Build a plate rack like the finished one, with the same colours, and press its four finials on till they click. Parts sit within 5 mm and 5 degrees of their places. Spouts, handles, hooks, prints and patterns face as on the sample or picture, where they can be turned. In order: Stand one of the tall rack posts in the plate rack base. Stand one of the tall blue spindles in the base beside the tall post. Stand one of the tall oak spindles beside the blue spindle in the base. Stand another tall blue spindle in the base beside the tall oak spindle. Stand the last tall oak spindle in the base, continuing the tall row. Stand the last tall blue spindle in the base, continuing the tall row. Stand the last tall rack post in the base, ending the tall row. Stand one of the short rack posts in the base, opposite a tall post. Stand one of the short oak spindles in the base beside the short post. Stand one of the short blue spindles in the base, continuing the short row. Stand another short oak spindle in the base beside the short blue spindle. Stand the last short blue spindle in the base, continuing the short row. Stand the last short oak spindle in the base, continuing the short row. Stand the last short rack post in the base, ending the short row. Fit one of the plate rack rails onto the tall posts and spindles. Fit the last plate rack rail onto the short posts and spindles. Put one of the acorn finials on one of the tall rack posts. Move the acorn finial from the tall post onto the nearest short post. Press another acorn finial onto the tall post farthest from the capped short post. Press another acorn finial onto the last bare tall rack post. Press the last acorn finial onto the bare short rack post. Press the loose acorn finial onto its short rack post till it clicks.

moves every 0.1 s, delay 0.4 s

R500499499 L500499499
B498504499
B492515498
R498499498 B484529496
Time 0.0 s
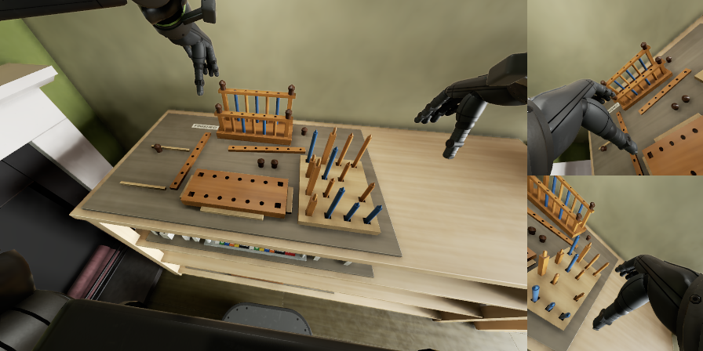C550 R574548315500600500513500599080t513490603i518589604m503590605r489590602l476588586e614507229 L467542357500600500487500401081t513510603i518411604m503411605r489410602l476412586e405505287

L493499496 B477542494
B473549493
B472551492
B475546493
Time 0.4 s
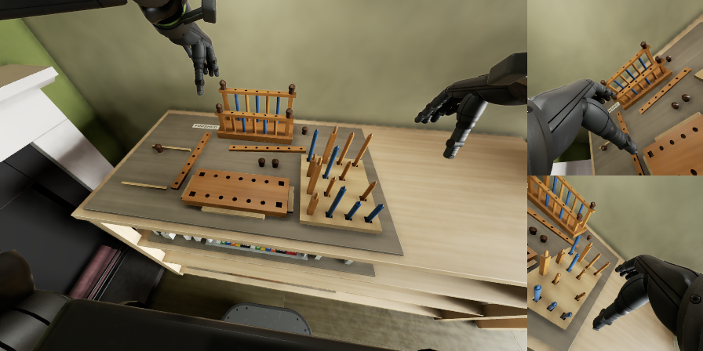C550 R573548315499600499513501599080t513490603i518589604m503590605r489590602l476588586e611506228 L467542357499600500487500401081t513510603i518411604m503411605r489410602l476412586e402505285

B481536494
B488522497
hold
hold
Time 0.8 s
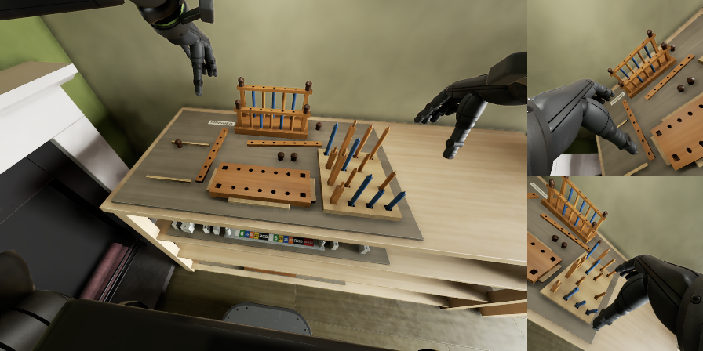C550 R574547315501600500513500599080t513490603i518589604m503590605r489590602l476588586e616507230 L467542357500600500487500401081t513510603i518411604m503411605r489410602l476412586e406505287

hold
hold
hold
hold
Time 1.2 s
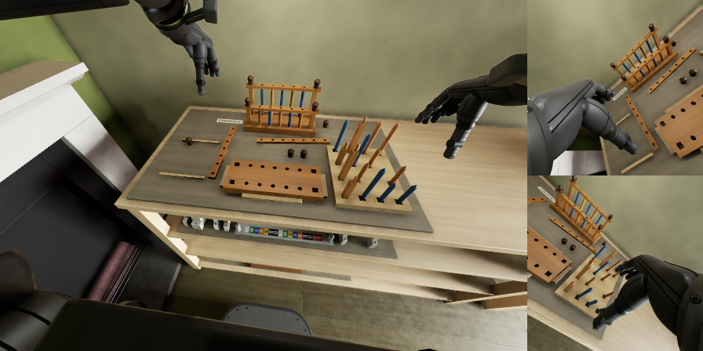C550 R574548316500600500513500599080t513490603i518589604m503590605r489590602l476588586e614507229 L468542357500600500487500401081t513510603i518411604m503411605r489410602l476412586e405505287

hold
hold
hold
hold
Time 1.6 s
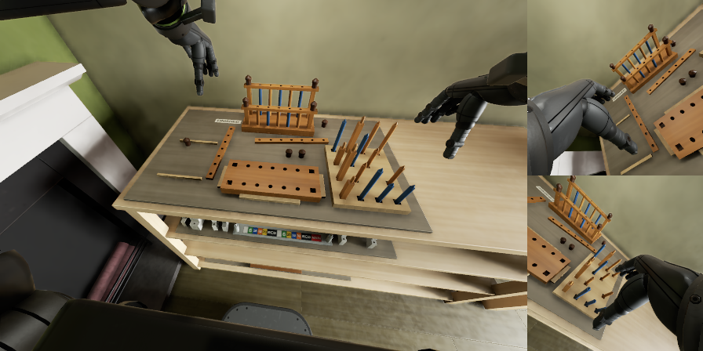C550 R574548315500600500513500599080t513490603i518589604m503590605r489590602l476588586e614507229 L467542357500600500487500401081t513510603i518411604m503411605r489410602l476412586e405505287

Ri499500500m500489500r500496501
Ri497500500m500467492r500476499l501487505
Ri496500500m501453473r501450481l504461502
Ri496500500m502462461r502451459l506447481
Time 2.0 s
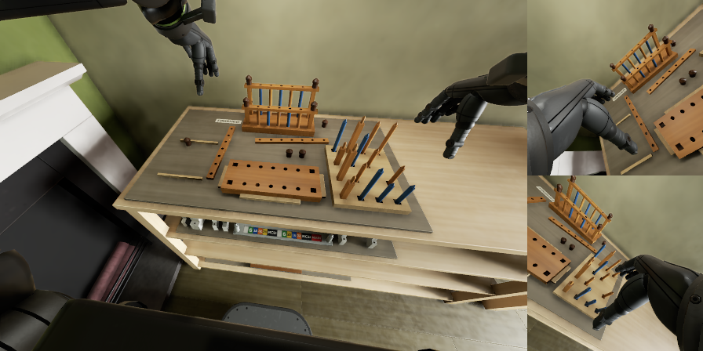C550 R574548315500600500513500599080t513490603i518589604m503590605r489590602l476588586e614507229 L467542357500600500487500401081t513510603i518411604m503411605r489410602l476412586e404505287

Rm502481467r502472457l505462461
Rm501495483l502485465
Rl500500482
Rr500501497l501500496
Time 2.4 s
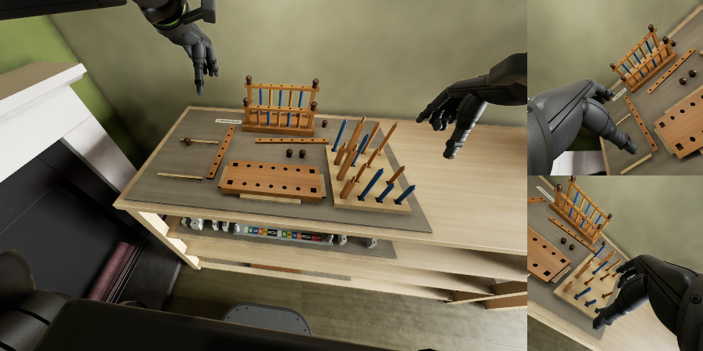C550 R574548315500600500513500599063t513490603i514589604m504541580r490540583l480548586e614507229 L467542357500600500487500401081t513510603i518411604m503411605r489410602l476412586e405505287

Rl501500498
R503499499501501501500
R509498498501503502500l500500499
R518497497502506504500l500500499e505508489
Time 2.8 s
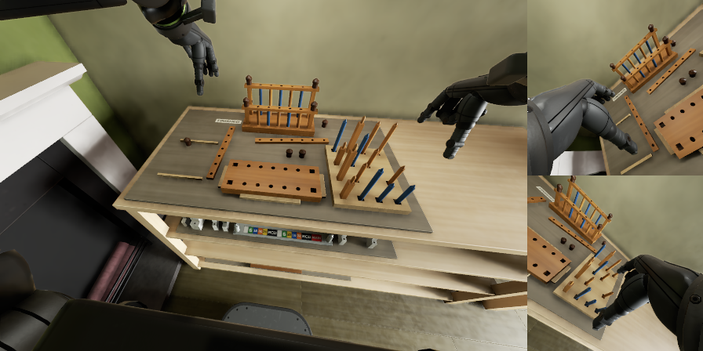C550 R574548315500600500513500599061t513489603i513589604m505537563r491534556l482532551e614507229 L467542357500600500487500401081t513510603i518411604m503411605r489410602l476412586e405505287

R527497496503509506500e508512484
R535498496505511508500e510518479
R540500495506513510500e513525477
R544504494506514512500e515533476
R544509495506514515500e516539478
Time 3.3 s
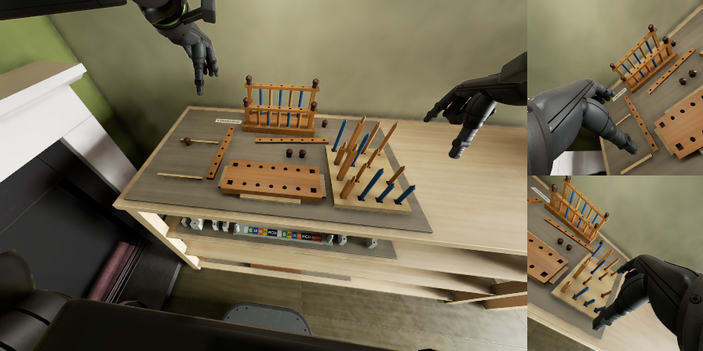C550 R578547315497600502518499598061t513489603i513589604m505537563r491534556l482532550e616509226 L467542357500600500487500401081t513510603i518411604m503411605r489410602l476412586e405505286

R542515497505514517500e517546483
R535522501505512519500e517552490
R525528507504509519500e516555500
R512532514503505519500e514554511
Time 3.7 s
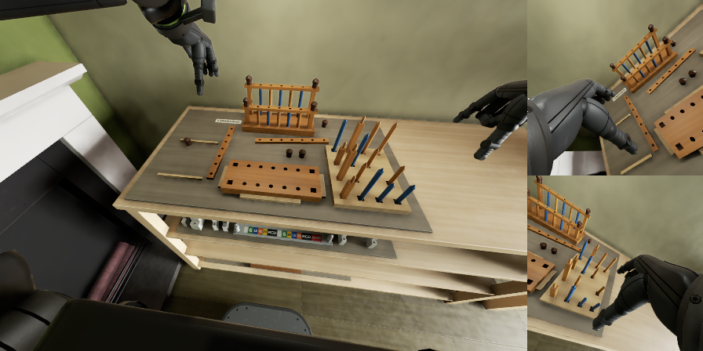C550 R591548314484598510533496594061t513489603i513589604m505537563r491534556l482533550e620519219 L467542357500600500487500401081t513510603i518411604m503411605r489410602l476412586e404505287

R497535522501501518500e513553523
R482534529500497516500
R468531535500494512500e506543546 Le501500501
R457526539499491508500e502532554 Le501500501
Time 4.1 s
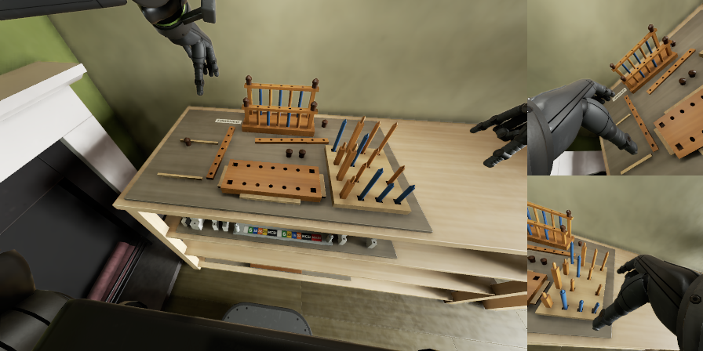C550 R601556316464592518544500590061t513489603i513589604m505537563r491534556l482533550e625536217 L467542357500600500487500401081t513510603i518411604m503411605r489410602l476412586e404505287

R448519540499489504500e498519559
R443513538498487499500e493504561 Le500499501
R442509534498487494500e490492559 Le500500501
R446505530499488490500e487482555 Le500502501
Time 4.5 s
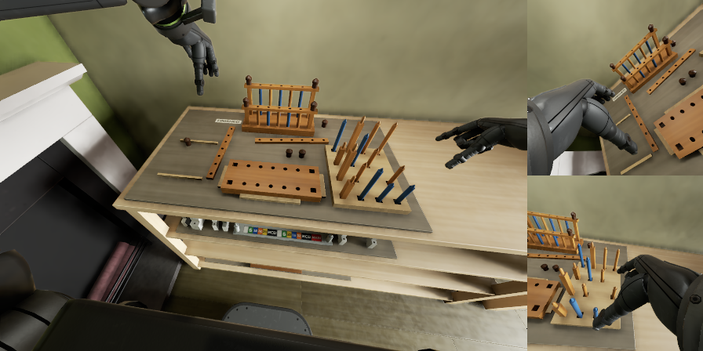C550 R593566326449585515539507592061t513489603i513589604m505537563r491534556l482533550e628551229 L467542357500600500487500401081t513510603i518411604m503411605r489410602l476412586e404505287

R453501525500490486500e485475549
R462499521500491484500e484468541
R471497517501494483500e483465534
R480496514501495484500e483464527
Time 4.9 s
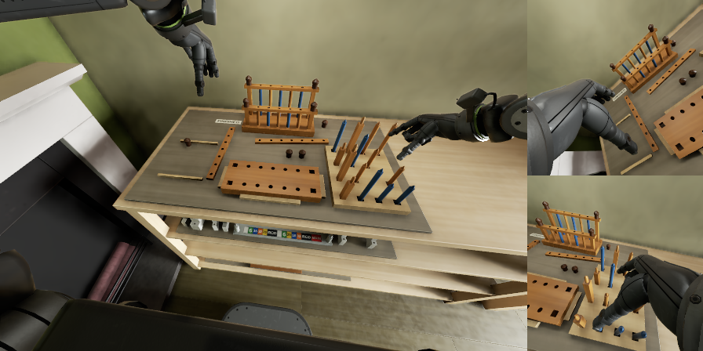C550 R575571338450587506526508596061t513489603i513589604m505537563r491534556l482533550e625551248 L467542357500600500487500401081t513510603i518411604m503411605r489410602l476412586e404505286

R487495512502497485500e485468520
R493495509502498487500e487472514
R496495506502499489500e489478511
R498496504501500492500e492484507
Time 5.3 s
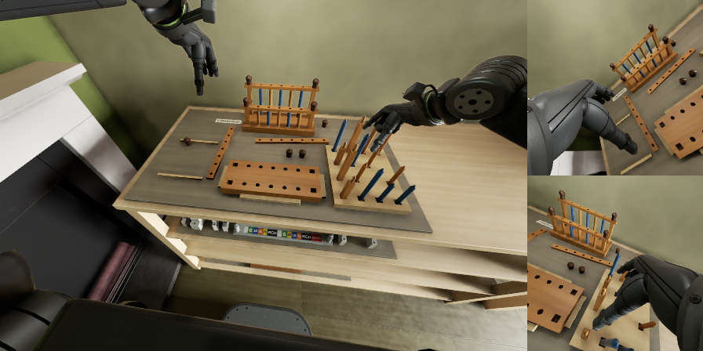C550 R565570345468595502518504598061t513489603i513589604m505537563r491534556l482533550e620540260 L467542357500600500487500401081t513510603i518411604m503411605r489410602l476412586e404505286

hold
hold
R500499499
hold
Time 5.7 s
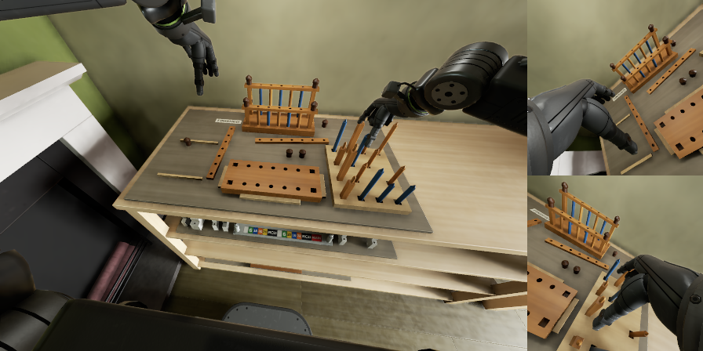C550 R564569348479598503517500599061t513489603i513589604m505537563r491534556l482533550e617532264 L467542357500600500487500401081t513510603i518411604m503411605r489410602l476412586e404505286

hold
hold
hold
R500499498
hold
R499499498
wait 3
R500501499i500498501 L498499499500501500500
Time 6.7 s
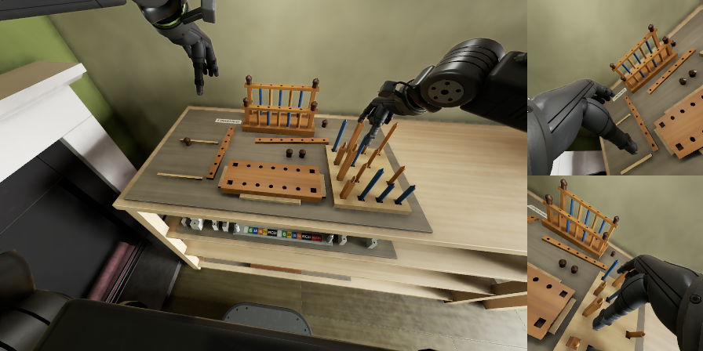C550 R564569348480598503517500599061t513489603i513589604m505537563r491534556l482533550e616531264 L467542357500600500487500401081t513510603i518411604m503411605r489410602l476412586e404505286

R500512498t500506501i500490501 L492499502500505500500
R500525498t500511501i500488501 L483499506500509500500
R500538498t500512501i500489500 L467500514500513500500
R499543499t500512500i500489500 L451500521500515500500e476523497
R499540499t500512500i500487500 L440500526500515500500e476525496
R499532499t500512500i500487500 L436500527500514500500e480524498
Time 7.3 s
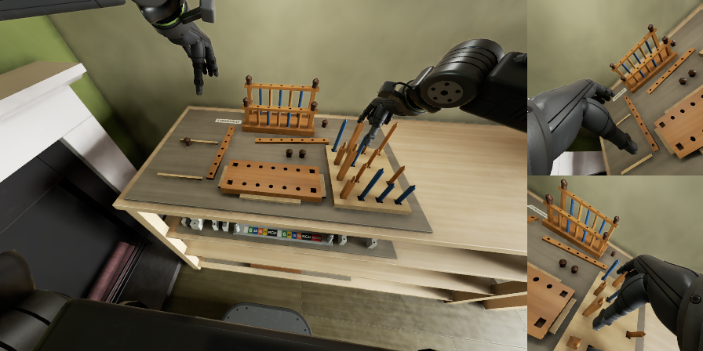C550 R564571348480598503517500599053t513493604i513582605m505537563r491534556l482533550e617532264 L466542357500600500485500401081t513510603i518411604m503411605r489410602l476412586e403506286

R500520498t500511500i500493500 L437500526501514500500e486522501
Rt500509500i500495500 L443500523501514500500
Rt500501500i500496500 L456499518501514500500
Rt501515496i502481495m500500498r500500498l500501499 L471500512501512500500
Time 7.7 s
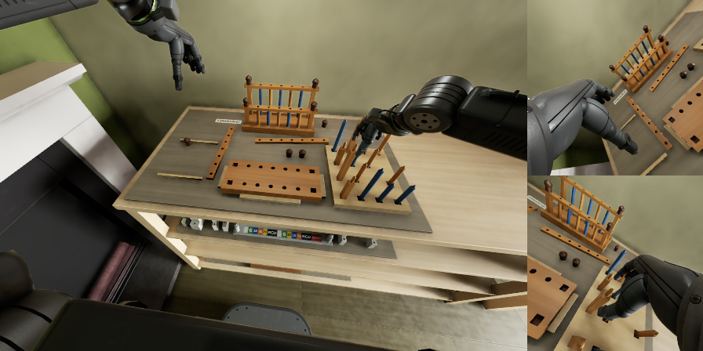C550 R564585348480598503517500599027t513510605i513564605m505537563r491534556l482533550e618537265 L449542365500600499467500406081t513510603i518411604m503411605r489410602l476412586e395514285

R500499499t500503500i500499500m500500499r501500500l500501500 L485499506501508500500
Rt501512498i501491498m500500499r500500499l500500499
Rt499496501i499509502m500500501r500500501l500500501 L498499499500502501500
R500499499i499506501 L500499498
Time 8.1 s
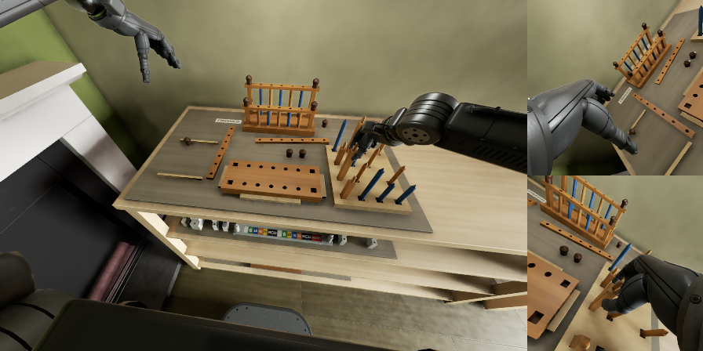C550 R564587347480598503517500599018t513517605i513559605m505536563r491534556l482533550e618538265 L434542372501600500454500411081t513510603i518411604m503411605r489410602l476412586e393519286

Rt499494501i499507501
Rt500498500i500502500
hold
hold
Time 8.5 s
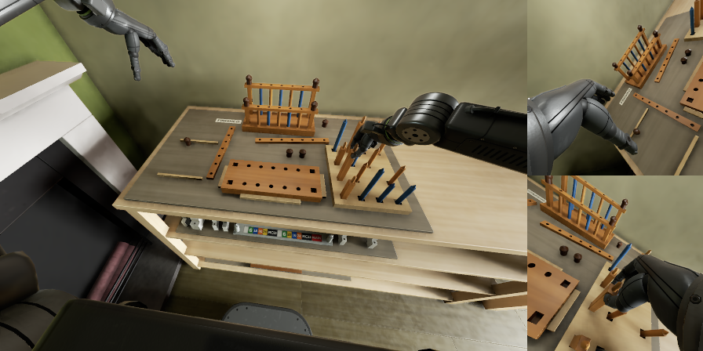C550 R564587347480598503517500599010t513523604i513555605m505536562r492534555l482533550e618538265 L431542373500600500450500414081t513510603i518411604m503411605r489410602l476412586e393520287

hold
hold
hold
L501499498
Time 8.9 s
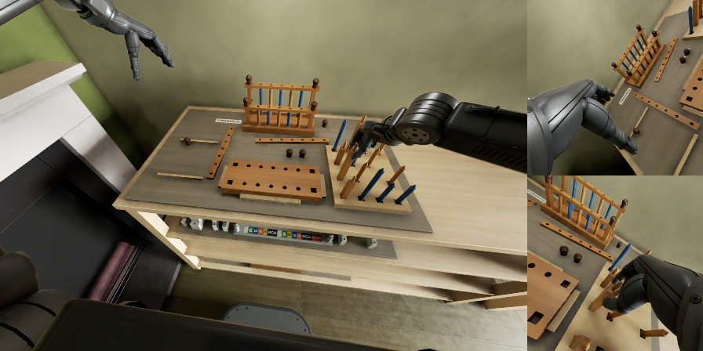C550 R564587347480598503517500599015t512520604i513559605m505536562r492534556l482533550e618538265 L431542373500600500449500414081t513510603i518411604m503411605r489410602l476412586e393520287

hold
hold
L500499498
hold
L500499498
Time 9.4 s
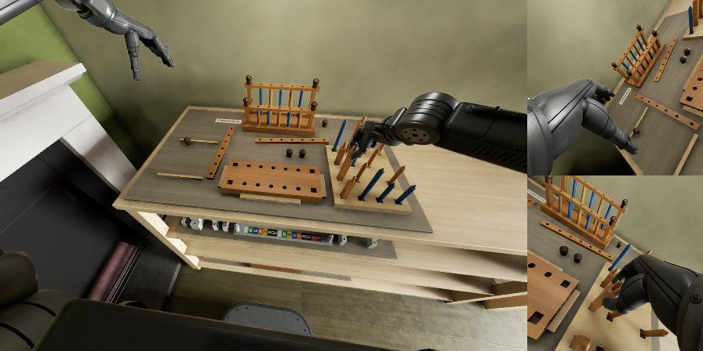C550 R564587347480598503517500599015t513520604i513559605m505536562r492534556l482533550e618538265 L431542373500600500449500414081t513510603i518411604m503411605r489410602l476412586e393520287

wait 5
Rt500504500i500496500
hold
Rt500504500i500496500
Rt500504500i500496500
Ri500496500
Rt500503500i500496500
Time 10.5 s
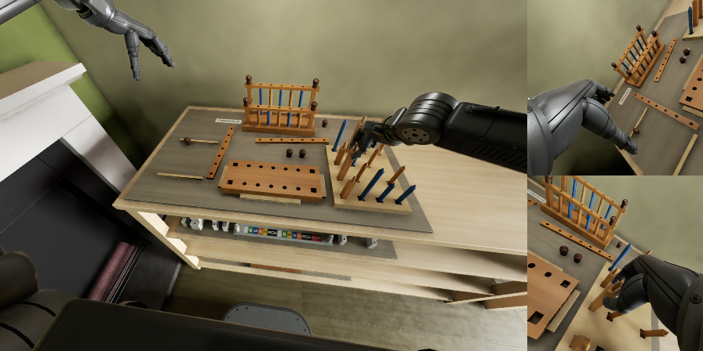C550 R564587347480598503517500599011t513522604i513557605m505536562r492534556l482533550e618538265 L431541373500600500449500414081t513510603i518411604m503411605r489410602l476412586e393520287

Rt500499500i500499500
Rt501505498i501494498m500500499r500500499l501500499
Rt501511496i502489496m500500497r500500497l501500498
Rt501515495i502487495
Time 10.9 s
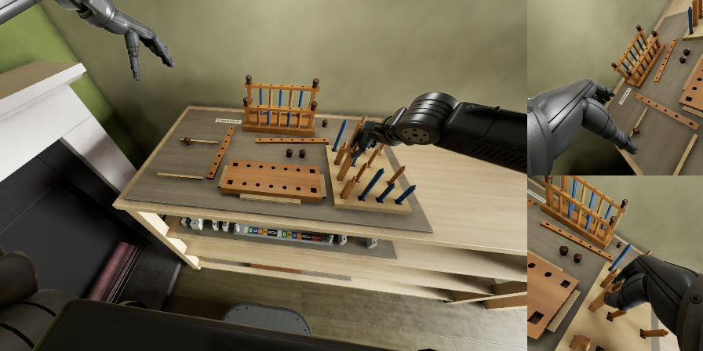C550 R564587347480598503517500599007t513525604i513553606m505536562r492534556l482533550e618538265 L431541373500600500449500414081t513510603i518411604m503411605r489410602l476412586e393520287

R500493499t501514496m500500497l500500498
R500483499m500500497r500500498l500500498
R497474499r500500498e497488501
R492471498500499499500m500500497r500500498l501500498e495485503
R479472498e490483510
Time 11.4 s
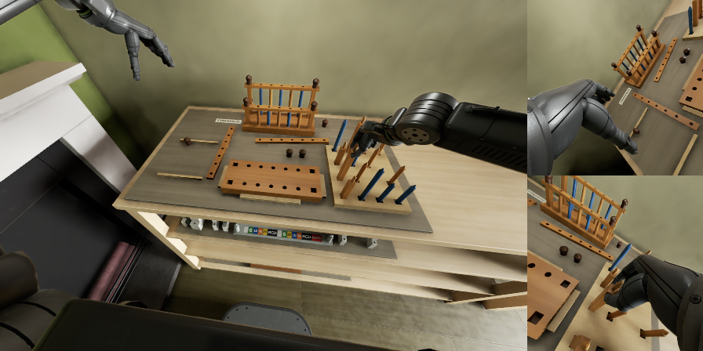C550 R564587347480598503517500599005t513526604i513551605m505537559r492534553l482533548e618538265 L431542373500600500449500414081t513510603i518411604m503411605r489410602l476412586e393520287

R461474498m500500497r500500498l500500498e483482520
R445475499500499500500e473478530
R434477501
R429481504m500501499r500501498l500501499
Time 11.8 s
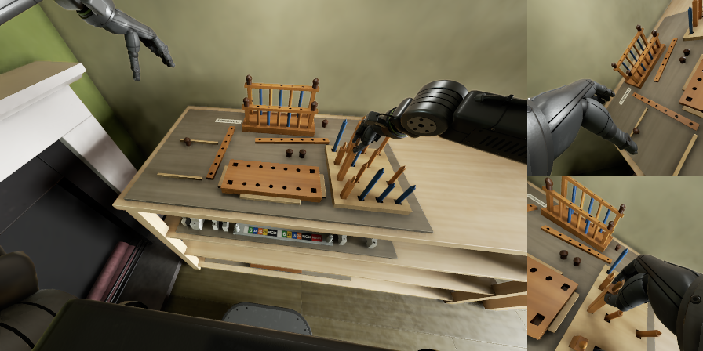C550 R562579347481598503516500599005t513527604i513552605m506537556r492534551l483533546e616534266 L431542373500600500449500414081t513510603i518411604m503411605r489410602l476412586e393520287

R427484506
R427488508500499501500e448483540
R427490510e443485538
R427493512m500500499r500501499l500501499e440488535
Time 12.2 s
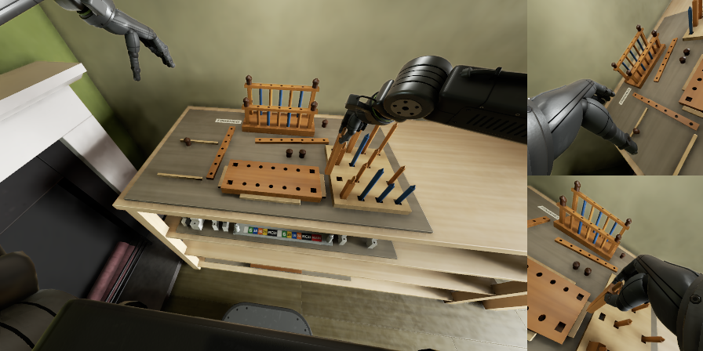C550 R546572348481598503516500599005t513527604i513552605m506537554r492534549l482533545e607527276 L431542373500600500449500414081t513510603i518411604m503411605r489410602l476412586e393520287

R427496514e437494533
R427500515e435499530
R428504516500499500500e432503527
R429508516e431508523
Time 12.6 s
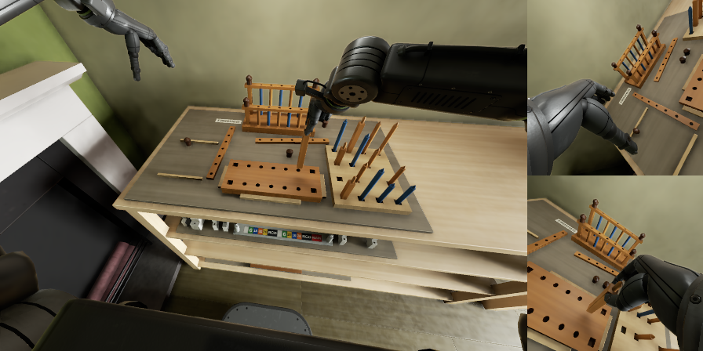C550 R522569351481598502515501599005t513527604i513552605m506538553r492535548l482534544e590522288 L431542372500600500449500414081t513510603i518411604m503411605r489410602l476412586e393520287

R431512516e429513519
R437515515501499501500e436520515
R446517512e446527512
R461518509e460529510
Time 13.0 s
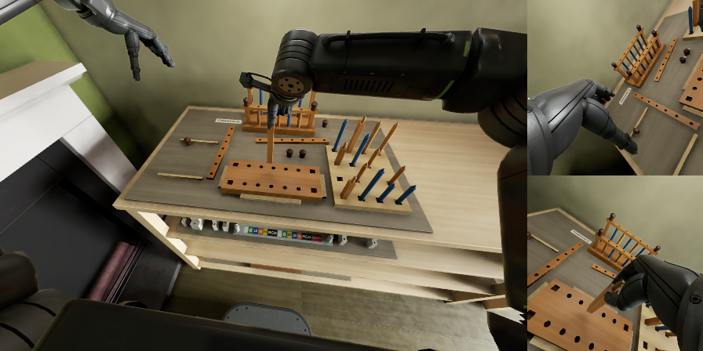C550 R498569356481598502514501599005t513527604i513552605m506538552r492535547l482535543e568522297 L432542372500600500449500414081t513510603i518411604m503411605r489410602l476412586e393520287

R476519505e475529508
R490516502e489524506
hold
hold
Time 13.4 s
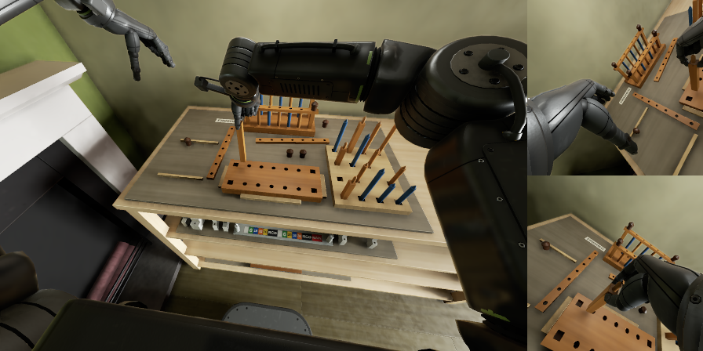C550 R478574361481598501513501599005t513527604i513552605m506538552r492535547l482535543e550528302 L432542372500600500449500414081t513510603i518411604m503411605r489410602l476412586e394520287

R501500499
hold
hold
hold
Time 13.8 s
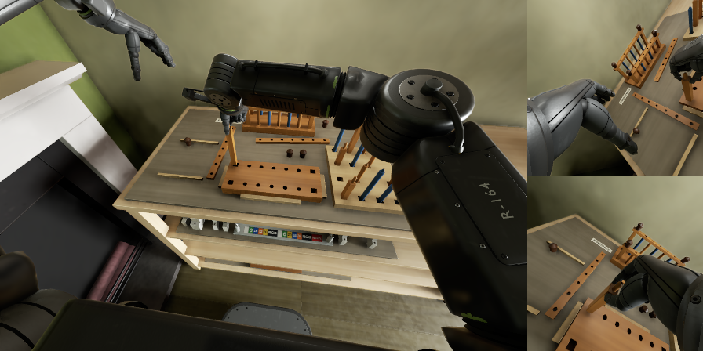C550 R473579363481598502513501599005t513527604i513552605m506538552r492535547l482535543e547534303 L432542372500600500449500414081t513510603i518411604m503411605r489410602l476412586e393520287

hold
R502499499
R503499499
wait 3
R501499498
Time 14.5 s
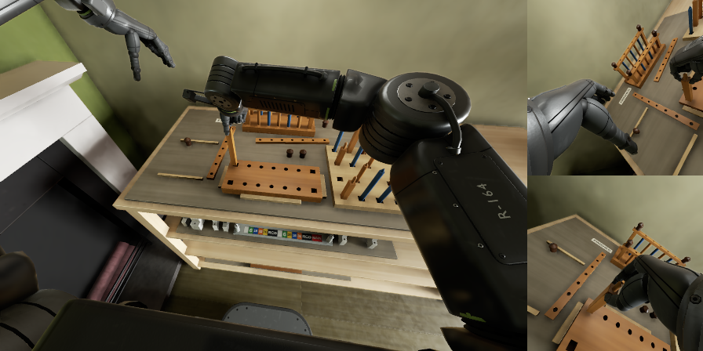C550 R473579363480598502513501599005t513527604i513552605m506538552r492535547l482535543e547534303 L432542372500600500449500414081t513510603i518411604m503411605r489410602l476412586e393520287

hold
hold
hold
hold
hold
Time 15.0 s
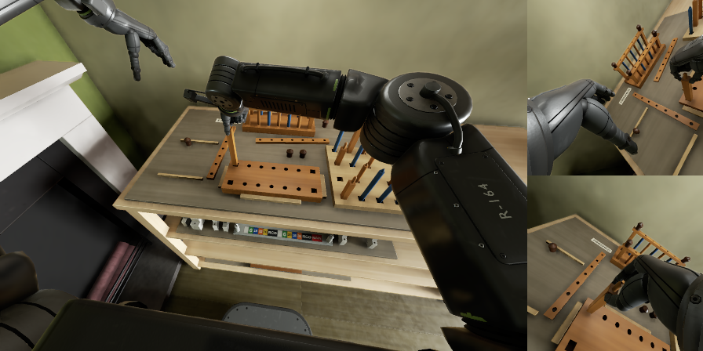C550 R474579363480598502513501599005t513527604i513552605m506538552r492535547l482535543e548534303 L432542372500600500449500414081t513510603i518411604m503411605r489410602l476412586e393520287

R502500499501501499500
R502501499
R502502499
R502503499501501500500
R501504499
R501505498
R501504498
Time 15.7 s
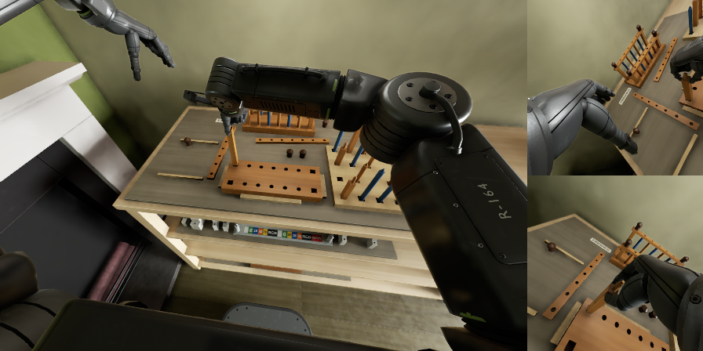C550 R474579363481598503514500599005t513527604i513552605m506538552r492535547l482535543e547534303 L432542372500600500449500414081t513510603i518411604m503411605r489410602l476412586e393520287

hold
hold
hold
hold
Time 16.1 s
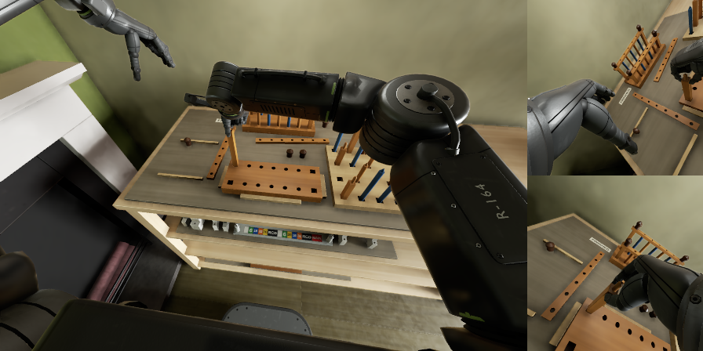C550 R474581363481598504515499599005t513527604i513552605m506538552r492535547l482535543e547535303 L432542372500600500449500414081t513510603i518411604m503411605r489410602l476412586e393520287

hold
R501502499t503521492i504480492m500500501
R501504499t504528487i505473487
R501507499t504529486i506473486
R501509499i506472486r499501500
hold
R501506500i506472485
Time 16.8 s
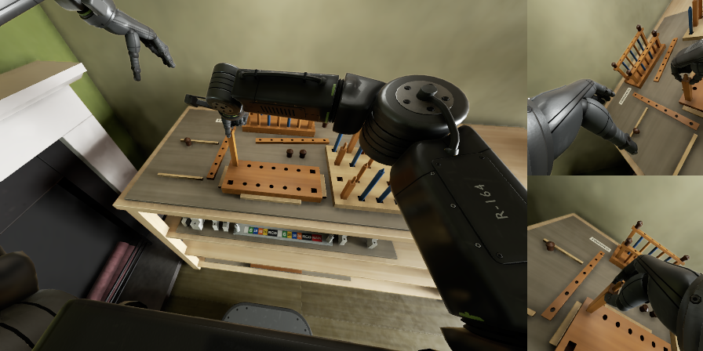C550 R474581363481598504515499599004t513527604i513551605m506538553r492535547l482535543e548535304 L432542372500600500449500414081t513510603i518411604m503411605r489410602l476412586e393520287

hold
hold
hold
hold
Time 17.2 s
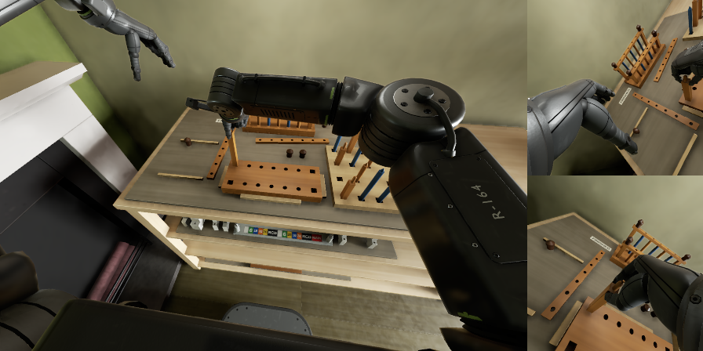C550 R474583363481598504515499599004t513528603i513552605m506538553r491536547l482535543e548536304 L432542373500600500449500414081t513510603i518411604m503411605r489410602l476412586e393520287

R501506499
R501509499
R501512499
R501513499e499512502
R501513499e500514502
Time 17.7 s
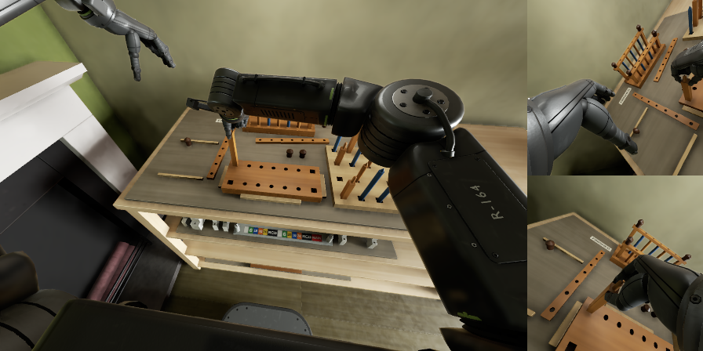C550 R474583363481598504515499599004t513528603i513552605m506538553r491536547l482535543e547537304 L432542373500600500449500414081t513510603i518411604m503411605r489410602l476412586e393520287

R501513499e498516503
R501510499e499513502
hold
hold
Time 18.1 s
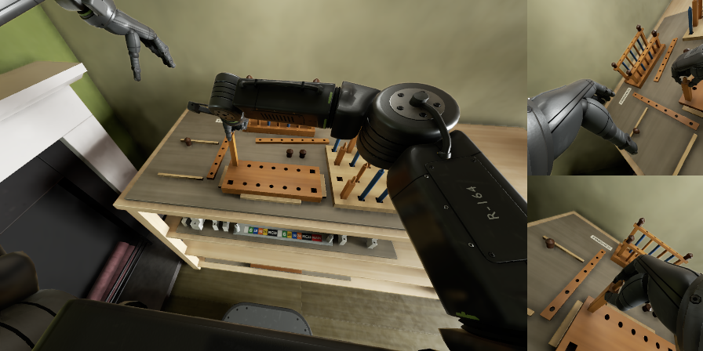C550 R474586364481598504515499599004t513528603i513552605m506538553r491536547l482535543e548539304 L432542373500600500449500414081t513510603i518411604m503411605r489410602l476412586e393520287

hold
hold
R501502499t501515495i503485495
R501499499t500501500i500500501
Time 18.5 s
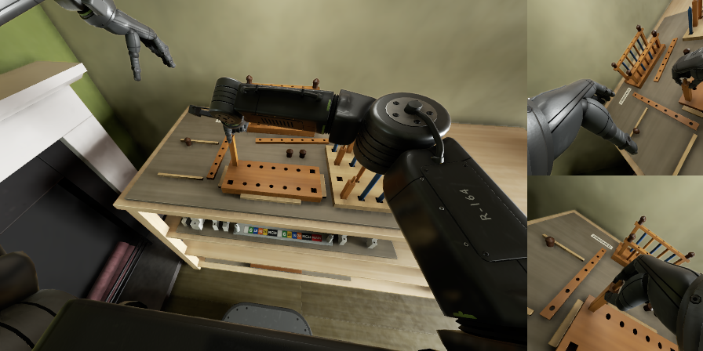C550 R474587364481598504515499599004t513528603i513551605m506538553r491536547l482535543e548541305 L432542373500600500449500414081t513510603i518411604m503411605r489410602l476412586e393520287

R501497499t500499500i500501500
R501494499t500499500i499501500
R501482499t500498499i500501499
R503470498500498500500t500498499i500502499
R510463499500494500500t500494500i500505500m500500502r500498502l500498502
R521464501500490499500t500495501i500504500m500500505r500499503l500499502e521478496
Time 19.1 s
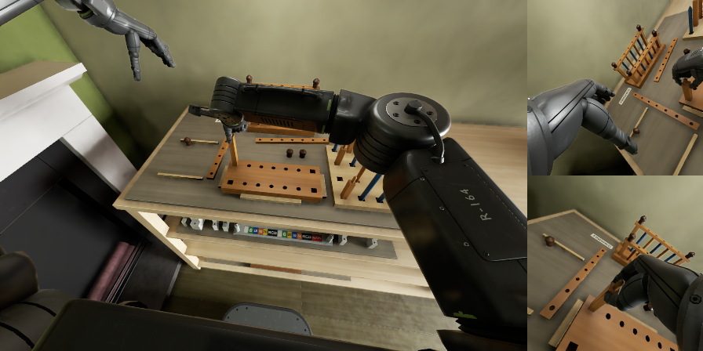C550 R474586363481598504515499599007t513526604i513554605m506538553r491536547l482535543e548541304 L432542373500600500449500414081t513510603i518411604m503411605r489410602l476412586e394520287

R538470505500486499500r500498506l501498505e536478495
R554478508500485499500m500500505l500500503e550484493
R566486510500485499500m500499504r500500503l500500502e558496492
R571492511500487499500m500499504r500500502l500500501e558504490
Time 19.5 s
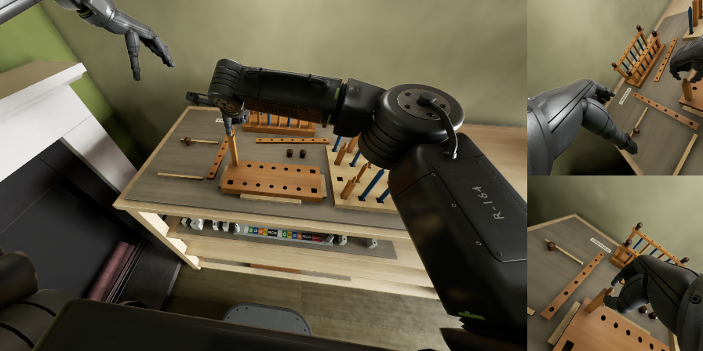C550 R477577363482598503510499600014t513521604i513558605m506537555r491535549l481534544e551536304 L432542372500600500449500414081t513510603i518411604m503411605r489410602l476412586e394520287

R572497512500488499500l501500501
R571500513500490500500r500500502l501500501
R571502513500490500500l500500501
R571504514500491499500l500500501
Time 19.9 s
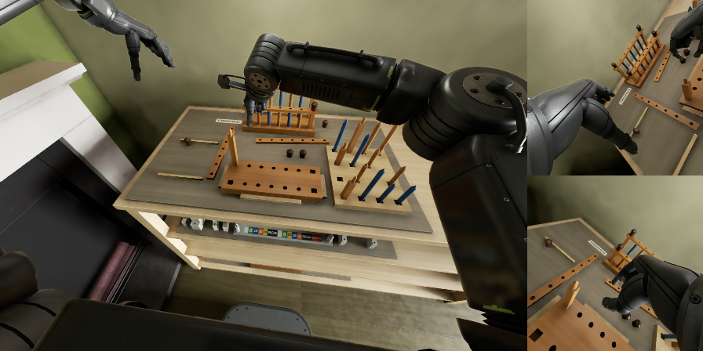C550 R498571367483599500492499600015t513520604i513559605m506536562r491534554l481533548e568533301 L432542372500600500449500414081t513510603i518411604m503411605r489410602l476412586e393520287

R572506514500491499500
R572507515500491499500
R571508515500491499500
R570510515500491499500
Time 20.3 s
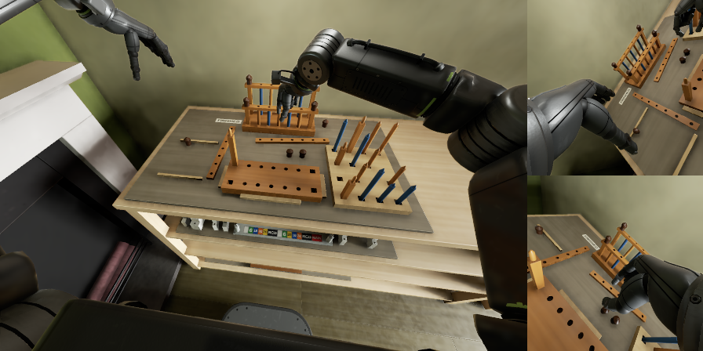C550 R520571371483599498481499598015t513520604i513559605m506536562r491534555l482533549e584537296 L432542372500600500449500414081t513510603i518411604m503411605r489410602l476412586e393520287

R570512516500490499500
R568513516501489499500
R563515516501488499500
R555515515501488499500e492508506
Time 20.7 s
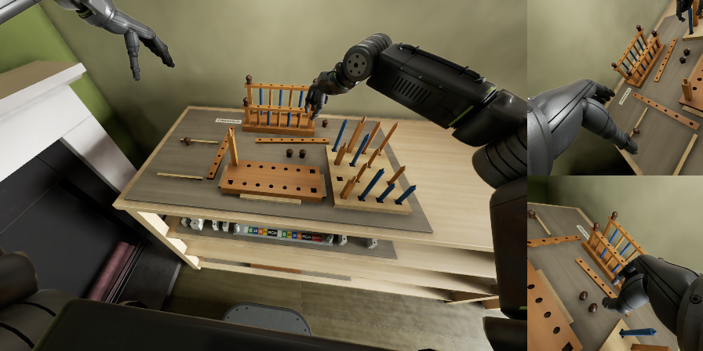C550 R540574376484599496472500596015t513520604i513559605m506536562r491534556l482533549e593543292 L431542372500600500449500414081t513510603i518411604m503411605r489410602l476412586e393520287

R542517511500490499500e488507509
R528518507500492499500
R516521503
R507522501501498499500
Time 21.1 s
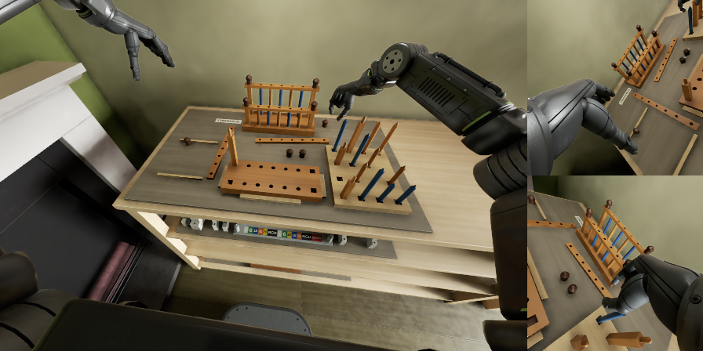C550 R561579381485599494460500592015t513520604i513559605m506536562r491534556l482533549e595547292 L431541372500600500449500414081t513510603i518411604m503411605r489410602l476412586e393520287

R502517499
hold
hold
hold
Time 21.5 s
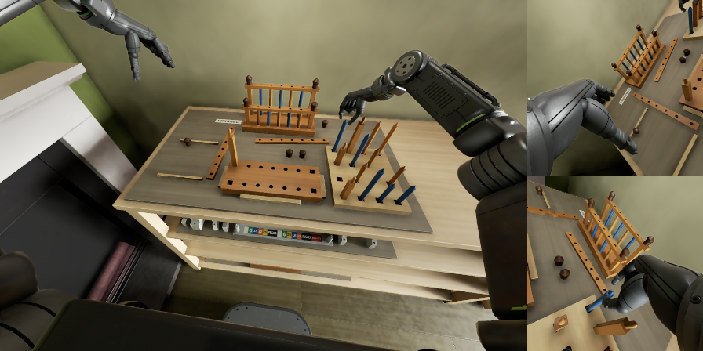C550 R569586383487599493454500589015t513520604i513559605m506536562r491534556l482533549e593551293 L431542372500600500449500414081t513510603i518411604m503411605r489410602l476412586e393520286

hold
hold
hold
hold
R499499498
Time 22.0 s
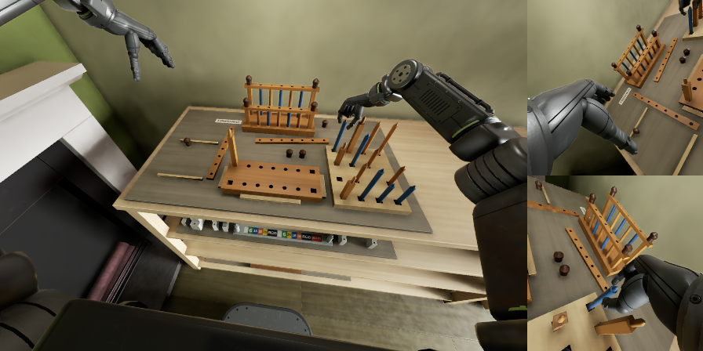C550 R569588384487599493454500589015t513520604i513559605m506536562r491534556l482533549e593552293 L431542372500600500449500414081t513510603i518411604m503411605r489410602l476412586e393520287

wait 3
Rt500502500l501499501
Rt500504500i500497500
hold
Rt499504500
Rt499503500i499497500
Rt500503500
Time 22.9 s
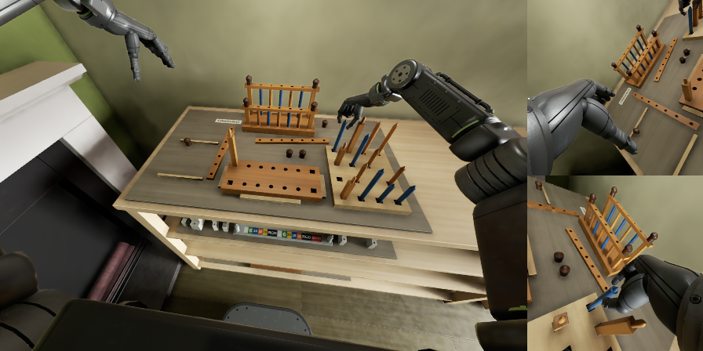C550 R568588383487599493454500589014t513521604i513559605m506536562r491534556l482533550e593552293 L431542372500600500449500414081t513510603i518411604m503411605r489410602l476412586e393520287

Rt500503500i500497500
Rt500503500i500496500
Rt500503500
Rt500503500i500496500
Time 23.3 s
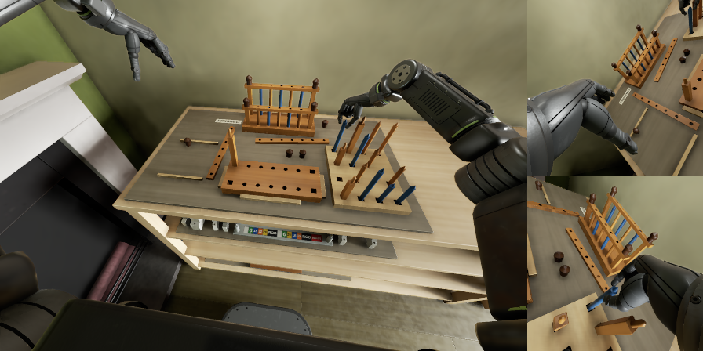C550 R568588383487599493454500589008t512525604i513555605m506536562r491534556l482532550e593552293 L431542372500600500449500414081t513510603i518411604m503411605r489410602l476412586e393520287

Rt500501500i500499500
Rt500503499i500496499m500500499r500500499l500500499
R500498499t501505498i501495498m500500497r500500497l500500498
R500489498t500504499i500497499
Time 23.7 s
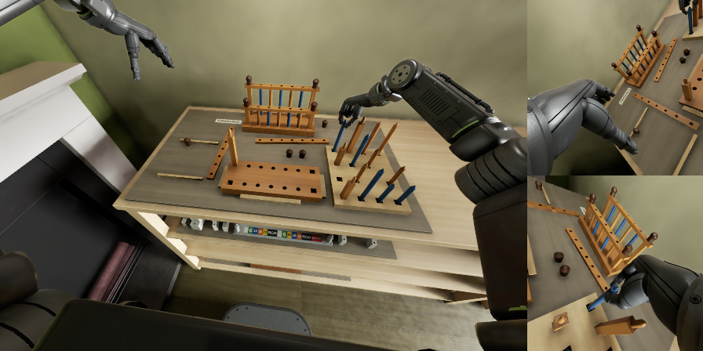C550 R568588383487599493454500589003t513528604i513551605m506536562r491534556l482532550e593552293 L431542372500600500449500414081t513510603i518411604m503411605r489410602l476412586e393520287

R500479498t500505499i500496499m500500497l501500498
R497472496500502500500i501496499r500500498
R491472495500504500500i501495499m500500498l500501498
R476475490500509500500m500500498r500501498
R460479486500513500500e507485495
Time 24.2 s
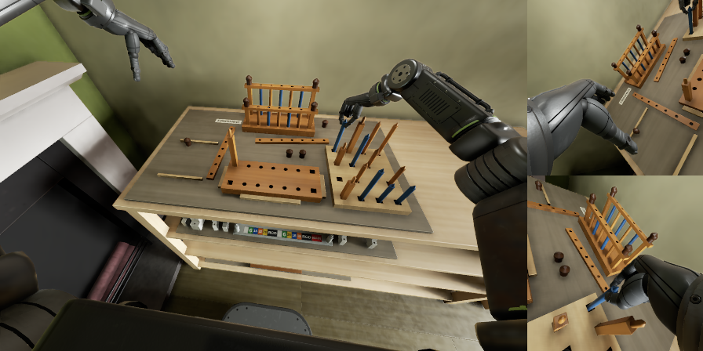C550 R568587383487599493454500589002t513529604i513551605m506537560r491534553l482532548e593551293 L431542372500600500449500414081t513510603i518411604m503411605r489410602l476412586e393520286

R446482482500515500500t501506498i501494498r500501498l500501499e505484495
R437486481500515500500t501507498i501493498m500500498l500501499e497484500
R433489482500514501500t501508498i501492498r500501498l500501498e488484506
R431492483500513501500t501509497i501491497m500500498r500501498
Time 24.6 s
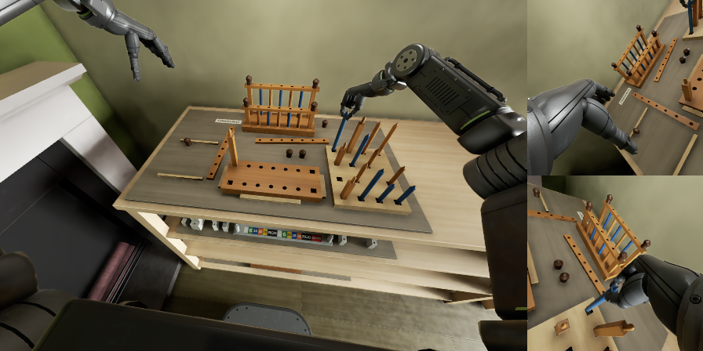C550 R564578382487599494459500591002t513529604i513551605m506537557r492534551l482533546e595547292 L431542372500600500449500414081t513510603i518411604m503411605r489410602l476412586e393520286

R431494483500512501500t501510497i501490497m500501498l500500498
R431496483500512500500r500500498
R432498482500511500500m500501498
R432498481500511501500e461487516
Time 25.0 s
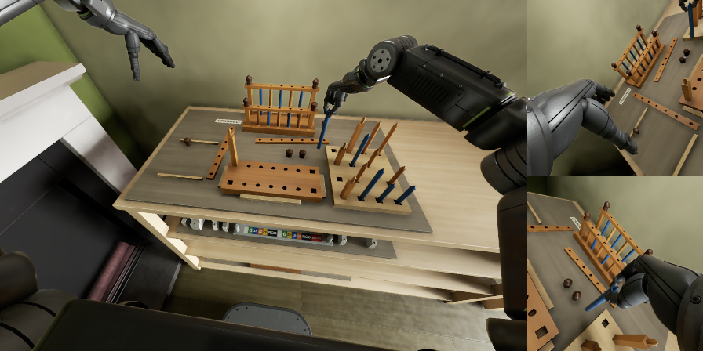C550 R544573377486599497475500597001t513529604i513550605m506537555r492535549l482535545e593541292 L431542372500600500449500414081t513510603i518411604m503411605r489410602l476412586e393520287

R432501480500511501500
R432503479500511501500
R435505479500512500500
R439506479500512500500e450489510
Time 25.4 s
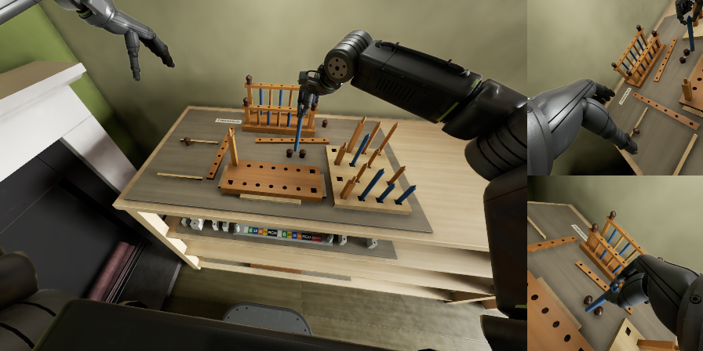C550 R522572372486599498488500599002t513529604i513550605m506538553r492536547l481534543e583537297 L431542372500600500449500414081t513510603i518411604m503411605r489410602l476412586e393520287

R448508480500511500500e453485506
R459508483501510500500e461487503
R474511488e472496503
R486512493500504501500e484502502
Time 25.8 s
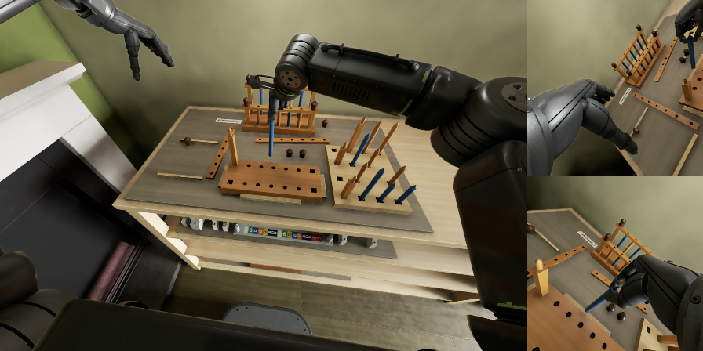C550 R497574365486599500502500600002t513529604i513550605m506538553r492536547l481534543e568533301 L432541372500600500449500414081t513510603i518411604m503411605r489410602l476412586e393520287

R496510496e493505502
hold
R501501498
hold
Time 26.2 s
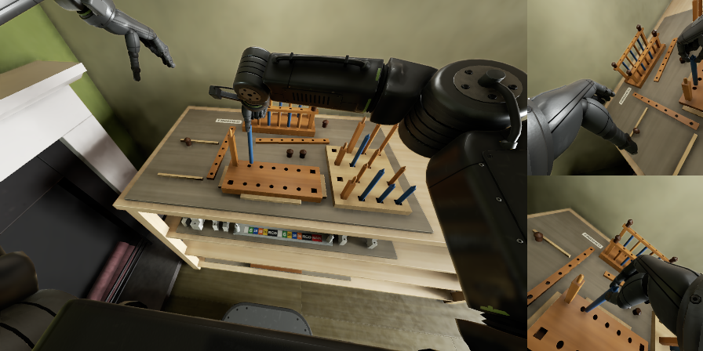C550 R486577362486599502511499599002t513529604i513550605m506538553r492536547l481534543e558531302 L432542372500600500449500414081t513510603i518411604m503411605r489410602l476412586e394520287

hold
hold
hold
hold
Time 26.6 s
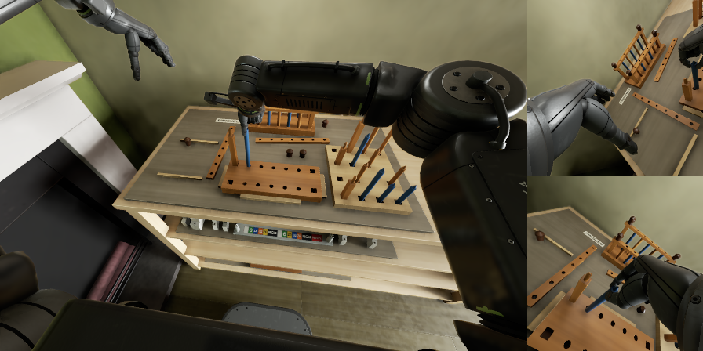C550 R486579361485599502512500599002t513529604i513550605m506538553r492536547l481534543e558531302 L432542372500600500449500414081t513510603i518411604m503411605r489410602l476412586e393520287

hold
hold
R502499499
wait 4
Rt502510497r500501500l501500501
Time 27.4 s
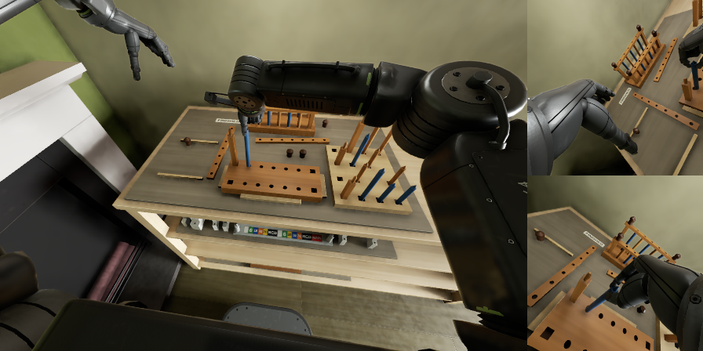C550 R486578361485599502512500599002t513529604i513550605m506538553r492536547l481534543e558531302 L432542372500600500449500414081t513510603i518411604m503411605r489410602l476412586e393520287

hold
hold
Rl501499501
hold
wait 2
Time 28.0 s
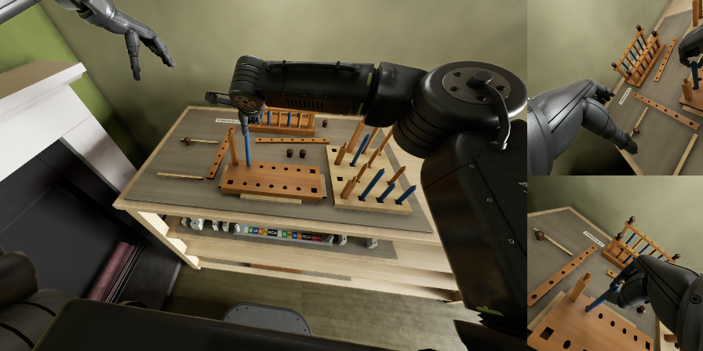C550 R486578361485599502512500599002t513529604i513550605m506538553r492536547l482534544e558531302 L432542372500600500449500414081t513510603i518411604m503411605r489410602l476412586e393520287

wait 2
R500499498503501499500
R500500497505500498500
R500501498505500498500
R501502499
R501503500
R501504500
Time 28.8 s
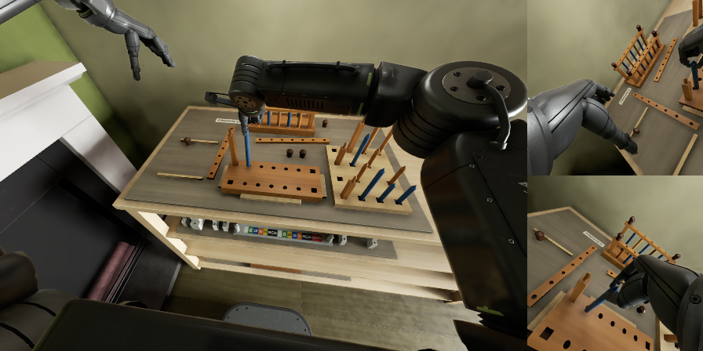C550 R486578361486599504512498599002t513529604i513550605m506538553r492536547l483534544e558531302 L432542372500600500449500414081t513510603i518411604m503411605r489410602l476412586e393520287

R501505499
R501505499
hold
hold
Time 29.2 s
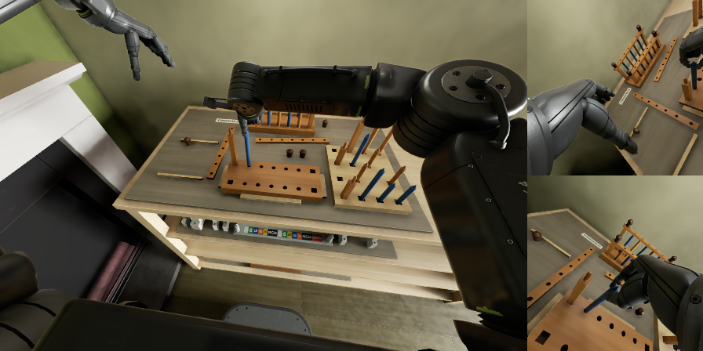C550 R486580362487599506512495599002t513529604i513550605m506538553r492536547l483534544e558531302 L432542372500600500449500414081t513510603i518411604m503411605r489410602l476412586e393520287

hold
R501501499
L501499499
hold
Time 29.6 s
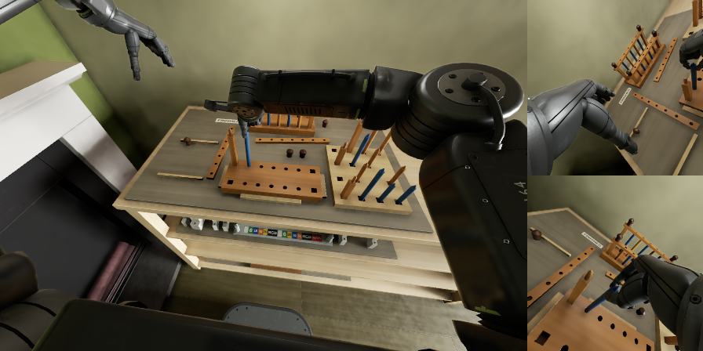C550 R486581362487599506512495599002t513530604i513550605m506538553r492536547l483534544e558532303 L432541372500600500449500414081t513510603i518411604m503411605r489410602l476412586e393520287

R501501498
R501503498
Rl500499501
R501501499
hold
Rl500499501
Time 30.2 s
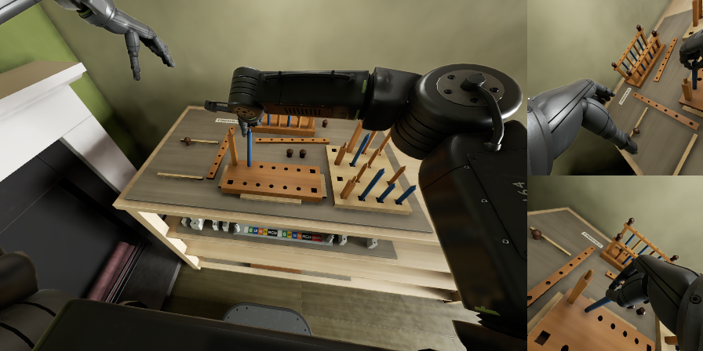C550 R486581362487599506512495599000t514535603i514544604m506538553r492536547l483534544e558532302 L432541372500600500449500414081t513510603i518411604m503411605r489410602l476412586e393520287

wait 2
Rt498489502i498510502m499499510r500497508l500501503
Rt498486502i498513502
Ri499511501l501500502
Rm500500502l501500501
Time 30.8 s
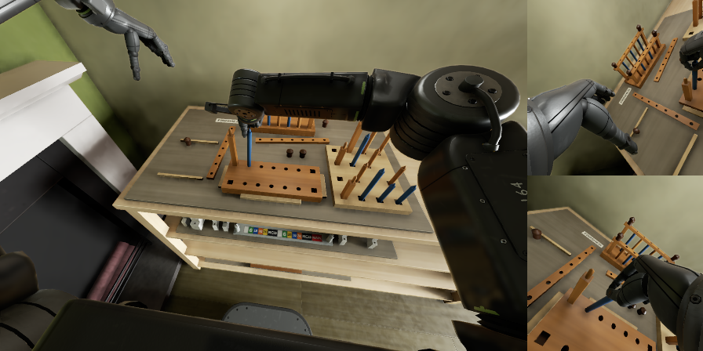C550 R486582362487599506512495599000t514535603i514544604m506538552r492536547l482532546e558532303 L432541372500600500449500414081t513510603i518411604m503411605r489410602l476412586e393520287

Rm500500501l500500501
Rl500500501
hold
Rl500500501
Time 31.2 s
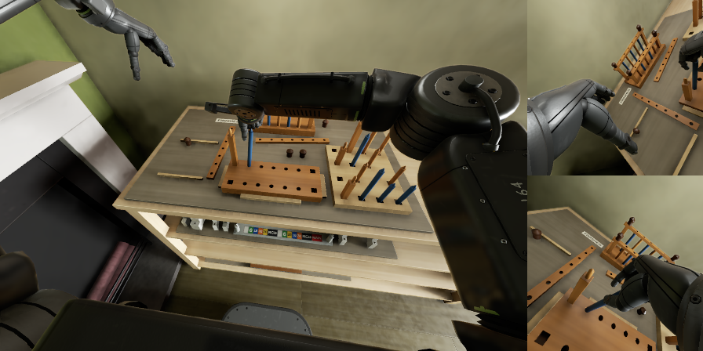C550 R486582362487599506512495599012t512522605i513556605m505537562r492533555l482532548e558532303 L432541372500600500449500414081t513510603i518411604m503411605r489410602l476412586e393520287

hold
hold
hold
R501498498
hold
hold
R501499499
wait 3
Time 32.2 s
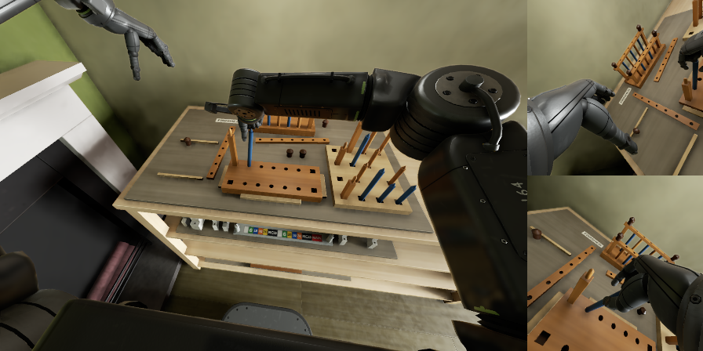C550 R486582361487599506512495599013t512521605i513557605m505537563r492533555l482532550e558532303 L432541372500600500449500414081t513510603i518411604m503411605r489410602l476412586e393520287

hold
R508498498
R513498497
R513497497
R509498497
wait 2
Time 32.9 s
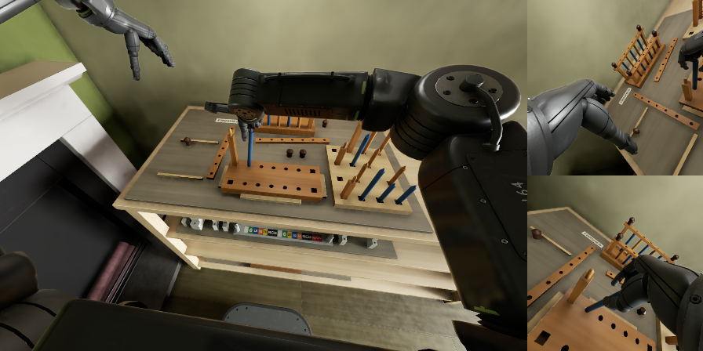C550 R487581361487599506512495599013t512521605i513557605m505537563r492533555l482532550e559532302 L432541372500600500449500414081t513510603i518411604m503411605r489410602l476412586e394520287

hold
hold
hold
hold
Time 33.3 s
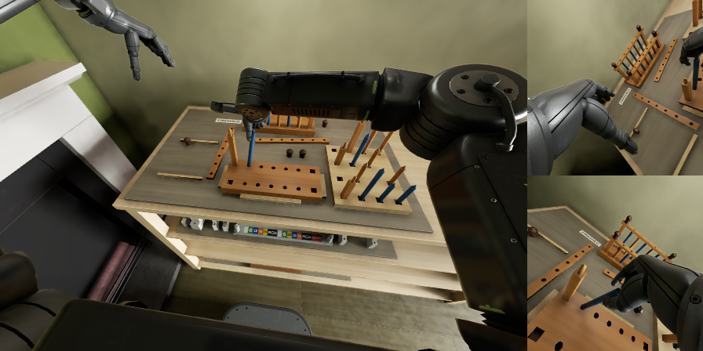C550 R489581361487599506512495599013t512521605i513557605m505537563r492533555l482532550e561532302 L432541372500600500449500414081t513510603i518411604m503411605r489410602l476412586e393520287

hold
R502499499
R503498498
R506498497
R507499497
R507499497
hold
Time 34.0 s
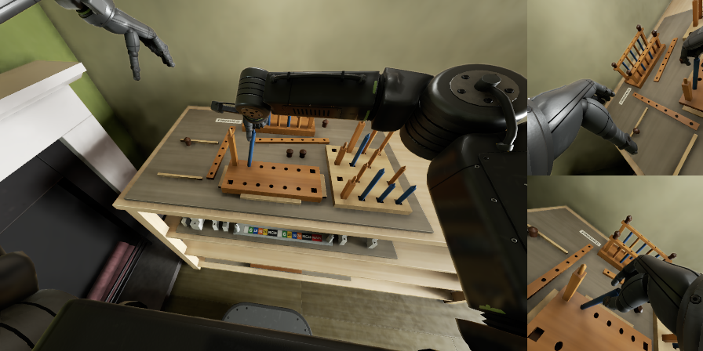C550 R489581361487599506512495599013t512521605i513557605m505537563r492533555l482532550e562532302 L432541372500600500449500414081t513510603i518411604m503411605r489410602l476412586e393520287

hold
hold
hold
hold
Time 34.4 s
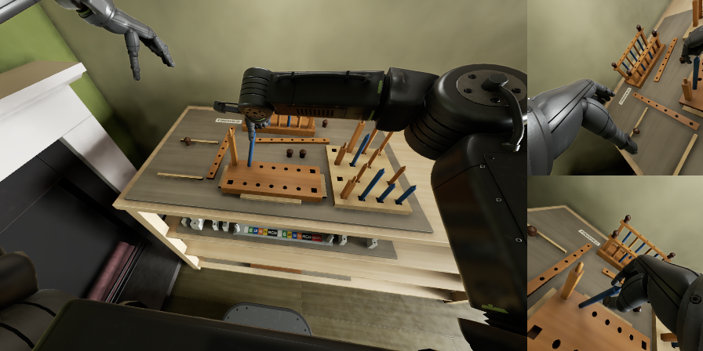C550 R491581360487599506512495599013t512521605i513557605m505537563r492533555l482532550e563532302 L432541372500600500449500414081t513510603i518411604m503411605r489410602l476412586e393520287

hold
hold
R501500499
hold
hold
R501500499
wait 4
Rt500506500i500495500
hold
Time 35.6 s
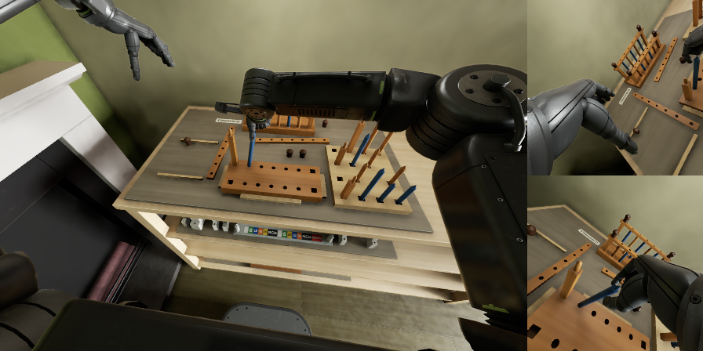C550 R491581361487599506512495599013t512521605i513557605m505537563r492533555l482532550e563532302 L432541372500600500449500414081t513510603i518411604m503411605r489410602l476412586e393520287

Rt500506500i500495500
Rt500506500i500495500
Rt500505500i500495500
Rt500503499i500497499
Rt501507497i501493497m500500498r500501499l501501499
Rt501511496i502489496m500500497r500500497l501500498
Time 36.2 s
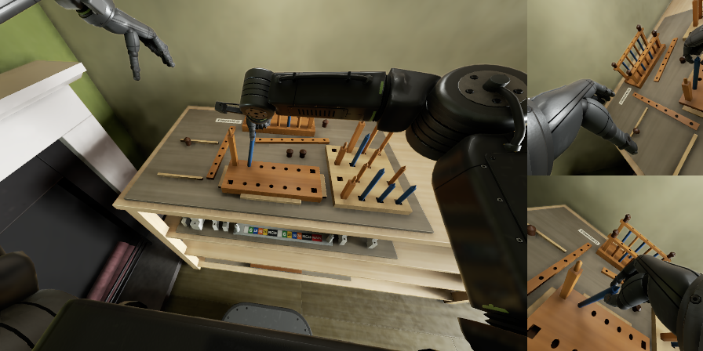C550 R491581361487599506512495599004t512527605i513552605m505537563r492533555l482532550e563532302 L432541372500600500449500414081t513510603i518411604m503411605r489410602l476412586e393520287

R500499499500500499500l501500498
R497498499500500497500m500500497r500500498l501500498
R493498499500500494500r500500498l500500498e481491500
R488498499500500491500m500500497r500500498l500500498e472489500
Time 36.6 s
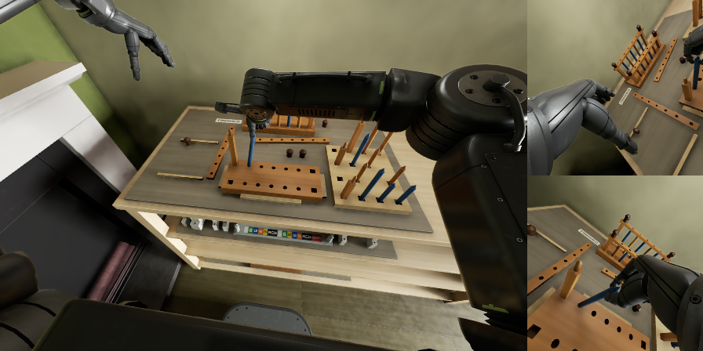C550 R491581361487599506512495599002t512529604i513550605m505537561r492534554l482533549e563532302 L432541372500600500449500414081t513510603i518411604m503411605r489410602l476412586e393520287

R486498499500500490500
R487498499499500490500m500500497r500500498l500500498
R490498499499500492500e477502501
Re486504501
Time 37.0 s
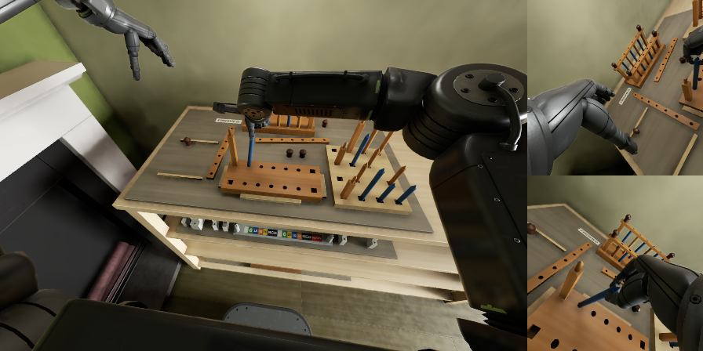C550 R490581361491599506512495599002t512529604i513550605m505537558r492534552l483533547e559530302 L432541372500600500449500414081t513510603i518411604m503411605r489410602l476412586e393520287

Rt502511497m500500498r500501498l500501499
hold
hold
hold
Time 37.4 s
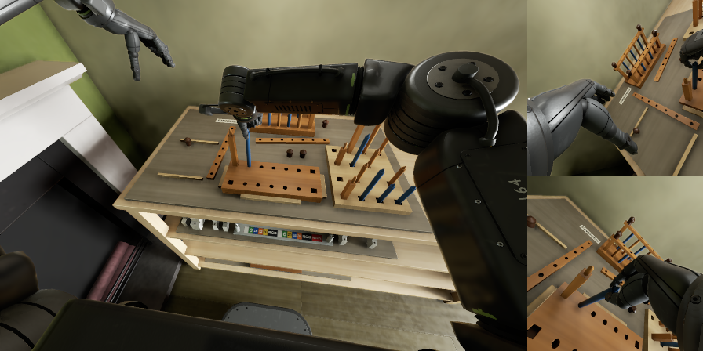C550 R486581361502600505511495599002t512529604i513550605m505537555r492533550l482533545e551529302 L432542372500600500449500414081t513510603i518411604m503411605r489410602l476412586e394520287

R501506500t502513496i502488496m500501499r499501499l500501499
R501513501t502515495i502486495e499514504
R501518500e500519505
R501518500t501509497i501492497r500501499e500520505
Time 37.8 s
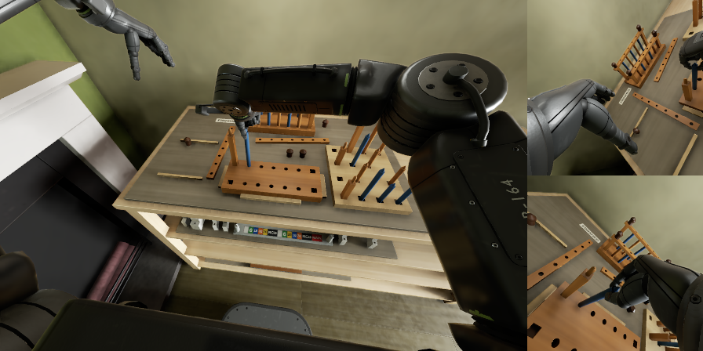C550 R486581361503600505511495599002t513529605i513550605m505537554r492534548l482534544e551529302 L432541372500600500449500414081t513510603i518411604m503411605r489410602l476412586e393520287

R501512499t501509497i502492497e501514503
Rt501510496i502491496r500501500
hold
Rt501510496i501490496
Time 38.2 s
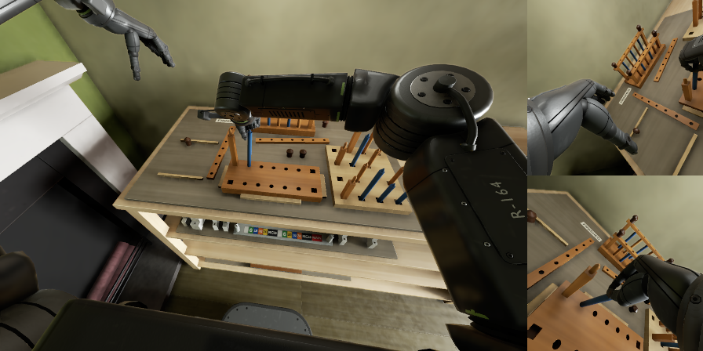C550 R486585361503600505511495599000t513535603i514544604m505538552r491536546l482535543e551533303 L432542372500600500449500414081t513510603i518411604m503411605r489410602l476412586e393520287

R501504500500500500500
Rt500506498i500494498m500499500r500501500l500501499
R501503499t500504498i500496498m500499501r500500501l500501500
R501502499t500496500i499503500m500500502l500500501
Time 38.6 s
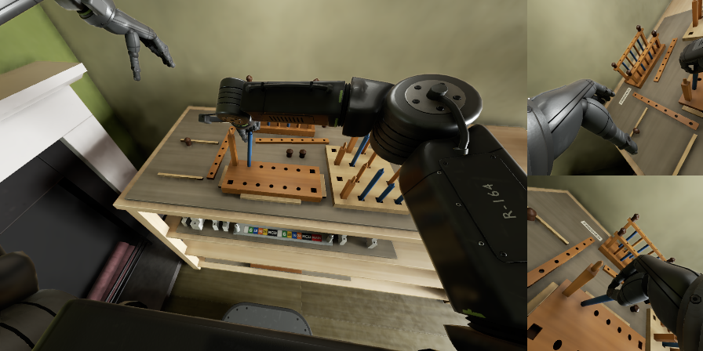C550 R486586362503600505511494599000t513536603i515544604m506539552r491536546l482535543e551535304 L432542373500600500449500414081t513510603i518411604m503411605r489410602l476412586e393520287

R501500499t500488501i499512501m500499506r500499506l501497505
R501499499t499486501i498514501m500498507r500498507l501497506
Rm499499510r500498507l501498506
Ri499504501m499500509
Rm499501508r501500505
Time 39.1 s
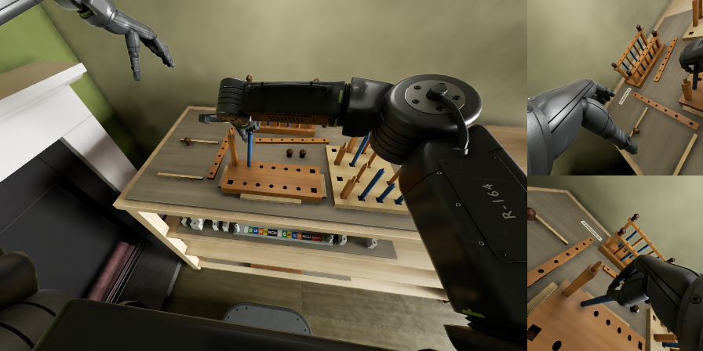C550 R486586362503600505511494599000t513534603i514546604m506538552r491536546l481535543e551535304 L432542373500600500449500414081t513510603i518411604m503411605r489410602l476412586e393520287

Rm500502507r501500505
R500503499m500501507r501500506
Rr500499505
Rr500499505
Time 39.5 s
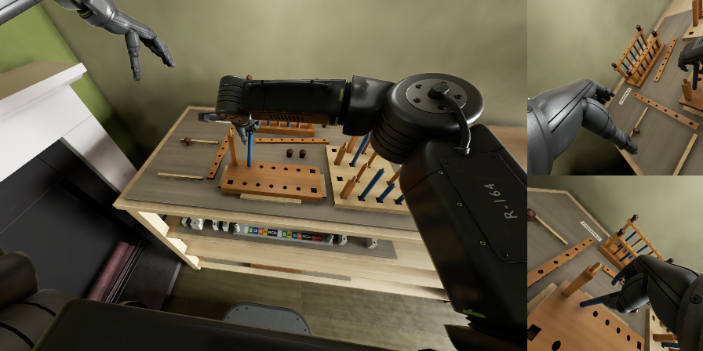C550 R486585362503600505511494599013t512521604i513559606m505536560r491534552l482532549e551535304 L432542373500600500449500414081t513510603i518411604m503411605r489410602l476412586e393520287

hold
Rm499501501
R503502498500500504500e506499500
R506501498500500509500m500501500r499500503e515495499
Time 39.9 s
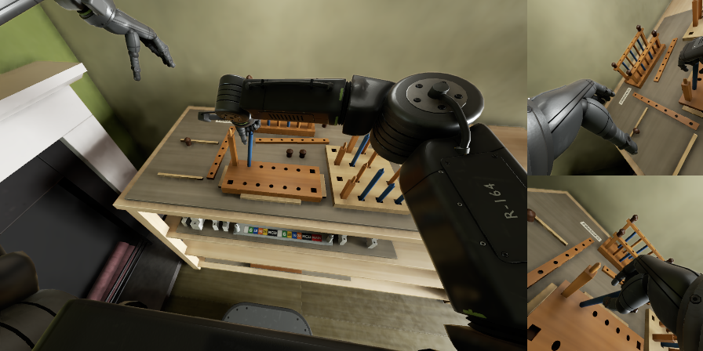C550 R486585362503600505511494599014t512521604i513558606m505537566r492533556l482532550e551535304 L432542373500600500449500414081t513510603i518411604m503411605r489410602l476412586e393520287

R509497497500500515500m500499499e526494498
R512493496500500518500r500500497
R512493495499500518500m500499498r500500498
R510494496499500515500r500500498
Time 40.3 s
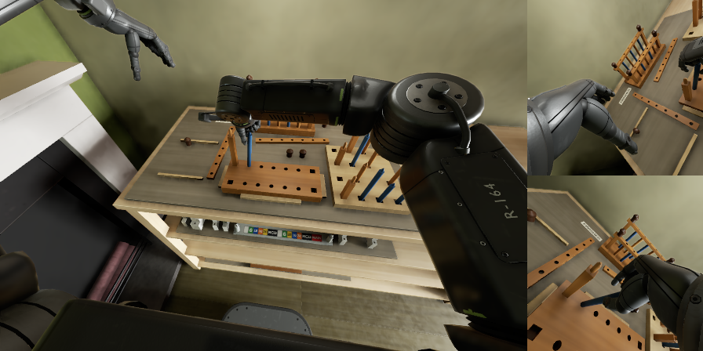C550 R486586361498600505511495599014t512521604i513558606m505538566r492533559l482532550e553534303 L432542373500600500449500414081t513510603i518411604m503411605r489410602l476412586e394520287

R506497497499500510500m500500498r500500498
hold
hold
R501499499m500500499
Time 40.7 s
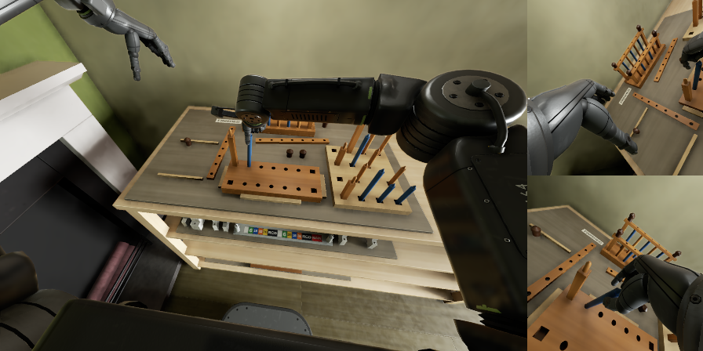C550 R489584361480598505512498599014t512521604i513558606m505537564r491533557l482532550e563534303 L432542372500600500449500414081t513510603i518411604m503411605r489410602l476412586e393520287

hold
hold
hold
hold
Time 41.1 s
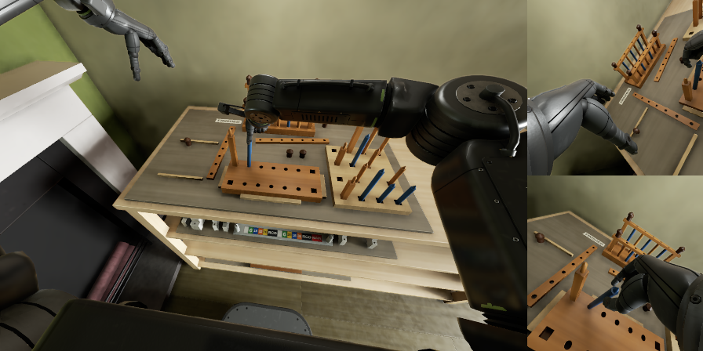C550 R489584360477597504512498599014t512521604i513558606m505537563r492533556l482532550e566535302 L432542372500600500449500414081t513510603i518411604m503411605r489410602l476412586e393520287

hold
R501498496
R502497495
R502497495
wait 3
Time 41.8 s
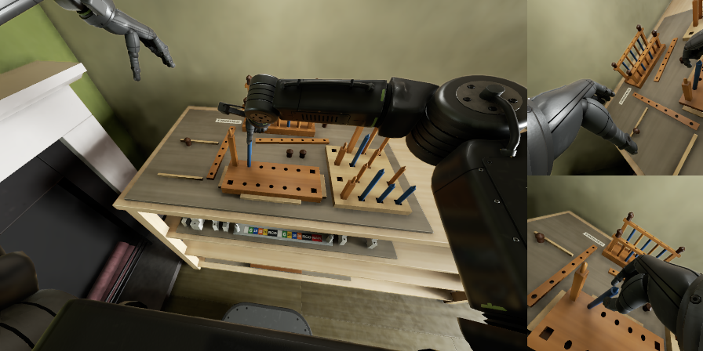C550 R489583360477597504512498599014t512521604i513558606m505537562r492533556l482532550e566535302 L432542372500600500449500414081t513510603i518411604m503411605r489410602l476412586e393520287

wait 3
Rt500504501i500494500
hold
Rt501505500i501493499
Rt501506500i501493500
Rt500506500
Rt500501500i500499500
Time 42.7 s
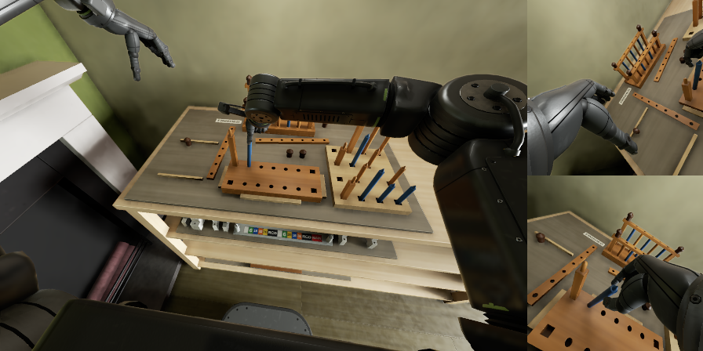C550 R489583359477597504512498599011t512522605i513555606m505537562r492533556l482532550e566534302 L432542372500600500449500414081t513510603i518411604m503411605r489410602l476412586e393520287

Rt500505498i501494497r500501499
Rt501509496i502489495m500500497r500500498l500501498
R500499499t501511496i502488495r500500497l501500498
R499498500499500499500l501500498
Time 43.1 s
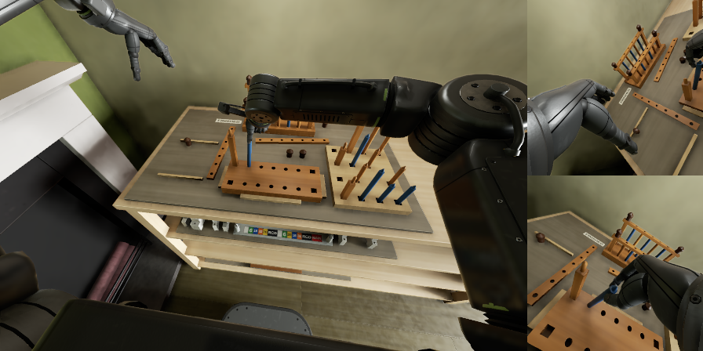C550 R489583359477597504512498599004t513527605i513550607m505537562r492533556l482532550e566534302 L432542372500600500449500414081t513510603i518411604m503411605r489410602l476412586e393520287

R496498502498500497500i501490497m500500497r500500497l501500498
R494498504496500495500t501508498i501493498l500500498
R493498504496500494500t501505499i501496499m500500497r500500498l500500498
R493498504496500494500r500501498l500501499
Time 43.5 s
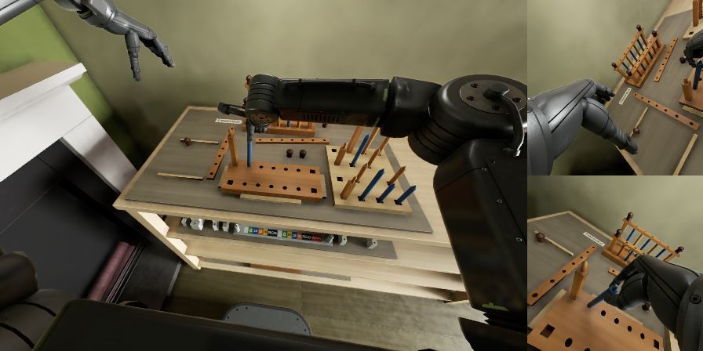C550 R489583359477597504512499599003t513527604i514548605m505537560r492533553l483533548e566534302 L432542372500600500449500414081t513510603i518411604m503411605r489410602l476412586e393520287

R495498502497500496500r500501499
hold
hold
R501499499
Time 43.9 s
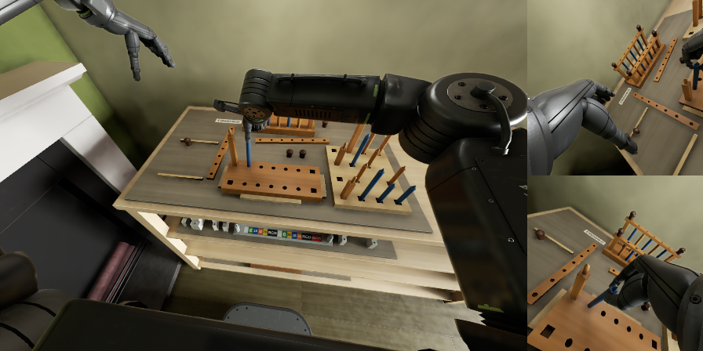C550 R487583361482598500512502599004t513526604i514549606m505537557r492533551l482533546e560534303 L432542372500600500449500414081t513510603i518411604m503411605r489410602l476412586e393520287

hold
hold
R501503499t501509498i500492497r500501500
R501507499i501491497m500500499r500501499l500501499
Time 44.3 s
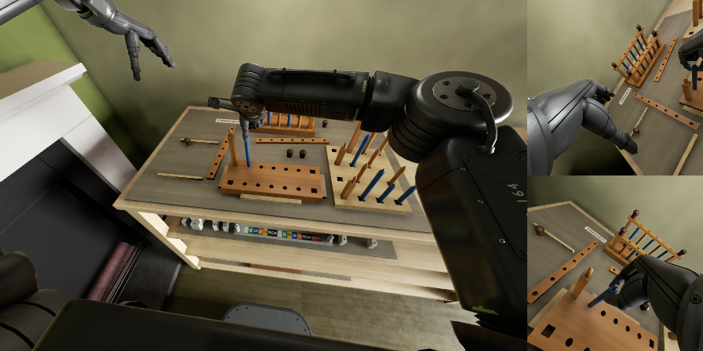C550 R486583361485599498512504599004t513526604i514549606m505537556r492534550l482534545e558534303 L432542372500600500449500414081t513510603i518411604m503411605r489410602l476412586e393520287

R501510499m500500498r500501498
R501513499t501510497i501491497l500501498
R501513499t501512496i501489496m500501498r500501498
R501513499t499508497i501494498
R502511499t498509497i501494498
Rt498509497i501493497
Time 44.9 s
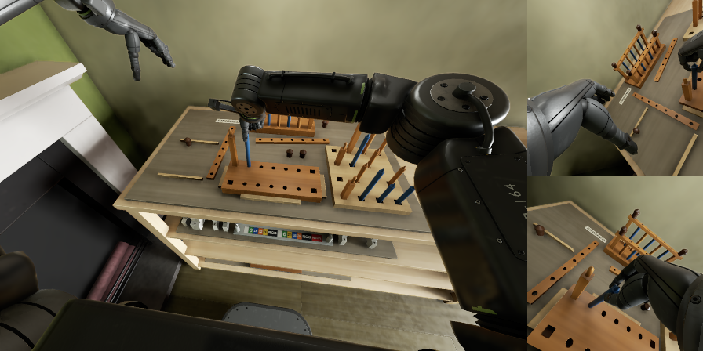C550 R486585362485599498512503599000t513529604i514546605m505537554r492535549l482535544e558535303 L432542372500600500449500414081t513510603i518411604m503411605r489410602l476412586e393520287

Rt500511496i502491496
R501500498t500512495i502489495
Rt500514494i502487493r499500499
Rm500500499
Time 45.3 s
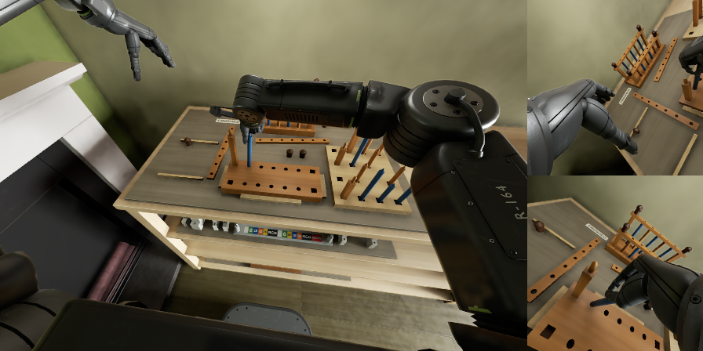C550 R486588362485599498512504599000t515533603i514541603m505538553r492536548l482535543e558537304 L432542372500600500449500414081t513510603i518411604m503411605r489410602l476412586e393520287

hold
Rt500512496i500489495m500499500r500500501
Rt500501499i500500499m500499504l501499503
Rt498490501i497512502m500499507r500499504l501497504
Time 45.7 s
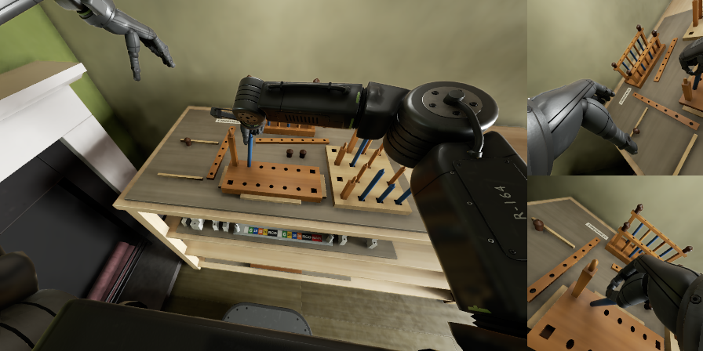C550 R486589362485599498512504599000t514534603i516541603m505538553r491536547l482535543e558537304 L432542372500600500449500414081t513510603i518411604m503411605r489410602l476412586e393520287

Rt498486501i495517502m500499508r500498507l500499503
Rm500500506l500499502
Rt500494501m500500503l500500501
Ri498502500r500500502l500500501
Ri499501500l500500501
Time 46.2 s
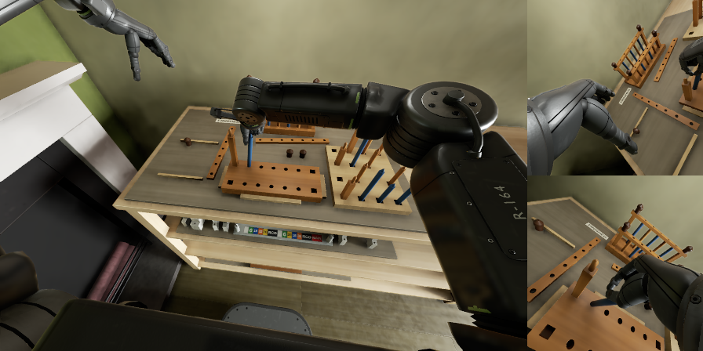C550 R486589362485599498512504599000t513529603i516547605m505537558r491535550l482533546e558537304 L432542372500600500449500414081t513510603i518411604m503411605r489410602l476412586e393520287

Rl500500501
R501498499t500501500l500500501
Rl501500501
Rl501500501
R501499498
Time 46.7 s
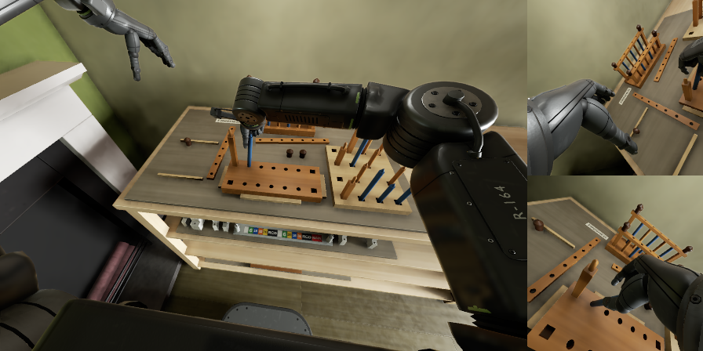C550 R486589362485599498512504599014t513520605i513558606m505537562r492534556l482533548e558537304 L432542372500600500449500414081t513510603i518411604m503411605r489410602l476412586e393520287

Rl500500501
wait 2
R504495496503500501500e505494498
R506491492506500503500
R508487489509500505500
R509486487509500506500
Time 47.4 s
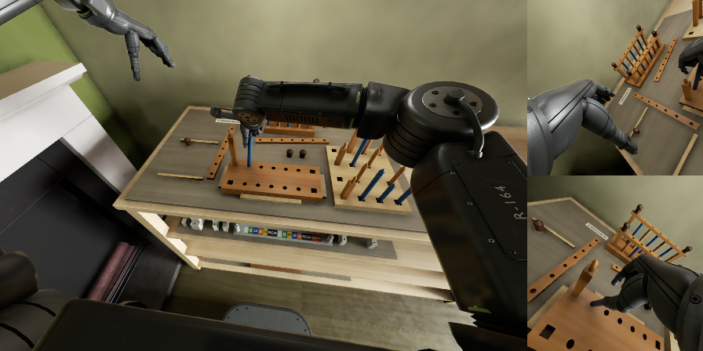C550 R486588362485599498512504599014t513521605i513558606m505537562r492534556l482533550e558537304 L432542372500600500449500414081t513510603i518411604m503411605r489410602l476412586e393520287

R509488488508500506500
R507490490507500505500
hold
hold
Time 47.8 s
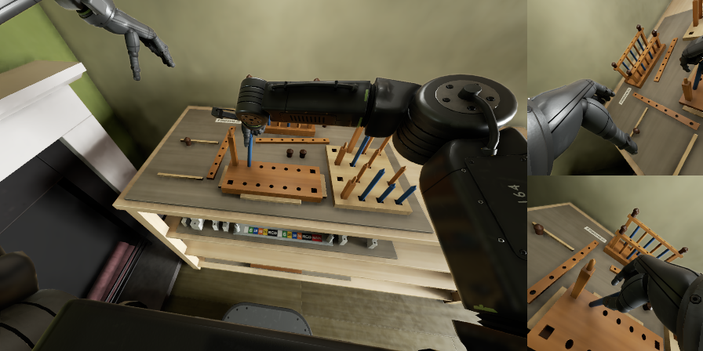C550 R488586360481598505512498599014t513521605i513558606m505537562r492534556l482533550e563534302 L432542372500600500449500414081t513510603i518411604m503411605r489410602l476412586e393520287

hold
hold
hold
hold
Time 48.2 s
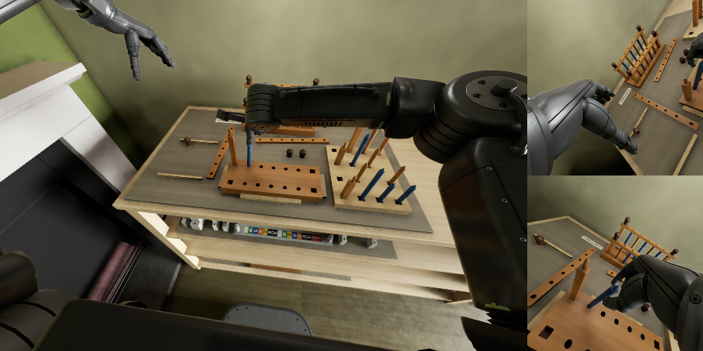C550 R489583358476596512513491599014t513521605i513558606m505537562r492534556l482533550e567533301 L432541372500600500449500414081t513510603i518411604m503411605r489410602l476412586e393520287

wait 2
R501499499t500505500i500495500
hold
Rt500505500i500495500
Rt500505500i501494500
Rt500504500i501494500
Rt500504500i501494500
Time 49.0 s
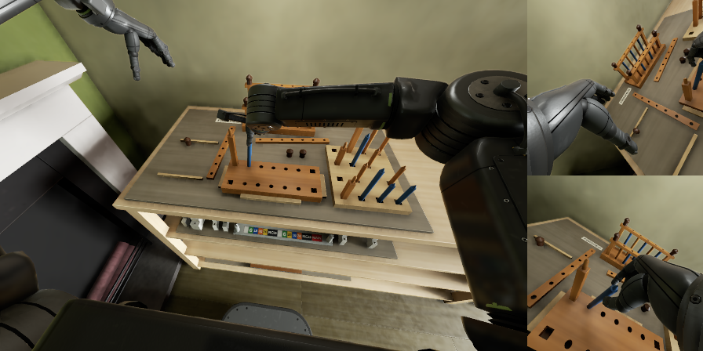C550 R489583357476596512513491599010t513523605i513556606m505537562r492534556l482533550e567533301 L432542372500600500449500414081t513510603i518411604m503411605r489410602l476412586e393520287

Rt500503499i500496499
Rt501508497i501492496m500500498r500500498l500500499
Rt501511496i502488495m500500497l501500498
Rr500500497
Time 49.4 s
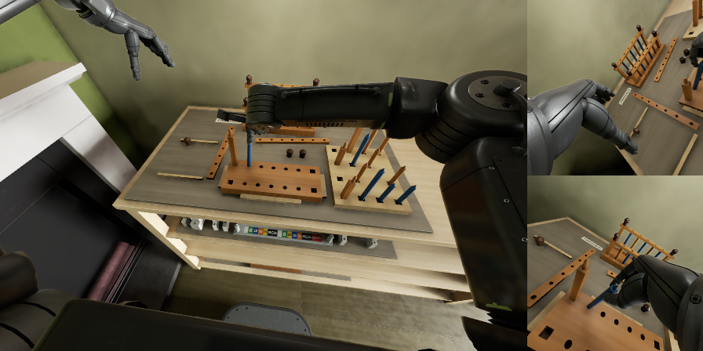C550 R489583358476596512513491599003t513528605i514551607m505537562r492534556l482533550e567533301 L432542372500600500449500414081t513510603i518411604m503411605r489410602l476412586e393520287

R501499500m500500497l501500498
R499498502498500498500t501511497r500500498l501500498
R497498505496500496500m500500497r500500498l500500498
R494498508493500495500
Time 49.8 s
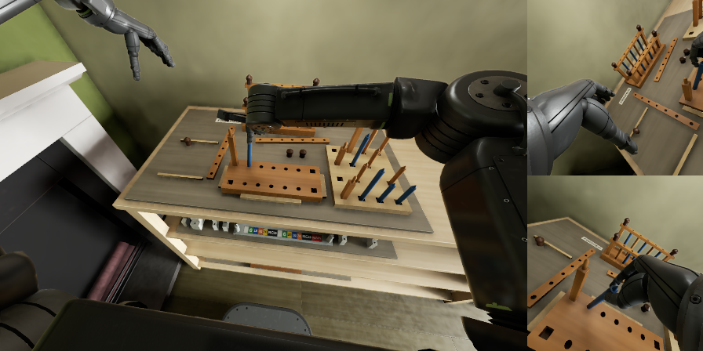C550 R489583358476596512513491599002t513529604i514550605m505537559r492534553l482533548e567533301 L432542372500600500449500414081t513510603i518411604m503411605r489410602l476412586e393520287

R492498509493500494500m500500497r500500498l500500498
R492498508493500495500
R494498506495500496500m500500498r500500498l500501498
hold
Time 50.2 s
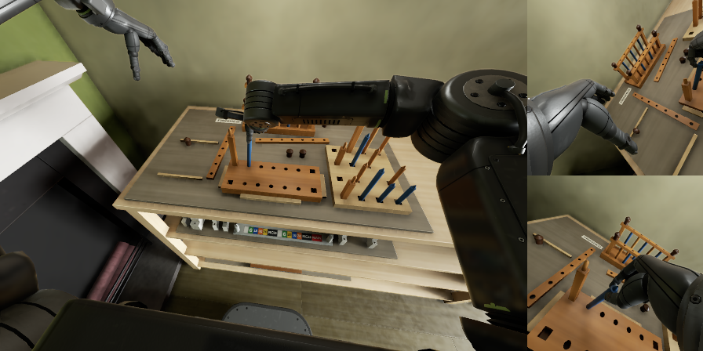C550 R488582360480598507512495599002t513529604i514550605m505537556r492533551l482533546e564533302 L432541372500600500449500414081t513510603i518411604m503411605r489410602l476412586e393520287

R500499500499500499500m500501498r500501498
hold
R501499498
hold
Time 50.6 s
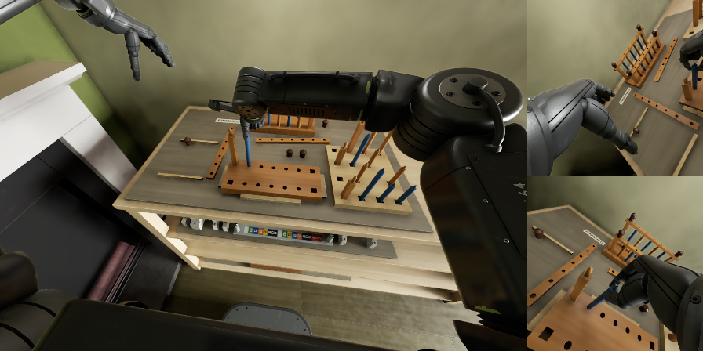C550 R486582362485599501512501599002t513529604i514550605m505537554r492533549l482534544e559533303 L432542372500600500449500414081t513510603i518411604m503411605r489410602l476412586e394520287

Rt502513496i501487496r500501499l500501499
R501503499t502518493i502482493
R501506499t503519492i503481492
R501510499t503520492i504480492r499501500
R501512499
R501514499e498504501
R501511499t501513494i503486493
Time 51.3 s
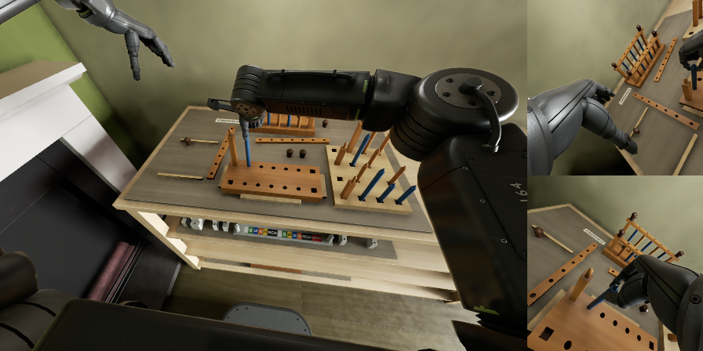C550 R486583362485599502512500599001t513529604i513549606m505538552r492535547l482535543e558533303 L432541372500600500449500414081t513510603i518411604m503411605r489410602l476412586e393520287

R501507498t501513495
hold
hold
Rt501514494
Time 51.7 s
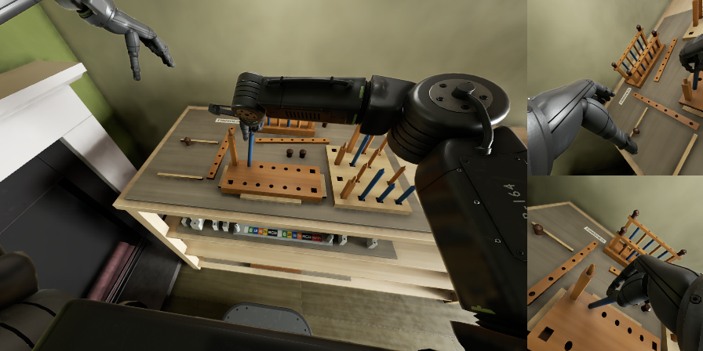C550 R486586362485599501512501599000t514536602i514543604m505538552r491536547l482535543e558534303 L432542372500600500449500414081t513510603i518411604m503411605r489410602l476412586e393520287

Rt501511496i502489495m500500501r500501499
Rt500501499i501498499m500501499l500501499
Rt500498500i500501500m500499502r501500501l500500501
Rm500498504r501499503l501499502
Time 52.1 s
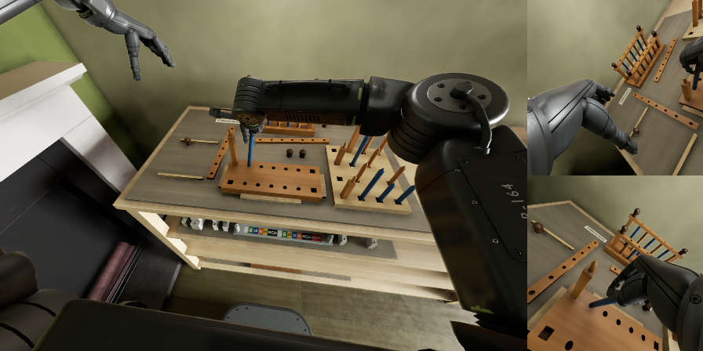C550 R486587362485599501512500599000t513535603i514543604m506538551r491536547l482535543e558535304 L432541373500600500449500414081t513510603i518411604m503411605r489410602l476412586e393520287

Rm499498505r501499504l501499503
R501500499i500499500m499499505r500499504l501499502
Rm499500505l501499502
Rt500501500
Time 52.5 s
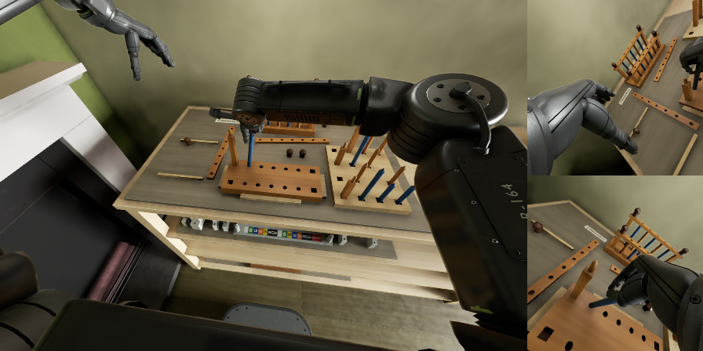C550 R486587362485599501512500599000t513533603i514544604m506538551r491536546l481535543e558535303 L432542373500600500449500414081t513510603i518411604m503411605r489410602l476412586e393520287

hold
hold
Rt501509497i501492497
R501497498t501507498i501494498m500500501r500500501
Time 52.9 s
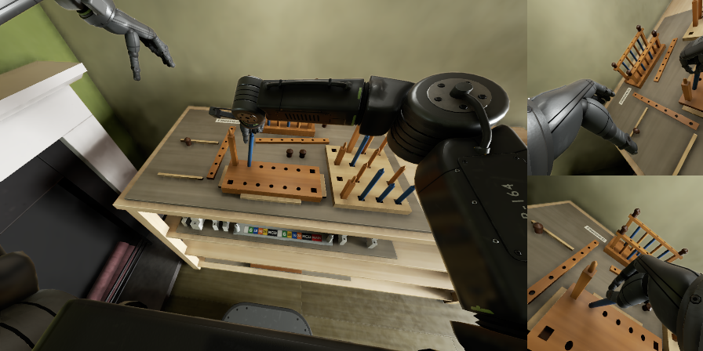C550 R486587362485599501512501599000t513533603i514544604m505537555r491535550l482534545e558535303 L432542373500600500449500414081t513510603i518411604m503411605r489410602l476412586e394520287

R501495498t500498500i500502500m500500502r500500502l500500501
R502492498t500489501i499512501m500501503
R502489498t499487501i498514501m500500502r500500502l500500501
R503488498t500490501m500500502l500500501
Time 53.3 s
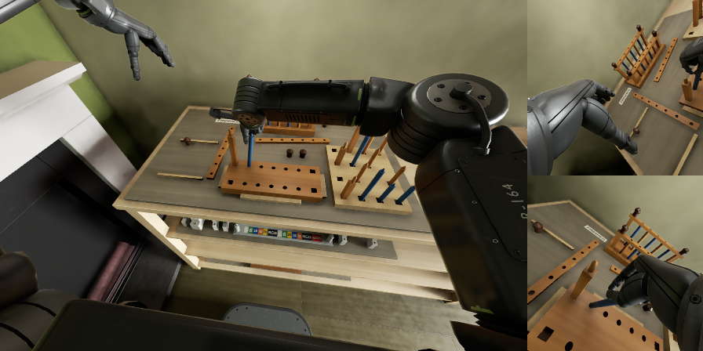C550 R486587362485599501512500599000t513535603i514543604m505537557r491535550l482533546e558535303 L432541372500600500449500414081t513510603i518411604m503411605r489410602l476412586e393520287

R504489497r500500502l500500501
R505492495m500500501l500500501
R507495493m500500501l500500501
R509498492r500500501l500500501
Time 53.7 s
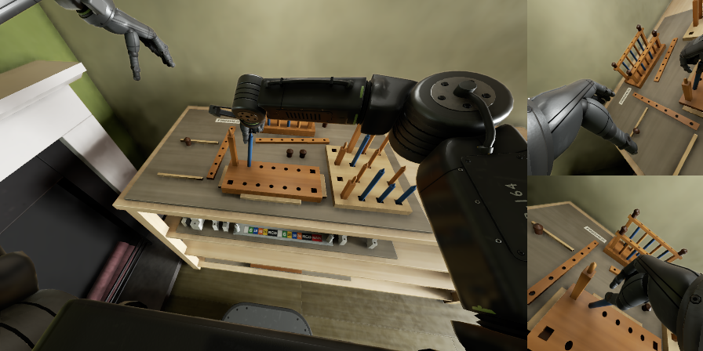C550 R487584361485599501512500599011t512523604i513556605m505537560r491535553l482533547e558533303 L432542372500600500449500414081t513510603i518411604m503411605r489410602l476412586e393520287

R509500492
R508500494m500499501r500499501l501500501
R505500496
hold
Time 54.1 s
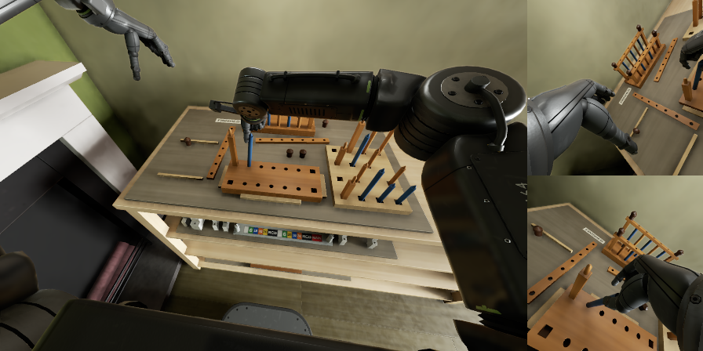C550 R488583360485599501512500599013t513521604i512558605m505537561r491535554l482533548e561532302 L432542372500600500449500414081t513510603i518411604m503411605r489410602l476412586e393520287

hold
hold
hold
hold
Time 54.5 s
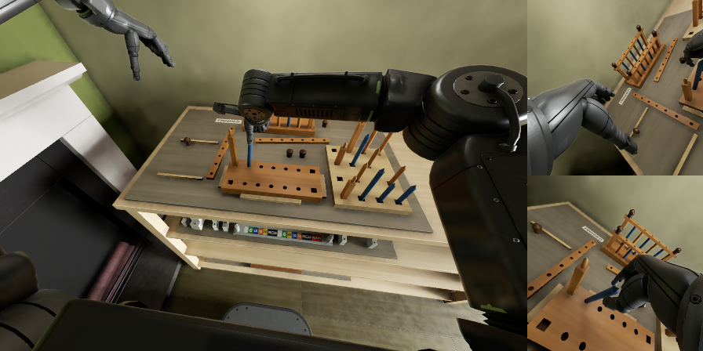C550 R490583359485599501512500599013t513521604i512558605m505537562r491534555l482533549e563532302 L432542372500600500449500414081t513510603i518411604m503411605r489410602l476412586e393520287

hold
R500505499
R500509499
R500509499
hold
R500502498
hold
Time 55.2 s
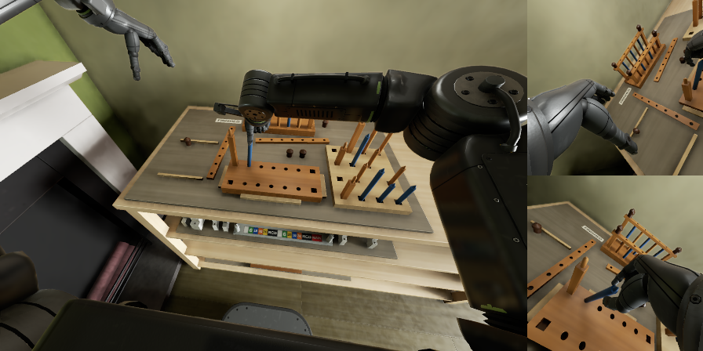C550 R490584359485599501512500599013t513521604i512558605m505537562r491534555l482533549e563533302 L432542372500600500449500414081t513510603i518411604m503411605r489410602l476412586e393520287

hold
hold
hold
hold
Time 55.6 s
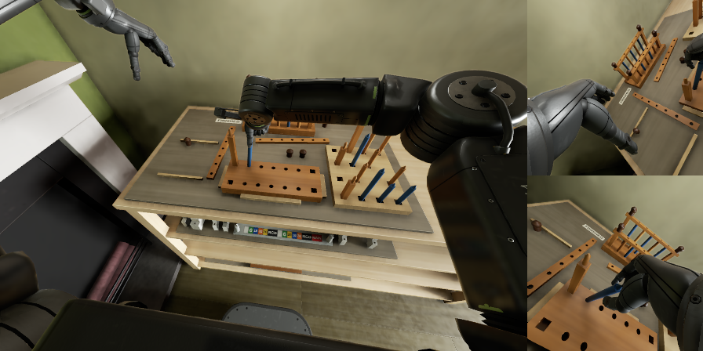C550 R490586359485599501512501599013t513521604i512558605m505537562r491534555l482533549e562533302 L432542372500600500449500414081t513510603i518411604m503411605r489410602l476412586e393520287

hold
Rt500504500i500495500
hold
Rt500504500i501495500
Rt500504500i501495500
Ri501495500
Rt500503500i500497500
Rt499500500
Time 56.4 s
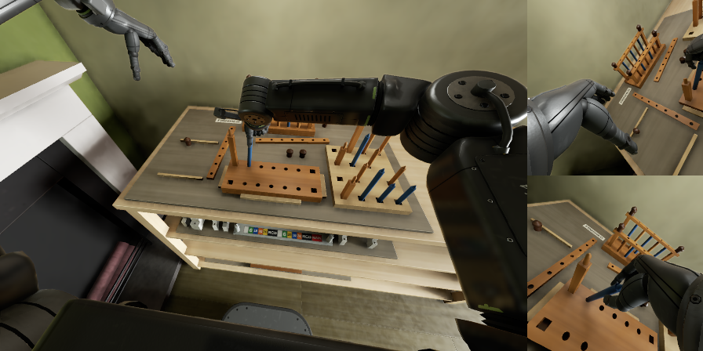C550 R490586359485599501512501599006t513525604i513553606m505536562r491534555l482533549e562533302 L432542372500600500449500414081t513510603i518411604m503411605r489410602l476412586e393520287

Rt500505499i501494498m500500499
Rt501509497i502489496m500500497r500500497l500500498
Rt501510497i502489496
R500499500500500499500t501511497i502489497m500500497
R498499501498500498500m500500497r500500498l501500498
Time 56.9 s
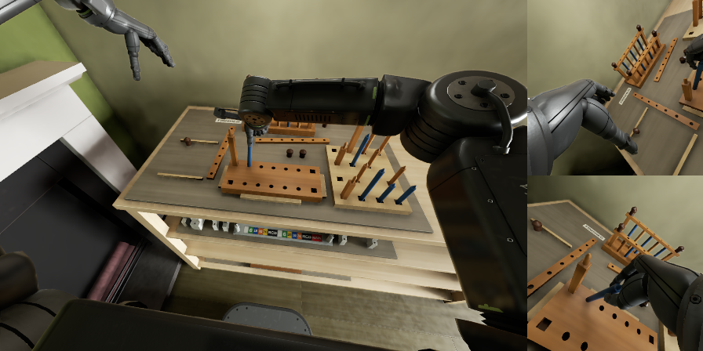C550 R490586359485599501512500599004t513527605i513551606m505536562r491534555l482533549e562533302 L432542372500600500449500414081t513510603i518411604m503411605r489410602l476412586e393520287

R495498504497500496500r500500498
R492498506495500494500i501489496m500500497r500500498l501501498
R491498507494500492500
R491499506494500493500m500500498r500500498l500500498
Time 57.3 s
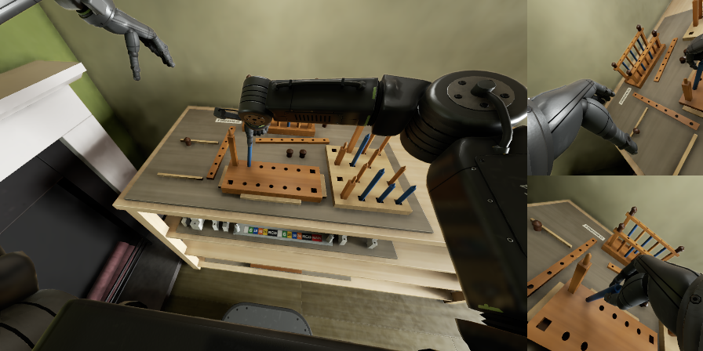C550 R489586359485599501512501599003t513528604i514549606m505537559r492534552l482533547e562533302 L432542372500600500449500414081t513510603i518411604m503411605r489410602l476412586e393520287

R493499504496500494500i501490496m500500498l500500498
R496499502
Rm500501498r500501498l500501499
hold
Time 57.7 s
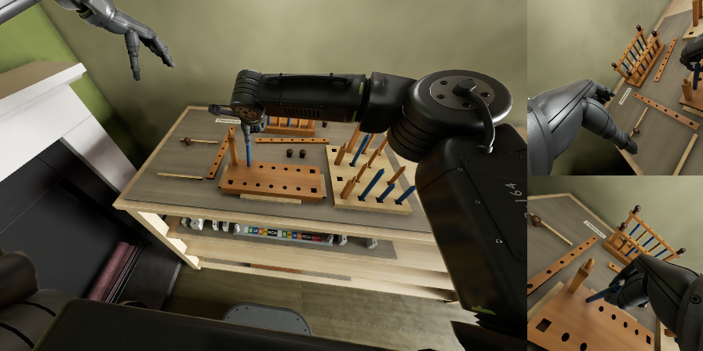C550 R487585361492600495513506599003t513527605i514549606m505537555r492534550l483534545e554534303 L432542372500600500449500414081t513510603i518411604m503411605r489410602l476412586e393520287

hold
Rt501508498i501493498
Rt500503499i500497499
R501498499t500499500i500501500
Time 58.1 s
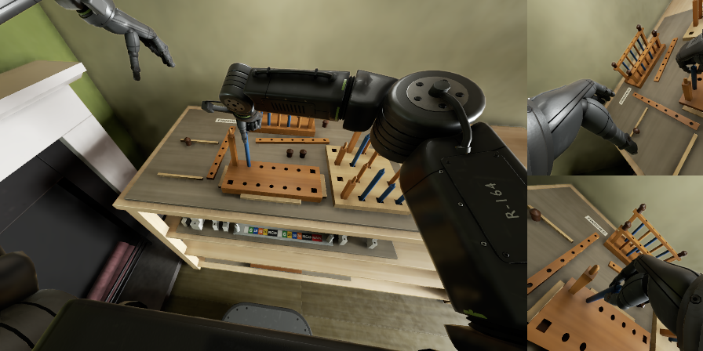C550 R486585362496600493513508599003t513527605i514549605m505537553r492534548l482535543e551534303 L432542372500600500449500414081t513510603i518411604m503411605r489410602l476412586e394520287

Rt500499500i500501500
Rt500498500i500502500
Rt500498500i500502500
R501499498t500496500i499503500
Rt500498500i499504500m500500502r500500502l500499502
Rm500500504r500499505l500498503
Rm500499504l500499504
R501498499m500498504r500500502
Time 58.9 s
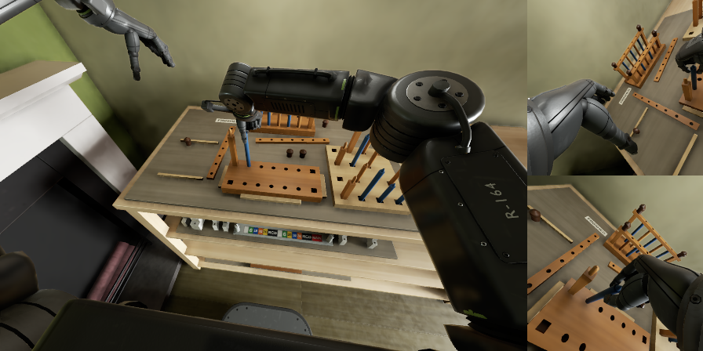C550 R486585362496600493513508599008t513524605i513552606m505538553r492535547l482535543e551534303 L432542372500600500449500414081t513510603i518411604m503411605r489410602l476412586e393520287

R501492499502500500500m500499504r500500502e500494498
R502485498504500501500m500499503l500500501e503489497
R502480498506500501500t500501500m500500502r500500502l500500501
R502479498506500501500m500500502r500500502l500500501
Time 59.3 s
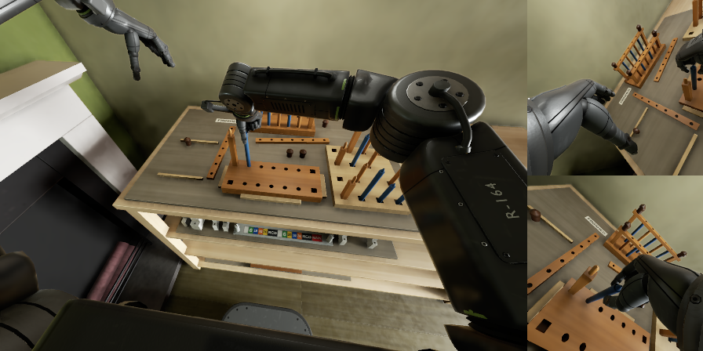C550 R486585362496600493513508599011t512523605i512556606m506537557r492534552l482533547e551534303 L432542372500600500449500414081t513510603i518411604m503411605r489410602l476412586e393520287

R501485498505500500500l500500501
Rl501499502
Rm500501501r500500501
hold
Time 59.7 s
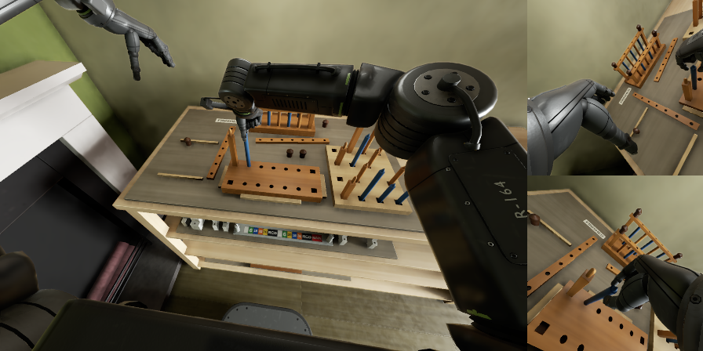C550 R486580362495600498513503599010t513523605i512556606m506536560r492534554l482533548e552530302 L432542372500600500449500414081t513510603i518411604m503411605r489410602l476412586e393520287

hold
hold
hold
hold
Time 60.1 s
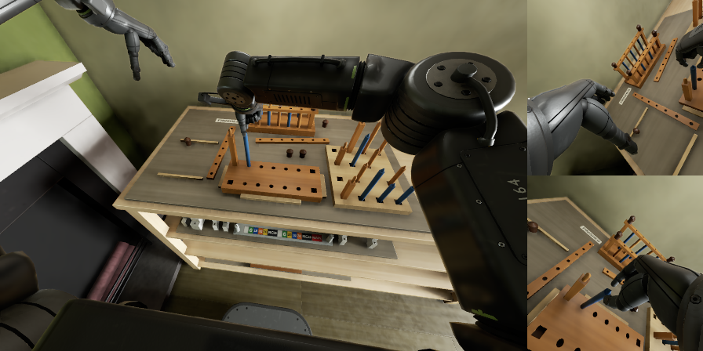C550 R486578362496600501513500599010t513523605i512556606m506536562r492534556l482532550e552529302 L432542372500600500449500414081t513510603i518411604m503411605r489410602l476412586e393520287

R501499497
R501499495e498495499
R500498495
R500497497
R499496498
R499496499e497504501
Re499505501
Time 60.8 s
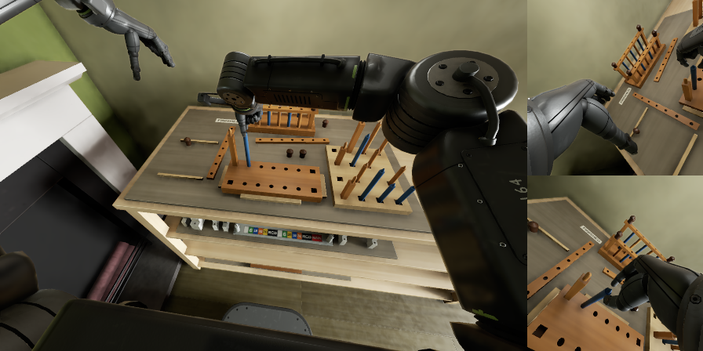C550 R486578361496600501513500599010t513523605i512556606m506536562r492534556l482532550e552528301 L432542372500600500449500414081t513510603i518411604m503411605r489410602l476412586e393520287

hold
hold
hold
Rt500503500i500496500
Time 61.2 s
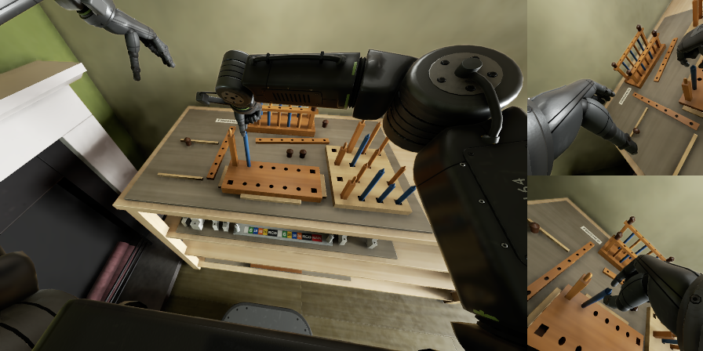C550 R485577361496600500513500599010t513523605i512556606m506536562r492534556l482532550e552528301 L432542372500600500449500414081t513510603i518411604m503411605r489410602l476412586e393520287

Rt500506500i501494500
R501498498i501493500
Rt500505500i501494500
Rt500504499i500495499
Rt501510497i502490496m500500499r500500498l500501499
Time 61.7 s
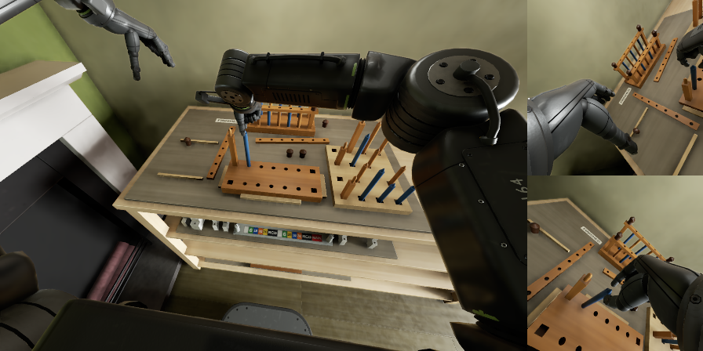C550 R485577361496600501513500599007t513525605i513554606m506536562r492534556l482532550e552528302 L432542372500600500449500414081t513510603i518411604m503411605r489410602l476412586e393520287

Rt500502500i500499500m499500500r499500500l500501500
Rt500499500i500501500
R501500499t500504498i500495498r500500499l500500499
R501503499t501511496i502488495m500500497r500500497l500500498
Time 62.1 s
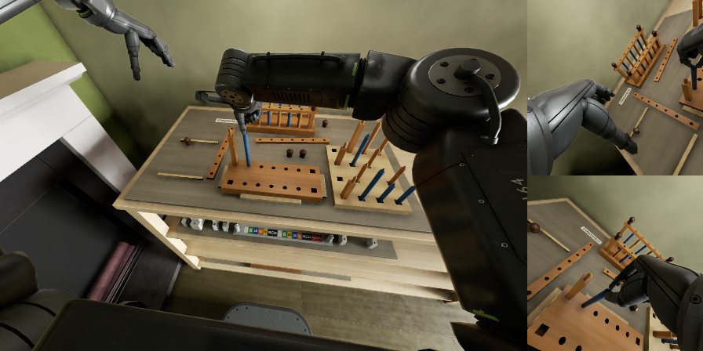C550 R485577361496600501513500599000t513531604i514546605m506537562r492534556l482533550e552528301 L432542372500600500449500414081t513510603i518411604m503411605r489410602l476412586e393520287

R501507499
R502510499r500500498l501500498
R503511499t501504499i501497499m501500497r500500498l501501498e499502501
R505512499t500497502i499505502m500500502r500500502l500500501e499499500
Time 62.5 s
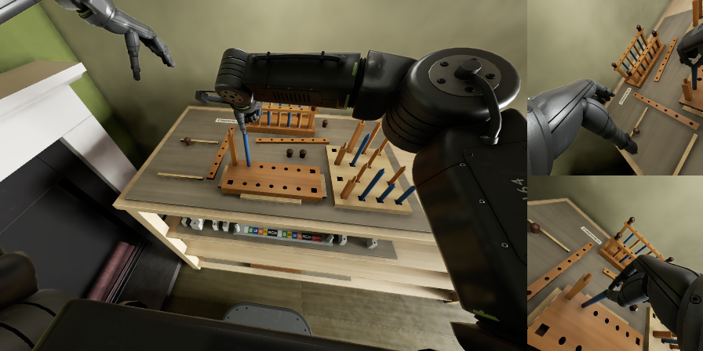C550 R485577361496600501513500599000t513535603i514541603m505537561r491534554l482533549e552528302 L432542372500600500449500414081t513510603i518411604m503411605r489410602l476412586e393520287

R505515499t500498501i499507502m500500504r500500502e499499500
R504517500i498508503e499502500
R503515501i498509503r500500502l500500501
R502512500i498510503l500500501
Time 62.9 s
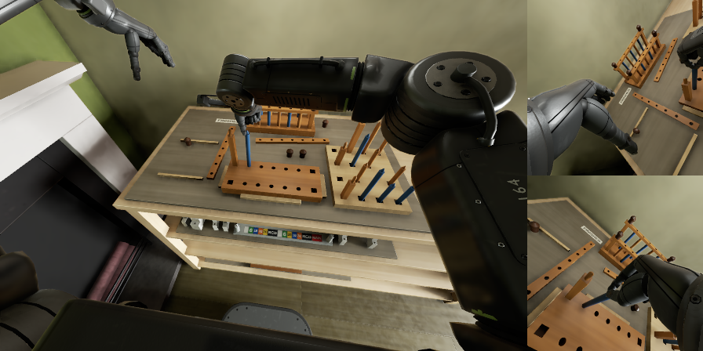C550 R486580362496600501513499599000t512531605i515541604m505536559r492533553l482534548e552528302 L432541373500600500449500414081t513510603i518411604m503411605r489410602l476412586e393520287

Ri498511503
Ri498513503
Ri498514504
hold
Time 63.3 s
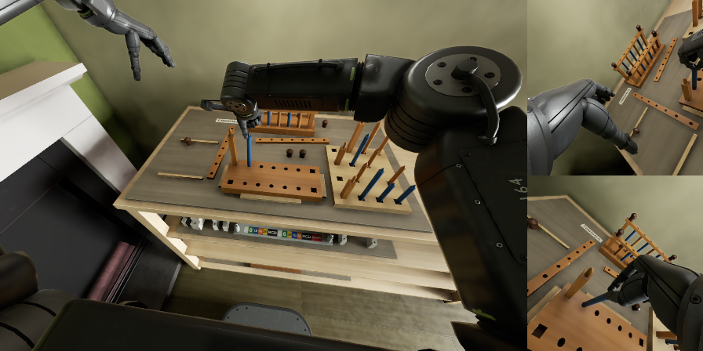C550 R486581362495600501513499599000t512531605i514541604m505537562r492533555l482533549e552527302 L432541373500600500449500414081t513510603i518411604m503411605r489410602l476412586e394520288

Ri497515504
Ri497515504
R502508499t501496500i497520503
R502503499t501491500i497527501
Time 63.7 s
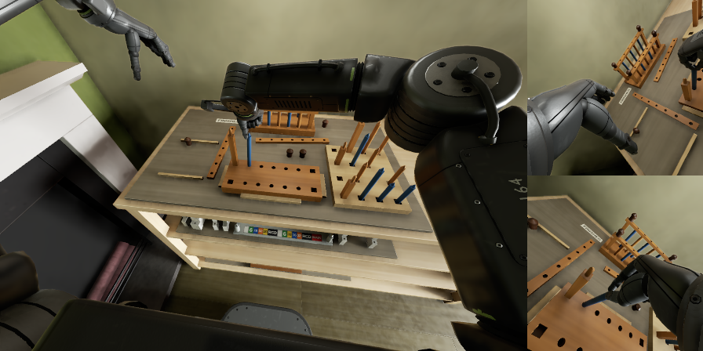C550 R486581362495600502513499599000t512531605i514543604m505537562r492533555l482533549e552527302 L432541373500600500449500414081t513510603i518411604m503411605r489410602l476412586e394520288

R502500499t500486500i498532497
R503499500t500488500i498533495
R501495500i500507498
R498493497501500501500i501490501
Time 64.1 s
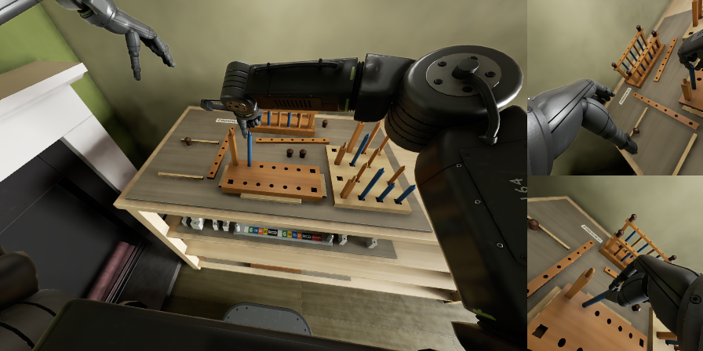C550 R486581362496600501513499599007t513526605i513555607m505537562r492533555l482533549e553527302 L432541373500600500449500414081t513510603i518411604m503411605r489410602l476412586e394520288

R496495496503500501500i501486502
R494498496504500501500i501491501
R495502496504500501500e498505502
R497507495505500501500i500498500
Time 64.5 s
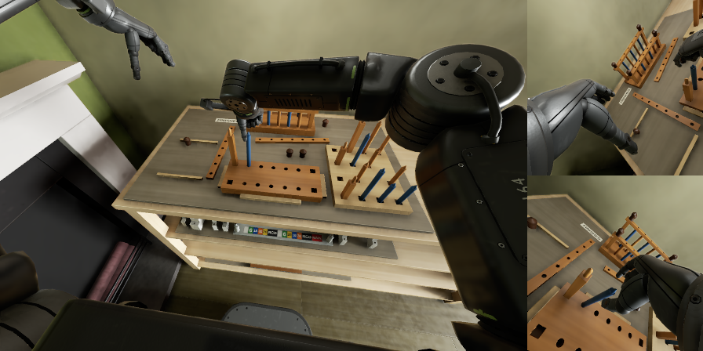C550 R486580361495600501513500599025t513517605i512572604m505537562r492533555l482533549e552527301 L432541372500600500449500414081t513510603i518411604m503411605r489410602l476412586e393520286

R499512493504501502500
R500515491
R500514492502500501500
R501509494
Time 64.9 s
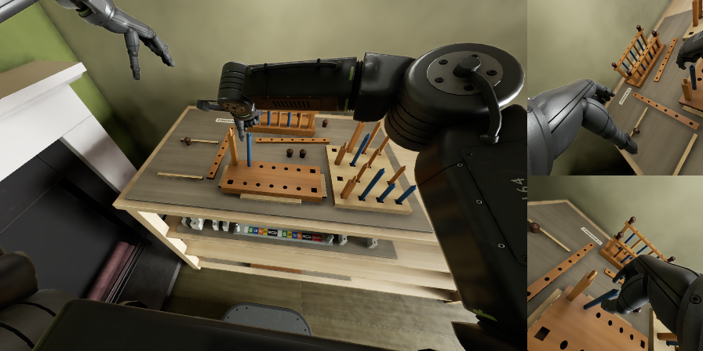C550 R484581361494600505513496599021t513516605i513563605m505537562r492533555l482533549e552527301 L432541372500600500449500414081t513510603i518411604m503411605r489410602l476412586e394520287

hold
R501501498500500500500
hold
hold
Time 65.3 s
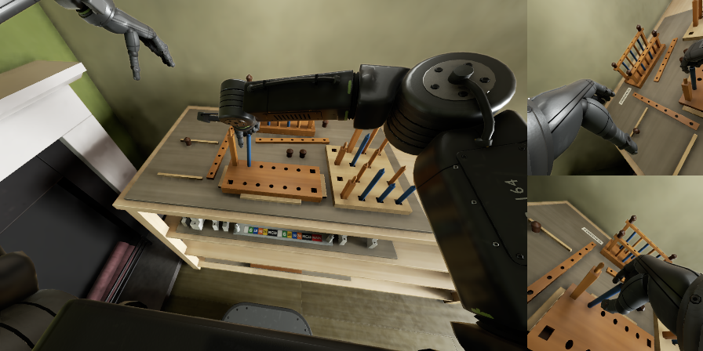C550 R484586359493599508513493599021t513516605i512563605m505537562r492533555l482533549e553529302 L432541372500600500449500414081t513510603i518411604m503411605r489410602l476412586e393520287

R501500499
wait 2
R501502500
R501505501
R499506499m500500501
R497507497e497510503
R496508496e496514504
R497509496e498515504
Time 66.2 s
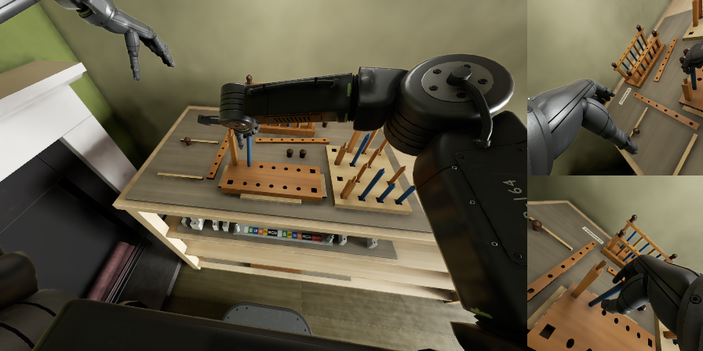C550 R484586359493599508513493599021t513516605i512563605m505536562r492533555l482533549e553530302 L432541372500600500449500414081t513510603i518411604m503411605r489410602l476412586e394520287

R498511497
R499512498l501499501
R500512499
hold
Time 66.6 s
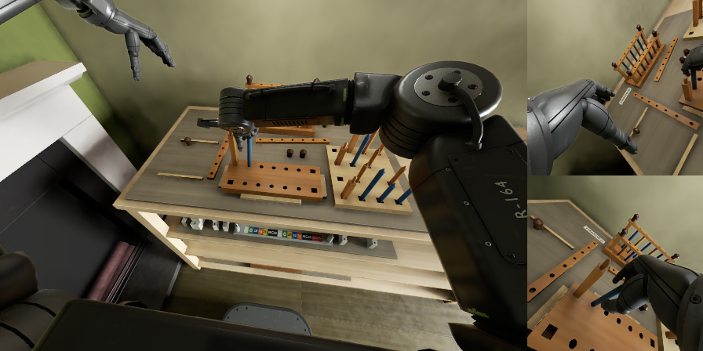C550 R483588358494599508513493599021t513516605i512563605m505536563r492534555l482533549e552533303 L432542372500600500449500414081t513510603i518411604m503411605r489410602l476412586e394520287

hold
Rm501500500r500501500
hold
hold
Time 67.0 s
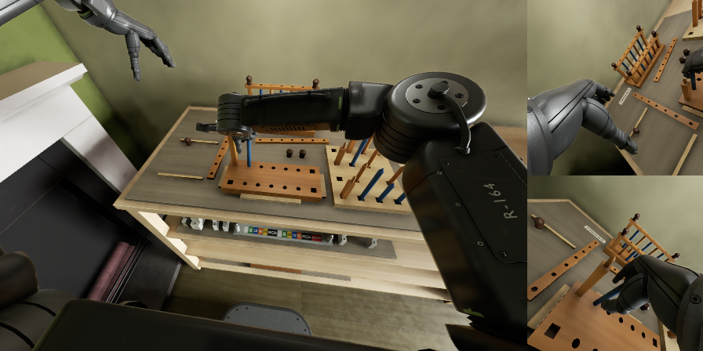C550 R482590359494599509513492599021t513516605i512563605m505537563r492533556l482533550e552535304 L432542373500600500449500414081t513510603i518411604m503411605r489410602l476412586e394520288

R501504499t500501500i500499500r499500500
R501500499t500507499i501494499m500499499l500500499
R501494499t501513498i502488498m500500497r499500498l500500498
R501490500t501519495i502482495r500500497
R504487503497500503500t501516496i501485496m500500497l501500498
R508488507496500505500t499491502i498508502m500500502r500500502l500500501
R513491510495499506500i498513504m500499503r500500502
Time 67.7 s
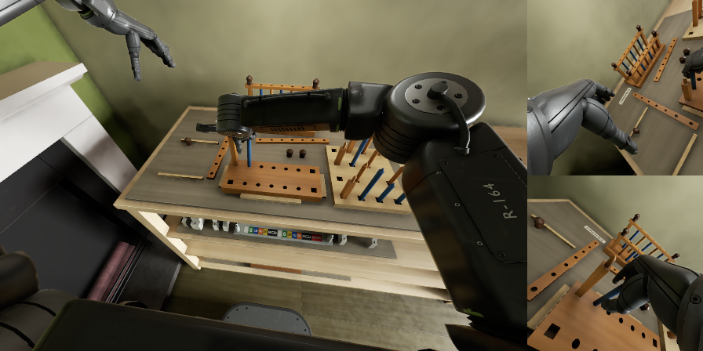C550 R482590358494599509513492599012t513522604i514557605m505537562r492534554l482532549e552534304 L432542373500600500449500414081t513510603i518411604m503411605r489410602l476412586e394520287

R516495510495499507500
R515498508496499506500r500500501
R512500505497500504500
R507500502498500502500
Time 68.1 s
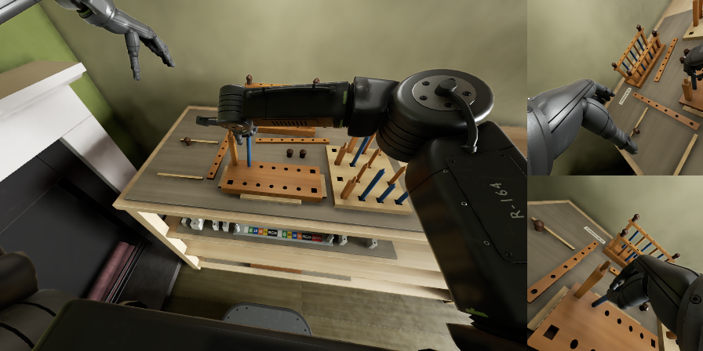C550 R483586360491599506513496599003t513528603i513552604m505537561r492534554l482532549e555534303 L432541372500600500449500414081t513510603i518411604m503411605r489410602l476412586e394520287

hold
hold
hold
hold
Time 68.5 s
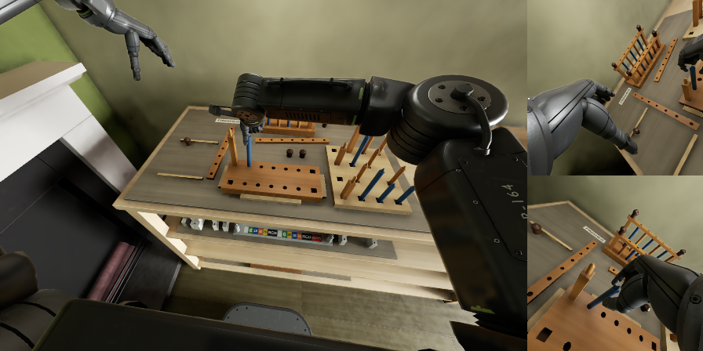C550 R487586362485599501513501599015t512520605i513558605m505536563r492534555l482532550e559535303 L432542372500600500449500414081t513510603i518411604m503411605r489410602l476412586e393520287

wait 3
R501500498t500506500i500495500
R502501499
Rt500506500i500495500
Rt500505500i500495500
Rt500505500i501495500
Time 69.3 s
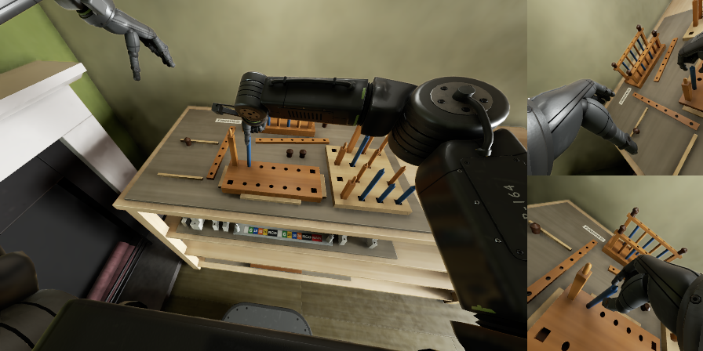C550 R488586362485599500513502599015t512519605i513558605m505536563r492534555l482532550e559536303 L432542372500600500449500414081t513510603i518411604m503411605r489410602l476412586e393520287

Rt500505500i501494500
R500499497t500502499i500498499
R499500496t501506498i501494498m500500499
R497500495t501510496i502490496m500500497r500500498l500500498
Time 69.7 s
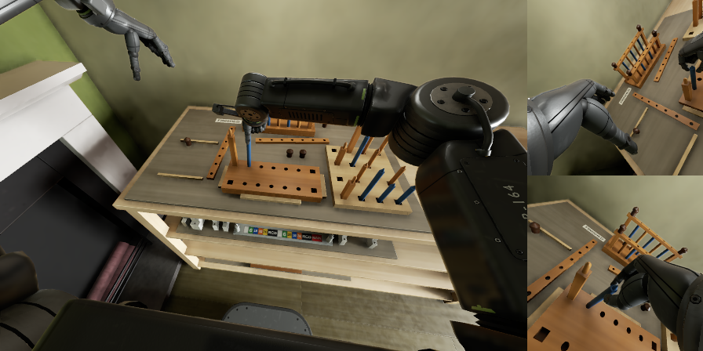C550 R488586363485599500513502599004t513527605i513552606m505536563r492534555l482533550e559536303 L432542372500600500449500414081t513510603i518411604m503411605r489410602l476412586e393520287

R496500495t501511496i502489496l501500498
R497500496m500500497r500500497
Rt501511497m500500497l501501498
Ri501490497r500500498
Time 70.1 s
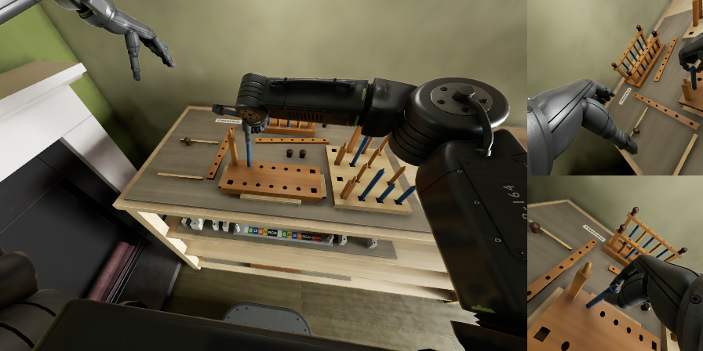C550 R488586362485599500513502599002t513528605i513550605m505536562r492534555l482532550e559536303 L432542372500600500449500414081t513510603i518411604m503411605r489410602l476412586e393520287

Rm500500497r500500498l500500498
hold
Rm500500497r500500498l500500498
Rt501505498i501495498m500500499r500500499l500500499
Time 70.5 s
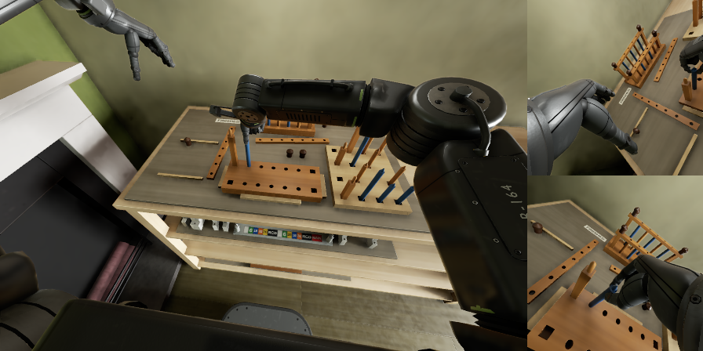C550 R487587361485599500513502599002t513529604i514550605m505536558r492534552l483533547e559536303 L432542372500600500449500414081t513510603i518411604m503411605r489410602l476412586e393520287

R501499499t501500500i501500500m500500501r500500501l500500501
R501498499t500499500i500501500
R501496498t500499500i499502500
R501491498t500498500i499502500m500500501
R501483498t500497500i500503500
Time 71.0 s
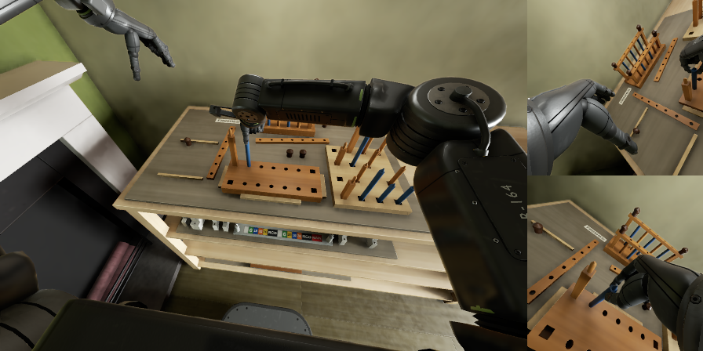C550 R487587361485599500513502599003t513528604i513551605m505537555r492534550l482533545e559536303 L432542372500600500449500414081t513510603i518411604m503411605r489410602l476412586e393520287

R505478499t500495500i500505500m500500502r500500502l500500501e502489497
R513479501l500500502e509489496
R528483504m500500502l500500503e520491495
R545487507500500499500m500500502r500500502l500500501e533495493
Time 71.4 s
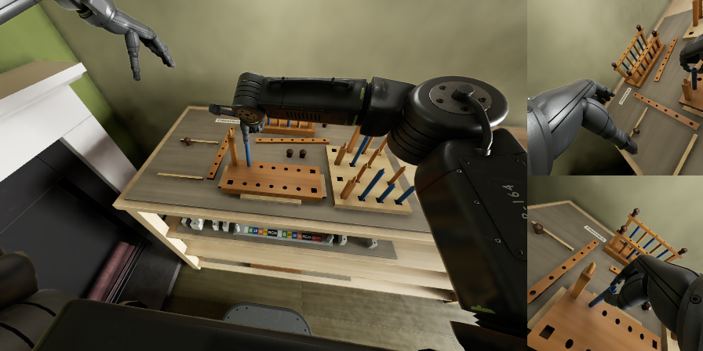C550 R487584361485599500513502599007t513526605i513553605m505537557r492534551l482533546e559535303 L432542372500600500449500414081t513510603i518411604m503411605r489410602l476412586e393520287

R560489510l500500502e544497490
R568490511500500498500m500500502e547499488
R571491511r499500501e548500485
R572492511500500498500m500500502e545502484
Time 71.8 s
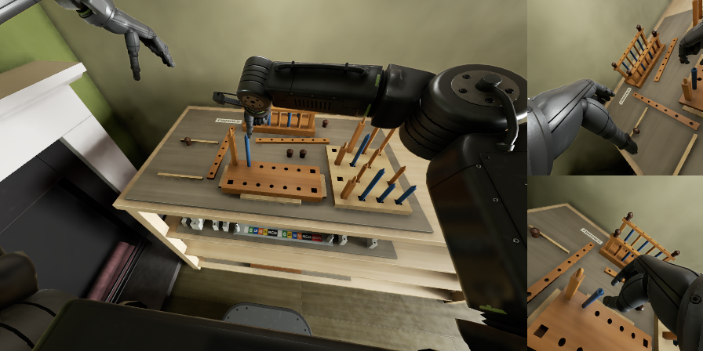C550 R493578363485599500513501599012t512522605i513557605m505536559r492533553l482533549e564531302 L432541372500600500449500414081t513510603i518411604m503411605r489410602l476412586e394520287

R572492511e543503482
R572492511500500498500e540504481
R572492511e537505481
R572492512e533505481
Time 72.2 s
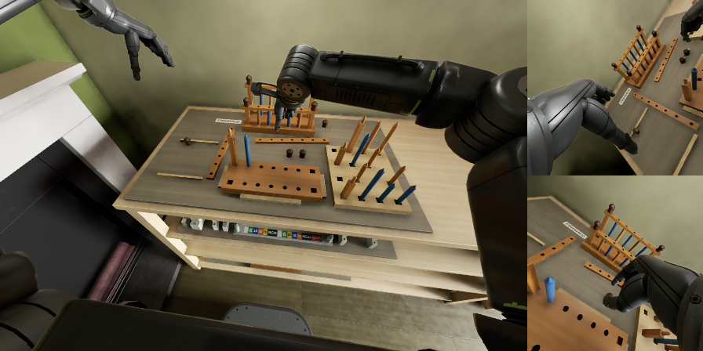C550 R515576366486599500513501599012t512522605i513558606m506536561r491533555l482533550e580531297 L432542372500600500449500414081t513510603i518411604m503411605r489410602l476412586e393520287

R573493512500500499500
R573494512
R572495512501500498500
R572496511
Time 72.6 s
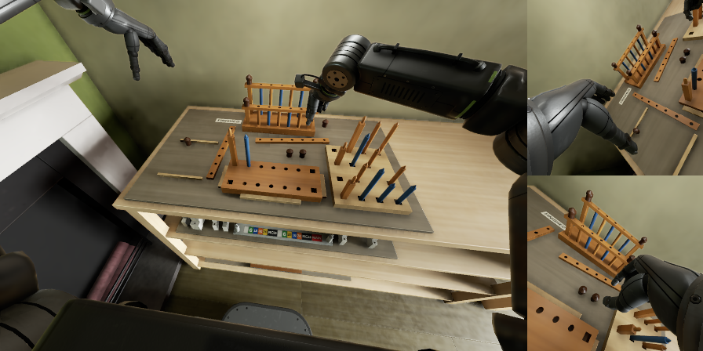C550 R538573370488599500513501599012t512522605i513558606m506536562r491533555l482533550e592532290 L431542372500600500449500414081t513510603i518411604m503411605r489410602l476412586e393520287

R572498511e516507488
R572500511501500498500e512507492
R570506511e509509494
R567513510500501497500e505511498
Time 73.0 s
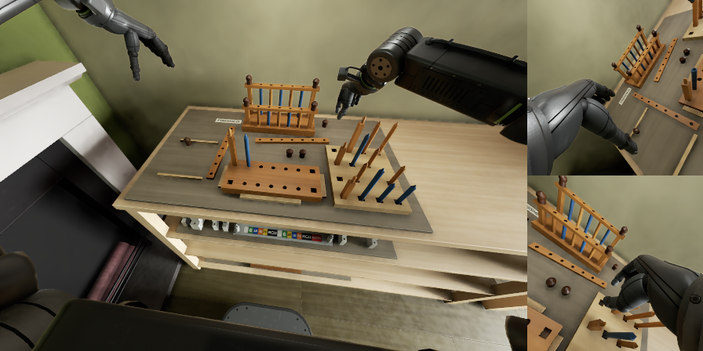C550 R561572374489599501512501599012t512522605i513558606m506536562r491533555l482533550e601535285 L431541372500600500449500414081t513510603i518411604m503411605r489410602l476412586e393520287

R557523509
R542532506
R525537503501500498500
R512535500
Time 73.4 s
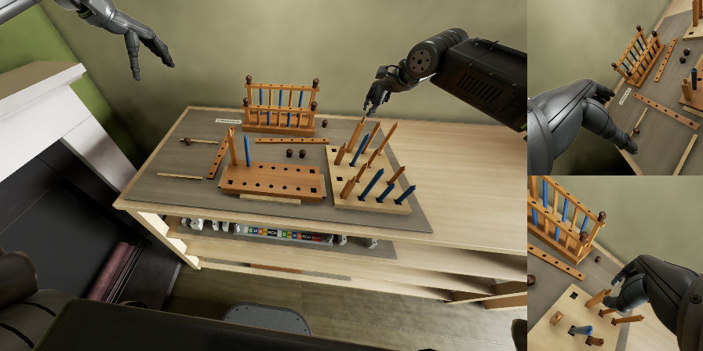C550 R587574379491600501512500599012t512522605i513558606m506536562r491533555l482533550e605538282 L431542372500600500449500414081t513510603i518411604m503411605r489410602l476412586e393520287

R504526499501500499500
hold
hold
hold
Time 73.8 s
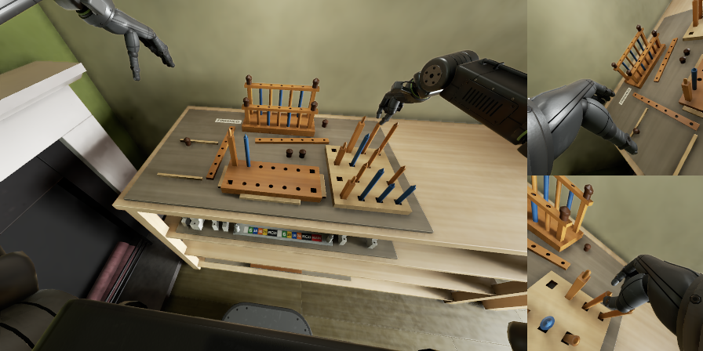C550 R596585380493600501512500599012t512522605i513558606m506536562r491533555l482533550e606543282 L431542372500600500449500414081t513510603i518411604m503411605r489410602l476412586e393520287

hold
hold
hold
hold
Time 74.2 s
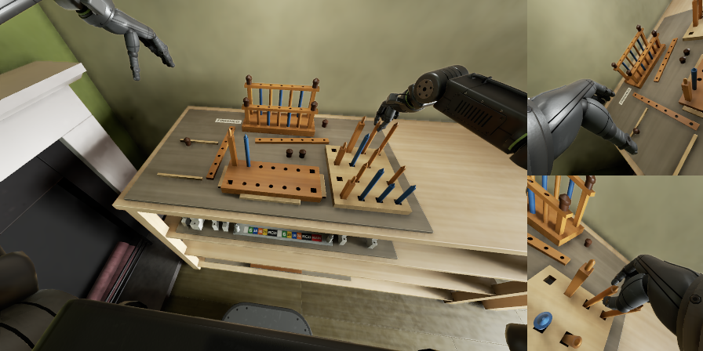C550 R595588380493600501513500599012t512522605i513558606m506536562r491533555l482533550e606545282 L431542372500600500449500414081t513510603i518411604m503411605r489410602l476412586e393520287

R499499499
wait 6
R500500498
hold
hold
R501499498
hold
R500499498
hold
hold
Rt500505500i500494500
hold
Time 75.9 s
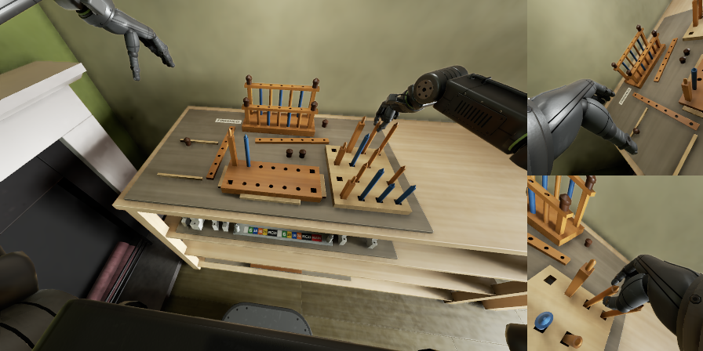C550 R595588380493600501513500599012t512522605i513558606m506536562r491533555l482533550e606545282 L431542372500600500449500414081t513510603i518411604m503411605r489410602l476412586e393520287

Rt500505500i500494500
Rt500505500i501494500
Rt500505500i501494500
Rt500501499i500497499
Rt501506498i501493497m500500499l501500499
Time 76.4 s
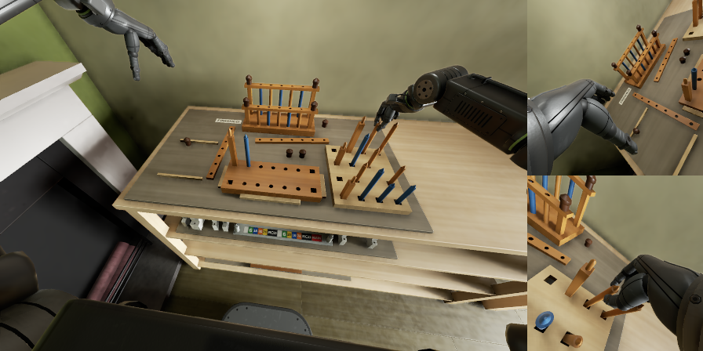C550 R595588380493600501513500599005t513526605i513552606m506536562r491533555l482533550e606545282 L431542372500600500449500414081t513510603i518411604m503411605r489410602l476412586e393520287

Rt501511496i501490496m500500497r500500498l501500498
R500492499
R500479498i502490497m500500497r500500497l501500498
R500461498m500500497l501500498
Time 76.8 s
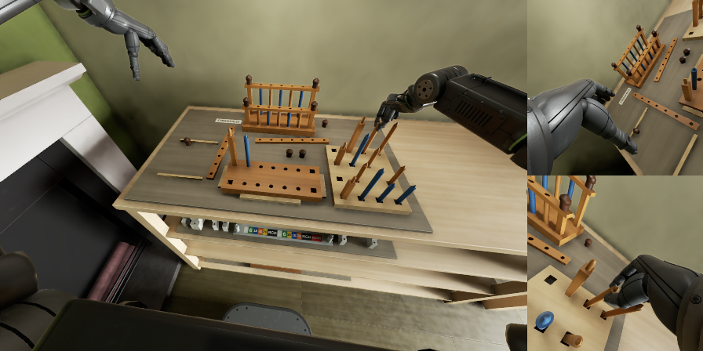C550 R595588380493600501513500599003t513527605i513549605m506536562r491533555l482533550e606545282 L431542372500600500449500414081t513510603i518411604m503411605r489410602l476412586e393520287

R499445496r500500498e494477502
R496434494m500500497r500500498l500500498e492471502
R491429490e491467501
R482430486t502510497m500500497r500500498l500500498
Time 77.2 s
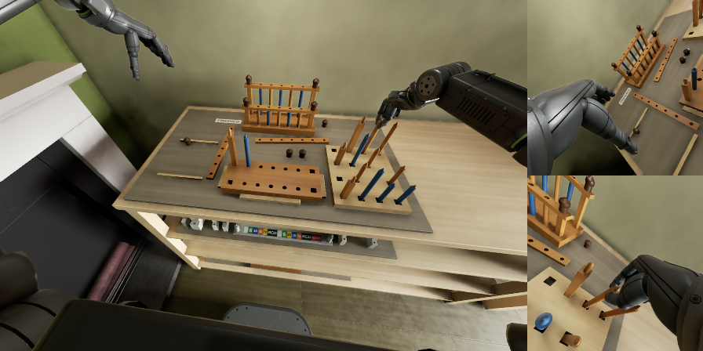C550 R595583380493600501513500599002t513528604i514549606m506537558r491533552l483533547e606543281 L431542372500600500449500414081t513510603i518411604m503411605r489410602l476412586e393520287

R472434482
R460443480
R449453478m500501499r500501499l500501499e490471497
R440465478e487467496
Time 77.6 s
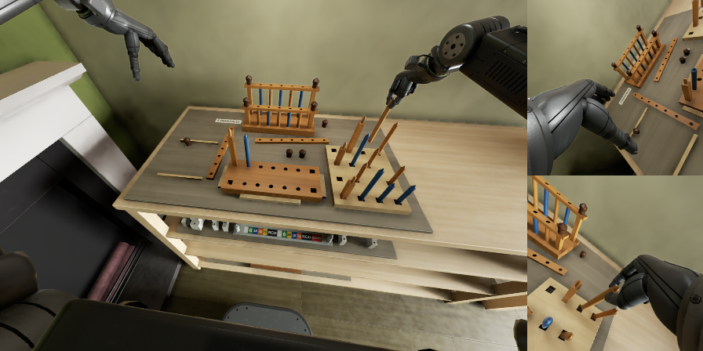C550 R593561378493600501513500599002t512528604i514549606m506537555r492533550l482533545e604533281 L431541372500600500449500414081t513510603i518411604m503411605r489410602l476412586e393520287

R434476479e484466496
R431486480e481470500
R428493481i501490496r500501499l500501499e476472503
R428500483e473476506
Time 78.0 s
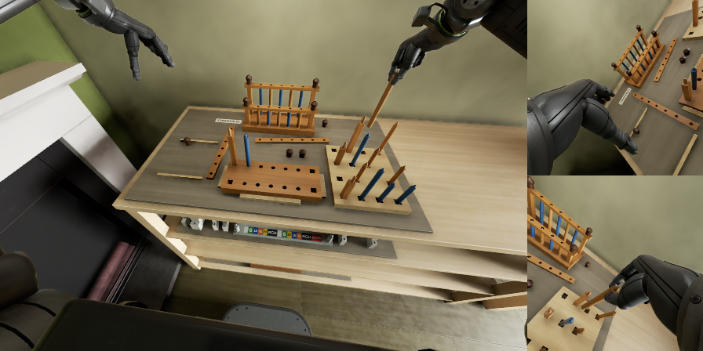C550 R578545372493600502513499599002t513528604i514549606m506537553r492534549l482534544e602524279 L431541372500600500449500414081t513510603i518411604m503411605r489410602l476412586e393520287

R428505485e471481510
R428510486e469486513
R428514487r500501499
R429518488
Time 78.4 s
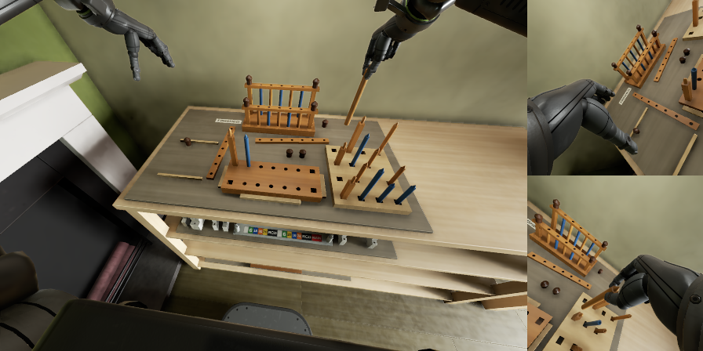C550 R555542366493600502513499599002t513528604i514549605m506538553r492535548l482535543e595514279 L431542372500600500449500414081t513510603i518411604m503411605r489410602l476412586e393520287

R430521489
R432526491e458500520
R434531492e456502520
R439538494e456507520
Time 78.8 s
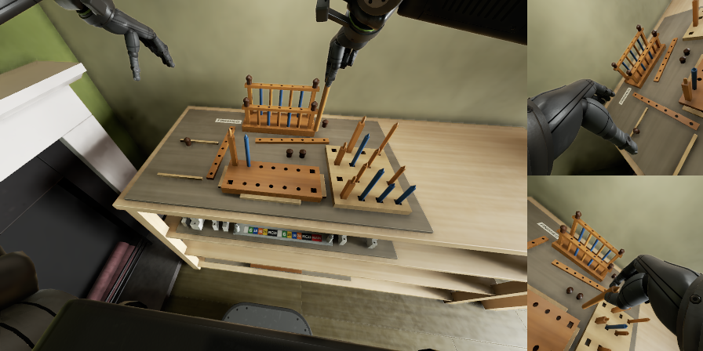C550 R529546362493600501513499599002t513528604i513549605m506538553r492536547l482535543e585510284 L431542372500600500449500414081t513510603i518411604m503411605r489410602l476412586e393520287

R444545495e458513520
R454551497e466522521
R468554498
R481550499
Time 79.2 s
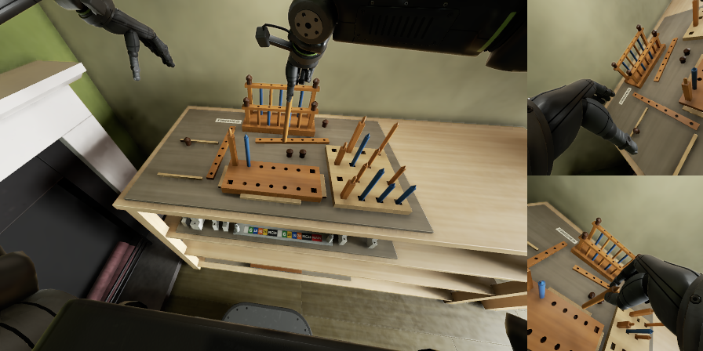C550 R510555360493600501513500599002t513528604i513549605m506538553r492536547l482535543e571510290 L431542372500600500449500414081t513510603i518411604m503411605r489410602l476412586e393520287

R492541498
R498527498
R500514498
hold
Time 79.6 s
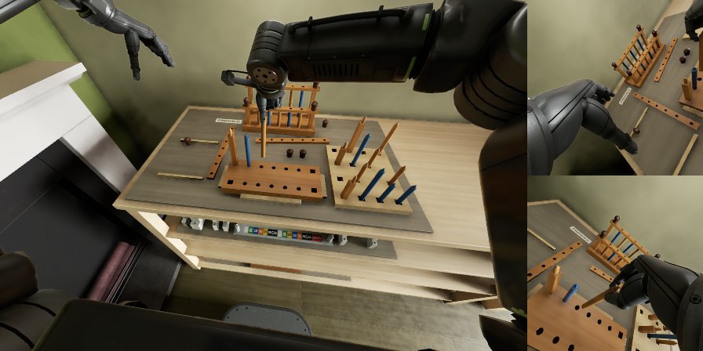C550 R498572360493600501513500599002t513528604i513549605m506538553r492536547l482535543e562517296 L432542372500600500449500414081t513510603i518411604m503411605r489410602l476412586e394520287

hold
hold
hold
hold
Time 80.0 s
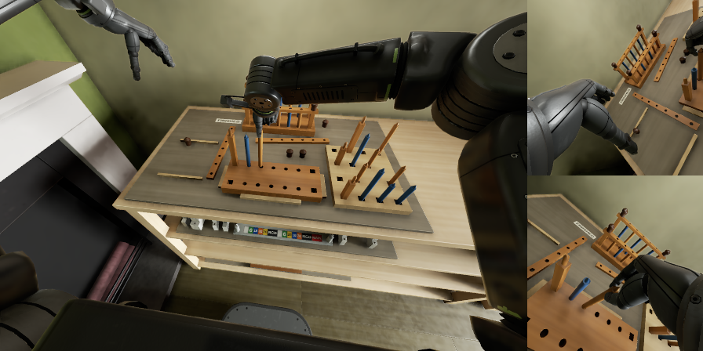C550 R496579360493600501513499599002t513528604i513549605m506538553r492536547l482535543e561520298 L432541372500600500449500414081t513510603i518411604m503411605r489410602l476412586e393520287

hold
R502499499
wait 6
Rl501499501
hold
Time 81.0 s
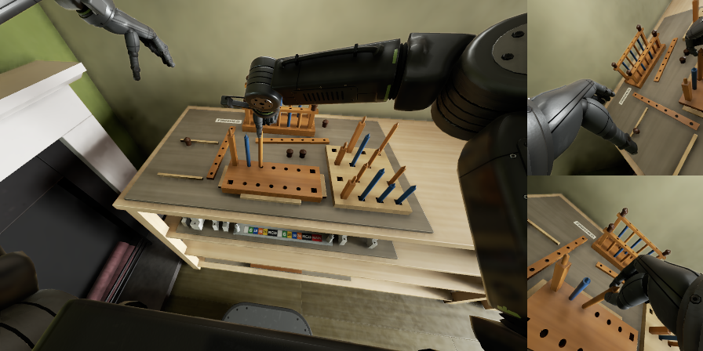C550 R497579360493600501513499599002t513528604i513549605m506538553r492536547l483533544e562520298 L432542372500600500449500414081t513510603i518411604m503411605r489410602l476412586e393520287

hold
Rl501499501
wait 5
R501501499501500499500
R501503499501500498500
R501504499
R501504499
R501504499
R501505499
hold
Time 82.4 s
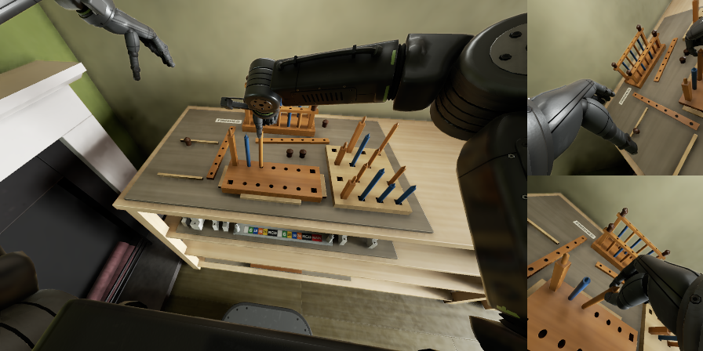C550 R497580360494600502513499599002t513528604i513549605m506538553r492536547l483533544e561520298 L432542372500600500449500414081t513510603i518411604m503411605r489410602l476412586e393520287

hold
hold
Rt501505499i501495499
R501500499t499500500i500500501
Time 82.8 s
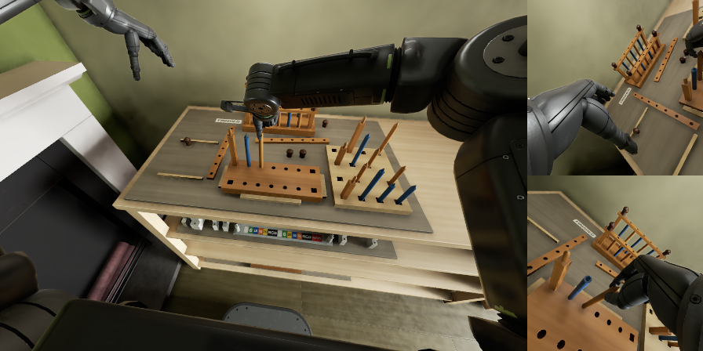C550 R497581360495600502513498599002t513528604i513549605m506538553r492536547l483533544e561521298 L432542372500600500449500414081t513510603i518411604m503411605r489410602l476412586e393520287

Rt500499500i500501500
R501498498t500498500i500501499
R499498498501500501500t500498500i499502499
R496497498502500502500t500497500i499503500
R493497497502500502500t500492500i499509500m500500502r500500502l500500501
R490498494502500502500t500492500i500510500m500499506r500499503
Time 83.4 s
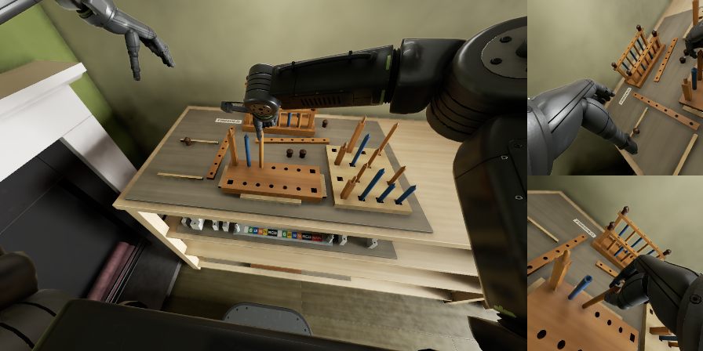C550 R497581360495600502513499599005t513526604i514550605m506538553r492536547l483533544e561521298 L432542372500600500449500414081t513510603i518411604m503411605r489410602l476412586e393520287

R491500491503500503500m500500504r500498506l500500503
R493501490m500500505l500500503
R497501492m500500504r500500503
Rr500500502
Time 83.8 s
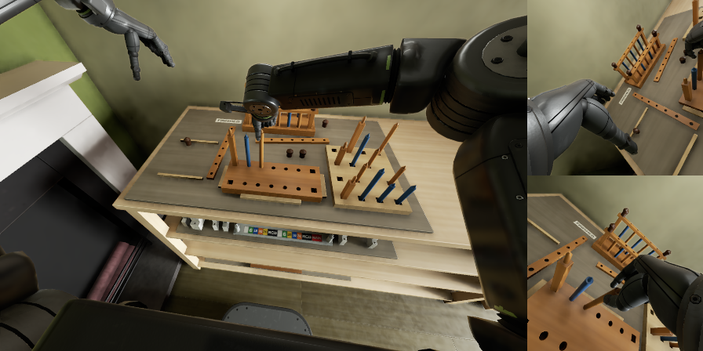C550 R495581360493600504513497599015t513520605i513558605m506537556r492535549l482533545e560521298 L432541372500600500449500414081t513510603i518411604m503411605r489410602l476412586e393520287

Rm499500502l500500501
Rr500500502l500500501
Rm500500501l500500501
Rl500500501
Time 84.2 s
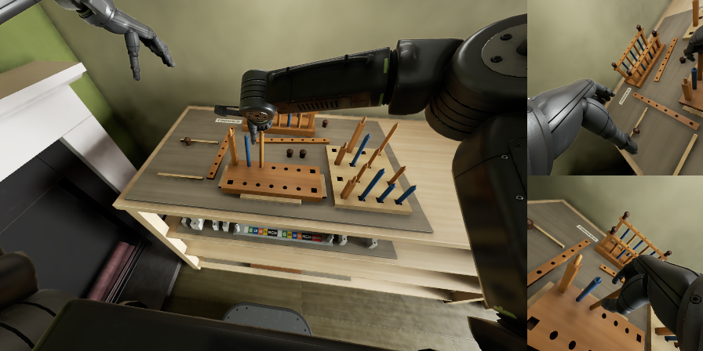C550 R493581358491599506513495599019t513517604i513562605m506537561r492534554l482533548e560520298 L432541372500600500449500414081t513510603i518411604m503411605r489410602l476412586e393520287

Rl500500501
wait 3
R502502498
R503504497
R503507497
R502509498e498502501
R500511499
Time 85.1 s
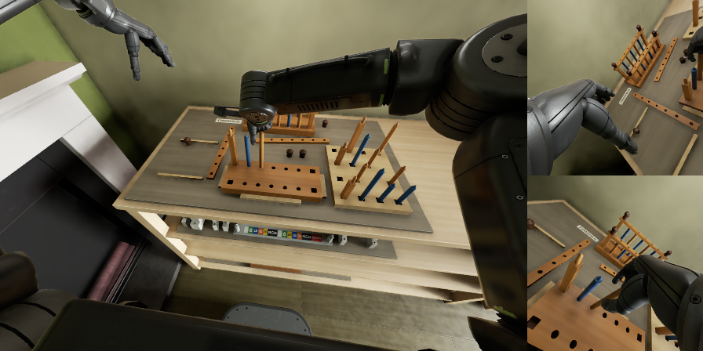C550 R493581358491599506513495599020t513517604i513562605m505537562r492534555l482533550e560521298 L432542372500600500449500414081t513510603i518411604m503411605r489410602l476412586e393520287

R499513500
R499517500r499500500
R500519501
R501521500
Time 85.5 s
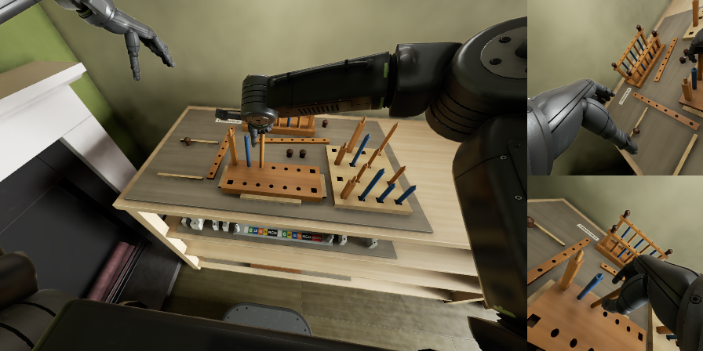C550 R493584357491599506513495599020t513517604i513562605m505537562r492534555l482533550e560521299 L432541372500600500449500414081t513510603i518411604m503411605r489410602l476412586e393520287

R502521500
Rm500499502r499499502
hold
hold
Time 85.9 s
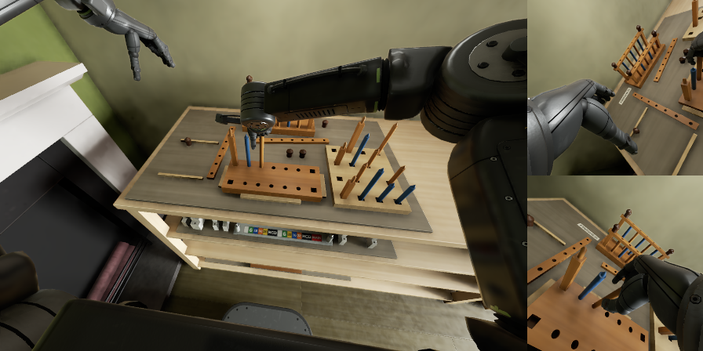C550 R493586358492599507513494599020t513517604i513562605m505537561r492534555l482533550e559523300 L432541373500600500449500414081t513510603i518411604m503411605r489410602l476412586e394520288

Rm500500502
R500510499r500500501
Rm501500503
R499509499t500504500i500496500m501500501
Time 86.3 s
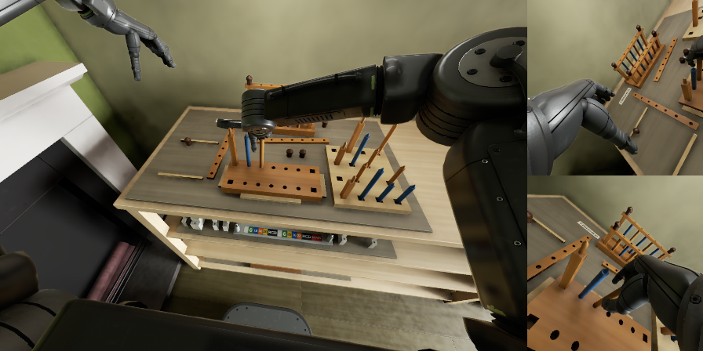C550 R493588359492599508513493599019t513517604i513562605m505536561r491533555l482533550e559524301 L432542373500600500449500414081t513510603i518411604m503411605r489410602l476412586e394520288

R498506498t500505499r500501500
R497504498t501509498i501492498m500500498r500500498l501500498
R498500498t501511498i501490498m500500497r500500498
R499495498r499500498l501500498
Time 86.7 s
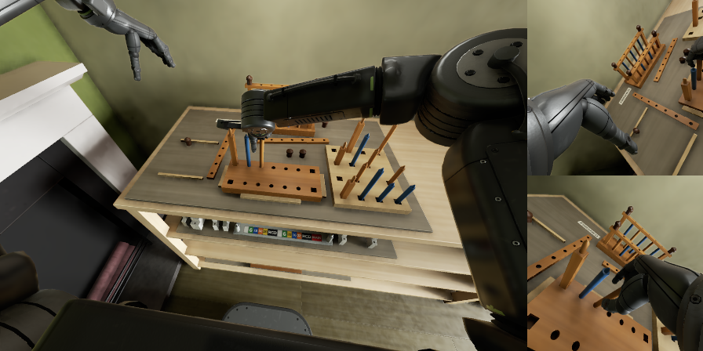C550 R493589359492599508513494599018t513518604i513561605m505536562r492533555l482533550e559524301 L432541373500600500449500414081t513510603i518411604m503411605r489410602l476412586e394520288

R500489498t500505499i500495499m500500497r499500498l500500498
R501481498500500501500t499492502i499506502m500500502r499500502l500500502
R501472498t499491502m500500502r500500502l500500501e501487495
R508467499l500500501e506485493
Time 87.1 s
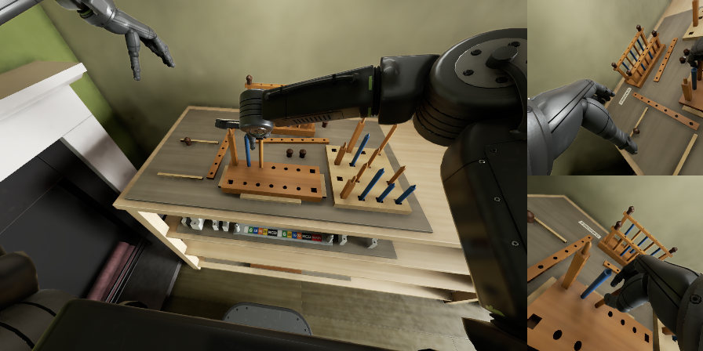C550 R492588358491599506513495599001t514530602i514550603m505536559r492534553l483533548e559524300 L432542373500600500449500414081t513510603i518411604m503411605r489410602l476412586e394520287

R520467502500500501500m500500502r500500501l500500501e516485491
R536471505499500501500r500500501
R553477507499500502500
R565482508
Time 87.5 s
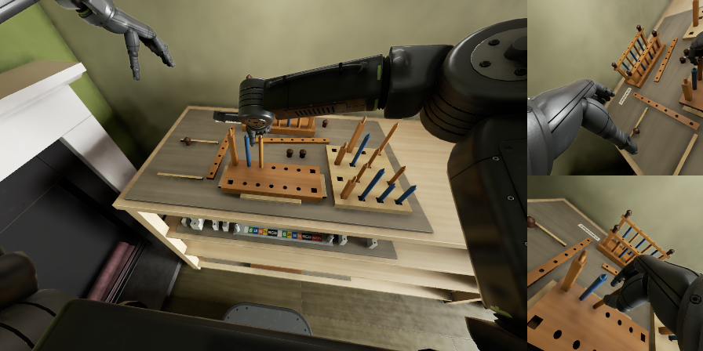C550 R493580358491599506513495599012t513522604i513556605m505536560r492534554l482533549e560520298 L432541372500600500449500414081t513510603i518411604m503411605r489410602l476412586e393520287

R571487508499500502500e554501482
R573491507e552503480
R573494506499500501500e550506478
R574497505e548510477
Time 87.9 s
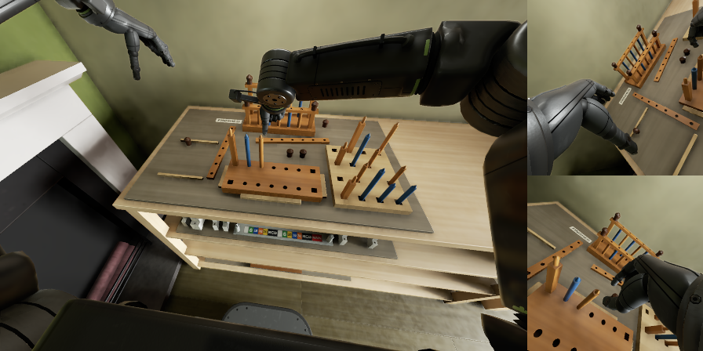C550 R506573360489599506513496599013t513521604i513557606m505536562r492534555l482533550e572517294 L432541372500600500449500414081t513510603i518411604m503411605r489410602l476412586e394520287

R574500505499500501500e546513476
R575503504e542515476
R574506503499500501500e539516476
R574510502e536518476
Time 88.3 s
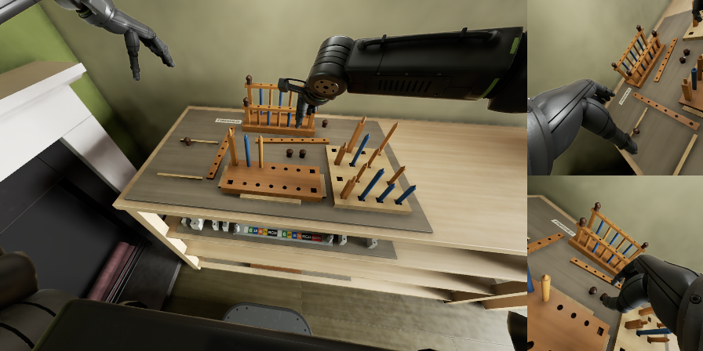C550 R532571362487599505513497599013t513521604i513557606m505536562r492534555l482533550e589519287 L431541372500600500449500414081t513510603i518411604m503411605r489410602l476412586e393520287

R573513501e532520477
R569517500499500501500e528521479
R564519499e524521481
R553521499e518518485
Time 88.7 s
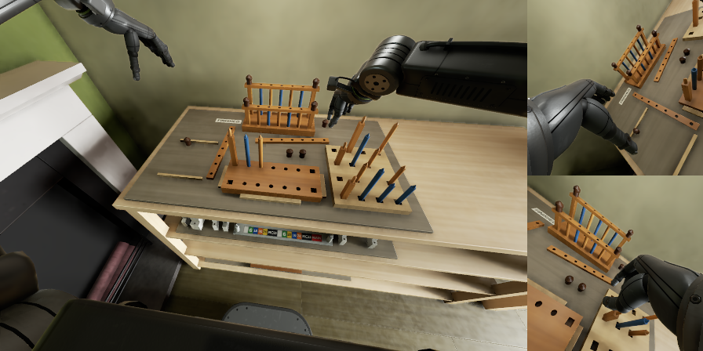C550 R553572364486599504513498599013t513521604i513557606m505536562r492534555l482533550e603524279 L431542372500600500449500414081t513510603i518411604m503411605r489410602l476412586e393520287

R540523498
R525524498500500500500
R512525499
R504521499
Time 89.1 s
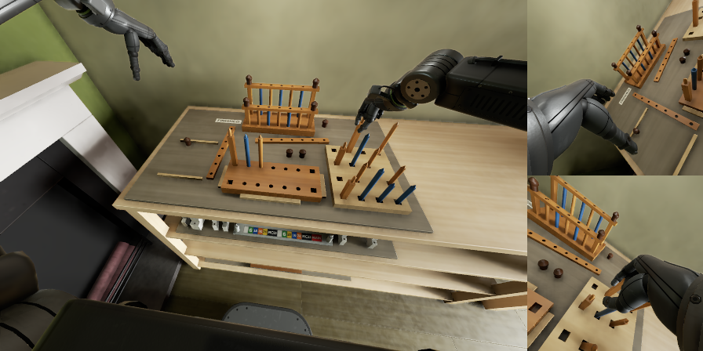C550 R576579364485599502513499599013t513521604i513557606m505536562r492534555l482533550e611530272 L431541372500600500449500414081t513510603i518411604m503411605r489410602l476412586e393520287

hold
hold
hold
hold
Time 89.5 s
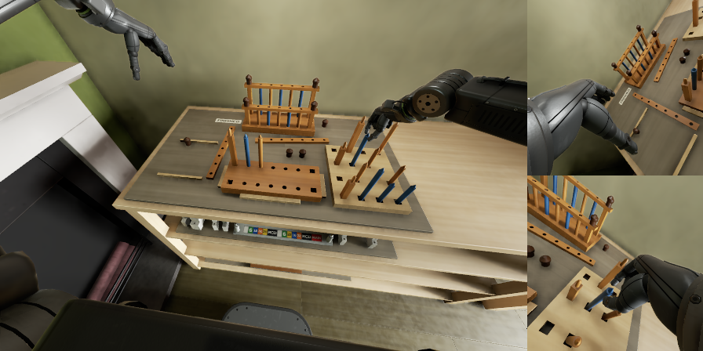C550 R580586364485599502512500599013t513521604i513557606m505536562r492534555l482533550e613534270 L431541372500600500449500414081t513510603i518411604m503411605r489410602l476412586e393520287

hold
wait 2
R499500499
hold
hold
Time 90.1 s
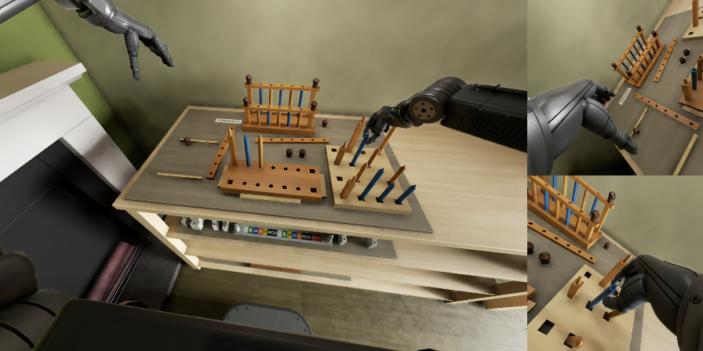C550 R580588364485599502513500599013t513521604i513557606m505536562r492534555l482533550e614534270 L431541372500600500449500414081t513510603i518411604m503411605r489410602l476412586e393520287

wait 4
Rt500505500i500495500
hold
Rt500505500i500494500
Rt500504500i500494500
Rt500504500i500494500
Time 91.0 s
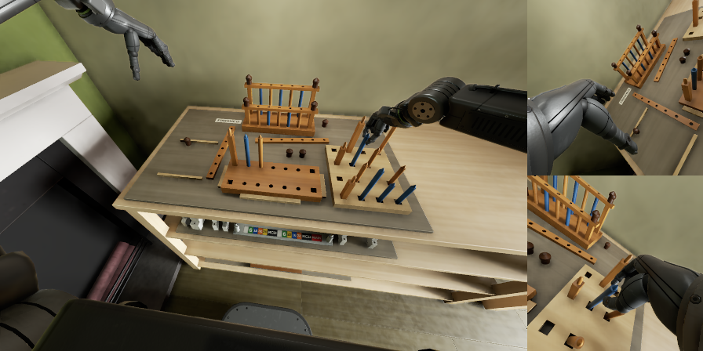C550 R580588364485599502513500599011t513522604i513556606m505536562r492534555l482533550e614535270 L431541372500600500449500414081t513510603i518411604m503411605r489410602l476412586e393520287

Rt499500500i500497499
Rt500505498i501494497
Rt501510497i502490496m500500498r500500498l500500498
R500493499t502512497m500500497
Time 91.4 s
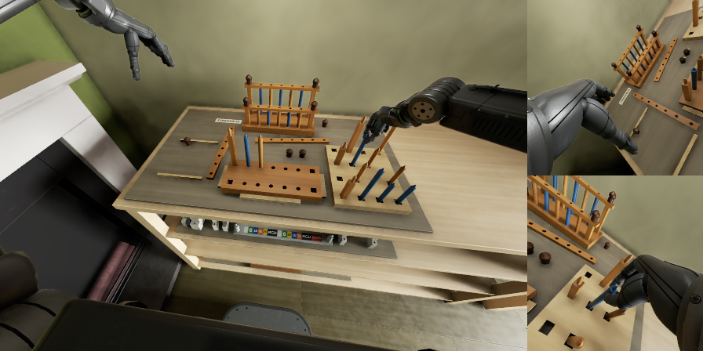C550 R580588364485599502513500599004t513527605i513550606m505536562r492534555l482533550e614535270 L431541372500600500449500414081t513510603i518411604m503411605r489410602l476412586e393520287

R500481499t501511497r500500497l501500498
R499463499m500500497l501501498
R499446499i501490497r500500498e495480498
R495435498m500500497r500500498l500500498e492475499
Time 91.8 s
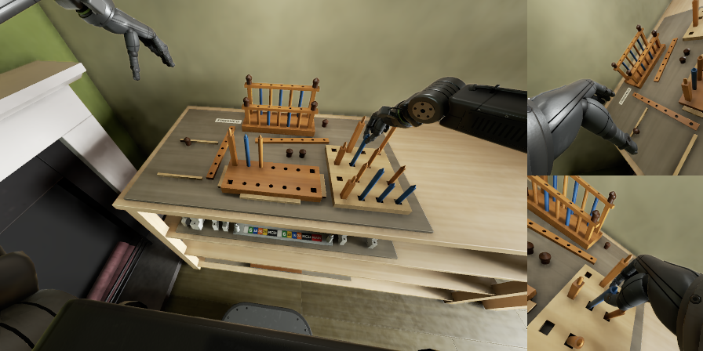C550 R580588364485599502513500599003t513527604i514549605m505536560r492534554l482533548e613534270 L431541372500600500449500414081t513510603i518411604m503411605r489410602l476412586e393520287

R490430496e489472501
R479433495m500500497r500500498l500500498
R466442494
R452456493m500500498r500501498l500501498
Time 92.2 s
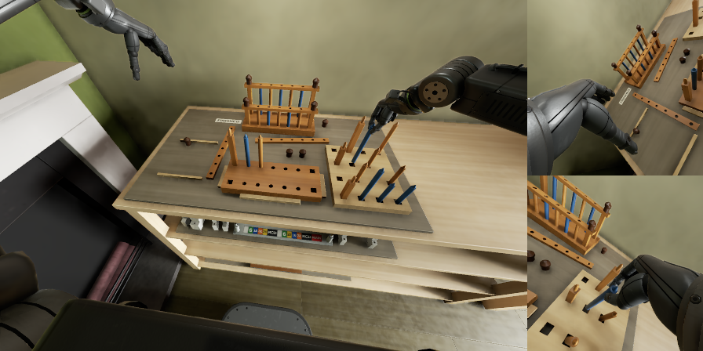C550 R579573364485599502513499599002t513528604i513549606m505537557r492534551l482534546e612529269 L431541372500600500449500414081t513510603i518411604m503411605r489410602l476412586e393520287

R440474493e475477515
R432491493e473480518
R430505493t502510497m500501499r500501499l500501499e471484521
R430515494e470489523
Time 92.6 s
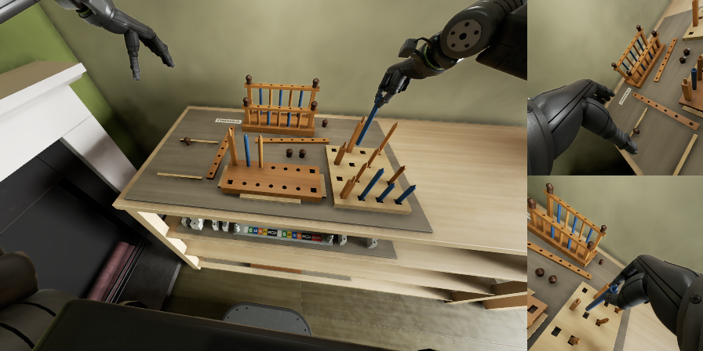C550 R568553362485599503513499599002t513528604i513549606m505537554r492534549l482534544e608521271 L431541373500600500449500414081t513510603i518411604m503411605r489410602l476412586e393520287

R432522494e468493525
R433527494e466496526
R434531494e463499527
R436534494e461502527
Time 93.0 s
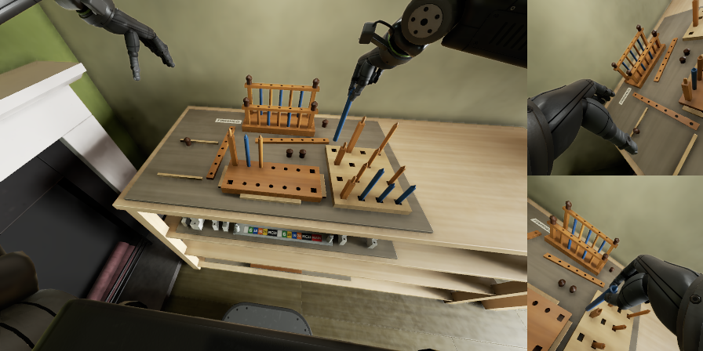C550 R549553361485599503513499599003t513528604i513549606m505537553r492535548l482535543e599515277 L431542373500600500449500414081t513510603i518411604m503411605r489410602l476412586e393520287

R438536495e459505527
R445536495
R453534496
R465531497
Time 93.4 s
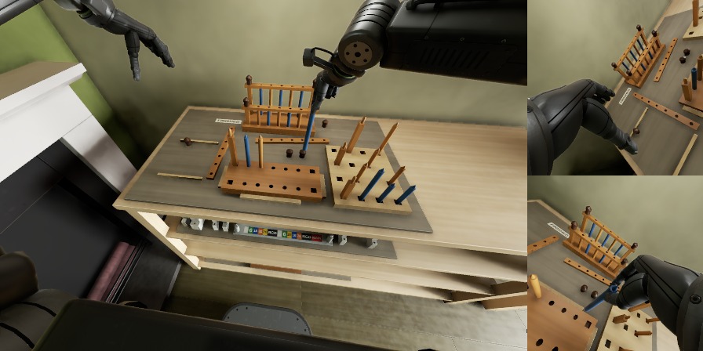C550 R527563360485599502513499599003t513528604i513549606m505538553r492535547l482535543e588514285 L431542372500600500449500414081t513510603i518411604m503411605r489410602l476412586e393520287

R479526497
R490519498
hold
hold
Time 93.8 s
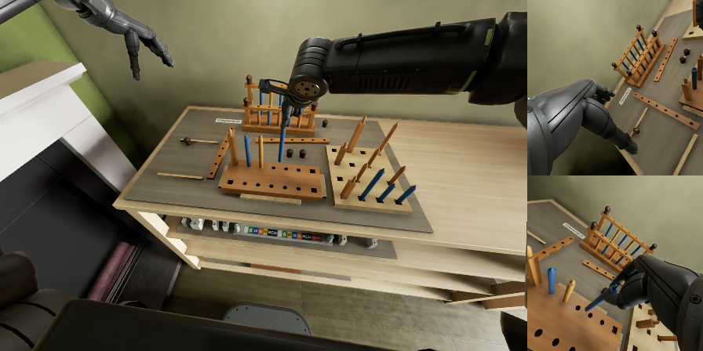C550 R510574359485599502513500599003t513528604i513549606m505538553r492535547l482535543e576516292 L432542372500600500449500414081t513510603i518411604m503411605r489410602l476412586e393520287

hold
hold
hold
R501500499
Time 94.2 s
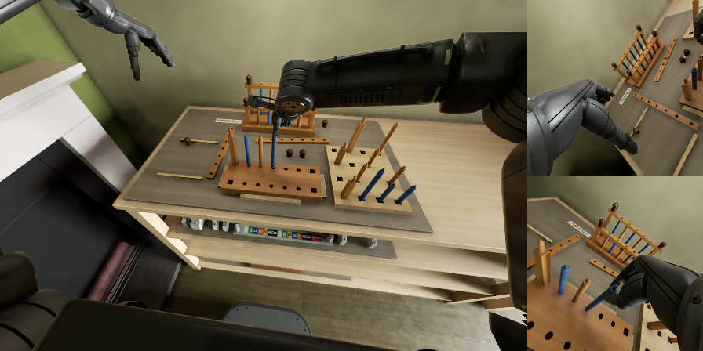C550 R507579359485599503513499599003t513528604i513549606m505538553r492535547l482535543e574519294 L432541372500600500449500414081t513510603i518411604m503411605r489410602l476412586e393520287

R502500499
hold
hold
Rt500510497i502490496r499501499
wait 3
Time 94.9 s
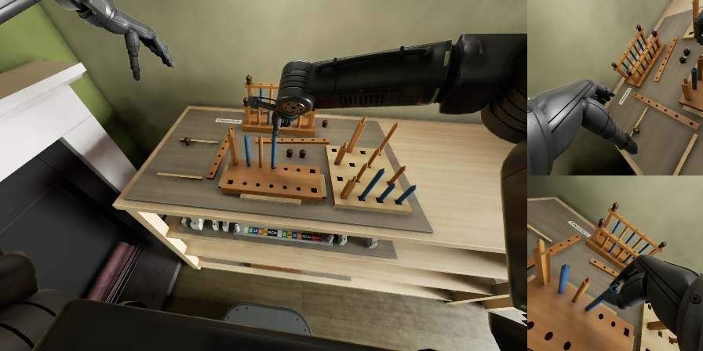C550 R508579359485599503513499599003t513528604i513549606m505538553r492535547l482535543e574519294 L432542372500600500449500414081t513510603i518411604m503411605r489410602l476412586e393520287

hold
hold
hold
hold
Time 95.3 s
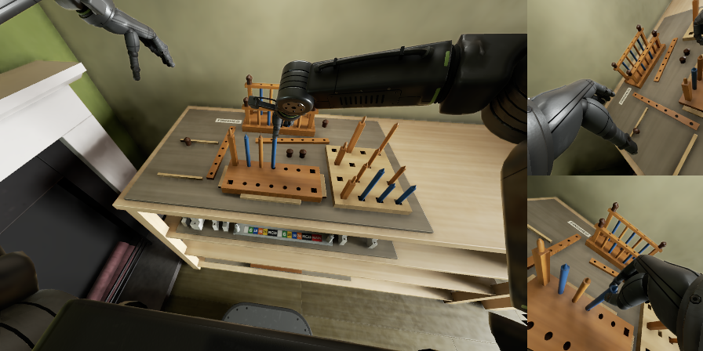C550 R508579359485599503513499599003t513528604i514549605m505538553r491536547l482535542e574519294 L432542372500600500449500414081t513510603i518411604m503411605r489410602l476412586e393520287

R501499498
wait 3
R502500499
R502501500500500499500
R502503500
R501503499
R501504499
R501505499
hold
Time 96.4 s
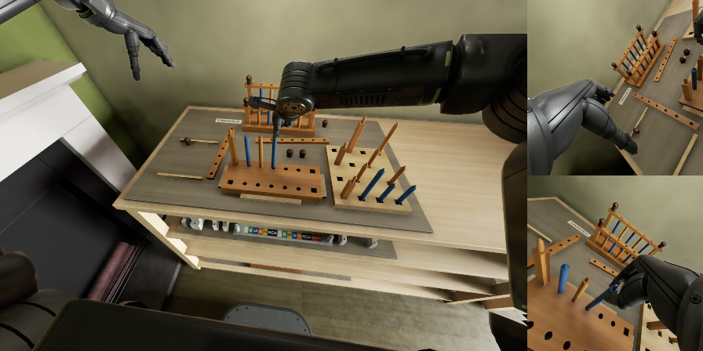C550 R508579359485599502513499599003t513528604i514549605m505538553r491536547l482535542e574519294 L432542372500600500449500414081t513510603i518411604m503411605r489410602l476412586e393520287

hold
hold
hold
Rt502507498i501493498
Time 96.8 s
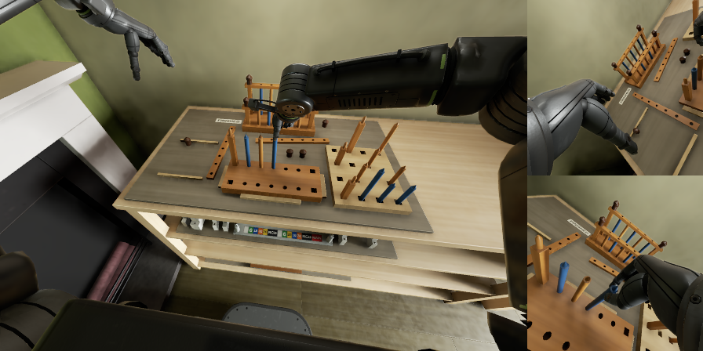C550 R508581359486599502513499599003t513528604i514549605m505538553r491536547l482535542e574520295 L432542372500600500449500414081t513510603i518411604m503411605r489410602l476412586e393520287

R501500499t500503499i500498499
Rt500499500i500501500
Ri500501500
R498499499t500498500i500502500
R495498498501500499500t500498500i500502500e491496501
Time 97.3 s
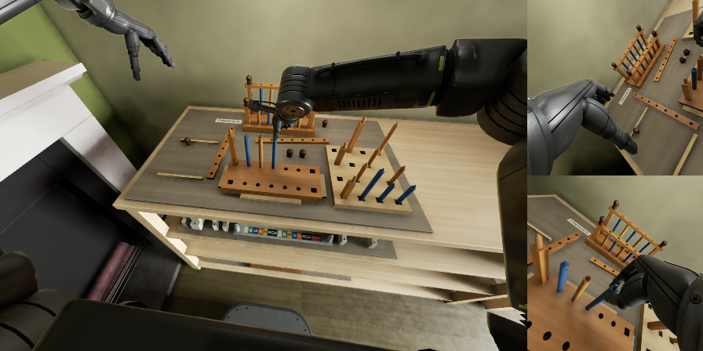C550 R508581359486599502513499599003t513527604i514549605m505538553r491536547l482535542e574520295 L432542373500600500449500414081t513510603i518411604m503411605r489410602l476412586e393520287

R491497497502501498500t500494500i500506500m500500501r500499501l500499501
R488497494503501497500t500492500i499510500m500499504l501498502
R488499491503500497500m500500505r500498505l500499503
R491501490502500497500m500500505r500499504l501498504
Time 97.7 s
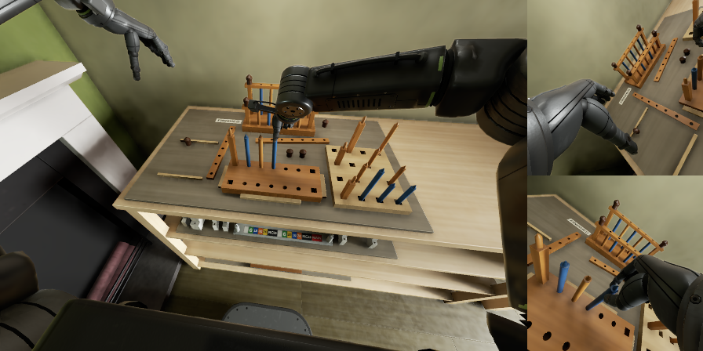C550 R507581359486599503513499599008t513525604i514552605m505538553r491536547l482535542e573520295 L432541372500600500449500414081t513510603i518411604m503411605r489410602l476412586e393520287

R495505491m500500505l500499505
R499508495r500500502
R500510497
R501511499m500500501r500500502l501500501
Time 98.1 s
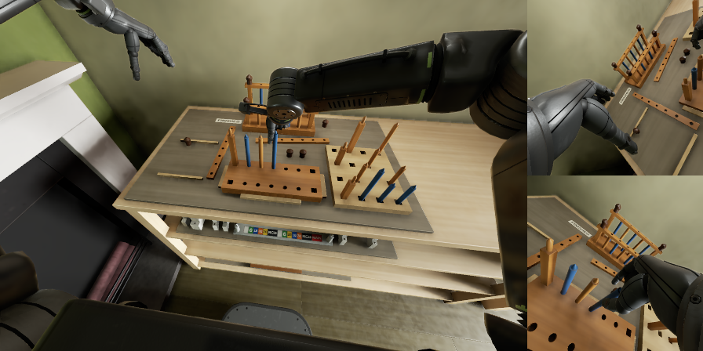C550 R504581357490599505513496599019t513517604i513561605m505537559r491534551l482533546e570517295 L432541372500600500449500414081t513510603i518411604m503411605r489410602l476412586e393520287

R501511499m500500501l501500501
R501513499500500500500m500500502r500500502
R501512499r500500503
R501511499
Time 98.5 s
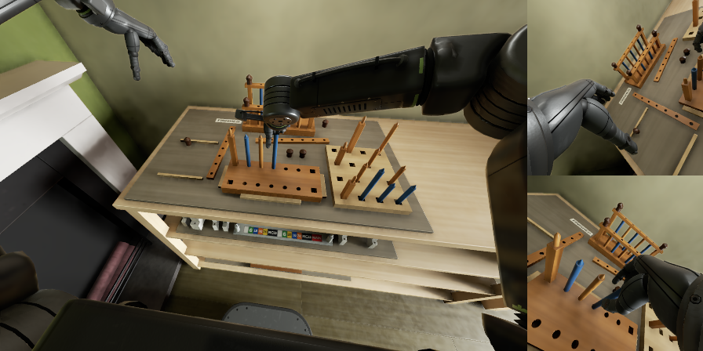C550 R503583356490599506513495599019t513517604i513562605m505537561r491534553l482533549e569518296 L432541372500600500449500414081t513510603i518411604m503411605r489410602l476412586e393520287

Rm500500503r500500503
hold
Rr500499503
hold
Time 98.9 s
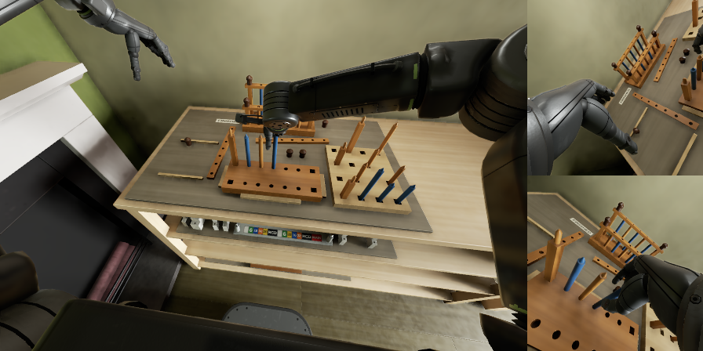C550 R503585357491599507513494599019t513517604i513562605m505537561r492534554l482533550e568519297 L432542373500600500449500414081t513510603i518411604m503411605r489410602l476412586e394520288

R501511500
R500515500m500500503r499500502
R500519501
R500521501r499500501
R501520501m501501503
R501517500
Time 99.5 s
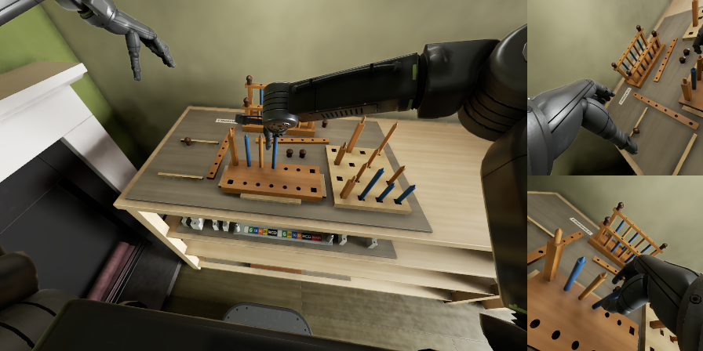C550 R503585357491599507513494599019t513517604i513562605m505536562r492533556l482533550e568520297 L432541373500600500449500414081t513510603i518411604m503411605r489410602l476412586e394520288

hold
hold
hold
hold
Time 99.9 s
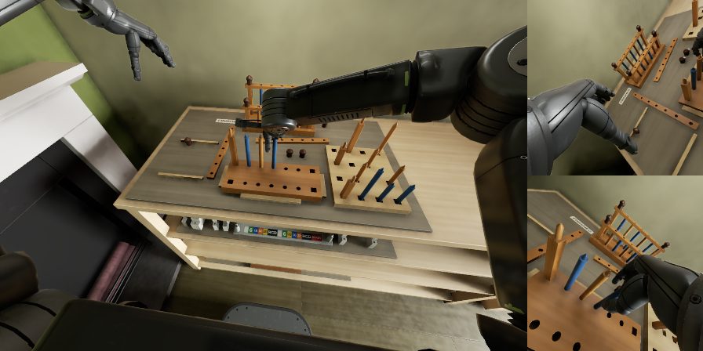C550 R503588358492599507513494599019t513517604i513562605m505536562r492534556l482533550e568521298 L432541373500600500449500414081t513510603i518411604m503411605r489410602l476412586e394520288

R502512499
R502513499
R502514499r499499500
hold
hold
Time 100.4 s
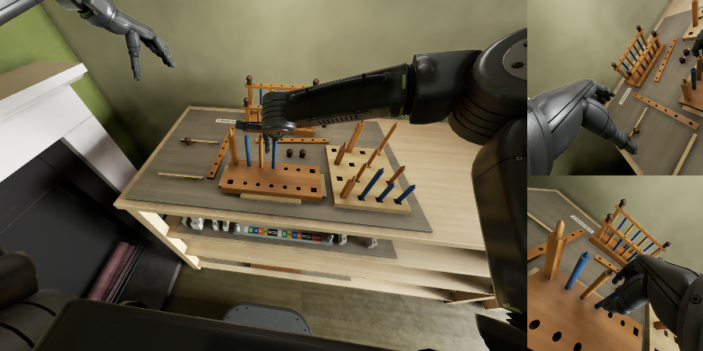C550 R503589358492599507513494599019t513517604i513562605m505536562r492534556l482533550e568522298 L432541373500600500449500414081t513510603i518411604m503411605r489410602l476412586e394520288

Rm500501503
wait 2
R501506499e499500500
R501499500
R499493503
R497488507
R490488507
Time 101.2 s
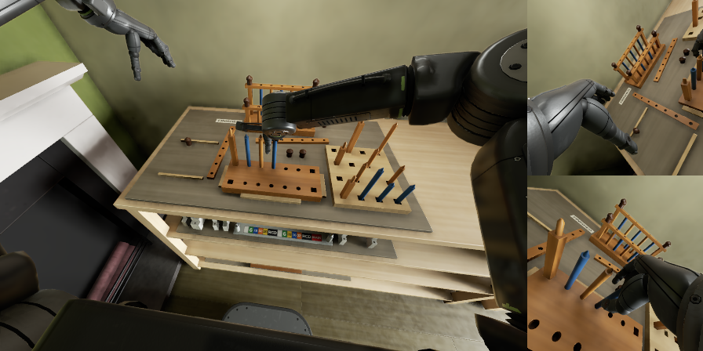C550 R503589358492599507513494599019t513517604i513562605m505536562r492534555l482533550e567522299 L432541373500600500449500414081t513510603i518411604m503411605r489410602l476412586e394520288

R483489505
R476494501m500500499r500501500
R473498498m500500498
R478502494
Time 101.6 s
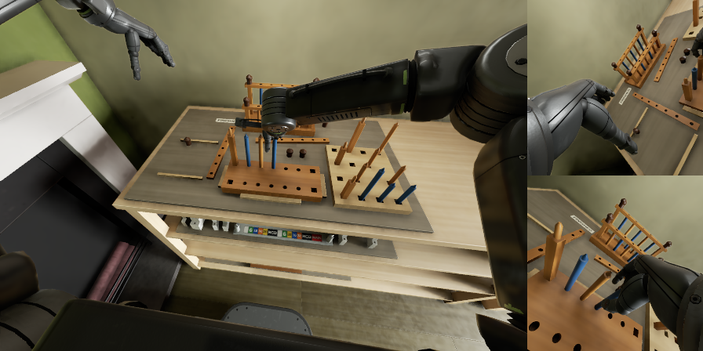C550 R502587358491599506513495599020t513517604i513562605m505537564r491533556l482533550e566520297 L432541373500600500449500414081t513510603i518411604m503411605r489410602l476412586e393520287

R486505492
R495509493r501500500e493502502
R499513495e495503502
R501515498
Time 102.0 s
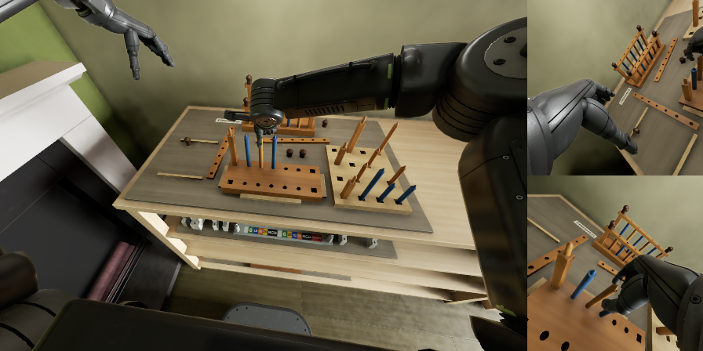C550 R495585359491599506513496599020t513517604i513562605m505537563r491534556l482533550e560521299 L432541372500600500449500414081t513510603i518411604m503411605r489410602l476412586e393520287

R502515500
R502514500m500499500
hold
Rm500500502r499500501
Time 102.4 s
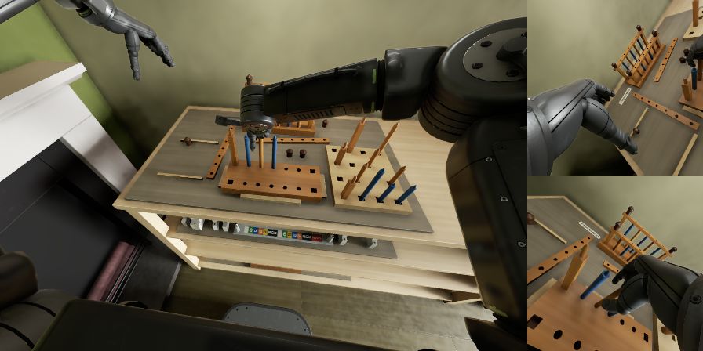C550 R492588358491599506513495599020t513517604i513562605m505537562r492534556l482533550e558522299 L432541372500600500449500414081t513510603i518411604m503411605r489410602l476412586e393520287

hold
Rm500500503r499500502
hold
R503502500t500502500i500498500
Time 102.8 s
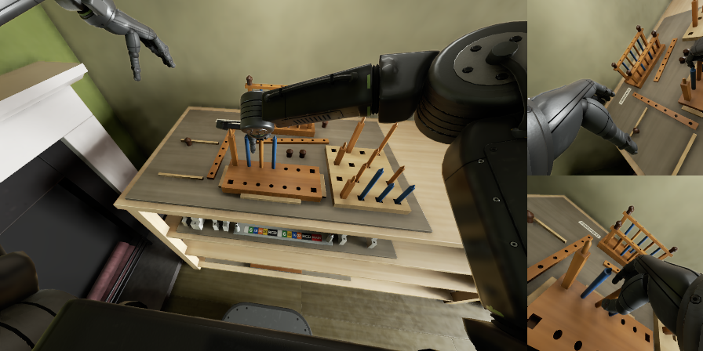C550 R492590359491599507513494599019t513517604i513562605m505536560r492534554l482533550e558523301 L432542373500600500449500414081t513510603i518411604m503411605r489410602l476412586e394520288

R506488500t500505499i500495499m500500501r500500501
R516471502t501510498i501491498m500500499r500500498l500500498
R530455503499500502500t501510498i501490498m500500497
R545450503t501508499i501492499l501500498e540478482
R558455504499500502500t500505499i500495499m500500497r500500498l501500498e547483480
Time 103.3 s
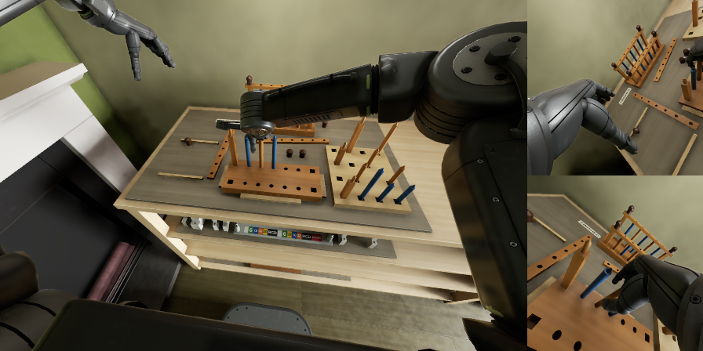C550 R493589359492599506513495599016t513519604i513560605m505536561r492534555l482533550e558522300 L432542373500600500449500414081t513510603i518411604m503411605r489410602l476412586e394520288

R566466506t499494502i499506502m500501503r500500502l500500502e551490479
R571476509499500501500t499492502m500500504e552498479
R574484510e551504479
R575490510m500500502r500500502e548508479
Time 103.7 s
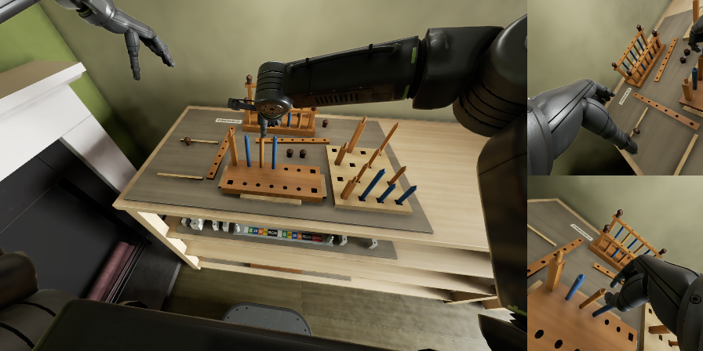C550 R504575359490599506513496599001t514529602i514550603m505536558r492534552l483533548e569516294 L432541372500600500449500414081t513510603i518411604m503411605r489410602l476412586e393520287

R576494510500500501500r500500501e545511479
R576497510
R576500511
R576503512499500500500
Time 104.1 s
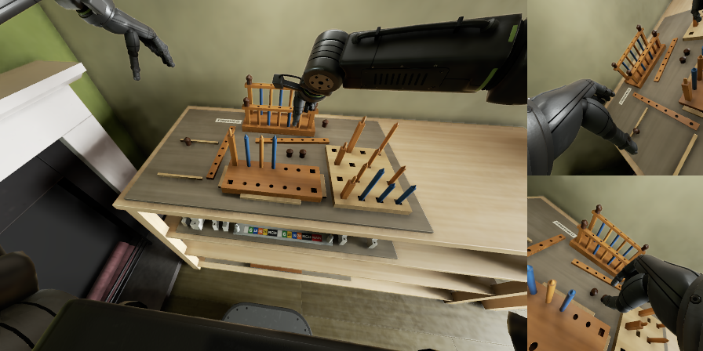C550 R527568363489599505513497599012t513522604i513557605m505536562r492534555l482533550e586516287 L432542372500600500449500414081t513510603i518411604m503411605r489410602l476412586e393520287

R575506512499500500500e528519484
R575508512e524519486
R575510512e520519488
R574512512500500501500e516520493
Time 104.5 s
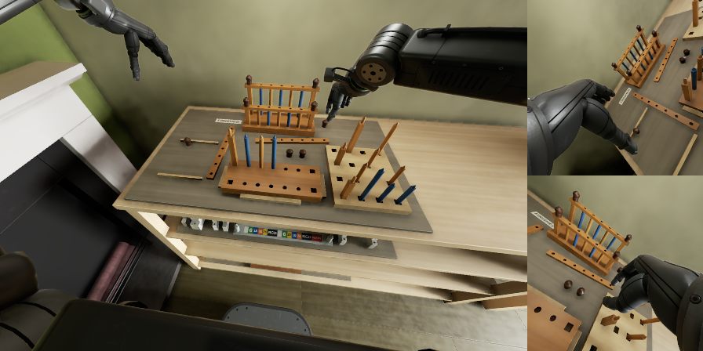C550 R554568367487599504513498599013t513521604i513557605m505536562r492534555l482533550e599521280 L431542372500600500449500414081t513510603i518411604m503411605r489410602l476412586e393520287

R574514513
R573516514
R570517514
R566519514500500500500
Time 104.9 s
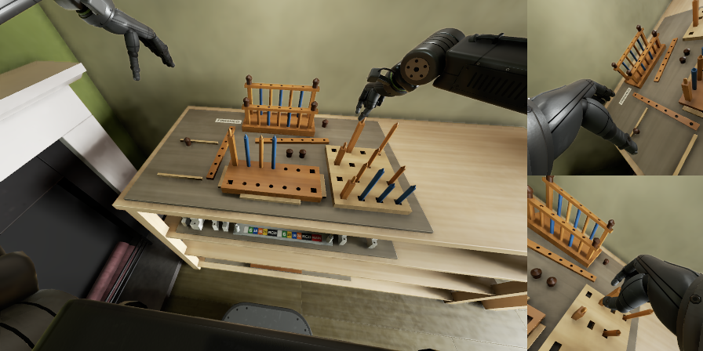C550 R575571371487599503513499599013t513521604i513557605m505536562r492534555l482533550e607527276 L431541372500600500449500414081t513510603i518411604m503411605r489410602l476412586e393520287

R555520512500500501500
R541522509
R525523506
R512525503
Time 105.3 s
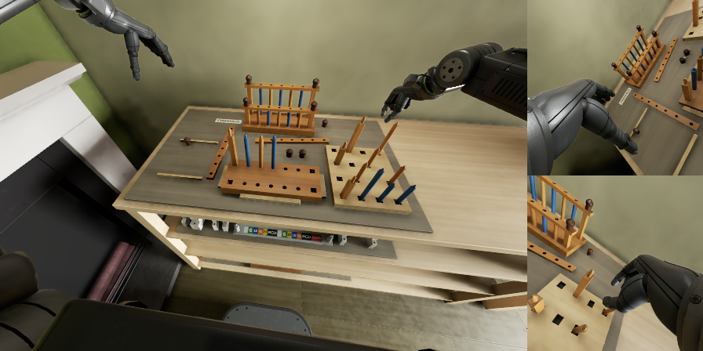C550 R598577375486599503512499599013t513521604i513557606m505536562r492534555l482533550e609535276 L431541372500600500449500414081t513510603i518411604m503411605r489410602l476412586e393520287

R504521500e498509505
R500514499e498504505
hold
hold
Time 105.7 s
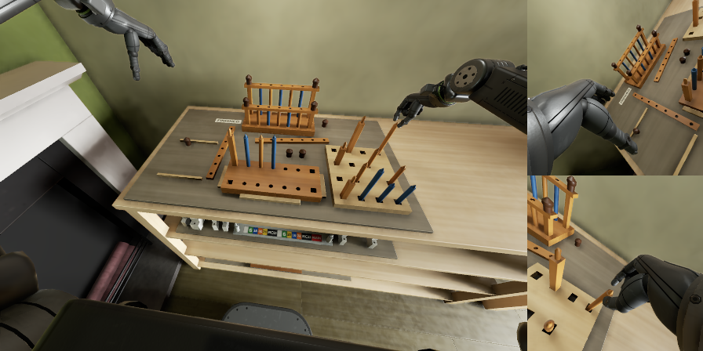C550 R609584378485599502512500599013t513521604i513557605m505536562r492534555l482533550e608541279 L431541372500600500449500414081t513510603i518411604m503411605r489410602l476412586e393520287

hold
hold
hold
hold
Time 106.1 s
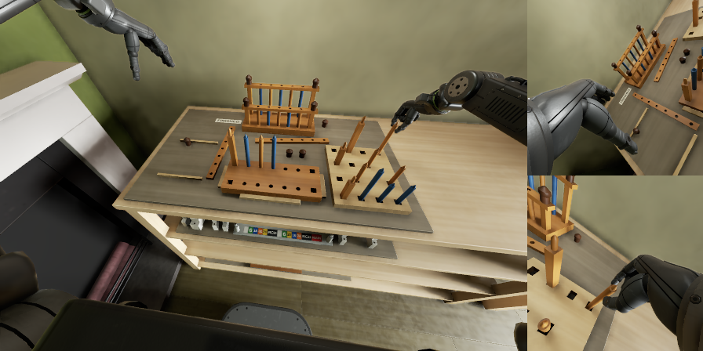C550 R609588378485599502512499599013t513521604i513557606m505536562r492534555l482533550e608542279 L431541372500600500449500414081t513510603i518411604m503411605r489410602l476412586e393520287

R499499498
R498499498
hold
hold
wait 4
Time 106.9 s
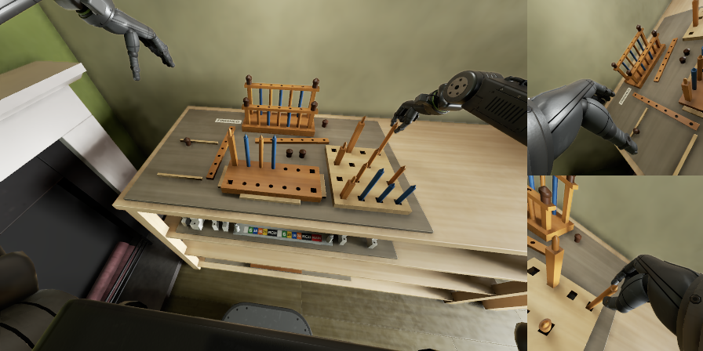C550 R609588378485599503512499599013t513521604i513557606m505536562r492534555l482533550e608541279 L431541372500600500449500414081t513510603i518411604m503411605r489410602l476412586e393520287

Rt500505500i500495500
hold
Rt500505500i500494500
Rt500504500i500494500
Rt500504500i501494500
Rt500501500i500497500
Rt500505498i501494498m500500499r500500499l500500499
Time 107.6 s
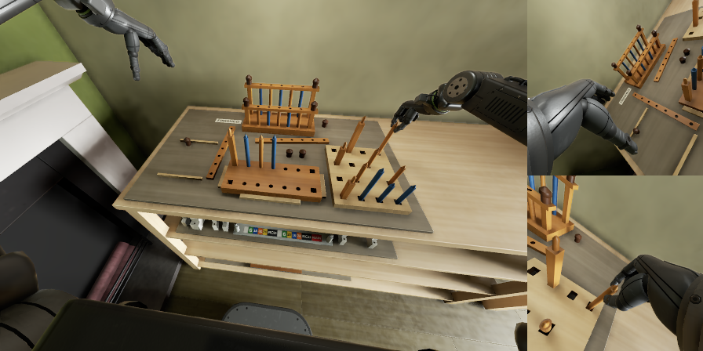C550 R609588378485599503512499599006t513526604i513552606m505536562r492534555l482533550e608541279 L431541372500600500449500414081t513510603i518411604m503411605r489410602l476412586e393520287

Rt501510497i502490496m500500497r500500497l500500498
R500492499t501511496i502490496l501500498
R500480499t501512496i501489496m500500497r500500497l501500498
R498462498m500500497l501500498
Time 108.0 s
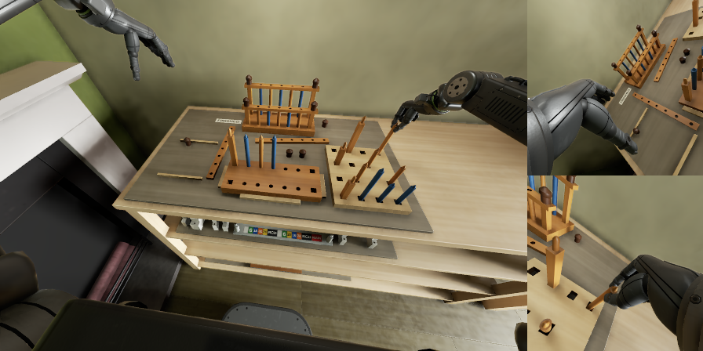C550 R609588378485599503512499599004t513526605i513549606m505536562r492534555l482533550e608541279 L431541372500600500449500414081t513510603i518411604m503411605r489410602l476412586e393520287

R493446496r500500498l500500498
R483437492i502489496m500500497r500500498l500500498
R470437488e496468494
R457444484t502511497m500500497r500500498l500500498e497467491
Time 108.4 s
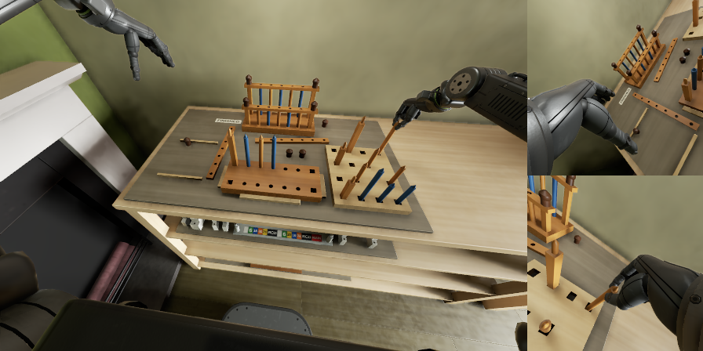C550 R609583378485599503512499599002t512528604i513549606m505537559r492534552l483533547e608540279 L431541372500600500449500414081t513510603i518411604m503411605r489410602l476412586e393520287

R446454481
R438464480
R433474480m500501498r499501499l500501499
R430482480e490478499
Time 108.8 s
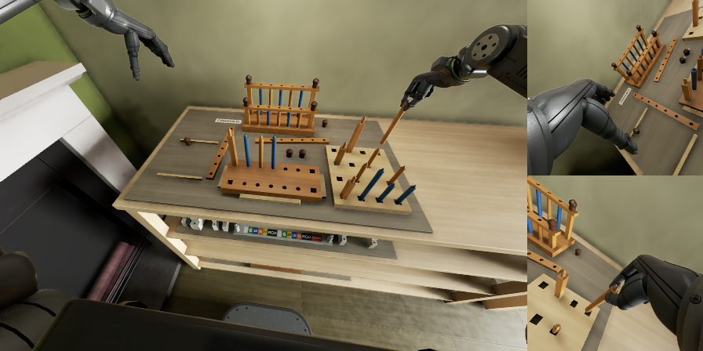C550 R601564376485599503513499599002t512528604i513549606m505537555r492533550l482533545e607530277 L431541372500600500449500414081t513510603i518411604m503411605r489410602l476412586e393520287

R428488481
R427493481
R427498481r500501499l500501499
R427503481e478484512
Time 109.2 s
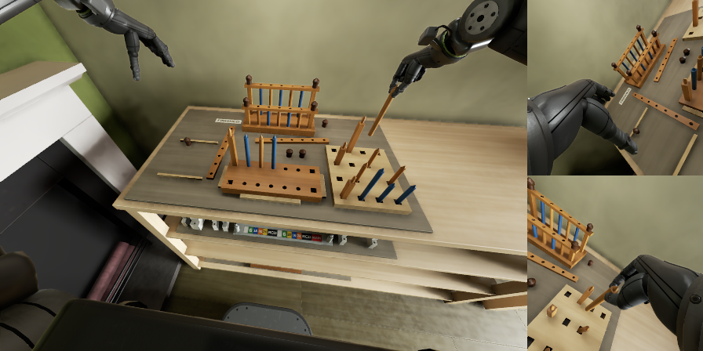C550 R578553369485599503513499599003t513528604i513549606m505538553r491534548l482534544e606522274 L431541372500600500449500414081t513510603i518411604m503411605r489410602l476412586e393520287

R428507482e474484514
R428512483e471486517
R429518484e468490520
R433526485e467494522
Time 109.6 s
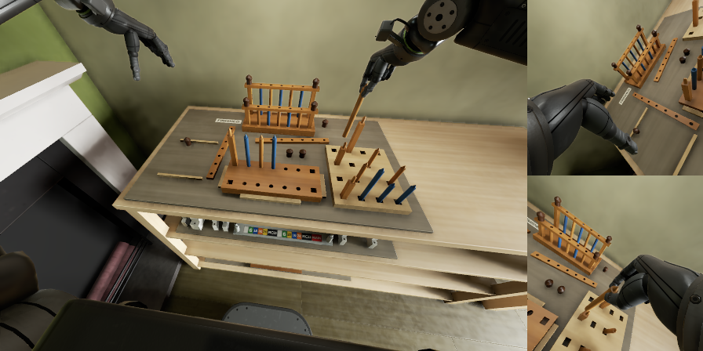C550 R557552365485599503513499599003t513528604i513549606m505538553r491535547l482535543e601516276 L431541372500600500449500414081t513510603i518411604m503411605r489410602l476412586e393520287

R437535487e466499523
R448543489e470505523
R461549492e476511522
R477547494e484514518
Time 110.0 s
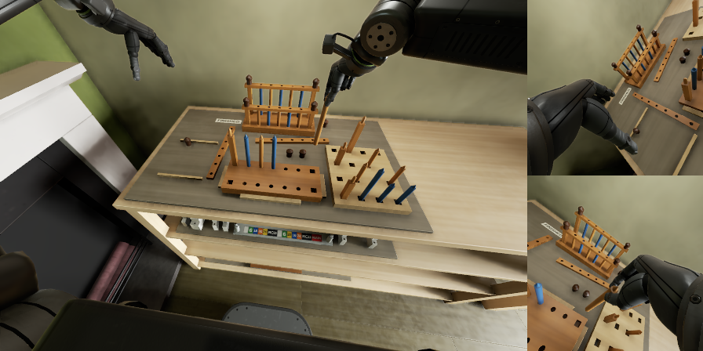C550 R534557360486599503513499599003t513528604i513549606m505538553r491535547l482535543e592512281 L431542372500600500449500414081t513510603i518411604m503411605r489410602l476412586e393520287

R489539496
R497527498
R500514499
hold
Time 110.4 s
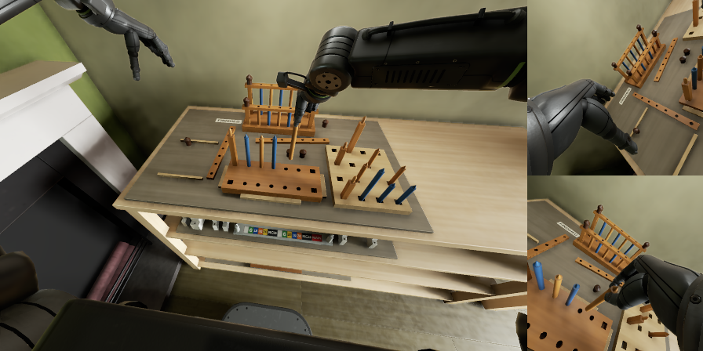C550 R519572358485599503513499599003t513528604i513549606m505538553r491535547l482535543e583514288 L432542372500600500449500414081t513510603i518411604m503411605r489410602l476412586e393520287

hold
hold
hold
hold
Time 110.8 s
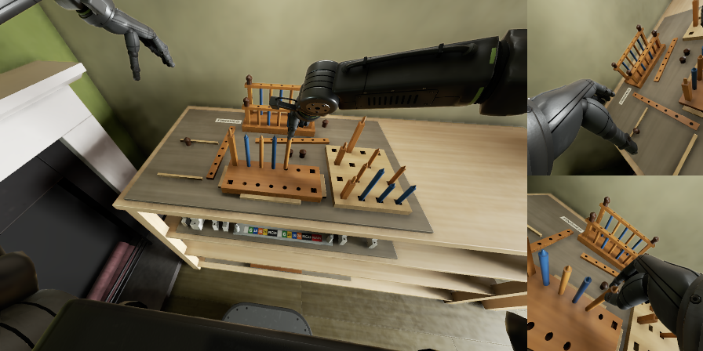C550 R518579357485599503512499599003t513528604i513549606m505538553r491535547l482535543e582517290 L432542372500600500449500414081t513510603i518411604m503411605r489410602l476412586e393520287

hold
R502499499
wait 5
R502501499
R502502500501500499500
R502504500
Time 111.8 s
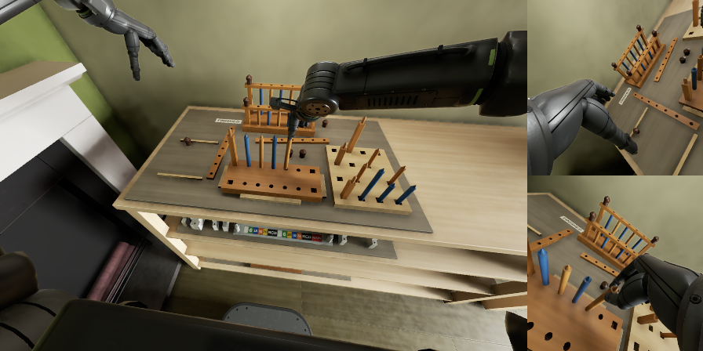C550 R518579357485599503512499599003t513528604i513549606m505538553r491535547l482535543e583517290 L431542372500600500449500414081t513510603i518411604m503411605r489410602l476412586e393520287

R501504499
R501505499
R501505498
hold
hold
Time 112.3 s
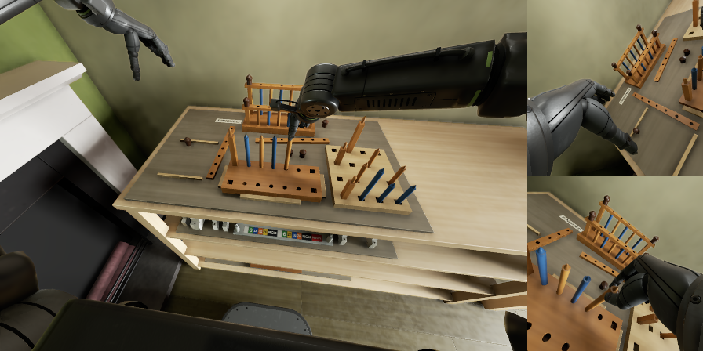C550 R519580358486599504512498599003t513528604i513549606m505538553r491535547l482535543e582517290 L431542372500600500449500414081t513510603i518411604m503411605r489410602l476412586e393520287

hold
hold
Rt501506499i501495499
R501500499t499500500i500500501
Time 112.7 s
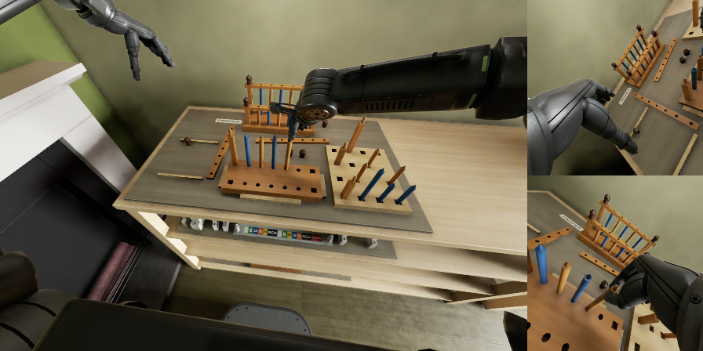C550 R519581358486599504512498599003t513528604i514548605m505538553r491535547l482535543e583518291 L431542373500600500449500414081t513510603i518411604m503411605r489410602l476412586e393520287

Rt500499500i500501500
R500499499t500498500i500501499
R498498499501500499500t500498500i499502499
R495497499501501498500t500497500i499503500
R491497497501501497500t500492500i499509500m500499504r500499503l500500502
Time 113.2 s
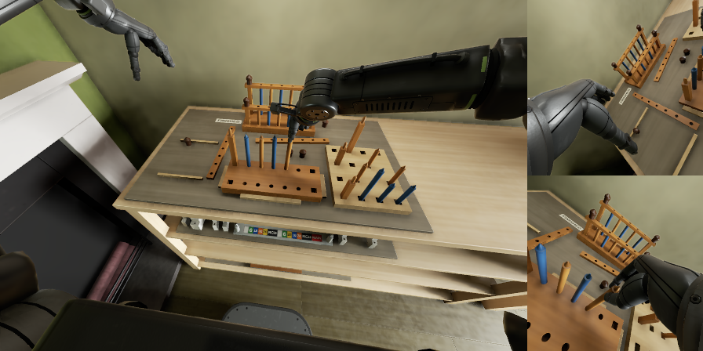C550 R519581358486599504512498599004t513527605i514550606m505538553r491535547l482535543e582518290 L432542373500600500449500414081t513510603i518411604m503411605r489410602l476412586e393520287

R488498495501501497500t500492500i500510500l500499503
R489500492502500497500m500499506r500498504l500498505
R492502490502500497500m500500505r500500505
R496505491m500500505r500500504l500500503
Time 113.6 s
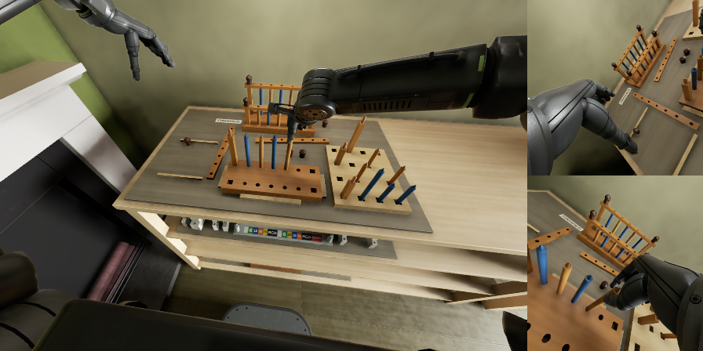C550 R517581358488599504513497599013t513521605i513556606m505537555r492534549l482535544e581517291 L431542372500600500449500414081t513510603i518411604m503411605r489410602l476412586e393520287

R499508494l501500501e495500502
R500511497r500500502l501500501
R500513498l501500501
R499515499l500500501
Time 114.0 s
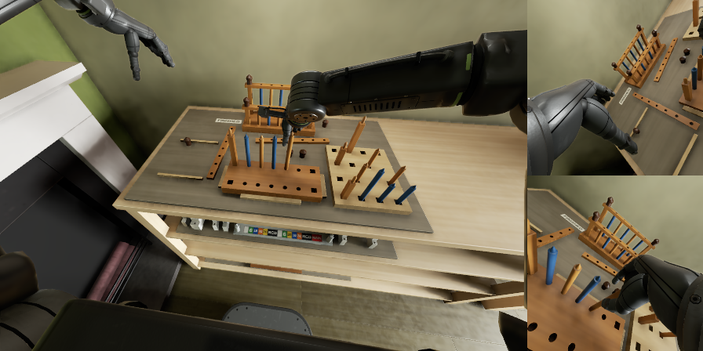C550 R514582355491599506513495599019t513517605i513562605m505536561r492534554l481533548e578516292 L432542372500600500449500414081t513510603i518411604m503411605r489410602l476412586e393520287

R500517500m500500501l500500501
R501515500
hold
Rm500500502
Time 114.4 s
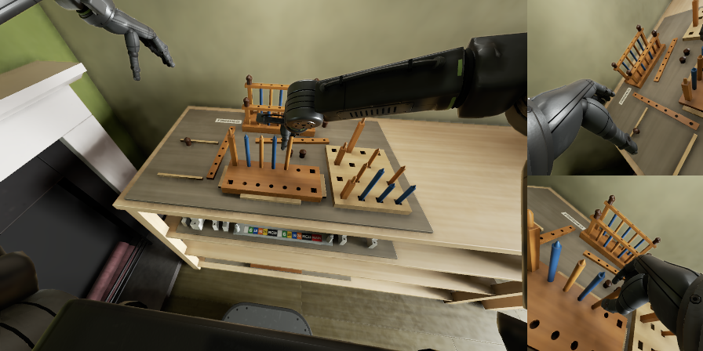C550 R514584355491599507513494599019t513517605i513562605m505536561r492534555l482533549e577517293 L432541373500600500449500414081t513510603i518411604m503411605r489410602l476412586e393520287

Rr500500502
Rm500501503
Rr499500502
R501509499
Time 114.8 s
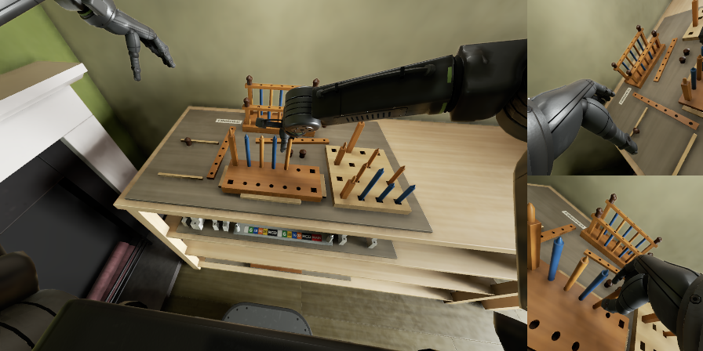C550 R514586356492599507513494599019t513517605i513562605m505536561r492534555l482533550e576518294 L432542373500600500449500414081t513510603i518411604m503411605r489410602l476412586e394520288

R501512500
R501515500
R502519499m501499502
R502517499r499499500
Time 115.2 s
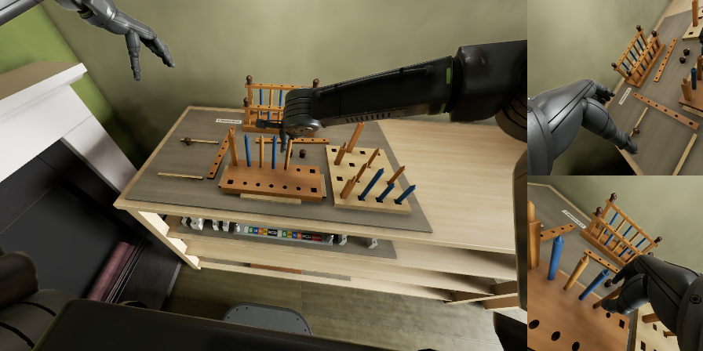C550 R514587356492599507513494599020t513517605i513562605m505537563r492534556l482533550e576518294 L432542373500600500449500414081t513510603i518411604m503411605r489410602l476412586e394520288

R502514499m501499501r499499499
hold
Rm501500501
R501511499
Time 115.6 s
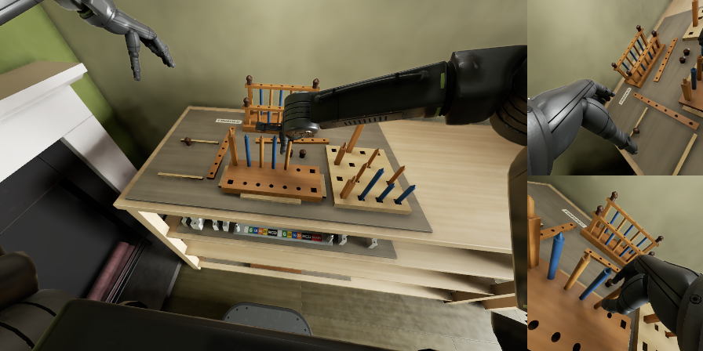C550 R514589356492599508513493599020t513517605i513562605m505536563r492534556l482533550e576520295 L432542373500600500449500414081t513510603i518411604m503411605r489410602l476412586e394520288

hold
Rt500501500m501500501
R501509496t500506499i500495499m500500499r500500499
R501507494t501510498i501490498m500500498r500500498l500500498
R501504494t501511498i501489498m500500497r500500498l501500498
R501499496t499497501i499503501m500500502r499500501l500500501
R501494498e500495498
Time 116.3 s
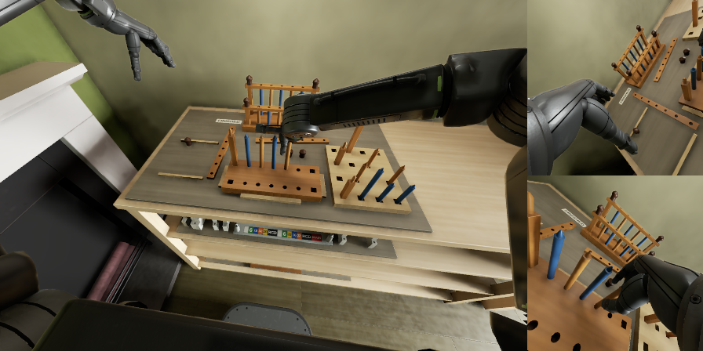C550 R514589356492599508513493599015t513520604i513559605m505536561r492534555l482533550e576520295 L432542373500600500449500414081t513510603i518411604m503411605r489410602l476412586e394520288

R501489499t499493501i499506501r499500502l500500501
R499488504498500502500m501500502
R497490509497500503500
R492494512497500503500m500501500
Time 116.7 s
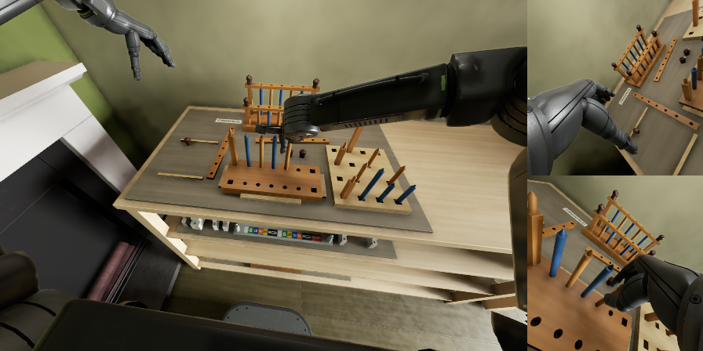C550 R514589355492599507513494599013t513522604i513558605m505536562r492534555l482533550e576519294 L432542373500600500449500414081t513510603i518411604m503411605r489410602l476412586e393520287

R489498513497499503500m500500499
R487500510
R488500506
R492500502
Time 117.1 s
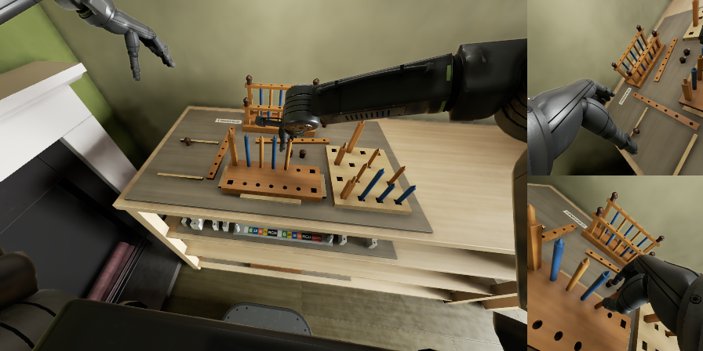C550 R512586357490599504513497599016t512519604i513559605m505536563r491534556l482533550e576518294 L432542372500600500449500414081t513510603i518411604m503411605r489410602l476412586e393520287

hold
hold
hold
hold
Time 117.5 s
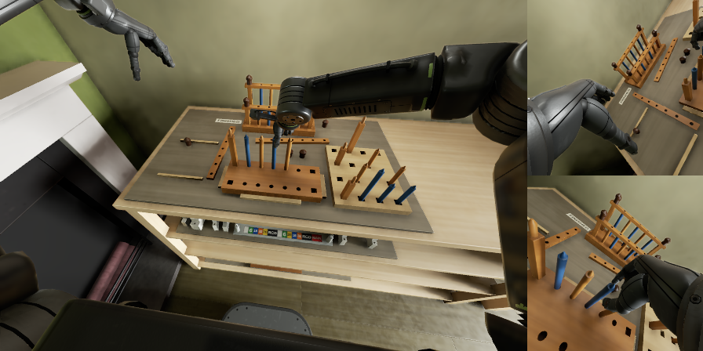C550 R508586360488599502512499599016t512519604i513559605m505536562r491534556l482533550e572520295 L432542372500600500449500414081t513510603i518411604m503411605r489410602l476412586e393520287

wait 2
R501499498t500505500i500495500
R501498497
Ri500495500
R501499497t500504500i500495500
Ri500495500
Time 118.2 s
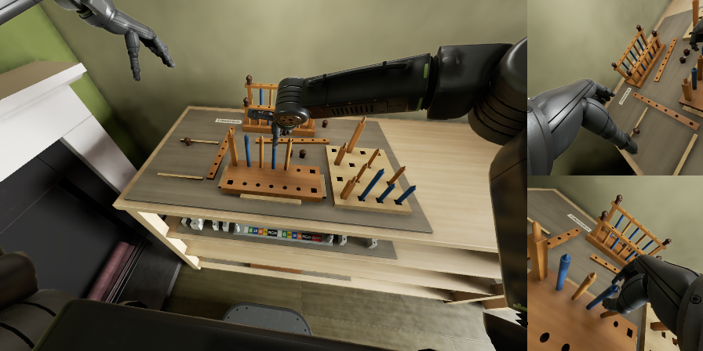C550 R508586360488599502512499599015t512520604i513558605m505536562r491534556l482533550e572520296 L432542372500600500449500414081t513510603i518411604m503411605r489410602l476412586e393520287

Rt500503500
R501499497t500504500i500500499
Rt500504500
R501499497t500504500i500501500
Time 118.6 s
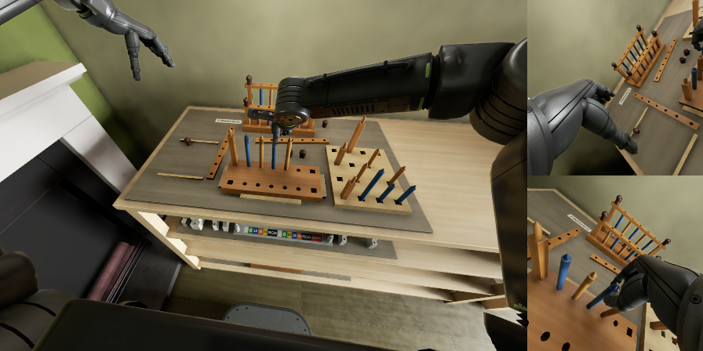C550 R508586359488599502512499599006t512526604i513552606m505536562r491534556l482533550e572520296 L432542372500600500449500414081t513510603i518411604m503411605r489410602l476412586e393520287

R501500497t500504500i500501500
Rt500503499i500496499r500500499
Rt500506497i501491497m500500498r500500498l500500498
R501499499499500500500t501508497i502489497m500500497r500500497
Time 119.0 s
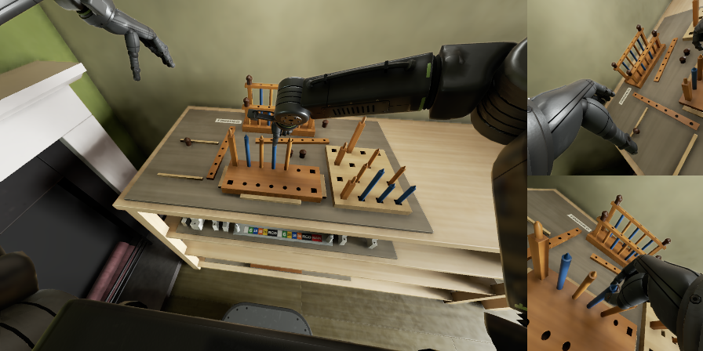C550 R508586359488599502512499599003t513529605i513553605m505536562r491534556l482533550e572520295 L432542372500600500449500414081t513510603i518411604m503411605r489410602l476412586e393520287

R501499498l501500498
Rm500500497r500500498l501501498
R501499498t501509497r500500498
Rt500505499i500496499m500500499r500500499l500500499
R501498499t499500500i499500500m500500502r500500501l500499501
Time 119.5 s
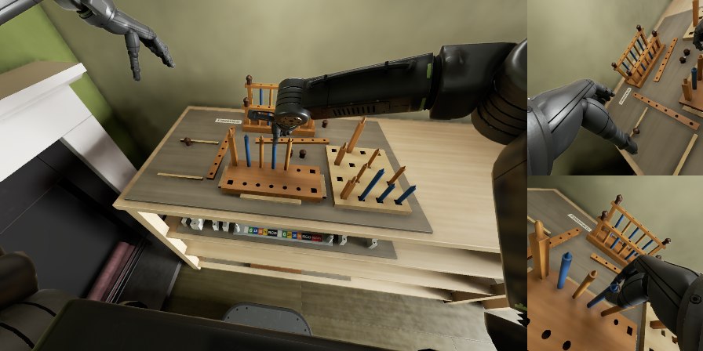C550 R508586359488599502512500599001t513530604i513551605m505536560r491534553l482533548e572520295 L432542372500600500449500414081t513510603i518411604m503411605r489410602l476412586e393520287

R501497499t500499500i500501500m500500502
R501496499t500498500i500502500
R501491499t500498500i500502500
R501482499t500497500i500503500e499492496
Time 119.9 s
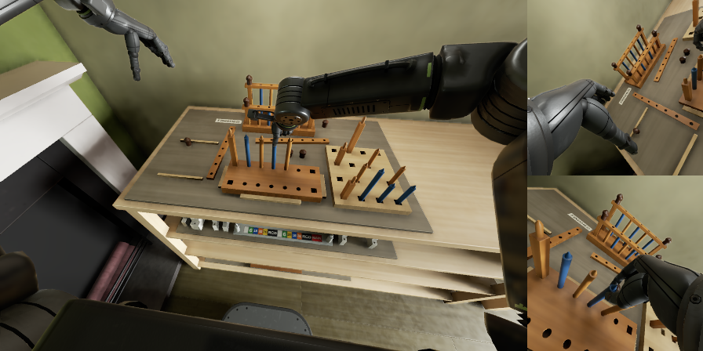C550 R508586358488599501512500599002t513529604i513552605m506536558r492534552l482533547e572520295 L432542372500600500449500414081t513510603i518411604m503411605r489410602l476412586e393520287

R505475495t500495500r500500501l500500501e504487492
R513472489i500502500m500500502r500500502
R527473482t500497500l500500501
R542475475500500501500t500498500l500500501
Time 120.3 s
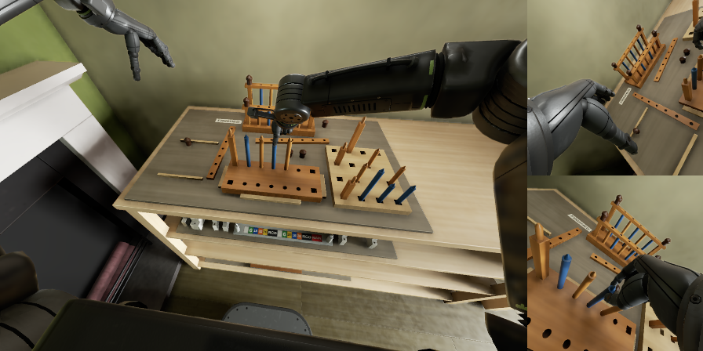C550 R508584359488599501512500599006t512526604i513555605m506537560r492534553l482533548e573519295 L432542372500600500449500414081t513510603i518411604m503411605r489410602l476412586e393520287

R555479471r500500501e552491467
R562483469500500501500i499501500e556495461
R566488470m500500501l501500501e557501458
R567493471e556508456
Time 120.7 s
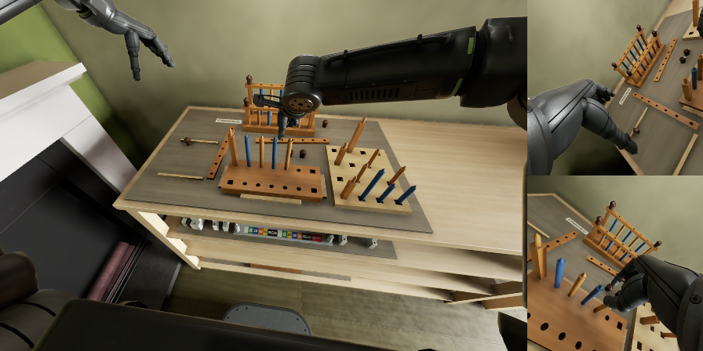C550 R515575354488599502512500599011t512522604i513556605m506536562r492534555l482533549e580514289 L432542372500600500449500414081t513510603i518411604m503411605r489410602l476412586e394520287

R569498473500500500500e555515454
R570503474e552521452
R569508474500500501500e549527450
R568513473e545532448
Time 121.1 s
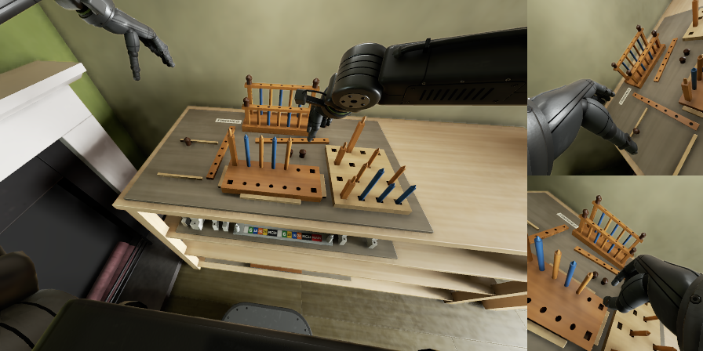C550 R534570345487599502512499599012t512522604i512557605m506536562r492534555l482533550e598513276 L431541372500600500449500414081t513510603i518411604m503411605r489410602l476412586e393520287

R564518473e541541450
R559522473e535546452
R549525476499500500500
R536527480
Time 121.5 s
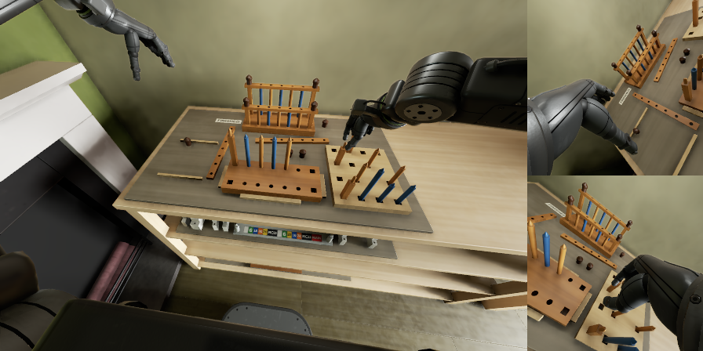C550 R556572337486599503512499599013t512522604i512557605m506536562r492534555l482533550e615521260 L431542373500600500449500414081t513510603i518411604m503411605r489410602l476412586e393520287

R521528486
R510528492
R503522497e503513499
R501514499
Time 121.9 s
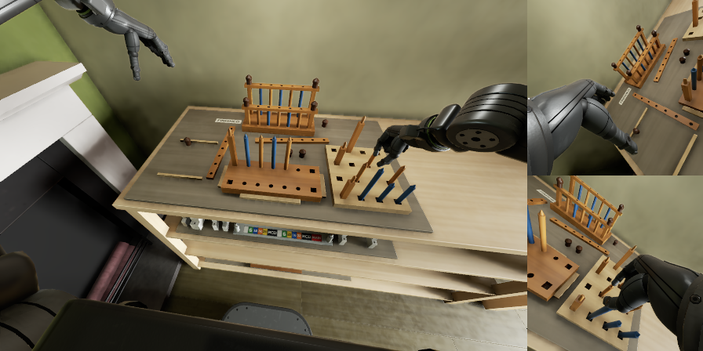C550 R573579329485599502512499599013t512522604i512557605m506536562r492534555l482533550e624534246 L431541373500600500449500414081t513510603i518411604m503411605r489410602l476412586e393520287

R500506499
hold
hold
hold
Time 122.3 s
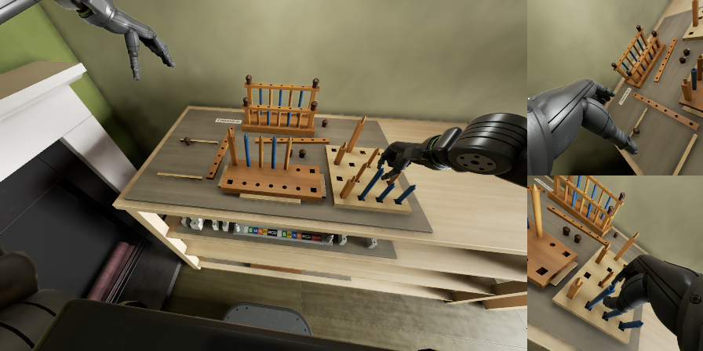C550 R576587328485599502512500599013t512522604i512557605m506536562r492534555l482533550e626540243 L431541373500600500449500414081t513510603i518411604m503411605r489410602l476412586e393520287

hold
hold
R499499499
hold
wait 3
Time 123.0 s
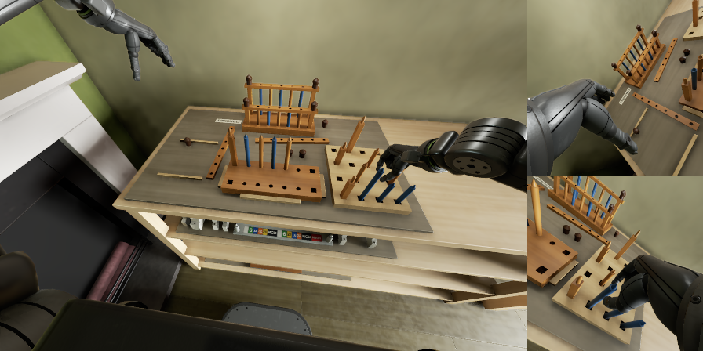C550 R575588328485599502512500599013t512522604i512557605m506536562r492534555l482533550e626540243 L431542373500600500449500414081t513510603i518411604m503411605r489410602l476412586e393520287

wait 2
Rt500505500i500495500
hold
Rt500505500
Rt500504500i500495500
Rt500504500
Rt500504500i500495500
Rt501503499i501496499
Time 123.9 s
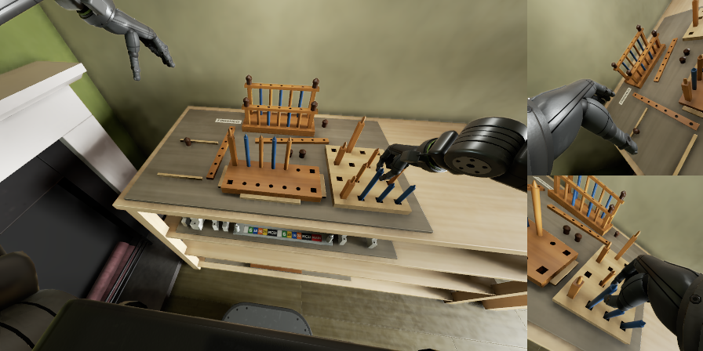C550 R575588328485599502512500599005t512527604i513553605m506536562r492534555l482533550e626540244 L431542373500600500449500414081t513510603i518411604m503411605r489410602l476412586e393520287

Rt501507497i501492497m500500498r500500498l500500498
Rt501510496i502490496m500500497
Rr500500497
R500493499t501511497i502490497m500500497l501500498
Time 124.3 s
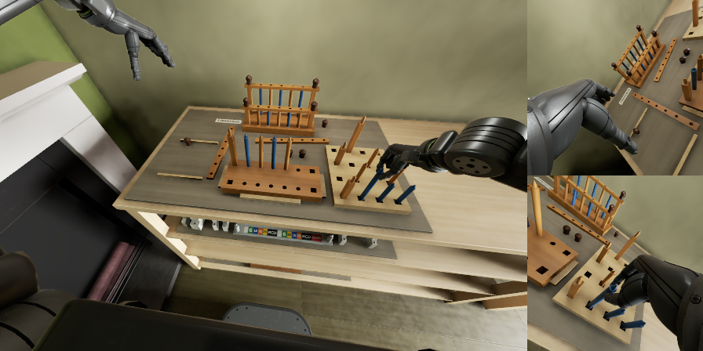C550 R575588328485599502512500599003t513528605i513550606m506536562r492534555l482533550e626540244 L431542373500600500449500414081t513510603i518411604m503411605r489410602l476412586e393520287

R499480499m500500497r500500498
R498463502r500500498l501500498
R495448507m500500497r500500498l500500498
R488445517e489471520
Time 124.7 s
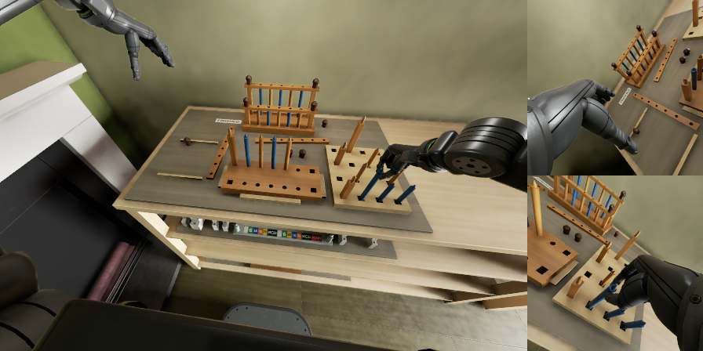C550 R575588328485599502512500599002t513529604i514550605m506537559r492534553l482533548e626540243 L431542373500600500449500414081t513510603i518411604m503411605r489410602l476412586e393520287

R477450529m500500497r500500498l500500498
R464464540
R453478546
R445491545m500501499r500501498l500501499e461471557
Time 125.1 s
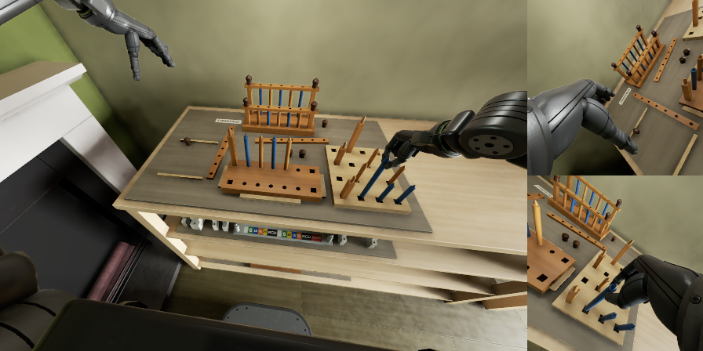C550 R574574330485599502513500599002t513529604i514550606m506537556r492534550l482533545e624535246 L431541373500600500449500414081t513510603i518411604m503411605r489410602l476412586e393520287

R439501541e457477556
R436509534e455483553
R434517527e454491550
R437523520e456496544
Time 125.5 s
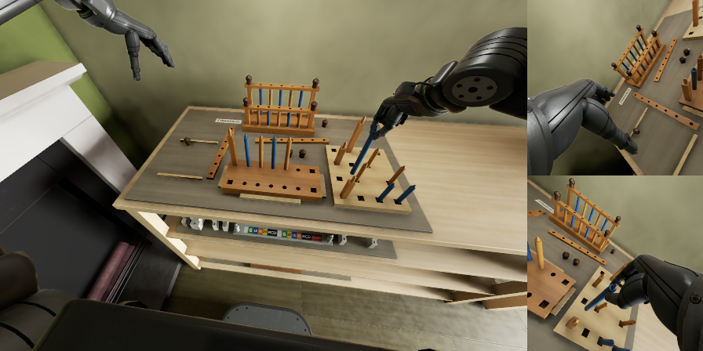C550 R562565343485599501512501599002t513529604i514550606m506537554r492534549l482533544e615524262 L431542373500600500449500414081t513510603i518411604m503411605r489410602l476412586e393520287

R445528513m500500499r500501499l500501499
R458530506
R474528502
R488522499
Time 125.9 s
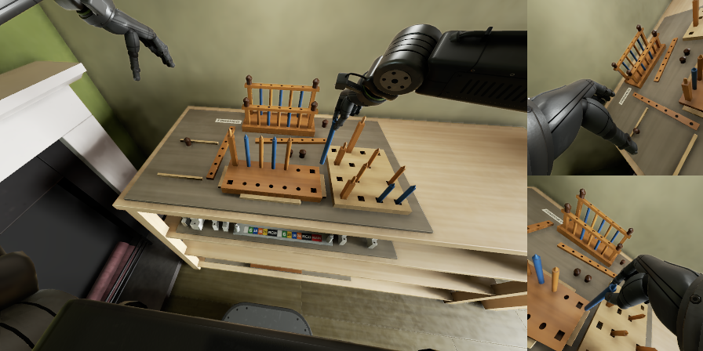C550 R541569354486599501512501599002t513529604i514550606m506538553r492534548l482534543e600519278 L431542372500600500449500414081t513510603i518411604m503411605r489410602l476412586e393520287

hold
hold
hold
hold
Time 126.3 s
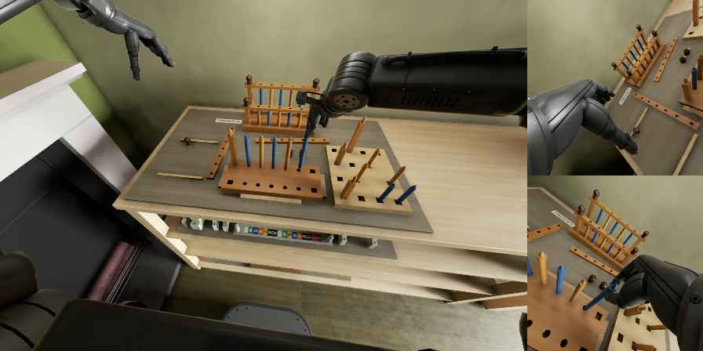C550 R530578356486599502513500599002t513529604i514550606m506538552r492535547l482535542e593521285 L431542372500600500449500414081t513510603i518411604m503411605r489410602l476412586e393520287

hold
hold
hold
hold
hold
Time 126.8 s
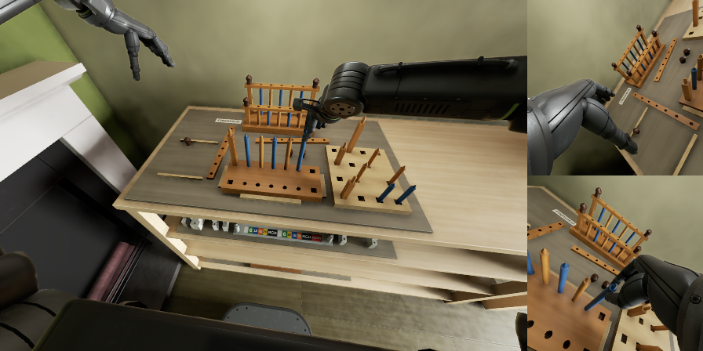C550 R530579356485599502512500599002t513529604i514550606m506538552r492535547l482535542e593522286 L431542372500600500449500414081t513510603i518411604m503411605r489410602l476412586e393520287

Rt502510497r499501500
hold
hold
Rl501499502
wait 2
Rl501499501
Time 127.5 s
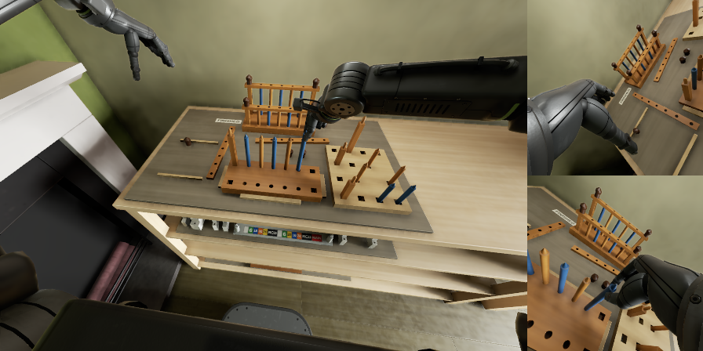C550 R530579356485599502512500599002t513529604i514550606m506538552r491536547l482535542e593522286 L431542372500600500449500414081t513510603i518411604m503411605r489410602l476412586e393520287

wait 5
R502500498502500500500
R502500498503500499500
R503501498
R502501499
R502502499501500500500
R501503499
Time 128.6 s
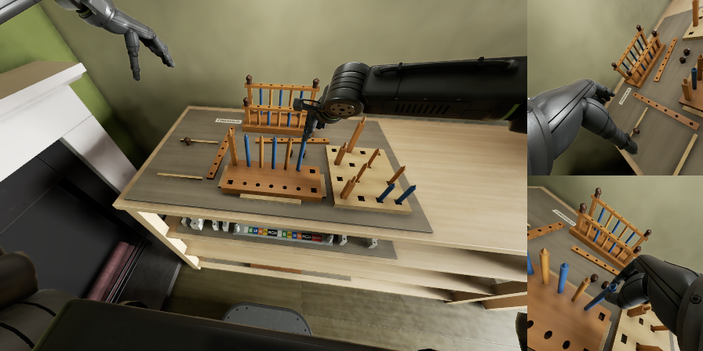C550 R530579356485599503513499599002t513529604i514550606m506538552r491536547l482533544e593522286 L431542372500600500449500414081t513510603i518411604m503411605r489410602l476412586e393520287

R501505499
R501505499
R501504499
hold
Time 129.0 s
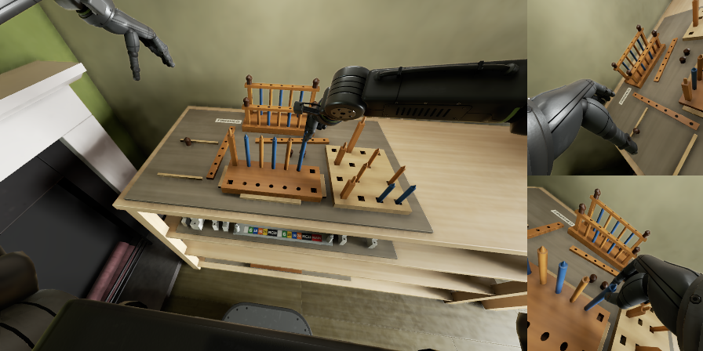C550 R530580356486599505512497599002t513529604i514550606m506538552r491536547l482533544e594522286 L431542372500600500449500414081t513510603i518411604m503411605r489410602l476412586e393520287

hold
hold
Rt501508498i501492498l500499501
R501500499t500503499i500497499l500500501
Rt500499500i500501500l500501500
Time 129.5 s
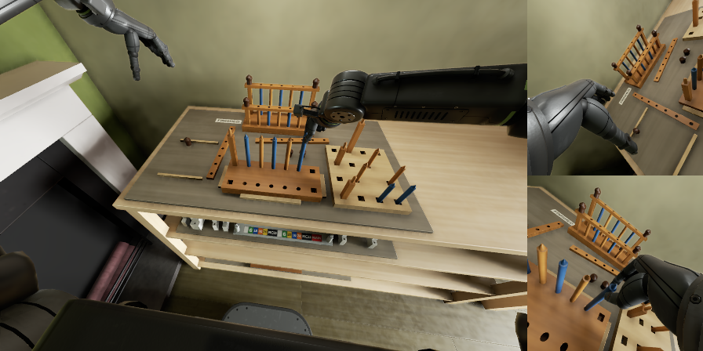C550 R530581356486599505512497599002t514529604i514550606m506538552r491536547l482533545e594523286 L431542373500600500449500414081t513510603i518411604m503411605r489410602l476412586e393520287

R500499499t500498500i500501500l500501500
R497499499499500499500t500498500i500502500
R494498499t500498500i500502500
R489498498498500498500t500495500i500506500m500500502r500499501
R485498496498500497500t500491500i500509500m500499505r500500503l501499502
R486499493498500497500i499508500m500498506r500499505
R490501491m500499506r500499503l501499502e489494504
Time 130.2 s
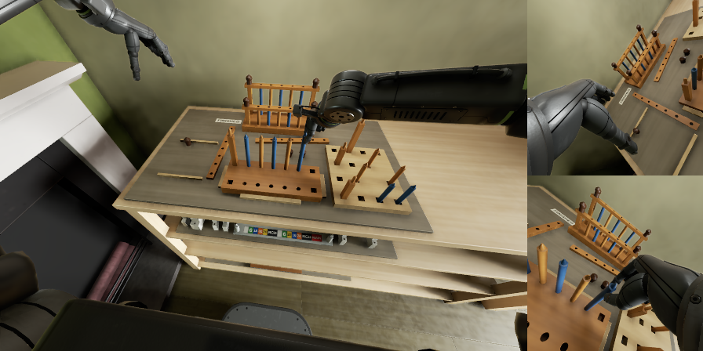C550 R530581356487599504512498599006t513526604i514553606m506538552r491536547l482534545e593523286 L431541372500600500449500414081t513510603i518411604m503411605r489410602l476412586e393520287

R495505492499500499500m499500505r500498503
R498508494r500499503l500500501
R500511497r500499503l500500501
R500513499l500500501
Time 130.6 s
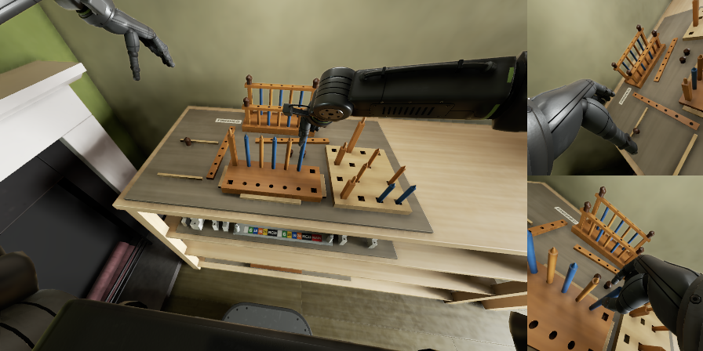C550 R525581355490599502512499599018t513518604i513561606m506536559r491535551l482532547e589521288 L431542372500600500449500414081t513510603i518411604m503411605r489410602l476412586e393520287

R500515500m500500501r500500502l500500501
R500517500
R501516500m501501502l501500501
Rr500500502
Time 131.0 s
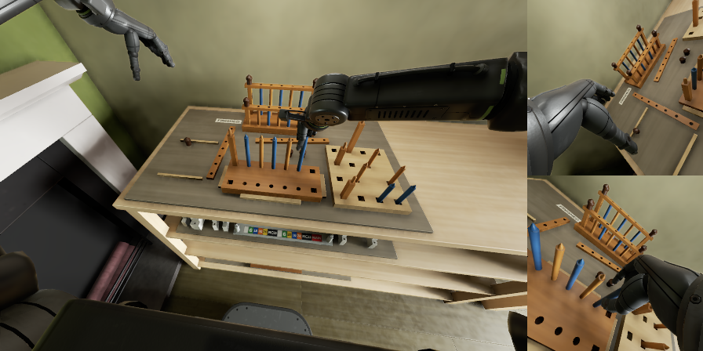C550 R525584354490599502512499599019t513517604i513562606m505536561r491533554l482532548e588521289 L431542373500600500449500414081t513510603i518411604m503411605r489410602l476412586e393520287

Rm501501503r500500503
Rm500501503l500501501
hold
Rm500500503
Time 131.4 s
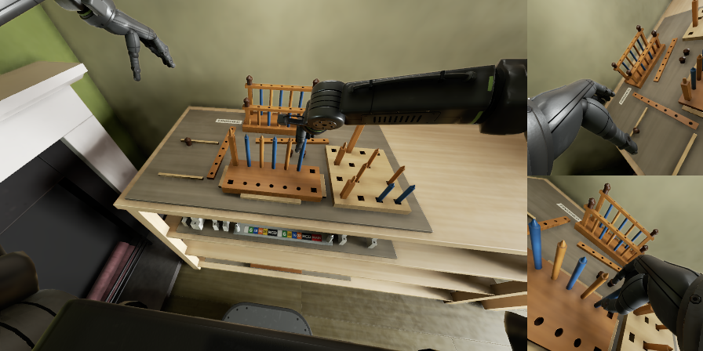C550 R525586355491600503512498599019t513517604i513562606m505536561r492534554l482532549e588523291 L432542373500600500449500414081t513510603i518411604m503411605r489410602l476412586e394520288

hold
Rm500500504
R502510499
R502514498r499500502
R503518498
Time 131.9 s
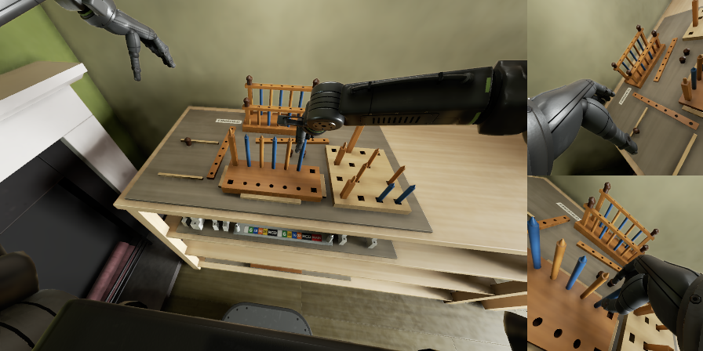C550 R525586355491600503512498599019t513517604i513562606m505536562r492534556l482533550e588523291 L432542373500600500449500414081t513510603i518411604m503411605r489410602l476412586e394520288

R503521497
R503521498
Rr499500501
hold
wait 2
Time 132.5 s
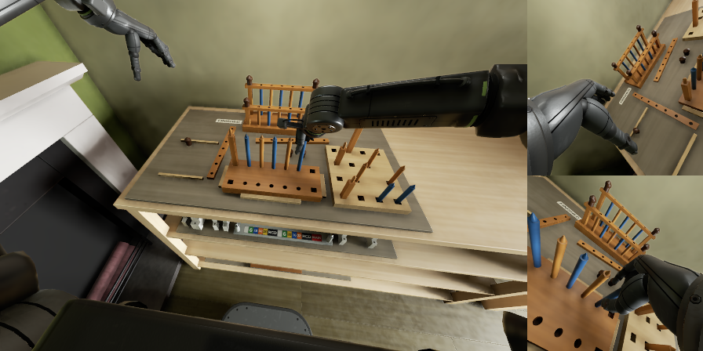C550 R525588355491600503512498599019t513517604i513562606m505536562r492534556l482533550e588524291 L432542373500600500449500414081t513510603i518411604m503411605r489410602l476412586e394520288

R502507499t500501500i500497499m500501501r500499500
R502500499t500505499i501493498m500501500r500500499l500500499
R502494499t500510499i501489498m500500498r500500498l500500498
R502488499t500510498i501491498m500500498r500500498e500493497
R502482501t500508499i500493499m500500497r500500498l501500498
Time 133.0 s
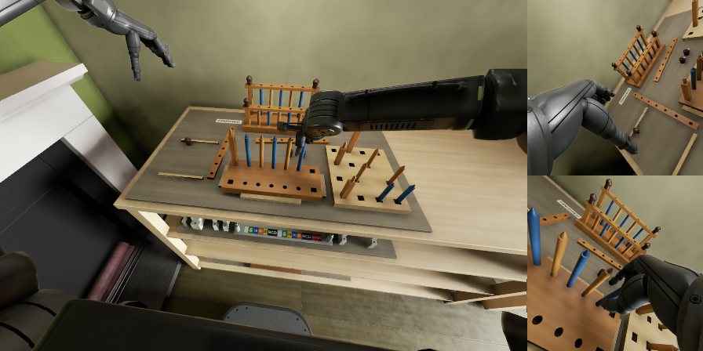C550 R525589355491600503512498599019t513517604i513562606m505536562r491534556l482533550e588525292 L432542373500600500449500414081t513510603i518411604m503411605r489410602l476412586e394520288

R501478502t500494501i499507502m500500502r500500502l500500501
R501474502m500500502r500500502
R502472502
R510473505500501501500m500500502l500500501
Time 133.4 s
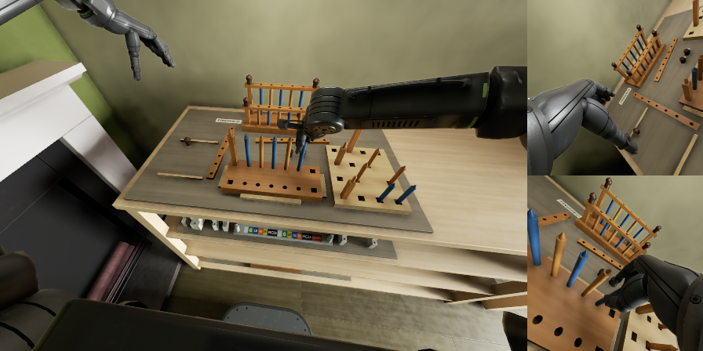C550 R525587354490600502512500599004t513527603i514551603m505537559r492534554l482533548e588523289 L432542373500600500449500414081t513510603i518411604m503411605r489410602l476412586e393520286

R520476509
R537480516500502502500e517501489
R551483523501502503500e522505487
R561487528501502503500e524509487
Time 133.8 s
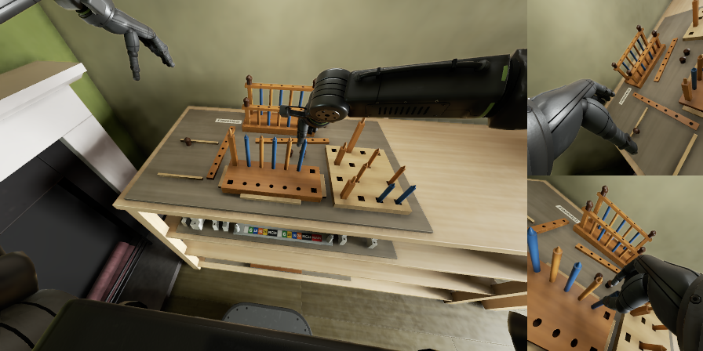C550 R526578355490599501513500599015t513520604i513559606m505537561r492534555l482533550e589520288 L431542372500600500449500414081t513510603i518411604m503411605r489410602l476412586e393520287

R565490531501502503500e522514490
R567495531501502503500e519516493
R567499531501502503500
R567503530501503502500
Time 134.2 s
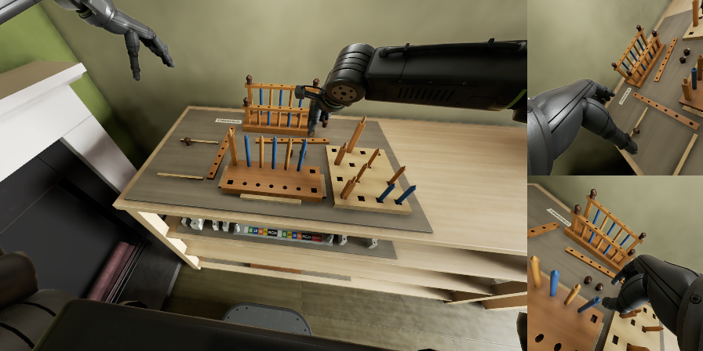C550 R536573361488599502514500599015t513520604i513559606m505536562r492534555l482533550e595520284 L432541372500600500449500414081t513510603i518411604m503411605r489410602l476412586e393520287

R566507529501503502500
R563512527501503502500
R558519523502502503500
R543527517502502502500e502521505
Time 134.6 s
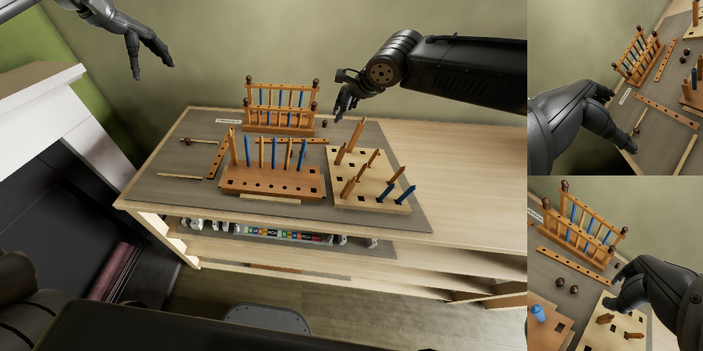C550 R558571371484599502516500599015t513520604i513559606m505536562r492534555l482533550e601526282 L431542372500600500449500414081t513510603i518411604m503411605r489410602l476412586e393520287

R528533510
R514533504501501501500
R505530500
R501520499
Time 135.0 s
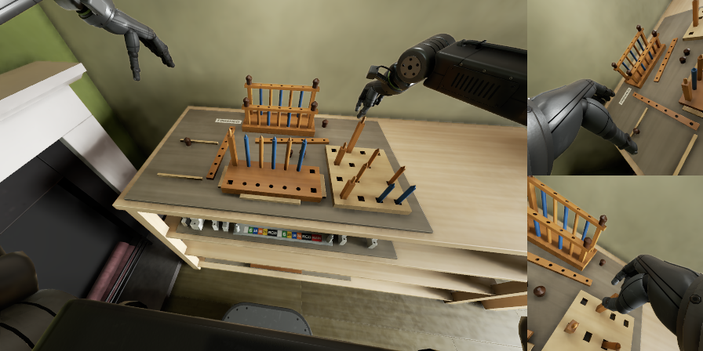C550 R577575380481598503519500598015t513520604i513559606m505536562r492534555l482533550e603534283 L431542372500600500449500414081t513510603i518411604m503411605r489410602l476412586e393520287

hold
hold
hold
hold
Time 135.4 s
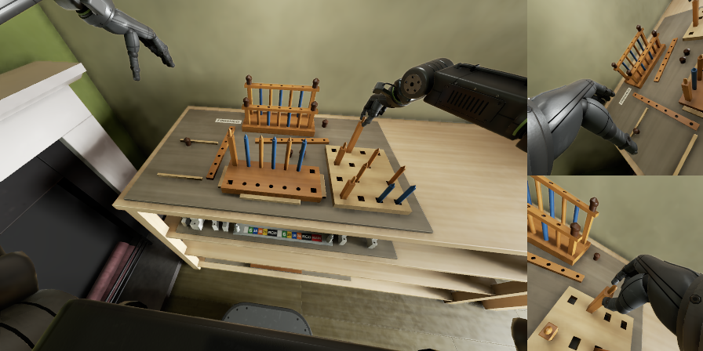C550 R582586382480598504520500598015t513520604i513559606m505536562r492534555l482533550e604538283 L431542372500600500449500414081t513510603i518411604m503411605r489410602l476412586e393520287

hold
hold
hold
hold
Rt500505500i500494500
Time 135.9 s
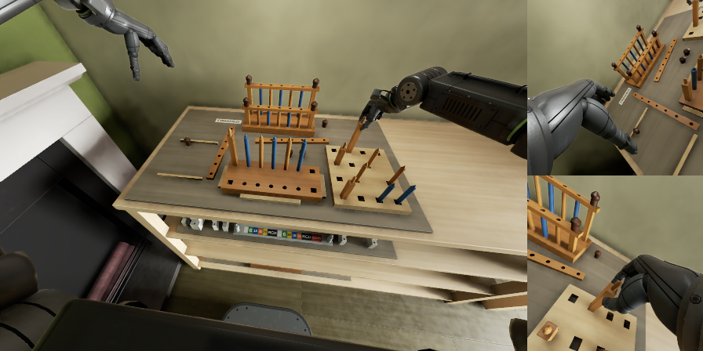C550 R582588382480598504520500598015t513520604i513559606m505536562r492534555l482533550e604538283 L431542372500600500449500414081t513510603i518411604m503411605r489410602l476412586e393520287

hold
Rt500505500i500494499
Rt499504500i500493500
hold
Rt500502499i500497499
Rt501508498i501493497m500500498r500500499l500500499
Rt502514496i502488495m500500497r500500497l501500498
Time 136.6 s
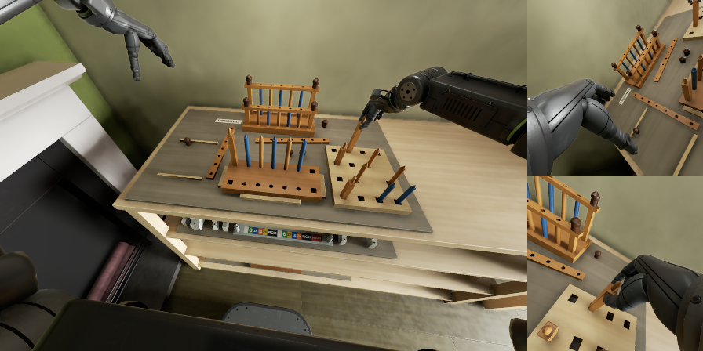C550 R582587382480598504520500598007t513525604i513553606m505536562r492534555l482533550e604538283 L431542372500600500449500414081t513510603i518411604m503411605r489410602l476412586e393520287

R500493498t502515495i502487495
R499482498t502516495i503486495m500500497l501500498
R497467499r500500498l500500498
R492454502m500500497r500500498l500500498
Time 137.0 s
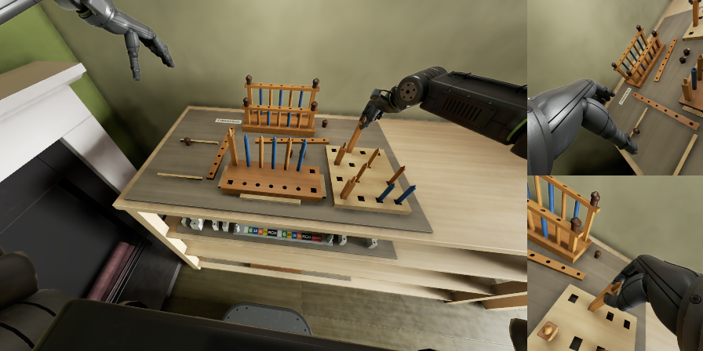C550 R582588382480598504520500598006t513525604i513551605m505537561r492534554l482533549e604538283 L431542372500600500449500414081t513510603i518411604m503411605r489410602l476412586e393520287

R483447501500499500500r500500498l500500498e485476506
R470446499
R459452491500498499500m500500498r500500498l500501498
R451460482
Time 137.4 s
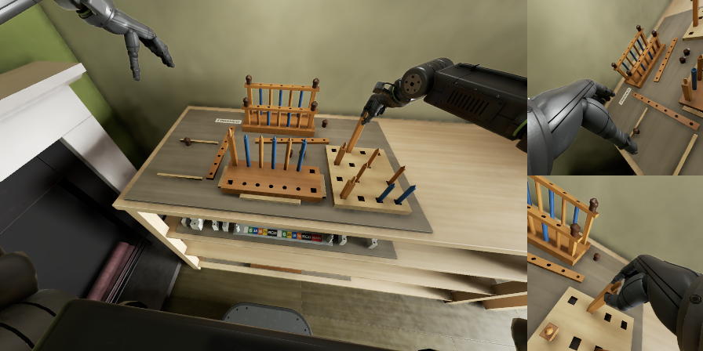C550 R582580382480598505520500598005t513526604i515551605m505537558r492534551l482533546e603536283 L431542372500600500449500414081t513510603i518411604m503411605r489410602l476412586e393520287

R448471471500498500500
R447481463m500500498r500501498l500501499
R449492457500498501500e504482487
R452502453500498501500
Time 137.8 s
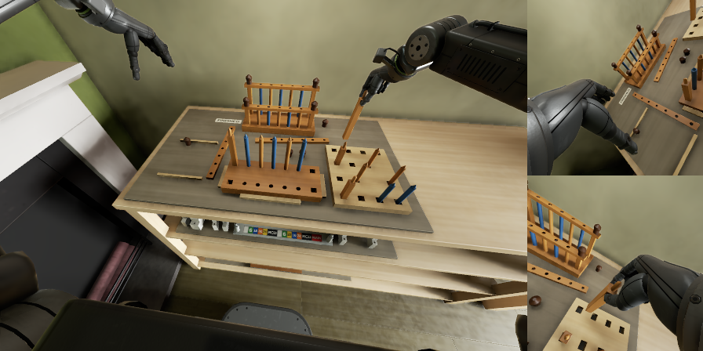C550 R570563381480598504518499598005t513526604i515551605m505537555r492534549l482534544e599526284 L431541372500600500449500414081t513510603i518411604m503411605r489410602l476412586e393520287

R457514452t503515495m500501499r499501499
R462526454499498500500
R471535462499498500500
R481542473499497501500
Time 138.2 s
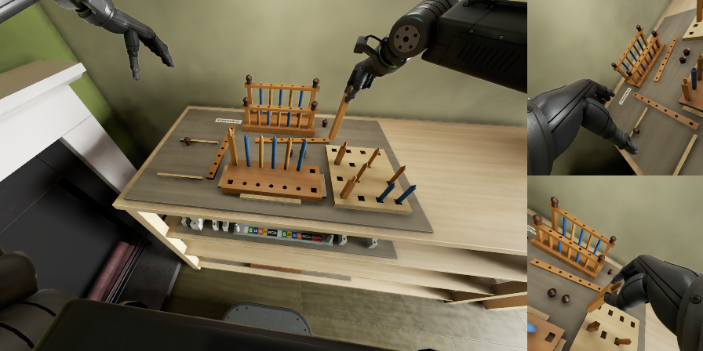C550 R552560367480598505517499599005t513526604i515551605m505537553r492535547l482535543e600520280 L431541372500600500449500414081t513510603i518411604m503411605r489410602l476412586e393520287

R490541484e504513504
R496535492e502511505
R499524496
R500513497
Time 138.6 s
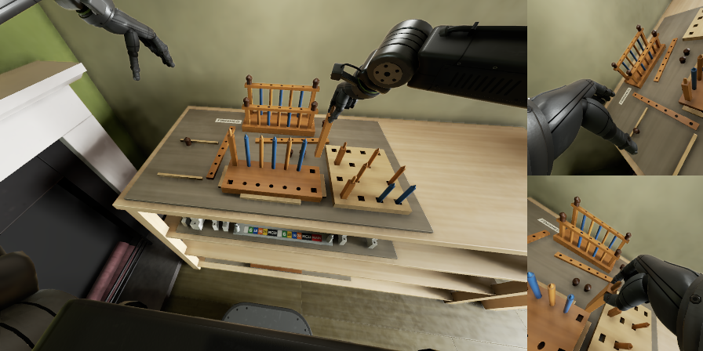C550 R542571356480598504515499599005t514526604i515551605m505538553r491535547l482535543e602521278 L431541373500600500449500414081t513510603i518411604m503411605r489410602l476412586e393520287

hold
hold
R501500499
hold
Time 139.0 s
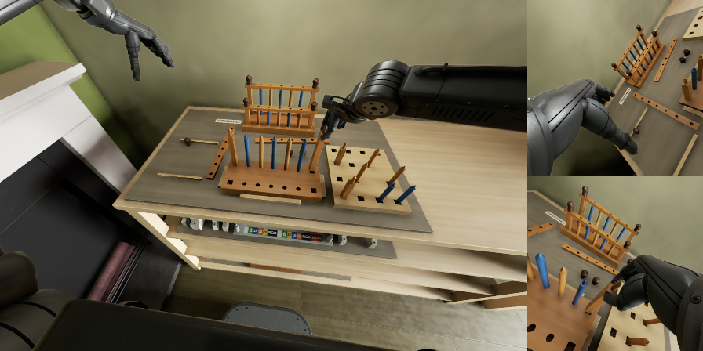C550 R541579354480598503513499599005t514526604i515551605m505538553r491535547l482535543e603524279 L431542372500600500449500414081t513510603i518411604m503411605r489410602l476412586e393520287

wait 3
Rt503515495r500501500
hold
hold
R500500499500503498500
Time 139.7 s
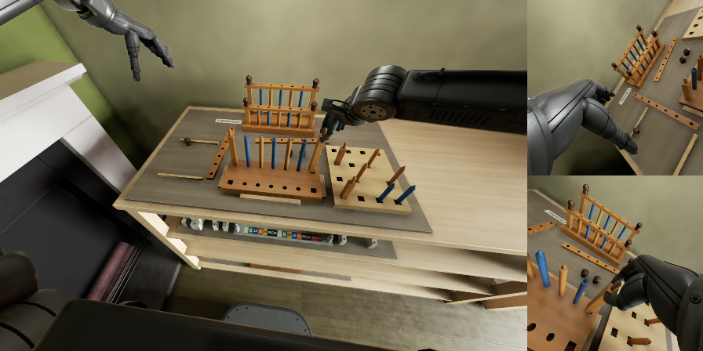C550 R542579354479598503514500599005t514526604i515551605m505538553r491535547l482535543e603524279 L431542372500600500449500414081t513510603i518411604m503411605r489410602l476412586e393520287

R500500499500506496500
R501500499
R502501499
R502502499
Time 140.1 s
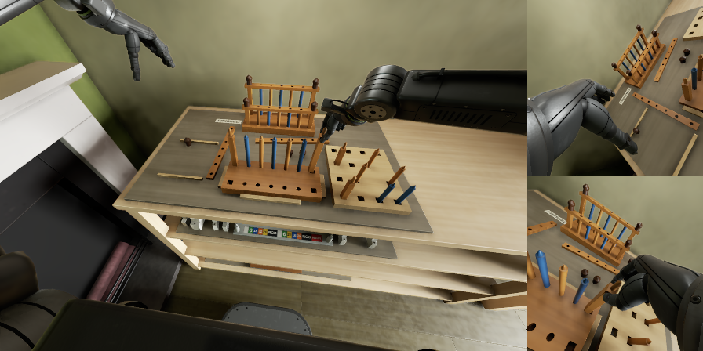C550 R542579354480598503514500599005t515526604i515551605m505538553r491536547l482535543e603524279 L431542372500600500449500414081t513510603i518411604m503411605r489410602l476412586e393520287

R502503499
R501504499
R500505499
hold
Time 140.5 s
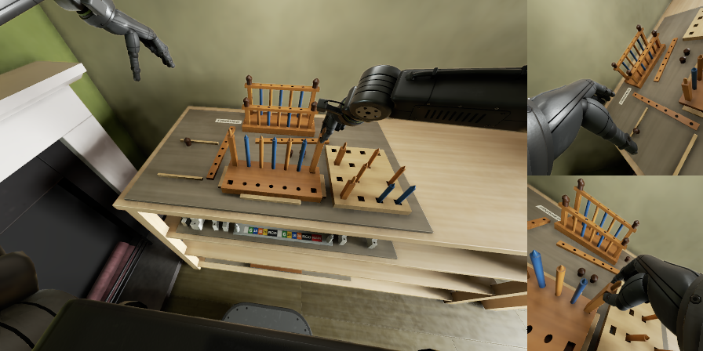C550 R542579355483598504519499598005t515526604i515551605m505538553r491536547l482535543e602523280 L431542372500600500449500414081t513510603i518411604m503411605r489410602l476412586e393520287

hold
hold
R501502499
hold
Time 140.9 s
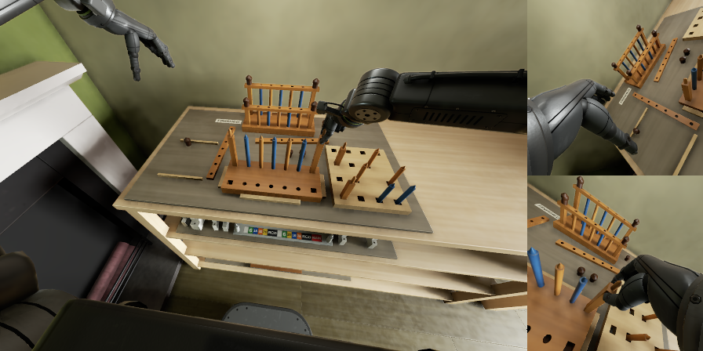C550 R542581355483598504519499598005t515526604i515551605m505538553r491536547l482535543e601524280 L431542372500600500449500414081t513510603i518411604m503411605r489410602l476412586e393520287

hold
R501499499
R501496499
R501495499
R502496499
hold
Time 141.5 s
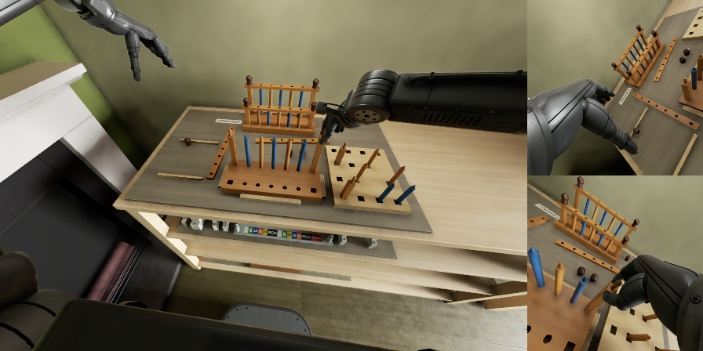C550 R542581355483598504519499598005t515526604i515551605m505538553r491536547l482535543e601524280 L431542373500600500449500414081t513510603i518411604m503411605r489410602l476412586e393520287

hold
hold
hold
Rt501514496i501485494l501499501
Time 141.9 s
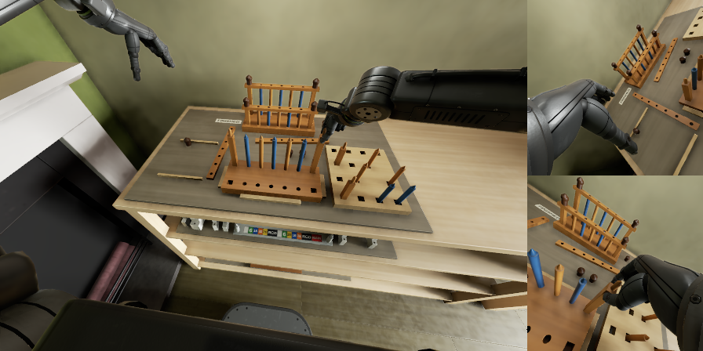C550 R542580355483598504519499598005t515526604i515551606m505538553r491536547l482535543e602523280 L431542372500600500449500414081t513510603i518411604m503411605r489410602l476412586e393520287

hold
hold
Rl501499501
hold
Rt501515495l501499501
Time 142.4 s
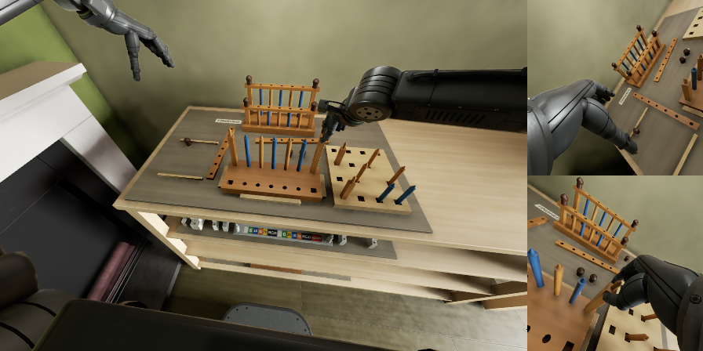C550 R542580355483598504519499598006t515526604i514551605m505538553r491536547l482534544e602524280 L431542372500600500449500414081t513510603i518411604m503411605r489410602l476412586e393520287

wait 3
R500499499500497500500
R500500500500493500500
R500501500
R500502499
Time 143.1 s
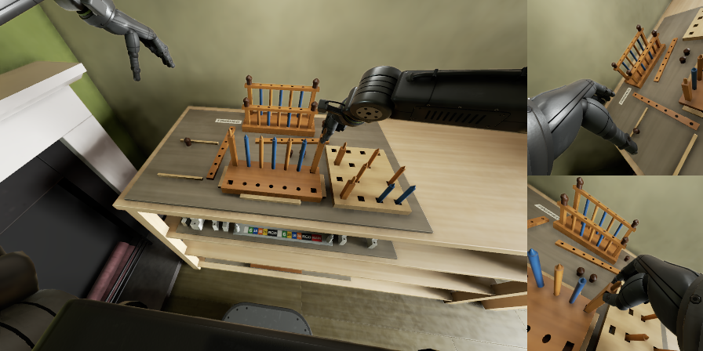C550 R542580355483598504519499598006t515526604i514551605m505538553r491536547l483533545e602524280 L431542372500600500449500414081t513510603i518411604m503411605r489410602l476412586e393520287

R500504499
R500505498
hold
hold
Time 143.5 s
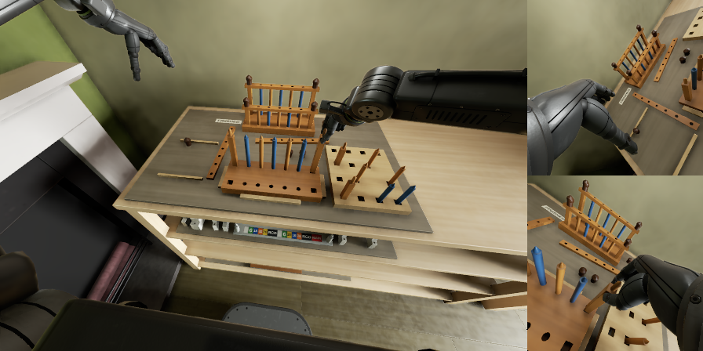C550 R542580355483599503513499599006t515526604i514551605m505538553r491536547l483533545e602524279 L431542372500600500449500414081t513510603i518411604m503411605r489410602l476412586e393520287

hold
hold
R501503499t498505499i500496499m500499509r500498508l500500505
R501505499t499517494i502484494m500499507r500498506l500500504
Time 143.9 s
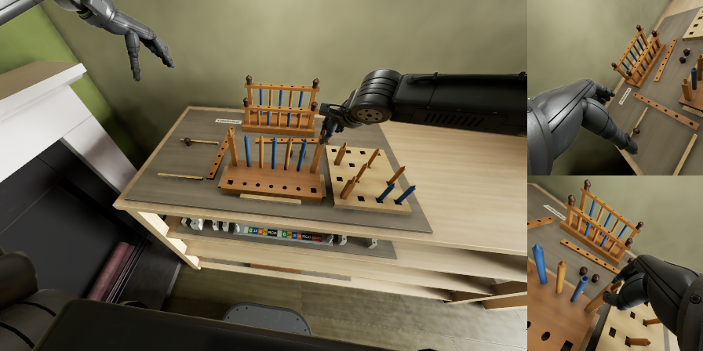C550 R542581355483598503513499599005t515526604i514551605m505538553r491536547l483533545e602525280 L431542373500600500449500414081t513510603i518411604m503411605r489410602l476412586e393520287

R501508499t501528488i504473487m500500503r500499502l500501501
R501509498t503531485i506470483m500500497r500500498l500500498
R501509498t503531485i505470483
Rm500500497r500500498l500500498
Ri506471484r500500498
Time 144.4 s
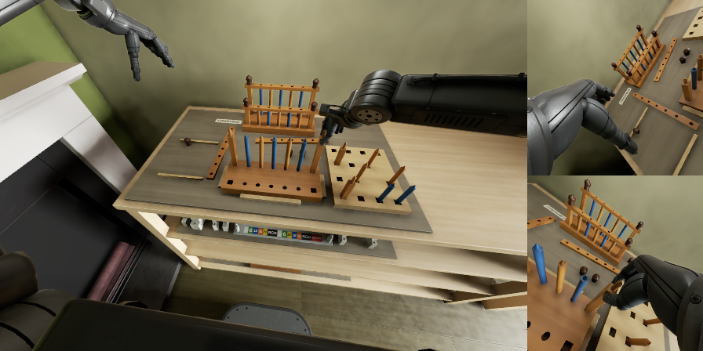C550 R542582355483598503513499599005t514526604i514551605m505537559r491534553l482533548e603525280 L431542373500600500449500414081t513510603i518411604m503411605r489410602l476412586e393520287

Rm500500498r500500498l501501498
hold
Rm500501498r500501498l500501498
R501503499t502516494i503484494m500500499r500500499l500500499
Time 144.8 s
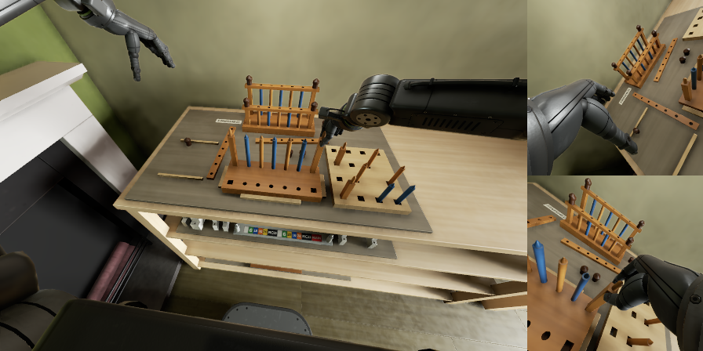C550 R542583355483598503512499599004t514527604i514550605m505537555r492534550l482533546e603526280 L431542373500600500449500414081t513510603i518411604m503411605r489410602l476412586e393520287

R501501499t500499500i500499500m500500501r500500501l500499501e497497501
R500497499i500501500l500500501
R500491499t499499500i499501500l500500501
R500485498t500499500i500502500
R500482497t500498500i500502500
R500485497t500497499i500503499
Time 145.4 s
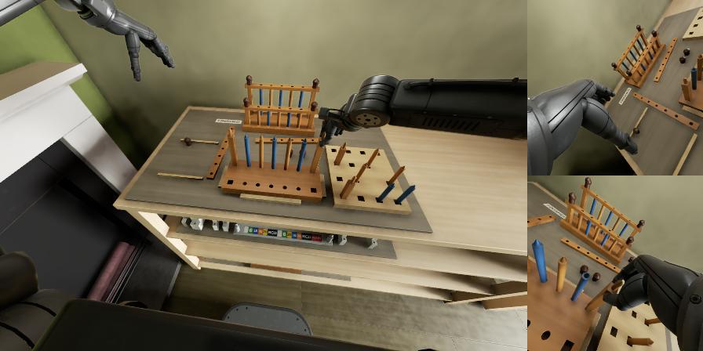C550 R542583355483598503513499599008t514524604i514552605m505537555r492534549l482533545e602525280 L431542373500600500449500414081t513510603i518411604m503411605r489410602l476412586e393520287

Rt500498500
R500496498t499499500i499502500m500500502r500500502l500500501
Rm500500505r500499504l500500503
Rm500500503
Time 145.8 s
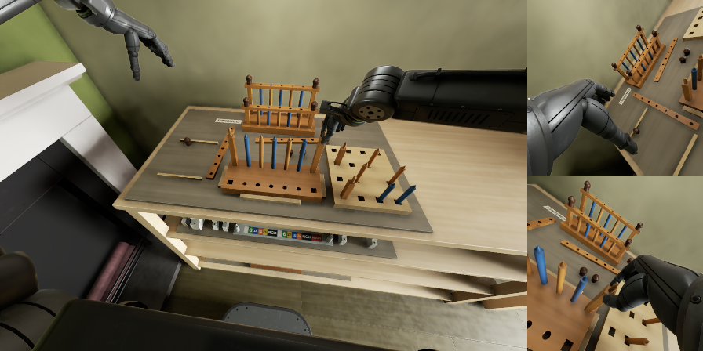C550 R542578354483598503513499599011t514522604i513555605m505537555r492534549l482533545e602523279 L431541372500600500449500414081t513510603i518411604m503411605r489410602l476412586e393520287

Rm500500502r500500504l500500502
R500499499500500499500t499502500i500497500m500500504l501499503
R500499500499500492500t499504500i500495500
R499500500498500486500i500495500
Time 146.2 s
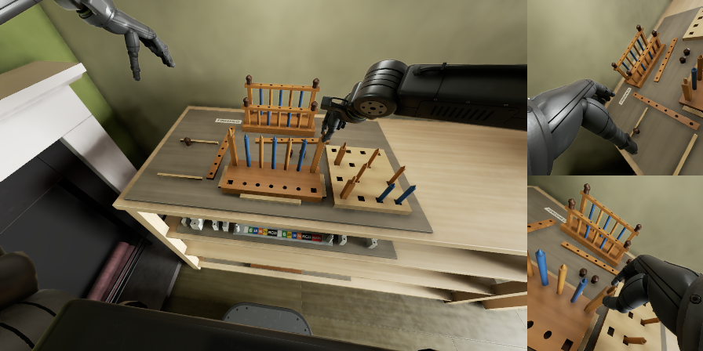C550 R542577354483598503513499599013t513522604i513557605m505537558r492534553l482533547e602523279 L431542372500600500449500414081t513510603i518411604m503411605r489410602l476412586e393520287

R498500500498500486500t500504500i500495500
Rt500504500i500495500
R500503499
R501507499t500501500i500498500
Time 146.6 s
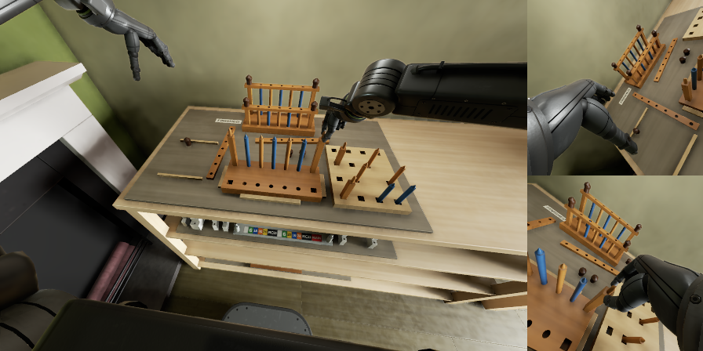C550 R542577354489599502513499599007t512525604i513553605m505537562r492534555l482532550e600521280 L431541372500600500449500414081t513510603i518411604m503411605r489410602l476412586e393520287

R501510499t501504499i501494498m500500499l500501499
R501510499t501510497i502488496m500500497r500500498l500500498
R501512499t502517494i503484493e498503503
R501515500499500500500m500500497r500500497l501500498
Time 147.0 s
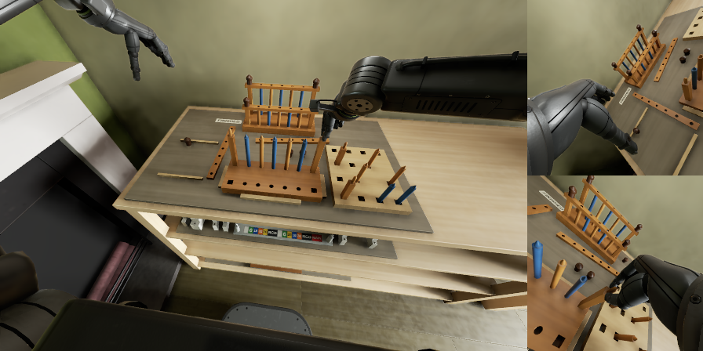C550 R542579355497600501513500599002t513528604i513548606m505537562r492534555l482532550e597520282 L431542372500600500449500414081t513510603i518411604m503411605r489410602l476412586e393520287

R502515500m500500497l501501498
R502514500r500500498
Rt501515494m500500497r500500498l500500498
Rt501515495i502487495r500500498l500500498
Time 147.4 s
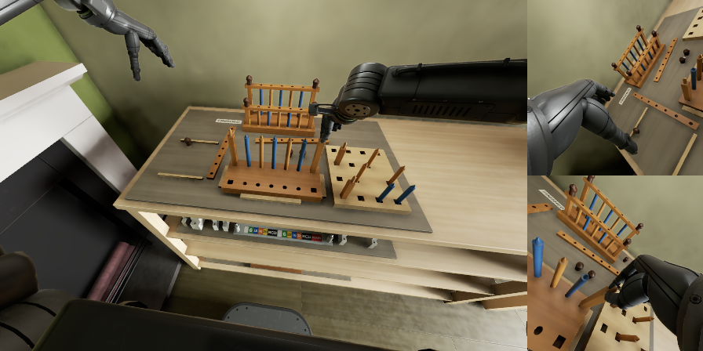C550 R542580355497600501513499599000t513529604i514545605m505537559r492534553l482533548e597521283 L432542373500600500449500414081t513510603i518411604m503411605r489410602l476412586e393520288

Rt501514495m500500498r500500498
Rm500500498r500500498l500500498
Rt501513496i502489495m500500498r500500498l500501498
Rt501511497i502490496r500501498
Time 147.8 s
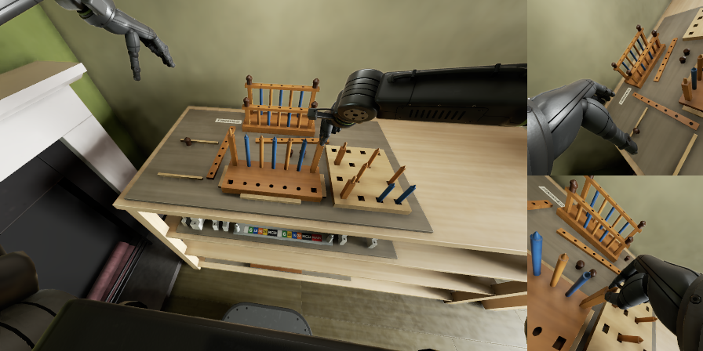C550 R542582355497600501513499599000t513529604i514545605m506537555r492534550l482533545e597522283 L432541373500600500449500414081t513510603i518411604m503411605r489410602l476412586e393520287

R501506499t501509497i502492497m500501498
R501508500m500501499l500501499
R501509501i501492497r499501499
Rt500511496i501491496
Rt501514495i502488495
Rt501516495i502486494r500501500
Rt501517494i502485493
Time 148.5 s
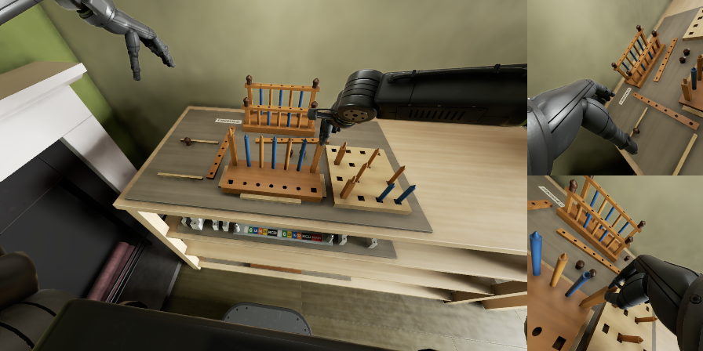C550 R542583356497600501513499599001t514529604i515545605m506538553r492535548l482535543e597522284 L431541373500600500449500414081t513510603i518411604m503411605r489410602l476412586e393520288

hold
Rt501513496i502488495
R501505499t500504499i500496499
R501501499t499499500i499501500
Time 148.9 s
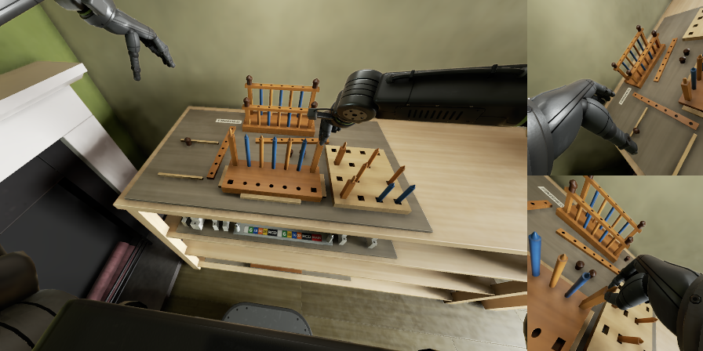C550 R542583356497600501513499599000t513529604i514545605m506538553r491536547l482535542e597522284 L432541373500600500449500414081t513510603i518411604m503411605r489410602l476412586e394520288

R502499499t500498500i500502500
R502497499t500498500i500503500
R501488498t500498500i499503500
R501479496t500494500i499508500m500500501r500499501l500499501
R505476491501500502500t500493500i499510500m500501503l501498502
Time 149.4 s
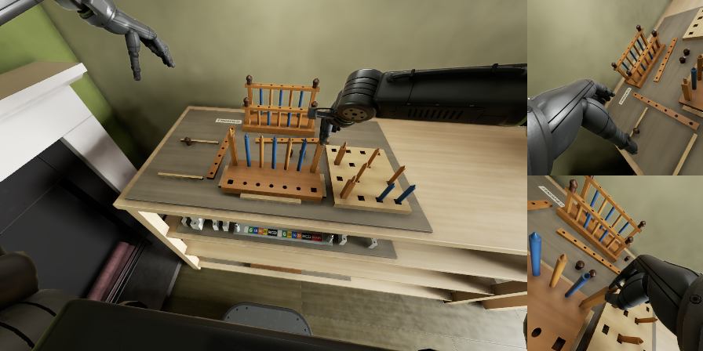C550 R542582356497600500513500599002t513527604i514546604m506538553r491536547l482535542e597522283 L432542373500600500449500414081t513510603i518411604m503411605r489410602l476412586e393520287

R512479484501501504500t500495501i499508501m500499504r500497503l500499503
R524490471501502506500i500505501m500498506r500499505l500499503e529500471
R533500459501502507500m500499504r500500504l500499505
R539514451501502507500i500501500m500501503r500500503
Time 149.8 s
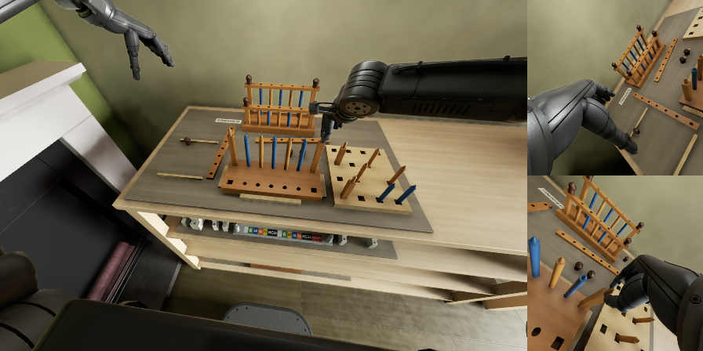C550 R542578355497600500513500599011t513522604i513554604m506538554r492535548l482534543e598520281 L431541372500600500449500414081t513510603i518411604m503411605r489410602l476412586e393520287

R539525449501502507500m500500502
R535536453500503507500m500500502r500500502
R529543460500503507500r500500502l501500501
R521546472500502506500m499500501e522532473
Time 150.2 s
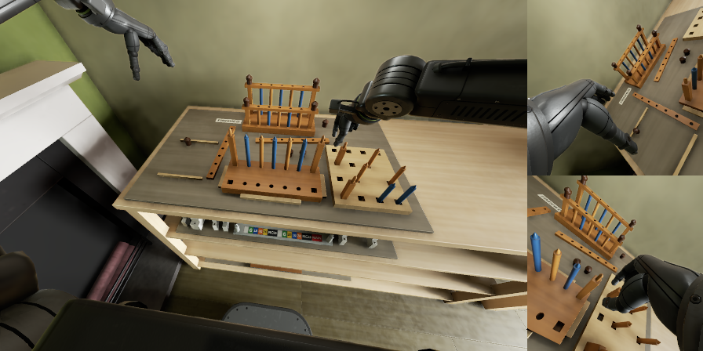C550 R552577342489599503515499599016t512520605i513559605m506537560r492534553l482532549e609522270 L431541372500600500449500414081t513510603i518411604m503411605r489410602l476412586e393520287

R513545482500501504500e514529485
R506539491m500500501e507524496
R502532495
R500520498
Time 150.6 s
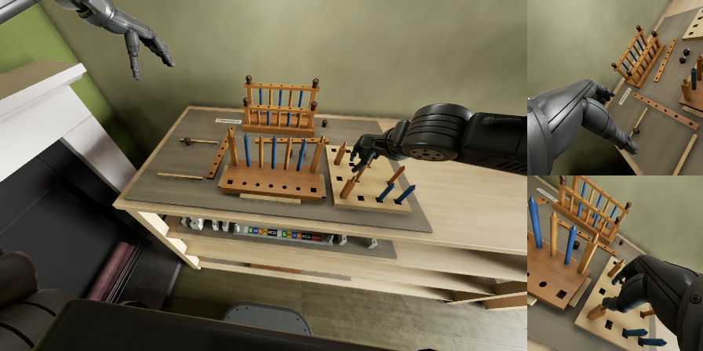C550 R560589331482598504518499598016t512520605i513559605m505537561r492534555l482532550e620533257 L431541373500600500449500414081t513510603i518411604m503411605r489410602l476412586e393520287

hold
hold
hold
hold
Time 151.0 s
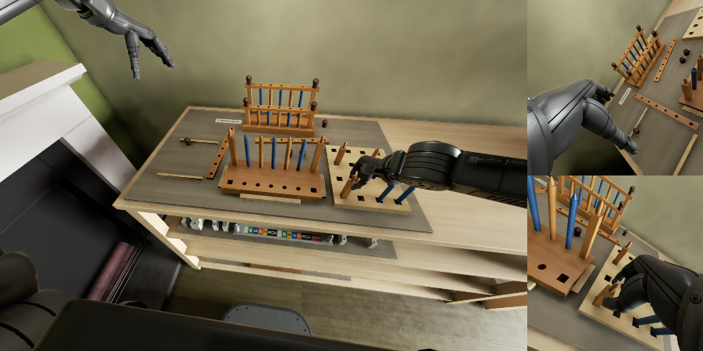C550 R562600329481598504518500598016t512520605i513559605m505537562r492534555l482532550e622540256 L431541373500600500449500414081t513510603i518411604m503411605r489410602l476412586e393520287

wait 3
Rt500507500i500495500
hold
Rt500506500i500495500
Rt500506499i500495500
Rt500506500i500495500
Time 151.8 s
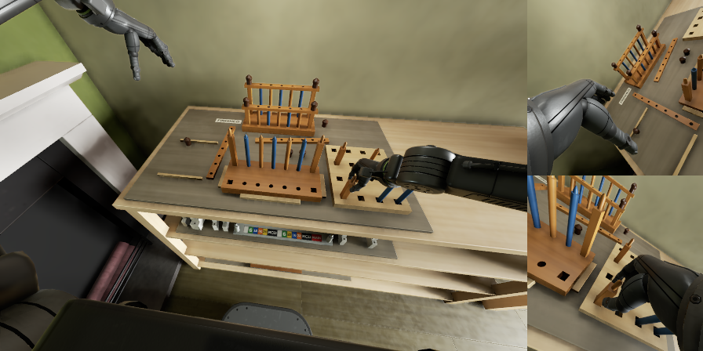C550 R562601329481598504518500598014t512521605i513558605m505537562r492534555l482532550e622540256 L431541373500600500449500414081t513510603i518411604m503411605r489410602l476412586e393520287

Rt501505499i501496499
Rt501510497i502490497m500500498r500500498l500501499
Rt502515494i503485494m500500497l500500498
R500494499r500500497
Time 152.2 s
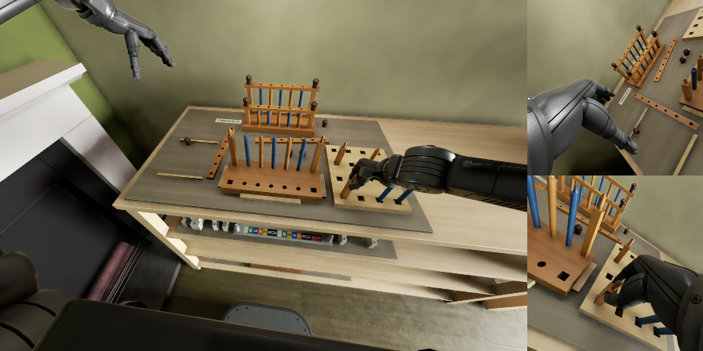C550 R562601329481598504518500598006t512527605i513554606m505537562r492534555l482532550e622540256 L431541373500600500449500414081t513510603i518411604m503411605r489410602l476412586e393520287

R500483499t501517494i502484494m500500497l501500498
R498474499r500500498l501500498
R493471499m500500497r500500498
R481473500r500500498l500500498
R463476503e482478529
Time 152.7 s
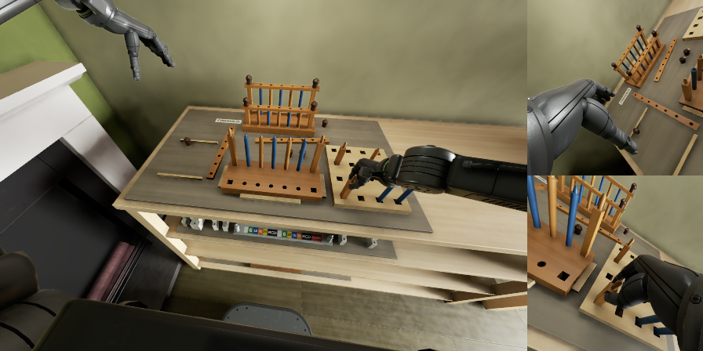C550 R562600329481598504518500598004t513528605i514553605m506537559r492534553l482532548e622539256 L431541373500600500449500414081t513510603i518411604m503411605r489410602l476412586e393520287

R446478506t502517494m500500498r500500498l500500498e473473543
R435481507e462471552
R429483508e454473555
R427486508m500500498r500501499l500501499e448477554
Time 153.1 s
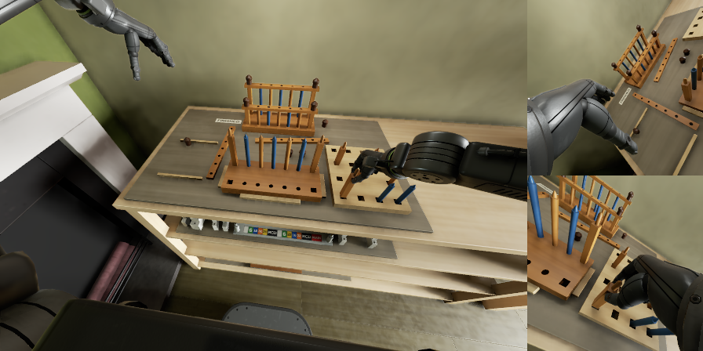C550 R557591330481598504518500598004t512528605i513552605m506537556r492534550l482533546e620535258 L431541373500600500449500414081t513510603i518411604m503411605r489410602l476412586e393520287

R427489509e444481551
R427491509e440485547
R427494509e437489543
R427496509m500501499r499501499l500501499e434493538
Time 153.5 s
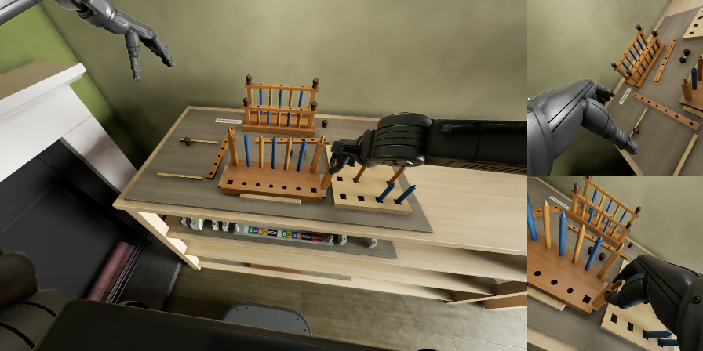C550 R538585332481598503518500598004t512528605i513552605m506537555r492533549l482533544e607526275 L431542373500600500449500414081t513510603i518411604m503411605r489410602l476412586e393520287

R427499509e433497533
R427502510e431502529
R428506510e432506524
R430510510e432511520
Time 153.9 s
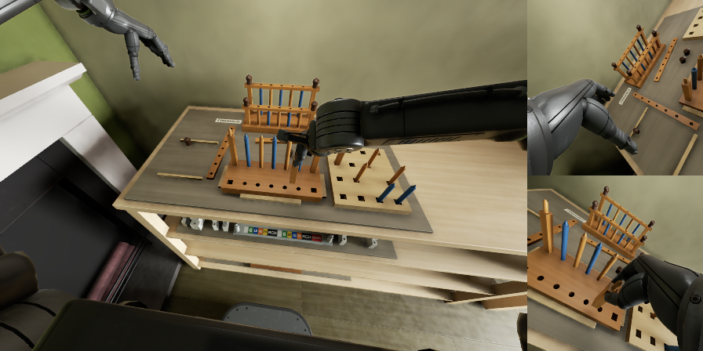C550 R515583336481598503518500598004t512528605i513552605m506537553r492534548l482534544e587521290 L431542373500600500449500414081t513510603i518411604m503411605r489410602l476412586e393520287

R436513509
R445515507501499501500e449524513
R460517505e464533512
R476518503e479537511
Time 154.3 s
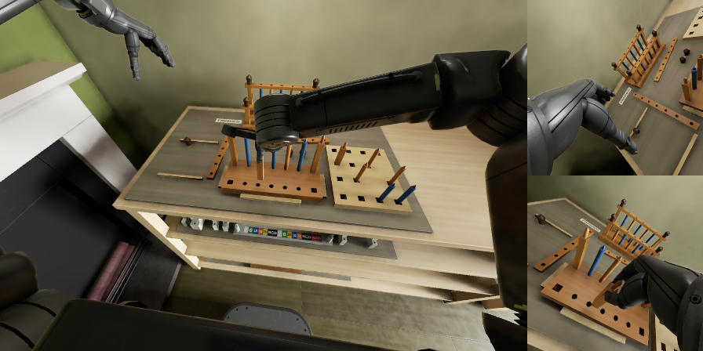C550 R491584339481598503518500598005t512528605i513552605m506538552r491535547l482535543e564522298 L432542372500600500449500414081t513510603i518411604m503411605r489410602l476412586e393520287

R490516502e492531508
Re497520505
hold
hold
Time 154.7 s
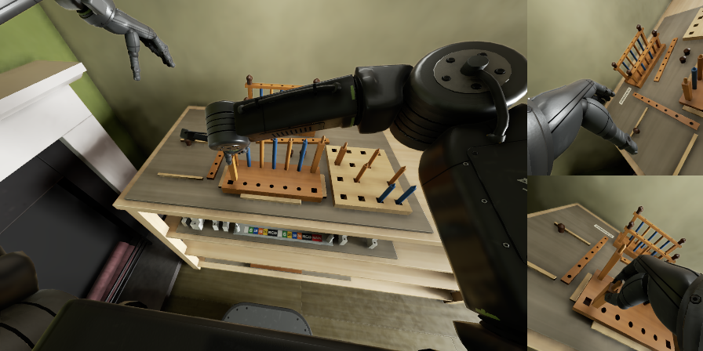C550 R473590342481598503517500599005t512528605i513552605m506538552r491535547l482535543e551531302 L432542372500600500449500414081t513510603i518411604m503411605r489410602l476412586e394520287

hold
hold
hold
hold
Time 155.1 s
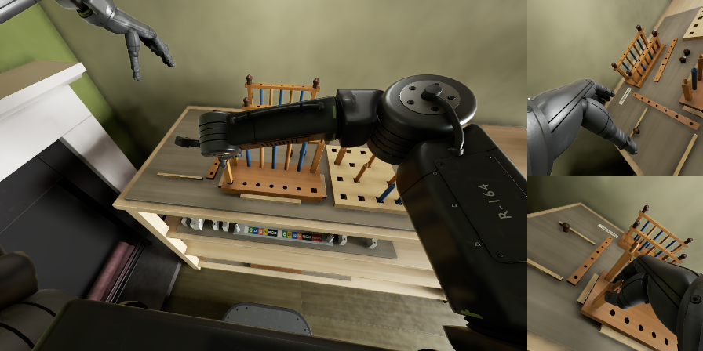C550 R472592342481598504517500599005t512528605i513552605m506538552r491535547l482535543e550535304 L432542372500600500449500414081t513510603i518411604m503411605r489410602l476412586e393520287

hold
R502499499
hold
hold
R502500499
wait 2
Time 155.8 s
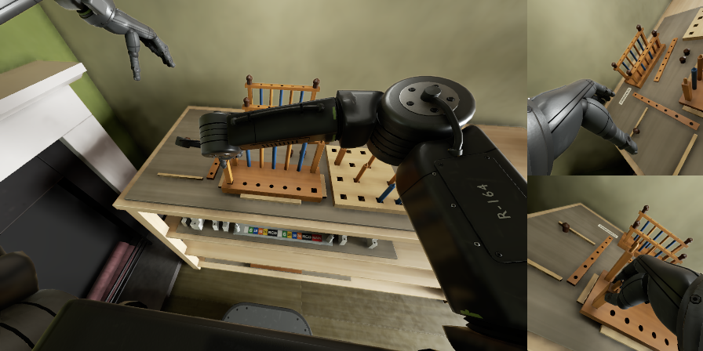C550 R472592342480598504517500599005t512528605i513552605m506538552r491535547l482535543e550536304 L432542372500600500449500414081t513510603i518411604m503411605r489410602l476412586e393520287

Rt503517494r500501499
hold
hold
R500500499
R500501500500499500500e499509502
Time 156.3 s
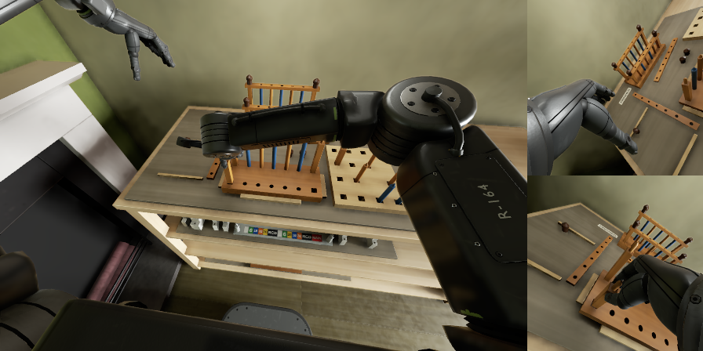C550 R472593342480598504517500599005t512528605i513552605m506538552r491535547l482535543e551536304 L432542372500600500449500414081t513510603i518411604m503411605r489410602l476412586e393520287

R500502500e501512502
R501502500e503513502
R501503499e500512502
R501504499e501507501
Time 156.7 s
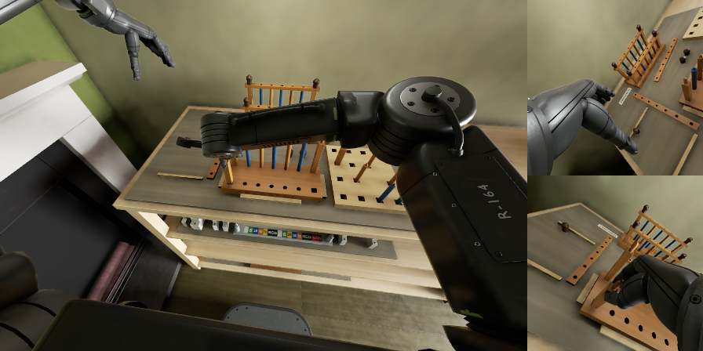C550 R472593343481598503517500599005t513528605i513552605m506538552r491536547l482535543e551536304 L432542372500600500449500414081t513510603i518411604m503411605r489410602l476412586e393520287

R501504499500500500500e499505501
hold
hold
hold
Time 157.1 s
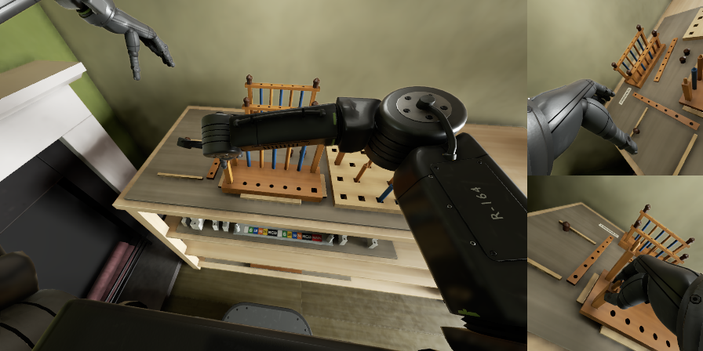C550 R472594343481598503516500599005t513528605i513552605m506538552r491536547l482535543e551540304 L432541372500600500449500414081t513510603i518411604m503411605r489410602l476412586e393520287

R501503499t502520493i503482494m500500501
R501505498t503529486i505473487r500500501
R502507498t504532484i506470484
R502509498i506469484
hold
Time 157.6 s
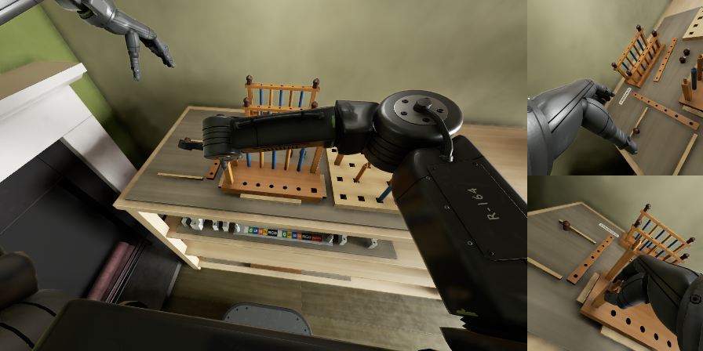C550 R472595343481598503516500599005t513528605i513553605m506538552r491536547l482535543e551540305 L432542373500600500449500414081t513510603i518411604m503411605r489410602l476412586e393520287

Rr500500499
R500505499
hold
hold
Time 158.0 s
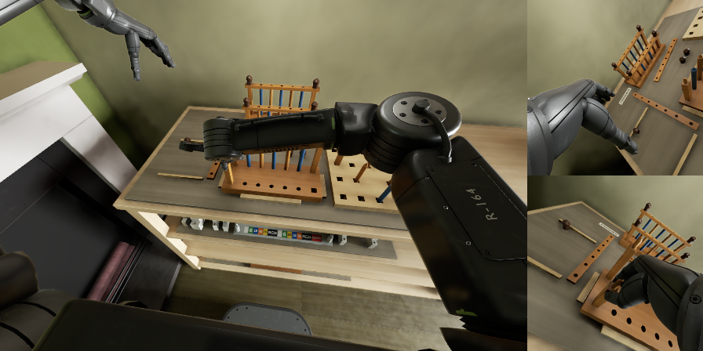C550 R472596343480598503516500599003t514529604i513553605m506538553r491536548l482535543e551541305 L432542373500600500449500414081t513510603i518411604m503411605r489410602l476412586e393520287

hold
R501501499t501516494i502483494
R501498499t499500500i500499500
R501493499t500499500i500501500
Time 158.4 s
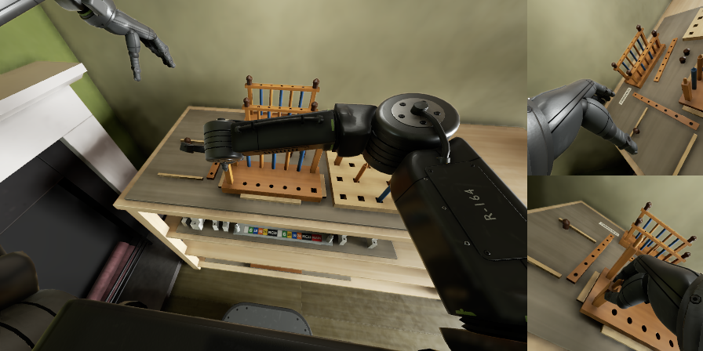C550 R472596343480598504516500599003t514529604i513553605m506538553r491536547l482535543e551541305 L432542373500600500449500414081t513510603i518411604m503411605r489410602l476412586e393520287

R500488499t500499500i500501500
R500484498t501499500i501502500
R500483498t501498500i501502500
R500488498t500497500i500503500
Rt500496500i500502500m500499502r500500501l500500501
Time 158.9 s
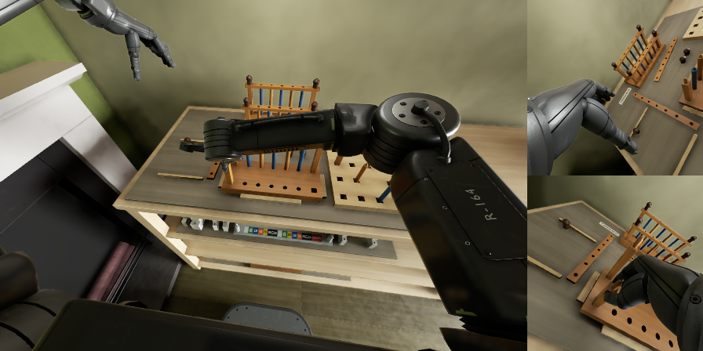C550 R472594343481598503516500599008t513526605i513555606m506538553r491536547l482535543e551541304 L432542372500600500449500414081t513510603i518411604m503411605r489410602l476412586e394520287

Rt499497500i499500500m500499505r500497503l500499504
Rm500498506r500498505
Rm500499506r500499503
Rr500500502l501498503
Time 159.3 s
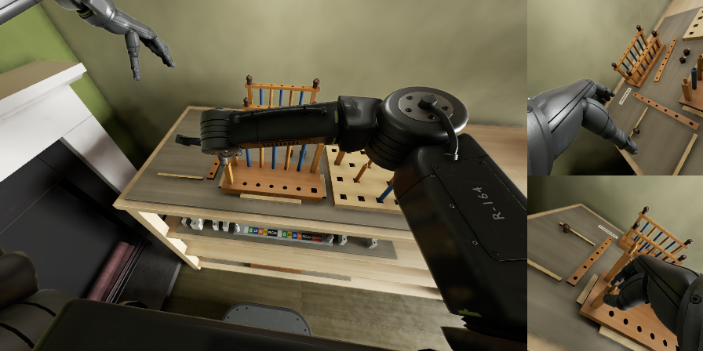C550 R472591343481598503516500599012t514523605i513558606m506537554r492536547l482535543e551539304 L432542372500600500449500414081t513510603i518411604m503411605r489410602l476412586e393520287

R501499499500499498500t500506500i501494500m499501503r500500504l501499504
R501499500499498493500r500500504
R500500500498497489500t500506500i501494500
R500500501498497486500t500502499i500497499e479491497
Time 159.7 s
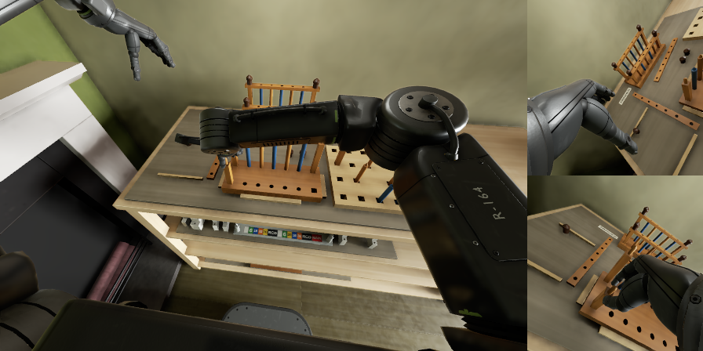C550 R472591343481598503516500599012t513522605i513557606m506536561r492534551l482533547e551539304 L432542372500600500449500414081t513510603i518411604m503411605r489410602l476412586e393520287

R499502500499498488500t500508498i501491498m500500499r500500499l500500499
R500505500t500502499i500498499m500499500r500500501l500501500
R501508499t500507498i501493498m500500499r500500499l500500499
R502510498500500499500t501513496i502487495m500500497r500500498l501500498
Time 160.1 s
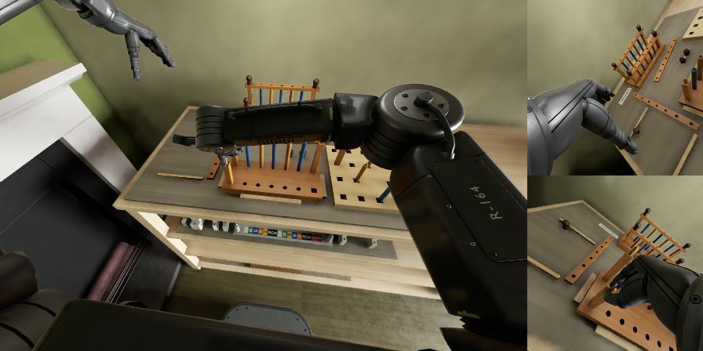C550 R472591343492600501513500599002t513529604i514550605m505537562r492534555l482533550e548537304 L432542372500600500449500414081t513510603i518411604m503411605r489410602l476412586e393520287

R502510498t501516494i502484494l501500498
R501514497m500500497r500500498l501500498
R500515497m500500497r500500498l500500498
R500514498t502514495i503486494r500500498
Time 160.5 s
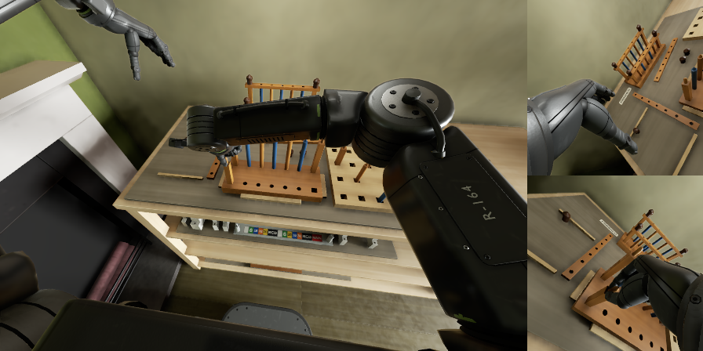C550 R472592344497600501513500599000t513531604i514548605m505537561r492534554l482533549e545536304 L432541372500600500449500414081t513510603i518411604m503411605r489410602l476412586e394520287

R500512498t502513496i503487495m500500497r500500498l500500498
Rt501511496i502489495r500500498
Rt500510496i501490496m500500498r500500498l500501498
R501506498t499509497m500500498r500501498
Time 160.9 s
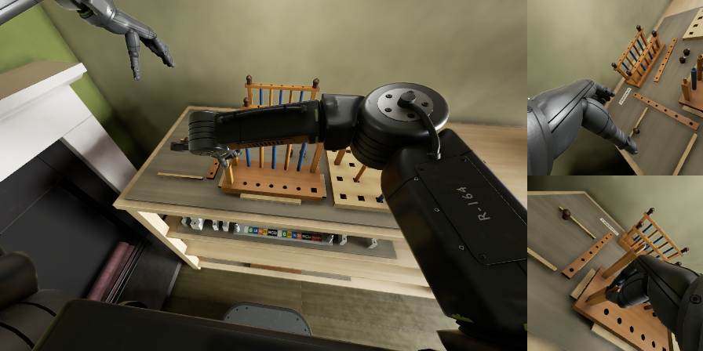C550 R472595343497600501513499599000t513531604i513547605m505537557r492533552l482533547e544538304 L432542373500600500449500414081t513510603i518411604m503411605r489410602l476412586e394520287

Rt500512496i501488496l500501498
Rt501515495i502485494m500501498r500501499
Rt501512496i502488496
R502503498t501504499i501496499m500500501l500500501
R501500498t499499500i499501500r500499501
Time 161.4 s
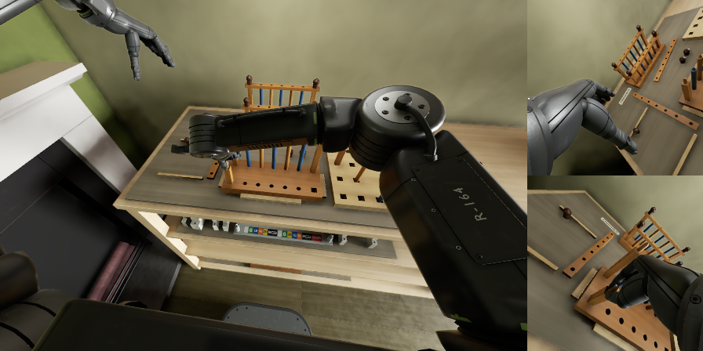C550 R472596344497600501513499599000t513531604i514547605m505537554r492534549l482534544e544538304 L432541373500600500449500414081t513510603i518411604m503411605r489410602l476412586e394520287

R501498498t499498500i499502500
R501496498t499498500i499503500
R501488498t500498500i500503500e499493499
R503479498t500494500i500506500m500499501r500500501l500499501e500487498
R510476498t499492500i499508500m500498503r500500502l500500502e509482497
R520479497500499501500m500500503r500501504l500500503e521482497
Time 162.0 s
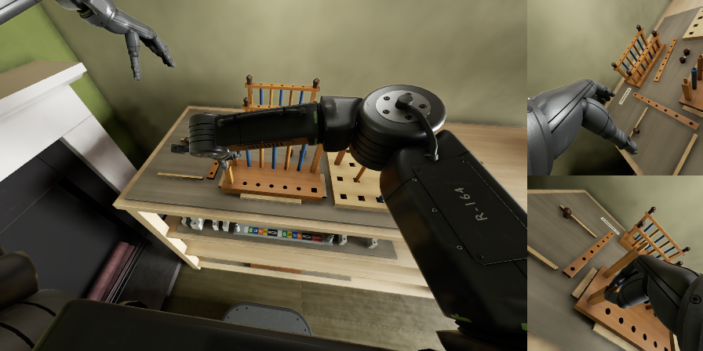C550 R472595343497600501513500599001t514529604i514549605m505537554r492534549l482534544e544538304 L432542373500600500449500414081t513510603i518411604m503411605r489410602l476412586e394520287

R538483496500499502500i499504500m500500505r500500504e536474494
R554486494500500502500t500498500m500501505r500500503e548463488
R566487493500500502500m500500504r500500502l501499503e555456481
R571488491500501502500e561465478
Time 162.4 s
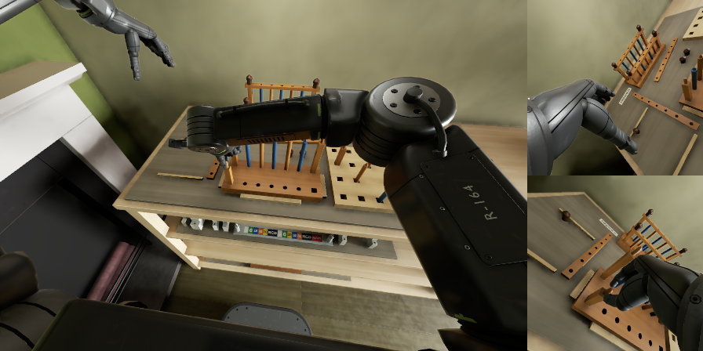C550 R473590343497600501513500599011t513523604i514556605m505536556r492533551l482534546e547533303 L432542372500600500449500414081t513510603i518411604m503411605r489410602l476412586e394520287

R573489491m500500501r500500501e567483478
R573491492499500502500e569496477
R574492494e569502473
R574492495500500501500e567503468
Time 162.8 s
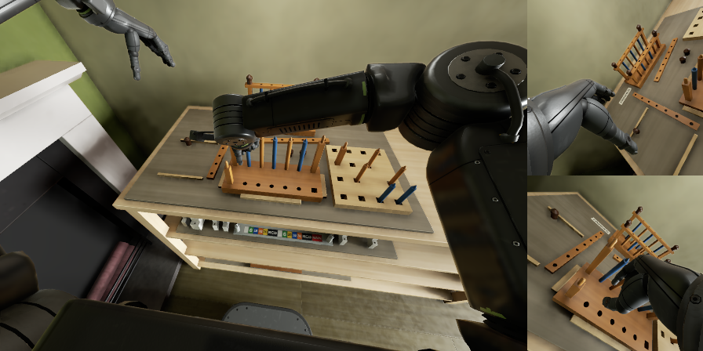C550 R490585341495600501512499599015t513520604i513559605m505536561r492534555l482533549e564521298 L432541372500600500449500414081t513510603i518411604m503411605r489410602l476412586e393520287

R574492495500500501500e564506464
R573493495500500501500e561509460
R573494497500500501500e557512457
R573495499500501502500e552516455
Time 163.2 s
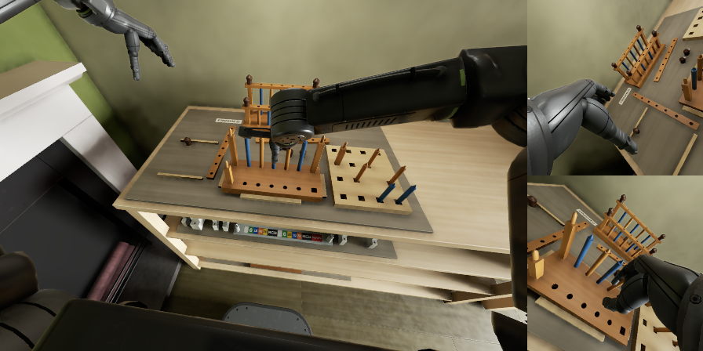C550 R513582339492600501512500599015t513520604i513559605m505536562r492534555l482533550e586520290 L432541373500600500449500414081t513510603i518411604m503411605r489410602l476412586e393520287

R574497501e547518454
R574498504500500502500e541521455
R573502507501500502500e534521458
R570508510
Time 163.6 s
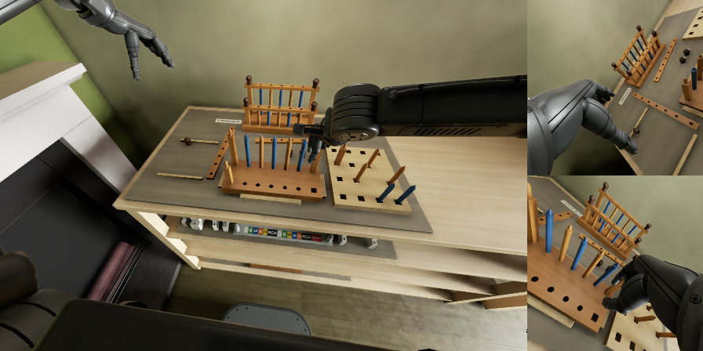C550 R539580338490600501512500599015t513520604i513559605m505536562r492534555l482533550e605523276 L431542373500600500449500414081t513510603i518411604m503411605r489410602l476412586e393520287

R564518513501500502500
R555529515500500502500
R539540513500500502500
R524547509
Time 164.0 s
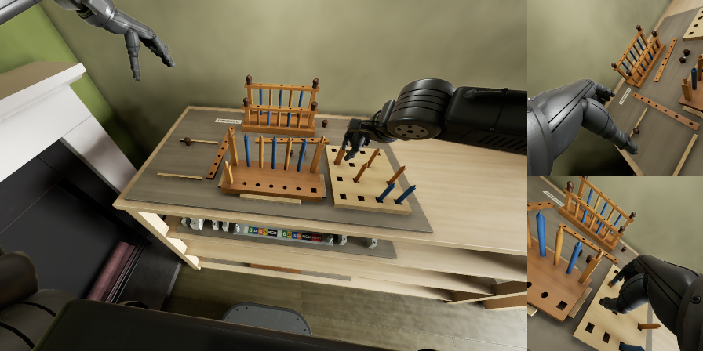C550 R562580340487599502512500599015t513520604i513559605m505536562r492534555l482533550e617530262 L431541373500600500449500414081t513510603i518411604m503411605r489410602l476412586e393520287

R511544505
R504535501
R501521500
hold
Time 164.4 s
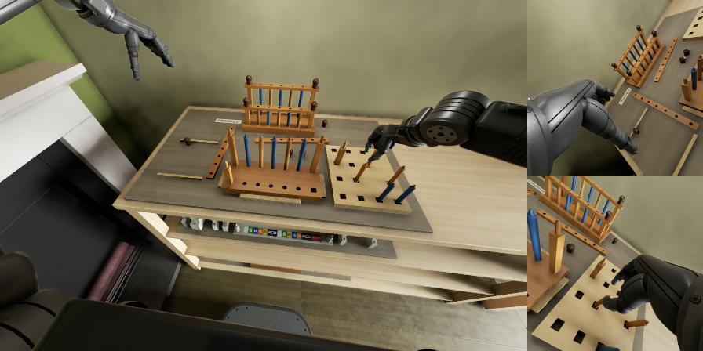C550 R576590345485599501512500599015t513520604i513559605m505536562r492534555l482533550e621538258 L431541373500600500449500414081t513510603i518411604m503411605r489410602l476412586e393520287

hold
hold
hold
hold
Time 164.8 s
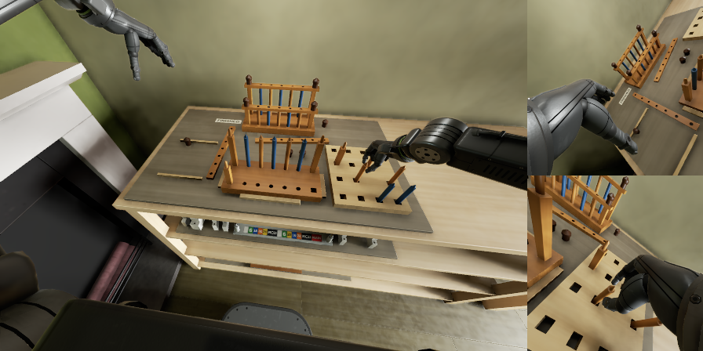C550 R578601345485599502512500599015t513520604i513559605m505536562r492534555l482533550e621541259 L431541373500600500449500414081t513510603i518411604m503411605r489410602l476412586e393520287

hold
R499499499
R498499499
hold
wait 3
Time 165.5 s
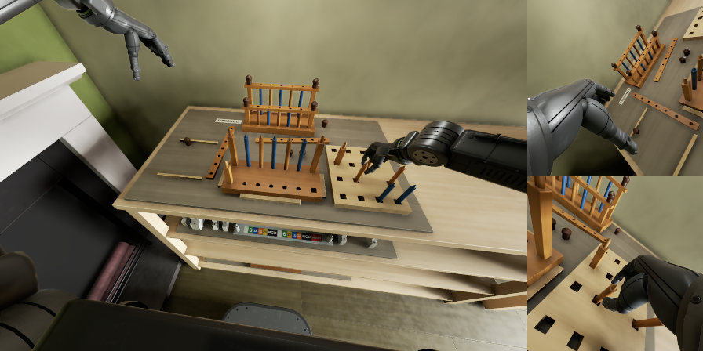C550 R578601346485599502512500599015t513520604i513559605m505536562r492534555l482533550e621541259 L431541373500600500449500414081t513510603i518411604m503411605r489410602l476412586e393520287

hold
hold
hold
hold
R501500499
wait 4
Rt500504500i500496500
hold
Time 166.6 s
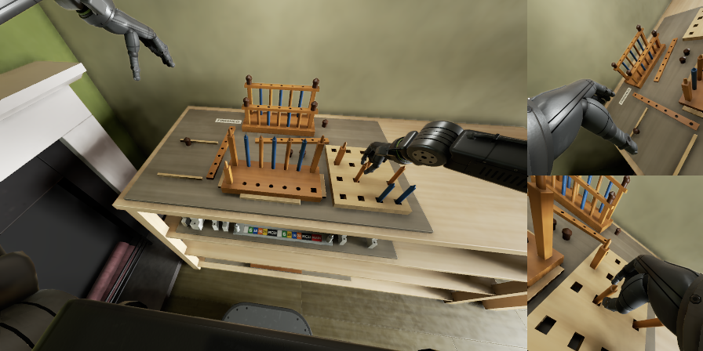C550 R578601346485599502512500599015t513520604i513559605m505536562r492534555l482533550e621541259 L431541373500600500449500414081t513510603i518411604m503411605r489410602l476412586e393520287

Rt500504500
Rt500504500i500496500
Ri500496500
Rt500503500i500496500
Rt500503500i500496500
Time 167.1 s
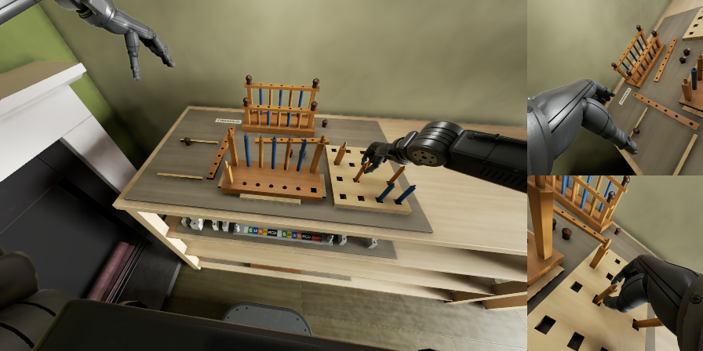C550 R578601346485599502512500599009t513524604i513555605m505536562r492534555l482533550e621541259 L431541373500600500449500414081t513510603i518411604m503411605r489410602l476412586e393520287

Rt500504500i500496500
Rt500501500i500499500
Rt500505498i501495498m500500499r500500499l500500499
Rt501509497i502490496m500500497r500500497l500500498
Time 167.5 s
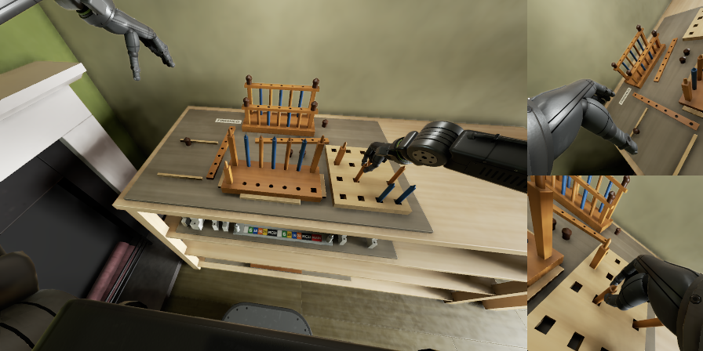C550 R578601346485599502512500599004t513527604i513551605m505536562r492534555l482533550e621541259 L431541373500600500449500414081t513510603i518411604m503411605r489410602l476412586e393520287

Rt501510497
R500493498m500500497l501500498e499494500
R500481498m500500497r500500498l501500498
R496470497r500500498
R489465494m500500497r500500498l500500498
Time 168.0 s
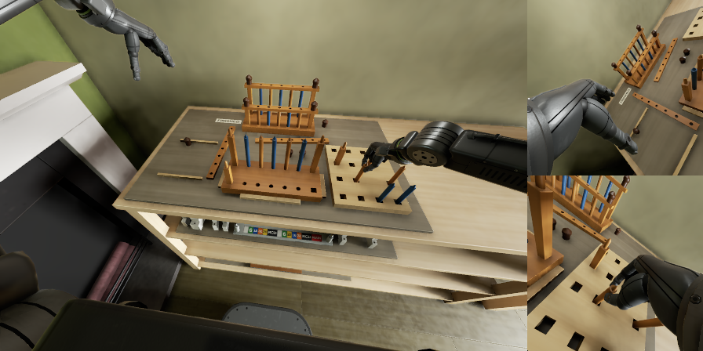C550 R578601346485599502512500599002t513528604i514549605m505537560r492534553l482533548e621541259 L431541373500600500449500414081t513510603i518411604m503411605r489410602l476412586e393520287

R475465490
R458468485t501510497m500500498r500500498l500500498
R443472483m500500498r499500498e486479519
R433477483e479475528
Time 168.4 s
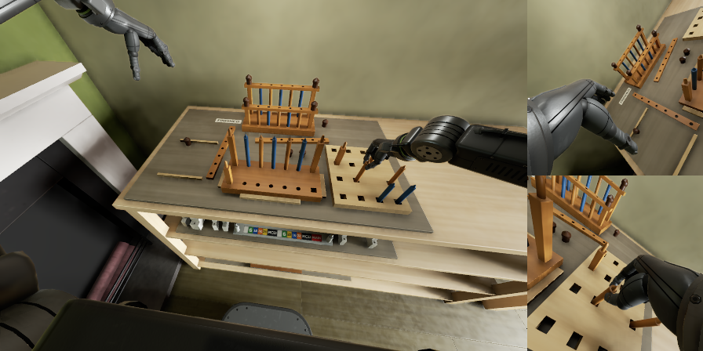C550 R577594345485599502512500599002t513528604i514549605m505537556r492533551l483533546e621538258 L431541373500600500449500414081t513510603i518411604m503411605r489410602l476412586e393520287

R428483485
R426487488m500501499r500501499l500501499
R425492491
R425495494e453481546
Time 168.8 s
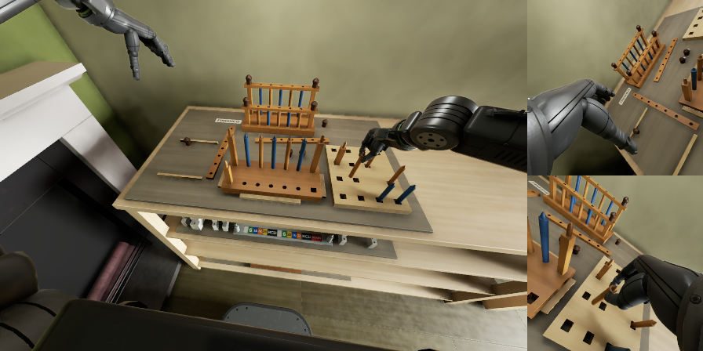C550 R564585341485599502512500599002t513528604i514549605m505537554r492533549l482533544e617532262 L431541373500600500449500414081t513510603i518411604m503411605r489410602l476412586e393520287

R424498495e447482546
R424500497e442485544
R424502499e438491542
R425506501e435496538
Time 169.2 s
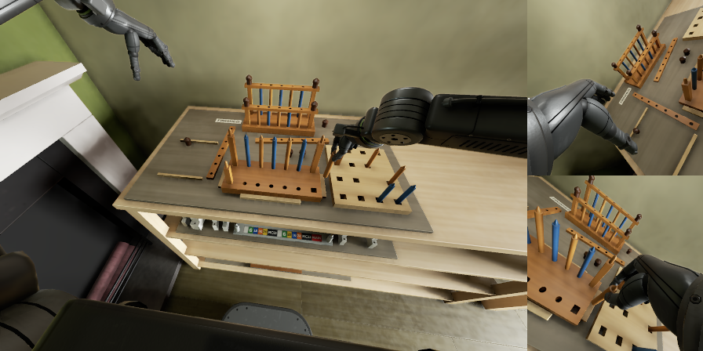C550 R540581338486599502513500599003t513528604i514549605m505538553r492534548l482534544e606525276 L431542373500600500449500414081t513510603i518411604m503411605r489410602l476412586e393520287

R426509503e433502534
R428512505e432506530
R433515506e436511525
R443517506501500501500e444513519
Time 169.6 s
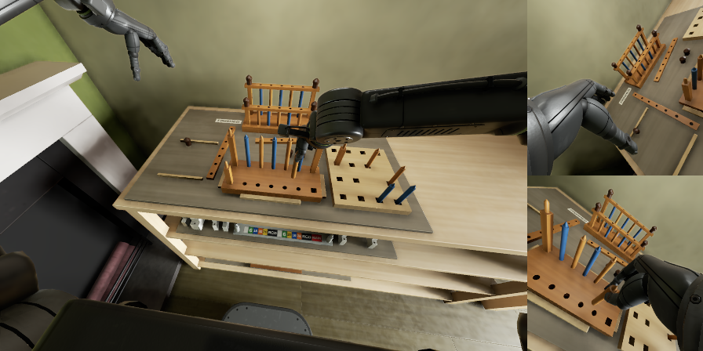C550 R516582338486599502512500599003t513528604i514549605m505538553r492534548l482534544e586521290 L431542373500600500449500414081t513510603i518411604m503411605r489410602l476412586e393520287

R458518504
R475519503
R489516501
hold
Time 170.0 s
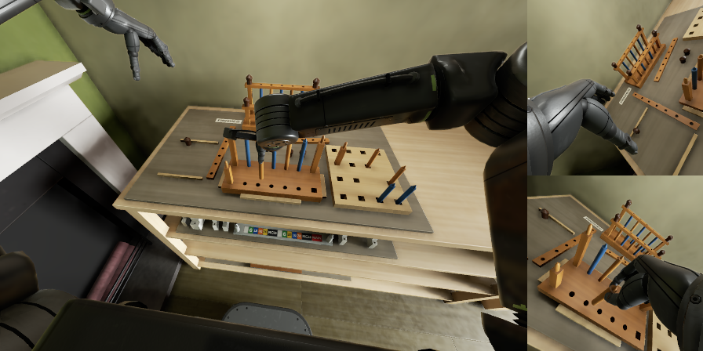C550 R492586340486599502512500599003t513528604i514549605m505538553r492534548l482534544e565523299 L432542372500600500449500414081t513510603i518411604m503411605r489410602l476412586e393520287

hold
hold
hold
hold
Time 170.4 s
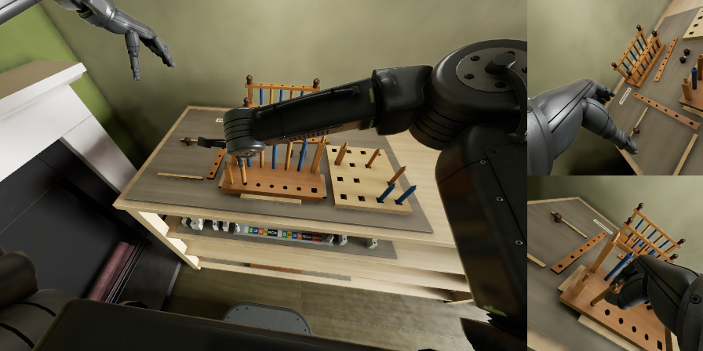C550 R484592341485599502513500599003t513528604i514549605m505538553r492534548l482534544e559527301 L432542372500600500449500414081t513510603i518411604m503411605r489410602l476412586e394520287

hold
hold
R502500499
hold
Rt502510497r500501499l500501499
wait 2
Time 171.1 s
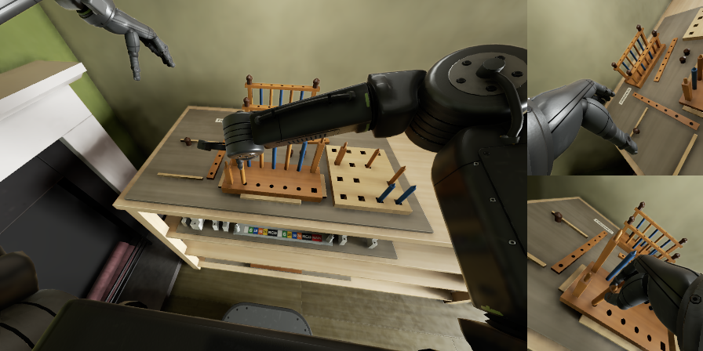C550 R484592341485599502512499599003t513528604i514549605m505538553r492534548l482534544e559527301 L432542372500600500449500414081t513510603i518411604m503411605r489410602l476412586e393520287

hold
hold
hold
R502500500499500499500
R503502501
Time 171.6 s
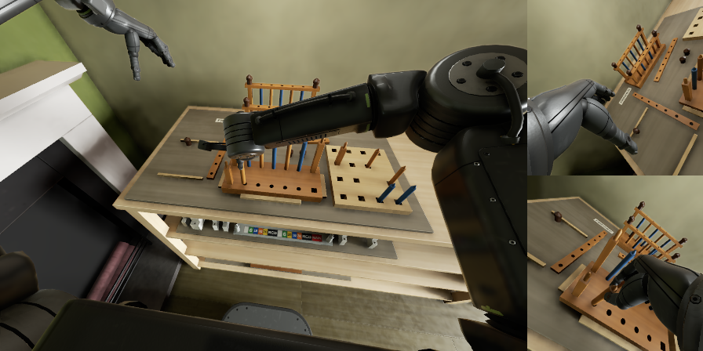C550 R484592341485599502512499599003t514528604i514550605m505538553r492535547l482535543e559527301 L432542372500600500449500414081t513510603i518411604m503411605r489410602l476412586e393520287

R503503501
R502504500
R502504499
R501505498
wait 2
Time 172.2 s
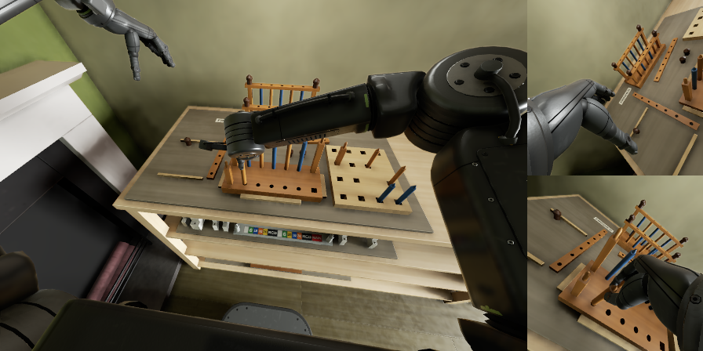C550 R484593342486599501512500599003t514528604i514550605m505538553r492535547l482535543e559528301 L432542372500600500449500414081t513510603i518411604m503411605r489410602l476412586e393520287

R501501499
hold
hold
R501500499t500505499i500496499r500501500
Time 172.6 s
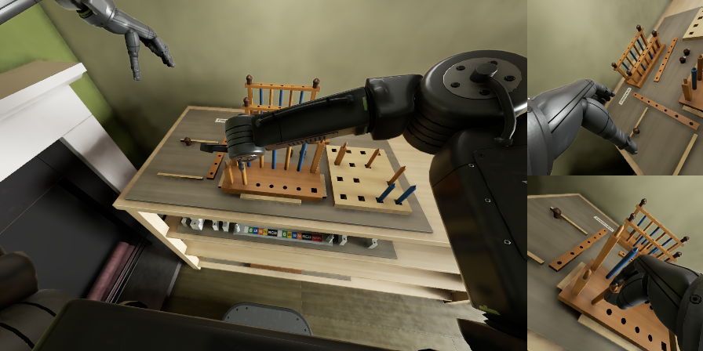C550 R484595341486599501512500599003t514528604i514549605m505538553r492535547l482535543e559528302 L432542372500600500449500414081t513510603i518411604m503411605r489410602l476412586e393520287

R501499499t499500500i500500501r500500499
Rt500499500i500501500r500499500
Rt500498500i500501500r500499500
R498498499500500499500t500498500i500502499
R494497499t500497500i500503500
R489497497500500498500t500492500i500509500m500499503r500500503l500499502
R487498495500500497500m500499506r500499503l500498505
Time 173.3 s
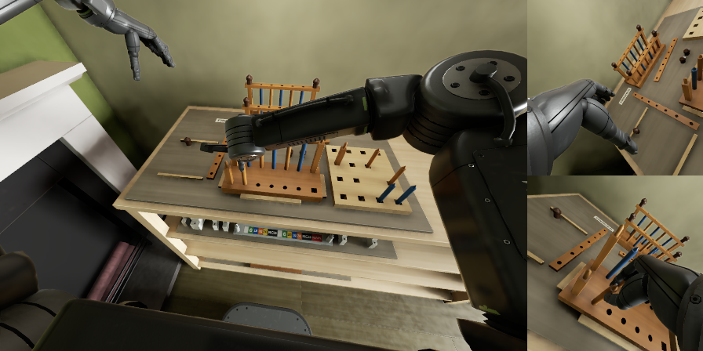C550 R484595342486599501512500599005t513526604i514551605m505538553r492534547l482535543e559528301 L432542372500600500449500414081t513510603i518411604m503411605r489410602l476412586e393520287

R488500492i499506500m500499506r500499506l500499503
R491502491500500498500t499497500m500500505
R495505492m500500504l501500501
R498508495r500500502
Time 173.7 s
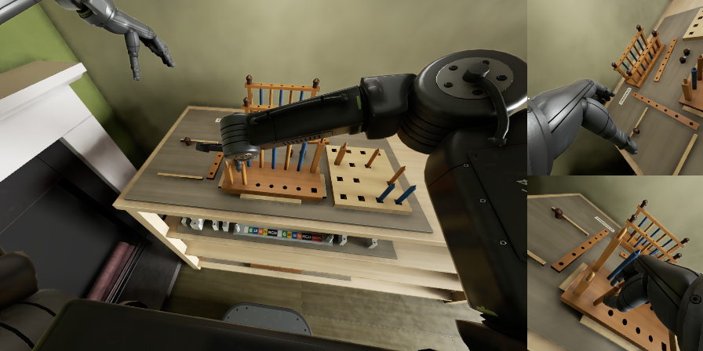C550 R481594341488599501512500599015t513520604i514559605m505537556r492534549l482534545e555528302 L432542372500600500449500414081t513510603i518411604m503411605r489410602l476412586e393520287

R500511497e498514504
R501513498l500500501e500518505
R501514499r500501501l500500501
R501515500500500500500r499501502l500500501
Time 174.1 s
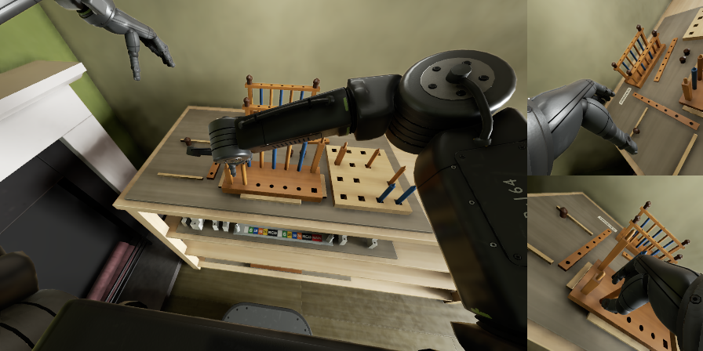C550 R479596339490599501512500599019t513517604i513561605m505536562r492533554l482533547e552529302 L432542372500600500449500414081t513510603i518411604m503411605r489410602l476412586e394520287

R501514500l500500501
Rm500501502l500500502
R501508500
Rr500500502
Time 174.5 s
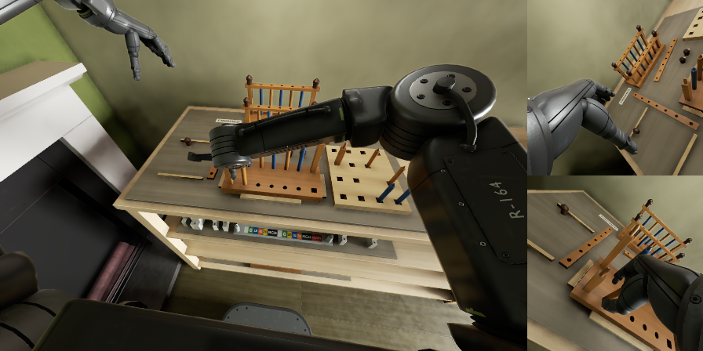C550 R479599339490600502512500599019t512517604i513561605m505536561r492534554l482533548e552533304 L432542373500600500449500414081t513510603i518411604m503411605r489410602l476412586e393520287

Rm500500503
hold
hold
R501508498
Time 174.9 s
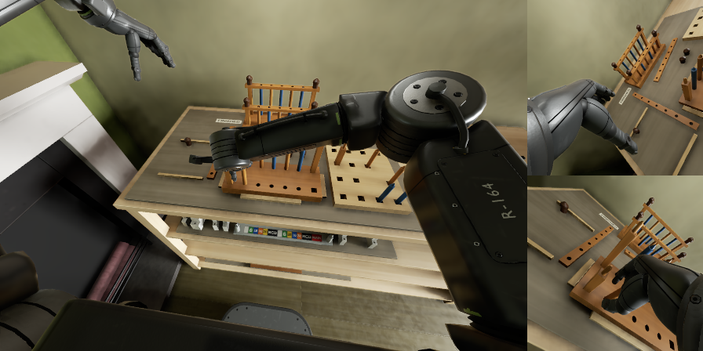C550 R479600340491600502512499599019t512517604i513561605m505537561r492534555l482533550e552534304 L432542373500600500449500414081t513510603i518411604m503411605r489410602l476412586e394520287

R501512498r499499502e501515503
R500516497e502521504
R500517498e502522504
Re500517503
R501511498r500500501
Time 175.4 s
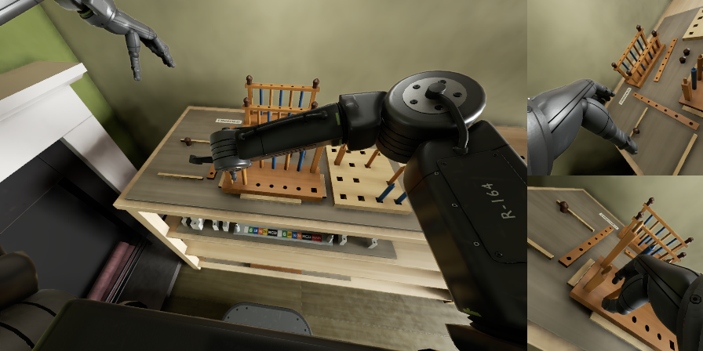C550 R479601340491600502512499599019t512517604i513561605m505536562r492534556l482533550e552535304 L432542373500600500449500414081t513510603i518411604m503411605r489410602l476412586e394520287

hold
hold
hold
Rm501501504
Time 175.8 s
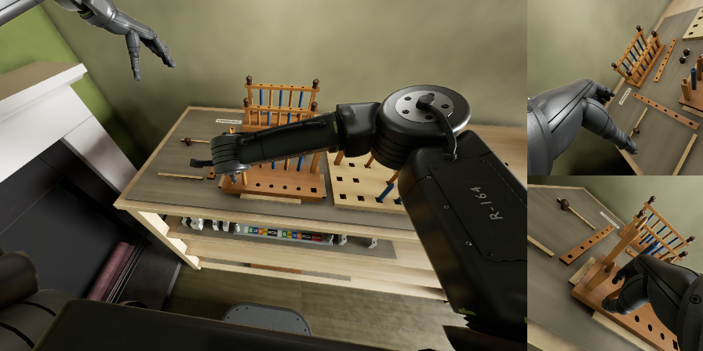C550 R479603340491600503513499599019t512517604i513561605m505536561r491533556l482533550e552539305 L432542373500600500449500414081t513510603i518411604m503411605r489410602l476412586e393520288

R501508499t500502500i500498500m500501502r500500501
R501502499t500505499i500495499m500501500r500500499e501496499
R501497499t501510498i501491498m500500498r500500498l500500498e500490498
R501491498t501510498i501490498m500500498r500500498l501500498e499484497
R501484499t501508499m500500497r500500498l501500498e499484497
R501479501t500505499i500495499r500500498l501500498e500481496
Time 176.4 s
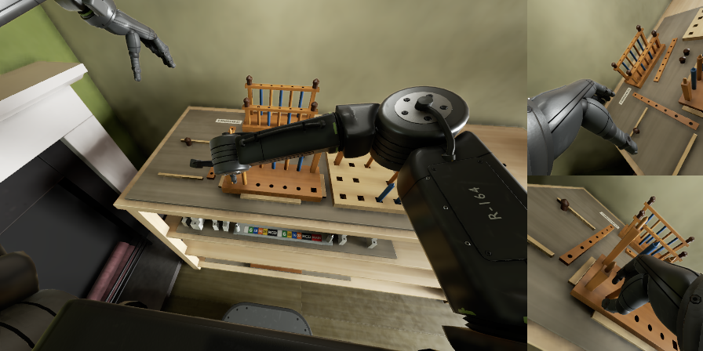C550 R479603340491600502512499599016t513519604i513559605m505537561r492534555l482533550e552539305 L432542373500600500449500414081t513510603i518411604m503411605r489410602l476412586e394520288

R502475502t499494502i499506502m500499503r500500502l500500502e500480495
R502473502t499492502m500500505r500500502l500500501e498478494
R507472500l500500501e503472491
R515473498r500500501l500500501e509469489
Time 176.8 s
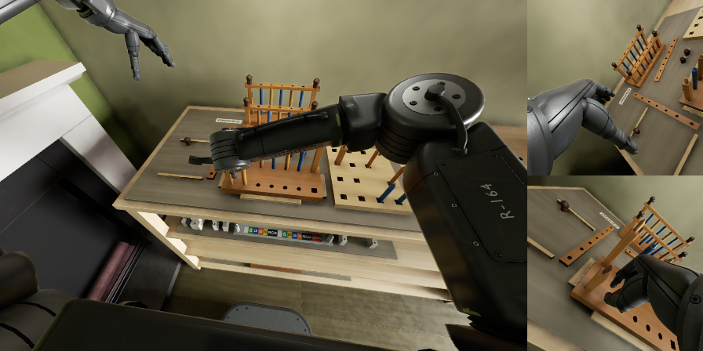C550 R479599339490600501512500599001t514529603i514550603m505537557r492534553l483533548e552533303 L432542372500600500449500414081t513510603i518411604m503411605r489410602l476412586e394520287

R531476495e523469487
R548479492500500499500e541474485
R562483490e555481483
R569486488e562487480
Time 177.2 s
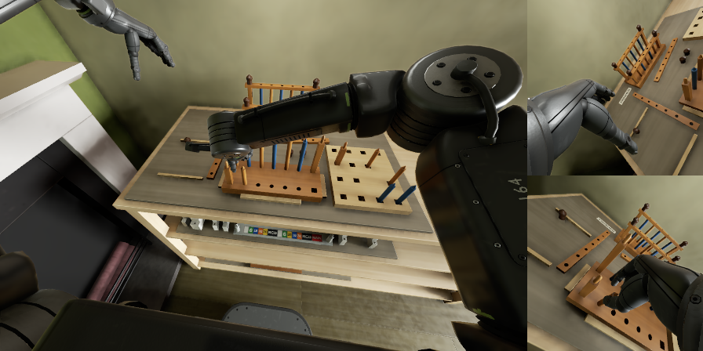C550 R480590340490600501512500599012t513522604i513557605m505536562r492534555l482533549e553525300 L432542372500600500449500414081t513510603i518411604m503411605r489410602l476412586e394520287

R572490488e566493477
R573493487e566497472
R574497487e565502468
R574499487
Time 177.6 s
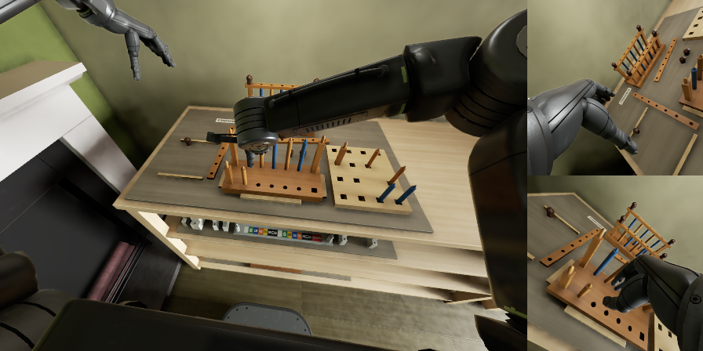C550 R500584337491600501512500599013t513521604i513557605m505537562r492534555l482533550e569517295 L432541372500600500449500414081t513510603i518411604m503411605r489410602l476412586e393520287

R574502488
R574503489
R574506489500500499500
R573507489
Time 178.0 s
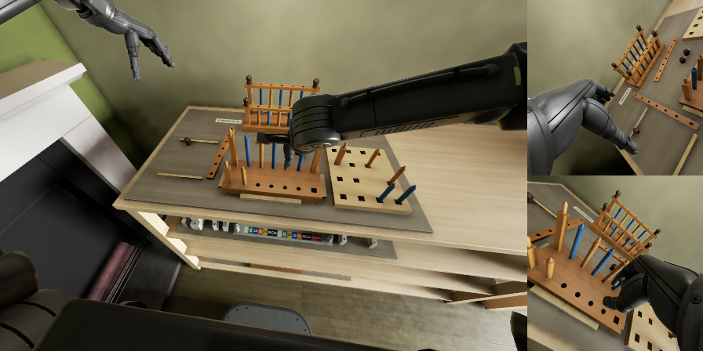C550 R523582333491600501512500599013t513521604i513557605m505537562r492534555l482533550e590516285 L432541372500600500449500414081t513510603i518411604m503411605r489410602l476412586e393520287

R573509489
R572510490
R572512491
R572513492500501498500
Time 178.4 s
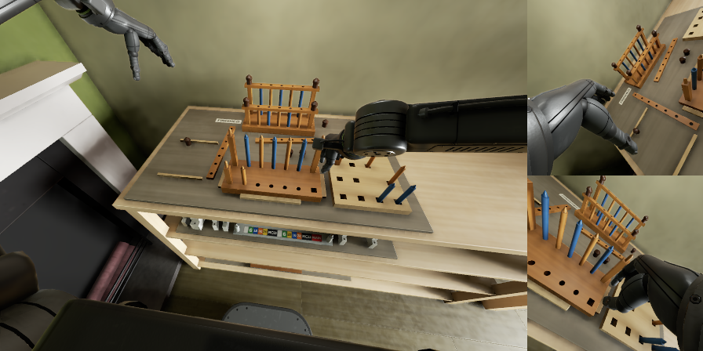C550 R544584331491600501512500599013t513521604i513557605m505537562r492534555l482533550e610523270 L431541373500600500449500414081t513510603i518411604m503411605r489410602l476412586e393520287

R569515493
R564517493
R554519494500500499500
R541520495
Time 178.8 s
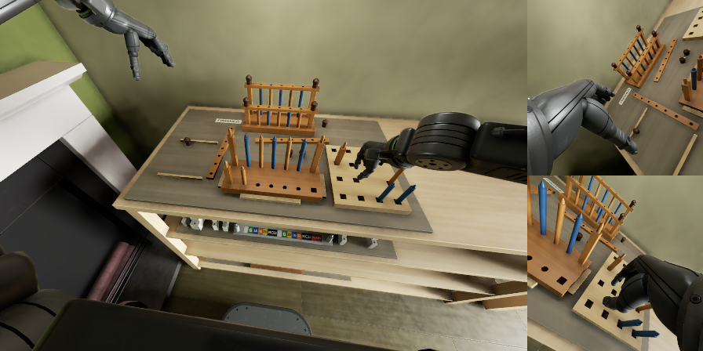C550 R567588328491600501512500599013t513521604i513557605m505537562r492534555l482533550e623534252 L431541373500600500449500414081t513510603i518411604m503411605r489410602l476412586e393520287

R526522497
R513524498
R505521499
hold
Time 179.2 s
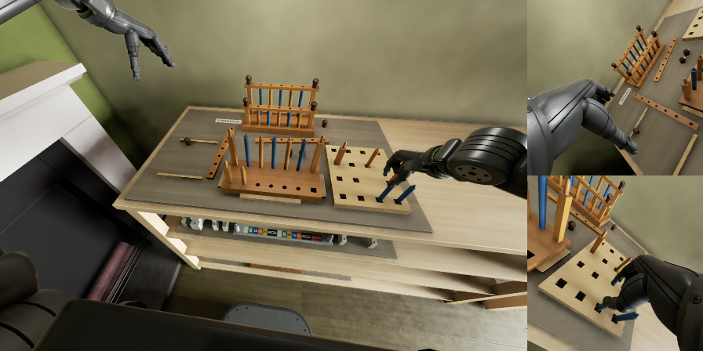C550 R587595326492600501512500599013t513521604i513557605m505537562r492534555l482533550e627544239 L431541373500600500449500414081t513510603i518411604m503411605r489410602l476412586e393520287

hold
R499501499
hold
hold
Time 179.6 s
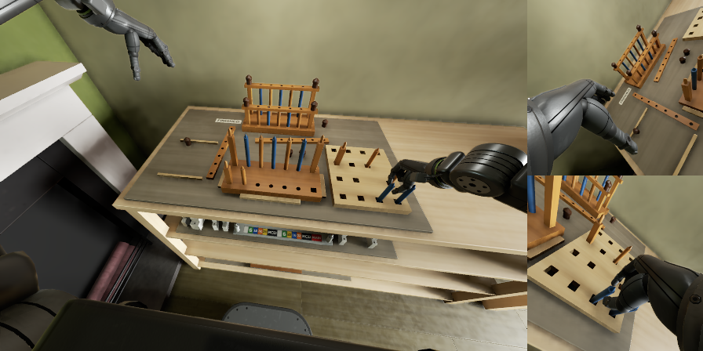C550 R589601326493600501513500599013t513521604i513557605m505537562r492534555l482533550e627546237 L431541373500600500449500414081t513510603i518411604m503411605r489410602l476412586e393520287

hold
hold
R499499499
hold
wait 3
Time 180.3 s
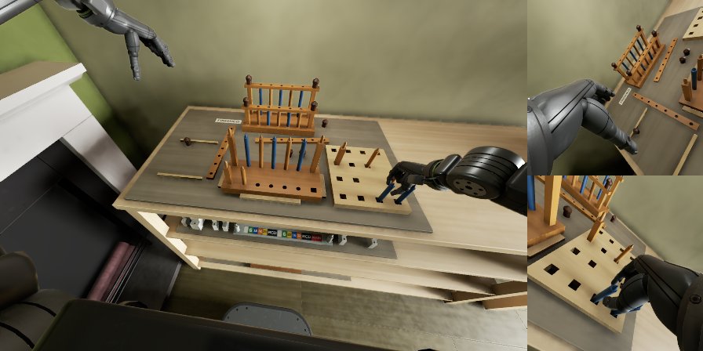C550 R589601326493600501513500599013t513521604i513557605m505537562r492534555l482533550e627546237 L431541373500600500449500414081t513510603i518411604m503411605r489410602l476412586e393520287

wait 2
Rt500506500i500495500
hold
Ri500495500
Rt500505500i500495500
Rt500504500i500495500
Rt500501500i500498500
Rt501505498i501494498m500500499
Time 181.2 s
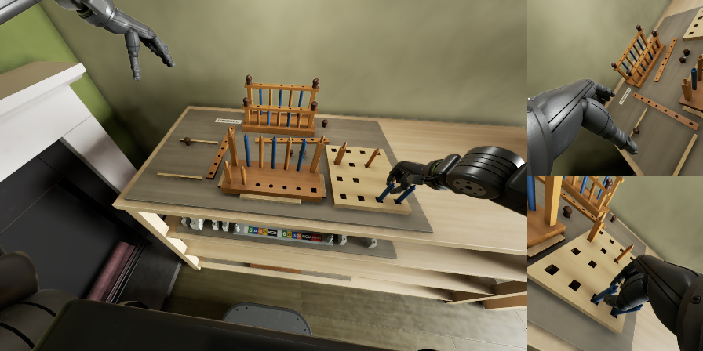C550 R589601326493600501513500599005t513527605i513552605m505537562r492534555l482533550e627546238 L431541373500600500449500414081t513510603i518411604m503411605r489410602l476412586e393520287

Rt501510496i502490496m500500497r500500498l500500498
R499494499t501511496i502490496
R499484499t501511497i502490497m500500497r500500497
R498476499m500500497l501500498
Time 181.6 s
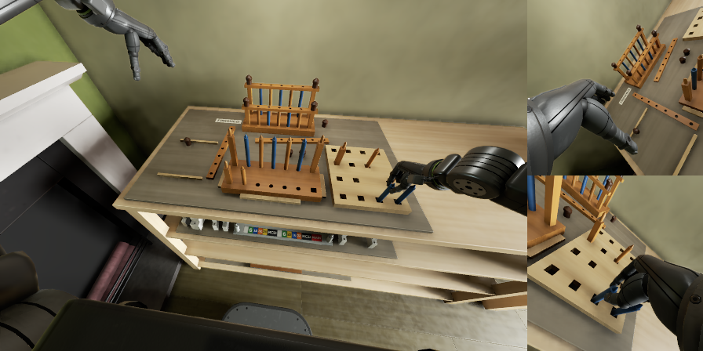C550 R589601326493600501513500599003t513527605i513550606m505537562r492534555l482533550e627546238 L431541373500600500449500414081t513510603i518411604m503411605r489410602l476412586e393520287

R495474499r499500498
R485476501i501489496m500500497r499500498l501500498
R469479504
R453482507m500500498r500500498l500500498
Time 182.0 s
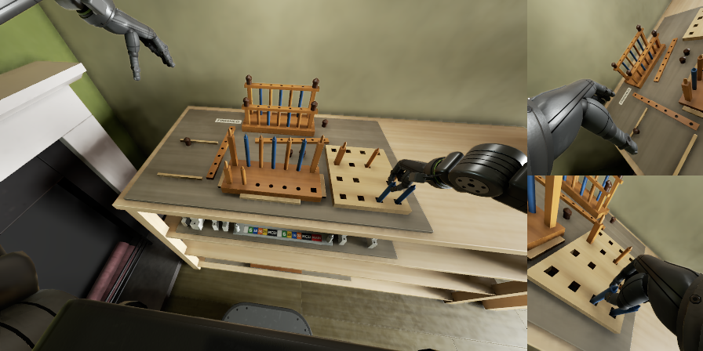C550 R588597326493600501513499599002t513529604i514550606m505537558r492534552l482533548e627546237 L431541373500600500449500414081t513510603i518411604m503411605r489410602l476412586e393520287

R441484508m500500498r500501498
R434485509
R432485509
R431487509m500501498r500501498l500501499
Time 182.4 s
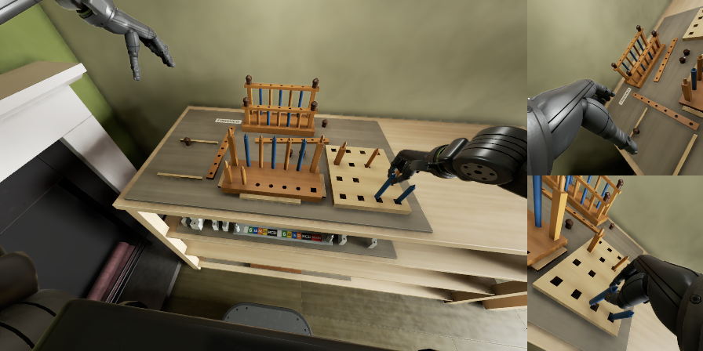C550 R578590328493600501513500599002t513528604i513549605m505537555r492533550l482533545e626542243 L431541373500600500449500414081t513510603i518411604m503411605r489410602l476412586e393520287

R431488509
R430490509e458476556
R430492509e453478554
R430495508e447479551
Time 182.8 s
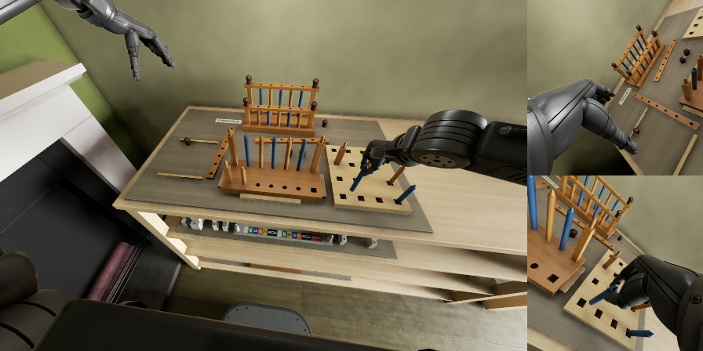C550 R557585331493600501513500599003t513528604i513549605m505538553r492535548l482534544e619533260 L431541373500600500449500414081t513510603i518411604m503411605r489410602l476412586e393520287

R430497508e441475545
R430499508e438478541
R430502508e433477535
R432505507e432482530
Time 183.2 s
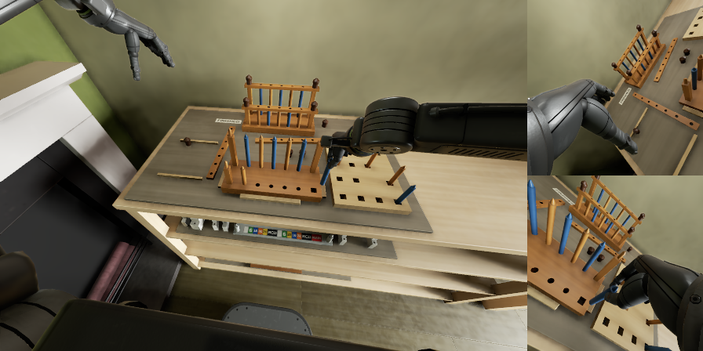C550 R537583334493600501513500599003t513528604i513549605m505538552r492535547l482534543e605526277 L431542373500600500449500414081t513510603i518411604m503411605r489410602l476412586e393520287

R434509507e433491527
R441513506e441501523
R450516505e451509520
R465517503e464512515
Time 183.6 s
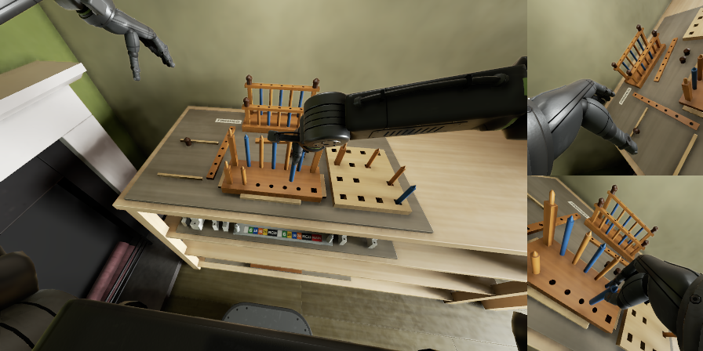C550 R514583337493600501513500599003t513528604i513549605m505538552r492535547l482534543e584518290 L431542372500600500449500414081t513510603i518411604m503411605r489410602l476412586e393520287

R479517501e478512511
R491514499e488510507
R497509499
hold
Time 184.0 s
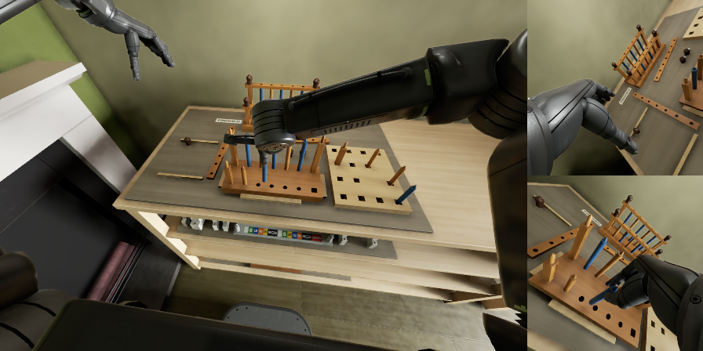C550 R497588339493600501513500599003t513528604i513549605m505538552r492535547l482534543e567519296 L432542372500600500449500414081t513510603i518411604m503411605r489410602l476412586e394520287

hold
hold
hold
hold
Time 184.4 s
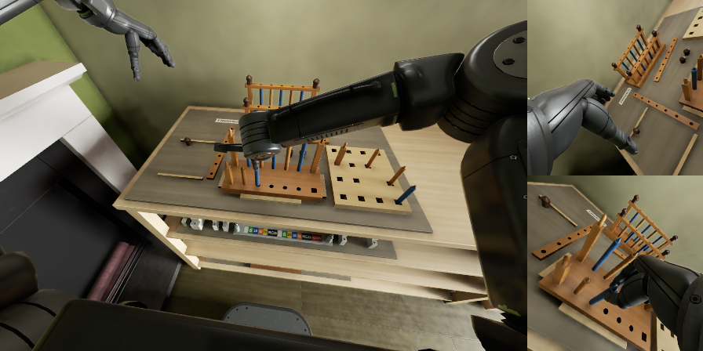C550 R494592339493600501513499599003t513528604i513549605m505538552r492535547l482534543e564521298 L432542372500600500449500414081t513510603i518411604m503411605r489410602l476412586e393520287

R502499499
hold
R503499499
hold
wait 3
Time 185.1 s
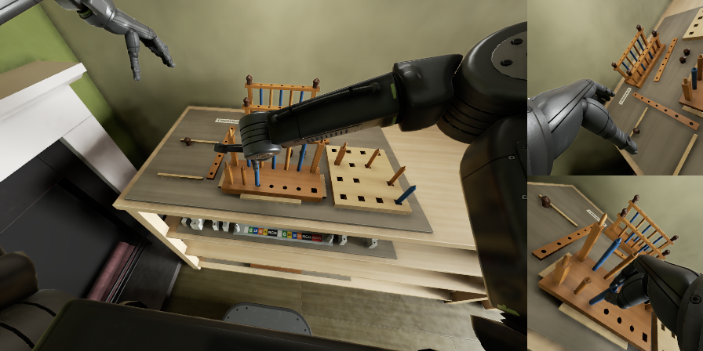C550 R494592340493600502512499599003t513528604i513549605m505538552r492535547l482534543e564521298 L432542372500600500449500414081t513510603i518411604m503411605r489410602l476412586e393520287

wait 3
R501501499501500500500
R501503500
R501504500501500499500
R501504500
R501504500
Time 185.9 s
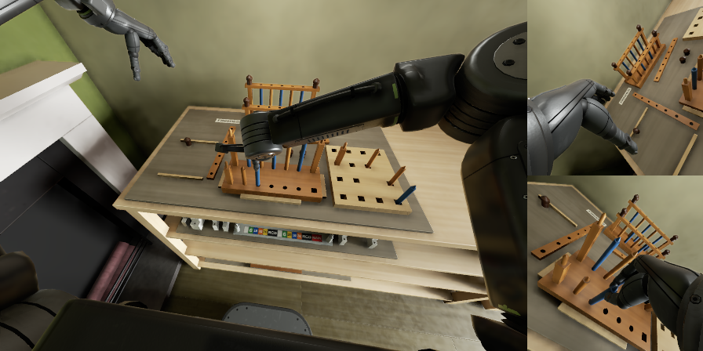C550 R495592340493600502513499599003t513528604i513549605m505538552r492535547l482534543e564521298 L432542372500600500449500414081t513510603i518411604m503411605r489410602l476412586e393520287

R500505499
hold
hold
hold
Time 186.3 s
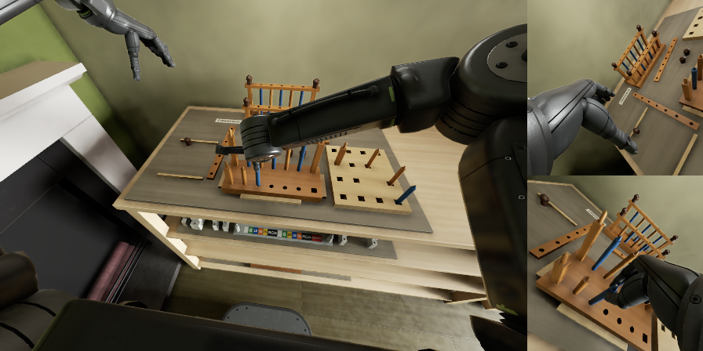C550 R495594340494600502513498599003t513528604i513549605m505538552r492535547l482534543e564522299 L432542372500600500449500414081t513510603i518411604m503411605r489410602l476412586e393520287

hold
R501500499t501505498i501495498r500501500
R501499499t500501500i500499500r500500499
Rt500499500i500501500r500499500
Rt500498500i500501500r500499500
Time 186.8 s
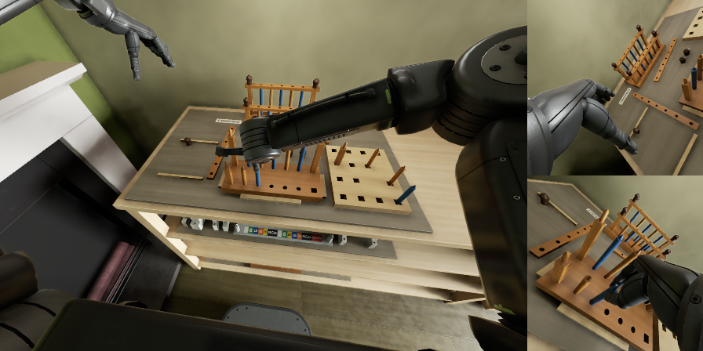C550 R494594340494600503513498599004t513527605i513550606m505538552r492535547l482534543e563523299 L432542373500600500449500414081t513510603i518411604m503411605r489410602l476412586e393520287

R499498499500500501500t500498500i500502500
R496497499500500502500t500497500i499503500
R491497497t500493500i499508500m500499504r500500502l500499502
R488498495499500502500t500492500i499509500m500499503r500500504l500499504
R488501492499500502500i500507500m500499506r500499504
R492503490m500499505
R496506492500500502500m500500505r500500502l500500501
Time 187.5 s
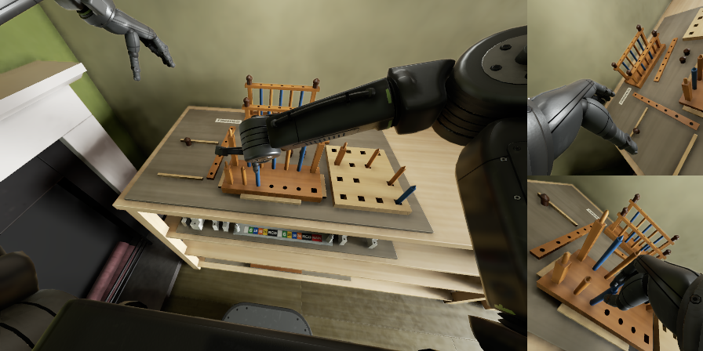C550 R494594340492600502513499599009t513524605i513553606m505538553r492534547l482534544e563523299 L432542372500600500449500414081t513510603i518411604m503411605r489410602l476412586e393520287

R499509495m500500504r500500502l500500501
R500512497l500500501e496505502
R500513498r500500502l501500501
R501514499l501500501
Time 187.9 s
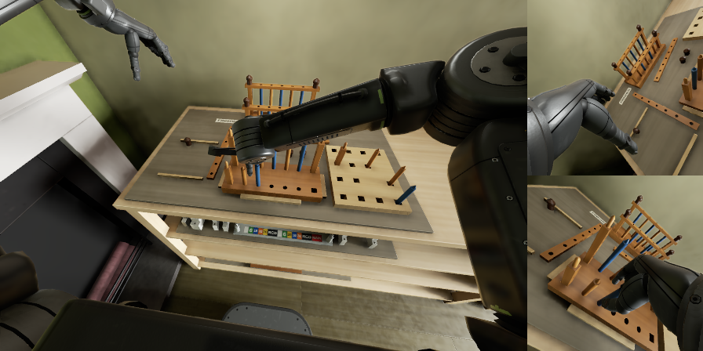C550 R490594338491600501513500599019t513517605i513562606m505536559r492533552l482533547e561524300 L432542372500600500449500414081t513510603i518411604m503411605r489410602l476412586e393520287

R501515500r500500502l500500501
R502514501r499500503l500500501
Rm500501501l500500501
hold
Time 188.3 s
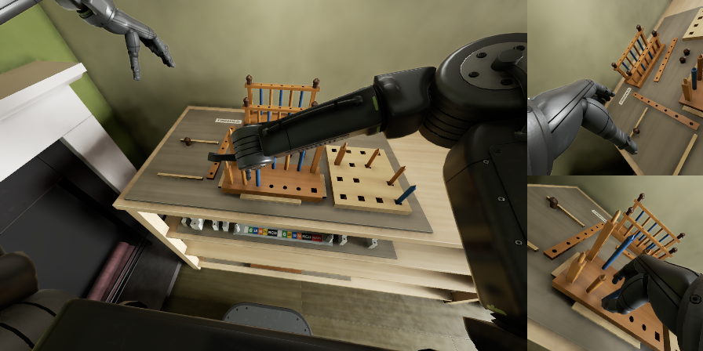C550 R489597338490599502512499599019t513517605i513562606m505536562r492534553l482533549e560525300 L432541373500600500449500414081t513510603i518411604m503411605r489410602l476412586e393520287

R501507499m500500502r500501503
hold
hold
R501509498
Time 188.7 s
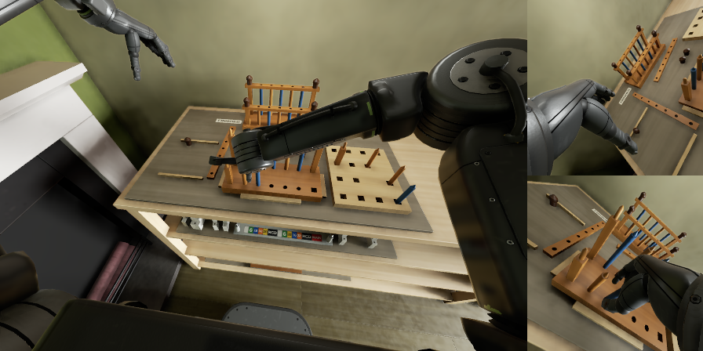C550 R490600338490600503512499599019t513517605i513562606m505537561r492533555l482533550e559526301 L432541373500600500449500414081t513510603i518411604m503411605r489410602l476412586e394520288

R501513498r499500502
R501516498
R501517499
R501514499
Rm501500502
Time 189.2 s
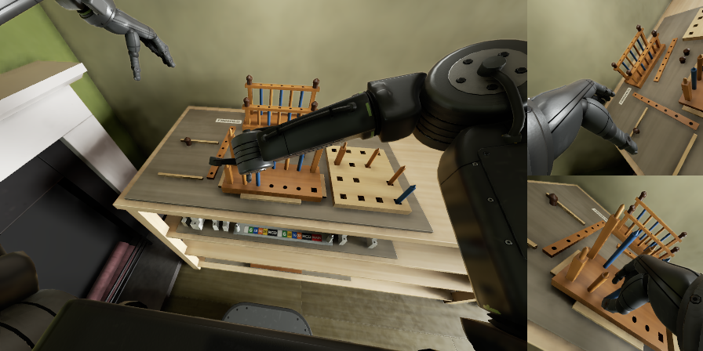C550 R489600338490600503513499599020t513517605i513562606m505537562r492534555l482533550e559527301 L432541373500600500449500414081t513510603i518411604m503411605r489410602l476412586e394520288

hold
hold
R501505499t500503500i500496500m500500501r500500502
R501499499t500504499i500496499r500500501
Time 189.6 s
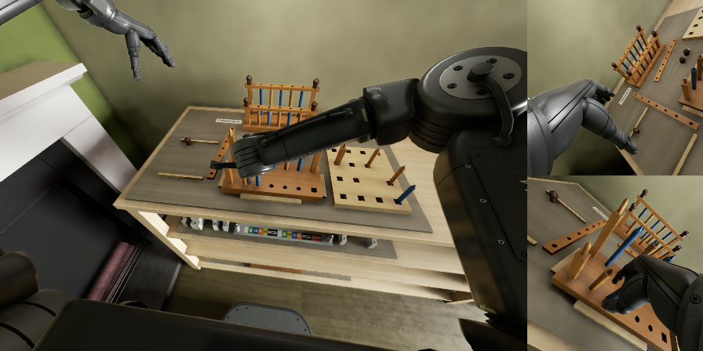C550 R489602339491600503512498599019t513517605i513562606m505536562r491534555l482533550e559528302 L432541373500600500449500414081t513510603i518411604m503411605r489410602l476412586e394520288

R501493499t501508498i501491498m500500499r500500499l500500499
R501487499t501511498i501489498m500500497r500500498l501500498
R501482501r500500498e503489496
R502477502t500506499i500495499m500500497r500500498l501500498
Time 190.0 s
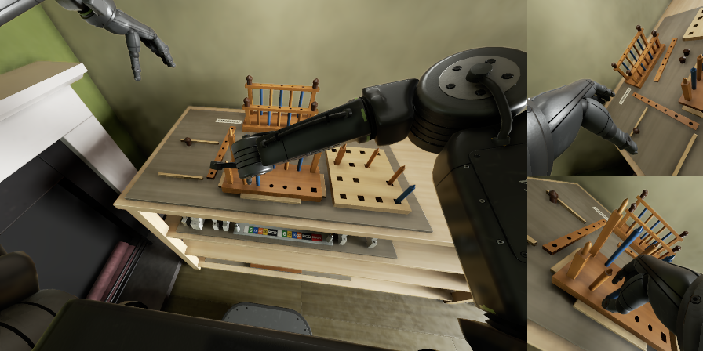C550 R489602338491600503512499599015t513520604i513558605m505537562r492534555l482533550e559528302 L432542373500600500449500414081t513510603i518411604m503411605r489410602l476412586e394520288

R502472502t499493502i499507502m500500502r500500502l500500502
R503468502m500499503r500500502l500500502
R512463506
R523461510m500500502
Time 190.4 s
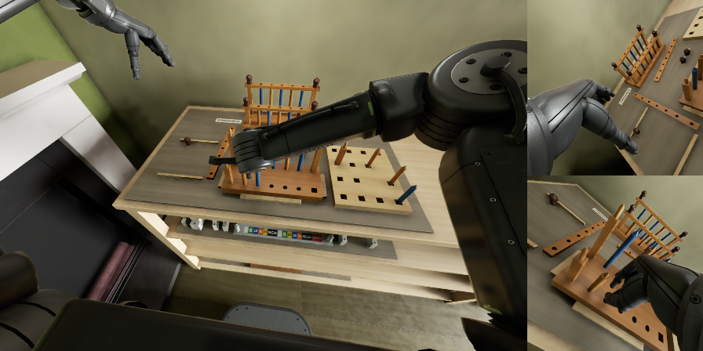C550 R489598338490599502513500599001t514530602i514549603m505537559r492534553l483533548e560525300 L432541372500600500449500414081t513510603i518411604m503411605r489410602l476412586e393520287

R539460514500500501500m500501501e537484485
R551464516e546487481
R561469517e551491478
R565474516500500501500e553498477
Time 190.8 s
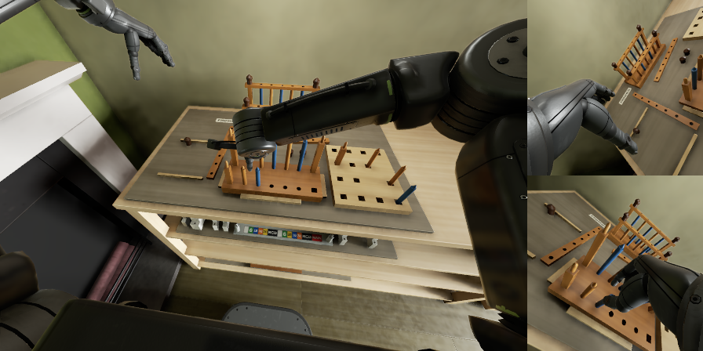C550 R492587340490599502513500599012t513522605i513557606m505536562r492534555l482533550e565520297 L432541372500600500449500414081t513510603i518411604m503411605r489410602l476412586e394520287

R568479516e552502476
R569483515e550506475
R570488515e547509474
R571492514500500501500e544512473
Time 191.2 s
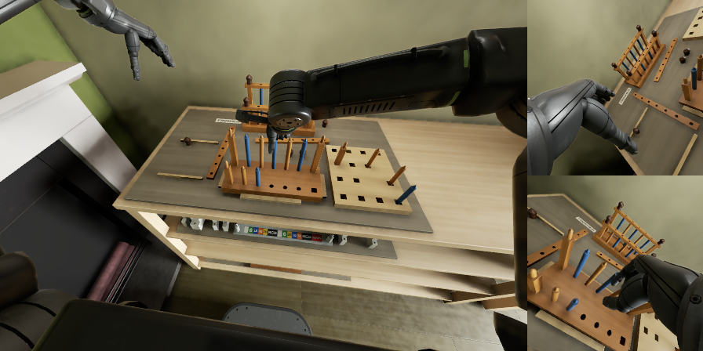C550 R512575346488599501512500599013t513521605i513557606m505537562r492534555l482533550e580516291 L432541372500600500449500414081t513510603i518411604m503411605r489410602l476412586e393520287

R572495514e541514473
R572498513e537516474
R572502512e533517475
R571505512501500500500e529519477
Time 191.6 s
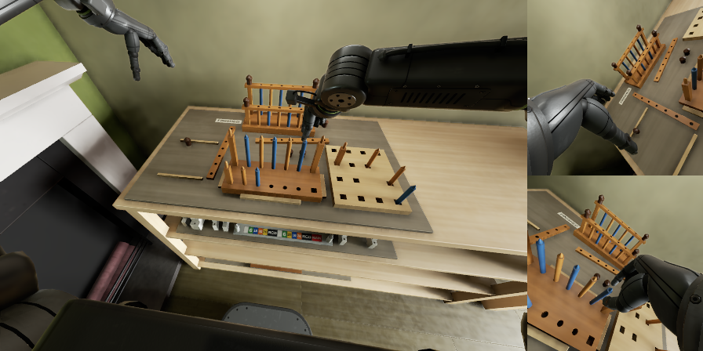C550 R535571352487599501512500599013t513521605i513557606m505537562r492534555l482533550e596519282 L431542372500600500449500414081t513510603i518411604m503411605r489410602l476412586e393520287

R571509512e526519478
R570513511
R569519511
R566525510501501501500
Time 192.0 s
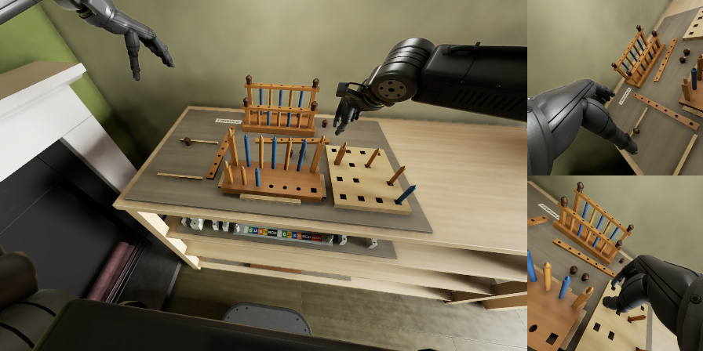C550 R558572356486599501512500599013t513521605i513557606m505537562r492534555l482533550e607524273 L431541372500600500449500414081t513510603i518411604m503411605r489410602l476412586e393520287

R562533509
R555541508
R542548505e506522499
R527550503500500500500e502518503
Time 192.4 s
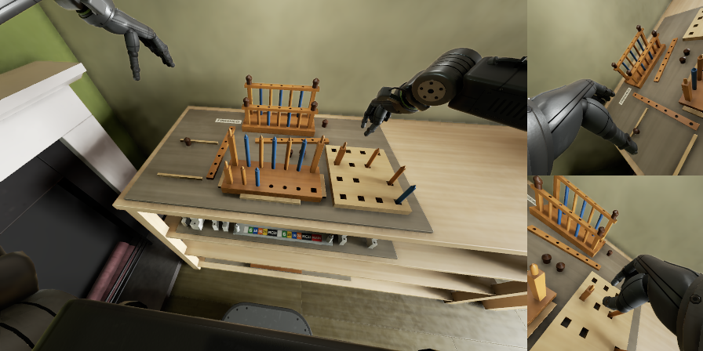C550 R577577359486599502512500599013t513521605i513557606m505537562r492534555l482533550e614531267 L431541373500600500449500414081t513510603i518411604m503411605r489410602l476412586e393520287

R514545501
R505535500
R501521499
R500510499
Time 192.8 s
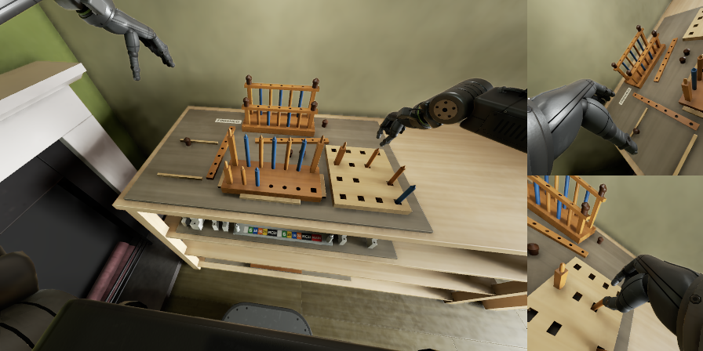C550 R593594362485599502512500599013t513521605i513557606m505537562r492534555l482533550e617538266 L431541373500600500449500414081t513510603i518411604m503411605r489410602l476412586e393520287

hold
hold
hold
hold
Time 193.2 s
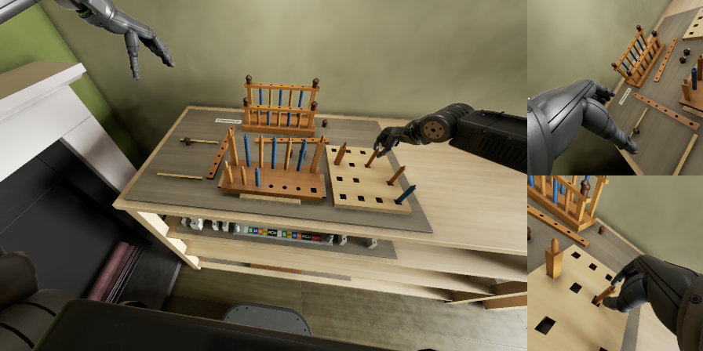C550 R594601362485599502512500599013t513521605i513557606m505537562r492534555l482533550e617541267 L431541372500600500449500414081t513510603i518411604m503411605r489410602l476412586e393520287

hold
R499499499
hold
hold
R499499499
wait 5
R500500498
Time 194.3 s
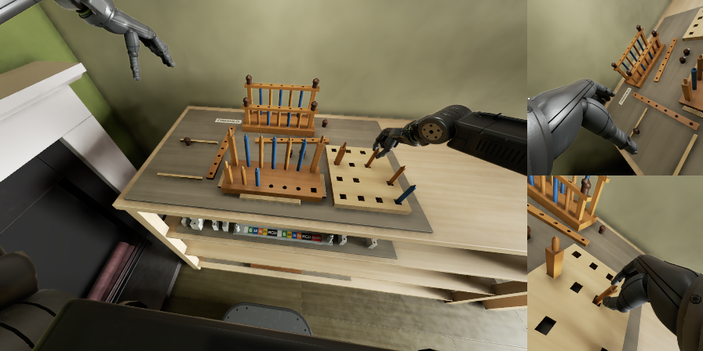C550 R593601362485599502512500599013t513521605i513557606m505537562r492534555l482533550e617541267 L431541372500600500449500414081t513510603i518411604m503411605r489410602l476412586e393520287

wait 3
Rt500504500i500496500
Rt500506500i500494500
Rt500506500i500493500
Rt500505500i500493500
Rt500505500i501493500
Rt500503499i501496499
Rt501508497i502492496m500500498r500500499l500500499
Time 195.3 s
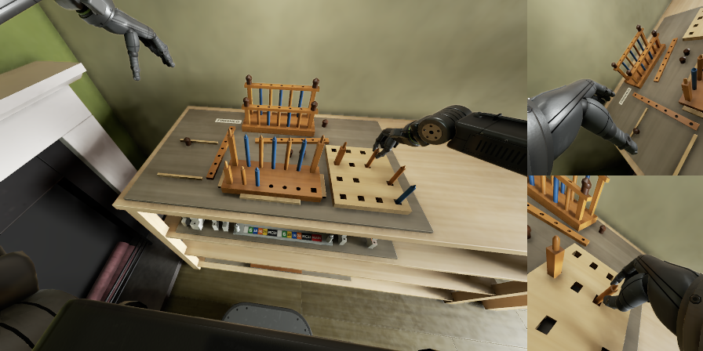C550 R593601362485599502513500599007t513525605i513553606m505537562r492534555l482533550e617542267 L431541372500600500449500414081t513510603i518411604m503411605r489410602l476412586e393520287

Rt501512496i502489495m500500497r500500497l500500498
R500498499
R500487499i501489496m500500497l501500498
R500473499r500500498l501500498
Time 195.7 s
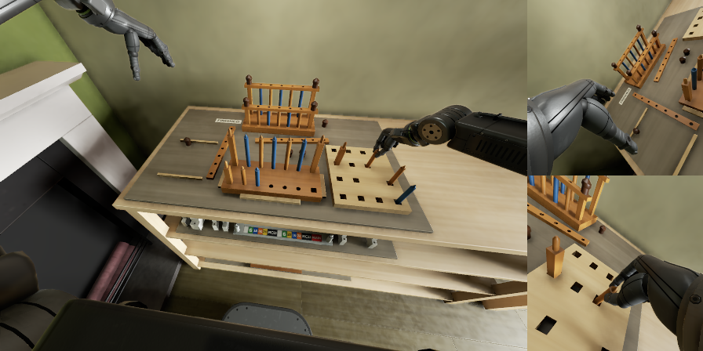C550 R593601362485599502513500599004t513527605i513549606m505537562r492534555l482533550e617542267 L431541372500600500449500414081t513510603i518411604m503411605r489410602l476412586e393520287

R496455497m500500497r500500498
R489444495e498479496
R474442489m500500497r500500498l500500498
R459448484
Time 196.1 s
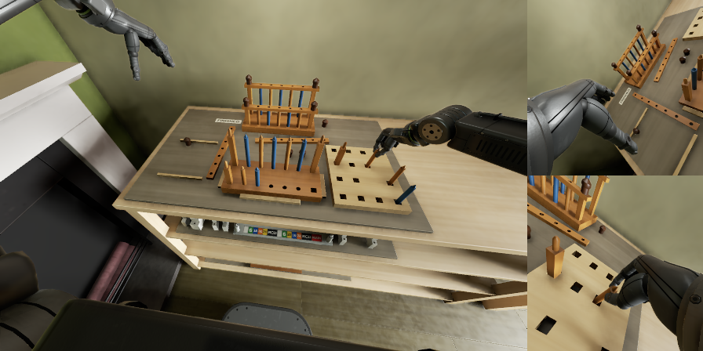C550 R593599362485599502513500599002t512528605i513549605m505537559r492534552l483533547e617541266 L431541372500600500449500414081t513510603i518411604m503411605r489410602l476412586e393520287

R447458478
R440467476t502512496m500500498r500501498l500501499
R436475474e490479506
R433481474e486478510
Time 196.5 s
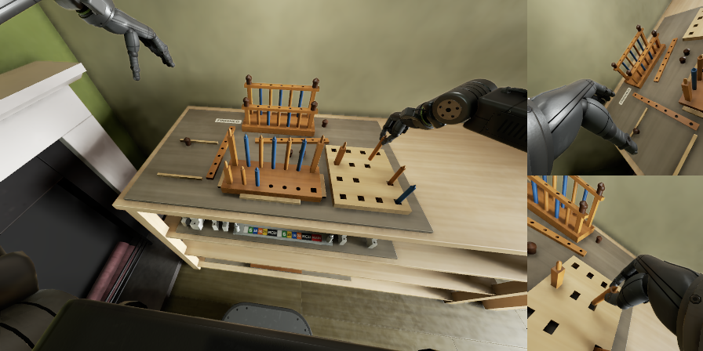C550 R589583360485599502513500599003t512528605i513549605m505537556r492534550l483533545e617534264 L431541372500600500449500414081t513510603i518411604m503411605r489410602l476412586e393520287

R432485474e483478514
R431488474t502511497m500501499r499501499l500501499e479479518
R431491474e475479521
R430494475e471479524
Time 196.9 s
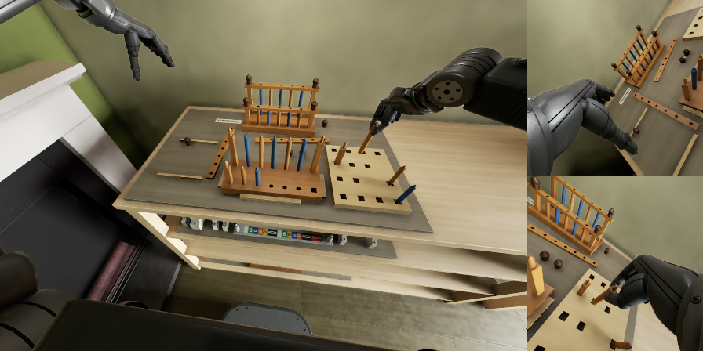C550 R570572353485599503513499599002t513528604i513549605m505537554r492534548l482534544e614527265 L431541373500600500449500414081t513510603i518411604m503411605r489410602l476412586e393520287

R430498476e466480527
R430502478e461482530
R430508481e455484532
R431515484
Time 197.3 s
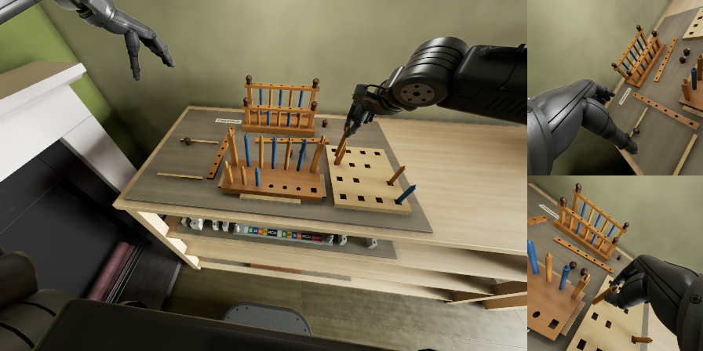C550 R548568345486599503513499599003t513528605i513549605m505538553r491535547l482535543e607520271 L431541373500600500449500414081t513510603i518411604m503411605r489410602l476412586e393520287

R436526488
R443536493
R458545498
R473548502e471522526
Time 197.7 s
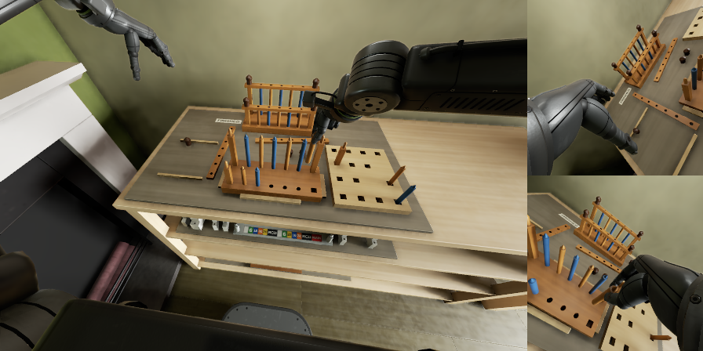C550 R525569339486599502513499599003t513528605i513549605m505538553r491535547l482535543e593514281 L431541373500600500449500414081t513510603i518411604m503411605r489410602l476412586e393520287

R487543502e483520518
R496534501e491517512
R500520499e497510506
hold
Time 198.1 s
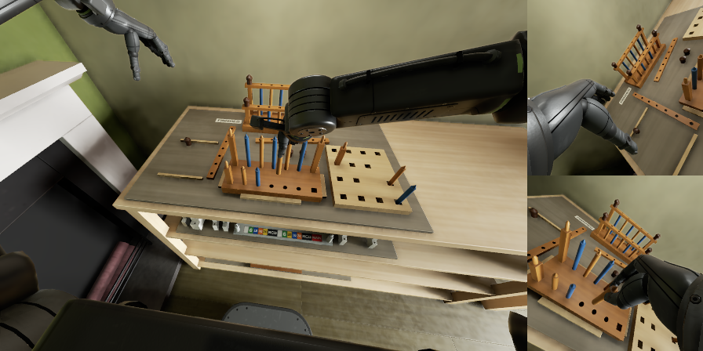C550 R507581337486599502513500599003t513528605i513549605m505538553r491535547l482535543e580518292 L432542373500600500449500414081t513510603i518411604m503411605r489410602l476412586e394520287

hold
R501500499
R501500499
hold
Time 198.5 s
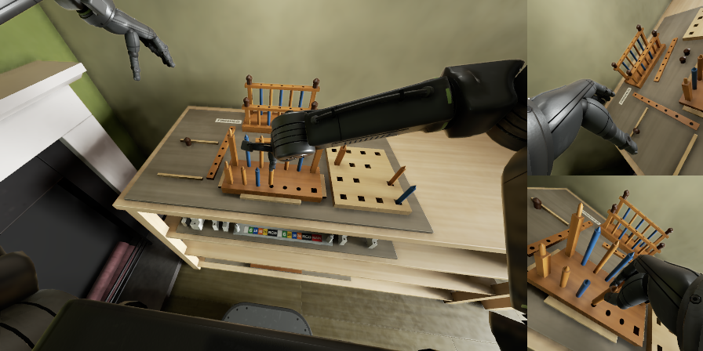C550 R505592338485599502513500599003t513528605i513549605m505538553r491535547l482535543e578522295 L432542372500600500449500414081t513510603i518411604m503411605r489410602l476412586e393520287

hold
hold
R502499499
hold
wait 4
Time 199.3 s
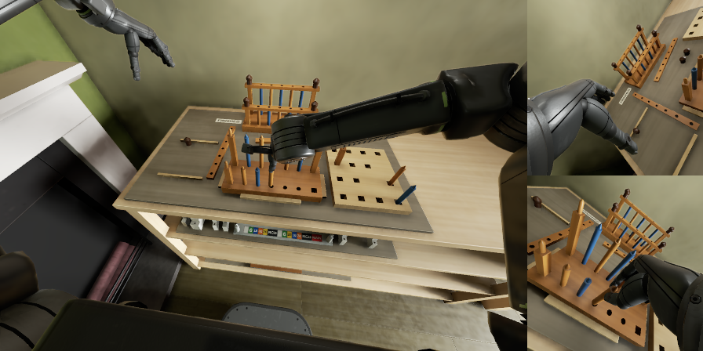C550 R505592338485599502513500599003t513528605i513549605m505538553r491535547l482535543e578522295 L432542372500600500449500414081t513510603i518411604m503411605r489410602l476412586e393520287

hold
hold
Rt501511496i502490497r500501500l501499501
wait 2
Ri501488496
Rl501499501
R501500498t501510497
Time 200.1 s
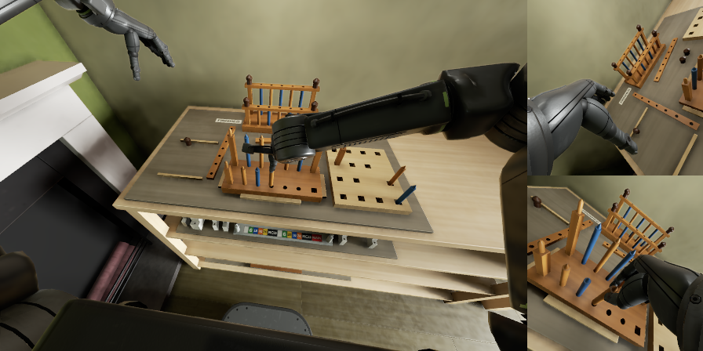C550 R505592338485599502513500599003t513528604i514549606m505538553r491536547l482534543e578522295 L432542372500600500449500414081t513510603i518411604m503411605r489410602l476412586e393520287

hold
hold
hold
R501500499502500499500
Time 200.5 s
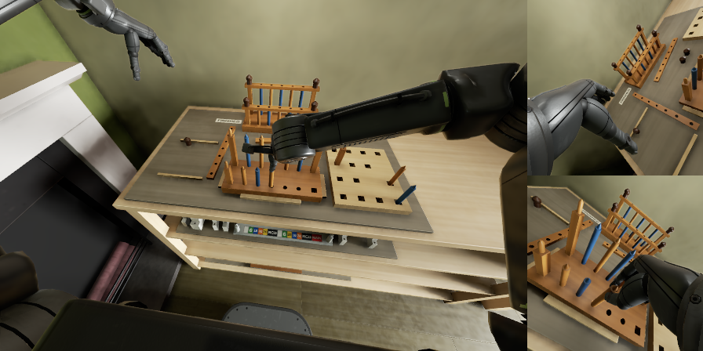C550 R505592338485599502513500599003t513528604i513549606m505538553r492536548l483533544e578522295 L432542372500600500449500414081t513510603i518411604m503411605r489410602l476412586e393520287

R501500500503500498500
R501501500
R501502500502500499500
R502503500
R502504500
R501505499
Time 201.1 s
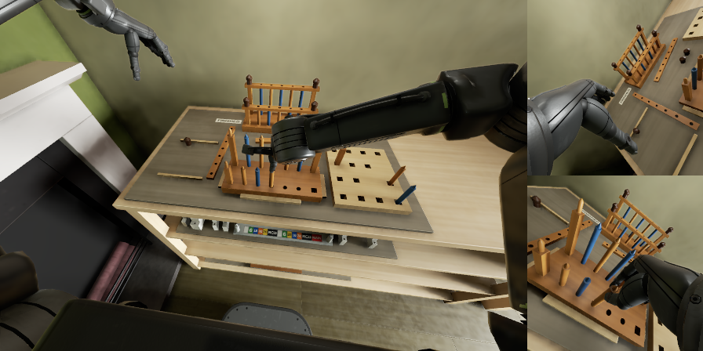C550 R505592338486599504513498599003t513528604i513549606m505538553r492536548l483533544e577522295 L432542372500600500449500414081t513510603i518411604m503411605r489410602l476412586e393520287

R501505499
hold
R501502499
hold
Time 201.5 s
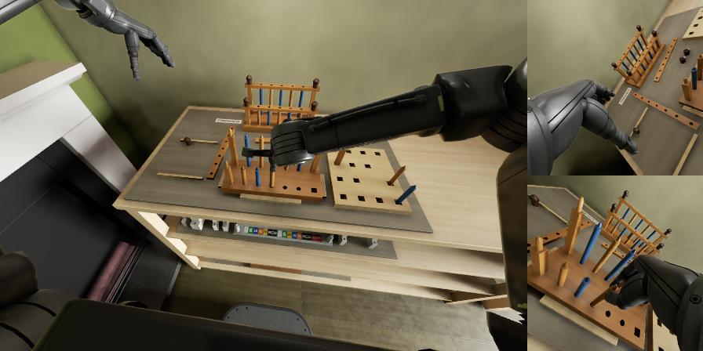C550 R506594339487599505513496599003t513528604i513549606m505538553r492536548l483533544e577523295 L432542372500600500449500414081t513510603i518411604m503411605r489410602l476412586e393520287

hold
R501500499t501508498i502491497l500499501
R501499499t500503499i500497499l500500501
Rt500499500i500501500l500501500
R500499499t500499500i500501500l500501500
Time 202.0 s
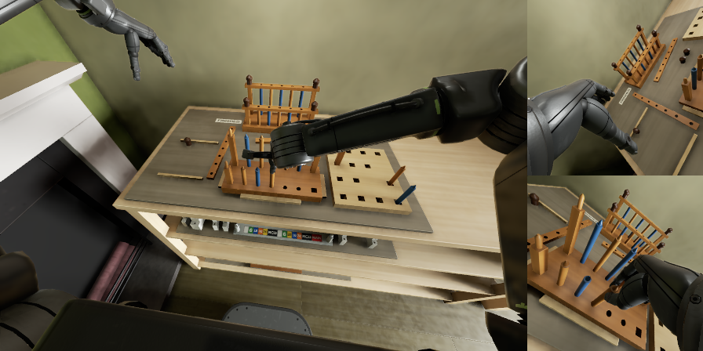C550 R506594339487599505513496599003t513528604i513549606m505538553r492536548l483533545e577524296 L432542373500600500449500414081t513510603i518411604m503411605r489410602l476412586e393520287

R498498499t500498500i500502500
R495498499499500499500t500498500i499502500
R490498497498500498500t500495500i499507500m500500501r500499501
R488498495497500498500t500491500i499510500m500501503r500500503l501499502
R488500492497500498500t500493500m500499504r500498505l500499503
R492502490m500498506r500499503
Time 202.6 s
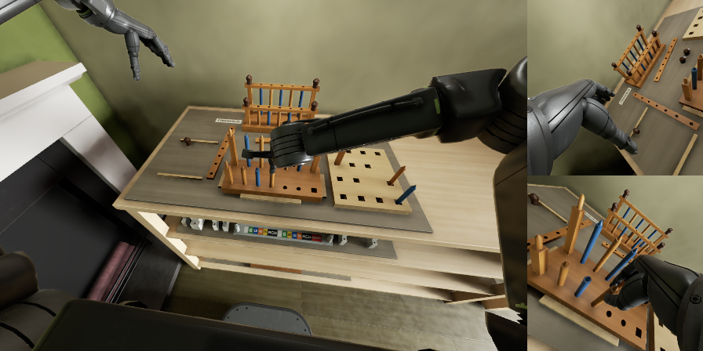C550 R504594339487599505513497599008t513525604i513552606m505538553r491536547l482534545e576524296 L432541372500600500449500414081t513510603i518411604m503411605r489410602l476412586e393520287

R495505492499500499500m500499504l500500502
R499508495m500501503r500500502l500500502
R500511497m500500502e495504503
R501513499m500500502
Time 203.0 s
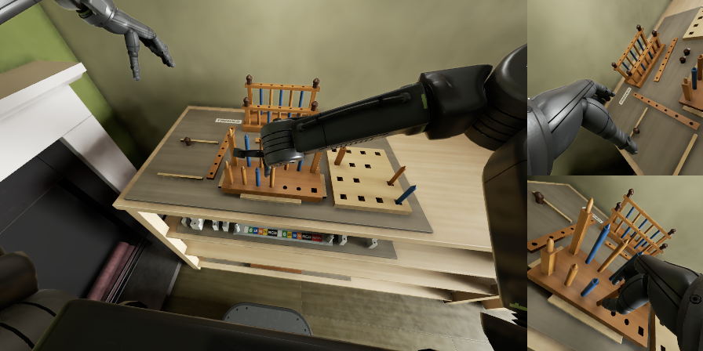C550 R501594337490599502513500599019t513517604i512562606m505537558r492534552l482532548e572523297 L432542372500600500449500414081t513510603i518411604m503411605r489410602l476412586e393520287

R500514499r500500502l501500501
R501517500m500500502
R501519500m500500503r500500502
R501520500r500500503
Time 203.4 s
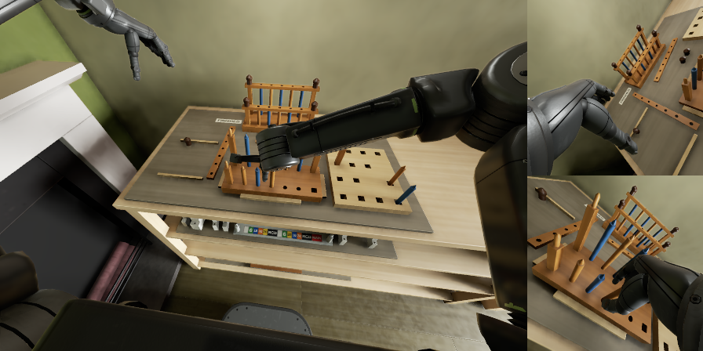C550 R500597336490599502513499599020t513517604i512562606m505537560r492534553l482532549e571524298 L432541372500600500449500414081t513510603i518411604m503411605r489410602l476412586e393520287

R502521500m500501504
R502520499498500501500m500501504r499499503
R502516499m500501504r499499503
Rm500500505
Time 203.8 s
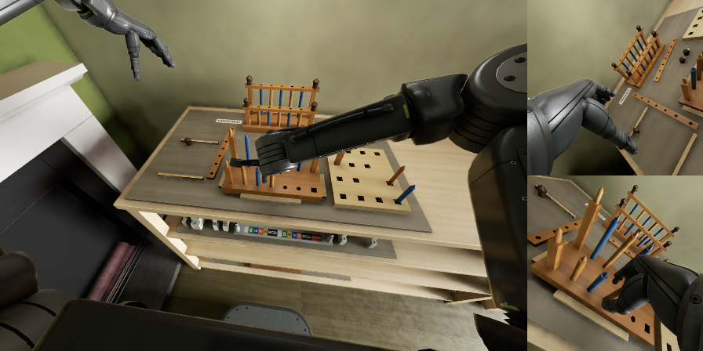C550 R500600337491600503512498599019t513517604i512562606m505536560r492534554l482532550e570526300 L432542373500600500449500414081t513510603i518411604m503411605r489410602l476412586e394520288

hold
Rm500501505r499499502
hold
hold
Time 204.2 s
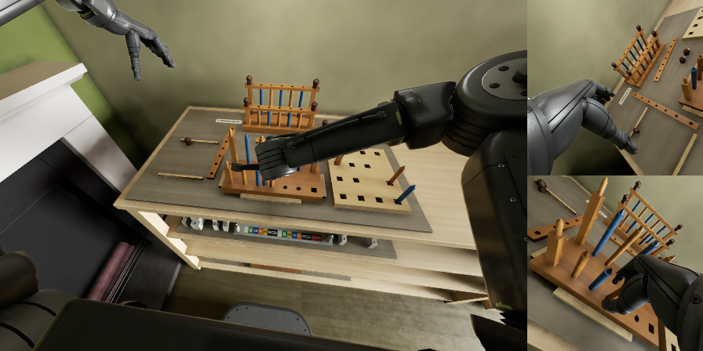C550 R501603337491600503512498599019t513517604i512562606m505536561r492534555l482532550e570528300 L432542373500600500449500414081t513510603i518411604m503411605r489410602l476412586e394520288

R501505499t500502500i500497499m500501502r500500501
R501499499t500505499i501492498m500501500r500500499
R501494499t501509499i502488498m500500498r500500498l500500498
R501488500t501509498i502489498m500500497e503491496
R502482501t501507499r500500498l501500498
R502477502t499496501i498506501m500500502r500500501l500500501
R501472502i498508502m500500502
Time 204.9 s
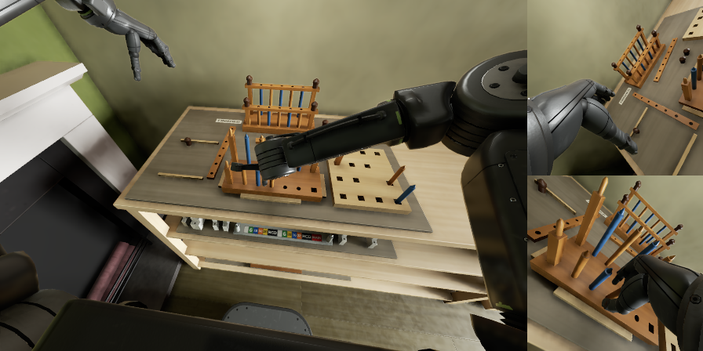C550 R500602337491600502512500599011t513522604i513555604m505536561r492534555l482532550e570527299 L432542373500600500449500414081t513510603i518411604m503411605r489410602l476412586e394520287

R503469501
R514469499m500500502
R528472496500500501500e529485483
R547477492e546488476
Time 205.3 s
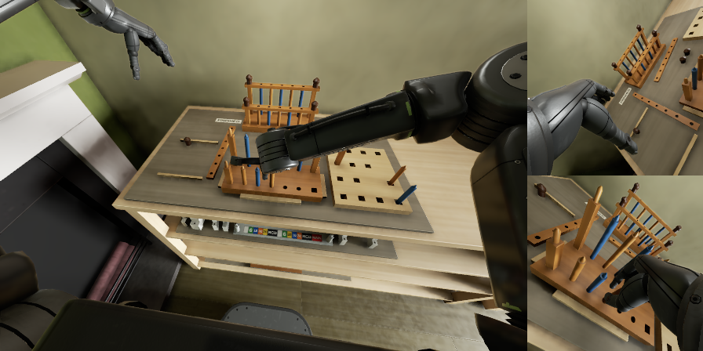C550 R501597337490600501512500599007t513525604i513553604m505536560r492534554l482532549e571523297 L432541372500600500449500414081t513510603i518411604m503411605r489410602l476412586e393520287

R561483489500500501500e557493469
R570490487500500501500e564501463
R574495487500500501500e566508457
R575500487500500501500e565513452
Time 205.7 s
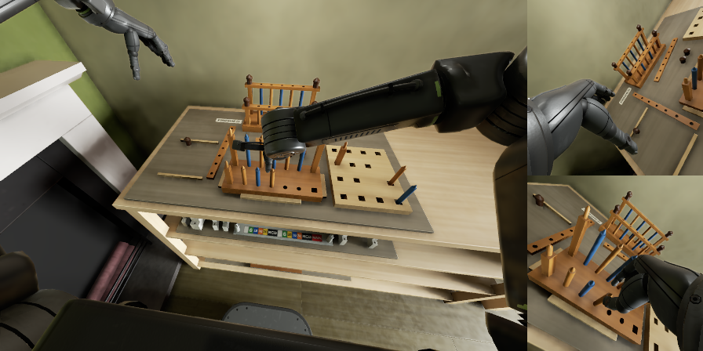C550 R508586337489599501512500599013t512521604i513557605m505536562r492534555l482532550e579519292 L432541372500600500449500414081t513510603i518411604m503411605r489410602l476412586e394520287

R575503487500500501500e561518448
R575505487e556523445
R575507487e551527442
R574509488500500500500e545530440
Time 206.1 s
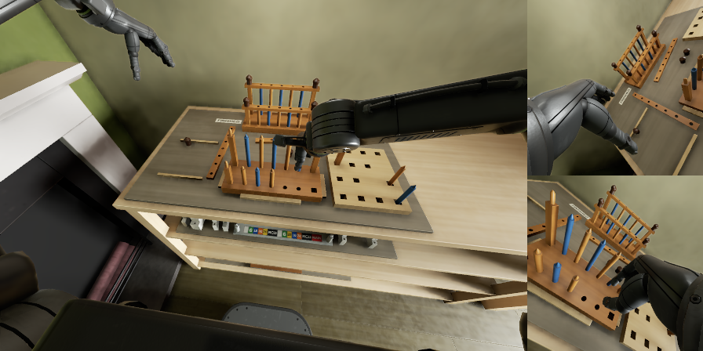C550 R530584333488599502512500599013t512521604i513557605m505536562r492534555l482532550e600520279 L431541373500600500449500414081t513510603i518411604m503411605r489410602l476412586e393520287

R574510489500500501500e539537439
R573511490e532542441
R574511490
R574512491
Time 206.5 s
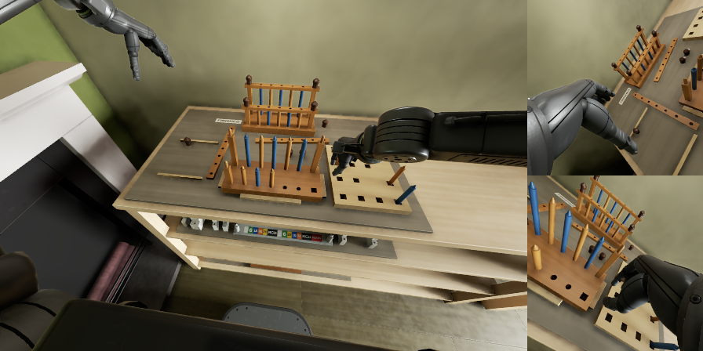C550 R551585330487599502512500599013t512521604i513557605m505536562r492534555l482532550e617528261 L431541373500600500449500414081t513510603i518411604m503411605r489410602l476412586e393520287

R573512491500501500500
R568512493
R560513494
R546513496501500500500
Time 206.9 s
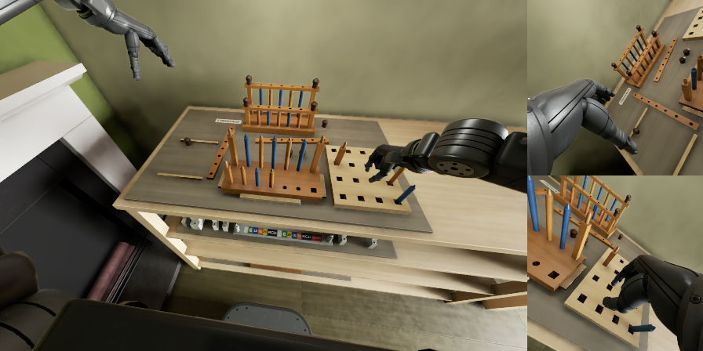C550 R578590326485599502512500599013t512521604i513557605m505536562r492534555l482532550e626541241 L431542373500600500449500414081t513510603i518411604m503411605r489410602l476412586e393520287

R532515497
R518518498
R508521499
R502516499
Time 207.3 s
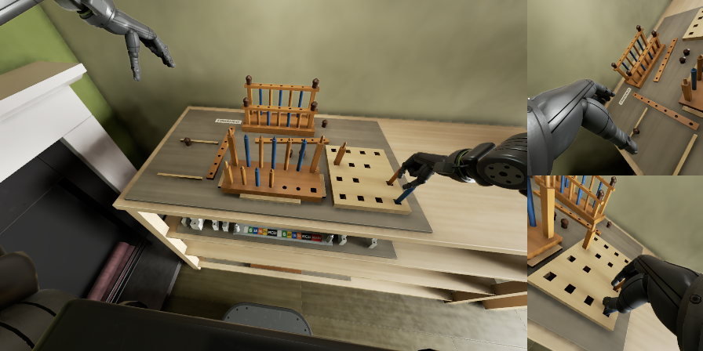C550 R596594325485599502513500599013t512521604i513557605m505536562r492534555l482532550e628549230 L431542373500600500449500414081t513510603i518411604m503411605r489410602l476412586e393520287

hold
hold
hold
hold
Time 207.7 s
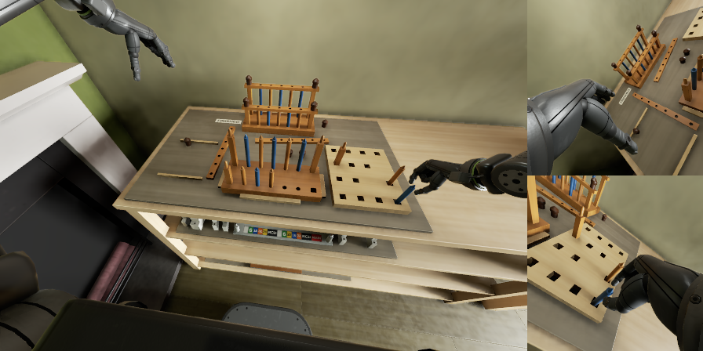C550 R603600324485599502512499599013t512521604i513557605m505536562r492534555l482532550e628551228 L431542373500600500449500414081t513510603i518411604m503411605r489410602l476412586e393520287

R500500499
hold
hold
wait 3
R499499499
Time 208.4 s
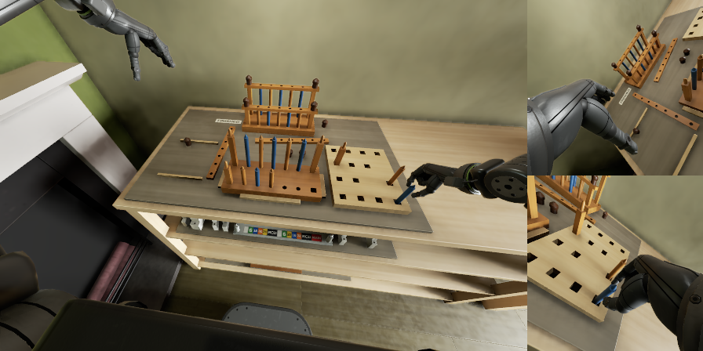C550 R603601324485599503513499599013t512521604i513557605m505536562r492534555l482532550e628551228 L431542373500600500449500414081t513510603i518411604m503411605r489410602l476412586e393520287

R498499499
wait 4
Rt500505500i500495500
hold
Rt500505500i500495500
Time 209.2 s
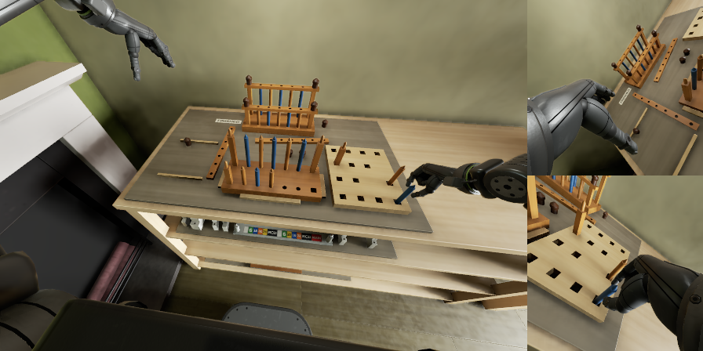C550 R602601324485599503513499599013t512521604i513557605m505536562r492534555l482532550e628551228 L431542373500600500449500414081t513510603i518411604m503411605r489410602l476412586e393520287

Rt500504500i501495500
Rt500504500i501495500
Rt500504500i501495500
Rt500503499i500496499
Rt501508497i501492496m500500498r500500498l500501499
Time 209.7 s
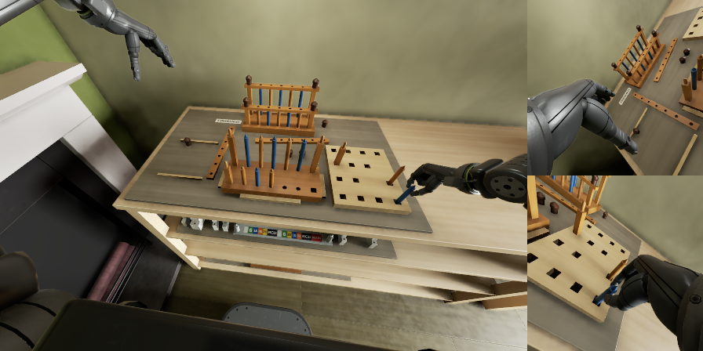C550 R602601324485599503513499599005t513526604i513551606m505536562r492534555l482532550e628551228 L431542373500600500449500414081t513510603i518411604m503411605r489410602l476412586e393520287

Rt501510497i501490496m500500497l501500498
Rt501510497r500500497l501500498
R500494499t501511497i501490497m500500497l501500498
R499483499i502490497r500500498l500500498
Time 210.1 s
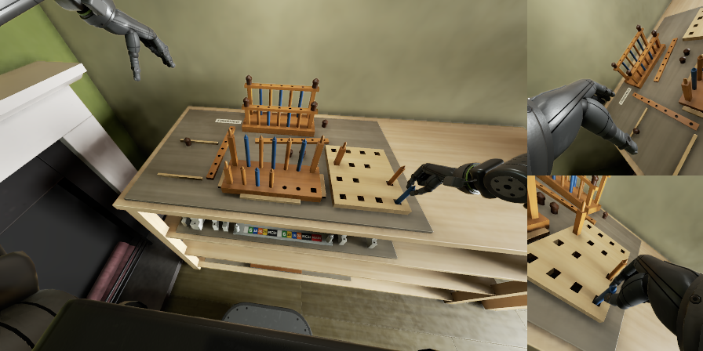C550 R602601324485599503513499599003t512527604i513549605m505536562r492534555l482533549e628551228 L431542373500600500449500414081t513510603i518411604m503411605r489410602l476412586e393520287

R497475499m500500497r500500498l500500498
R494472500
R482474501m500500497r500500498l500501498
R466477504
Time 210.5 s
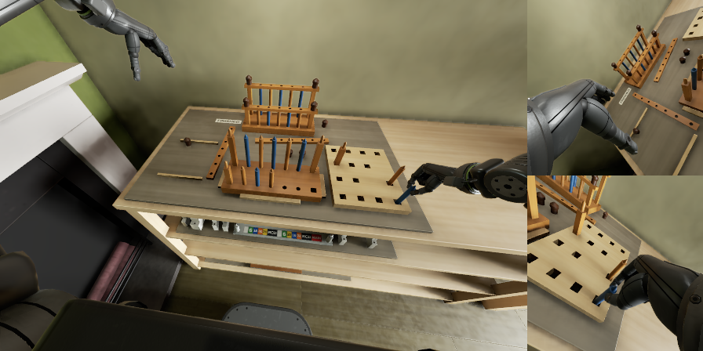C550 R602600324485599502513499599002t512528604i513549605m505536558r492534552l483533547e628551228 L431542373500600500449500414081t513510603i518411604m503411605r489410602l476412586e393520287

R450480506t502510497m500500498r500501498l500501498
R438483508
R432486509m500501498l500501499e492475545
R429489509r499501499e488470550
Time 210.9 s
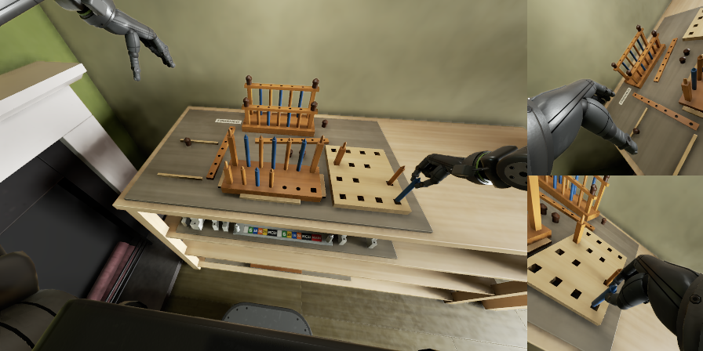C550 R598591325485599503513499599002t512528604i514549606m505537555r492534550l482534544e628549230 L431542373500600500449500414081t513510603i518411604m503411605r489410602l476412586e393520287

R429491510
R429493510
R429495510
R429496510e466474559
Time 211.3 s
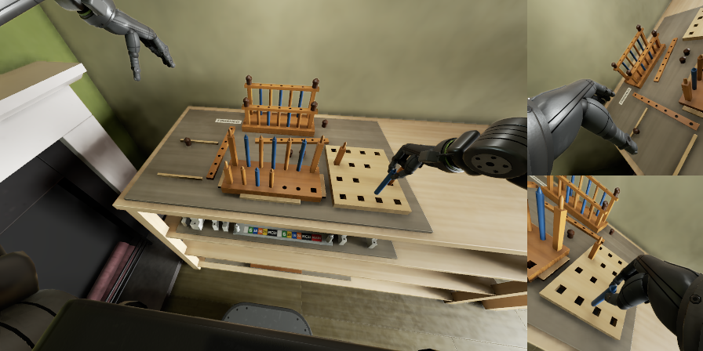C550 R577586328485599503513499599003t512528604i514549606m505537553r492535548l482535543e626541243 L431542373500600500449500414081t513510603i518411604m503411605r489410602l476412586e393520287

R429499509e460476559
R429500509t503510497r500501499e455479557
R429503508e452485555
R431506508e448491552
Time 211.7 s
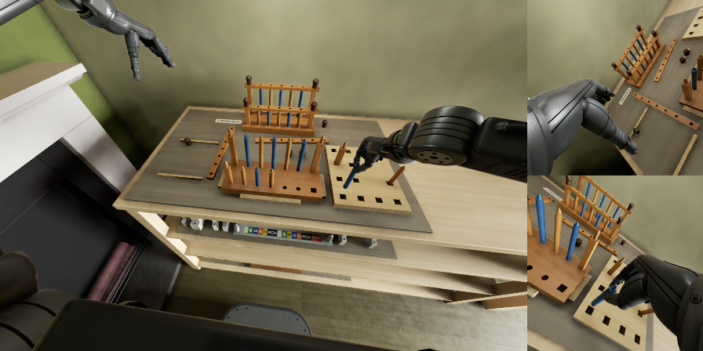C550 R552585332485599503513499599003t512528604i514549606m505538553r491535548l482535543e618532261 L431542373500600500449500414081t513510603i518411604m503411605r489410602l476412586e393520287

R438509506e450496545
R448512505e456500536
R462514502
R477515501
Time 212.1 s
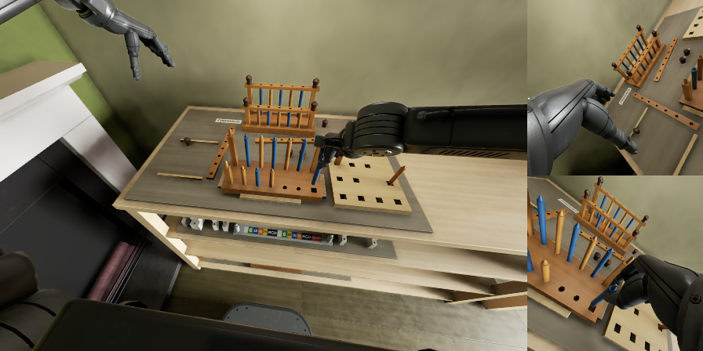C550 R529586336485599503513499599003t514528604i514549606m505537553r491536547l482535543e603526280 L431541373500600500449500414081t513510603i518411604m503411605r489410602l476412586e393520287

R490513499
R497509499
hold
hold
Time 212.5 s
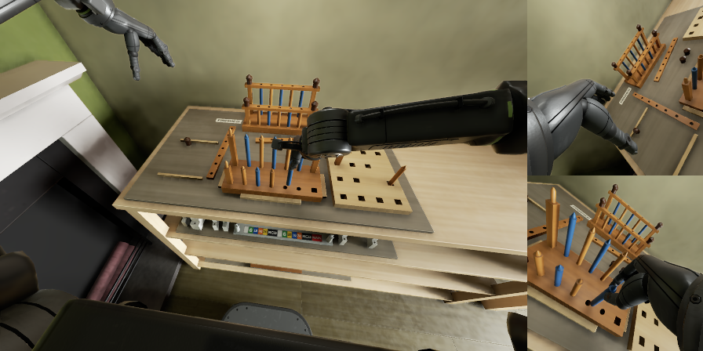C550 R517589337485599503513499599003t514528604i514549606m505537553r491536547l482535543e591526290 L432541372500600500449500414081t513510603i518411604m503411605r489410602l476412586e393520287

hold
hold
hold
R502499499
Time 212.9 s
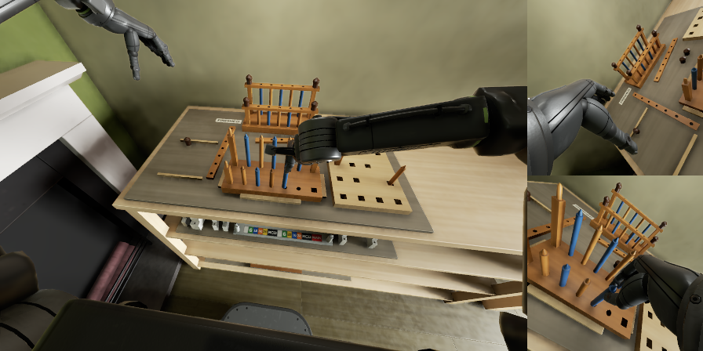C550 R516592337485599503513499599003t514528604i514549606m505537553r491536547l482535543e590528291 L431541372500600500449500414081t513510603i518411604m503411605r489410602l476412586e393520287

R503499499
hold
hold
hold
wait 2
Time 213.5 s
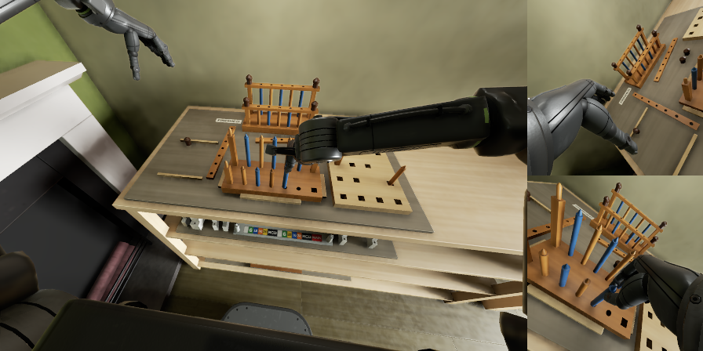C550 R516592337485599503513499599003t514528604i514549606m505537553r491536547l482535543e590528291 L431541372500600500449500414081t513510603i518411604m503411605r489410602l476412586e393520287

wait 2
R501501500501500500500t500510497
R502503500501500499500
R502504500
R501504500
R501504499
R501505499
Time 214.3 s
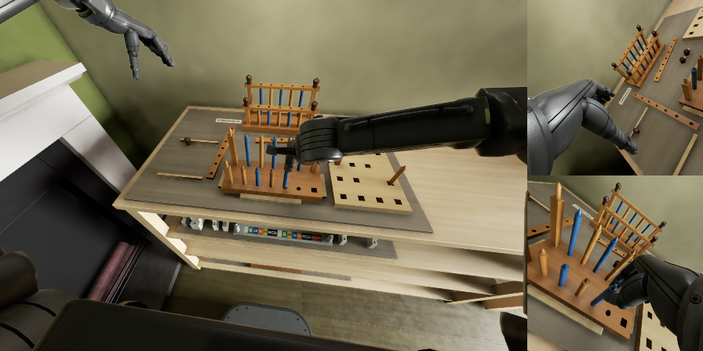C550 R517592337485599503513499599003t513528604i514549606m505537553r491536547l482535543e590528291 L431541372500600500449500414081t513510603i518411604m503411605r489410602l476412586e393520287

hold
hold
hold
hold
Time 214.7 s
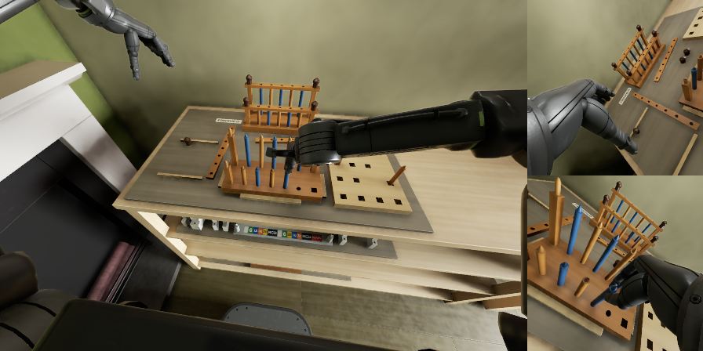C550 R517594337486599504513498599003t513528604i514549606m505537553r491536547l482535543e590529291 L431541372500600500449500414081t513510603i518411604m503411605r489410602l476412586e393520287

R501500499t501505498i500495498
R501499499t499500500i500499500
Rt500499500i500501500
R500499499t500499500i500502500
R498498499500500499500t500498500i500502500
R494498499500500498500t500497500i500503500
R490497498499500497500t500492500i499509500m500500503r500500502l500500501
R486498495499500497500i499509500m500500504r500499503l500498505
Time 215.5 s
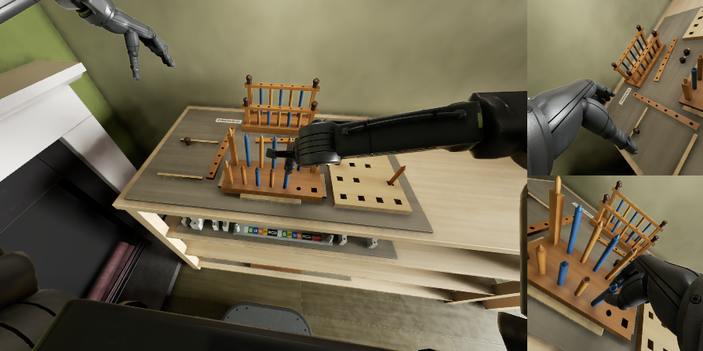C550 R517594337486599504513498599005t512526604i514550606m505537553r491536547l482535543e590529291 L431541373500600500449500414081t513510603i518411604m503411605r489410602l476412586e393520287

R487500492498500497500m500500505r500498506l500499504e483491506
R490503490m500500505l500499502e485489504
R495506492m500500505r500500503l500500501e489489502
R498509494m500500502r500500502l500500501e491494502
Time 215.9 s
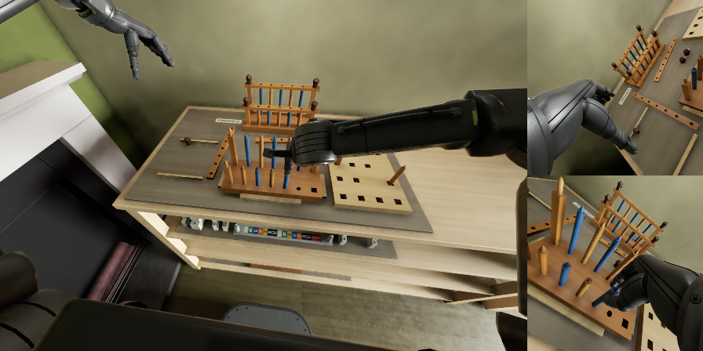C550 R515593337488599503513499599013t512521604i513557606m505537554r491536548l482535544e586528293 L431541372500600500449500414081t513510603i518411604m503411605r489410602l476412586e393520287

R500511497m500500502r500500502
R501513498l501500501
R501515499l501500501
R501517499m500500502r500500501l500500501
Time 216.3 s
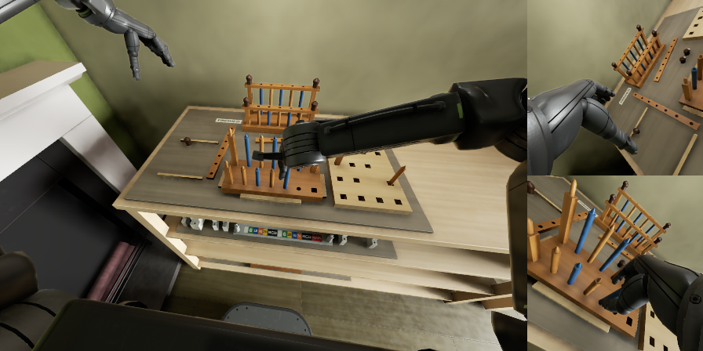C550 R511595335490600501512500599019t512518604i513561606m505537561r492534553l481533547e582525294 L432541372500600500449500414081t513510603i518411604m503411605r489410602l476412586e393520287

R501518500r500500502l500500501
R502521500499500500500
R502521500
R502520500m500500504r500500504
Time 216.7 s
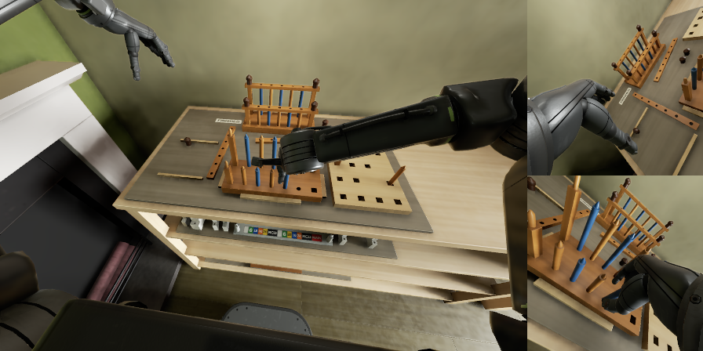C550 R511598335490600502512499599019t512518604i513561606m505537560r492534553l482533548e581526295 L432541373500600500449500414081t513510603i518411604m503411605r489410602l476412586e393520287

hold
Rm499501505
Rr500500505
Rm499501506r500500506
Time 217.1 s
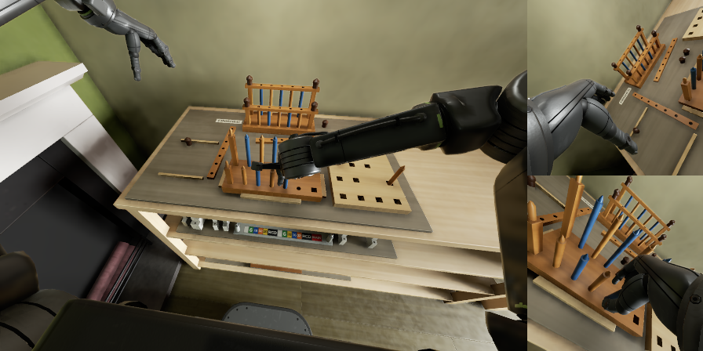C550 R511601336491600503512498599019t512518604i513561606m506536559r492534552l482533549e581528297 L432542373500600500449500414081t513510603i518411604m503411605r489410602l476412586e394520288

hold
Rr500500507
Rm500501507
Rr500500507
Rm500501507r500500507l500500501
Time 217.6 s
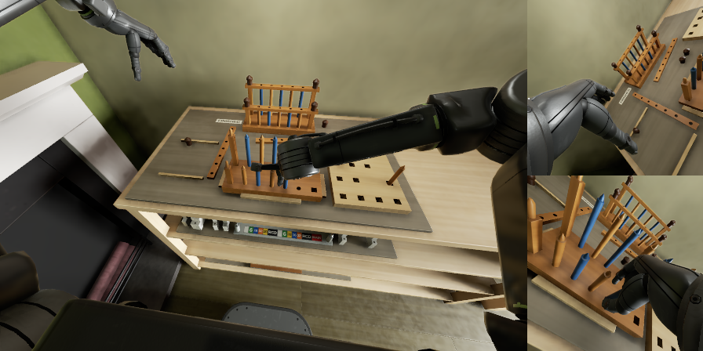C550 R511601336492600503512498599019t512518604i513561606m505536559r492534553l482533549e581528297 L432542373500600500449500414081t513510603i518411604m503411605r489410602l476412586e394520288

hold
Rr500500505
R502508500m500500504
R502507502r499500503
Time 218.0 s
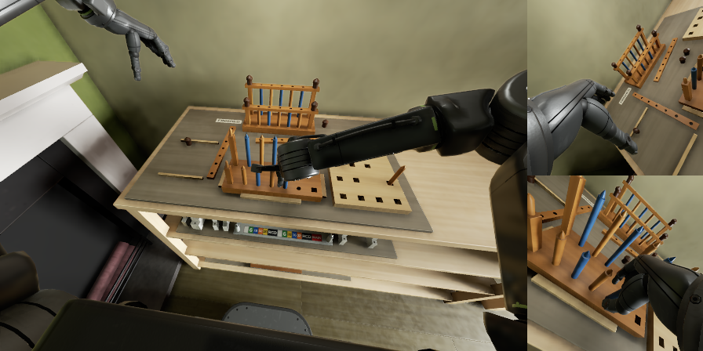C550 R511602336492600502512499599019t512518604i513561606m505537562r492534556l482533550e580529297 L432541373500600500449500414081t513510603i518411604m503411605r489410602l476412586e394520288

R502506503
Rm501500502r499500501
R502507501
Rm501500501r499500500
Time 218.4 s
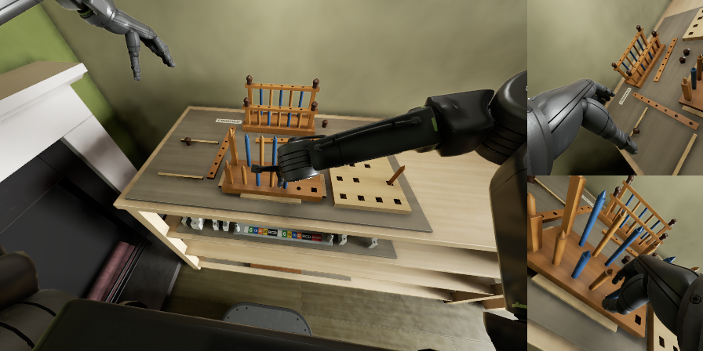C550 R511602336492600503512498599019t512518604i513561606m505537565r492533559l482533550e581529297 L432541373500600500449500414081t513510603i518411604m503411605r489410602l476412586e394520288

hold
Rm500500501
Rm500500501r499500500
hold
R501506499t501501500i500498499m501500500r500500499
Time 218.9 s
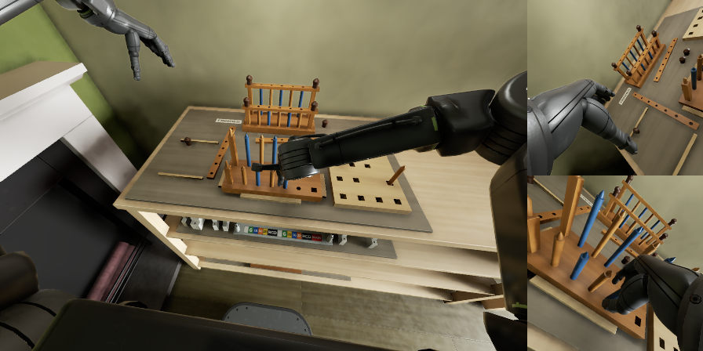C550 R511602337491600502512499599018t512518604i513561606m505536563r492533556l482533550e581529297 L432541373500600500449500414081t513510603i518411604m503411605r489410602l476412586e394520288

R501505498t501505499i501493498m500500499r500500498l501500499
R501502497t501510498i501489498m500500497r500500498l501500498
R501500497t501510498r500500498e500496499
R501495497i500494499m500500497r500500498l500500498e500494498
R501489497t500505499i500495499r500500498l500500498
R501484499t499494502i499507502m500500503r500500502l500500502
R501480502m500500505l500499502
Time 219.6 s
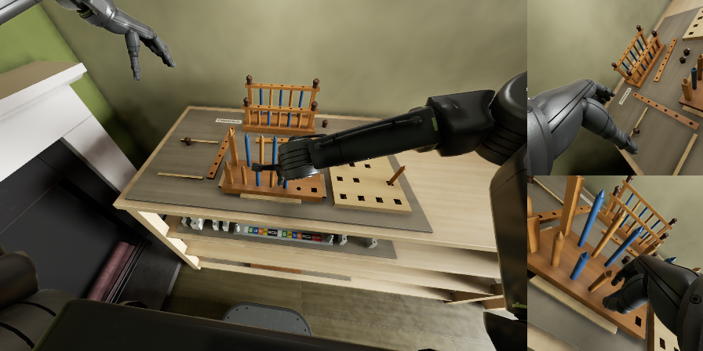C550 R511602336491600502512499599006t513526603i514551604m505537560r492534553l482533549e581529296 L432541373500600500449500414081t513510603i518411604m503411605r489410602l476412586e394520287

R501477504t499493502m500500504
R501474503r500500502l500500501
R506473501
R513476500
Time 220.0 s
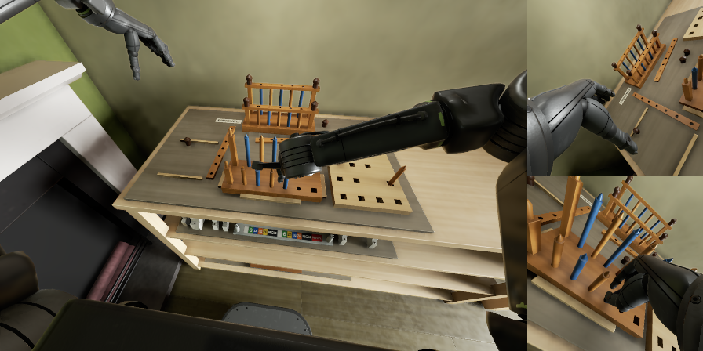C550 R511599335491600501512500599006t513526603i513553605m505536560r492533553l482533549e581526295 L432541372500600500449500414081t513510603i518411604m503411605r489410602l476412586e393520287

R528479500e526490482
R545483500500500501500e539495474
R559486500e549499466
R567489500500500502500e554506461
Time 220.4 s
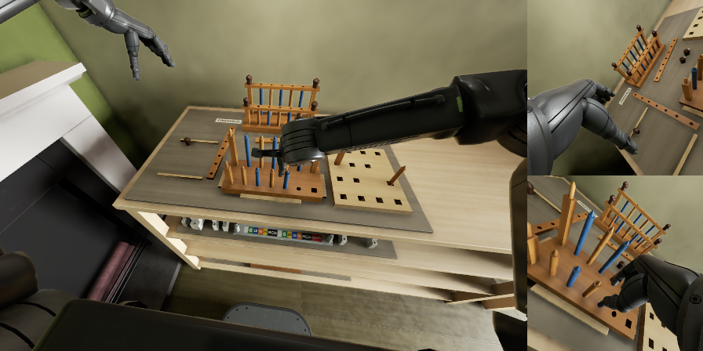C550 R513590337491600501512500599013t512521605i513557605m505536563r492533556l482533550e583522292 L432541372500600500449500414081t513510603i518411604m503411605r489410602l476412586e393520287

R570491500e553510457
R570494501e549514456
R570497501e544518456
R570499501500500501500e539519455
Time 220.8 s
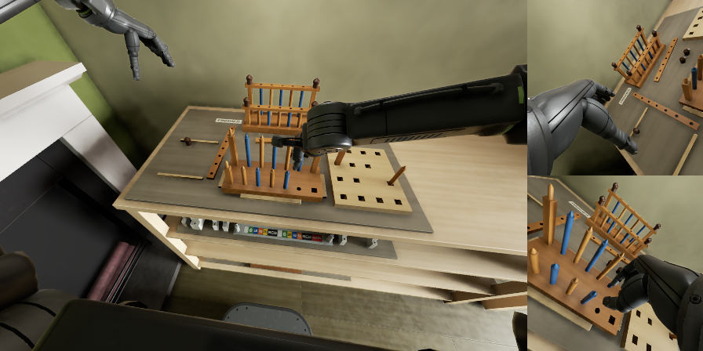C550 R526586337490599501512500599013t512521605i513557605m505536563r492533556l482533550e598521282 L432541372500600500449500414081t513510603i518411604m503411605r489410602l476412586e393520287

R571501501e535520455
R571503501e530521457
R570506502e525522461
R570508503501501500500e520522465
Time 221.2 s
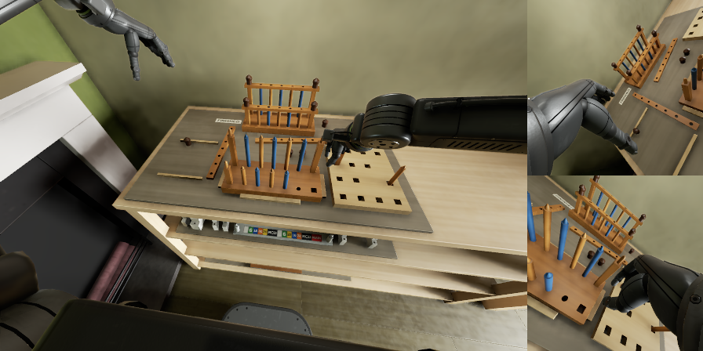C550 R548584338488599501512500599013t512521605i513557605m505536563r492533556l482533550e613526268 L431541373500600500449500414081t513510603i518411604m503411605r489410602l476412586e393520287

R569510505501501501500e516521469
R569513506e512521475
R566516506
R561518506500500500500
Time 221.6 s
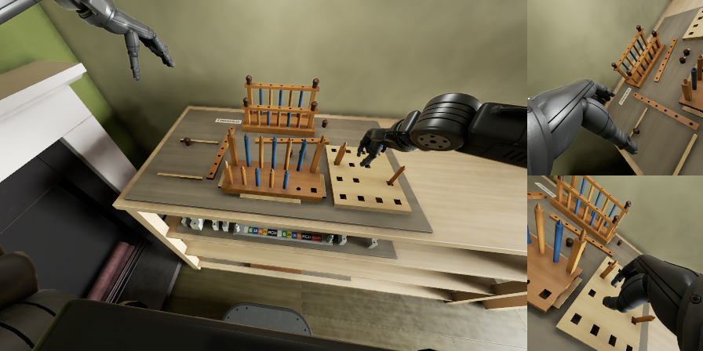C550 R571585339487599501512500599013t512521605i513557605m505536563r492533556l482533550e622534254 L431542373500600500449500414081t513510603i518411604m503411605r489410602l476412586e393520287

R550519506
R535521505501500501500
R521522503
R510524501
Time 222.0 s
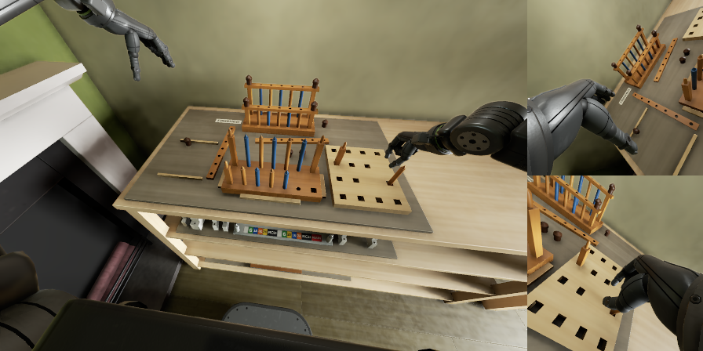C550 R593590341485599502513500599013t512521605i513557605m505536563r492533556l482533550e625540246 L431541373500600500449500414081t513510603i518411604m503411605r489410602l476412586e393520287

R504520499
R501513499500500499500
hold
hold
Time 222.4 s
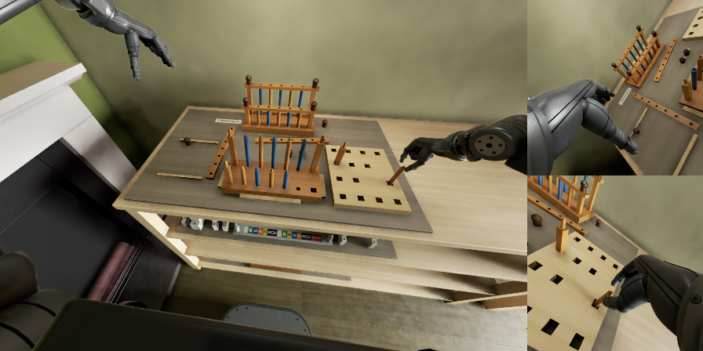C550 R604597342484599502512500599013t512521605i513557605m505536563r492533556l482533550e626543246 L431541373500600500449500414081t513510603i518411604m503411605r489410602l476412586e393520287

hold
R499499499
hold
hold
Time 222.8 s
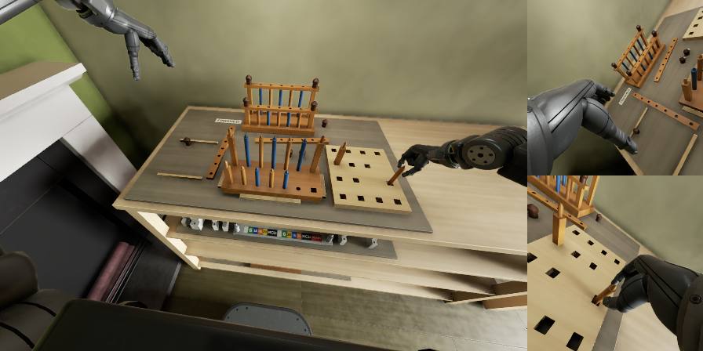C550 R605601342485599502512500599013t512521605i513557605m505536563r492533556l482533550e626544246 L431541373500600500449500414081t513510603i518411604m503411605r489410602l476412586e393520287

R498499499
hold
R498499499
hold
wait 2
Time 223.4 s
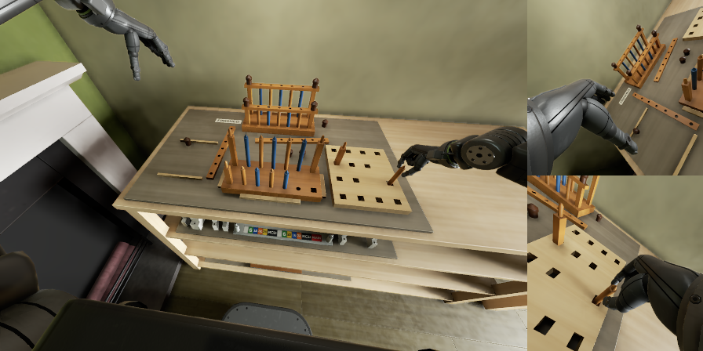C550 R605601342485599502513500599013t512521605i513557605m505536563r492533556l482533550e626544246 L431541373500600500449500414081t513510603i518411604m503411605r489410602l476412586e393520287

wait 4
R500500498
hold
hold
hold
Rt500504500i499497500
Rt500506500i500495500
Rt500506500i500494500
Rt500505500i501494500
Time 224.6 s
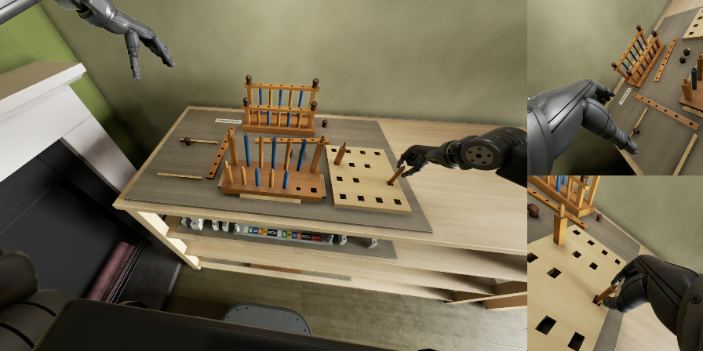C550 R604601342485599502512500599013t512521605i513557605m505536563r492533556l482533550e626544246 L431541373500600500449500414081t513510603i518411604m503411605r489410602l476412586e393520287

Rt500505500i501494500
Rt500501499i500498499
Rt501506498i501494498m500500499r500500499l500500499
Rt501510496i501490496m500500497r500500497l500500498
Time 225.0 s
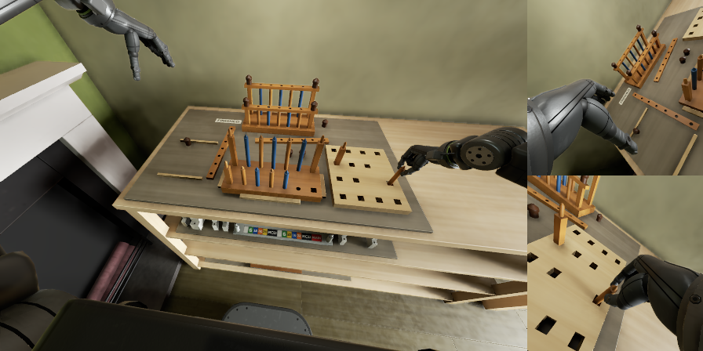C550 R604601342485599502512500599004t513527605i513551606m505536563r492533556l482533550e626544246 L431541373500600500449500414081t513510603i518411604m503411605r489410602l476412586e393520287

R500498499t501511496i502490496l501500498
R500488499t501511497i502489497m500500497r500500497l501500498
R499478499i502490497m500500497l501500498
R495472500r500500498l500500498
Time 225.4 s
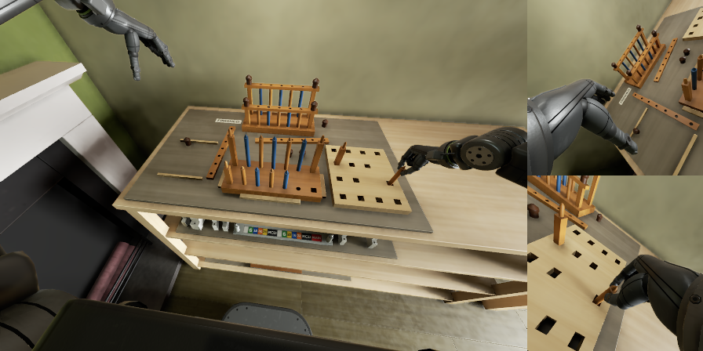C550 R604601342485599502512500599002t513528604i513550605m505536562r492533555l482533549e626544246 L431541373500600500449500414081t513510603i518411604m503411605r489410602l476412586e393520287

R488472501m500500497r500500498l500500498
R472475502
R455478501m500500497r499500498l500500498
R440482498
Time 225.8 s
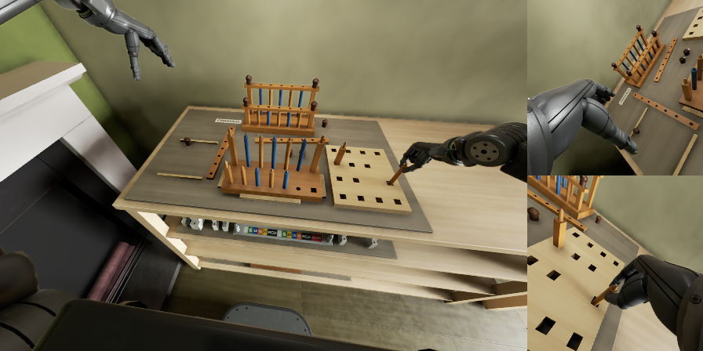C550 R604596342485599502512499599002t513529604i514550606m505537558r492533552l483533547e626543245 L431541373500600500449500414081t513510603i518411604m503411605r489410602l476412586e393520287

R431485493
R428489489m500501498r500501499l500501499e489483524
R427492486e486480527
R427495485
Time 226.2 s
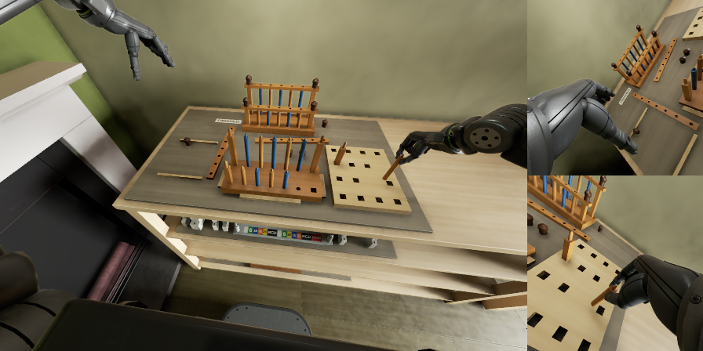C550 R592589343485599502513500599002t513529604i514550606m505537555r492533549l482533545e624540249 L431541373500600500449500414081t513510603i518411604m503411605r489410602l476412586e393520287

R427498485
R427500486r500501499l500501499
R427502487
R428504489e464484547
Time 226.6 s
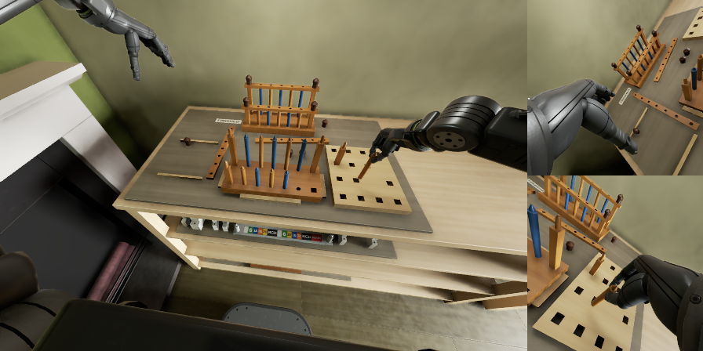C550 R569586340486599503513499599002t513529604i514550606m505538553r492534548l482534544e621534257 L431541373500600500449500414081t513510603i518411604m503411605r489410602l476412586e393520287

R431506492e459486547
R440508496e461490542
R451509498t502510497r500501499e465496535
R468511500e476500524
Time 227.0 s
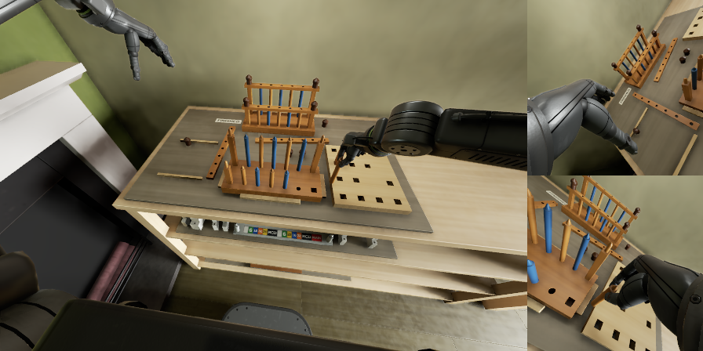C550 R546586336486599502513499599002t513529604i514550606m505538553r492535547l482535543e612529270 L431541373500600500449500414081t513510603i518411604m503411605r489410602l476412586e393520287

R483513500
R494510499
R499506499
hold
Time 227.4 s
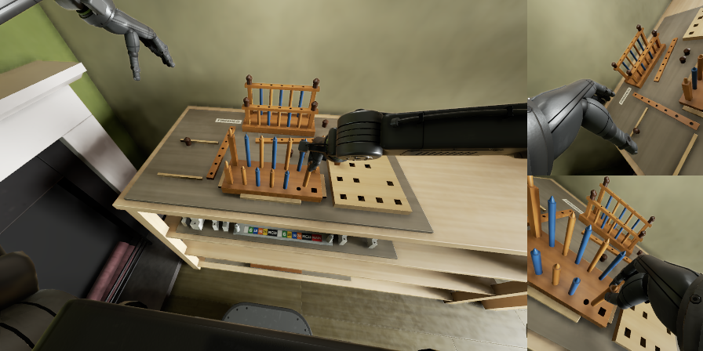C550 R528589335486599502513499599002t513528604i514550606m505538553r492536547l482535543e600527283 L431542373500600500449500414081t513510603i518411604m503411605r489410602l476412586e393520287

hold
hold
hold
hold
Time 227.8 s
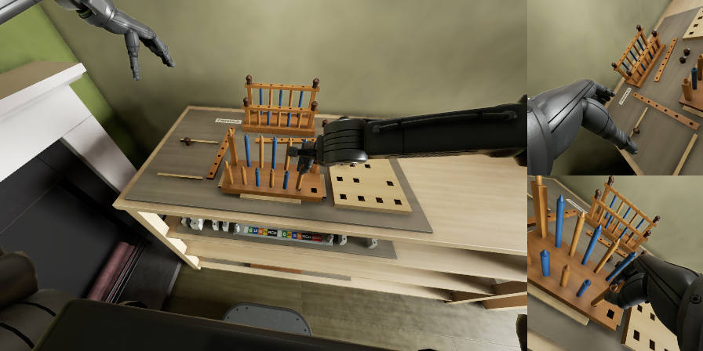C550 R526592335485599502513499599002t513528604i514550606m505538553r492536547l482535543e598528284 L431541372500600500449500414081t513510603i518411604m503411605r489410602l476412586e393520287

R502499499
hold
R502500499
hold
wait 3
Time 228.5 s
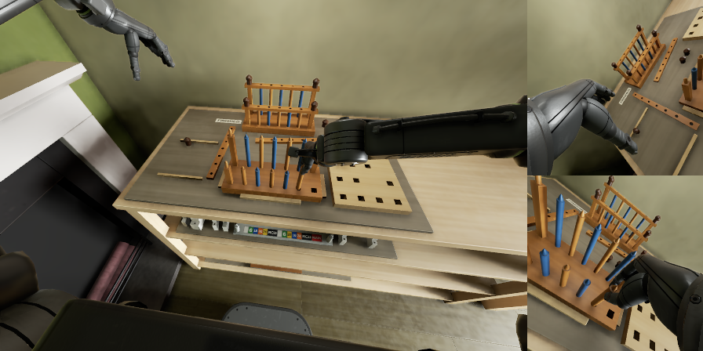C550 R527592336485599502512499599002t513528604i514550606m505538553r492536547l482535543e599528284 L431542373500600500449500414081t513510603i518411604m503411605r489410602l476412586e393520287

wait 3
R501499499501500500500
R502500499502500499500
R502501499
R502502499
R502503499
R501504500
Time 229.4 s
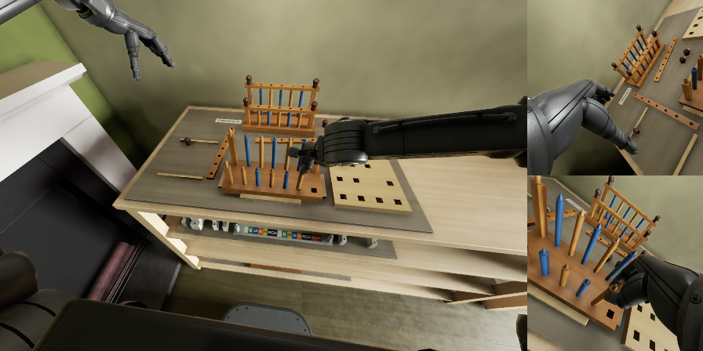C550 R527592336486599504512498599002t513528604i514550606m505538553r492536547l482535543e599528284 L431542373500600500449500414081t513510603i518411604m503411605r489410602l476412586e393520287

R501505499
R500505499
hold
hold
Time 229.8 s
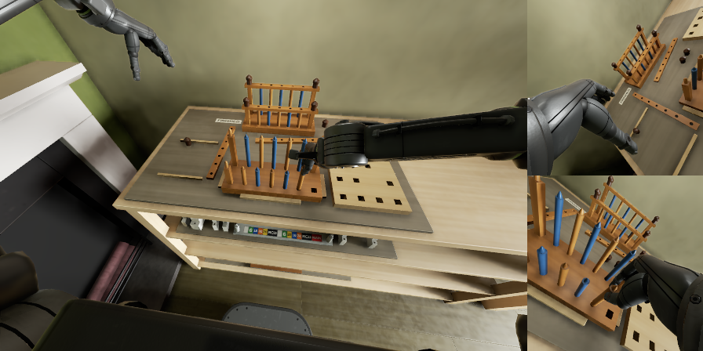C550 R527593336486599504512498599002t513528604i514550606m505538553r492536547l482535543e599529284 L431542373500600500449500414081t513510603i518411604m503411605r489410602l476412586e393520287

R501501499
hold
hold
R501500499t500505498i500495498
R501499499t499500500i500499500
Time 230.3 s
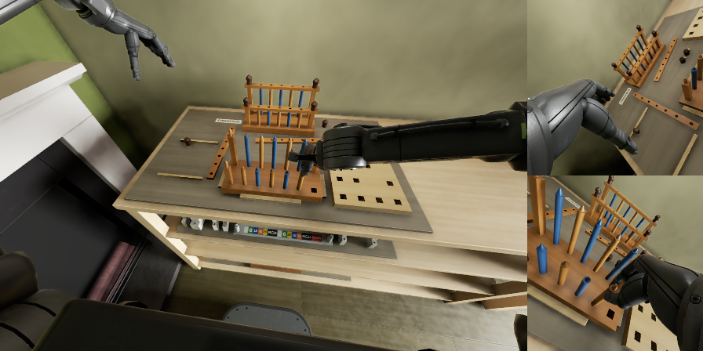C550 R527594336486599504512498599002t513528604i514550606m505538553r492536547l482535543e599529285 L431542373500600500449500414081t513510603i518411604m503411605r489410602l476412586e393520287

Rt500499500i500501500
R500499499t500499500i500502500
R497498499500500499500t500498500i500502500
R494498499500500498500t501497500i500503500
R489498497500500497500t500492500i499508500m500499503r500500502l500499503
R487498495t500492500i499509500m500498504r500499503
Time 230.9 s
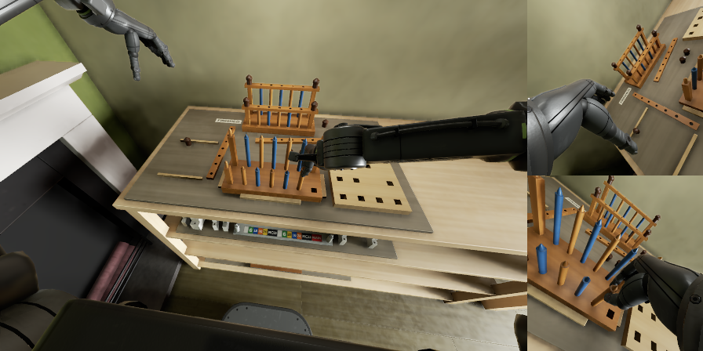C550 R528594336486599504512498599005t513527605i514551606m505538553r492536547l482535543e599529285 L431542373500600500449500414081t513510603i518411604m503411605r489410602l476412586e393520287

R488500492500500497500m500499506r500498506l501498505
R491502491m500500505r500500504l500500503
R495506492m500501505r500500503l500500502
R498509495r500500502l500500501
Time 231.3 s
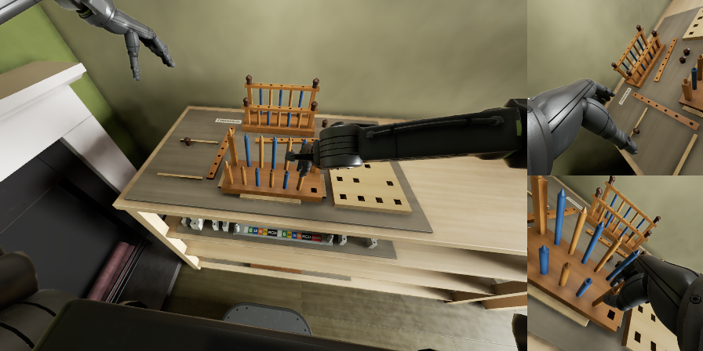C550 R525594336489599504512498599015t513520605i513559606m505536555r492535548l482534545e596528287 L431542373500600500449500414081t513510603i518411604m503411605r489410602l476412586e393520287

R500512497l500500501
R500513498m500500501r500500502e496504504
R501514499l500500501e496505504
R501517499l501499501
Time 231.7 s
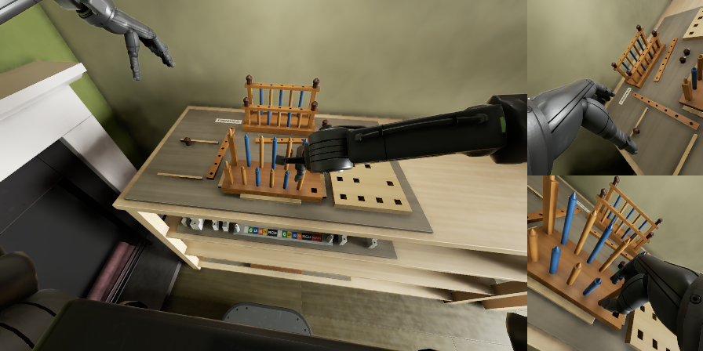C550 R522595334490599504512497599019t513517605i513562606m505536561r492535553l482534548e593528289 L431542373500600500449500414081t513510603i518411604m503411605r489410602l476412586e393520287

R501519500r499499502l501499501
R501520500
R502521500m500500502
R502519499r499499502
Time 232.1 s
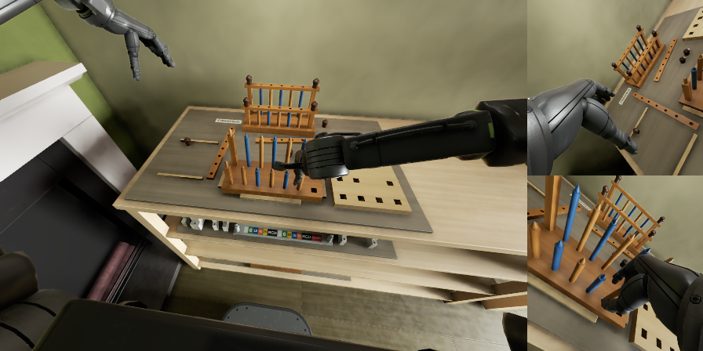C550 R522598334491599505512497599019t513517605i513562606m505537561r492534554l482533549e593530290 L431541373500600500449500414081t513510603i518411604m503411605r489410602l476412586e393520287

R502515499m500500503
Rm501500503r499499502
hold
Rm501501503
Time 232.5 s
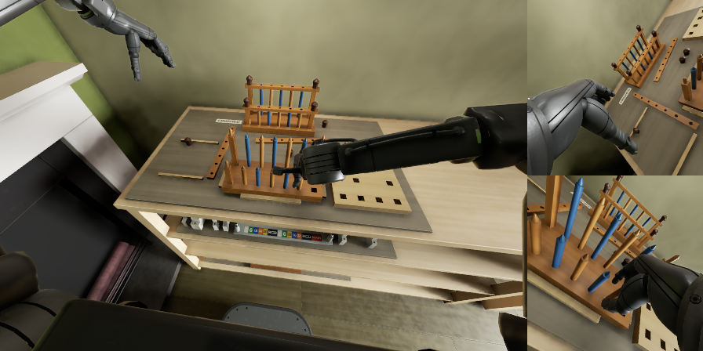C550 R522602334491600505512496599019t513517605i513562606m505536561r492534555l482533550e592532292 L432542373500600500449500414081t513510603i518411604m503411605r489410602l476412586e394520288

hold
hold
R502505499t500503499i500496499m500501502r500500501
R502499499t500507499i501491498m500501500r500500499l500500499
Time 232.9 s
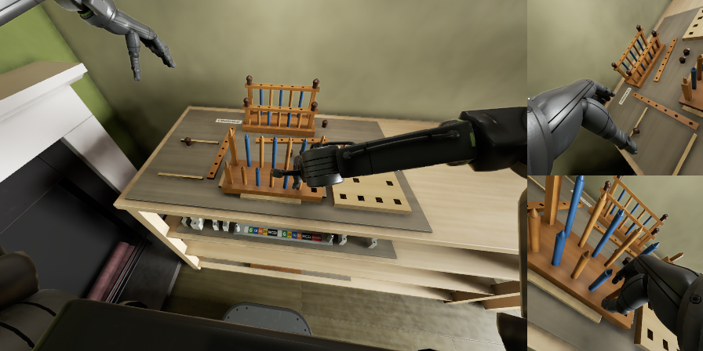C550 R522603334492599505512496599019t513517605i513562606m505536561r492534555l482533550e592532292 L432542373500600500449500414081t513510603i518411604m503411605r489410602l476412586e394520288

R502493499t500511498i501488497m500500498r500500498l500500498
R501487499i501491498m500500497l501500498
R501482500t500496501i499505501m500500502r500500501l500500501
R501477502m500500502
R501470502e500482493
R502462502500501500500m500500501
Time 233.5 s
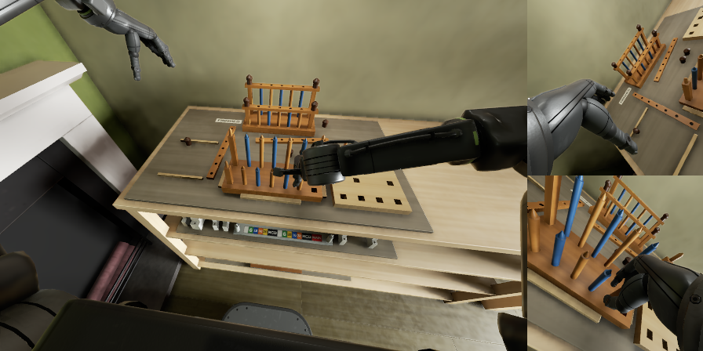C550 R522601334491600504512497599004t513527603i514551603m505536560r492534554l482533548e592531290 L432542373500600500449500414081t513510603i518411604m503411605r489410602l476412586e393520287

R506451504500502501500
R513444507500503502500
R526446515500503503500
R538454523500503503500e523491475
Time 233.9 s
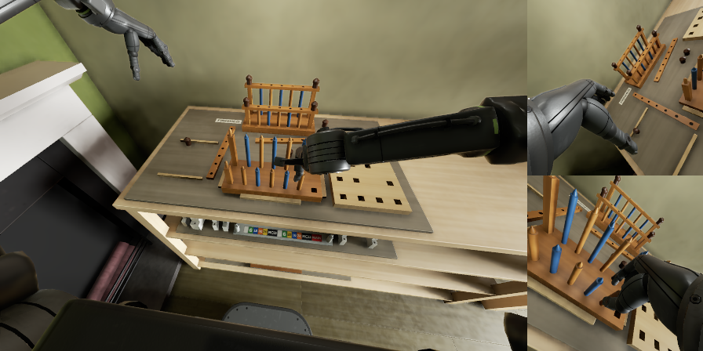C550 R522593335491599504512497599015t513520604i513558605m505536562r492534555l482533550e593526288 L431541372500600500449500414081t513510603i518411604m503411605r489410602l476412586e393520287

R550468532500503503500e525500477
R556481537500503503500e524508481
R559493539500503503500e522515486
R559504539501503503500e518518491
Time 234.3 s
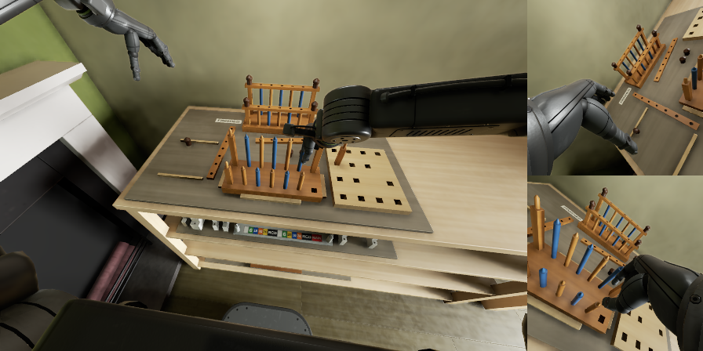C550 R531574340488599504516498599015t513520604i513559605m505536562r492534555l482533550e598521281 L431541373500600500449500414081t513510603i518411604m503411605r489410602l476412586e393520287

R557515538501503503500
R554525536501504502500
R548538532501504502500
R540548527501504502500
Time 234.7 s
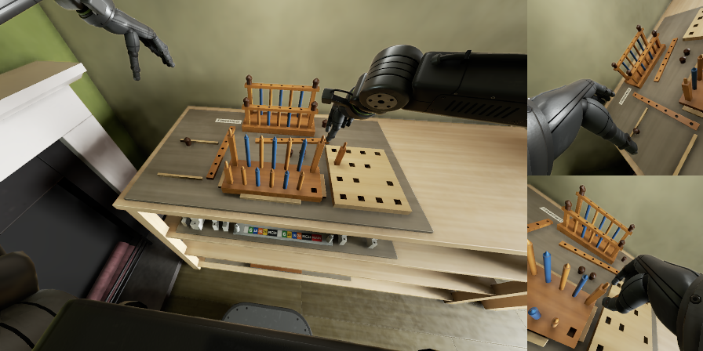C550 R546572351485599504519499598015t513520604i513559605m505536562r492534555l482533550e606524276 L431542373500600500449500414081t513510603i518411604m503411605r489410602l476412586e393520287

R527555518501503502500e502526507
R516555510
R506548504500501501500
R502537500
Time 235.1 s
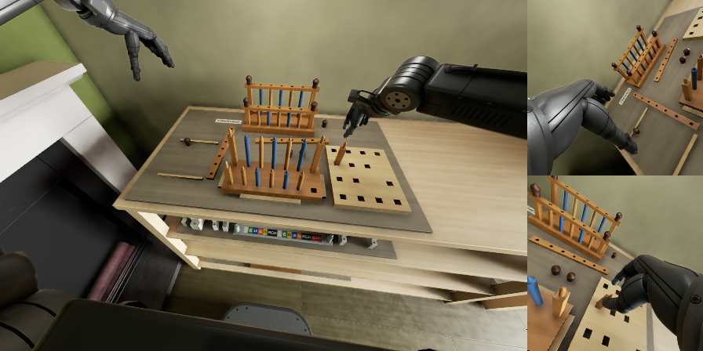C550 R564584363482598505523500597015t513520604i513559605m505536562r492534555l482533550e609532275 L431542372500600500449500414081t513510603i518411604m503411605r489410602l476412586e393520287

R500522499
hold
hold
hold
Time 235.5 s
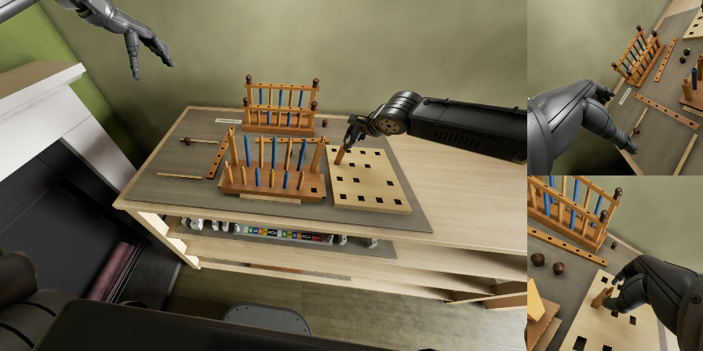C550 R566597365481598505524500597015t513520604i513559605m505536562r492534555l482533550e609538277 L431541372500600500449500414081t513510603i518411604m503411605r489410602l476412586e393520287

hold
hold
hold
R499500499
hold
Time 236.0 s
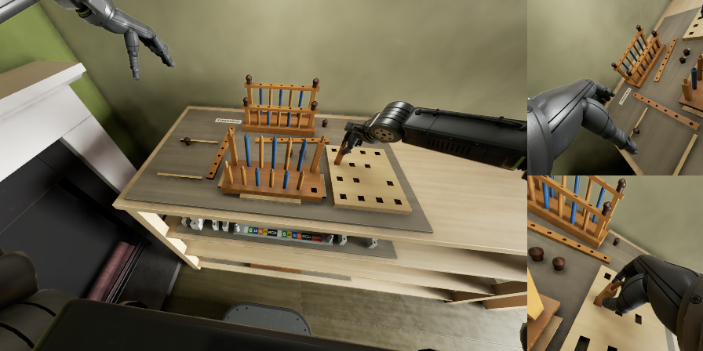C550 R566600365480598505524500597015t513520604i513559605m505536562r492534555l482533550e609540278 L431541372500600500449500414081t513510603i518411604m503411605r489410602l476412586e393520287

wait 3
Rt500506500i500497500
hold
Rt500506500i500496500
Rt500505500i500496500
Rt500504500
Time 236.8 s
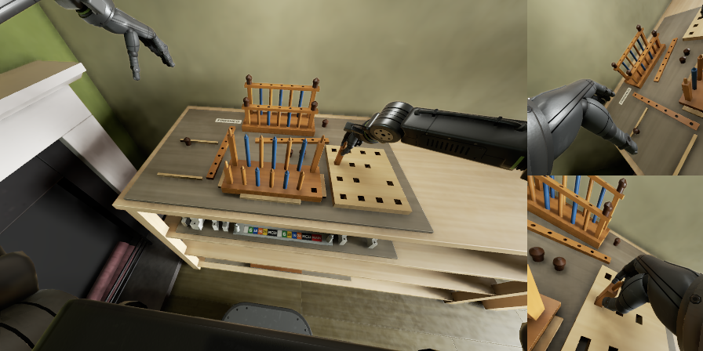C550 R566600365480598505524500597014t513521605i513558605m505536562r492534555l482533550e609540278 L431541372500600500449500414081t513510603i518411604m503411605r489410602l476412586e393520287

Rt499500500
Rt500505499i500495499
Rt501511496i501490497m500500498r500500498l500500498
Rt502515494i502487495m500500497l501500498
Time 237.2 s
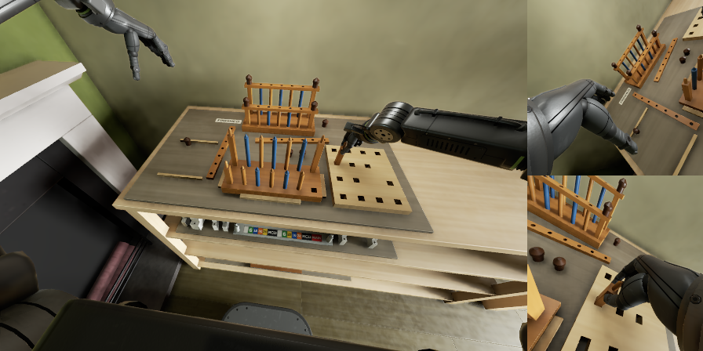C550 R566600365480598505524500597006t513527605i513555605m505536562r492534555l482533550e609540278 L431541372500600500449500414081t513510603i518411604m503411605r489410602l476412586e393520287

Rt501514495r500500497
R500493498t501514495i502486495m500500497l501500498
R500483498i502486496r500500498
R499475497m500500497r500500498l500500498
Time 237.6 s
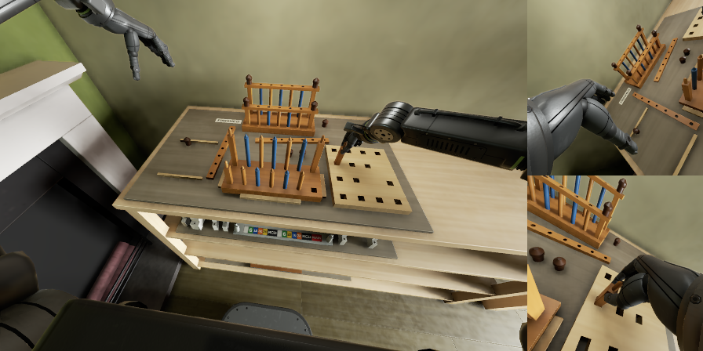C550 R566600365480598505524500597004t513528604i513554605m505536561r492534554l482533549e609540278 L431541372500600500449500414081t513510603i518411604m503411605r489410602l476412586e393520287

R498472493
R493473483500499500500m500500497r499500498l500500498e505486490
R485475467500497500500e509486484
R476478455500496500500m500500498r500500498l500501498e511486481
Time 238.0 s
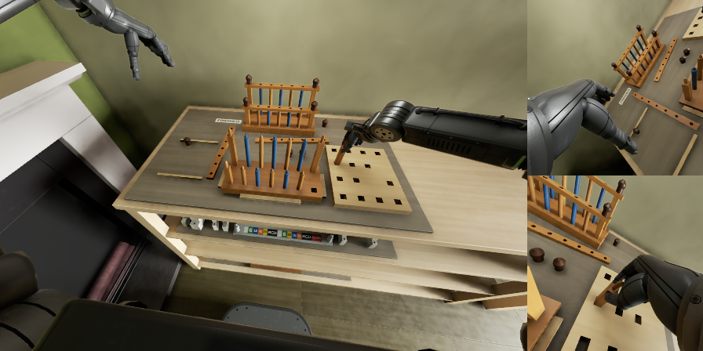C550 R566598365480598505525500597004t513528604i513553605m505536558r492534552l483533547e609539277 L431541372500600500449500414081t513510603i518411604m503411605r489410602l476412586e393520287

R466482446500495500500e509489483
R458487445500495500500e505491489
R452494447500495500500m500501499r500501499l500501499e499492498
R452501454499495500500
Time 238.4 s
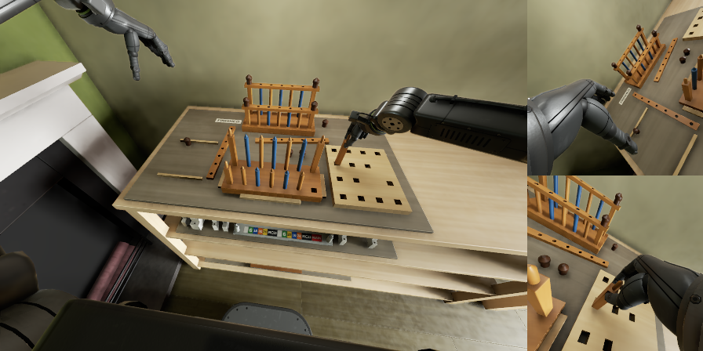C550 R563589359480598505523500597004t513528604i513553605m505536555r492534550l482533545e612534272 L431542372500600500449500414081t513510603i518411604m503411605r489410602l476412586e393520287

R456508463499495500500
R467513474
R479517484r499501499l500501500
R490515491500498501500
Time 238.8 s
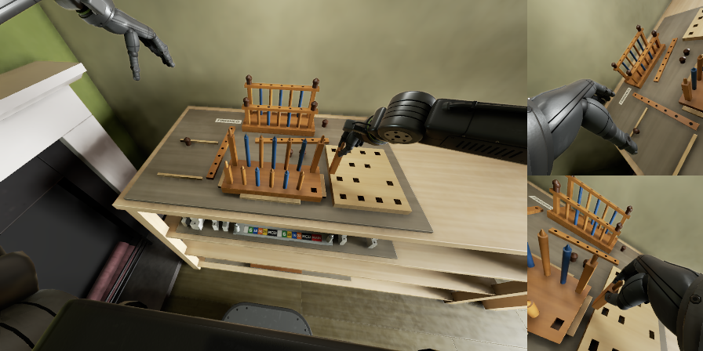C550 R548586341480598505517499598004t513528604i513553605m505537553r492534548l482534543e613532270 L431541373500600500449500414081t513510603i518411604m503411605r489410602l476412586e393520287

hold
R499504498500499501500
hold
hold
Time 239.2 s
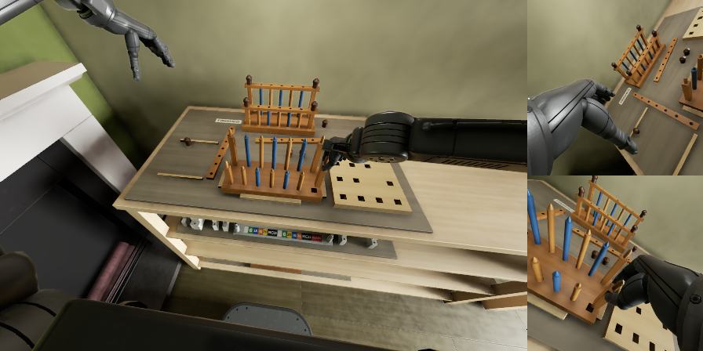C550 R540590335481598504515499599004t513528604i513553605m505537553r492535547l482535543e610533274 L431542373500600500449500414081t513510603i518411604m503411605r489410602l476412586e393520287

hold
hold
hold
hold
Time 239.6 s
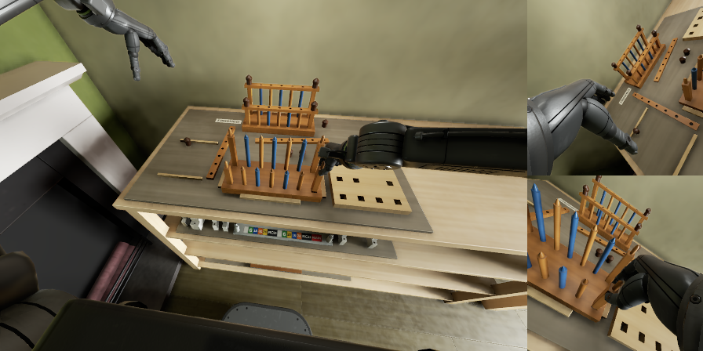C550 R539592334480598503514500599004t513528604i513553605m505537553r491535547l482535543e611533274 L431542373500600500449500414081t513510603i518411604m503411605r489410602l476412586e393520287

R501501498501500499500
R501502498502499498500
R501504498
R500504498502499499500
R500505498
R500505498
hold
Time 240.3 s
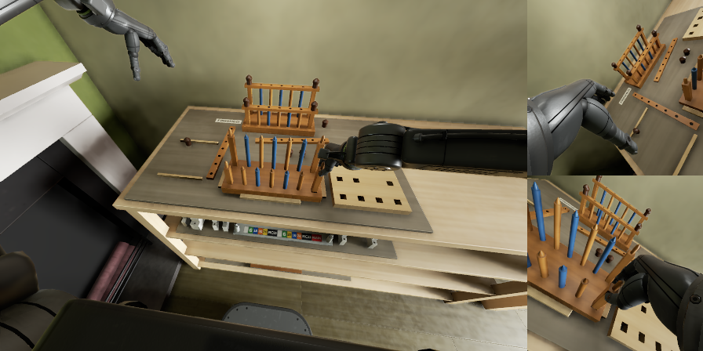C550 R539593334481598504513498599004t513528604i513553605m505537553r491535547l482535543e610534274 L431542373500600500449500414081t513510603i518411604m503411605r489410602l476412586e393520287

hold
hold
hold
R501503500t503522492i504478491r500501500
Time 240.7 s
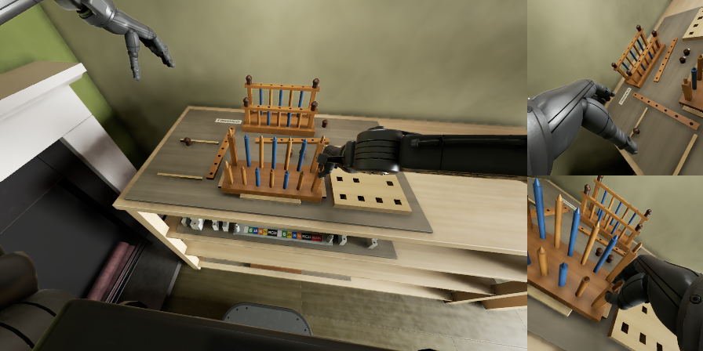C550 R539594334481598505512497599004t513528604i513553605m505537553r491535547l482535543e611535275 L431542373500600500449500414081t513510603i518411604m503411605r489410602l476412586e393520287

R501505499t504529486i506471485
R501508499t504529486
R500509499i506470485
R500509499t504529486i506471485
hold
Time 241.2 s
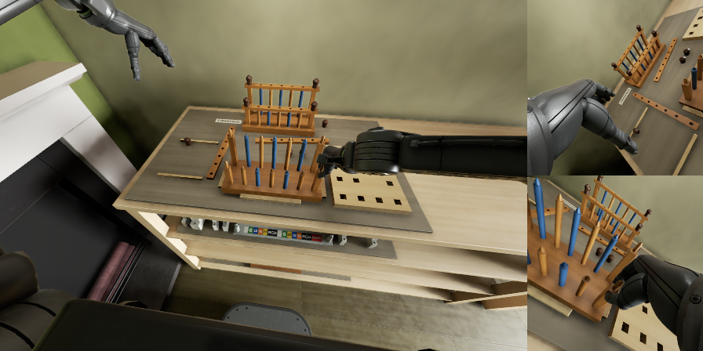C550 R539594334481598505512497599003t513529604i513553605m505537553r491536547l482535543e611535275 L431542373500600500449500414081t513510603i518411604m503411605r489410602l476412586e393520287

hold
hold
R501508499
R501511499e498501503
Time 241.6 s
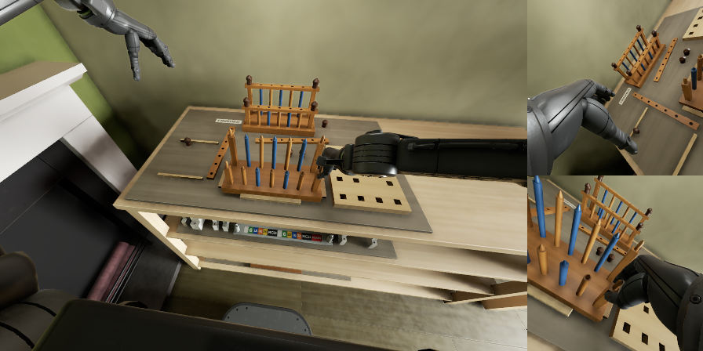C550 R539596334481598506512497599003t514529604i513553605m505537553r491536547l482535543e611536276 L431542373500600500449500414081t513510603i518411604m503411605r489410602l476412586e393520287

R501513499
R502514499
R501511499
R501510498
R501508498
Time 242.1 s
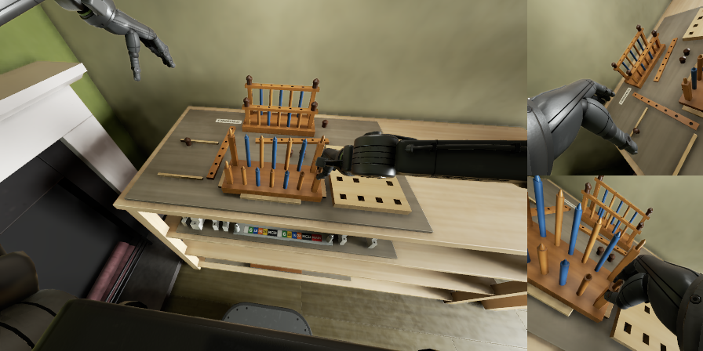C550 R539597334481598506512497599003t514529604i513553605m505537553r491536547l482535543e610536276 L432542373500600500449500414081t513510603i518411604m503411605r489410602l476412586e393520288

hold
hold
Rt502529485
hold
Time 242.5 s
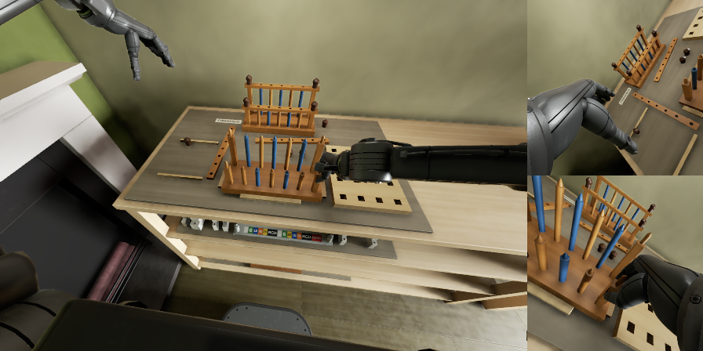C550 R539600334481598506512497599003t514529604i513553605m505537553r491536547l482535543e610537276 L431542373500600500449500414081t513510603i518411604m503411605r489410602l476412586e393520287

hold
R501501499t501516494i503484494
R501498499t500499500i500499500
R501491499t500499500i500501500
R500483499t500499500i500501500
R500477499t500499500i500502500
R500476499t500498500i500502500
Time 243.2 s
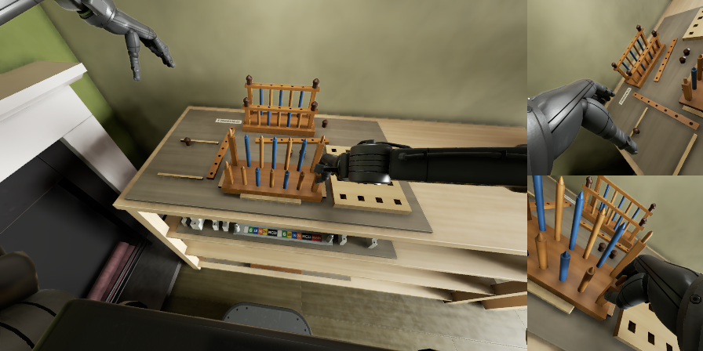C550 R539601334481598506512497599004t514529604i513553605m505537553r491536547l482535543e610538276 L431542373500600500449500414081t513510603i518411604m503411605r489410602l476412586e393520287

R500483500i500502500
Rt500497500i500501500m500500501r500500501l500500501
Rt499497500i500499500m500499505r500498503l500498502
Ri500499500m500500505r500499503l501497503
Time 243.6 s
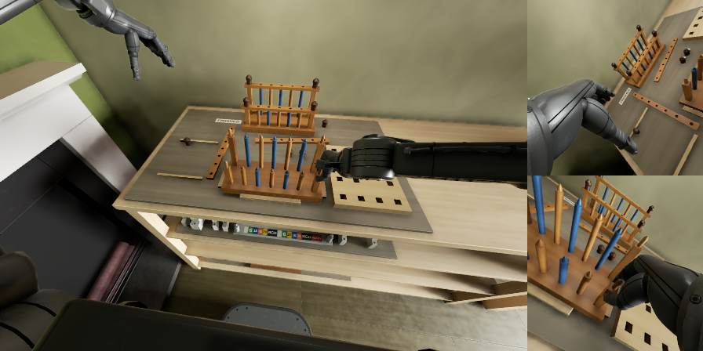C550 R539595334481598505513497599008t514526604i513556605m505537553r491536547l482535543e610535275 L431541373500600500449500414081t513510603i518411604m503411605r489410602l476412586e393520287

Rm500500503r500499505l500499503
R501499498m500500502r500499504l500500503
R500499498499500498500t499505500i500496500m500500505r500499505l500500504
R500499499498500493500
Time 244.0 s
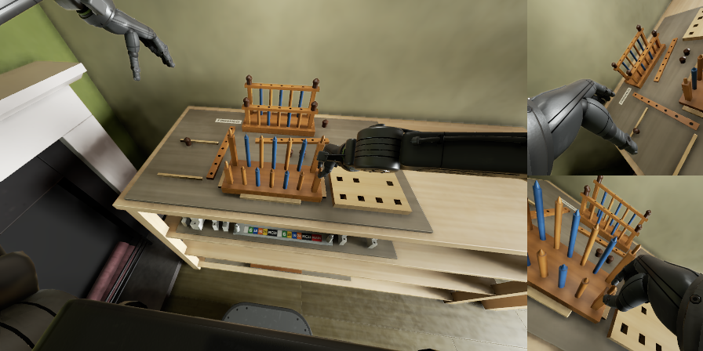C550 R539593334481598505513497599011t513523604i513556605m505537557r491535550l482533545e610534275 L431542373500600500449500414081t513510603i518411604m503411605r489410602l476412586e393520287

R499499499497500489500i500496500m500500503
R498499500496500486500t500504500i500495500l501500501e480484516
R498501499497500488500t500501500i500499500
R499504499t501506498i501494498m500500499r500500499l501500499
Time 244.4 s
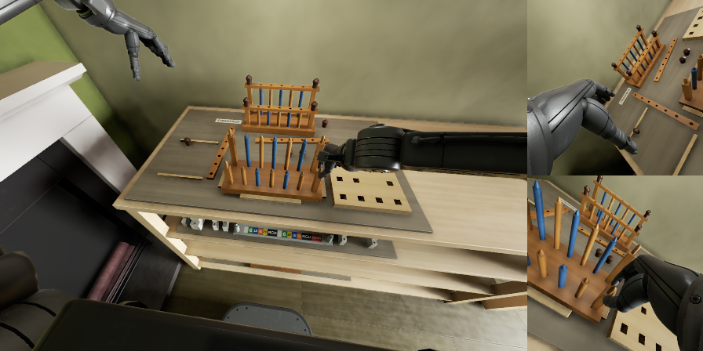C550 R539593334482598505513498599008t513524604i513555605m505537561r491534555l482533549e610533275 L431542373500600500449500414081t513510603i518411604m503411605r489410602l476412586e393520287

R500507499t500501500i500498500m499500500l500499500
R502509499t500504499i500496499m500500499l500500499
R503509498t501508497i502491497m500500498r500500498l500500498
R503512498t502515494i503487494m500500497r500500497
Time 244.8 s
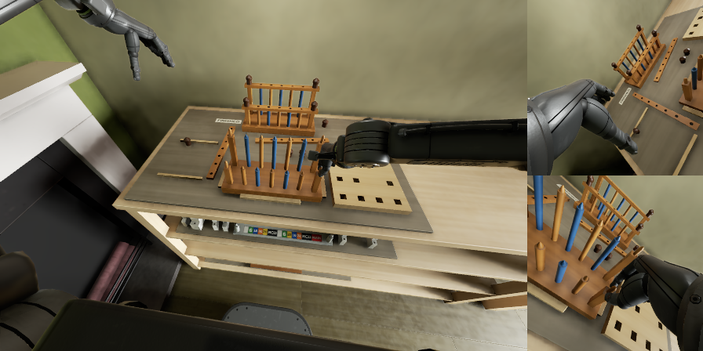C550 R539593334496600501512500599002t513528604i513551605m505537562r491534556l482533550e605529279 L431541373500600500449500414081t513510603i518411604m503411605r489410602l476412586e393520287

R503514498t502517493i503486494l501500498
R502515499t501516494m500500497r500500498l501501498
Rr500500498
Rm500500497r500500498l500500498
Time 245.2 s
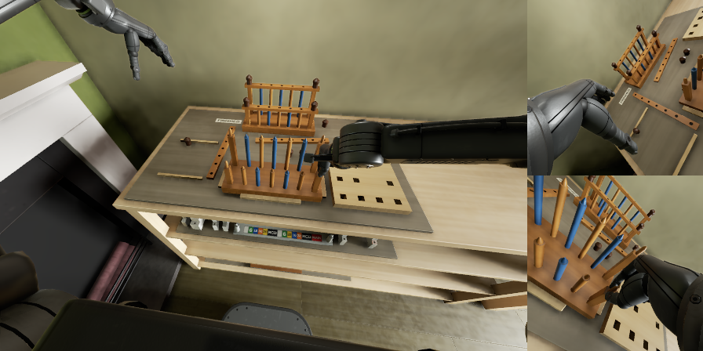C550 R539594335497600502512499599000t513530604i515547604m505537560r492534553l482533548e605530281 L431541373500600500449500414081t513510603i518411604m503411605r489410602l476412586e393520287

R501509498498500500500
Rm500500498r500500498l500500498
Rm500500498r500500498
hold
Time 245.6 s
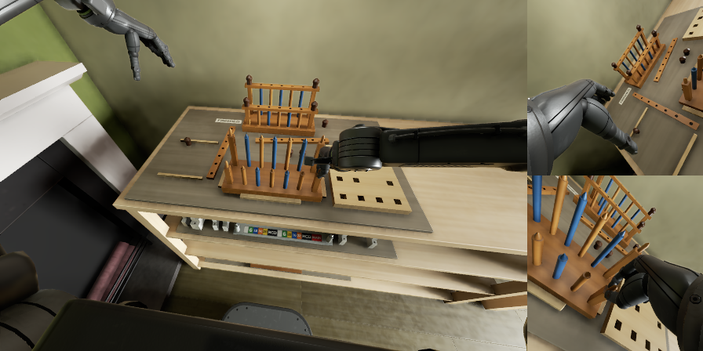C550 R539596335497600502512498599000t515531603i516547604m505537557r492534551l483534546e605531281 L432541373500600500449500414081t513510603i518411604m503411605r489410602l476412586e393520288

R501510498m500501498r500501499l500501499
R502511498
R503513498
hold
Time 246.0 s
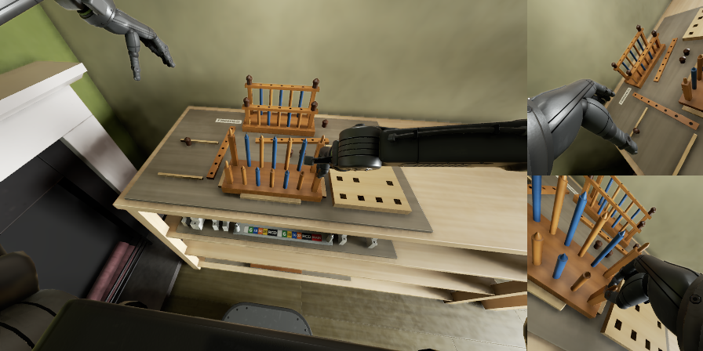C550 R539596335497600502513499599000t515531603i516547604m505537554r492534548l482534544e605531281 L432541373500600500449500414081t513510603i518411604m503411605r489410602l476412586e393520288

Rr500501499l500501499
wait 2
R502506498t500508497i500492497
R502500498t500501500i500500501r500499501l500499501
R502498498t500499500i500501500
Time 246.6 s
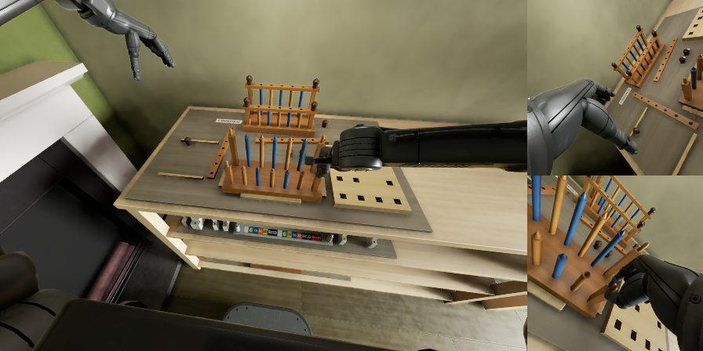C550 R540596336497600502512499599000t515531603i517547604m505538553r492535547l482535543e605531281 L432541373500600500449500414081t513510603i518411604m503411605r489410602l476412586e394520288

R502495498t500498500i500502500
R501484498t500498500i500503500e499490497
R501470498t500498500i500503500e500483493
R500453498t499491501i499510501m500499503r500500502l500500501e500476489
R500442499t499488501i498512501m500499506r500501504l500500503e497467485
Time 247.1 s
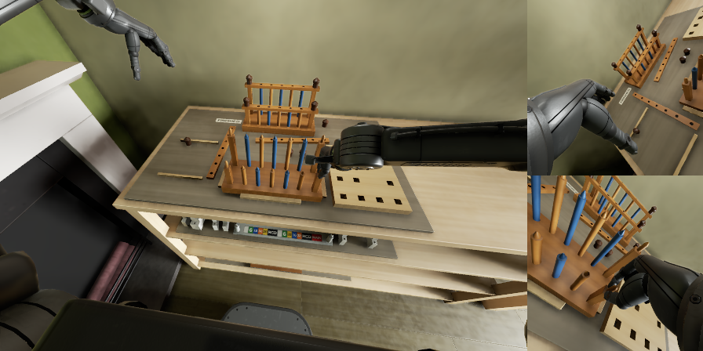C550 R540595334497600500512500599002t515529604i517549604m505538553r492534548l481534543e605531280 L432541373500600500449500414081t513510603i518411604m503411605r489410602l476412586e393520287

R500437499t498490500i497510500m500499506r500500504l500499502e495463483
R500439499t499494500m500500505l501498503e494465483
R500448498i498502500m500500504r500500502l501499503e493469485
R501459499l501499502e493474487
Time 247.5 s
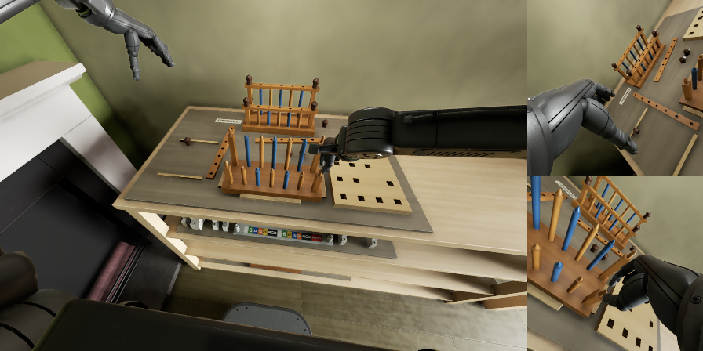C550 R540583334497600500512500599013t514521605i516558605m505537556r492534550l481534545e605524277 L431541373500600500449500414081t513510603i518411604m503411605r489410602l476412586e393520287

R501474499r500500502l500500501e494481491
Rl500500502
hold
Rr500500501
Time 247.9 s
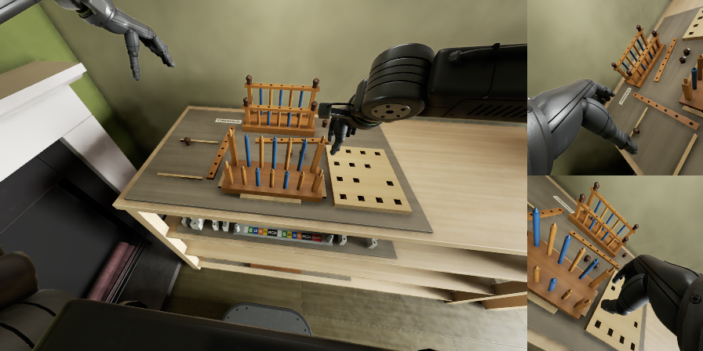C550 R540565334497600500512500599022t513515605i513563605m505536562r492534554l482533548e603513271 L431542373500600500449500414081t513510603i518411604m503411605r489410602l476412586e393520287

hold
hold
hold
B501500500
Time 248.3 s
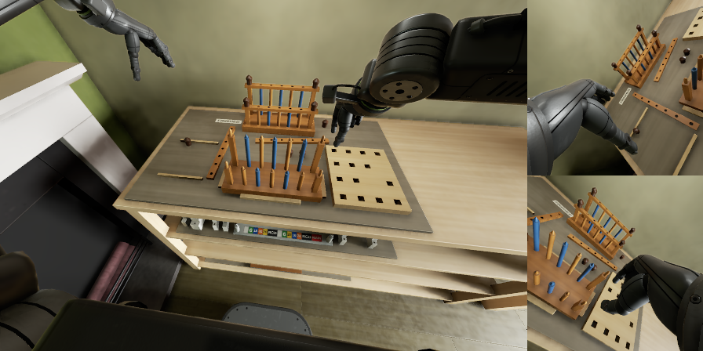C550 R540563334497600500512500599022t513515605i513563605m505536562r492534555l482533550e602511270 L431542373500600500449500414081t513510603i518411604m503411605r489410602l476412586e393520287

B508502500
B520505500
B533509500
B542512500
B544512500
B540511500
B530508500
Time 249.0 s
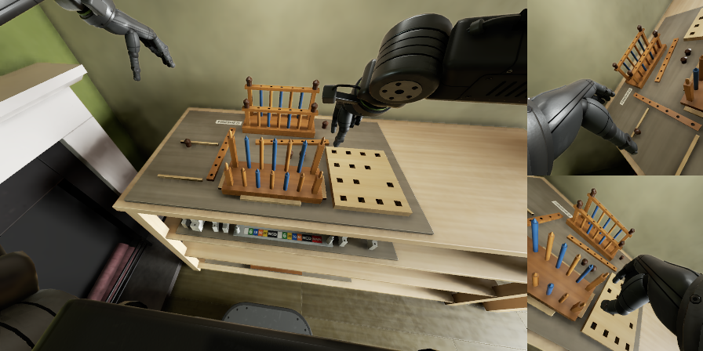C549 R540562335497600501512500599022t513515605i513563605m505536562r492534555l482533550e602511274 L432541373500600501449500414081t513510603i518411604m503411605r489410602l476412586e393520292

B516505500
hold
hold
hold
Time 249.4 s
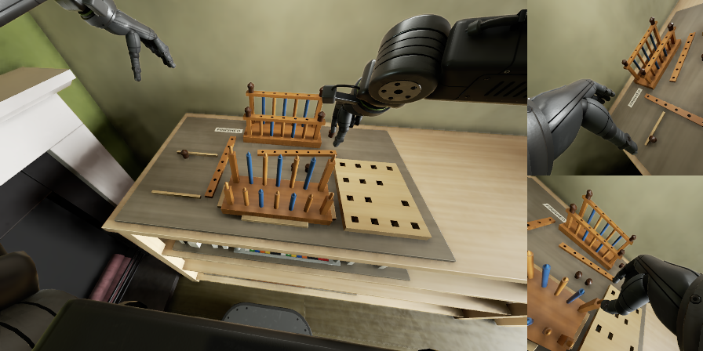C550 R540563334497600499512501599022t513515605i513563605m505536562r492534555l482533550e602511269 L432543372500600499449499414081t513510603i518411604m503411605r489410602l476412586e393520286

hold
hold
hold
hold
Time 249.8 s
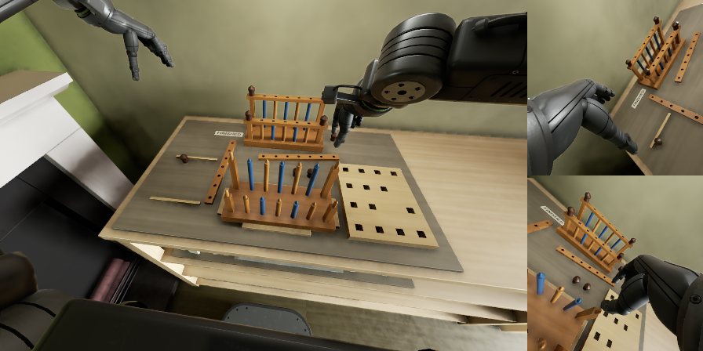C550 R540562334497600501512500599022t513515605i513563605m505536562r492534555l482533550e602511270 L431541372500600500449500414081t513510603i518411604m503411605r489410602l476412586e393520287

hold
hold
hold
hold
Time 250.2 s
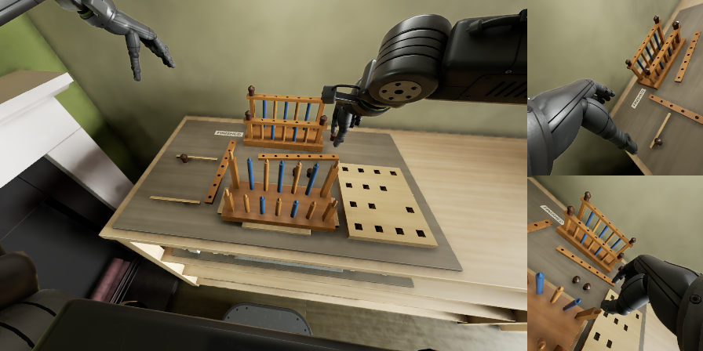C550 R540563334497600500512500599022t513515605i513563605m505536562r492534555l482533550e602511269 L431542372500600500449500414081t513510603i518411604m503411605r489410602l476412586e393520287

Ri500501500
Rt500496501i501506501m500500506
Rt500488501i502513501m499506522
Rt500480500i504518500m499528538
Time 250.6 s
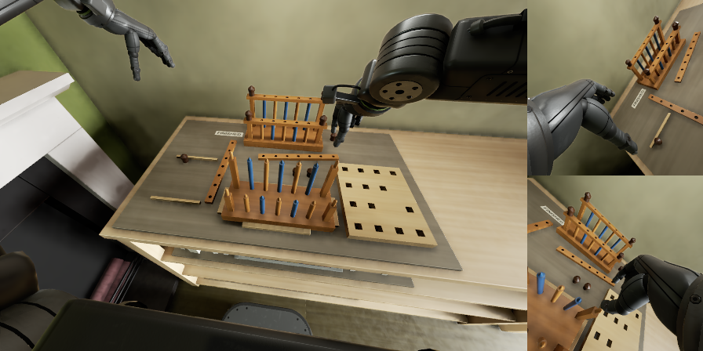C550 R540563334497600500512500599022t513515605i513563605m505536562r492534555l482533550e602511270 L431542373500600500449500414081t513510603i518411604m503411605r489410602l476412586e393520287

Rt500479498i505517499m500547535
Ri505513498m501543519
Rm502528503
Rm501512499
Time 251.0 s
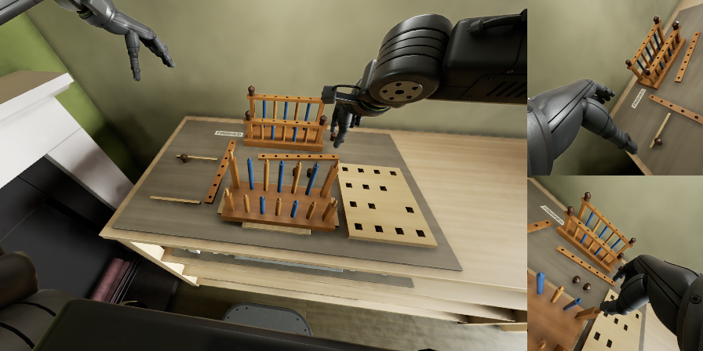C550 R540563334497600500512500599036t513507606i514573606m505538578r492534555l482533550e602511270 L431542373500600500449500414081t513510603i518411604m503411605r489410602l476412586e393520287

hold
hold
R502511508500499500500t500508501i500496501m500495500
R504523518500498499500t500513501i500491501m500489500
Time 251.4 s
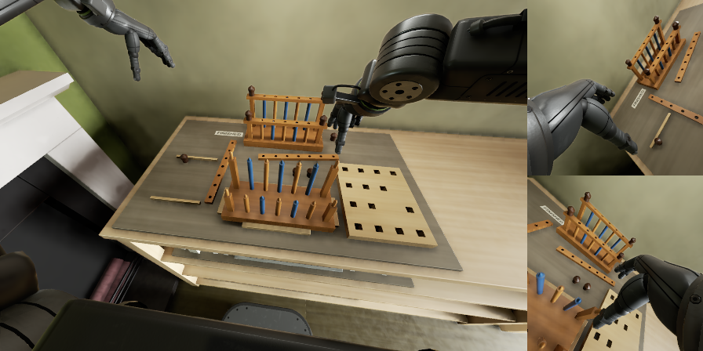C550 R540563334497600500512500599080t513490603i519589604m505587605r492534555l482533550e602511270 L431542373500600500449500414081t513510603i518411604m503411605r489410602l476412586e393520287

R506538531500497499500t500515501i500488501m500487501
R507547539500497499500t500512500i500488500m500488500
R508553544501497500500t500512500i500489500m500488500e490527529
R508556546501497500500t500506500i500489500m500488500e487528530
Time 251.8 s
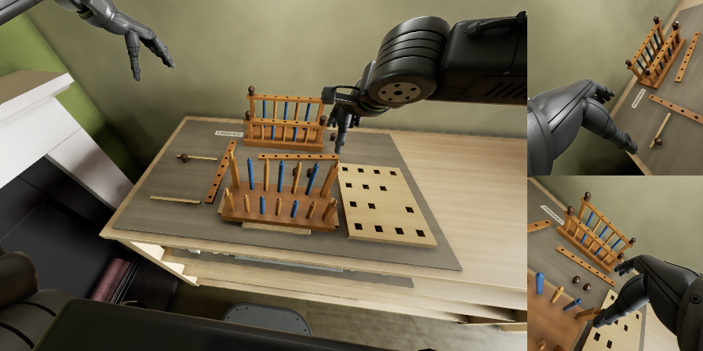C550 R540565337497600500511500599074t513497604i520584605m505584605r492534555l482533550e602512271 L431542373500600500449500414081t513510603i518411604m503411605r489410602l476412586e393520287

R509556547501497500500t500506500i500494500m500495500
R509555548501497499500i500496500m500496500
R509555548501497499500i500499500
R509554548t500508499i500496499m500495499r500500498l500500499
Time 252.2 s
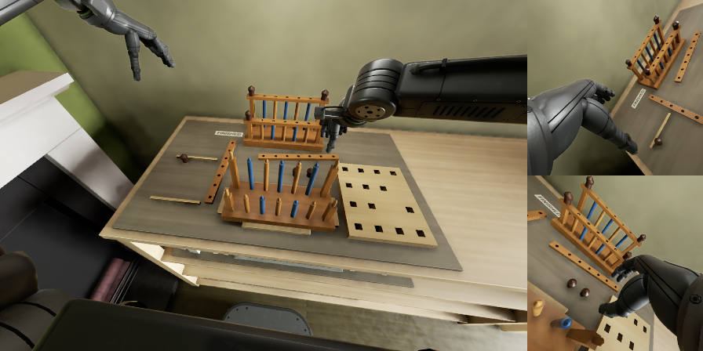C550 R543584352498600499508501600043t513512605i520567606m505567605r492534555l482533550e599520280 L431542373500600500449500414081t513510603i518411604m503411605r489410602l476412586e393520287

R509553545501497499500t500501500i500498500m500499500r499500500l501500500e476538527
R508549541502497499500e475536524
R506543530502497499500r500500501e479531518
R504534519e485525512
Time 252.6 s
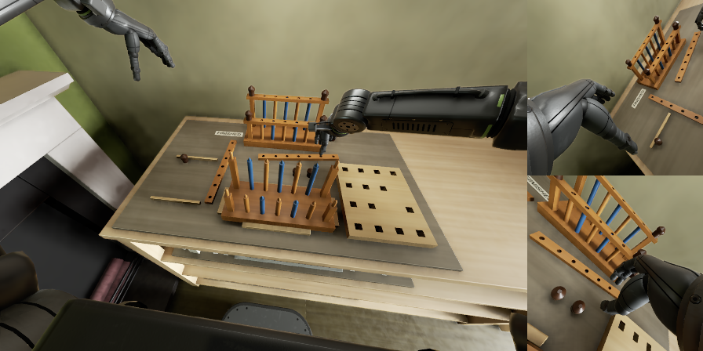C550 R545599366499600499505501600036t513516604i520565605m505564605r492534555l482533550e594531289 L431542372500600500449500414081t513510603i518411604m503411605r489410602l476412586e393520287

R503522509
hold
hold
hold
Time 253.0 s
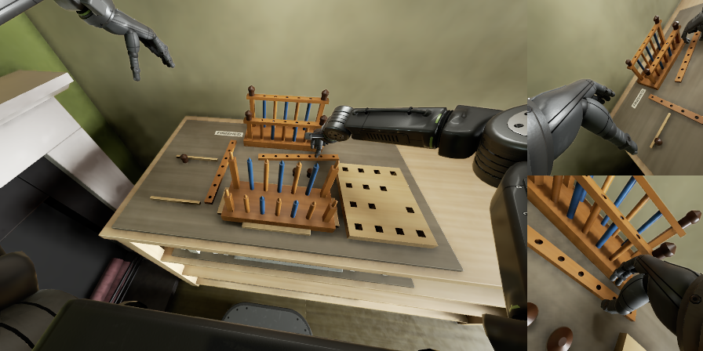C550 R547614377500600499502501600036t513515605i520564606m505564605r492534555l483533550e587541296 L431542372500600500449500414081t513510603i518411604m503411605r489410602l476412586e393520286

hold
hold
hold
R500500498
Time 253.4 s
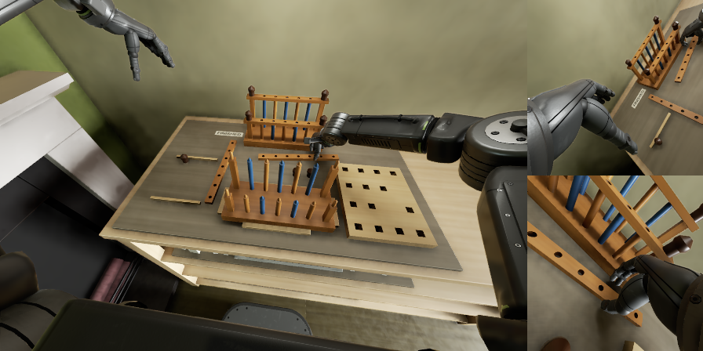C550 R548617378500600500502500600036t513515605i520564606m505563605r492534555l483533550e586543297 L431542372500600500449500414081t513510603i518411604m503411605r489410602l476412586e393520287

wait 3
R501503498
R501507498500499501500
R501510498
R501510498
R501507499
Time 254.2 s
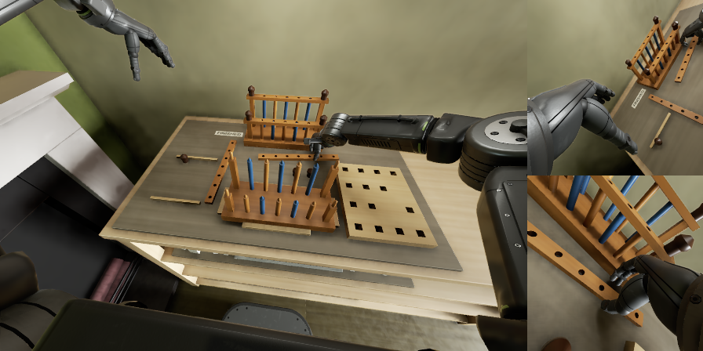C550 R548617378500600500502500600036t513515605i520564606m505564605r492534555l483533550e586543296 L431542372500600500449500414081t513510603i518411604m503411605r489410602l476412586e393520287

hold
Rm500502500
Rm500503500
hold
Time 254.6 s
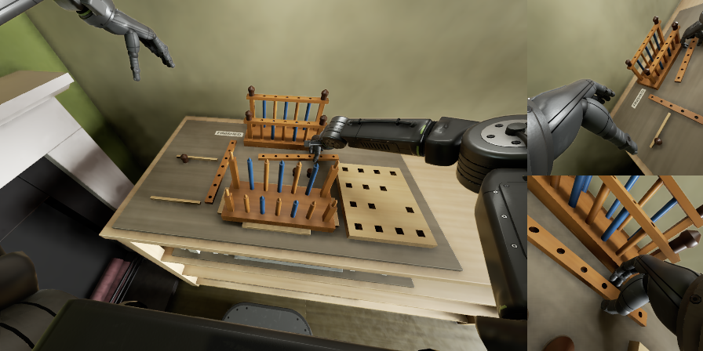C550 R548620378500600500501500600035t513515605i520564606m505562605r492534555l483533550e586546297 L431542372500600500449500414081t513510603i518411604m503411605r489410602l476412586e393520287

hold
hold
Rt500506500i500494500m500496500
hold
Ri500494500m500495500
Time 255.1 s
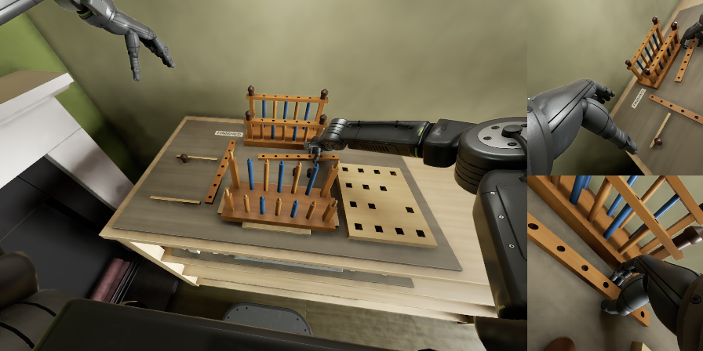C550 R548621378500600500501500600036t513515605i520564606m505565605r492534555l483533550e586546297 L431542372500600500449500414081t513510603i518411604m503411605r489410602l476412586e393520287

Rt500505500i500494500m500495500
Rt500504500i500494500m500495500
Rt500500499i500499499m500495500
Rt500499499m500495500
Rt500507499i500495499m500499500
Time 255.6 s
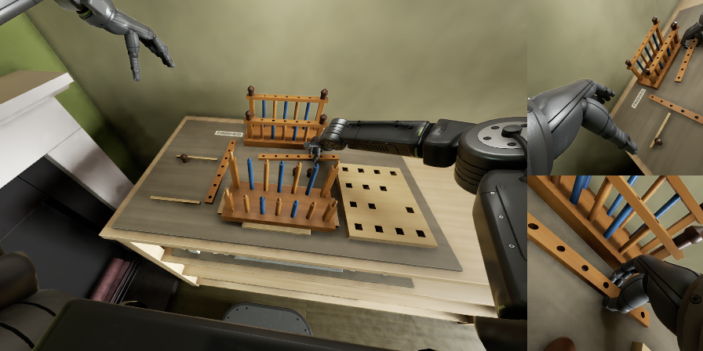C550 R548621378500600500501500600024t513521605i520557606m505559605r492534555l483533550e586546297 L431542372500600500449500414081t513510603i518411604m503411605r489410602l476412586e393520287

Rt501517496i499490498m500496498r500500498l500500498
Rt502524493i499487497m500493496
R501494499t502524492i498486496m499491496r500500497l500500498
R501482499l501500498
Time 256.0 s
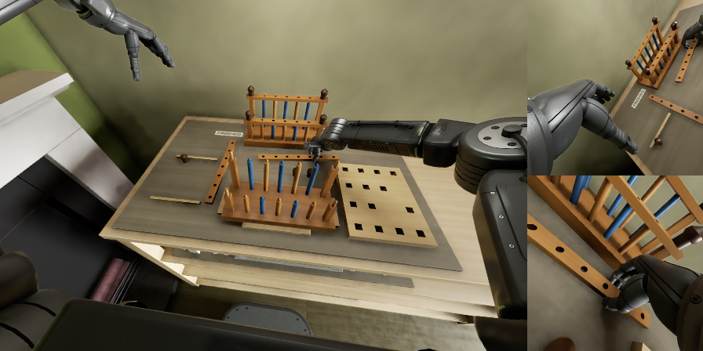C550 R548621378500600500501500600023t513519604i520556605m505555606r492534555l483533550e586546297 L431542372500600500449500414081t513510603i518411604m503411605r489410602l476412586e393520287

R500467496500501500500t503523492r500500498
R498453491m500491496r500500498l500500498e507473492
R494445482500502501500e510466488
R490443471500502502500i498486495r500500498l500500498e513463484
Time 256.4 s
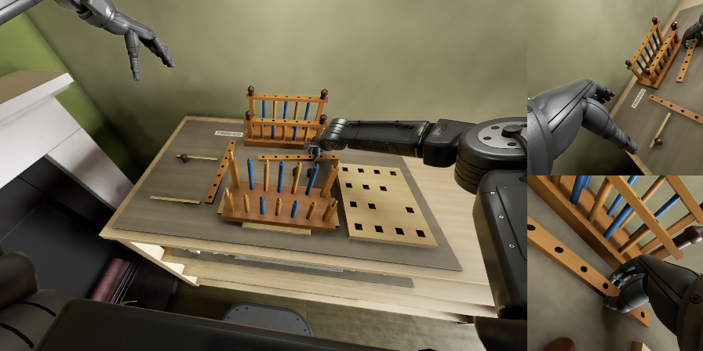C550 R548620378499600500501500600020t512522604i520555606m505555605r492534553l482533548e587545296 L431542372500600500449500414081t513510603i518411604m503411605r489410602l476412586e393520287

R486444462500503502500e515464481
R483446457500502502500r500500498l500501498e514466480
R481447455500502502500e511467480
R481448455499502502500e509468480
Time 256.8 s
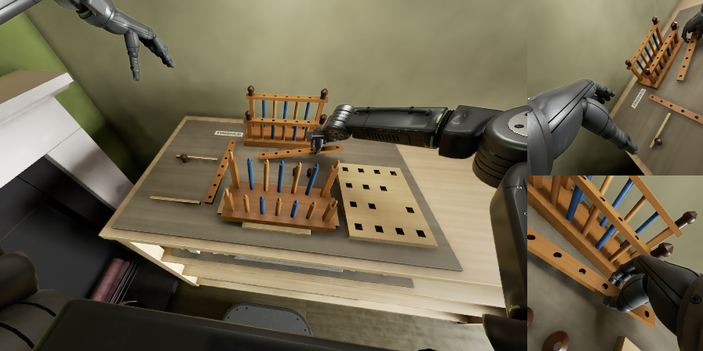C550 R547606375499600500502500600020t512522604i520555606m505555605r492534551l482533546e590535293 L431542372500600500449500414081t513510603i518411604m503411605r489410602l476412586e393520286

R479449454499502502500r500501499l500501499e507470480
R478451452499503502500e504471480
R477455451500503502500e502473481
R476460449500503503500e500474482
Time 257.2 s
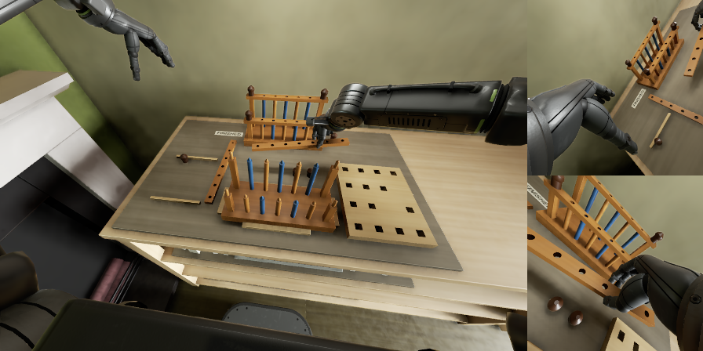C550 R541589362497600501505499600020t512522605i520554606m505555604r492534549l482534544e594524286 L431542372500600500449500414081t513510603i518411604m503411605r489410602l476412586e393520287

R477471450500503503500t504523492m500492497r499501499l500501500
R479485455
R484499465499502502500
R490509478
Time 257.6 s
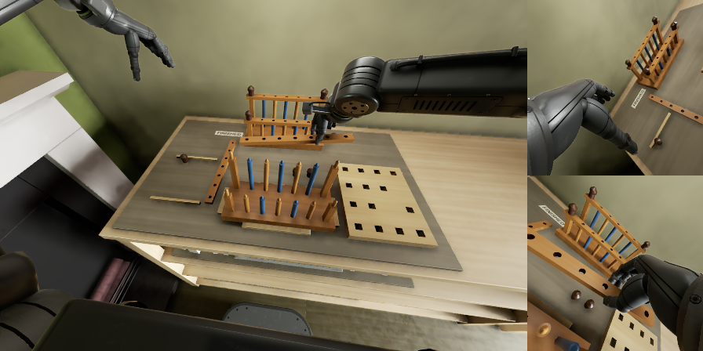C550 R534573347495600501508499600020t512522605i520554606m505555604r492535548l482534543e596514279 L431542372500600500449500414081t513510603i518411604m503411605r489410602l476412586e393520287

R495511488499501501500
R499508495
hold
hold
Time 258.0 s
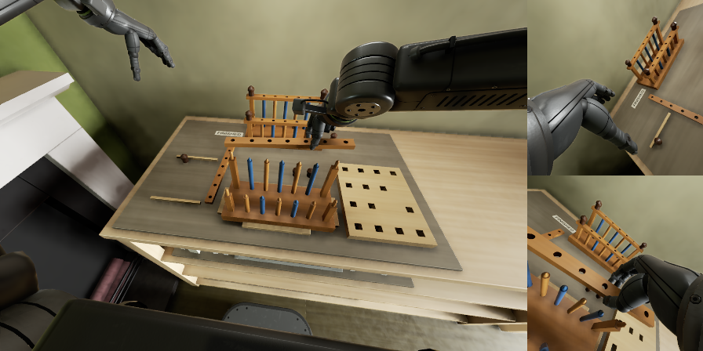C550 R527569334492600502511499599020t513522605i520554606m506555604r491536547l482535543e595511277 L431542373500600500449500414081t513510603i518411604m503411605r489410602l476412586e393520287

hold
Ri498486495r500501500l501498501
Ri498488496
hold
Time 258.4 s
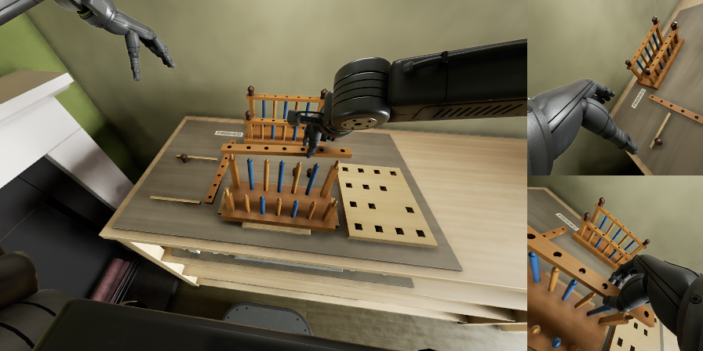C550 R526571332492600501512500599020t513522605i520554606m506555604r491536547l482535543e595512278 L431542373500600500449500414081t513510603i518411604m503411605r489410602l476412586e393520287

Rl501499502
Rl501499502
hold
hold
hold
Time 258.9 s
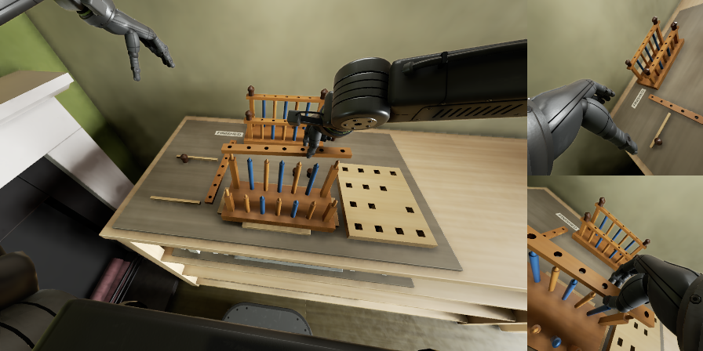C550 R526571333492600501511500599020t513522605i520555606m506555604r491536547l482533544e595512278 L431542373500600500449500414081t513510603i518411604m503411605r489410602l476412586e393520287

hold
R500506499501500503500
R500512499501500505500
R501514499501500505500
R501511499
R501508499e500502502
R501508499
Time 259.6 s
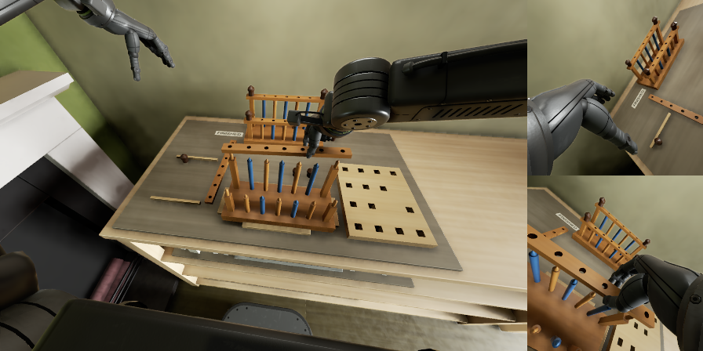C550 R526572333491600502511500599020t513522605i520555606m506555604r491536547l483533545e596513278 L431542373500600500449500414081t513510603i518411604m503411605r489410602l476412586e393520287

hold
hold
hold
hold
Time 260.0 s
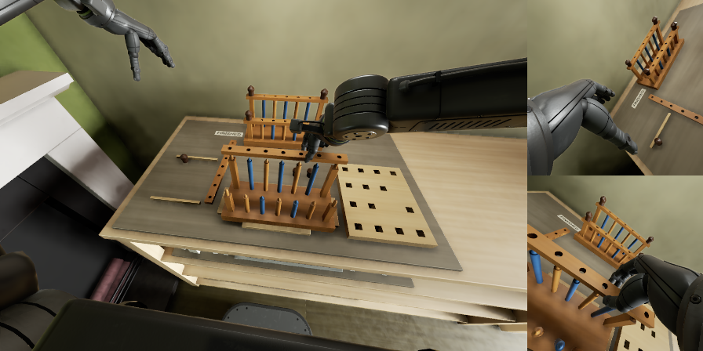C550 R526576333487599502511499599020t513522605i520555606m506555604r491536547l483533545e597514278 L431542373500600500449500414081t513510603i518411604m503411605r489410602l476412586e393520287

R500504498t500505499i500496499m499500500r500497508l500500505
R500508498t501514497i499492498m499495499r500498506l500501503
R501512498t502523493i499487496m499491497r500499502l500501500
R501512498t503527490i498486495m500489496r500500498
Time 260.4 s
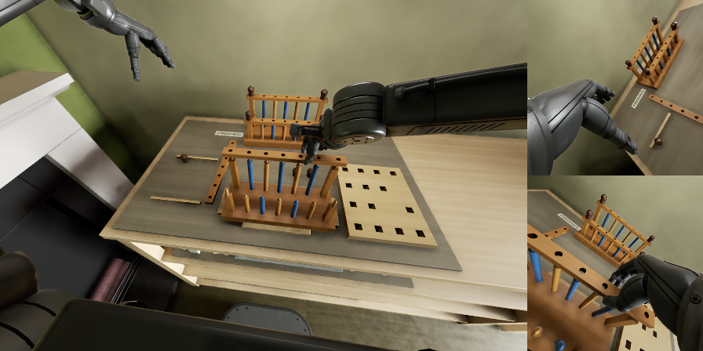C550 R526577333487599502511499599020t513522605i520555606m506555604r491536547l483533545e597515279 L431542373500600500449500414081t513510603i518411604m503411605r489410602l476412586e393520287

R501511499r500500498
R500511499i498485495r500500498l500500498
R500508499t503525491r500500498
hold
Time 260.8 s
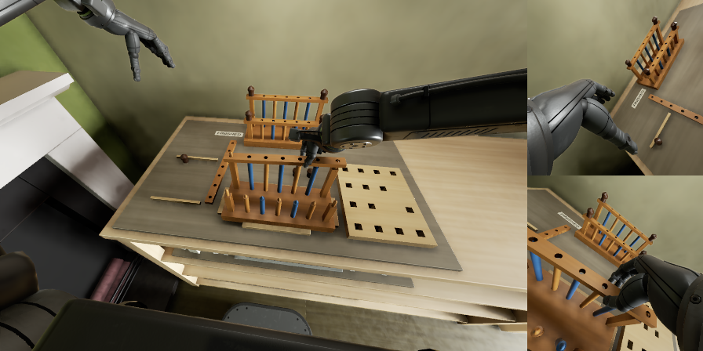C550 R526581333487599502511499599020t513523605i520555606m505555605r492534551l482533547e597516280 L431542373500600500449500414081t513510603i518411604m503411605r489410602l476412586e393520287

Rr500501498l501501498
hold
hold
hold
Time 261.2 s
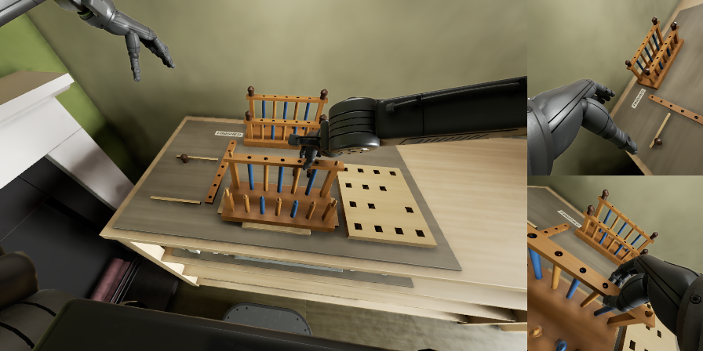C550 R526582333487599503512499599019t513523605i521555606m506555605r492534550l482533545e597517281 L431542373500600500449500414081t513510603i518411604m503411605r489410602l476412586e393520287

Rr500501499l500501499 Li501500500r500507501l500501501
Lm501500500r500532497l501517506
Li502500500m502500500r501553476l505544499
Lr502545460l506552476
Lr501522459l504534460
Lr501504477l501510470
Ll500499486
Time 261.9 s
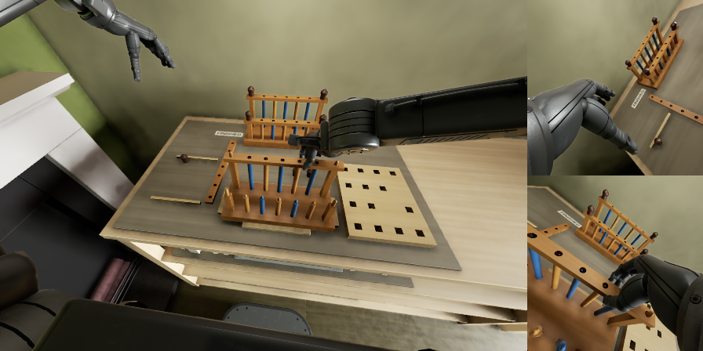C550 R526582333487599502512499599019t513523605i521555606m506555605r492536547l482535543e597517281 L431542373500600500449500414081t513510603i519411604m504411605r490433602l477423591e393520287

Lr500499497l500500495
L502501499500501500500l500500497
L507506497499507502500r500500499
L517516494497518504500
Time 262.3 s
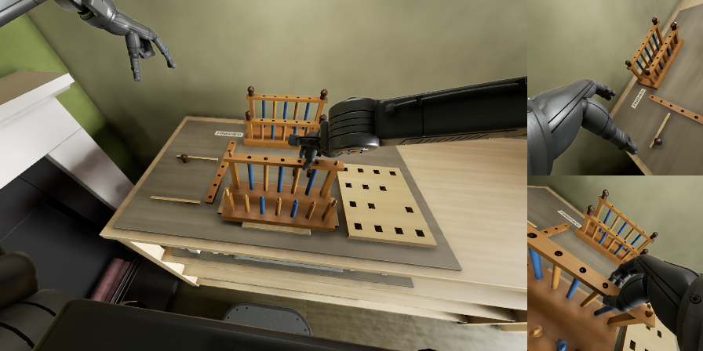C550 R526582333487599502512499599019t513523605i521555606m506555605r492536547l482535543e597517281 L431542373500600500449500414081t513511603i520411604m505411605r491467558l482467554e393520287

L529528489495532507500
L540540485494546507500e515512522
L548546481495556504500e517516525
L551548477496562500500e519518527
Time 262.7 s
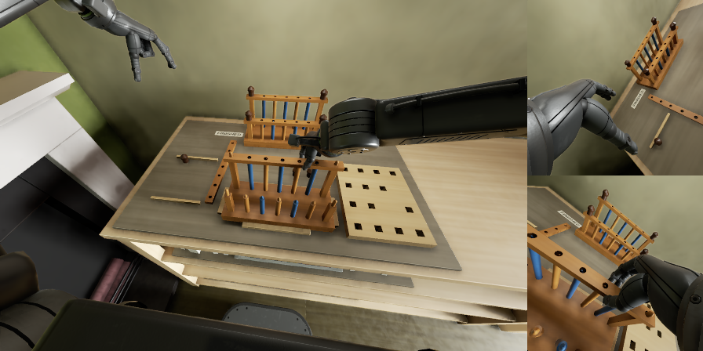C550 R526582333487599503512499599019t513523605i521555606m506555605r492536547l482535543e597517281 L433544372498600499444498417081t513511603i520411604m505411605r491466556l482467551e394521288

L550544476498561495500e518521525
L544538477500554491500e517520524
L535528481500542490500e514518518
L523518487500527492500e509513511
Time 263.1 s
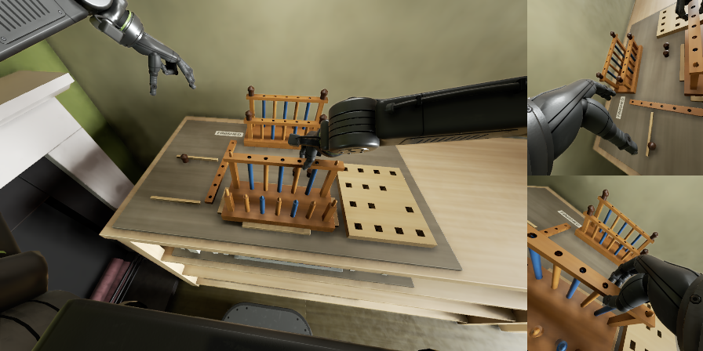C550 R526582333487599502512499599019t513523605i521555606m506555605r492536547l482535543e597517281 L445555368491599497413490452081t513511603i520411604m505411605r492466556l482467551e398525295

L512509493500514495500
Rt504525491i497485495
hold
hold
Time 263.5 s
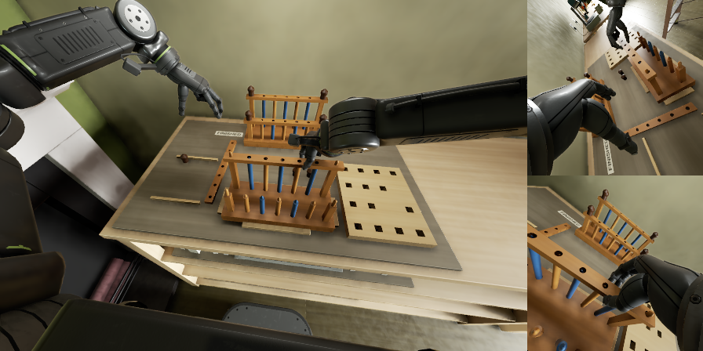C550 R526582333487599502512499599019t513523605i521555606m506555605r492536547l482535543e597517281 L459567360498600500401498511081t513511603i520411604m505411605r492466556l482467551e402530301

R501501499t503523492i498486496m499490496 L500515499t500499500i500503501m500501500
R501500499t501511497i499494498m499495498 L500532499t500494501i500509501m500507500
R500499499t500499500i500501500m501500500 L500552499t500488501i500514501m500512500e496520503
R500496499t500499500m500501500 L500564499t500485501i500512500m500512500e497523504
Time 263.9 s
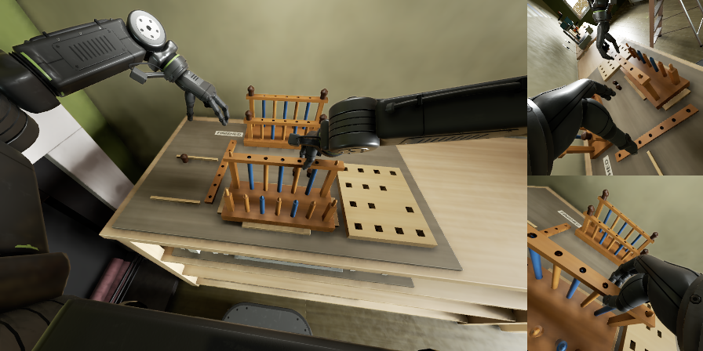C550 R526582333487599502511499599019t513523605i520555606m506555605r492536547l482535543e597517281 L460568360500600500401500516081t513511603i520411604m505411605r492466556l482467551e403531302

R500487499t500499500i500502500m500502500 L500571498t500487500i500510500m500512500
R503478499t500499500i500502500m500502500 L500574498t500488500i500511500m500512500
R513474500t500497500i500504500m500504500e509492486 L500572498t500494500i500506500m500511500
R527476502t500494500i500507500m500507501r500500501l500499501e518495479 L500567498t500494500i500504500m500505500
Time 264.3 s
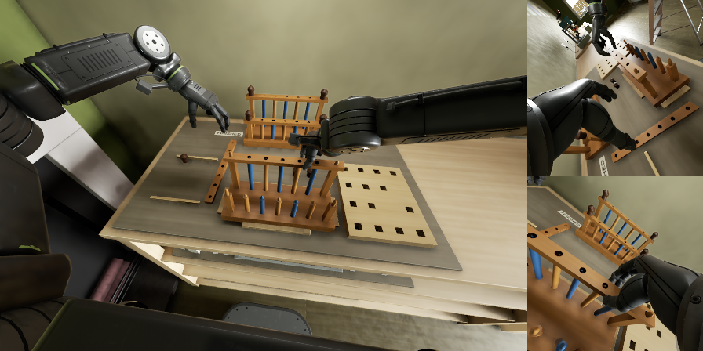C550 R526582333487599502511499599022t513521605i520556606m506556605r492536547l482535543e597517280 L460579360500600500401500516068t513502604i520423606m505420605r492466556l482467551e402536302

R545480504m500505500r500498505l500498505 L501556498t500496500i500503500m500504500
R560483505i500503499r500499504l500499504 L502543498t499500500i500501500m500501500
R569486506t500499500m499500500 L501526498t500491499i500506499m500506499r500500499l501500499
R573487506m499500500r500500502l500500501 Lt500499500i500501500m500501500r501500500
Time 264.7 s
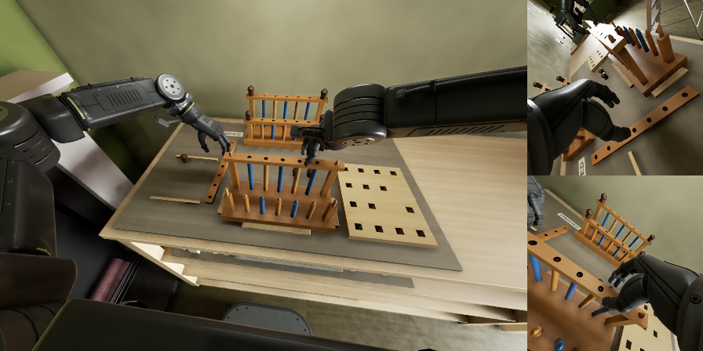C550 R529575333487599502511499599031t513518605i520561606m506561605r492536547l482535543e600515276 L460605360500600499401501516042t513488605i520434606m505434605r492466556l482467551e402546304

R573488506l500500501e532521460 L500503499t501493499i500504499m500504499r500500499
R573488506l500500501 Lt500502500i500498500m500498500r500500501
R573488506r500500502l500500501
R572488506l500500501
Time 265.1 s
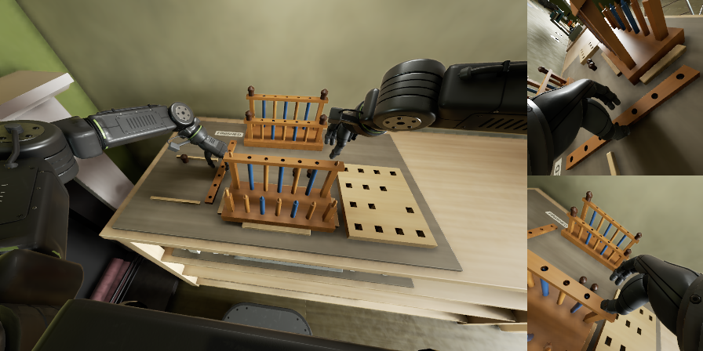C550 R546571335487599502511500599036t513515605i520564605m505563605r492535551l482534547e612520264 L460617360500600500401500516033t513483604i520438605m505438605r492466555l482467550e402552304

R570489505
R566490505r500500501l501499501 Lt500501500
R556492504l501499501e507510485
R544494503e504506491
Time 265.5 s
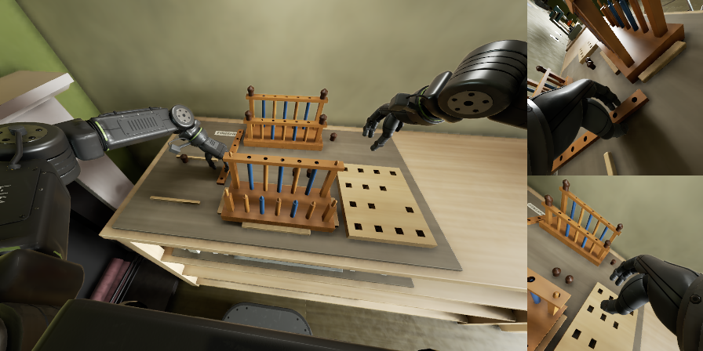C550 R573566337486599502511500599036t513515605i520564605m505563605r492534554l482534549e621527252 L460617360500600500401500516035t513484604i520437605m505437605r492466556l482467550e402552305

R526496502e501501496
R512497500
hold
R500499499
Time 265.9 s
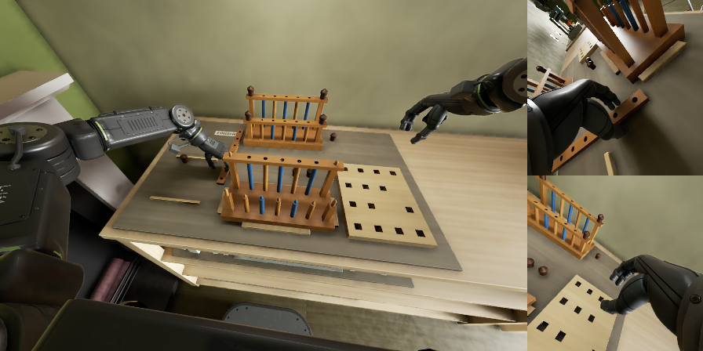C550 R590564339486599502511500599036t513515605i520564605m505563605r492534555l482533550e623532246 L460617360500600500401500516035t512485604i520436605m505436605r492466556l482467550e402552305

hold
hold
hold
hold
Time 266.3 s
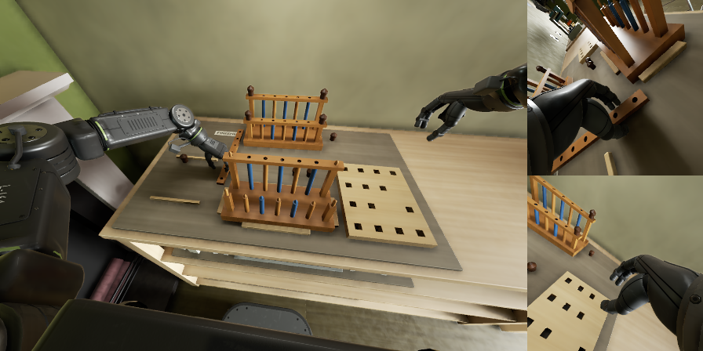C550 R595563339487599502511500599036t513515605i520564605m505563605r492534555l482533550e624532245 L460617360500600500401500516036t512485604i520436605m505436605r492466556l482467550e402552305

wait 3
L499500499
hold
hold
L501492504e506495505
L504485510
L508483521
L512488530
L513497534
L513505531
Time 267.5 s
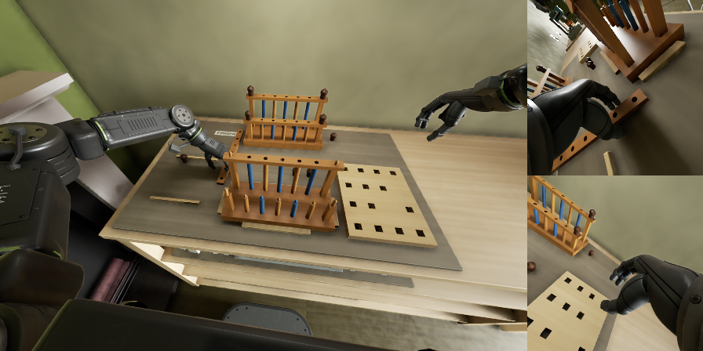C550 R595563339487599502511500599036t513515605i520564605m505563605r492534555l482533550e624532245 L460616360500600500401500516036t512485604i520436605m505436605r492466556l482467550e403551305

L509511521
L505514511
L502511504
hold
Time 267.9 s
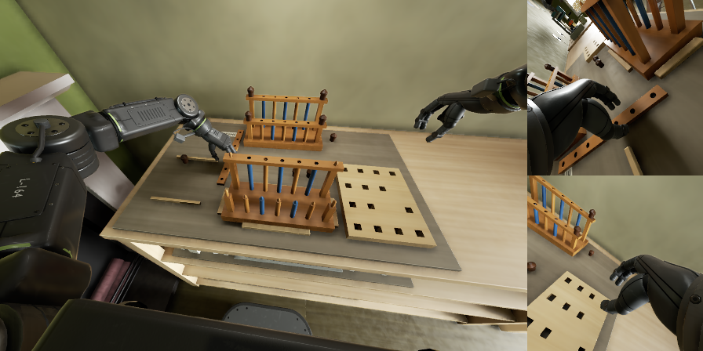C550 R595564339487599502511500599036t513515605i520564605m505563605r492534555l482533550e624532245 L464613370500600499401500516036t512485604i520436605m505436605r492466556l482467550e414553311

hold
hold
L499500499
hold
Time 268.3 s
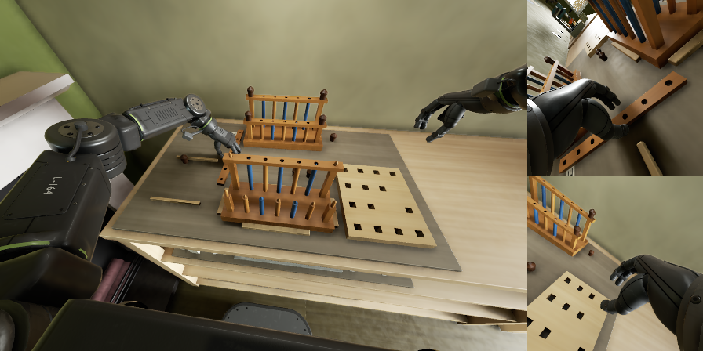C550 R595564339487599502511500599036t513515605i520564605m505563605r492534555l482533550e624532245 L466617374500600499401500516036t512485604i520436605m505436605r492466556l482467550e419556313

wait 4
L500503498500500501500
L500507498
L500510498
L500510499
L500507499
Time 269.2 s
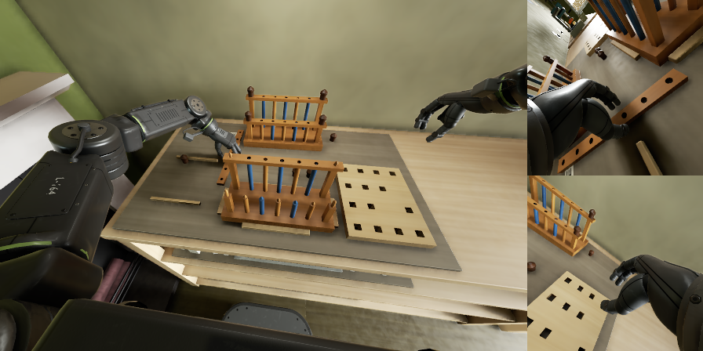C550 R595564339487599502511500599036t513515605i520564605m505563605r492534555l482533550e624532245 L466618374500600500401500516036t512485604i520436605m505436605r492466556l482467550e419556313

hold
hold
hold
Lt500498500i500502500m500502500
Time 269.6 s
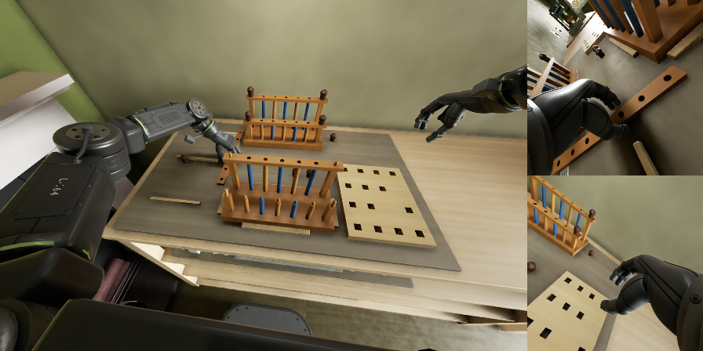C550 R595564339487599502511500599036t513515605i520564605m505563605r492534555l482533550e624532245 L466621374499600500401499516036t512485604i520436605m505436605r492466556l482467550e420558313

Lt500495500i500504500m500504500
Li500505500m500504500
Lt500496500m500504500
Lt500497500i500505500m500504500
Lt500497500i500505500m500504500
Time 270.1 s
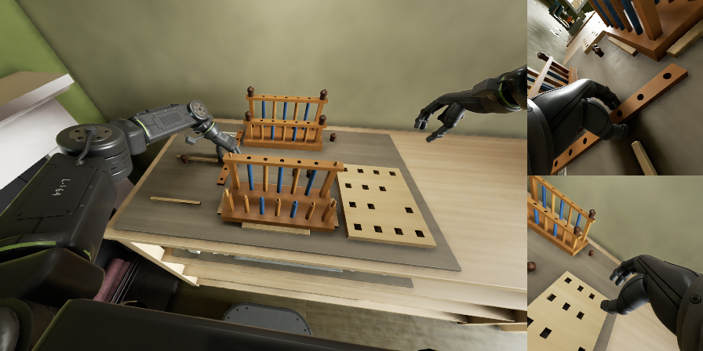C550 R595564339487599502511500599036t513515605i520564605m505563605r492534555l482533550e624532245 L466622374499600500401499516032t513483604i520438605m505438605r492466556l482467550e420558314

Lt500497500i500505500m500504500
Lt500501500i500506500m500499500
Li500506500m500499500
Lt500499500i500502499m500501500
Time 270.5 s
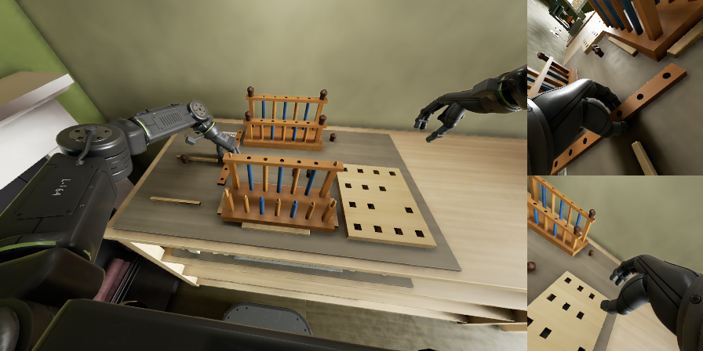C550 R595564339487599502511500599036t513515605i520564605m505563605r492534555l482533550e624532245 L466621374499600500401500516025t513479604i520441605m505442605r492466556l482467550e420558314

Lt501489498i499505498m500505499r500500499
Lt502480495i499509497m500509497r500500497l500500498
L499498499t502477492i498512496m500510496
L499487499m499511496l500500498e499490499
L499471498i498513496r500500498l501500498e496482500
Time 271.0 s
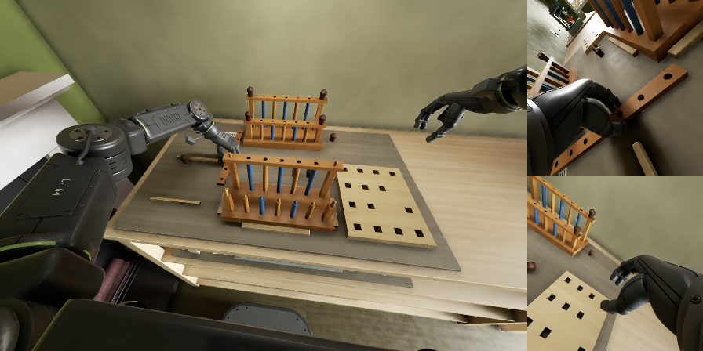C550 R595564339487599502511500599036t513515605i520564605m505563605r492534555l482533550e624532245 L466621374499600500401500516024t513480605i520444606m505443605r492466556l482467550e420558314

L499451498501498500500t502479493r500500498e490472497
L498436497501496500500r500500498l500500498e486466494
L498427495501494500500e485461492
L497424493500491500500r500500498l500500498e484461489
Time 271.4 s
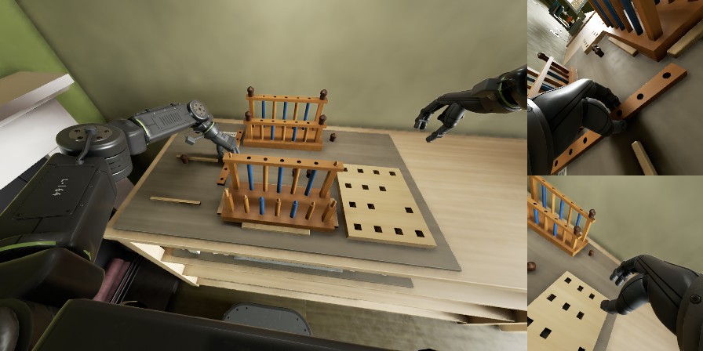C550 R595564339487599502511500599036t513515605i520564605m505563605r492534555l482533550e624532245 L466620374499600500401499516020t513477604i520444605m505444605r492466553l482467548e419556313

L498424490500488500500e483461486
L499424488500485500500r500500498l500499498e483462484
L501425484500483500500e483461481
L504426479500481500500e484461479
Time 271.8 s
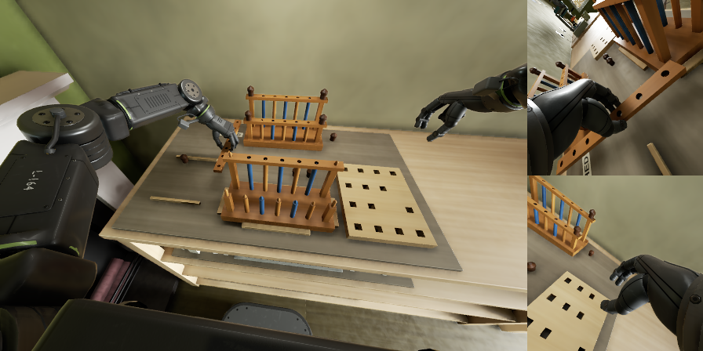C550 R595563339487599502511500599036t513515605i520564605m505563605r492534555l482533550e624532245 L466600374499600501401499511020t513477604i520445605m505445605r492467551l482467545e414543311

L509429473500479500500r500499499l500499499e484461476
L515433468501477500500e486462474
L522443461501476500500e488463473
L529454456500474500500e492464473
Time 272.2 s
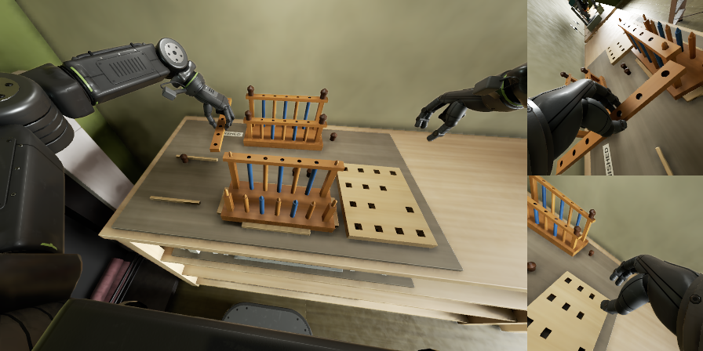C550 R595563339487599502511500599036t513515605i520564605m505563605r492534555l482533550e624532245 L466572369499600501400499492020t513477604i520445605m505445605r492467549l482466543e407530304

L536469452500474500500r499499499e498464474
L541483450500473500500e505463476
L546498448500474500500e513462479
L549508448500474500500e523460483
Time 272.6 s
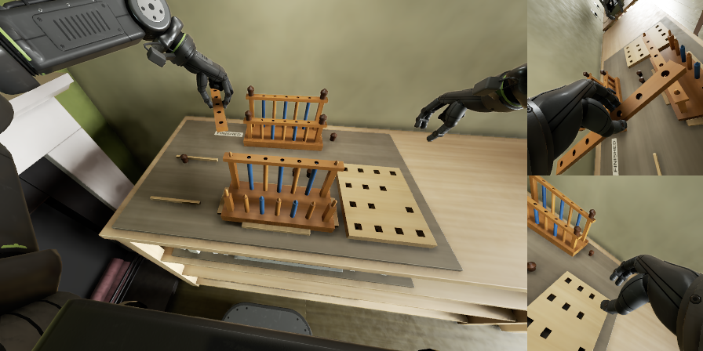C550 R595563339487599502511500599036t513515605i520564605m505563605r492534555l482533550e624532245 L472553358498600502406498466020t513477604i520445605m505445605r492466548l482465543e403518296

L551519449500474500500e531463490
L550526451501474500500e539468497
L549533453501474500500e548472503
L548536456501474499500e560472502
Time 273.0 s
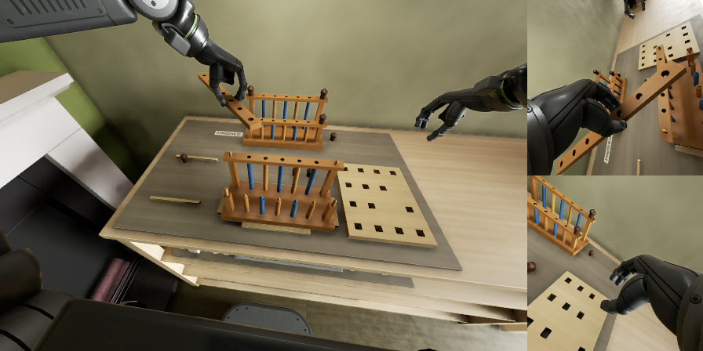C550 R595563340487599502511500599036t513515605i520564605m505563605r492534555l482533550e624532245 L484549344497600501418498443020t513477604i520445605m505445605r491465547l482465543e406505288

L544539459500474499500
L540539463500473499500
L533539469501473500500e570490506
L527537475501474500500e562504515
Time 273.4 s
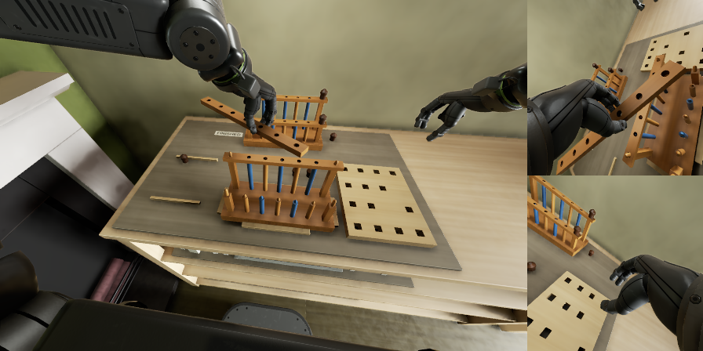C550 R595563340487599502511500599036t513515605i520564605m505563605r492534555l482533550e624532245 L502559327495600501440498420020t513477604i520445605m505445605r491465547l482465543e420495287

L519536481501476500500e551514521
L513535486501479499500e544517519
L507532491500484499500e533519519
L504528494500490499500e521521520
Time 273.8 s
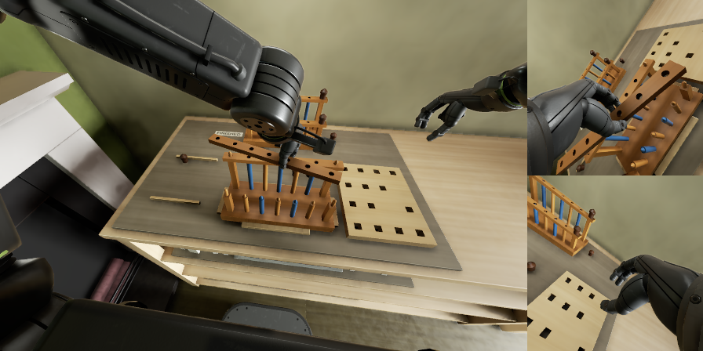C550 R595563340487599502511500599036t513515605i520564605m505563605r492534555l482533550e623532246 L513571318494600501463498407020t513477604i520445605m505445605r491465547l482465542e442490289

L501518497e510517516
L499509498500498500500e504511510
hold
L499500499
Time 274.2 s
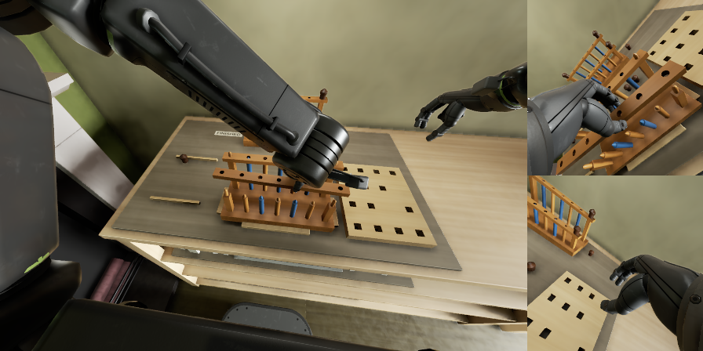C550 R595563340487599502511500599036t513515605i520564605m505563605r492534555l482533550e623532245 L518582313495600500485499401020t513477604i520445605m505445605r491465547l482465543e454496295

hold
hold
Lt501478493i498512497m500511495r500499500l501501502
hold
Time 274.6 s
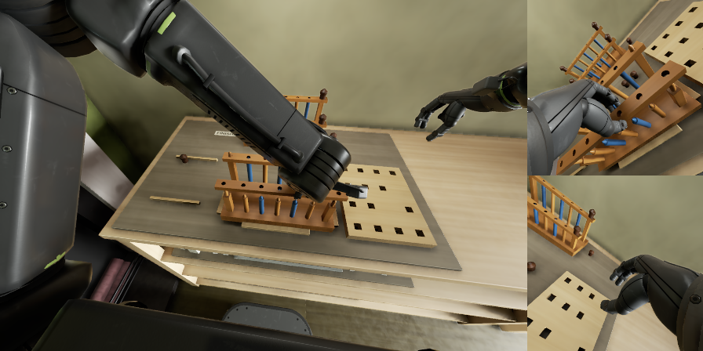C550 R595563340487599502511500599036t513515605i520564605m505563605r492534555l482533550e623532245 L518586313495600500488499401020t513477604i520445605m505445605r491465547l482465542e455498297

Ll501501502
Lt503478492l501502501
Ll501502501
Ll501501501
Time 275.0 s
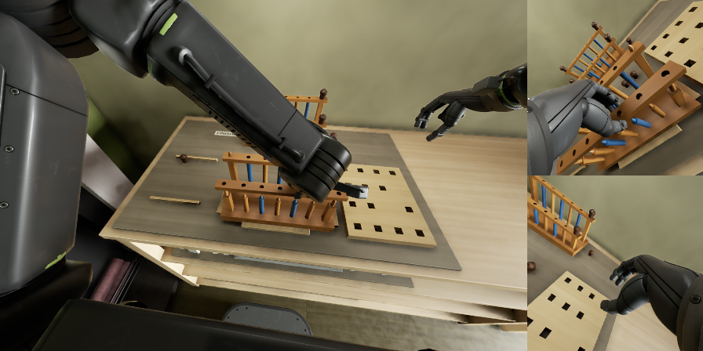C550 R595563340487599502511500599036t513515605i520564605m505563605r492534555l482533550e623532245 L518586313495600500488499401020t512477604i520445605m505445605r491464547l482466543e455498297

hold
hold
hold
L498504498500500498500
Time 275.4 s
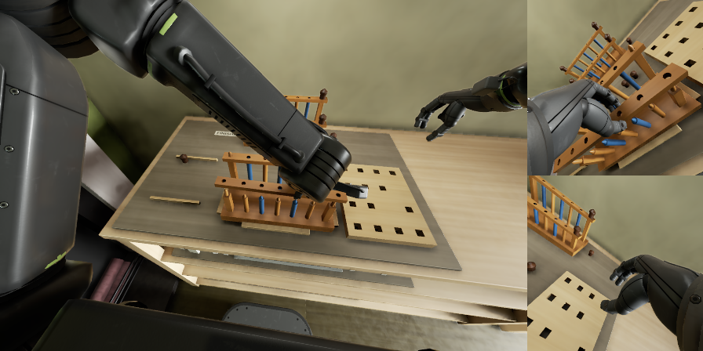C550 R595563340487599502511500599036t513515605i520564605m505563605r492534555l482533550e623532245 L518586313495600500488499401020t512477604i519445606m505445605r491464547l483468545e455498297

L498508497501499497500
L498509497
L498508498500500498500
L499507499500500499500
L499508499
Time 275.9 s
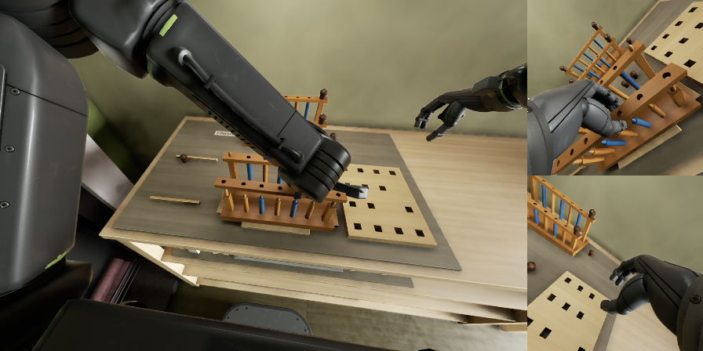C550 R595563340487599502511500599036t513515605i520564605m505563605r492534555l482533550e623532245 L518587313497600500488500401020t512477604i519445606m505445605r491464547l483468545e455499298

hold
hold
hold
hold
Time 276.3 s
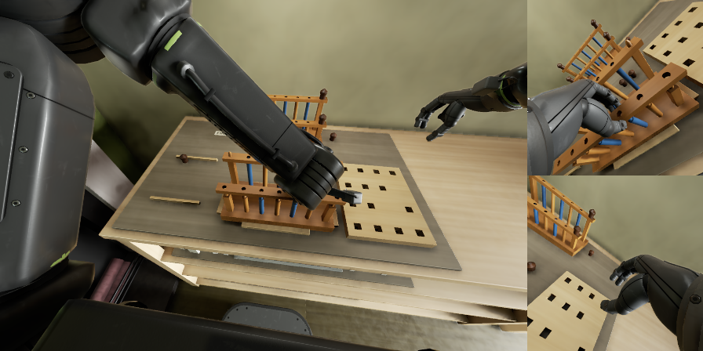C550 R595563340487599502511500599036t513515605i520564605m505563605r492534555l482533550e623532245 L518590312498600500488500401020t512477604i519445606m505445605r491464547l483468545e456500299

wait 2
L498504499t501491499i500505499m500504499r500502507l499499504
L498509499t502482495i499510497m500508497r500502505l499499503
L498513499t503475491i499514495m500511495r500500501l500499500
L499513499t503474490r500500498e503513510
L499511499r500500498e500515512
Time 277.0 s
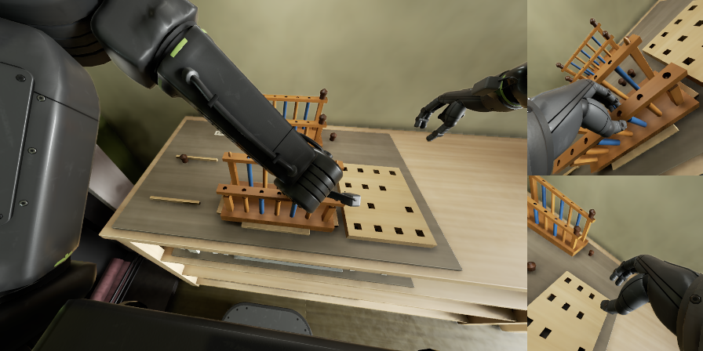C550 R595563340487599502511500599036t513515605i520564605m505563605r492534555l482533550e623532245 L518591312498600500488500401020t512478604i519445606m505444605r492465549l483468546e457501299

L499511499t503475491r500500498l501499498e499516513
hold
hold
L499503498m499511496r500499498l500500498
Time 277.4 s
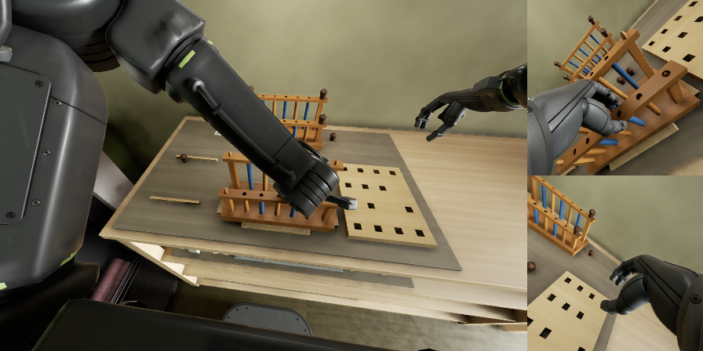C550 R595563340487599502511500599036t513515605i520564605m505563605r492534555l482533550e623532245 L518594313498600500488500401020t512477604i521445605m506445605r492466550l482467546e458504302

hold
hold
L499501499t502481494i498510497m499508497l500499500
L499500499t501493498i499503499m500503499l500500501
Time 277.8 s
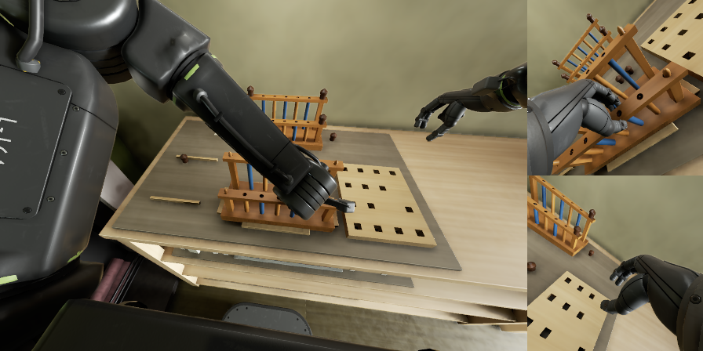C550 R595563340487599502511500599036t513515605i520564605m505563605r492534555l482533550e623532246 L518596313498600500488500401020t513477605i521445605m506445605r492465548l482466544e457506304

L499498499t500501500i500499500m500499500r500500501
L499495499t500501500
L499483499t500502500i500499500m500498500
L497467499500501500500t500502500i500498500m500498500
L489451503500502499500t500505500i500494500m500495500r500501501
L478443508500503499500t500506500i500494500m500495500l501501502e451477482
L464446517500504499500t500504500m500496500r500502503l501502503
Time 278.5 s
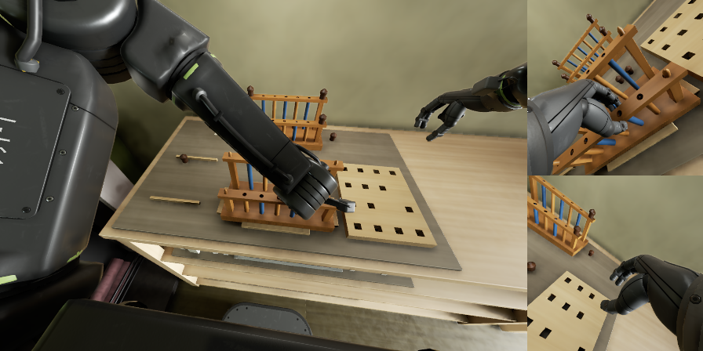C550 R595563340487599502511500599036t513515605i520564605m505563605r492534555l482533550e623532245 L518595313498600500488500401024t512479605i521443606m506443605r492465548l482466544e457505303

L452455524500504500500r500501505l500501504
L443469531500504500500
L439481535500503500500l500500502e427514487
L437491538500503500500i499500500r500500502e431521487
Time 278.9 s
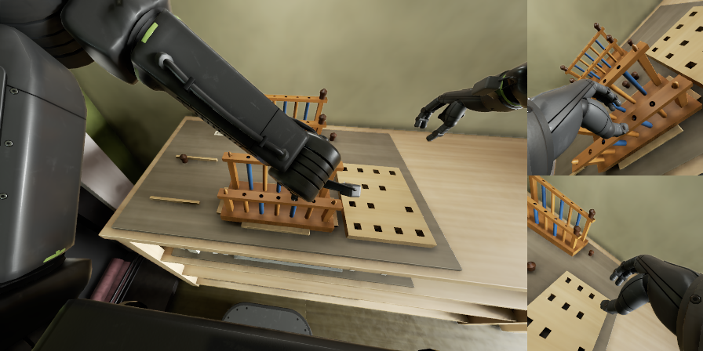C550 R595563340487599502511500599036t513515605i520564605m505563605r492534555l482533550e623532245 L514580314498600500486500401034t512484605i521438606m506438605r492466549l482467545e442498298

L436499539l500500501e436526486
L436506539500502500500e442530487
L437511539500502500500e445539489
L438515540500503500500e450544490
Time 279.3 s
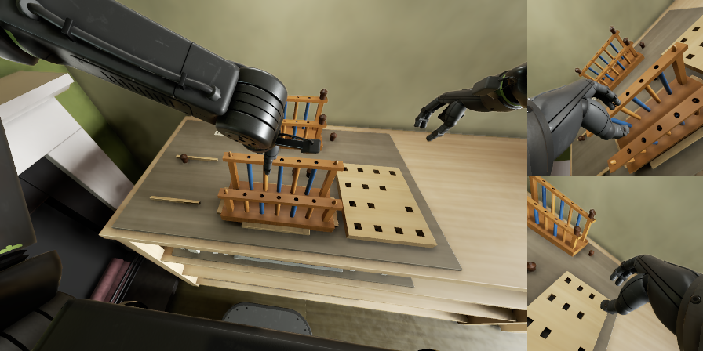C550 R595563340487599502511500599036t513515605i520564605m505563605r492534555l482533550e624532245 L497570324499600500482500402036t512485605i520437605m506437605r492467554l482468549e419501294

L439519540e455550492
L439522540501502501500e461548490
L440525539501502501500
L441528538501502500500
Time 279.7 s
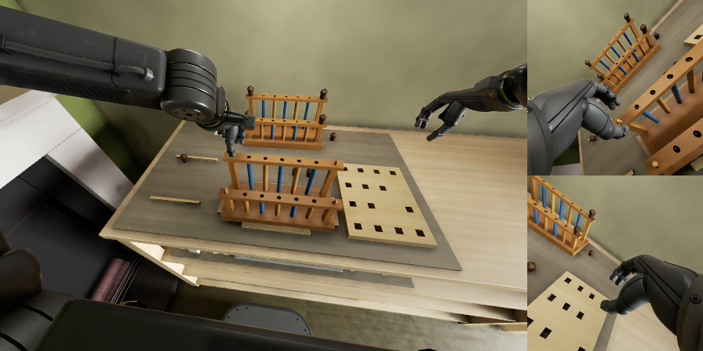C550 R595563340487599502511500599036t513515605i520564605m505563605r492534555l482533550e624532245 L477572337500600499479499402036t512485605i520437605m506437605r492467555l482468550e400513290

L443530538501502500500e480535491
L444534537500502500500
L445536537500502500500
L447540536501503500500
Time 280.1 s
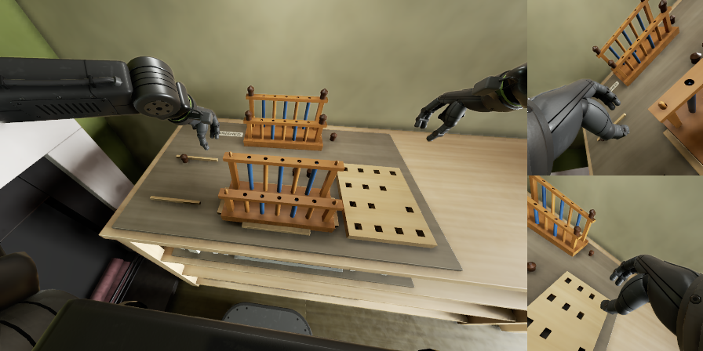C550 R595563340487599502511500599036t513515605i520564605m505563605r492534555l482533550e624532245 L456580352500600500476499403036t512485605i520437605m506437605r492467555l482468550e388527286

L450542534501503500500
L456545531501504500500
L462545526501504500500
L474541519
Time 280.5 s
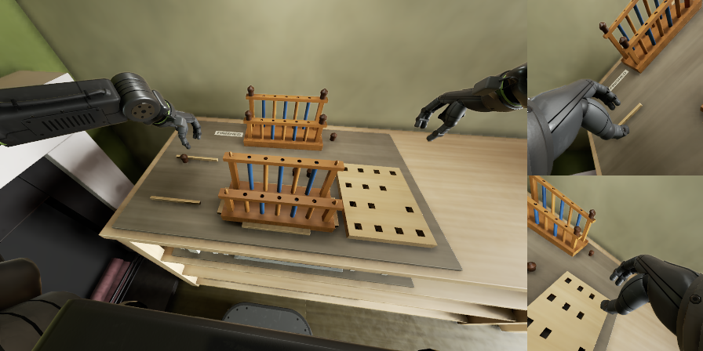C550 R595563340487599502511500599036t513515605i520564605m505563605r492534555l482533550e624532245 L438592365500600499473499404036t512485605i520437605m506437605r492467555l482468550e384537284

L484534511
L494522505501501500500
L498511501
hold
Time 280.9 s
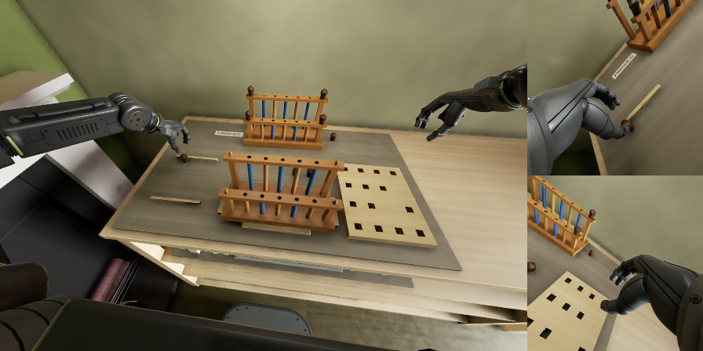C550 R595563340487599502511500599036t513515605i520564605m505563605r492534555l482533550e624532245 L424606374500600499469499405036t512485605i520437605m506437605r492467555l482468550e385543287

hold
hold
hold
hold
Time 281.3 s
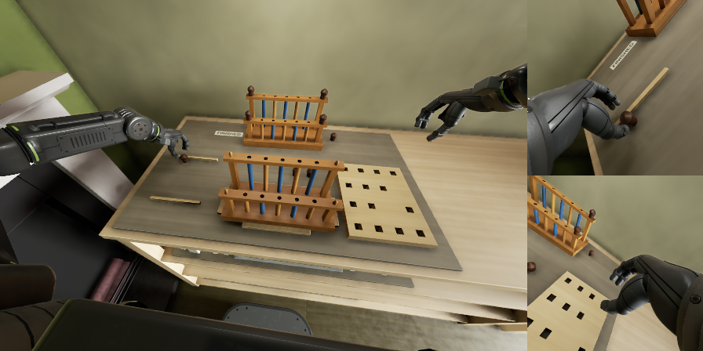C550 R595563339487599502511500599036t513515605i520564605m505563605r492534555l482533550e624532245 L423612375500600500468500405036t512485605i520437605m506437605r492467555l482468550e386545288

L501499499
hold
L501499499
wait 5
L500504499
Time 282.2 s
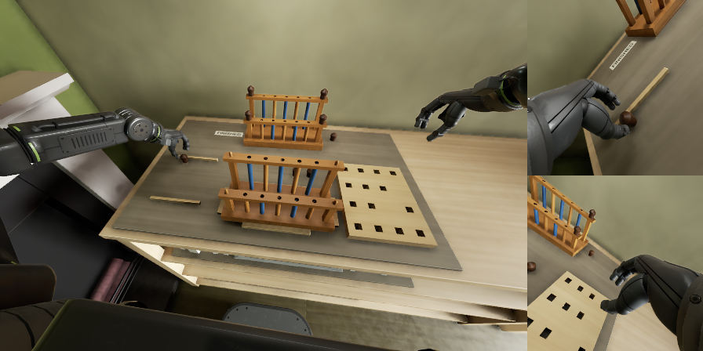C550 R595563339487599502511500599036t513515605i520564605m505563605r492534555l482533550e624532245 L423612375500600500468500405036t512485605i520437605m506437605r492467555l482468550e386545288

L500509498
L500513498
L500513499
L500509499
hold
L500501499
hold
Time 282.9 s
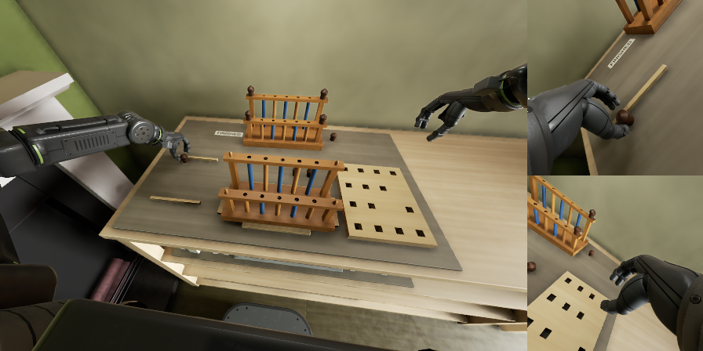C550 R595563339487599502511500599036t513515605i520564605m505563605r492534555l482533550e624532245 L423615375500600500468500405036t512485605i520437605m506437605r492467555l482468550e386546289

hold
Lt500494500i500505500m500505500
hold
Lt500495500i500505500m500505500
Lt500495500i500506500m500505500
Lt500495500i500506500m500504500
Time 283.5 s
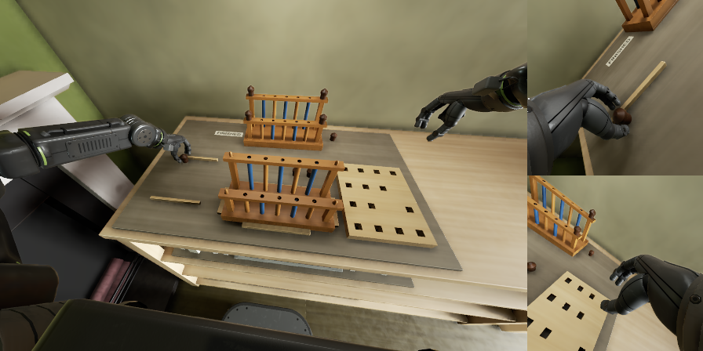C550 R595563339487599502511500599036t513515605i520564605m505563605r492534555l482533550e624532245 L423617375500600500468500405036t512485605i520437605m506437605r492467555l482468550e386547289

Lt500500499i500506500m500505500
Lt501495499i500503499m500501500
Lt502485496i499506498m499504498r500499499l501499499
Lt503476493i499509497m499507497r500500497l501500498
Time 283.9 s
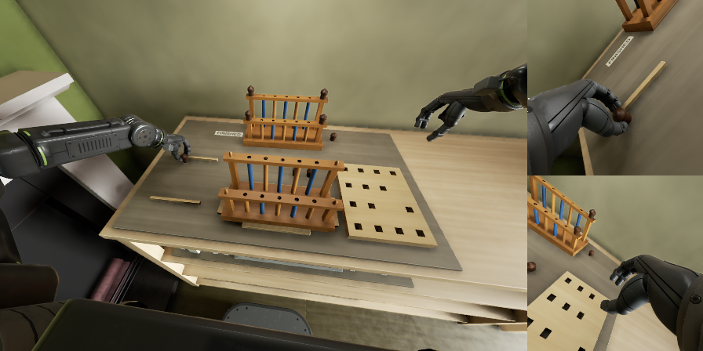C550 R595563339487599502511500599036t513515605i520564605m505563605r492534555l482533550e624532245 L423617375500600500468500405023t512479605i520444606m506444605r492467555l482468550e386547289

Lt503476492i498511496m499509496l501500498
L500494499i498513496m500510496r500500498l500500498
L501484498t502478492r500500498l500500498
L507471495r500500498
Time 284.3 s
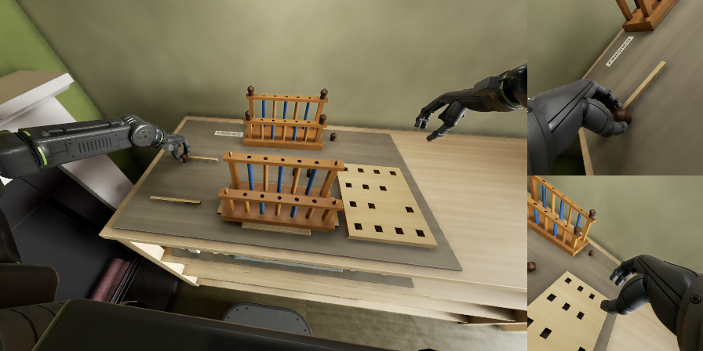C550 R595563339487599502511500599036t513515605i520564605m505563605r492534555l482533550e624532245 L423617375500600500468500405020t512478604i520445606m505445605r492466554l482467549e386547289

L517459489r500500498l500499498
L529451482
L538447477r500500498l500499498
L543447473
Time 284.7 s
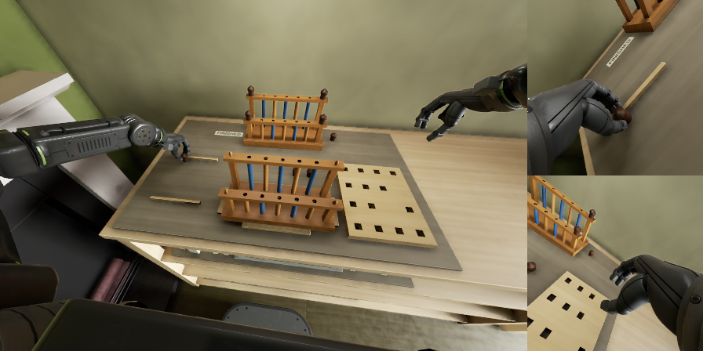C550 R595563339487599502511500599036t513515605i520564605m505563605r492534555l482533550e624532245 L423614375500600500468500405019t513477604i520445606m505446605r492466551l482467546e386546288

L547447472
L549449470r499499499l500499499e506478502
L551451468e510474505
L552454466e512474507
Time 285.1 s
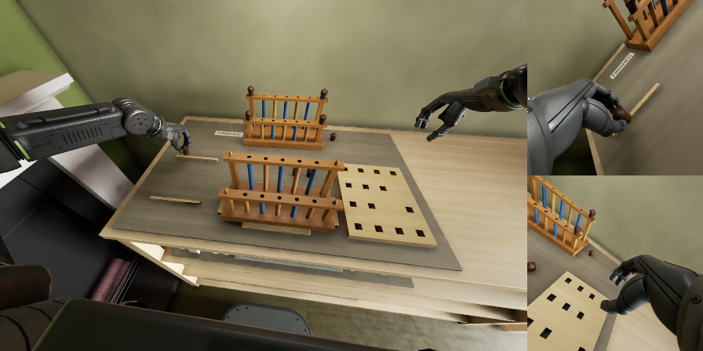C550 R595563339487599502511500599036t513515605i520564605m505563605r492534555l482533550e624532245 L434597369500600500468500405019t512477604i520445606m505446605r492467549l482466544e384541285

L553457465e515475510
L553460463i498514495r500499499e519474512
L554464461e522472513
L552472460e523473513
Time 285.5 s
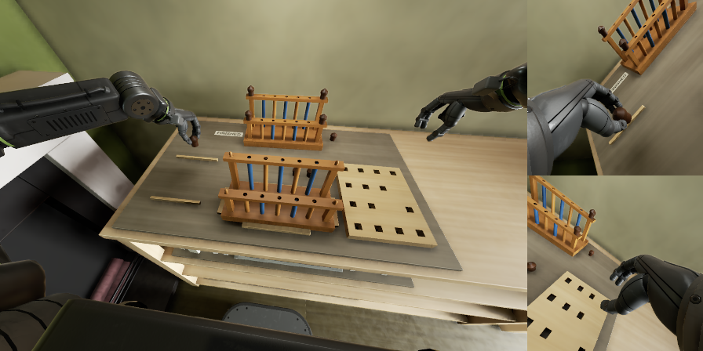C550 R595563340487599502511500599036t513515605i520564605m505563605r492534555l482533550e624532245 L448583361500600500468500405019t512477604i520445606m505446605r491466548l482465543e386534286

L546482462e522477512
L536493468
L523504477
L512508486
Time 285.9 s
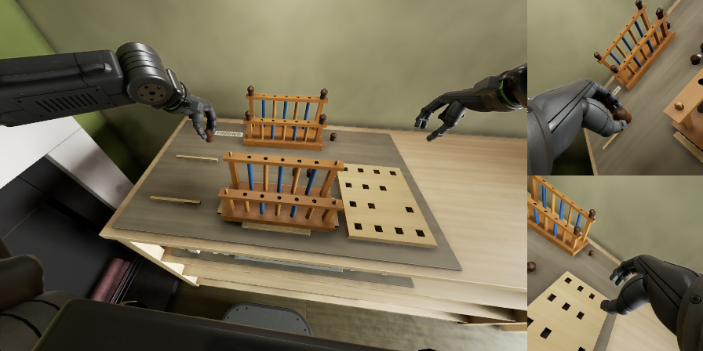C550 R595563340487599502511500599036t513515605i520564605m505563605r492534555l482533550e624532245 L467569347500600500468500405019t512477604i521445605m505446605r491465547l482465543e392525290

hold
hold
hold
hold
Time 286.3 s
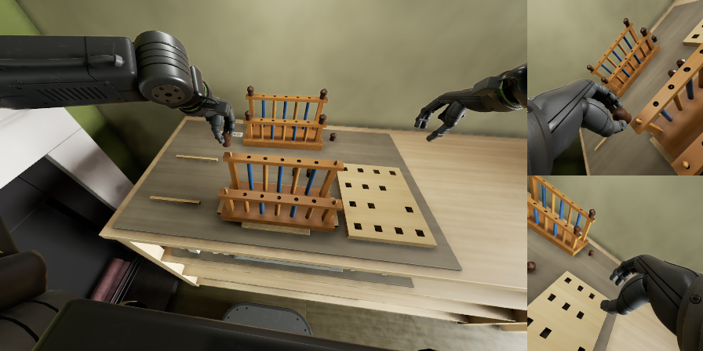C550 R595563340487599502511500599036t513515605i520564605m505563605r492534555l482533550e623532245 L476568339500600500468500405019t512477604i521445605m505446605r491465547l482465543e397521292

hold
hold
L499500500
L498500500
hold
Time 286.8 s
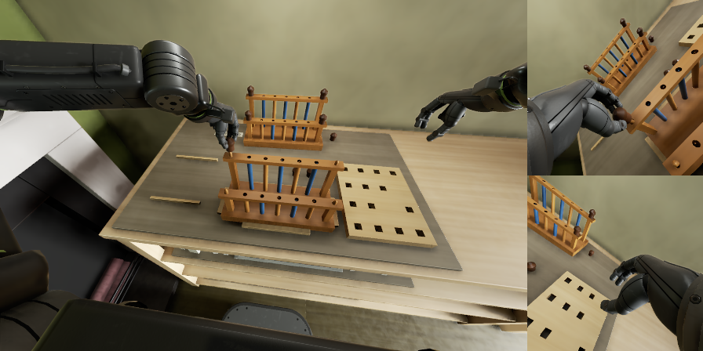C550 R595563340487599502511500599036t513515605i520564605m505563605r492534555l482533550e624532245 L477570338500600500468500405019t512477604i521445605m505446605r491465547l482465543e397521293

hold
hold
hold
hold
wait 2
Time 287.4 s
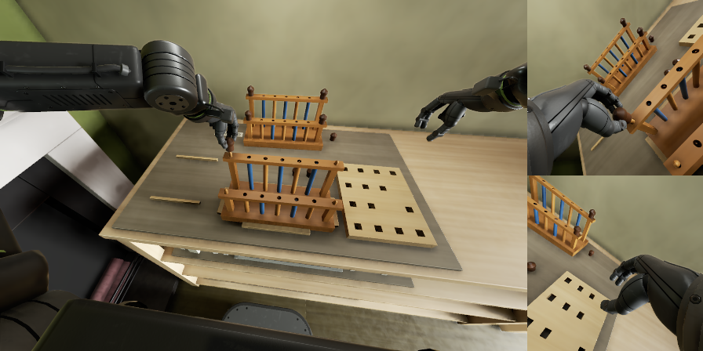C550 R595563340487599502511500599036t513515605i520564605m505563605r492534555l482533550e624532245 L477570339500600500468500405019t512477604i521445605m505446605r491465547l482465543e397522292

L499502497502500500500
L499505496503500500500
L499508496503500500500
L499509497t504478492i497514495r500499499
L499510498
L499511499
L499511499
L499509499
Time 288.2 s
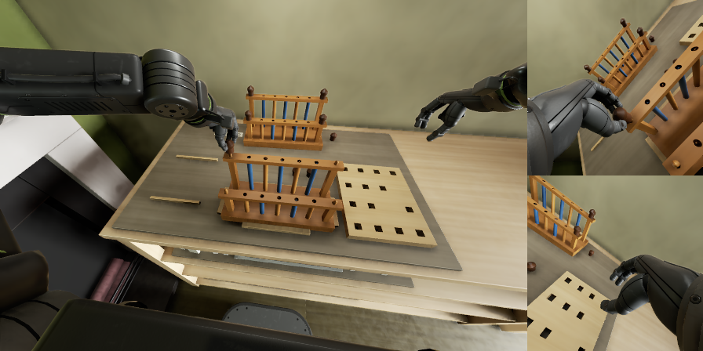C550 R595563340487599502511500599036t513515605i520564605m505563605r492534555l482533550e624532245 L477572338500600503468503405019t513477604i520445605m505446605r491464547l482465543e396523293

L499506499
hold
hold
hold
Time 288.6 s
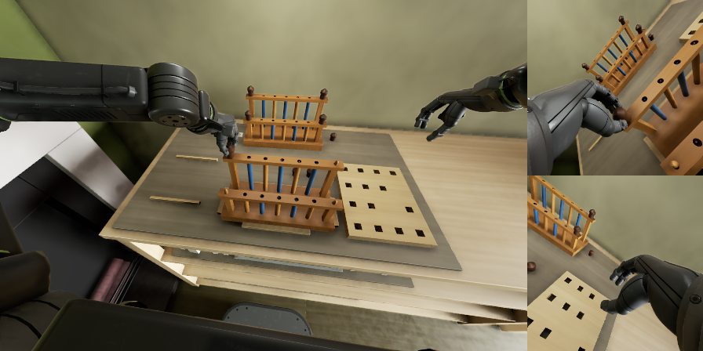C550 R595563340487599502511500599036t513515605i520564605m505563605r492534555l482533550e624532245 L477575338500600503468503405019t513477604i520445605m505446605r492464547l482465543e396524293

L499508499t503472489i498517494m500511496
L500512499t503470488i498518493m500512495
L500513499
L499512499t503469487i497516494
L500503500i497514495m499512495
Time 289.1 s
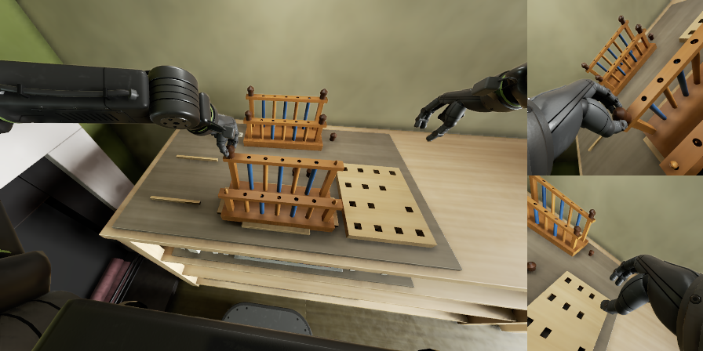C550 R595563340487599502511500599036t513515605i520564605m505563605r492534555l482533550e624532246 L477575338500600503468503405019t513477604i520445605m505446604r492464547l482465543e396524294

L499494498
L499493498
hold
hold
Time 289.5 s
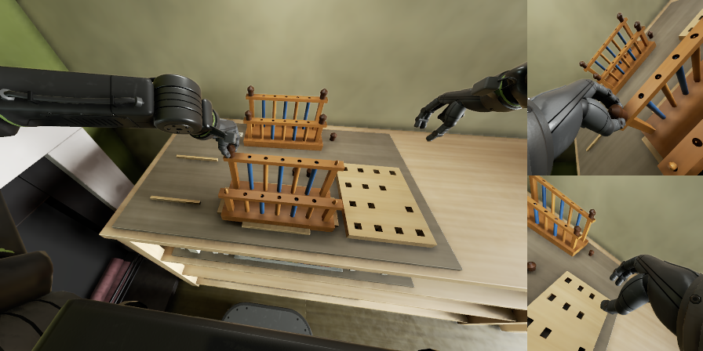C550 R595563340487599502511500599036t513515605i520564605m505563605r492534555l482533550e624532245 L477578338500600503468503405012t512473603i520448605m506448604r492464547l482465543e396525294

Lt505475489i497515494m499514493
hold
hold
L499504499e501498500
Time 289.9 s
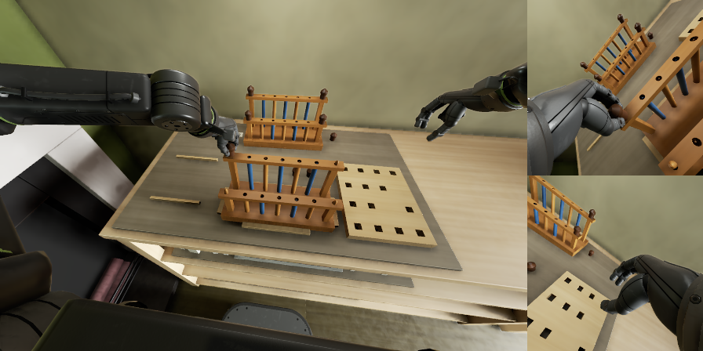C550 R595563340487599502511500599036t513515605i520564605m505563605r492534555l482533550e624532245 L477576338500600503468503405012t512472603i520447605m506447605r492464547l482465543e396525294

L499507499
L500507499
hold
hold
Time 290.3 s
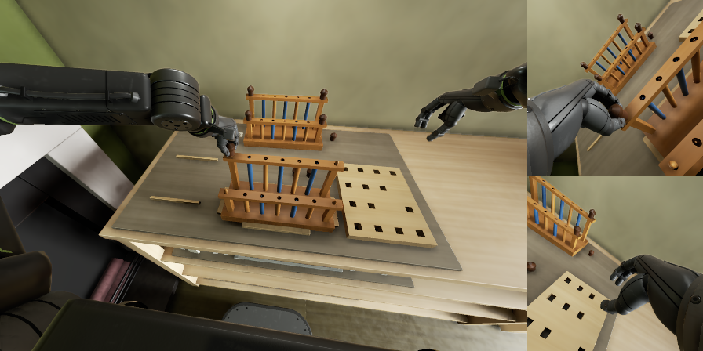C550 R595563340487599502511500599036t513515605i520564605m505563605r492534555l482533550e624532245 L477577338500600503468503405012t512472603i520447605m505448604r492464547l482465543e396525294

hold
L499501499t503480492i498512496m499510495
L499499499t501493498i499504499m500504499
L499492499t500501500i500499500m500499500
L499485499498500500500t500501500i500499500m501498500
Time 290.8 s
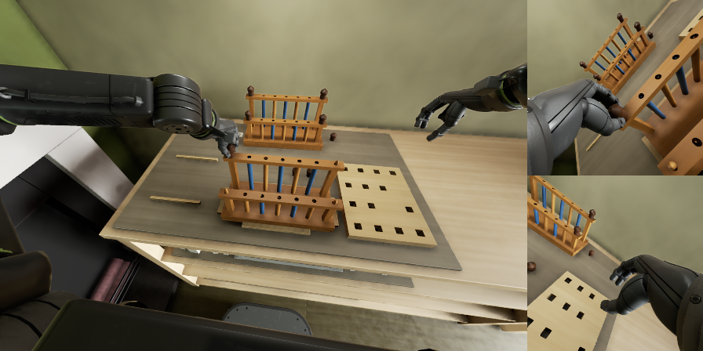C550 R595563340487599502511500599036t513515605i520564605m505563605r492534555l482533550e624532245 L477578338500600503468503405012t512473603i520448605m505448604r492464547l482465543e396524294

L499479498t500501500i500498500m500498500
L499478498497500500500t500502500i500498500m500498500
L499484498t500506500i500495500m500494500r500501501l500500501
Lt500507500i500494500m500493500l500500502
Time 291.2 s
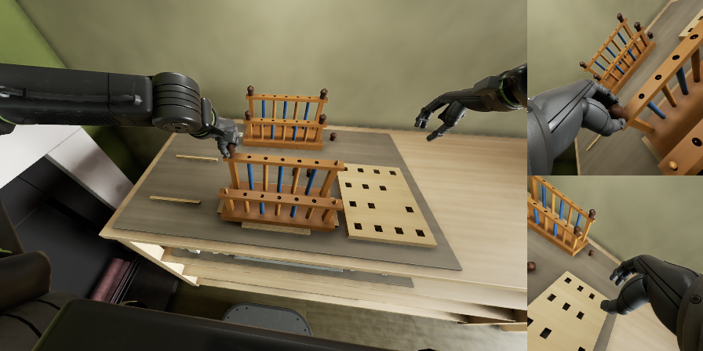C550 R595563340487599502511500599036t513515605i520564605m505563605r492534555l482533550e624532245 L477576338500600502468502405016t512475604i520446605m505446604r492464547l482465543e396524293

L500497499i500496500m500496501r500500504l500501503
Lt501502501r500501503l501502505
Lr500501506
Ll500500502
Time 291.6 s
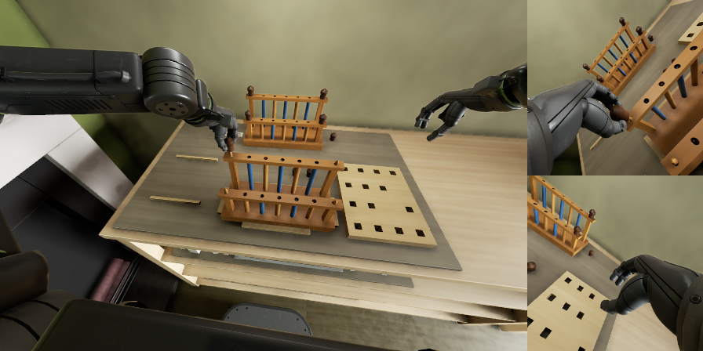C550 R595563340487599502511500599036t513515605i520564605m505563605r492534555l482533550e624532245 L477571338500600500468500405027t512480604i520441605m505441604r492465547l482465544e396522292

L498499498t500495500i500505500m500505500r500500504l500500502
L496500498t500494500r500500502
L495501497501501499500i500505500m500505500
L496504498t500495500i500505500m500505500
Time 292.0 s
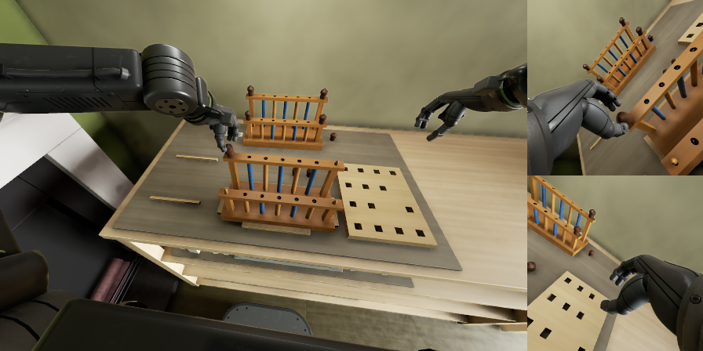C550 R595563340487599502511500599036t513515605i520564605m505563605r492534555l482533550e624532245 L477570338500600500468500405030t513482605i520439605m505439605r492466553l482467548e396522292

L497506498t500496500i500505500m500505500
L499508499500500500500t500499500i500501500m500501500
L500510500t500493498i499503499m500503498r500500499l500500499
L501512501r500500498
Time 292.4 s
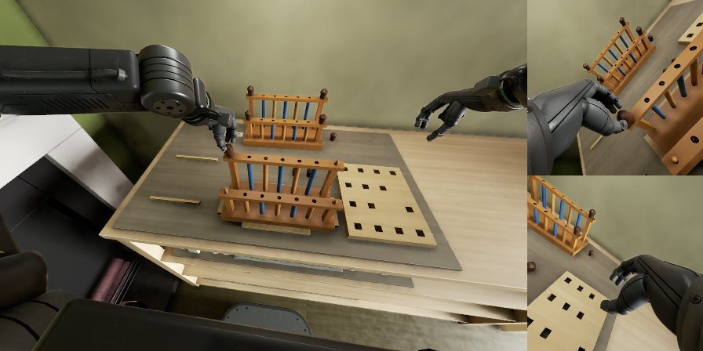C550 R595563340487599502511500599036t513515605i520564605m505563605r492534555l482533550e624532245 L476571337501600500468501405018t513476605i520445605m505446605r492466555l482467550e395523292

L501513502t501491498i499505499m500505499l500500498
L501515502m500505499r500500498
L501514502
hold
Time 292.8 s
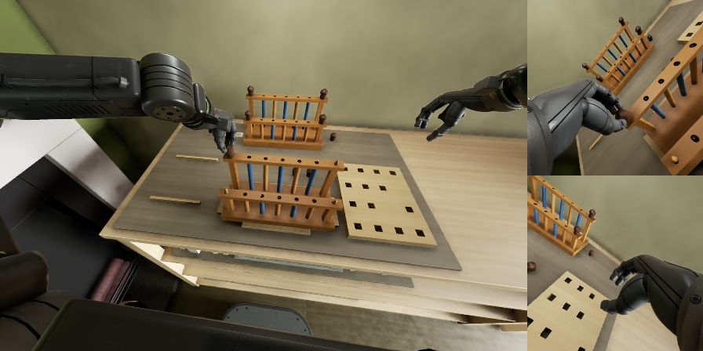C550 R595563340487599502511500599036t513515605i520564605m505563605r492534555l482533550e624532246 L476573338501600501468501405016t512475604i520447605m505447605r492466554l482467549e395524292

L500505500t502487497i499508498
Lt501489497i499508498l501500499
Lt501487496m500504499r500499499
Lt501487496i498509498r500499498l500499498
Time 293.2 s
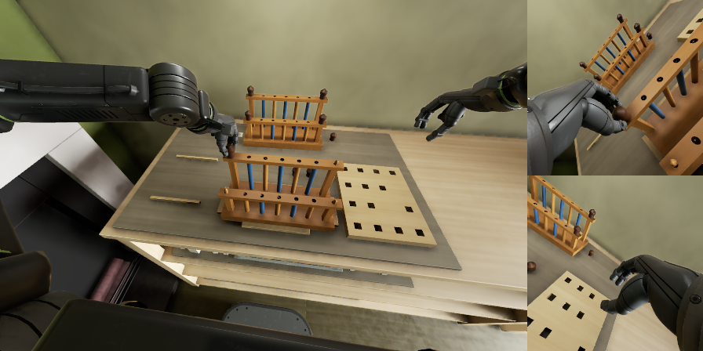C550 R595563340487599502511500599036t513515605i520564605m505563605r492534555l482533550e624532245 L476577339500600500468500405015t512475605i520446606m505449605r492466553l482467548e396525293

Lt502486496i498510497m500505498
Lt502485495r500500498
Lt502488496i499508497m500504498r500500499l500500499
Lt501496499i500502500m500501500l501500500
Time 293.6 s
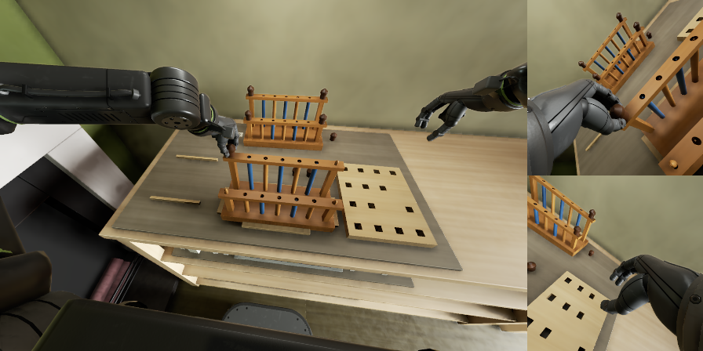C550 R595563340487599502511500599036t513515605i520564605m505563605r492534555l482533550e624532245 L477577338500600500468500405014t512474604i520446606m505449605r492465552l482467547e396525294

Lt500501500i500499500m500499500r500500501l500500501
Lt500501500i499498500m500498500
Lt500502500i499498500m500498500
Lt500502500i500498500m500497500
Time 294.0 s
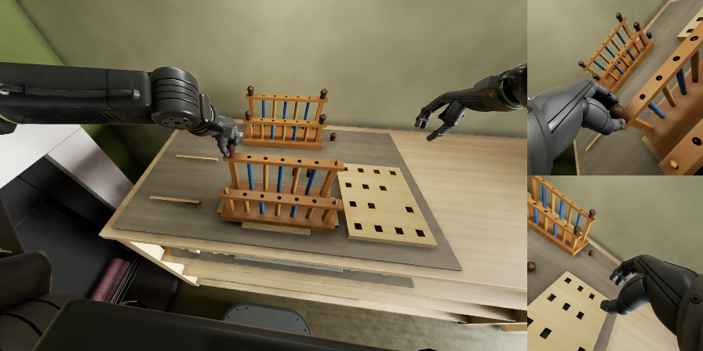C550 R595563340487599502511500599036t513515605i520564605m505563605r492534555l482533550e624532245 L477577338500600500468500405015t512474604i521445606m505449605r492465550l482466545e396525294

Lt500505500i500495500m500494500r500500501
Lt501506500i500494499m500493500r500500502l501501502
Li500496499
Li500499500m500497500r500500502l501501502
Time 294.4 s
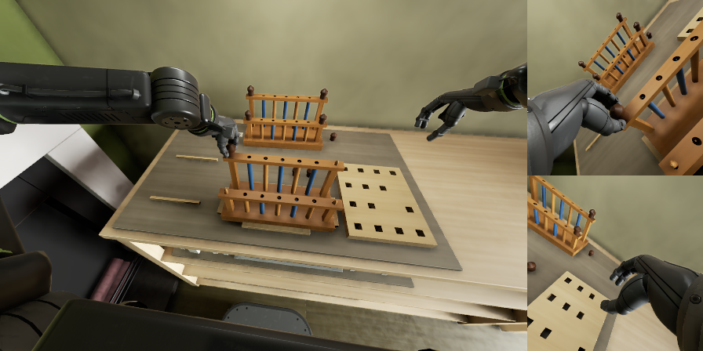C550 R595563340487599502511500599036t513515605i520564605m505563605r492534555l482533550e624532245 L477577338501600500468500405020t511477604i520443606m505446605r492465551l482466546e396525294

Lr500500502
L499494499i500501500l500500502
L499487499e501492497
L499482499r500501501
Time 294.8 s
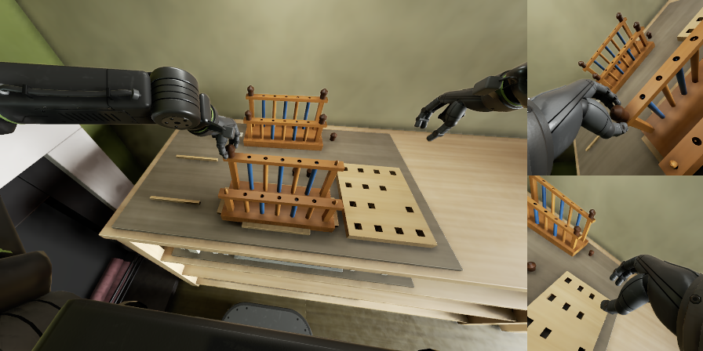C550 R595563340487599502511500599036t513515605i520564605m505563605r492534555l482533550e624532245 L477577338501600500468500405031t512482604i520438606m505439605r492466554l482467549e396525294

L500481498500500501500
L500486498
hold
hold
hold
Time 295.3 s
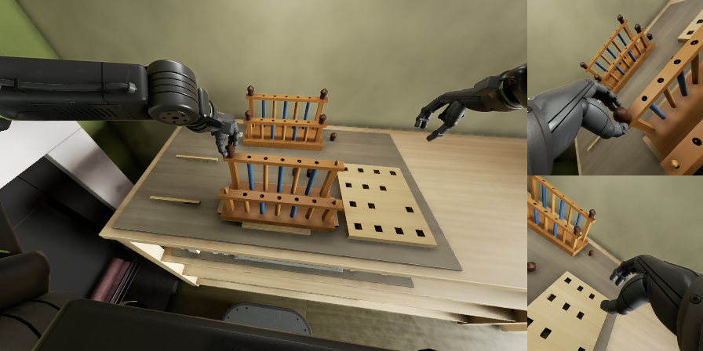C550 R595563340487599502511500599036t513515605i520564605m505563605r492534555l482533550e624532245 L476573338500600500468500405031t512482604i520439605m505439605r492466555l482467550e396523292

L499499499
hold
Lt500495500i500505500m500506500
L500500500500499499500t500490500m500510500
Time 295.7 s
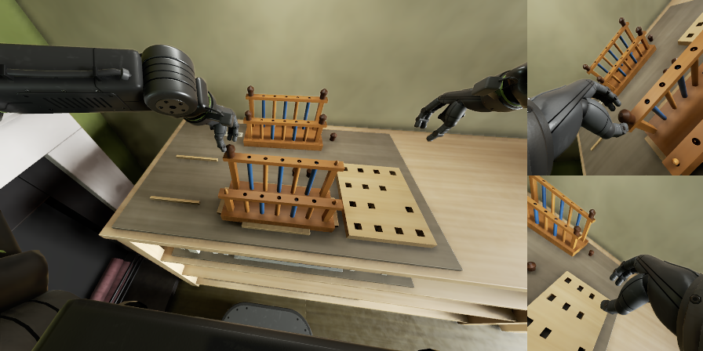C550 R595563340487599502511500599036t513515605i520564605m505563605r492534555l482533550e624532245 L477571338500600500468500405031t512482604i520439605m505439605r492466555l482467550e397522292

L501501500t500495500i500506500m500505500
L501503500t500496500i500506500m500505500
L500506499500500500500t501500500i500502500m500501500
L499508499t501489497i499505498m500506498r500500499l500500499
L499510500t500498500i500502500m500501500r499500500l500501500
L499511500t500494499i499504500m500503499l500500499
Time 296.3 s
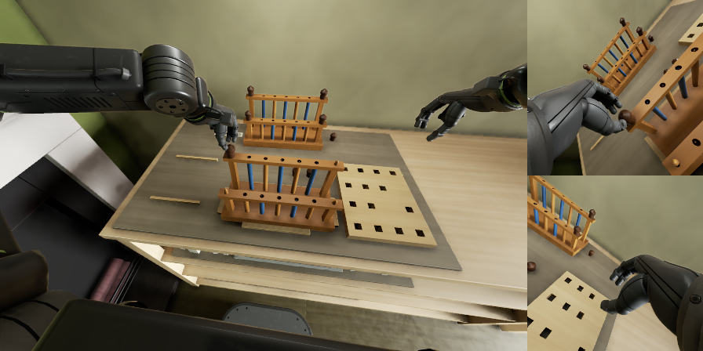C550 R595563340487599502511500599036t513515605i520564605m505563605r492534555l482533550e624532245 L477571338500600500468500405017t512475604i520446606m505447605r492466555l482467550e397522293

L499513500r500499499
L499516500i500502499r500499498l500499498
L499517500t501494498
Lr500500498
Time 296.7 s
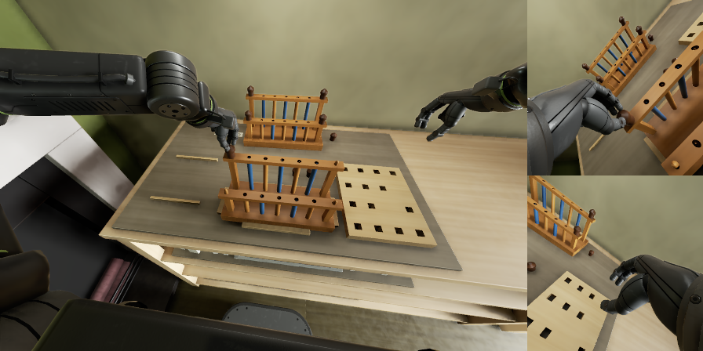C550 R595563340487599502511500599036t513515605i520564605m505563605r492534555l482533550e624532246 L477573339500600500468501405012t513473604i520449605m505449604r491467555l482467550e397523293

Ll501500499
hold
hold
L498508500t500497500m500501501
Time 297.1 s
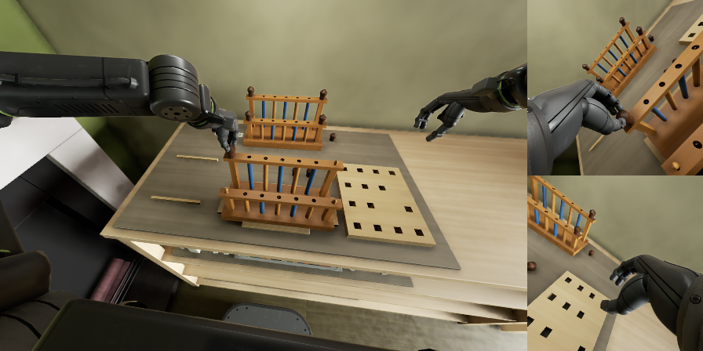C550 R595563340487599502511499599036t513515605i520564605m505563605r492534555l482533550e624532247 L477573340501600502468502405011t512474604i520450605m505449603r491466553l482466548e397523295

L499501500t500499500i500499500m500501500l499500500
L499499500t500501500m500499500
L499498500t500502500i500498500m500498500
Lt500503500i500497500m500497500
L499497497t500503500i500497500m500497500
L499495497t500510501i500489501m500491502r500500501l501500501
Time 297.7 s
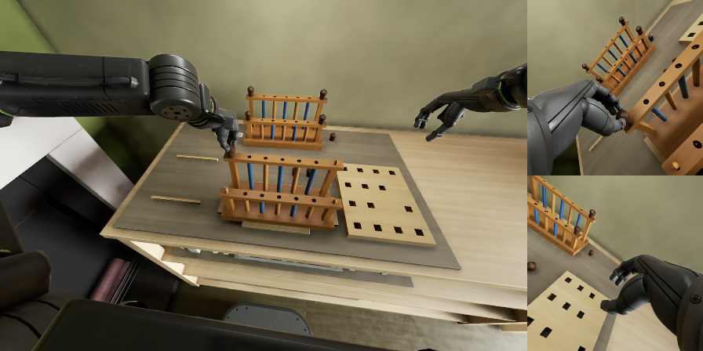C550 R595563340487599502511500599036t513515605i520564605m505563605r492534555l482533550e623532246 L477573339500600500468500405012t512474604i520450604m505449603r492466552l482467547e397523294

L499493498t500508501i500489501m500491502r500500502
L499492499m500492502l501500501
L499492500i500496500r500500502l500500501
L499494499t501501500l500500501
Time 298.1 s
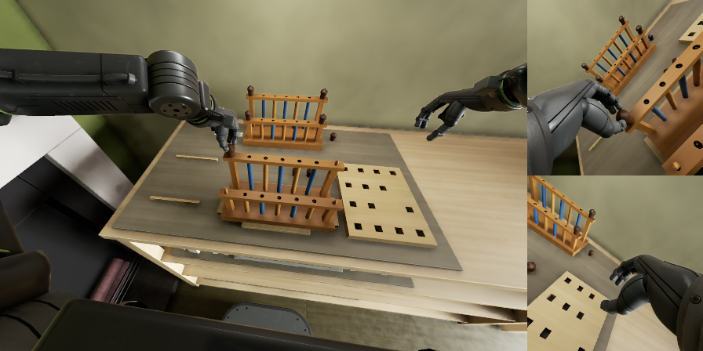C550 R595563340487599502511500599036t513515605i520564605m505563605r492534555l482533550e624532245 L477572339500600500468500405019t512478604i520446605m505445603r492466552l481467547e397523293

L499496499t501501500
hold
Ll500500501
hold
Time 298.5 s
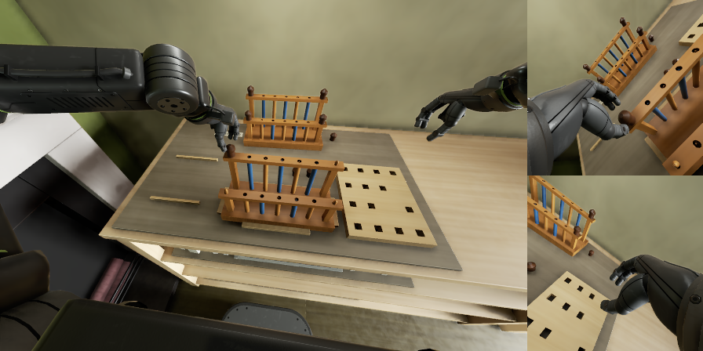C550 R595563340487599502511500599036t513515605i520564605m505563605r492534555l482533550e624532245 L477570339500600500468500405036t512485604i520436605m505436605r492466555l482467549e397522293

hold
L500506500499500500500e503499502
L501512500498500500500
L501514500
L500513499
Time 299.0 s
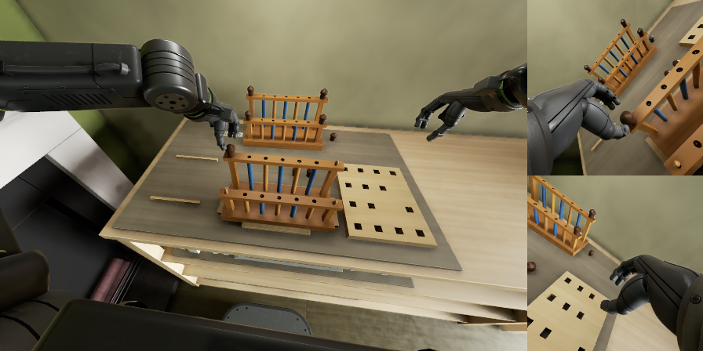C550 R595563340487599502511500599036t513515605i520564605m505563605r492534555l482533550e624532245 L477569339500600500468500405037t513486604i520436605m505436605r492466555l482467550e397522293

L499509499
L499507499
hold
hold
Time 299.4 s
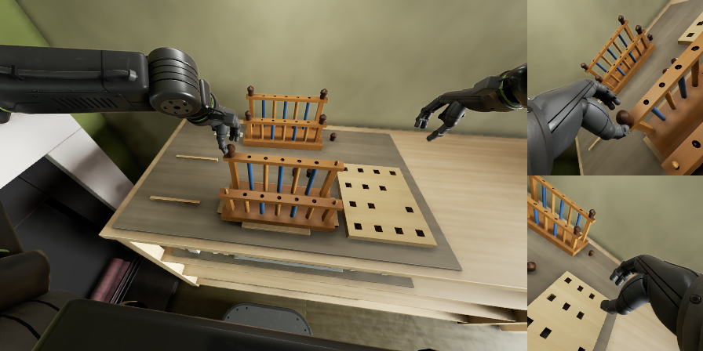C550 R595563340487599502511500599036t513515605i520564605m505563605r492534555l482533550e624532245 L477573339500600498468498405037t513486604i520436605m505436605r492466555l482467550e397523294

hold
hold
Lt500497500i500503500m500503500
Lt500495500i500505500m500505500
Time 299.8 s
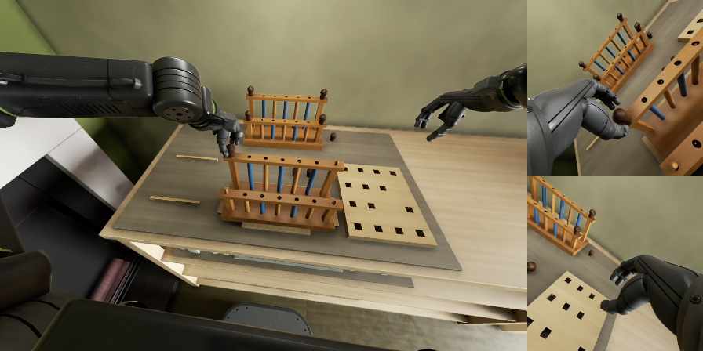C550 R595563340487599502511500599036t513515605i520564605m505563605r492534555l482533550e624532245 L477575339500600498468498405037t513486604i520436605m505436605r492466555l482467550e397523294

Lt500495500i500505500m500505500
Lt500496500i500505500m500505500
Lt500496500i500505500m500505500
Lt500496500i500505500m500505500
Lt500501500i500505500m500505500
Lm500500499
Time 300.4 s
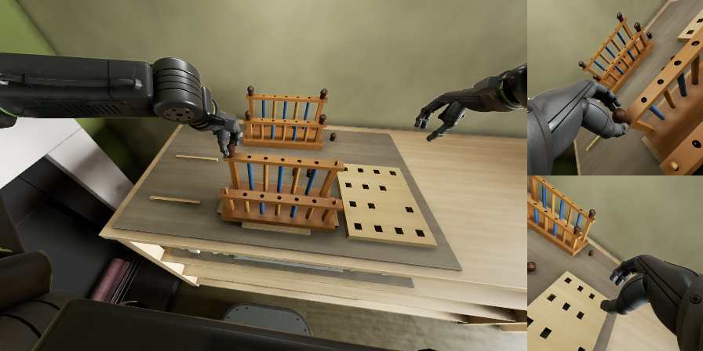C550 R595563340487599502511500599036t513515605i520564605m505563605r492534555l482533550e624532245 L477575339500600498468498405027t513481605i520441605m505442605r492466555l482467550e397523294

Lt500490498i499503499m500503498l501500499
Lt501480495i499505498m500506497r500500498l501500498
Lt502478493i499507497m500509497
Lt502484496i499507498m500507498r500500498l500500498
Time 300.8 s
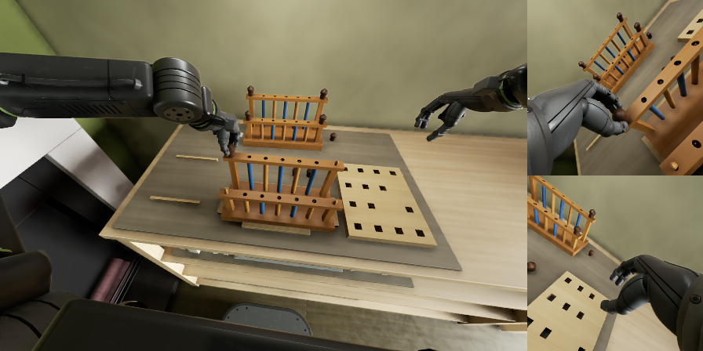C550 R595563340487599502511500599036t513515605i520564605m505563605r492534555l482533550e624532245 L477575339500600498468498405023t513481605i520446606m505446606r492466555l482467550e397523294

Lm500508497r500500498l500500498
Lr500500498
Lt502484496i499508498r500500498l501500498
Lt502483495m499509497r500500498
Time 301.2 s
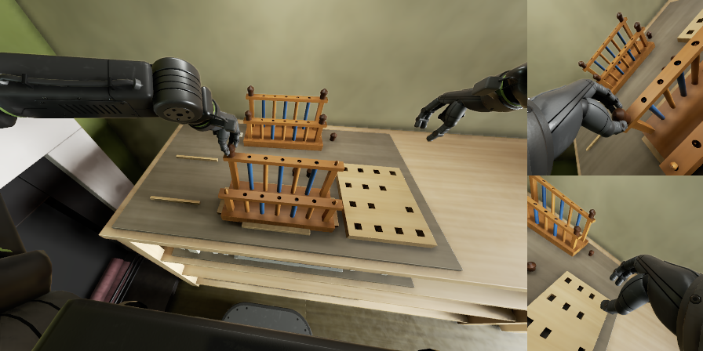C550 R595563340487599502511500599036t513515605i520564605m505563605r492534555l482533550e624532245 L477575339500600498468498405020t513478604i520446605m505445605r492466553l482467548e397523294

Lr500500498l500500498
L499499498t502482494i498508497r500500498
L499499497501500501500r500499498l500500498
L499500497502500501500t501481494m500509496l500499498
L499502497t501482494i499509497r500499499l500499499
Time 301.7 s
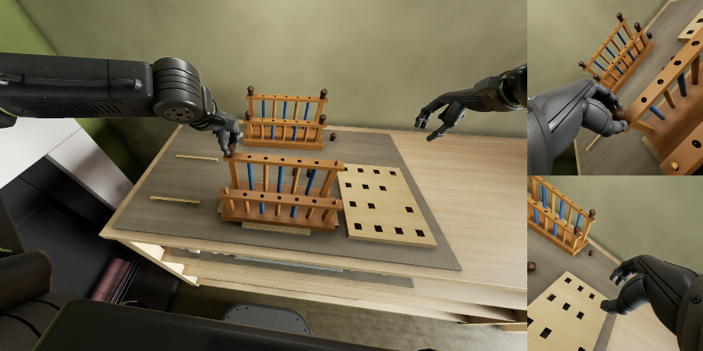C550 R595563340487599502511500599036t513515605i520564605m505563605r492534555l482533550e624532245 L477575339500600498468498405020t513478604i520446605m505446605r492466550l483467546e397523294

L499503498r500499499
Lt501481494l500499500
Lt501479493i499510497m500510496
L499502499r499499499
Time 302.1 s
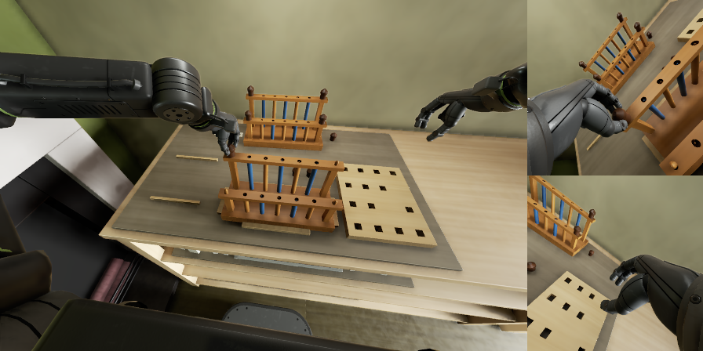C550 R595563340487599502511500599036t513515605i520564605m505563605r492534555l482533550e624532245 L477575339499600499468499405019t513478604i520446605m504446605r492465548l482466543e397523294

Li498510497
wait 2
L499501499
L499499499
L499497499
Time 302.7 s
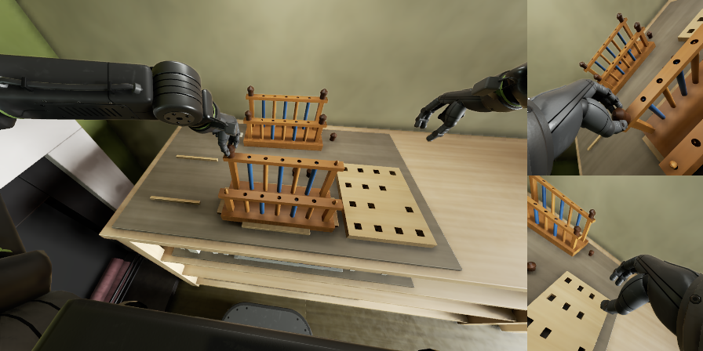C550 R595563340487599502511500599036t513515605i520564605m505563605r492534555l482533550e624532245 L477575338499600500468500405019t513478604i520446605m505446605r491464547l482465543e397523294

L499495499
L499495499
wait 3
L499499499
hold
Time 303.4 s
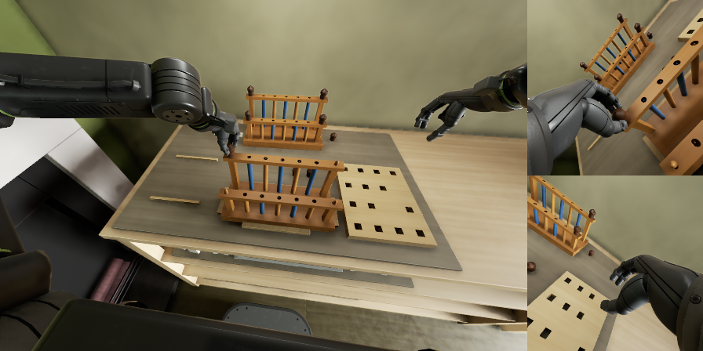C550 R595563340487599502511500599036t513515605i520564605m505563605r492534555l482533550e624532245 L477574338499600500468500405019t513478604i520446605m505446605r491464547l482465543e397523294

hold
L499488499
L499476499
L500468499e502487494
L500469498e502487494
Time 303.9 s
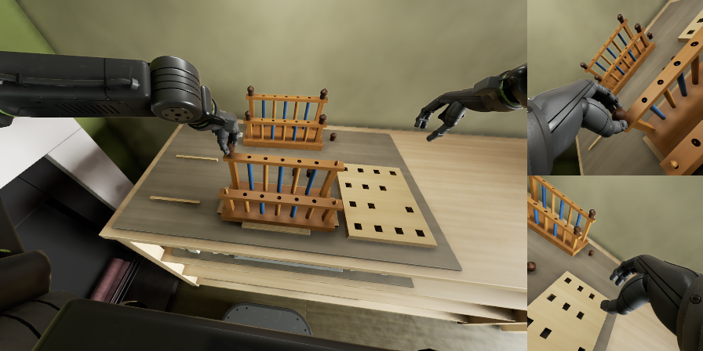C550 R595563340487599502511500599036t513515605i520564605m505563605r492534555l482533550e624532245 L477574338499600500468500405019t513478604i520446605m505446605r491464547l482465543e397523294

L500478499
hold
hold
L499499499
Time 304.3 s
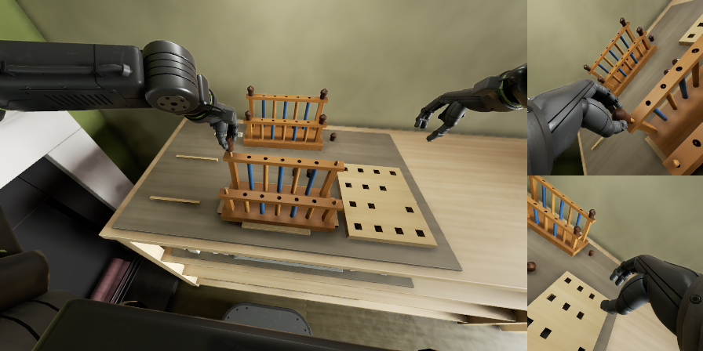C550 R595563340487599502511500599036t513515605i520564605m505563605r492534555l482533550e624532245 L477567338499600500468500405019t513478604i520446605m505446605r491464547l482465543e397520292

hold
hold
hold
B500500501
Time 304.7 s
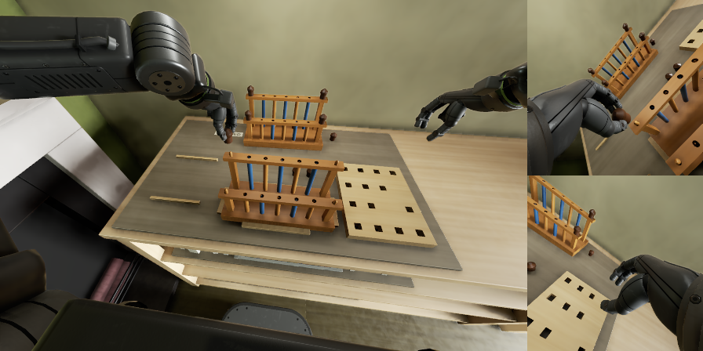C550 R595563340487599502511500599036t513515605i520564605m505563605r492534555l482533550e624532245 L477563338499600500468500405019t513478604i520446605m505446605r491464547l482465543e398518291

B498496509
B494488524
B490479541
B487472555
B485466566
B484463572
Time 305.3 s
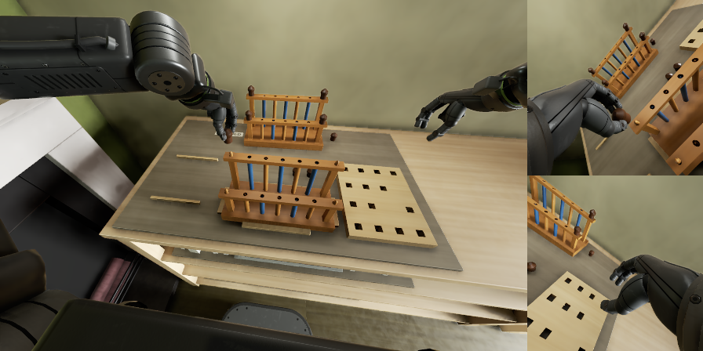C550 R595563339487599502511500599036t513515605i520564605m505563605r492534555l482533550e624532244 L477563338499600500468499405019t513478604i520446605m505446605r491464547l482465543e398518291

B485463573
B486466569
B487470560
B489476547
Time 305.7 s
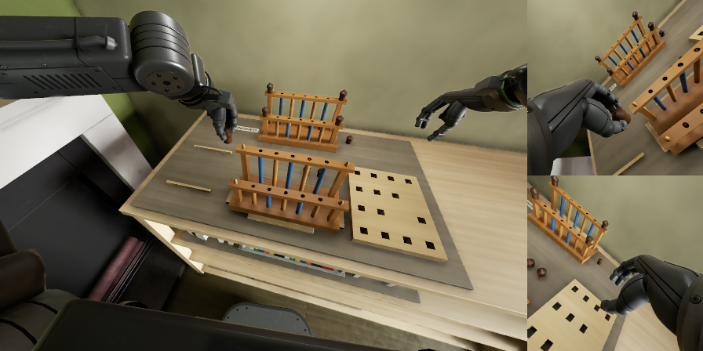C550 R595563339487599502511499599036t513515605i520564605m505563605r492534555l482533550e625532247 L477563338499600500468500405019t513478604i520446605m505446605r491464547l482465543e398519288

B493484531
B497493514
hold
hold
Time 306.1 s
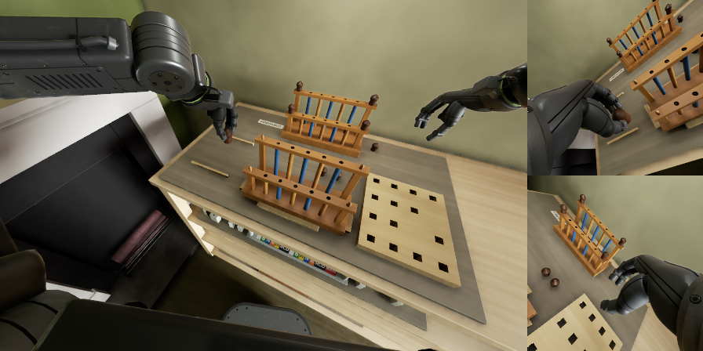C550 R595563340487599502511500599036t513515605i520564605m505563605r492534555l482533550e623532246 L477563339499600500468500405019t513478604i520446605m505446605r491464547l482465543e397519292

hold
hold
Lt500479493m500511495
hold
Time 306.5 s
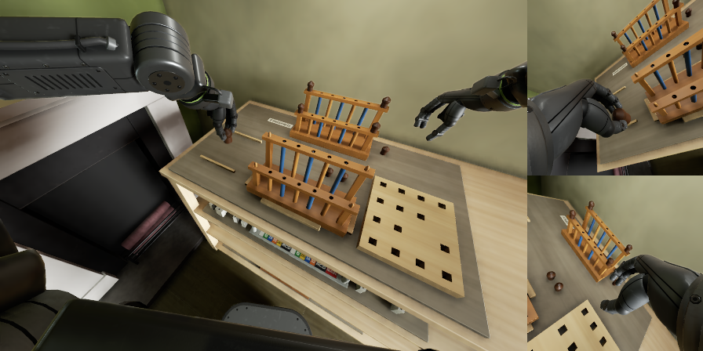C550 R595563340487599502511500599036t513515605i520564605m505563605r492534555l482533550e623532246 L477563339499600500468500405019t513478604i520446605m505446605r491464547l482465543e397519292

hold
hold
hold
hold
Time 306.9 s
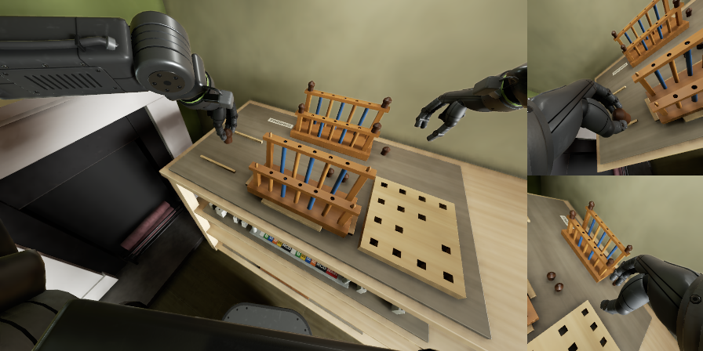C550 R595563340487599502511500599036t513515605i520564605m505563605r492534555l482533550e624532245 L477563338499600500468500405019t512478604i520446605m505446605r491464547l482465543e397518292

hold
hold
hold
hold
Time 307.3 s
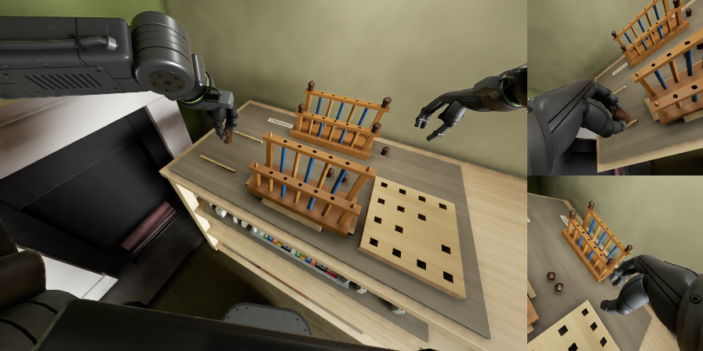C550 R595563340487599502511500599036t513515605i520564605m505563605r492534555l482533550e624532245 L477563338499600500468500405019t512478604i520446605m505446605r491464547l482465543e398518291

R498499499
Lt503479493
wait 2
L499494499
L499489499
L499488499
L500491499
L500494499
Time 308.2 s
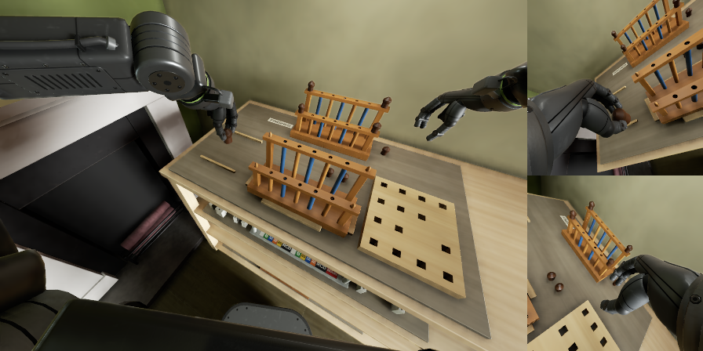C550 R595563340487599502511500599036t513515605i520564605m505563605r492534555l482533550e624532245 L477563338499600500468500405019t512478604i520446605m505446605r491464547l482465543e398518291

L501498499
L507506500
L515517502
L527530504
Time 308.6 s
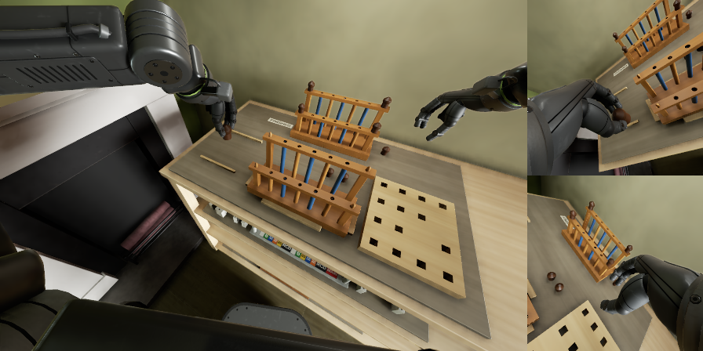C550 R595563340487599502511500599036t513515605i520564605m505563605r492534555l482533550e624532245 L477560338499600500468500405019t512478604i520446605m505446605r491464547l482465543e398517291

L535541506
L537546506e534506529
L532546504e532509526
L521540502501501499500e522510519
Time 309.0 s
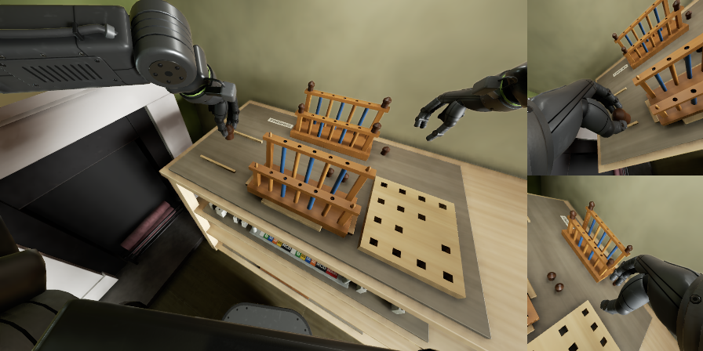C550 R595563340487599502511500599036t513515605i520564605m505563605r492534555l482533550e624532245 L480562339499600500468500405019t512478604i520446605m505446605r491464547l482465543e401518294

L511531500
L503519499
hold
hold
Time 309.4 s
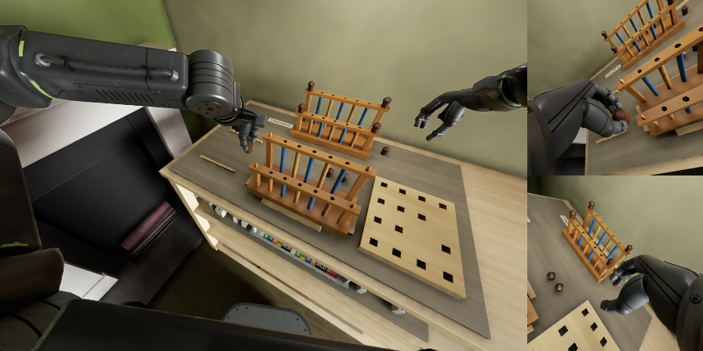C550 R595563340487599502511500599036t513515605i520564605m505563605r492534555l482533550e623532245 L491577341499600500468499405019t512478604i520446605m505446605r491464547l482465543e411520303

hold
hold
hold
hold
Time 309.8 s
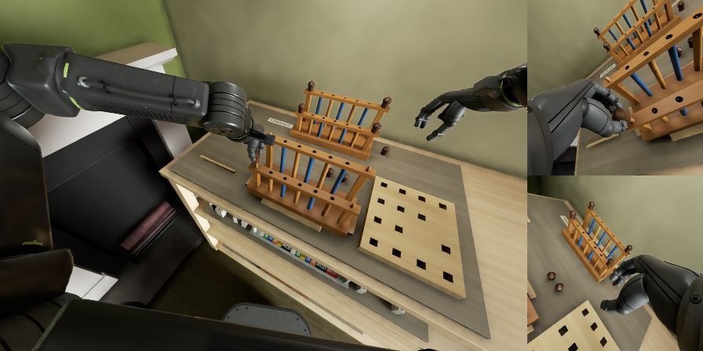C550 R595563339487599502511500599036t513515605i520564605m505563605r492534555l482533550e624532245 L493583341499600500468500405019t512478604i520446605m505446605r491464547l482465543e413522304

hold
L500501499
L501504498501500501500
L501507498
L501509498
L500510499
L499511499
L499510499
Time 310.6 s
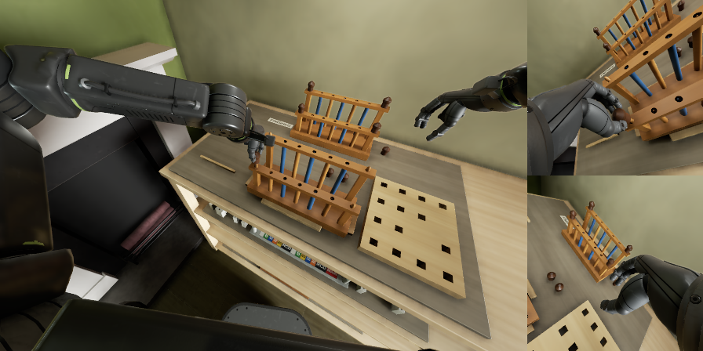C550 R595563340487599502511500599036t513515605i520564605m505563605r492534555l482533550e624532245 L493584341499600501467500405019t512478604i520446605m505446605r491464547l482465543e413522305

L499509499
L499506499
hold
hold
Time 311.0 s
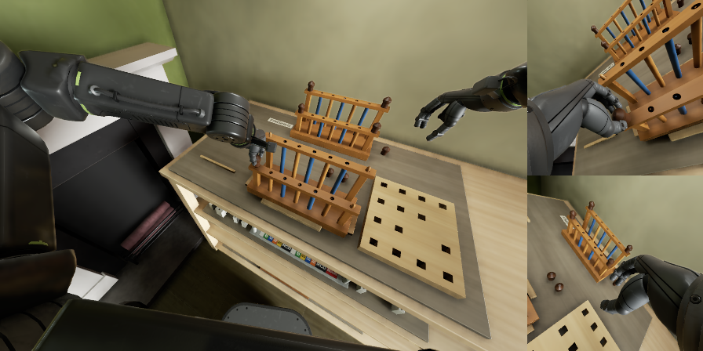C550 R595563340487599502511500599036t513515605i520564605m505563605r492534555l482533550e623532245 L494588341498600501468500405019t512478604i520446605m505446605r491464547l482465543e414524306

hold
L499508499t503473490i498513496m500514494
L499512499t503471488i498514495m500515493
L498513499
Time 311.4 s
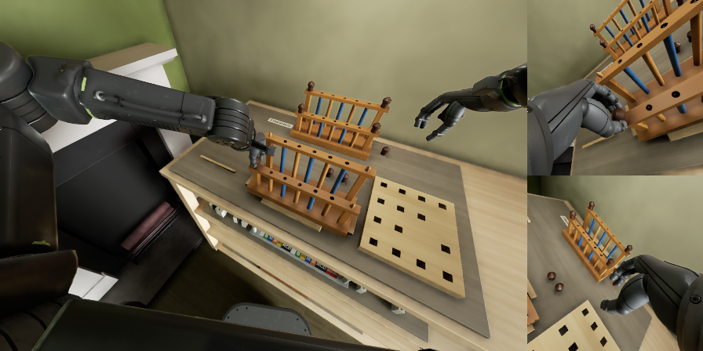C550 R595563340487599502511500599036t513515605i520564605m505563605r492534555l482533550e623532246 L494589341499600501467501405019t512478604i520446605m505446604r491464547l482465543e414525307

L498511499t504470488m500513495
L499501501i498513495m499514494
L499494498
L499493498
hold
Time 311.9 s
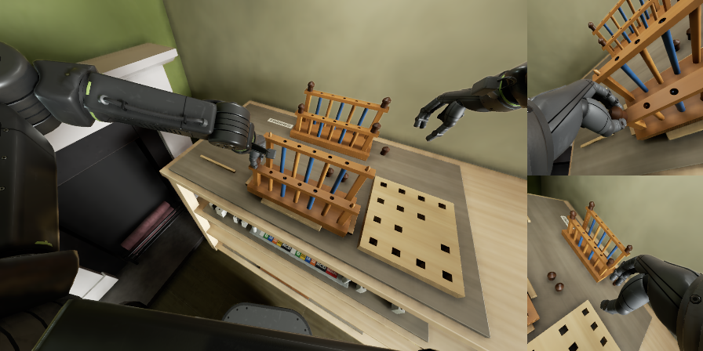C550 R595563340487599502511500599036t513515605i520564605m505563605r492534555l482533550e623532245 L494591341499600501467501405012t513473603i519450604m506447604r491464547l482465543e414526307

hold
hold
R499499498 Lt502475489i499511496m500515493
hold
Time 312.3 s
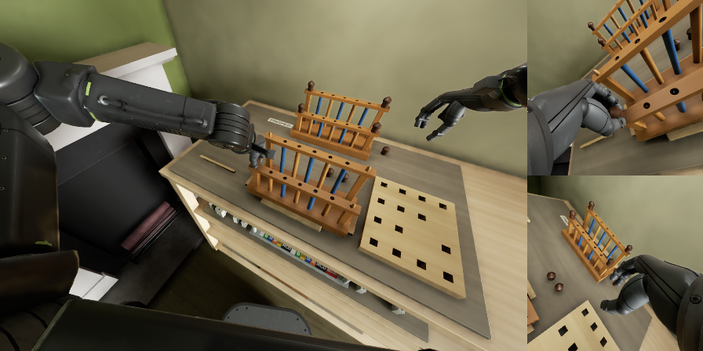C550 R595563339487599502511500599036t513515605i520564605m505563605r492534555l482533550e623532245 L494590341499600501467501405012t513473603i519450604m504447604r491464547l482465543e414526306

L498499499
L498502499
L499504499
hold
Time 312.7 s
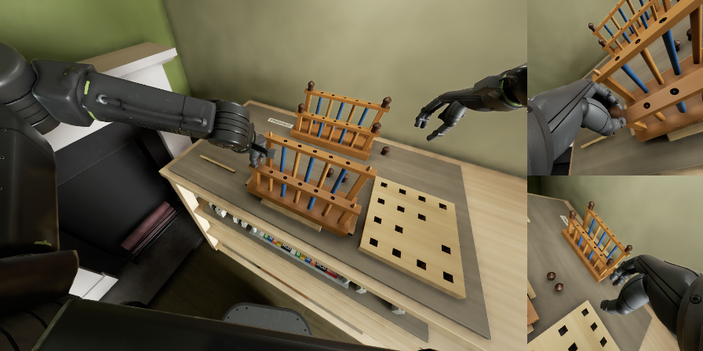C550 R595563339487599502511500599036t513515605i520564605m505563605r492534555l482533550e623532245 L494590341499600501467501405012t513473603i520450604m505447604r491464547l482465543e414525306

Lt501478491i498508497m499514494
Lt501475489i498510496m499516493
hold
L498503499
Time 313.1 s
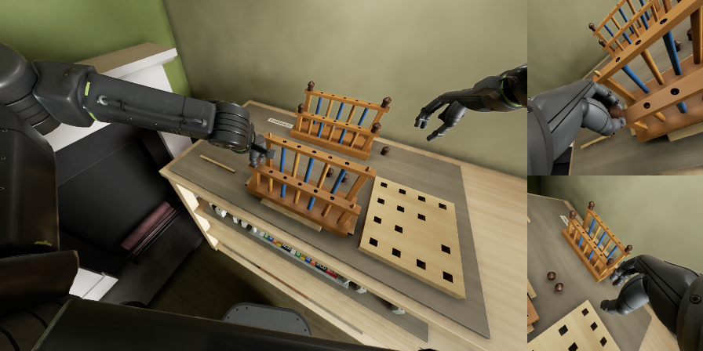C550 R595563340487599502511500599036t513515605i520564605m505563605r492534555l482533550e624532245 L494591341499600502467501405012t513473603i520450604m505447604r491464547l482465543e414526307

Lt502481493i499507498m501512495
L498501499t501493498i500502499m501504498
L498499499t500501500i500499500m499500500
L498493499499499499500t500501500i500499500m499499500e500493497
L498487499t500501500i500498500m499499500e499491496
L498481498499499499500t500501500i500498500m500498500
L498479498499500499500t499505500i499494500m500494500r500501501l500500501
L499484498499500499500t499504500i499493500m501494500r500500503l500500502
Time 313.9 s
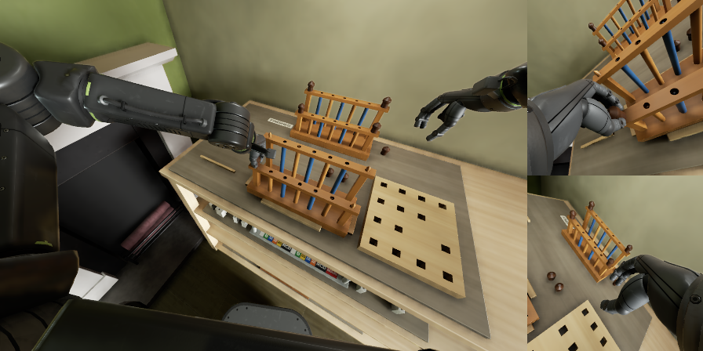C550 R595563340487599502511500599036t513515605i520564605m505563605r492534555l482533550e623532245 L494590341499600501467501405015t513475604i520449604m504446604r491464547l482465543e414525307

L499491499t500505500i500493500r500501503l500501503
Lt500502500i500497500m501499500r501502504l501502505
Lr501502504
Lm501501500l500500502
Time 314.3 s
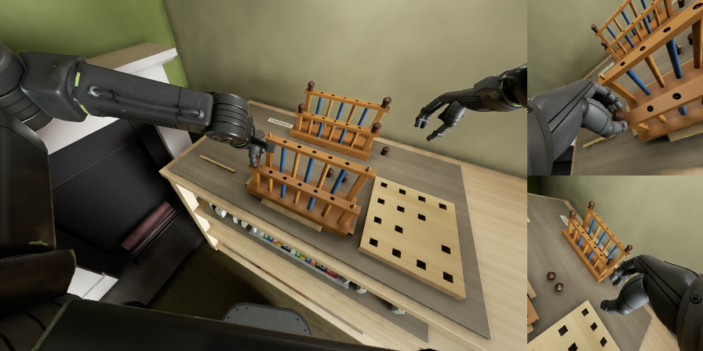C550 R595563339487599502511500599036t513515605i520564605m505563605r492534555l482533550e624532245 L494585341500600500468500405024t512479604i520444605m504441605r491464548l481465543e413523305

Lr500500502l500500501
L498500499t500495500i500504500m500504500r499500502l500501502
L497501501t500490500i500509500m500510500
L496502502t501495499i500501500m500502499r500500501l501500501
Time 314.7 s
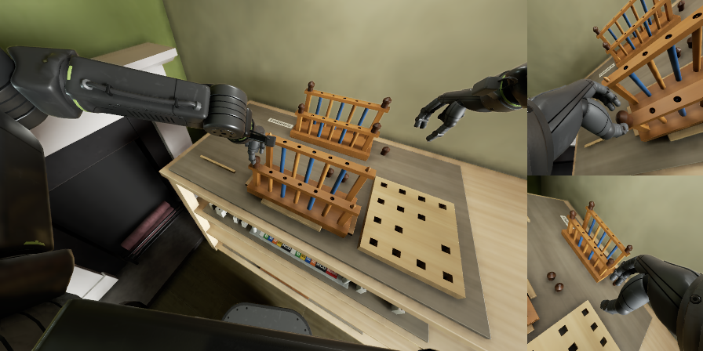C550 R595563339487599502511500599036t513515605i520564605m505563605r492534555l482533550e624532245 L494584341500600499468500405031t512482604i519439605m505438605r492466553l482467548e413522305

R499499499 L497504502501500500500t502482495i499507498m500508497r500499499l501499498
L498506500t500499501i500503501m500503501r500500501l501500500
L499508499t499506502i501502501m500502502r500500501
L499511499i501502501m500496502l500500501
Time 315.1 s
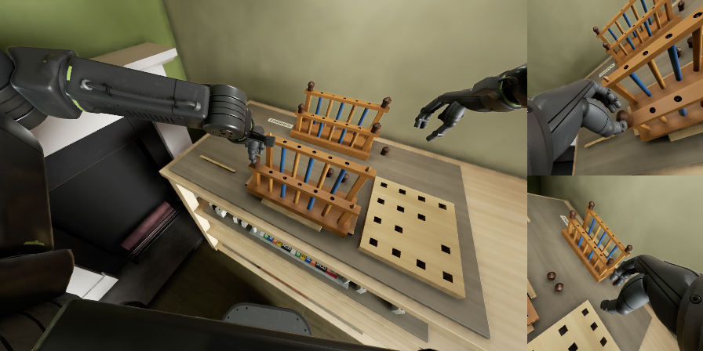C550 R595563339487599502511500599036t513515605i520564605m505563605r492534555l482533550e624532245 L493584341500600499468500405018t513475604i519445605m505445605r491467555l482467550e412523305

L500513500t500494498i500502499m500501499r500500499l500500499
L500514500t502489497i499501499
L500512500t503486497i499503499m500504499r500500498l500500498
L499510499t503486497i499506499m500505499
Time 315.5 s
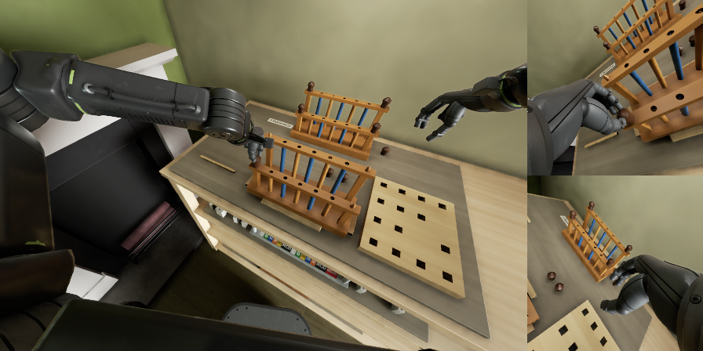C550 R595563340487599502511500599036t513515605i520564605m505563605r492534555l482533550e624532246 L493586342500600501468501405021t512479605i520446606m505445605r492466556l482467550e412524305

Lt503487496i499507498m500506498r500499498l500500498
Lt502488497i499507498
Lt502487496m500504498r500499498l500499499
Lt502486496i499508498m500505499l500499499
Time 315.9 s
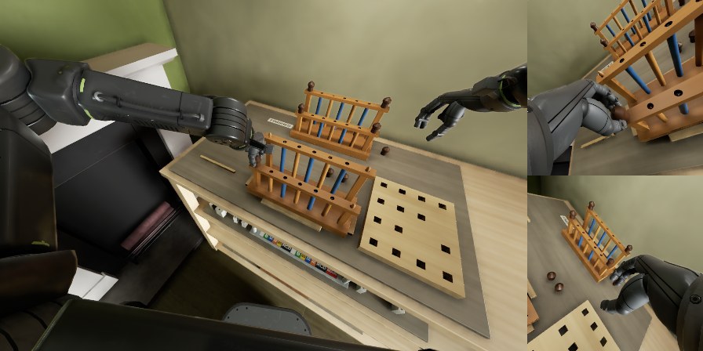C550 R595563340487599502511500599036t513515605i520564605m505563605r492534555l482533550e624532245 L493590342500600500468500405014t513474604i520446606m505448605r492466553l482467548e413526306

Lt502485495m500505498
Lt502484495i498509497m500506498r500500499l500500499
Lt502483494
Lt502486496i498507498m500505498
Lt501495499i500502500m500502500
Lt500501500i501500500m500499500r500500501l500500501
Lt500501500i501499500m500498500
Lt500502500i500498500m500498500
Lt500502500i500497500m500497500
Lt500505500i500495500m500494500
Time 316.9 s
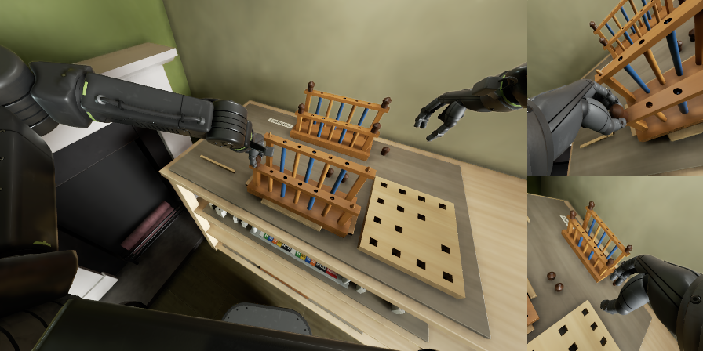C550 R595563340487599502511500599036t513515605i520564605m505563605r492534555l482533550e624532245 L493590342500600500468500405015t513474604i521445606m505448605r492465551l482466546e413526306

Lt500506500i499495500m500494500r500500502l500500501
Lm500495500r500501502
Lr500501502l500500501
Lr500500502l501501502
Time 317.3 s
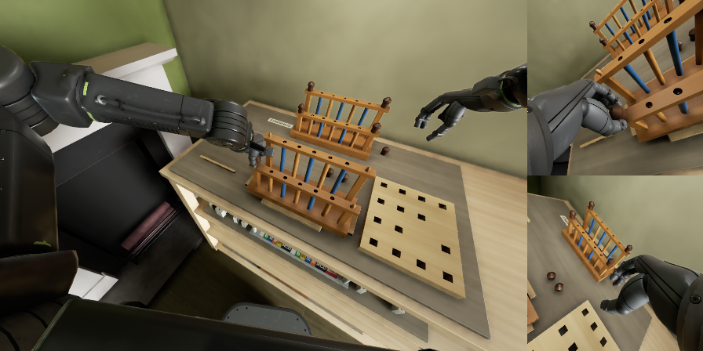C550 R595563339487599502511500599036t513515605i520564605m505563605r492534555l482533550e624532245 L493591342500600500468500405022t513478604i521442606m505444605r492465552l482466547e413526306

Lr500500502l501501502
L499498499
L499493499
L499487499500501500500
L499482498
L499481498
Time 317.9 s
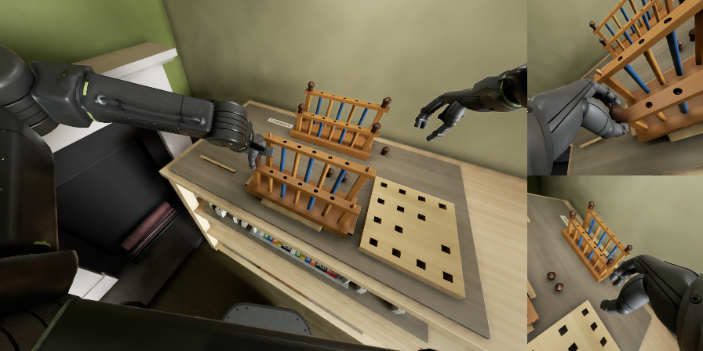C550 R595563339487599502511500599036t513515605i520564605m505563605r492534555l482533550e624532245 L493591342500600500468500405031t513482604i520439606m505439605r492466555l482467549e413526306

L499486498e501491496
hold
hold
hold
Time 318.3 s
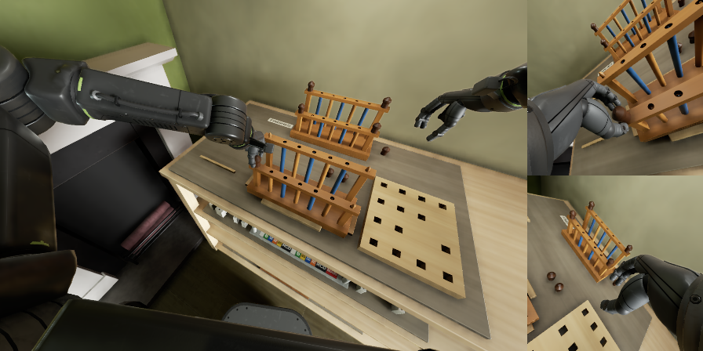C550 R595563339487599502511500599036t513515605i520564605m505563605r492534555l482533550e624532245 L493587342500600500467500405031t513482604i520439606m505439605r492466556l482467550e412524305

L499499499
hold
L500499500t500494500i500506500m500505501
L501499500t500490500m500510501
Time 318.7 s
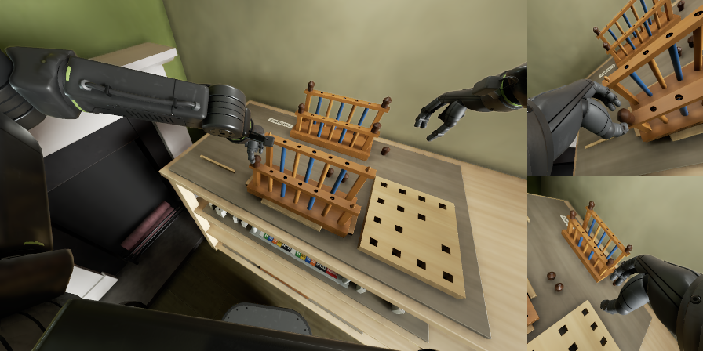C550 R595563339487599502511500599036t513515605i520564605m505563605r492534555l482533550e624532245 L493584341500600500467500405031t513482604i520439606m505439605r492466556l482467550e412522304

L501501501499499500500t500495500i500506500m500505500
L501503500t500496500i500506500m500506500
L500506500t500498499i500503499m500503499
L499508499500500500500t501485495i499508497m499509496r500500498l500500499
L499510499t500498499i500502499m500502499r499500500l500500501
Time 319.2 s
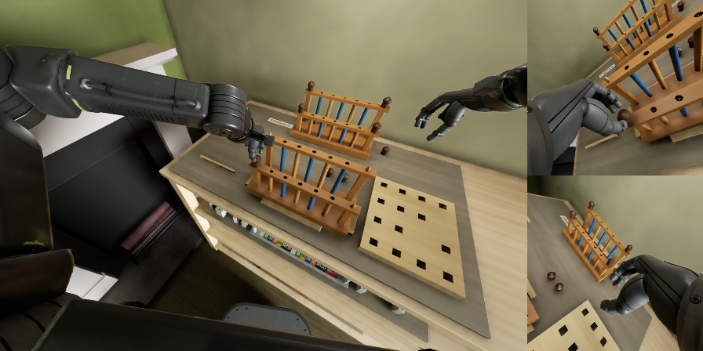C550 R595563339487599502511500599036t513515605i520564605m505563605r492534555l482533550e624532245 L494584342500600500468500405017t513475604i520445606m505446606r492466556l482467550e413522305

L498513499t500494499i500503500m500504500r500500499l500500499
L498515500m500504500
L498516500r500500498
L497517499m500503500
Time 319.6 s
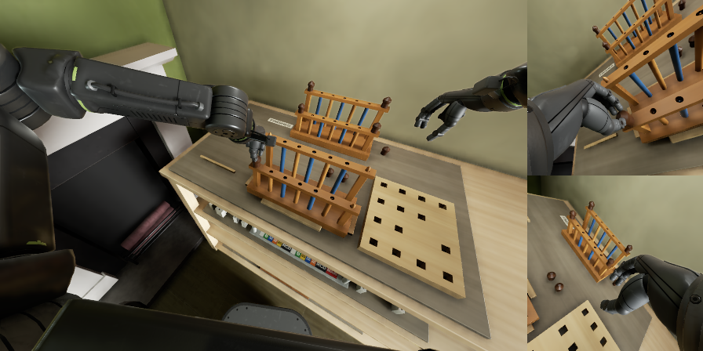C550 R595563340487599502511500599036t513515605i520564605m505563605r492534555l482533550e623532245 L494585342500600500468500405011t513473604i519451604m505448604r492466555l482467549e413523306

Ll500499499
Lr500499499
hold
hold
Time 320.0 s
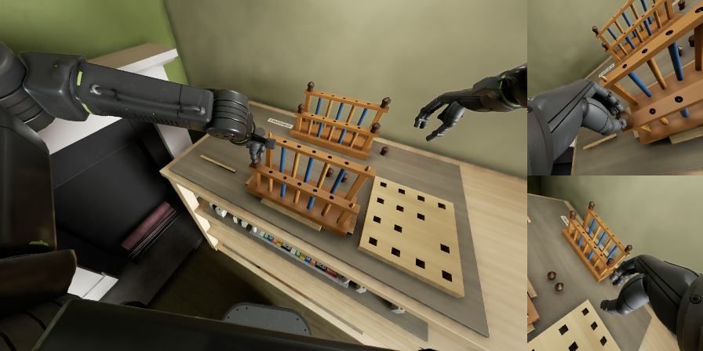C550 R595563340487599502511499599036t513515605i520564605m505563605r492534555l482533550e623532247 L494586343500600501468501405012t513474604i520452605m505449603r492466553l482467548e414524307

L498508500t500496499m500502500
L498501500t500499500i500500501m500501500r500501500
L498499500t500501500i500499500m500499500
L498498500t500502500i500498500m500498500
L498498499t500503500i500497499m500497500
L498497498t500503500i500496500m500497500
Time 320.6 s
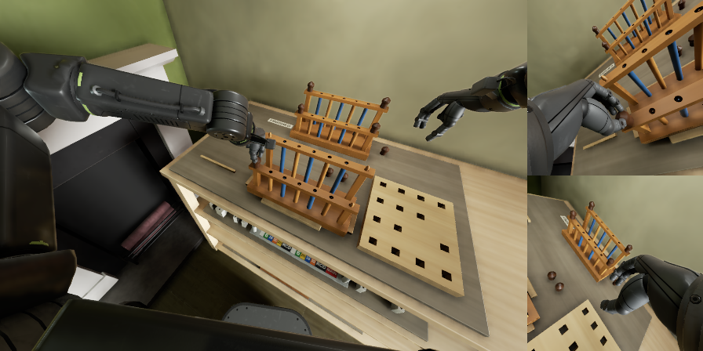C550 R595563340487599502511499599036t513515605i520564605m505563605r492534555l482533550e623532247 L494586343500600500468500405012t513475604i520451605m505449603r492466553l482466548e413524307

L499495498t500509500i500488500m500491501r500500501l500500501
L499493498t500509501i500488501m500490502r500500502
L499492499t500506500l500501502
L499492499i500496500l500500501
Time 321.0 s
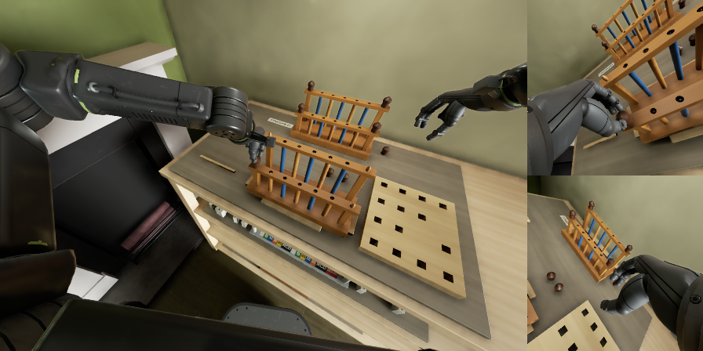C550 R595563340487599502511500599036t513515605i520564605m505563605r492534555l482533550e623532245 L494586342500600499468499405017t512477604i520449604m505446603r492466553l482466548e413523305

Li500498500r500500501
Lm500499500l501500501
hold
hold
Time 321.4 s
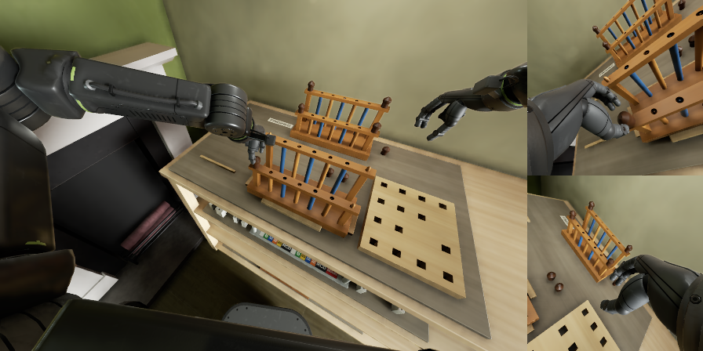C550 R595563339487599502511500599036t513515605i520564605m505563605r492534555l482533550e624532245 L494584342500600499468499405036t512486604i520437605m505436605r492467554l482467549e413523305

L498506500498500500500
L497511500496501499500e500505502
L497514500495501499500e499505502
L498513500
L498510499
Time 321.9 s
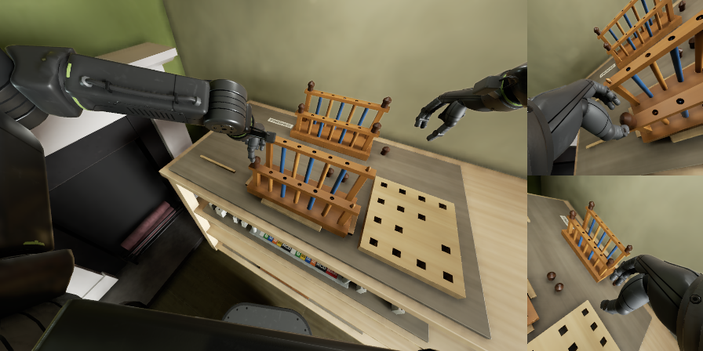C550 R595563339487599502511500599036t513515605i520564605m505563605r492534555l482533550e624532245 L494583342500600499468499405038t512486604i520436605m505435605r492467555l482467550e413523305

L499507498
hold
hold
hold
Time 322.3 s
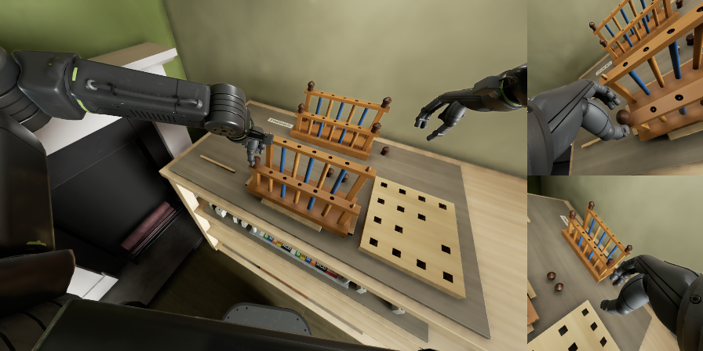C550 R595563339487599502511500599036t513515605i520564605m505563605r492534555l482533550e624532245 L493587342501600495467495406038t512486604i520436605m505435605r492467555l482467550e413524305

hold
Lt500495500i500505500m500505500
hold
Li500505500m500505500
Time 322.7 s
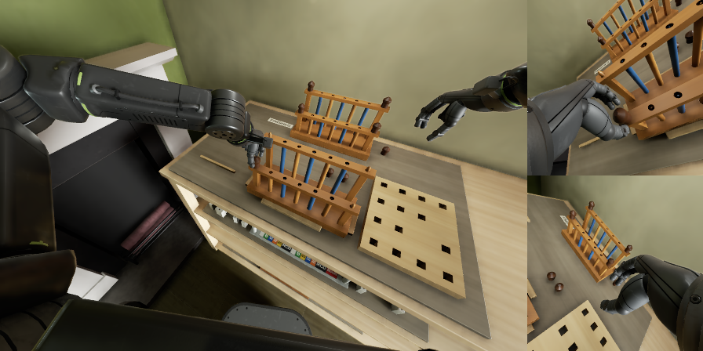C550 R595563339487599502511500599036t513515605i520564605m505563605r492534555l482533550e624532245 L493588342501600495467495406038t512486604i520436605m505435605r492467555l482467550e413525306

Lt500497500i500505500m500505500
Lt500497500i500505500m500505500
Lt500497500i500505500m500505500
Lt500501500i500505500m500505500
Li500500499m500505500
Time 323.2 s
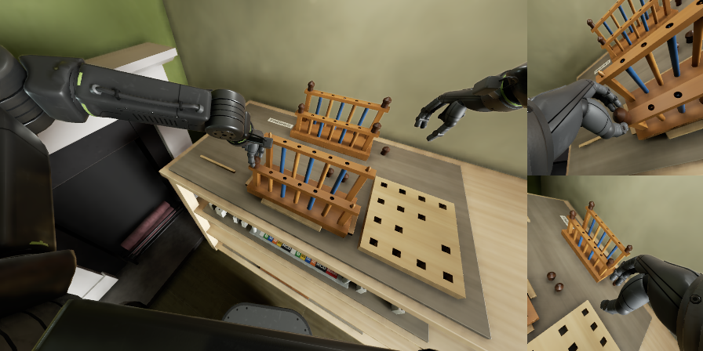C550 R595563339487599502511500599036t513515605i520564605m505563605r492534555l482533550e624532245 L493588342501600495467495406027t512481604i520442605m505441605r492467555l482467550e413525306

Lt501495499i500502499m500501499
Lt501485497i499505499m500503498r500499498l500500498
Lt502481495i499508498m500505497r500500497
Lt501484496
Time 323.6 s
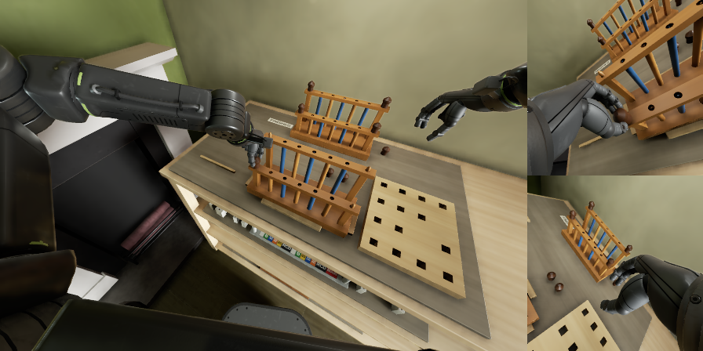C550 R595563339487599502511500599036t513515605i520564605m505563605r492534555l482533550e624532245 L493588342501600495467495406023t512482604i520445605m505447606r492467555l482467550e413525306

Lt502484496i499510497m500507497r500500498l501500498
Lr500500498
Lr500500498l500500498
Lt502483495m499507497r500500498l500500498
Li498510497r500500498
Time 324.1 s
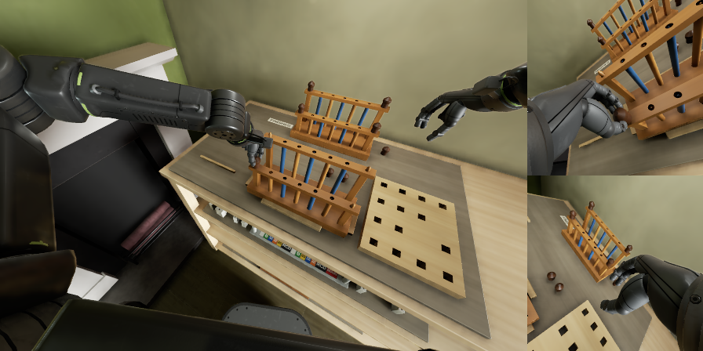C550 R595563339487599502511500599036t513515605i520564605m505563605r492534555l482533550e624532245 L493588342501600495467495406020t513479604i521446605m506447605r492466551l483467547e413525306

Lt502482495r500500498l500500498
Lm500507498r500499498
L499499499501500501500t502481495i498511497l500499498
L499499499502500501500t502481494m500508497
L500501498t502480494i498511496r499499499
L500503498i498512496l500499499
Lr500499499
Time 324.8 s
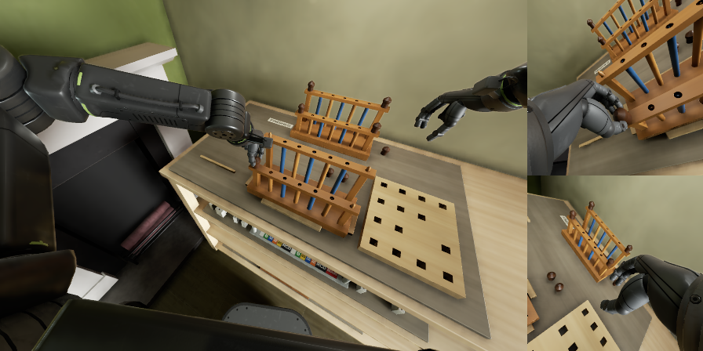C550 R595563339487599502511500599036t513515605i520564605m505563605r492534555l482533550e624532245 L493588342500600495467495406019t513479604i521446605m505447605r492466548l482467544e413525306

L499503498t502478493m500509497r500499499
Li497512496
hold
hold
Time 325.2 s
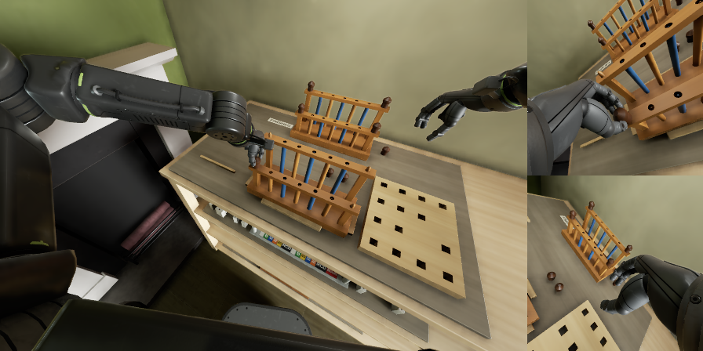C550 R595563339487599502511500599036t513515605i520564605m505563605r492534555l482533550e624532245 L493588342500600497467497406019t512478604i521446605m505447605r492465547l482465543e413524306

L499501499
L499500499
L499497499
L499495499
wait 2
L499496499
hold
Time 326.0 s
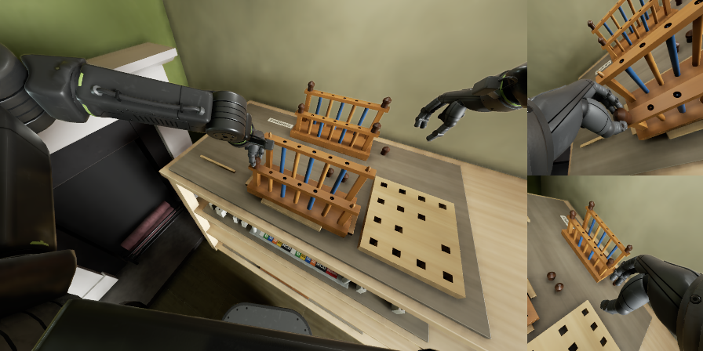C550 R595563340487599502511500599036t513515605i520564605m505563605r492534555l482533550e624532245 L493588342500600496467496406019t512479604i520446605m505447605r492464547l482465542e413524306

hold
hold
L499500499t504475491i498515495m499511495
L499502499t504470487i498517493m499513493
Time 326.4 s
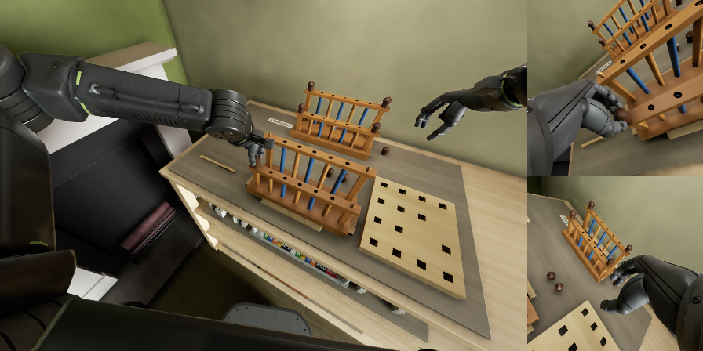C550 R595563339487599502511500599036t513515605i520564605m505563605r492534555l482533550e624532245 L493588341500600496467496406019t512478604i520446605m506447605r492464547l482465542e413524305

L499504498t504469487i497518493
L499506498t504468486i496519492m499515493
L499508499
L499510499
L498512500
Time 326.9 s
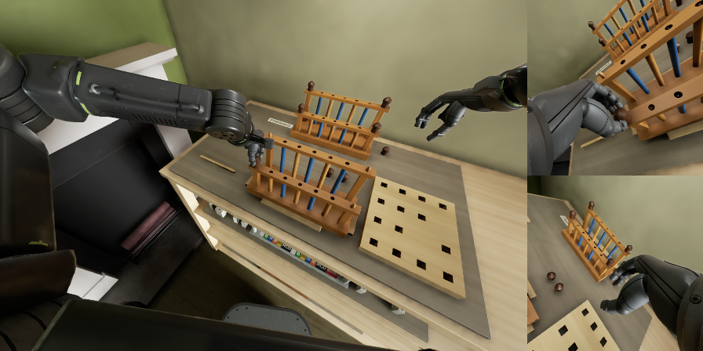C550 R595563339487599502511500599036t513515605i520564605m505563605r492534555l482533550e624532245 L493588342500600496467497406018t512478604i521447605m505448605r492464547l482465542e413524306

L498512499
Li499518494m502515493
L498511499
hold
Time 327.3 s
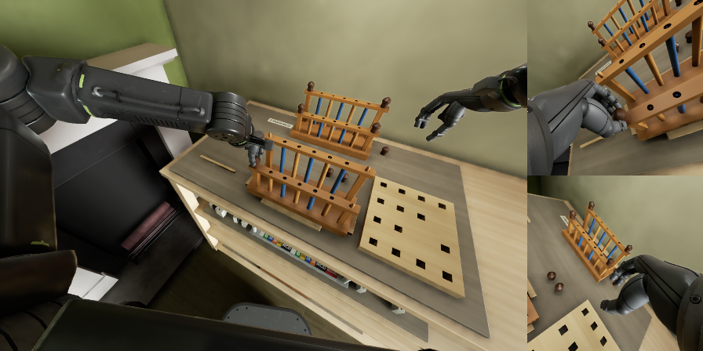C550 R595563340487599502511500599036t513515605i520564605m505563605r492534555l482533550e624532246 L493589342500600497467497406018t512478604i518447605m503449605r492464547l482465542e413525307

hold
hold
Lt506475489i497519492m498508496
R499500497501498500500 Lt504490497i499510497m500499501
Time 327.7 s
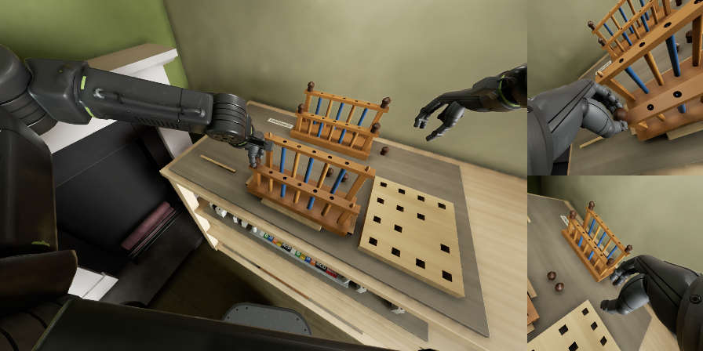C550 R595563340487599502511500599036t513515605i520564605m505563605r492534555l482533550e624532246 L493590342500600497467497406017t513478604i520447606m506449604r492464547l482465542e413526307

R498503498501493499500 Lt501503501i501501500m501494503
R494509501501487499500 L501499498t502505501i501500500m501494502
R491514503501482498500 Lt502505501i500499500m501494502
R487521504501478498500 L501498498t502504500i500498499m501495501
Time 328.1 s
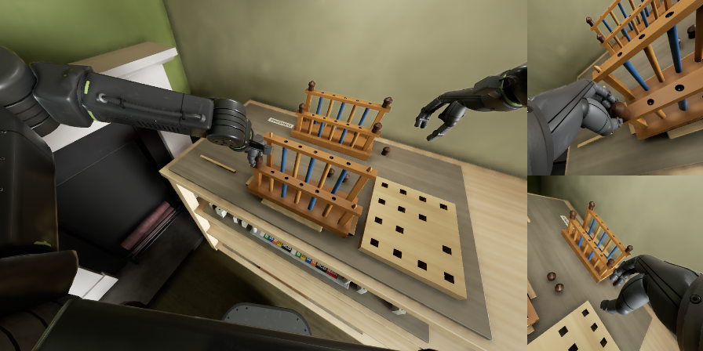C550 R595563339487599502511499599036t513515605i520564605m505563605r492534555l482533550e624532245 L493591342500600497467497406003t509469602i519447606m505459601r492464547l482465542e413526306

R483527505501477497500 L500497498t501503500i500498499m501496500
R479533506501476497500 L500491498t502510501i500492500m501486502r500500502l500501503
R476537507502476498500 L499483499t502511501i500492500m501483502r500501503
R474540508502476498500e495506521 L493475503t502507501m499487502r500502506l501502505e495488492
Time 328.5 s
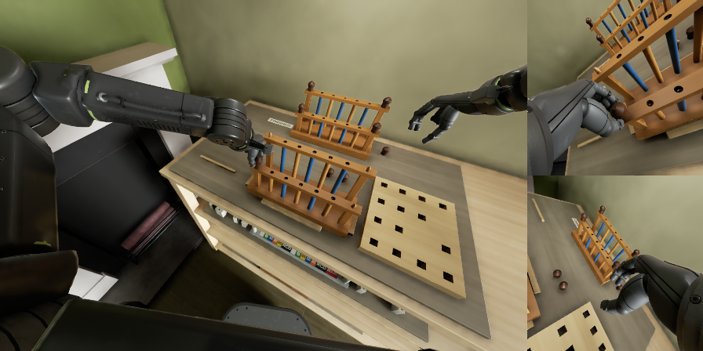C550 R593567340489599501494499600036t513515605i520564605m505563605r492534555l482533550e624533246 L493591342500600496467496406013t510474603i520445606m506453602r492464547l482465542e413526306

R473543509502476498500e493506524 L483471509m498495501r500501503l500501502
R472544509501476498500 L469470517i500499500l500500501
R472544510501476498500 L455470524m499501500r500500502l500500501
R473542510502476497500 L446470530m500501500
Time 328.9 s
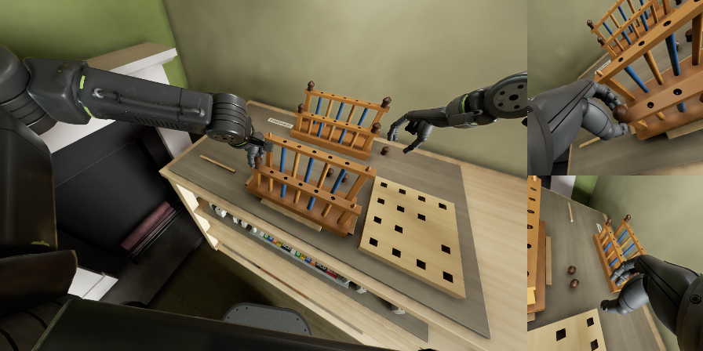C550 R586579343492600499467498594036t513515605i520564605m505563605r492534555l482533550e623536251 L493587342500600496467496406035t512484604i520438605m507436605r492466550l482466546e412524305

R474540509502476497500 L440471533
R477537508502476497500 L439473534r500500502l501500501e472507479
R480532508502476498500 L438474534l501500501e476507481
R483528507502476498500 L439475533l500500501e482506485
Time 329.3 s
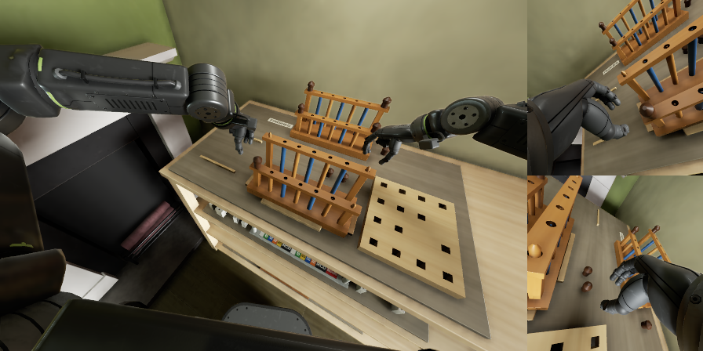C550 R576595347495600498440498580036t513515605i520564605m505563605r492534555l482533550e620539260 L479576350500600496467496406035t512485604i520437605m505436605r492466553l482467548e403523299

R487522505502478498500 L441477532r500500501l500500502e486506488
R491519503501481498500 L447481529l500500501
R494518502501486499500 L456485523
R497515501501491499500 L469490515
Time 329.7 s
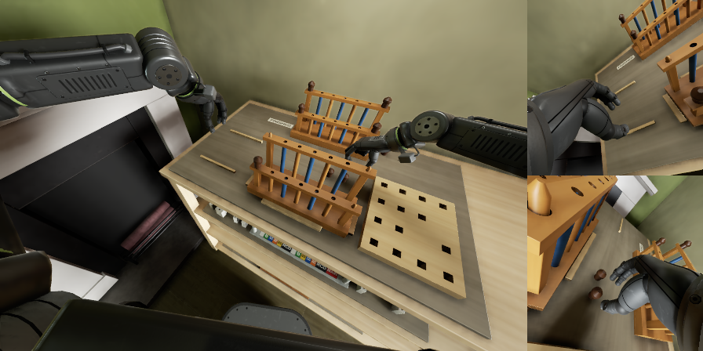C550 R571604349498600499423499564036t513515605i520564605m505563605r492534555l482533550e616545269 L462569360500600496467496406035t513485604i520437605m505436605r492466555l482467549e395526292

R499510500 L482494508
hold
R500501499500500500500
hold
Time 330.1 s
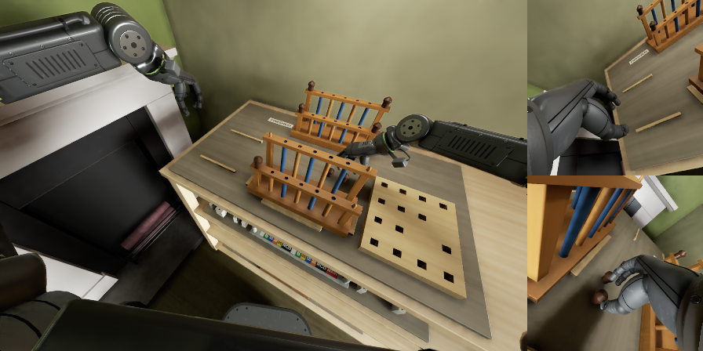C550 R568611351500600500412500548036t513515605i520564605m505563605r492534555l482533550e614549273 L446563369500600496467496406035t513485604i520437605m505436605r492466556l482467550e392527290

R500499499
hold
hold
L501499498
R501499498 L502499498
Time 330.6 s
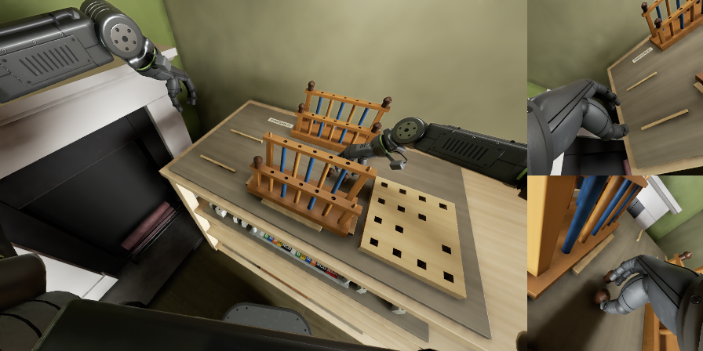C550 R568612351500600500412500548036t513515605i520564605m505563605r492534555l482533550e613550274 L444563370500600496467496406035t513485604i520437605m505436605r492466556l482467550e391528289

hold
R501499499
hold
hold
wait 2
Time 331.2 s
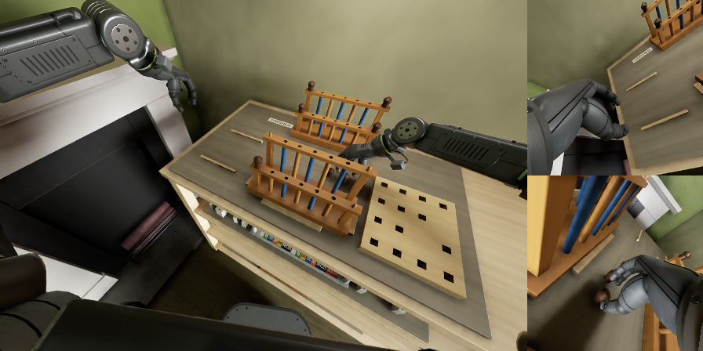C550 R569611351500600500412500548036t513515605i520564605m505563605r492534555l482533550e613549274 L445563369500600496467496406035t513485604i520437605m505436605r492466556l482467550e391527290

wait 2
R501505498
R502510498e497502504
R502514498
R501514498
R500510498
hold
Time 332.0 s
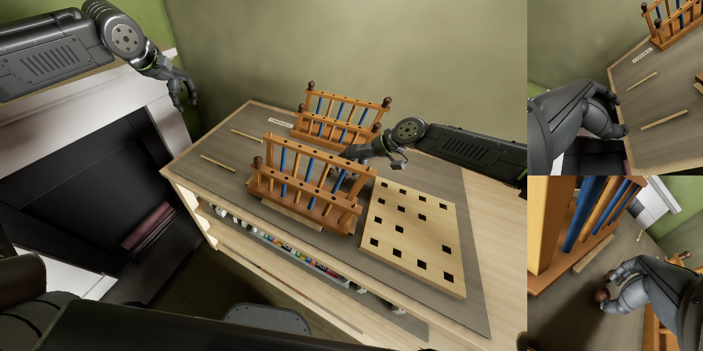C550 R569613351500600500412500548036t513515605i520564605m505563605r492534555l482533550e613550274 L445563369500600496467496406035t513485604i520437605m505436605r492466556l482467550e392527290

hold
hold
R500499499
hold
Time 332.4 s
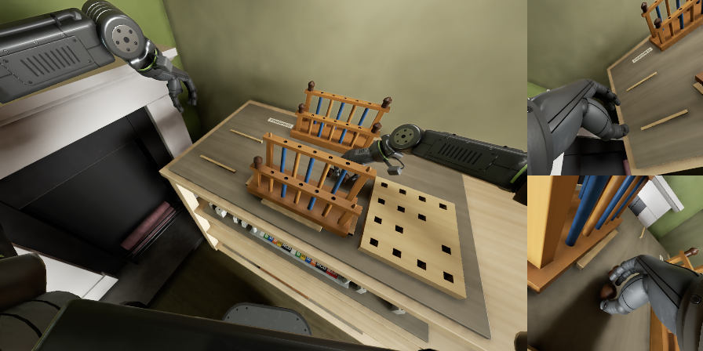C550 R569617350500600500412500548036t513515605i520564605m505563605r492534555l482533550e613551274 L445563369500600496467496406035t513485604i520437605m505436605r492466556l482467550e391528290

Rt500506499i500496500m500495500
hold
Rt500505500i500496500m500495500
Rt500503500i500496500m500495500
Rt500503500m500495500
Rt499504500i500496500m500495500
Rt499499500i500496500m500501500
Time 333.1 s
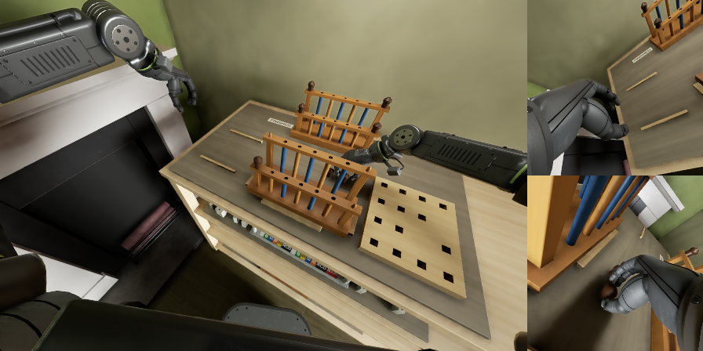C550 R569617350500600500412500548027t513520604i520560605m505559605r492534555l482533550e613551274 L445563369500600496467496406035t513485604i520437605m505436605r492466556l482467550e391527290

Rm500501500
Rt500504499i499500500m500497499
Rt501514497i499497499m500493498r500500499l500500499
Rt502515497m500493498r500500497l500500498
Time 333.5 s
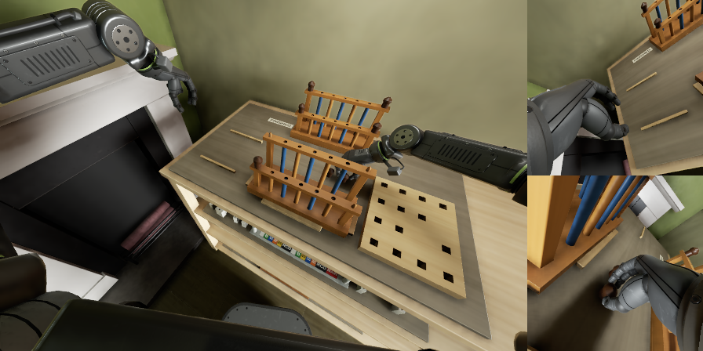C550 R569617350500600500412500548022t513521605i520556605m505555606r492534555l482533550e613551274 L445563369500600496467496406035t513485604i520437605m505436605r492466556l482467550e391528290

Rt502515496i499494498m500493497l501500498
R500492499t501515496i499493498m500492497l501500498
R500480499r500500498l501500498
R500462497r500500498l500500498
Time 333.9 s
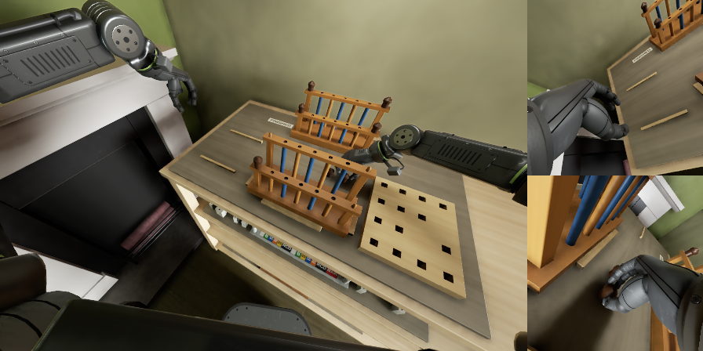C550 R569617350500600500412500548020t513522604i520556605m505555605r492534554l482533549e613551274 L445563369500600496467496406035t513485604i520437605m505436605r492466556l482467550e391528290

R499445494r500500498l500500498
R498433489e506472488
R498428483t501516495i499493498m500491497r499500498l500500498e507469484
R496428477t501518494i499492498m499490496l500501498
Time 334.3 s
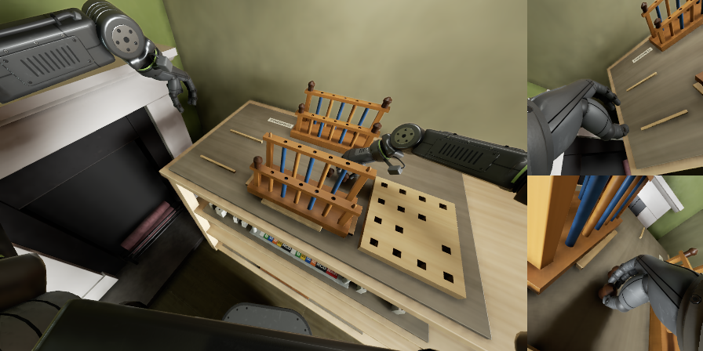C550 R569612350500600500412500548020t513523604i520556605m505555605r492534551l483533546e614549273 L445563369500600496467496406035t513485604i520437605m505436605r492466556l482467550e391527289

R495430471t501520493i499491497m499489495r500501498
R492434464t501521493i499490497
R491440458r500501499l500501499
R489452456e509485473
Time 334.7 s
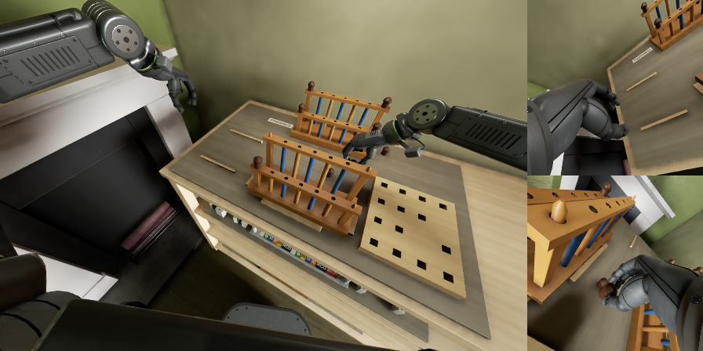C550 R569593347500600500412500548019t513523604i520556605m505555605r492534549l482533544e616540268 L445563369500600496467496406035t513485604i520437605m505436605r492466556l482467550e391528290

R488468456
R488486464
R491503475r500501499l500501500
R495511486
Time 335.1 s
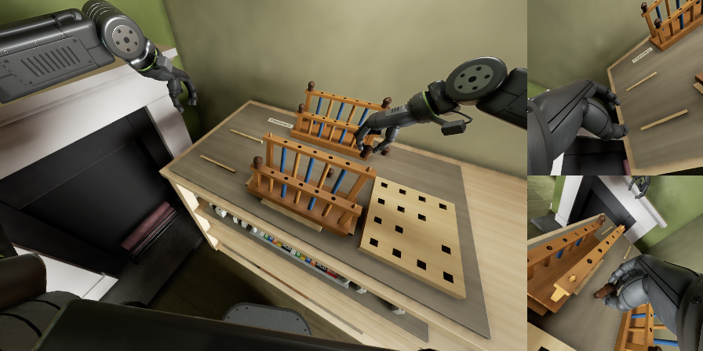C550 R566572336500600501412500548019t513523604i520555605m504554605r492535548l482534543e620534259 L445563369500600496467496406035t513485604i520437605m505436605r492466556l482467550e391528290

hold
hold
hold
hold
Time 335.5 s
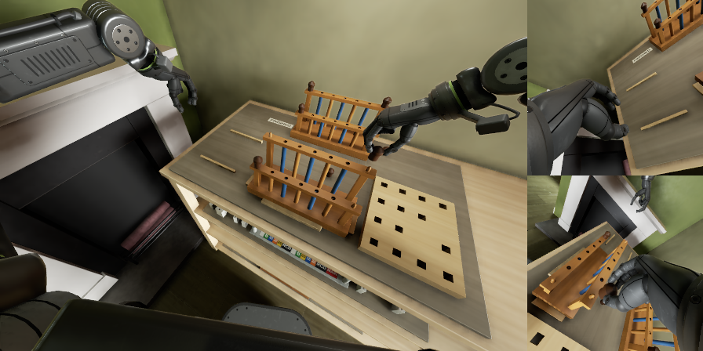C550 R563568326500600501412500548019t513523604i520555605m504554605r492536547l482535543e622534253 L445563370500600496467496406035t513485604i520437605m505436605r492466556l482467550e392527290

hold
hold
R499500499
hold
R499500499
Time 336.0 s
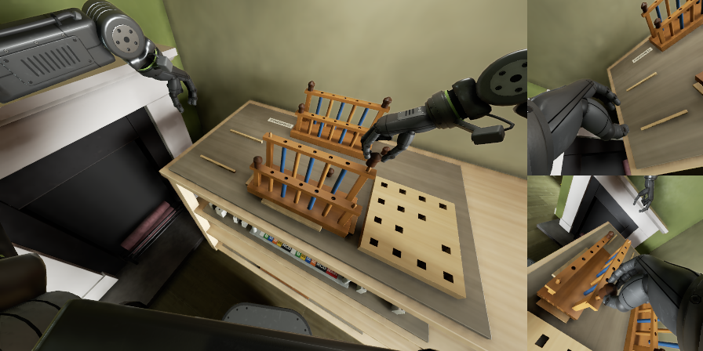C550 R562570325500600500412500548019t513523604i520555605m504554605r492536547l482535543e622535253 L445563370500600496467496406035t513485604i520437605m505436605r492466556l482467550e391527290

R500500499
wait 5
R501502499501500500500
R502504499502500499500
R502507499t500521493m500490496
R501509498
R500510498
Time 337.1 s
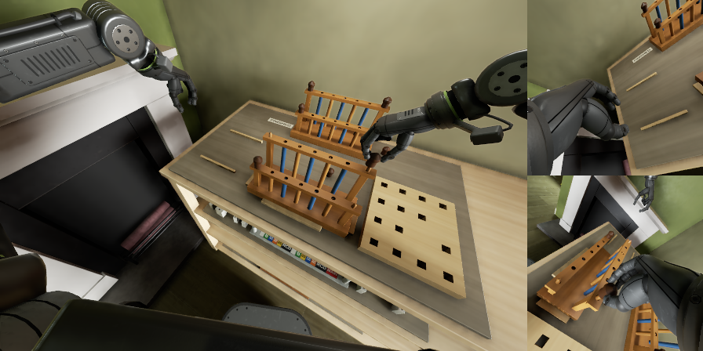C550 R563570325500600500412500548019t513523604i520555605m504554605r492536547l482535543e622535253 L445563370500600496467496406035t513485604i520437605m505436605r492466556l482467550e392527290

R500511499
R500510499
R500509499
hold
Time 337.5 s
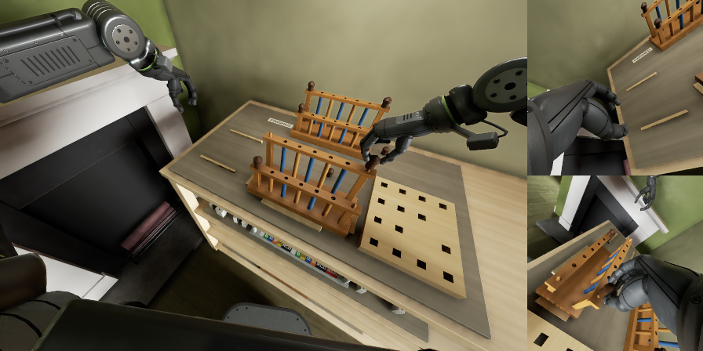C550 R563573325501600502412500548019t512524604i520555605m504554605r492536547l482535543e623536252 L445563370500600496467496406035t513485604i520437605m505436605r492466556l482467550e391527290

hold
L500500500
R500504500
hold
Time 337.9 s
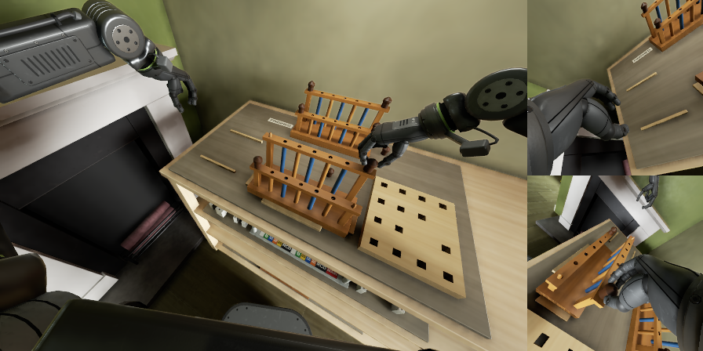C550 R563575325501600502412500548019t512523604i520555605m504554605r492536547l482535543e623537252 L445563370500600496467496406035t513485604i520437605m505436605r492466556l482467550e392528290

hold
R500504499t504530486i497485494m500485493
R500505499t505536481i497482493m500482491
R500507499
R500508499t505536481i498482493
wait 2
R501506499
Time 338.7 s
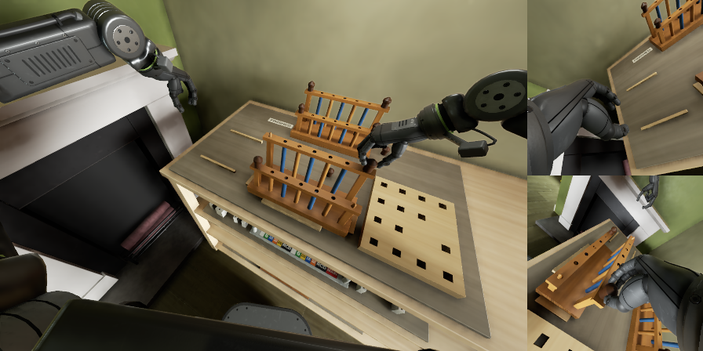C550 R563575325501600502412500548018t512524604i520555604m506554605r492536547l482535543e623537253 L445563370500600496467496406035t513485604i520437605m505436605r492466556l482467550e392528290

R501504500
hold
hold
hold
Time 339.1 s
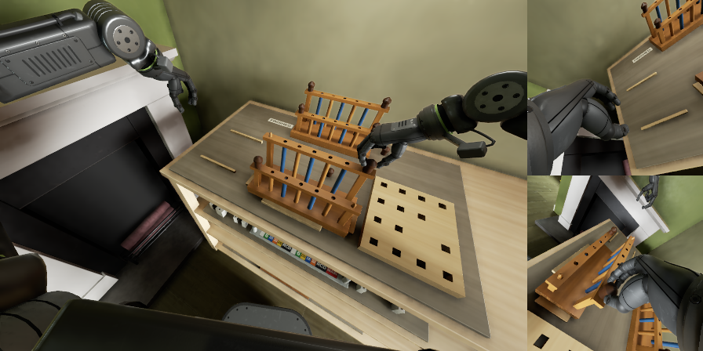C550 R563575325501600502412499548018t512524604i522554604m507554604r492536547l482535543e623537253 L445563370500600496467496406035t513485604i520437605m505436605r492466556l482467550e392528291

R500502499t505534483i496484494
R500499499t504531486i496487495m498484493
R500497499t504528488i496488496m498486494
R500494499t503526490i497489497m498487495
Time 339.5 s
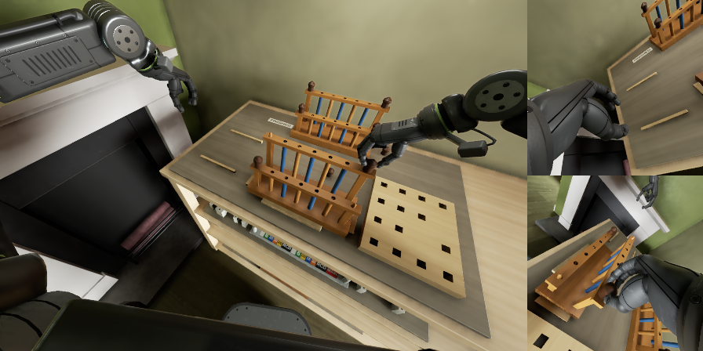C550 R563575325501600502412500548018t512524604i522554604m507554604r492536547l482535543e623537253 L445563370500600496467496406035t513485604i520437605m505436605r492466556l482467550e392528290

Rt503525491i498489497
Rt503523491i498489497m499488495
Rt503522492
Rt502522492
Rt502521493
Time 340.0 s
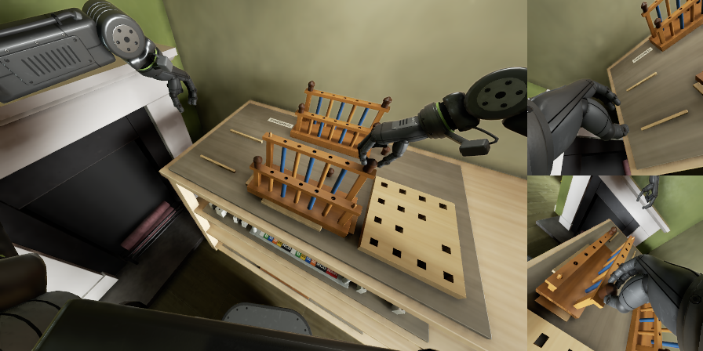C550 R563574325501600502412500548018t512524604i520555605m505555605r492536547l482535543e623537252 L445563370500600496467496406035t513485604i520437605m505436605r492466556l482467550e391527290

Ri498490496
Rm501489495
Rt502521492i498490497
R500500498
R500504498
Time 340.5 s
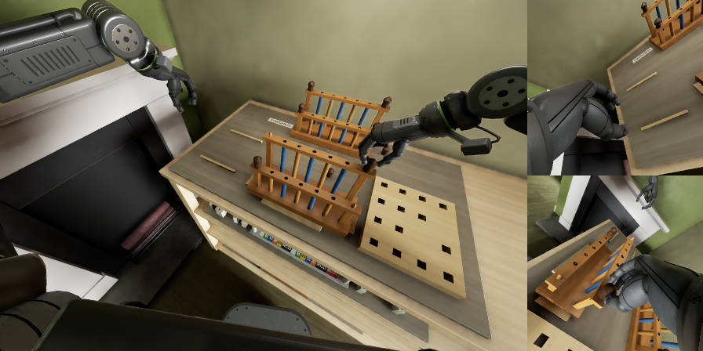C550 R563574325501600502412500548018t512524604i520555605m505554605r492536547l482535543e623537252 L445563370500600496467496406035t513485604i520437605m505436605r492466556l482467550e391527290

R500506498
Rt501520493
R500505499
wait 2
Rt503530487i498486495m499485493
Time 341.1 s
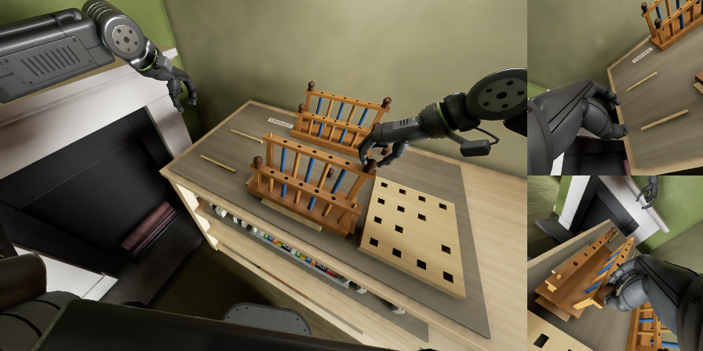C550 R563575325501600502412499548018t512524604i520555605m506554605r492536547l482535543e623537252 L445563370500600496467496406035t513485604i520437605m505436605r492466556l482467550e392528290

Rt503534484i498484494m499483492
Rt504534483
hold
R501507499
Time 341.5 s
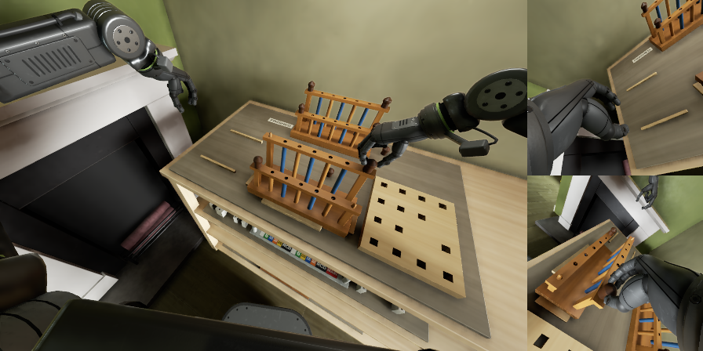C550 R563575325501600502412499548018t512524604i520555605m506554605r492536547l482535543e623537253 L445563370500600496467496406035t513485604i520437605m505436605r492466556l482467550e392528290

R500508499
hold
R500508499
hold
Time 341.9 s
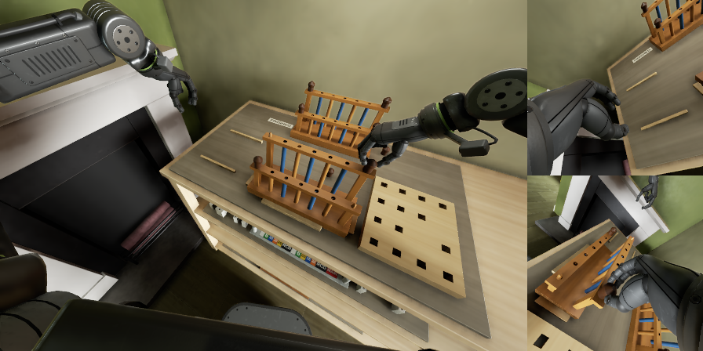C550 R563575325500600502412499548017t511524604i521555605m507554605r492536547l482535543e623537253 L445563370500600496467496406035t513485604i520437605m505436605r492466556l482467550e392528290

hold
R501504499t502518494i498492498m498491496
R501500499t501500500i500500501m500499500e499497501
R501498499t500499500i500501500m500501500e499497501
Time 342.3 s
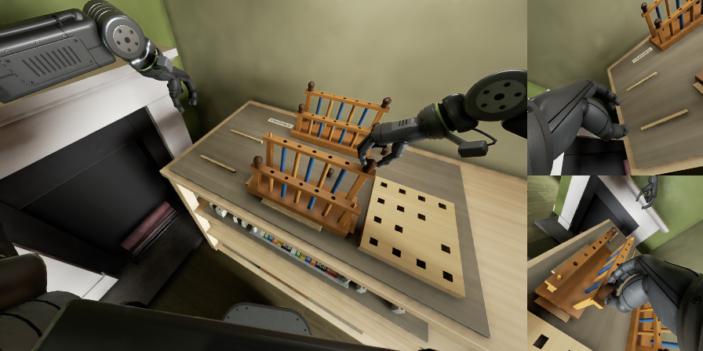C550 R563575325500600502412499548017t511524604i521554604m507554605r492536547l482535543e623537253 L445563370500600496467496406035t513485604i520437605m505436605r492466556l482467550e392528291

R501496499t500499500i500501500m501501500e499495500
R500487499t500499500i500502499m501502500
R500479500t500498500i500502500m501503500
R500475507500498500500t501493500i500508500m500508500r500499503l500498502
R499480516500496500500i499506500m499507500l500499502
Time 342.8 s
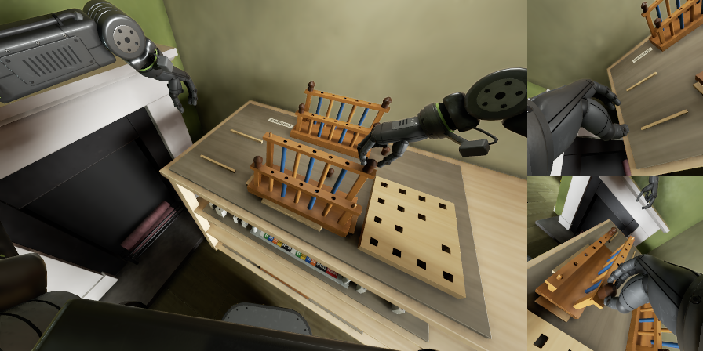C550 R563575325501600502412500548021t511522604i522556605m506555605r492536547l482535543e623536252 L445563370500600496467496406035t513485604i520437605m505436605r492466556l482467550e392528290

R496494533499494500500i499504500m498504500r500499506l501498505
R493509546499492500500l500500503
R490526552499492500500t501500500l500500502e475503549
R488538551500492500500r500500502l500500501e473509549
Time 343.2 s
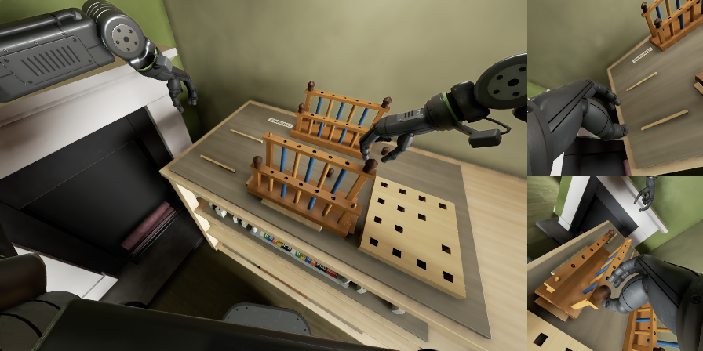C550 R563569326501600502412500547031t511518604i522561605m507561605r492535548l482534544e622534255 L445563370500600496467496406035t513485604i520437605m505436605r492466556l482467550e392528290

R488548545501493500500i499500500l500500501e474515544
R489555539501494500500l500500501e475521540
R492560531501495500500r500500501l500500501e478526534
R495564524501495500500e481530528
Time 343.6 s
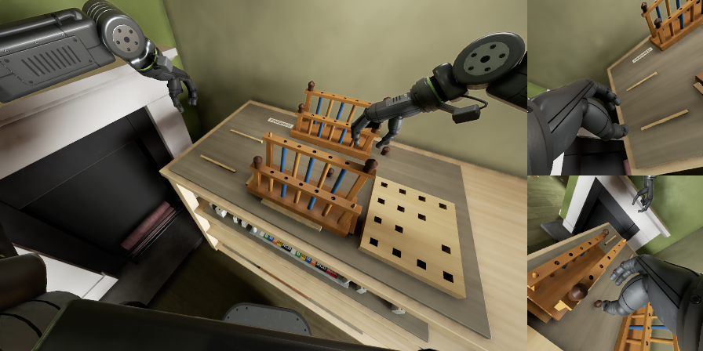C550 R561572340500600500408500539036t512515604i521563605m505563605r492535553l482534547e614534269 L445563370500600496467496406035t513485604i520437605m505436605r492466556l482467550e392527290

R497563516501496500500r500499501
R499560509501497500500l501499501
R500550504
R500538501
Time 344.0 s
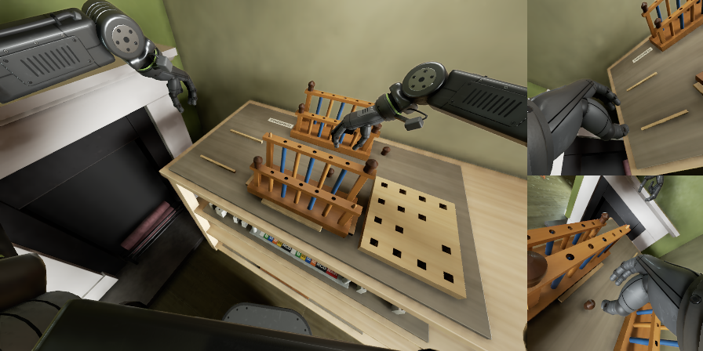C550 R558589353500600500406500533036t512515604i520564605m505564605r492534555l482533549e607541280 L445563369500600496467496406035t513485604i520437605m505436605r492466556l482467550e392528290

R500523499
hold
hold
R500501499
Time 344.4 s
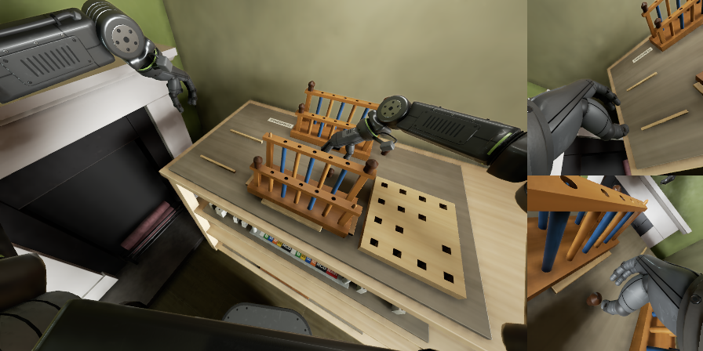C550 R557607356500600500404500530036t512515604i520564605m505563605r492534556l482533550e605550284 L445563369500600496467496406035t513485604i520437605m505436605r492466556l482467550e391528289

hold
hold
R500499499
hold
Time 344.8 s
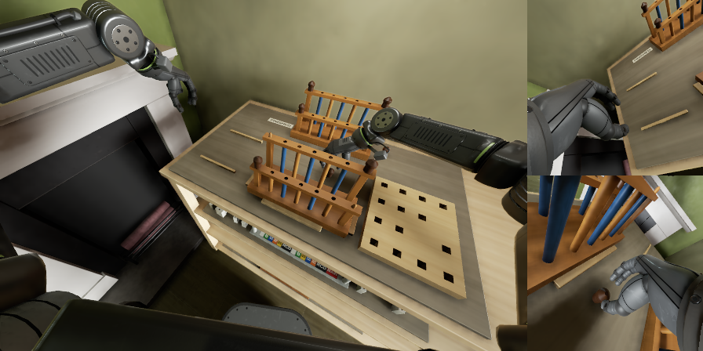C550 R557612356500600500404500530036t512515604i520564605m505564605r492534556l482533550e604551284 L445563369500600496467496406035t513485604i520437605m505436605r492466556l482467550e391528290

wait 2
R502504498
R503510498499499500500
R503514498
R501513498
R500509498e497501502
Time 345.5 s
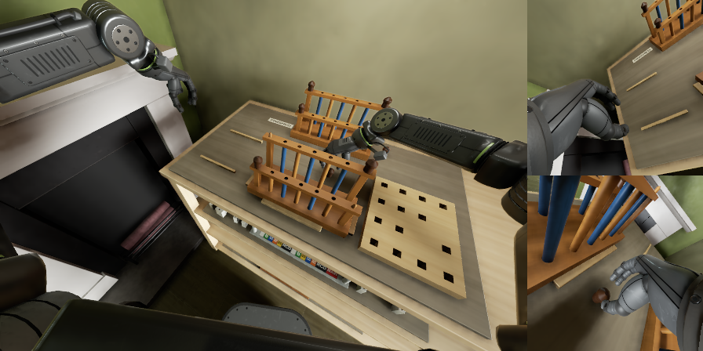C550 R557612357500600500404500530036t512515604i520564605m505563605r492534556l482533550e604552284 L445563369500600496467496406035t513485604i520437605m505436605r492466556l482467550e392528290

Re498499501
R500501499
hold
hold
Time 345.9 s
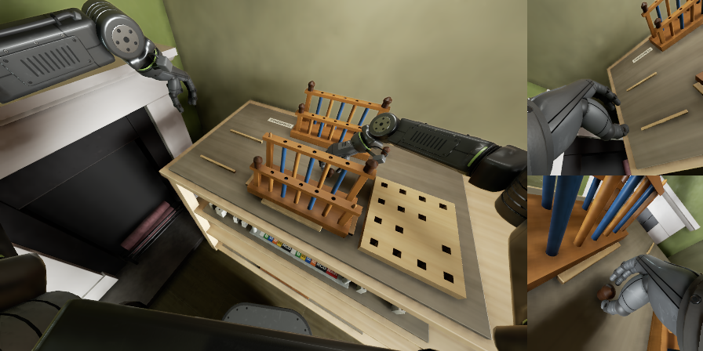C550 R558616356500600499404500529036t512515604i520564605m505563605r492534556l482533550e604554284 L445563369500600496467496406035t513485604i520437605m505436605r492466556l482467550e391528290

hold
Rt500504500i500496500m500495500
hold
Rt500504500i500496500m500495500
Rt500503500i500496500m500495500
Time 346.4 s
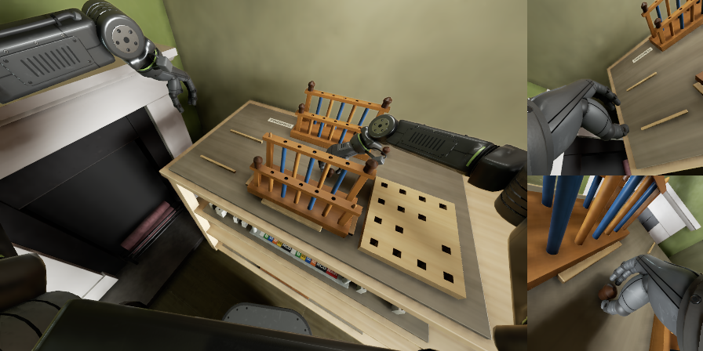C550 R558617356500600499404500529036t512515604i520564605m505563605r492534556l482533550e604553285 L445563369500600496467496406035t513485604i520437605m505436605r492466556l482467550e391528290

Rt500503500m500495500
Rt500503500i500497500m500495500
Rt500501500i500497500m500498500
Rt500498501i500497501m500501500
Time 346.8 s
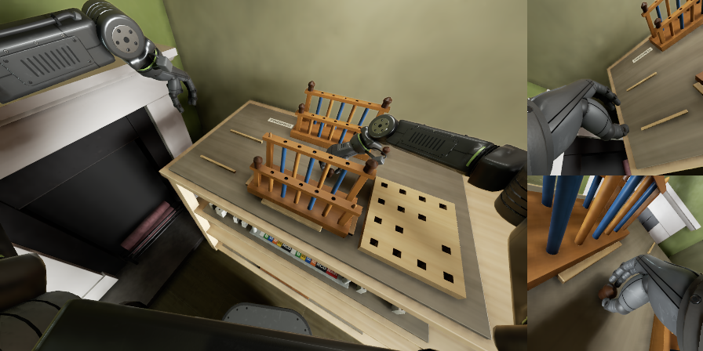C550 R558617356500600499404500529026t513520604i520559605m505557605r492534556l482533550e604553285 L445563369500600496467496406035t513485604i520437605m505436605r492466556l482467550e392528290

Rt500498500i500496500
Rt500505499i500500499m500497499
Rt501514497i499496498m500493498r500500498l500501499
Rt501514497l500500498
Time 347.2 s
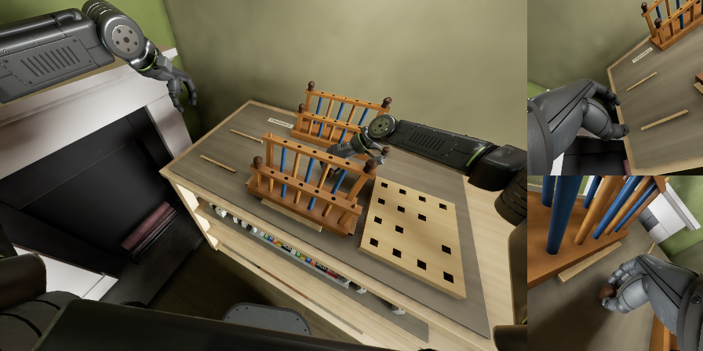C550 R558617356500600499404500529024t513519605i520555606m505555605r492534556l482533550e604553285 L445563369500600496467496406035t513485604i520437605m505436605r492466556l482467550e392528290

R500493499t501514496i499494498m499493497r500500497l501500498
R500482499t501514496i499493498m499492497l501500498
R497466499t501514496i499492498r500500498l501500498
R493450500m500492497r500500498l500500498
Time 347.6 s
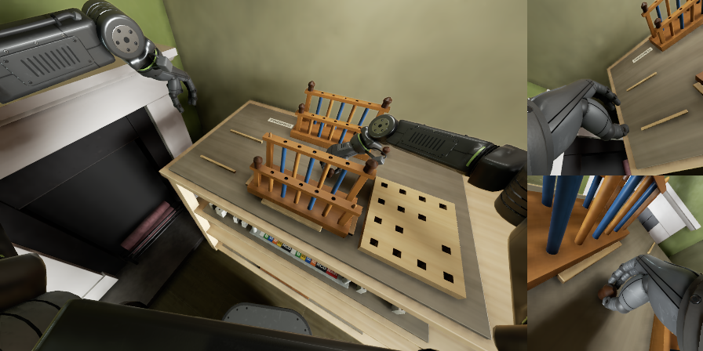C550 R558617356500600499404500529020t513522604i520555605m506554605r492534554l482533549e604553285 L445563369500600496467496406035t513485604i520437605m505436605r492466556l482467550e391528290

R484440501r500500498l500500498e495472503
R475438503e489469507
R465441503r500500498l500500498e483469511
R457446503e479473513
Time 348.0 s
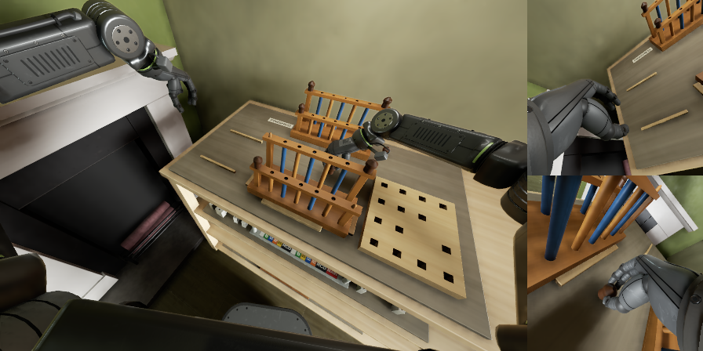C550 R557608356500600499404500529019t513522604i520555605m505553605r492533552l483533546e604550284 L445563369500600496467496406035t513485604i520437605m505436605r492466556l482467550e391528289

R451450502e474474516
R447454502r500501499l500501499e471476516
R444458500e468477516
R441462499e465479516
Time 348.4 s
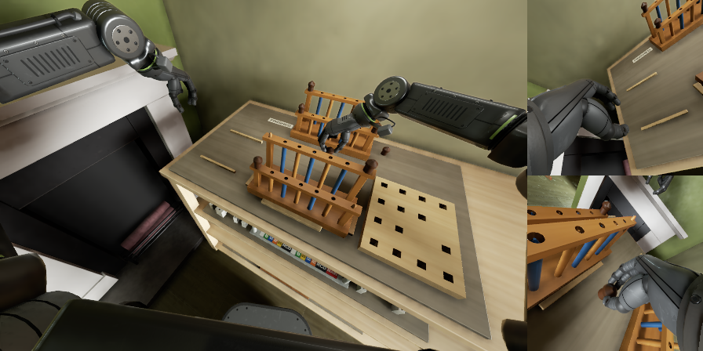C550 R546587358500600499404500529019t513522604i520554605m505553605r492533549l482533544e601540286 L445563369500600496467496406035t513485604i520437605m505436605r492466556l482467550e392528290

R439466498t500514496r499501499l500501500e462480516
R438471498e460482515
R441479498
R448487498
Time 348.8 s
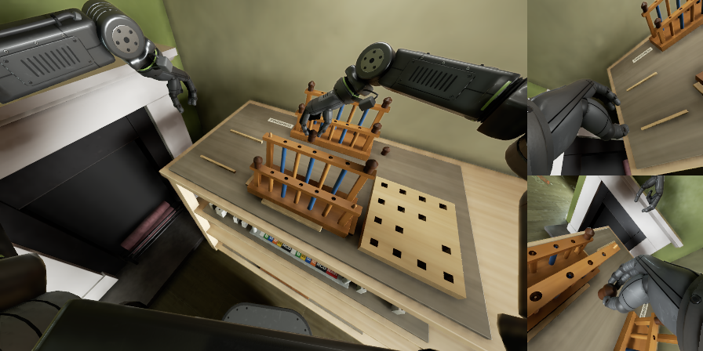C550 R530575359500600499404501529019t513522604i520554605m505553605r492534548l482534543e591532291 L445563369500600496467496406035t513485604i520437605m505436605r492466556l482467550e392527290

R460497498
R474505498
R487508498
R495507498
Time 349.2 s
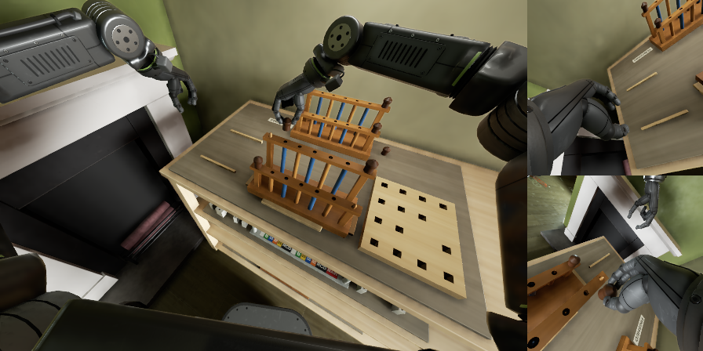C550 R511567359500600499404501529019t512522604i520554605m505553605r491535548l482535543e579526296 L445563369500600496467496406035t513485604i520437605m505436605r492466556l482467550e392528290

hold
hold
hold
R501499499500501500500
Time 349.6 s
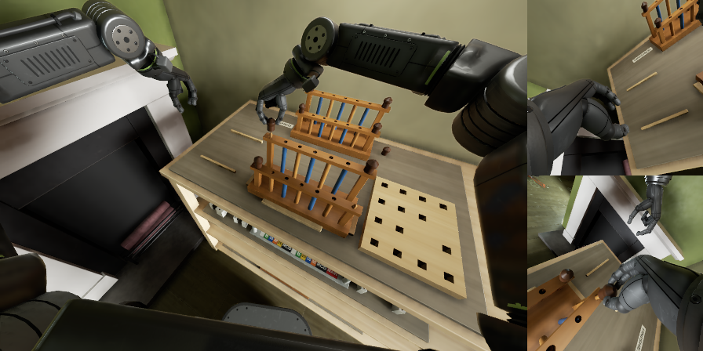C550 R504569359500600499404500529019t512522604i520554605m505553605r491535548l482535543e575527298 L445563369500600496467496406035t513485604i520437605m505436605r492466556l482467550e392527289

hold
hold
hold
hold
hold
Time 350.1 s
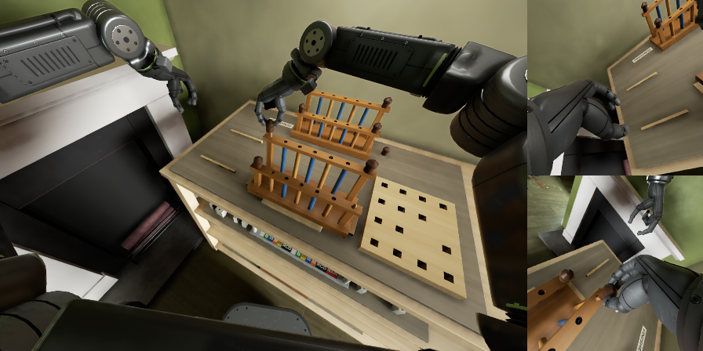C550 R504570359500600499405500530019t512522604i520554605m505553605r491535548l482535543e574527298 L445563369500600496467496406035t513485604i520437605m505436605r492466556l482467550e392528289

R502499498
hold
hold
hold
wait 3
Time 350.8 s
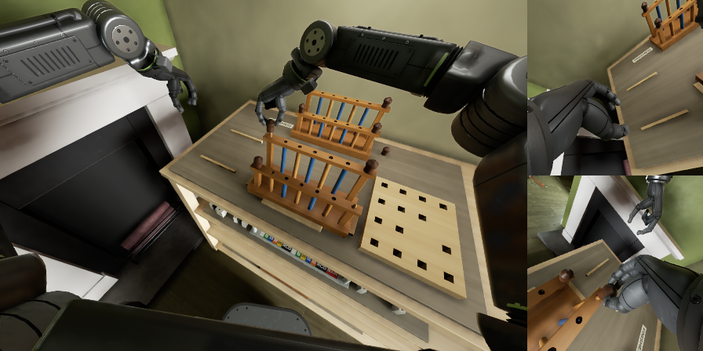C550 R504569359500600499405500530019t512522604i520554605m505553605r491535548l482535543e575527298 L445563369500600496467496406035t513485604i520437605m505436605r492466556l482467550e392528289

hold
R501502498502500501500
R501505498504500501500
R501508498
R501509499
R501510499
R501511499
R501511499e499503501
R501510499t501516496m500491496r500501499
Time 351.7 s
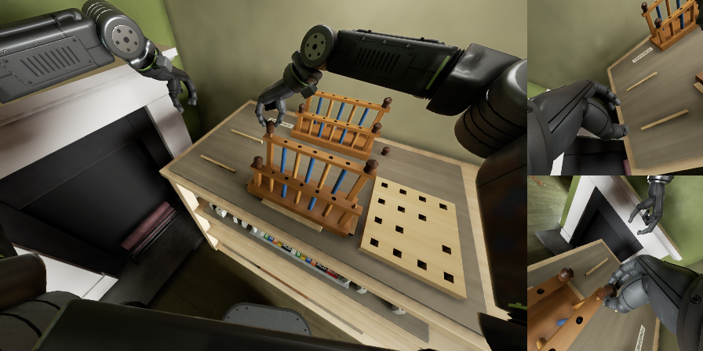C550 R504571358499600502405499530019t512522604i520554605m505553605r491535548l482535543e576528297 L445563369500600496467496406035t513485604i520437605m505436605r492466556l482467550e392528290

hold
Rt502518495i499492498r500501499
Rt502520494i499491498m500490496
Rt502521493i499491497m500489495
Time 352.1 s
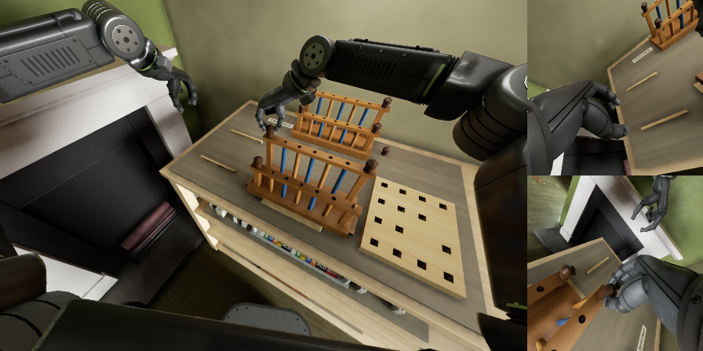C550 R504575359499600503405499530019t512522604i520554605m505553605r491535548l482535543e576529297 L445563369500600496467496406035t513485604i520437605m505436605r492466556l482467550e392528290

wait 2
R501504499t504531487i498486495m498485492
R502505499t505537482i497483493m498482490
R502506499t505538482i497481493m499481490
R501508499
hold
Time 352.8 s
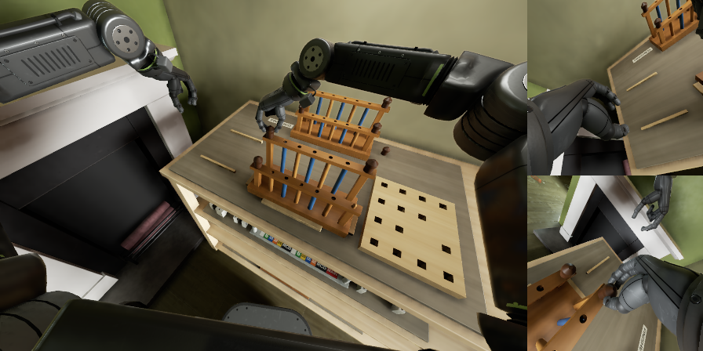C550 R504575359499600503405498530018t512522604i520554605m505552604r491536547l482535543e576529298 L445563370500600496467496406035t513485604i520437605m505436605r492466556l482467550e392528290

hold
R501506500
R501504500
hold
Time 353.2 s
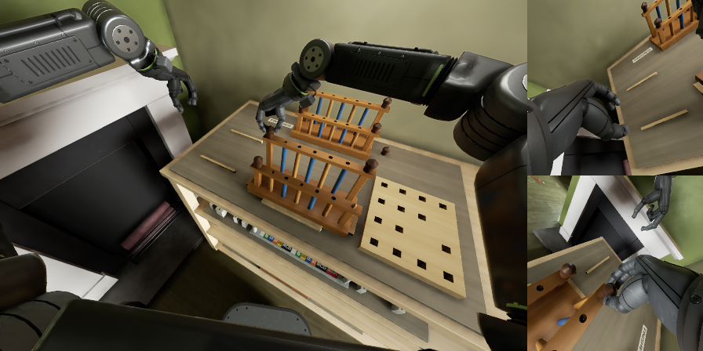C550 R504575359499600503405498530017t512522604i521553605m506552604r491536547l482535543e577529298 L445563370500600496467496406035t513485604i520437605m505436605r492466556l482467550e392528290

R501504499
hold
hold
R501502499t505534484i496484493m499483492
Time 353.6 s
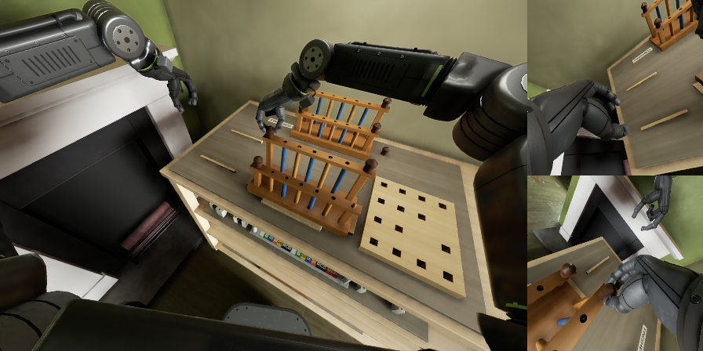C550 R504575359499600503405498530017t512522604i521553605m506552604r491536547l482535543e576529298 L445563370500600496467496406035t513485604i520437605m505436605r492466556l482467550e392528290

R501499499t504531487i496485494m499485493
R501496499t504528489i497486495m497486494
R501494499t503527490i497487496m496487494
R501494498t503526491i498488496
Rt503524492m500488495
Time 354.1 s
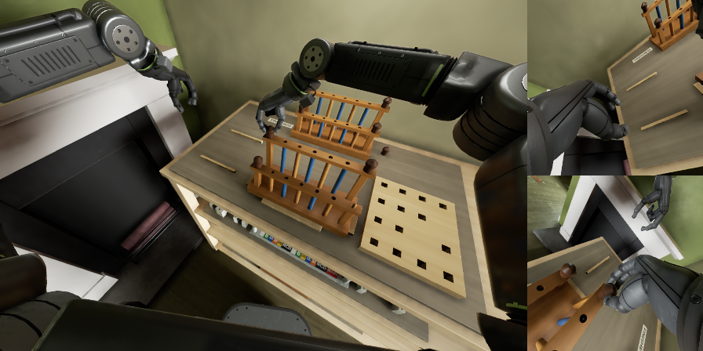C550 R504575359499600503405499530018t513522604i521553605m508552604r491536547l482535543e576529298 L445563370500600496467496406035t513485604i520437605m505436605r492466556l482467550e392528290

Rm500489495
Rt503523492i498488496
hold
Rt502523492
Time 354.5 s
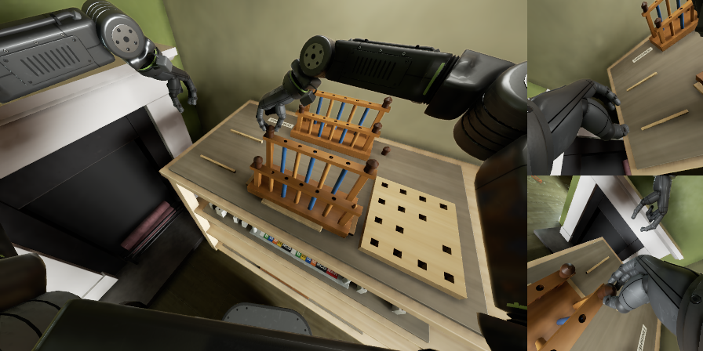C550 R504574359499600503405499530018t513522604i520554605m505552605r491536547l482535543e576528297 L445563369500600496467496406035t513485604i520437605m505436605r492466556l482467550e392527289

hold
hold
R501498499
R501497499
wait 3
R500504498
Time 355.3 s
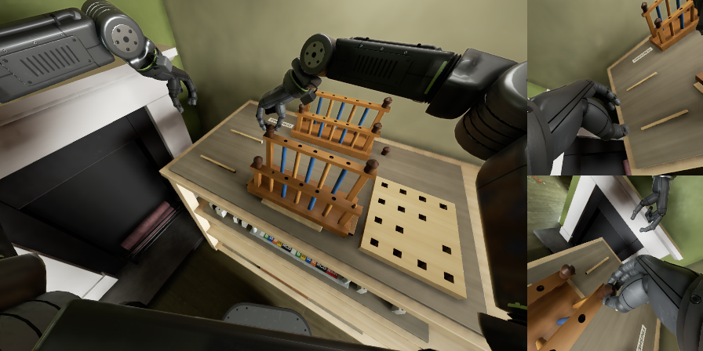C550 R504573359499600503405499530018t513522604i520554605m505552605r491536547l482535543e576528297 L445563369500600496467496406035t513485604i520437605m505436605r492466556l482467550e392527289

R500508498
R501509498
hold
hold
hold
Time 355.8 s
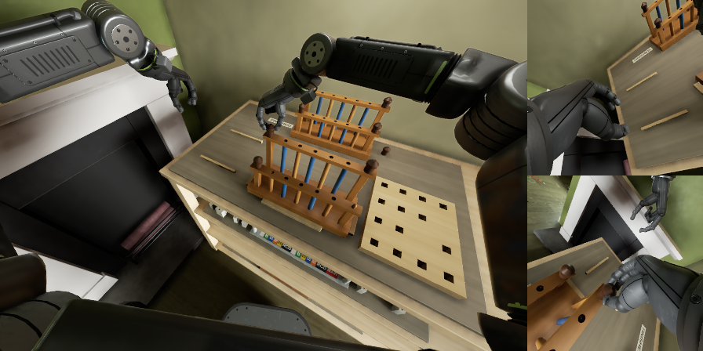C550 R504574359499600503405498530018t513522604i520554605m505552605r491536547l482535543e576529297 L445563369500600496467496406035t513485604i520437605m505436605r492466556l482467550e392527289

Rt502522492
hold
R501502499t501511497i499494498m500495498
R501500499t500501500i500500501m500500501
R501498499t500499500i500501500m500501500
R501497499t500499500i500502500m500501500
R501490498t500499499i500502499m500502499
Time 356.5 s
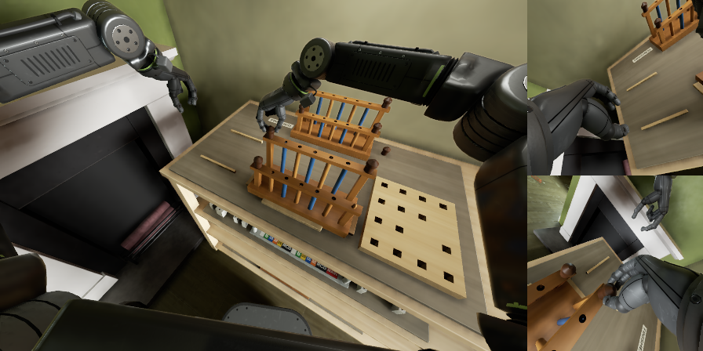C550 R504575359499600503405499530021t513521604i520555606m505553605r491536547l482535543e577529298 L445563370500600496467496406035t513485604i520437605m505436605r492466556l482467550e392527290

R501478498500501500500t500498500i500503500m500503500
R506469499501504500500t500494500i500507500m500509500r500500502l500500501e500485495
R514468501501510501500t500495500r500499503l500498504e505480491
R526474504501516501500t500497500m500506500r500498506
R537481505501521501500l500499502
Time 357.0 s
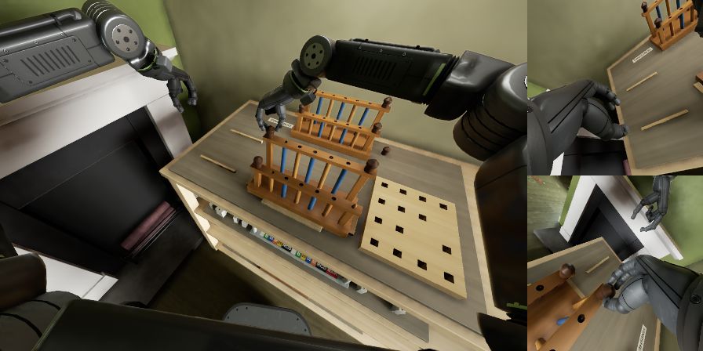C550 R504572359499600503405499530024t513519604i520557605m505555605r491536547l482535543e576528297 L445563369500600496467496406035t513485604i520437605m505436605r492466556l482467550e392527289

R550487506501523501500r500500503l501500501
R560491506501525501500r500500502l501500501e533488477
R568495506501524501500r500500502e535491475
R572499506501523501500l500500501e535494474
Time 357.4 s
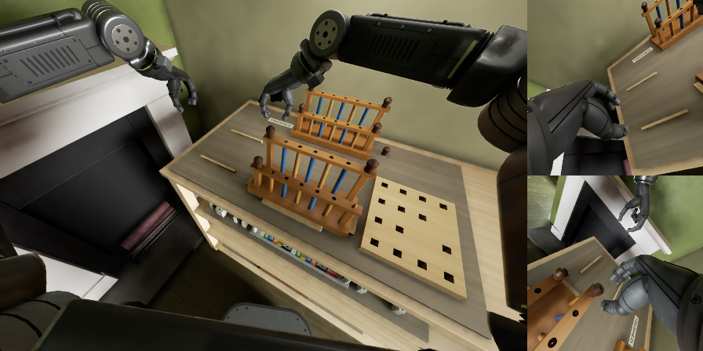C550 R510563360499600504410498543036t513515604i520563605m505563605r492534552l482533547e580522293 L445563369500600496467496406035t513485604i520437605m505436605r492466556l482467550e392527290

R574502506501522501500l500500501e534499475
R575504506501521500500r500500501l500500501e531503477
R574506506501520500500l500500502e528506478
R574508506501519500500e526508480
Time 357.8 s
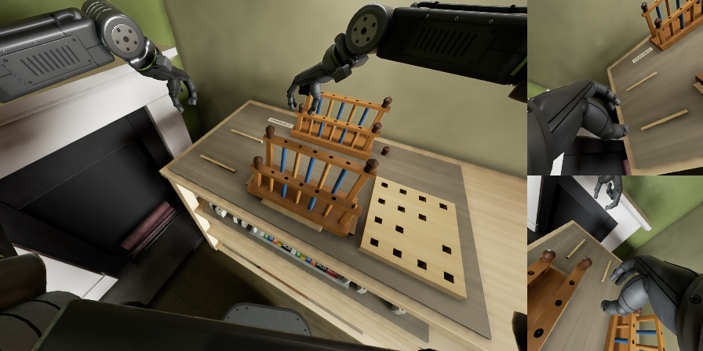C550 R533562363499600505427495568036t513514604i520564605m505564605r492534555l482533548e592518285 L445563369500600496467496406035t513485604i520437605m505436605r492466556l482467550e392528290

R574510506501518500500e523510482
R573512507501518501500e520510484
R573514508501519500500
R572517509501519500500
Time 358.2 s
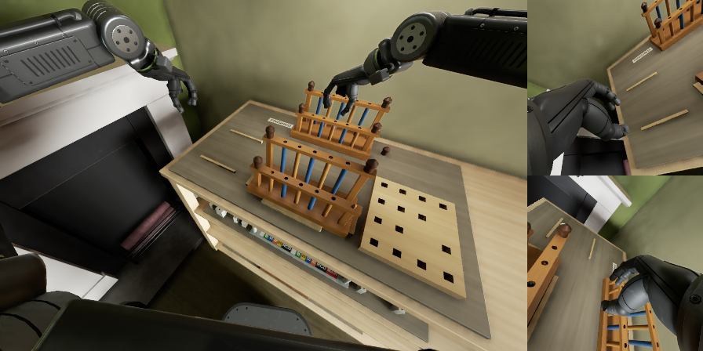C550 R554563365499600506442494581036t513514604i520564605m505564605r492534556l482533550e602520277 L445563369500600496467496406035t513485604i520437605m505436605r492466556l482467550e392528290

R571520510501520500500
R569523511501520500500
R567527513501521501500
R564532515501522501500
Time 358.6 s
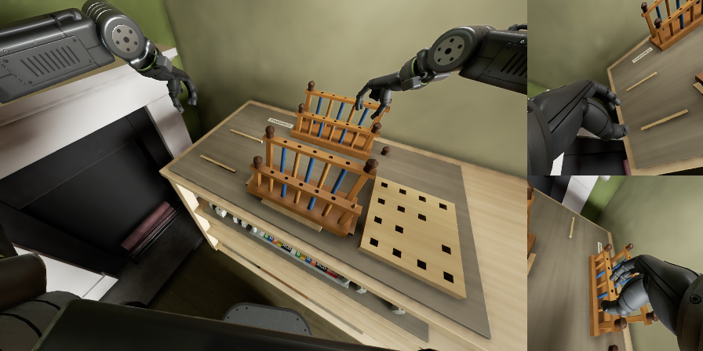C550 R578568368500600507460493591036t513514604i520564605m505564605r492534556l482533550e608523272 L445563370500600496467496406035t513485604i520437605m505436605r492466556l482467550e391528290

R559537518501523501500e498526514
R553542520501524500500e493527519
R544547521502525500500e489528524
R534550521502526500500e485529527
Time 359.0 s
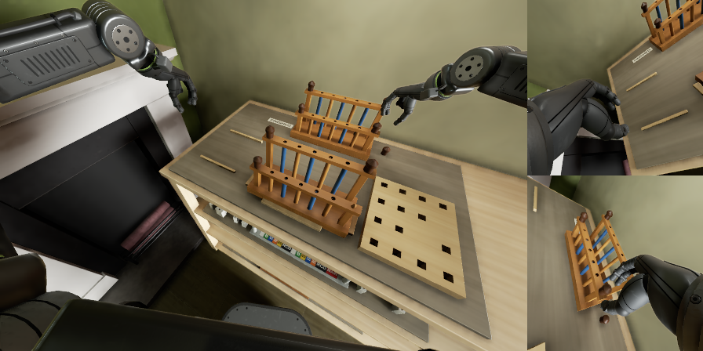C550 R602578373500600508485492599036t513514604i520564605m505564605r492534556l482533550e611529272 L445563370500600496467496406035t513485604i520437605m505436605r492466556l482467550e391528290

R524553520502525500500e482532526
R515554518502522500500e479533528
R507551514501517500500e478530524
R502544509501511500500e481525519
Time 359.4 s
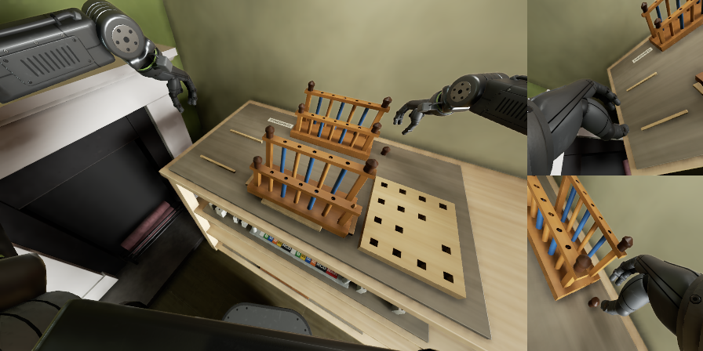C550 R616591379501600508509491599036t513515604i520564605m505564605r492534556l482533550e608538278 L445563369500600496467496406035t513485604i520437605m505436605r492466556l482467550e391528290

R499532504501506500500
hold
R498507499
hold
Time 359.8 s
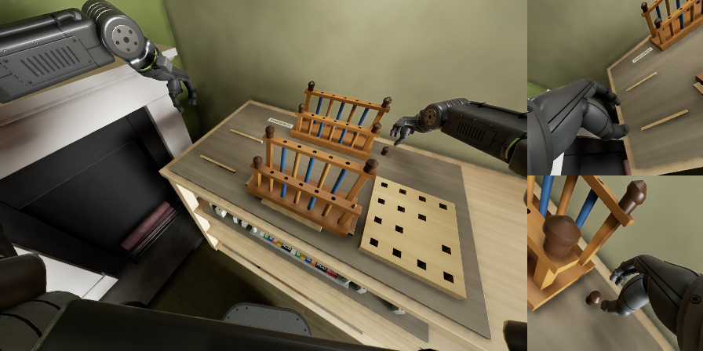C550 R620607384503600509530491595036t513515604i520564605m505564605r492534556l482533550e603547285 L445563369500600496467496406035t513485604i520437605m505436605r492466556l482467550e391528289

hold
hold
hold
hold
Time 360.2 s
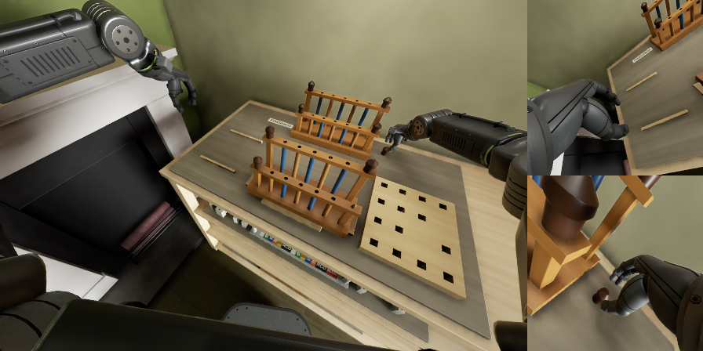C550 R620612384503599510532490594036t513515604i520564605m505564605r492534556l482533550e602550286 L445563369500600496467496406035t513485604i520437605m505436605r492466556l482467550e391528290

hold
R498499498
hold
hold
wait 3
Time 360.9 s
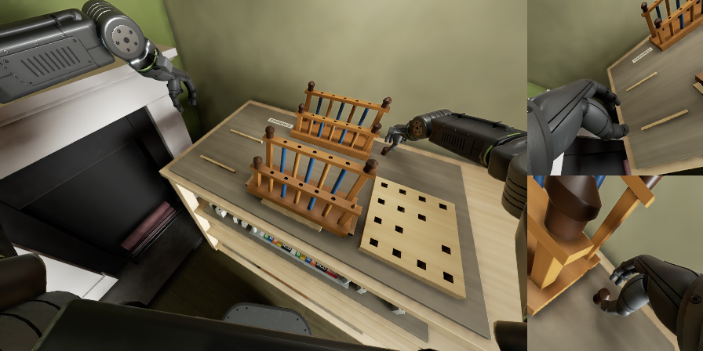C550 R620612384503599510532490594036t513515604i520564605m505564605r492534556l482533550e601549286 L445563369500600496467496406035t513485604i520437605m505436605r492466556l482467550e391528289

hold
R500504498
R500509497
R500513497
R500513497
R499509498
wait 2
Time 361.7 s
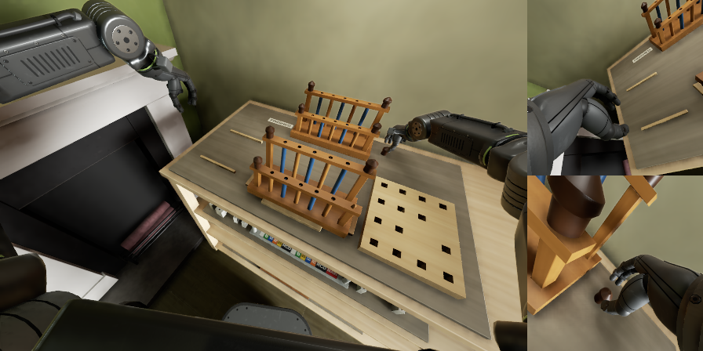C550 R620614384503600509532490594036t513515604i520564605m505564605r492534556l482533550e601551287 L445563369500600496467496406035t513485604i520437605m505436605r492466556l482467550e391528290

hold
Rt500503500i500497500m500498500
Rt500505500i500495500m500495500
Ri500495500
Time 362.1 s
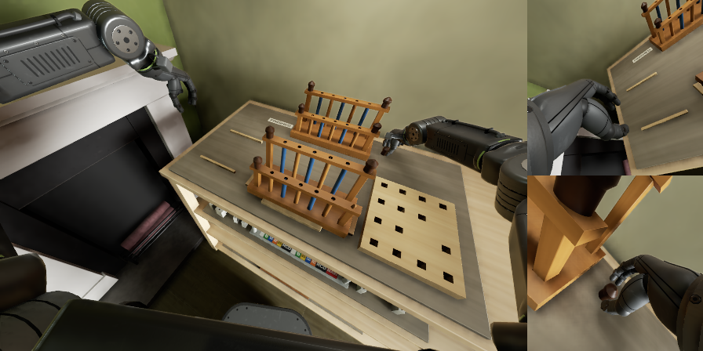C550 R620617384503599510532490594036t513515604i520564605m505564605r492534556l482533550e601552287 L445563369500600496467496406035t513485604i520437605m505436605r492466556l482467550e391528289

Rt500504500i500495500m500495500
Rt500504500i500495500m500495500
Ri500494500m500495500
Rt500501500i500494500m500495500
Rt500503499i499498499m500499499
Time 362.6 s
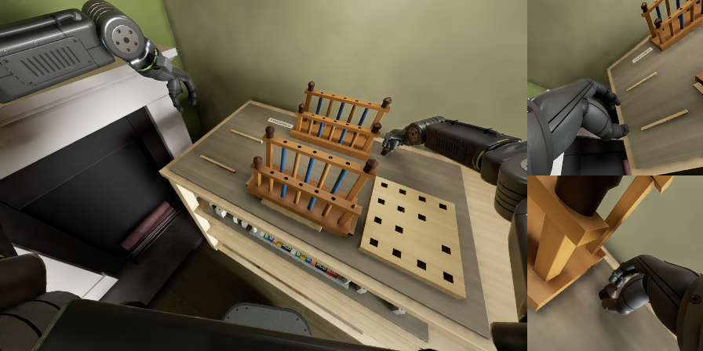C550 R620617384503599510532490594026t513519604i520558605m505558605r492534556l482533550e601552287 L445563369500600496467496406035t513485604i520437605m505436605r492466556l482467550e391528289

Rt501513497i499496498m500496498r500500498l501500498
Rt502522494i498493497m500493497
R500497498t502523493i498490497m500491496r500500497
R499487497500499500500i498488497m499489496l501500498
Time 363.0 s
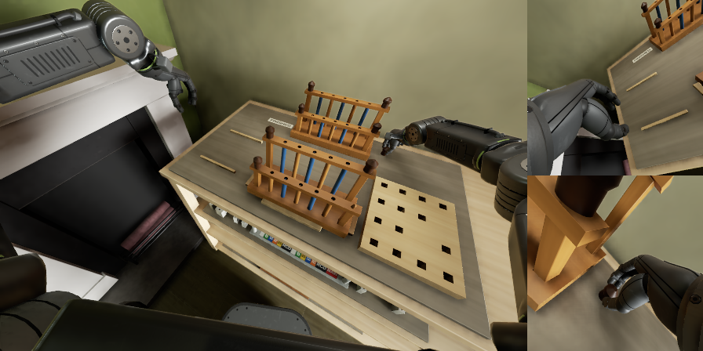C550 R620617384503599510532490594022t513519605i521553606m505555606r492534556l482533550e601552287 L445563369500600496467496406035t513485604i520437605m505436605r492466556l482467550e391528290

R498475496500496500500r500500498
R492465490500490500500r500500498l500500498
R486461482500484500500r500500498l500500498
R480461473500478500500
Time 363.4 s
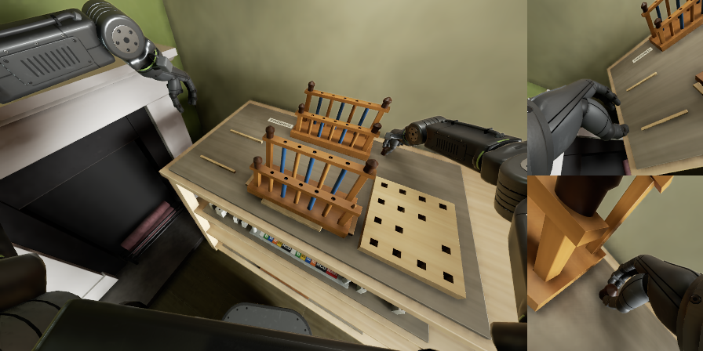C550 R620616384503600509532490594019t513523604i520554605m505555605r492534553l483533548e601552287 L445563369500600496467496406035t513485604i520437605m505436605r492466556l482467550e391528289

R475461466500475500500r500500498l500500498e529480464
R471460459500474500500e528479461
R467459455500474500500e526482459
R464458451499475501500r500501498l500501499
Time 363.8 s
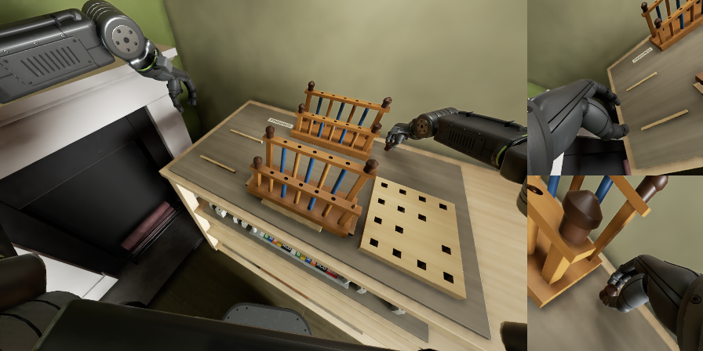C550 R616605380502599510518490598019t513522604i520553606m504554605r492534551l482533545e608545280 L445563369500600496467496406035t513485604i520437605m505436605r492466556l482467550e391528289

R463457448499475501500
R462457447499476501500
R462458447500477501500
R461459446499478500500
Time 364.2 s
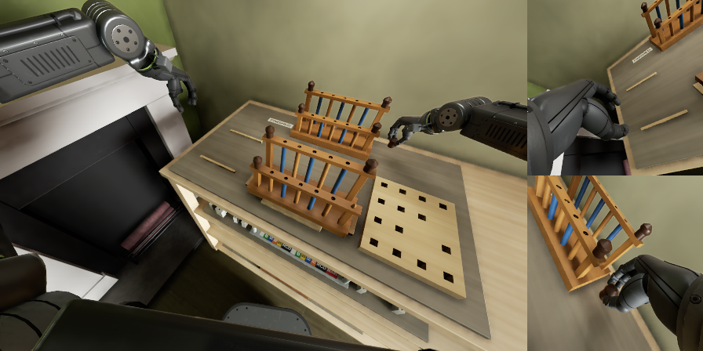C550 R608594369500599510493490599019t513522604i520553606m504554605r492534549l482533544e617538266 L445563369500600496467496406035t513485604i520437605m505436605r492466556l482467550e391527290

R460460446499478500500
R459462446499477500500e507496474
R458464446499477501500
R457467446499476501500
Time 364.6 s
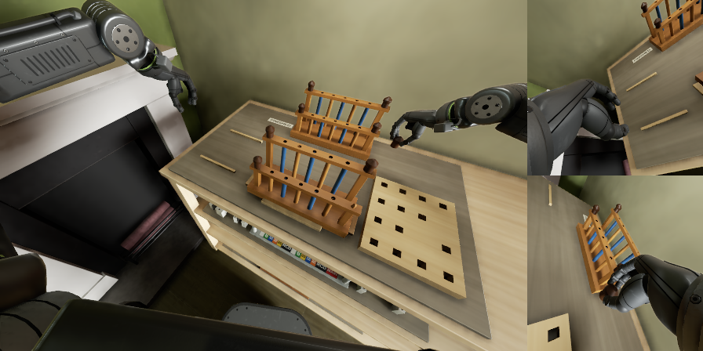C550 R596580353497599510468489594019t513522604i520553606m504554605r492535548l482534543e623538253 L445563370500600496467496406035t513485604i520437605m505436605r492466556l482467550e391527290

R455471445499475501500
R455478447499474501500
R455485449499474501500
R457496454499473501500t501522492r499501499l500501499
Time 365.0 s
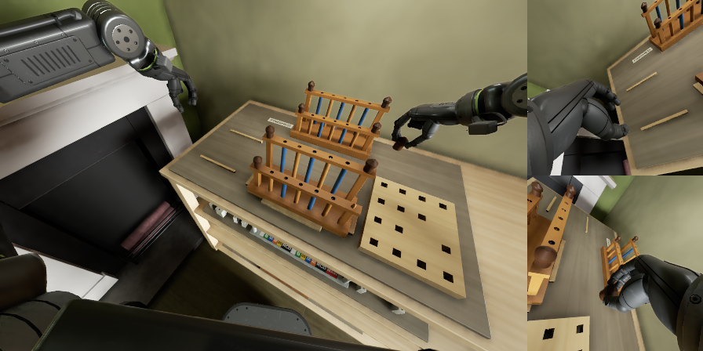C550 R583568336495599509446490584019t513522604i520553606m504554605r492535548l482534543e625537244 L445563370500600496467496406035t513485604i520437605m505436605r492466556l482467550e391528290

R459506460499473501500
R464520467499473500500
R468531473499474500500
R475542480499479501500e499505508
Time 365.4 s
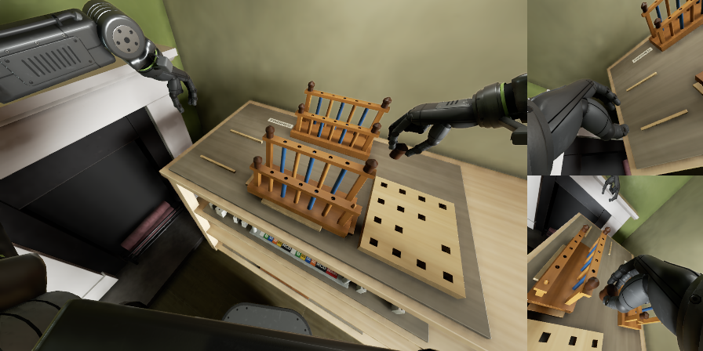C550 R567561318493599507423490563019t513522604i520553606m504554605r492535548l482534543e626538240 L445563370500600496467496406035t513485604i520437605m505436605r492466556l482467550e392528290

R482548486499484501500
R490544492499490501500
R495535495
R498521497500497500500
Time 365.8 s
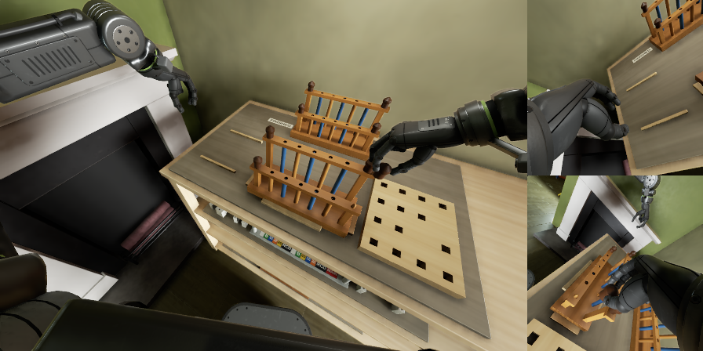C550 R557568309491600505409490541019t512523604i520553606m504555605r491535547l482535542e626540242 L445563370500600496467496406035t513485604i520437605m505436605r492466556l482467550e392528290

hold
hold
hold
hold
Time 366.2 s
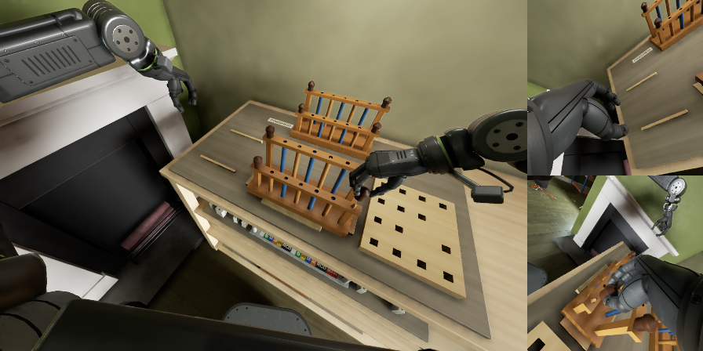C550 R553581307490599503405490530019t512523604i520553606m504555605r491535547l482535542e626542243 L445563370500600496467496406035t513485604i520437605m505436605r492466556l482467550e392528290

hold
hold
R500500500
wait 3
R500499499
hold
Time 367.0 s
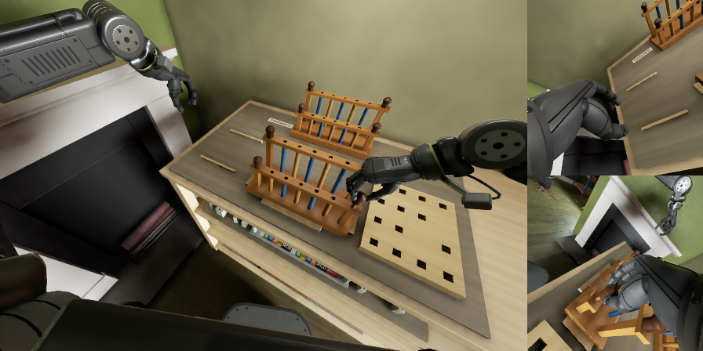C550 R553583307490599503405490529019t512523604i520553606m504555605r491535547l482535542e626542243 L445563370500600496467496406035t513485604i520437605m505436605r492466556l482467550e392528290

hold
R500501498
R500504498499500500500
R499507498
R499509498
R499510499
R499511499
R499511499
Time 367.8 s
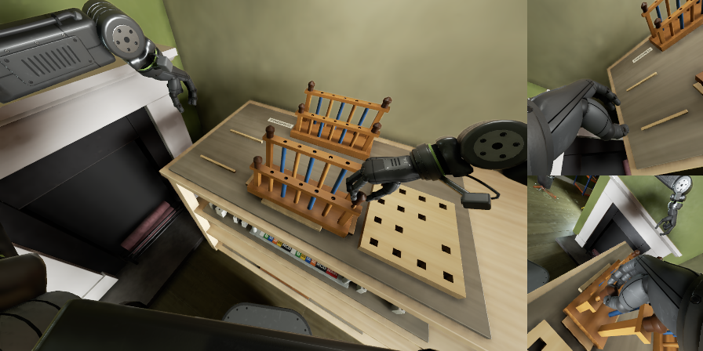C550 R553584307490600502405490529019t512523604i520553606m504555605r491535547l482535542e626542243 L445563370500600496467496406035t513485604i520437605m505436605r492466556l482467550e392528290

R498510499
hold
hold
hold
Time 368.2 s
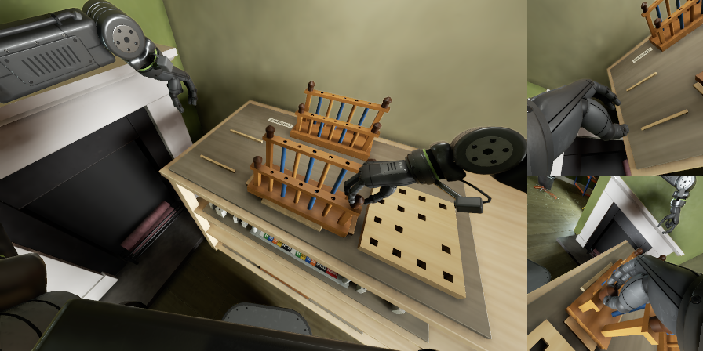C550 R553587307490600502405490529019t512522604i520553606m504555605r491535547l482535542e626543244 L445563370500600496467496406035t513485604i520437605m505436605r492466556l482467550e391528290

hold
hold
R500504499t504531486i498484493m500485493r500501500l500500501
R499505500t505537482i497481491m500482491
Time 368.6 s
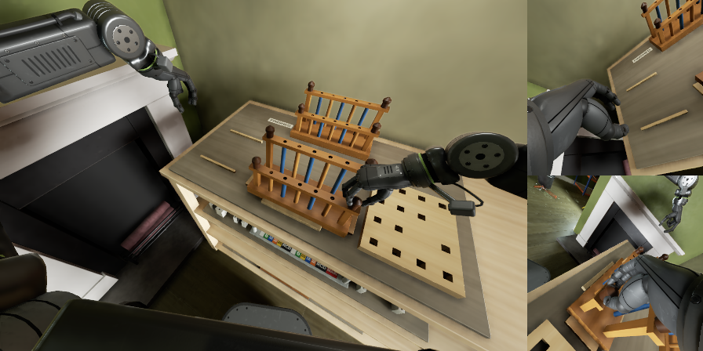C550 R553589307490600502405490529019t512522604i520553606m504554605r491535547l482535542e626544244 L445563370500600496467496406035t513485604i520437605m505436605r492466556l482467550e392528290

R499506500t505537481
R499508500
Rl501500500
hold
R499505500
R499503500
hold
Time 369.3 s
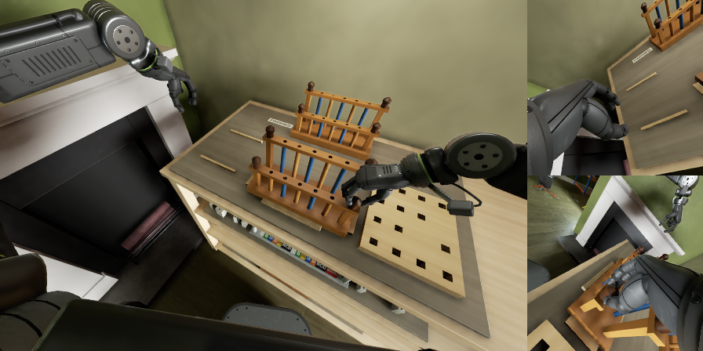C550 R553589307490600502405490529018t512523604i520552605m504554605r491536547l481535543e626544245 L445563370500600496467496406035t513485604i520437605m505436605r492466556l482467550e392528291

hold
R499503499
hold
hold
R499501499t505533485i498484494m500484493
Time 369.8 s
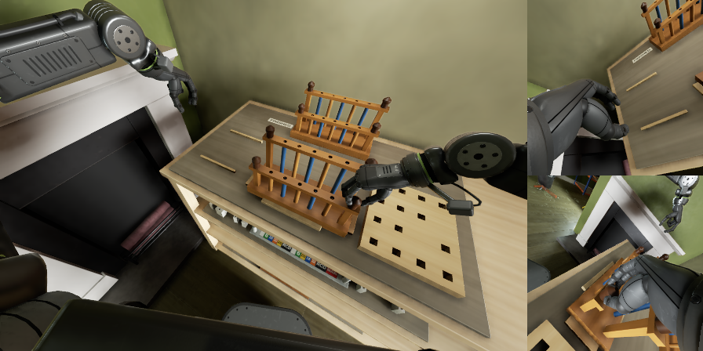C550 R552589307490600502405490529018t512523604i520552605m504554605r491536547l482535543e626544245 L445563370500600496467496406035t513485604i520437605m505436605r492466556l482467550e392528291

R499499499t504530488i498485495m500486494
R499496500t504528489i498487495m500487494
R499494500t503526490
Rt503525491i498488495m500488495
Rt503524492i498489496m500489496
R499496498
R500497498t503523492m500489495
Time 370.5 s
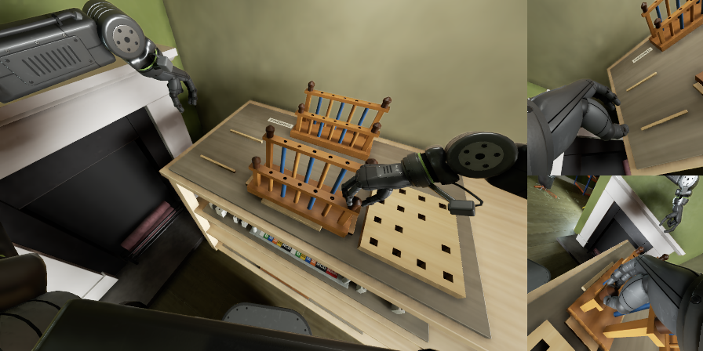C550 R552588307490600502405490529018t512522604i520552605m505554605r491536547l482535543e626543244 L445563370500600496467496406035t513485604i520437605m505436605r492466556l482467550e391527290

hold
hold
Rt503522492
Ri498490496
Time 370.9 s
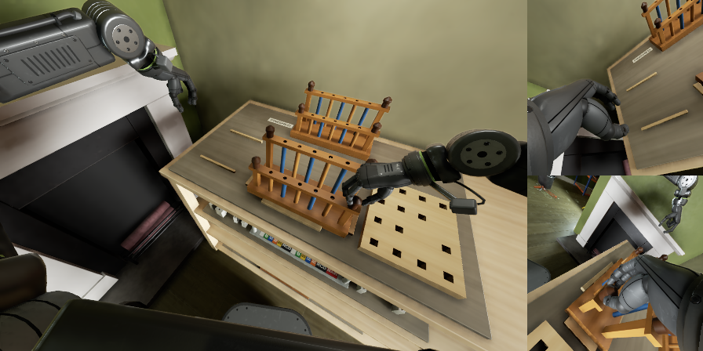C550 R552587306490600502405490529018t512522604i520552605m505554605r491536547l482535543e626543244 L445563370500600496467496406035t513485604i520437605m505436605r492466556l482467550e391527290

R500500499
R500505499
R500507499
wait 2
R500505499
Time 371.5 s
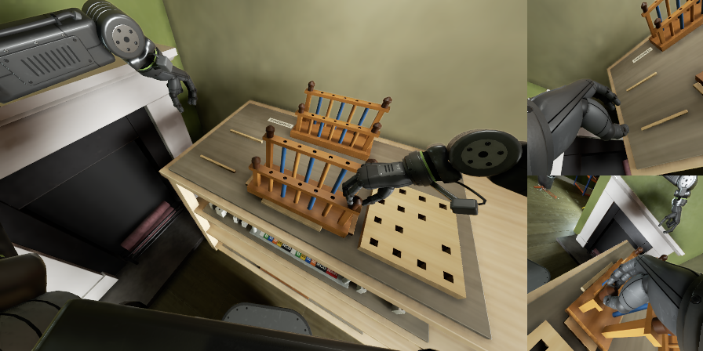C550 R552588307490600502405490529018t512523604i521553605m505555605r491536547l482535543e626543244 L445563370500600496467496406035t513485604i520437605m505436605r492466556l482467550e392527290

hold
hold
R500505499t503526491i497487496m500487495
R500506499t505536483i496482493m500482491
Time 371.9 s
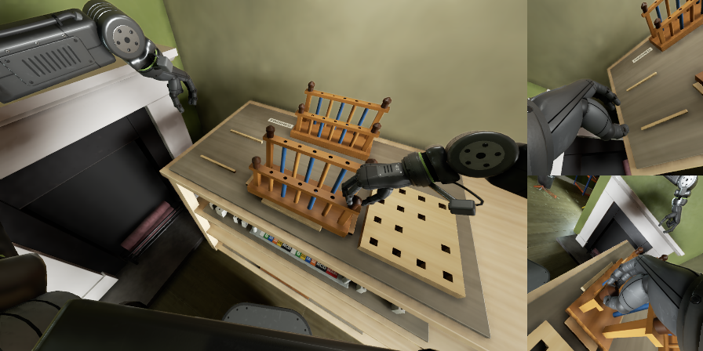C550 R553588307490600502405490529018t512522604i521553605m505555605r491536547l482535543e626544245 L445563370500600496467496406035t513485604i520437605m505436605r492466556l482467550e392528291

R500508500t505537481i497481492
R500509500m499481491
Ri497481492
R500507500
hold
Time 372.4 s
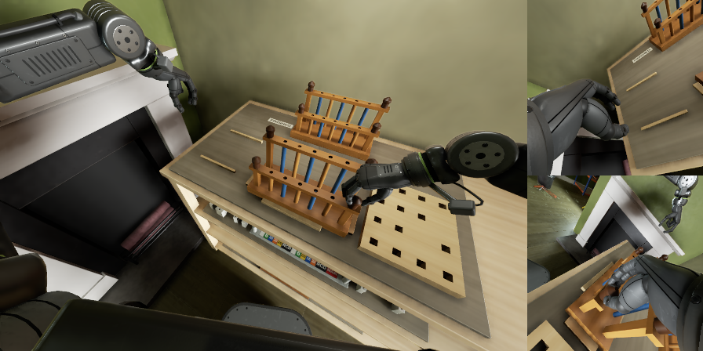C550 R553589307490600502405490529018t513523604i522552605m507554605r491536547l482535543e626544245 L445563370500600496467496406035t513485604i520437605m505436605r492466556l482467550e392528291

hold
R500503500t504530488i496486495m497485494
R500500499500500500500t501511497i498495498m499495498
R499498499t500499500i500501500m501500500
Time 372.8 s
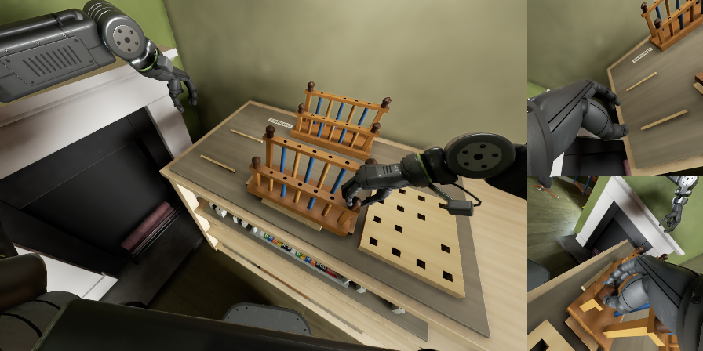C550 R553589307490600502405490529018t513523604i522552605m507554605r491536547l482535543e626544245 L445563370500600496467496406035t513485604i520437605m505436605r492466556l482467550e392528291

R499496499t500499500m501501500e499496501
R499486499t500499500i500502500m501502500e500492499
R500475498t500499500i500502500m501502500
R502463493t500496500i500506500m500505500r500499501l500499501
R505454488t500491500i500512500m499510500r500500503l500499503
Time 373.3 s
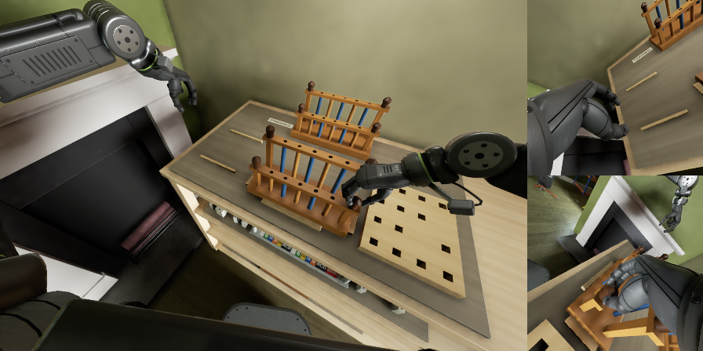C550 R553588307490600502405490529022t513520604i522553605m507556605r491536547l482535543e626544244 L445563370500600496467496406035t513485604i520437605m505436605r492466556l482467550e392528290

R509450481t500487500i499516500m498515500r500498505
R512448476t500487500i498515500m498514500r500499503l501498503
R514452474i498510500r500498503l501498503
R514457475r500499503
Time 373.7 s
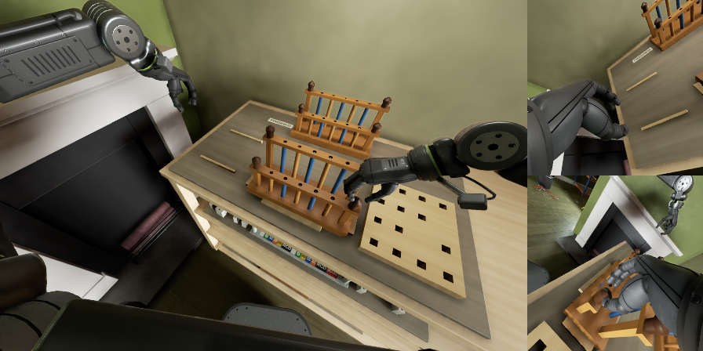C550 R553579306490600502405490529032t513516604i522560605m507562605r491535548l482534544e626541242 L445563370500600496467496406035t513485604i520437605m505436605r492466556l482467550e392528290

R512466479
R509474484r500500502l500500501
R506485489
R503492494
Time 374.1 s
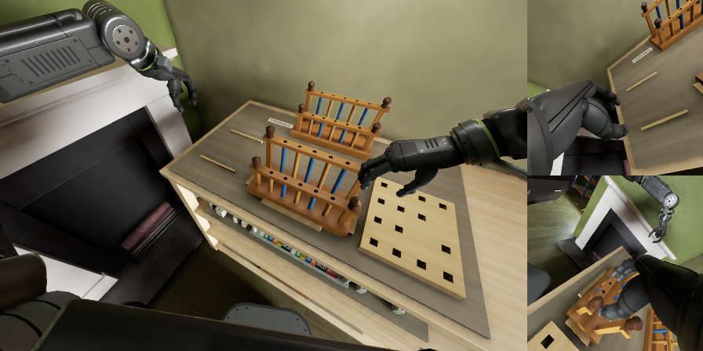C550 R557563298490599503405490529059t513503604i520575605m506575605r491533553l482532548e627541236 L445563370500600496467496406035t513485604i520437605m505436605r492466556l482467550e392528290

Rl500501501
hold
hold
L512502491t500501500i500499500m500499500
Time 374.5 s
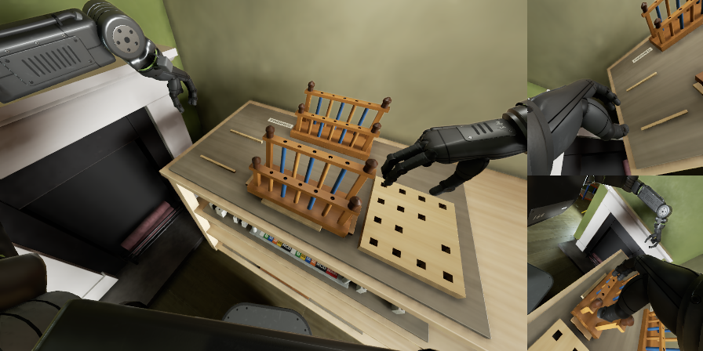C550 R560556294490599502405490529060t513503604i520575605m505575605r491533555l482532549e627542233 L445563370500600496467496406035t513485604i520437605m505436605r492466556l482467550e392528290

L525505483501500500500
L541510473
L551513467e510491506
L557515463501500500500
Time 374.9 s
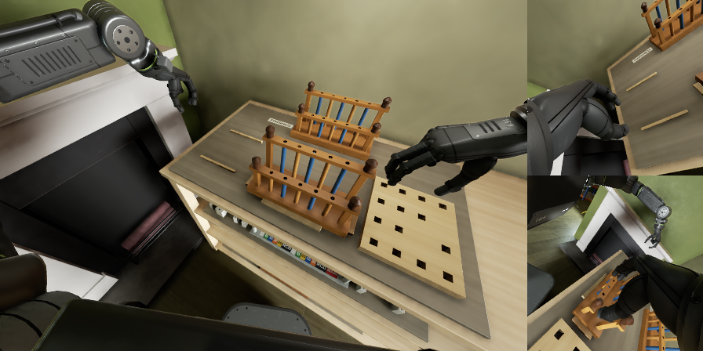C550 R560556294490600502405490529060t513503604i520575605m505575605r491533555l482533550e627541233 L445563369500600496467496406036t512485604i520436605m505436605r492466556l482467550e392528290

L559516462
L560517461501500500500
L560519462
L558520464e534487522
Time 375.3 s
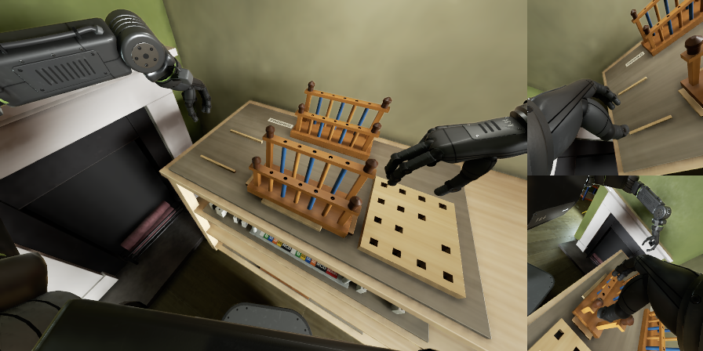C550 R560556294490600502405490529060t513503604i520575605m505575605r491533555l482533550e627541233 L463567359499600498467498406037t512485604i520436605m505436605r492466556l482467550e394525292

L556522467501500500500
L547524473
L536526480
L521526488
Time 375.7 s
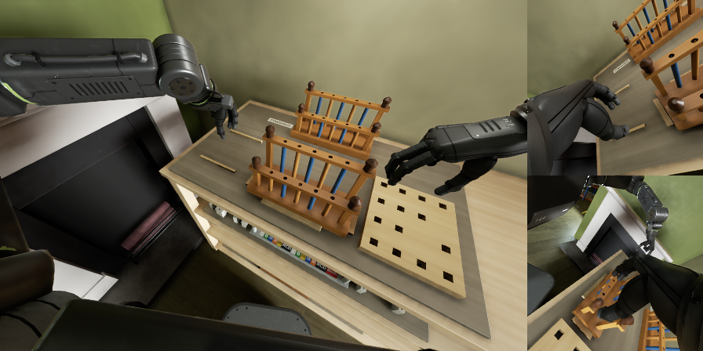C550 R560556294490600502405490529060t513503604i520575605m505575605r491533555l482533550e627541233 L482574347499600499467498405037t512485604i520436605m505436605r492466556l482467550e402522297

L509523494
L502516497
hold
L499503499
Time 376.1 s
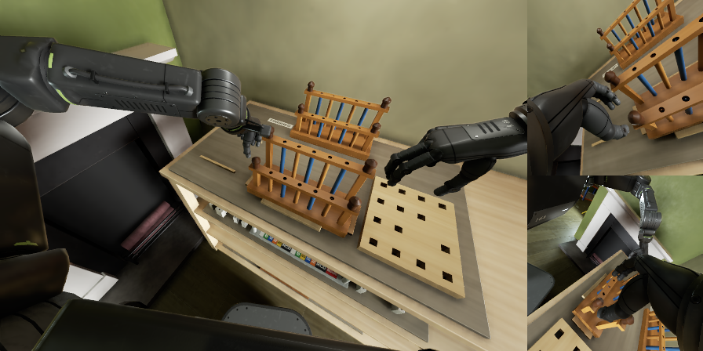C550 R560556294490599502405490529060t513503604i520575605m505575605r491533555l482533550e627541233 L493582341498600499468499405037t512485604i520436605m505436605r492466556l482467550e412521304

hold
hold
hold
hold
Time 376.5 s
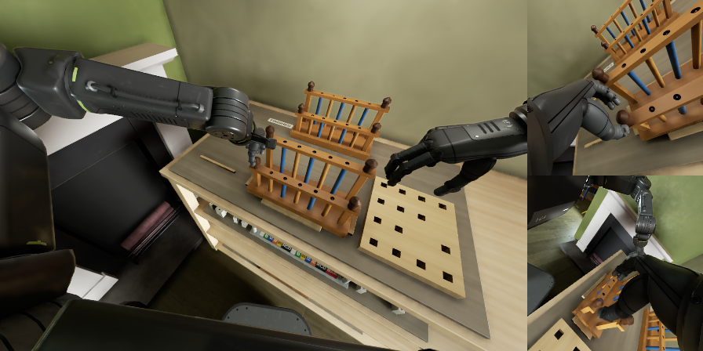C550 R560556294490600502405490529060t513503604i520575605m505575605r491533555l482533550e627541233 L494586341499600499467499405037t512485604i520436605m505436605r492466556l482467550e414523305

hold
L498499499
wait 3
L498503499
L498505499
L499507499
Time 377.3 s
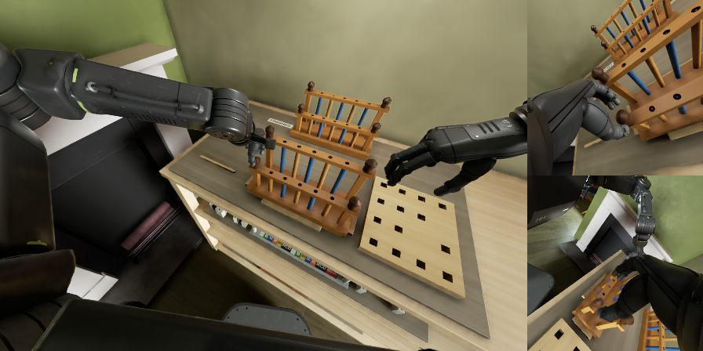C550 R560556294490599502405490529060t513503604i520575605m505575605r491533555l482533550e627541233 L493586341499600499467499405037t512485604i520436605m505436605r492466556l482467550e413523305

L499506499
L499504499501500500500
hold
L499500499
hold
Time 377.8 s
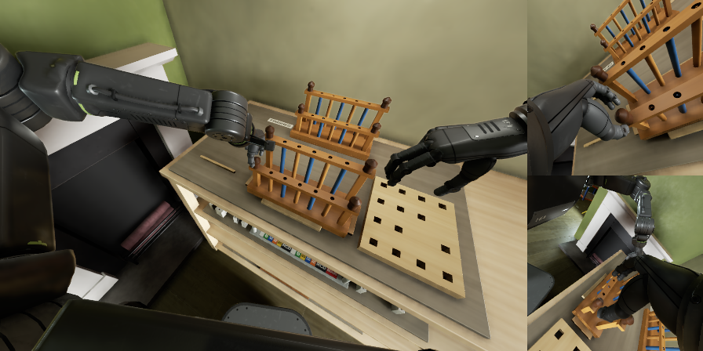C550 R560556294490599502405490529060t513503604i520575605m505575605r491533555l482533550e627541233 L493587341499600499467499405037t512485604i520436605m505436605r492466556l482467550e413524306

hold
Lt500495500i500505500m500505500
hold
Li500505500m500505500
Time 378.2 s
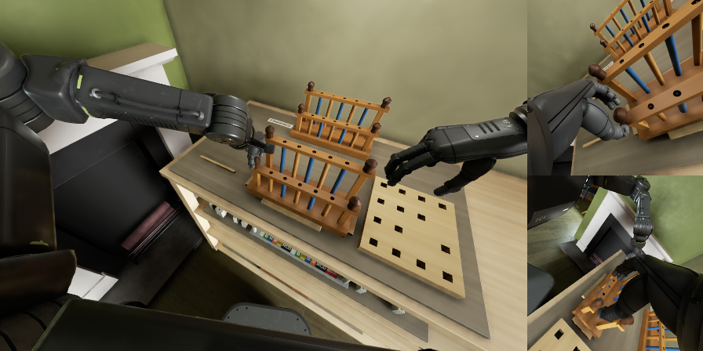C550 R560556294490599502405490529060t513503604i520575605m505575605r491533555l482533550e627541233 L493588341499600500467500405037t512485604i520436605m505436605r492466556l482467550e413524306

Lt500497500i500505500m500505500
Lt500497500i500505500m500505500
Li500505500m500505500
Lt500501500i500501500m500505500
Lm500503500
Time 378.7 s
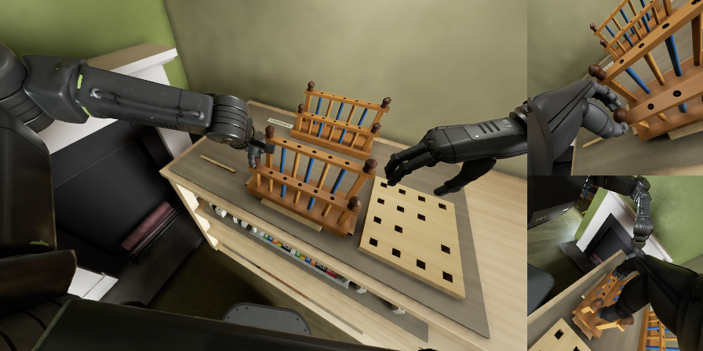C550 R560556294490599502405490529060t513503604i520575605m505575605r491533555l482533550e627541233 L493588341499600500467500405026t513480604i520442605m505442605r492466556l482467550e413524306

Lt501492499i499505499m500503499r500500499
Lt502482496i499509498m500505497r500500497l500500498
Lt501486497i499506498m500504498l501500498
Lt501486496i499507497m500505497l501500498
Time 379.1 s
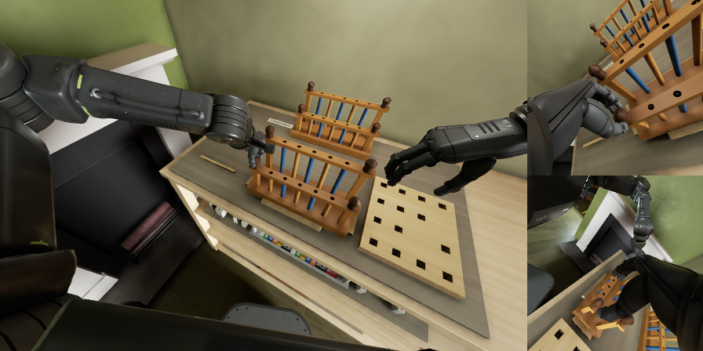C550 R560556294490599502405490529060t513503604i520575605m505575605r491533555l482533550e627541233 L493588341499600500467500405023t512481604i520445606m505446606r492466556l482467550e413524306

Lt501485496i499508497m499506497r500500498l501499498
Lr500500498
Li499509498r500500498l500500498
Lt502485496m500506498r500500498l500500498
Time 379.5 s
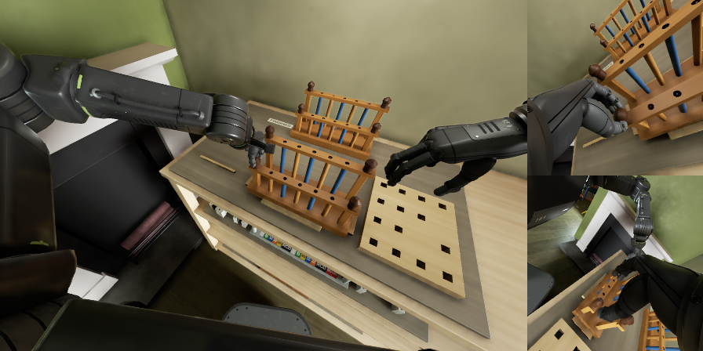C550 R560556294490599502405490529060t513503604i520575605m505575605r491533555l482533550e627541233 L493588341499600500467500405020t513478604i520445605m506446605r492466553l482467548e413524306

hold
Lr500500498l500500498
hold
L499500499499500500500
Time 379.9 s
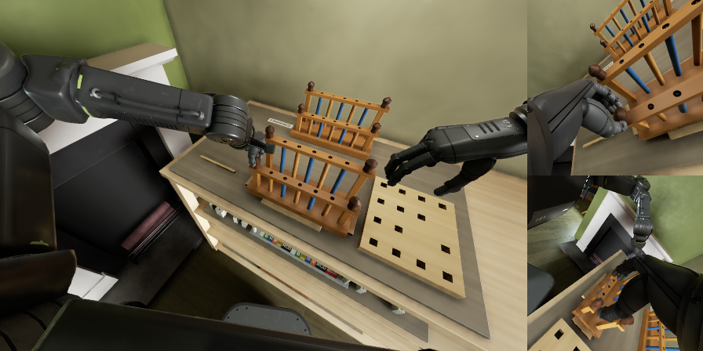C550 R560556294490599502405490529060t513503604i520575605m505575605r491533555l482533550e627541233 L493588341499600500467500405019t512478604i521446605m505447604r492466549l482466545e413524306

L499501499i498509497r500499499l500499499e502498500
L499503500
L499505500
L499506500t502483495i498510497r499499499
Lt503481494i498511497m500506498l500499500
Lt503479493i498512496m500507497
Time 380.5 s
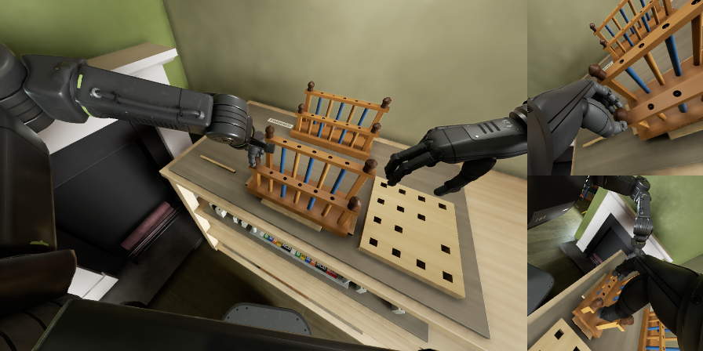C550 R560556294490599502405490529060t513503604i520575605m505575605r491533555l482533550e627541233 L493588341499600499467499405019t512478604i520446605m505447604r492465548l482466543e414524306

Lr500499499
hold
hold
Lt504470487i497517493m500512495
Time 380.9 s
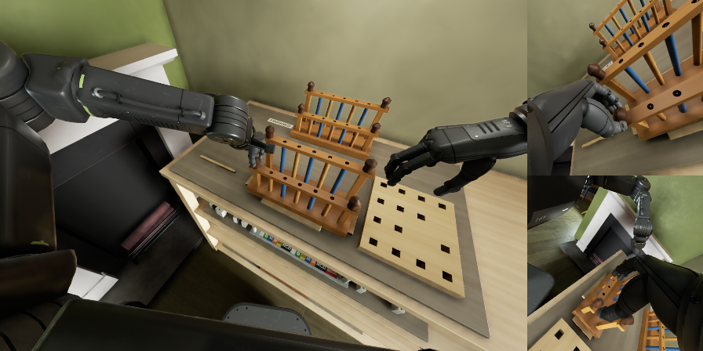C550 R560556294490599502405490529060t513503604i520575605m505575605r491533555l482533550e627542234 L493589342499600500467499405019t512478604i520446605m505447604r491465547l482465543e414524306

L499505500t505464482i497520491m500515493
L499507500i497521491
L499508500
L499509499t506465482
L499508499
L499506499t506465482i491516493m498516492
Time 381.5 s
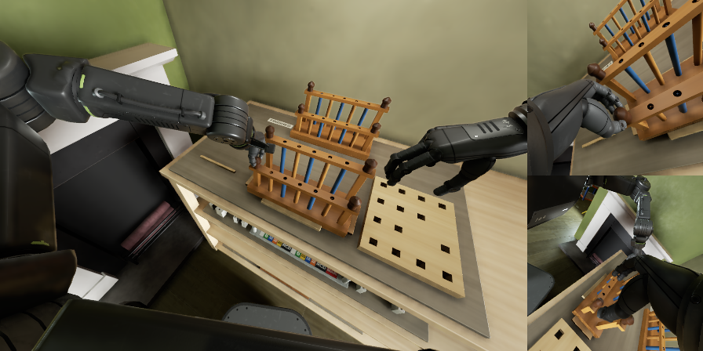C550 R560556294490599502405490529060t513503604i520575605m505575605r491533555l482533550e627542234 L493589342499600500468499405017t512476604i525447605m506447604r491464547l482465543e414524307

L499504499
L499503499
hold
hold
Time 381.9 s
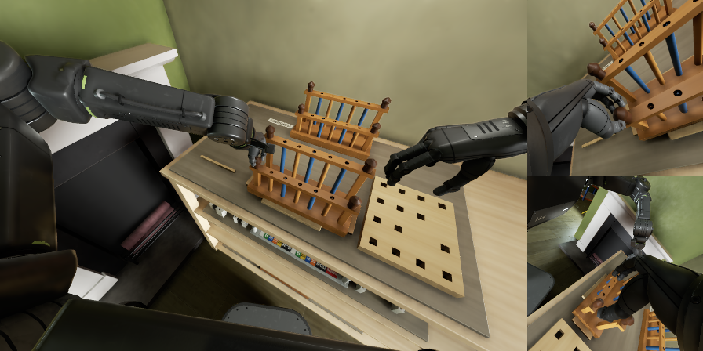C550 R560556295490599502405490529060t513503604i520575605m505575605r491533555l482533550e627541234 L493589342499600500468499405016t510476603i525448604m506447604r491464547l482465543e414524307

hold
L498502499t507470487i497516495m501515494
L498500499t507473489i497514495m501513495
L499497499t506475490i497513495m501512495
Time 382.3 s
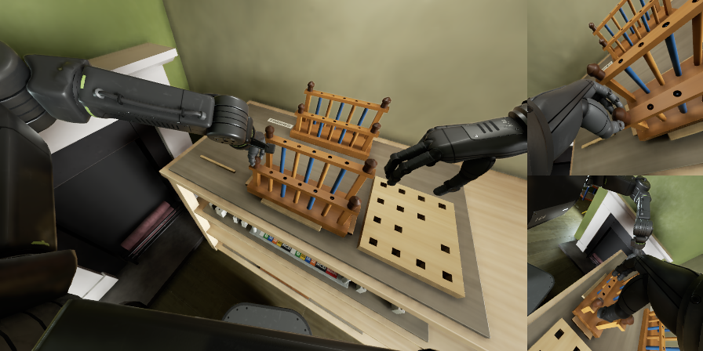C550 R560556294490599502405490529060t513503604i520575605m505575605r491533555l482533550e627541234 L493589342499600500467499405017t509476603i521447605m504447604r491464547l482465543e414524306

L499495499t504477492i496512496m500511496
L499495499t504478492
Lt503486496i497508498m500507498
Lt502487497
L499498499i498508498
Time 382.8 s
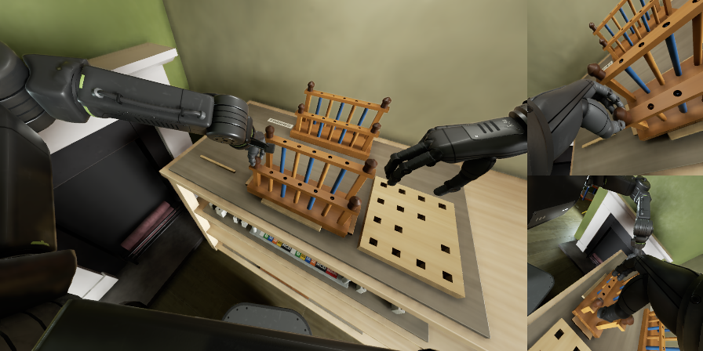C550 R560556294490599502405490529060t513503604i520575605m505575605r491533555l482533550e627541233 L493588341499600499467499405018t510477603i522446605m505447604r491464547l482465543e414524306

Lm500506497
hold
hold
L499498499t501486496i498506498m500505498
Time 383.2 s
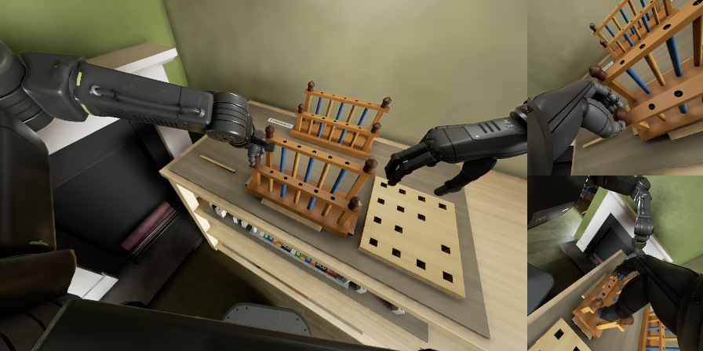C550 R560556294490599502405490529060t513503604i520575605m505575605r491533555l482533550e627541233 L493587341499600499467499405019t510478604i522446605m505447605r491464547l482465543e413523306

hold
Lt501487496
L499498499
hold
hold
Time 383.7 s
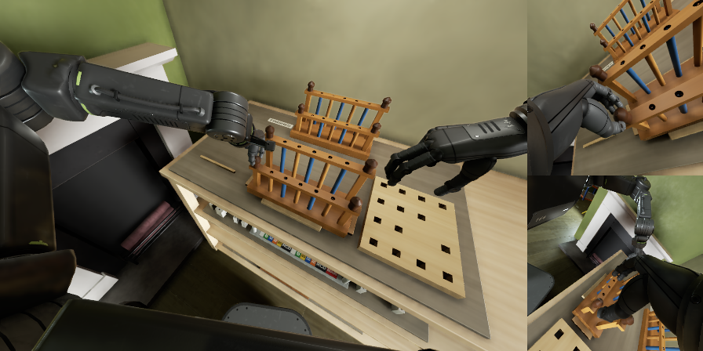C550 R560556294490599502405490529060t513503604i520575605m505575605r491533555l482533550e627541233 L493587341498600499467499405018t509477604i521446605m505447605r491464547l482465543e413523306

L499501499t502480493i498511496m500509496
L499503499t503476491i497513496m499511495
L499505499t503474490i497515495m499514494
L499507499
L499508499
L499507499t505474490i497513496m500512495
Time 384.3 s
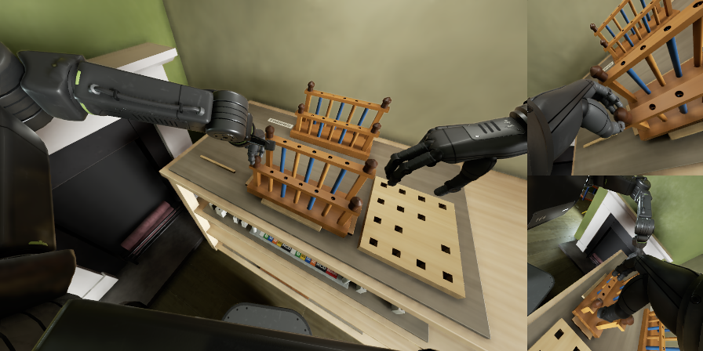C550 R560556294490599502405490529060t513503604i520575605m505575605r491533555l482533550e627541233 L493587342499600499468499405017t508476603i521446605m505447604r491464547l482465543e414523306

Lt506470488i497515495m500514494
L499506499t507467485i496517494m500515493
Lt508464482i495518493m500517491
Lm501516492
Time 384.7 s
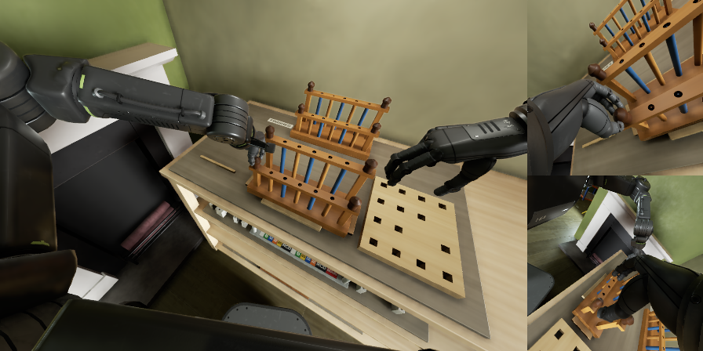C550 R560556294490599502405490529060t513503604i520575605m505575605r491533555l482533550e627542234 L493589342499600500468499405016t507476603i522447605m504448604r491464547l482465543e414524306

Li495519492
Lt513478488i496519492m497512495
Lt511484491m497516492
L500499495t511486493i497513494m497516492
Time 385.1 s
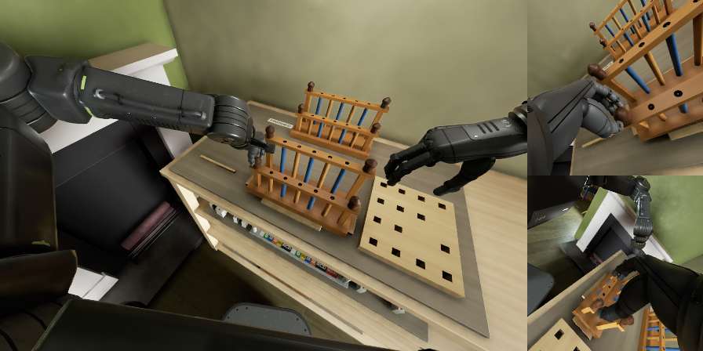C550 R560556294490600502405490529060t513503604i520575605m505575605r491533555l482533550e627541234 L493589342499600499468499405000t504461598i520451604m507455601r491464547l482465543e414525306

L497498500t508500501i498502498m498507496r500500501l501501502
L494497505t503524508i501483503m499487501r500501503l500501502
L489494510t502539507i502467503m499476501r500502507l501502506e495499496
L485491513t504541506m500478502r500501504e492498494
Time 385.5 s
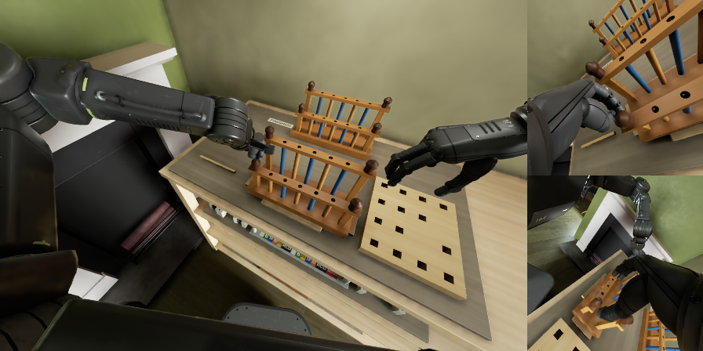C550 R560556294490600502405490529060t513503604i520575605m505575605r491533555l482533550e627541232 L493590342499600499468499405000t505455596i519458603m507452604r491464547l482465543e414525306

L483484513t507533500i500482500m499484501e489494491
L482475512t505512500m499492500r500500502
L482463508t502501500l500500501
L483452505t500495500
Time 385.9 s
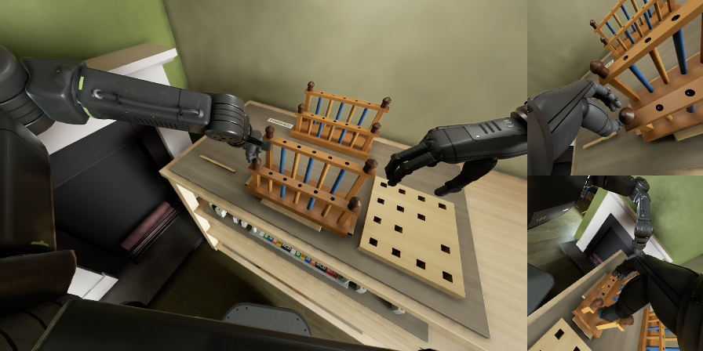C550 R560556294490599502405490529060t513503604i520575605m505575605r491533555l482533550e627541233 L490588345498600499467499405044t508488605i520431606m506432606r492466552l482467548e412525305

L484444501r500500501
L487441499e492481483
L490443498e496480485
L493448498r500501501
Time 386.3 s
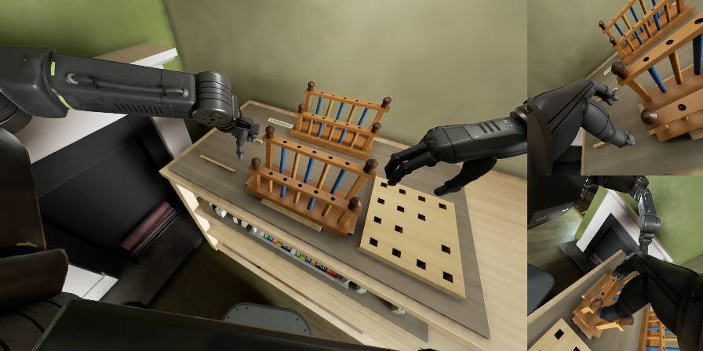C550 R560556294490599502405490529060t513503604i520575605m505575605r491533555l482533550e627541233 L485579348499600499468499405062t513499604i520425606m506424606r492466554l482467550e407522301

L496458498
L498469499
L499483499
hold
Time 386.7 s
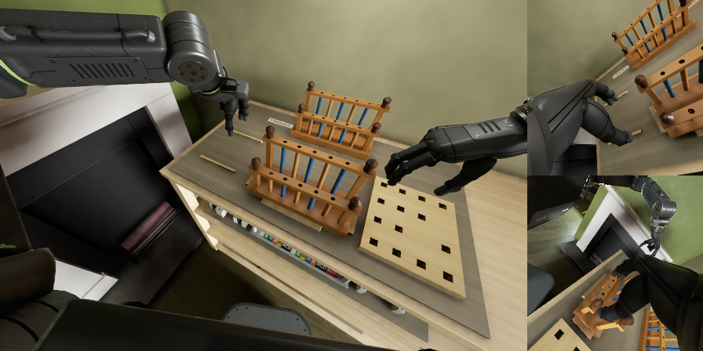C550 R560556294490599502405490529060t513503604i520575605m505575605r491533555l482533550e627541233 L481560349499600499467499405060t513497604i520424606m506424606r492466555l482467550e405516296

L499497499
hold
hold
L500501498t500498501i500499500
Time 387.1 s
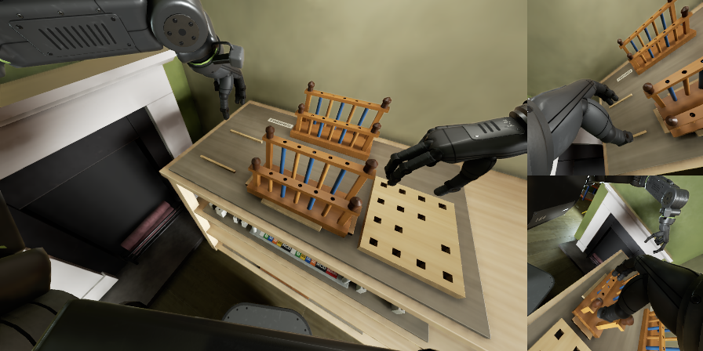C550 R560556294490599502405490529060t513503604i520575605m505575605r491533555l482533550e627541233 L481553348499600499467499405060t513497604i520424606m506424606r492467556l482467550e405513295

L504509495t500493501i500505500m500506500
L510519491t500488500i500511500m500512500
L516532487m500512500
L522542483500500499500t500491500i500511500m500512500e511505511
L524548481t500490500i500511500m500506500e514506514
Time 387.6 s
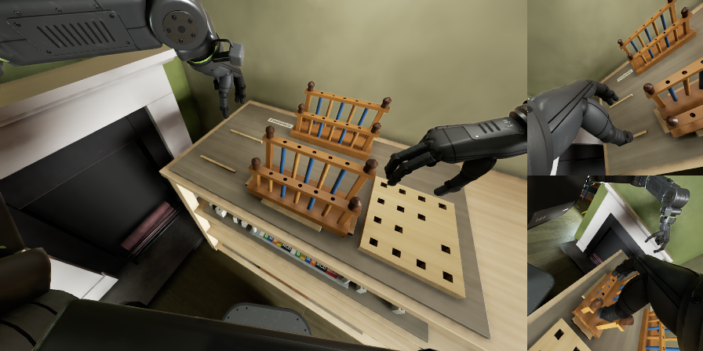C550 R560556294490600502405490529060t513503604i520575605m505575605r491533555l482533550e627541233 L481553348499600499467499405057t513494605i520425606m506425606r492467556l482467550e405514295

L523549481t500495500i500506500m500506500e516507515
L518546484501500499500t500496500i500505500m500504500e515511516
L512542489501500498500t500497499i500504499m500503499e511513514
L506534493t500489497i499507498m500506498r500499498l500500499
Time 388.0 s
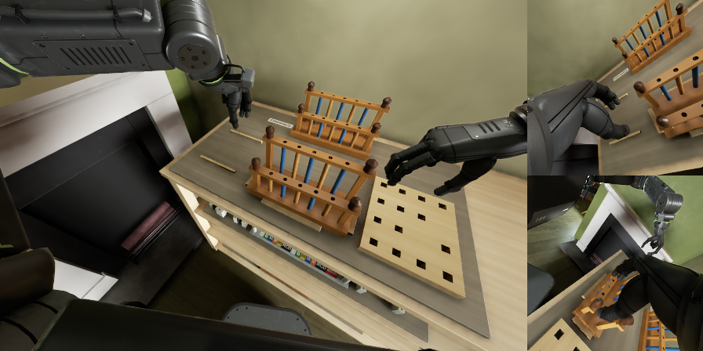C550 R560556294490600502405490529060t513503604i520575605m505575605r491533555l482533550e627541233 L487563345499600499468499405032t513483605i520438606m505439606r492467556l482467550e408515298

L502526496t500499500i500500499m500501500r500499500l500501500
L500515498i500498501
Lr500500501l500500501
hold
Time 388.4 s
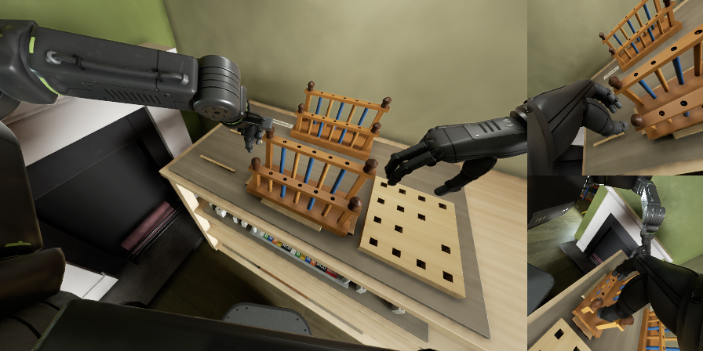C550 R560556294490599502405490529060t513503604i520575605m505575605r491533555l482533550e627541233 L493579340500600500468500405017t513475604i520447605m505445605r492466555l482467550e412518302

hold
hold
hold
hold
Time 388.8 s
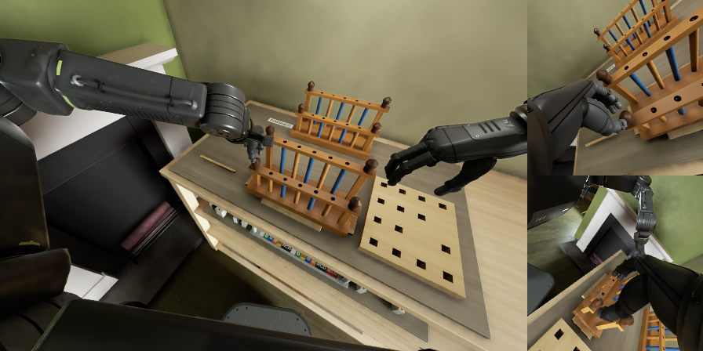C550 R560556294490600502405490529060t513503604i520575605m505575605r491533555l482533550e627541233 L493583340501600500468500405019t513477605i520445606m505445605r492466555l482468550e412520304

hold
L500501499500501501500t500498500i500502500m500501500
L500503500t501488497i499507498m500506498r500500499l501500499
L500505500t500497500i500504500m500503500r500501500l501500500
L500506500t500493498i500505499m500504499l500500499
L499507499t501482493i499510497m499508497r500500498l500500498
L499508500t500499500i500502500m500501500r500499500l500499500
L499509500t500499500i500501500m500502500r500499499l500500499
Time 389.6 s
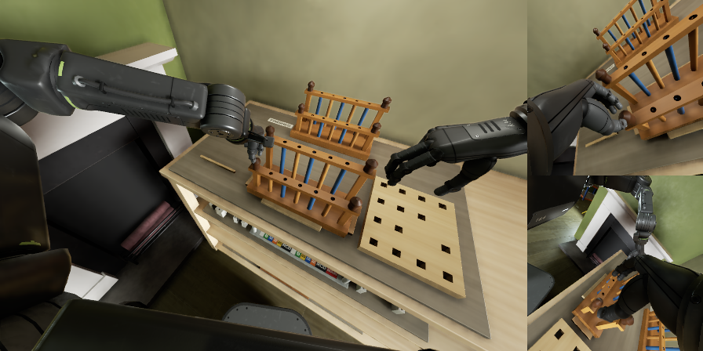C550 R560556294490599502405490529060t513503604i520575605m505575605r491533555l482533550e627541233 L493584340500600500467500406008t513470603i519449605m506449604r492466555l482467550e413520304

L498510502r500500498l500500498
L498512503
L498515503t500501500r500500498
L498517503t500502501i500499500m500500501r500500498l501499498
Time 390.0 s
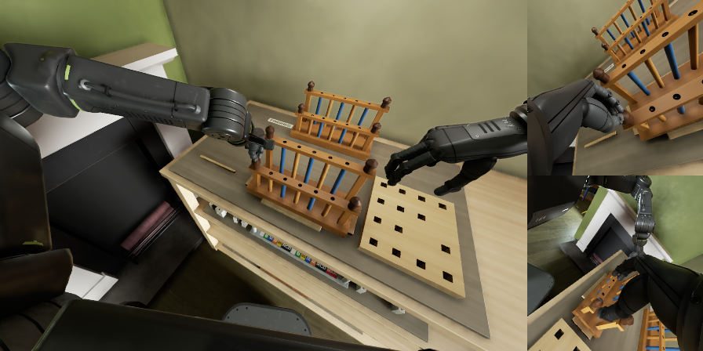C550 R560556294490599502405490529060t513503604i520575605m505575605r491533555l482533550e627541234 L493585340500600501467500406001t513466602i520452605m505451604r492466555l482467549e413521305

L498518502t500502501
Lt500499501i500501500m500500501r500499498
Lt500495499l500500499
hold
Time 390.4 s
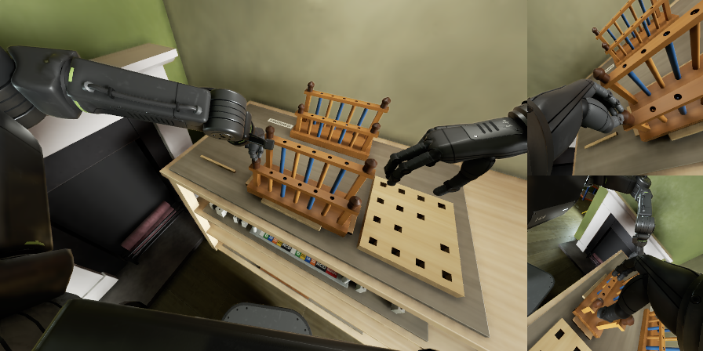C550 R560556295490599502405490529060t513503604i520575605m505575605r491533555l482533550e627542235 L493585342500600501467501406002t513467602i520453605m505451603r492466552l482467547e413522306

Ll500500501
Lr500500501
hold
hold
L498510500t500497500i500499500m500498502
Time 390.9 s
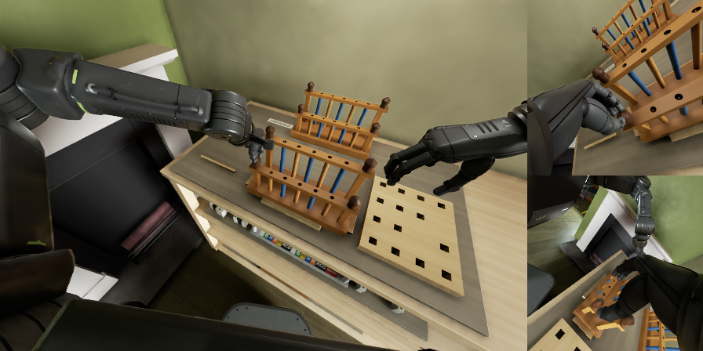C550 R560556295490599502405490529060t513503604i520575605m505575605r491533555l482533550e627542235 L493586343500600501467501406008t513472604i520451605m505451603r492465551l482466546e413523306

L498505500t500508501i501489501m501488503r500500502l500500501
L499498500t500520501i501479501m501477503r500501504l500501503
L499490500t500523500i501479500m500477502e500492496
L497475500t501519500i499484499m500485500l500501502
L494465500t500509499r500500501l500500501
L487456503t500503500l500500501
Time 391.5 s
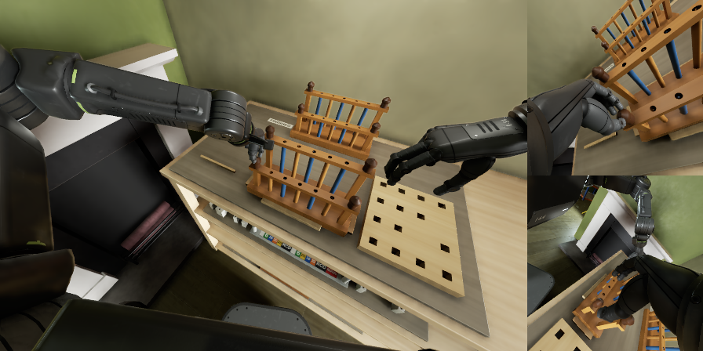C550 R560556294490599502405490529060t513503604i520575605m505575605r491533555l482533550e627541234 L493587342499600500467500406028t512480605i521440606m506440606r492466553l482466547e413523305

L480450506
L473448509e479488479
L470450510e479490479
L472458509
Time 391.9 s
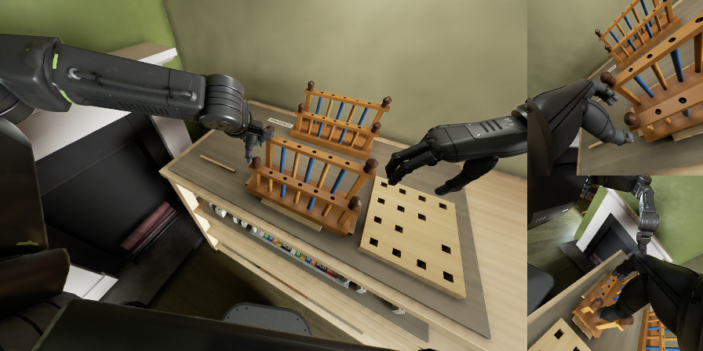C550 R560556294490599502405490529060t513503604i520575605m505575605r491533555l482533550e627541234 L492577342500600500467500406060t513497604i520425605m505425606r492466555l482467550e411518302

L477468507
L485480505
L491488504
L495494502
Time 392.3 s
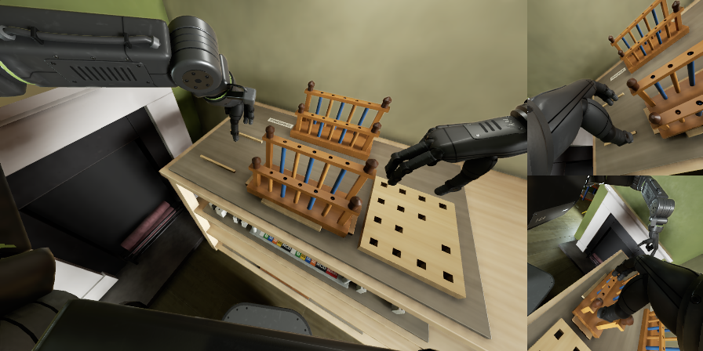C550 R560556294490599502405490529060t513503604i520575605m505575605r491533555l482533550e627541233 L483561345500600500467500406060t512497605i520424605m505425606r492466555l482467550e405515295

hold
hold
hold
hold
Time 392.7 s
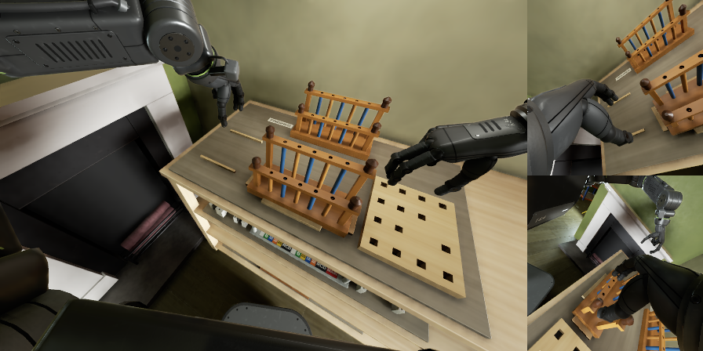C550 R560556294490599502405490529060t513503604i520575605m505575605r491533555l482533550e627541233 L479556347500600500467500406060t512497605i520424605m505425606r492466555l482467550e402515293

hold
hold
L500501498
hold
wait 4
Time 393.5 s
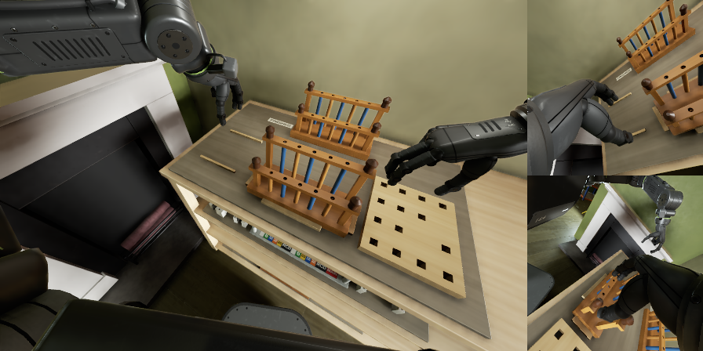C550 R560556294490600502405490529060t513503604i520575605m505575605r491533555l482533550e627541233 L479556347500600500467500406060t512497605i520424605m505425606r492466555l482467550e402515293

hold
hold
hold
hold
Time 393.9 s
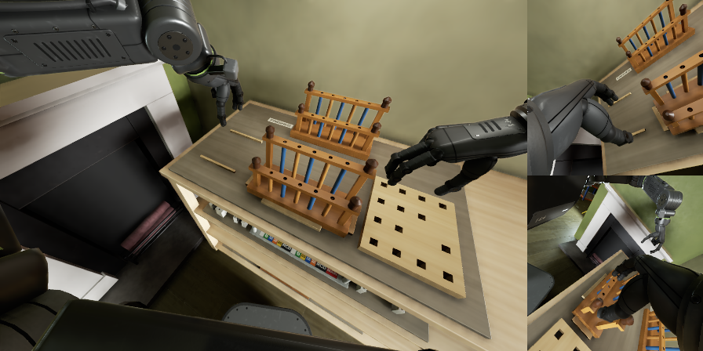C550 R560556294490600502405490529060t513503604i520575605m505575605r491533555l482533550e627541233 L479556347500600500467500406060t512497605i520424605m505425606r492466555l482467550e402515293

hold
hold
hold
hold
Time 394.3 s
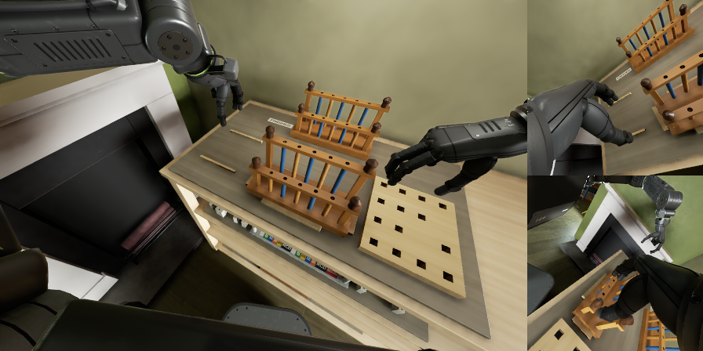C550 R560556294490600502405490529060t513503604i520575605m505575605r491533555l482533550e627541233 L479556347500600500467500406060t512497605i520424605m505425606r492466555l482467550e402515293

done
